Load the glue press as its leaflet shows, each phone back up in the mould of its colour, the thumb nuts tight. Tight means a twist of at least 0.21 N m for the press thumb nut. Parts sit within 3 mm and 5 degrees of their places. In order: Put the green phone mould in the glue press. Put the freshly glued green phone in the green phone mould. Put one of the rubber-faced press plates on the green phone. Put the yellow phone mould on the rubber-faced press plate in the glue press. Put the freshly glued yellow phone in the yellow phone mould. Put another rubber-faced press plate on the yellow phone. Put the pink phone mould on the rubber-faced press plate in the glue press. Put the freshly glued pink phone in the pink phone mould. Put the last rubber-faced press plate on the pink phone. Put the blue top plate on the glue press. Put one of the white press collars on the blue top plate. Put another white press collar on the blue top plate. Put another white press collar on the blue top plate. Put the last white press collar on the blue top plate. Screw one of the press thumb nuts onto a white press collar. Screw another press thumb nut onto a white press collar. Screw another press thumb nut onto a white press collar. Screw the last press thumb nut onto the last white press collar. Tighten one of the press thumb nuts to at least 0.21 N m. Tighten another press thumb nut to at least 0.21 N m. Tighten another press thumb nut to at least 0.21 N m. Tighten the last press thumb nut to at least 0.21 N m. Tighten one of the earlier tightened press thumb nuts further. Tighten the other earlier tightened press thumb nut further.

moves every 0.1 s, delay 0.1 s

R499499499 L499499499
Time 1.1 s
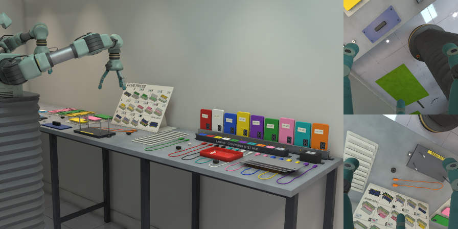C510 R421560790500600500432500573142t500418647i571541647m429541647e404503721 L309543838500600500568500427142t500582647i571459647m429459647e247505862

B501502497
B503507488
R499499499 B507514474
B510521461
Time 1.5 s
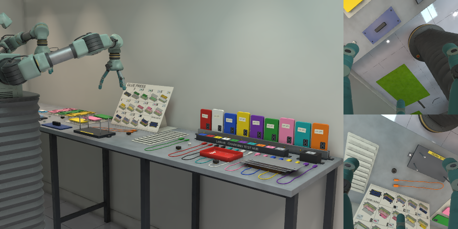C510 R422560787500600500434500575142t500418647i571541647m429541647e402503720 L312543838500600500566500425142t500582647i571459647m429459647e250505866

L499500502 B514528449
B517534439
B520538430
B522541424
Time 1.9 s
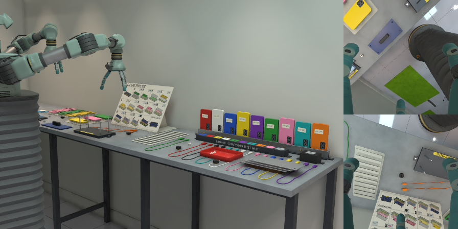C510 R426561778500600500447500585142t500418647i571541647m429541647e396503714 L326543846500600500553500415142t500582647i571459647m429459647e269505882

B523543420
B524544418
B524544418
B523542420
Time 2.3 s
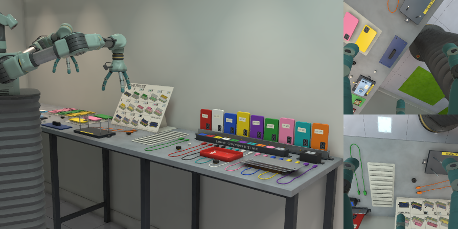C510 R429560762500600500468500595142t500418647i571541647m429541647e385503707 L347543852500600500532500405142t500582647i571459647m429459647e300505899

B521540425
B519536432
B517532441
B514526452
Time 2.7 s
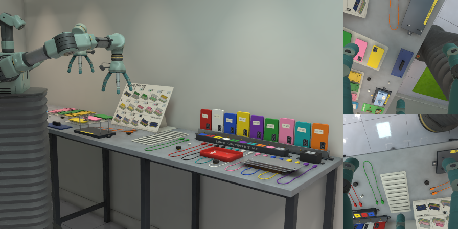C510 R429560749500600500487500599142t500418647i571541647m429541647e374503702 L365543853500600500513500401142t500582647i571459647m429459647e329505908

B510520464
B506513477
B502506489
hold
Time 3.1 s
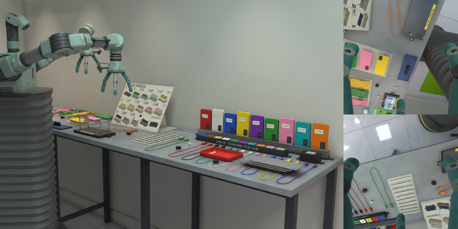C510 R428561744500600500495500600142t500418647i571541647m429541647e370503701 L373543852500600500505500400142t500582647i571459647m429459647e341505910

hold
hold
hold
hold
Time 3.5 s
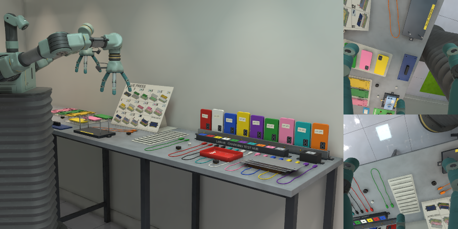C510 R428560743500600500495500600142t500418647i571541647m429541647e370503702 L372543851500600500505500400142t500582647i571459647m429459647e340505910

hold
hold
hold
hold
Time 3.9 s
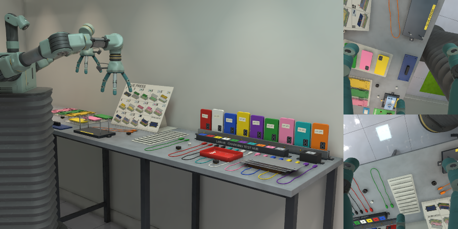C510 R428561743500600500495500600142t500418647i571541647m429541647e370503702 L373543851500600500505500400142t500582647i571459647m429459647e340505910

hold
hold
hold
R493500494 L499504497500494500500t500492500i493504500m507504500
R486501486 L500509493500487500500t500493502i495503502m505503502
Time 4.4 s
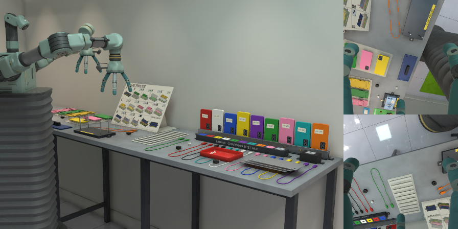C510 R428561743500600500495500600142t500418647i571541647m429541647e370503701 L373543851500600500505500400142t500582647i571459647m429459647e341505910

R476503474 L501518487500476500500t500487504i483510505m517510505
R467505465500499500500 L502525482500467500500t500498499i497502499m503502499
R460507456 L502531478500459500500i500500498m500500498
R455509451500498500500 L503535476500455500500t500503497i504498497m496498497
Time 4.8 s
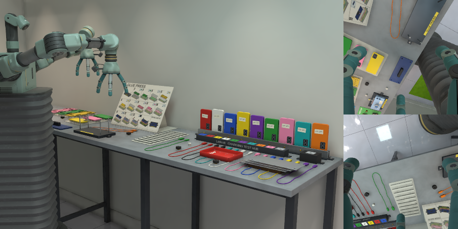C510 R420562735500600500494500600142t500418647i571541647m429541647e363503688 L373549847500600500533500405123t500571648i559466649m441466649e346511908

R453509449 L503537475500452500500t500499499i501499498m499499498
R452509449 L503538475500451500500t500492502i488507502m512507502
R452509450500499501500 L503538475500450500500t500478502i472516501m528516501
R452508450500498501500 L503538476500450500500t500499500i501499500m499499500e523540481
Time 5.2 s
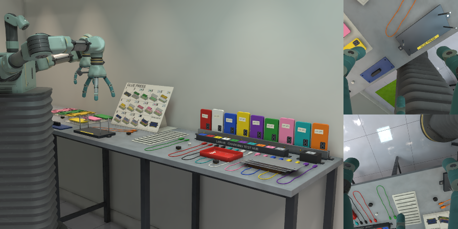C510 R405565718501600500493500600142t500418647i571541647m429541647e349507670 L374562839500600500577500436118t500569648i557467648m443467648e354522903

R452509450 L504538476500450500500t500506498i509495498m491495498e522543479
R453508450 L504538476500451500500t500512498
R456508454500499500500 L503538476500451499500
R461506459 L503538476500451499500
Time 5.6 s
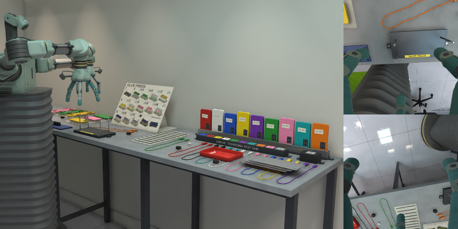C510 R389569702500600500491500600142t500418647i571541647m429541647e332513656 L376575831499600500599501488123t500570647i560465647m440465647e360536896

R469505469 L503538476500450499500e512538478
R478503478499499501500 L503538477500451500500e510536478
R487501489 L503535478500454500500e509528478
R494500496 L503532481500459500500e507523481
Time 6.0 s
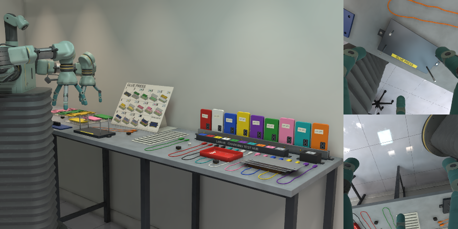C510 R379571691500600500490500600142t500418647i571541647m429541647e321518650 L377588822500600500590500543125t500571647i561465647m439465647e364548888

L502524486500468500500e505517485
L501517490500477500500e503512490
L500509495500487500500e501507496
Le501502497
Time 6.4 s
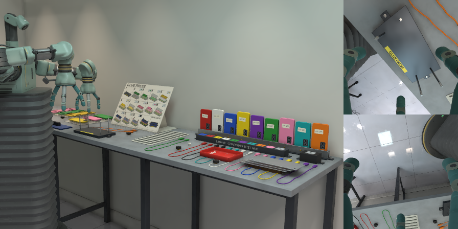C510 R378571691500600500490500599142t500418647i571541647m429541647e321518650 L378596817500600500569500572126t500571647i561465647m439465647e365553884

L499500500
hold
R499498501
hold
hold
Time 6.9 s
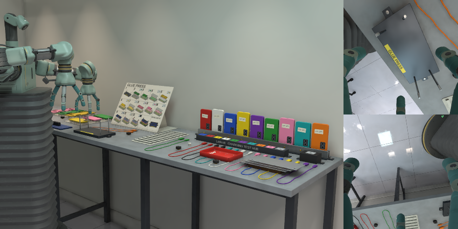C510 R378571691500600500490500599142t500418647i571541647m429541647e321518650 L378597817500600500567500574126t500571647i561465647m439465647e365553884

hold
R498497501 L498498502
R497496502
L498498502
L498498501
hold
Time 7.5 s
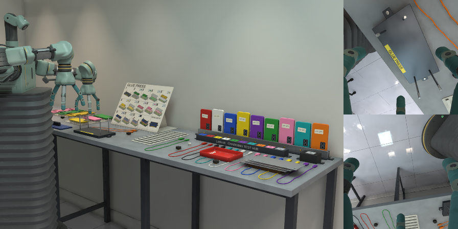C510 R378570691500600500490500599142t500418647i571541647m429541647e321518650 L378597817500600500567500574126t500571647i561465647m439465647e365553885

hold
hold
L496499509500497500500
L492500519500495499500
L486501534500491500500
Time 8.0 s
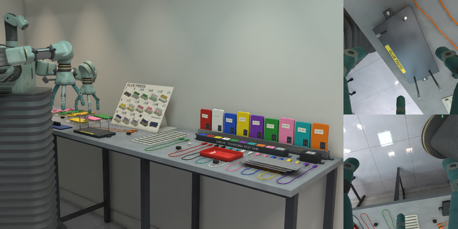C510 R378571691500600500490500599142t500418647i571541647m429541647e321518650 L377597819500600500565500576126t500571647i561465647m439465647e364553886

L480502545499488500500
L476502555499485500500
L474502561500483500500
L473502564500482500500
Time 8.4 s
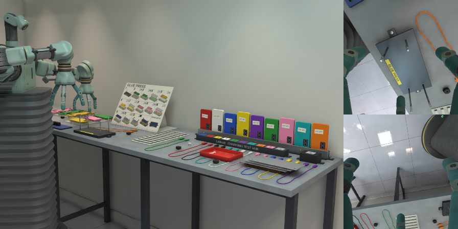C510 R378570691500600500490500599142t500418647i571541647m429541647e321518650 L371598836500600499553500585126t500571647i561465647m439465647e353554902

R499499500 L473502565501482500500
L473502565500482500500
L472503565501482500500
L472503565500482500500
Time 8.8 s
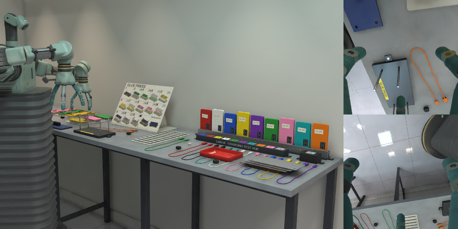C510 R378571691500600500490500599142t500418647i571541647m429541647e321518650 L363599857500600499534500594126t500571647i561465647m439465647e332553920

L472504565500483500500
L473504565500482500500
L473505565500482500500
L473505565501482501500
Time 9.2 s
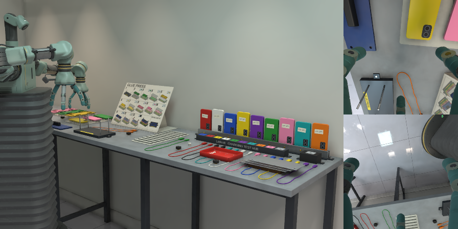C510 R378570691500600500490500599142t500418647i571541647m429541647e321518650 L354601879500600499514501599126t500571647i561465647m439465647e307547931

L473506565501483501500
L473506564501483500500
L473506564500482500500
L473506564500482500500
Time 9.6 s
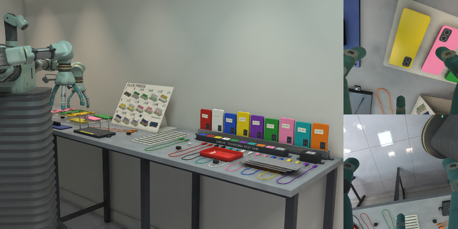C510 R378570691500600500490500599142t500418647i571541647m429541647e321518650 L346603901500600500494500600126t500571647i561465647m439465647e285533935

L473507564500482500500
L473507564501482499500
L473507565501482499500e471479493
L473506565501482500500e476486494
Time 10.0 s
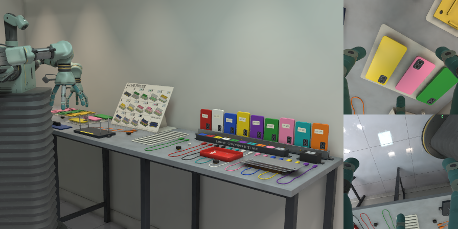C510 R378570691500600500490500599142t500418647i571541647m429541647e321518650 L338606923500600500473500596126t500571647i561465647m439465647e272522933

L473506564500482500500
L473506564500482500500
L473506564500482500500
L473506564501482500500
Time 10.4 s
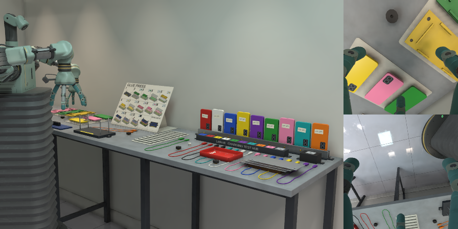C510 R378570691500600500490500599142t500418647i571541647m429541647e321518650 L330608944500600499454501589126t500571647i561465647m439465647e267520932

L473506564501483500500
L473506564501483500500
L473507563500483500500
L475507558501483500500
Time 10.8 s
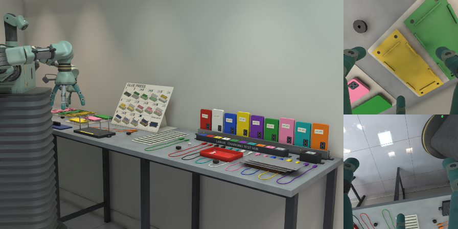C510 R378570691500600500490500599142t500418647i571541647m429541647e321518650 L321611966500600499437501578126t500571647i561465647m439465647e268521932

L477509551501485500500
L483511537501489500500
L489513524
L495510511501497500500
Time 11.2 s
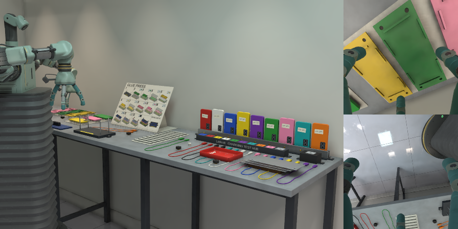C510 R378570691500600500490500599142t500418647i571541647m429541647e321518650 L316615981500600499426501568126t500571647i561465647m439465647e273526933

hold
hold
hold
hold
hold
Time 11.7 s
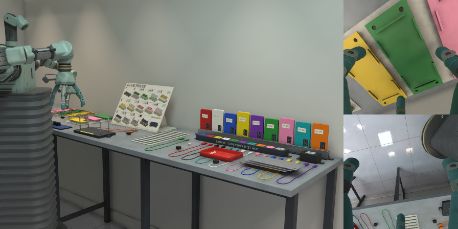C510 R378570691500600500490500599142t500418647i571541647m429541647e321518650 L315616982500600500426500567126t500571647i561465647m439465647e274527934

hold
L499498498
hold
hold
L499499498
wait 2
L499507501
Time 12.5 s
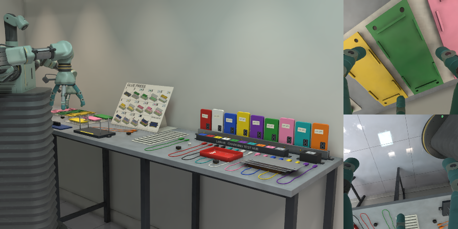C510 R378570691500600500490500599142t500418647i571541647m429541647e321518650 L315617982500600500426500567126t500571647i561465647m439465647e273527934

L500516502
L500526503
L500530503
L499526501
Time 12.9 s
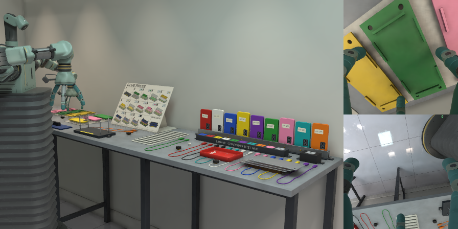C510 R378570691500600500490500599142t500418647i571541647m429541647e321518650 L315624983500600500426500567126t500571647i561465647m439465647e277531934

L499519500
L499509499500500500500
L499503499
hold
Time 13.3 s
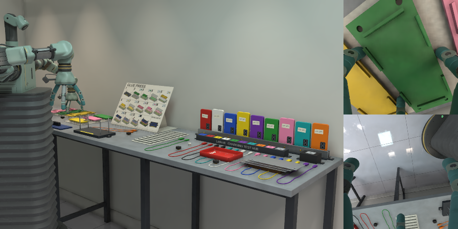C510 R378570691500600500490500599142t500418647i571541647m429541647e321518650 L315629983500600500426500567126t500571647i561465647m439465646e279533935

Lt500494500i496502500m504502500
Lt500486500i489506500m511506500
hold
Lt500502500i499501500m501501500
Lt500499501i497505501m503504501
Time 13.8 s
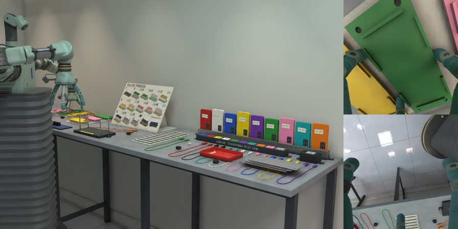C510 R378570691500600500490500599142t500418647i571541647m429541647e321518650 L316629983500600500426500567115t500566646i556466646m444466646e279533935

Lt500494502i493508502m507507502
Li493507502m507506502
Lt500489501i492507501m508507501
hold
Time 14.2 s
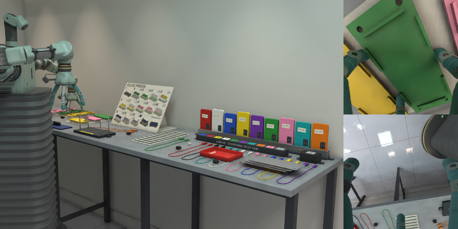C510 R378570691500600500490500599142t500418647i571541647m429541647e321518650 L316629983500600500426500567113t500567647i554468647m445467647e279533935

Lt500491500
Li494507500m506507500
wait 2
L499491500i495508501m505508501
L499481499
L501465496500501500500
L503456489500503500500e479480496
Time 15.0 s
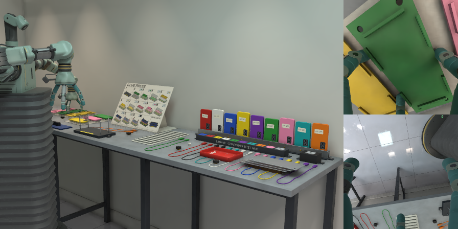C510 R378570691500600500490500599142t500418647i571541647m429541647e321518650 L316626983500600500426500567112t500568646i554469647m446469647e277531934

L510458473500507500500i496507500m503507500e477477495
L516468456500511500500e476479494
L522479444500515500500e480482494
L524485439500516500500
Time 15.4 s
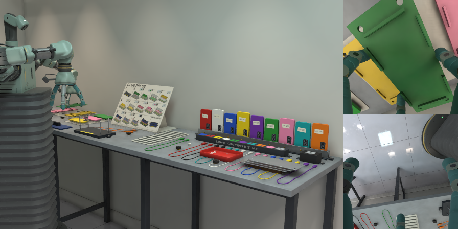C510 R378570691500600500490500599142t500418647i571541647m429541647e321518650 L319614973500600500432500573113t500569646i554469647m445469647e269524933

L525488437500517500500
L525489437500517500500
L525489436500517500500
L525489437499517500500
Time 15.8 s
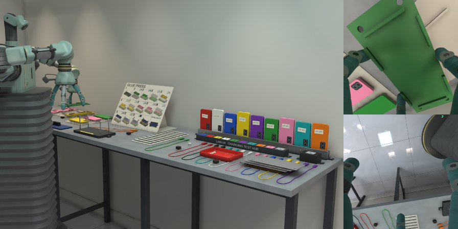C510 R378570691499600500490500599142t500418647i571541647m429541647e321518650 L327610953500600500447499585113t500569646i554469647m445469647e267520932

L524489437499517500500
L524490437499517500500
L524490437499517500500
L525490437500516500500
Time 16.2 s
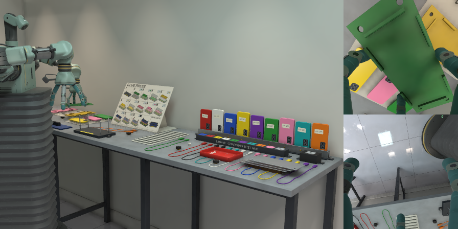C510 R378570691500600500490500599142t500418647i571541647m429541647e321518650 L335607932499600500465500594113t500569646i554469647m445469647e271522933

L525489437500516500500
L525489438500516499500
L524489438499517500500
L524490438499517500500
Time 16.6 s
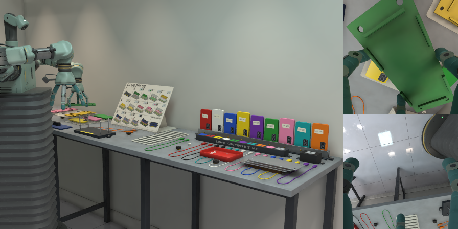C510 R378570691500600500490500599142t500418647i571541647m429541647e321518650 L344604911500600501483499599113t500569646i554469647m445469647e281530935

L525490437499517500500
L525490437500517500500e560542496
L525491437500517499500e566540489
L525492437500517500500e571534484
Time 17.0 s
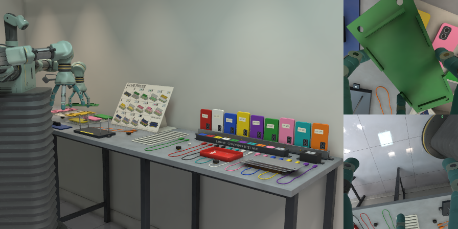C510 R378570691500600500490500599142t500418647i571541647m429541647e321518650 L352601890499600500503500600113t500569646i554469647m445469647e300544933

L525495437500517500500
L525497437500517500500
L524498437500517500500
L524498437499517500500
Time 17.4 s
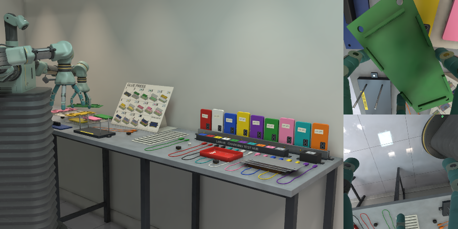C510 R378571691500600500490500599142t500418647i571541647m429541647e321518650 L360600869499600500522500597113t500569646i554469647m445469647e324553924

L524498438499517500500
L525498438499517500500
L525498438500517499500
L525499437500517499500
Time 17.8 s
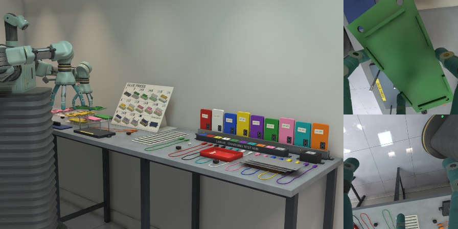C510 R378571691500600500490500599142t500418647i571541647m429541647e321518650 L368600848499600500541501591113t500569646i554469647m445469647e346556909

L524499437500517499500
L524499439499516500500
L522499443499515500500e538492450
L519500451499513500500e531490455
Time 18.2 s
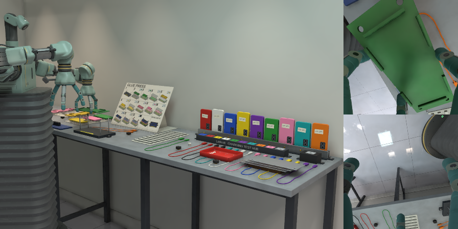C510 R378571691500600500490500599142t500418647i571541647m429541647e321518650 L377600826499600500558500582113t500569646i554469647m445469647e361555891

L514504465499510499500
L508509479
L503509491499503499500
Lt500489501i497507500
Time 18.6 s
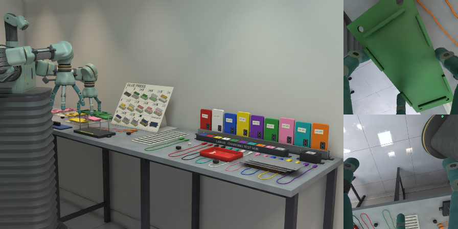C510 R378571690500600500490500599142t500418647i571541647m429541647e321518650 L381602814499600500566501575113t500569646i554469647m445469647e366555882

hold
hold
hold
hold
hold
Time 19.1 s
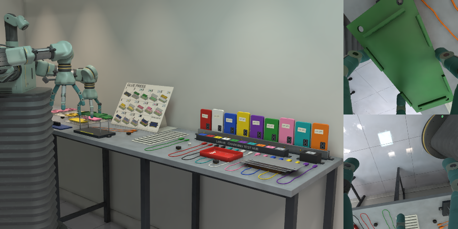C510 R378571691500600500490500599142t500418647i571541647m429541647e321518650 L381603814500600499567501574113t500569646i554469647m445469647e366555882

L498499503
hold
hold
hold
L499498501501500500500
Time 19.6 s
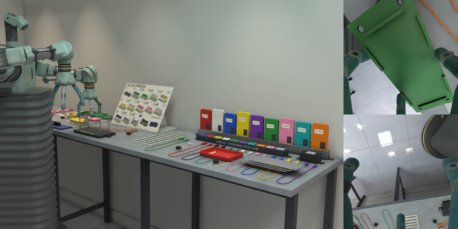C510 R378571691500600500490500599142t500418647i571541647m429541647e321518650 L381603814500600499567501574113t500569646i554469647m445469647e366555882

hold
hold
L499502501
L498506501499500500500
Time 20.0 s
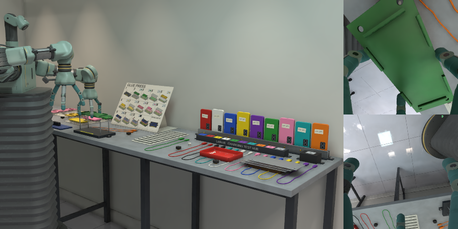C510 R378571691500600500490500599142t500418647i571541647m429541647e321518650 L381603814499600500567500574113t500569646i554469647m445469647e366555882

L498510501
L498511502
L499511501
L499510501
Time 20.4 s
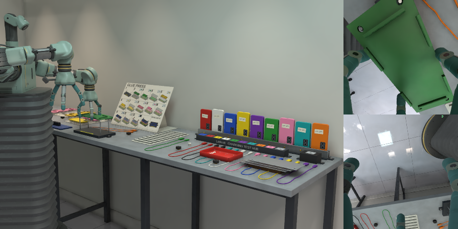C510 R378571691500600500490500599142t500418647i571541647m429541647e321518650 L381607815499600499567501574113t500569646i554469647m445469647e365558883

L500506500
hold
L499500500
hold
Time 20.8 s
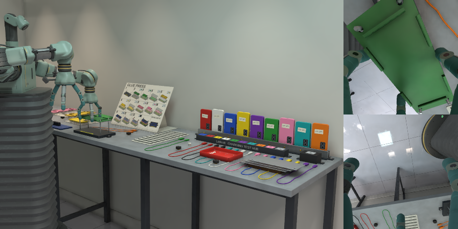C510 R378571691500600500490500599142t500418647i571541647m429541647e321518650 L381609814499600499567501574113t500569646i554469647m445469647e365559882

L498500501
L497500502
hold
hold
L499499502
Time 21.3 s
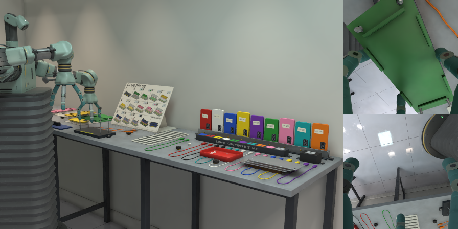C510 R378571691500600500490500599142t500418647i571541647m429541647e321518650 L381609815499600499567501574113t500569646i554469647m445469647e364559883

L500499501
L500501501
L499502500
L499502500
hold
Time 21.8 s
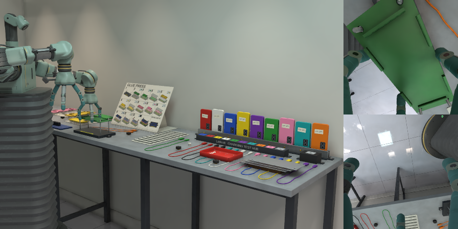C510 R378571691500600500490500599142t500418647i571541647m429541647e321518650 L381610815499600499567501574113t500569646i554469647m445469647e364560883

hold
hold
L498506501500501500500
L498514501
L498524501
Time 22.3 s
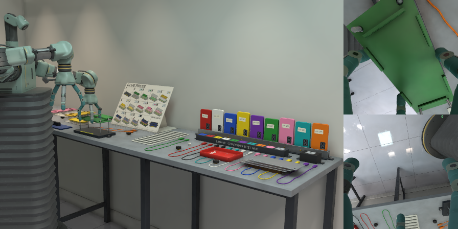C510 R378571691500600500490500599142t500418647i571541647m429541647e321518650 L381611814499600499567501574113t500569646i554469647m445469647e364561882

L499528501
L499529501
L499525501e496510499
L499519501e498505499
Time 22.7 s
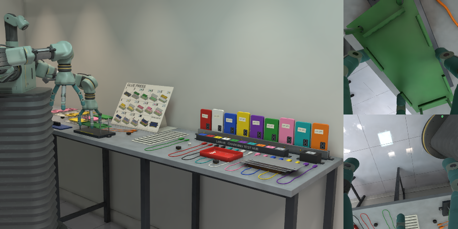C510 R378571691500600500490500599142t500418647i571541647m429541647e321518650 L381621814499600499568501574113t500569646i554469647m445469647e362567882

L499512501e499502500
L499507501e500501499
Le500501499
hold
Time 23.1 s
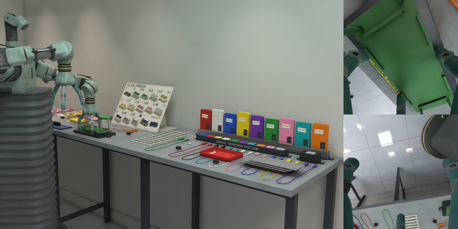C510 R378571691500600500490500599142t500418647i571541647m429541647e321518650 L381626814499600499568501574113t500569646i554469647m446469647e362567882

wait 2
Lt500494501i498503500m502503500
Lt500501500i500500501m501500500
Lt500502500i501499500m499499500
Lt500503500i503499500m497499500
Lt500503500i504498500m496498500
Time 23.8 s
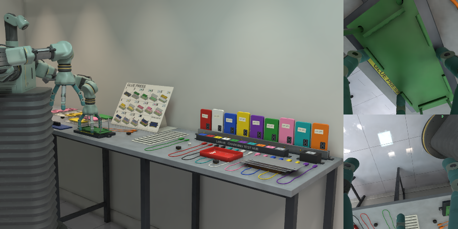C510 R378571691500600500490500599142t500418647i571541647m429541647e321518650 L381626815499600499568501574115t500571646i555468647m445469646e362567882

Lt500503500i507497500m493496500
Lt500501500i505497500
Lt500499501
Lt500498501m499499500
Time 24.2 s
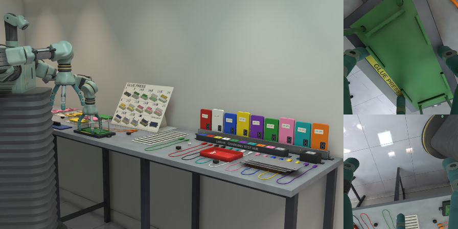C510 R378571691500600500490500599142t500418647i571541647m429541647e321518650 L381626814499600499568501574127t500573646i561465647m438465647e362567882

hold
L499496501t500498500
L499491501
L499484501
L499476501
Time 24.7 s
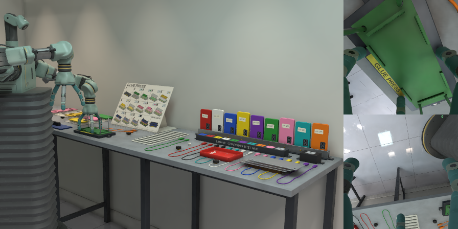C510 R378571691500600500490500599142t500418647i571541647m429541647e321518650 L381624815499600499568501574125t500571647i561465647m438465647e362566883

L499467501
L499457500
L499452501
L499452501500500499500
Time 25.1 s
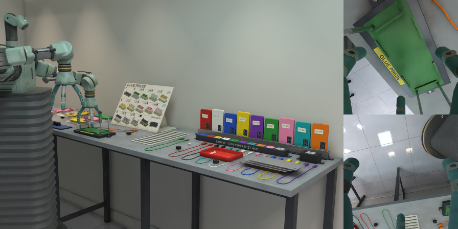C510 R378571691500600500490500599142t500418647i571541647m429541647e321518650 L381611814499600499568501574125t500571647i561465647m438465647e365558883

L499458501
L498468501
L498479501
L499488500
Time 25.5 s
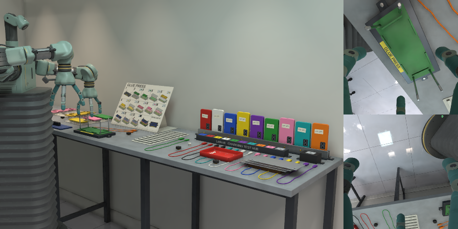C510 R378571691500600500490500599142t500418647i571541647m429541647e321518650 L381600815500600499568500574125t500571647i561465647m438465647e366550883

L499495501
hold
hold
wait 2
L498499509t500495500i496502500m504502500
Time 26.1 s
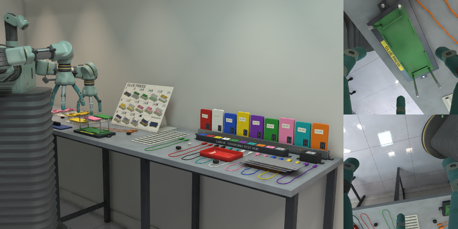C510 R378571691500600500490500599142t500418647i571541647m429541647e321518650 L381599815500600499568500574125t500571647i561465647m438465647e367549883

L498499520
L498499536500501500500m504502500
L497500550t500501500
L496500561t500497501i494503501m507504501
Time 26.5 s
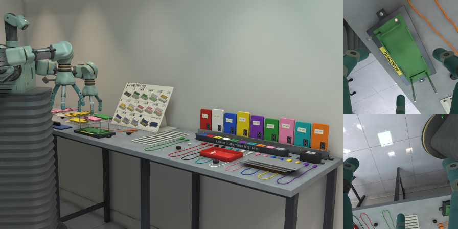C510 R378571691500600500490500599142t500418647i571541647m429541647e321518650 L381599824500600500568500573117t500566647i557467647m442467647e362549891

L496500568500501500500t500502500i499501500m502501500
L496500571t500496501i494503501m506504501
L496500572t500500499i502499499m498499499
L496500573501501500500
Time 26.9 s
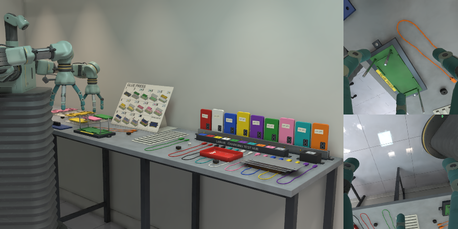C510 R378570691500600500490500599142t500418647i571541647m429541647e321518650 L381599847500600499569501573109t500565647i553469647m447470647e348546909

L496501573
L496502573501501500500m498499500
L496503572500501500500
L496506571
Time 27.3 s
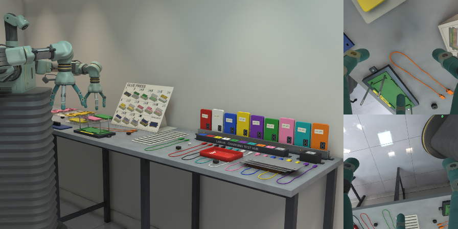C510 R378571691500600500490500599142t500418647i571541647m429541647e321518650 L380600871500600500570500572115t500566646i556467646m443468646e331543922

L496509571500501500500
L496511571
L496513571501501499500
L496513571501501499500
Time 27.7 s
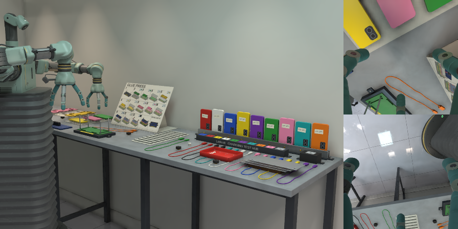C510 R378570691500600500490500599142t500418647i571541647m429541647e321518650 L380604894500600499570501571115t500566646i557467646m443468647e318542929

L496513570
L496513570500501500500
L496513569500501500500
L496513565
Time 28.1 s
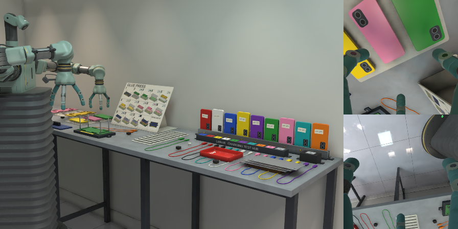C510 R378570691500600500490500599142t500418647i571541647m429541647e321518650 L379609918500600499571501570115t500566646i557467646m443468647e310542931

L496514556501501500500
L497515540
L498516525
L499512511
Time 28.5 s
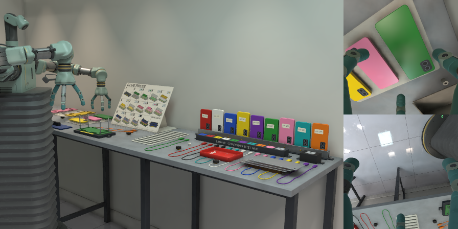C510 R378570691500600500490500599142t500418647i571541647m429541647e321518650 L379614934499600500572501570115t500566646i557467646m443468647e309543931

hold
L499500500
hold
hold
hold
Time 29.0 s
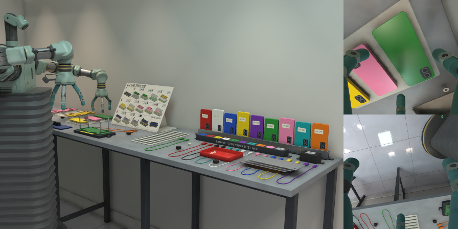C510 R378570691500600500490500599142t500418647i571541647m429541647e321518650 L379616935500600500572500570115t500566646i557467646m443468647e309543931

hold
L499499498
hold
hold
L499498499
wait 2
L499507500
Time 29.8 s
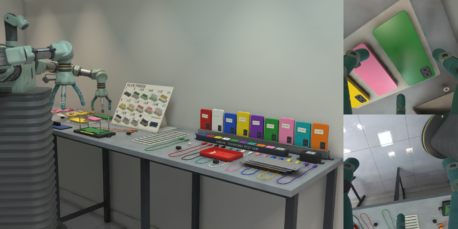C510 R378570691500600500490500599142t500418647i571541647m429541647e321518650 L379616935500600500572500570115t500566646i557467646m443468647e309543931

L499517500
L499527500500501500500
L500530500
L499525500
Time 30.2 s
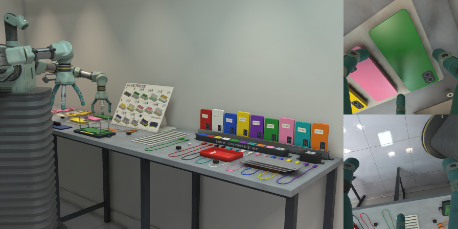C510 R378570691500600500490500599142t500418647i571541647m429541647e321518650 L379623935499600500572500569115t500566646i557467646m443468647e311546930

L499518500
L499509499
hold
hold
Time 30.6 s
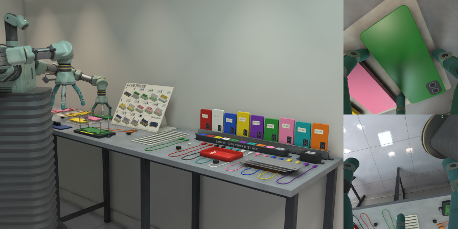C510 R378570691500600500490500599142t500418647i571541647m429541647e321518650 L379628935499600500572500569115t500566646i557467646m443468647e312548930

Lt500494500i496503500m504502500
Lt500487500i489506500m511506500
Li489506500
Lt500503500i490506500m511506500
Lt500501501i498503501m501502501
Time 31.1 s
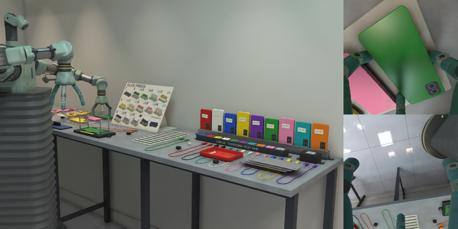C510 R378570691500600500490500599142t500418647i571541647m429541647e321518650 L379628935500600500572500569100t500559646i549470646m451470646e312548930

Lt500496501i496505501m504505501
Lt500491500m501503500
Lt500488500i494506500m506506500
Lm506506499
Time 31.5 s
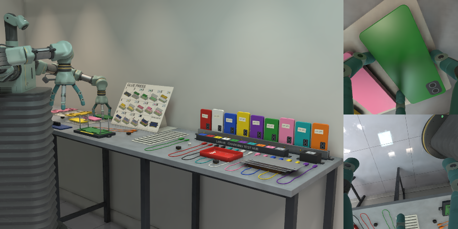C510 R378570691500600500490500599142t500418647i571541647m429541647e321518650 L379628935500600500572500569096t500560647i546472647m453472647e311548930

Lt500491500i494507499m506507499
Li495508499m505507499
hold
Li496508500m503507500
L499494500
L499485500
L499471498i497507500m502507500
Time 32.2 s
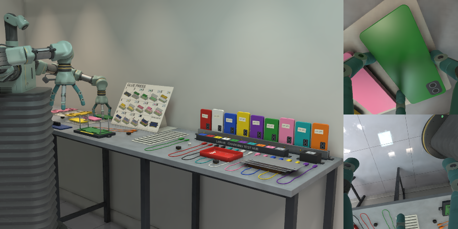C510 R378570691500600500490500599142t500418647i571541647m429541647e321518650 L379627935499600500572500569095t500561647i546474647m454473647e311548930

L498457494
L494448482
L489447468
L487452452
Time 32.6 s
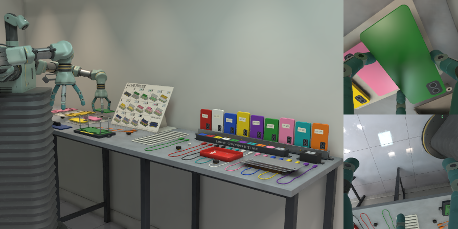C510 R378570691500600500490500599142t500418647i571541647m429541647e321518650 L377613930500600500573500569095t500561646i546474647m454474647e307542932

L486460442
L489469436499499501500
L493477432
L498486429
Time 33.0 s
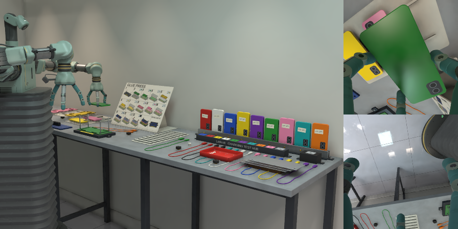C510 R378570691500600500490500599142t500418647i571541647m429541647e321518650 L373601910499600500572500570095t500561646i546474647m454474647e307540932

L501492428499499501500e533504491
L502496428e539504488
L502497428499498500500
L502498427499498500500
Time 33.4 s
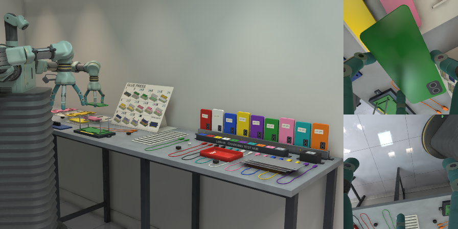C510 R378571691499600500490500599142t500418647i571541647m429541647e321518650 L374600886499600499571501570095t500561646i546474647m454474647e318541929

L503498427
L503499427499498501500
L503498428
L503498428499498501500
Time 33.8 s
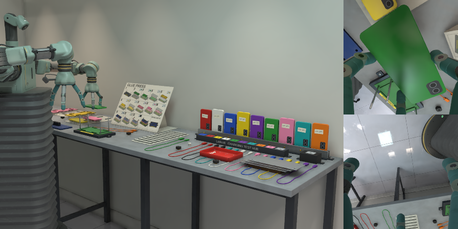C510 R378570691500600500490500599142t500418647i571541647m429541647e321518650 L375600862498600499569502572095t500561646i546474647m454474647e335545920

L503498428
L503498428499499501500
L503498428499499500500
L506498429499498500500
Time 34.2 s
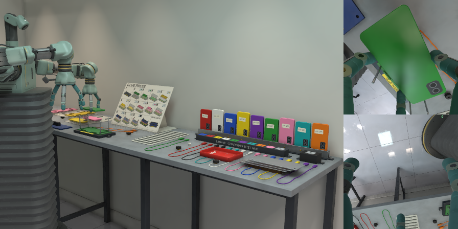C510 R378571691500600500490500599142t500418647i571541647m429541647e321518650 L376600838497600498568503573095t500561646i546474647m454474647e352549904

L511498430499498500500
L517506440
L521520455
L519535473499500500500
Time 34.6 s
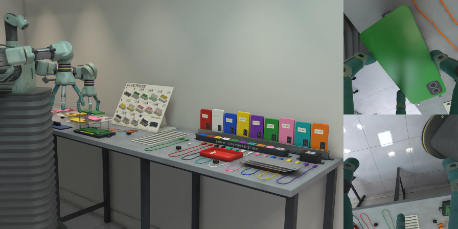C510 R378571690500600500490500599142t500418647i571541647m429541647e321518650 L380602816496600498567504574095t500561646i546474647m454474647e365552885

L512546488
L504546497
L500538501
L498524501
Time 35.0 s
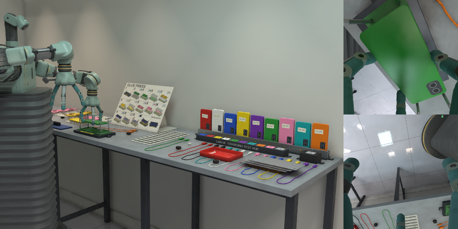C510 R378571691500600500490500599142t500418647i571541647m429541647e321518650 L383617813496600497567505574095t500561646i546474647m454474647e364561882

L499511501
hold
hold
hold
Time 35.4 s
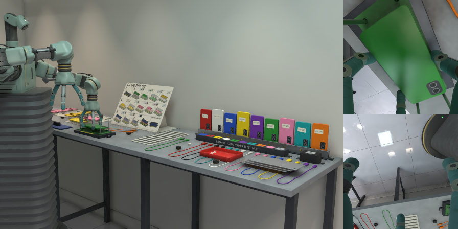C510 R378571691500600500490500599142t500418647i571541647m429541647e321518650 L383620813496600497567505574095t500561646i546474647m454474647e363563882

hold
hold
hold
L498498502
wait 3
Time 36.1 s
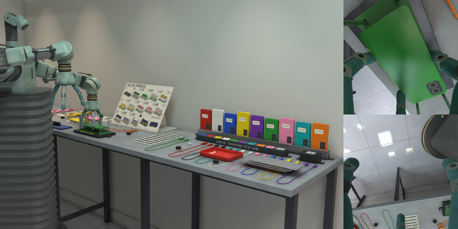C510 R378571691500600500490500599142t500418647i571541647m429541647e321518650 L383620813497600497567505574095t500561646i546474647m454474647e363563882

hold
L499501501499500499500
L499503501
L498505501
L498506501499500499500
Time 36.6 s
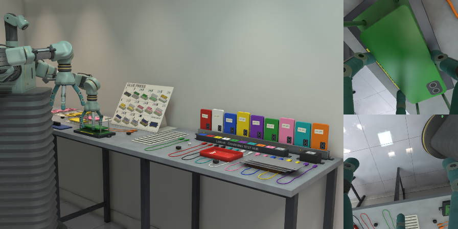C510 R378571691500600500490500599142t500418647i571541647m429541647e321518650 L383621813497600496567505574095t500561646i546474647m454474647e363564883

L498506501
L499505501
hold
hold
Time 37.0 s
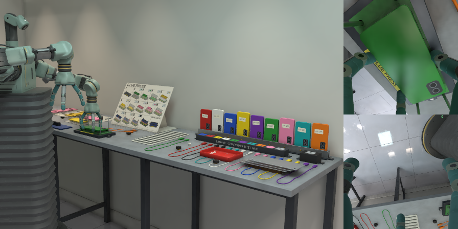C510 R378571691500600500490500599142t500418647i571541647m429541647e321518650 L383623813497600495567505574095t500561646i546474647m454474647e362566883

hold
L499500501t500495500i499504500m502503500
Lt500499500i499500500m500500501
Lt500501500i501499500m499499500
Lt500503500i503499500m497499500
Lt500504500i504498500m496498499
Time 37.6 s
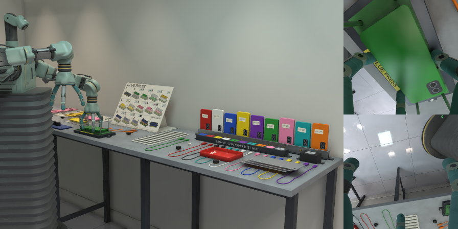C510 R378571691500600500490500599142t500418647i571541647m429541647e321518650 L383623814497600496567505574097t500563646i546473647m453473647e362566883

Lt500506500i510495500m491495500
Lt500504500i514493500m491495500
Lt500501500i514493499m493496500
Lt500499500i505497499
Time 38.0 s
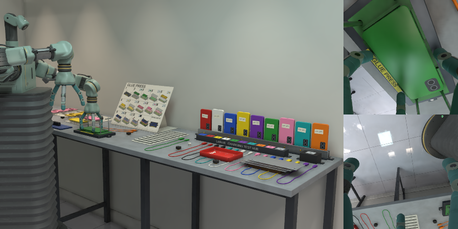C510 R378571691500600500490500599142t500418647i571541647m429541647e321518650 L383624814498600496567505574115t500568646i556468647m444468647e362566883

Li499500500
hold
hold
L499496500
L499492501
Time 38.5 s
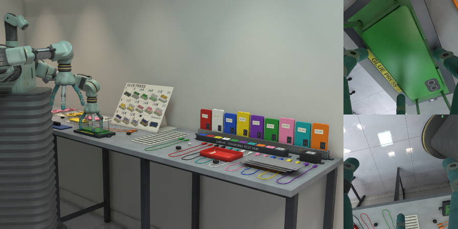C510 R378571691500600500490500599142t500418647i571541647m429541647e321518650 L383624814498600496567505574117t500567646i558467647m443467647e362566883

L499485501
L499478501
L499469500501500499500
L499460500502500499500
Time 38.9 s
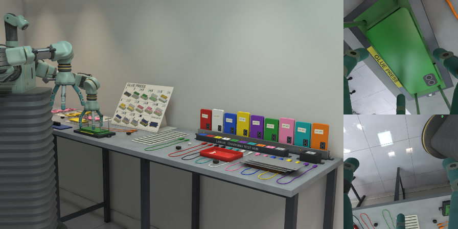C510 R378571691500600500490500599142t500418647i571541647m429541647e321518650 L383618814498600496567505574117t500567646i558467647m443467647e363562883

L499455500503500499500
L498455500503500499500
L498461501
L498470501502500499500
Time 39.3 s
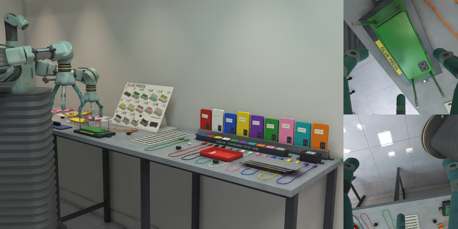C510 R378571691500600500490500599142t500418647i571541647m429541647e321518650 L383604813500600499567501574117t500567646i558467647m443467647e367552882

L499480501
L499489501
hold
hold
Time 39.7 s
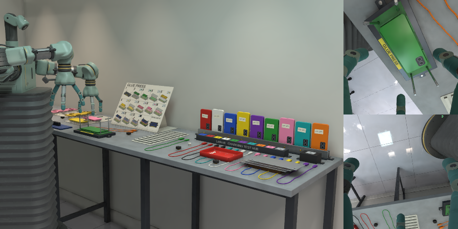C510 R378571691500600500490500599142t500418647i571541647m429541647e321518650 L383599813500600500567500574117t500567646i558467647m443467647e367548882

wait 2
B503497499
B509492498
B517485497
B524479495
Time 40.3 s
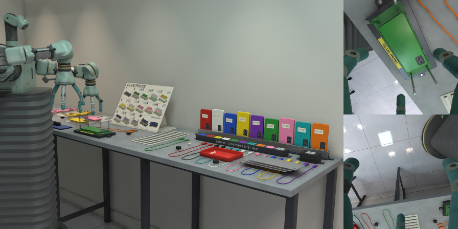C510 R379570689500600500490500600142t500418647i571541647m429541647e324518647 L385598812500600500567500574117t500567646i558467647m443467647e371548878

B531474493
B537469492
B542464491
B546459490
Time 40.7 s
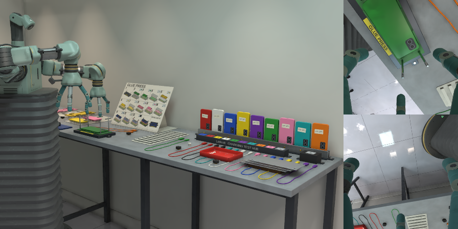C510 R392571676499600500492500600142t500418647i571541647m429541647e336518635 L400599799500600500569500573117t500567646i558467647m443467647e388548865

B550456489
B553454489
B555452488
B556451487
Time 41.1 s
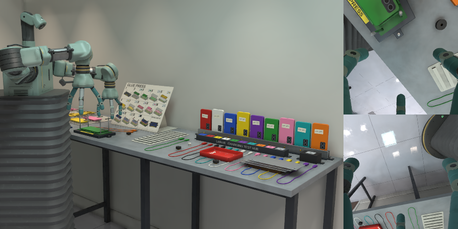C510 R409571656500600500495500600142t500418647i571541647m429541647e352518616 L421599778500600500571500571117t500567646i558467647m443467647e412548844

B556450487
B556451488
B554452489
B552455489
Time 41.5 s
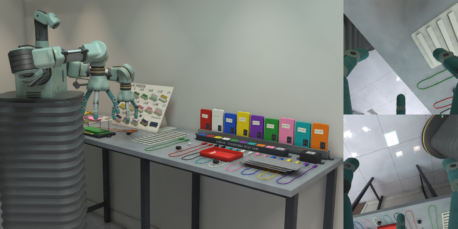C510 R428571632500600500499500600142t500418647i571541647m429541647e370518594 L444599754500600500573500568117t500567646i558467647m443467647e438548821

B548458489
B544462490
B539466492
B534471493
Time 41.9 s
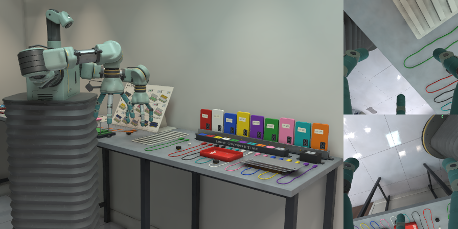C510 R444571612499600500502500600142t500418647i571541647m429541647e383518577 L463599733500600500575500566117t500567646i558467647m443467647e457548801

B528476494
B521482495
B514488497
hold
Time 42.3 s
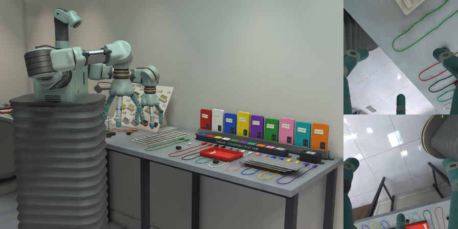C510 R452571601499600500503500600142t500418647i571541647m429541647e390518568 L474599722500600500576500565117t500567646i558467647m443467647e467548792

B504497499
B507495499
B514491497
B521487496
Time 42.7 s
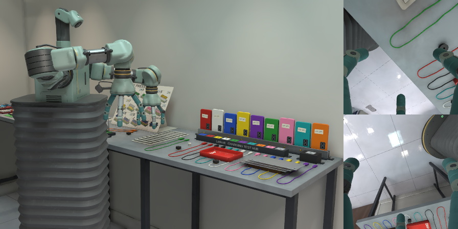C510 R453570600500600500503500600142t500418647i571541647m429541647e392518565 L474598721500600500576500564117t500567646i558467647m443467647e470548789

B528482495
B535477494
B540474493
B545472492
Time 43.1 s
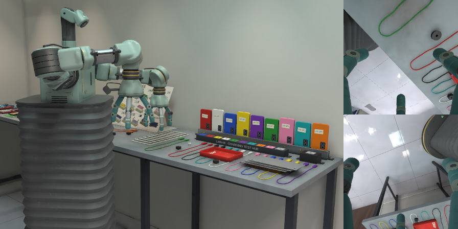C510 R464571589499600500505500600142t500418647i571541647m429541647e403518556 L487599709500600500578500563117t500567646i558467647m443467647e484548777

B548469491
B552466490
B555464490
B557463490
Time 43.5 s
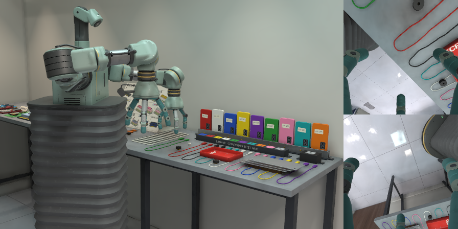C510 R479570572500600500508500600142t500418647i571541647m429541647e418518540 L505599692500600500579500561117t500567646i558467647m443467647e505548759

B558462489
B559462489
B559462489
B557463490
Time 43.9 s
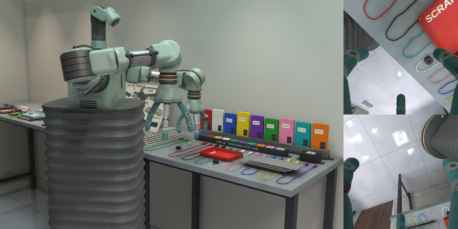C510 R497571551500600500511500599142t500418647i571541647m429541647e435518521 L527599670500600500581500559117t500567646i558467647m443467647e529548737

B555465490
B552467491
B549468491
B544471492
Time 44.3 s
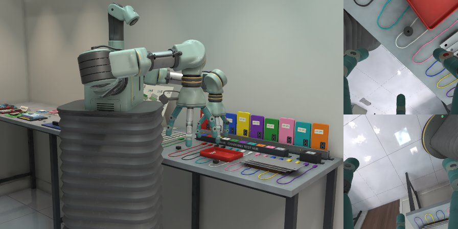C510 R513571531499600500513500599142t500418647i571541647m429541647e450518503 L547599649500600500583500557117t500567646i558467647m443467647e550548717

B540474493
B534478494
B528482495
B522486496
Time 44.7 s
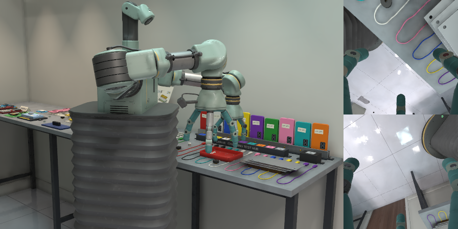C510 R524571517499600500515500599142t500418647i571541647m429541647e459518491 L560599634500600500584500555117t500567646i558467647m443467647e563548704

B515490497
B508495498
hold
hold
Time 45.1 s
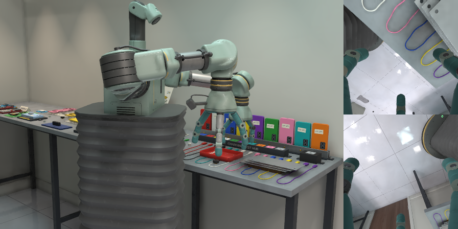C510 R528571512499600500516500599142t500418647i571541647m429541647e462518488 L565599629500600500584500554117t500567646i558467647m443467647e567548700

hold
hold
hold
L507501503500499500500t500504500i504498500m496497500
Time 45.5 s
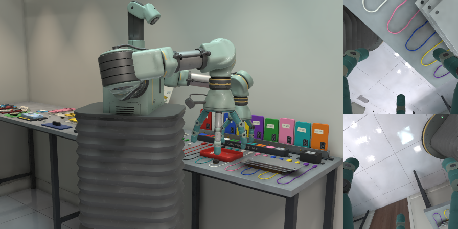C510 R528570513500600500516500599142t500418647i571541647m429541647e462518488 L564599630500600500584500554117t500567646i558467647m443467647e567548699

L515502507500497500500
L527505513500495500500
R498497503 L537507517500493500500
L547510520500491500500
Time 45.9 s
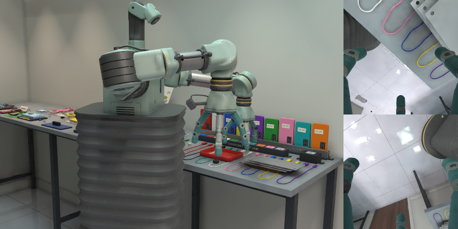C510 R528571512500600500516500599142t500418647i571541647m429541647e462518488 L570600631500600500582500557125t500570646i561465647m439465647e567548702

L554512522500490499500
L557513523500489499500
L557513523500489499500
L552513522500490499500
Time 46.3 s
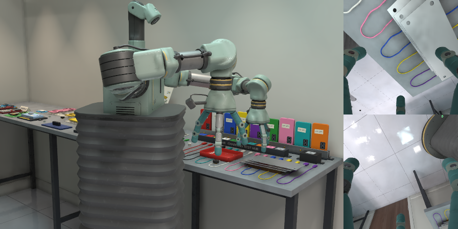C510 R528570512500600500516500599142t500418647i571541647m429541647e462518488 L588604638500600500575500566125t500571646i561465647m439465647e566549705

L545513519500492499500
L531514513500494499500
L519514508
L508510504
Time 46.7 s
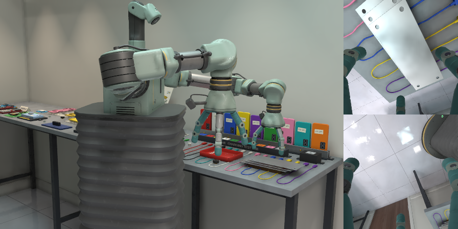C510 R528570512500600500516500599142t500418647i571541647m429541647e462518488 L603609643500600500569500573125t500571646i561465647m439465647e566550703

hold
hold
hold
L496508500499499500500
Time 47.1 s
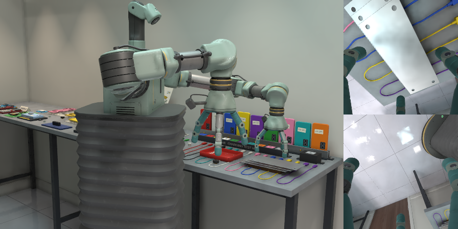C510 R528570512500600500516500599142t500418647i571541647m429541647e462518488 L605611644500600500568500573125t500571646i561465647m439465647e566551703

L494517499
L493526499
L494529500500499500500
L496525500
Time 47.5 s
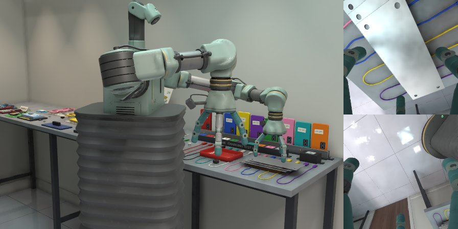C510 R528570512500600500516500599142t500418647i571541647m429541647e462518488 L603618643500600500567500574125t500571646i561465647m439465647e565556703

L497519501
hold
hold
hold
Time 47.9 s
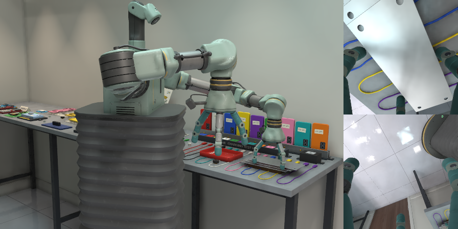C510 R528570512500600500516500599142t500418647i571541647m429541647e462518488 L603623643500600500567500574125t500571646i561465647m439465647e564559703

Lt500493500i497502500m503502500
Lt500485500i490505500m510506500
Lt500488501i490505500
Lt500502500i501500500m509506500
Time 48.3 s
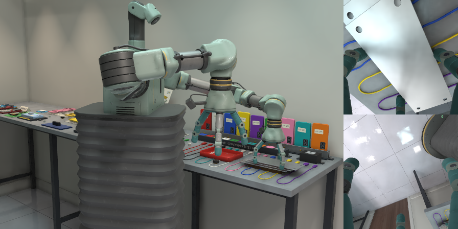C510 R528570512500600500516500599142t500418647i571541647m429541647e462518488 L602624643500600500567500574115t500565646i556465647m444466647e564559703

Lt500501501i500503501m500503501
Lt500495501i496506501m503505501
Lt500491501i491507501m503505501
Li493506501m504505501
Lt500490501i493506501m506506501
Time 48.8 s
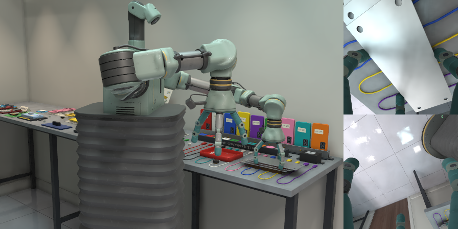C510 R528570512500600500516500599142t500418647i571541647m429541647e462518488 L602623643500600500567500574113t500567647i554467647m446467647e564559703

Li495507500m506507500
Lm505507500
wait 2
L499492501t500491501i497508501m503507501
L499483502
L496470503
L491462506i498507500m502507500
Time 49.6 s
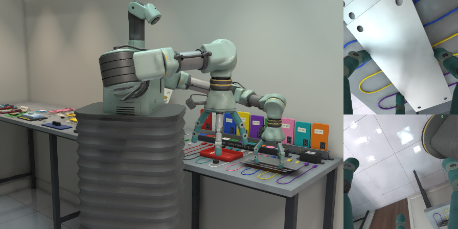C510 R528571512499600500516500599142t500418647i571541647m429541647e462518488 L602621643500600500567500574111t500568647i553468647m447468647e565557703

L477460514
L464465524
L453473531
L449478535
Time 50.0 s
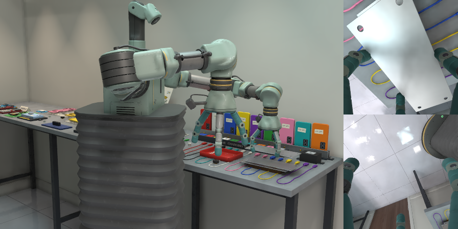C510 R528571512500600500516500599142t500418647i571541647m429541647e462518488 L595609648500600500567500574112t500568647i553469647m447469647e563551714

L448481535
L449482534
L453483531
L459485527
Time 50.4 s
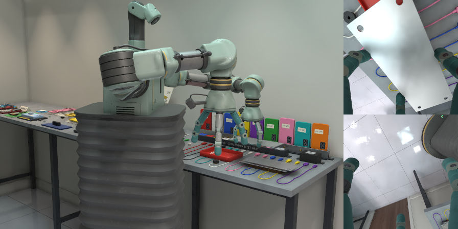C510 R528570512500600500516500599142t500418647i571541647m429541647e462518488 L578603660501600500567500574112t500568647i553469647m447469647e557548729

L468488521
L477491515
L486495508
L493497504
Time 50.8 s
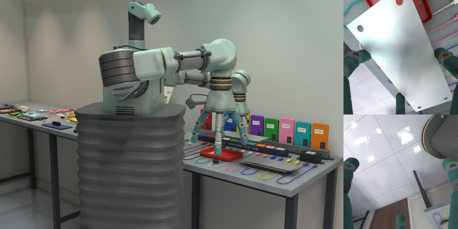C510 R528570512500600500516500599142t500418647i571541647m429541647e462518488 L568600667500600500567500574112t500568647i553469647m447469647e553547735

hold
hold
hold
hold
B498501500
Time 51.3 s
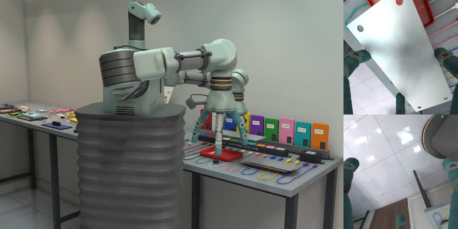C510 R528570512499600500516500599142t500418647i571541647m429541647e462518488 L567599667500600500567500574112t500568647i553469647m447469647e552547736

B494503500
B488506500
B483508500
B478511500
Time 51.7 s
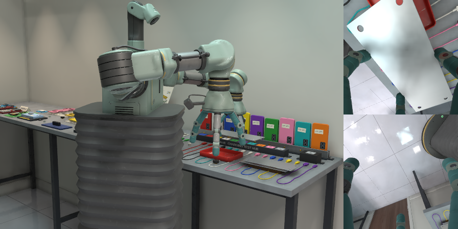C510 R525571515499600500516500599142t500418647i571541647m429541647e458518490 L564600669500600500567500574112t500568647i553469647m447469647e549547739

B474513500
B469515500
B465517500
B461520500
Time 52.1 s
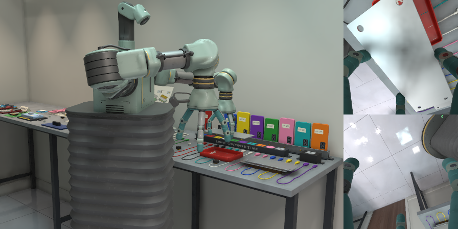C510 R514571523499600500516500599142t500418647i571541647m429541647e448518499 L553599678500600500567500574112t500568647i553469647m447469647e538547747

B457522500
B452523500
B448525500
B445527501
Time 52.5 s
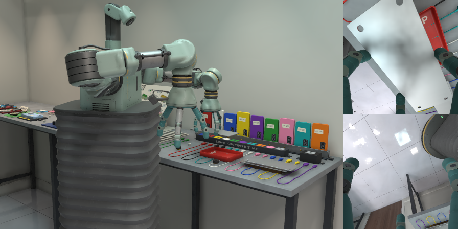C510 R497571536499600500516500599142t500418647i571541647m429541647e431518512 L537600691500600500567500574112t500568647i553469647m447469647e522547760

B443529501
B440530500
B437531500
B435532500
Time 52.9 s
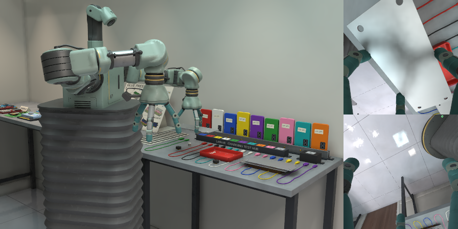C510 R477571553499600500516500599142t500418647i571541647m429541647e411518529 L516600708500600500567500574112t500568647i553469647m447469647e501547777

B433533500
B431534500
B429535500
B429535501
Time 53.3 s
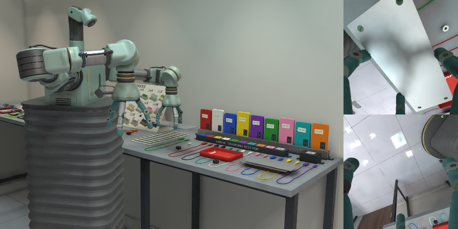C510 R452570572500600500516500599142t500418647i571541647m429541647e386518548 L491599727500600500567500574112t500568647i553469647m447469647e476547796

B428535500
B428535500
B428536500
B429536501
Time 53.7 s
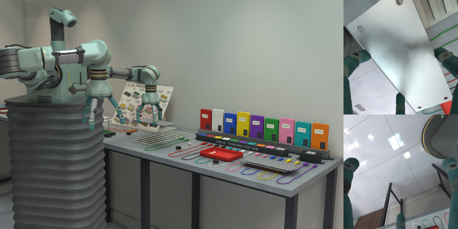C510 R426570593500600500516500599142t500418647i571541647m429541647e361518568 L466599747500600500567500574112t500568647i553469647m447469647e451547816

B429535501
B430534500
B432534500
B434533500
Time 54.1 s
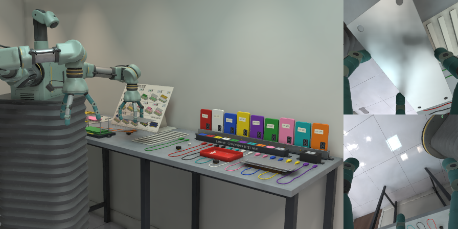C510 R402570613500600500516500599142t500418647i571541647m429541647e336518588 L441599767500600500567500575112t500568647i553469647m447469647e426547836

B436532500
B438530500
B441529500
B443528500
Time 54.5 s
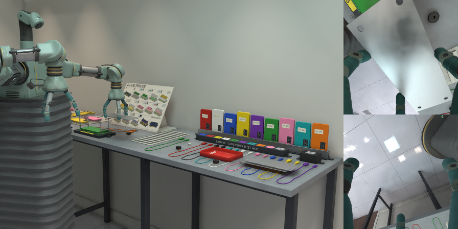C510 R380570630500600500516500599142t500418647i571541647m429541647e314518605 L419599785500600500567500575112t500568647i553469647m447469647e403547853

B447526500
B450524500
B455522501
B458521500
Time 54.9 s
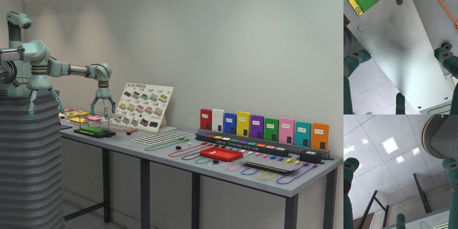C510 R361570644500600500516500599142t500418647i571541647m429541647e296518619 L400599799500600500567500575112t500568647i553469647m447469647e385547867

B463519500
B467517500
B471514501
B476512500
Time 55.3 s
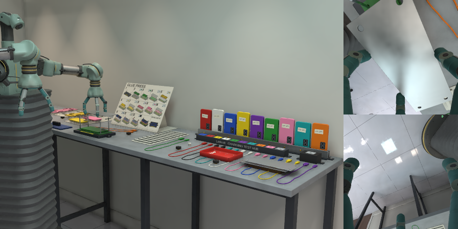C510 R349570654500600500516500599142t500418647i571541647m429541647e284518629 L388599809500600500567500575112t500568647i553469647m447469647e373547877

B481509500
B486507500
B490504500
hold
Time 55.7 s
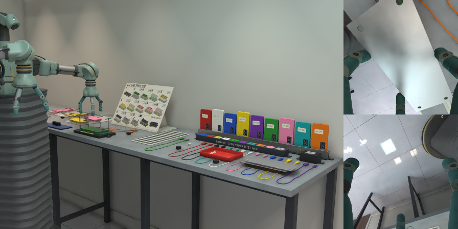C510 R344570658500600500516500599142t500418647i571541647m429541647e279518633 L383599813500600500567500575112t500568647i553469647m447469647e367547881

hold
hold
hold
hold
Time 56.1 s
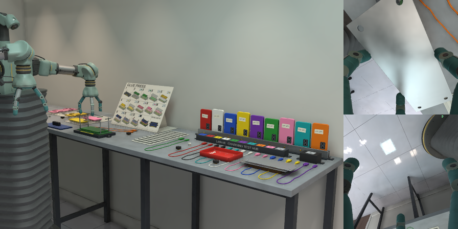C510 R344571658499600500516500599142t500418647i571541647m429541647e278518633 L383600813500600500567500575112t500568647i553469647m447469647e367547881

hold
L496500504
L494502506
L494505506500501500500
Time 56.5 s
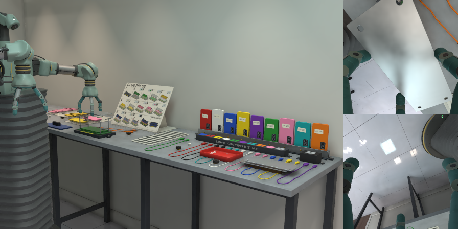C510 R343570658500600500516500599142t500418647i571541647m429541647e278518633 L382600813500600500567500575112t500568647i553469647m447469647e367547882

L495506505
hold
L498502502
hold
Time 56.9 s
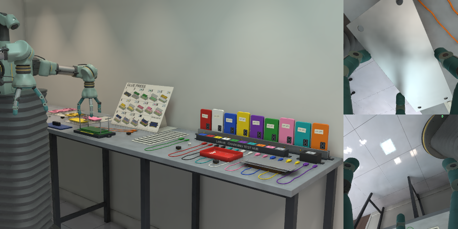C510 R344570658500600500516500599142t500418647i571541647m429541647e278518633 L381602815500600500567500574112t500568647i553469647m447469647e366548883

hold
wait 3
L499502500
L499507500
L499510500
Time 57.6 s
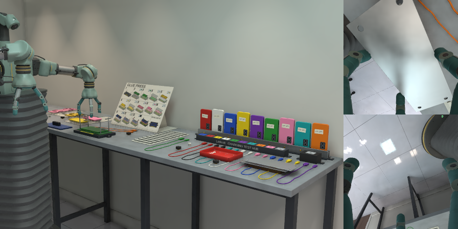C510 R344570658500600500516500599142t500418647i571541647m429541647e278518633 L381603815500600500567500574112t500568647i553469647m447469647e366549883

L499511501500499499500
L500511501
L500510501
L500507501
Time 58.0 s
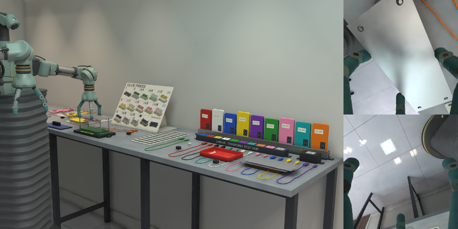C510 R344570658500600500516500599142t500418647i571541647m429541647e278518633 L381607815500600500567500575112t500568647i553469647m447469647e365551883

L500503500
L499501500
hold
L498499501
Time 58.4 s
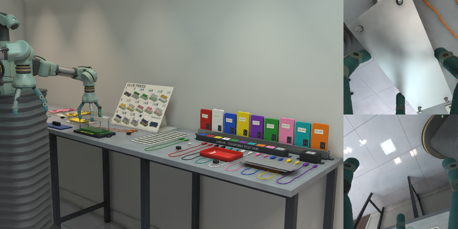C510 R344570658500600500516500599142t500418647i571541647m429541647e278518633 L381609814500600500567500575112t500568647i553469647m447469647e365552883

L497499501
L498499502
hold
hold
L500499501
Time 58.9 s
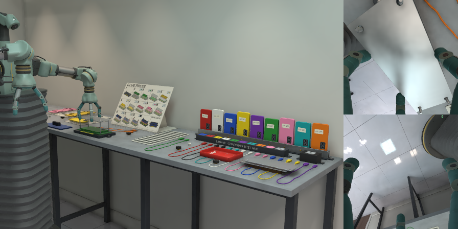C510 R344570658500600500516500599142t500418647i571541647m429541647e278518633 L381609815500600500567500575112t500568647i553469647m447469647e365552883

L499501501
L499502501
L499502500
hold
hold
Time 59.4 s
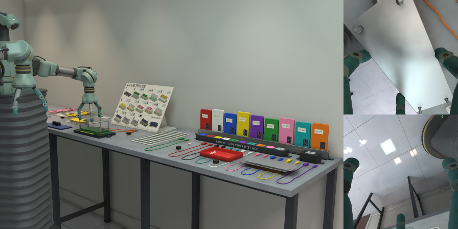C510 R344570658500600500516500599142t500418647i571541647m429541647e278518633 L381609815501600500567500575112t500569647i553469647m447469647e365553883

L499500501
hold
hold
L499498501499500501500
L499497501
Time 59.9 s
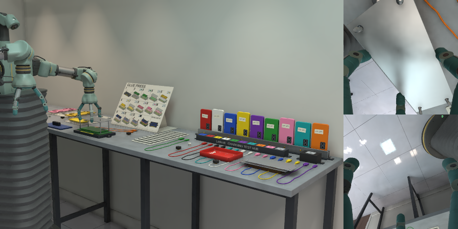C510 R344570658500600500516500599142t500418647i571541647m429541647e278518633 L381609815501600500567499575112t500569647i553469647m447469647e365553883

L499496501498501502500
L499496501498501502500
hold
L500497500
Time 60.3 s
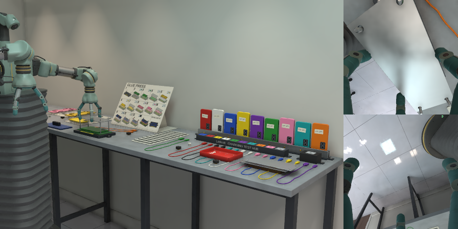C510 R344570658499600500516500599142t500418647i571541647m429541647e278518633 L381609815498600498567502574112t500569647i553469647m447469647e364552884

L500498500499500500500
L499498500
L498499501
L497499502
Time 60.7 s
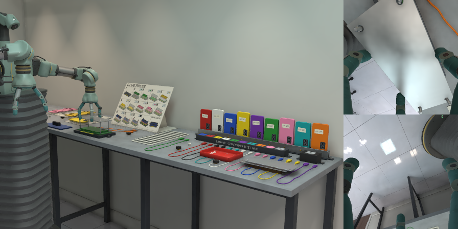C510 R344570658500600500516500599142t500418647i571541647m429541647e278518633 L381609814498600498567503574112t500569647i553469647m447469647e364553884

hold
L498499502
L499499502
L500500501
L499501501i493504501m507504501
L499503500
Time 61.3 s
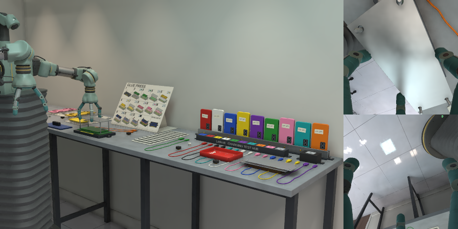C510 R344570658499600500516500599142t500418647i571541647m429541647e278518633 L381609815498600498567503574112t500569647i553469647m447469647e364553884

hold
hold
hold
hold
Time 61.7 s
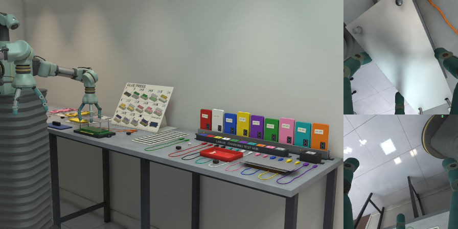C510 R344570658500600500516500599142t500418647i571541647m429541647e278518633 L381610815498600498567503574108t500568647i549468648m450468648e364553884

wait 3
L499498500
hold
hold
L499498500501500499500
L499497500
L499496500502500498500
L499495501
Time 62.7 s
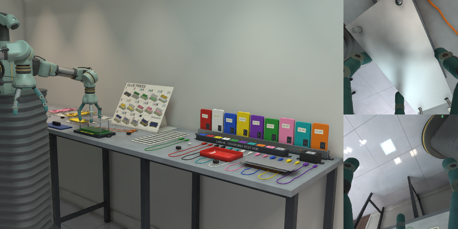C510 R344570658500600500516500599142t500418647i571541647m429541647e278518633 L381610814499600499567502574108t500568647i549468648m451468648e364553883

L499495501502500498500
L499495501
L500496500
L500498500
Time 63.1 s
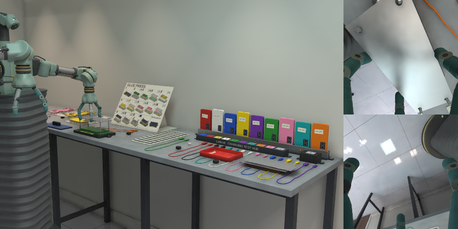C510 R344570658500600500516500599142t500418647i571541647m429541647e278518633 L381609814501600500567499574108t500568647i549468648m451468648e365552883

hold
hold
L498499501
L497499502
hold
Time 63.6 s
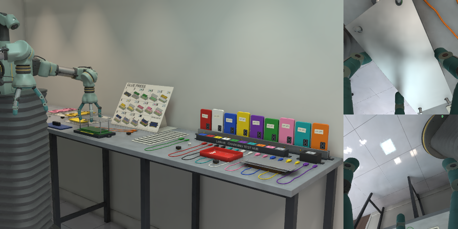C510 R344570658500600500516500599142t500418647i571541647m429541647e278518633 L381609814500600500567499574108t500568647i549468648m451468648e365552883

L498499502
L500499501
L500500501
L500501501
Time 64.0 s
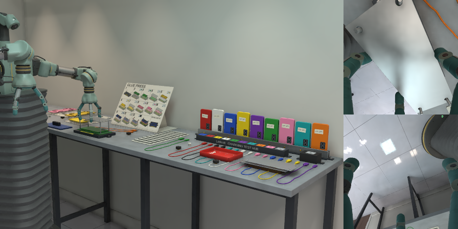C510 R344570658500600500516500599142t500418647i571541647m429541647e278518633 L381609815501600500567499574108t500568647i549468648m451468648e365552883

L499503500
hold
hold
hold
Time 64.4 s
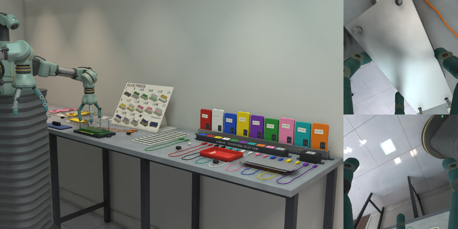C510 R344570658500600500516500599142t500418647i571541647m429541647e278518633 L381610815501600500567499574108t500568647i549468648m451468648e365553883

hold
L499505501
L499512501
L499520501
L499524501
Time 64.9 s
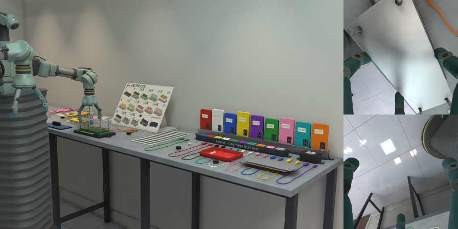C510 R344570658500600500516500599142t500418647i571541647m429541647e278518633 L381614815500600500567499574108t500568647i549468648m451468648e364555883

L499524501501500499500
L499521501
L499515500
L499510500
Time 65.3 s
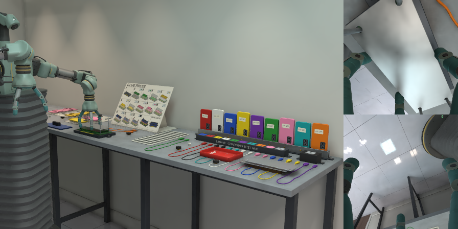C510 R344570658500600500516500599142t500418647i571541647m429541647e278518633 L381622815501600501567498574108t500568647i549468648m451468648e364559882

hold
L499501501
hold
hold
L499499501t500492501i498505500m502504500
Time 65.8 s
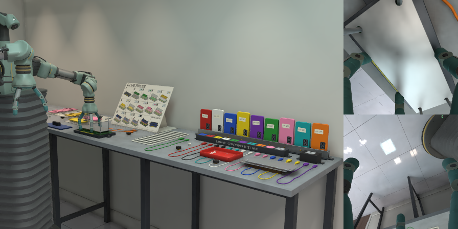C510 R344570658500600500516500599142t500418647i571541647m429541647e278518633 L381623815501600501567498574108t500568647i549468648m450468648e363560882

Lt500496501i504501500m496501500
Lt500501500i510498499m490497499
Lt500503500i511497499m489496499
Lt500503500i511497499m489497499
Lt500503500i507498499m494498499
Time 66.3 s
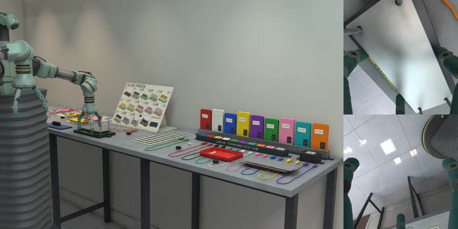C510 R344570658500600500516500599142t500418647i571541647m429541647e278518633 L381623815501600501567498574123t500571647i560465647m440465647e363560882

Lt500501500i502499500m498500500
hold
Lt500499500
hold
L499496500
L499490500
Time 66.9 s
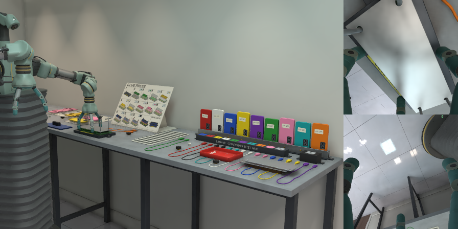C510 R344570658500600500516500599142t500418647i571541647m429541647e278518633 L381623815501600501567498574126t500571647i562464647m438465647e363560882

L499480500
L500470501499500500500
L500458501
L499448501499500501500
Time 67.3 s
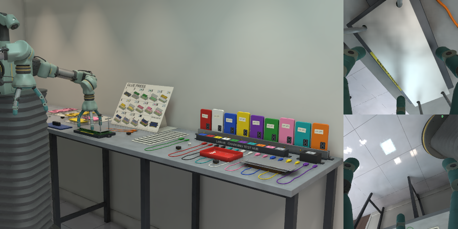C510 R344570658500600500516500599142t500418647i571541647m429541647e278518633 L381617814501600501567499574126t500571647i562464647m438465647e364556883

L496445509499503501500
L491453524499507501500
L486468541500511501500
L481484555500515501500
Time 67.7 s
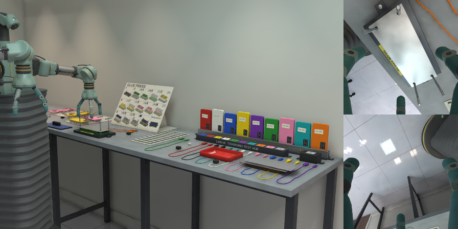C510 R344571658499600500516500599142t500418647i571541647m429541647e278518633 L380600818500600500570500571126t500571647i562464647m438465647e362546889

L478495562500517501500
L477500566500518500500
L477501566500519500500
L477501565500519500500
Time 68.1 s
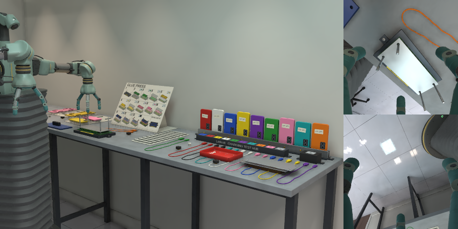C510 R344570658500600500516500599142t500418647i571541647m429541647e278518633 L374598839500600500583500556126t500571647i562464647m438465647e343541905

L478502565500519500500
L477502564500518500500
L478502565500518500500
L477502565500519500500
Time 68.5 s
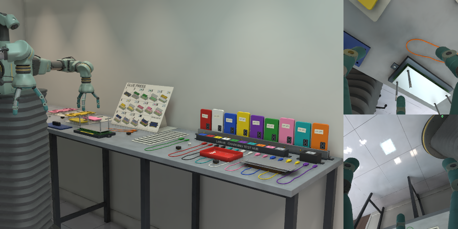C510 R344570658500600500516500599142t500418647i571541647m429541647e278518633 L367599860500600499593500537126t500571647i562464647m438465647e320535917

L478503565501519500500
L478504565501519500500e442484508
L477506564501518500500e447487504
L477506564500519500500
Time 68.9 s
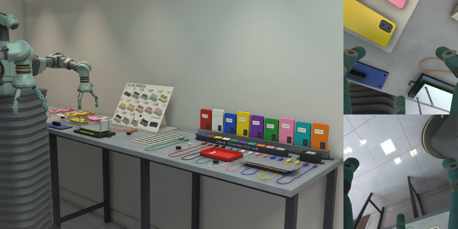C510 R344570658500600500516500599142t500418647i571541647m429541647e278518633 L360601882500600500599500517126t500571647i562464647m438465647e300530920

L477507564500519500500
L477507565500519500500
L478508565500518499500
L478507565501518499500e475493497
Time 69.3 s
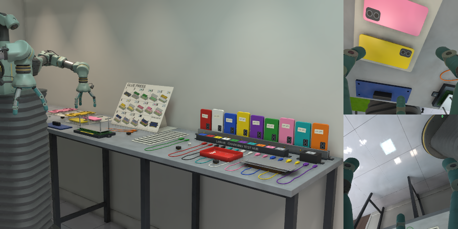C510 R344570658500600500516500599142t500418647i571541647m429541647e278518633 L353603904499600499600501495126t500571647i562464647m438465647e286525920

L478507564501519499500
L477507564501519500500
L477508564500519500500
L477508564500519500500e496500499
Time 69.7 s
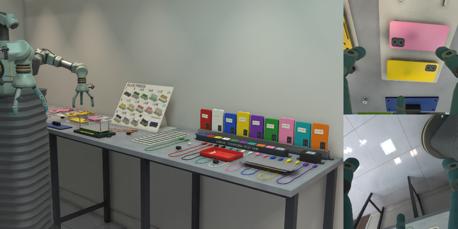C510 R344570658499600500516500599142t500418647i571541647m429541647e279518633 L347606926500600499597500474126t500571647i562464647m438465647e281523919

L478507564500519500500e500504500
L477507564501519500500
L478507564501519500500
L478507564501519500500
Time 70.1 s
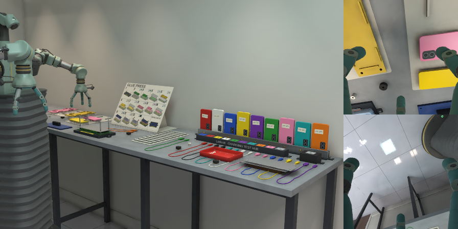C510 R344570658500600500516500599142t500418647i571541647m429541647e279518633 L340609947500600499589500454126t500571647i562464647m438465647e282525919

L479508561501518500500
L480508556501516500500
L484510545501513499500
L488512530501509499500
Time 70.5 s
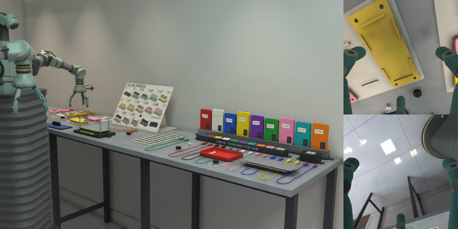C510 R344570658500600500516500599142t500418647i571541647m429541647e279518633 L334613967500600499578500438126t500571647i562464647m438465647e290529920

L493511517
L496507507
L498502502501501500500
hold
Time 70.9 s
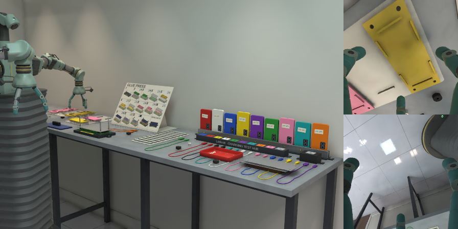C510 R344570659499600500516500599142t500418647i571541647m429541647e279518633 L332616974500600500574499433126t500571647i562464647m438465647e293532921

hold
hold
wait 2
L499499498
hold
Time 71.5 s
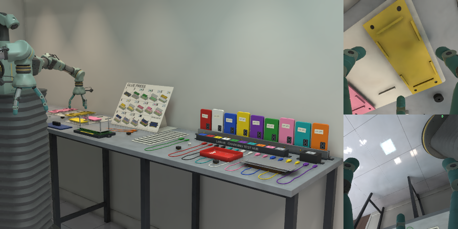C510 R344570659499600500516500599142t500418647i571541647m429541647e279518633 L332616974500600500574500433126t500571647i562464647m438465647e293532921

hold
hold
L498507500e502507501
L497517500e506511501
Re501502500 L498527499e511516500
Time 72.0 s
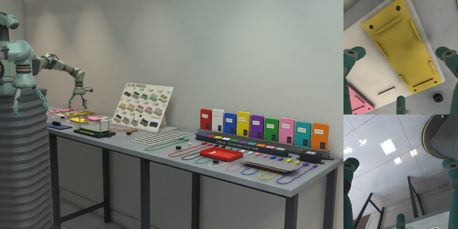C510 R344570658499600500516500599142t500418647i571541647m429541647e279518633 L331618973500600500574500433126t500571647i562464647m438465647e293533921

L499530499e513517500
L499524500500500500500
L499517500
L498509500
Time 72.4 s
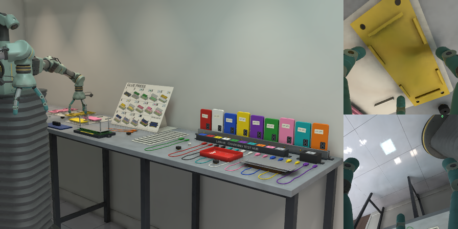C510 R344570659499600500516500599142t500418647i571541647m429541647e279518633 L331627973500600500574500433126t500571647i562464647m438465647e297538920

hold
hold
Lt500496500i497502500m503501500
Lt500489500i490506500m510505500
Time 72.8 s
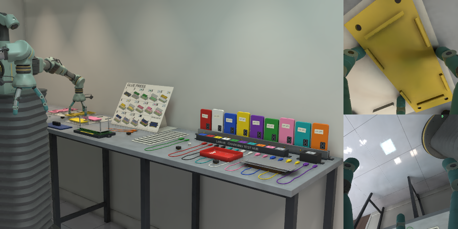C510 R344570658500600500516500599142t500418647i571541647m429541647e279518633 L331629973500600500574500433126t500571647i562464647m438465647e298538920

Lt500489500
Lt500503500i489506500m510506500
Lt500503500i499501500m500501500
Lt500498501i496503501m504504501
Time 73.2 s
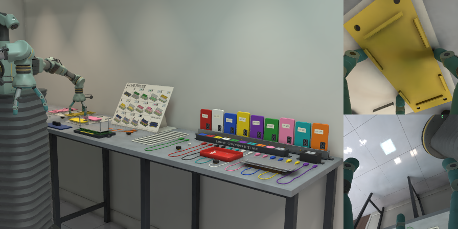C510 R344570658500600500516500599142t500418647i571541647m429541647e279518633 L331629974500600500574500433115t500569646i555467646m445467646e298538920

Lt500490501i495504501m506505501
Lt500492501i492506501m508506501
Lt500491501i489507501m510507501
Lm510507501
Lt500491501i491507501
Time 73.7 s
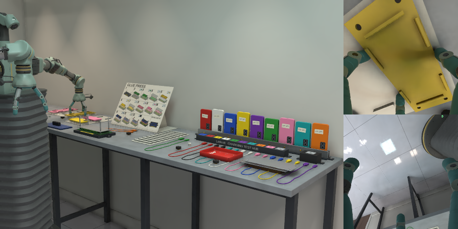C510 R344570658500600500516500599142t500418647i571541647m429541647e279518633 L331629974500600500574500433111t500568647i552468647m448468647e298538920

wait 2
L499491499
L500481498
L500467496499499500500i494507500m505506500
L502457489500497500500
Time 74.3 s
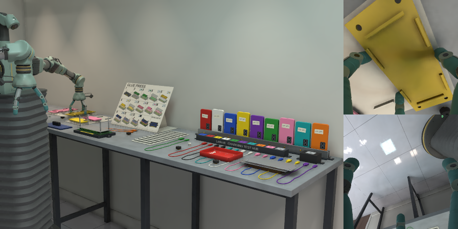C510 R344570659499600500516500599142t500418647i571541647m429541647e279518633 L331625973500600500574500433108t500568647i550468647m450469647e295536921

L507458474500492500500i496507500m503506500
L513465457500488500500
L518476444500484500500e472478496
L520483438500483500500i497508500m502507500e476485496
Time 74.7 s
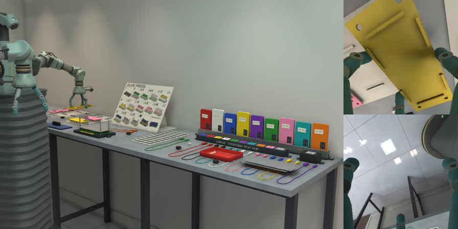C510 R344570658500600500516500599142t500418647i571541647m429541647e279518633 L335613962499600500581501442108t500568647i550469647m450469647e286527920

L521487436500482499500
L521488436500482499500
L520488436499482499500
L520488436499482500500
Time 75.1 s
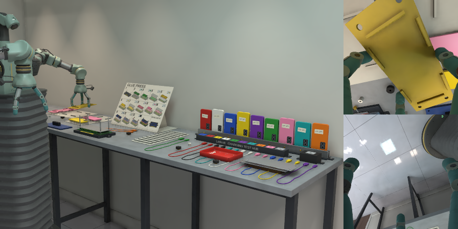C510 R344570658499600500516500599142t500418647i571541647m429541647e279518633 L342609941500600501591500459108t500569647i550470647m450470647e280523919

L520488436499482500500e502499500
L520488436499482500500i498508500m501506500e508502501
L520488437499482500500e513505502
L520488437499481500500e518506503
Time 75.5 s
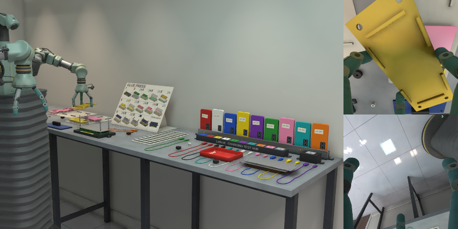C510 R344570658499600500516500599142t500418647i571541647m429541647e279519633 L348606919500600500598500479108t500569647i551470647m450470647e282523919

L520488437500481500500e523509504
L520488437500482500500e529513504
L520488437500482500500i494504500m506504500
L520489437499482500500
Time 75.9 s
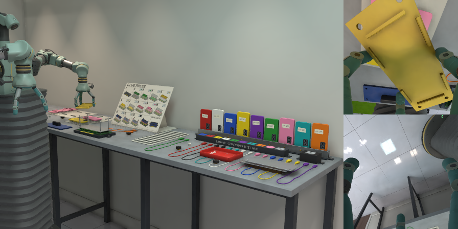C510 R344570658500600500516500599142t500418647i571541647m429541647e279518633 L355602898500600500600500500108t500569646i551470647m450470647e290526920

L520491436499482500500
L520493436500482500500
L520495436500482500500i495507501m504506501
L520497436500481500500
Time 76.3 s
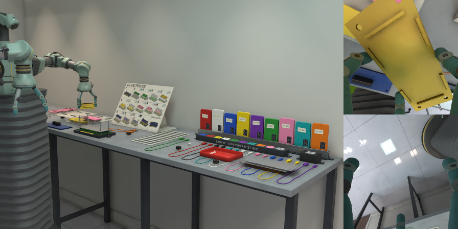C510 R344570658499600500516500599142t500418647i571541647m429541647e279518633 L362600877499600500598501520107t500568647i549469647m451469647e307531920

L520498437499481500500
L520498436499482499500
L520498436499482499500
L520498436500482500500
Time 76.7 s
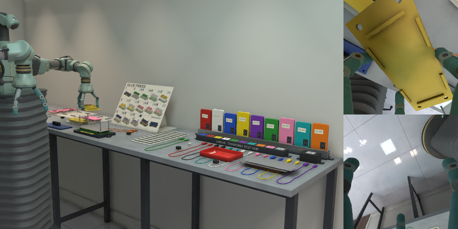C510 R344570658499600500516500599142t500418647i571541647m429541647e278518633 L368600855500600500591500541107t500569647i549469647m451469648e328538913

L520499436500482500500i496507500m503507500e569519463
L520499437500482500500e567515457
L520499437500482500500
L520498438499482500500
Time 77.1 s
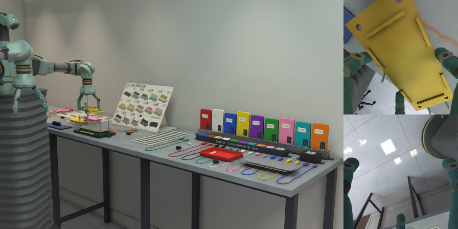C510 R344570658499600500516500599142t500418647i571541647m429541647e278519633 L375600834499600500581500559107t500569647i549469647m451470648e350544900

L518499442499483500500
L515500449499485499500i497508500
L510505464500490499500
L506510478500494499500
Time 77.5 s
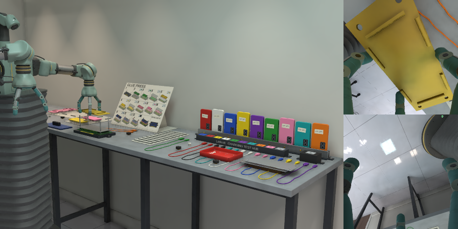C510 R344570658499600500516500599142t500418647i571541647m429541647e278519633 L380600816500600499569501572107t500569647i549470647m451470648e365548885

L502509491500497500500
L500505498
hold
hold
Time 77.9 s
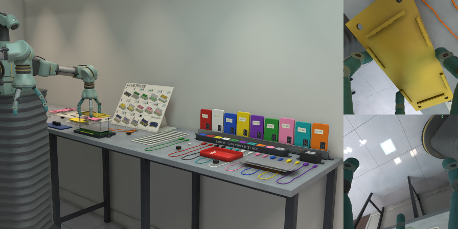C510 R344570658500600500516500599142t500418647i571541647m429541647e278519633 L381603813500600500567501574107t500569646i550470647m451470648e366550882

hold
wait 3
L500499502
hold
hold
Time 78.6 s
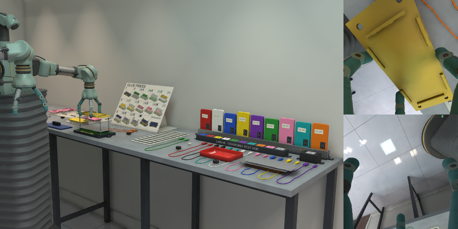C510 R344570658500600500516500599142t500418647i571541647m429541647e278519633 L381603814500600499568501574107t500569646i550470647m451470648e366550882

Lt500489501i498508500m502506500
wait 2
L498502501
L498505502499499500500
L498509502
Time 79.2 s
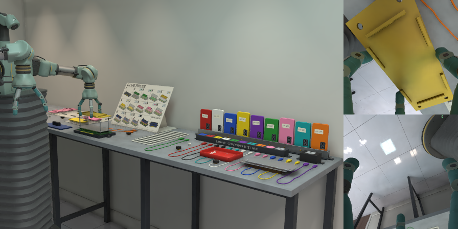C510 R344570658500600500516500599142t500418647i571541647m429541647e278519633 L381603814500600499568501574108t500569646i550470647m451470648e366550883

L499510502
L499510501499500500500
L499510501
L499506500
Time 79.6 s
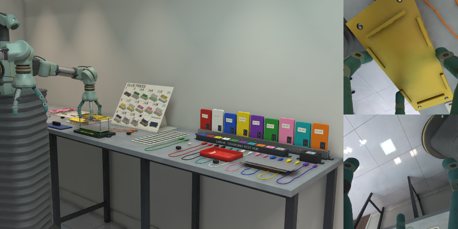C510 R344570658500600500516500599142t500418647i571541647m429541647e278519633 L381607814499600498567502574108t500569646i550470647m451470647e365553883

L500503500
hold
L499500500
L498499501
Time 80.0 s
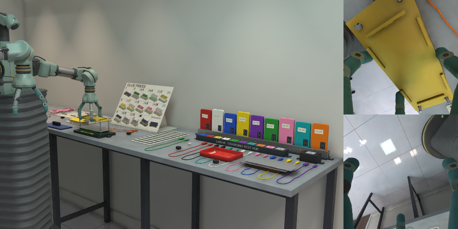C510 R344570658500600500516500599142t500418647i571541647m429541647e278519633 L382609814499600498567502574108t500569646i550470647m451470647e365553883

L497499501i498507500m501507500
L498499502
hold
Lt500489501i494504500m505504500
L499500501
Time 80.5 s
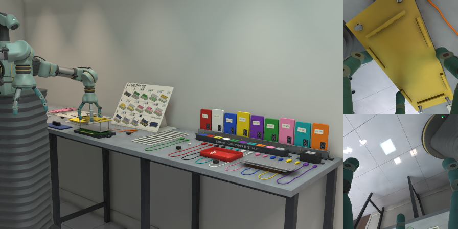C510 R344570658500600500516500599142t500418647i571541647m429541647e278519633 L381609814499600498567502574108t500569646i550470647m450470647e364553884

L499502501
L499503500
Li496507500m504506500
hold
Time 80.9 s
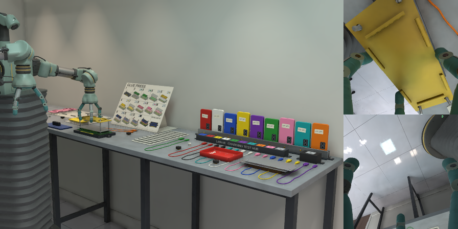C510 R344570658500600500516500599142t500418647i571541647m429541647e278519633 L381610814499600498567502574107t500569646i549469647m451469647e364554883

hold
L499499501
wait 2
L499505501
L499511501
L499519501
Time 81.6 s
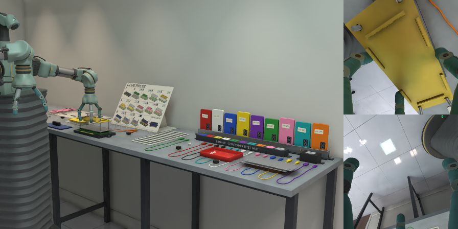C510 R344570658500600500516500599142t500418647i571541647m429541647e278519633 L381611814499600498567502574107t500569646i549469647m451469647e364555883

L499523501
L499523501
L499519501
L499513501i497507500m503507500
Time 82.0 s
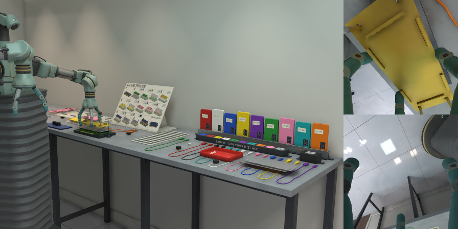C510 R344570658500600500516500599142t500418647i571541647m429541647e278519633 L381619814499600498567502574107t500569646i549469647m451469647e363559883

L499509501
hold
hold
hold
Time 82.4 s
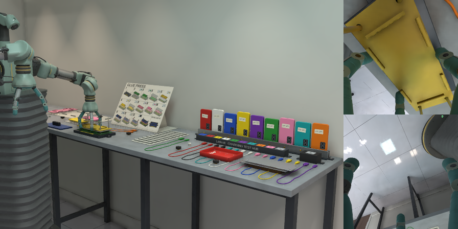C510 R344570658500600500516500599142t500418647i571541647m429541647e278519633 L381622814499600498567502574107t500569646i549469647m451470647e362561883

hold
L499499501t500495501i499504500m502503500
Lt500501500i500500501m500500501
Lt500502500i501499500m499499500
Lt500502500i502499500m497499500
Lt500503500i504498500m496498500
Lt500505500i510496500m491496500
Lt500502500i510496499m491496499
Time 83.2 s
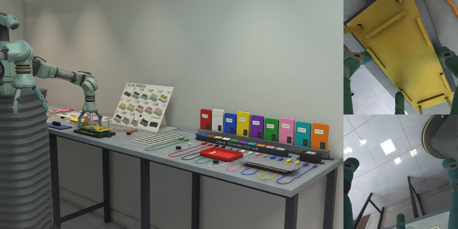C510 R344570658500600500516500599142t500418647i571541647m429541647e278519633 L381622814499600498567502574114t500573646i552467647m448468648e362561883

Lt500499500m492498499
Lt500496500i504499499
hold
hold
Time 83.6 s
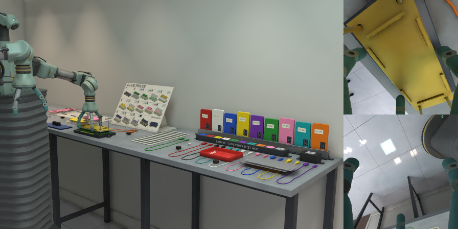C510 R344570658500600500516500599142t500418647i571541647m429541647e278519633 L381622814499600498567502574125t500571646i561464647m439465647e362561883

hold
L499496500
L499490500
L500480500
L500469501
L499459501501500500500
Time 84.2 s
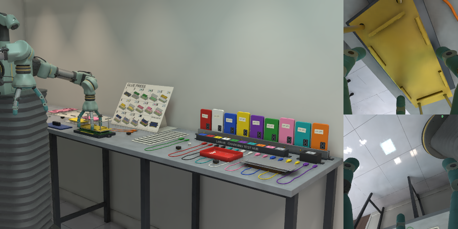C510 R344570658500600500516500599142t500418647i571541647m429541647e278519633 L381618814499600498567502574125t500571646i561464647m439465647e363558883

L499451501
L498452500502500500500
L499460500
L499473500
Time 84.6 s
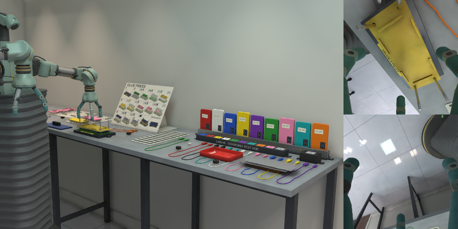C510 R344570658500600500516500599142t500418647i571541647m429541647e278519633 L381604814500600499567501574126t500571646i561464647m439465647e366550883

L499486501
L499494501
hold
hold
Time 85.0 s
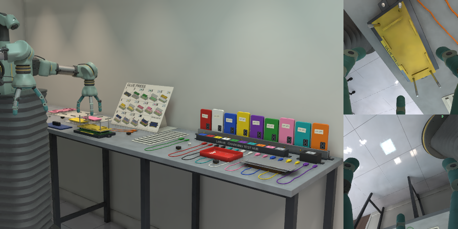C510 R344570658500600500516500599142t500418647i571541647m429541647e278519633 L381599814500600500567500574126t500571646i561464647m439465647e366548882

L497499509t500494501i496503500m503502500
L495499518500501499500t500493501m504502500
L491500532i496503500
L488500543500502500500t500498500i496503500m504502500
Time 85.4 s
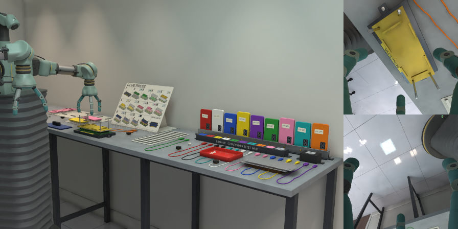C510 R344571658499600500516500599142t500418647i571541647m429541647e278519633 L380599818500600500568500574116t500565647i558467646m442467647e363547887

L486500555500502500500i497502500m504502500
L484500562t500499500
L484500565500502500500t500498500
L482500566500502500500i494503500m504503500
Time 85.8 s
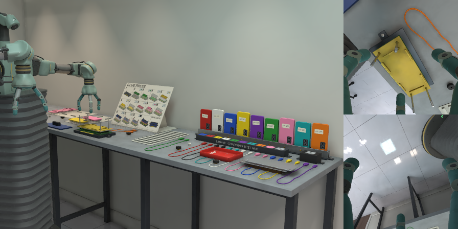C510 R344570658500600500516500599142t500418647i571541647m429541647e278519633 L376599838500600500569500572111t500564647i555469646m446468647e348544902

L481500565500502500500i499500500m500501500
L477500564500502500500t500498500i496502500m504502500
L470500559500502500500t500499500i502499500m498499500
L461500554i502499500
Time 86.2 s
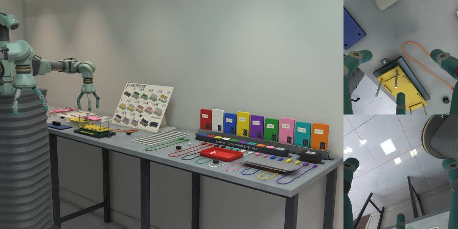C510 R344570658500600500516500599142t500418647i571541647m429541647e278519633 L370599859500600499571500571105t500562647i552470646m448470647e326538915

L453503547501502500500
L450506543501502500500m499499500
L454512544
L461516549500502500500e439480502
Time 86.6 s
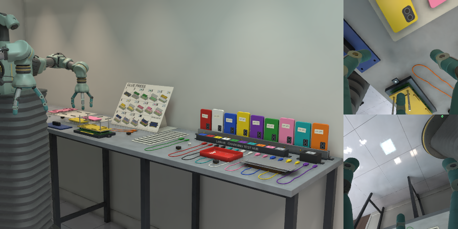C510 R344570658500600500516500599142t500418647i571541647m429541647e278519633 L355602875500600500572500569109t500562647i554469647m446469647e302529920

L467520554
L470521555500502500500
L473521551
L477521544
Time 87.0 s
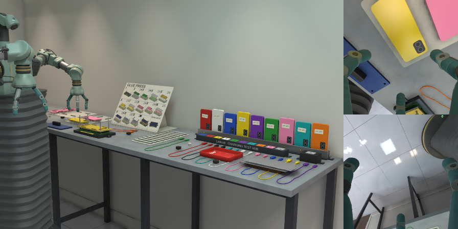C510 R344570658500600500516500599142t500418647i571541647m429541647e279519633 L345609893500600500574500567109t500562647i554469647m446469647e285523919

L484520531500501500500
L490518519
hold
L498505503
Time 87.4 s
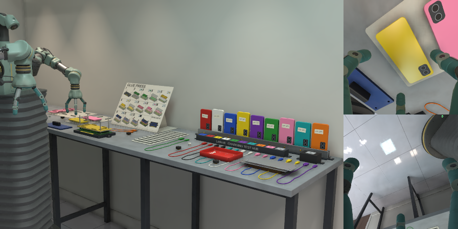C510 R344570658500600500516500599142t500418647i571541647m429541647e279519633 L341615901500600499574501567109t500562647i554469647m446469647e282522919

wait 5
L499499499
hold
hold
hold
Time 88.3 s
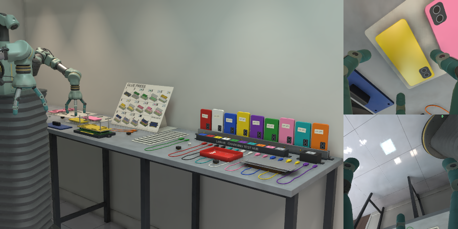C510 R344570658500600500516500599142t500418647i571541647m429541647e279519633 L341616901500600500574500567109t500562647i554469647m446469647e282522919

L501508498500499500500
L502517496500498500500
L502526495
L502529497500498500500
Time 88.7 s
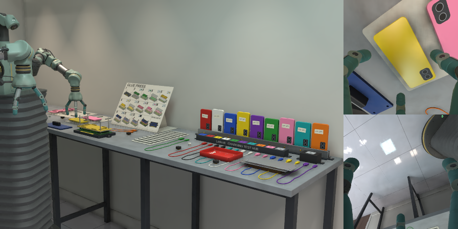C510 R344570658500600500516500599142t500418647i571541647m429541647e279519633 L341620900500600500573500568109t500562647i554469647m446469647e285524920

L501525498
L500519499
hold
L498504500
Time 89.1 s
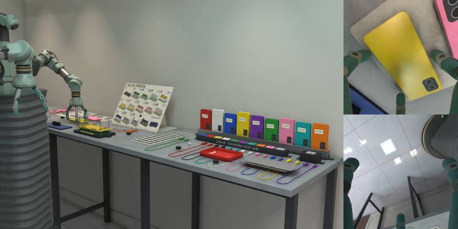C510 R344570658499600500516500599142t500418647i571541647m429541647e279519633 L342628900500600500573501569109t500562647i554469647m446469647e289527920

hold
Lt500495500i496502500m503502500
Lt500488500i489506500m510506500
Lt500488500
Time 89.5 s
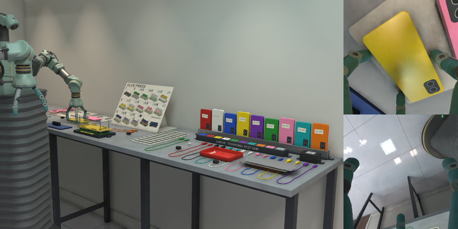C510 R344570658500600500516500599142t500418647i571541647m429541647e279519633 L342628900500600500573500569101t500558647i551471647m449470647e289527920

Lt500503500i490506500m510506500
Lt500502500i499502500m501501500
Lt500497500i496505500m504504500
Lt500492500i497504500
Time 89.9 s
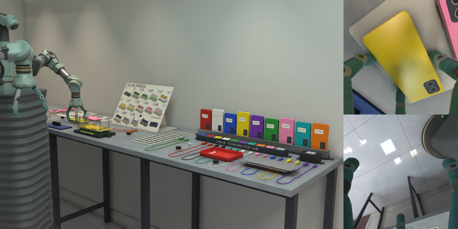C510 R344570658500600500516500599142t500418647i571541647m429541647e279519633 L342628900500600500573500569092t500558647i544474647m455473647e289527920

Lt500491500i491506499m509506499
Lt500490499i490506499m509506499
hold
Li494506500
Lm505506500
hold
L499494500e496502500
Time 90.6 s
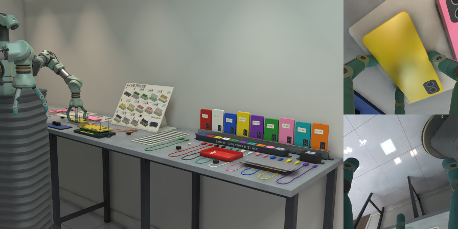C510 R344570658499600500516500599142t500418647i571541647m429541647e279519633 L342628900500600500573501569087t500557646i540474647m459474647e289527920

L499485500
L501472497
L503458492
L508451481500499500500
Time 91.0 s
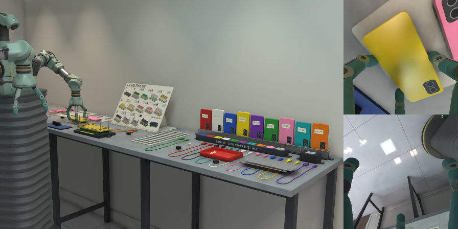C510 R344570658500600500516500599142t500418647i571541647m429541647e279519633 L342623899500600500573501569087t500557646i540474647m459474647e286525920

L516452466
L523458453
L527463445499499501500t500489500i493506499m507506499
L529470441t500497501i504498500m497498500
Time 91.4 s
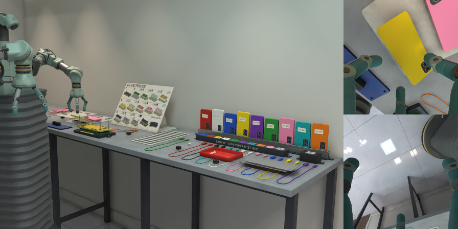C510 R343570658500600500516500599142t500418647i571541647m429541647e279519633 L347608888500600500572500569073t500549646i536479646m463479646e292525920

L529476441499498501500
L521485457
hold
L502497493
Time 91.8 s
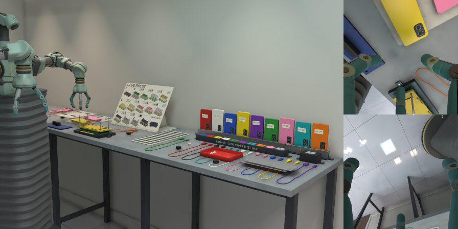C510 R344570658499600500516500599142t500418647i571541647m429541647e279519633 L356601870498600499571502571076t500547647i540477646m460477647e307531919

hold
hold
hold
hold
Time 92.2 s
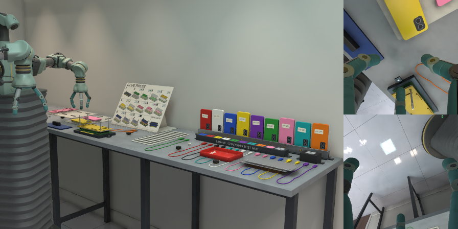C510 R343570658500600500516500599142t500418647i571541647m429541647e278519633 L356600870499600499571502571077t500547647i540477646m460477646e308531919

L497502506500501500500t500506500i505497500m495497500
L495505513500502500500t500514500i512493500m488493500
L490510524500503499500t500515500i513492500m487492500
L488514532500504499500i510494500m490494500
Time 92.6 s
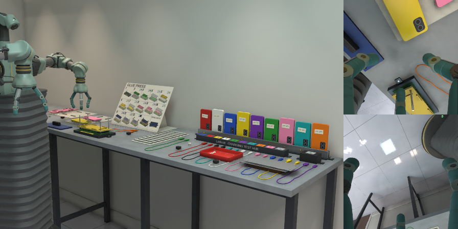C510 R344570658499600500516500599142t500418647i571541647m429541647e278519633 L356602872498600499572502570093t500555647i547473647m453473647e304530920

L485518540501505499500
L484521544501506499500
L485523543501506499500
L487522537501505499500
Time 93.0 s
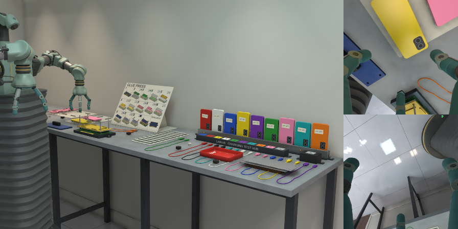C510 R343570658500600500516500599142t500418647i571541647m429541647e279519633 L351608885499600499576501566108t500562647i554469647m446469647e294525920

L490520525
L493517515
L496511506
hold
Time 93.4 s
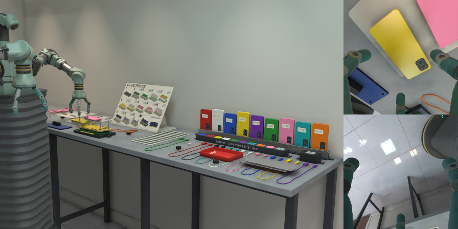C510 R344570658500600500516500599142t500418647i571541647m429541647e279519633 L349615893500600500578500563108t500562647i554469647m446469647e292524920

hold
hold
L498504501500499500500
L496510502500497500500
L495519503500495500500
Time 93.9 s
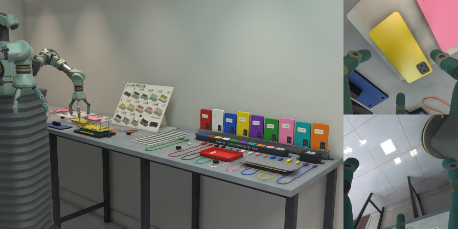C510 R344570658499600500516500599142t500418647i571541647m429541647e279519633 L348616894500600500577500563109t500562647i554469647m446469647e292524920

L494523502500494500500e506510501
L496524502
L498521501
L498516501500499500500
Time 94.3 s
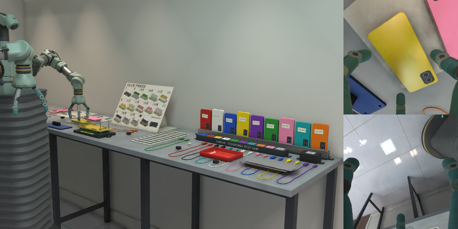C510 R344570658500600500516500599142t500418647i571541647m429541647e279519633 L347624895500600500574500568109t500562647i554469647m446469647e295527920

L498511500
hold
L499502500
hold
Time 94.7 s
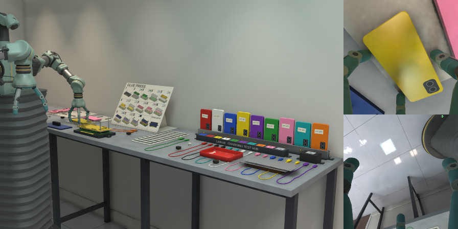C510 R344570658499600500516500599142t500418647i571541647m429541647e279519633 L347628895499600500573500568109t500562647i554469647m446469647e296528920

Lt500495500i497502500m503502500
Lt500487500i490506500m510506500
Li490506500m510506500
Lt500503500i490506500m510506500
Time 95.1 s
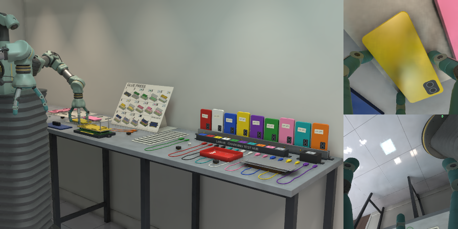C510 R344570658500600500516500599142t500418647i571541647m429541647e279519633 L347628895500600500573500568096t500556647i548471647m452471647e296528920

Li490506500m498500500
Lt500500499i497503500m502503500
Lt500493500i495504500m506505500
Lm508505500
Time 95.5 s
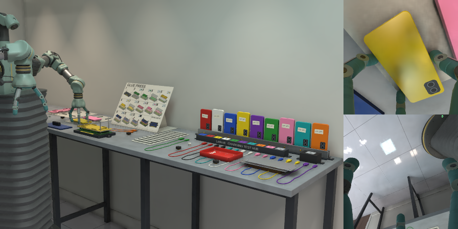C510 R344570658500600500516500599142t500418647i571541647m429541647e279519633 L347628895500600500573500568092t500559647i542474647m454474647e296528920

Lt500490500i492506499m511506499
Lt500489500i491506499m509506499
Li491507499m507506499
Li493507499m504506500
Li495507499
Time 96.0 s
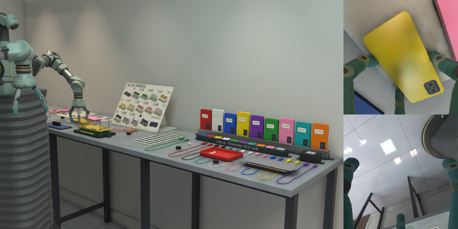C510 R344570658500600500516500599142t500418647i571541647m429541647e279519633 L347628895500600500573500568086t500558647i539475647m459474647e296528920

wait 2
L499490500i496508499m504507499
L499480499
L501465496
L503454491
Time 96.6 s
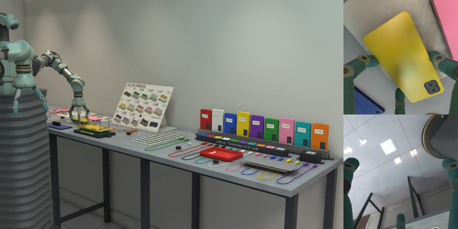C510 R344570658499600500516500599142t500418647i571541647m429541647e279519633 L347623895500600500573500568086t500558647i539475647m460475647e294526920

L509449478500499500500i496508499m502506499
L515451465
L521457453499498500500
L525463447
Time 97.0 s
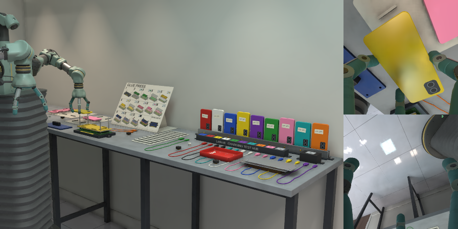C510 R343570658500600500516500599142t500418647i571541647m429541647e279518633 L351608885500600500573500569086t500558647i539475647m459475646e295525920

L527471443499498501500
L527480441499498501500
L528489438499498501500
L528494437499498501500i496509499m501506500
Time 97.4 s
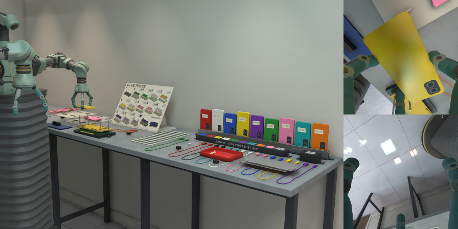C510 R344570658499600500516500599142t500418647i571541647m429541647e279519633 L360600865499600499571502571086t500558647i539475647m459475646e314533918

L529497436499498501500
L529498437499498501500e576527466
L529499437499498500500e572523461
L528498437499498500500e569518455
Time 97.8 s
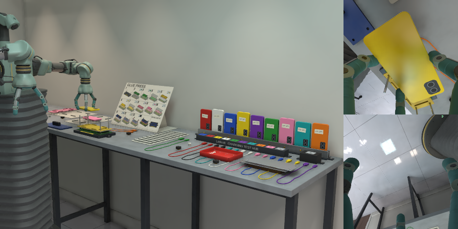C510 R344570658499600500516500599142t500418647i571541647m429541647e278519633 L370600844497600498569503572086t500558647i539475647m459475647e339543908

L528498437499498500500e564517452
L528499438499498500500e559516448
L527505441499498501500t501489500m501507500e551515449
L524513448
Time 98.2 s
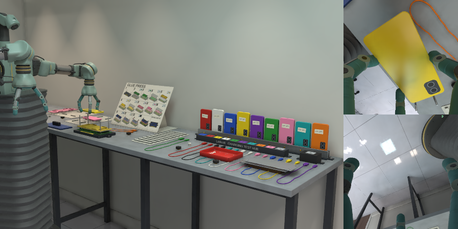C510 R344570658499600500516500599142t500418647i571541647m429541647e278519633 L379600823496600497567504574086t500558647i539475647m459475647e359549891

L515527465499499500500
L507537482
L500538496
L499530501
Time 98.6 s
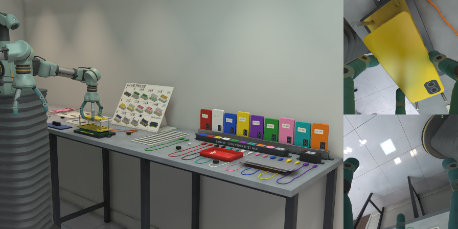C510 R344571658499600500516500599142t500418647i571541647m429541647e278519633 L383611813496600497567505574086t500558647i539475647m458475647e364556883

L499517502
hold
hold
hold
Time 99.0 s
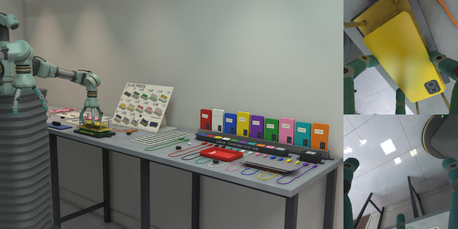C510 R344570658500600500516500599142t500418647i571541647m429541647e278519633 L383616814496600496567505574086t500558647i539475647m458475647e363558883

hold
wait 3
L499498502
hold
hold
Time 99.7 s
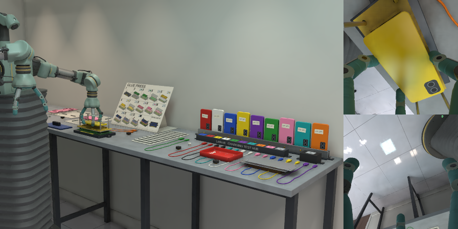C510 R344570658500600500516500599142t500418647i571541647m429541647e278519633 L383616814496600496567505574086t500558647i539475647m458475647e363558883

hold
L498502500
L498506500
L498509500
L498508501
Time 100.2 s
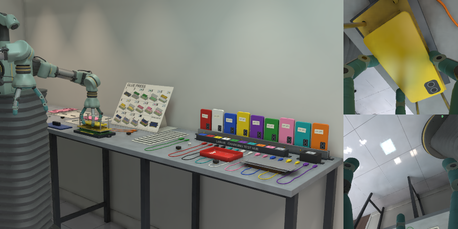C510 R344570658500600500516500599142t500418647i571541647m429541647e278519633 L383617814496600496567505574086t500558647i539475647m458475647e363559883

hold
L499501501
hold
hold
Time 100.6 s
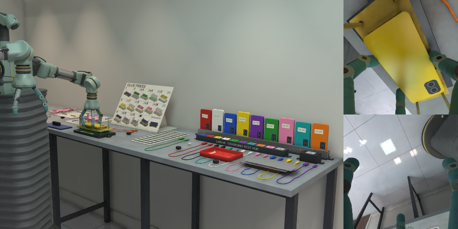C510 R344570658500600500516500599142t500418647i571541647m429541647e278519633 L383619814496600496567505574086t500558647i539475647m458475647e363560883

L499500501t500495500i498504500m501503500
Lt500501500i499500500m500500501
Lt500501500i501499500m499499500
Lt500502500i503499500m497499500
Lt500503500i504498500m496498500
Lt500507500i513494500m488494500
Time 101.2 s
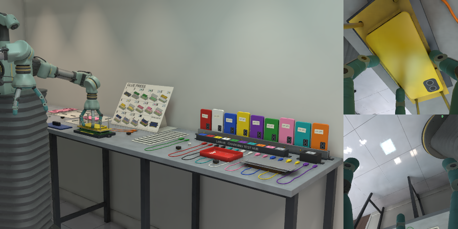C510 R344570658500600500516500599142t500418647i571541647m429541647e278519633 L383619814496600496567505574089t500561647i540474647m458475647e363560883

L499500500i518492500m484492500
Lt500501500i518492499m484492499
Lt500498500i508497499m493496499
Li500501500m500500499
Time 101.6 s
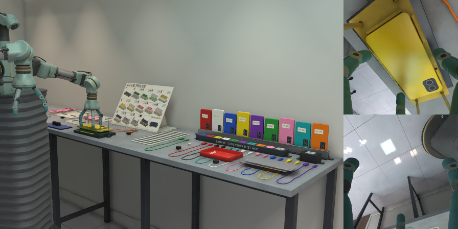C510 R344570658499600500516500599142t500418647i571541647m429541647e278519633 L383619814496600496567505574116t500566647i558466647m443467647e363560883

L499496501
L499490501m503501500
L499482501
L499473500501500499500
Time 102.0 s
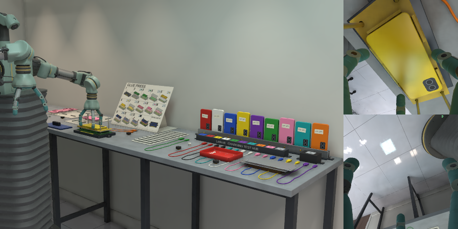C510 R344570658500600500516500599142t500418647i571541647m429541647e278519633 L383618814496600496567505574113t500564647i556468647m444468646e363559883

L499465500502500498500i499500500
L499458500503500497500
L499459500
L499465500502500498500
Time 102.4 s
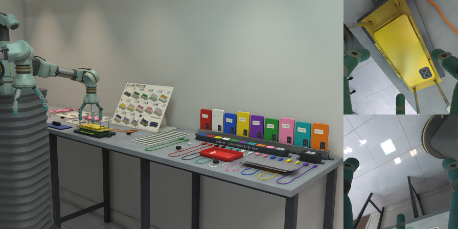C510 R344570658500600500516500599142t500418647i571541647m429541647e278519633 L383606814499600499567502574112t500564647i555468647m445468646e366552882

L499476501
hold
hold
hold
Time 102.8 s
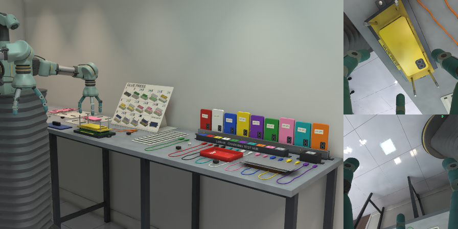C510 R344570658500600500516500599142t500418647i571541647m429541647e278519633 L383599814500600500567500574112t500564647i555468647m445468646e367548882

hold
B501500500
B503498500
B507496500
B512494500
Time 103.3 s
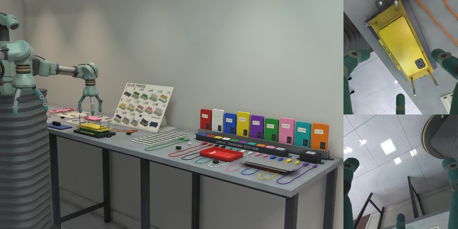C510 R344570658500600500516500599142t500418647i571541647m429541647e279519632 L383599814500600500567500574112t500564647i555468647m445468646e368548881

B517492500
B521490500
B524488500
B528486500
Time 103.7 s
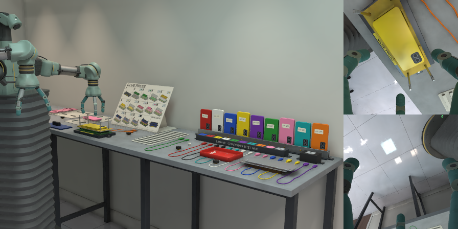C510 R351570653500600500516500599142t500418647i571541647m429541647e287518627 L390599809500600500567500574112t500564647i555468647m445468646e375548876

B532483500
B536482500
B539480500
B542479500
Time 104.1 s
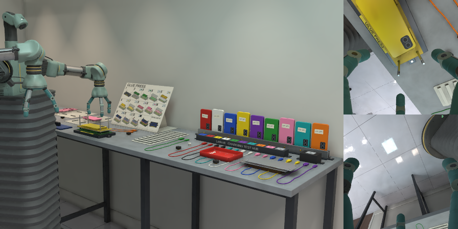C510 R362570644500600500516500599142t500418647i571541647m429541647e299519617 L401599799500600500567500574112t500564647i555468647m445468646e387548866

B545477500
B548476500
B551474500
B554473500
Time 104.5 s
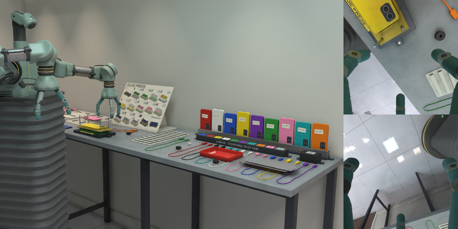C510 R378570631500600500516500599142t500418647i571541647m429541647e315519604 L418599786500600500567500574112t500564647i555468647m445468646e404548852

B556472500
B558471500
B559470500
B561469499
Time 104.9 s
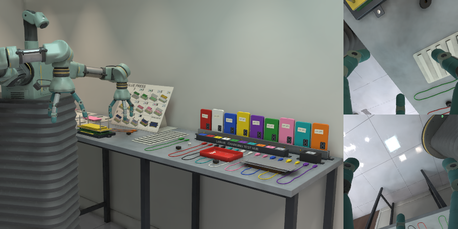C510 R398570615500600500516500599142t500418647i571541647m429541647e336519587 L438599770500600500567500574112t500564647i555468647m445468646e424548836

B562468499
B563468500
B564468500
B565468500
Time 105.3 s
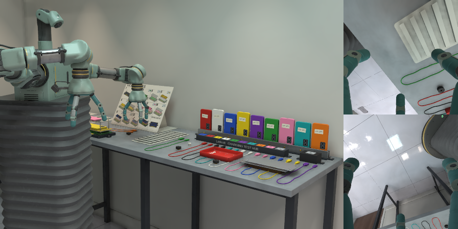C510 R420570597500600500516500599142t500418647i571541647m429541647e358519569 L460599752500600500567500574112t500564647i555468647m445468646e446548818

B565468500
B564468500
B563468500
B563468500
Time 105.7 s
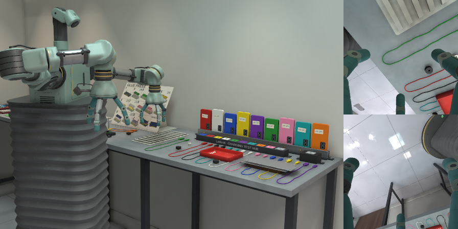C510 R443571578499600500516500599142t500418647i571541647m429541647e381519551 L483599734500600500567500574112t500564647i555468647m445468646e469548800

B562469500
B561469500
B559470500
B557471500
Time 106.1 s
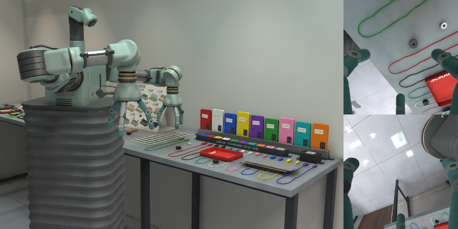C510 R465570561500600500516500599142t500418647i571541647m429541647e402519534 L505599717500600500567500574112t500564647i555468647m445468646e491548783

B555472500
B553473500
B550475500
B548476500
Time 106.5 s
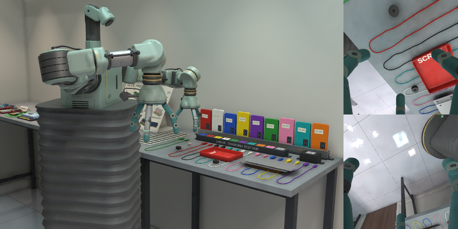C510 R485571545500600500516500599142t500418647i571541647m429541647e421519519 L524599701500600500567500574112t500564647i555468647m445468646e510548767

B545477500
B542479500
B538481500
B534483500
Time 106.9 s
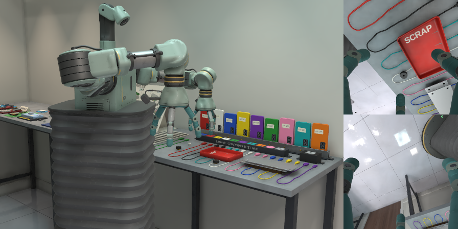C510 R500571533499600500516500599142t500418647i571541647m429541647e436519507 L540599688500600500567500574112t500564647i555468647m445468646e525548755

B531484500
B527486499
B523488500
B519491500
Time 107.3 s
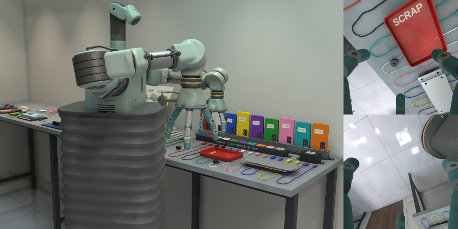C510 R511570524499600500516500599142t500418647i571541647m429541647e446519499 L550599680500600500567500574112t500564647i555468647m445468646e535548747

B515493500
B511494500
B507496500
hold
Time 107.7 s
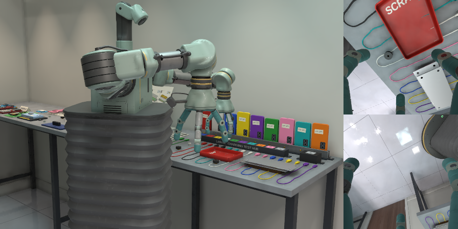C510 R516570520499600500516500599142t500418647i571541647m429541647e450519495 L555599676500600500567500574112t500564647i555468647m445468646e539548744

hold
hold
hold
hold
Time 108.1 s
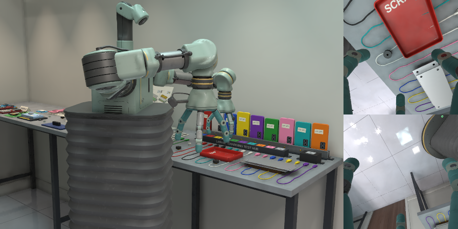C510 R516570520500600500516500599142t500418647i571541647m429541647e450519495 L555599676500600500567500574112t500564647i555468647m445468646e540548744

hold
hold
hold
hold
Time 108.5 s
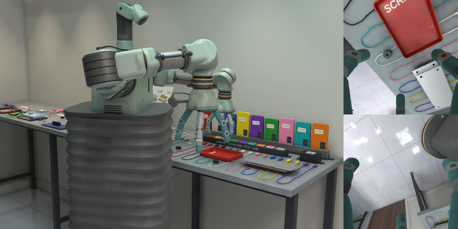C510 R516571520499600500516500599142t500418647i571541647m429541647e451519495 L556599676500600500567500574112t500564647i555468647m445468646e540548744

L505500497t500505500i505498500m495498500
L513502492t500507500i506497500m494497500
L524505485
L533507479
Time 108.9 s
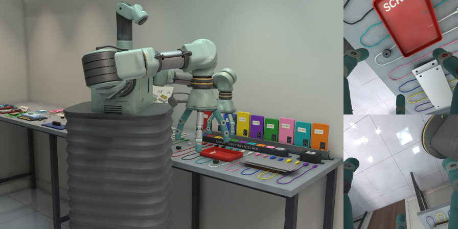C510 R516570520500600500516500599142t500418647i571541647m429541647e451519495 L558599674500600500567500574122t500569647i560466647m441466646e541549741

L541509473
L547510469
L550510467
L552511467
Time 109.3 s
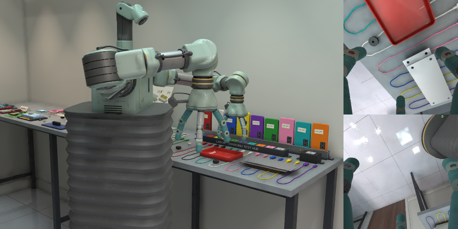C510 R516570520499600500516500599142t500418647i571541647m429541647e451519495 L572603665499600500567500574125t500571647i561465647m439465646e548550728

L552511467
L551511467
L545511470
L538513475
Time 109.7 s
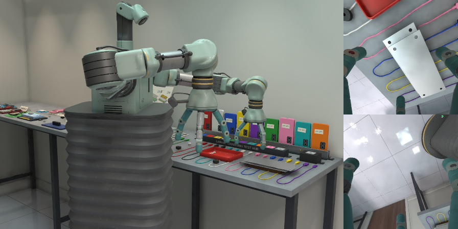C510 R516570520500600500516500599142t500418647i571541647m429541647e450519495 L589607653499600500567501574125t500571647i561465647m439465646e554550711

L527514483
L516514491
L507510497
hold
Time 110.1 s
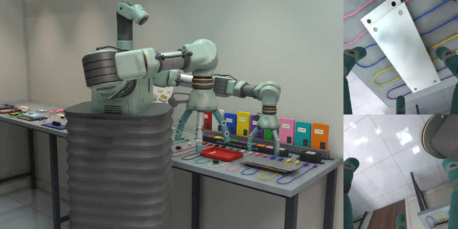C510 R516571520500600500516500599142t500418647i571541647m429541647e450519495 L598612647499600500567500574125t500571647i561465647m439465646e555552703

hold
hold
hold
L498507500
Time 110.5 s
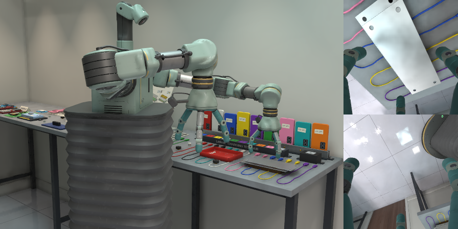C510 R516570520500600500516500599142t500418647i571541647m429541647e450519495 L599613646500600500567500574125t500571647i561465647m439465646e555552703

L497517499
L497527499
L498529499
L498525500
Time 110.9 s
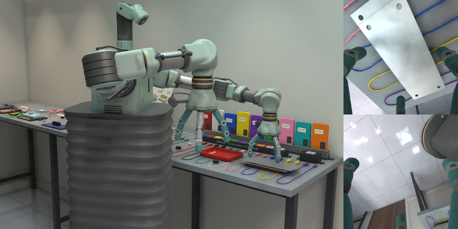C510 R516570520500600500516500599142t500418647i571541647m429541647e450519495 L598620646500600500567500574125t500571647i561465647m439465646e554557701

L499518501
L499510501
hold
L499500501
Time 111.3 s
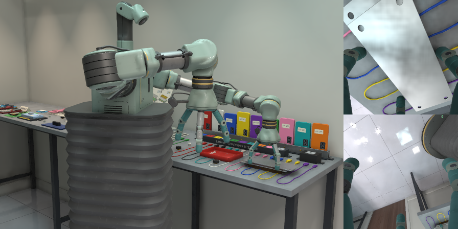C510 R516570520500600500516500599142t500418647i571541647m429541647e450519495 L598625646500600500567500574125t500571647i561465647m439465646e554559701

Lt500495500i497502500m504503500
Lt500487500i490506500m511507500
hold
Lt500502500i490506500m501500500
Lt500501501i500502501m502503501
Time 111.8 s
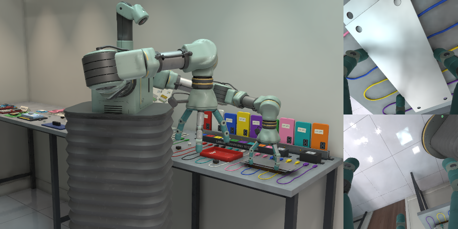C510 R516570520500600500516500599142t500418647i571541647m429541647e450519495 L598625646500600500567500574114t500566646i555466646m446467646e554560701

Lt500496501i497504501m506506501
Lt500490501i496505501m510508501
Lm508507501
Lt500489500i493507500m508508500
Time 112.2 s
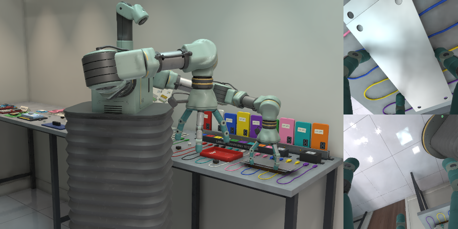C510 R516570520500600500516500599142t500418647i571541647m429541647e450519495 L598625646500600500567500574111t500568647i553468647m448468647e554559701

Lt500491500m506508500
Lt500491501i494507500
Li496507500m504508500
hold
L499494502
L499486502i498508500m503509500
L498474500
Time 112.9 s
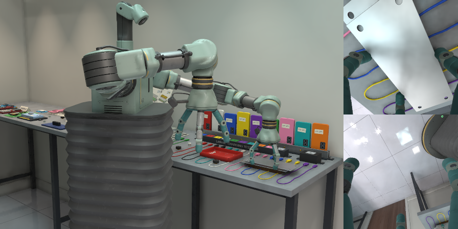C510 R516571520500600500516500599142t500418647i571541647m429541647e450519495 L598624646500600500567500574109t500569646i552469647m449470646e554559701

L495461495
L488453486
L478452474
L472457466
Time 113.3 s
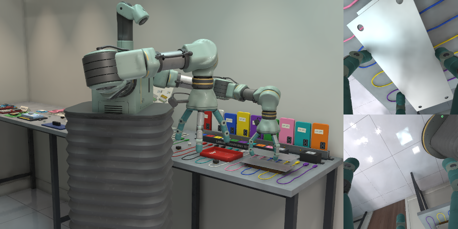C510 R516570520500600500516500599142t500418647i571541647m429541647e450519495 L595611642500600500567500574110t500570646i552470647m449470646e555551701

L470464464
L474471469
L480478476
L487486485
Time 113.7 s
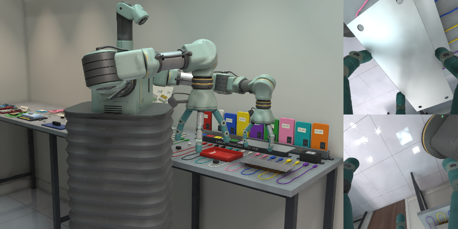C510 R516571520500600500516500599142t500418647i571541647m429541647e450519495 L586601631500600500567500574110t500570646i552470647m449470646e557546695

L493492493
hold
hold
hold
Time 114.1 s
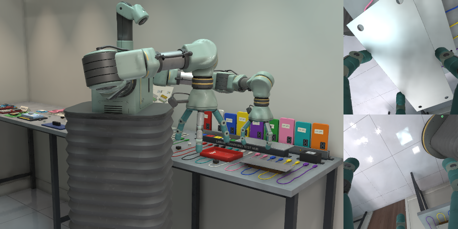C510 R516570520500600500516500599142t500418647i571541647m429541647e451519495 L585599629500600500567500574110t500570646i552470647m449470646e557545694

hold
B498501500
B495503500
L498498502 B490506500
B486508500
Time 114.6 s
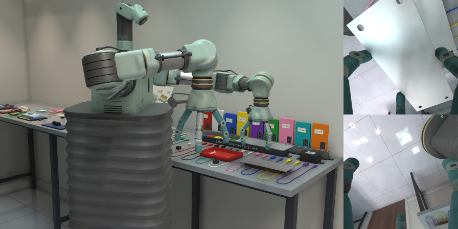C510 R515571521499600500516500599142t500418647i571541647m429541647e449519497 L584599630500600500567500574110t500570646i552470647m449470646e555545696

B482511500
B478513500
B474515500
B470517500
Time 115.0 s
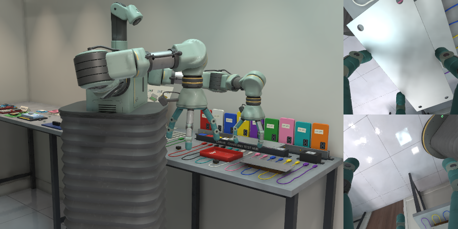C510 R507570528500600500516500599142t500418647i571541647m429541647e441519503 L576599637500600500567500574110t500570646i552470647m449470646e548545702

B466520501
B462522501
B459524500
B456526500
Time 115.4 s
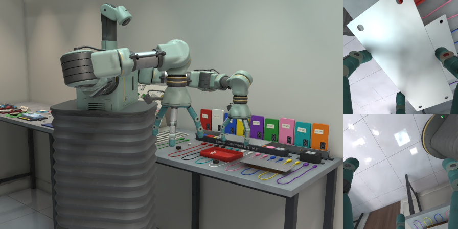C510 R495571539499600500516500599142t500418647i571541647m429541647e429519515 L563599649500600500567500574110t500570646i552470647m449470646e535545714

B453528500
B450529501
B447531500
B444532500
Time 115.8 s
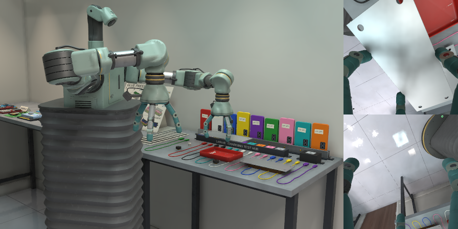C510 R478571555499600500516500599142t500418647i571541647m429541647e412519530 L546599664500600500567500574110t500570646i552470647m449470646e518545730

B441534500
B439535501
B438537501
B436537500
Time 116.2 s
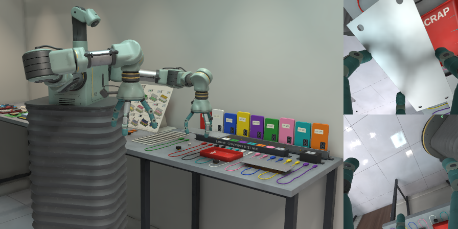C510 R457570574500600500515500599142t500418647i571541647m429541647e391519549 L525599683500600500567500574110t500570646i552470647m449470646e497545749

B434538500
B433539500
B432540501
B431541501
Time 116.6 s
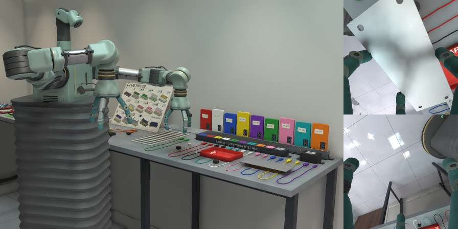C510 R433571595499600500515500599142t500418647i571541647m429541647e368519570 L502599704500600500567500575110t500570646i552470647m449470646e474545769

B430541501
B430541500
B430540500
B430541500
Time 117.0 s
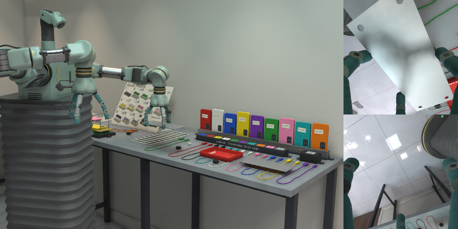C510 R409570617500600500515500599142t500418647i571541647m429541647e344519592 L477599727500600500567500575110t500570646i552470647m449470646e449545792

B430541501
B431540501
B432539501
B434539500
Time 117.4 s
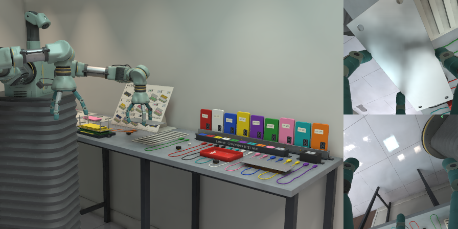C510 R385570639500600500515500599142t500418647i571541647m429541647e320519614 L453599749500600500566500575110t500570646i552470647m449470646e425545813

B435538500
B437537500
B438536500
B440535500
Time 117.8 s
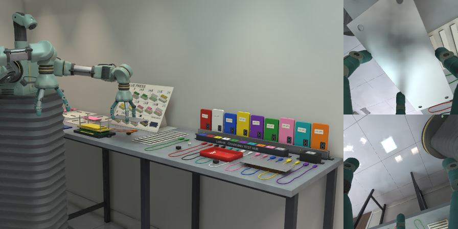C510 R363570659500600500515500599142t500418647i571541647m429541647e298519634 L431599769500600500566500575110t500570646i552470647m449470646e402545833

B442533501
B445532501
B448530500
B451529500
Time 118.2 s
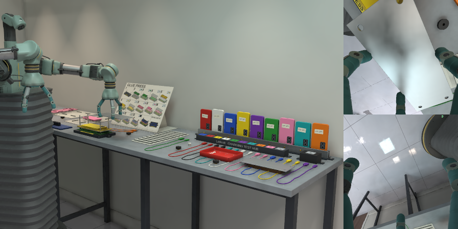C510 R343570677500600500515500599142t500418647i571541647m429541647e278519651 L411599786500600500566500575110t500570646i552470647m449470646e383545851

B455527500
B458525500
B461523500
B464521501
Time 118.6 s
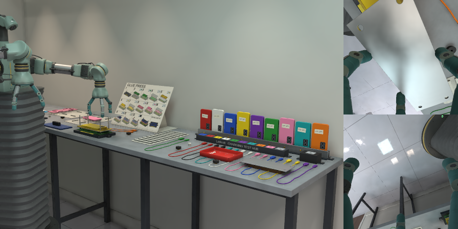C510 R328570690500600500515500599142t500418647i571541647m429541647e263519665 L396599800500600500566500575110t500570646i552470647m449470646e368545864

B468519501
B472516500
Lt500488501m502507500 B476514500
B479512500
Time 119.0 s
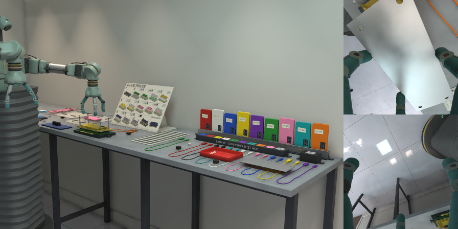C510 R318570699500600500515500599142t500418647i571541647m429541647e253519674 L386599809500600500566500575110t500569646i552470647m449470646e357545874

B483509500
B488507500
B493504500
B496502500
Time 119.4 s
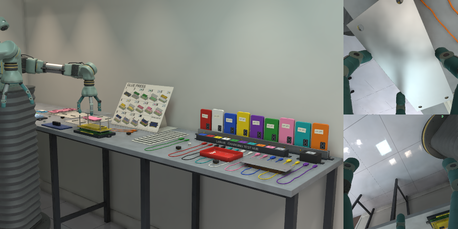C510 R313570704500600500515500599142t500418647i571541647m429541647e248519678 L381599813500600500566500575110t500569646i552470647m449470646e353545878

hold
hold
hold
hold
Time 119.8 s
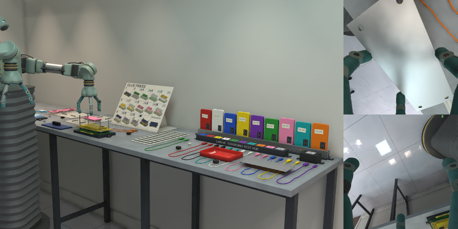C510 R313571703499600500515500599142t500418647i571541647m429541647e248519678 L381599813500600500566500575110t500569646i552470647m449470646e352545878

hold
L499503504500501500500
L499509506500502499500
L499513506
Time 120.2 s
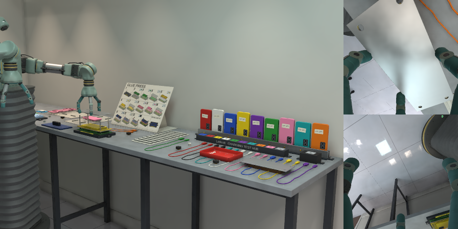C510 R313570704500600500515500599142t500418647i571541647m429541647e248519678 L381600814500600500567500574110t500569646i552470647m449470646e352546879

L499513504
L499512502
L499511501
L499510501
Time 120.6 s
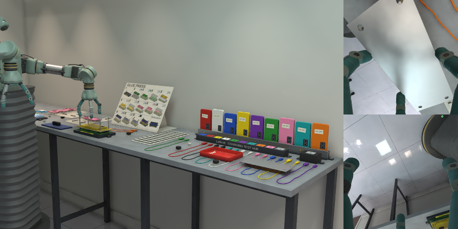C510 R313570704500600500515500599142t500418647i571541647m429541647e248519678 L381605815501600500568500574110t500569646i552470647m449470646e352549879

L499510501
hold
L499504501
hold
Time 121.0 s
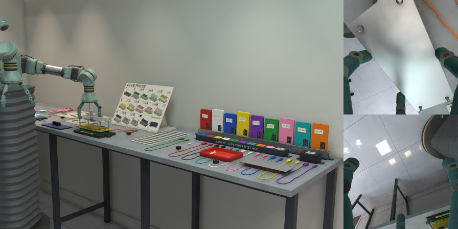C510 R313571703499600500515500599142t500418647i571541647m429541647e248519678 L381608814500600500568500574110t500569646i552470647m449471646e351551879

hold
L498498502
hold
L498499503
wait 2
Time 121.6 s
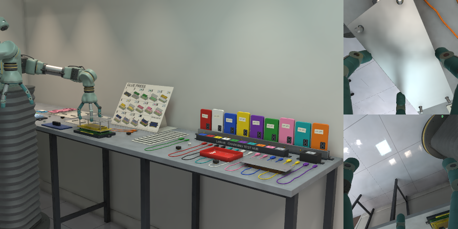C510 R313571703499600500515500599142t500418647i571541647m429541647e248519678 L381609815501600500568500574110t500569646i551470647m448471646e351551879

L499499502
L499500501
L498502501
L498502501
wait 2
L498498502i499506501m504506501
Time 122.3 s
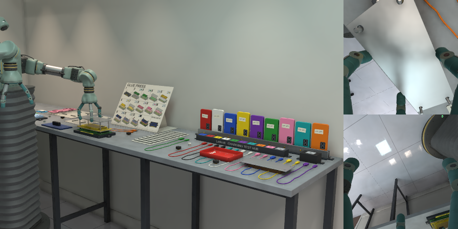C510 R313570704500600500515500599142t500418647i571541647m429541647e248519678 L381609815501600500568499574110t500570646i551470646m448471646e351551879

L498496502
hold
L499497501
L498498501
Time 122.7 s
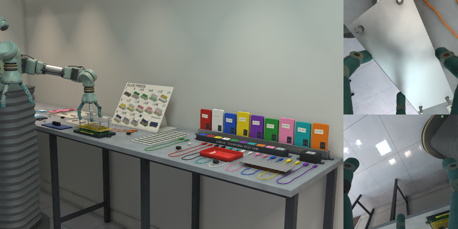C510 R313571703499600500515500599142t500418647i571541647m429541647e248519678 L381609815501600500568500574110t500570646i552470647m449471647e351551879

hold
L497498501
L497499502
L497499503
hold
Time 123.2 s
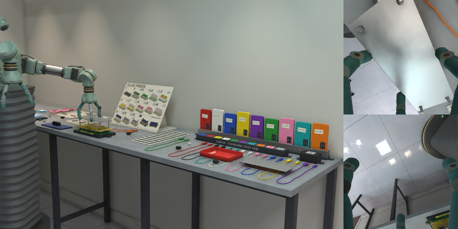C510 R313571703500600500515500599142t500418647i571541647m429541647e248519678 L381609814501600500568500574110t500570646i551470647m448471647e351551879

L498499503
L499500502
L499501502
L499503502
L498503502
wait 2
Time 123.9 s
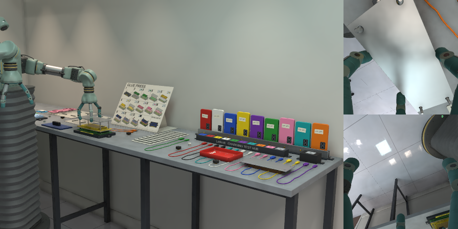C510 R313570703500600500515500599142t500418647i571541647m429541647e248519678 L381609815501600500568500574109t500569646i551470647m448470647e351551879

L499500502
L499499502
L499497502
L499496502
L499497501
L500497501
L499498501
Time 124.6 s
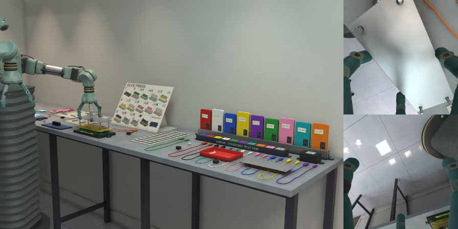C510 R313570704499600500515500599142t500418647i571541647m429541647e248519678 L381609815501600500568500574109t500569646i551470647m449470647e351551879

hold
L498499501
L497499502
hold
L498499503
hold
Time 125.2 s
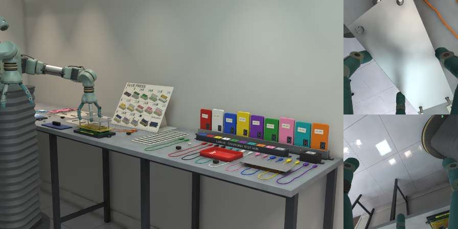C510 R313571703499600500515500599142t500418647i571541647m429541647e248519678 L381609815501600500568500574109t500569646i551470647m449470647e351551880

L499500502
L499501502
L499503501
hold
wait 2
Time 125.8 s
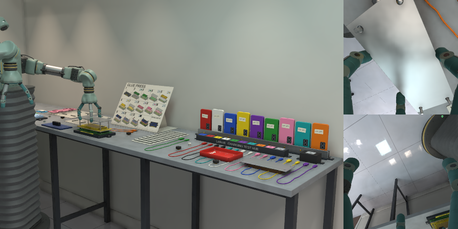C510 R313570704500600500515500599142t500418647i571541647m429541647e248519678 L381609815501600500568499574109t500569646i551470647m449470647e351552879

L498500502
L498499502
L498497502
L498496502499500500500
L499496502
hold
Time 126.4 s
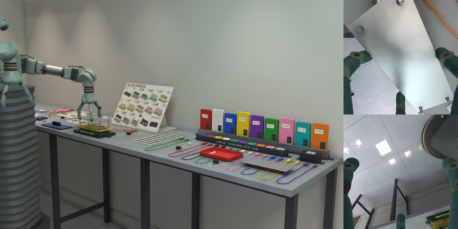C510 R313571703499600500515500599142t500418647i571541647m429541647e248519678 L381609815501600499568500574109t500569646i551470647m449470647e351551880

L499498501
hold
L497499501
L497499502
L497499503
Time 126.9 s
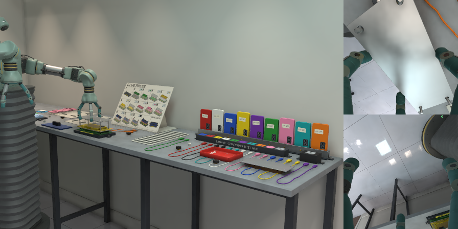C510 R313570703500600500515500599142t500418647i571541647m429541647e248519678 L381609815501600499568500574109t500569646i551470647m449470647e351551880

hold
L499499503
L499500503
L499501502
L498503501
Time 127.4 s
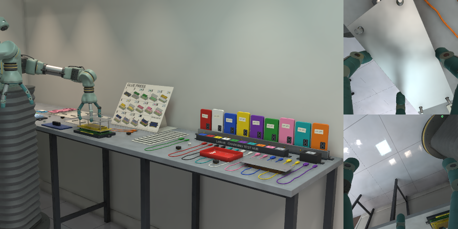C510 R313571703500600500515500599142t500418647i571541647m429541647e248519678 L381609815501600499568500574109t500569646i551469647m449470647e351552880

L498503501
hold
hold
L498500501
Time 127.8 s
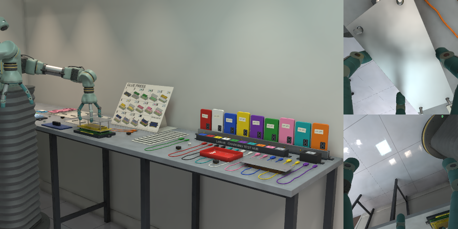C510 R313570704500600500515500599142t500418647i571541647m429541647e248519678 L381610815501600499568500574109t500569646i551470647m449470647e351552880

L498498501
L498497501
L498496501
hold
hold
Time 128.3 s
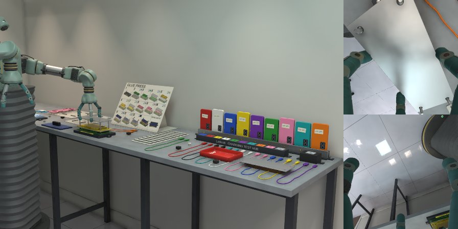C510 R313571703499600500515500599142t500418647i571541647m429541647e248519678 L381609815501600499568500574109t500569646i551470647m449470647e351551880

L499497502
hold
hold
hold
hold
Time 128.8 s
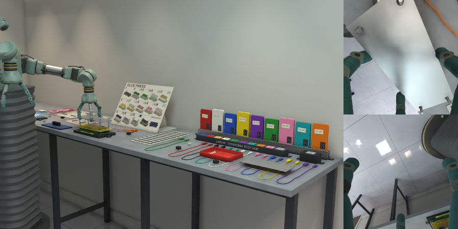C510 R313570703500600500515500599142t500418647i571541647m429541647e248519678 L381609815501600499568500574109t500569646i551470647m449470647e351551880

L499498501500500499500
hold
L499499501
L499500501
L499501501
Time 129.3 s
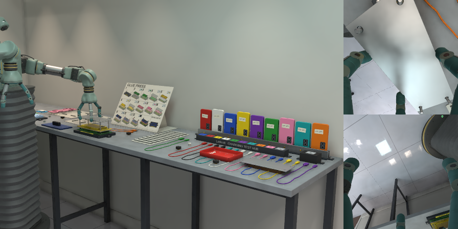C510 R313570704500600500515500599142t500418647i571541647m429541647e248519678 L381609815501600499568500574109t500569646i551470647m449470647e351551880

L499502501
L499502501
hold
hold
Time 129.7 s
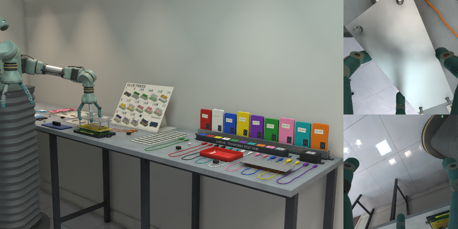C510 R313570704500600500515500599142t500418647i571541647m429541647e248519678 L381610815502600499568500574109t500569646i551470647m449470647e351552880

Lt500489501i493504500m508505500
L499500502
hold
hold
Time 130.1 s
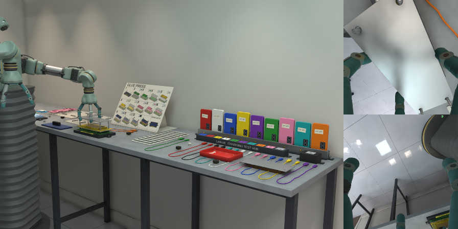C510 R313571703499600500515500599142t500418647i571541647m429541647e248519678 L381610815501600499568500574105t500568646i548469647m453470647e351552880

hold
L499498501
L500497501
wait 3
L499499501501500499500
hold
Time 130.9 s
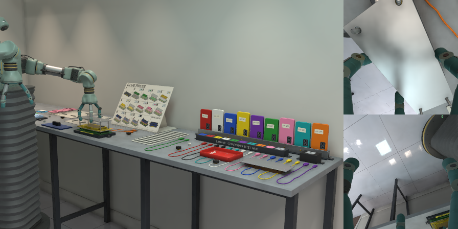C510 R313570704500600500515500599142t500418647i571541647m429541647e248519678 L381610815501600499568500574104t500568646i548469647m453470647e351552880

L499500500502500498500
L499500500502500498500
L499500500503500498500
L499500501502500498500
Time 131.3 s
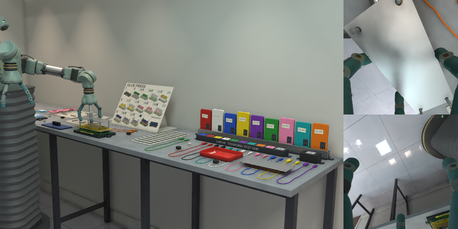C510 R313570703500600500515500599142t500418647i571541647m429541647e248519678 L381611814503600501568497574104t500568646i548469647m453470647e351552879

hold
hold
hold
L499505501
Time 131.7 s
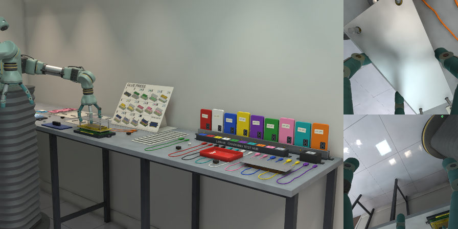C510 R313570703500600500515500599142t500418647i571541647m429541647e248519678 L381611815505600503568495574104t500568646i548469647m453470647e351552878

L499512501
L498517501500501499500
L498518502
L499514501
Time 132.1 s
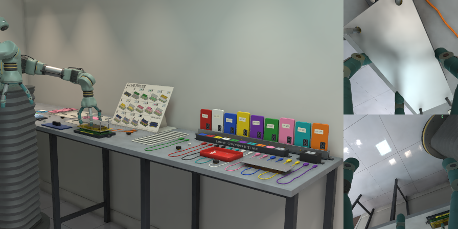C510 R313571703500600500515500599142t500418647i571541647m429541647e248519678 L381616815505600503568494573104t500568646i548469647m453470647e351555878

L499510502
L499505501
hold
hold
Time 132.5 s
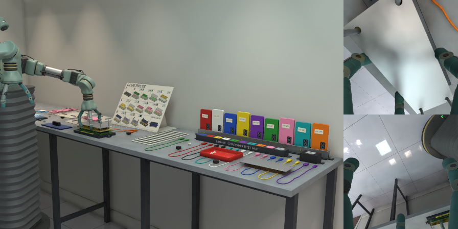C510 R313570703500600500515500599142t500418647i571541647m429541647e248519678 L381619815505600503568494573104t500568646i548469647m453470647e350557878

hold
L499499501i497505500
Lt500494502i502503501m499503501
Lt500501502i510498501m490497501
Lt500506501i516495500m484494500
Lt500507500i515494499m483494499
Li511495498
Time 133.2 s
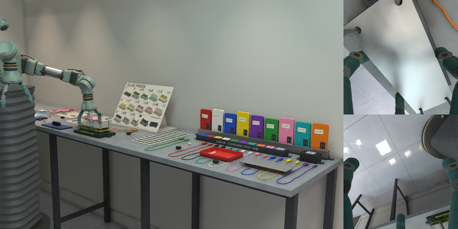C510 R313570703500600500515500599142t500418647i571541647m429541647e248519678 L381619815506600503568494573121t500572647i558466648m443466648e350557878

Lt500502499i504498499m496498499
Lt500499500
Lt500499500i499500500
hold
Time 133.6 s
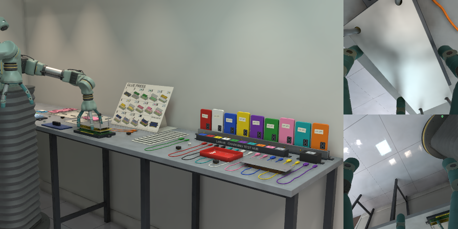C510 R313570703500600500515500599142t500418647i571541647m429541647e248519678 L381620815505600503568494573133t500574647i564463647m436463647e350557878

L499497501
L499493501
L499486501
L499475502499500501500
L499465502498500503500
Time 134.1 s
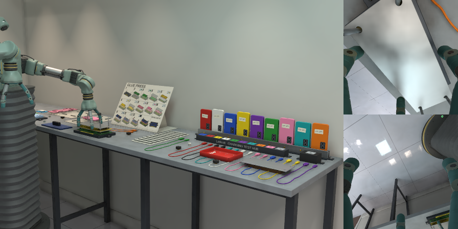C510 R313570703500600500515500599142t500418647i571541647m429541647e248519678 L381617814506600503568494573132t500574647i564463647m436463647e351555878

L499454503498500504500
L497448507498501504500t500497500i498502500m503502500
L489456522498505503500t500497501i496503501m504502501
L480471540499509502500t500498500i498502500m502501500
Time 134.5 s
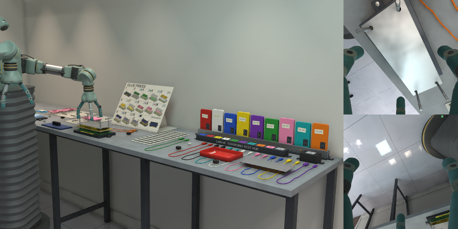C510 R313570703500600500515500599142t500418647i571541647m429541647e248519678 L381603815502600501569498573129t500573647i563463647m437464647e352545882

L473488555499512502500t500498500i497502501m503502501
L470497562500513501500t500495501i493504502m507504502e485503561
L469501564500514501500t500501500i499500500m501500500
L468502563500514500500t500497500i495503500m505503500
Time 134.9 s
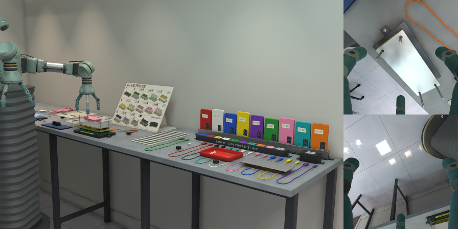C510 R313570704500600500515500599142t500418647i571541647m429541647e248519678 L373598833500600500578500563119t500569648i558467648m442466648e348545902

L469502562500514500500t500502499i504498498m496498498
L468502562500514501500
L469502563500514501500
L469502563501514501500
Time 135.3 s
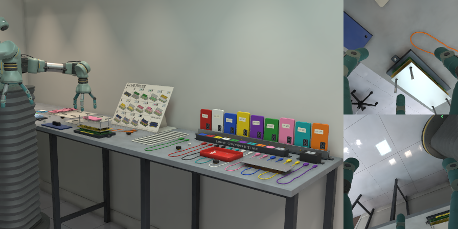C510 R313570704500600500515500599142t500418647i571541647m429541647e248519678 L363599853500600499587500549123t500570647i560466647m440465647e338544923

L469503563501514500500i501499500
L469503562500515500500
L469504562500514500500
L469504562500514500500
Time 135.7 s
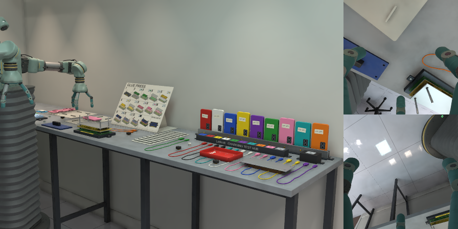C510 R313570704500600500515500599142t500418647i571541647m429541647e248519678 L354600874500600500594500534125t500571647i562465646m439465646e323542942

L468505562500514500500
L468505562500514500500
L469504562500514501500
L469504562501514501500
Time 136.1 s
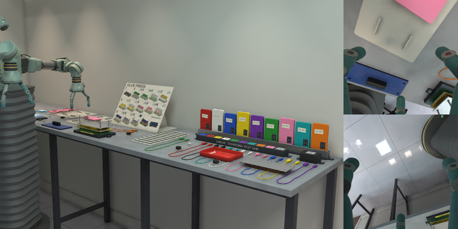C510 R313570704500600500515500599142t500418647i571541647m429541647e248519678 L344602895500600499598500518126t500571647i562464646m439465646e302539956

L469504562501514500500
L469505562500514500500
L469505562500514500500
L469505562500514500500
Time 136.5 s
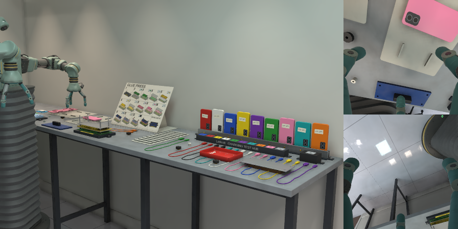C510 R313570704500600500515500599142t500418647i571541647m429541647e248518678 L334604916500600499600500502126t500571647i562464646m439465646e280534964

L469504562500514500500e441486506
L469504561500514500500e446487502
L469504561500514500500e451488499
L469505562501515500500e456487497
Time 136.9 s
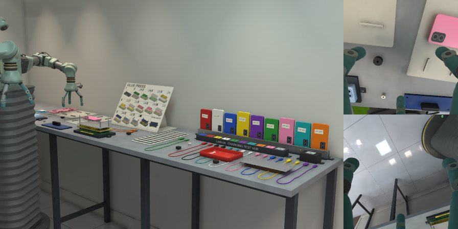C510 R313570704500600500515500599142t500418647i571541647m429541647e248519678 L325606937500600499599500486126t500571647i562464646m439465646e260529965

L468505562501515500500e460489496
L469504562501515499500
L469504561500514499500
L469504561500514500500
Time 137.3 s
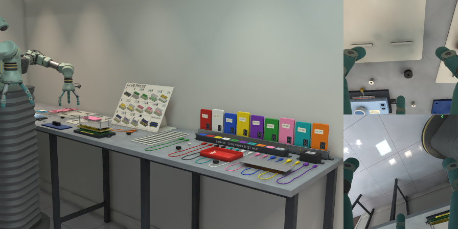C510 R313570704500600500515500599142t500418647i571541647m429541647e248518678 L315608958500600500595500470126t500571647i562464646m439465646e247525964

L469504562500514500500
L469504562501514500500e485497496
L469504562501515500500e491501498
L469505561501515500500e494505499
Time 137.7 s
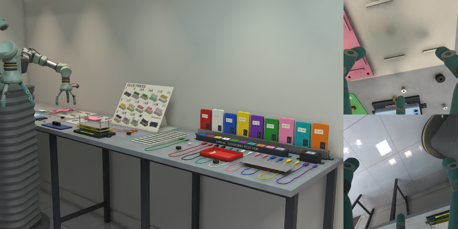C510 R313570704500600500515500599142t500418647i571541647m429541647e248519678 L305610979500600499589500455126t500571647i562464646m439465646e242524963

L469504561500515500500
L469505561500514500500
L471506556500513500500
L475507549501512500500
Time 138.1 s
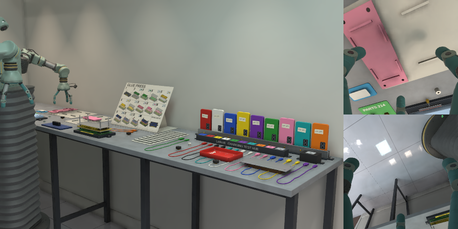C510 R313570704500600500515500599142t500418647i571541647m429541647e248519678 L296612999500600499581500441126t500571647i562464646m439465646e243525963

L482510535501509500500
L488512522
L494510510
L497505504501501500500
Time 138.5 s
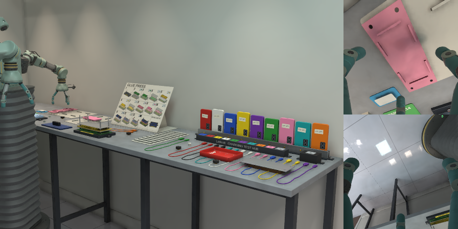C510 R313570704500600500515500599142t500418647i571541647m429541647e248519678 L290616999500600499575500434126t500571647i562464646m439465646e247529964

hold
hold
hold
hold
hold
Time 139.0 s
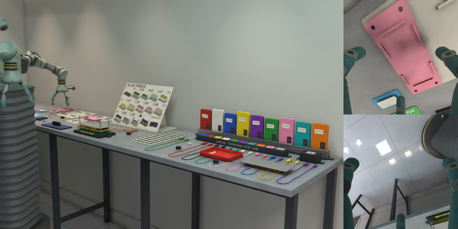C510 R313570704499600500515500599142t500418647i571541647m429541647e248519678 L290617999500600500574500433126t500571647i562464646m439465646e247529964

L499498498
hold
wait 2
L498508499
L497517499
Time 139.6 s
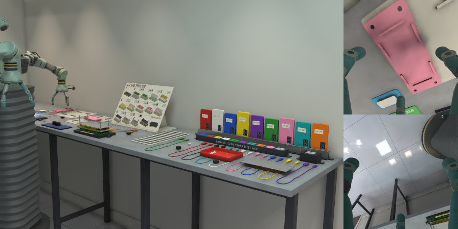C510 R313570704500600500515500599142t500418647i571541647m429541647e248519678 L290617999500600500574500433126t500571647i562464646m439465646e247529964

L498527499500501500500e504517501
L498529499
L499525499
L499518499
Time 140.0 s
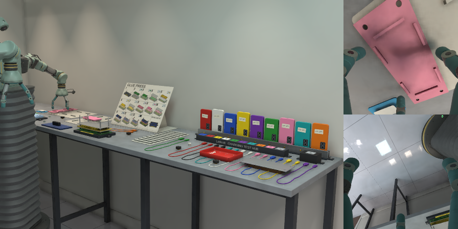C510 R313570704499600500515500599142t500418647i571541647m429541647e248519678 L289626999499600500574500432126t500571647i562464646m439465646e249535965

L499509499
hold
hold
Lt500495500i496502500m504502500
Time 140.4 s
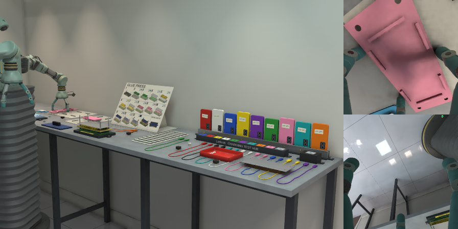C510 R313570704500600500515500599142t500418647i571541647m429541647e248519678 L290629999499600500574500432125t500571647i562464646m439465646e249536965

Lt500487500i489506500m511506500
L499499500t500488500i489506500m511506500
Lt500502500i489507500m500501500
Lt500500501i499503501m502504501
Lt500495501i496505501m506507501
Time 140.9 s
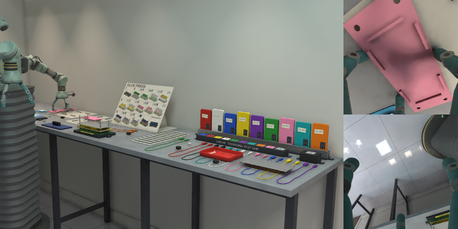C510 R313570704500600500515500599142t500418647i571541647m429541647e248519678 L289629999500600500574500432114t500568646i553468646m445467646e249536965

Lt500491501m509507501
Lt500489501i494506501m509507501
Lt500489501i494507501
Lt500490501
Lm506508500
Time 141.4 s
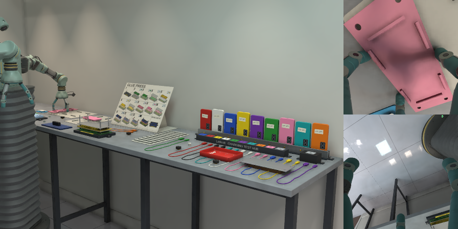C510 R313570704499600500515500599142t500418647i571541647m429541647e248519678 L290629999500600500574500432110t500568647i552469647m449469647e249536965

hold
Li495508500m505509500
L499494500
L499486500
L500473497i497507500m504508500
L502460493500498499500
L508457481500496499500
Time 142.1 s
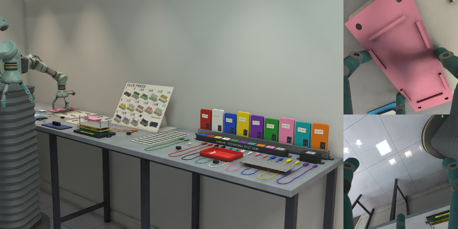C510 R313570704499600500515500599142t500418647i571541647m429541647e248519678 L290624999500600500574500432110t500569646i552470647m448470647e247532965

L516464465500492500500e483477495
L523476450500489500500
L527485442500487500500
L529490439499486500500
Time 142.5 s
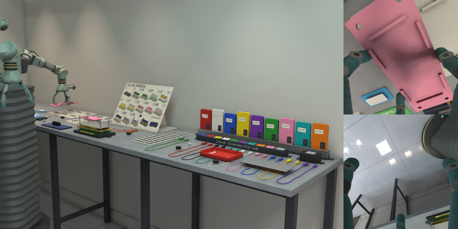C510 R313570704500600500515500599142t500418647i571541647m429541647e249518678 L295614999500600500580500439110t500569646i552470647m448470647e242525963

L529492438499485500500e502496500
L529492438499485500500e505499501
L529492438500485500500e508502502
L529491438500486499500e513502503
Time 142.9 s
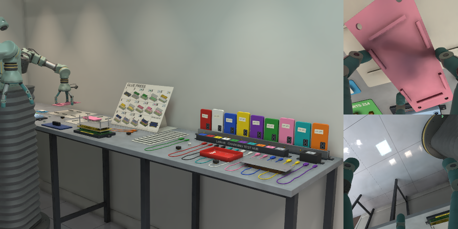C510 R313570704499600500515500599142t500418647i571541647m429541647e248518678 L305611979500600500589500453110t500569646i552470647m448470647e243523963

L529491438499486500500e519506504
L529491438499485500500
L529492438499485500500
L529492438500485500500
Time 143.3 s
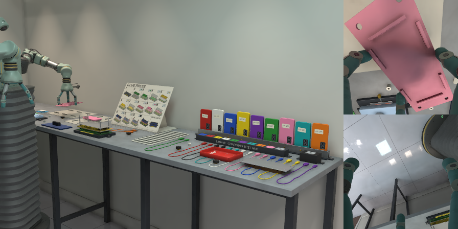C510 R313570704499600500515500599142t500418647i571541647m429541647e248519678 L314609958500600500595500469110t500569646i552470647m448470647e250526964

L529491438500486500500
L529491438500486500500
L529491439499486500500
L529492439499485499500
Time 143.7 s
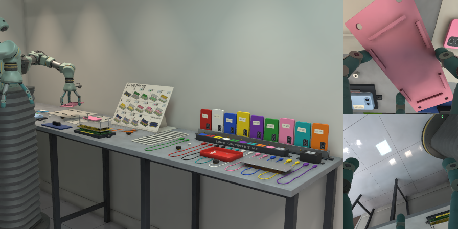C510 R313570704499600500515500599142t500418647i571541647m429541647e248519678 L324606937499600500599501484110t500569646i552470647m448470647e265530965

L529492439499485499500
L529492438500486499500
L528491438500486500500e567517487
L528491438499486500500e569514482
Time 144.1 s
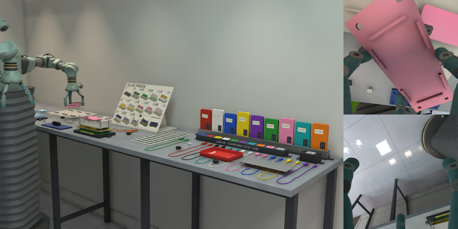C510 R313570704499600500515500599142t500418647i571541647m429541647e248519678 L334604917500600500600500501110t500569646i552470647m448470647e285536963

L529491439499486500500
L529492439499486500500
L529492439500486500500
L529492438500486500500
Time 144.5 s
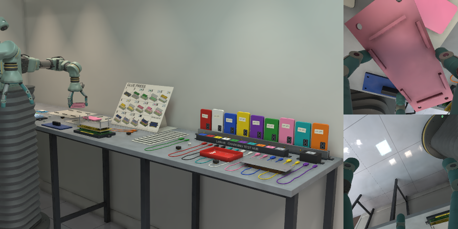C510 R313570704499600500515500599142t500418647i571541647m429541647e248519678 L343602896500600499598500517110t500569646i552470647m448470647e307540953

L529493439500485499500
L529494438500485499500
L529495439499486499500
L529497439499486500500
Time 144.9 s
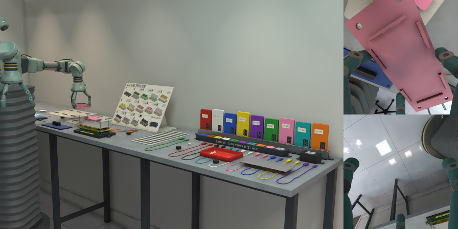C510 R313570704499600500515500599142t500418647i571541647m429541647e248519678 L353600875500600500594500534110t500569646i552470647m448470647e327543938

L529498439499486500500
L529498439500486500500
L528498439500486500500
L528498439500486499500
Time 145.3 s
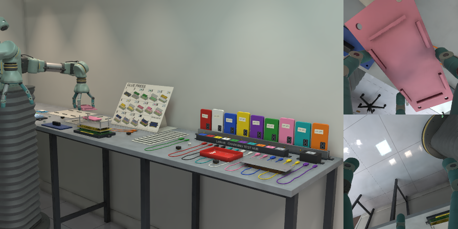C510 R313570704499600500515500599142t500418647i571541647m429541647e248519678 L363600854499600499587501549110t500569646i552470647m448470647e341546919

L528499439500486499500
L529498439500486499500
L529498439499486499500
L528498442499486499500
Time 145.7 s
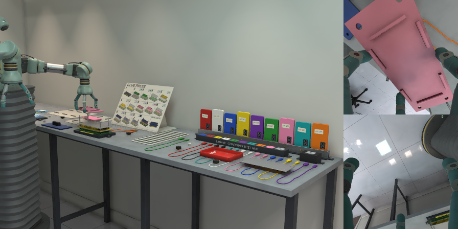C510 R313570704500600500515500599142t500418647i571541647m429541647e248519678 L372600833500600500578500562110t500569646i552470647m448470647e349546897

L525499447499487500500
L520503459500490500500
L512509474500494499500
L506511488500497499500
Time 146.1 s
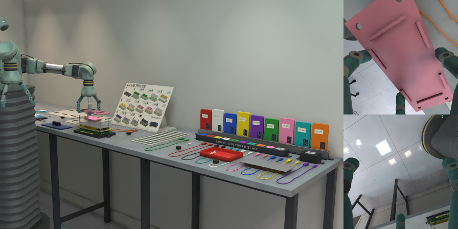C510 R313571703500600500515500599142t500418647i571541647m429541647e248519678 L380600816499600499569501573110t500569646i552470647m448470647e352547880

hold
hold
hold
hold
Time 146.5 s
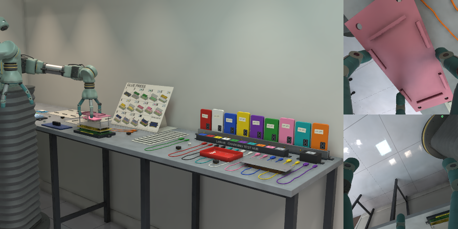C510 R313570704500600500515500599142t500418647i571541647m429541647e248519678 L381603814500600499567501574110t500569646i552470647m448470647e352548879

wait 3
L499498502
L499498503
hold
hold
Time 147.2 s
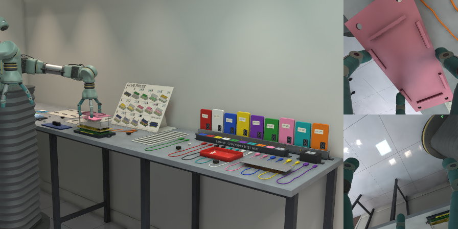C510 R313570704500600500515500599142t500418647i571541647m429541647e248519678 L381603814500600499567501574110t500569646i552470647m448470647e352548879

hold
L499502501
L499506501500499500500
L499510501
L499510501
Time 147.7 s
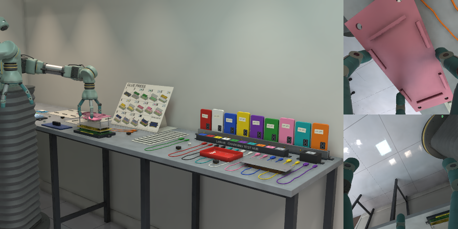C510 R313570703500600500515500599142t500418647i571541647m429541647e248519678 L381605814500600499567501574110t500569646i552470647m448470647e352549879

L499510501
L499508501
L499505501
hold
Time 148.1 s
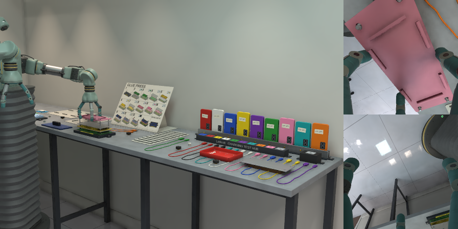C510 R313570703500600500515500599142t500418647i571541647m429541647e248519678 L382608814500600499567501574110t500569646i552470647m448470647e351551879

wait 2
L499499500
L500500500
L500501500
L500501500
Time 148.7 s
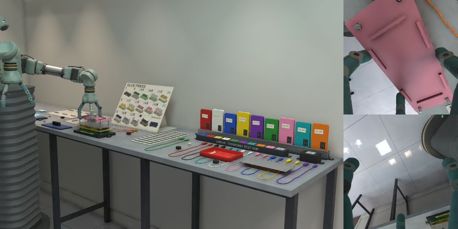C510 R313570703500600500515500599142t500418647i571541647m429541647e248519678 L382609814500600499567501574110t500569646i552470647m448470647e351552878

L499501500
hold
L499500501
L498500502
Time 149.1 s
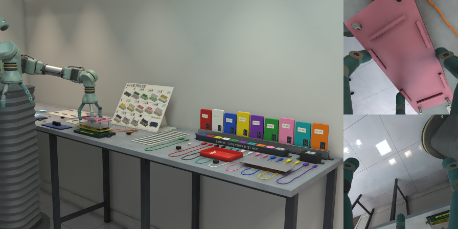C510 R313570704500600500515500599142t500418647i571541647m429541647e248519678 L382610814500600499567501574110t500569646i552470647m448470647e351552878

hold
L498500502
L499500502
L499501501
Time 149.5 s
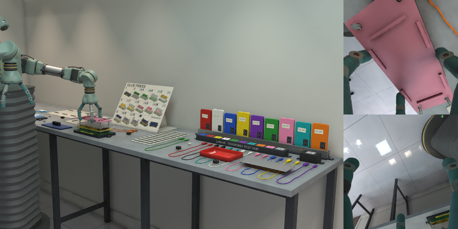C510 R313571703500600500515500599142t500418647i571541647m429541647e248519678 L382610814500600499567501574110t500569646i552470647m448470647e351553878

hold
hold
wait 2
L499504502
L499510502
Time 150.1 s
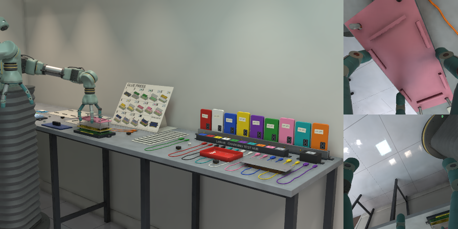C510 R313570703500600500515500599142t500418647i571541647m429541647e248519678 L382611814500600499567501574110t500569646i552470647m448470647e351553878

L499515502
L499515501
L499512501
L499508501
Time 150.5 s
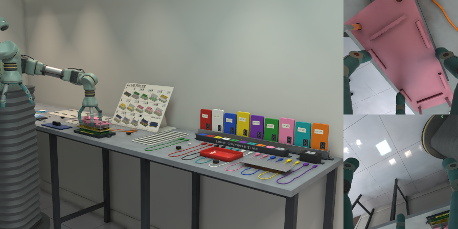C510 R313570704500600500515500599142t500418647i571541647m429541647e248519678 L382616814500600499567501574110t500569646i552470647m448470647e350556878

L499504501
hold
hold
hold
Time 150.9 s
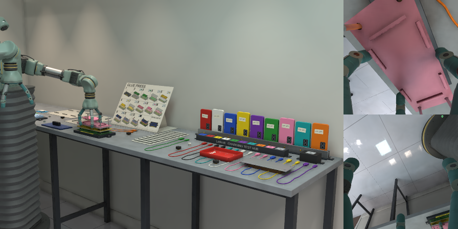C510 R313570703500600500515500599142t500418647i571541647m429541647e248519678 L382617814500600499567501574110t500569646i552470647m448470647e350557878

Lt500491501i498505500m503505500
Lt500497500i499502500m501502500
Lt500501500i501500500m499500500
Lt500502500i502499500m498499500
Lt500503500i503498500m497498500
Lt500504500i504498500m496498500
Lt500504500i508496500m492496500
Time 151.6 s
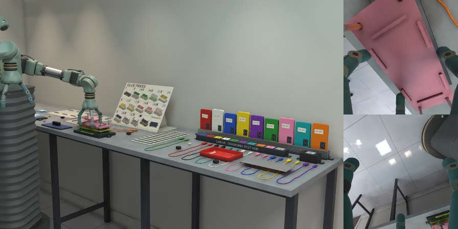C510 R313570703500600500515500599142t500418647i571541647m429541647e248519678 L382618814500600499567501574117t500573646i555468647m445468647e350557878

Lt500499500
hold
Lt500496501
L499498501
L499494501
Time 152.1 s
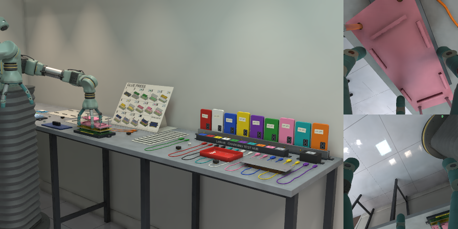C510 R313570703500600500515500599142t500418647i571541647m429541647e248519678 L382618814500600499567501574126t500572647i561465647m439465647e350557878

L499488502t500499500
L499478502
L499470502
L499463501
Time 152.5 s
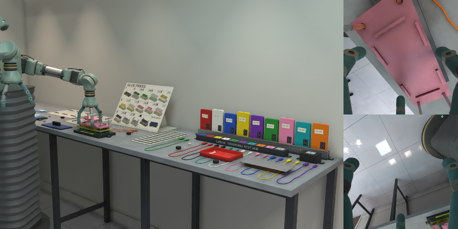C510 R313570704500600500515500599142t500418647i571541647m429541647e248519678 L382612814500600499567500574125t500571647i561465647m439465647e351554878

L499460501
L499464501
L499472501
L499483501
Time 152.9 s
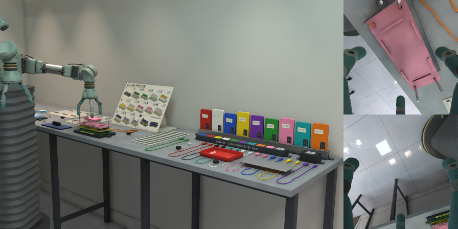C510 R313570703500600500515500599142t500418647i571541647m429541647e248519678 L382600814500600499567500574125t500571647i561465647m439465647e352546879

hold
hold
hold
hold
L498499508500506500500t500492500i493504500m507504500
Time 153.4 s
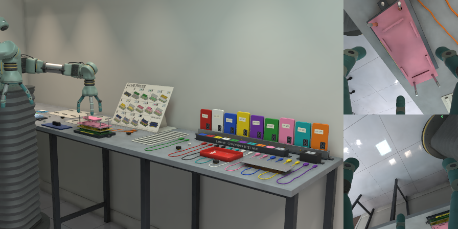C510 R313570703500600500515500599142t500418647i571541647m429541647e248519678 L382599814500600499567501574125t500571647i561465647m439465647e352545878

L496499515500512500500t500497500i498501500m502501500
L495499526500521500500t500495501i493504501m507504501
L493499535500528500500t500499500i496502500m504503500
L493500543500535500500m504502500
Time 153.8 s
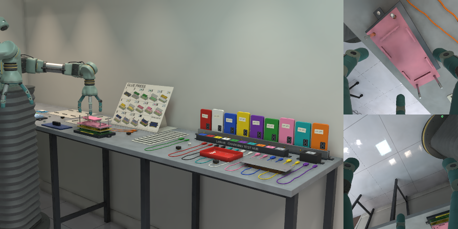C510 R313571703500600500515500599142t500418647i571541647m429541647e248519678 L381599820500600500580500560113t500566647i556468647m445468647e352544885

L492500548500539500500t500498499i497501499m503502499
L491500551500542500500t500497500i498501500
L491499551500542500500t500496500m501501500
L491499552500543500500t500500501m501501500
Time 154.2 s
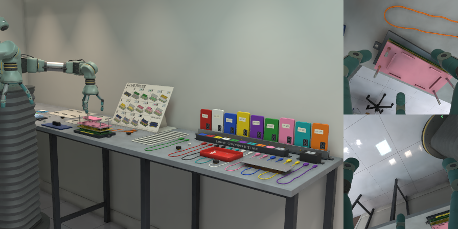C510 R313570704500600500515500599142t500418647i571541647m429541647e248519678 L379599836500600500598500518106t500562647i553470647m448470646e349540901

L491500552500543500500t500497500i494504500m506504500
L491499552500543500500t500498500i499500500m501500500
L491500551500543500500t500496500i497502500m503502501
L491499551500543500500t500499500i502498500m497498500
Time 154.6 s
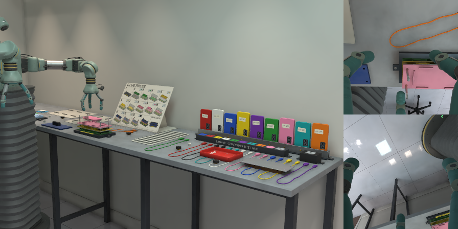C510 R313570704500600500515500599142t500418647i571541647m429541647e248519678 L376599853500600500595500469101t500560647i550471647m450471647e343537916

L491500551500543500500
L491500552500543500500i502499500
L491500552500543500500
L491502551500543500500
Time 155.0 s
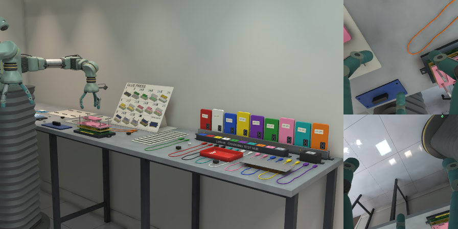C510 R313570704500600500515500599142t500418647i571541647m429541647e248519678 L374600870500600500569500427103t500560647i551470647m448470647e335534929

L491504551500543500500
L491507550500543500500
L492509551500543500500
L492511550500543500500
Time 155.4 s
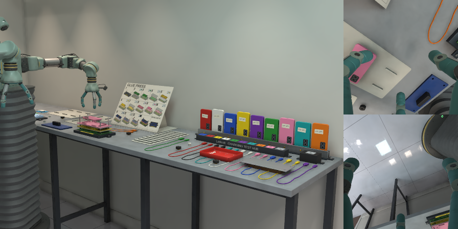C510 R313570704500600500515500599142t500418647i571541647m429541647e248519678 L372602887500600499526499403103t500560647i551470647m448470646e325533940

L492513550500542500500
L491513550500542500500
L491513550500542499500
L491513550500543499500
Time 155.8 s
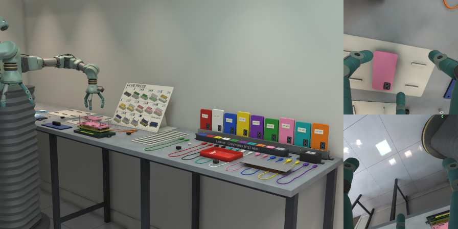C510 R313570704500600500515500599142t500418647i571541647m429541647e248519678 L370607904500600499478499402103t500560647i551470647m448470646e316533948

L492513549500542499500
L492513544501539500500
L493514538501533500500
L494515527501524500500
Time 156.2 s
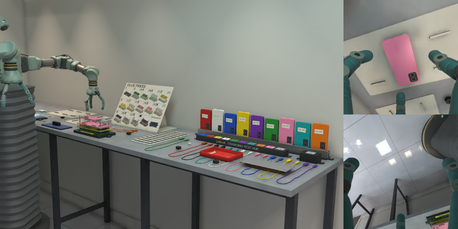C510 R313570704500600500515500599142t500418647i571541647m429541647e248519678 L367611919500600500437500422103t500560647i551470647m448470646e308535953

L496515518500515500500
L498511508
L499506503500503500500
L499501500
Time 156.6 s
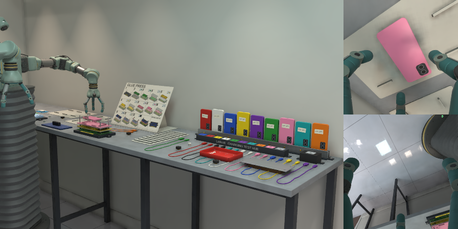C510 R313570704499600500515500599142t500418647i571541647m429541647e248519678 L367616924500600500428500431103t500560647i551470647m448470646e306536954

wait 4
L499498499
hold
hold
L499508499
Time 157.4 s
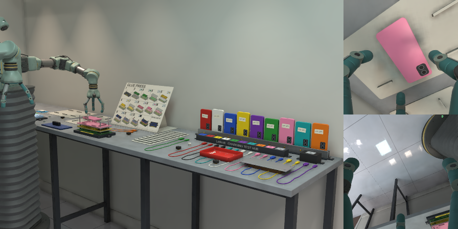C510 R313570704500600500515500599142t500418647i571541647m429541647e248519678 L367616923500600500427500431103t500560647i551470647m448470646e306536954

L499517499
L498527499
L499529499
L499526499
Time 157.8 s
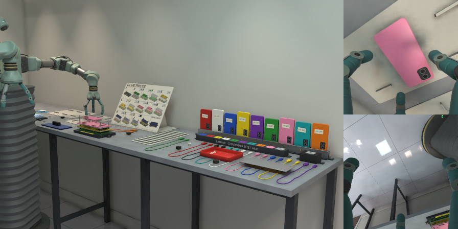C510 R313570704500600500515500599142t500418647i571541647m429541647e248519678 L367622923500600500427500431103t500560647i551470647m448470646e308538953

L499518500
L499510500
hold
hold
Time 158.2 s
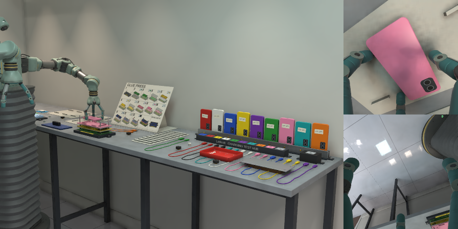C510 R313570704499600500515500599142t500418647i571541647m429541647e248519678 L367628923500600500427500431103t500560647i551470647m448470646e309540952

Lt500495499i497502499m504502500
Lt500487499i491506499m511506500
Lt500488500i490506500
Lt500503500i489506500m510506500
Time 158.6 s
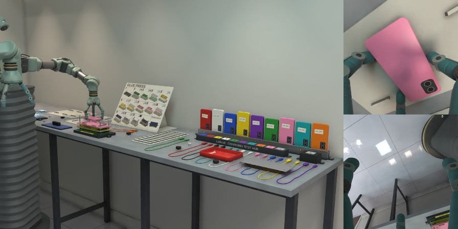C510 R313570704500600500515500599142t500418647i571541647m429541647e248519678 L367628923500600500427500431090t500553647i546473646m455473647e309540952

Lt500504500i499501500m500502500
Lt500499500i497504500m503504500
Lt500491500i497504500m504504500
Lt500493500i493504499m507504499
Lt500491500i491506499m509506499
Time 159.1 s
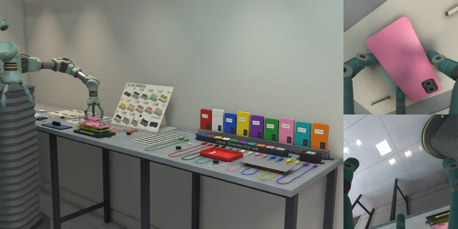C510 R313570704500600500515500599142t500418647i571541647m429541647e248519678 L367628923500600500427500431086t500555647i542475647m458475647e309540952

Li491506499
Lt500490499
Li495506499m505506499
hold
L499494500
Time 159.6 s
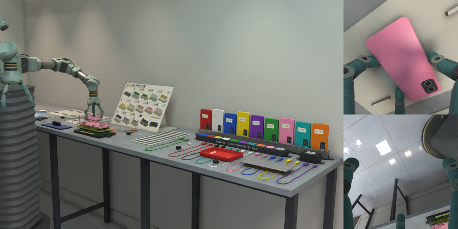C510 R313570704500600500515500599142t500418647i571541647m429541647e248519678 L367628923500600500427500431081t500555646i538475646m461475646e309540952

L499485500
L499472497500498500500t500491500i497507499m504508499
L500458493500494500500
L502455482500485500500
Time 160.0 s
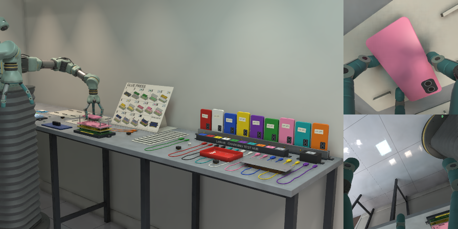C510 R313570704499600500515500599142t500418647i571541647m429541647e248519678 L367622922500600500429500430082t500555646i538476646m461476646e308538953

L505461469500473500500i495505499m506505499
L507471457500464501500
L508478450500459501500e528495483
L508481448499457501500e530495479
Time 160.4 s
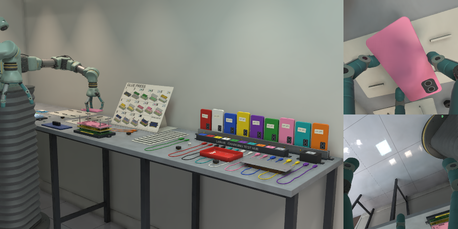C510 R313570704500600500515500599142t500418647i571541647m429541647e248519678 L369611910500600500457500409081t500555647i538476646m462476646e313535950

L508482448499456501500e531495478
L507482449499456501500
L507482449500456501500
L507483449500456501500
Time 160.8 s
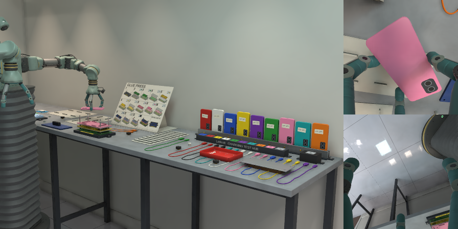C510 R313570704500600500515500599142t500418647i571541647m429541647e248518678 L371605893499600499506499400081t500555647i538476646m462476646e322534943

L507484449500456501500
L508485449500456501500
L508488449500456501500
L508491448500456501500
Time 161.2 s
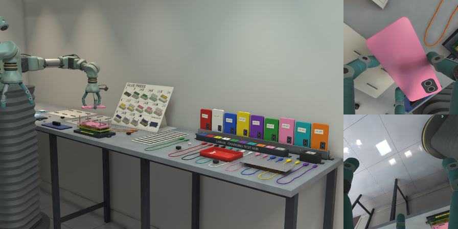C510 R313570704499600500515500599142t500418647i571541647m429541647e248518678 L374601876498600498554500416081t500555647i538476646m462476646e332534932

L507494448500455501500m504507499
L508496448500455501500
L508498448500455501500
L508498448500455501500
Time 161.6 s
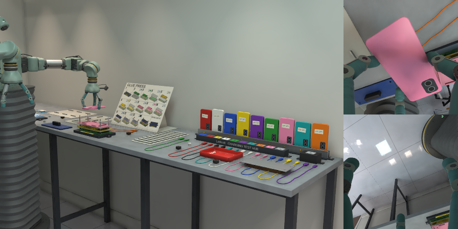C510 R313570704499600500515500599142t500418647i571541647m429541647e248518678 L377600858498600498588501453081t500555647i538476646m462476646e341537920

L507499448500455501500
L508498448500455501500
L508499448501455501500i496507500
L508498449501455501500
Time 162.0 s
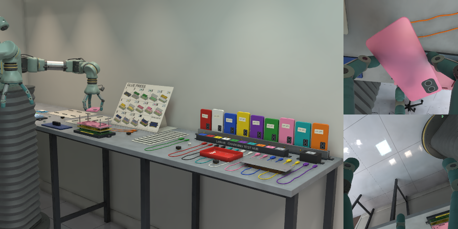C510 R313570704500600500515500599142t500418647i571541647m429541647e248519678 L379600840497600497600503503081t500555647i538476646m462476646e348540905

L508498448501455501500
L507498449500455501500
L508498448500455501500
L506505456500461501500
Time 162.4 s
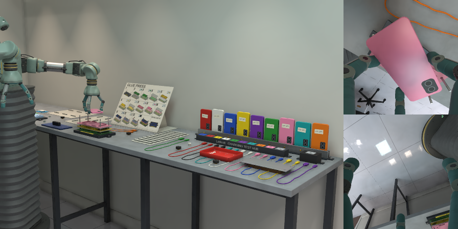C510 R313571703500600500515500599142t500418647i571541647m429541647e248519678 L382600823497600497585504553081t500555647i538476647m462476646e351543888

L504519467500471501500
L502529482500483500500
L501530493500492500500
L500521499
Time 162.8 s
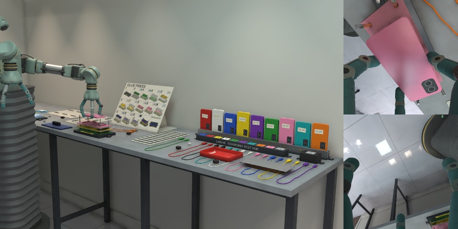C510 R313571703500600500515500599142t500418647i571541647m429541647e248518678 L383607813497600497568505573081t500555647i538476647m462476646e352550878

L499511501
hold
hold
hold
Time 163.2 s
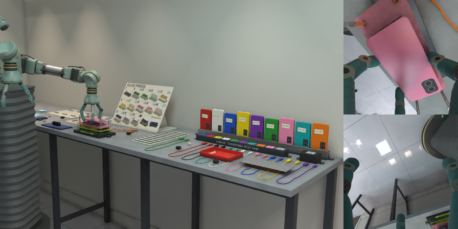C510 R313570704500600500515500599142t500418647i571541647m429541647e248518678 L383611813497600497568505574081t500555647i538476647m462476646e351552878

hold
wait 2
L499498503
hold
hold
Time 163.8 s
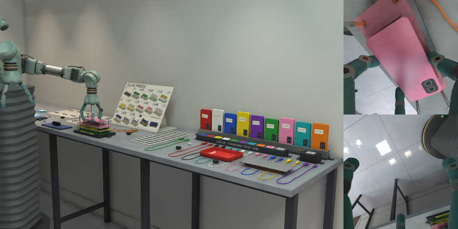C510 R313570703500600500515500599142t500418647i571541647m429541647e248518678 L383611814497600497568505573081t500555647i538476647m462476646e351552878

hold
L498502502500499500500i497507499m503507500
L498506502501498501500
L498508502
L499507501
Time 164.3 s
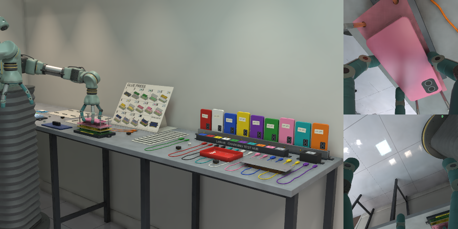C510 R313570704500600500515500599142t500418647i571541647m429541647e248518678 L383613814496600497567505574081t500556647i538476647m462476647e351553878

L499504501
hold
hold
L499500501t500493500i498505499m502505499
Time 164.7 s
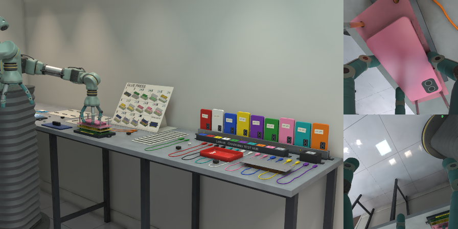C510 R313570704500600500515500599142t500418647i571541647m429541647e248518678 L383614814496600497566505575081t500556647i538476647m462476647e351553878

Lt500498500i499502500m501502500
L499500501500500500500t500501500i501500500m499500500
Lt500502500i502499500m498499500
Lt500503500i503498500m496498500
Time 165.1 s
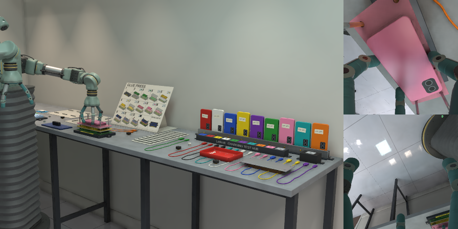C510 R313570704500600500515500599142t500418647i571541647m429541647e248518678 L383614814496600497566505575083t500558647i539476647m462476646e351554878

Lt500503500i504498500m495497500
Lt500508500i513493500m484492500
Lt500504500i512495500m482491500
Lt500499500m482492500
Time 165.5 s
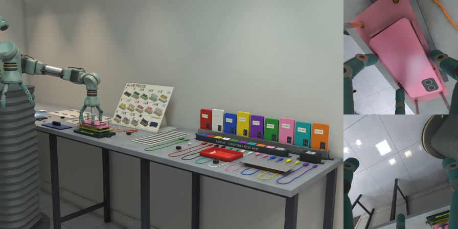C510 R313570704500600500515500599142t500418647i571541647m429541647e248518678 L383614814496600497566505575103t500564647i548471647m450470647e351554878

Lt500497500m494498500
L499497501m502501500
L499493501m505502500
L499488501m504502500
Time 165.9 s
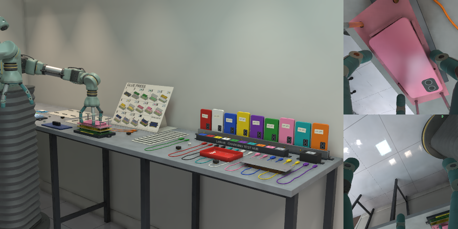C510 R313570703500600500515500599142t500418647i571541647m429541647e248518678 L383614814496600497566505575107t500561647i552470647m445468646e351553878

L499482502500500499500
L499477502501500499500
L499471501501500498500
L499468501502500497500
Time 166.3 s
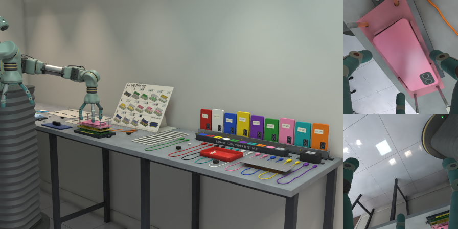C510 R313570704500600500515500599142t500418647i571541647m429541647e248518678 L383607814497600498567503575106t500561647i552470647m447469646e352549878

L498471501
L498477501502500498500
L498486501
hold
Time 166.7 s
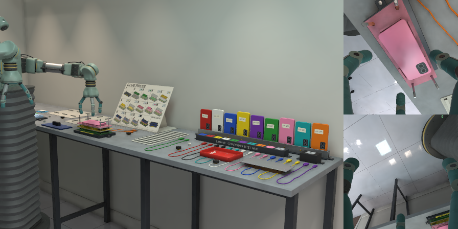C510 R313570703500600500515500599142t500418647i571541647m429541647e248518678 L383599814500600500566500575106t500561647i552470647m447469646e352543878

hold
hold
L500507499t500505500i505498500m496498500
L502516496t500507500i507496500m494497500
L503527494
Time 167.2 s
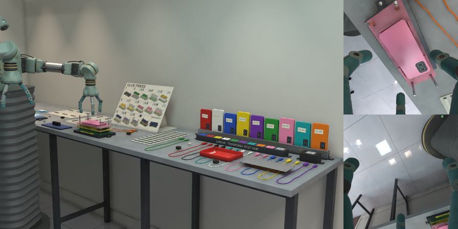C510 R313570704500600500515500599142t500418647i571541647m429541647e248518678 L383600814500600500566500575110t500563647i554469647m446469647e352544877

L504533492500501500500
L502531495
L501526497
L499517499
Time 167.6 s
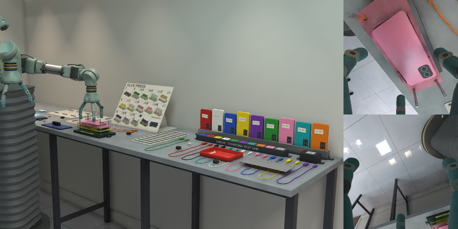C510 R313571703500600500515500599142t500418647i571541647m429541647e248518678 L384610811499600500567500574120t500568647i559466647m441466647e352550873

L498511500
L497505499
L497502498
L496500498
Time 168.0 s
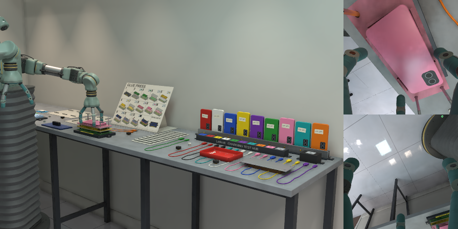C510 R313570704500600500515500599142t500418647i571541647m429541647e248518678 L384614810500600500567500574120t500568647i559466647m441466647e351552873

L496499498
hold
hold
L500496502
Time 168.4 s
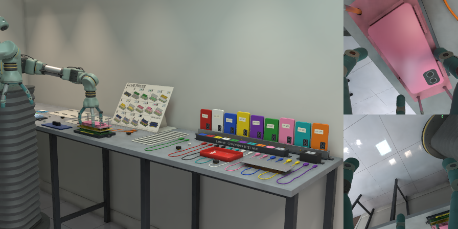C510 R313570703500600500515500599142t500418647i571541647m429541647e248518678 L383615810500600500567500574120t500568647i559466647m441466647e351553872

L501493504
L501485504
L500476503
L500467502
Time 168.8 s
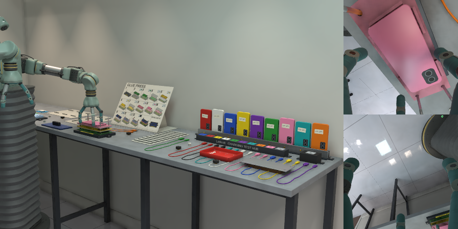C510 R313570703500600500515500599142t500418647i571541647m429541647e248518678 L384612810500600500567500574120t500568647i559466647m441466647e352550873

L499463501
L499467501
L498474501
L499484502
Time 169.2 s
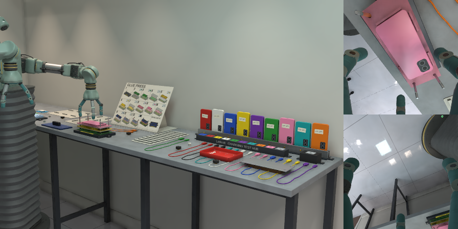C510 R313570703500600500515500599142t500418647i571541647m429541647e248518678 L384601810500600500567500574120t500568647i559466647m441466647e353543874

hold
hold
hold
hold
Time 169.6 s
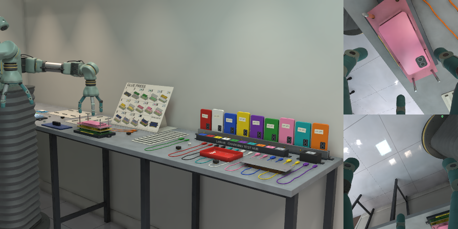C510 R313570704500600500515500599142t500418647i571541647m429541647e248518678 L384599810500600500567500574120t500568647i559466647m441466647e353542874

B501500500
B503498500
B506497500
B509495500
B513493500
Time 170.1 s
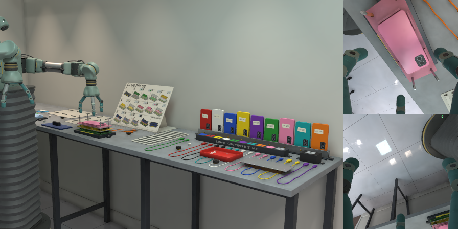C510 R315570702500600500515500599142t500418647i571541647m429541647e250518677 L386598809500600500567500574120t500568647i559466647m441466647e354542872

B516490499
B519489499
B522488499
B526486500
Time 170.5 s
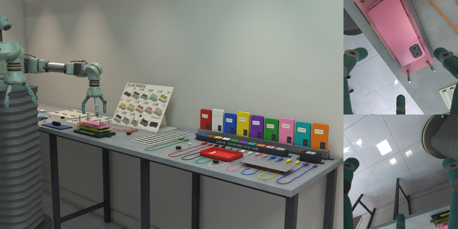C510 R321571696500600500515500599142t500418647i571541647m429541647e256518671 L392599803500600500567500574120t500568647i559466647m441466647e361542866

B529484500
B532482500
B534481499
B537479499
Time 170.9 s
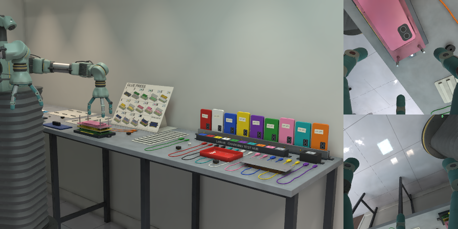C510 R332570687500600500515500599142t500418647i571541647m429541647e267518662 L403599794500600500567500574120t500568647i559466647m441466647e372542857

B540478499
B542476499
B544475499
B547474499
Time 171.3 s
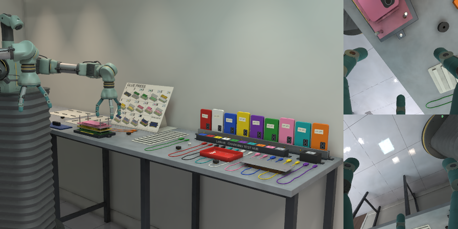C510 R346570674500600500515500599142t500418647i571541647m429541647e281518649 L418599780500600500568500574120t500568647i559466647m441466647e387542844

B550473499
B551471499
B553470499
B555469499
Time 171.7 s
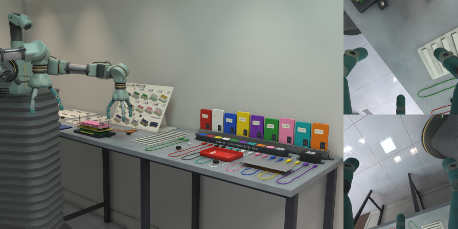C510 R364570659500600500516500599142t500418647i571541647m429541647e298518634 L436599765500600500568500574120t500568647i559466647m441466647e405542828

B556469499
B557468499
B559467499
B560466499
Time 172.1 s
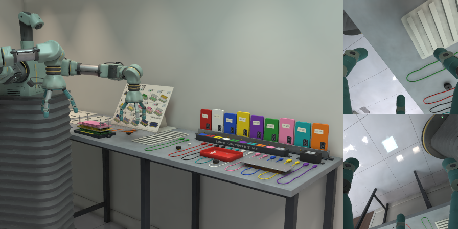C510 R383570641500600500516500599142t500418647i571541647m429541647e318518616 L455599747500600500568500573120t500568647i559466647m441466647e425542810

B561466499
B561466498
B562466498
B562465499
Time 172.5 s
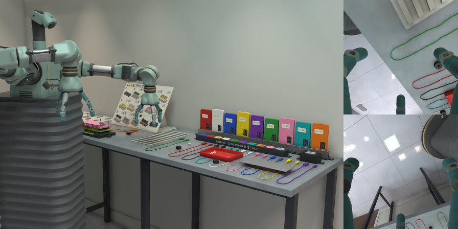C510 R404571622499600500516500599142t500418647i571541647m429541647e339518597 L477599727500600500568500573120t500568647i559466647m441466647e446542791

B562465499
B562465499
B562465498
B562465499
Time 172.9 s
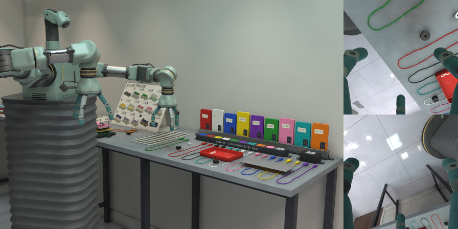C510 R425570602500600500517500599142t500418647i571541647m429541647e360518578 L498599708500600500568500573120t500568647i559466647m441466647e468542772

B561466499
B561467499
B560467499
B559467499
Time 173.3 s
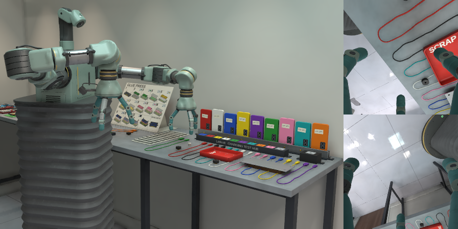C510 R446570583500600500517500599142t500418647i571541647m429541647e381518559 L520599688500600500569500573120t500568647i559466647m441466647e490542753

B557468499
B555469498
L498498501 B554470499
B552471499
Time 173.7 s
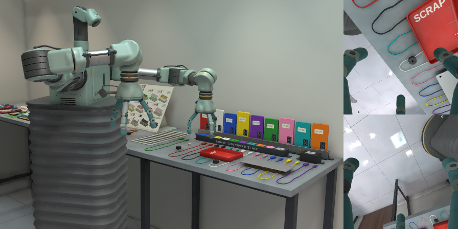C510 R465571566499600500517500598142t500418647i571541647m429541647e399518542 L539599670500600500569500572120t500568647i559466647m441466647e509542735

B551472499
B548473499
B546474499
B544475499
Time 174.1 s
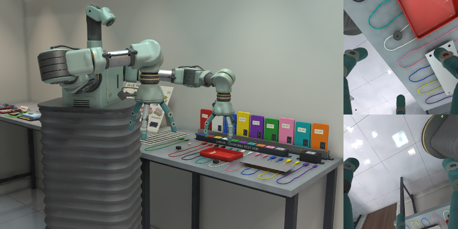C510 R482571550499600500518500598142t500418647i571541647m429541647e416518527 L556599655500600500569500572120t500568647i559466647m441466647e526542719

B542476499
B539478499
B536480499
B533482499
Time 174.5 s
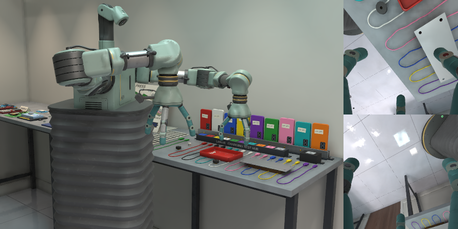C510 R495571537499600500518500598142t500418647i571541647m429541647e429518514 L569599642500600500569500572120t500568647i559466647m441466647e540542707

B530483500
B527485500
B525486500
B522488499
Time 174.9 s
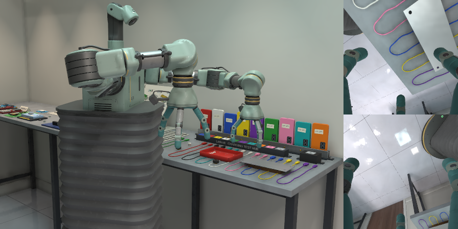C510 R505570529500600500518500598142t500418647i571541647m429541647e439518505 L579599633500600500569500572120t500568647i559466647m441466647e550542698

B518490499
B515492500
B512493500
B508495500
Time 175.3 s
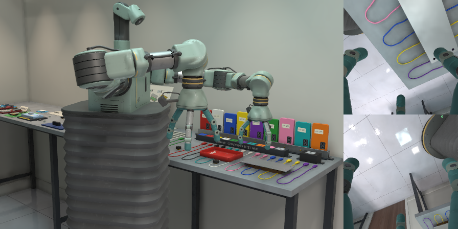C510 R510571524499600500518500598142t500418647i571541647m429541647e444518500 L585599628500600500569500572120t500568647i559466647m441466647e555542693

B504497500
hold
hold
hold
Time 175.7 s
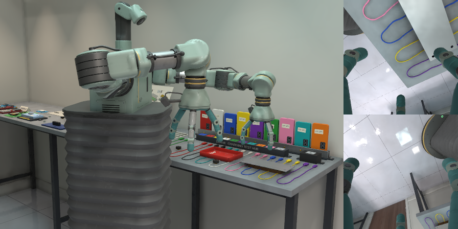C510 R511570523500600500518500598142t500418647i571541647m429541647e445518499 L585599627500600500569500572120t500568647i559466647m441466647e556542692

hold
hold
hold
hold
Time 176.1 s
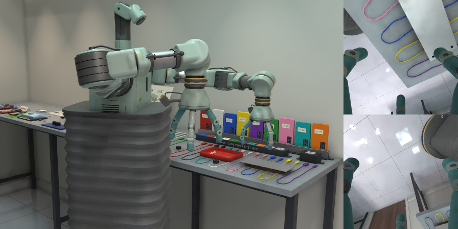C510 R511571523499600500518500598142t500418647i571541647m429541647e445518499 L585599627500600500570500572120t500568647i559466647m441466647e556542691

hold
L501502507
L504505514t500503500i503499500m497498500
L507511524500499500500
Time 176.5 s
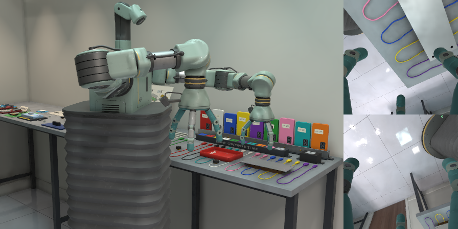C510 R511570523500600500518500598142t500418647i571541647m429541647e445518499 L586599628500600500569500572121t500569647i559466647m441466647e556542693

L510515531i502499500
L513520540500498500500
L515523544500498500500
L514524542
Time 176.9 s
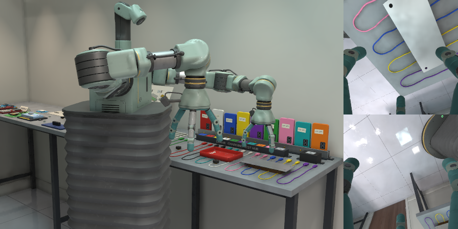C510 R511570523500600500518500598142t500418647i571541647m429541647e445518499 L590606640500600500568500573126t500571647i561465647m439465647e556546701

L512523535
L508521524500499500500
L504517514
L501510507
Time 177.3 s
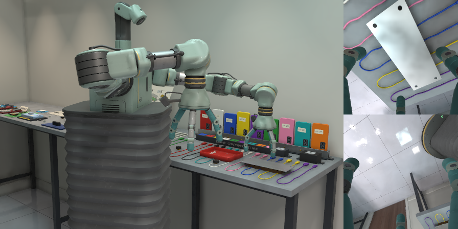C510 R511570523500600500518500598142t500418647i571541647m429541647e445519499 L594613649499600500567500574126t500571647i561465647m439465647e554550707

L500504503
hold
hold
hold
L498508500
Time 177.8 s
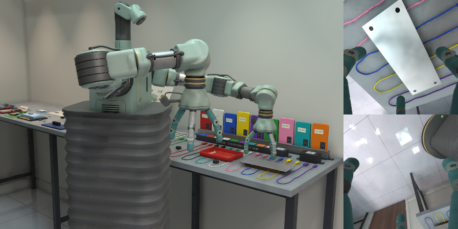C510 R511570523500600500518500598142t500418647i571541647m429541647e445519499 L595615649499600500567500574126t500571647i561465647m439465647e554551707

L498517499
L498528498
L499530499
L499526500
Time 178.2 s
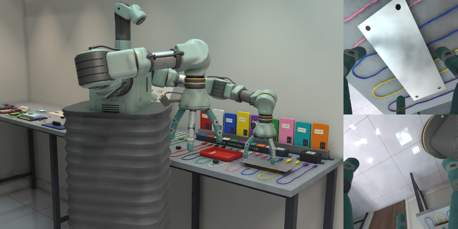C510 R511570523500600500518500598142t500418647i571541647m429541647e445518499 L594622649499600501567500574126t500571647i561465647m439465647e553555706

L499519501
L499510501
hold
hold
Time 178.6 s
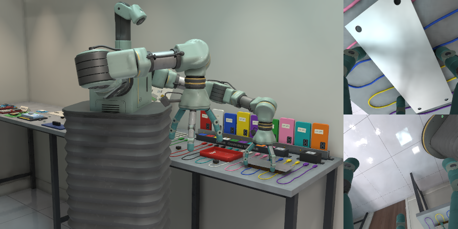C510 R511570523500600500518500598142t500418647i571541647m429541647e445518499 L594628649499600500567500574126t500571647i561465647m439465647e553559705

Lt500494500i497502500m504502500
Lt500486500i490506500m510506500
Lm510506500
Lt500502500i490506500m499500500
Lt500502500i499502500m501502500
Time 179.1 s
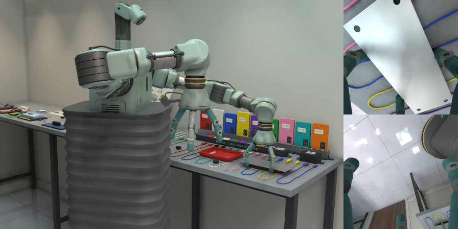C510 R511570523500600500518500598142t500418647i571541647m429541647e445518499 L594628649499600500567500574114t500566646i555467646m445466646e553559705

Lt500498501i496504501m505505501
Lt500492501i494505501m511507501
Li492506501m509506501
Lt500490501i491507500m510507500
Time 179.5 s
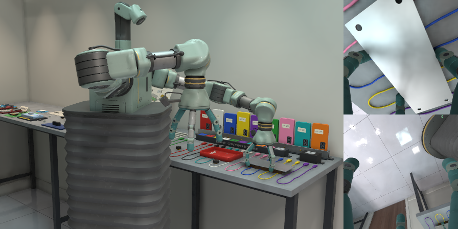C510 R511570523500600500518500598142t500418647i571541647m429541647e445518499 L594628649500600500567500574109t500568647i551468647m449468647e553559705

Lt500490501
Li494506500
hold
hold
L498490501
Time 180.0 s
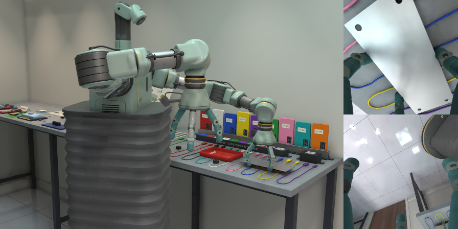C510 R511570523500600500518500598142t500418647i571541647m429541647e445518499 L594628649500600501567500574106t500568647i548469647m452469647e553559705

L498480501
L495466499500502500500
L490457495500505500500
L479455487500513500500
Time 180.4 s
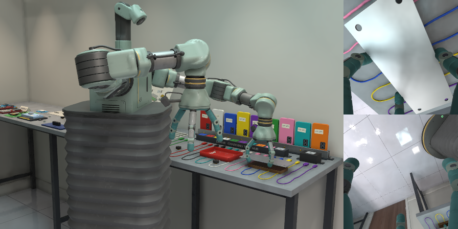C510 R511570523499600500518500598142t500418647i571541647m429541647e445519499 L593619648500600500569500573105t500568647i548469647m452469647e554554706

L468458479500520500500
L460464473500526500500
L457468471500528500500
L459472473500527501500
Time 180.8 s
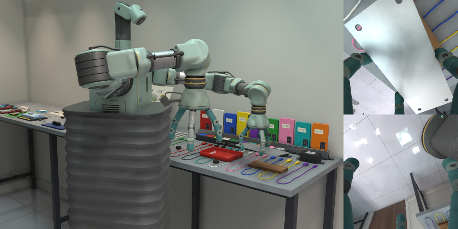C510 R511570523500600500518500598142t500418647i571541647m429541647e445519499 L582607640500600501585500553105t500568647i548469647m452469647e555546705

L464475476500524501500
L472480482500518501500
L479485487500513500500
L488491494500507500500
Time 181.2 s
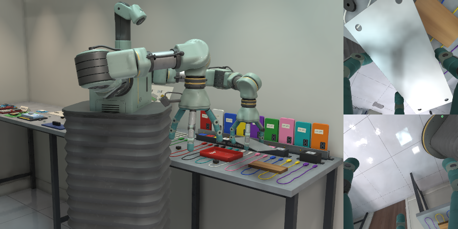C510 R511570523500600500518500598142t500418647i571541647m429541647e445518499 L572600633499600501595500531105t500568647i548469647m452469647e556541701

hold
hold
hold
L499498501
B496502502
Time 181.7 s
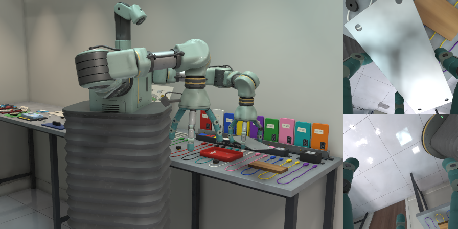C510 R511570523499600500518500598142t500418647i571541647m429541647e445518499 L570599632499600501596500529105t500568647i548469647m452469647e556540701

B488506505
B479511508
B470515512
B462520515
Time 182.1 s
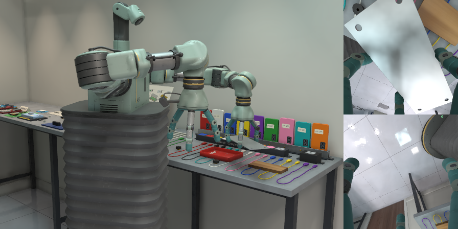C510 R508571529499600500516500599142t500418647i571541647m429541647e441519505 L565599639499600501595501531105t500568647i548469647m452469647e549540709

B454523519
B448526521
B442528523
B439531524
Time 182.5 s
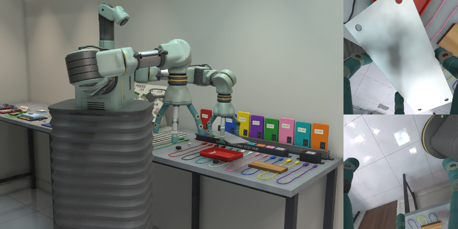C510 R496570548499600500510500599142t500418647i571541647m429541647e432519519 L547599662499600501593500536105t500568647i548469647m452469647e527540729

B436532526
B434533527
B433533527
B434532526
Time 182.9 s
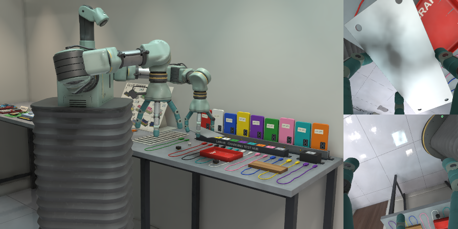C510 R480570571499600500503500600142t500418647i571541647m429541647e418518537 L522599688499600501590500543105t500568647i548469647m452469647e498540754

B436531525
B440530524
B445528522
B450525520
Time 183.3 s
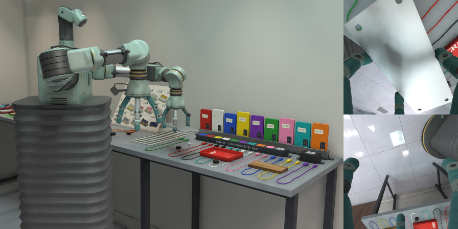C510 R463570591500600500496500600142t500418647i571541647m429541647e404518553 L497599710499600501587500549105t500568647i548469647m452469647e469540774

B457521518
B465518515
B473514511
B481509507
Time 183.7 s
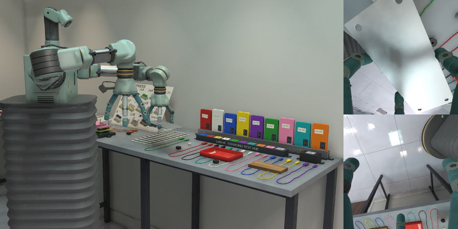C510 R453570603500600500492500600142t500418647i571541647m429541647e396518563 L481599724499600501585500553105t500568647i548469647m452469647e450540786

B491504504
B496503502
B493507503
B485514507
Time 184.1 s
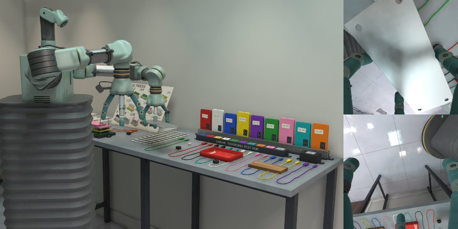C510 R452571604499600500491500600142t500418647i571541647m429541647e394518565 L479600726499600501584501554105t500568647i548469647m452469647e446540788

B477521512
B470528515
B463534518
B457539521
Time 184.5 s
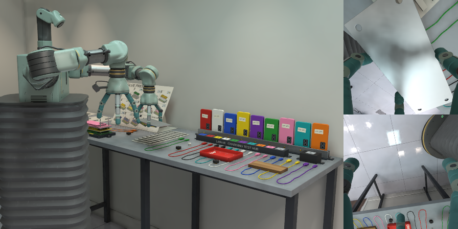C510 R442570619500600500487500599142t500418647i571541647m429541647e386518576 L465599742499600501582500557105t500568647i548469647m452469647e430540803

B453542523
B450545525
B447547526
B445549527
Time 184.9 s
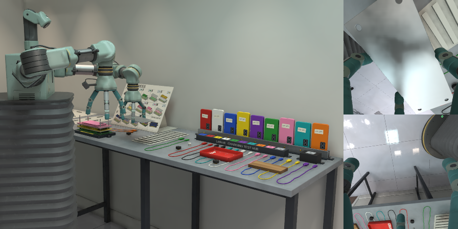C510 R428571642499600500480500598142t500418647i571541647m429541647e374518596 L442599766499600501578500562105t500568647i548469647m452469647e402540824

B445550527
B446549527
B447547526
B450544524
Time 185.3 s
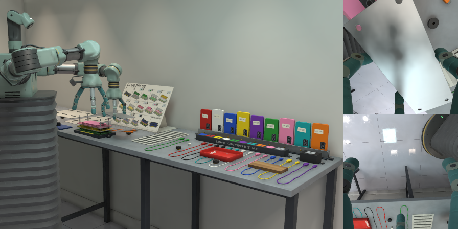C510 R408570667500600500473500596142t500418647i571541647m429541647e359518617 L413599792499600500573500568105t500568647i548469647m452469647e370540846

B454541522
B459537520
B465532518
B472526514
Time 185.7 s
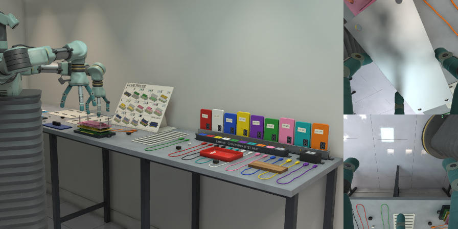C510 R392570685500600500467500594142t500418647i571541647m429541647e347518632 L390599809499600500569500572105t500568647i548469647m452469647e344540861

B479520511
B486513507
hold
hold
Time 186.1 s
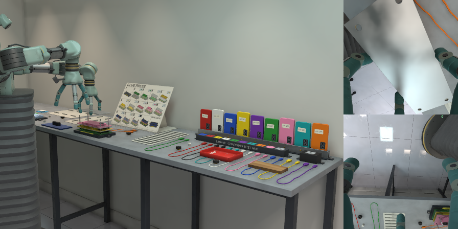C510 R386570692500600499465500594142t500418647i571541647m429541647e342518637 L380599816499600500567500574105t500568647i548469647m452469647e334540867

hold
hold
hold
hold
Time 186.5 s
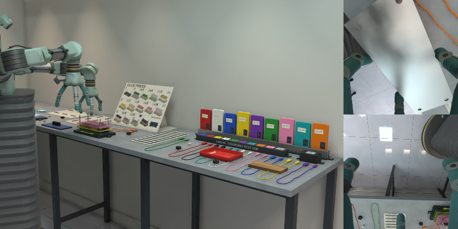C510 R387571690499600500465500594142t500418647i571541647m429541647e342519637 L382599815499600501568500574105t500568647i548469647m452469647e334540867

hold
hold
hold
hold
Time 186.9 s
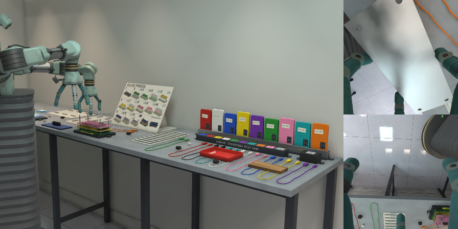C510 R386570691500600500465500594142t500418647i571541647m429541647e342518637 L381599815499600501568500574105t500568647i548469647m452469647e334540867

hold
hold
hold
L498504500500500499500
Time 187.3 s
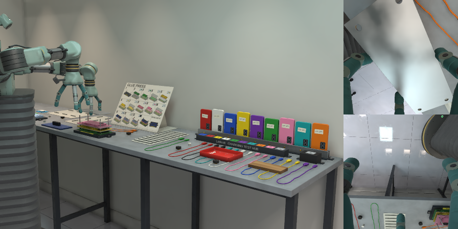C510 R387571691500600500465500594142t500418647i571541647m429541647e342518637 L381599815499600501568500574105t500568647i548469647m452469647e334540867

L498509499501499498500
L498514498
L498514499
L498514499
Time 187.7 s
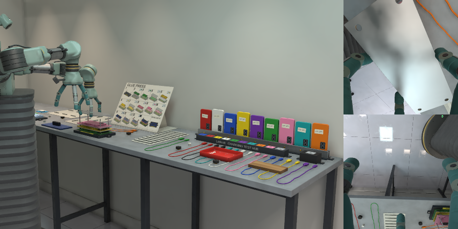C510 R387570691500600500465500594142t500418647i571541647m429541647e342518637 L381603815500600501567499574105t500568647i548469647m452469647e334543867

L498512500
L499511501
L499509501
L498507501
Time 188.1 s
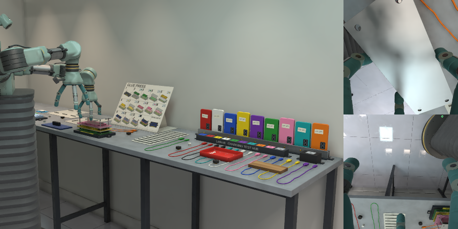C510 R386570691500600500465500594142t500418647i571541647m429541647e342518637 L381607814501600502567498574104t500568647i547469647m453469647e334546866

L498503501
hold
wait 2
L499500500501500499500
L499501500
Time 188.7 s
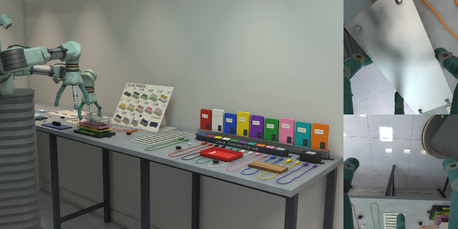C510 R387570691500600500465500594142t500418647i571541647m429541647e342518637 L381609814500600501567499574104t500568647i546469647m453469647e334546866

L499502500
L499501501
L500501500
hold
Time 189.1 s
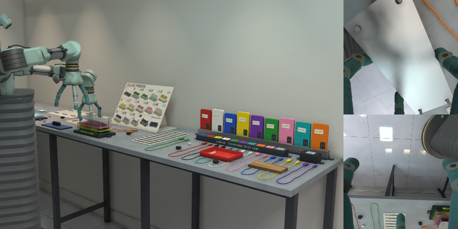C510 R387570691500600500465500594142t500418647i571541647m429541647e342518637 L381610814501600502567498574104t500568647i546469647m453469647e334547866

L499500500
L498499502
L497500502
hold
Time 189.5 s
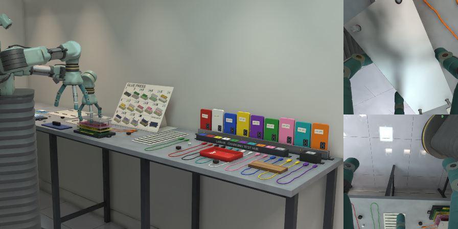C510 R387571691500600500465500594142t500418647i571541647m429541647e342518637 L381610814501600502567498574104t500568647i547469647m453469647e334547866

L498500501
L498501501
hold
hold
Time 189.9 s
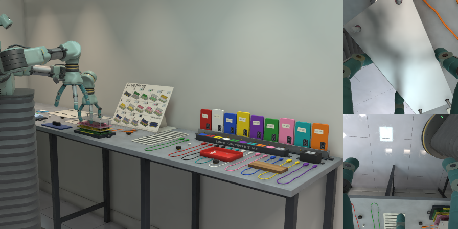C510 R387571691500600500465500594142t500418647i571541647m429541647e342518637 L381611815501600502567498574104t500568647i546469647m453469647e334548866

hold
hold
L499502500
L499505500
L498508500500500499500
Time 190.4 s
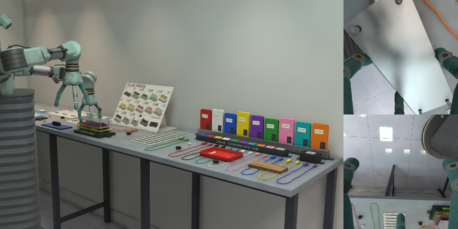C510 R387570691500600500465500594142t500418647i571541647m429541647e342518637 L381612814501600502567498574104t500568647i546469647m453469647e334548866

L498507501
L498504501
hold
hold
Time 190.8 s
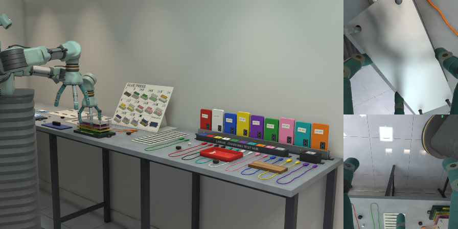C510 R387570691500600500465500594142t500418647i571541647m429541647e342518637 L381615815502600502567497574104t500568647i546469647m453469647e333550866

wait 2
Lt500493501i502503501m499503501
Lt500499501i509499501m491499501
Lt500503500i514496500m486496500
Lt500504500i514496499m486496499
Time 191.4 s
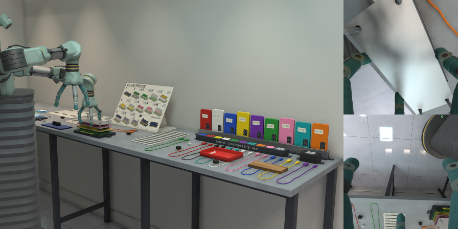C510 R387570691500600500465500594142t500418647i571541647m429541647e342518637 L381614815502600502567497574113t500569647i553467648m447467648e333550866

Li512496498m489496498
L499499500t500501500i505498499m496498499
Li501500500
Lt500499500m501500500
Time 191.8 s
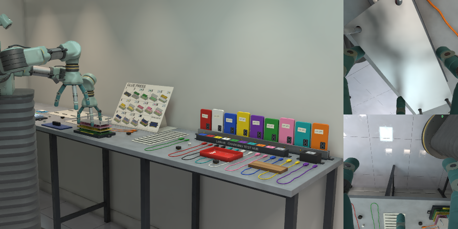C510 R387570691500600500465500594142t500418647i571541647m429541647e342518637 L381614815502600502567497574128t500572647i563464647m437464646e333550866

Li498501500
hold
L498493501
L498486501
L499475501499500501500
L498467502498500501500
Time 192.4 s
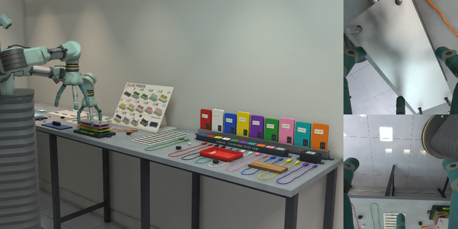C510 R387570691500600500465500594142t500418647i571541647m429541647e342518637 L381612815502600502567497574126t500571647i561465647m438464646e333548866

L491460507498500501500
L480459515498500501500t500497500i496502500m504503500
L465470526t500489500i490506500m511507500
L453485535t500489500i490506500m511507500
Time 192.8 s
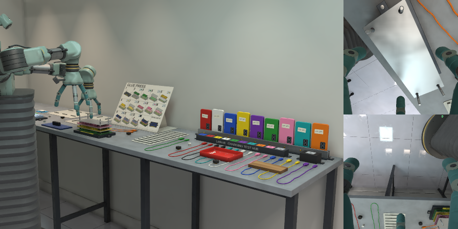C510 R387571691500600500465500594142t500418647i571541647m429541647e342518637 L378600817501600500567499574122t500569647i559466647m440465646e330540872

L445497541t500491500i490506500m511506500
L443501542t500495500i489506500m511506500
L442502542t500496500i489506500m511506500
L443502542500499501500t500495500i489506500m511506500
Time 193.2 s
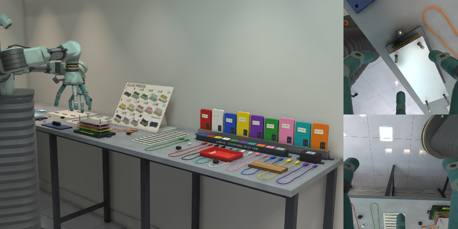C510 R386570691500600500465500594142t500418647i571541647m429541647e342518637 L361598831501600500567500574094t500558647i547473647m454473646e314540888

L443502542t500492500i490506500m511506500
L443503542t500491500i490506500m510506500
L443507542t500491500i490506500m510506500
L443512541t500489500i489506500m510506500
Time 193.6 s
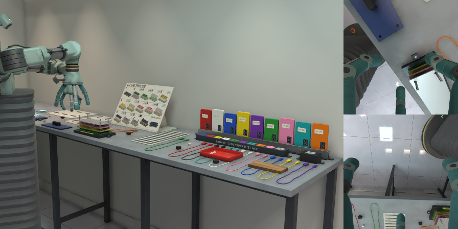C510 R387570691500600500465500594142t500418647i571541647m429541647e342519637 L343600845500600500566500575070t500550647i535480647m466480646e293540900

L444518540t500488500i489506500m510506500
L447522539t500488500i495502500m504502500
R499499500 L452524535t500488500i495503500m504502500
L459525530t500491500i499501500m501500500
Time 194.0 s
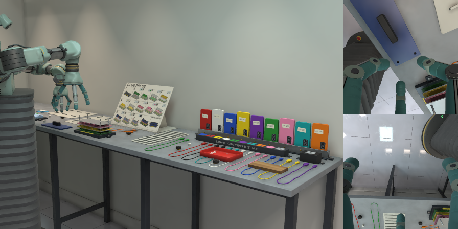C510 R386570691500600500465500594142t500418647i571541647m429541647e342518637 L325606859500600500566500575046t500536647i525485647m475485646e269542906

L470523521t500497499i494504498m506504499
L482520513500499500500t500497500i499501500m502501500
L491513505t500498499i498501499
Lt500494498i495503498m504502498
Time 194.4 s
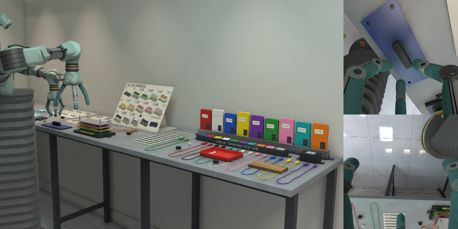C510 R386570691500600500465500594142t500418647i571541647m429541647e342518637 L316614866500600500566500575037t500529646i521488646m478487646e259543906

Lt500499500i500499500m500500501
L499499500t500498500i497502499m504502499
Lt500500501i504498501m497499501
Lt500499500i499501500m502501499
Lt500500501i503498502m497499501
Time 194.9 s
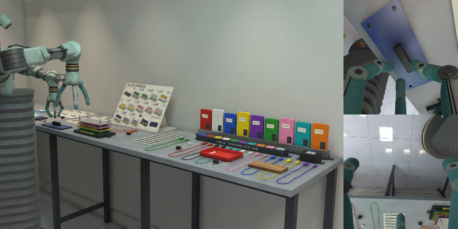C510 R386570691500600500465500594142t500418647i571541647m429541647e342518637 L315615866500600500566500575032t500526646i520488646m480488646e259543906

L500499500i502499501m498499501
L500499499
hold
L500499499
hold
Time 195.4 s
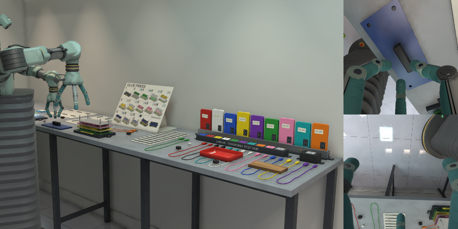C510 R386570691500600500465500594142t500418647i571541647m429541647e342518637 L315615866500600500566500575036t500526647i522487647m478487647e259543906

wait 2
L499508500500501500500
L500517501
L500527501
L500530501
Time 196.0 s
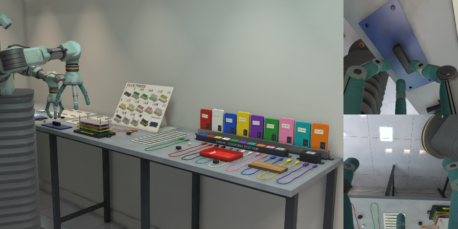C510 R386570691500600500465500594142t500418647i571541647m429541647e342518637 L316618866500600500566500575036t500526647i522487647m478487647e260545906

L499526500
L499519500
hold
L499503500
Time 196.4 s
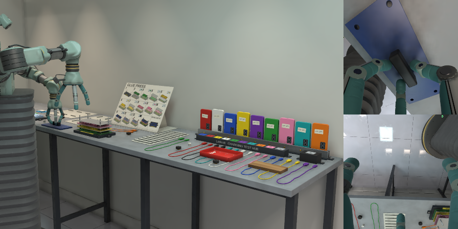C510 R387570691500600500465500594142t500418647i571541647m429541647e342518637 L316627866500600500566501575036t500526647i522487647m478487647e261548906

L499500500
Lt500495500i496502500m504502500
Lm505503500
Lt500494500i496502500
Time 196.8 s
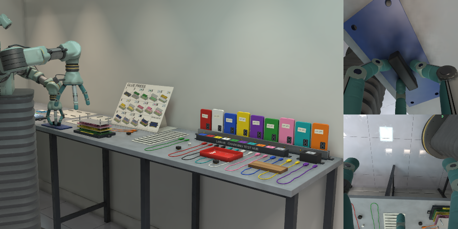C510 R386570691500600500465500594142t500418647i571541647m429541647e342518637 L316627866500600500566500575032t500524647i521488647m479488647e261548906

Lt500494500i496502500m505503500
Lt500499500i496502500m505503500
Li496503500m505503499
Li500501500m506504499
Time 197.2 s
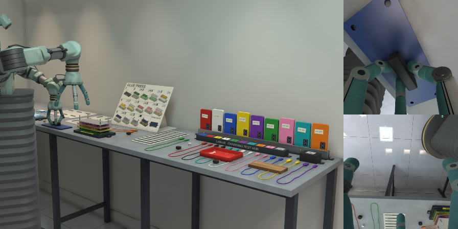C510 R387570691500600500465500594142t500418647i571541647m429541647e342518637 L316627866500600500566500575025t500521648i517489647m483490648e261548906

Lm506504499
L499499500
Lm506504499
Lt500495498i496503498m504504497
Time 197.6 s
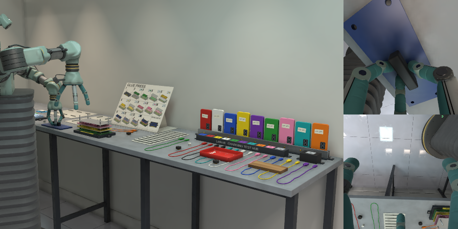C510 R386570691500600500465500594142t500418647i571541647m429541647e342518637 L316627866500600500566500575022t500523648i517490647m488491648e261548906

Lt500489496i489506495m510507494
Lt500484493i484509491m515510490
Lt500484493i486509492m514511490
Lt500484493i491509495m511512492
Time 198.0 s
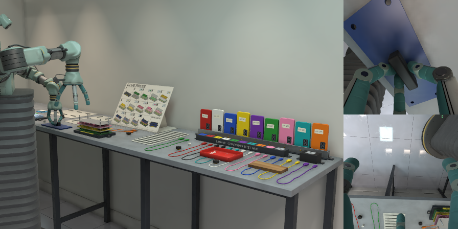C510 R387570691500600500465500594142t500418647i571541647m429541647e342518637 L316627866500600500566500575012t500521647i509492643m494492645e261548906

Lt500485493i495509496m508512493
Lm507513493
Li496510496
hold
Lm506514493
hold
L499494500
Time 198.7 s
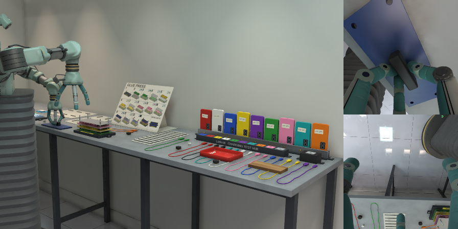C510 R386570691500600500465500594142t500418647i571541647m429541647e342518637 L316627866500600500566500575012t500521647i509493644m494493645e261548906

L499485500t500484493i497510497m505514494
L502471498
L506457495
L515448488t500483492i498509497m504514495
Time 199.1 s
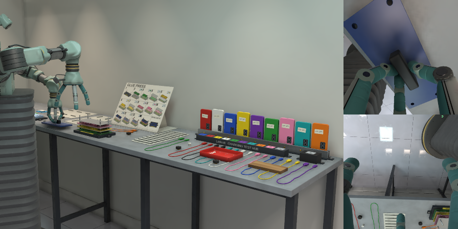C510 R386570691500600500465500594142t500418647i571541647m429541647e342518637 L317620866500600500566500575012t500522647i509494644m494494645e261545906

L527446480
L539451471i499509497m503514495e556488496
L548459465
L553470462i500510497
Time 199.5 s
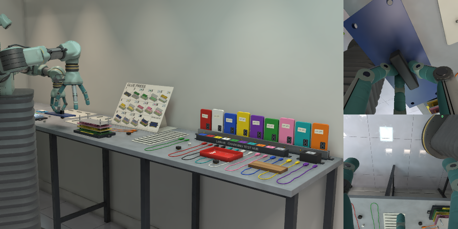C510 R386570691500600500465500594142t500418647i571541647m429541647e342518637 L328604858500600500566500575012t500522647i509494644m493494645e275541905

L556481459
L557490458
L558495457
L558497457
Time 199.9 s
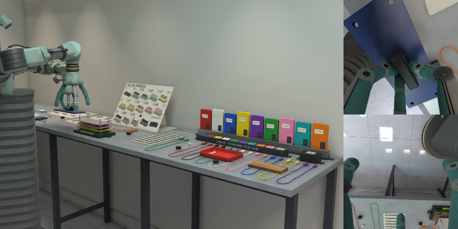C510 R387571691500600500465500594142t500418647i571541647m429541647e342518637 L347600844499600500566501575012t500523648i509494644m494494645e300541896

L559498457t500481491i500509498m503513495
L559498458
L559497458
L556497460
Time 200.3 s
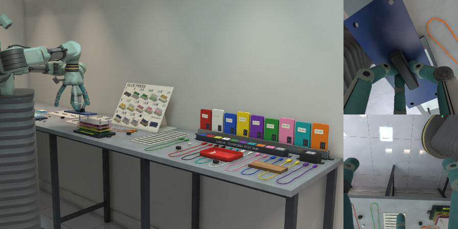C510 R387571691500600500465500594142t500418647i571541647m429541647e342518637 L367599829499600500566501575012t500522647i510494644m494494645e320541882

L551497462
L542498469
L532498477
L520498486
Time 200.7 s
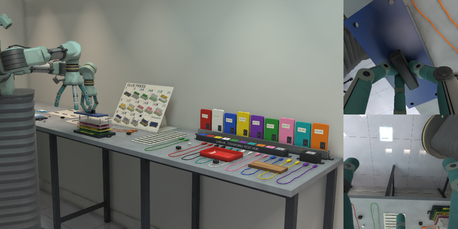C510 R387571691500600500465500594142t500418647i571541647m429541647e342518637 L382599817499600500566501575012t500522647i510494644m494494645e333541868

L509497493
hold
hold
hold
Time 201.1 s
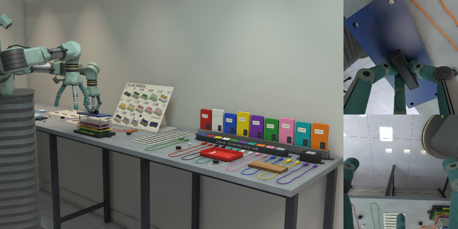C510 R387571691500600500465500594142t500418647i571541647m429541647e342518637 L385599815500600500566501575012t500522647i510494644m494494645e335540865

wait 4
L498498501
hold
hold
L498500500501500500500
L498501499502500500500
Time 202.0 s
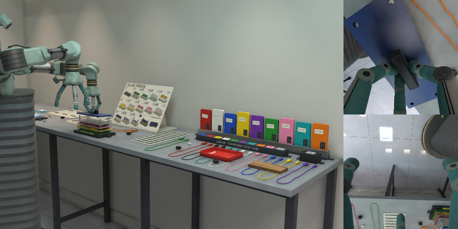C510 R387571691500600500465500594142t500418647i571541647m429541647e342518637 L385599815500600500566500575012t500522647i510494644m494494645e335540866

L498503498503499500500
L499504498503499500500
L499506499
L499507500
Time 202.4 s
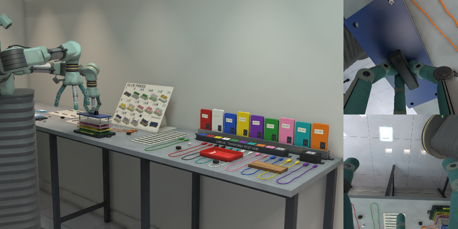C510 R387571691500600500465500594142t500418647i571541647m429541647e342518637 L385601815500600503566498575012t500522647i510494644m494494645e336541864

L498508501
L498508501
hold
hold
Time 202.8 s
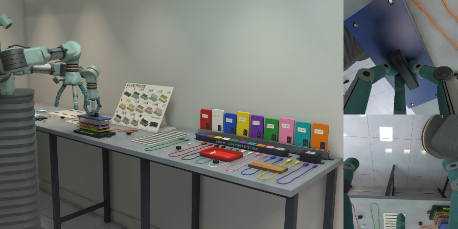C510 R387571691500600500465500594142t500418647i571541647m429541647e342518637 L385604815499600503566498575012t500522647i510494644m494494645e336543864

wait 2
L499499500501500499500
L500500499
L500501499502500499500
hold
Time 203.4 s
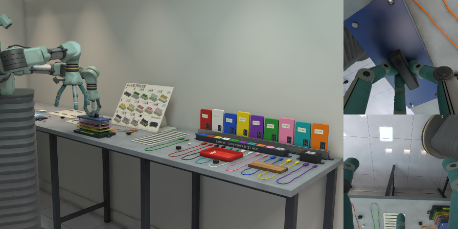C510 R387571691500600500465500594142t500418647i571541647m429541647e342518637 L385605815500600504566497575012t500522647i510494644m494494645e336543863

L499500500
L499500500
L499501500
L498501501
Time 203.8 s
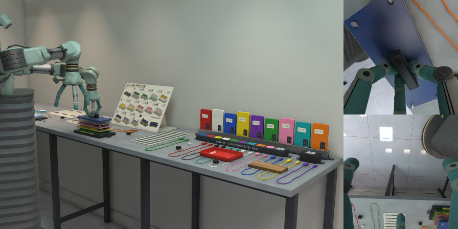C510 R386571691500600500465500594142t500418647i571541647m429541647e342518637 L385605814500600505565496576012t500522647i510494644m494494645e336543863

hold
L498501501
L498502501
L498503501
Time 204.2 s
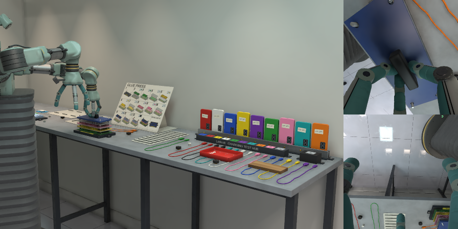C510 R387571691500600500465500594142t500418647i571541647m429541647e342518637 L385605814501600505565496575012t500522647i510494645m494494645e336543863

hold
hold
L499501501498500502500
L499499502496500504500
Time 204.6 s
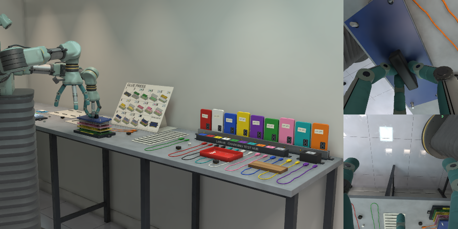C510 R386571691500600500465500594142t500418647i571541647m429541647e342518637 L385606814501600505565495575012t500522647i510494645m494493645e336543863

L499498502495499505500
L498497502495499505500
hold
L498499501497500502500
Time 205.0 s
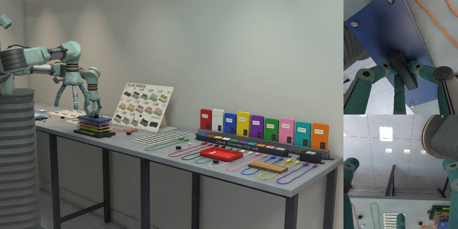C510 R387571691500600500465500594142t500418647i571541647m429541647e342518637 L385605815496600501565501576012t500522647i510494645m494493645e336544863

L498498501
hold
hold
hold
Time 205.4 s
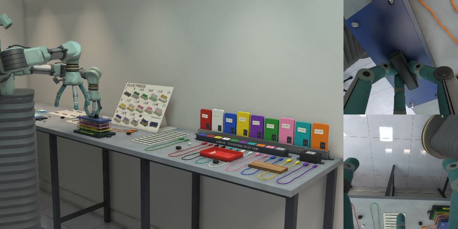C510 R387571691500600500465500594142t500418647i571541647m429541647e342518637 L385605815495600499565504576012t500522647i510494645m494494645e336544864

L499497500501500499500
L499497499502500498500
hold
L499499500
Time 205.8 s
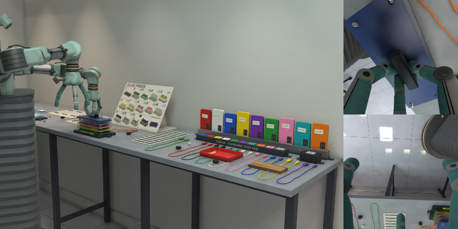C510 R387571691500600500465500594142t500418647i571541647m429541647e342518637 L385605815497600501565502576012t500522647i510494645m494494645e336544863

L500499500501500499500
L500500500
L499499501
L498499501
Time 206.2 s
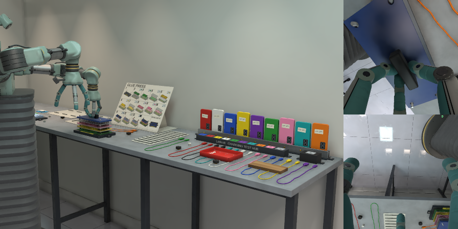C510 R387571691500600500465500594142t500418647i571541647m429541647e342518637 L385606815497600502565501576012t500522647i510494645m494494645e336544863

hold
L497500501
L498500501
L498501501
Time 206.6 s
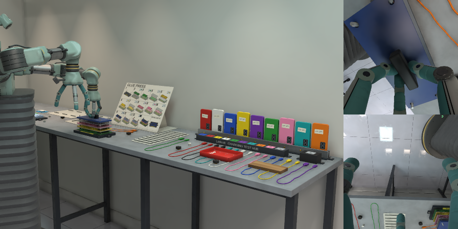C510 R387571691500600500465500594142t500418647i571541647m429541647e342518637 L385606815497600502565501576012t500522647i510494645m494494645e336544863

hold
hold
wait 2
L499500500
L499502500501500500500
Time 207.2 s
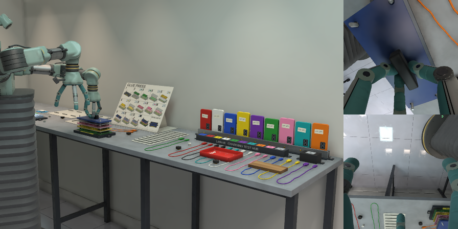C510 R387571691500600500465500594142t500418647i571541647m429541647e342518637 L385607815497600501565501576012t500522647i510494645m494494645e336544863

L499504500
L498504500
hold
L498500501500500499500
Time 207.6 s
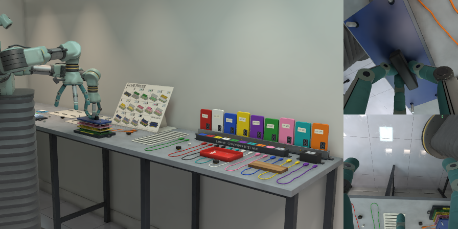C510 R387571691500600500465500594142t500418647i571541647m429541647e342518637 L385608815497600502565500576012t500522647i510494645m494494645e336545863

L499499501
hold
hold
hold
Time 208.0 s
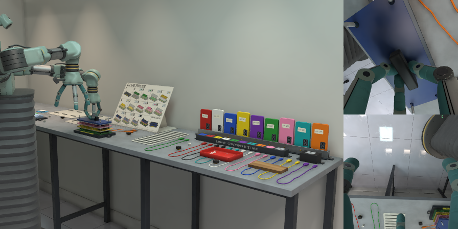C510 R387571691500600500465500594142t500418647i571541647m429541647e342518637 L385609815498600502565500576013t500522647i510493645m494493645e336546863

Lt500490496i499504499m502505498
Lt500499500i499500500m501500500
Lt500502500i501499500m499499500
Lt500503500i503499500m497499500
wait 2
Lm498500500
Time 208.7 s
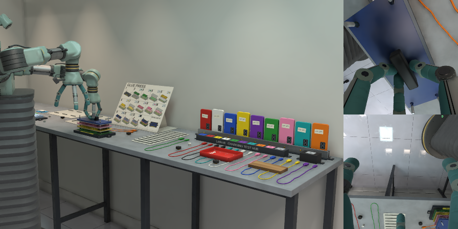C510 R387571691500600500465500594142t500418647i571541647m429541647e342518637 L385609815498600502565499576019t500525647i512492645m492491645e336546863

Lt500498500
L498496501t500497500
L498490501t500497500
L497480502499500500500
L496470503498500499500t500497499
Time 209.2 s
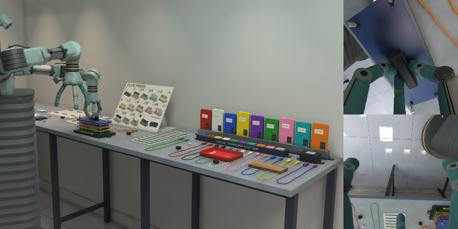C510 R387571691500600500465500594142t500418647i571541647m429541647e342518637 L385606815498600502565500576019t500524648i513492645m490491645e336544863

L486469511497500498500t500495499i499501500m502502500
L471476525i500501500m501501500
L456488538t500498500i502499501m495499501
L447496546i503498501m493498501
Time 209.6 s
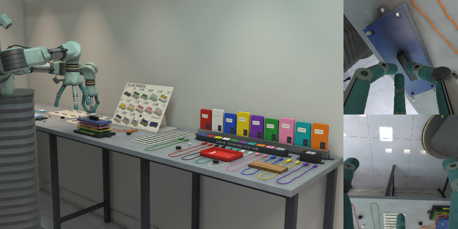C510 R387571691500600500465500594142t500418647i571541647m429541647e342518637 L378598821500600500565500576015t500519647i513492645m491492645e329540873

L444500548i504498501m493498501
L443502549i503499501
L443502548
L443502548m499500500
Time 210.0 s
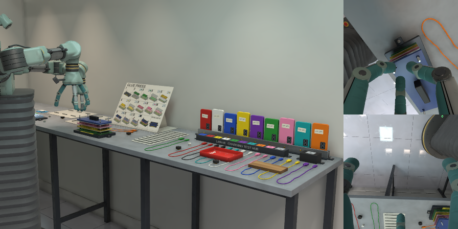C510 R387570691500600500465500594142t500418647i571541647m429541647e342518637 L360599838500600500565500576022t500519647i516491646m484490646e312540889

L443503548
L444504549
L444506549
L444508548500499500500
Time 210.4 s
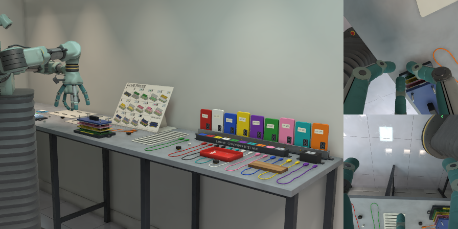C510 R386571691500600500465500594142t500418647i571541647m429541647e342519637 L342600854500600500565500576022t500519647i516491646m484490646e289540901

L444510547
L444511547
L445512547
L445512547
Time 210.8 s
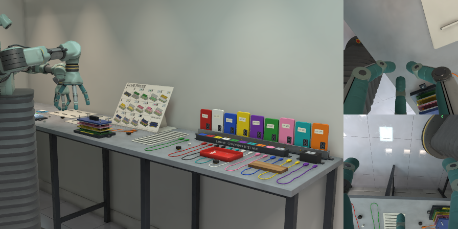C510 R386570691500600500465500594142t500418647i571541647m429541647e342518637 L324604870500600499564500577022t500519647i516491646m484490646e263539906

L445512547
L445512547
L445512547
L445512547
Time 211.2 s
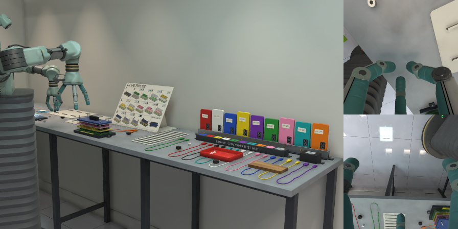C510 R386570691500600500465500594142t500418647i571541647m429541647e342518637 L306609887500600499564501576022t500519647i516491646m484490646e239536904

L448512545
L451513541
L461514533e471496489
L473516523
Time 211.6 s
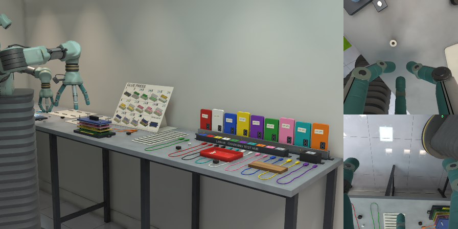C510 R386570691500600500465500594142t500418647i571541647m429541647e342518637 L290613901500600499564500576022t500519647i516491646m484490646e223532899

L485514512
hold
hold
hold
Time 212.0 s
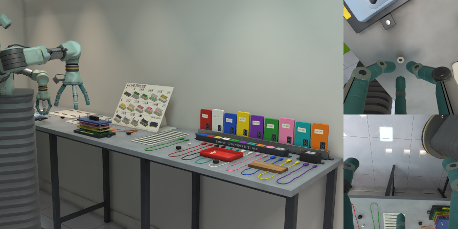C510 R387570691500600500465500594142t500418647i571541647m429541647e342518637 L287617905500600499564500577022t500519647i516491646m484490646e221533899

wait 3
L500499499
hold
hold
L500507498
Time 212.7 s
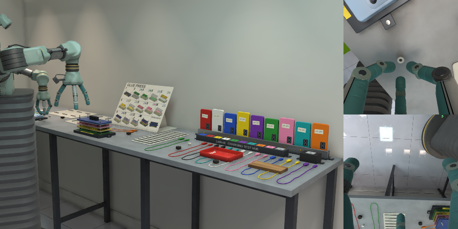C510 R386570691500600500465500594142t500418647i571541647m429541647e342518637 L287617904500600500564500577022t500519647i516491646m484490646e221533899

L499517498
L499526499
L499529500
L499525500
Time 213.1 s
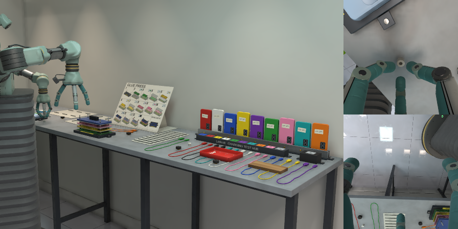C510 R386570691500600500465500594142t500418647i571541647m429541647e342518637 L287624904500600500564500577022t500519647i516491646m484490646e224534900

L499518499
L499509499
hold
L499500499
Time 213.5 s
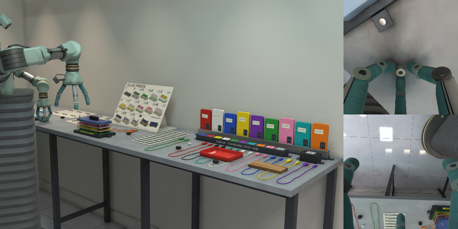C510 R386570691500600500465500594142t500418647i571541647m429541647e342518637 L287629904500600500564500577022t500519647i516491646m484490646e226535901

Lt500495499i497502500m503502500
Lt500494499i496502500m504503500
Lt500494500
Lt500496500i496502500m504503500
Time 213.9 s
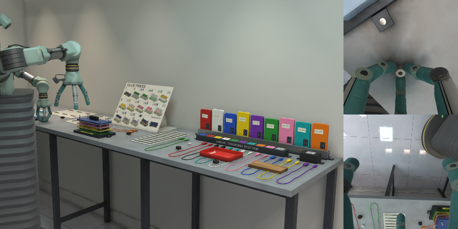C510 R386570691500600500465500594142t500418647i571541647m429541647e342518637 L287630904500600500564500577014t500514646i514492646m486492647e226535901

Lt500496500i496502500m504502500
Lt500499499i498501499m502501499
Lt500496497i494503496m506503496
Lt500494497i492505495m509505495
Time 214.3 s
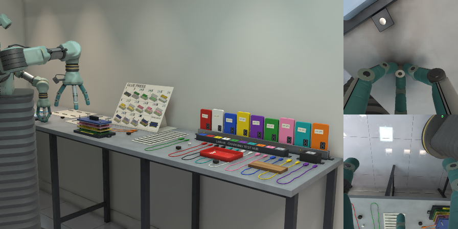C510 R386570691500600500465500594142t500418647i571541647m429541647e342518637 L287629904500600500564500577012t500513646i513493647m487493647e226535901

Lt500494497m508505495
hold
hold
L499490499i493503496
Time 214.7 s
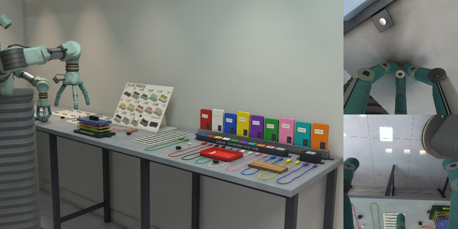C510 R386570691500600500465500594142t500418647i571541647m429541647e342518637 L287630904500600500564500577011t500513646i512494646m488493646e226535901

L500480499
L502465497
L507456492
L520458479
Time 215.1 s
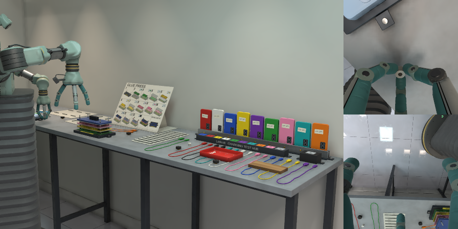C510 R386570691500600500465500594142t500418647i571541647m429541647e342518637 L287621903500600500564500577011t500513646i512493646m488493646e223533899

L533466467
L544477457
L549483452
L550486450
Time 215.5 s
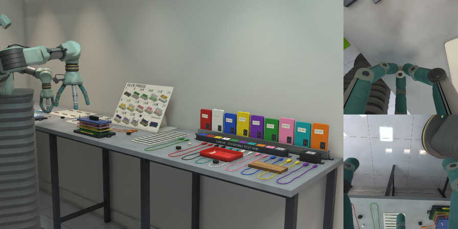C510 R386570691500600500465500594142t500418647i571541647m429541647e342518637 L300611891500600500564500577011t500513646i512493646m488493646e233535903

L550486450
L549486450e569511511
L549486450
L549486450
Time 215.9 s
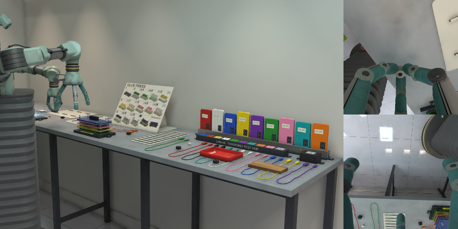C510 R386570691500600500465500594142t500418647i571541647m429541647e342519637 L317607874500600500564500577011t500513646i512493646m488493646e255539906

L549486450
L550486450499500500500
L550486450
L549487450
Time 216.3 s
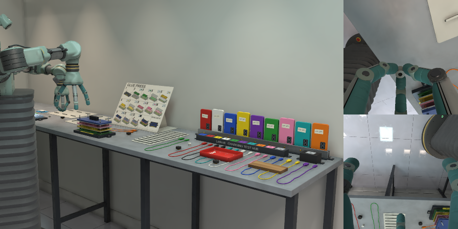C510 R387570691500600500465500594142t500418647i571541647m429541647e342519637 L333603857500600499564501577011t500513646i512493646m488493646e280541904

L549488450
L549489450
L549491451
L546493454
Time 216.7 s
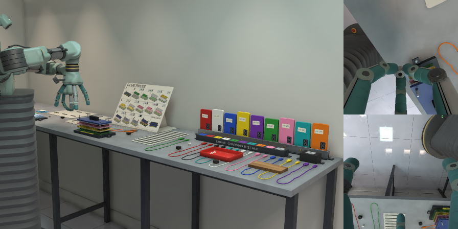C510 R387571691500600500465500594142t500418647i571541647m429541647e342519637 L350599840500600499564501576011t500513646i512493646m488493646e304541894

L541494459
L532495468
L522496478
L512498488
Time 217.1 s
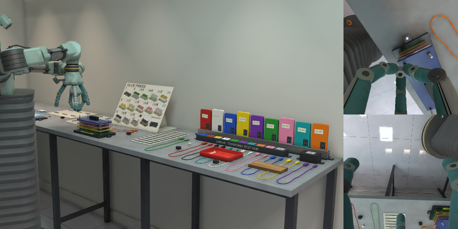C510 R387571691500600500465500594142t500418647i571541647m429541647e342519637 L362598828499600499564501577011t500513646i512493646m488493646e319541884

hold
hold
hold
hold
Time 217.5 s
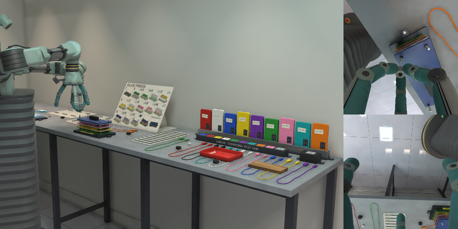C510 R387571691500600500465500594142t500418647i571541647m429541647e342519637 L363598826500600499564501577011t500513646i512493646m488493646e320541883

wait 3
L498499502
hold
hold
L498499501
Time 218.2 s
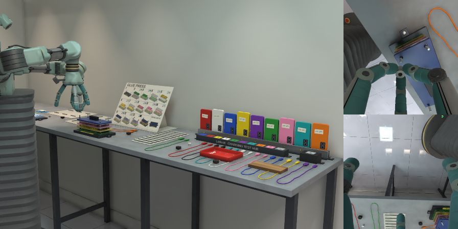C510 R387571691500600500465500594142t500418647i571541647m429541647e342519637 L363598827500600499564501577011t500513646i512493646m488493646e320541883

hold
Li494503497m508504496
hold
L499502501
L499508502
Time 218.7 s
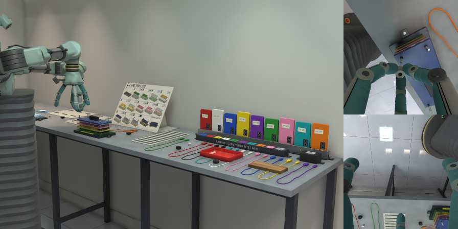C510 R387571691500600500465500594142t500418647i571541647m429541647e342519637 L363598827500600499564501576011t500512646i512493646m488493646e320541883

L499513503
L498514503
L498513502
L498511501
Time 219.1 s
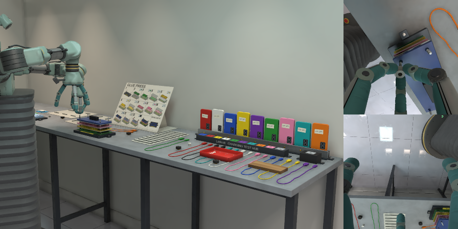C510 R387571691500600500465500594142t500418647i571541647m429541647e342519637 L363603827500600499564501577011t500512646i512493646m488493646e319544883

L499511501
L499510500
L499510500
L499510500
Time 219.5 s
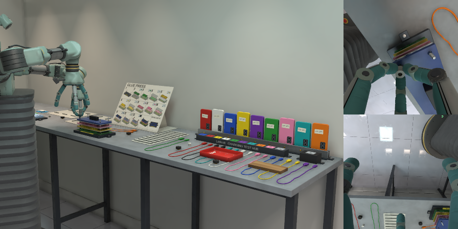C510 R387571691500600500465500594142t500418647i571541647m429541647e342519637 L363607827500600499564501576011t500512646i512493646m488493646e319547883

L499508501
hold
hold
hold
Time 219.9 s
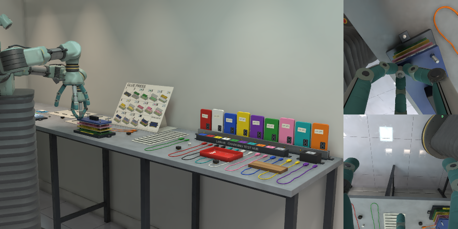C510 R387571691500600500465500594142t500418647i571541647m429541647e342519637 L363609827500600499564501577011t500512646i512493646m488493646e319548883

hold
Lt500497499i497502499m504503498
Lt500501500i499500500m501500500
Lt500502500i501499500m499499500
Lt500503500i502499500m498499500
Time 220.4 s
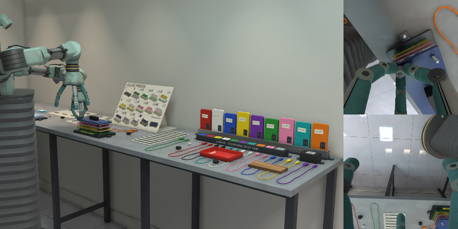C510 R387571691500600500465500594142t500418647i571541647m429541647e342519637 L363609827500600499564501576013t500514646i513493646m487492647e319548883

Lt500504500i503498500m497498500
Li503498500m497498500
Lt500504500m497498500
Li502499500
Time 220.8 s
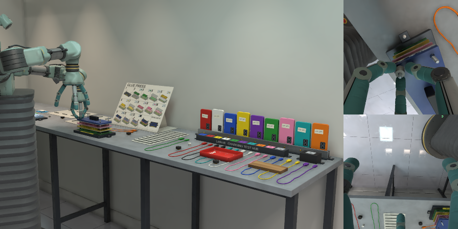C510 R387571691500600500465500594142t500418647i571541647m429541647e342519637 L363609827500600499564501577020t500518646i516491646m484491646e319548883

Lt500502500m498499500
hold
L498496500
L498490500t500501500i501499500
L498481501
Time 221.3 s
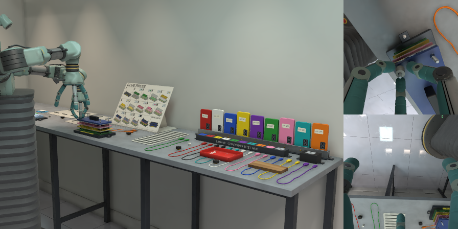C510 R387571691500600500465500594142t500418647i571541647m429541647e342519637 L363608827500600499564501576024t500520646i517490646m482490646e319548883

L498471503
L491470512t500498499i498501499m503502499
L480476527t500495498i493504497m507504497
L469487543t500499500i499501500m501501500
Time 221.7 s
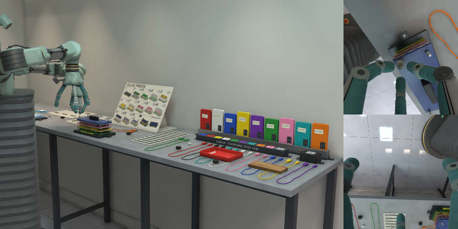C510 R387571691500600500465500594142t500418647i571541647m429541647e342519637 L361600830500600499564501576021t500519645i516491645m484491646e316542886

L463496553t500497499i496502498m504502498
L460501557t500503502i503498502m497498502
L459504558t500502501
L459505557
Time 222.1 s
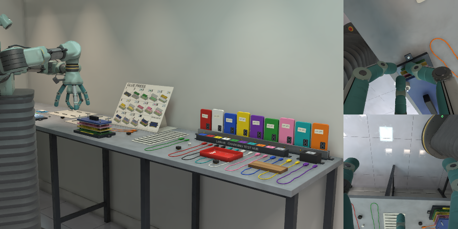C510 R386570691500600500465500594142t500418647i571541647m429541647e342519637 L349599849500600499564501577020t500519646i515491646m485491646e298540898

L460505557
L460506557
L460506557
L459507557
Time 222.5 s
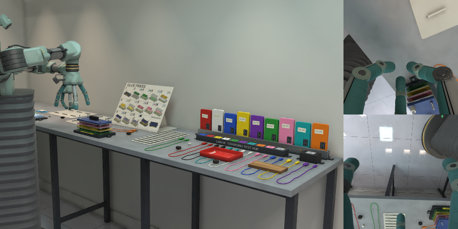C510 R386571691500600500465500594142t500418647i571541647m429541647e342519637 L337601868500600499564501576023t500520646i517490646m484490647e276539905

L460508557
L460508557
L460507557
L460507557
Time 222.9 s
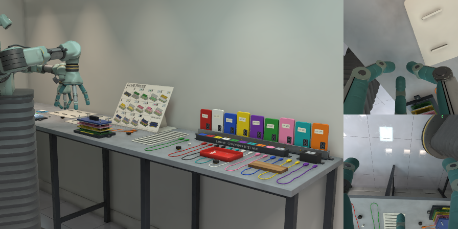C510 R386570691500600500465500594142t500418647i571541647m429541647e342519637 L324604887500600499564501576023t500520646i517490646m484490647e256538907

L460507556
L460507557
L460507556
L460507557
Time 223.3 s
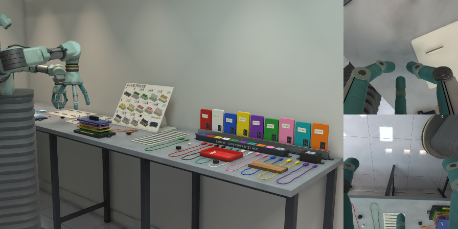C510 R386570691500600500465500594142t500418647i571541647m429541647e342519637 L311607907500600499564501576023t500520646i517490646m484490647e242537905

L460507556
L460507557
L460507556501501500500
L460507556
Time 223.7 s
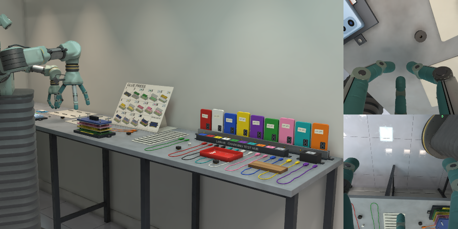C510 R386570691500600500465500594142t500418647i571541647m429541647e342519637 L299610926500600498565501576023t500520646i517490646m484490647e234535903

L460507556
L462508553
L466509549
L473511538
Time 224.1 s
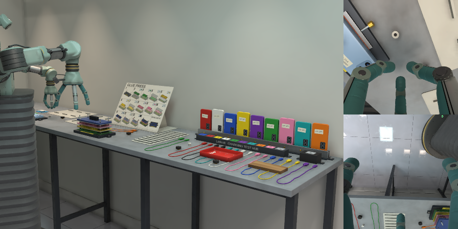C510 R386570691500600500465500594142t500418647i571541647m429541647e342519637 L286613945500600499565501576023t500520646i517490646m484490647e233535903

L482513525
L490512513
L495507505
hold
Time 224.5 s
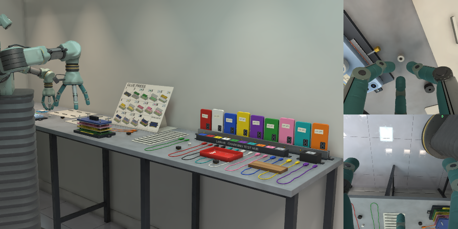C510 R386570691500600500465500594142t500418647i571541647m429541647e342519637 L282617952500600499565501576023t500520646i517490646m484490647e236536904

hold
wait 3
L501498497
hold
hold
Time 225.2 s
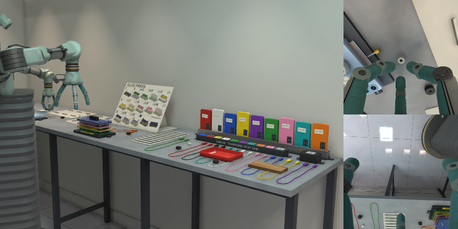C510 R386570691500600500465500594142t500418647i571541647m429541647e342519637 L282618952500600499565501576023t500520646i517490646m484490647e235536904

hold
hold
L499507499
L498516500
L498526500
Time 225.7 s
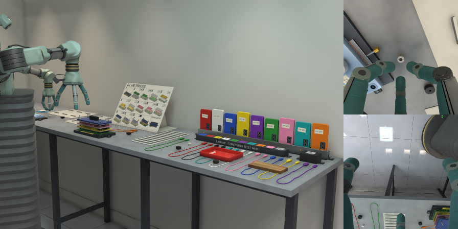C510 R386570691500600500465500594142t500418647i571541647m429541647e342519637 L282618951500600499565501576023t500520646i517490646m484490647e236537904

L498529500
L499524499
L499518498
L499508499
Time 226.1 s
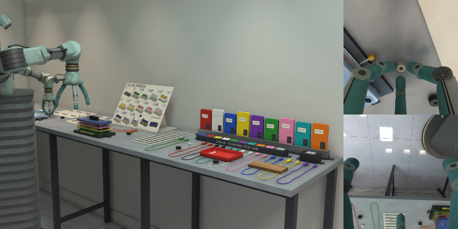C510 R386570691500600500465500594142t500418647i571541647m429541647e342519637 L282628952500600499565501576023t500520646i517490646m484490647e239539904

L499503499
hold
Lt500496500i497502500m504502500
Li496502500m504503500
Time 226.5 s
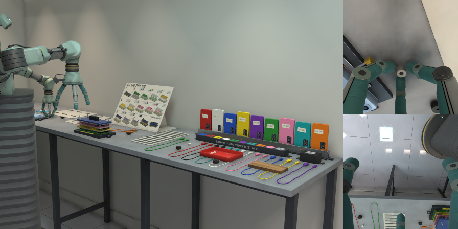C510 R386570691500600500465500594142t500418647i571541647m429541647e342519637 L282630952500600499565501576023t500520646i517490646m484490647e239539904

Lt500496500i496503500m504503500
Lt500496500i496503500m505503500
Lt500496500i496503500m505503500
Lt500499500i498501500m503501500
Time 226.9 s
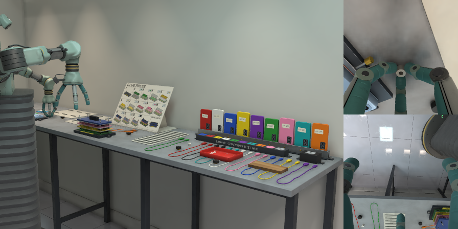C510 R386570691500600500465500594142t500418647i571541647m429541647e342519637 L282629952500600499565501576013t500515647i513493647m488493647e239539904

Lt500497498i496502497m504503497
Lt500494496i491505494m508505494
hold
Li493504496
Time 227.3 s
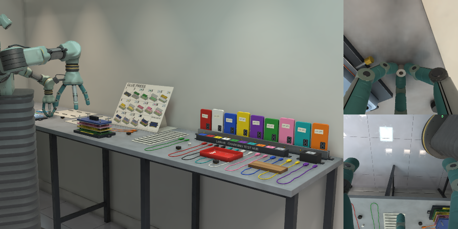C510 R386570691500600500465500594142t500418647i571541647m429541647e342519637 L282630952500600499565501576011t500515646i511493646m489494646e240540904

hold
Lm507504497
hold
hold
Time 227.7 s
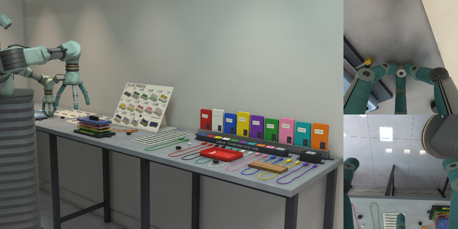C510 R386570691500600500465500594142t500418647i571541647m429541647e342519637 L282630952500600499565501576011t500515646i511493646m489494646e239539904

L500490499
L500479499
L503464496
L506455491
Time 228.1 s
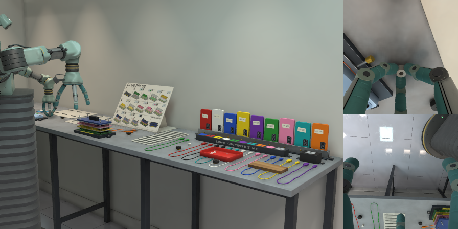C510 R386570691500600500465500594142t500418647i571541647m429541647e342519637 L282626952500600499565501576011t500515646i511493646m489494646e238538904

L518459476
L530468462
L540480450
L544486446
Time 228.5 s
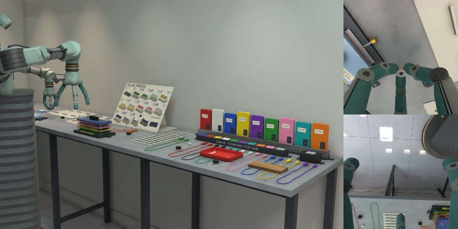C510 R386570691500600500465500594142t500418647i571541647m429541647e342519637 L288614943500600500565500576011t500515646i511493646m489494646e234535903

L545489444i494505497m507505496
L545489444
L545489444
L545489444
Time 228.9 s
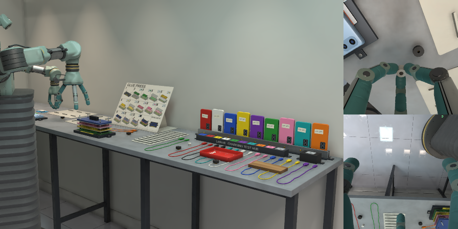C510 R387570691500600500465500594142t500418647i571541647m429541647e342519637 L303610925500600500565500576011t500515646i512494646m489494646e238536904

L545490444
L545490444e539508507
L545490445e544508505
L545490445e548507504
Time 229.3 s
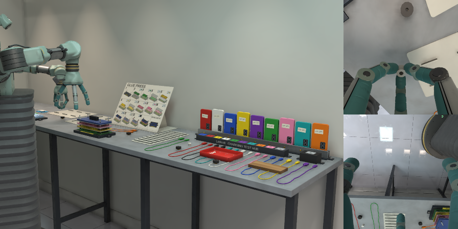C510 R386570691500600500465500594142t500418647i571541647m429541647e342519637 L318607906500600500565500576011t500515646i512494646m489494646e250539906

L545490445e552507502
L544490444
L544489444
L544489444
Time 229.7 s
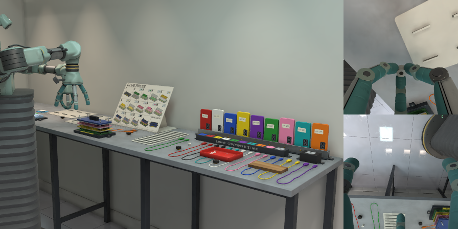C510 R386571691500600500465500594142t500418647i571541647m429541647e342519637 L333604888500600500565500576011t500515646i512494646m489494646e267541906

L545490445499500500500
L545490445
L545490445
L545491445
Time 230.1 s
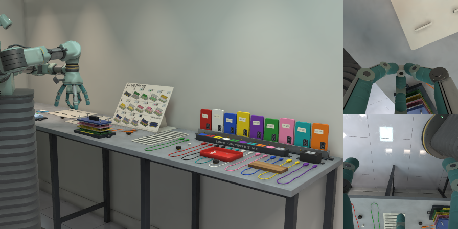C510 R387570691500600500465500594142t500418647i571541647m429541647e342519637 L348601869500600499565501576011t500515646i512494646m489494646e288543901

L544492445
L544492445m506506496
L541493449
L536494454500500499500
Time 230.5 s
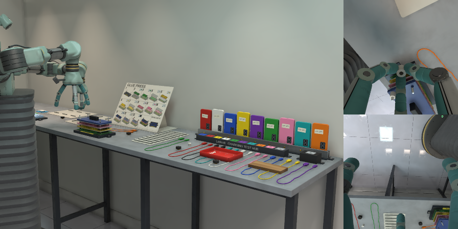C510 R387571691500600500465500594142t500418647i571541647m429541647e342519637 L363599850499600499565501576011t500515646i512494646m489494646e309544891

L528496465
L520497475
L511498486
hold
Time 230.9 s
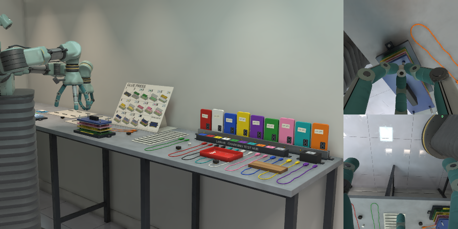C510 R387571691500600500465500594142t500418647i571541647m429541647e342519637 L373598838500600499565501576011t500515646i511494646m489495646e319543884

hold
hold
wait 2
Li495505497
L498499502
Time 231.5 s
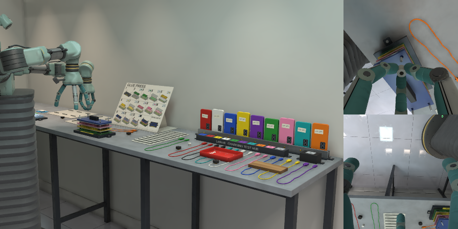C510 R387571691500600500465500594142t500418647i571541647m429541647e342519637 L373598837500600499565501576011t500515646i511494646m489495646e319543883

L497499503
hold
hold
hold
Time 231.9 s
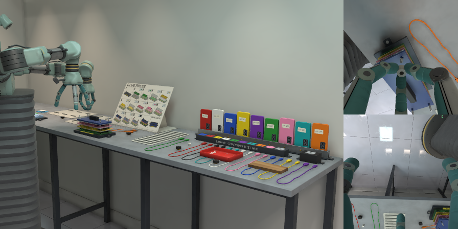C510 R387571691500600500465500594142t500418647i571541647m429541647e342519637 L373598838500600499565501576011t500515646i512494646m489495646e319543884

L499499500
hold
L499500500
L499505500
L498511500
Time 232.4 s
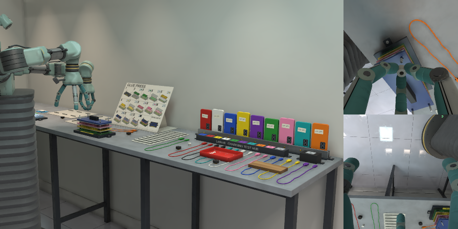C510 R387571691500600500465500594142t500418647i571541647m429541647e342519637 L373598838500600499565501576011t500515646i512494646m489495646e319544884

L498514501
L498513501
L499512501
L499511501
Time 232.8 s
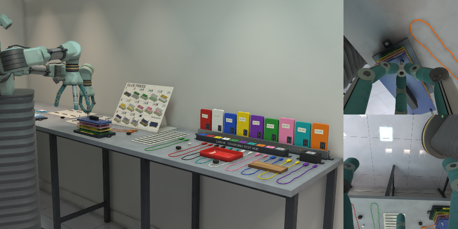C510 R387571691500600500465500594142t500418647i571541647m429541647e342519637 L373603838500600499565501576011t500515646i512494646m489495646e318547883

L499510500
L498510500
L498510500
L499509501
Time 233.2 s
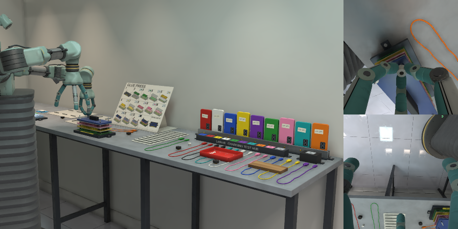C510 R387571691500600500465500594142t500418647i571541647m429541647e342519637 L373607838500600499565501576011t500515646i512494646m489495646e318549883

L499506501
hold
hold
hold
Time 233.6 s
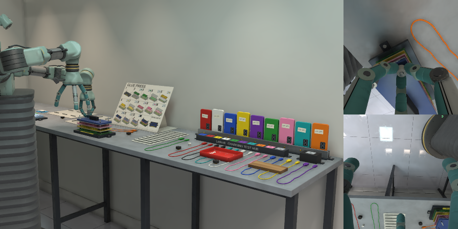C510 R387571691500600500465500594142t500418647i571541647m429541647e342519637 L373609838500600499565501576011t500515646i512494646m489495646e318550883

Lt500495498i496504497m505503497
Lt500498499i498502499m502501499
Lt500501500i501500500m499500500
Lt500502500i502499500m498499500
Lt500503500i503498500m497499500
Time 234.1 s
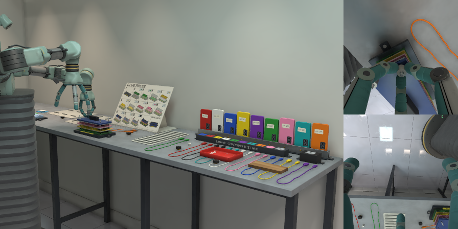C510 R387571691500600500465500594142t500418647i571541647m429541647e342519637 L373609838500600499565501576014t500517646i513494646m488494646e318550883

Lt500504500i503498500m496498500
Lt500503500i504498500m496497500
Lt500501500i503498500m496497500
Li502498500
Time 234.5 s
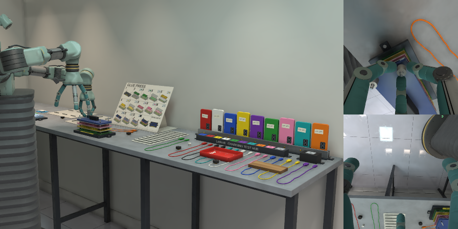C510 R387571691500600500465500594142t500418647i571541647m429541647e342519637 L373609838500600499565501576022t500520646i517492646m484491646e318550883

L499495501
L499490501
L499482501t500501500
L498476500
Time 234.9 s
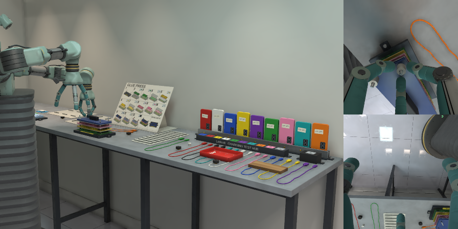C510 R387571691500600500465500594142t500418647i571541647m429541647e342519637 L373606838500600499565501576024t500520646i518490646m482490646e318549883

L498475500
L498478500499500500500
L499485501
hold
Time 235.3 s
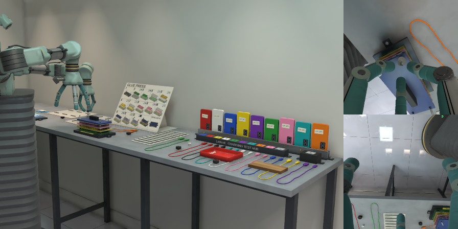C510 R387571691500600500465500594142t500418647i571541647m429541647e342519637 L373599838500600498565501576024t500521646i518490646m482490646e318544884

L499496501
hold
hold
hold
B502500498
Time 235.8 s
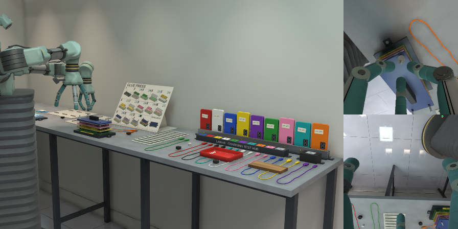C510 R387571691500600500465500594142t500418647i571541647m429541647e342519637 L373599838500600498565501576025t500521646i518490646m482490646e318544884

B510501490
B521501478
B533502465
B542502456
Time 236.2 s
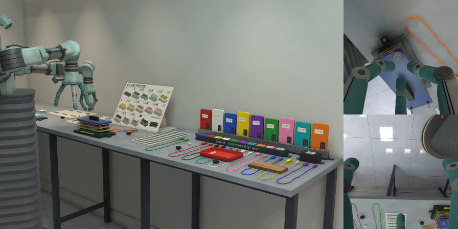C510 R387570688500600500469500595142t500418647i571541647m429541647e342518636 L380598835501600498568501573025t500521646i518490646m482490646e332544883

B548502450
B550502449
B547502451
B541502457
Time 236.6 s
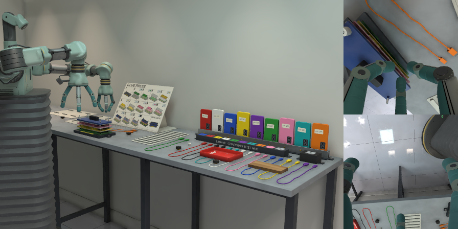C510 R397571678499600500482500598142t500418647i571541647m429541647e342519632 L409599825499600498577502563025t500521646i518490646m482490646e367544879

B531501466
B520501478
hold
hold
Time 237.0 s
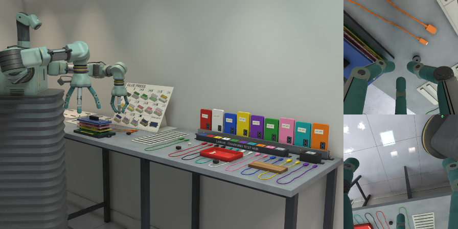C510 R400571671499600500491500600142t500418647i571541647m429541647e341519630 L425599816499600498583502556025t500521646i518490646m482490646e384544875

hold
hold
hold
hold
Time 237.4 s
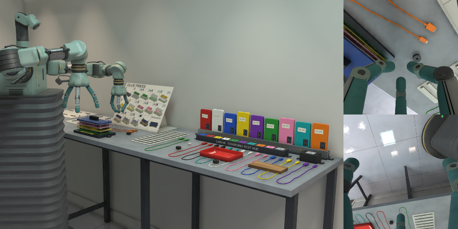C510 R398570671500600500491500600142t500418647i571541647m429541647e342519631 L423598817500600498583501556025t500521646i518490646m482490646e383544875

hold
hold
hold
hold
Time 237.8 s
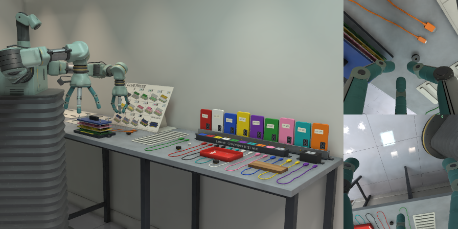C510 R399571671499600500491500600142t500418647i571541647m429541647e342519631 L424599816499600498583501556025t500521646i518490646m482490646e383544875

hold
hold
L499499502500499500500
L496499508500496500500t500498499i498501499m502501499
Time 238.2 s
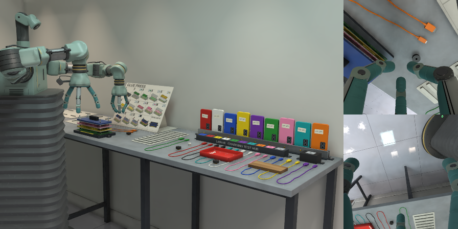C510 R399571671500600500491500600142t500418647i571541647m429541647e342519631 L424599816500600498583501556025t500521646i518490646m482490646e383544875

L491499517499491499500t500495498i493503497m507503497
L485499529499484499500t500499500i499500500m501500500
L480500540498478499500t500497500i496502499m504502499
L476500549498473499500t500496499i495503498m505503498
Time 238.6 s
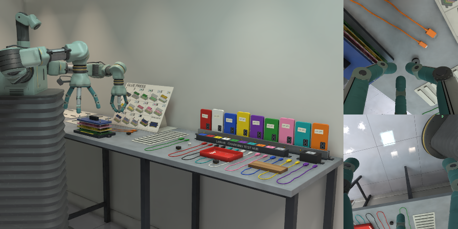C510 R399571671499600500491500600142t500418647i571541647m429541647e342519631 L421599822501600498575501566018t500518645i514492645m486492645e378545882

L474501554498470499500t500501501i503499501m498499501
L473500557497468498500m496498502
L472500558497468499500
L472500558497468499500
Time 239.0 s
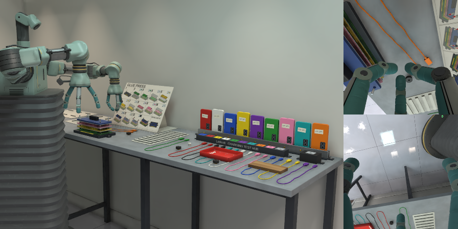C510 R399570671500600500491500600142t500418647i571541647m429541647e342519631 L414599840504600495549503587019t500518646i515492646m485491646e362547897

L472500557497468500500i501499501
L472501557496467500500
L472500557496467500500
L472500558496468500500
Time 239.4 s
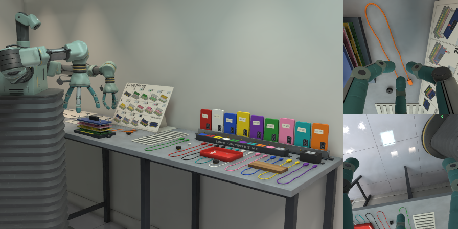C510 R399570671500600500491500600142t500418647i571541647m429541647e342519631 L405599859506600493513506599022t500519647i517490647m483491646e343547908

L472500557496468500500
L472500557496468500500
L473500557495468500500
L473500557495468500500
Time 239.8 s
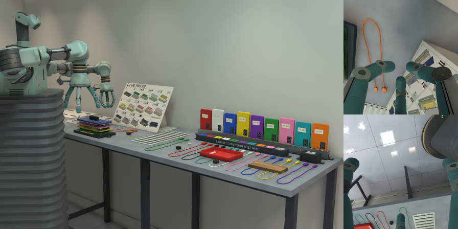C510 R399570671500600500491500600142t500418647i571541647m429541647e342519631 L397600878509599491476511596023t500519647i517490647m483491646e325542914

L475501558495468500500
L485504559495470501500
L498508559495472501500
L518513554496479501500
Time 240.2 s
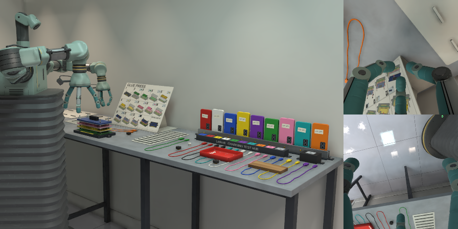C510 R399570671500600500491500600142t500418647i571541647m429541647e342519631 L390601898512599488444517581023t500519647i517490647m483491647e313537916

L535517546498486501500
L546519536499493500500
L549519528
L547520523
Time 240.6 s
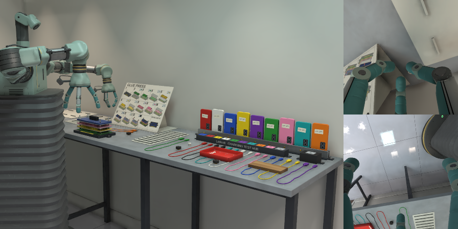C510 R399570671500600500491500600142t500418647i571541647m429541647e342519631 L402607913513598487431519570023t500519647i517490647m483491647e326545913

L541522518
L529523512
L516521506
L506514503
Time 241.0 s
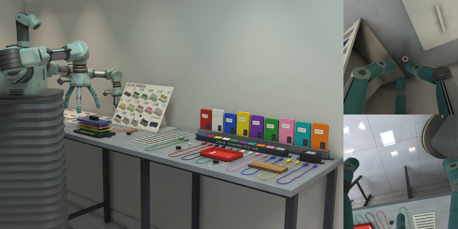C510 R399570671500600500491500600142t500418647i571541647m429541647e342519631 L415615919513598487431519569023t500519647i517490647m483491647e339551909

hold
hold
hold
hold
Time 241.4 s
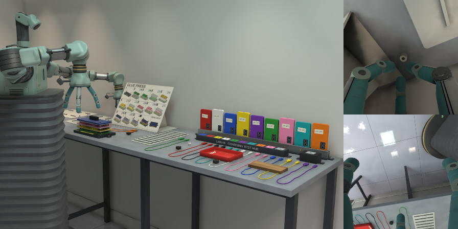C510 R399570671500600500491500600142t500418647i571541647m429541647e342519631 L416617920514598487431519570023t500519647i517490647m483491647e340552908

hold
hold
L500498497
hold
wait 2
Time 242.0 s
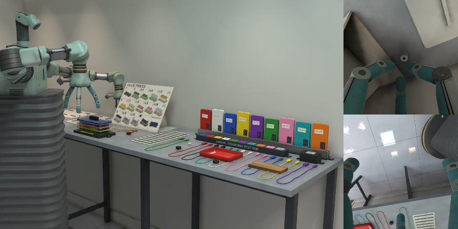C510 R399570671500600500491500600142t500418647i571541647m429541647e342519631 L416617919514598487431519570023t500519647i517490647m483491647e340552908

hold
L499507499
L498516500
L498525500
L498527500
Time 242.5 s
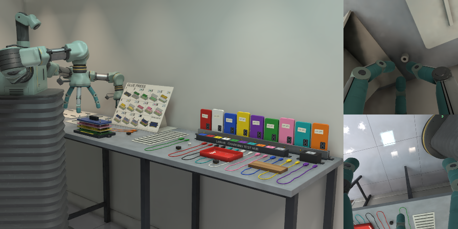C510 R399570671500600500491500600142t500418647i571541647m429541647e342519631 L416620919514598487431519570023t500519647i517490647m483491647e340554907

L499523499
L499517499
L498509499
L498503500
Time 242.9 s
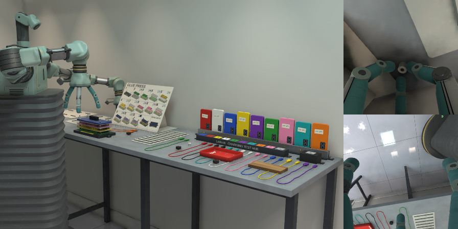C510 R399570671500600500491500600142t500418647i571541647m429541647e342519631 L416628919514598487431519570023t500519647i517490647m483491647e341557906

hold
Lt500497500i496502500m504502500
Lt500496500i495502500
Li495502500m504502500
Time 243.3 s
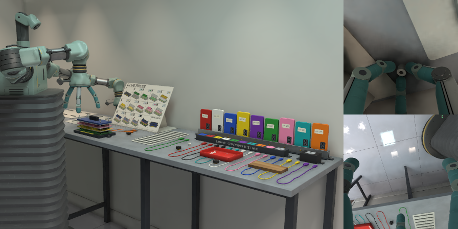C510 R399570671500600500491500600142t500418647i571541647m429541647e342519631 L416629919514598488431519570017t500516646i515491647m486492647e341557906

Lt500496501i495503500m505503500
Lt500496501i495503500
Lt500500499i498502499m502501499
Lt500497497i494504496m506504496
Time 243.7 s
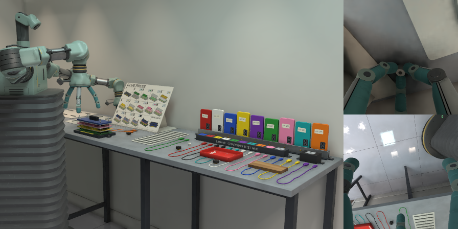C510 R399570671500600500491500600142t500418647i571541647m429541647e342519631 L416629919514598488431519570013t500514647i512493648m487493648e341557906

Lt500494496i491505494m509505494
Li492504495
Lm507504496
hold
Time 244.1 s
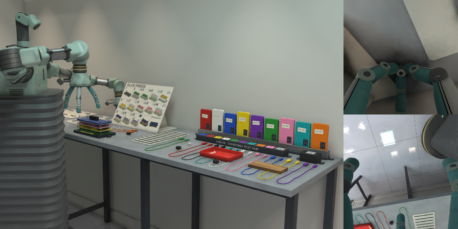C510 R399570671500600500491500600142t500418647i571541647m429541647e342519631 L416629919514598487431519570011t500514646i511493646m488493646e341557906

hold
L499490500
L498481499
L496470499
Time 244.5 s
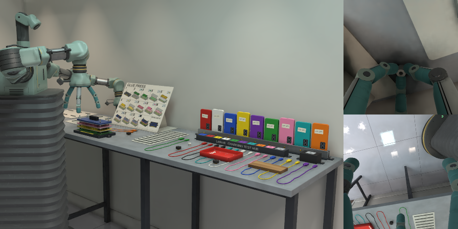C510 R399570671500600500491500600142t500418647i571541647m429541647e342519631 L416627919514598487431519570011t500514646i511493646m488493646e341556907

L492464496
L481463491
L469464485
L458468481500500501500
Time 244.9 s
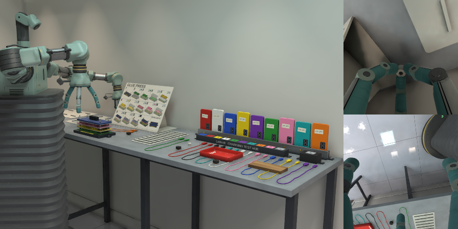C510 R399570671499600500491500600142t500418647i571541647m429541647e342519631 L411616917514598488431518570011t500514646i511493646m488493646e334550911

L454470478
L452470475500502501500
L453471470500504500500
L458473461501509500500
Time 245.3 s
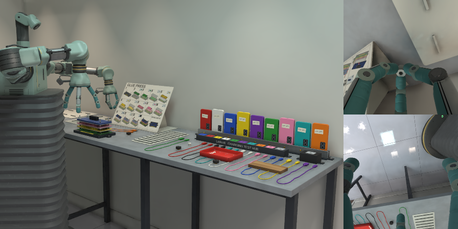C510 R399570671500600500491500600142t500418647i571541647m429541647e342519631 L396606910513598488432518571011t500514646i511493646m488493646e318541915

L466476451501513500500
L480482444502519501500
L491488440502523501500
L501494439502526501500
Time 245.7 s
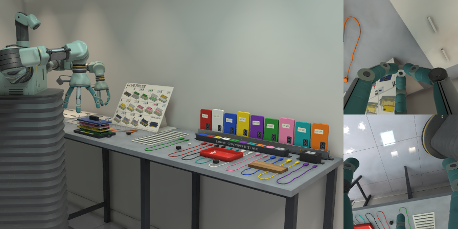C510 R399570671500600500491500600142t500418647i571541647m429541647e342519631 L387599893511599489446515583011t500514646i511493646m488493646e312536916

L506497438502528501500e535519497
L508497438502528501500i494504497
L509497439502528501500
L508497439502528501500
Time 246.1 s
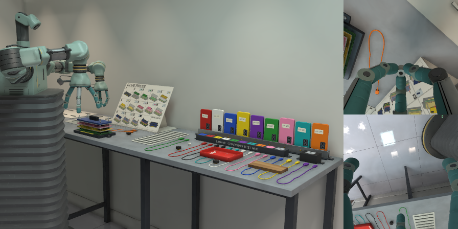C510 R399570671499600500491500600142t500418647i571541647m429541647e342519631 L389599872506599489475513596011t500514646i511493646m488493646e324542914

L508498439501528501500
L508498439501528501500
L509497439500528501500
L509497439500528501500
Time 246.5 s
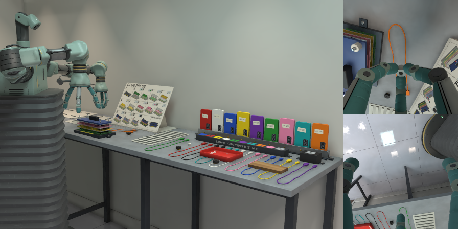C510 R399570671500600500491500600142t500418647i571541647m429541647e342519631 L391598852501599489507511599011t500514646i512493646m488493646e342549908

L509497439500528501500
L508498439500528501500
L508498439499528501500
L508498439499528500500
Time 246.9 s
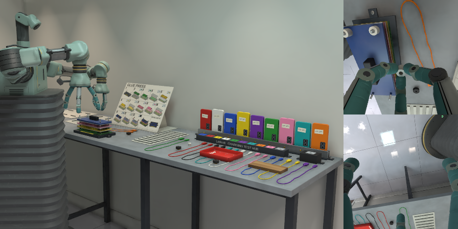C510 R399571671500600500491500600142t500418647i571541647m429541647e342519631 L394598831496599490538511592011t500514646i512493646m488493646e361552897

L508497439499527500500
L508497439498528500500
L508497440498527501500
L508498445498525501500
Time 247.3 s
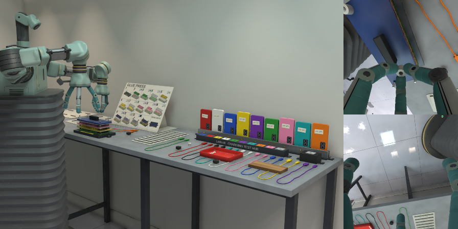C510 R399571671500600500491500600142t500418647i571541647m429541647e342519631 L397597811492599490565513575011t500514646i512493646m488493646e377552881

L506498451498522501500
L504498463498518501500
L503498473498513500500
L501498486
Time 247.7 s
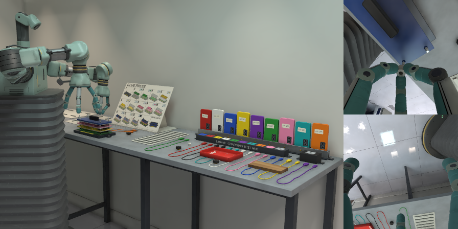C510 R399571671499600500491500600142t500418647i571541647m429541647e342519631 L399597796488599491580515558011t500514646i512493646m488493646e386551868

L500499494
L499499499499501500500
L499499501
hold
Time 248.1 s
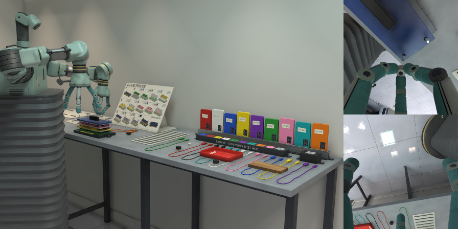C510 R399570671500600500491500600142t500418647i571541647m429541647e342519631 L399597794488599490582515556011t500514646i512493646m488493646e387551867

hold
L498505503
L498511504
L498515504
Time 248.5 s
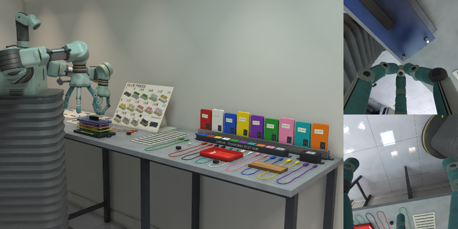C510 R399571671500600500491500600142t500418647i571541647m429541647e342519631 L399599795488599490582515556011t500514646i512493646m488493646e387552867

L499514503
L499513502
L499512501t500493497m506505497
L499511501
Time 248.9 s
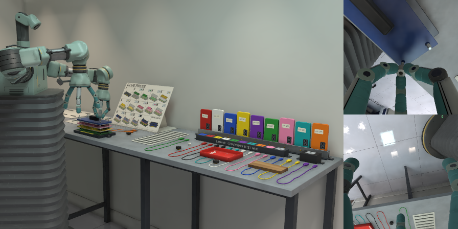C510 R399571671500600500491500600142t500418647i571541647m429541647e342519631 L399604795488599490582515556011t500514646i512493646m488493646e386555868

L499510501
L499510501
L499509501
L499506501
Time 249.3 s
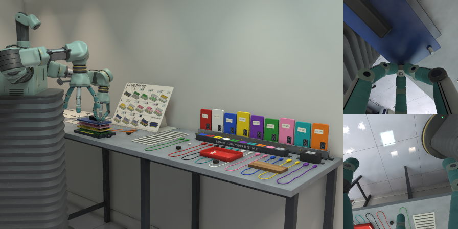C510 R399571671500600500491500600142t500418647i571541647m429541647e342519631 L399607795488599490582515556011t500513646i511493646m488494646e385557868

hold
hold
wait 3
L498499501
L498499502
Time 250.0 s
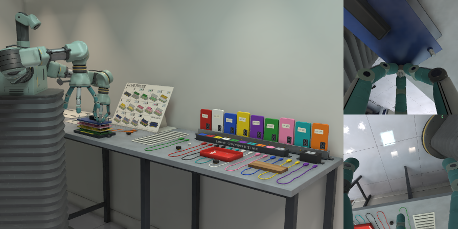C510 R399571671500600500491500600142t500418647i571541647m429541647e342519631 L399608795488599490582515556011t500513646i511493646m488494646e385558868

hold
hold
hold
Lt500497498i497502499m504502498
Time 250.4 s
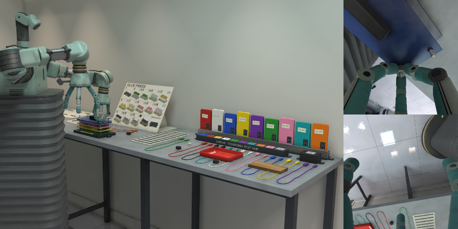C510 R399571671500600500491500600142t500418647i571541647m429541647e342519631 L399608795488599490582515556011t500513646i511493646m487494647e385558868

Lt500501500i500501500m501500500
Lt500502500i501499500m499499500
Lt500503500i502499500m498499500
Lt500503500i504498500m497498500
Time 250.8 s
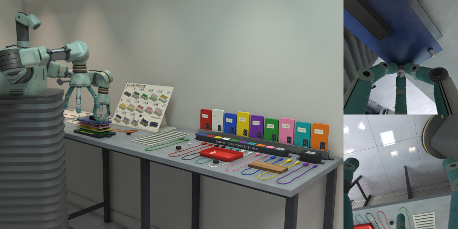C510 R399571671500600500491500600142t500418647i571541647m429541647e342519631 L399608796488599490582515556015t500516646i512492647m486492647e385558868

Lt500504500i505497500m496498500
Lm497498500
Lt500503500
hold
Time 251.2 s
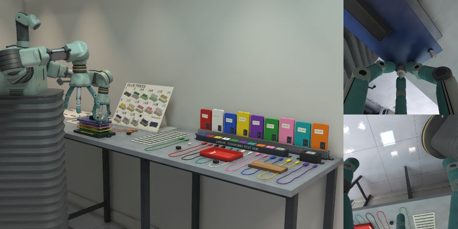C510 R399571671500600500491500600142t500418647i571541647m429541647e342519631 L399608796488599490582515556024t500520646i517490647m482490647e384558868

hold
L499497501
L499492501
L499486501
L499479501
L499477501
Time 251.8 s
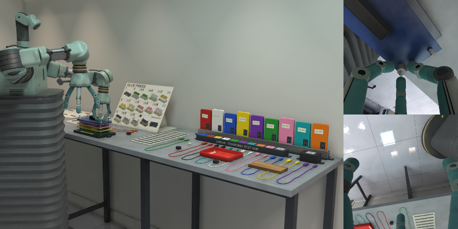C510 R399571671500600500491500600142t500418647i571541647m429541647e342519631 L399606796488599490582515556025t500521646i517490647m482490647e385556868

L499478501
L498483501
hold
hold
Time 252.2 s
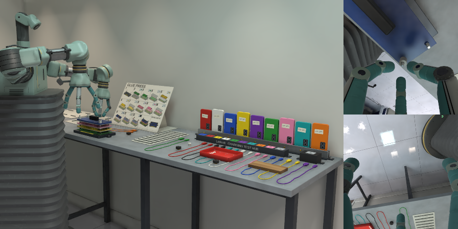C510 R399571671500600500491500600142t500418647i571541647m429541647e342519631 L399599796488599490582515556025t500521646i517490647m482490647e386552868

hold
hold
B501499500
B503495501
B506489503
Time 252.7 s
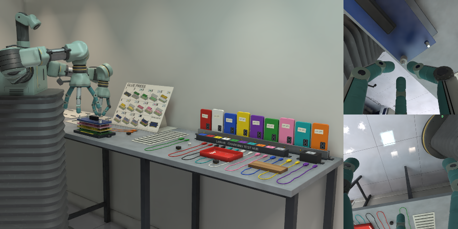C510 R399570671500600500491500600142t500418647i571541647m429541647e342519630 L399599796488599490582515556025t500521646i517490647m482490647e386552868

B509483504
B512477506
B515471507
B518465508
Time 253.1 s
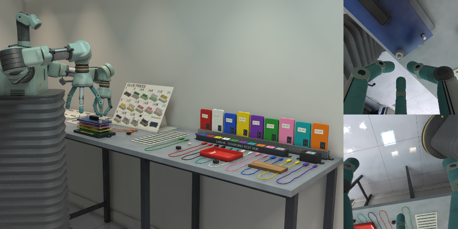C510 R405570666500600500489500599142t500418647i571541647m429541647e350519622 L403599790488599489581516557025t500521646i517490647m482490647e390552861

B521460509
L499498499 B524455511
B526451512
B528447513
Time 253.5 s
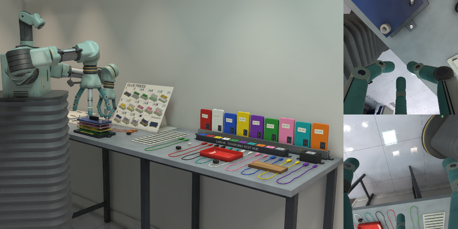C510 R417570652500600500486500599142t500418647i571541647m429541647e364519607 L411599776489599489579515559025t500521646i517490647m482490647e397552846

B531443513
B533440514
B534437515
B535435516
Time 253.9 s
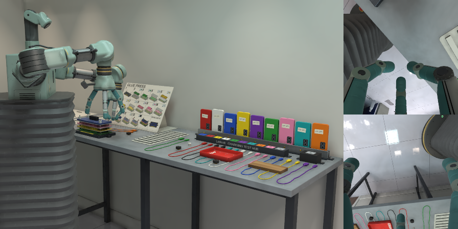C510 R435570634500600500483500599142t500418647i571541647m429541647e384519586 L425599758489599489577515562025t500521646i517490647m482490647e408552827

B536433516
B537432516
B537431517
B537430517
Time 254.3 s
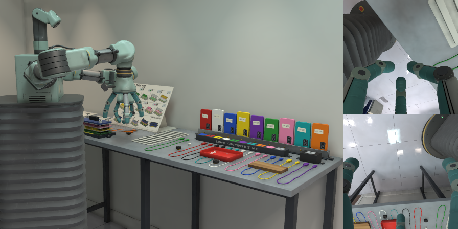C510 R457571613500600500478500598142t500418647i571541647m429541647e409519563 L442599737490599489574515565025t500521646i517490647m482490647e422552805

B537431517
B537432516
B536433516
B535435515
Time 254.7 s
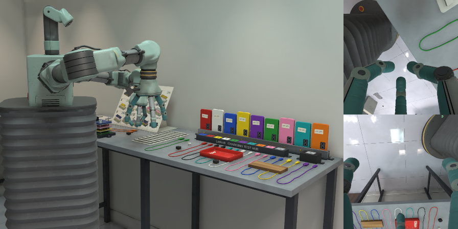C510 R481571594500600500474500596142t500418647i571541647m429541647e435519542 L460599716490599488571515569025t500521646i517490647m482490647e436552784

B534438515
B532441514
B530444514
B528448513
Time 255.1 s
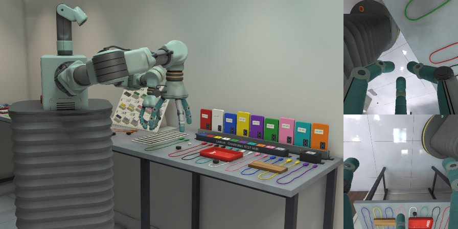C510 R503571577499600500470500595142t500418647i571541647m429541647e459519524 L477599699491599488568515572025t500521646i517490647m482490647e450552766

B525452511
B523456510
B520461509
B518467508
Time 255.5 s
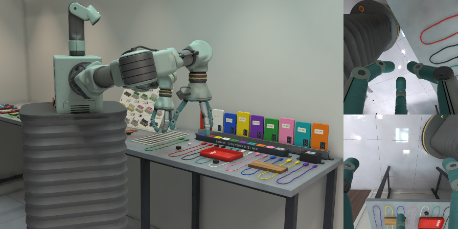C510 R520571565500600500467500594142t500418647i571541647m429541647e476519511 L490599686491599487566515574025t500521646i517490647m482490647e461552753

B514473507
B512479505
B508484504
B505490502
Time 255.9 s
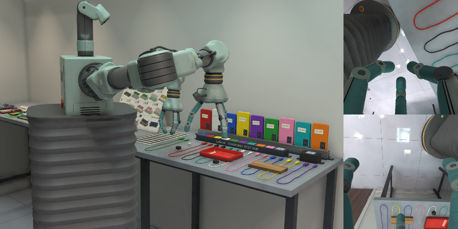C510 R530571559499600500465500594142t500418647i571541647m429541647e486518505 L497599679491599487564515575025t500521646i517490647m482490647e466552746

hold
hold
hold
hold
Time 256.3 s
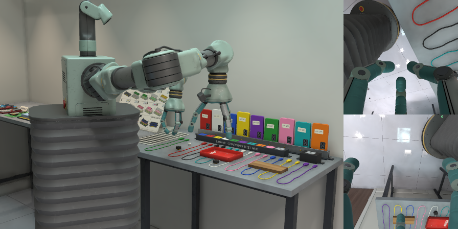C510 R531570558500600500465500594142t500418647i571541647m429541647e487519504 L498599678491599487564515575025t500521646i517490647m482490647e467552745

hold
hold
hold
hold
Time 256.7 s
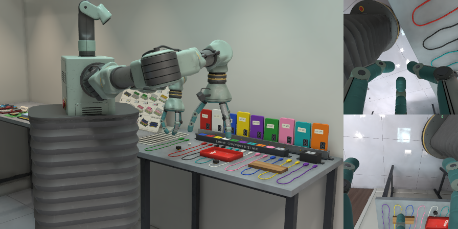C510 R531571558500600500465500594142t500418647i571541647m429541647e487519504 L498599678491599487564515575025t500521646i517490647m482490647e467552745

hold
R498498501 L499499502i500501500m501500500
L501500508t500499500i497502499m504502499
L504502516501500499500t500495499i493504497m508504497
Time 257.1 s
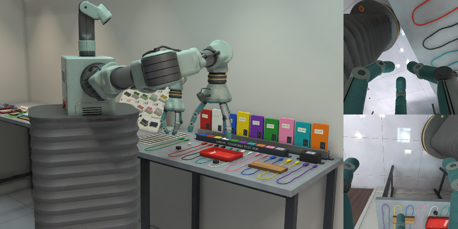C510 R531571558500600500465500594142t500418647i571541647m429541647e487519504 L498599678491599487564515575024t500521646i517490647m483490647e467552745

L507505528t500499500i498501499m502501499
L510507538502500498500i502499501m498499501
L513509549503500498500t500502501
L516510556503500498500m497498501
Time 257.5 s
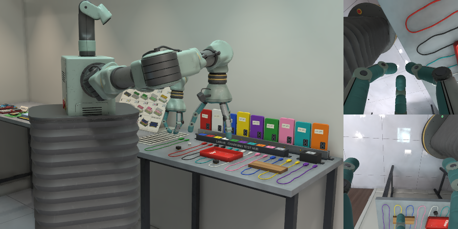C510 R531571558500600500465500594142t500418647i571541647m429541647e487519504 L501601687492599489564514575019t500519646i515491646m485492646e462550750

L517511560503500498500
L518512560503500498500
L518511560504500497500
L518511560504499497500
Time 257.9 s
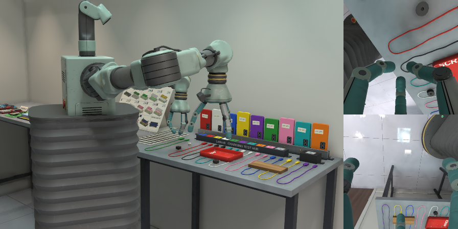C510 R531571558500600500465500594142t500418647i571541647m429541647e487519504 L508605707495600492565510576023t500520647i517490647m483490647e455548756

L517511561504499497500
L517511561504500498500
L517511561504500498500
L518511559504500498500
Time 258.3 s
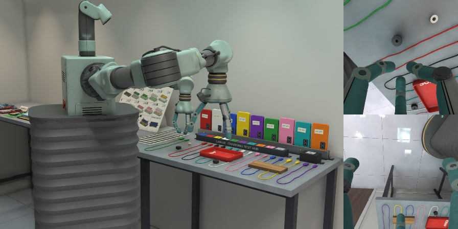C510 R531571558500600500465500594142t500418647i571541647m429541647e487519504 L515609727497600496564505576023t500520647i517490647m483490647e452547758

L516512553503500497500
L513513545503500497500
L508515532
L504514520
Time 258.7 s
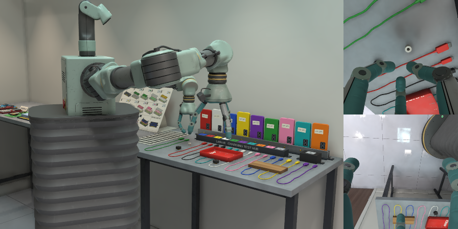C510 R531571558500600500465500594142t500418647i571541647m429541647e487519504 L521613744500600499565501576023t500520647i517490647m483490647e452548758

L502510509
hold
hold
hold
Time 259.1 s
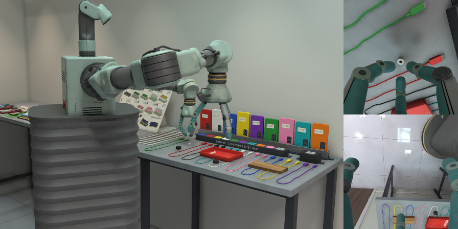C510 R531571558500600500465500594142t500418647i571541647m429541647e487519504 L522617748500600500564500576023t500520647i517490647m483490647e452549758

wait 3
L499499499
hold
hold
L499508498
L499517497
L499527497500501500500
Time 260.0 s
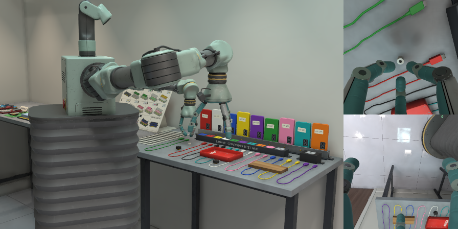C510 R531571558500600500465500594142t500418647i571541647m429541647e487519504 L522618747500600500565500576023t500520647i517490647m483490647e452551757

L499529498
L499526499
L499518499
L499510500
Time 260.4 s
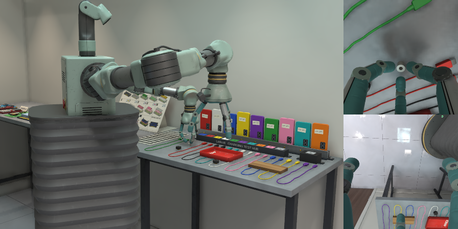C510 R531571558500600500465500594142t500418647i571541647m429541647e487519504 L522628746500600500565500576023t500520647i517490647m483490647e453556755

hold
L498500500
Lt500496500i496502500m504502500
Lt500495500
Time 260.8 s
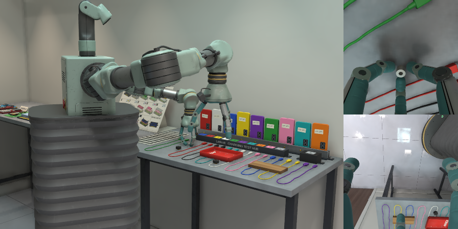C510 R531571558500600500465500594142t500418647i571541647m429541647e487519504 L522629746500600500565500576023t500520647i517490647m483490647e453557755

Lt500495500i495503500m504503500
L499499500t500495500i495503500m505503500
Lt500495500i495503500
Lt500499499i498501499m502501499
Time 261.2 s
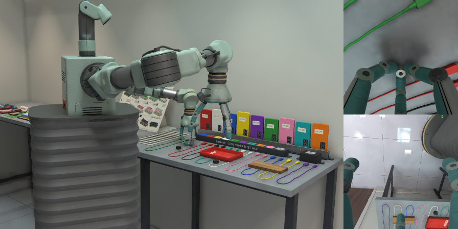C510 R531571558500600500465500594142t500418647i571541647m429541647e487519504 L522629746500600500565500576013t500514647i513493647m487493647e453556755

Lt500496497i494504496m506504496
Lt500494496i491505494m509505494
hold
Li492504496m508504496
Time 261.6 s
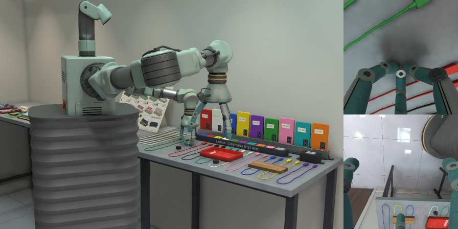C510 R531571558500600500465500594142t500418647i571541647m429541647e487519504 L522630746500600500565500576011t500514646i511494646m488493646e453557755

Li493504496
hold
hold
L499490500
L498480500
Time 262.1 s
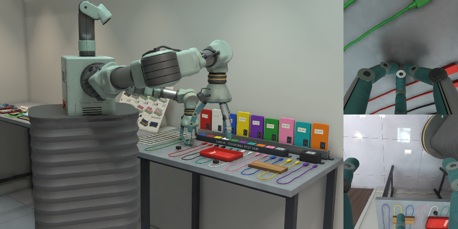C510 R531571558500600500465500594142t500418647i571541647m429541647e487519504 L522629746500600500565500576011t500514646i512494646m488493646e453556755

L496466502
L490458504
L475459512
L458467520
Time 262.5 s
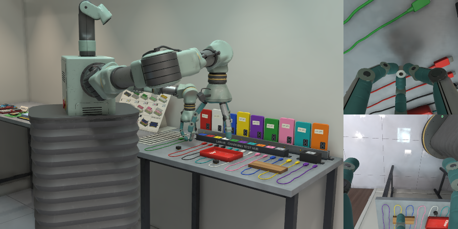C510 R531571558500600500465500594142t500418647i571541647m429541647e487519504 L521619747501600500565500576011t500514646i512494646m488493646e450550759

L445478528
L439485530
L437488531
L437489531
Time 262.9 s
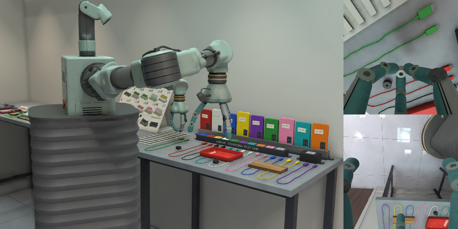C510 R531571558500600500465500594142t500418647i571541647m429541647e487519504 L504612756501600500565499576011t500514646i512494646m488493646e431545768

L438489531
L438489530
L438489530
L437489530
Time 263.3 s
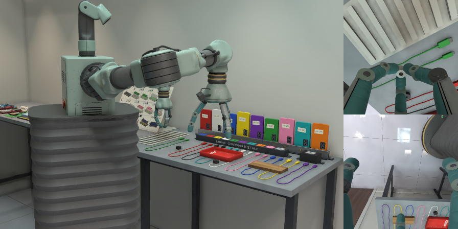C510 R531571558500600500465500594142t500418647i571541647m429541647e487519504 L484608767501600500565500576011t500514646i512494646m488493646e410542773

L437489530m507505496
L438489530
L438489530
L438489530
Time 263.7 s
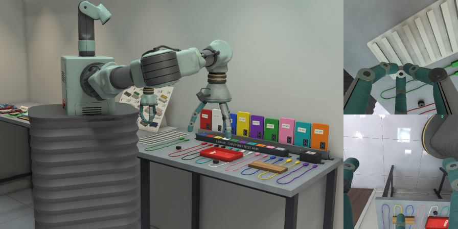C510 R531570558500600500465500594142t500418647i571541647m429541647e487519504 L463605778501600500565500576011t500514646i511494646m488494646e390537772

L438489530
L438489531
L438490530
L437491530
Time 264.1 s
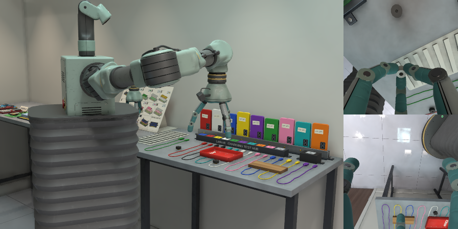C510 R531570558500600500465500594142t500418647i571541647m429541647e487519504 L443602788501600500565500576011t500514646i511494646m488494646e373533768

L437492530
L438493530
L443494528e473494486
L449495524
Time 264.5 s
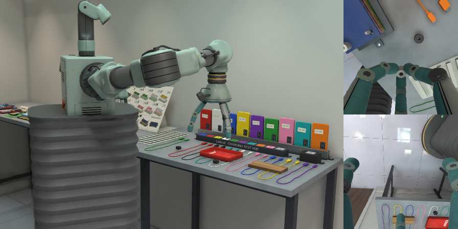C510 R531570558500600500465500594142t500418647i571541647m429541647e487519504 L422600799501600500565500576011t500514646i511494646m488494646e361529763

L460495519
L471496513
L484497507
hold
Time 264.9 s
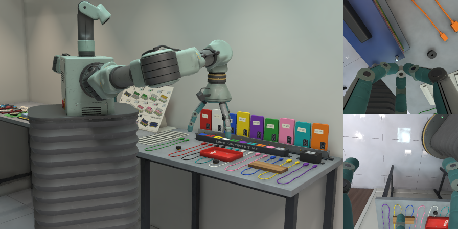C510 R531570558500600500465500594142t500418647i571541647m429541647e487519504 L410598806501600500565500576011t500514646i511494646m488494646e356529760

L498499500
L499499499
hold
hold
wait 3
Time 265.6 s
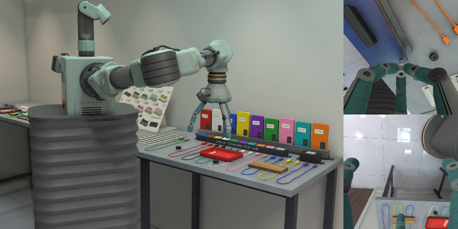C510 R531570558500600500465500594142t500418647i571541647m429541647e487519504 L409598806500600500565500576011t500514646i511494646m488494646e356528760

L500498499
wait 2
L499505499
L499511499
L499514499
L500513499
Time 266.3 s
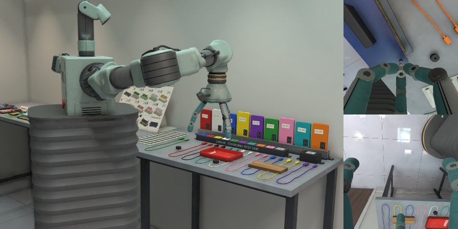C510 R531570558500600500465500594142t500418647i571541647m429541647e487519504 L409601806500600500565500576011t500514646i511494646m488494646e357529761

L500511499
L500510499
L499509499
L499509499i493503497m508505496
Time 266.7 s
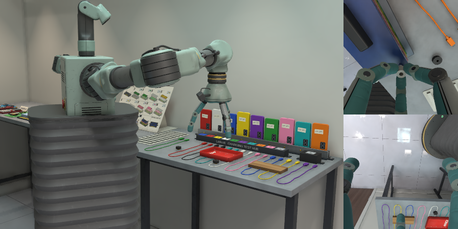C510 R531570558500600500465500594142t500418647i571541647m429541647e487519504 L409606806500600500565500576011t500514646i511494646m488494646e357530761

L499509499
L499509499
hold
hold
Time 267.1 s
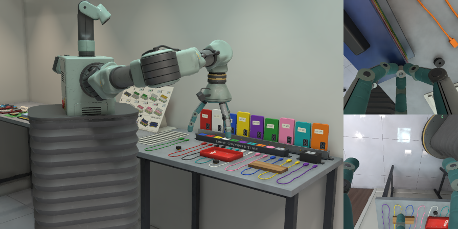C510 R531570558500600500465500594142t500418647i571541647m429541647e487519504 L409609806500600500565500576011t500514646i511493646m488494646e358530761

hold
hold
Lt500497499i497502499m504502498
Lt500501500i499500500m501500500
Lt500502500i501499500m499499500
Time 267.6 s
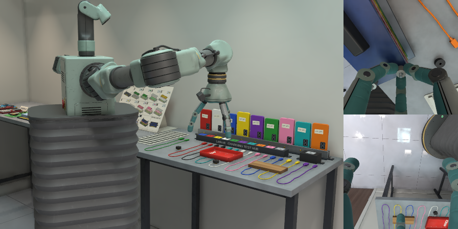C510 R531570558500600500465500594142t500418647i571541647m429541647e487519504 L409609806500600500565500576012t500514646i512493647m488493647e358530761

Lt500503500i502499500m497499500
Lt500503500i504498500m496498500
Lt500504500i505497500m496498500
Lm497498500
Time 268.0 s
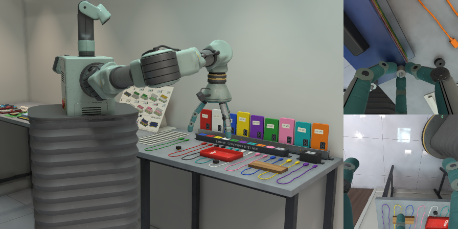C510 R531570558500600500465500594142t500418647i571541647m429541647e487519504 L409609806500600500565500576019t500518646i515491647m484492647e358530761

hold
Lt500501500m499499500
hold
L499496499
L499491499
L500482499500499500500
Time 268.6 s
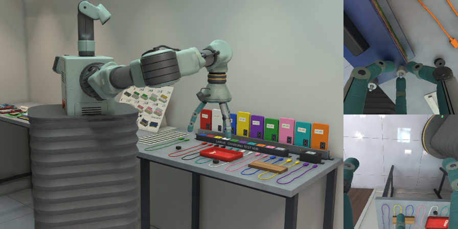C510 R531570558500600500465500594142t500418647i571541647m429541647e487519504 L409609806500600500565500576024t500520646i518490647m482490647e358530761

L500472499e497497498
L503470499500489500500t500504500i504498500m496498500e500499500
L509474500500474500500e503503502
L515484501500458500500t500504500i503498500m497498500
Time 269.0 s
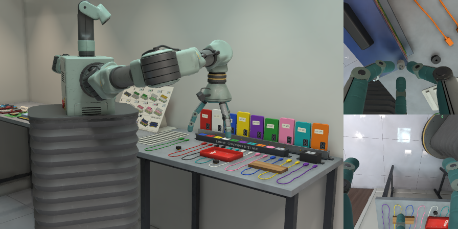C510 R531570558500600500465500594142t500418647i571541647m429541647e487519504 L409601806500600500561500580028t500522646i519489647m481489647e357529761

L520492502500448500500
L521498502500443500500
L522500501500441500500
L521500501500441500500
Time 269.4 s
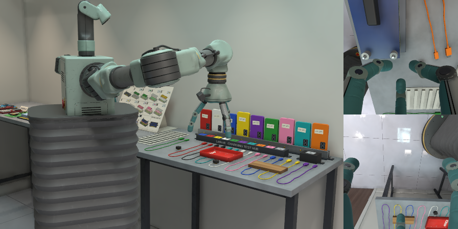C510 R531570558500600500465500594142t500418647i571541647m429541647e487519504 L416598807500600500507500600033t500525646i521488647m479488647e362531763

L521500501500441500500
L521500501500440500500
L521500501500440500500
L521501502500440500500
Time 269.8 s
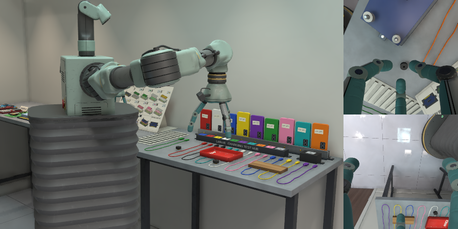C510 R531570558500600500465500594142t500418647i571541647m429541647e487519504 L423599807500600500442500582033t500525646i521488647m479488647e367532766

L521501502500441500500
L521501502500441500500
L521500501500440500500
L520505501500444500500
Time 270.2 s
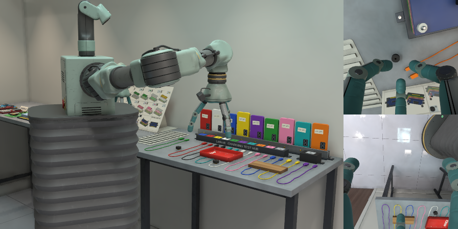C510 R531570558500600500465500594142t500418647i571541647m429541647e487519504 L430599808500600500404500527033t500525646i521488647m479488647e373534768

L518514501500450500500
L513527500500464500500
L507538500500479500500
L502540499
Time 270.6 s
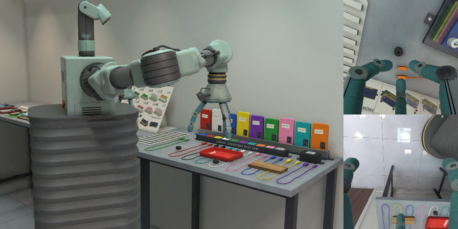C510 R531571558500600500465500594142t500418647i571541647m429541647e487519504 L436605808500600500403500474033t500525646i521488647m479488647e379535770

L499534499
L499522499
hold
hold
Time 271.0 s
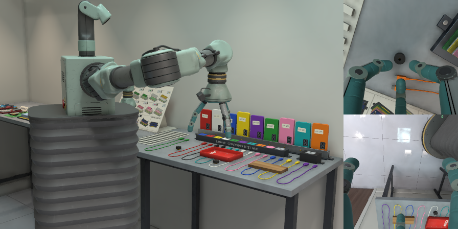C510 R531570558500600500465500594142t500418647i571541647m429541647e487519504 L437616809500600499405500470033t500525646i521488647m479488647e381537771

L499499499
hold
hold
L500508499
L501517500
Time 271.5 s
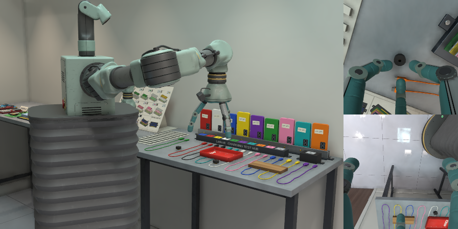C510 R531570558500600500465500594142t500418647i571541647m429541647e487519504 L437617809500600500405500470033t500525646i521488647m479488647e381537771

L502527499
L502529500
L501525499
L500518500
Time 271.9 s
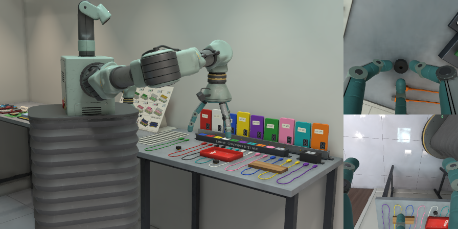C510 R531571558500600500465500594142t500418647i571541647m429541647e487519504 L437627809500600499405500470033t500525646i521488647m479488647e385539771

L499509499
hold
hold
Lt500496500i496502500m504502500
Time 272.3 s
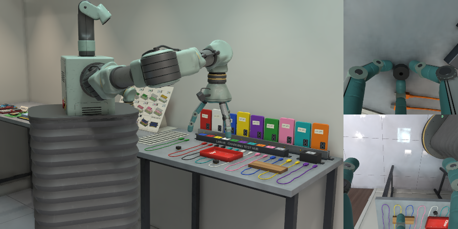C510 R531570558500600500465500594142t500418647i571541647m429541647e487519504 L437629809500600500405500470033t500525646i521488647m479488647e386540771

Lt500488500i489506500m511506500
hold
Lt500498499i496502498m504502498
Lt500496497i493504495m507504495
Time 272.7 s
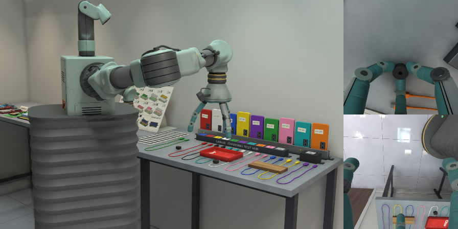C510 R531571558500600500465500594142t500418647i571541647m429541647e487519504 L437629809500600500405500470023t500519648i517490649m483490649e385540771

L500500499500499500500t500493495i489507492m511507492
Lm511506494
Li490506495m510505495
L499498499
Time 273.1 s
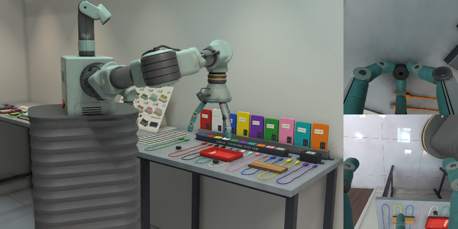C510 R531570558500600500465500594142t500418647i571541647m429541647e487519504 L438629809500600500405500469022t500519646i516491646m484491646e386540771

hold
hold
L499490499
L499480499
L500464500
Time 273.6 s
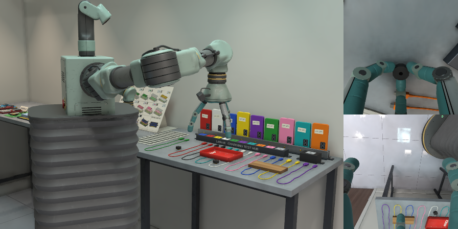C510 R531570558500600500465500594142t500418647i571541647m429541647e487519504 L437627809500600500405500469022t500519646i516491646m484491646e385539771

L499452500
L498440499
L494435500500499500500
L481440503500494500500
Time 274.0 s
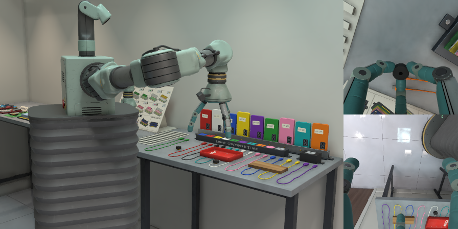C510 R531570558500600500465500594142t500418647i571541647m429541647e487519504 L437610809500600500405500469021t500519646i517490646m484492646e380536770

L465452507500489500500
L450470510500484500500
L441485512500481500500m509502497e466493487
L436495514500479500500e467497486
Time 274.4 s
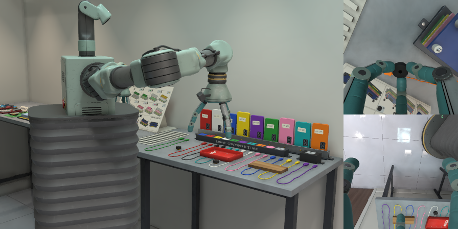C510 R531570558500600500465500594142t500418647i571541647m429541647e487519504 L423598812500600500411500455021t500519646i517490647m484492646e369532767

L435499514500479500500
L435500514500479500500
L435500514500479500500
L434500514500479500500i489507494m510502496
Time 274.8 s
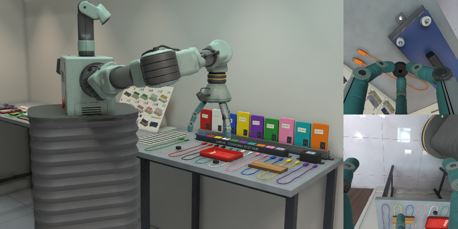C510 R531570558500600500465500594142t500418647i571541647m429541647e487519504 L402598818501600500424500435018t500514644i517493646m484492646e359531762

L434499514500479500500t500498499i490504495m510504495
L434499514500479500500
L435499514500479501500i490503496
L440499513500481501500e494503496
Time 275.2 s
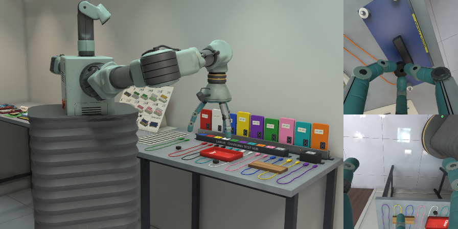C510 R531570558500600500465500594142t500418647i571541647m429541647e487519504 L380598823501600500443500418017t500515644i517493646m484493646e354530759

L447499511500483501500
L459499508500487500500
L470499505500490500500
L483499503
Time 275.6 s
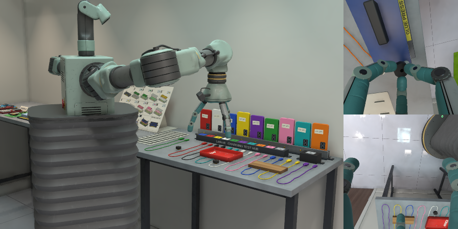C510 R531570558500600500465500594142t500418647i571541647m429541647e487518504 L365598827501600499457500410017t500515644i517493646m484493646e353531758

L492498501
Lm509502496
hold
hold
L505499499
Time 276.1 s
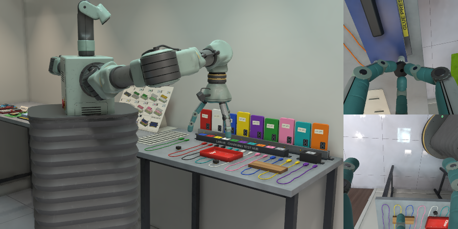C510 R531570558500600500465500594142t500418647i571541647m429541647e487518504 L363598827500600499459500409017t500515644i517493646m484493646e353531759

L510499499
L516500498
L517500498
L517501498
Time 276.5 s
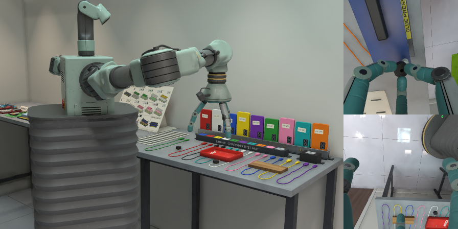C510 R531570558500600500465500594142t500418647i571541647m429541647e487518504 L368599827500600500459500409017t500515644i517493646m484493646e354531759

L516502499
L514506499
L511510499
L506513499t500497498
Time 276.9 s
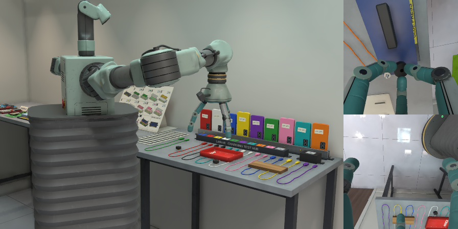C510 R531570558500600500465500594142t500418647i571541647m429541647e487518504 L373601827500600500459500409017t500515644i517493646m484493646e355532760

L503514499
L500513499
L500511499
L499508499
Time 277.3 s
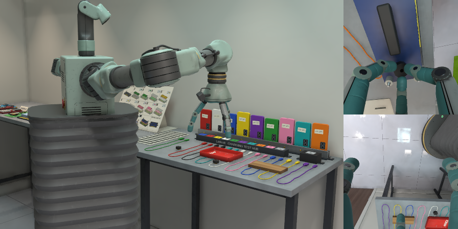C510 R531570558500600500465500594142t500418647i571541647m429541647e487519504 L374606827500600499459500409017t500515644i517493646m484493646e356533760

L499506498t500498499i492502497m507502497
Lt500499500i497501499m502501499
Lt500501500i501500500m499500500
L499501499t500503500i502499500m498499500
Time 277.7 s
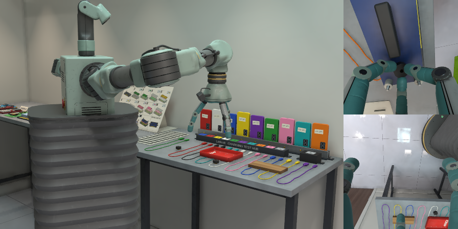C510 R531571558500600500465500594142t500418647i571541647m429541647e487518504 L374607827500600500459500409018t500515644i517493646m483493646e356534761

Lt500504500i503498500m498498500
Lt500504501m498498500
hold
Lt500502500
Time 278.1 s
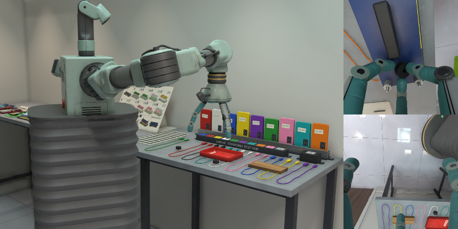C510 R531570558500600500465500594142t500418647i571541647m429541647e487519504 L373608827500600499459500409025t500519644i520491646m481491646e356534761

hold
Lt500501500
Li501499500m499499500
Lt500502501i501498500m499498500
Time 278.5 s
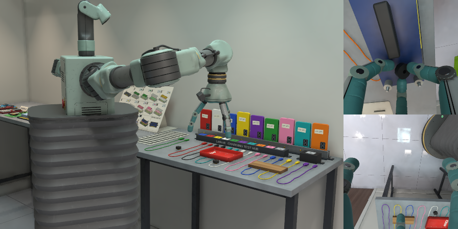C510 R531570558500600500465500594142t500418647i571541647m429541647e487518504 L374608827500600499459500409027t500520644i520491646m480491646e356534761

Lt500503502
Lt500503502i501498501m499498501
Lt500503502
Lt500508501i506495501m494495501
Lm494496500
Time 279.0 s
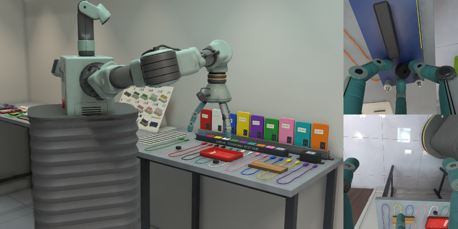C510 R531570558500600500465500594142t500418647i571541647m429541647e487518504 L374608827500600500459500409034t500525647i522488647m478488647e356534761

hold
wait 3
L499499499
L500500499
L500501499
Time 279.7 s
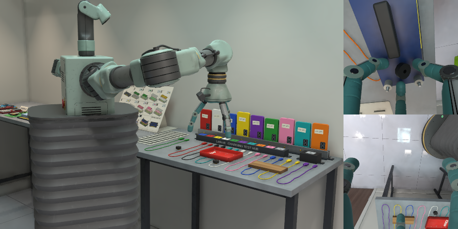C510 R531570558500600500465500594142t500418647i571541647m429541647e487518504 L373608827500600499459500409046t500531647i527484647m473485647e356534761

L500502499
hold
hold
hold
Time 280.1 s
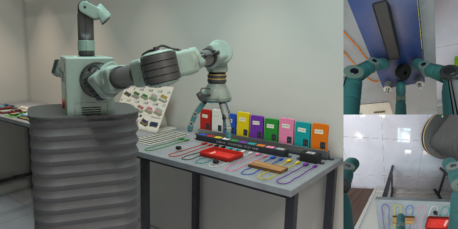C510 R531570558500600500465500594142t500418647i571541647m429541647e487519504 L374609827500600499459500409046t500531647i527484647m473485647e357534761

hold
L499499500t500498500i497502499m502501500
L499499501t500494498i492504497m507504498
L499499502t500498499i497502499m502501499
L498499502t500496498i494503498m505503498
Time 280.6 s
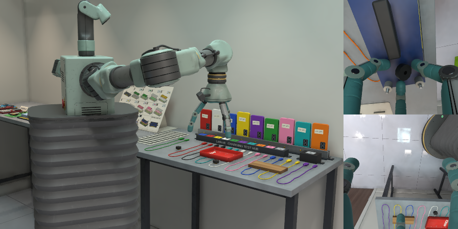C510 R531570558500600500465500594142t500418647i571541647m429541647e487519504 L373609828500600499459500409036t500527646i522487645m477487646e357535761

L499498502t500501501i502499501m499499501
L500497501
L501496501
Li502499501
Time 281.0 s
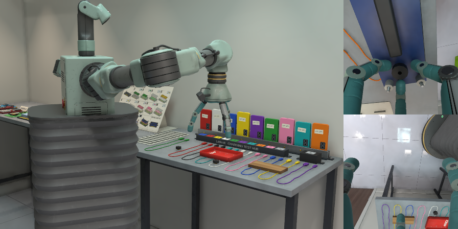C510 R531570558500600500465500594142t500418647i571541647m429541647e487519504 L374609829500600499459500409038t500528646i523486646m477486646e358535762

L501496500m499500500
L501496500
L501496501
hold
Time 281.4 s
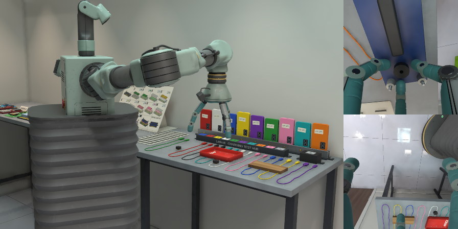C510 R531570558500600500465500594142t500418647i571541647m429541647e487519504 L374608829500600499459500409040t500528646i524486647m476486646e359534762

L500497500
hold
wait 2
L499499498t500498500i498501500m502501500
L499501497t500497499i496503499m504502499
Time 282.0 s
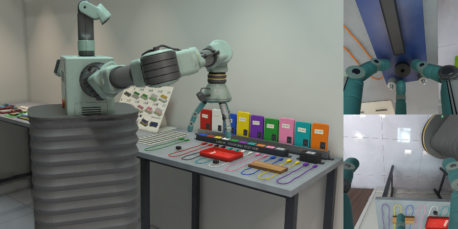C510 R531570558500600500465500594142t500418647i571541647m429541647e487519504 L374608829500600499459500409039t500527646i524486647m476486646e359534762

L499502496t500498500i498501500m502501500
L499502496t500497499i496502499m503502499
L499501497t500501500i501500500m499499500e497503498
Lt500500501i501500500m500500501e498503499
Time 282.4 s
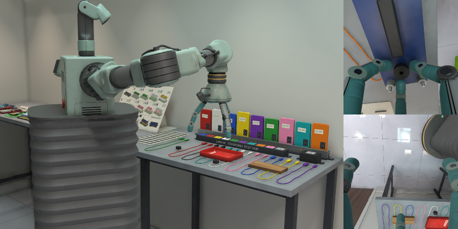C510 R531570558500600500465500594142t500418647i571541647m429541647e487519504 L374609828500600500459500409032t500525646i521488646m479488646e358535762

Lt500501501
L500498499t500497501i497502501m502501501
Lt500489500i490505500m510506500
Lt500487500i490506500m511506500
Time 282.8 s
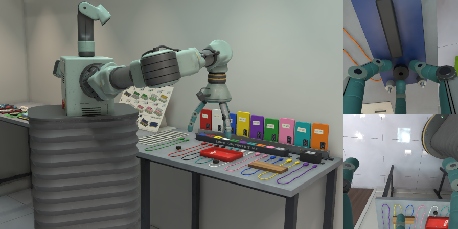C510 R531570558500600500465500594142t500418647i571541647m429541647e487519504 L374609828500600500459500409029t500522647i519489647m480489647e358535762

Lt500497499i497501499m503502499
Lt500496497i494504496m506504496
Lt500493495i489506493m511506493
Li490506495m510505495
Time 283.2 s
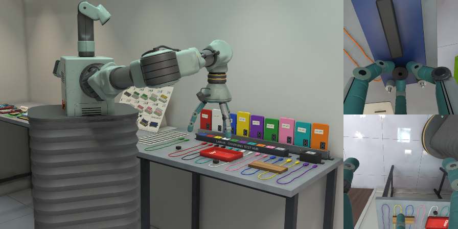C510 R531570558500600500465500594142t500418647i571541647m429541647e487519504 L374609828500600500459500409022t500519646i517491646m483491647e358535762

Lt500493497i491505496
Lt500494497m509504496
hold
hold
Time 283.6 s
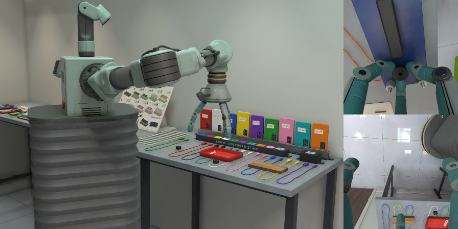C510 R531570558500600500465500594142t500418647i571541647m429541647e487519504 L374609828500600499459500409022t500519646i517491646m483491646e358535762

L499492499
L499484499
L495473498
L490467497
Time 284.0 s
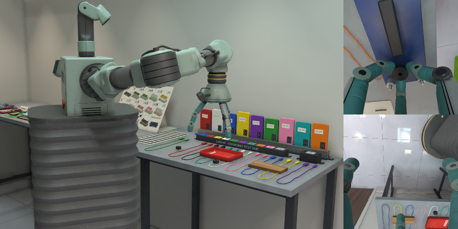C510 R531570558500600500465500594142t500418647i571541647m429541647e487519504 L374605828500600499459500409022t500519646i517491646m483491646e357534761

L480472496
L472481495
L471492495
L476497496
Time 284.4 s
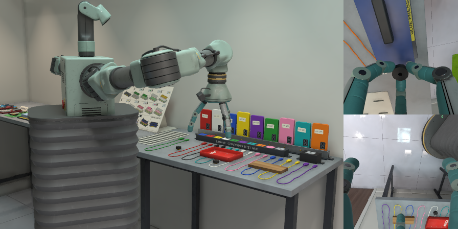C510 R531570558500600500465500594142t500418647i571541647m429541647e487519504 L366598827500600500459500409022t500519646i517491646m483491646e354531759

L485499497
hold
hold
hold
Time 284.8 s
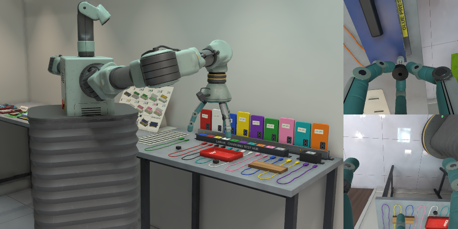C510 R531570558500600500465500594142t500418647i571541647m429541647e487519504 L363598827500600499459500409022t500519646i517491646m483491646e353530758

L499504498
L499510498e499509500
L500514498
L500513499
L500510499
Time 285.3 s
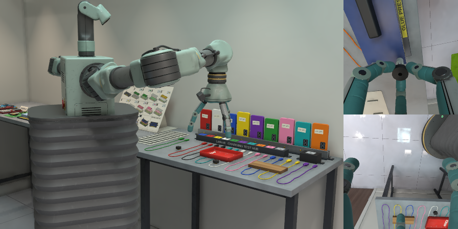C510 R531570558500600500465500594142t500418647i571541647m429541647e487518504 L363602827500600499459500409022t500519646i517491646m483491646e353533758

L500507499
L500505499
L499504499500503500500
L499503499500522499500
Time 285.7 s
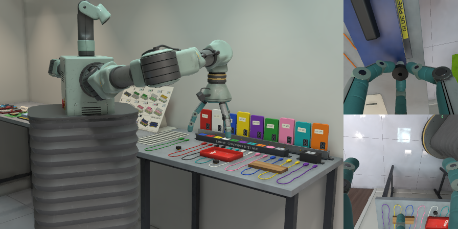C510 R531570558500600500465500594142t500418647i571541647m429541647e487519504 L363605827500600499459500409022t500519646i517491646m483491646e353534758

L499501499500544499500
L499500498500561499500i491506495m510503496
L499500499501568500500t500493498i490507495m512504495e501498502
L500500499501570500500
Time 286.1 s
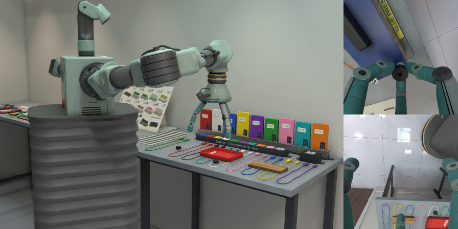C510 R531570558500600500465500594142t500418647i571541647m429541647e487519504 L363605827501600499422500437022t500518646i516490646m483491646e354533759

L500500499501571500500
L500500498500571500500t500493497
L500500498500571499500e501499501
L500500498500571499500
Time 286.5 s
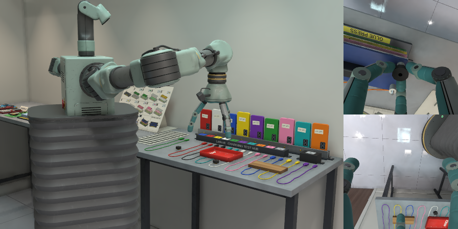C510 R531570558500600500465500594142t500418647i571541647m429541647e487519504 L363605827500600500401500513022t500518646i516490646m483491646e354532759

L500500498500571499500
L499500498500571500500
L499500498501571500500e500499501
L499500498501571499500
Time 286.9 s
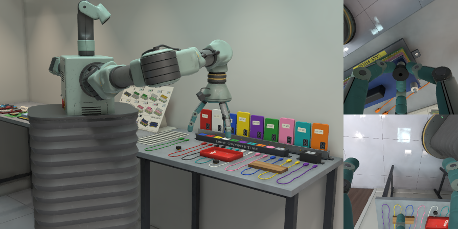C510 R531570558500600500465500594142t500418647i571541647m429541647e487518504 L363605827500600499441501580022t500519646i516491646m483491646e354531759

L499500498500571499500i491507495m512502495
L499500498500571499500
L499500498500571500500e501501501
L499500498501571500500
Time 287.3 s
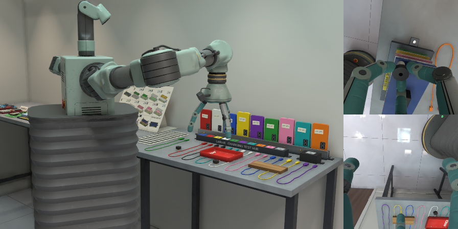C510 R531570558500600500465500594142t500418647i571541647m429541647e487519504 L363605827501600499517501599022t500519646i517492646m484491646e355531759

L499500498501571500500
L498500498500571499500
L498500498500571499500
L498500498500571500500e501499501
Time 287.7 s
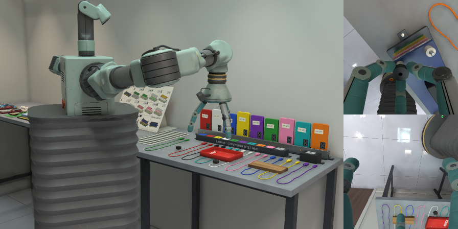C510 R531570558500600500465500594142t500418647i571541647m429541647e487519504 L363605827501600500583500556022t500519646i517492646m484491646e355530759

L499500499501571500500
L499500499501571500500
L498500499500571499500i489505495m510504496
L498500499500571500500e501500500
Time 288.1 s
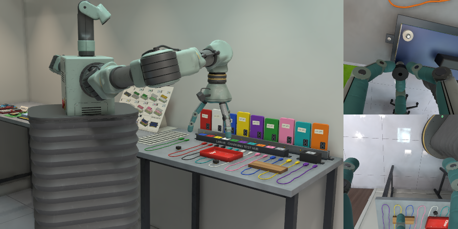C510 R531571558500600500465500594142t500418647i571541647m429541647e487519504 L363605827501600500598499479022t500519646i517492646m484490646e355529759

L499500499500567500500
L499500499500549500500
hold
hold
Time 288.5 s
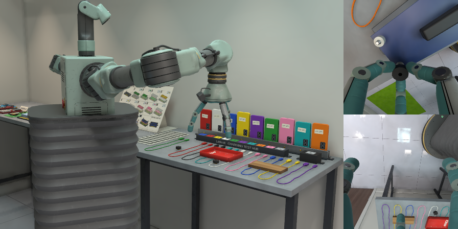C510 R531570558500600500465500594142t500418647i571541647m429541647e487519504 L363605827500600500562499421022t500519646i517491646m484491646e355529760

hold
L499500499500501500500
hold
hold
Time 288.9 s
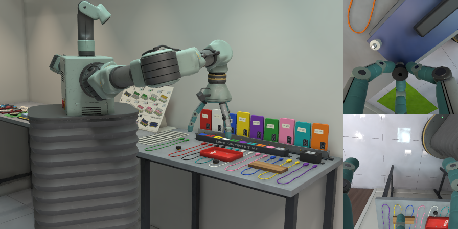C510 R531571558500600500465500594142t500418647i571541647m429541647e487519504 L363605827501600499558499419022t500519646i517491646m484491646e355529760

Lt500496499i495503498m505502498
Lt500501500i499500500m501500500
Lt500502500i501499500m499499500
Lt500503500i502499500m498499500
Lt500504500i503498500m497498500
Lt500504500i504498500m496497500
Lt500504500m496498500
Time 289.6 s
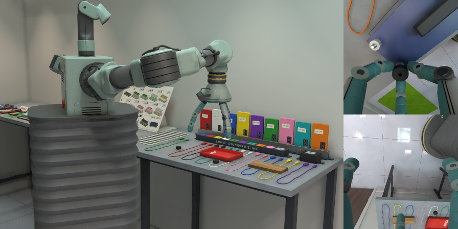C510 R531570558500600500465500594142t500418647i571541647m429541647e487519504 L363606827500600499558499419028t500523646i520489646m481489646e355529760

hold
Li501499500
hold
L499495499
L499489499
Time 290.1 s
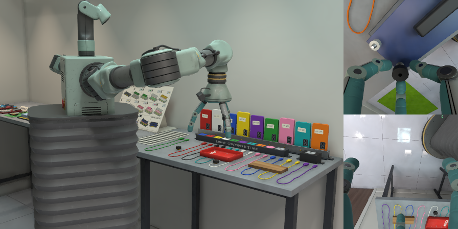C510 R531570558500600500465500594142t500418647i571541647m429541647e487519504 L363606827501600499558499419035t500526646i522487646m478488646e355529760

L500480498500499500500
L503471496500497500500
L513471489500491500500t500498499i497501499m503501499
L527478480500482500500t500495498i493504497m507504497e485487487
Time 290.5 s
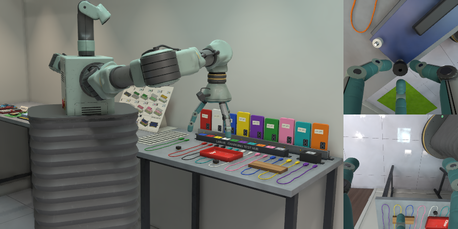C510 R531570558500600500465500594142t500418647i571541647m429541647e487519504 L364600827500600499560499420035t500526646i522487646m478488646e353525758

L540489472500474500500t500499500i498501500m502501500e484491487
L547496467500469500500t500497499i496503498m504502498e485497488
L550499466500467500500t500503502i503498502m497498502e490499492
L551500465500466500500t500501501e494502496
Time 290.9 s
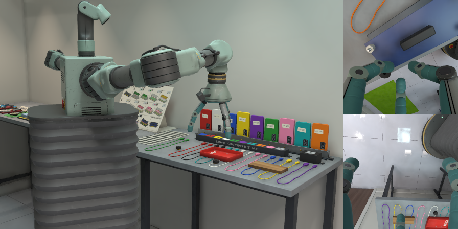C510 R531570558500600500465500594142t500418647i571541647m429541647e487519504 L376596818500600500580500440027t500523645i518490645m482490645e348523754

L551500465500465500500t500502501
L551500465500465499500
L550500465500465499500
L550500465499466499500
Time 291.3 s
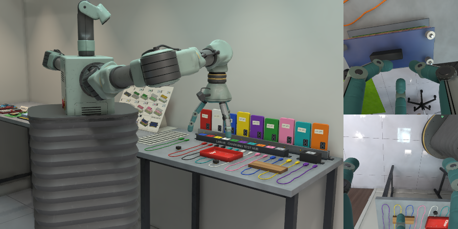C510 R531570558500600500465500594142t500418647i571541647m429541647e487518504 L393596806500600500597500475032t500525646i521488647m479488647e348524754

L550500465499466500500e513510511
L550500465499465500500e516511513
L551500466500465500500e518512514
L551500466500465500500e522511516
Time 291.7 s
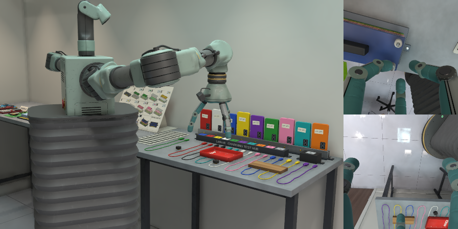C510 R531571558500600500465500594142t500418647i571541647m429541647e487519504 L410597794500600500599500514032t500525646i521488647m479488647e352527757

L550501465500466500500e527513518
L550501465500466500500
L550503465500466500500
L550505466500466500500
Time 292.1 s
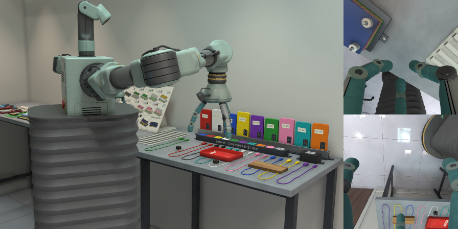C510 R531570558500600500465500594142t500418647i571541647m429541647e487519504 L427598783500600500586500551032t500525646i521488647m479488647e361531763

L550507466499466500500
L550508466499466499500
L550508466500466499500
L549509466500465500500
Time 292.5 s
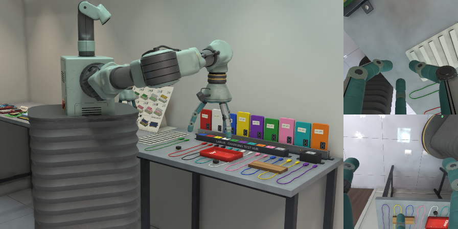C510 R531571558500600500465500594142t500418647i571541647m429541647e487519504 L444600771500600499561500579032t500525646i521488647m479488647e376534769

L549509466500466500500
L549509466500466500500
L550509466500466500500e559509509
L550509465500466500500e561510505
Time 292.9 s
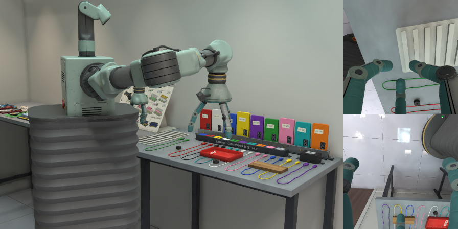C510 R531571558500600500465500594142t500418647i571541647m429541647e487519504 L460604760500600500526500597032t500525646i521488647m479488647e394538773

L550508466500466500500
L549508466500466499500
L549509466500466499500
L550509466500466499500
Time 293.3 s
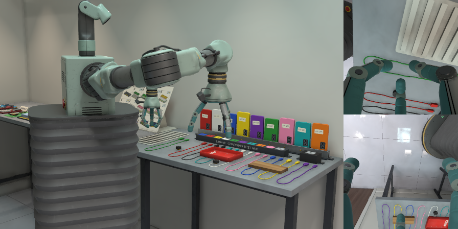C510 R531571558500600500465500594142t500418647i571541647m429541647e487519504 L477607748500600500487500599032t500525646i521488647m479488647e414542772

L550509466500466500500
L550509466500466500500
L547509468500467500500
L542510470500470500500
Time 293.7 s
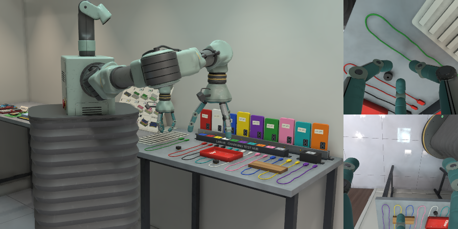C510 R531571558500600500465500594142t500418647i571541647m429541647e487519504 L494610737500600500450500587032t500525646i521488647m479488647e433548767

L534512476500476499500
L522515484500484499500
L512513492500491499500
L504508497
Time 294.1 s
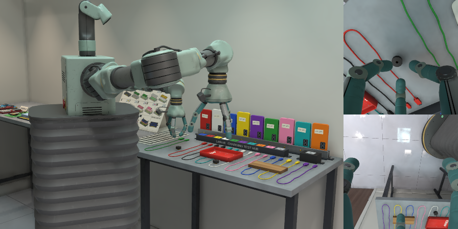C510 R531571558500600500465500594142t500418647i571541647m429541647e487519504 L505615729500600500429500571032t500525646i521488647m479488647e443553762

hold
hold
hold
hold
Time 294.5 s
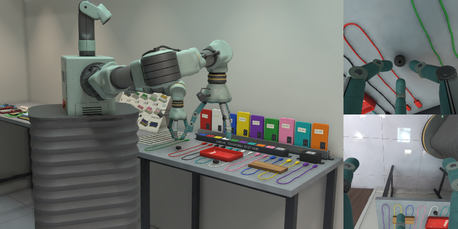C510 R531571558500600500465500594142t500418647i571541647m429541647e487519504 L506617728500600500428500569032t500525646i521488647m479488647e444554762

hold
L499498501
L498498502
hold
L498499501
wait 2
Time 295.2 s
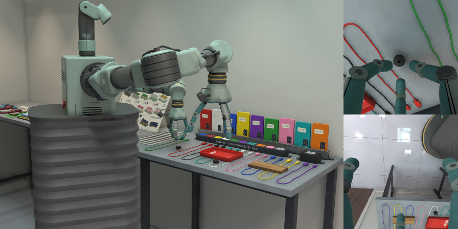C510 R531571558500600500465500594142t500418647i571541647m429541647e487519504 L506616729500600500428500569032t500525646i521488647m479488647e443554762

L501508499
L503517499
L504527498500499500500
L503531499
L501527499
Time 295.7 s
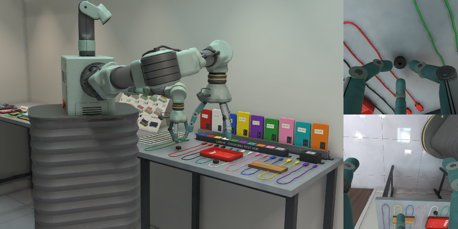C510 R531571558500600500465500594142t500418647i571541647m429541647e487519504 L507622728500600500428500569032t500525646i521488647m479488647e444558760

L500520500
hold
L499504500
hold
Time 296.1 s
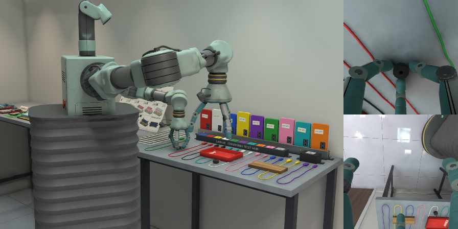C510 R531571558500600500465500594142t500418647i571541647m429541647e487519504 L507629728500600500427500569032t500525646i521488647m479488647e444561759

Lt500496500i497502500m504502500
Lt500488500i490506500m510506500
Li490506500
Lt500498499i496502498m504502498
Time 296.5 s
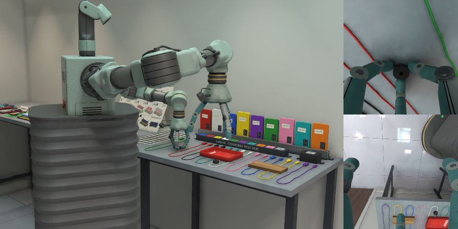C510 R531571558500600500465500594142t500418647i571541647m429541647e487519504 L507629728500600500427500569023t500519647i517490647m483490647e444561759

Lt500496496i493504495m507504495
Lt500493494i489507492m511507492
Lt500492496i490506494m510506494
hold
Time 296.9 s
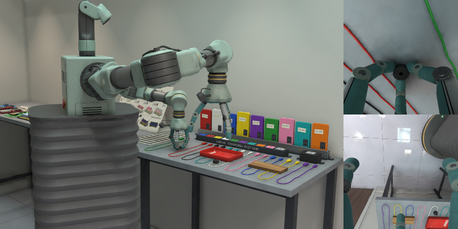C510 R531571558500600500465500594142t500418647i571541647m429541647e487519504 L507629728500600500427500569022t500520646i516491646m484491646e444561759

Li491505496m509505496
hold
hold
L499490500
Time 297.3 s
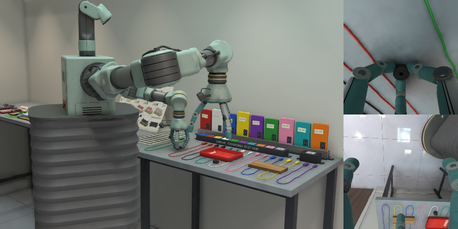C510 R531571558500600500465500594142t500418647i571541647m429541647e487519504 L507629728500600500427500569022t500519646i516491646m484491646e444561759

L498479501
L495464503500499500500
L489456506500497500500
L474459514500493500500
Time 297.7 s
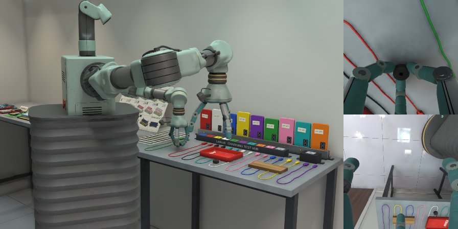C510 R531571558500600500465500594142t500418647i571541647m429541647e487519504 L507622728500600500427500568022t500519646i516491646m484491646e443556761

L459468523500488500500
L447478531500484500500
L442484534499482500500
L440487535499482500500e436484518
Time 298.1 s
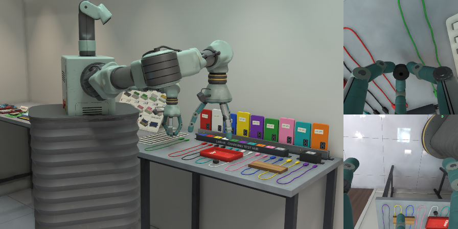C510 R531571558500600500465500594142t500418647i571541647m429541647e487519504 L494612736501600500419500558022t500519646i516491646m484491646e428551768

L440488535500482500500m509506495
L441488535500482500500
L441488534500482501500
L441488534500482501500
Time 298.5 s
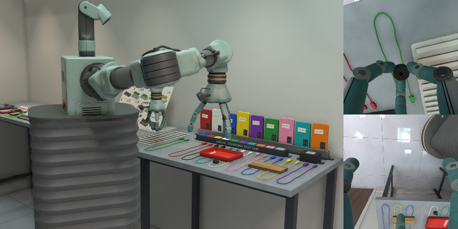C510 R531571558500600500465500594142t500418647i571541647m429541647e487519504 L475608748501600500408501540022t500519646i516491646m484491646e405545773

L441488534500482501500
L440488535500482500500
L440487535500481500500
L440487534500481500500
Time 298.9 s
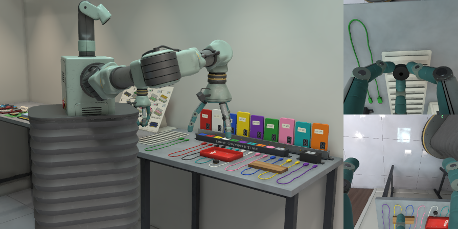C510 R531570558500600500465500594142t500418647i571541647m429541647e487519504 L456605760501600500402501520022t500519646i516491646m484491646e383536771

L441487534500482500500
L441488534500482501500i491506496m508507496
L441488534500482501500
L441489534500482500500e456481476
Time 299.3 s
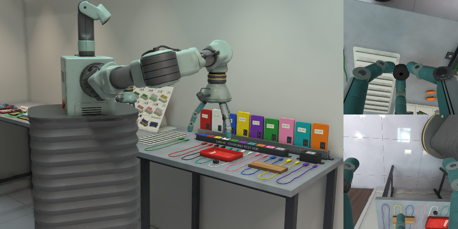C510 R531570558500600500465500594142t500418647i571541647m429541647e487519504 L436601772500600500400500498022t500520646i516491646m484491646e365527765

L441491534500482500500e460485476
L440494534500482500500e465489477
L441496534500482500500
L445498532500483500500
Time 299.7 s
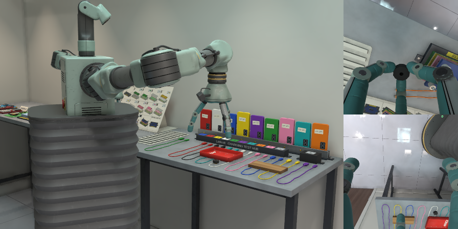C510 R531570558500600500465500594142t500418647i571541647m429541647e487519504 L417598784500600500403500477022t500520646i516491646m484492646e352522757

L451499528500485500500
L461500522500488501500
L472499516501491501500i493507496m508505496
L483499508
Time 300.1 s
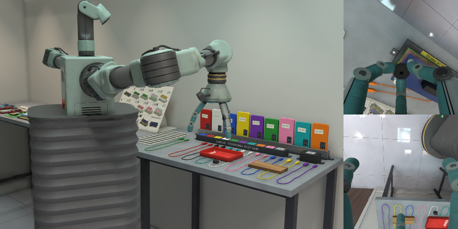C510 R531570558500600500465500594142t500418647i571541647m429541647e487519504 L402598794500600499408500461021t500520646i515490646m484492646e347520753

hold
hold
Li494508496
hold
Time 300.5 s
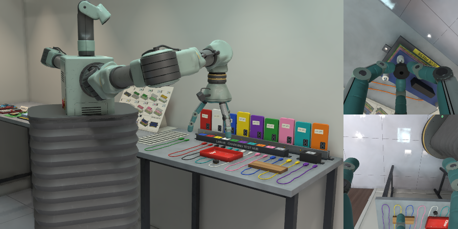C510 R531570558500600500465500594142t500418647i571541647m429541647e487519504 L399598795500600500409500459021t500520646i515490646m484491646e346520752

hold
L499499500500500499500
hold
L500504499m506506496
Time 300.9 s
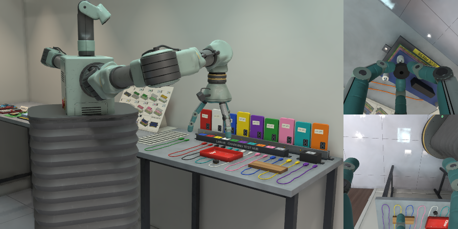C510 R531570558500600500465500594142t500418647i571541647m429541647e487519504 L399598796500600500409500459021t500520646i516491646m485491646e346520752

L501509498
L501512498
L501511498
L500509499
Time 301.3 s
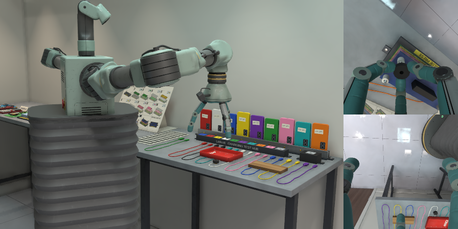C510 R531570558500600500465500594142t500418647i571541647m429541647e487519504 L399601795501600500409501459021t500520646i516491646m485491645e347521753

L500507499
L499505499
L499504499500504500500
L499503499500523501500t500491496m505506497
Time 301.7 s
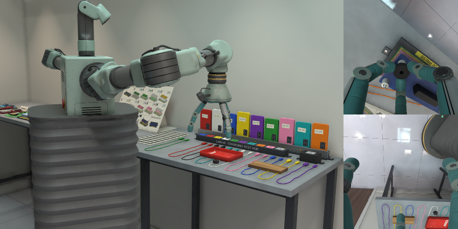C510 R531570558500600500465500594142t500418647i571541647m429541647e487519504 L399604795501600500409501459021t500520646i516491646m485492645e347522753

L499501499500545501500e503498502
L499500499500562500500
L499500500500570500500
L499500500500572500500
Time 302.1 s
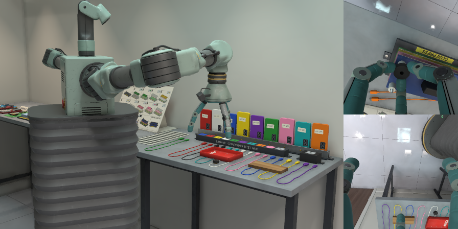C510 R531571558500600500465500594142t500418647i571541647m429541647e487519504 L399605795500600500400500506021t500520646i516491646m484492645e348521754

L499500500500572500500e503494501
L499500501500572500500
L499500501500572499500
L499500501501573499500i494509496
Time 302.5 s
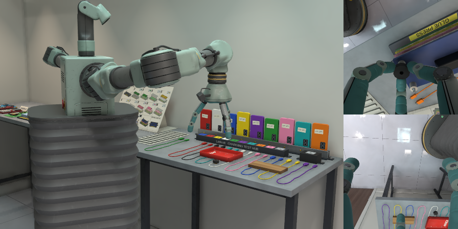C510 R531571558500600500465500594142t500418647i571541647m429541647e487519504 L399605795500600500436500577022t500520646i516491646m484492645e349518754

L499500501501573499500e503494501
L499500501501573500500t500490496i494509496m505506498
L499500502500573500500e503498502
L500500502500573500500
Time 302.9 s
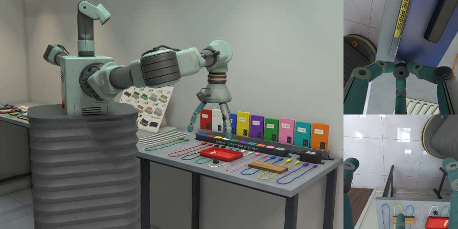C510 R531570558500600500465500594142t500418647i571541647m429541647e487519504 L399605795500600500513500599022t500520646i516491646m484491646e350516754

L500500502500573500500
L500500501501573499500
L500500501501573499500e503497501
L501500501500572499500
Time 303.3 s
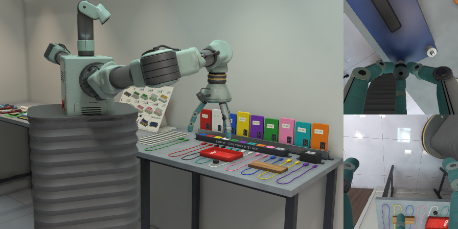C510 R531571558500600500465500594142t500418647i571541647m429541647e487519504 L399605795500600500582500557022t500519646i516490646m484491646e351514754

L501500501500572500500
L501500501500573500500e503498502
L501500501501573500500
L501500500500573499500
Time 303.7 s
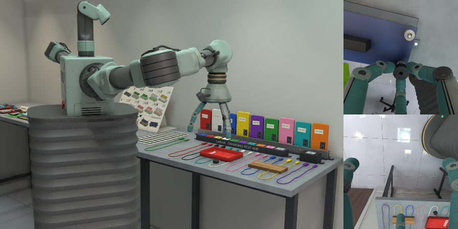C510 R531570558500600500465500594142t500418647i571541647m429541647e487518504 L399605795500600500598500479022t500519646i516490646m484491646e352513755

L501501500500573499500
L501500500500573499500e503498501
L501500500500573500500
L501500500500573500500t500492496i496510496m507506496
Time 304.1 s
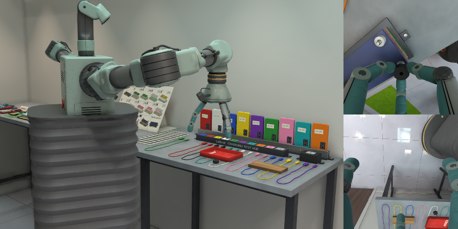C510 R531571558500600500465500594142t500418647i571541647m429541647e487519504 L399605795500600500551500414022t500519646i515490646m483491646e353512755

L501500499500569500500e502499501
L501500499500550499500
hold
hold
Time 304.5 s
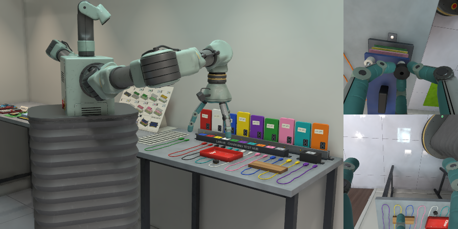C510 R531570558500600500465500594142t500418647i571541647m429541647e487519504 L399605795500600500483500401022t500520646i516491645m484492646e353511755

hold
L500500499500501500500
hold
hold
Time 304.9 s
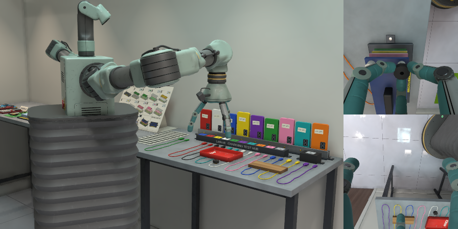C510 R531570558500600500465500594142t500418647i571541647m429541647e487519504 L399605795500600500479500402022t500521646i516492645m484492646e353511755

hold
Lt500495498i498504498m503503498
Lt500499500i499500500m501500500
Lt500502500i501499500m499499500
Lt500503500i503499500m498499500
Lt500504500i504499500m497498500
hold
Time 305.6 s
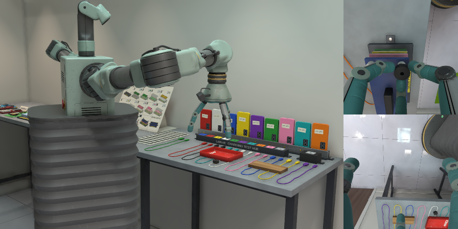C510 R531571558500600500465500594142t500418647i571541647m429541647e487519504 L399605795500600500478500402027t500524646i518490645m482490646e353511755

Lt500501500m498499500
Li502499500m497498500
L499495499i502498500
L499490499t500501501i502498501
L501481497500498500500m499499501
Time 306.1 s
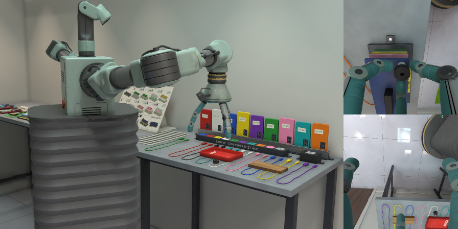C510 R531570558500600500465500594142t500418647i571541647m429541647e487519504 L399605795500600500478500402033t500525646i521488646m478488646e353511755

L504472495500496500500i501499501
L514472487500489500500t500497499i498501499m503501499
L526481477500480500500t500498500i499500500m501500500
L538493468500472500500e507504507
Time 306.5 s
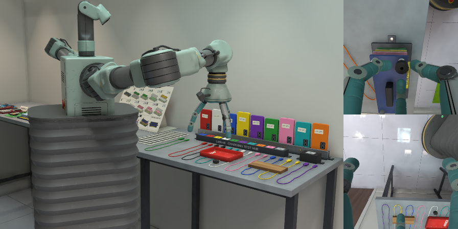C510 R531570558500600500465500594142t500418647i571541647m429541647e487519504 L402597793500600500485500401033t500525647i521488646m479488646e352507753

L544500463500467500500
L547502461500465500500
L546503460500464500500
L546503460500463499500
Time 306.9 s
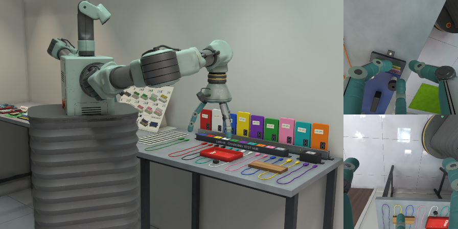C510 R531570558500600500465500594142t500418647i571541647m429541647e487519504 L416597781500600500522500402033t500524647i521487646m479488647e357511757

L546503460500463499500
L546503460500463499500
L546504460500464500500
L546505461500464500500
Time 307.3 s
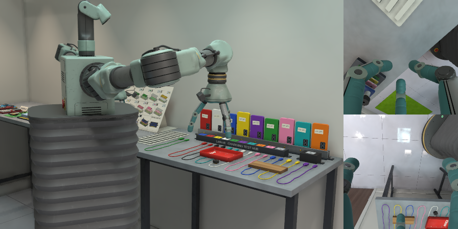C510 R531571558500600500465500594142t500418647i571541647m429541647e487519504 L431598767500600500560500420033t500524647i521487646m479488647e366519764

L546505461500464500500
L546505461500464499500
L546505460500464499500
L546504460500463499500
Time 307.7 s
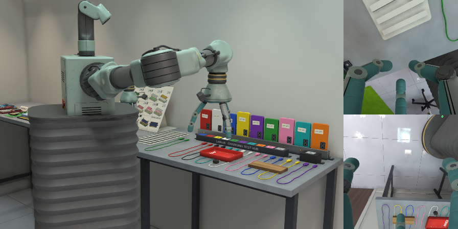C510 R531571558500600500465500594142t500418647i571541647m429541647e487519504 L447600754500600500587500450033t500524647i521487646m479488647e381534771

L546504460500463500500e565549508
L547504461500464500500e566544504
L547505461500464500500
L547505461500464500500
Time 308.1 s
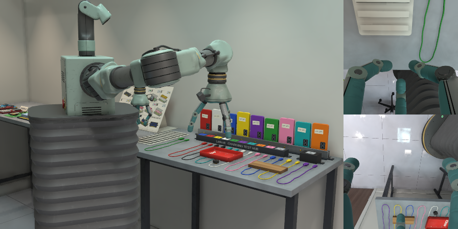C510 R531571558500600500465500594142t500418647i571541647m429541647e487519504 L462602741500600500599500490033t500524647i521487646m479488647e402550772

L546505460500464500500
L545504460500464499500
L545504460500464499500e565519482
L546504461500464499500e563509481
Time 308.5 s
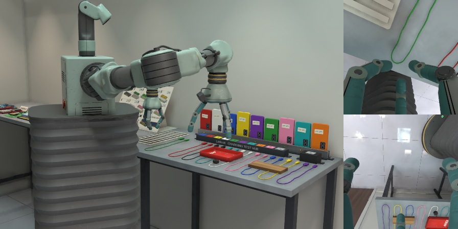C510 R531571558500600500465500594142t500418647i571541647m429541647e487519504 L478604728500600500595500531033t500524647i521487646m479488647e425560767

L546505461500464500500e561501480
L546504461500464500500e560496477
L545505461500464500500e557496474
L546504461500464499500e554498471
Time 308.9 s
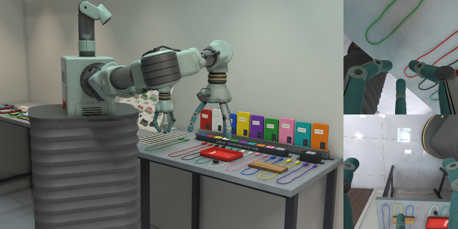C510 R531571558500600500465500594142t500418647i571541647m429541647e487519504 L493606714500600500574500567033t500524647i521487646m479488647e445559759

L546505461500464499500e552499468
L546504462500464499500e549498466
L545505462500464500500e547497464
L545504462500464499500e545496461
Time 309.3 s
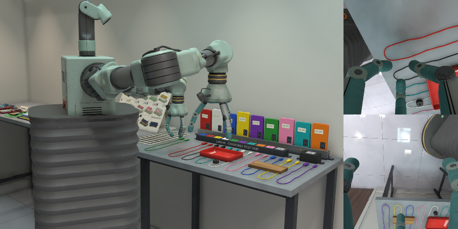C510 R531571558500600500465500594142t500418647i571541647m429541647e487519504 L509608701500600500541500591033t500524647i521487646m479488647e461558748

L545505461500464499500e543495459
L546504461500464499500e540495457
L546504462499464499500e539496453
L545504462499464499500e537496450
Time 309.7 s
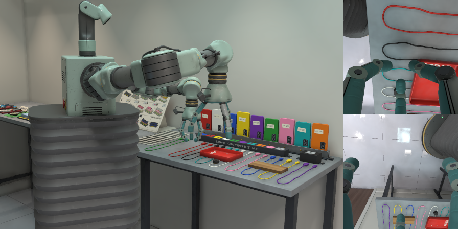C510 R531571558500600500465500594142t500418647i571541647m429541647e487519504 L524610687500600500501500600033t500524647i521487646m479488647e475557734

L545504462500464499500e534495447
L543505463500466499500e531494446
L540505466500469499500e528493446
L531509473500475499500
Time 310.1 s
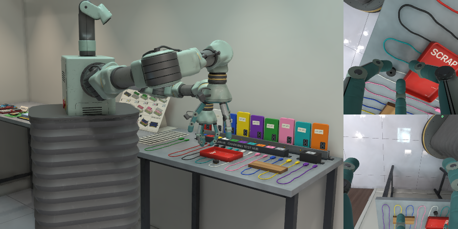C510 R531571558500600500465500594142t500418647i571541647m429541647e487519504 L540612674500600500461500592033t500524647i521487646m479488647e485555716

L521512482500483499500
L511512491500490499500
hold
L500502500
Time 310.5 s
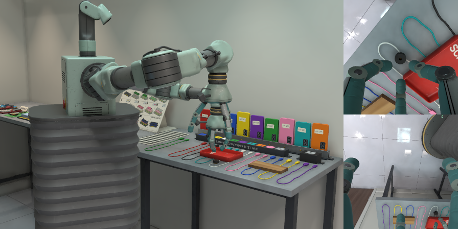C510 R531571558500600500465500594142t500418647i571541647m429541647e487519504 L547616668500600500444500583033t500524647i521487646m479488647e488556708

hold
hold
hold
L498508500
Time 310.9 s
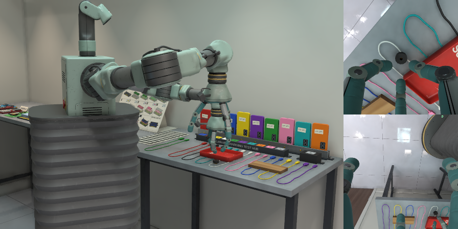C510 R531571558500600500465500594142t500418647i571541647m429541647e487519504 L547616668500600500443500582033t500524647i521487646m479488647e488556707

L497517501
L497527501
L497529501
L498526500e498512492
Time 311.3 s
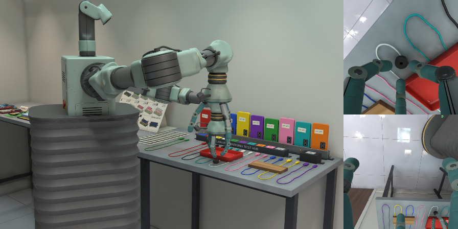C510 R531571558500600500465500594142t500418647i571541647m429541647e487519504 L547624668500600500443500582033t500524647i521487646m479488647e487561706

L498518500e500506493
L498510501e501500496
Le502500496
hold
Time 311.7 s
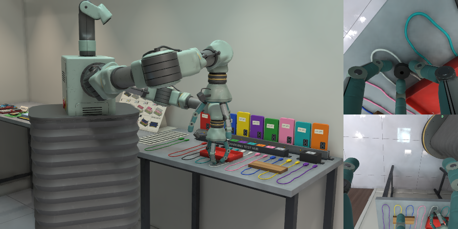C510 R531571558500600500465500594142t500418647i571541647m429541647e487519504 L547629668500600500443500582033t500524647i521487646m479488647e487562706

Lt500495500i497502500m504502500
Lt500488500i490506500m510506500
Li490506500m511506500
Lt500496500i496503500m502501500
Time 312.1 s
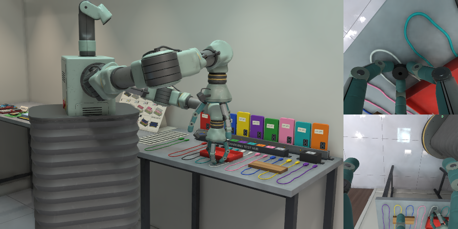C510 R531571558500600500465500594142t500418647i571541647m429541647e487519504 L547629668500600500443500582023t500518648i517489648m483490648e487562706

Lt500496497i496503497m504503497
Lt500492495i492505494m509505494
Lt500489494i488507492m513508492
Lt500490495i489507494m512507494
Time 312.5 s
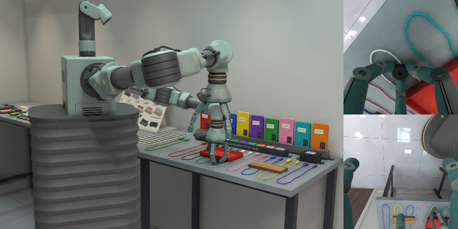C510 R531571558500600500465500594142t500418647i571541647m429541647e487519504 L547629668500600500443500582022t500518647i517490646m483490647e487562706

hold
hold
hold
L499490501
L498480501
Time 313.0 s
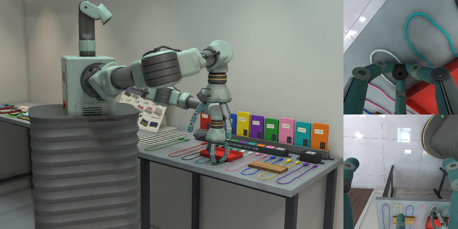C510 R531571558500600500465500594142t500418647i571541647m429541647e487519504 L547629668500600500443500582022t500518647i517490646m483490647e487562706

L496465503
L491457507500498500500
L479460519500494500500
L466470532500490500500
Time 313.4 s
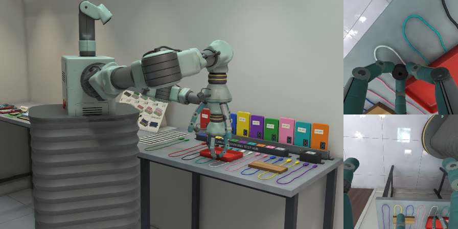C510 R531571558500600500465500594142t500418647i571541647m429541647e487519504 L546619669501600500443500582022t500518647i517490646m483490647e487555712

L455481543499487501500
L451487548499486501500
L449491548499485501500
L449492547500485500500
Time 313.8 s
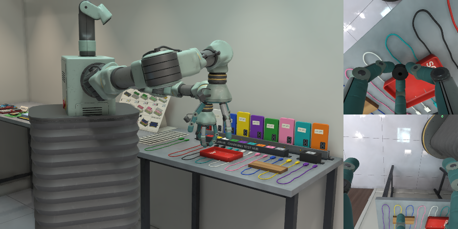C510 R531571558500600500465500594142t500418647i571541647m429541647e487519504 L532612683501600500431501573022t500518647i517490646m483490647e477554732

L449493547500485500500
L450493547500486501500
L450493548500485501500m510508494
L450492548500485501500
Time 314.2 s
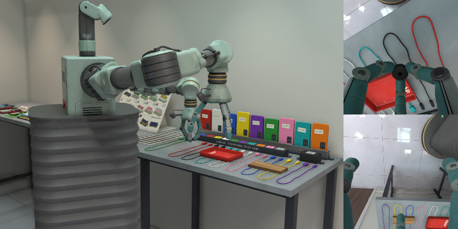C510 R531571558500600500465500594142t500418647i571541647m429541647e487519504 L516610699501600500420501560022t500518647i517490646m483490647e462555749

L450493548500485500500
L450492547500486500500
L450493547500486501500
L450492547500485501500
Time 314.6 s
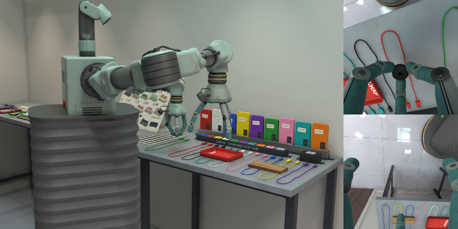C510 R531571558500600500465500594142t500418647i571541647m429541647e487519504 L500608715501600500411501545022t500518647i517490646m483490646e443554762

L450492547500485501500
L450492547500485500500
L450493548500486500500
L450493547500485500500
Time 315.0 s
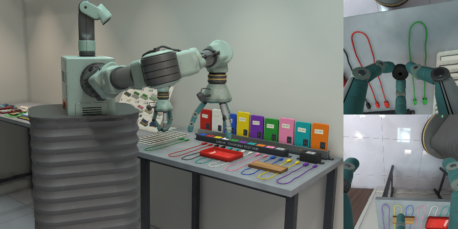C510 R531571558500600500465500594142t500418647i571541647m429541647e487519504 L484606731501600500404501529022t500518647i517490646m483491646e422551770

L450493547500485501500
L450492547500485501500
L450492547500486501500
L450492547501486500500
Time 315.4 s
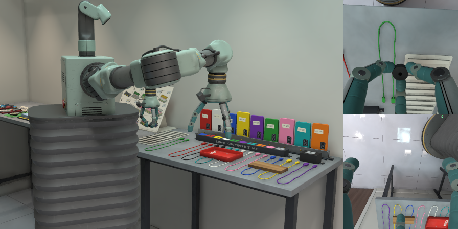C510 R531571558500600500465500594142t500418647i571541647m429541647e487519504 L468604747500600500401500513022t500518647i517490646m483490646e399544773

L450492547501485500500
L450493547501485500500
L450492547500485500500
L451492547500485500500
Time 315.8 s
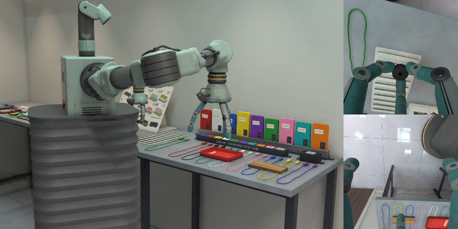C510 R531570558500600500465500594142t500418647i571541647m429541647e487519504 L452601763500600500400500496022t500518647i517490646m483491646e380534770

L451492547500485500500
L450493546500485500500
L450493547501485500500e469482485
L450494547501486500500e473487486
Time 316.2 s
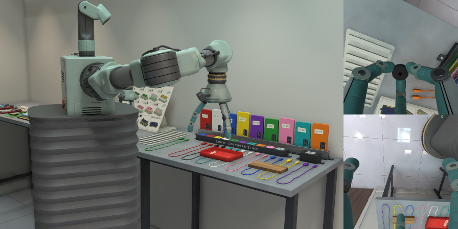C510 R531570558500600500465500594142t500418647i571541647m429541647e487519504 L436599779500600500402500478022t500518647i517490646m483491646e367525765

L450495547501486500500
L451497546500486500500
L454498542500486500500
L459499537500488500500
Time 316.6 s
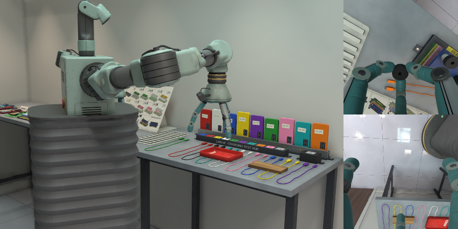C510 R531570558500600500465500594142t500418647i571541647m429541647e487519504 L420598796500600500407500463022t500518647i517490646m483491646e360522762

L468499529501490501500
L477499521501493501500
L487499511
L493498505
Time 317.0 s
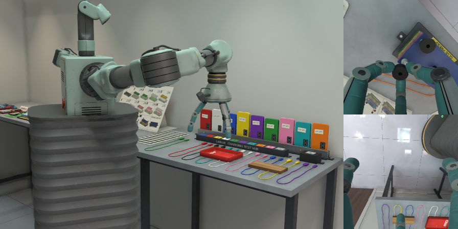C510 R531570558500600500465500594142t500418647i571541647m429541647e487519504 L410598806500600500412500452022t500518647i517490646m483491646e359521761

hold
L499498499
hold
hold
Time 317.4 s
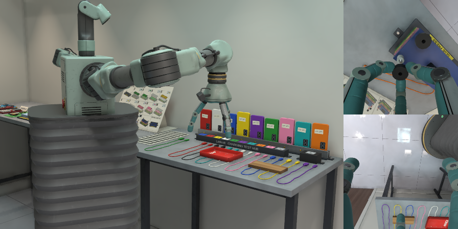C510 R531570558500600500465500594142t500418647i571541647m429541647e487519504 L409598807500600500412500452022t500518647i517490646m483491646e358521761

L499499499500500499500
L499500499
L499504498
L498509497500500500500
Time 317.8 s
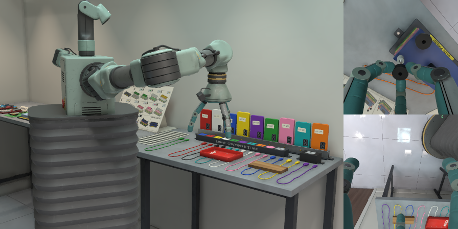C510 R531570558500600500465500594142t500418647i571541647m429541647e487519504 L409599806500600500412500452022t500518647i517490646m483491646e358521761

L499512497
L499512498
L499509498i490508495m511506495
L499507499
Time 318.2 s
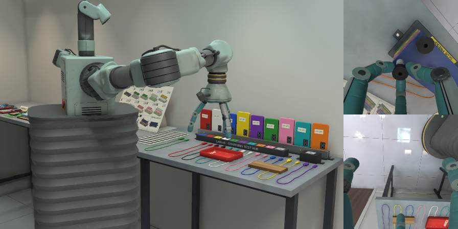C510 R531570558500600500465500594142t500418647i571541647m429541647e487519504 L409603806500600500412500452022t500518647i517490646m483490646e359522761

L499505499
L500505499500504500500
L500503499500523500500
L500501499500545500500e501503501
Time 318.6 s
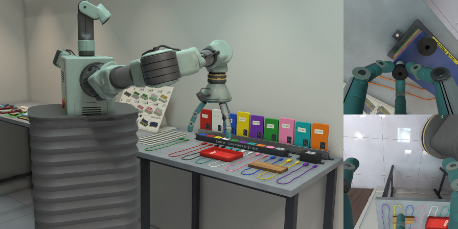C510 R531570558500600500465500594142t500418647i571541647m429541647e487519504 L409605806500600500410500457022t500518647i517490646m483490646e359523761

L500500498500563500500
L500500498500570500500
L499500498500573501500
L499500498500573501500
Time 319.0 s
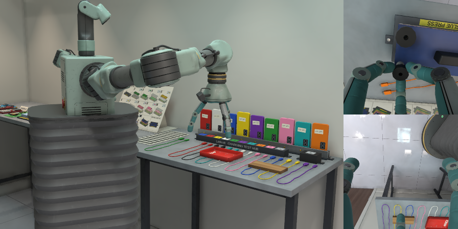C510 R531570558500600500465500594142t500418647i571541647m429541647e487519504 L409605806500600501404500529022t500518647i516490646m483490646e359522761

L499500498500573501500
L499500498499573500500e502500501
L499500498499573500500
L499500498499573500500
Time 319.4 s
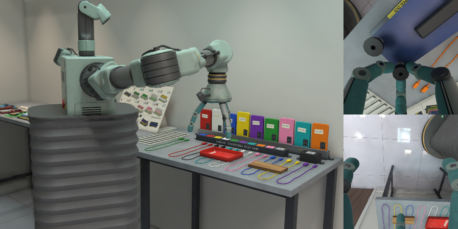C510 R531571558500600500465500594142t500418647i571541647m429541647e487519504 L409605806500600500457500590022t500518647i516490646m483491646e360521761

L499500498500573500500
L499500498500573500500
L499500498500573500500
L499500498500573501500e502499501
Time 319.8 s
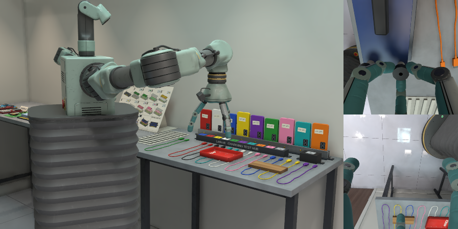C510 R531570558500600500465500594142t500418647i571541647m429541647e487519504 L409605806500600500537499593022t500518647i516490646m483491646e361519761

L499500498500573501500
L499500498500573501500
L499500499499573500500
L499500499499573500500e502500501
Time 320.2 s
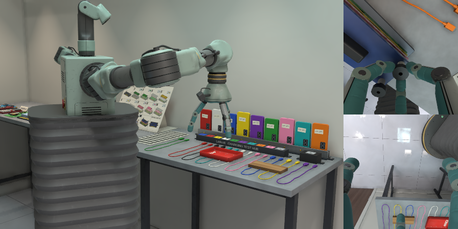C510 R531570558500600500465500594142t500418647i571541647m429541647e487519504 L409605806500600501594500535022t500518647i517490646m483491646e361519762

L499500499499573500500
L499500498500573500500
L499500498500573500500
L499500499500573500500m510507495e502499501
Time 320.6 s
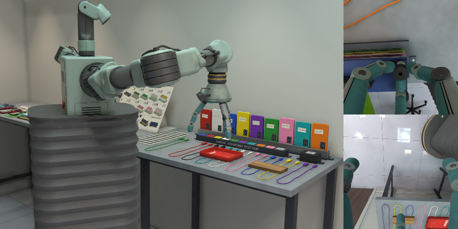C510 R531570558500600500465500594142t500418647i571541647m429541647e487519504 L409605806500600500589500455022t500518647i517490646m484490646e361518762

L499500499500573500500
L499500499500573500500
L499500499500573500500
L499500499500569501500e502501501
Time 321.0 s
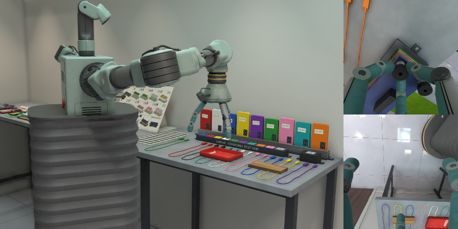C510 R531570558500600500465500594142t500418647i571541647m429541647e487519504 L409605806500600500527500404022t500518647i517490646m483491646e362517762

L499500499500550501500
hold
L499500499500510500500
hold
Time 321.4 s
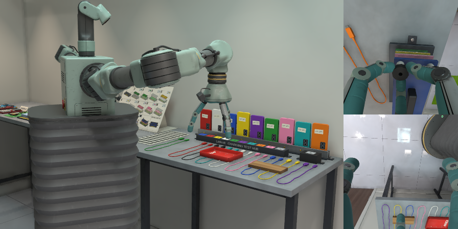C510 R531571558500600500465500594142t500418647i571541647m429541647e487519504 L409605806500600501484501401022t500518647i516490646m483491646e362517762

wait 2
Lt500495498i495504498m505503498
Lt500501500i499500500m501500500
Lt500502500i501499500m499499500
Lt500503500i503499500m498499500
Lt500503500i504498500m497498500
Lt500506500i506498500m495497500
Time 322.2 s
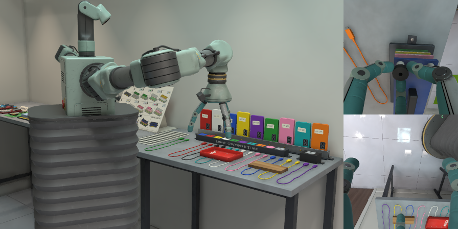C510 R531570558500600500465500594142t500418647i571541647m429541647e487519504 L409606806500600501483500401026t500521647i518488647m481489647e362517762

Li504499500m496498500
Lm498499500
hold
hold
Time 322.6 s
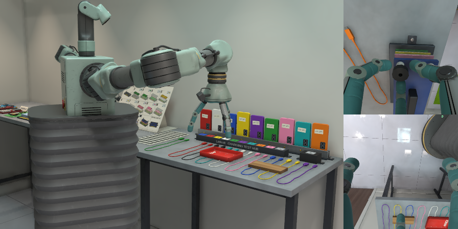C510 R531570558500600500465500594142t500418647i571541647m429541647e487519504 L409606806500600500483500401036t500526647i523487647m477487647e362517762

L499496499
L499492499
L499486499
L499481499
L499479499
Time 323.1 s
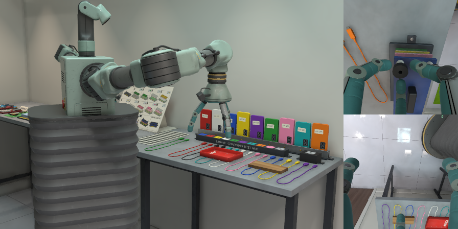C510 R531570558500600500465500594142t500418647i571541647m429541647e487519504 L409602806500600501483500401036t500526647i523487647m477487647e361516761

L499480499
L499484499
hold
hold
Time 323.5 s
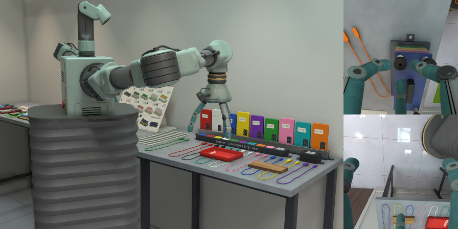C510 R531570558500600500465500594142t500418647i571541647m429541647e487519504 L409597806500600501483501401036t500526647i523487647m477487647e361514760

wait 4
L500499498
hold
hold
hold
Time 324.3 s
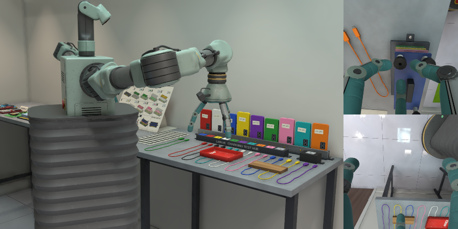C510 R531570558500600500465500594142t500418647i571541647m429541647e487519504 L409597806500600500483500401036t500526647i523487647m477487647e361514760

hold
B500503502
B500509504
B500517508
B500524511
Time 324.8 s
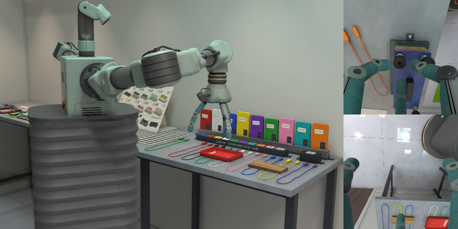C510 R531571560499600500464500593142t500418647i571541647m429541647e487519508 L407596807500600501484501401036t500526647i523487647m477487647e358514763

B499530515
B499536518
B499542521
B499548524
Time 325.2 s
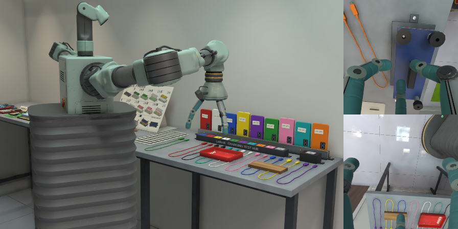C510 R530571578500600500460500592142t500418647i571541647m429541647e488519525 L395597819500600501488500401036t500526647i523487647m477487647e347514773

L499499500 B498553526
B498558529
B498562530
B497565532
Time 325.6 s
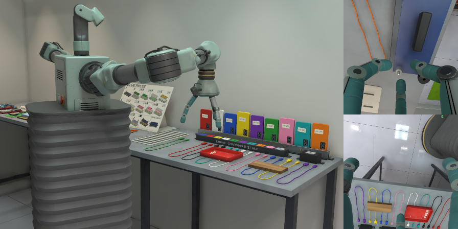C510 R526571608499600500453500588142t500418647i571541647m429541647e488519553 L373596838499600501496501400036t500526647i523487647m477487647e328514789

B497568534
B497570535
B497572536
B497572536
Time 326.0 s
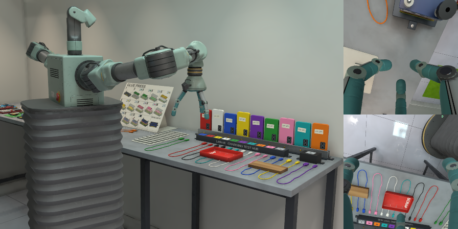C510 R517571645500600500445500583142t500418647i571541647m429541647e485519587 L343597859500600500506500400036t500526647i523487647m477487647e302514806

B497572536
B497572535
B497571535
B498569534
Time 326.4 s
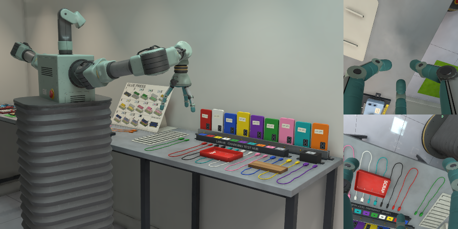C510 R504571683500600499437500577142t500418647i571541647m429541647e478519622 L309597879500600500516500401036t500526647i523487647m477487647e274514822

B498565533
B498562531
B498558529
B498555527
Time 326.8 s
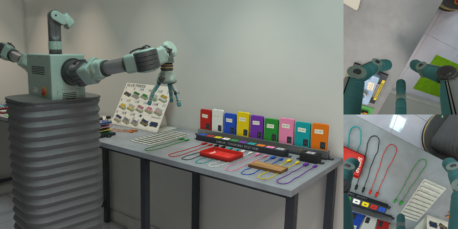C510 R489570717500600499430500571142t500418647i571541647m429541647e469519652 L277597894500600500525500403036t500526647i523487647m477487647e248513833

B498550524
B498544522
B499537519
B499531516
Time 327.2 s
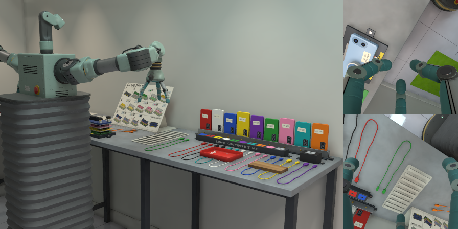C510 R475570740500600499425500566142t500418647i571541647m429541647e461519673 L252597902500600500531500405036t500526647i523487647m477487647e229513839

B500525512
B500519509
B500511505
hold
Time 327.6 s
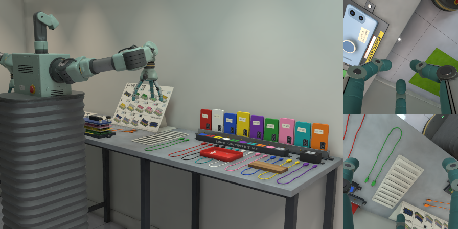C510 R469570751500600499423500564142t500418647i571541647m429541647e457519682 L240597906500600500534500406036t500526647i523487647m477487647e220513842

hold
hold
hold
hold
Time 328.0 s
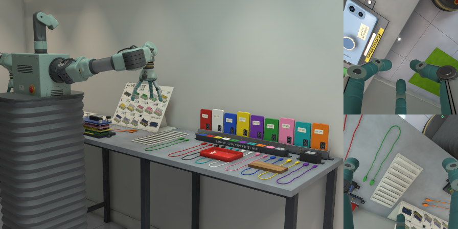C510 R469571751500600500423500564142t500418647i571541647m429541647e457519682 L240596905499600500534501406036t500526647i523487647m477487647e220514842

hold
hold
hold
hold
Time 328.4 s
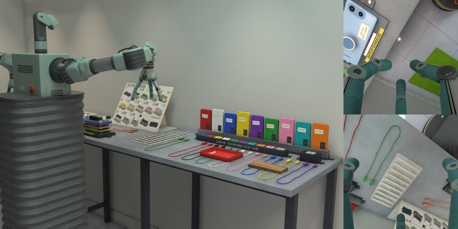C510 R468570751500600499423500564142t500418647i571541647m429541647e457519682 L240597906500600500534500406036t500526647i523487647m477487647e220514842

L501498498500499500500t500498500i499500500m501500500
L503499500500493500500t500497499i496502499m504502499
L507501502500485500500t500493498i492504497m508504497
L512502505500473500500t500499500i499500500m501500500
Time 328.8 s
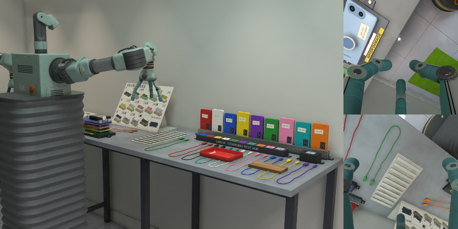C510 R469570751500600500423500564142t500418647i571541647m429541647e457519682 L241597906500600500538500407032t500524646i521488646m479488646e221514843

L517503507500463500500t500501501
L522504509501454500500t500503501
L526505510501448500500i502499501m498499501
L527505511501444500500e507519516
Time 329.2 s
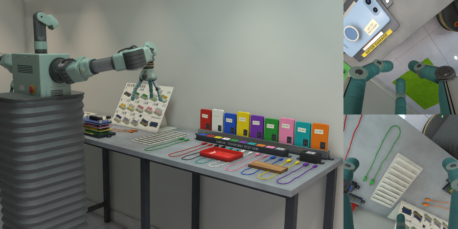C510 R469570751500600500423500564142t500418647i571541647m429541647e457519682 L246599909499600500572501431031t500524647i520488646m480488646e223517847

L527505511500443500500e508521517
L527505511501442500500e509522518
L527504511501442500500
L527505511501442500500
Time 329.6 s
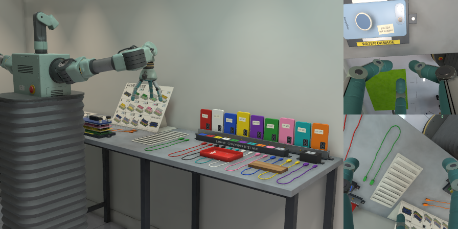C510 R469570751500600499423500564142t500418647i571541647m429541647e457519682 L255601912499600500599501490032t500524647i521488647m479488647e225524852

L527505511501443499500
L527505511501443499500
L527505511501442500500
L527505511500442500500
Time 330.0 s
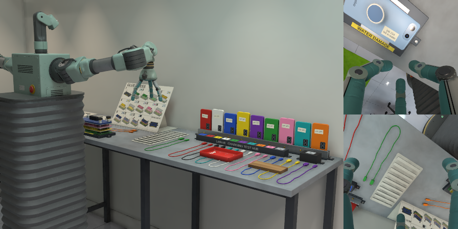C510 R469570751500600500423500564142t500418647i571541647m429541647e457519682 L265603916500600500585500553032t500524647i521488647m479488647e229530858

L527505511500442500500
L526505511500443500500
L526505511501443500500
L527505511501443500500
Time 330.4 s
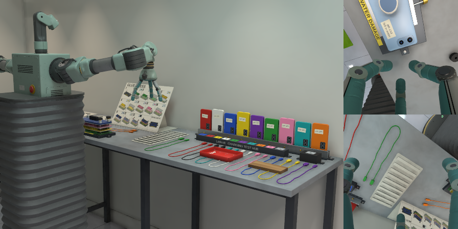C510 R469571751500600499423500564142t500418647i571541647m429541647e457519682 L274605920499600500535500594032t500524647i521488647m479488647e235537863

L527505511501442500500
L527505511501442500500
L527505511500442500500
L527505511500442500500e524518515
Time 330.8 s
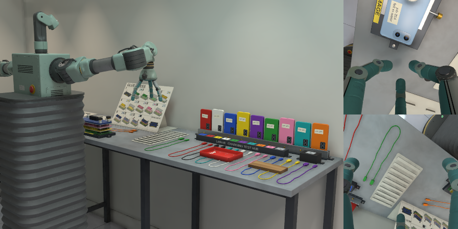C510 R469570751500600500423500564142t500418647i571541647m429541647e457519682 L283607924499600500470500595032t500524647i521488647m479488647e242544868

L527505511500443500500
L526505511501443500500
L526505511501443500500
L527505511501442500500
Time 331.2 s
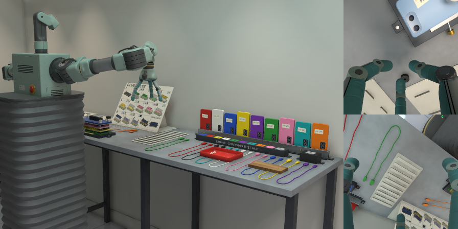C510 R469570751500600500423500564142t500418647i571541647m429541647e457519682 L292609928499600500418500557032t500524647i521488647m479488647e250550873

L527505511501442500500
L527505511500442500500
L526505511501444500500
L524506510501448500500
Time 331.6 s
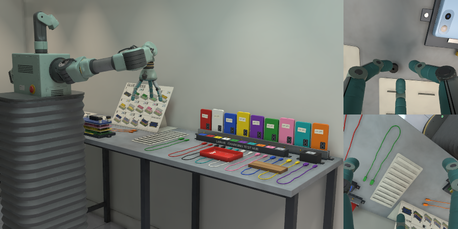C510 R469571751500600500423500564142t500418647i571541647m429541647e457519682 L301611932499600500400499494032t500524647i521488647m479488647e259555877

L521508508501455500500e525509508
L515511505500467500500
L509513503500479500500
L504510501
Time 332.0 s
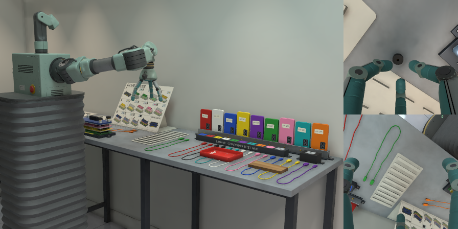C510 R469570751500600500423500564142t500418647i571541647m429541647e457519682 L308614935499600500415499447032t500524647i521488647m479488647e266558879

hold
hold
hold
L500507499500499499500
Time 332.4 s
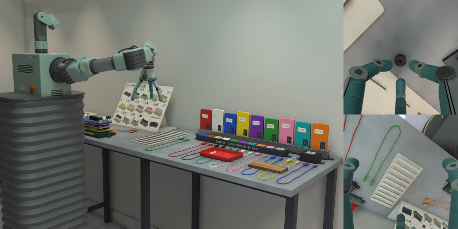C510 R469571751500600500423500564142t500418647i571541647m429541647e457519682 L309617935499600500418499443032t500524647i521488647m479488647e267559879

L500516501
L500526501
L500530501
L499526500501500500500
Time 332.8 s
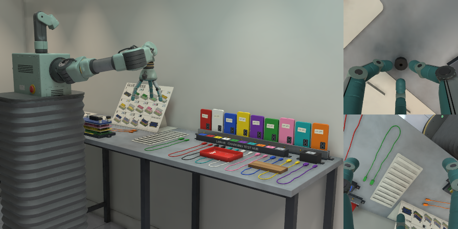C510 R469571751500600500423500564142t500418647i571541647m429541647e457519682 L309624936500600500419500442032t500524647i521488647m479488647e269563878

L499519499
L499509499
hold
hold
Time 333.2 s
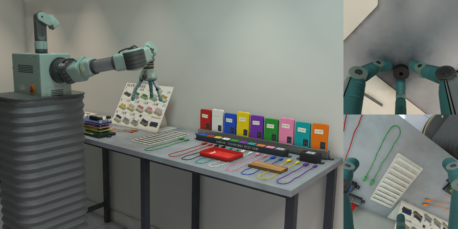C510 R469571751500600500423500564142t500418647i571541647m429541647e457519682 L309629936500600500419500442032t500524647i521488647m479488647e269565877

Lt500496500i496502500m504502500
Lt500488500i490506500m510506500
Lt500497499i496503498m504503498
L500499499t500499500i499501500m501501500
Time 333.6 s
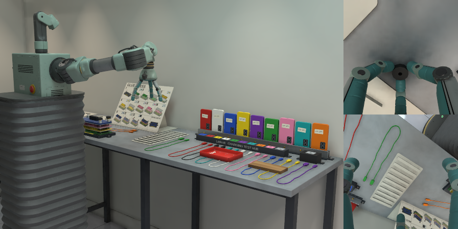C510 R469571751500600500423500564142t500418647i571541647m429541647e457519682 L309629936500600500419500442023t500519648i517490648m483490648e269565877

Lt500497498i495503497m505503497
Lt500492497i491505496m509505496
Lt500490496i488507494m513507494
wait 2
L499490499i489506495m511506495
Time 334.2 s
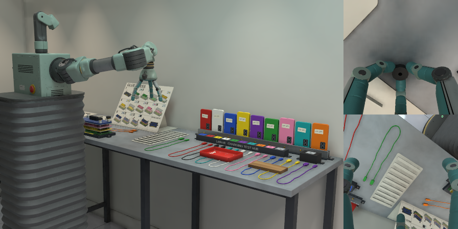C510 R469571751500600500423500564142t500418647i571541647m429541647e457519682 L309629936500600500419500442022t500519646i517491646m484491646e269565877

L500480499
L501465497500501500500
L504458491500503500500
L513459478500509500500
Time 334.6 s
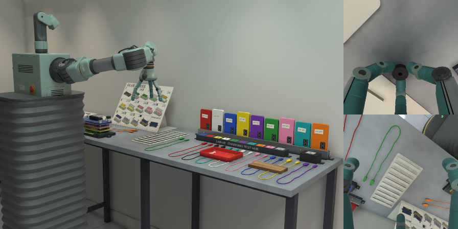C510 R469571751500600499423500564142t500418647i571541647m429541647e457519682 L309623936500600501418500442022t500519646i517491646m484491647e267561878

L522466465500516500500
L531476454499521500500
L534483449499524500500
L535487447499524500500
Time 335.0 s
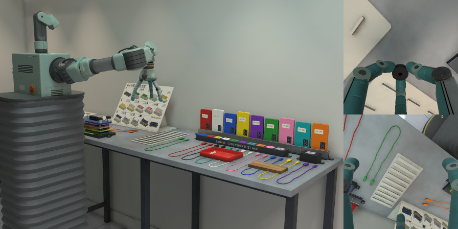C510 R469570751500600500423500564142t500418647i571541647m429541647e457519682 L317612925500600501410500457022t500519646i517491646m484491647e263558878

L535487447500525500500
L535487447500525500500
L535487447499525500500
L534487447499524500500
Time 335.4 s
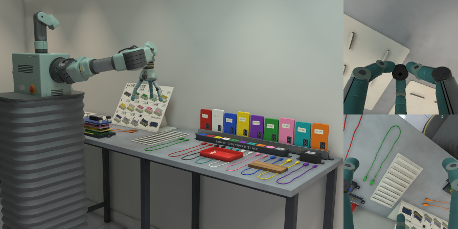C510 R469571751500600500423500564142t500418647i571541647m429541647e457519682 L328608907500600501401500485022t500519646i517491646m484491647e265557878

L534488447499524500500
L535487447499524500500
L535487448499525500500
L535487448499525500500
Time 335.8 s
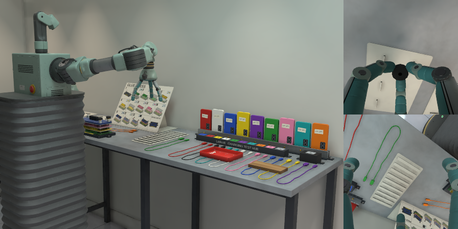C510 R469571751500600500423500564142t500418647i571541647m429541647e457519682 L340604889499600501401499513022t500519646i517491646m484491647e272557881

L534488448500525499500e538495510
L534488447500524499500
L534488447500524499500
L535489447499524500500e553494507
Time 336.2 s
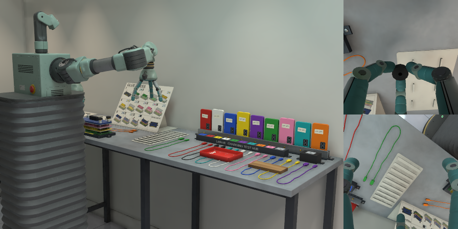C510 R469571751500600500423500564142t500418647i571541647m429541647e457519682 L351601872500600501409500540022t500519646i517491646m484491647e285556884

L535492448499525500500e555492505
L535495448499525500500
L534498448500525500500
L531499451500523500500
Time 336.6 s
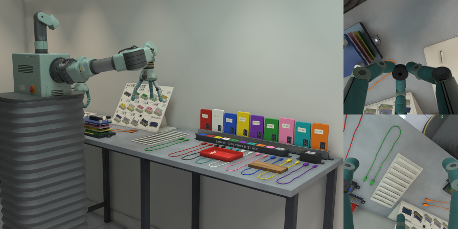C510 R469571751500600500423500564142t500418647i571541647m429541647e457519682 L363598854500600501424500565022t500519646i517491646m484491647e304554884

L527500457500520500500
L521499467500515500500
L515499476499511499500
L507499487499507499500
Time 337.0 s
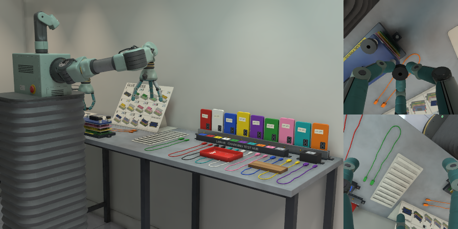C510 R469571751500600500423500564142t500418647i571541647m429541647e457519682 L372598840500600501440499580022t500519646i517491646m484491647e319554882

L502499494
hold
L499499499500500500500i489505495
hold
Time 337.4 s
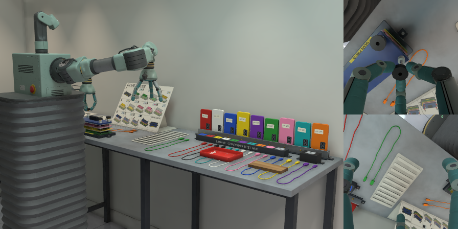C510 R469571751500600500423500564142t500418647i571541647m429541647e457519682 L373599838500600500444500583022t500519646i517491646m484491647e320555881

L499499500
L498502501
L497507502
L497512502
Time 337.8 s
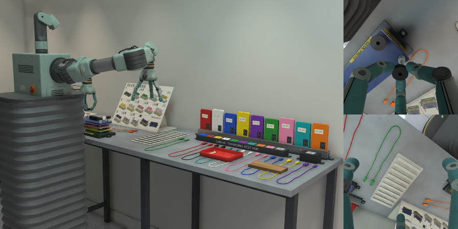C510 R469571751500600500423500564142t500418647i571541647m429541647e457519682 L374599838500600500444500583022t500518646i516490646m483491647e320555881

L497513502
L498511501
L498508500
L499506500
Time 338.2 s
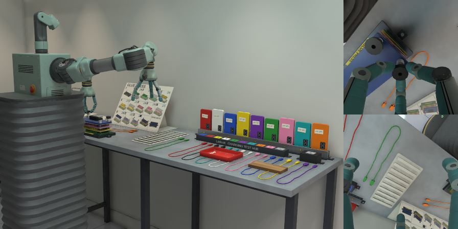C510 R469571751500600500423500564142t500418647i571541647m429541647e457519682 L373603838500600500444500583022t500518646i516490646m483491647e319558881

L499505500
L499504500500512500500
L498502500500534500500
L499501500500555500500
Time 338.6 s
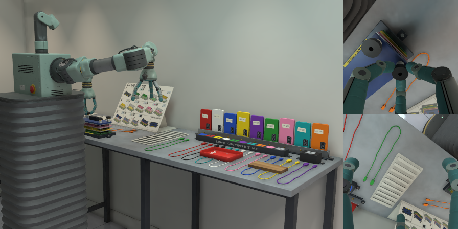C510 R469571751500600500423500564142t500418647i571541647m429541647e457519682 L373605838500600500449500586022t500518646i516490646m483491646e319557881

L499501500500568500500m512504495
L499501500500572501500
L498500500500573501500
L498500500500573501500
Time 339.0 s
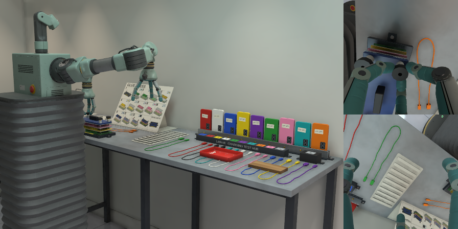C510 R469571751500600500423500564142t500418647i571541647m429541647e457519682 L373605838500600501520499598021t500518646i516489646m483491646e319549883

L498501500500573500500i490508495m513503494
L498501500500573500500
L497501500500573500500
L497500500500573501500
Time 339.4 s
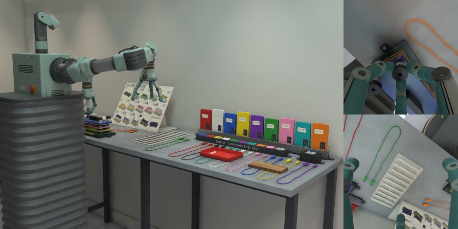C510 R469571751500600500423500564142t500418647i571541647m429541647e457519682 L374605838500600501586499552021t500518646i516490646m483491646e320541883

L497500500500573501500
L497501500500573501500
L497501501500572501500
L497501501500572501500
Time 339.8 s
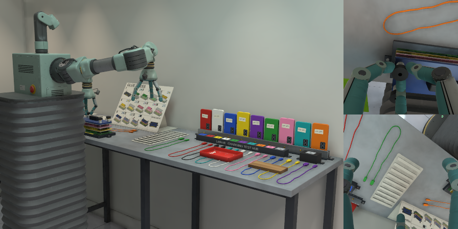C510 R469571751500600500423500564142t500418647i571541647m429541647e457519682 L373605838500600501596500472021t500518646i516490646m483491646e321533883

L498500501500573501500
L498500501499573501500i490507495m513502495
L498501501499573501500
L498501501500573500500
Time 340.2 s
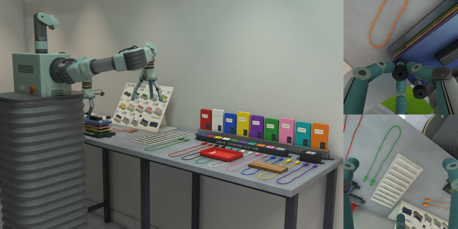C510 R469571751500600500423500564142t500418647i571541647m429541647e457519682 L373605838500600501544501410021t500518646i516490646m484491646e323526882

L498501501500573500500
L498500501500573500500
L499501502500573501500
L499501501500573501500
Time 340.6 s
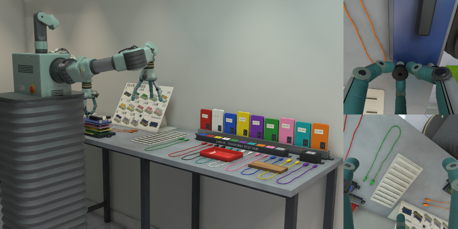C510 R469571751500600500423500564142t500418647i571541647m429541647e457519682 L373605838500600501464501407021t500518646i517490646m484491646e324520881

L499501501500573501500
L499500501500560500500
L499500501500538500500
hold
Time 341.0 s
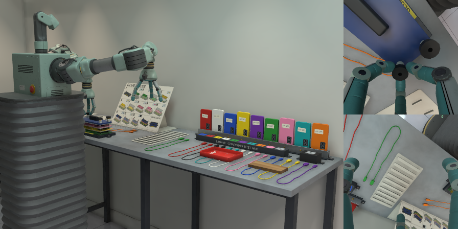C510 R469571751500600500423500564142t500418647i571541647m429541647e457519682 L373605838500600501409500458021t500518646i517490646m484490646e326515879

hold
L499501500500502500500
hold
Lt500491496m511503496
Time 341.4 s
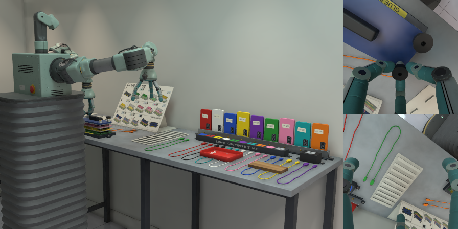C510 R469571751500600500423500564142t500418647i571541647m429541647e457519682 L373605838500600500406500466021t500518646i517491646m484490646e326514879

Lt500493497i492505496m508502497
Lt500498499i497502499m503501499
Lt500501500i501500500m499500500
Lt500502500i502499500m498499500
Lt500503500i503498500m497498500
L499500500t500504500i504498500m497497500
Lt500505500i503498500m496497500
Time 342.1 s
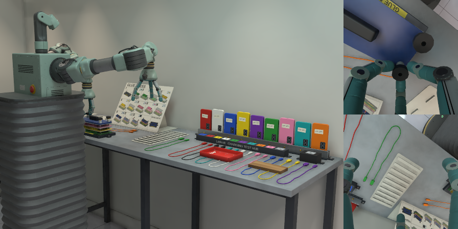C510 R469571751500600500423500564142t500418647i571541647m429541647e457519682 L373606838500600500406500466027t500522646i520489646m482489646e326515879

Lm497498500
Li501499500
hold
L499498500m499500500
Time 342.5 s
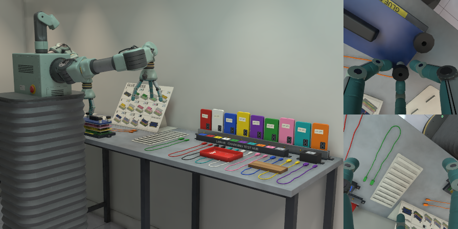C510 R469571751500600500423500564142t500418647i571541647m429541647e457519682 L373606838500600501406500466035t500526646i522488646m478487646e326515879

L499495500
L499490500
L498483500
L498479499
L498478499
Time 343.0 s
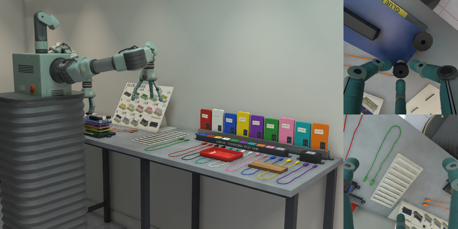C510 R469571751500600500423500564142t500418647i571541647m429541647e457519682 L373603838500600500406500466035t500526646i522487646m478487646e325512879

L499481499
L499487500
hold
hold
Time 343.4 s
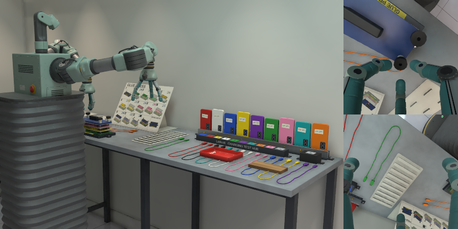C510 R469571751500600500423500564142t500418647i571541647m429541647e457519682 L373597838500600501406500466035t500526646i522487646m478487646e324508878

hold
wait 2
L497499500
hold
L497499501
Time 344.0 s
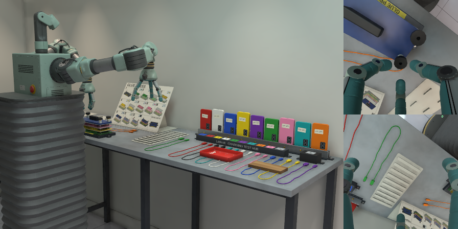C510 R469571751500600500423500564142t500418647i571541647m429541647e457519682 L373597838500600500406500466035t500526646i522487646m478487646e323508878

hold
hold
hold
R494500503500479500500t500504500i497498500m503498500 L499500500500478500500t500502500i502499500m498499500
R490501507500458500500t500512500i490494500m510494500 L499500499500456500500
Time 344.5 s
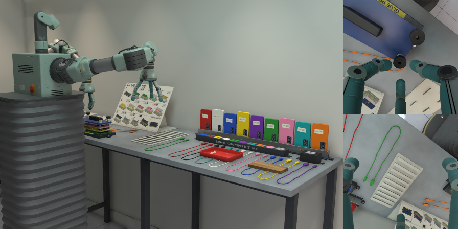C510 R469571751500600500423500564142t500418647i571541647m429541647e457519682 L373597839500600500406500466035t500526646i522487646m478487646e323509879

R484503513500441500500i490494500m510494500 L499501499500438499500
R480505517500436500500t500510500i491495500m509495500 L498501500500433499500i501499500
R475506520500435500500t500507499i491495499m509495499e506490521 L498501500501432499500
R472507523500435500500t500506500i491495500m509495500e506487523 L498501500500432500500
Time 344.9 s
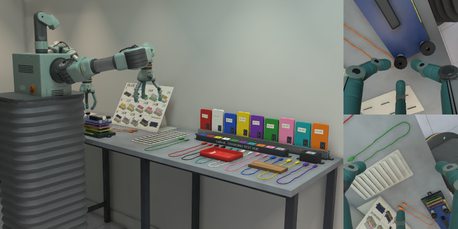C510 R464572755500600499400500505121t500431647i559534647m441534647e458517686 L373597839500600500447500415040t500528646i524486647m476486646e322513880

R469508525500435500500t500505500i491495500m509495500e507487528 L499501499500432500500
R467509528501435501500t500506500i490494500m510494500e507487532 L499501499500431500500
R465510529500435501500t500507500i490494500m510494500e508488536 L499501500501431500500
R464511530500435501500t500508500i490494500m510494500e507487541 L499500500501431499500
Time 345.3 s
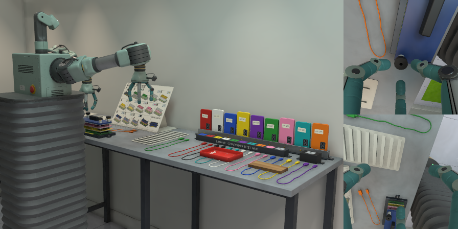C510 R455575764500600499424500435099t500439647i548528647m452528647e461512696 L373598838499600500523500403040t500528646i524486647m476486646e322519882

R464511530500435500500t500508500i490494500m510494500 L499500500501432499500
R464510530501435501500t500508500i490494500m510494500 L498500499500432499500
R464510530501435501500t500508500i489494500m510494500 L498501499500432499500
R464510530501435501500t500508500i489494500m511494500 L499501499500432499500
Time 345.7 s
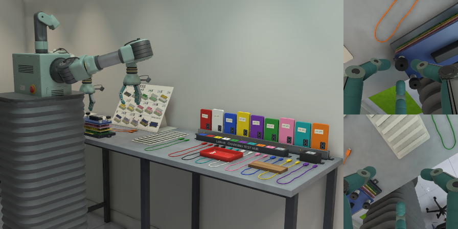C510 R444580774500600499488499401075t500448647i537521647m463521647e463508710 L373598838500600500585501447040t500528646i524486647m476486646e321525883

R464510530501435500500t500511500i489494500m511494500 L499501499500431500500
R464510529500435500500t500512500i495497500m505497500e497491552 L499501499500431500500
R464510529500435501500t500512500i495497500m505497500e495493552 L499500499500431500500
R464510529500435501500t500512500e492493553 L499500500501432500500
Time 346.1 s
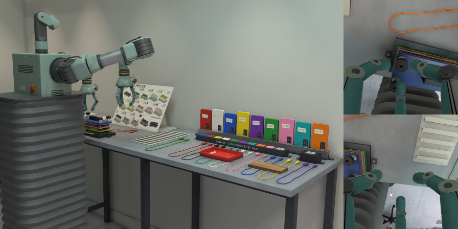C510 R432583785500600499560499420051t500461647i527515647m473515647e462506727 L373599838500600500597500523040t500528646i524486647m476486646e320532883

R465511530500435501500t500503499i494497498m506497498e490496553 L499500500501432500500
R465511530501435501500t500511496i484491493m516491493e488497552 L499500499501432500500
R465511530501435501500t500502499i498499499m502499499 L499500499500432499500
R466512528501435501500t500511497i491495496m510494496 L499500499500432499500
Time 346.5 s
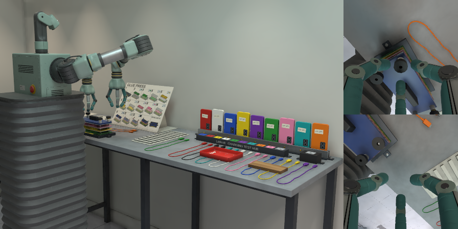C510 R421587795500600499598500482030t500471645i517510644m483510644e459504744 L373599839499600501553500585040t500528646i524486647m476486646e320539883

R470515524501435500500t500498502i509505503m492505503 L499501499500431500500
R476519519501435500500t500499502i507504503m493504503 L499501499500431500500
R483521514500435500500 L500501498501431500500
R488521509500435501500 L500500498501435500500
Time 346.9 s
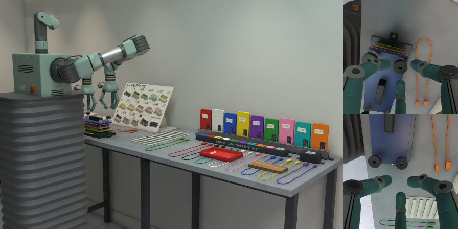C510 R412593804500600500584500554036t500473646i522513646m478513646e455505758 L373600839500600500477500597040t500528646i524486647m476486646e320546883

R493518504500434501500 L500500498501454500500
R496515501500438501500 L500499499500475500500
R498509500501455500500
R499504499
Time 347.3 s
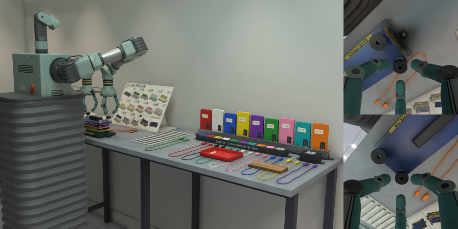C510 R409599806500600499526501597040t500472647i524514647m476514647e453506763 L373600838499600500433499574040t500528646i524486647m476486646e320550882

hold
R500499499
R500499499500500500500
hold
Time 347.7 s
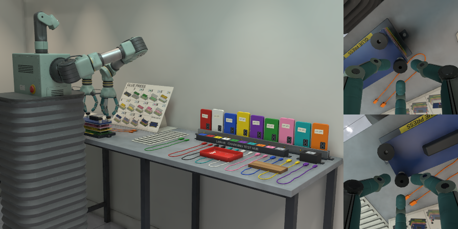C510 R409600806500600500513500599040t500472647i524514647m476514647e453506763 L373600838499600500432499574040t500528646i524486647m476486646e320550882

L499499499
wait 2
L499499498
R500500498
L500498498
hold
R499499499
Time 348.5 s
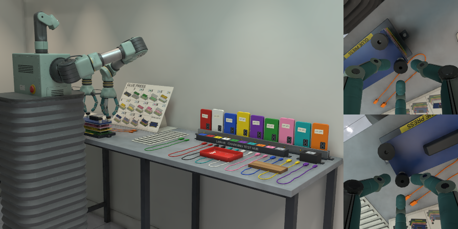C510 R410600805500600500513500599040t500472647i524514647m476514647e453507763 L373600838499600500432499574040t500528646i524486647m476486646e320550882

hold
L499499499
R499500499500496500500 L499501499500496500500
R499502500500488500500 L499504499500488500500
R498505500500481500500 L499506499500480500500
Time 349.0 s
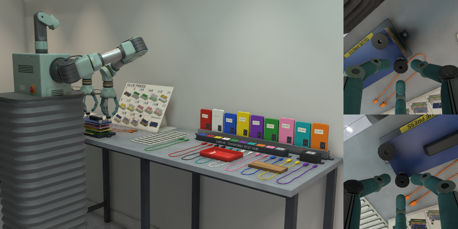C510 R409601806500600500509500600040t500472647i524514647m476514647e453507763 L373601838499600500429499571040t500528646i524486647m476486646e320551882

R498507500500477500500 L499507499500476500500
R498508500500477500500 L499507499501475500500
R498507500500477500500 L499508499501475500500
R498505500500481500500 L500506498501479500500
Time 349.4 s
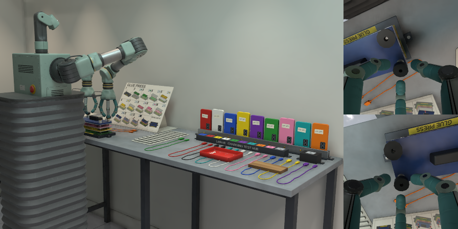C510 R409603806500600500483500599040t500472647i524514647m476514647e452507765 L373603838499600501412499548040t500528646i524486647m476486646e320556881

R498503500500488500500 L500504498500487500500
L500501499
hold
Rt500508500i493496500m507496500 Lt500492500i493504500m507504500
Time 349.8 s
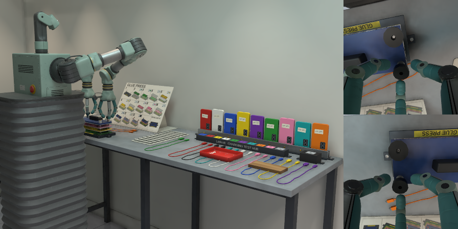C510 R409604806500600499473500596040t500472647i524514647m476514647e451508766 L373605838499600500407499538040t500528646i524486647m476486646e320558881

Rt500512500i490494500m510494500 Lt500488500i490506500m510506500
Rt500505500i497498500m503498500 Lt500489500i490506500m510506500
Rt500507497i490494495m510494495 Lt500494497i491505496m508505496
Rt500516491i481489487m520488487 Lt500486492i483510489m518510489
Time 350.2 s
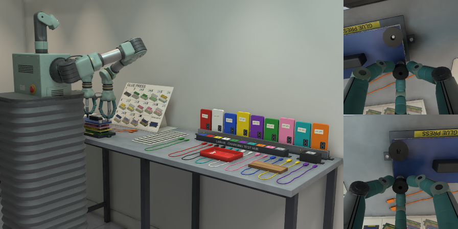C510 R409604806500600499473501596025t500479647i517510646m482510647e452508766 L373605838499600500407499538023t500520647i517490647m483490647e320558881

Rt500525485i471483478m530482478 Lt500477486i473516479m528516479
R499498499500512500500t500523487i474485482m528484481 L500498499500512499500t500476486i472516479m529517479
R499497499500533500500t500517491i480489488m521489487 L499498499500534499500t500478488i474514482m526515482
R499497499500554500500e504507497 L500497499500554500500t500484492i480510488m520512487
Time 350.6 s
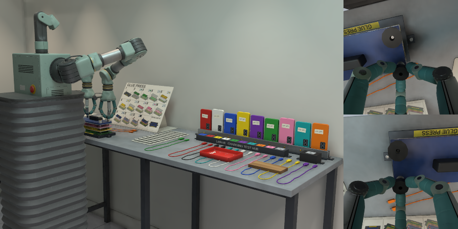C510 R409605806500600499484501599021t500481645i516507645m485510645e452508765 L373605838499600500413499549020t500518645i516492645m484491645e319557881

R499498499500566499500i479491488m519487487 L500497499500566500500
R499498499500570499500t500516492m519485488 L500497499500569500500
R499498499500570499500 L500498499499571500500t500482491i478511487m522513486
R499498499500571500500 L500498499499571500500t500479489i476513484m525515483
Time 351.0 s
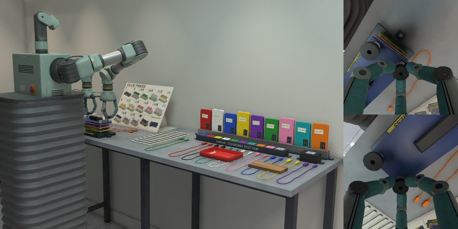C510 R409605806500600499557501582021t500481645i516507645m485511646e453512764 L373605838500600501471499596021t500519646i516492645m484491645e320549883

R499498499500571500500t500517491i477491487m521484486 L500498498499571500500t500481490i477512485m524514484
R499498498500571500500m521484485 L499498498500570500500t500483492i480511488m521512487
R499498498500571499500t500516492i479492488m520485486 L499498498500571500500t500481490i477512485m523514484
R499498498500571499500t500518490i476490485m523483483 L499498498500571500500t500478488i474514482m526515481
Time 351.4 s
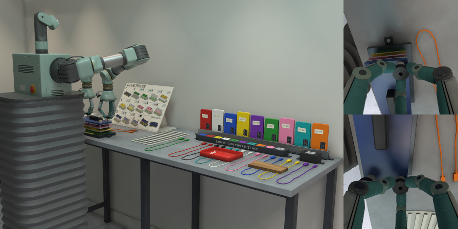C510 R409605806500600499599501515021t500481645i515508645m484510646e456517763 L373605838500600500550500587020t500519646i516492645m484491645e320541883

R499498498500571499500t500521488i473489482m525481480 L499498498500571501500t500479488i475513483m525515482
R499498498500571500500t500523487i470487480m528480478 L499498498500571501500t500478488i474514482m526515482
R499498498500571500500i470487479 L499498498500571501500t500480489i475513484m525515483
R498498498500571499500t500521489i473489482m525481481 L499498498499571500500t500479488i474514482m526516481
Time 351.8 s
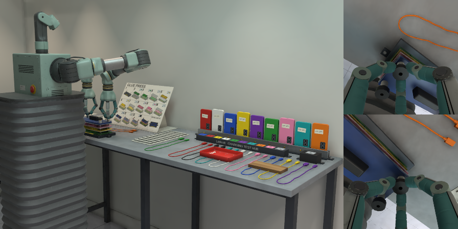C510 R409605806499600499578500438020t500482645i515507645m484510645e458524761 L373605838499600501597500523020t500518645i516492645m484491645e322534883

R498498499500571499500t500522488i472488481m526480480 L499498498499570500500t500476486i471515479m529517478
R498498499500570499500t500523487i470488479m527480478 L499498498499570500500
R498498499500570500500 L499498498500571500500
R498498499500571500500m527479478 L498497498500571500500
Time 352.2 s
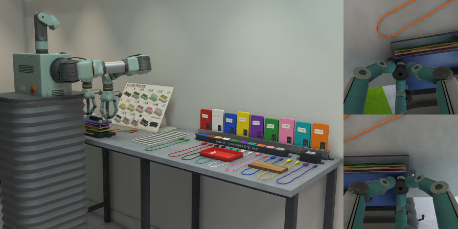C510 R409605806500600499509499400020t500482645i515508645m484510645e459530760 L373605838500600500584500445020t500518645i516492645m484490645e323527882

R498498499500571500500 L498497499500571500500
R498498499500571499500 L498497499500571501500
R498498499500571499500 L498498499500571501500
R498498500500571499500 L499498499500571500500t500480489i474513482m526517481
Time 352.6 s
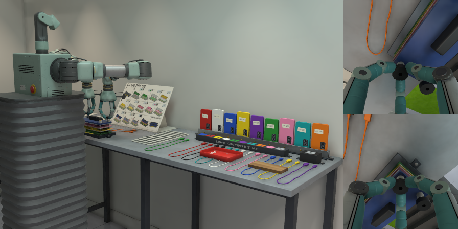C510 R409605806500600499434499425020t500482645i515508645m484510645e460537759 L373605838499600501517501402020t500518645i516492645m484490645e325521881

R498498500500571499500 L499498499499570500500i475513483m524517482
R498498500500570500500 L499498499499571500500i474513482m526517481
R498498500500570500500 L499498499500571501500t500482491i477512485m523515484
R498498500500571500500 L499498499500571500500t500483491i479512486m523514485
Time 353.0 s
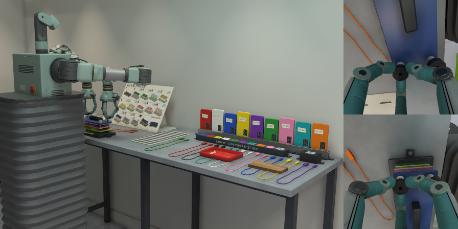C510 R409605806499600499400499496020t500482645i515508645m484510645e459545758 L373605838500600500441500420020t500518645i515491645m483491645e326515879

R499498500500571499500 L499498500500571500500t500482490i478513485m524514483
R499498500500559499500 L499498500499559500500
R499498500500537499500i470489480 L499498500500537500500t500481490i477513485m525514483
Rt500517491i475493486m522482484
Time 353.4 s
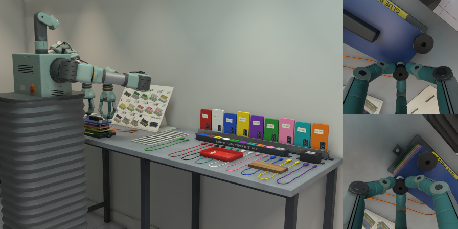C510 R409605806500600500421500561020t500482645i515508645m484510645e458552757 L373605838500600500403500476020t500518645i515491645m483492645e328511878

Rt500515492i478494488m519483486
hold
R499498500500500500500t500518490i476491485m523483483 L499498499500500500500
Rt500515493i481491489m520488488 Lt500486493i483511489m520510488
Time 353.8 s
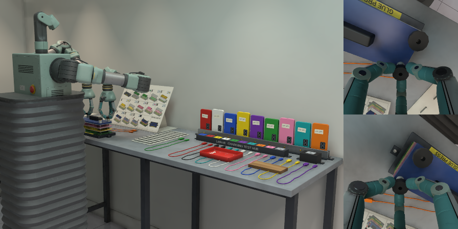C510 R409605806500600499423500564021t500481645i513511644m482506645e458552758 L373605838500600500402500480020t500518645i515491645m483492645e328511878

Rt500505498i494495497m508498497 Lt500495498i494504497m507504497
Rt500499500i502499500m501503500 Lt500501500i501500500m499500500
Rt500498500i503500500m499503500 Lt500502500i502499500m498499500
Rt500497500i504500500m498503500 Lt500503500i502498500m498499500
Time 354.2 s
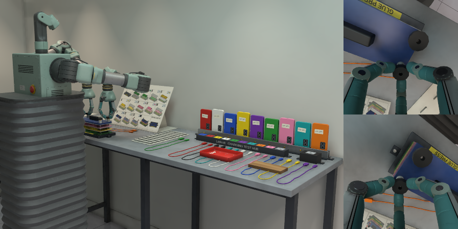C510 R409605806500600500423500564025t500479646i515512645m481507646e458552758 L373605838500600500402500480025t500520646i517490646m481491646e328510878

Rt500496500i504501500m497503500 Lt500504500i503498500m497498500
Rt500494501i507502501m496504501 Lt500506500i506497500m496497500
Rm497504501 Lt500505501i506497501
Ri505502501 Lm497497501
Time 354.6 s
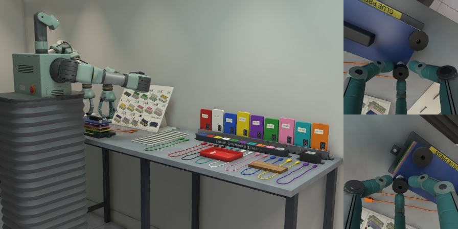C510 R409605806500600500423500564035t500474646i521513646m477511646e458552758 L373605838500600500402500480035t500526646i521487646m478488646e328510878

Rm499502500
R500499499500496500500 L500499499500496500500t500501500
R500499499500477500500m499501500 L500498500500478500500
R500499499500456500500 L500498500500456500500
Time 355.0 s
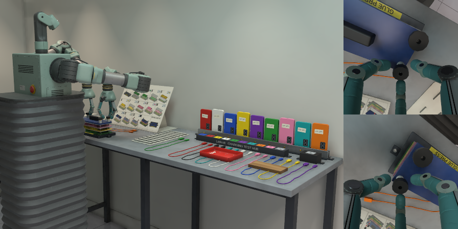C510 R409605806500600499420500559039t500473646i523514646m476513646e458552758 L373605838500600500403500474039t500528646i523486646m476486647e328511878

R499498499500438500500 L499499499500439500500i501500500
R499498500500431500500 L498499499501432500500
R499498500500429501500 L499499499501431500500
R499499499500429501500 L499499499501430500500
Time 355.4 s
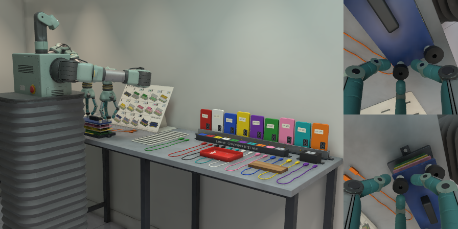C510 R409605806500600499401500490039t500473646i523514646m476514646e459544758 L373605838499600500445500417039t500528646i524486646m476486647e326516879

R499499499500429501500 L499499499501430499500
R500499499500429500500 L499499499501430499500
R499498499501429500500 L499498499501430499500
R499498499501430500500 L499499499500430499500
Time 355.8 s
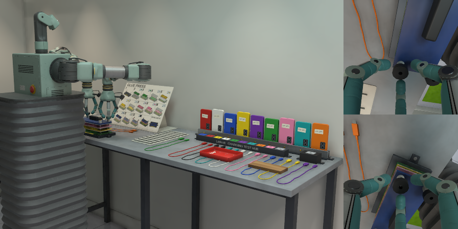C510 R409605806500600499439500420039t500473646i523514646m476514646e459537759 L373605838500600501522501402039t500528646i524486646m476486647e324522881

R499499499500429501500 L499499499500430500500e494517505
R500499499500429500500 L499499499500430500500
R500499499500429500500 L499499500500430500500
R500499499500429500500 L500499500501430500500
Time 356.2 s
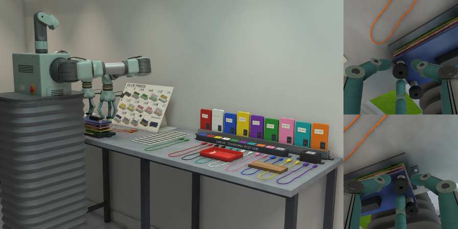C510 R409605806500600500516500401039t500473646i523514646m476514646e459529760 L373605838499600500586501448039t500528646i524486646m476486647e323527883

R499499499500429500500 L499499499501430500500
R499498499500429501500 L499499499501430500500
R499498499500429501500 L499499499501430499500
R500498499500429501500 L500498499501430499500
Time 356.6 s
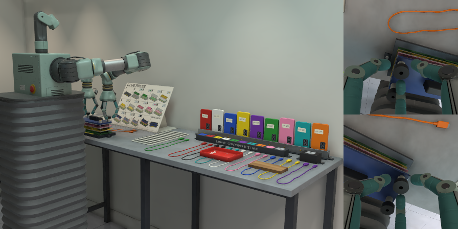C510 R409605806500600499583500444039t500473646i523514646m476514646e458523761 L373605838499600500597501526039t500528646i524486646m476486647e321534883

R500499499500429500500 L500498499501430500500
R500499500501429500500 L499499499500430500500
R499499500501429500500 L499499499500430500500
R499499499500429501500 L499499499500430500500
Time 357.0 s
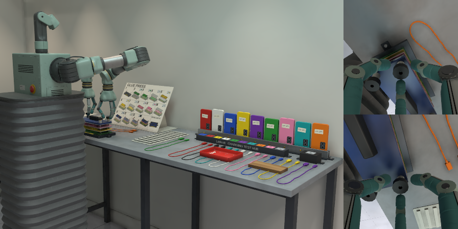C510 R409605806500600500597500522039t500473646i523514646m476514646e456517763 L373605838499600500548500588039t500528646i524486646m476486647e320542883

R499499499500429500500 L499499499501430500500
R500499499500429500500 L499499499501430500500
R500499499500429500500 L499499499501430500500
R500499499500433500500 L500499499501433500500
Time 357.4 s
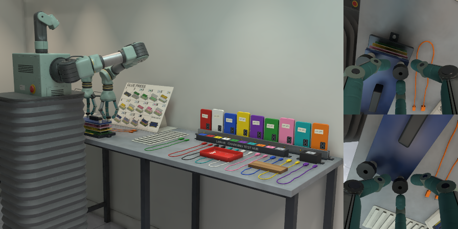C510 R409605806500600500551500586039t500473646i523514646m476514646e454512764 L373605838499600500470499595039t500528646i524486646m476486647e320550882

R499498499500452500500 L500499499500452500500
R499498499500474500500 L500499499500474500500
hold
R499499499500498500500t500504500i497498500m503498500 Lt500496500i497502500m504502500
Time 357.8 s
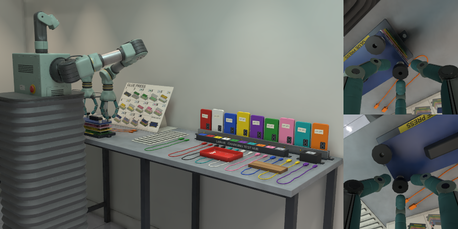C510 R409605806500600500511500599039t500473646i523514646m476514646e452509765 L373605838499600500434499575039t500528646i524486646m476486647e319554882

Rt500512500i491494500m510494500 Lt500488500i490506500m510506500
Ri491494500
Rt500503499i496497499m505498499 Lt500498499i496502499m504502498
Rt500509494i488493493m512493492 Lt500492495i488507493m514508492
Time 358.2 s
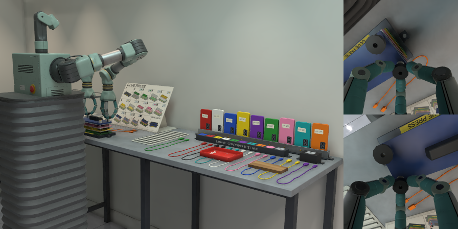C510 R409605806500600500510500599024t500480648i517510647m483510647e452509765 L373605838499600500434499575024t500519647i518490647m482490648e319554882

Rt500519489i478487485m523487484 Lt500484491i480512487m522513486
R500499499500504500500t500525485i472484479m528484478 L499498499500503500500t500482491i478513486m524514485
R499498499500523500500 L498498499500522500500t500484492
R499498499500544500500m527485480e503507498 L498498499500544500500
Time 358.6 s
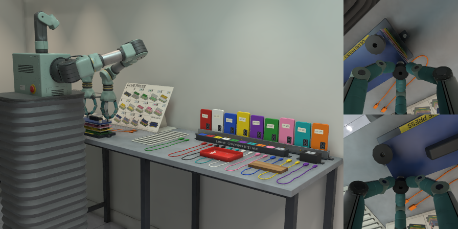C510 R409605806500600499516501599020t500481645i516509645m485508644e453510765 L373605838499600500438499578021t500518645i516491645m483491646e320553882

R499497500500562500500t500523487m526485481 L498498499500562500500m523512486
R499497500500568499500 L499498499500569500500t500482490i476514484m526514483
R499497500500571499500 L499498499500571500500t500479488i474516481m529515479
R499497500500571499500 L499498500499571500500t500477487i472517479m531517477
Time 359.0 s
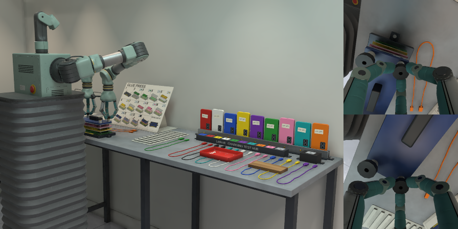C510 R409605806500600499578501563020t500481645i516509645m484507644e454514764 L373605838499600501507499600020t500518645i515490645m483491646e320546883

R499498500500571499500 L499498500499571500500t500479489i474516482m529515480
R499497500500571499500 L498497500499570500500t500483492i479514486m524513485
R499498500500571499500i473483480m528487481 L499497499500570500500
R500497500500571499500 L499498499500571500500t500481489i477516483m528515481
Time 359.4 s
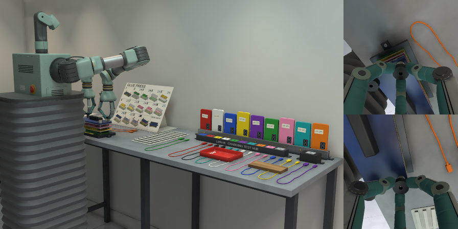C510 R409605806500600499599500486020t500482645i515509645m484507645e456519763 L373605838500600500577500564021t500518645i515490645m483491646e320538883

R500498500500571499500 L499498499500571500500t500478487i474517480m530516478
R500498500501571499500 L499498500500571500500t500483491i480514486m524512485
R500498500501571499500 L499498500500571500500
R500498500500571500500 L499498500500571501500t500480489i477516483m527514481
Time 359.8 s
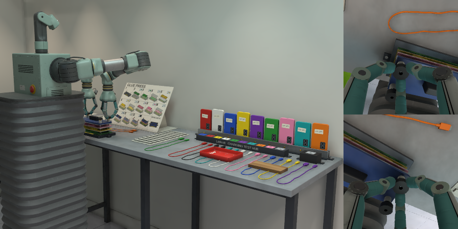C510 R409605806500600500558500419020t500482645i515509645m484508645e458526761 L373605838500600500599500488020t500518645i515491645m484491646e322531883

R500498500500571500500 L499498500500571501500t500478487i474517480m530516478
R500498500500571500500 L499498500500570501500t500477486i472518479m531517477
R500498500500571499500 L499498499499570500500
R500498499500571499500 L499498499499571500500i473518479
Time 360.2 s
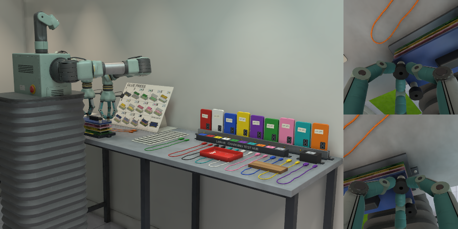C510 R409605806499600500481500402020t500482645i516509645m484508645e459533760 L373605838499600501560501420020t500518645i515491645m485491645e323525882

R500498499500571499500 L499498499499571500500
R500498499500571499500 L499498499500571500500t500482491i478515485m524514484
R500498499500571500500t500521488i473482479 L499498499500571500500t500484493i481513488m521512487
R500498499500571500500 L499498499500571500500e506479494
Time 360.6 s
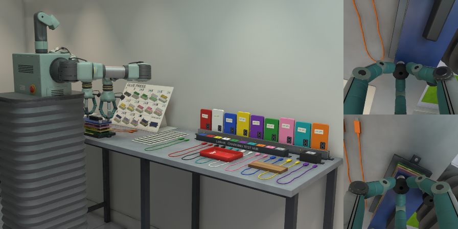C510 R409605806500600500416500446020t500482645i516509645m485509645e460540759 L373605838500600500483500401020t500518645i516491645m485491646e325519881

R500498499500571500500e499519498 L499498499500571501500t500484492
R499498499500571500500 L499498499500571500500
R499498499500571500500 L499498499500571500500
R499498499500571500500 L499498499500571500500
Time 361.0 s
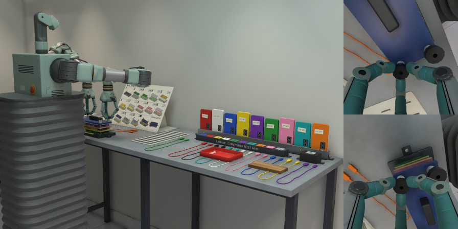C510 R409605806500600500403500525020t500482645i517509645m485509645e459547758 L373605838500600500417500445021t500518645i516491645m484491646e327512878

R499498499499571499500t500519489i474484481m524486483 L499498499500571500500t500482491i479514486m523514485
R499498499499567499500t500514493i480488487m517490489 L499498499500567501500t500484491i481514487m521513486
R499498499500548500500 L498498499500548501500
R499498499500526500500 L498498499500526500500m522512486
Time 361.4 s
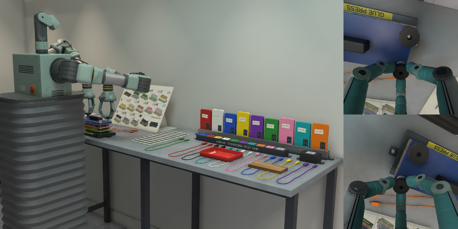C510 R409605806500600499446501584021t500481645i517508645m485509645e458555758 L373605838499600500401499517021t500518645i516491645m484491646e329508876

Ri479489487 Lt500482491i479515486m524513485
Lt500480489i476516483m526515482
Rt500516492i477489485m518487488 Lt500478487i474518480m529517478
Rt500519490i474487482m520485485 Lt500477486i472519478m530518477
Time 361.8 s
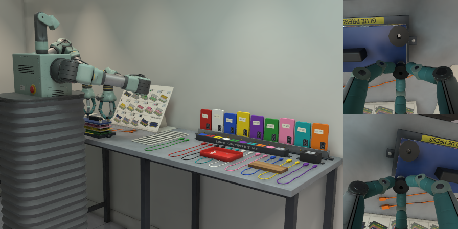C510 R409605806500600499453501588021t500481645i517508645m486510645e458555757 L373605838500600500403500525020t500518645i516491645m484491646e329507876

Rt500521488i471486479m523483482
Rt500523487i470485478m525483481 Lt500477487i473519479
R498497499m525484481
hold
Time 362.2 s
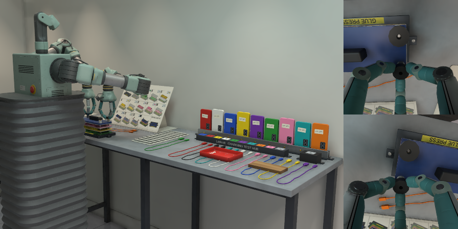C510 R409605806500600499453501588020t500482645i516509645m485508644e458555757 L373605838500600500403500525020t500518645i516491645m485490646e329507876

hold
Rt500512495i484491491m514492492 Lt500488494i485510491m516510490
Rt500501500i500499500m501500500 Lt500499500i499500500m501500500
Rt500499500i501501500m499501500 Lt500502500i501499500m499499500
Rt500498500i502501500m498501500 Lt500503500i502499500m498499500
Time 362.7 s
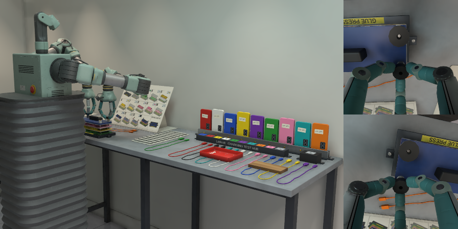C510 R409605806500600499453501588023t500480646i517510645m483508645e458555758 L373605838500600500403500524023t500519645i517490646m483490646e328507876

Rt500497499i503502499m498501499 Lt500504499i503499499m498499499
Rt500497499i503502500m498501499 Lt500506501i505498500m495497500
Li506498500m494497500
Rm498502500 Lt500504501i505498501
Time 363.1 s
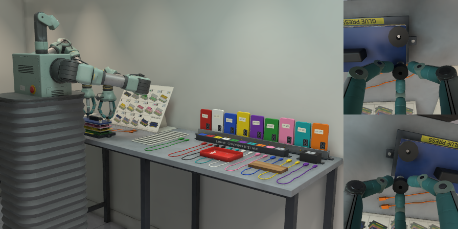C510 R409605806500600499453500588029t500477645i520511645m481509645e458555758 L373605838500600500403500524032t500524645i520488645m480488646e328507876

Rt500498501i503501501m497503501 Lt500503501
Rt500497501i503502501m496503501
R500499500500488500500m497503501 L500499499500488500500
R499499499500467500500t500498501i502501501m498502501 L499499499500467500500
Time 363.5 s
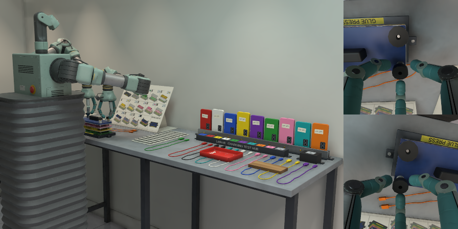C510 R409605806500600499453500588035t500474646i522513646m478512645e458555758 L373605838500600500403500524039t500527646i524486646m476486646e328507876

R499498499501446500500t500498501 L499499499501446500500
R499498499501435500500m499501501 L499499499501434500500
R499498499500431500500 L499499499501431500500
R499499499500430500500 L499499499500430499500
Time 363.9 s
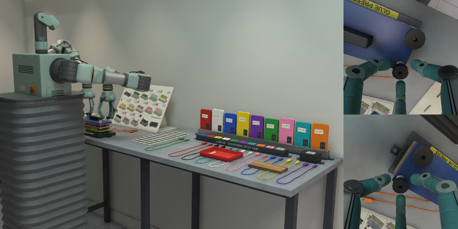C510 R409605806500600500412500548039t500472647i524514646m476514646e459548758 L373605838499600501406499467040t500528647i524486646m476486646e327512878

R499499499500430500500 L499499500500430499500
R499499500500430501500 L499499499500429499500
R500498499500430500500 L499499499500429500500
R500498499500430500500 L500499499501429500500
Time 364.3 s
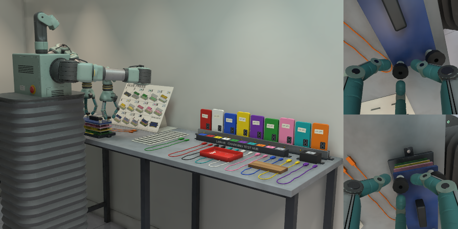C510 R409605806500600499405500470040t500472647i524514646m476514646e459540759 L373605838500600500459500409040t500528647i524486646m476486646e325517880

R499498499500430500500 L500499499501430500500
R499499499500430501500 L500498499501430500500
R499499499500430501500 L499499499500430499500
R500499499500430501500 L499499499500429499500e496517503
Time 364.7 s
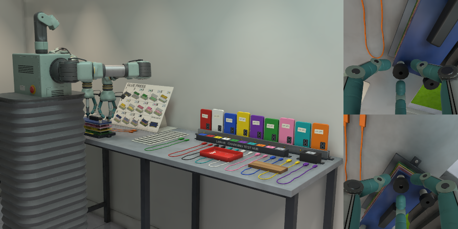C510 R409605806500600499456499410040t500472647i524514646m476514646e459533760 L373605838499600500537501407040t500528647i524486646m475486646e324524882

R499498499501430500500 L499499499501429499500
R499498499501430500500 L499499499501429500500
R499498499501430500500 L499499499501430500500
R499499499500430500500 L499499499500430500500
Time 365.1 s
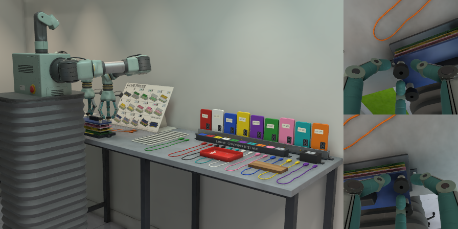C510 R409605806500600500534500406040t500472647i524514646m476514646e458526761 L373605838500600500593501464040t500528647i524486646m475486646e322529883

R499498499500430500500 L499499499500430500500
R500499499500430500500 L499499499500429500500
R500499499500430500500 L499499499501429500500
R500499499500430500500 L500499499501429500500
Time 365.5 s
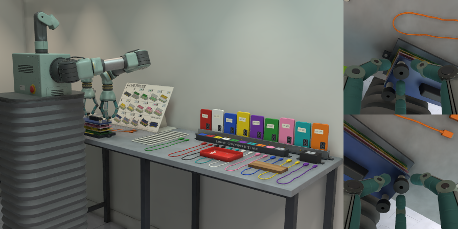C510 R409605806500600500591500460040t500472647i524514646m476514646e457520762 L373605838499600500591501542040t500528647i524486646m475486646e321536883

R499498499500430500500 L500499499501430500500
R499498499500430501500 L499499499501430500500
R499498499500430501500 L499499499501430500500
R499499499500430500500 L499499499501429499500
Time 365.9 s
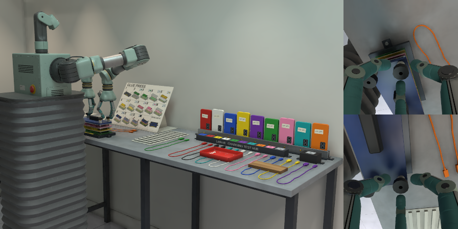C510 R409605806500600500593500538040t500472647i524514646m476514646e455515763 L373605838499600500532500595040t500528647i524486646m475486646e320544883

R499499499500430500500 L500499499501429499500
R499499499500429500500 L499499499500429499500
R499498499500442500500 L499499499500442500500
R500499499500463500500 L499499499500463500500
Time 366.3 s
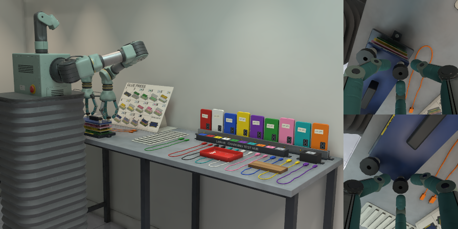C510 R409605806500600500537500593040t500472647i524514646m476514646e453510765 L373605838500600500453500588040t500528647i524486646m475486646e319552882

hold
hold
Rt500509500i493496500m507496500 Lt500492500i493504500m507504500
Rt500512500i490494500m510494500 Lt500488500i490505500m510506500
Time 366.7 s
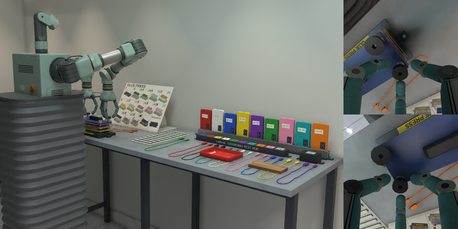C510 R409605806500600500515500599040t500472647i524514646m476514647e452509765 L373605838499600500434499575039t500528647i524486646m476486646e319553882

Rt500511500m510494500 Li490505500m510506500
Rt500507497i491495496m509495496 Lt500496498i496502498m504503498
Rt500515491i482490488m519489488 Lt500489494i486508492m514508492
R499499499t500523485i473484479m528483478 Lt500480488i475515482m525515482
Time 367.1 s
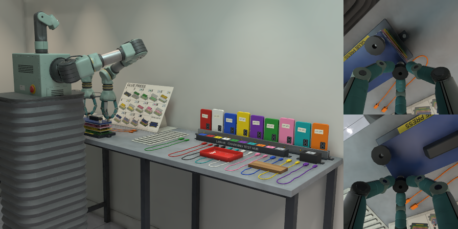C510 R409605806500600499515501599023t500481647i516509647m483510647e452509765 L373605838500600500435499576024t500519647i517490647m482490647e319553882

R499498499500512500500t500520489i476486484m525485483 L500498499500512500500t500475486i470517478m531517478
R499497499500533500500t500517491i480489487m520488487 L499498499500534500500t500482490i477514485m524513485
R498497499500554500500 L499497499500555500500t500484492i479513487m521511488
R498498499500566500500t500518491i478488486m522486486 L499497499500566500500m522510488
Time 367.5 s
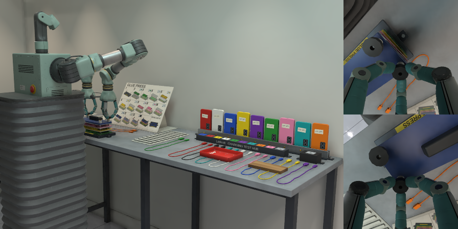C510 R409605806500600499534501594021t500481646i516509645m484510646e453511765 L373605838499600500451499587020t500517645i515490645m483492645e319550882

R498498499500570499500t500517491i480488487m520487487 L499498499500570500500m522510487
R499498499500571499500t500519490i477486485m523485484e505513497 L499498499499570500500
R498498499500571499500t500522488i474485482m526483481 L499498499499571500500
R498497499500571499500t500524486i471484478m529482478 L499498499499571500500i480514487m523509487
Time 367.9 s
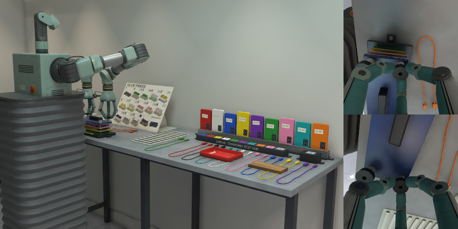C510 R409605806500600499591500541021t500482646i516508645m484510645e455516763 L373605838500600500528500596020t500517645i515490645m483492645e320543883

R498497499500571500500t500519490i477487485m523485485 L499498498500571500500
R499498500500571500500i476487484m523485484 L499498499500571500500
R499498500501571499500t500521488i473485481m526483481 L498498499500571500500
R499498500500571499500t500523486i471483478m529482478 L498498499500571500500i480514487m523509487
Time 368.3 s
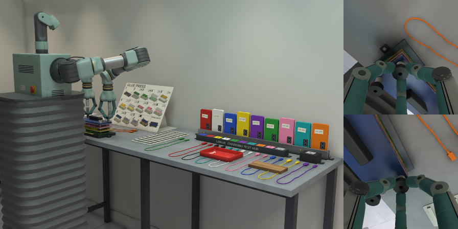C510 R409605806499600499593500462021t500482645i516509645m484510645e457521762 L373605838500600500589500545020t500517645i516491645m483492645e321535883

R499498500500571499500t500521488i474485481m526484481 L498498499500571500500t500482490i479515485m525509485
R499497500500571500500t500520489i474486482m525485482 L498498499500571501500t500479488i476517482m528511482
R499497500500571499500t500517491i477488486m521486486 L498498499500571501500t500477487i473518480m530513480
R499498499500571499500 L498498500500570501500t500476486i471518478m531513479
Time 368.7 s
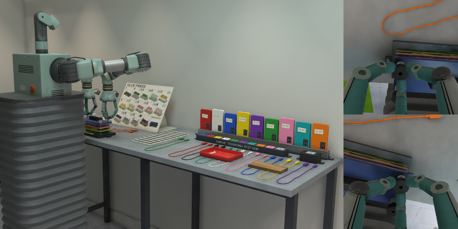C510 R409605806500600499537500407020t500482645i516509645m484509645e459528761 L373605838500600501594500466020t500517645i516491645m484492645e323528883

R499498499500571499500t500516492i478488487m520487487 L498498500499570500500
R499498499500571500500t500517491i477488485m521486485 L498498500499571500500
R499498499500571500500t500516492i478489486m520487487 L498498500500571500500
R499498499500571500500 L499498500500571500500
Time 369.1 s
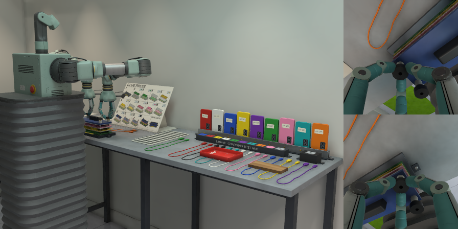C510 R409605806500600500458500409021t500482645i516508646m484509645e459535759 L373606838500600500541500409020t500517645i516491645m484492645e324522881

R499498499500571499500m519487487 L499498500500571500500
R499498499500571499500 L499498500500571501500e507479494
R499498499500571500500 L499498500500571500500
R499498499500571500500 L499498500500571500500
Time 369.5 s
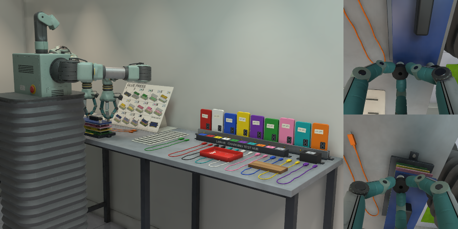C510 R409605806500600500405500469021t500482646i517508646m485510645e459543758 L373606838500600500462500408020t500517645i516491645m484492645e326516880

R499498499500571500500 L499498500500571500500
R499498499499571500500 L499498500500571500500
R498498499500571500500 L499498500500571500500i471519478m531512479
R498498499500571500500 L500498500500571500500
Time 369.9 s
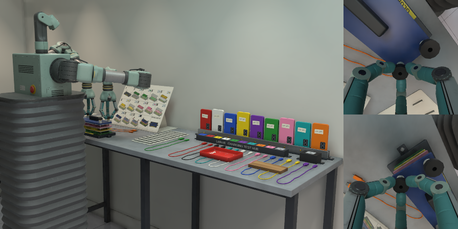C510 R409605806500600499412500547021t500482646i517508646m485510645e459551758 L373606838500600500407500464020t500517645i516491645m484492645e328510878

R498498499500559499500t500519490i475488484m522484485 L500498499500559500500t500479488i474518481m529510482
R498498499500538500500t500522488i472486481m524483482 L499498499500537500500t500484492i480515487m523506488
Rt500524486i469485478m527481479 L499498499500517500500t500481490i477516484m526508485
Lt500478488i473518481m528511482
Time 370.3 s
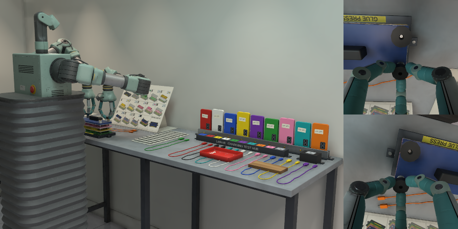C510 R409605806500600500456500590020t500482646i516508645m484509645e458556757 L373606838500600500403500524020t500517645i517491646m484491645e329507876

Lt500476486i470519477m531513479
hold
hold
Lm530513479
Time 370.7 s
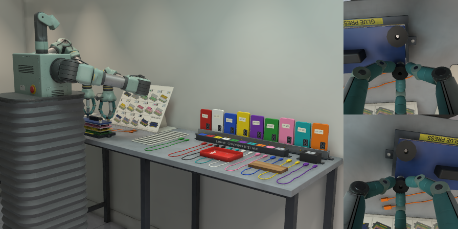C510 R409605806499600500458500591020t500482646i516508645m484509645e458556757 L373606838499600500404499526020t500517645i517491646m484491645e329507876

Rt500513494i483492491m515490491 Lt500487494i484511490m517507491
Rt500501500i499500500m501500500 Lt500499500i499500500m501500500
Rt500498500i501501500m499501500 Lt500501500i501499500m499499500
Rt500497500i502501500m498501500 Lt500503500i502499500m498499500
Rt500497499i503502499m497501499 Lt500503499i503499499m498498499
Rt500495500i505503500m495502500 Lt500507500i505497500m495497500
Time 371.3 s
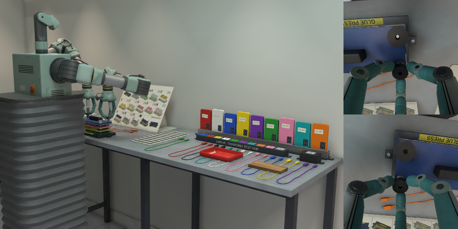C510 R409605806499600500458500591027t500478646i518509646m481511646e458556757 L373605838500600500404500526026t500521646i519490646m481490646e329507876

Rt500494500i505504500m494503500 Lm494496500
Ri504503501m496503501 Lt500505501i504497501m495497501
Ri503502501
hold
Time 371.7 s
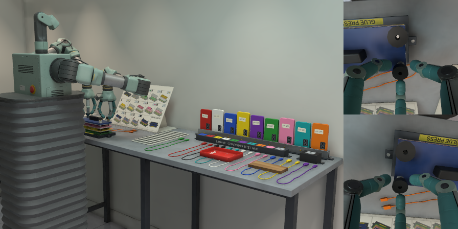C510 R409605806499600500457500591039t500472646i523513646m476514646e458556757 L373605838500600500404500526038t500527646i524487646m476486646e329507876

R500498499500489500500 L499498499501488500500t500501500
R500496499500468500500 L499495499501467500500
R500494499500449500500t500500501i500501500 L499493499501447500500
R499493499500438500500 L499492499500436499500
R499493499500436500500 L499492499500432499500
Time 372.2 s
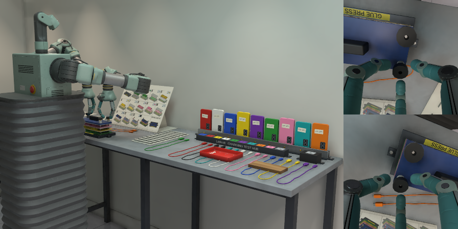C510 R409604806500600500428500569040t500472646i524514647m476514646e459551758 L373604838499600501401499489039t500528646i524487646m476486646e328509877

R499493499500435500500 L499493500500431499500
R499492499500435500500 L499493499500431500500e496510504
R498493499500434500500 L498493497500431500500e496509504
R497493498500434500500 L496494495501431500500
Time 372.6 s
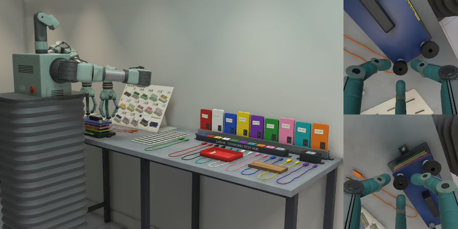C510 R409602806500600499400500502040t500472647i524514647m476514646e459542758 L373602838500600500438500422039t500528646i524487646m476486646e325512879

R496495496500434501500 L494495493501430500500
R495495494500435501500 L494496492501430500500
R495495493500435501500 L493496492500431499500
R495495493501435500500 L493496492500431499500
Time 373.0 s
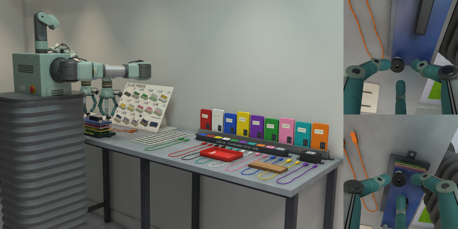C510 R408601805500600499426499433040t500472647i524514647m476514646e460534759 L371601836499600501513501401039t500528646i524487646m476486646e324517881

R494496493501434500500 L493497492500431499500
R494496493500434500500 L492497491500431500500
R494497493500434500500 L492499491501431500500
R494498492500434500500 L491499490501430500500
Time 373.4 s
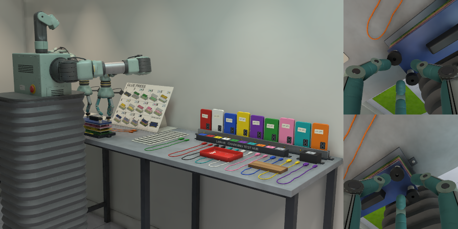C510 R406600803500600500493500400040t500472647i524514647m476514646e459527760 L369600834500600500580500439039t500528646i524487646m476486646e322523882

R493499492500435501500 L492500490501430500500
R492499491500435501500 L492500490500430500500e500520501
R492499491500435501500 L492500490500431500500
R492499491500434500500 L492500491500431500500
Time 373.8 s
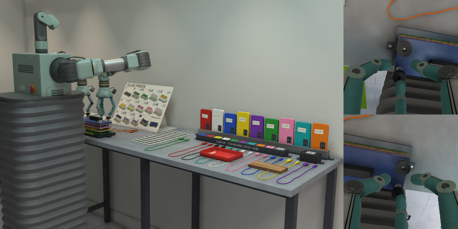C510 R404599801500600500563500422040t500472647i524514647m476514646e458522761 L367600831499600500599500515039t500528646i524487646m476486646e322530883

R493499491500434500500 L494499493501431500500
R493499491500434500500 L495499494501431500500
R494499493500435500500e493481504 L495499494501431500500
R494500493500435500500e493481504 L495500494500431499500
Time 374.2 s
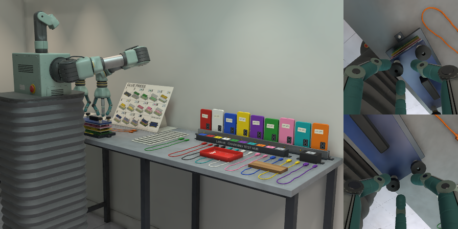C510 R402600798500600500599500487040t500472647i524514647m476514646e456516762 L365600829499600501559500581039t500528646i524487646m476486646e322537883

R495500494500435501500e492482504 L495500494500431499500
R496499495500434501500 L496499495500443500500
R496499495500434501500 L498499497500464500500
R496499495500434500500 L499499498501484500500
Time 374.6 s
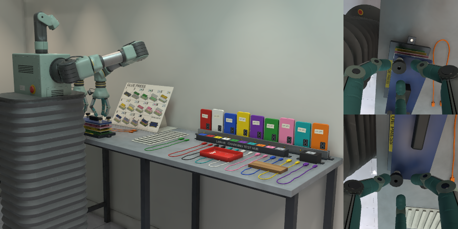C510 R400600796500600499581500558040t500472647i524514647m476514646e453509764 L363601828500600500489500599039t500528646i524487646m476486646e321545883

R496499494500435500500
R496499495500446500500
R497499497500466500500 L500499499500500500500
hold
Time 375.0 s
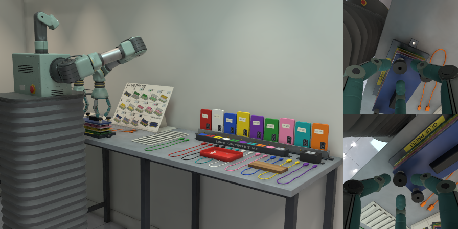C510 R399600795500600499525501597040t500472647i524514647m476514646e451505765 L363601827500600501481499598039t500528646i524487646m476486646e322545882

R499499499500496500500
R500499499
hold
R500499499500499500500 L499499499500499500500
R500502499500492500500 L499501499500492500500
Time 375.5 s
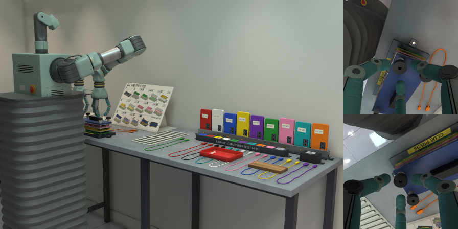C510 R399600795500600499518501598040t500472647i524514647m476514646e451505765 L363601827500600500481499598039t500528646i524487646m476486646e322545882

R499505499500484500500 L499503498500485500500
R499508499500478500500 L499506498500479500500
R499508499500476500500 L499507498500476500500
R500508499501475500500 L499507498500476500500
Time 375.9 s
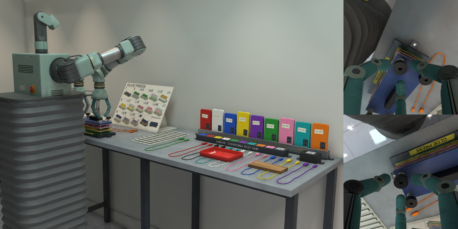C510 R399602795500600499500501600040t500472647i524514647m476514646e450505767 L363602827499600500465500594039t500528646i524487646m476486646e321549882

R500508498500476500500 L499506498500477500500
R499505498500483500500 L499504498501484500500
R499503498500491500500
R499500499
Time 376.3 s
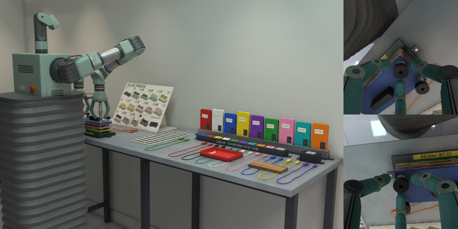C510 R399604795500600499476501597040t500472647i524514647m476514646e449505768 L363604827499600500444499583039t500528646i524487646m476486646e321553881

Rt500505500i497498500m503498500 L499499499500499500500t500496500i497501500m503502500
Rt500513500i490494500m510494500 Lt500489500i490505500m510506500
Ri490494500 Lt500489500
Rt500507497i491495497m509495497 Lt500497499i496502499m504502499
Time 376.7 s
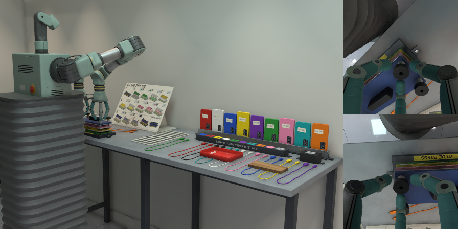C510 R399605795500600499475500597028t500479647i519511647m481511647e449505768 L363605827499600500442499582028t500521647i519489647m480489647e321553881

Rt500515492i482489489m518489489 Lt500490494i487508492m514508492
Rt500521487i475485482m525485482 Lt500481489i477513484m525514483
R499498499500504500500t500522488i474485482m525485482 L500498499500504500500t500482491i479512487m522513486
R499498499500521500500t500523487i473485481m526485482 L499498499500522500500
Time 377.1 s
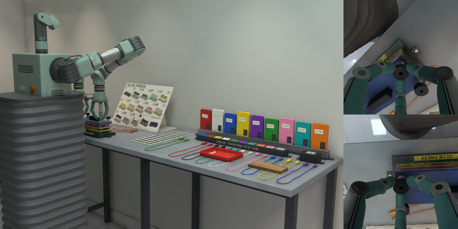C510 R399605795500600499475501597020t500482646i516509646m484508645e449506768 L363605827499600500442499582021t500519645i516491645m484491645e321553881

R499498499500542500500t500523487i472484480m527486481 L499497498500543500500
R499498499500558500500i472483479m528486480 L499498498500559500500
R499498499500565499500t500525485i470482477m530485478 L499498498500565500500i481512488
R499498500500567499500 L499498499499567500500
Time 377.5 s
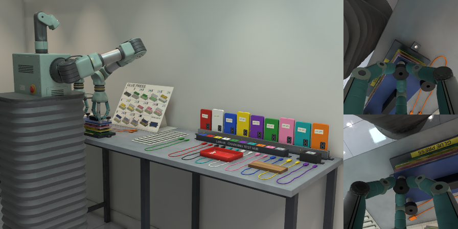C510 R399605795499600499520501598020t500482646i516509646m484508645e452511766 L363605827499600501486499599021t500518645i515491645m483492645e322547882

R499498500500568499500m529485479 L499498499499567500500t500481490i478514485m525511484
R499498500501568499500 L499498499499567500500t500479488i476516482m528513481
R499498500501567499500e509518494 L499498498500567500500t500476486i473517479m531515478
R500498500500567499500 L499498498500567500500t500479488i476516482m528513481
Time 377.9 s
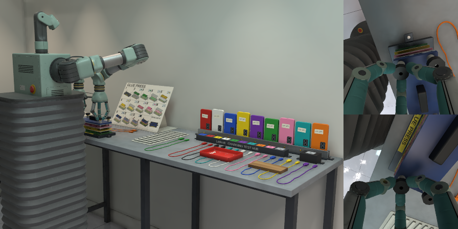C510 R399605795500600499583500556020t500482646i516509646m484508645e455518765 L363605827500600500559500581020t500518645i515491645m483492645e322539883

R500498500500567500500 L499498498500568500500t500477487i473517480m530514479
R500498500500567500500 L499498499500568501500e505474498
R500498499500567499500 L499498499500568501500t500476486
R500498499500567499500 L499498499500567501500
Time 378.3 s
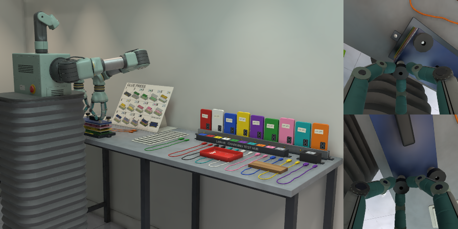C510 R399605795499600499598500483020t500482646i516509646m484508645e457525763 L363605827500600501599500516020t500518645i516492645m484492645e324531882

R500498499500567499500 L499498499499567501500t500479488i475515482m527513482
R500498499500567499500 L499498499499567500500t500478488i473516481m528514481e504475496
R500498499500567499500 L499498499499567500500t500477486i472517479m529514479
R501498499500568500500 L499498499500567500500
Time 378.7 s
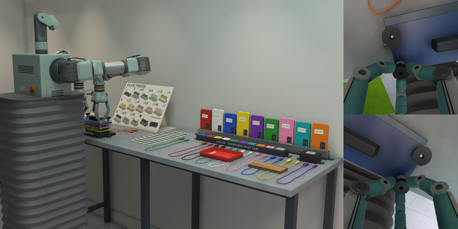C510 R399605795500600500559500419020t500483646i516509646m484508645e458532762 L363605827500600500582501443020t500518645i516491645m484492645e326523881

R500498498500568500500 L499498499500567500500t500482490i478514485m524511485
R500498498500568500500 L499498499500568500500
R500498498499567499500 L499498499500568501500t500479489i475516482m527513482
R500498498499567499500t500524486i471481477m530486479 L499498499500568501500t500484492i480512488m521510488
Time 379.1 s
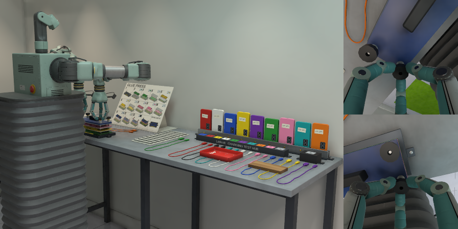C510 R399605795499600500485500401020t500483645i516509646m484508645e459541760 L363605827500600500519500402020t500518645i516491645m484491645e328515879

R500498498499567499500 L499498499500567500500t500483491i479513486m522510486
R500498498500567500500 L499498499499567500500t500484492i480512488m521510488
R500498498500567500500 L499498499500567500500e507477490
R499498498500567500500 L499498499500567501500
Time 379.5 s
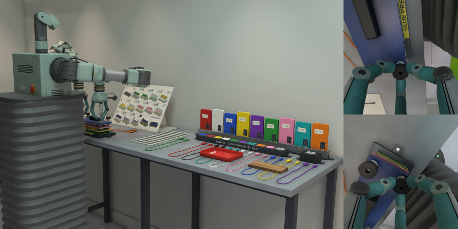C510 R399605795500600500420500439020t500483645i516509646m485508645e458549759 L363605827500600500445500416020t500518645i516491645m484491645e330509876

R499498498500567499500 L499498499500567500500
R499498498500567499500 L499498499500567501500
R499498498500563500500 L499498499500564500500
R499498498500546500500 L499498498500546500500
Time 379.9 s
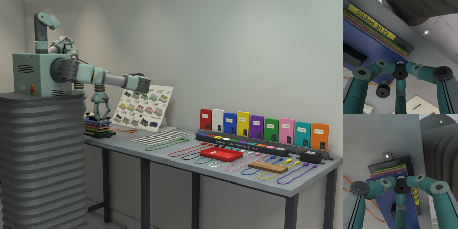C510 R399605795500600500401500512020t500483645i516509646m485509645e457557758 L363605827500600500402500478021t500518645i516491645m484491645e333502872

L499498498500525500500
hold
Lt500482490i478514485m525512484
Lt500484492i480513488m522510487
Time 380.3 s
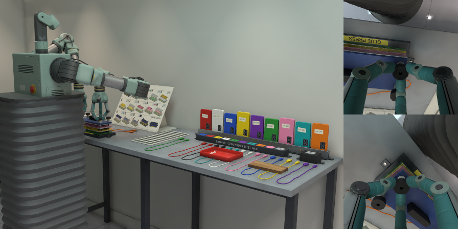C510 R399605795500600500409500542020t500483645i516509646m485509645e456560758 L363605827500600500400500509021t500518645i516491645m484491645e334500871

hold
Rt500513494i483490490m516492491 Lt500492497i490507495m512505495
R499498499500500500500t500501500i499500500m501500500 Lt500499500i499500500m501500500
Rt500498500i501501500m499501500 Lt500501500i501499500m499499500
Rt500497500i502501500m498501500 Lt500502500i502499500m498499500
Rt500497499i503501499m498501499 Lt500503499i503499499m498499499
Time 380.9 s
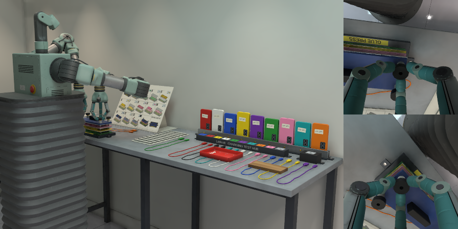C510 R399605795500600500409500541024t500480646i518510646m483510646e456559758 L363605827500600500400500509025t500520646i517490646m482490646e334500871

R499499499t500494500i505503500m495503500 Lt500506500i505497500m496497500
Rt500494500i505503500m494504500 Li505497501m495497500
Rt500495501m495503501 Lt500505501i505497501
Ri502501501
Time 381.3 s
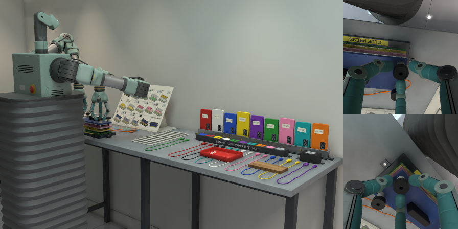C510 R399605795500600500409500541036t500474646i523513646m478513646e456559758 L363605827500600500400500509035t500526646i522487646m477487646e334500871

hold
R499499499500488500500t500499500 L499499500500488500500
R499499499500467500500 L499499500500467500500
R499498499500446500500 L499499499500446500500
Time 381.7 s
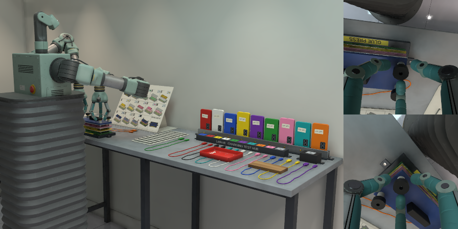C510 R399605795500600500407500536039t500473646i524514647m476514646e457558758 L363605827500600500400499503039t500527646i524486646m476486646e334501872

R499498500500435500500 L499499499500434500500e492519511
R499498500500431500500 L499499499501430500500
R499498499500430500500 L499499499501429499500
R499499499500430501500 L500499499501429499500
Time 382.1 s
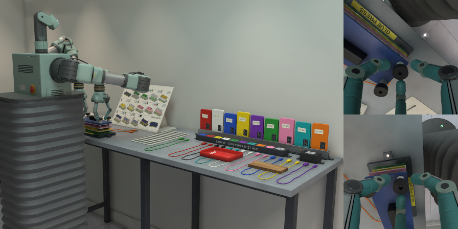C510 R399605795500600499406500465039t500472646i524514647m476514646e458549759 L363605827499600500423499436039t500527646i524486646m476486646e331507875

R499499499500430501500 L499499499500429499500
R499499499500430501500 L499499499500429500500
R499498499501430500500 L499499499500429500500
R499498499501430500500 L499499499501429500500e493521508
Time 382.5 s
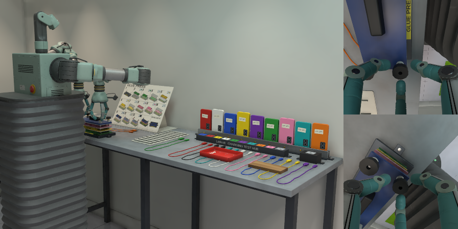C510 R399605795500600499461499408039t500472646i524514647m476514646e459540760 L363605827499600500494500400039t500527646i524486646m476486646e328515879

R499498499500430500500 L499499499501429500500
R499499499500430500500 L499499499501429500500
R499499499500430500500 L499499499501429500500
R499499499500430501500 L500499499501429499500
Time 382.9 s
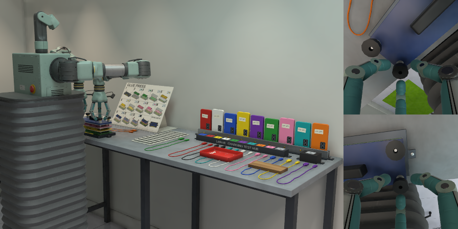C510 R399605795500600500539500408039t500472646i524514647m476514646e458532762 L363605827499600500569501428039t500527646i524486646m476486646e326523881

R499498499500430501500 L500499499501429499500
R500498499500430500500 L499499499501429499500
R500499499500430500500e496484503 L499499499500429500500e494523503
R499499499500430500500e494476505 L499499499500429500500
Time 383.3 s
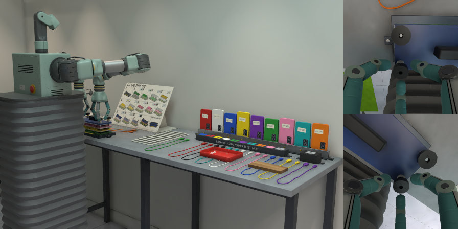C510 R399605795500600500593500464039t500472646i524514647m476514646e457524763 L363605827500600501600500501039t500527646i524486646m476486646e324531882

R499499499500430501500 L499499499500429500500
R499498499500430501500 L500499499501429500500
R499498499500430500500 L499499499501429500500
R499499499500430500500 L500499499501429500500
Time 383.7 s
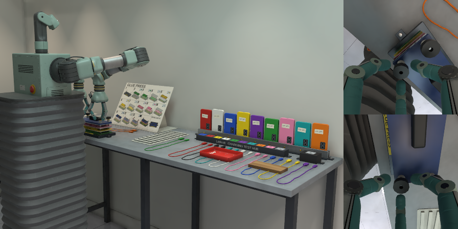C510 R399605795500600499590501543039t500472646i524514647m476514646e454516765 L363605827499600500568500573039t500527646i524486646m476486646e323539883

R500499499500430500500 L499499499501429499500
R499499499500442501500 L499499499501442500500
R499499499500464500500 L499499499500463500500
R499499499500484500500
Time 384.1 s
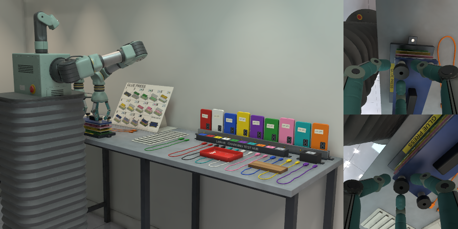C510 R399605795500600500537501593039t500472646i524514647m476514646e452510767 L363605827499600500499500600039t500527646i524486646m476486646e322547882

L500499499
Rt500508500i492496499m507496500 Lt500493500i494504500m507504500
Rt500511500i489494499m510495500 Lt500489500i490506500m510506500
Rt500511500i490495500m510495500 Lt500489500m510506500
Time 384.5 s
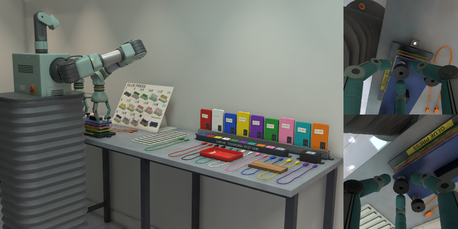C510 R399605795500600499530501595033t500476646i521512647m479512646e451510767 L363605827499600500491500600034t500524646i522487646m478488647e321547882

Rt500506497i491495496m508495496 Lt500497499i495503498m505503498
Rt500512493i482490489m518490489 Lt500490494i487507492m514508491
Rt500520487i473484479m528484479 Lt500480488i476514483m525514482
Rt500521488i472484480m528485480 Lt500475485i471516478m530517477
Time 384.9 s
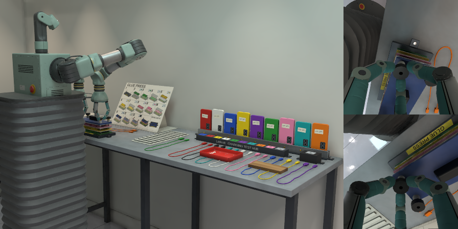C510 R399605795500600499530501595021t500482645i516509646m483509646e452510767 L363605827499600500491500600022t500519646i516491645m483491646e321547882

Ri472484480m528486481 Li472516479
R499497499500511500500t500515492i478488486m522490487 L500498498500512500500i472515480
R499497499500532500500i479488486 L500498498500532500500t500477487
R499498499500551500500 L500498498500552500500i472514480
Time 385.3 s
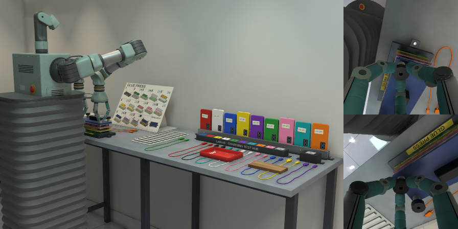C510 R399605795500600499535501594021t500482645i516509646m483509645e452511767 L363605827499600500497500600020t500518645i515492645m484491645e322546882

R499498499500563500500t500516492i477487485m524489486 L500497498500563500500m528518479
R499498499500566499500t500519490i474485482m526487483 L500498498500567500500
R499498499500567499500t500521488i471484479m529485480 L499498498500567500500
R499498499500567499500t500522487i470483477m530484478 L499498498499567500500
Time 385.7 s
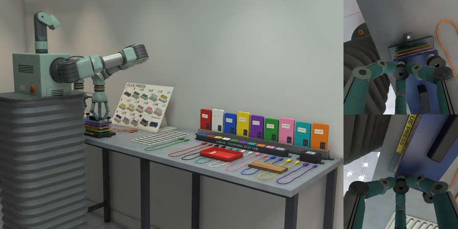C510 R399605795500600499587501550020t500482645i516509646m484509645e455518765 L363605827499600501562500579020t500518645i515493645m484491645e323539883

R499498499501567500500t500520489i472485480m527486482 L499497498499567500500e503473499
R499498499501566500500t500515493i478488486m521490488 L499498498499568500500
R499498498500566499500 L499498498500568500500
R499498498500566499500 L499498498500568500500
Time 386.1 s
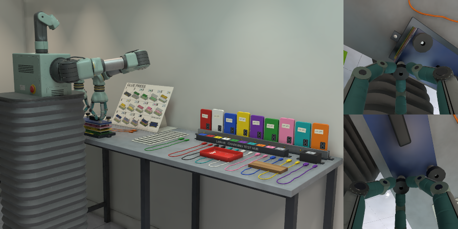C510 R399605795500600500597500476021t500482645i516509646m484509645e457526763 L363605827500600500599500514020t500518645i515492645m484491645e324530882

R499498498500567499500t500515492e504519496 L499498498500567500500
R499498499500567500500 L499498498499567501500
R499498498500567500500 L499498498500567501500i472513481
R499498498500567500500 L498498498500567501500
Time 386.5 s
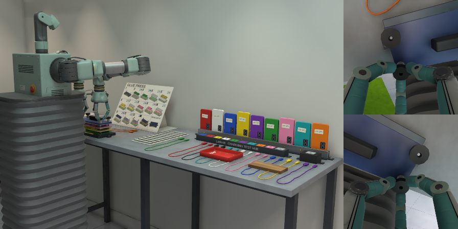C510 R399605795500600500553500415021t500482645i517508646m484509645e458533762 L363605827500600500580500440020t500518645i515492645m484491645e326523881

R499498498500567500500 L498498498500567500500e506475494
R499498498500566500500t500517491i475488484m522489486 L498498498499567500500
R499498498499566500500t500519490i472487481m525487484 L498498498499567500500
R499498498499566499500t500522488i469485478m528485481 L498498499500567501500
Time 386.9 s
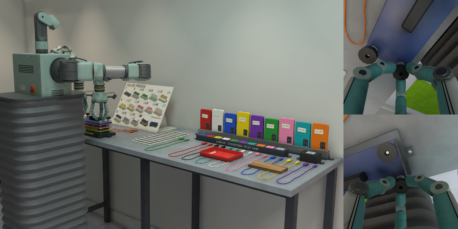C510 R399605795499600500480500402021t500482645i517508646m484509645e459541760 L363605827500600500516500401020t500518645i515492645m484491645e328515879

R499498498499567499500t500523486i468484476m529485479 L498498499500568501500
R499498498500567499500 L498498499500568501500
R499498498500567500500t500523487 L498498499500567500500
R499498498500567500500 L498498499500567500500
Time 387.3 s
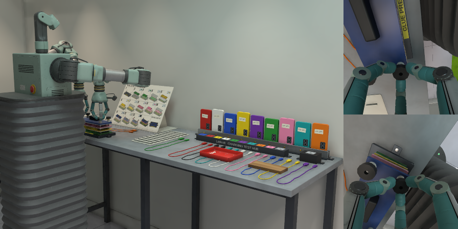C510 R399605795500600500417500444020t500482645i516508645m484508645e458549759 L363605827499600500442500418020t500518645i515492645m484491645e331508876

R498498498500566500500 L498498499500567500500i472513480m528519478e508478488
R498498498499566499500 L499498500500567500500
R498498498500566500500 L499498500500567501500e504488494
R498498498500567500500 L499498500500567500500
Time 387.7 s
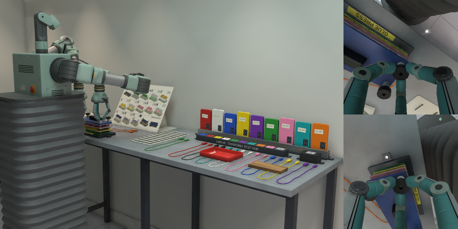C510 R399605795500600500401500516020t500482645i516509645m484508645e457557758 L363605827500600500402500481020t500518645i515492644m483491645e334502872

R498498499500567500500 L499498500500567500500
R498498499499555500500 L499498500500556500500
R498498499499534500500 L499498500500535500500
R498498499500515500500 L500498500500516500500
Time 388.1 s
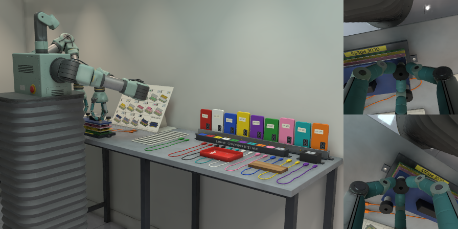C510 R399605795499600500436500577020t500483645i516509645m484508645e455564758 L363605827500600500414499550020t500518645i515491644m483491645e335499869

hold
hold
hold
Rt500517491i475487483m524489485 Lt500483491i479510487m523514485
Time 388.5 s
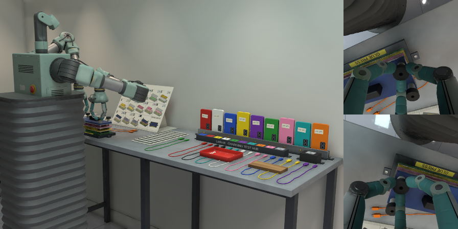C510 R399605795499600500443500582020t500482645i516509646m484509645e455565758 L363605827499600500418499557020t500518645i515491645m483491645e335498869

Rt500506497i491495495m509496496 Lt500494497i492504496m508505496
Rt500499500i501500500m499500500 Lt500501500i501500500m499500500
Rt500498500i502501500m498501500 Lt500502500i502499500m498499500
Rt500497500i502502500m498501500 Lt500503500i502498500m497499500
Rt500496500i503502500m498502500 L499499499t500503500i502498500m497498500
Rt500493500i506503500m495504500 Lt500506500i505496500m495497500
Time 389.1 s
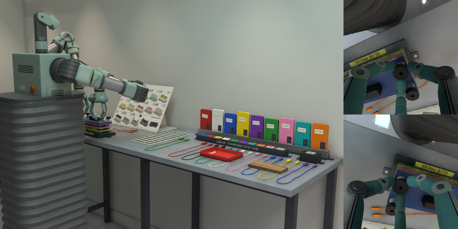C510 R399605795499600500442500582027t500479645i518510646m480510646e455564758 L363605827500600500418500557027t500522645i518490645m481490645e335498869

Rt500494501 Lt500505501i506496501m496497501
Ri504502500 Li505497501
Ri502502501m498501501 Lm498498501
R499499499500496500500 L499499499500496500500
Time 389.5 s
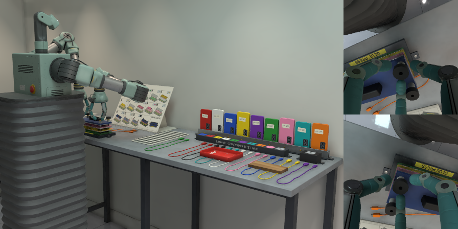C510 R399605795499600500442500581038t500473646i523513646m476513646e455564758 L363605827500600500418500557038t500527646i523486646m477487646e335498869

R499499499500478500500 L499499499500477500500t500501500
R499499499500456500500 L499499499500455500500
R500498500500439500500 L499499499500438500500
R499498500500432500500 L499499500501431500500
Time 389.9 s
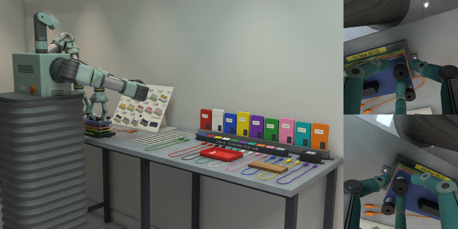C510 R399605795500600500421500561040t500473646i524514647m475514647e456560758 L363605827500600500405500531039t500528646i524486646m476486647e334502872

R499498500500431500500 L499499500501429500500
R499499499500431500500 L499499499501428500500
R499499499500430500500 L499498499501428499500
R499499499500430501500 L499499499500429499500
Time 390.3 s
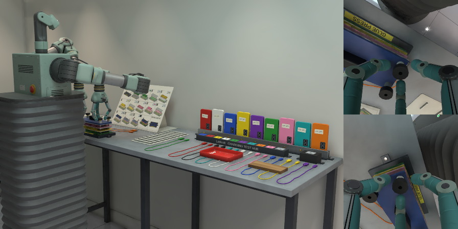C510 R399605795500600499401500487040t500473646i524514647m475514647e458551759 L363605827499600500412499452040t500528646i524486646m476486647e331509876

R499498499500430501500 L499499499500429499500e491521509
R499498499500431501500 L499499499500429500500
R499499499501431500500 L500498499501428500500
R499499499501430500500 L499499499501428500500
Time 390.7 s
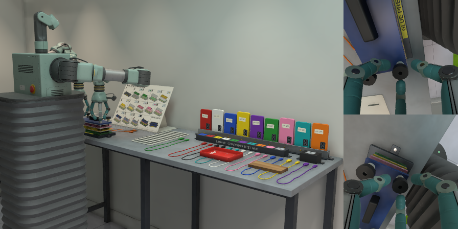C510 R399605795500600499441499419040t500473646i524514647m475514647e459542760 L363605827499600500475500403040t500528646i524486646m476486647e328516879

R499499499500430500500 L499499499501429500500
R499498500500430500500 L499499500501429499500
R499499500500430500500 L499499500501429499500
R499499500500430501500 L499499500501428499500
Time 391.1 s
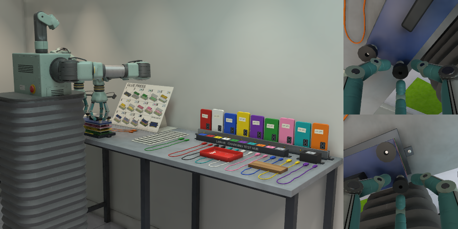C510 R398605795500600500517500401040t500473646i524514647m475514647e458533762 L363605827499600500554501416040t500528646i524486646m476486647e326524881

R499499499500430501500 L499499499500429500500
R499498499500431501500 L499499499500429500500
R500498499500431500500 L500499499500429500500
R499499499500430500500 L500499499501428500500e496521502
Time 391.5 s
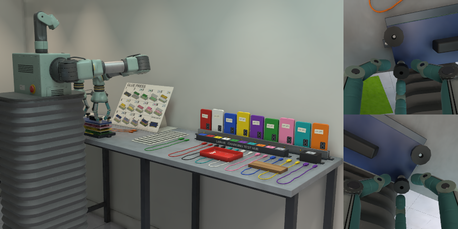C510 R398605795500600499583500444040t500473646i524514647m475514647e457526763 L363605827499600500598501482040t500528646i524486646m476486647e323533883

R499499499500430500500 L500499499501428499500
R499499499500430501500 L499498499501429500500
R500498499500430501500 L499498499501429500500
R500499499500430501500 L499498499501429500500
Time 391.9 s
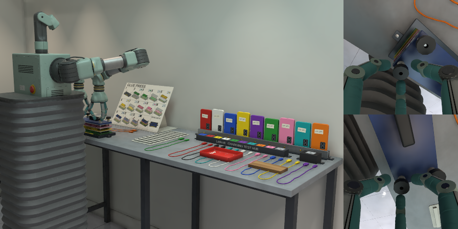C510 R398605795500600499598500521040t500473646i524514647m475514647e455518765 L363605827499600500580500560040t500528646i524486646m476486647e322540883

R499499499500430500500 L500499499501429500500
R499499499500434500500 L500499499501432499500
R499499499500453500500 L500499499500451499500
R499499499500474500500
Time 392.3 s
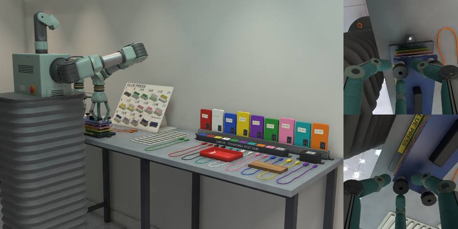C510 R398605795500600499555501584040t500473646i524514647m475514647e452511767 L363605827499600501513500599040t500528646i524486646m476486647e321549882

L499499499500491500500
Rt500503501i496497500m504498500 Lt500497500i498502500m504502500
Rt500511501i489494500m511494500 Lt500489500i491505500m510506500
R500499499t500511500i490494500 Lm510506500
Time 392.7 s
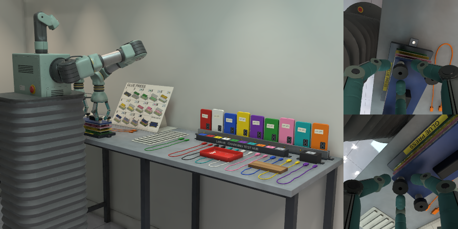C510 R398605795500600499542501591037t500474647i523513647m477513647e452511767 L363605827500600500498500600037t500527646i523487646m477487647e321550882

Rt500504499i494497498m506497498 Lt500497500i498501500m502501499
Rt500510494i486492492m516491491 Lt500495497i492505496m509505495
Rt500517491i479488486m523487485 Lt500487493i483510490m519511488
R499499499500504500500t500517491 L499499499500504500500t500483491i478513486m524514485
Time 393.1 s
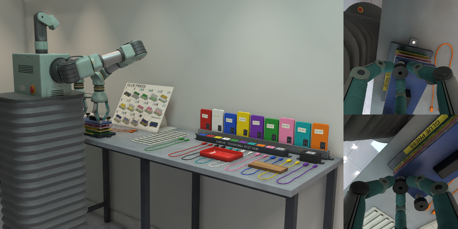C510 R398605795500600499542501591022t500481646i516509646m483510646e452511767 L363605827500600500498500600023t500519646i517490646m483490646e321550882

R499498499500523500500t500517491i479489486m523487485 L499498499500523500500i479512487
R499498499500545500500i479489487 L499498499500545500500t500484492i478512486m524513485
R499498499501562500500i478490487m523486486 L499498499500562500500t500482490i476514483m527513482
R499498499501569500500t500516492m522485486 L499498499500569500500t500484492i479513486m525511485
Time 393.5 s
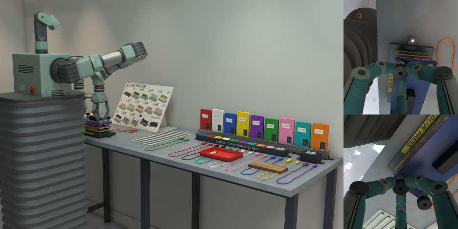C510 R398605795500600499567501574020t500482645i516507645m484510646e453515766 L363605827500600500527500596020t500518645i515490645m483492645e322546883

R499498499500571499500 L499498499500571500500t500482490i476515484m528512482
R499498499500571500500e506520495 L499498499500572500500t500486493i481513488m524510486
R498498499500572500500t500519490i474489484m525483483 L499498499500572500500t500483491i478514485m527511483
R498498498500571500500t500521488i472487480m528481479 L499498499500572501500t500484492i479514487m525510485
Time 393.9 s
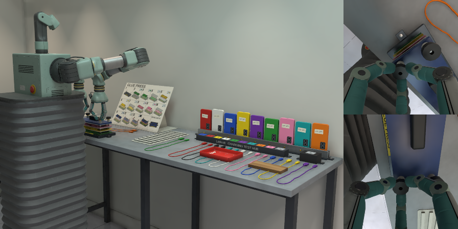C510 R399605795500600499600500503020t500482645i516507645m484510646e456522764 L363605827500600500589500546020t500518645i515490645m483492645e323537883

R498498498500572500500t500523486i469486477m530480476 L499498499500572501500t500482490i477515484m528512482
R498498498500571500500m530479476 L499498500500572501500t500479488i474517481m531513479
R498498498500572499500 L498498500499571500500t500482490i476515484m528512482
R498498498500571499500t500522487 L498498500499571500500t500480489i474517481m531513479
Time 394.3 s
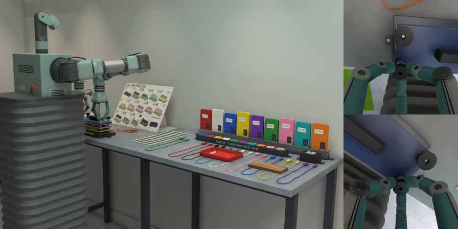C510 R399605795500600500570500429020t500483645i516508645m484510646e458530762 L363605827499600501594501466020t500518645i515491645m483492645e325529882

R497498498499571500500 L499498500499571500500t500478487i473518479m532513477
R497498498500571500500 L499498500500572500500
R497498498500572500500i468487478 L499498500500572500500e506473494
R497498499500572500500 L499498500500572500500
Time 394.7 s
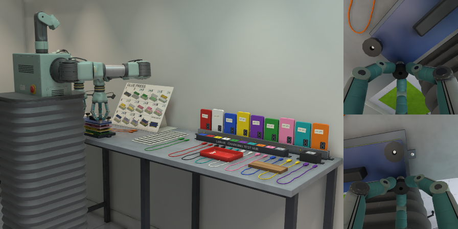C510 R399605795500600500496500400020t500483645i516507645m485510646e459539761 L363605827499600500539501408020t500518645i516491645m484493645e327521880

R497498499500571500500 L499498500500572500500
R497498499500571500500i467488478m529479477 L499498500499572500500
R497498499500571500500 L499498500499572500500
R497498500500571500500 L500498500499572500500
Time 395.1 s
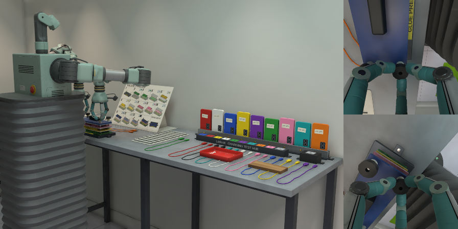C510 R399605795500600500424500435020t500483645i516507645m484510646e459548759 L363605827499600500459500409020t500517645i516491645m484493645e329513878

R497498500500571500500 L500498500500572500500t500481490i475517482m530510481e510476489
R497498501500571500500 L500498500500572500500t500480489i474517481m531511479
R497498501500572500500i468489478 L500498500500572500500t500479488i473518479m533512478
R497498501500572499500 L500498499499572500500i472518479
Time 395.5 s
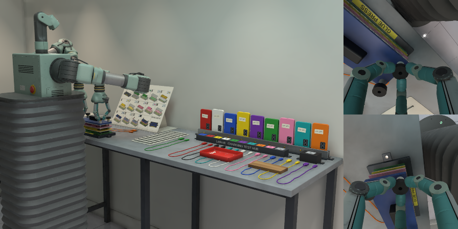C510 R399606795500600500401500511020t500482645i515507645m484509646e457557758 L363605827499600500405500468020t500518645i516491645m484492645e332505874

R498498501500571499500 L500498499499572500500
R498498501500567499500 L499498499500568500500t500481490i475516482m530510481
R498498501500548500500m530479476 L499498499500549500500t500480488i474517480m531510479
R499498500500527500500 Lt500482490i476516483m529509482
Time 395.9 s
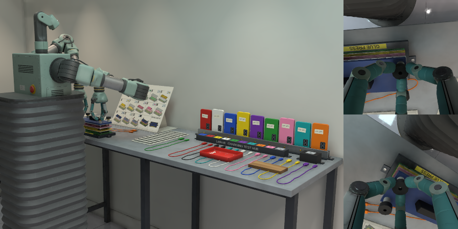C510 R398606795500600499439501579020t500482645i515508645m483509646e454565758 L363605827500600500411500545020t500518645i516491645m484492645e335499870

R499498500 L499498499500509500500t500480488i474517480m531511479
Rt500521488i471490481m528481479 Lt500478488i472518479m533511478
Rt500522488i470490480m529480478
Rt500523487i469489478m530480476 Lt500479488
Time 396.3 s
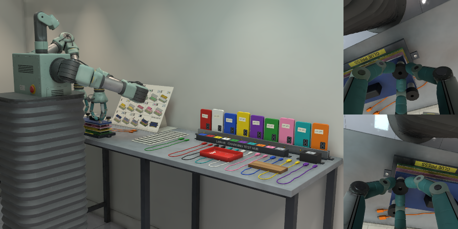C510 R398606795500600499451501587020t500482645i514508645m483509646e454566758 L363605827500600500418500558020t500517645i516491645m484492645e335499870

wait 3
L499497499
hold
hold
Rt500518491i476490485m524484484 Lt500484491i478514485m526509484
Rt500506497i491497496m509494496 Lt500494498i492505496m510503496
Rt500499500i501500500m499500500 Lt500501500i501500500m499500500
Rt500498500i502501500m498501500 Lt500502500i501499500m498499500
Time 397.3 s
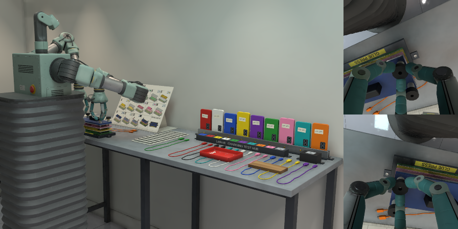C510 R398605795500600499451501587021t500481646i515508646m482509646e454565758 L363605827500600500418500558021t500518645i517491645m484491646e335499870

Rt500497500i502502500m498501500 Lt500503500i502499500m498498500
Rt500497500i503503500m497502500 Lt500503500i503498500m497498500
Rt500493500i507505500m495503500 Lt500506500i505497500m495496500
Rm496503500 Lt500505501i505497501
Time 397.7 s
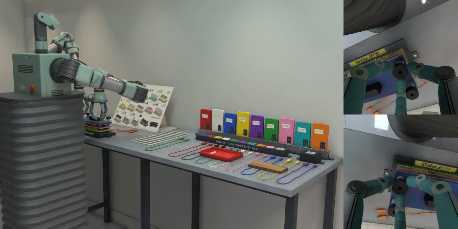C510 R398605795500600499451501587028t500477646i518510646m479510646e454565758 L363605827500600500418500558028t500522645i520489645m481490646e335498870

Rt500496501i505503501m497503500 Lt500504501
Lt500502501m498498501
R499499499500496500500 L499499499500497500500t500502501
R499499499500478500500 L499499499500478500500e498505503
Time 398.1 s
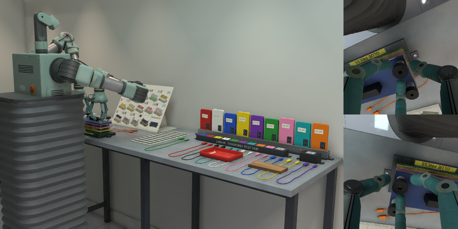C510 R398605795500600499451501587039t500472647i524514647m476514646e454565758 L363605827500600500418500558038t500527646i524487646m477486646e335498870

R499499500500456500500 L499499499500456500500t500501500
R499498500500439500500 L499499499500438500500
R499498500500433500500 L499499499501432500500
R499498499500431501500 L499499499501430500500
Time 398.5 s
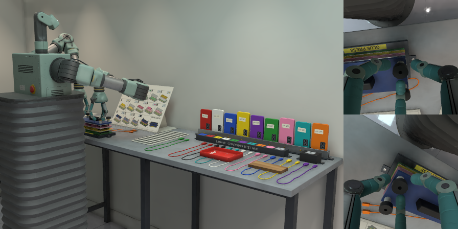C510 R398605795500600499416501554040t500472647i524514647m476514646e456559759 L363605827499600500401499513039t500528647i524487646m476486647e333503873

R499499499500431501500 L499499499501430500500
R500499499500431501500 L500499499501429499500
R500499499501431501500 L500499499501429499500
R500498499501431500500 L499499499501429499500
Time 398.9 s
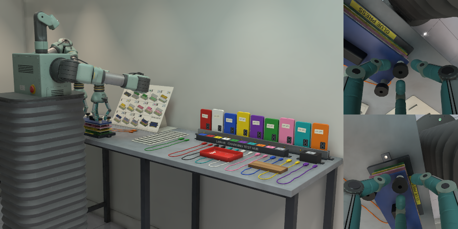C510 R398605795500600499402500478040t500472647i524514647m476514646e458550759 L363605827499600501422500437039t500528646i524487646m476486647e330510877

R499498499500430500500 L499499499500429499500e491521509
R499498500500430500500 L499499499500430499500
R499499500500430500500 L499499499500430499500
R499499499500431501500 L499500499500430500500
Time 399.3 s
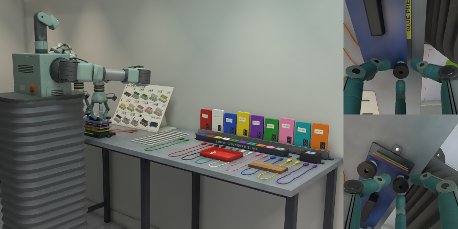C510 R398605795500600499448500415040t500472647i524514647m476514646e459541761 L363605827500600500492500400039t500528646i524487646m476486647e327517879

R499499499500431500500 L499500499500429500500
R499498499500431500500 L499499499501429500500
R500498499500430500500 L499499499501429500500
R500498499500430501500 L499499499501429500500
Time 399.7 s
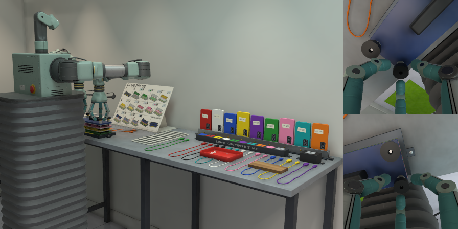C510 R398605795500600499525499403040t500472647i524514647m476514646e458532762 L363605827500600500567501426039t500528646i524487646m476486647e325526882

R500499499500431501500 L499499499501429500500
R499499499500431501500 L500499499501430500500
R499499499500431500500 L500499499501430499500e496521502
R499498499500430500500 L500499499500430499500
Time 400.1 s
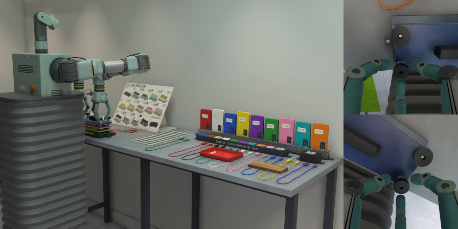C510 R399605795500600499587500450040t500472647i524514647m476514646e457525764 L363605827499600500600501497039t500528646i524487646m476486647e324534883

R500498499500430500500 L499499499500429499500
R500498499500430501500 L499499499500429500500
R500499500500431501500 L499499498501429500500
R499499500500431501500 L500499498501430500500
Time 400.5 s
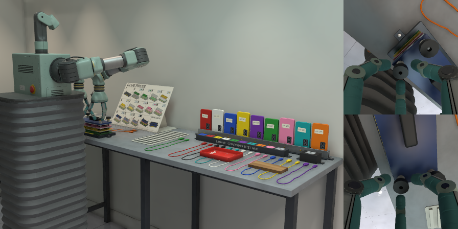C510 R399605795500600499596500528040t500472647i524514647m476514646e455517765 L363605827500600500571500571039t500528646i524487646m476486647e322542883

R500499499500434500500 L500499498501434500500
R499499499500452500500 L499499499500452500500
hold
R499499499 L499499499500491500500
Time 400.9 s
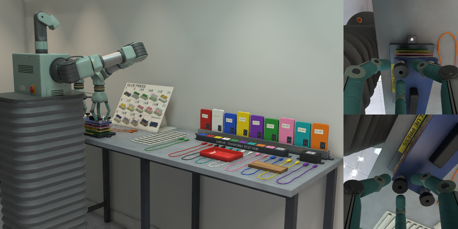C510 R399605795500600499557500582040t500472647i524514647m476514646e452512767 L363605827499600500509500600039t500528646i524487646m476486647e321549882

Rt500505500i496498500m503498500 Lt500496500i497502500m504503500
Rt500512500i489494500m510494500 Lt500488500i490506500m510506500
Lm510506500
Rt500504498i495497498m505497498 Lt500496499i495503498m506503498
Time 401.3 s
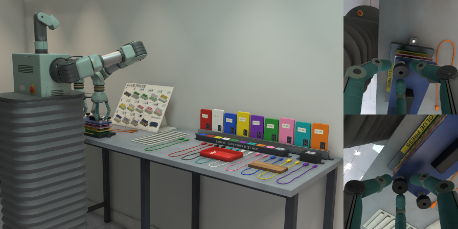C510 R399605795500600499554501584028t500479647i519511647m480511647e452512767 L363605827499600500505500600027t500521647i519489647m481489647e321549882

Rt500511494i487492492m514492492 Lt500489494i485508492m516509491
Rt500520488i476486483m525486483 Lt500479488i474515482m527516481
R499498499500503500500t500521488i476485483m525485483 L499498499500504500500t500475485i470517478m531518476
R499498499500522500500t500518491i480488487m520487487 L499498499500523500500i471518478m530519477
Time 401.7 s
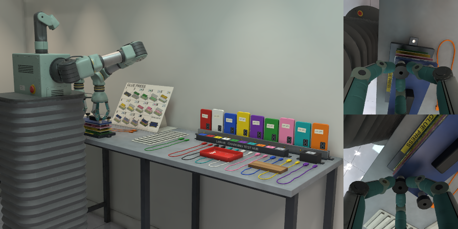C510 R399605795500600499554501584021t500482646i515509645m484510645e452512767 L363605827499600500506500600020t500519646i515491645m485490646e321549882

R499498499501544500500 L499498500500545500500t500475486
R499498499501561500500 L500498499500562500500t500476486
R499498499500568500500 L500498499500569500500i474520479m531517477
R499498499500569500500m519486487e506519495 L500498499500571500500
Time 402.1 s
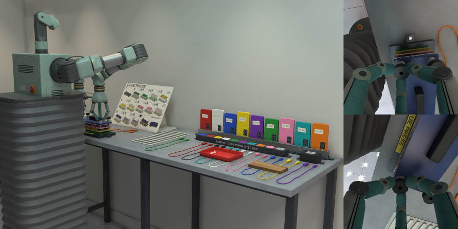C510 R399605795500600500587500550021t500482645i515509645m484511645e455518765 L363605827499600500552500585020t500518645i514489645m484492646e322543883

R499498499500570499500t500520489i477486484m522483484 L500498499499572500500
R499498499500570499500t500522488i475484482m525482482 L500498499499572500500
R499498499500570499500t500524486i472483479m528480478 L500498499499572500500
R499498499500570500500m527480478 L500498499500572500500i474521479
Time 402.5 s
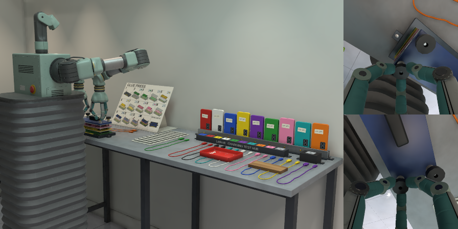C510 R399605795500600499596500472020t500482645i515509645m485511645e457524763 L363605827499600500598501520020t500518645i514489645m484492646e323534883

R498498499500570500500 L500498498500572500500
R498498500500570500500m526479479 L500498498500572500500i475522479
R498498500500570499500 L500498498499572500500e505472496
R498498500500570499500 L499498498499572500500
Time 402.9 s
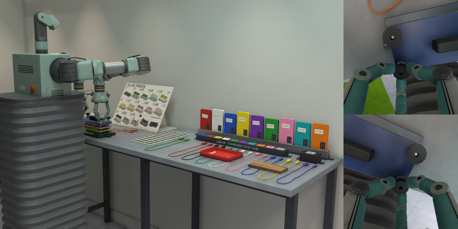C510 R399605795500600499547499412020t500482645i515509645m485511645e458533762 L363605827499600501582501442020t500518645i514490645m484492646e325526881

R498498500500570499500 L499498498499572500500
R498498500501570500500 L499498498500573500500i475523478
R498498500500571500500 L499498498500573500500
R498498500500571499500m525478479 L499498498500573501500
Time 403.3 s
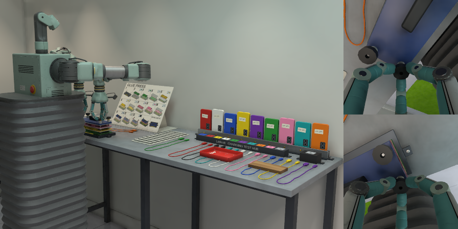C510 R399605795500600499469499405020t500482645i515509645m485511645e459541760 L363605827500600501513501401020t500518645i514490645m484492646e328517879

R499498500500567499500 L499498498499568501500i476524479
R499498500500548499500 L499498498500549501500
L498498499500527500500
R499498500500509500500m524477479 L498498499500510500500
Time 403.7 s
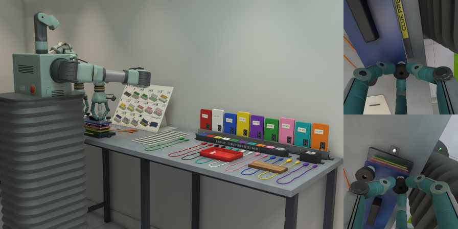C510 R399605795500600499416500446020t500482645i515508645m485511645e458548759 L363605827499600501446500416020t500518645i514490645m484492646e330512877

hold
Lm532516477
Li477525478
R499498500500503500500 L498498499500503500500
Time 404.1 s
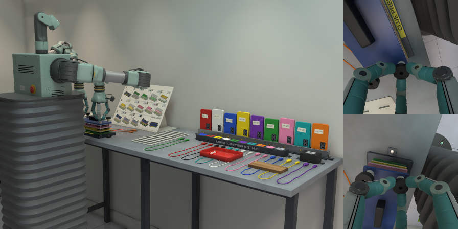C510 R399605795500600499414499450020t500482645i515508645m485510645e458548759 L363605827500600500442500419020t500518645i514490645m484492646e329512877

R499498500500510500500 L498498498500510500500
R499498500500516500500 L498498498500516500500
R499498500501520500500i471485479m524476479 L498498498500520500500
R499498500501521500500 L498498498500521500500
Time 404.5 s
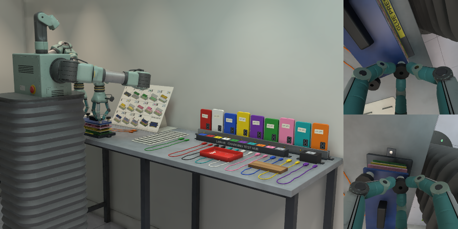C510 R399606795500600499408499460020t500482645i515508645m485510645e458550759 L363605827500600500434500425020t500519645i515491645m485491646e330511877

R499498500501521500500 L498498498500522500500
R499498501500521500500 L498498499500522500500
R499498501500521499500 L498498499500522501500
R499498501500517499500 L498498499500518501500t499475486i478526479m533513477
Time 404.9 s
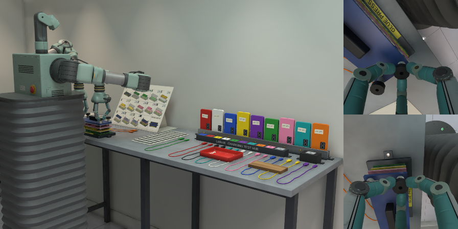C510 R399606795499600500401499483020t500482645i515509645m485510645e458552759 L364605827500600500418500443020t500519645i514490645m483494646e331509876

R499498501500511500500 Lt499476486m535512476
R499498501500505500500t500525485i472484479m524476478 L498498501t499476486i477517482m536512475
hold
Lt499476486i476516482
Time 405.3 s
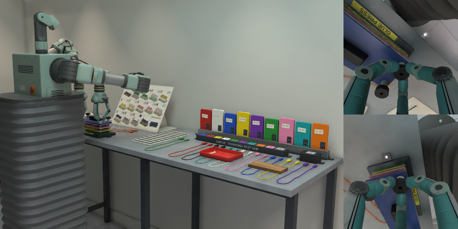C510 R399606795500600499400500495020t500482645i515509645m485510645e458553759 L363605826499600500412499453019t500518645i515497644m481494646e331508875

Rt500524486
R499498500500501500500
R499498500500506500500 Lt499477486i476515482m537511474
R499498500500512500500
R499498501500517500500
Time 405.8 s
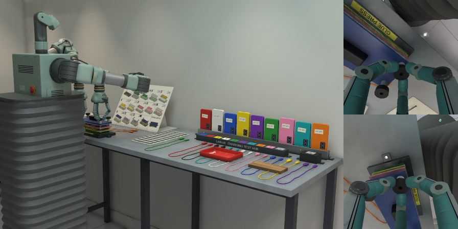C510 R399606795500600499400500499020t500482645i515509645m485510645e457554759 L363605826499600500412499453019t500517645i515497644m481494646e331508875

R499498501500519500500 Lt499477486i475514482
R499498500500520500500i472485480m523475479
R499498500500519499500
R499498500500514499500 Lt499477487i475514483m538511474
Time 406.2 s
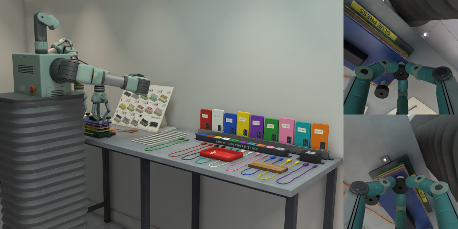C510 R399606795499600499402500520020t500482645i515509645m484510645e457556759 L363605826499600500412499453019t500517645i515496644m481494646e331508875

Lt499477487i475513483
R499498500500503500500 Lt499477487
Lt499477486
Lt499478486i474513482
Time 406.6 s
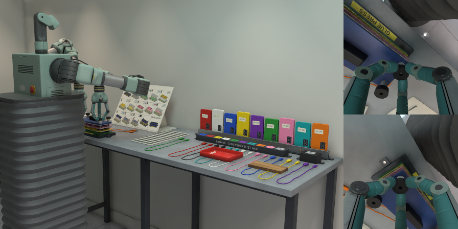C510 R399606795500600499404500529020t500482645i515509645m484509645e457557759 L363605826499600500411499453019t500517645i515495644m481493646e331508875

Lt499478486m538511473
R499498500500504500500 Lt498478487
R499498500500510500500 Lt498478487i474512482
R499498500500516500500 Lt498478487m539511473
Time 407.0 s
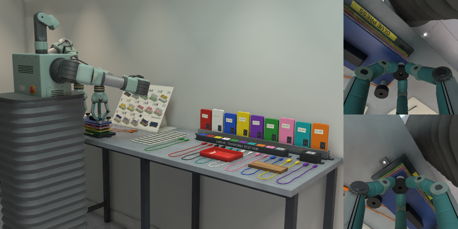C510 R399606795500600499405500532020t500482645i515509645m484509645e457557759 L363605826499600500411499454019t500517645i515495644m481493646e331508875

R499498500500520500500 Lt498478487
R499498500500521500500 Lt498478488
R499498500500521500500 Lt498479488
R500498500500518500500t501525486i473485481m523474479 Lt498479488
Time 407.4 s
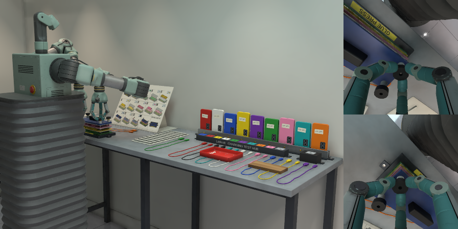C510 R399606795500600499415500552020t500482645i515509645m484509645e456560758 L363605826499600500411499454019t500517645i515495644m481493646e331508875

Lt498479487
Lt498479488
Lt498479488i473512483
Lt498479488m539511472
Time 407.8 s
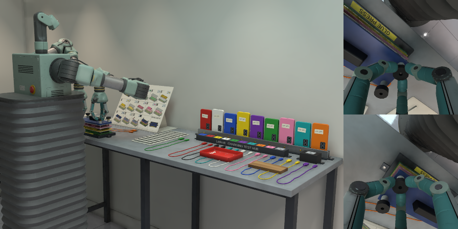C510 R399606795499600499420500560020t500482646i516508645m485509645e456561758 L363605826499600500411499454019t500517645i515494645m481493646e331508875

Lt498479488i473511482
R499498500500502499500 Lt498480488
R499498500500506499500 Lt498480488
R499498500500512500500t501525485i472487481m522473478 Lt498480488m539511472
R500498499500516500500 Lt498480489
R500498499500518500500 Lt498480489
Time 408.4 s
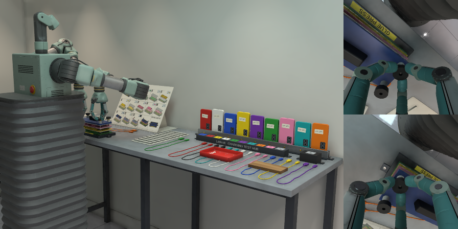C510 R399605795500600499426500568020t500481646i517507645m484507645e455562758 L363605826499600500411499454019t500517645i515494645m481493646e331508875

R499498499500518500500t501527484i470488480m522476479 Lt498480489
R498498499500517500500t501525485i468487478m523486483 Lt498480489
R497498502501512500500t501522487i469484477m520506492 Lt498480489i473511483
Rt500522487i472483478m521505491 Lt498481489m540510471
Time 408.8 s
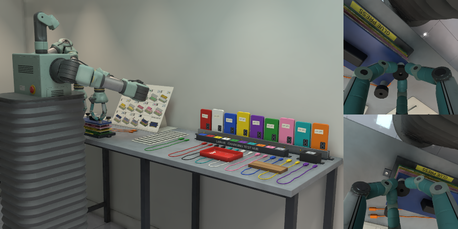C510 R399606793500600499440501580014t500486644i513508645m490489636e455564758 L363605826499600501411500454019t500516645i515494645m481492647e331508875

Lt498481489
Lt498481490i473511483
Ri472484479m522503490 Lt498482490
Lt498482490
R499498506501500500500t500511494i484492491m511499495 Lt498482490i473510483
Rt500501500i499500500m501500500 Lt498482490
Rt500499500i501501500m499501500 Lt498482490m540510471
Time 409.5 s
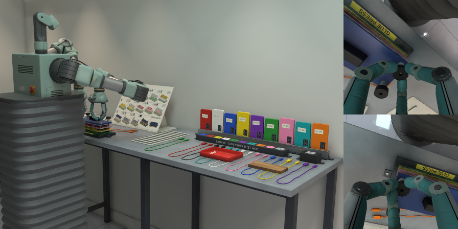C510 R399605794500600499442501582014t500486644i514508645m490489637e455564758 L363605826499600500411499454019t500516645i515494645m481492646e331508875

R499498505t500498499i502502499m497502500 Lt498482490
Rt500498499i502502499m497503500 Lt498482490
Rt500493500i505505500m490509504 Lt498482490
Rt500491501i507506501m487518509 Lt498482490
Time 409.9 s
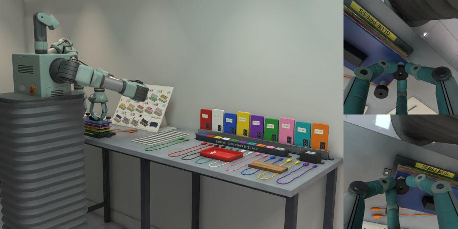C510 R399605795499600499442500582022t500481645i518509645m488489636e455564758 L363605826499600500411499453019t500517645i515494645m482492646e331508875

Rt500490501i506505501m482522510 Lt498483490
Rt500495501i503502501m490520508 Lt498483490i472509483m540510470
Rt500499501m497512504 Lt498483490
R499498500500489500500m502505501 Lt497483491
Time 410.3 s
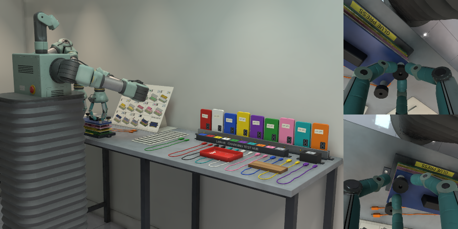C510 R399605795500600499442500581041t500471646i524514646m473511646e455564758 L363605826499600500411499453019t500517645i515494645m482492646e331508875

R499497500500469500500m503501500 Lt497483491
R499496500500450500500 Lt497483491
R499495500500439500500 Lt497483491m541510470
R499495499500436500500 Lt497483491
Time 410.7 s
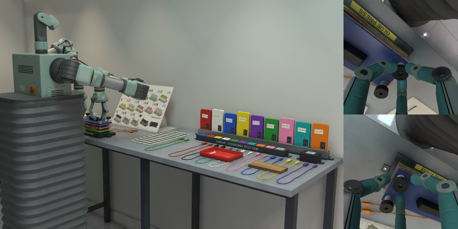C510 R399605795500600499417500556040t500472647i524514647m475514647e456558759 L363605826499600500411499454019t500517645i515494645m482492646e331508875

R499495499500436500500 Lt497483491
R499495499500436500500 Lt497483491
R499495500500436501500 Lt497484491i472508483
R499495500500435501500 Lt497484491
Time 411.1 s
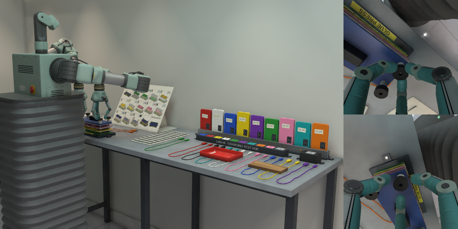C510 R399603795500600499401500485040t500472647i524514647m476514647e458549760 L363605826499600500411499454019t500517645i515494645m482492646e331508875

R499495500500435501500 Lt497484491
R499496500500435500500 Lt497484491m541509470
R499496499500436500500 Lt497484491
R498496499500436500500 Lt497484492
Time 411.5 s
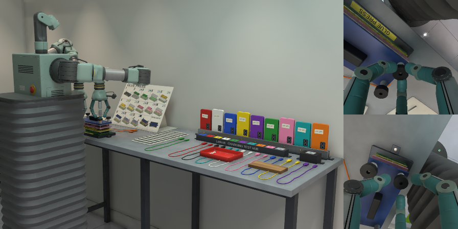C510 R399602795500600499437499422040t500472647i524514647m476514647e459540760 L363605826499600500411499454019t500517645i515494645m482492646e331508875

R499496499500436501500 Lt497484492
R499496499500435501500 Lt497484492
R499497499500435501500 Lt497485492
R499497499501435500500 Lt497485492i471508483
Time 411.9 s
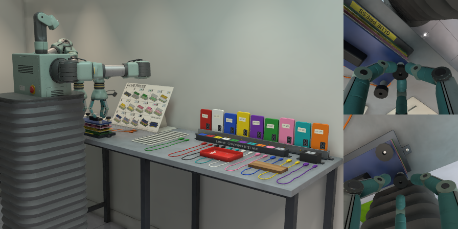C510 R399601795500600499506499400040t500472647i524514647m476514647e459532761 L363605826499600500411499454019t500517645i515494645m482492646e331508875

R499497499501435500500 Lt497485492
R499496500501436500500 Lt497485492i471507483
R499496500500436500500 Lt497485492
R499497500500447500500 Lt497485492
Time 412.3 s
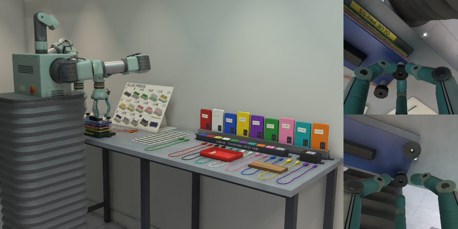C510 R399601795500600500572500431040t500472647i524514647m476514647e458525762 L363605826499600500411499454019t500517645i515493645m482492646e331508875

R499498499500466500500 Lt497485492
Lt497485492
Lt497485492
Lt497485492
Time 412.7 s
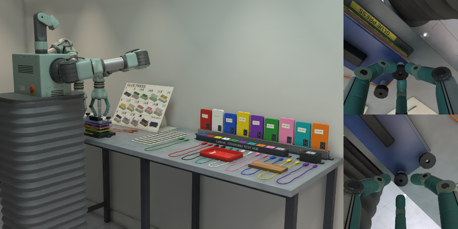C510 R399600795500600500593500464040t500472647i524514647m476514647e457522762 L363605826499600500411499454019t500517645i515493645m482492646e331508875

Lt497485493
Lt497485493
Lt497486493i471507483
R499499500 Lt497486492
R499500500 Lt497486492i470506483
Lt497486492
Lt497486493
Lt497486493
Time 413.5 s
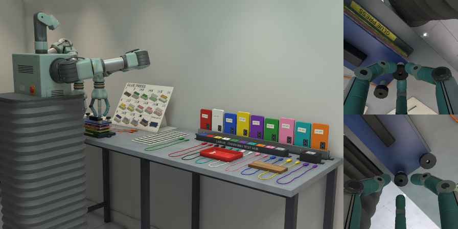C510 R399600795500600500593500463040t500472647i524514647m476514647e457522762 L363605826499600500411499454019t500517645i515493645m482492646e331508875

Lt497486493
Lt497486493
R499499500500499500500 Lt497486493
R499501500500493500500 Lt497486493
R499503500500486500500 Lt497486493
R500505500500480500500 Lt497486493
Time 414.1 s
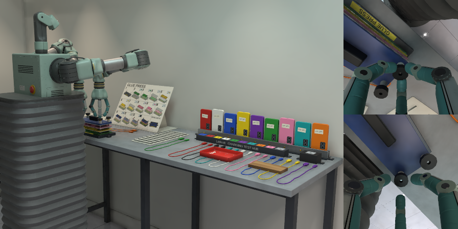C510 R399601795500600500595500469040t500472647i524514647m476514647e457522762 L363605826499600500411499454019t500517645i515493645m482492646e331508875

R500506501500478500500 Lt497486493
R500507500500478500500 Lt497486492
R499507501500478500500 Lt497486492
R499506500500478500500 Lt497486493
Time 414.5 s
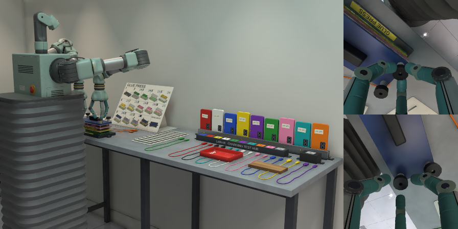C510 R399603795500600500600500494040t500472647i524514647m476514647e456522763 L363605826499600500411499454019t500517645i515493645m482492646e331508875

R500506500500479500500 Lt497486493
R500504500500485500500 Lt497486493
Lt497486493
Lt497486493
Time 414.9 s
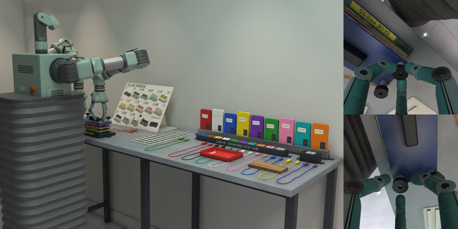C510 R399605795500600500599500514040t500472647i524514647m476514647e456521764 L363605826499600500411499454019t500517645i515493645m482492646e331508875

Rt500504500i497498500m504498500 Lt497486493
Rt500512500i490494500m511494500 Lt497486492i470506482
Ri490494500 Lt497486492
Rt500507497i491495496m509495496 Lt497486493
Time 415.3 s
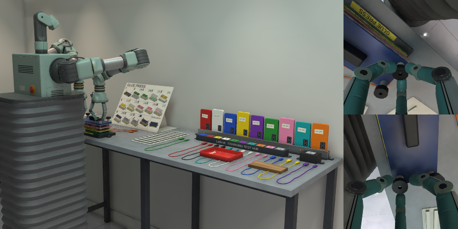C510 R399605795500600500599500514025t500480647i517510647m482510647e456521764 L363605826499600500411499454019t500517645i515493645m482492646e331508875

Rt500514492i482490489m518490489 Lt497486493
Rt500523485i473484479m528483478 Lt497486493
R499498500500503500500t500518491i480488487m522487486 Lt497486493
R499497500500519500500t500517491i481489488m520487487 Lt497486493
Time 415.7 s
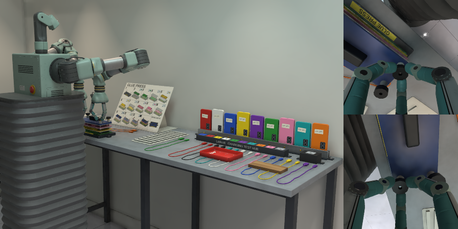C510 R399606795500600500599500514021t500481645i515509645m485510645e456522764 L363605826499600500411499454019t500517645i515493645m482492646e331508875

R499497500500535500500t500519490i478487486m522485485 Lt497486493
R499498500500534500500t500522488i475486483m525483482 Lt497486493
Rt500524486i471486479m527480479 Lt497486493
R499498502500508499500i469488478m524480480 Lt497486493
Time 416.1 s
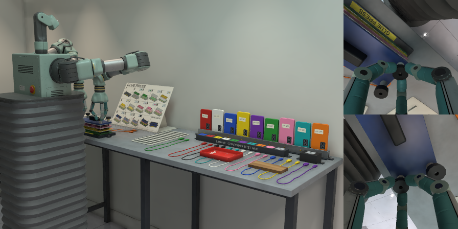C510 R399606795499600499598501482021t500481645i518506645m487512645e457525763 L363605826499600500411499454019t500517645i515493645m482492646e331508875

Ri468489478m523478480 Lt497486493
Lt497486493
R500497501 Lt497486493
R500497501501503500500i468490479m522477480 Lt497486493
R500497501501508500500 Lt497486493
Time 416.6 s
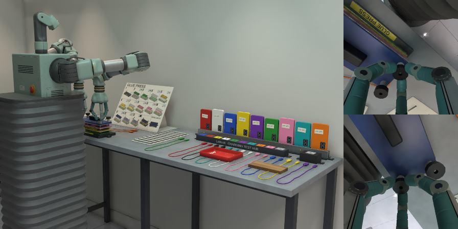C510 R399606795500600499598500480020t500481645i518505645m487511645e457525763 L363605826499600500411499454019t500517645i515493645m482492646e331508875

R500497501500510500500 Lt497486493
Ri467491479m522476480 Lt497486493
Lt497486493
Ri469493480m523474479 Lt497486493
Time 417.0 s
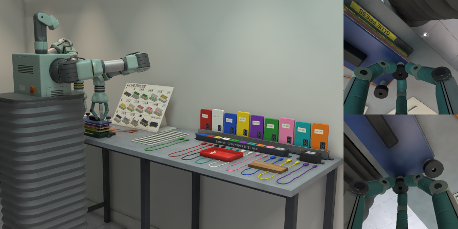C510 R399606795499600499596500472020t500481645i516504645m486511645e457526763 L363605826499600500411499454019t500517645i515493645m482492646e331508875

Lt497486493
Ri469495480m523474478 Lt497486493
Lt497486493
Rt501524486i468495480m522473478 Lt497486493
R499498499500503500500 Lt497486493
R499498499500508500500 Lt497486493
R499498499500510499500 Lt497486493
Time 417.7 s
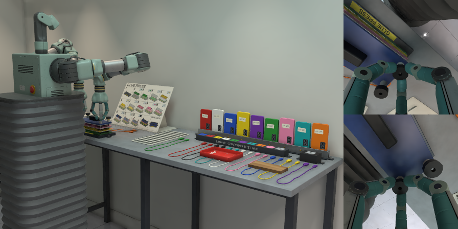C510 R399606795499600499595500469019t500482645i516505645m485510645e457526763 L363605826499600500411499454019t500517645i515493645m482492646e331508875

Rt501523486i468496480m523473477 Lt497486493
Lt497486493
R499497499500502500500t501523487i467498480m523472477 Lt497486493
Lt497486493
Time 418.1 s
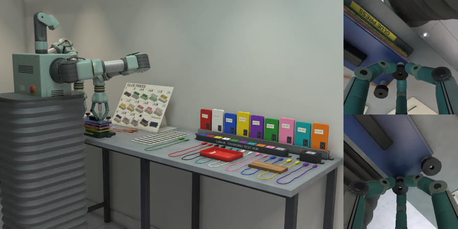C510 R399606795500600499593500463019t500482645i516505645m485510645e457526763 L363605826499600500411499454019t500517645i515493645m482492646e331508875

Lt497486493
Rt501518491i474496485m521479482 Lt498489495i478509487m534511477
Rt500506497i491499496m507492496 Lt499496499i491502497m512503495
Rt500499500i501500500m499500500 Lt500501500i500499500m500499500
Rt500498500i501502500m498501500 Lt500502499i501498500m499498500
Rt500497500i502503500m497501500 Lt500503499i502497500m498497500
Rt500497500i502503500m496501500 Lt500503500i503497500m497497500
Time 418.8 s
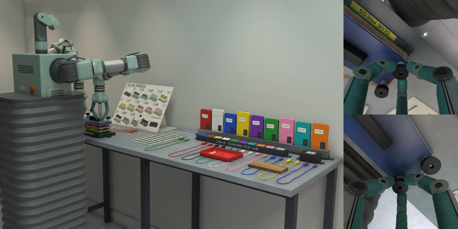C510 R399605795500600499593500463025t500479645i519505645m483512646e457526763 L363605827499600500411499454025t500520646i518492646m480491646e331508875

Rt500494500i505507500m494502500 Lt500507500i506494500m495496500
Rt500495501i505507501m494502501 Lt500508501i507494501m497496500
Lt500505501i505496501
Rt500498501i502503501
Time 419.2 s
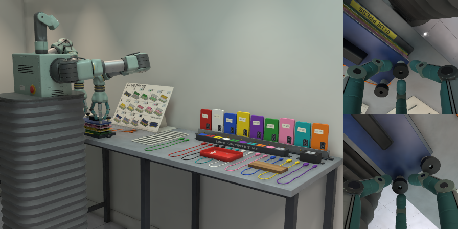C510 R399605795500600499593500462037t500473646i523512646m477514646e457526763 L363605827499600500411499454039t500528646i524486646m476487647e331508875

L499498499500497500500
R499495499 L499496499500479499500e497502502
R499491500 L499493499500458499500
R500487501i500501500 L499491499501441499500
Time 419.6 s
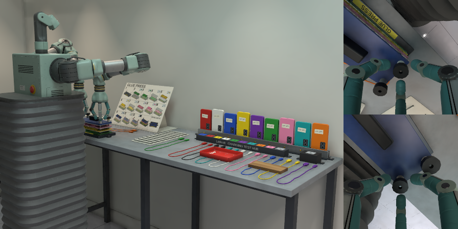C510 R399604795500600499593500463039t500472646i524513646m476514647e457525763 L363604827500600500421500438040t500528647i524486646m476486647e330508876

R501487502 L499491499500434500500
R504488504 L500491500500432500500
R506490507 L502491502500432500500
R509492510 L504492504501432500500
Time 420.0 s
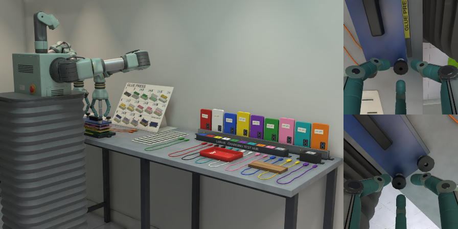C510 R400601797500600499593500462039t500472646i524514646m476514647e457523762 L363602827499600500486500401040t500528647i524486646m476486647e327513879

R511495512500497500500 L506494506501432500500
R513497514501480500500 L507494507501432500500e492513506
R513499515501461500500 L507495508501432499500e492512505
R512500514501446500500 L508496509501432499500
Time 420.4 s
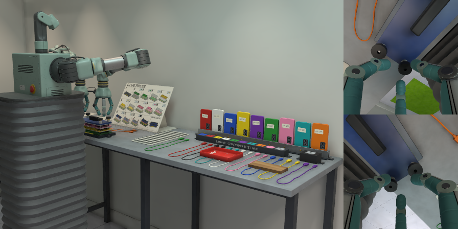C510 R404600801500600500598500480039t500472646i524514646m476514647e457520761 L366600830499600500560501420040t500528647i524486646m476486647e324518880

R511500513500440500500 L509498510501432499500
R509499511500439500500 L510499511500433500500
R507499509500441500500 L510500511500433500500
R505499505500458500500 L509500511500432500500
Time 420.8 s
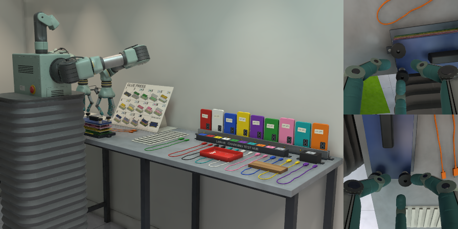C510 R408600805500600500589500546039t500472646i524514646m476514647e456515761 L369600833499600500599501485040t500528647i524486646m476486647e323523882

R502499502500477500500 L508500509501432499500
L507500508501432499500
L506500506501433500500
R499499499 L505499506500432500500
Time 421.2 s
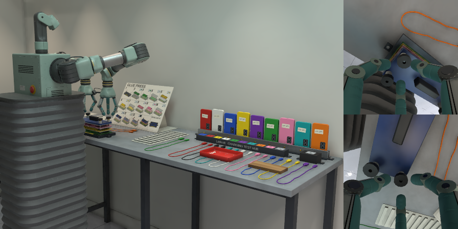C510 R409600806500600499578500563039t500472646i524514646m476514647e455514762 L372600837500600500581500559040t500528647i524486646m476486647e321530883

L505499505500436500500
L503499503501454500500
L502499501501475500500
hold
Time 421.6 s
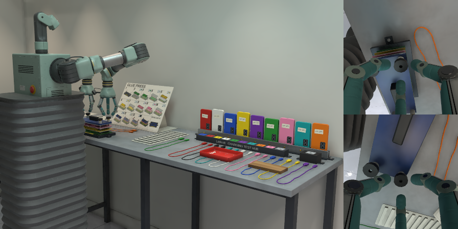C510 R409600806500600499578500563039t500472646i524514646m476514647e455514762 L373600838499600500534500594040t500528647i524486646m476486647e321535883

hold
L499499499
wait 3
L499500499
hold
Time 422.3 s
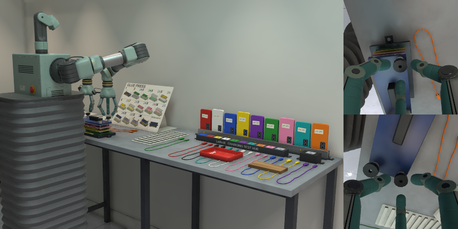C510 R409600806500600499578500563039t500472646i524514646m476514647e455514762 L373600838499600501533500594040t500528647i524486646m476486647e321535883

hold
R499502499500499500500 L499502499500495500500
R499506499500498500500 L499506499500489500500
R500509499 L499508499500485500500
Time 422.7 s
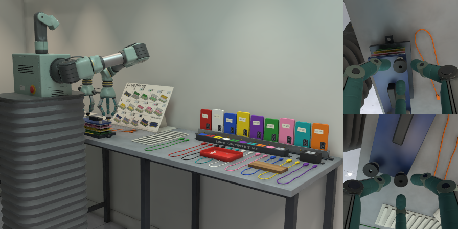C510 R409601806500600499577500563039t500472646i524514646m476514647e455515762 L373601838499600500529500596040t500528647i524486646m476486647e321536883

R500510500500498500500 L498509499500484500500
R500509500500498500500 L499509499500484499500
R500509499500498500500 L498509498500484499500
R499506498500498500500
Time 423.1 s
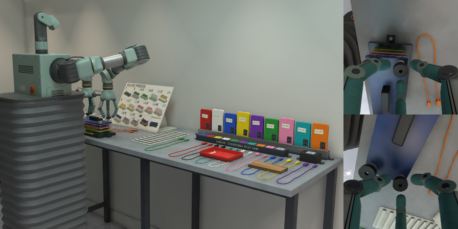C510 R409604806500600499576501565039t500472646i524514646m476514647e456517763 L373605838500600500510500599040t500528647i524486646m476486647e320540883

L499502498500494500500
R499500499
Rt500504500i497498500m503497500 L500499499t500496500i496502500m504502500
Rt500512500i491494500m510494500 Lt500488500i490506500m510506500
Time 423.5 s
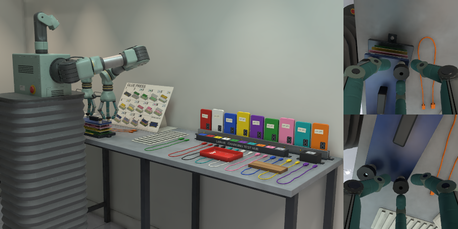C510 R409605806500600499575501566038t500473647i524514646m477514647e456518763 L373605838500600500505500600039t500527647i524486647m476486647e320541883

Ri491494500m510494500 Li490506500m510506500
Rt500503499i497498499m504498498 Lt500496498i495503498m505503498
Rt500510495i487493493m514492492 Lt500489494i486508492m514508492
Rt500518489i478487485m523486484 Lt500479488i476514483m525515482
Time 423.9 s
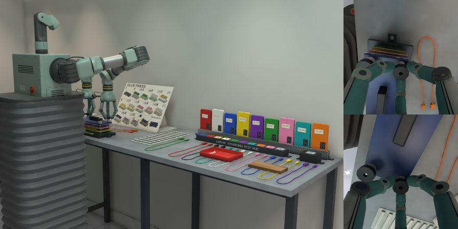C510 R409605806500600499575501566024t500481646i517510646m483510646e456518763 L373606838500600500505500600023t500520646i516491646m483490646e320541883

R499498499501504500500t500523487i472484481m528483480 L499499499500504500500t500475486i472516479m530518478
R499498499501521500500t500523487m528483480 L499498499500521500500i472516479m530517477
R499497499500541500500 L500498499500542500500t500476486
R499497499500556500500t500523487i474484481m528482480 L500498498500558500500i473515480e504477500
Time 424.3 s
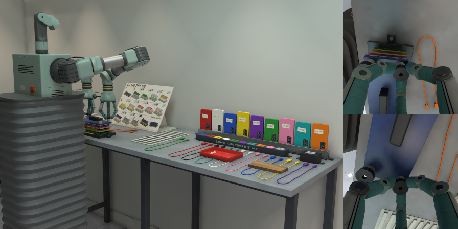C510 R409606806500600500586500551020t500482645i516509645m485510645e456519762 L373606838499600500523500597020t500518645i515492645m483491645e320540883

R499497499500563499500t500524485i472483479m528481478 L500498498500565500500
R499497499500565499500m528480478 L499497498500567500500
R499498499500565499500 L499498498500567500500
R499497500500565500500 L499498498500568500500
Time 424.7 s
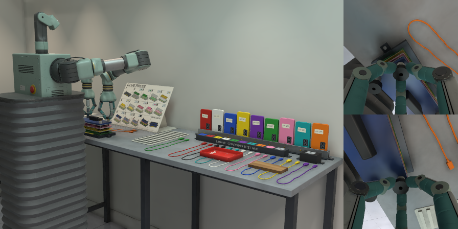C510 R409606806500600499598500481020t500482645i516509645m486510645e458524761 L373606838500600501583500555020t500518645i515492645m484491645e322532883

R499497500500565500500 L499498498500567500500
R499497500500565499500 L499498498499568501500
R499497500500565499500 L499498498499567501500
R499498500500565499500t500524486m527479478 L498498498500567501500
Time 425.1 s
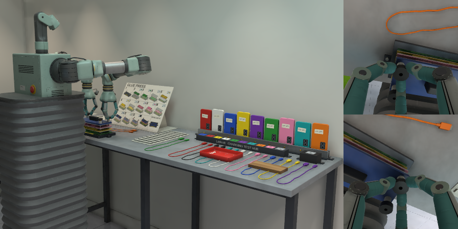C510 R409606806500600499559499420020t500482645i516509645m486511645e459531760 L373606838499600500598501482020t500518645i515492645m483491645e323526882

R499498500501565499500 L498498498500567500500
R499497499501565499500 L498498498500568500500
R499497499500565499500 L498498498499568501500
R499497500500566500500i471484479m526478478 L497498498500568501500
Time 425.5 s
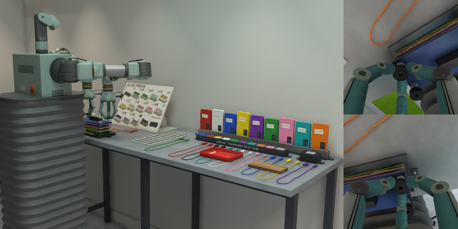C510 R409606806500600500489500401020t500482645i516508645m486511645e459537759 L373606838500600500558501418020t500517645i513488645m482495645e325520881

R500498500500562500500 L498498499500563500500t500480488i479520483m530509481
R500498499500545500500 L498497499500546500500t500478487i478524481m534508479
Rm525476478
Ri468487479m522473479 Li479526480m534507478
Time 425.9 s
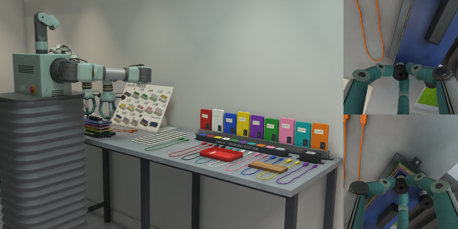C510 R408606806499600500438499421020t500482645i519505645m489513645e459543758 L373606838500600500503500400019t500517645i512487645m482497645e326516880

R501497499500503499500i467489478
Lt499478487i478526479m534506478
Ri466490478m520471479
Lt499477487i478526479m534505479
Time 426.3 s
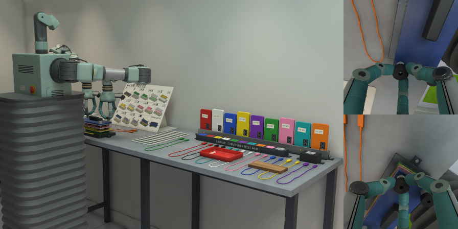C510 R408606806500600500436500423020t500482645i519505645m489513645e459543759 L373606838500600500502500400019t500517645i514488645m483495645e326516880

R501498498500505500500t501524486i466491478m520470478 L499498499500504500500
R501498498500512500500 L499498499500510500500
R501498498500519500500t501524486i465492478m520470478 L500498499500516500500
R501498498499523500500t501523486i464492477m523479480 L500498499500519501500e504492497
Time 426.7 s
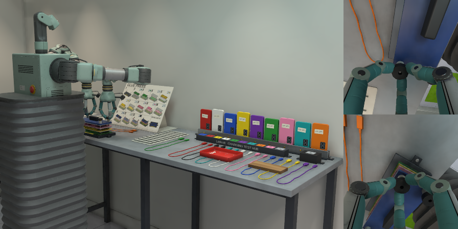C510 R408606807500600500429500429020t500483645i520505645m484503644e459544758 L373606838500600500494500400019t500517645i516490645m485493645e326516880

R501498497499525500500t501523487m524482481 L500498499500520501500
R499498495499525500500t501521487m519499490 L500498499500520500500t499477487i475525478m532506479
R494498497500524500500t500519489i467490478m522504490 L500498499500517499500
R493499498500524500500 L500497499500511499500
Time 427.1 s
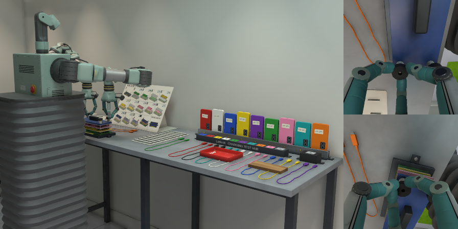C510 R411605806500600500412500452012t500489642i515507645m490489637e460546757 L373606838499600500472500404019t500517645i516490645m485493645e326513879

R493499498499519500500t500516490i468491478m522503488
R493499498499512501500
Ri467493478m521503489
Ri468493479 Lt499478487i475526477m533505478
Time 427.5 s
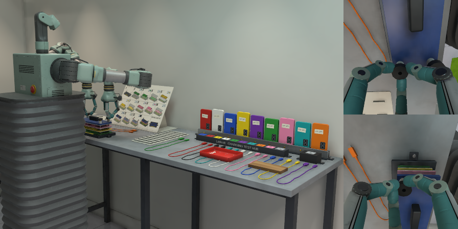C510 R411605806500600500405500469011t500489642i516504645m491490637e460547757 L373606838499600500469500405019t500517645i516490645m485493645e327513879

hold
hold
L500498499500508500500
L501498499500513500500
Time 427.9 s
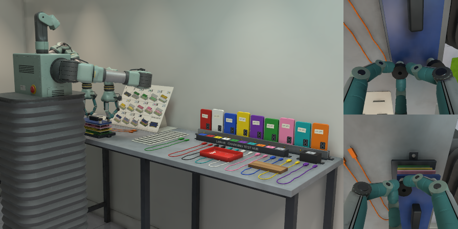C510 R411605806500600500405500469011t500489642i516504645m491490637e460547757 L373606838499600500468500405019t500517645i517491645m486492645e327513879

L501498498500513500500
hold
Lt499478487i475527477m533504479
Ri471488479 L500498499500502499500
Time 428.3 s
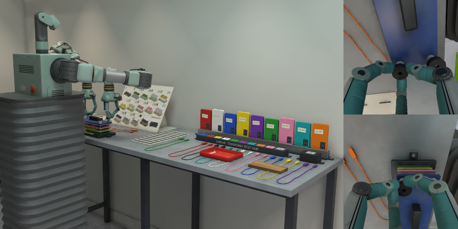C510 R411605806500600500405500469011t500489642i516504645m491490637e460547757 L373606838499600501458500409019t500517645i516490645m485493645e327512878

hold
hold
Rt500509495i484495491m510499495
Rt500501500i500501500m501500500 Lt499478487i476528477m534502479
Rt500499500i501503500m499501500
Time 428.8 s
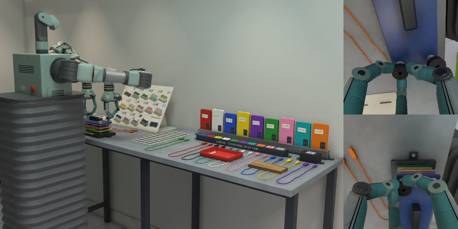C510 R411605806500600500405500470012t500488643i516502644m490490637e459548757 L373606838499600501458500409019t500517645i516490645m485493645e327512878

Rt500498499i502504500m498502500
Rt500498499i501504500m498503500
R496500498500499500500t500493500i504507500m491508503
Rt500490502i506508501m487514507
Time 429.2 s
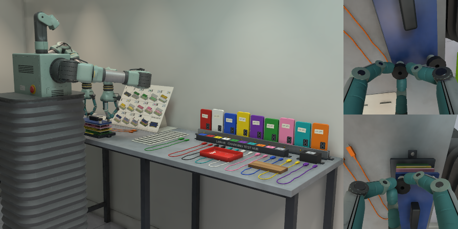C510 R409605806500600500405500469020t500483644i521504645m487491637e459548758 L373606838500600501458500409019t500517645i516490645m485493645e327512878

Rt500488503i506509502m486522509 Lt499478488i477529477m534501480
Rt500493502i502507501m487522508
Rt500498501i500504501m496514504
R500496499500491500500m501504501
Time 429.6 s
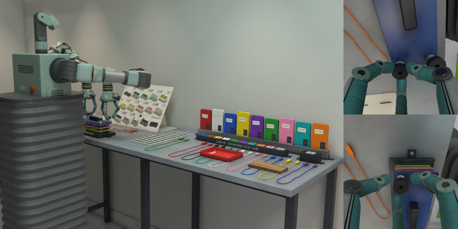C510 R409605806500600500405500469042t500471646i525513646m473513646e459548758 L373606838500600500458500409019t500517645i516490645m485493645e327512878

R500489499500475500500i499500500 L500498498
R500484499500460500500
R500483499500451500500 Lt499478487i477530476m534500479
R499487498500457500500
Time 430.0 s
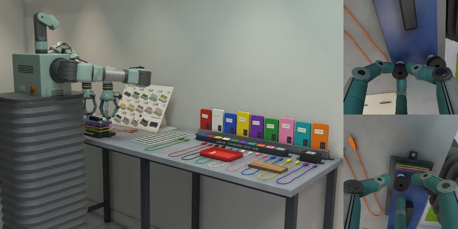C510 R409602806500600500418500443041t500472646i525514646m475514647e460542758 L373606838500600500458500409019t500517645i516490645m485493645e327512878

R499492498500473500500
R499496498500488500500 Lt499478487m534499480
hold
R500499499
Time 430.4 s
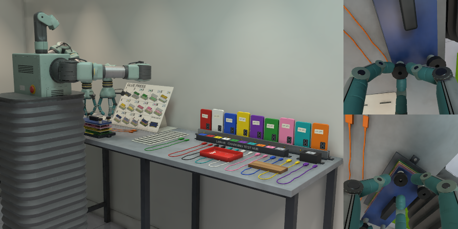C510 R409600806500600499440500420040t500472646i525514646m475514647e460538758 L373606838500600501458500409019t500517645i516490645m485493645e327512878

hold
R500500499
R500502499500499500500
R500506498500498500500
R500508499
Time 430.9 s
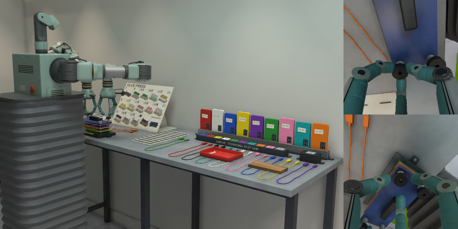C510 R409601806500600499440499420040t500472646i525514646m475514647e460539758 L373606838500600501458500409019t500517645i517490645m485493645e327512878

R500510498500497500500
R501509499501497500500
R500509499501497500500
R500506499
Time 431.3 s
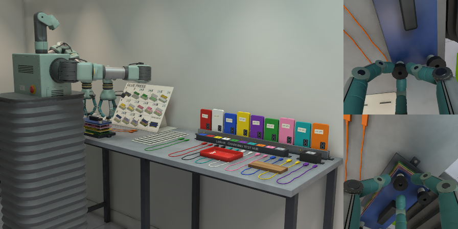C510 R409604806500600499443500418040t500472646i525514646m475514647e460541758 L373606838500600501458500409019t500517645i517490645m485493645e327512878

Lt499478488i477531476m533498481
hold
Rt500504500i497498500m504498500
Rt500511500i490494500m511494500
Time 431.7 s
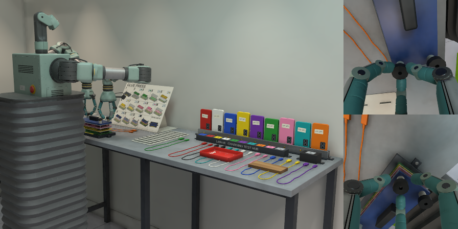C510 R409605806500600500443500418040t500472646i524514646m475514647e460541758 L373606838500600501458500409019t500517645i517490645m485493645e327512878

Rt500511500m511494500
Rt500502499i496498499m504498498
Rt500509495i487493493m514492492
Rt500517491i480489487m522487485
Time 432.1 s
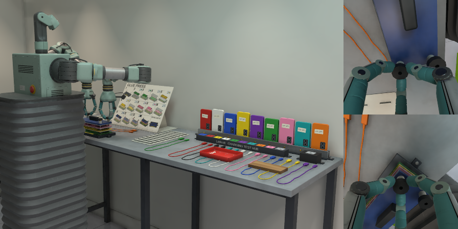C510 R409605806500600500443500418025t500480646i517510647m482511647e460541758 L373606838500600500458500409019t500517645i517491645m485493645e327512878

R500499499500503500500t500518491i479488486m523486485
R500498498500519500500i480488487
R500498498500535500500m522488487
R500498498500534500500t500518491i478488486m523487485
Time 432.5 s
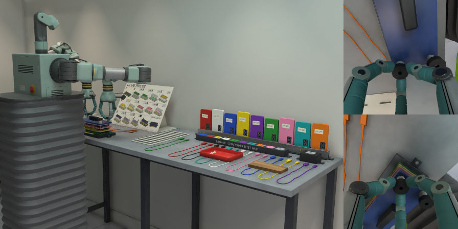C510 R409606806500600500436500424021t500482645i516508645m484510645e460543758 L373606838500600500458500409020t500517645i517491645m485493645e327512878

Rt500520489i474488484m525483483
Rt500519490i474492485m522481484
R500498498500502500500t500520489i473492484m522480483
Rt500522487i470492481m525478479
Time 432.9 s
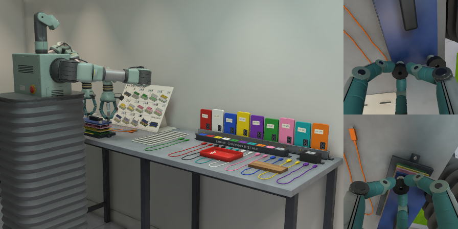C510 R409606806500600500419500441020t500482645i517505645m486512645e460545758 L373606838500600500458500409020t500517645i517491645m485493645e327512878

Rt500523487i469491480m526476478
R500497499500503500500i469492480
R500497499500507500500
R500497499500509500500
R500498499500507500500t500523487i468493480m525474478
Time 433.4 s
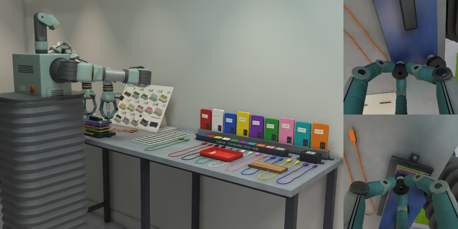C510 R409606806500600500416499445019t500483645i517505644m486512645e460545758 L373606838500600500458500409020t500517645i517491645m485493645e327512878

hold
Ri467494480m524472477
hold
Ri467495480
hold
Ri467496480m524471476
R500497499
R500496498i467497480m523470476 Li476530475m532498482
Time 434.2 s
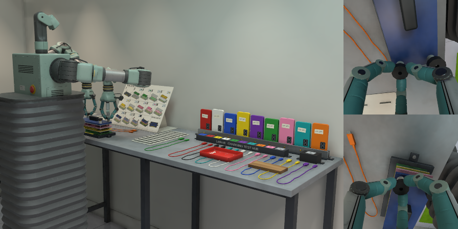C510 R409606806500600500415499448019t500483645i516505644m485512645e460546757 L373606838500600500458500409020t500517645i517491645m485493645e327512878

hold
Ri467498480m523469476
hold
Rt501522486i467499480m523469476
hold
Rt501517491i474497486m521476482 Lt500483492i477522481m525501487
Rt500506498i491499497m508492496 Lt500494498i492508496m508501497
Rt500499500i501500500m499500500 Lt500501500i501500500m500499500
Rt500498500i502501500m498500500 Lt500502500i502500500m499498500
Rt500497499i502502499m497500499 Lt500503500i504500500m499497500
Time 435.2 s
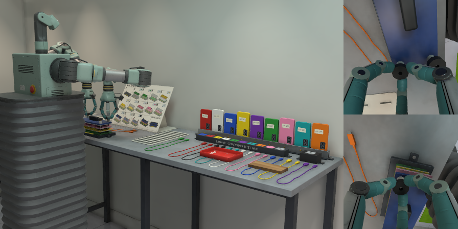C510 R409605806500600500414499448023t500482645i517505645m484514646e460545757 L373606838500600500458500409023t500519646i517489646m482493646e327512878

Rt500496500i503503500m497501500 Lt500504500i504499500m498497500
Rt500493501i505506501m494501500 Lt500506500i506497500m495494500
Rm494500500 Lt500506500i504497500m494493500
Rt500495501i504505501 Lt500504501i503498501m495495501
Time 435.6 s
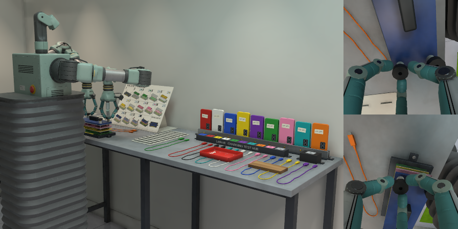C510 R409605806500600500414499449032t500476645i521509645m479515646e460545757 L373606838500600501457500410033t500524646i522488646m479489646e327512878

Lm498498501
R499498499i502502501 L499498499t500501501i500499501
R499493499i501502501m500500501 L499492499
R499486499 L499485499
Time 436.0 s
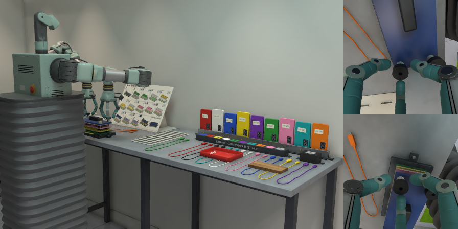C510 R409605806500600499414499449039t500473646i524513646m476514646e460545757 L373606838499600501457500410040t500527647i524486647m476486647e327512878

R500475499t500499500 L499475500
R501466497t500495500i504502500m496502500 L497467501t500504500i503498500m497499500
R509459489t500487501i511506500m489506500 L488459507t500512500i511494500m490494500
R517457480t500483501i514508500m486508500 L477457514t500517500i515492500m485492500
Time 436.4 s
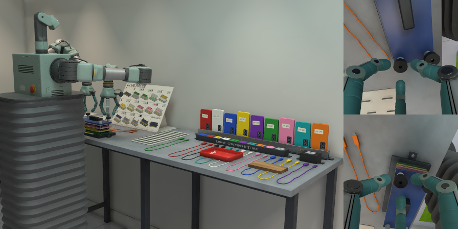C510 R410597805500600500414499449043t500470646i525515647m474515647e460539757 L373598838500600501457500410042t500529647i525485647m475485647e323505877

R527459470t500487500i512507500 L466458522
R531463465 L460462526
R532468464 L461468526
R528473468 L465473523
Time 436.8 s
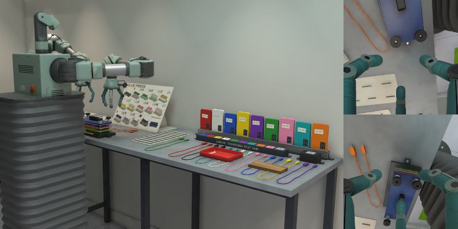C510 R418584796500600500414500449073t500455647i538522647m462522647e465530741 L362584846500600501457501410073t500545647i538478647m462478647e304498879

R522479475 L473480518
R516485482 L480485513
R509491490 L489491507
L494495503
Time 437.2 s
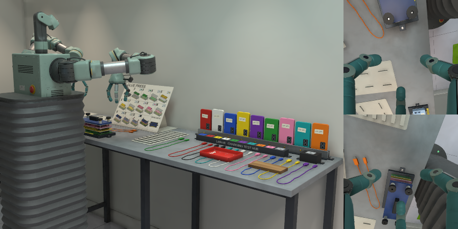C510 R426578788499600500414499449074t500455646i539522647m462522647e466526731 L354578852500600500457500410074t500545647i539478647m461478647e292497878

hold
L499499500
R499499499
hold
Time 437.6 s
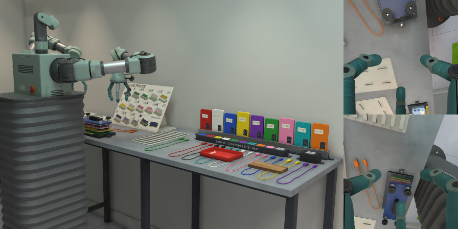C510 R426577787500600499414499449074t500455646i539522647m462522647e466526731 L353577853500600501457500410074t500545647i539478647m461478647e291496878

hold
hold
R499500499
hold
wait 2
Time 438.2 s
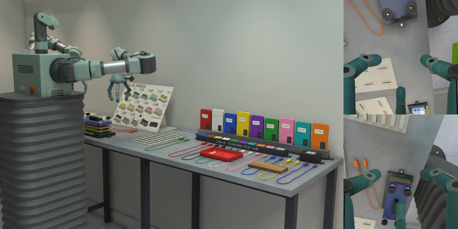C510 R426577787500600499414499449074t500455646i539522647m462522647e467526731 L353577853499600501457500410074t500545647i539478647m461478647e291496878

hold
hold
hold
hold
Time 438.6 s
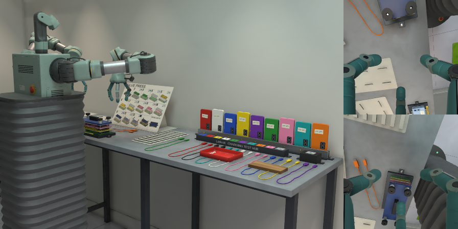C510 R426577787500600499414499449074t500455646i539522647m462522647e467526731 L353577853499600501457500410074t500545647i539478647m461478647e291496878

hold
hold
hold
hold
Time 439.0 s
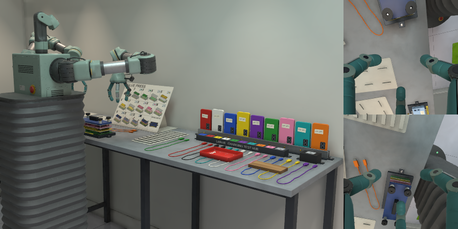C510 R426577787500600499414499449074t500455646i539522647m462522647e467526731 L353577853499600501457500410074t500545647i539478647m461478647e291496878

done
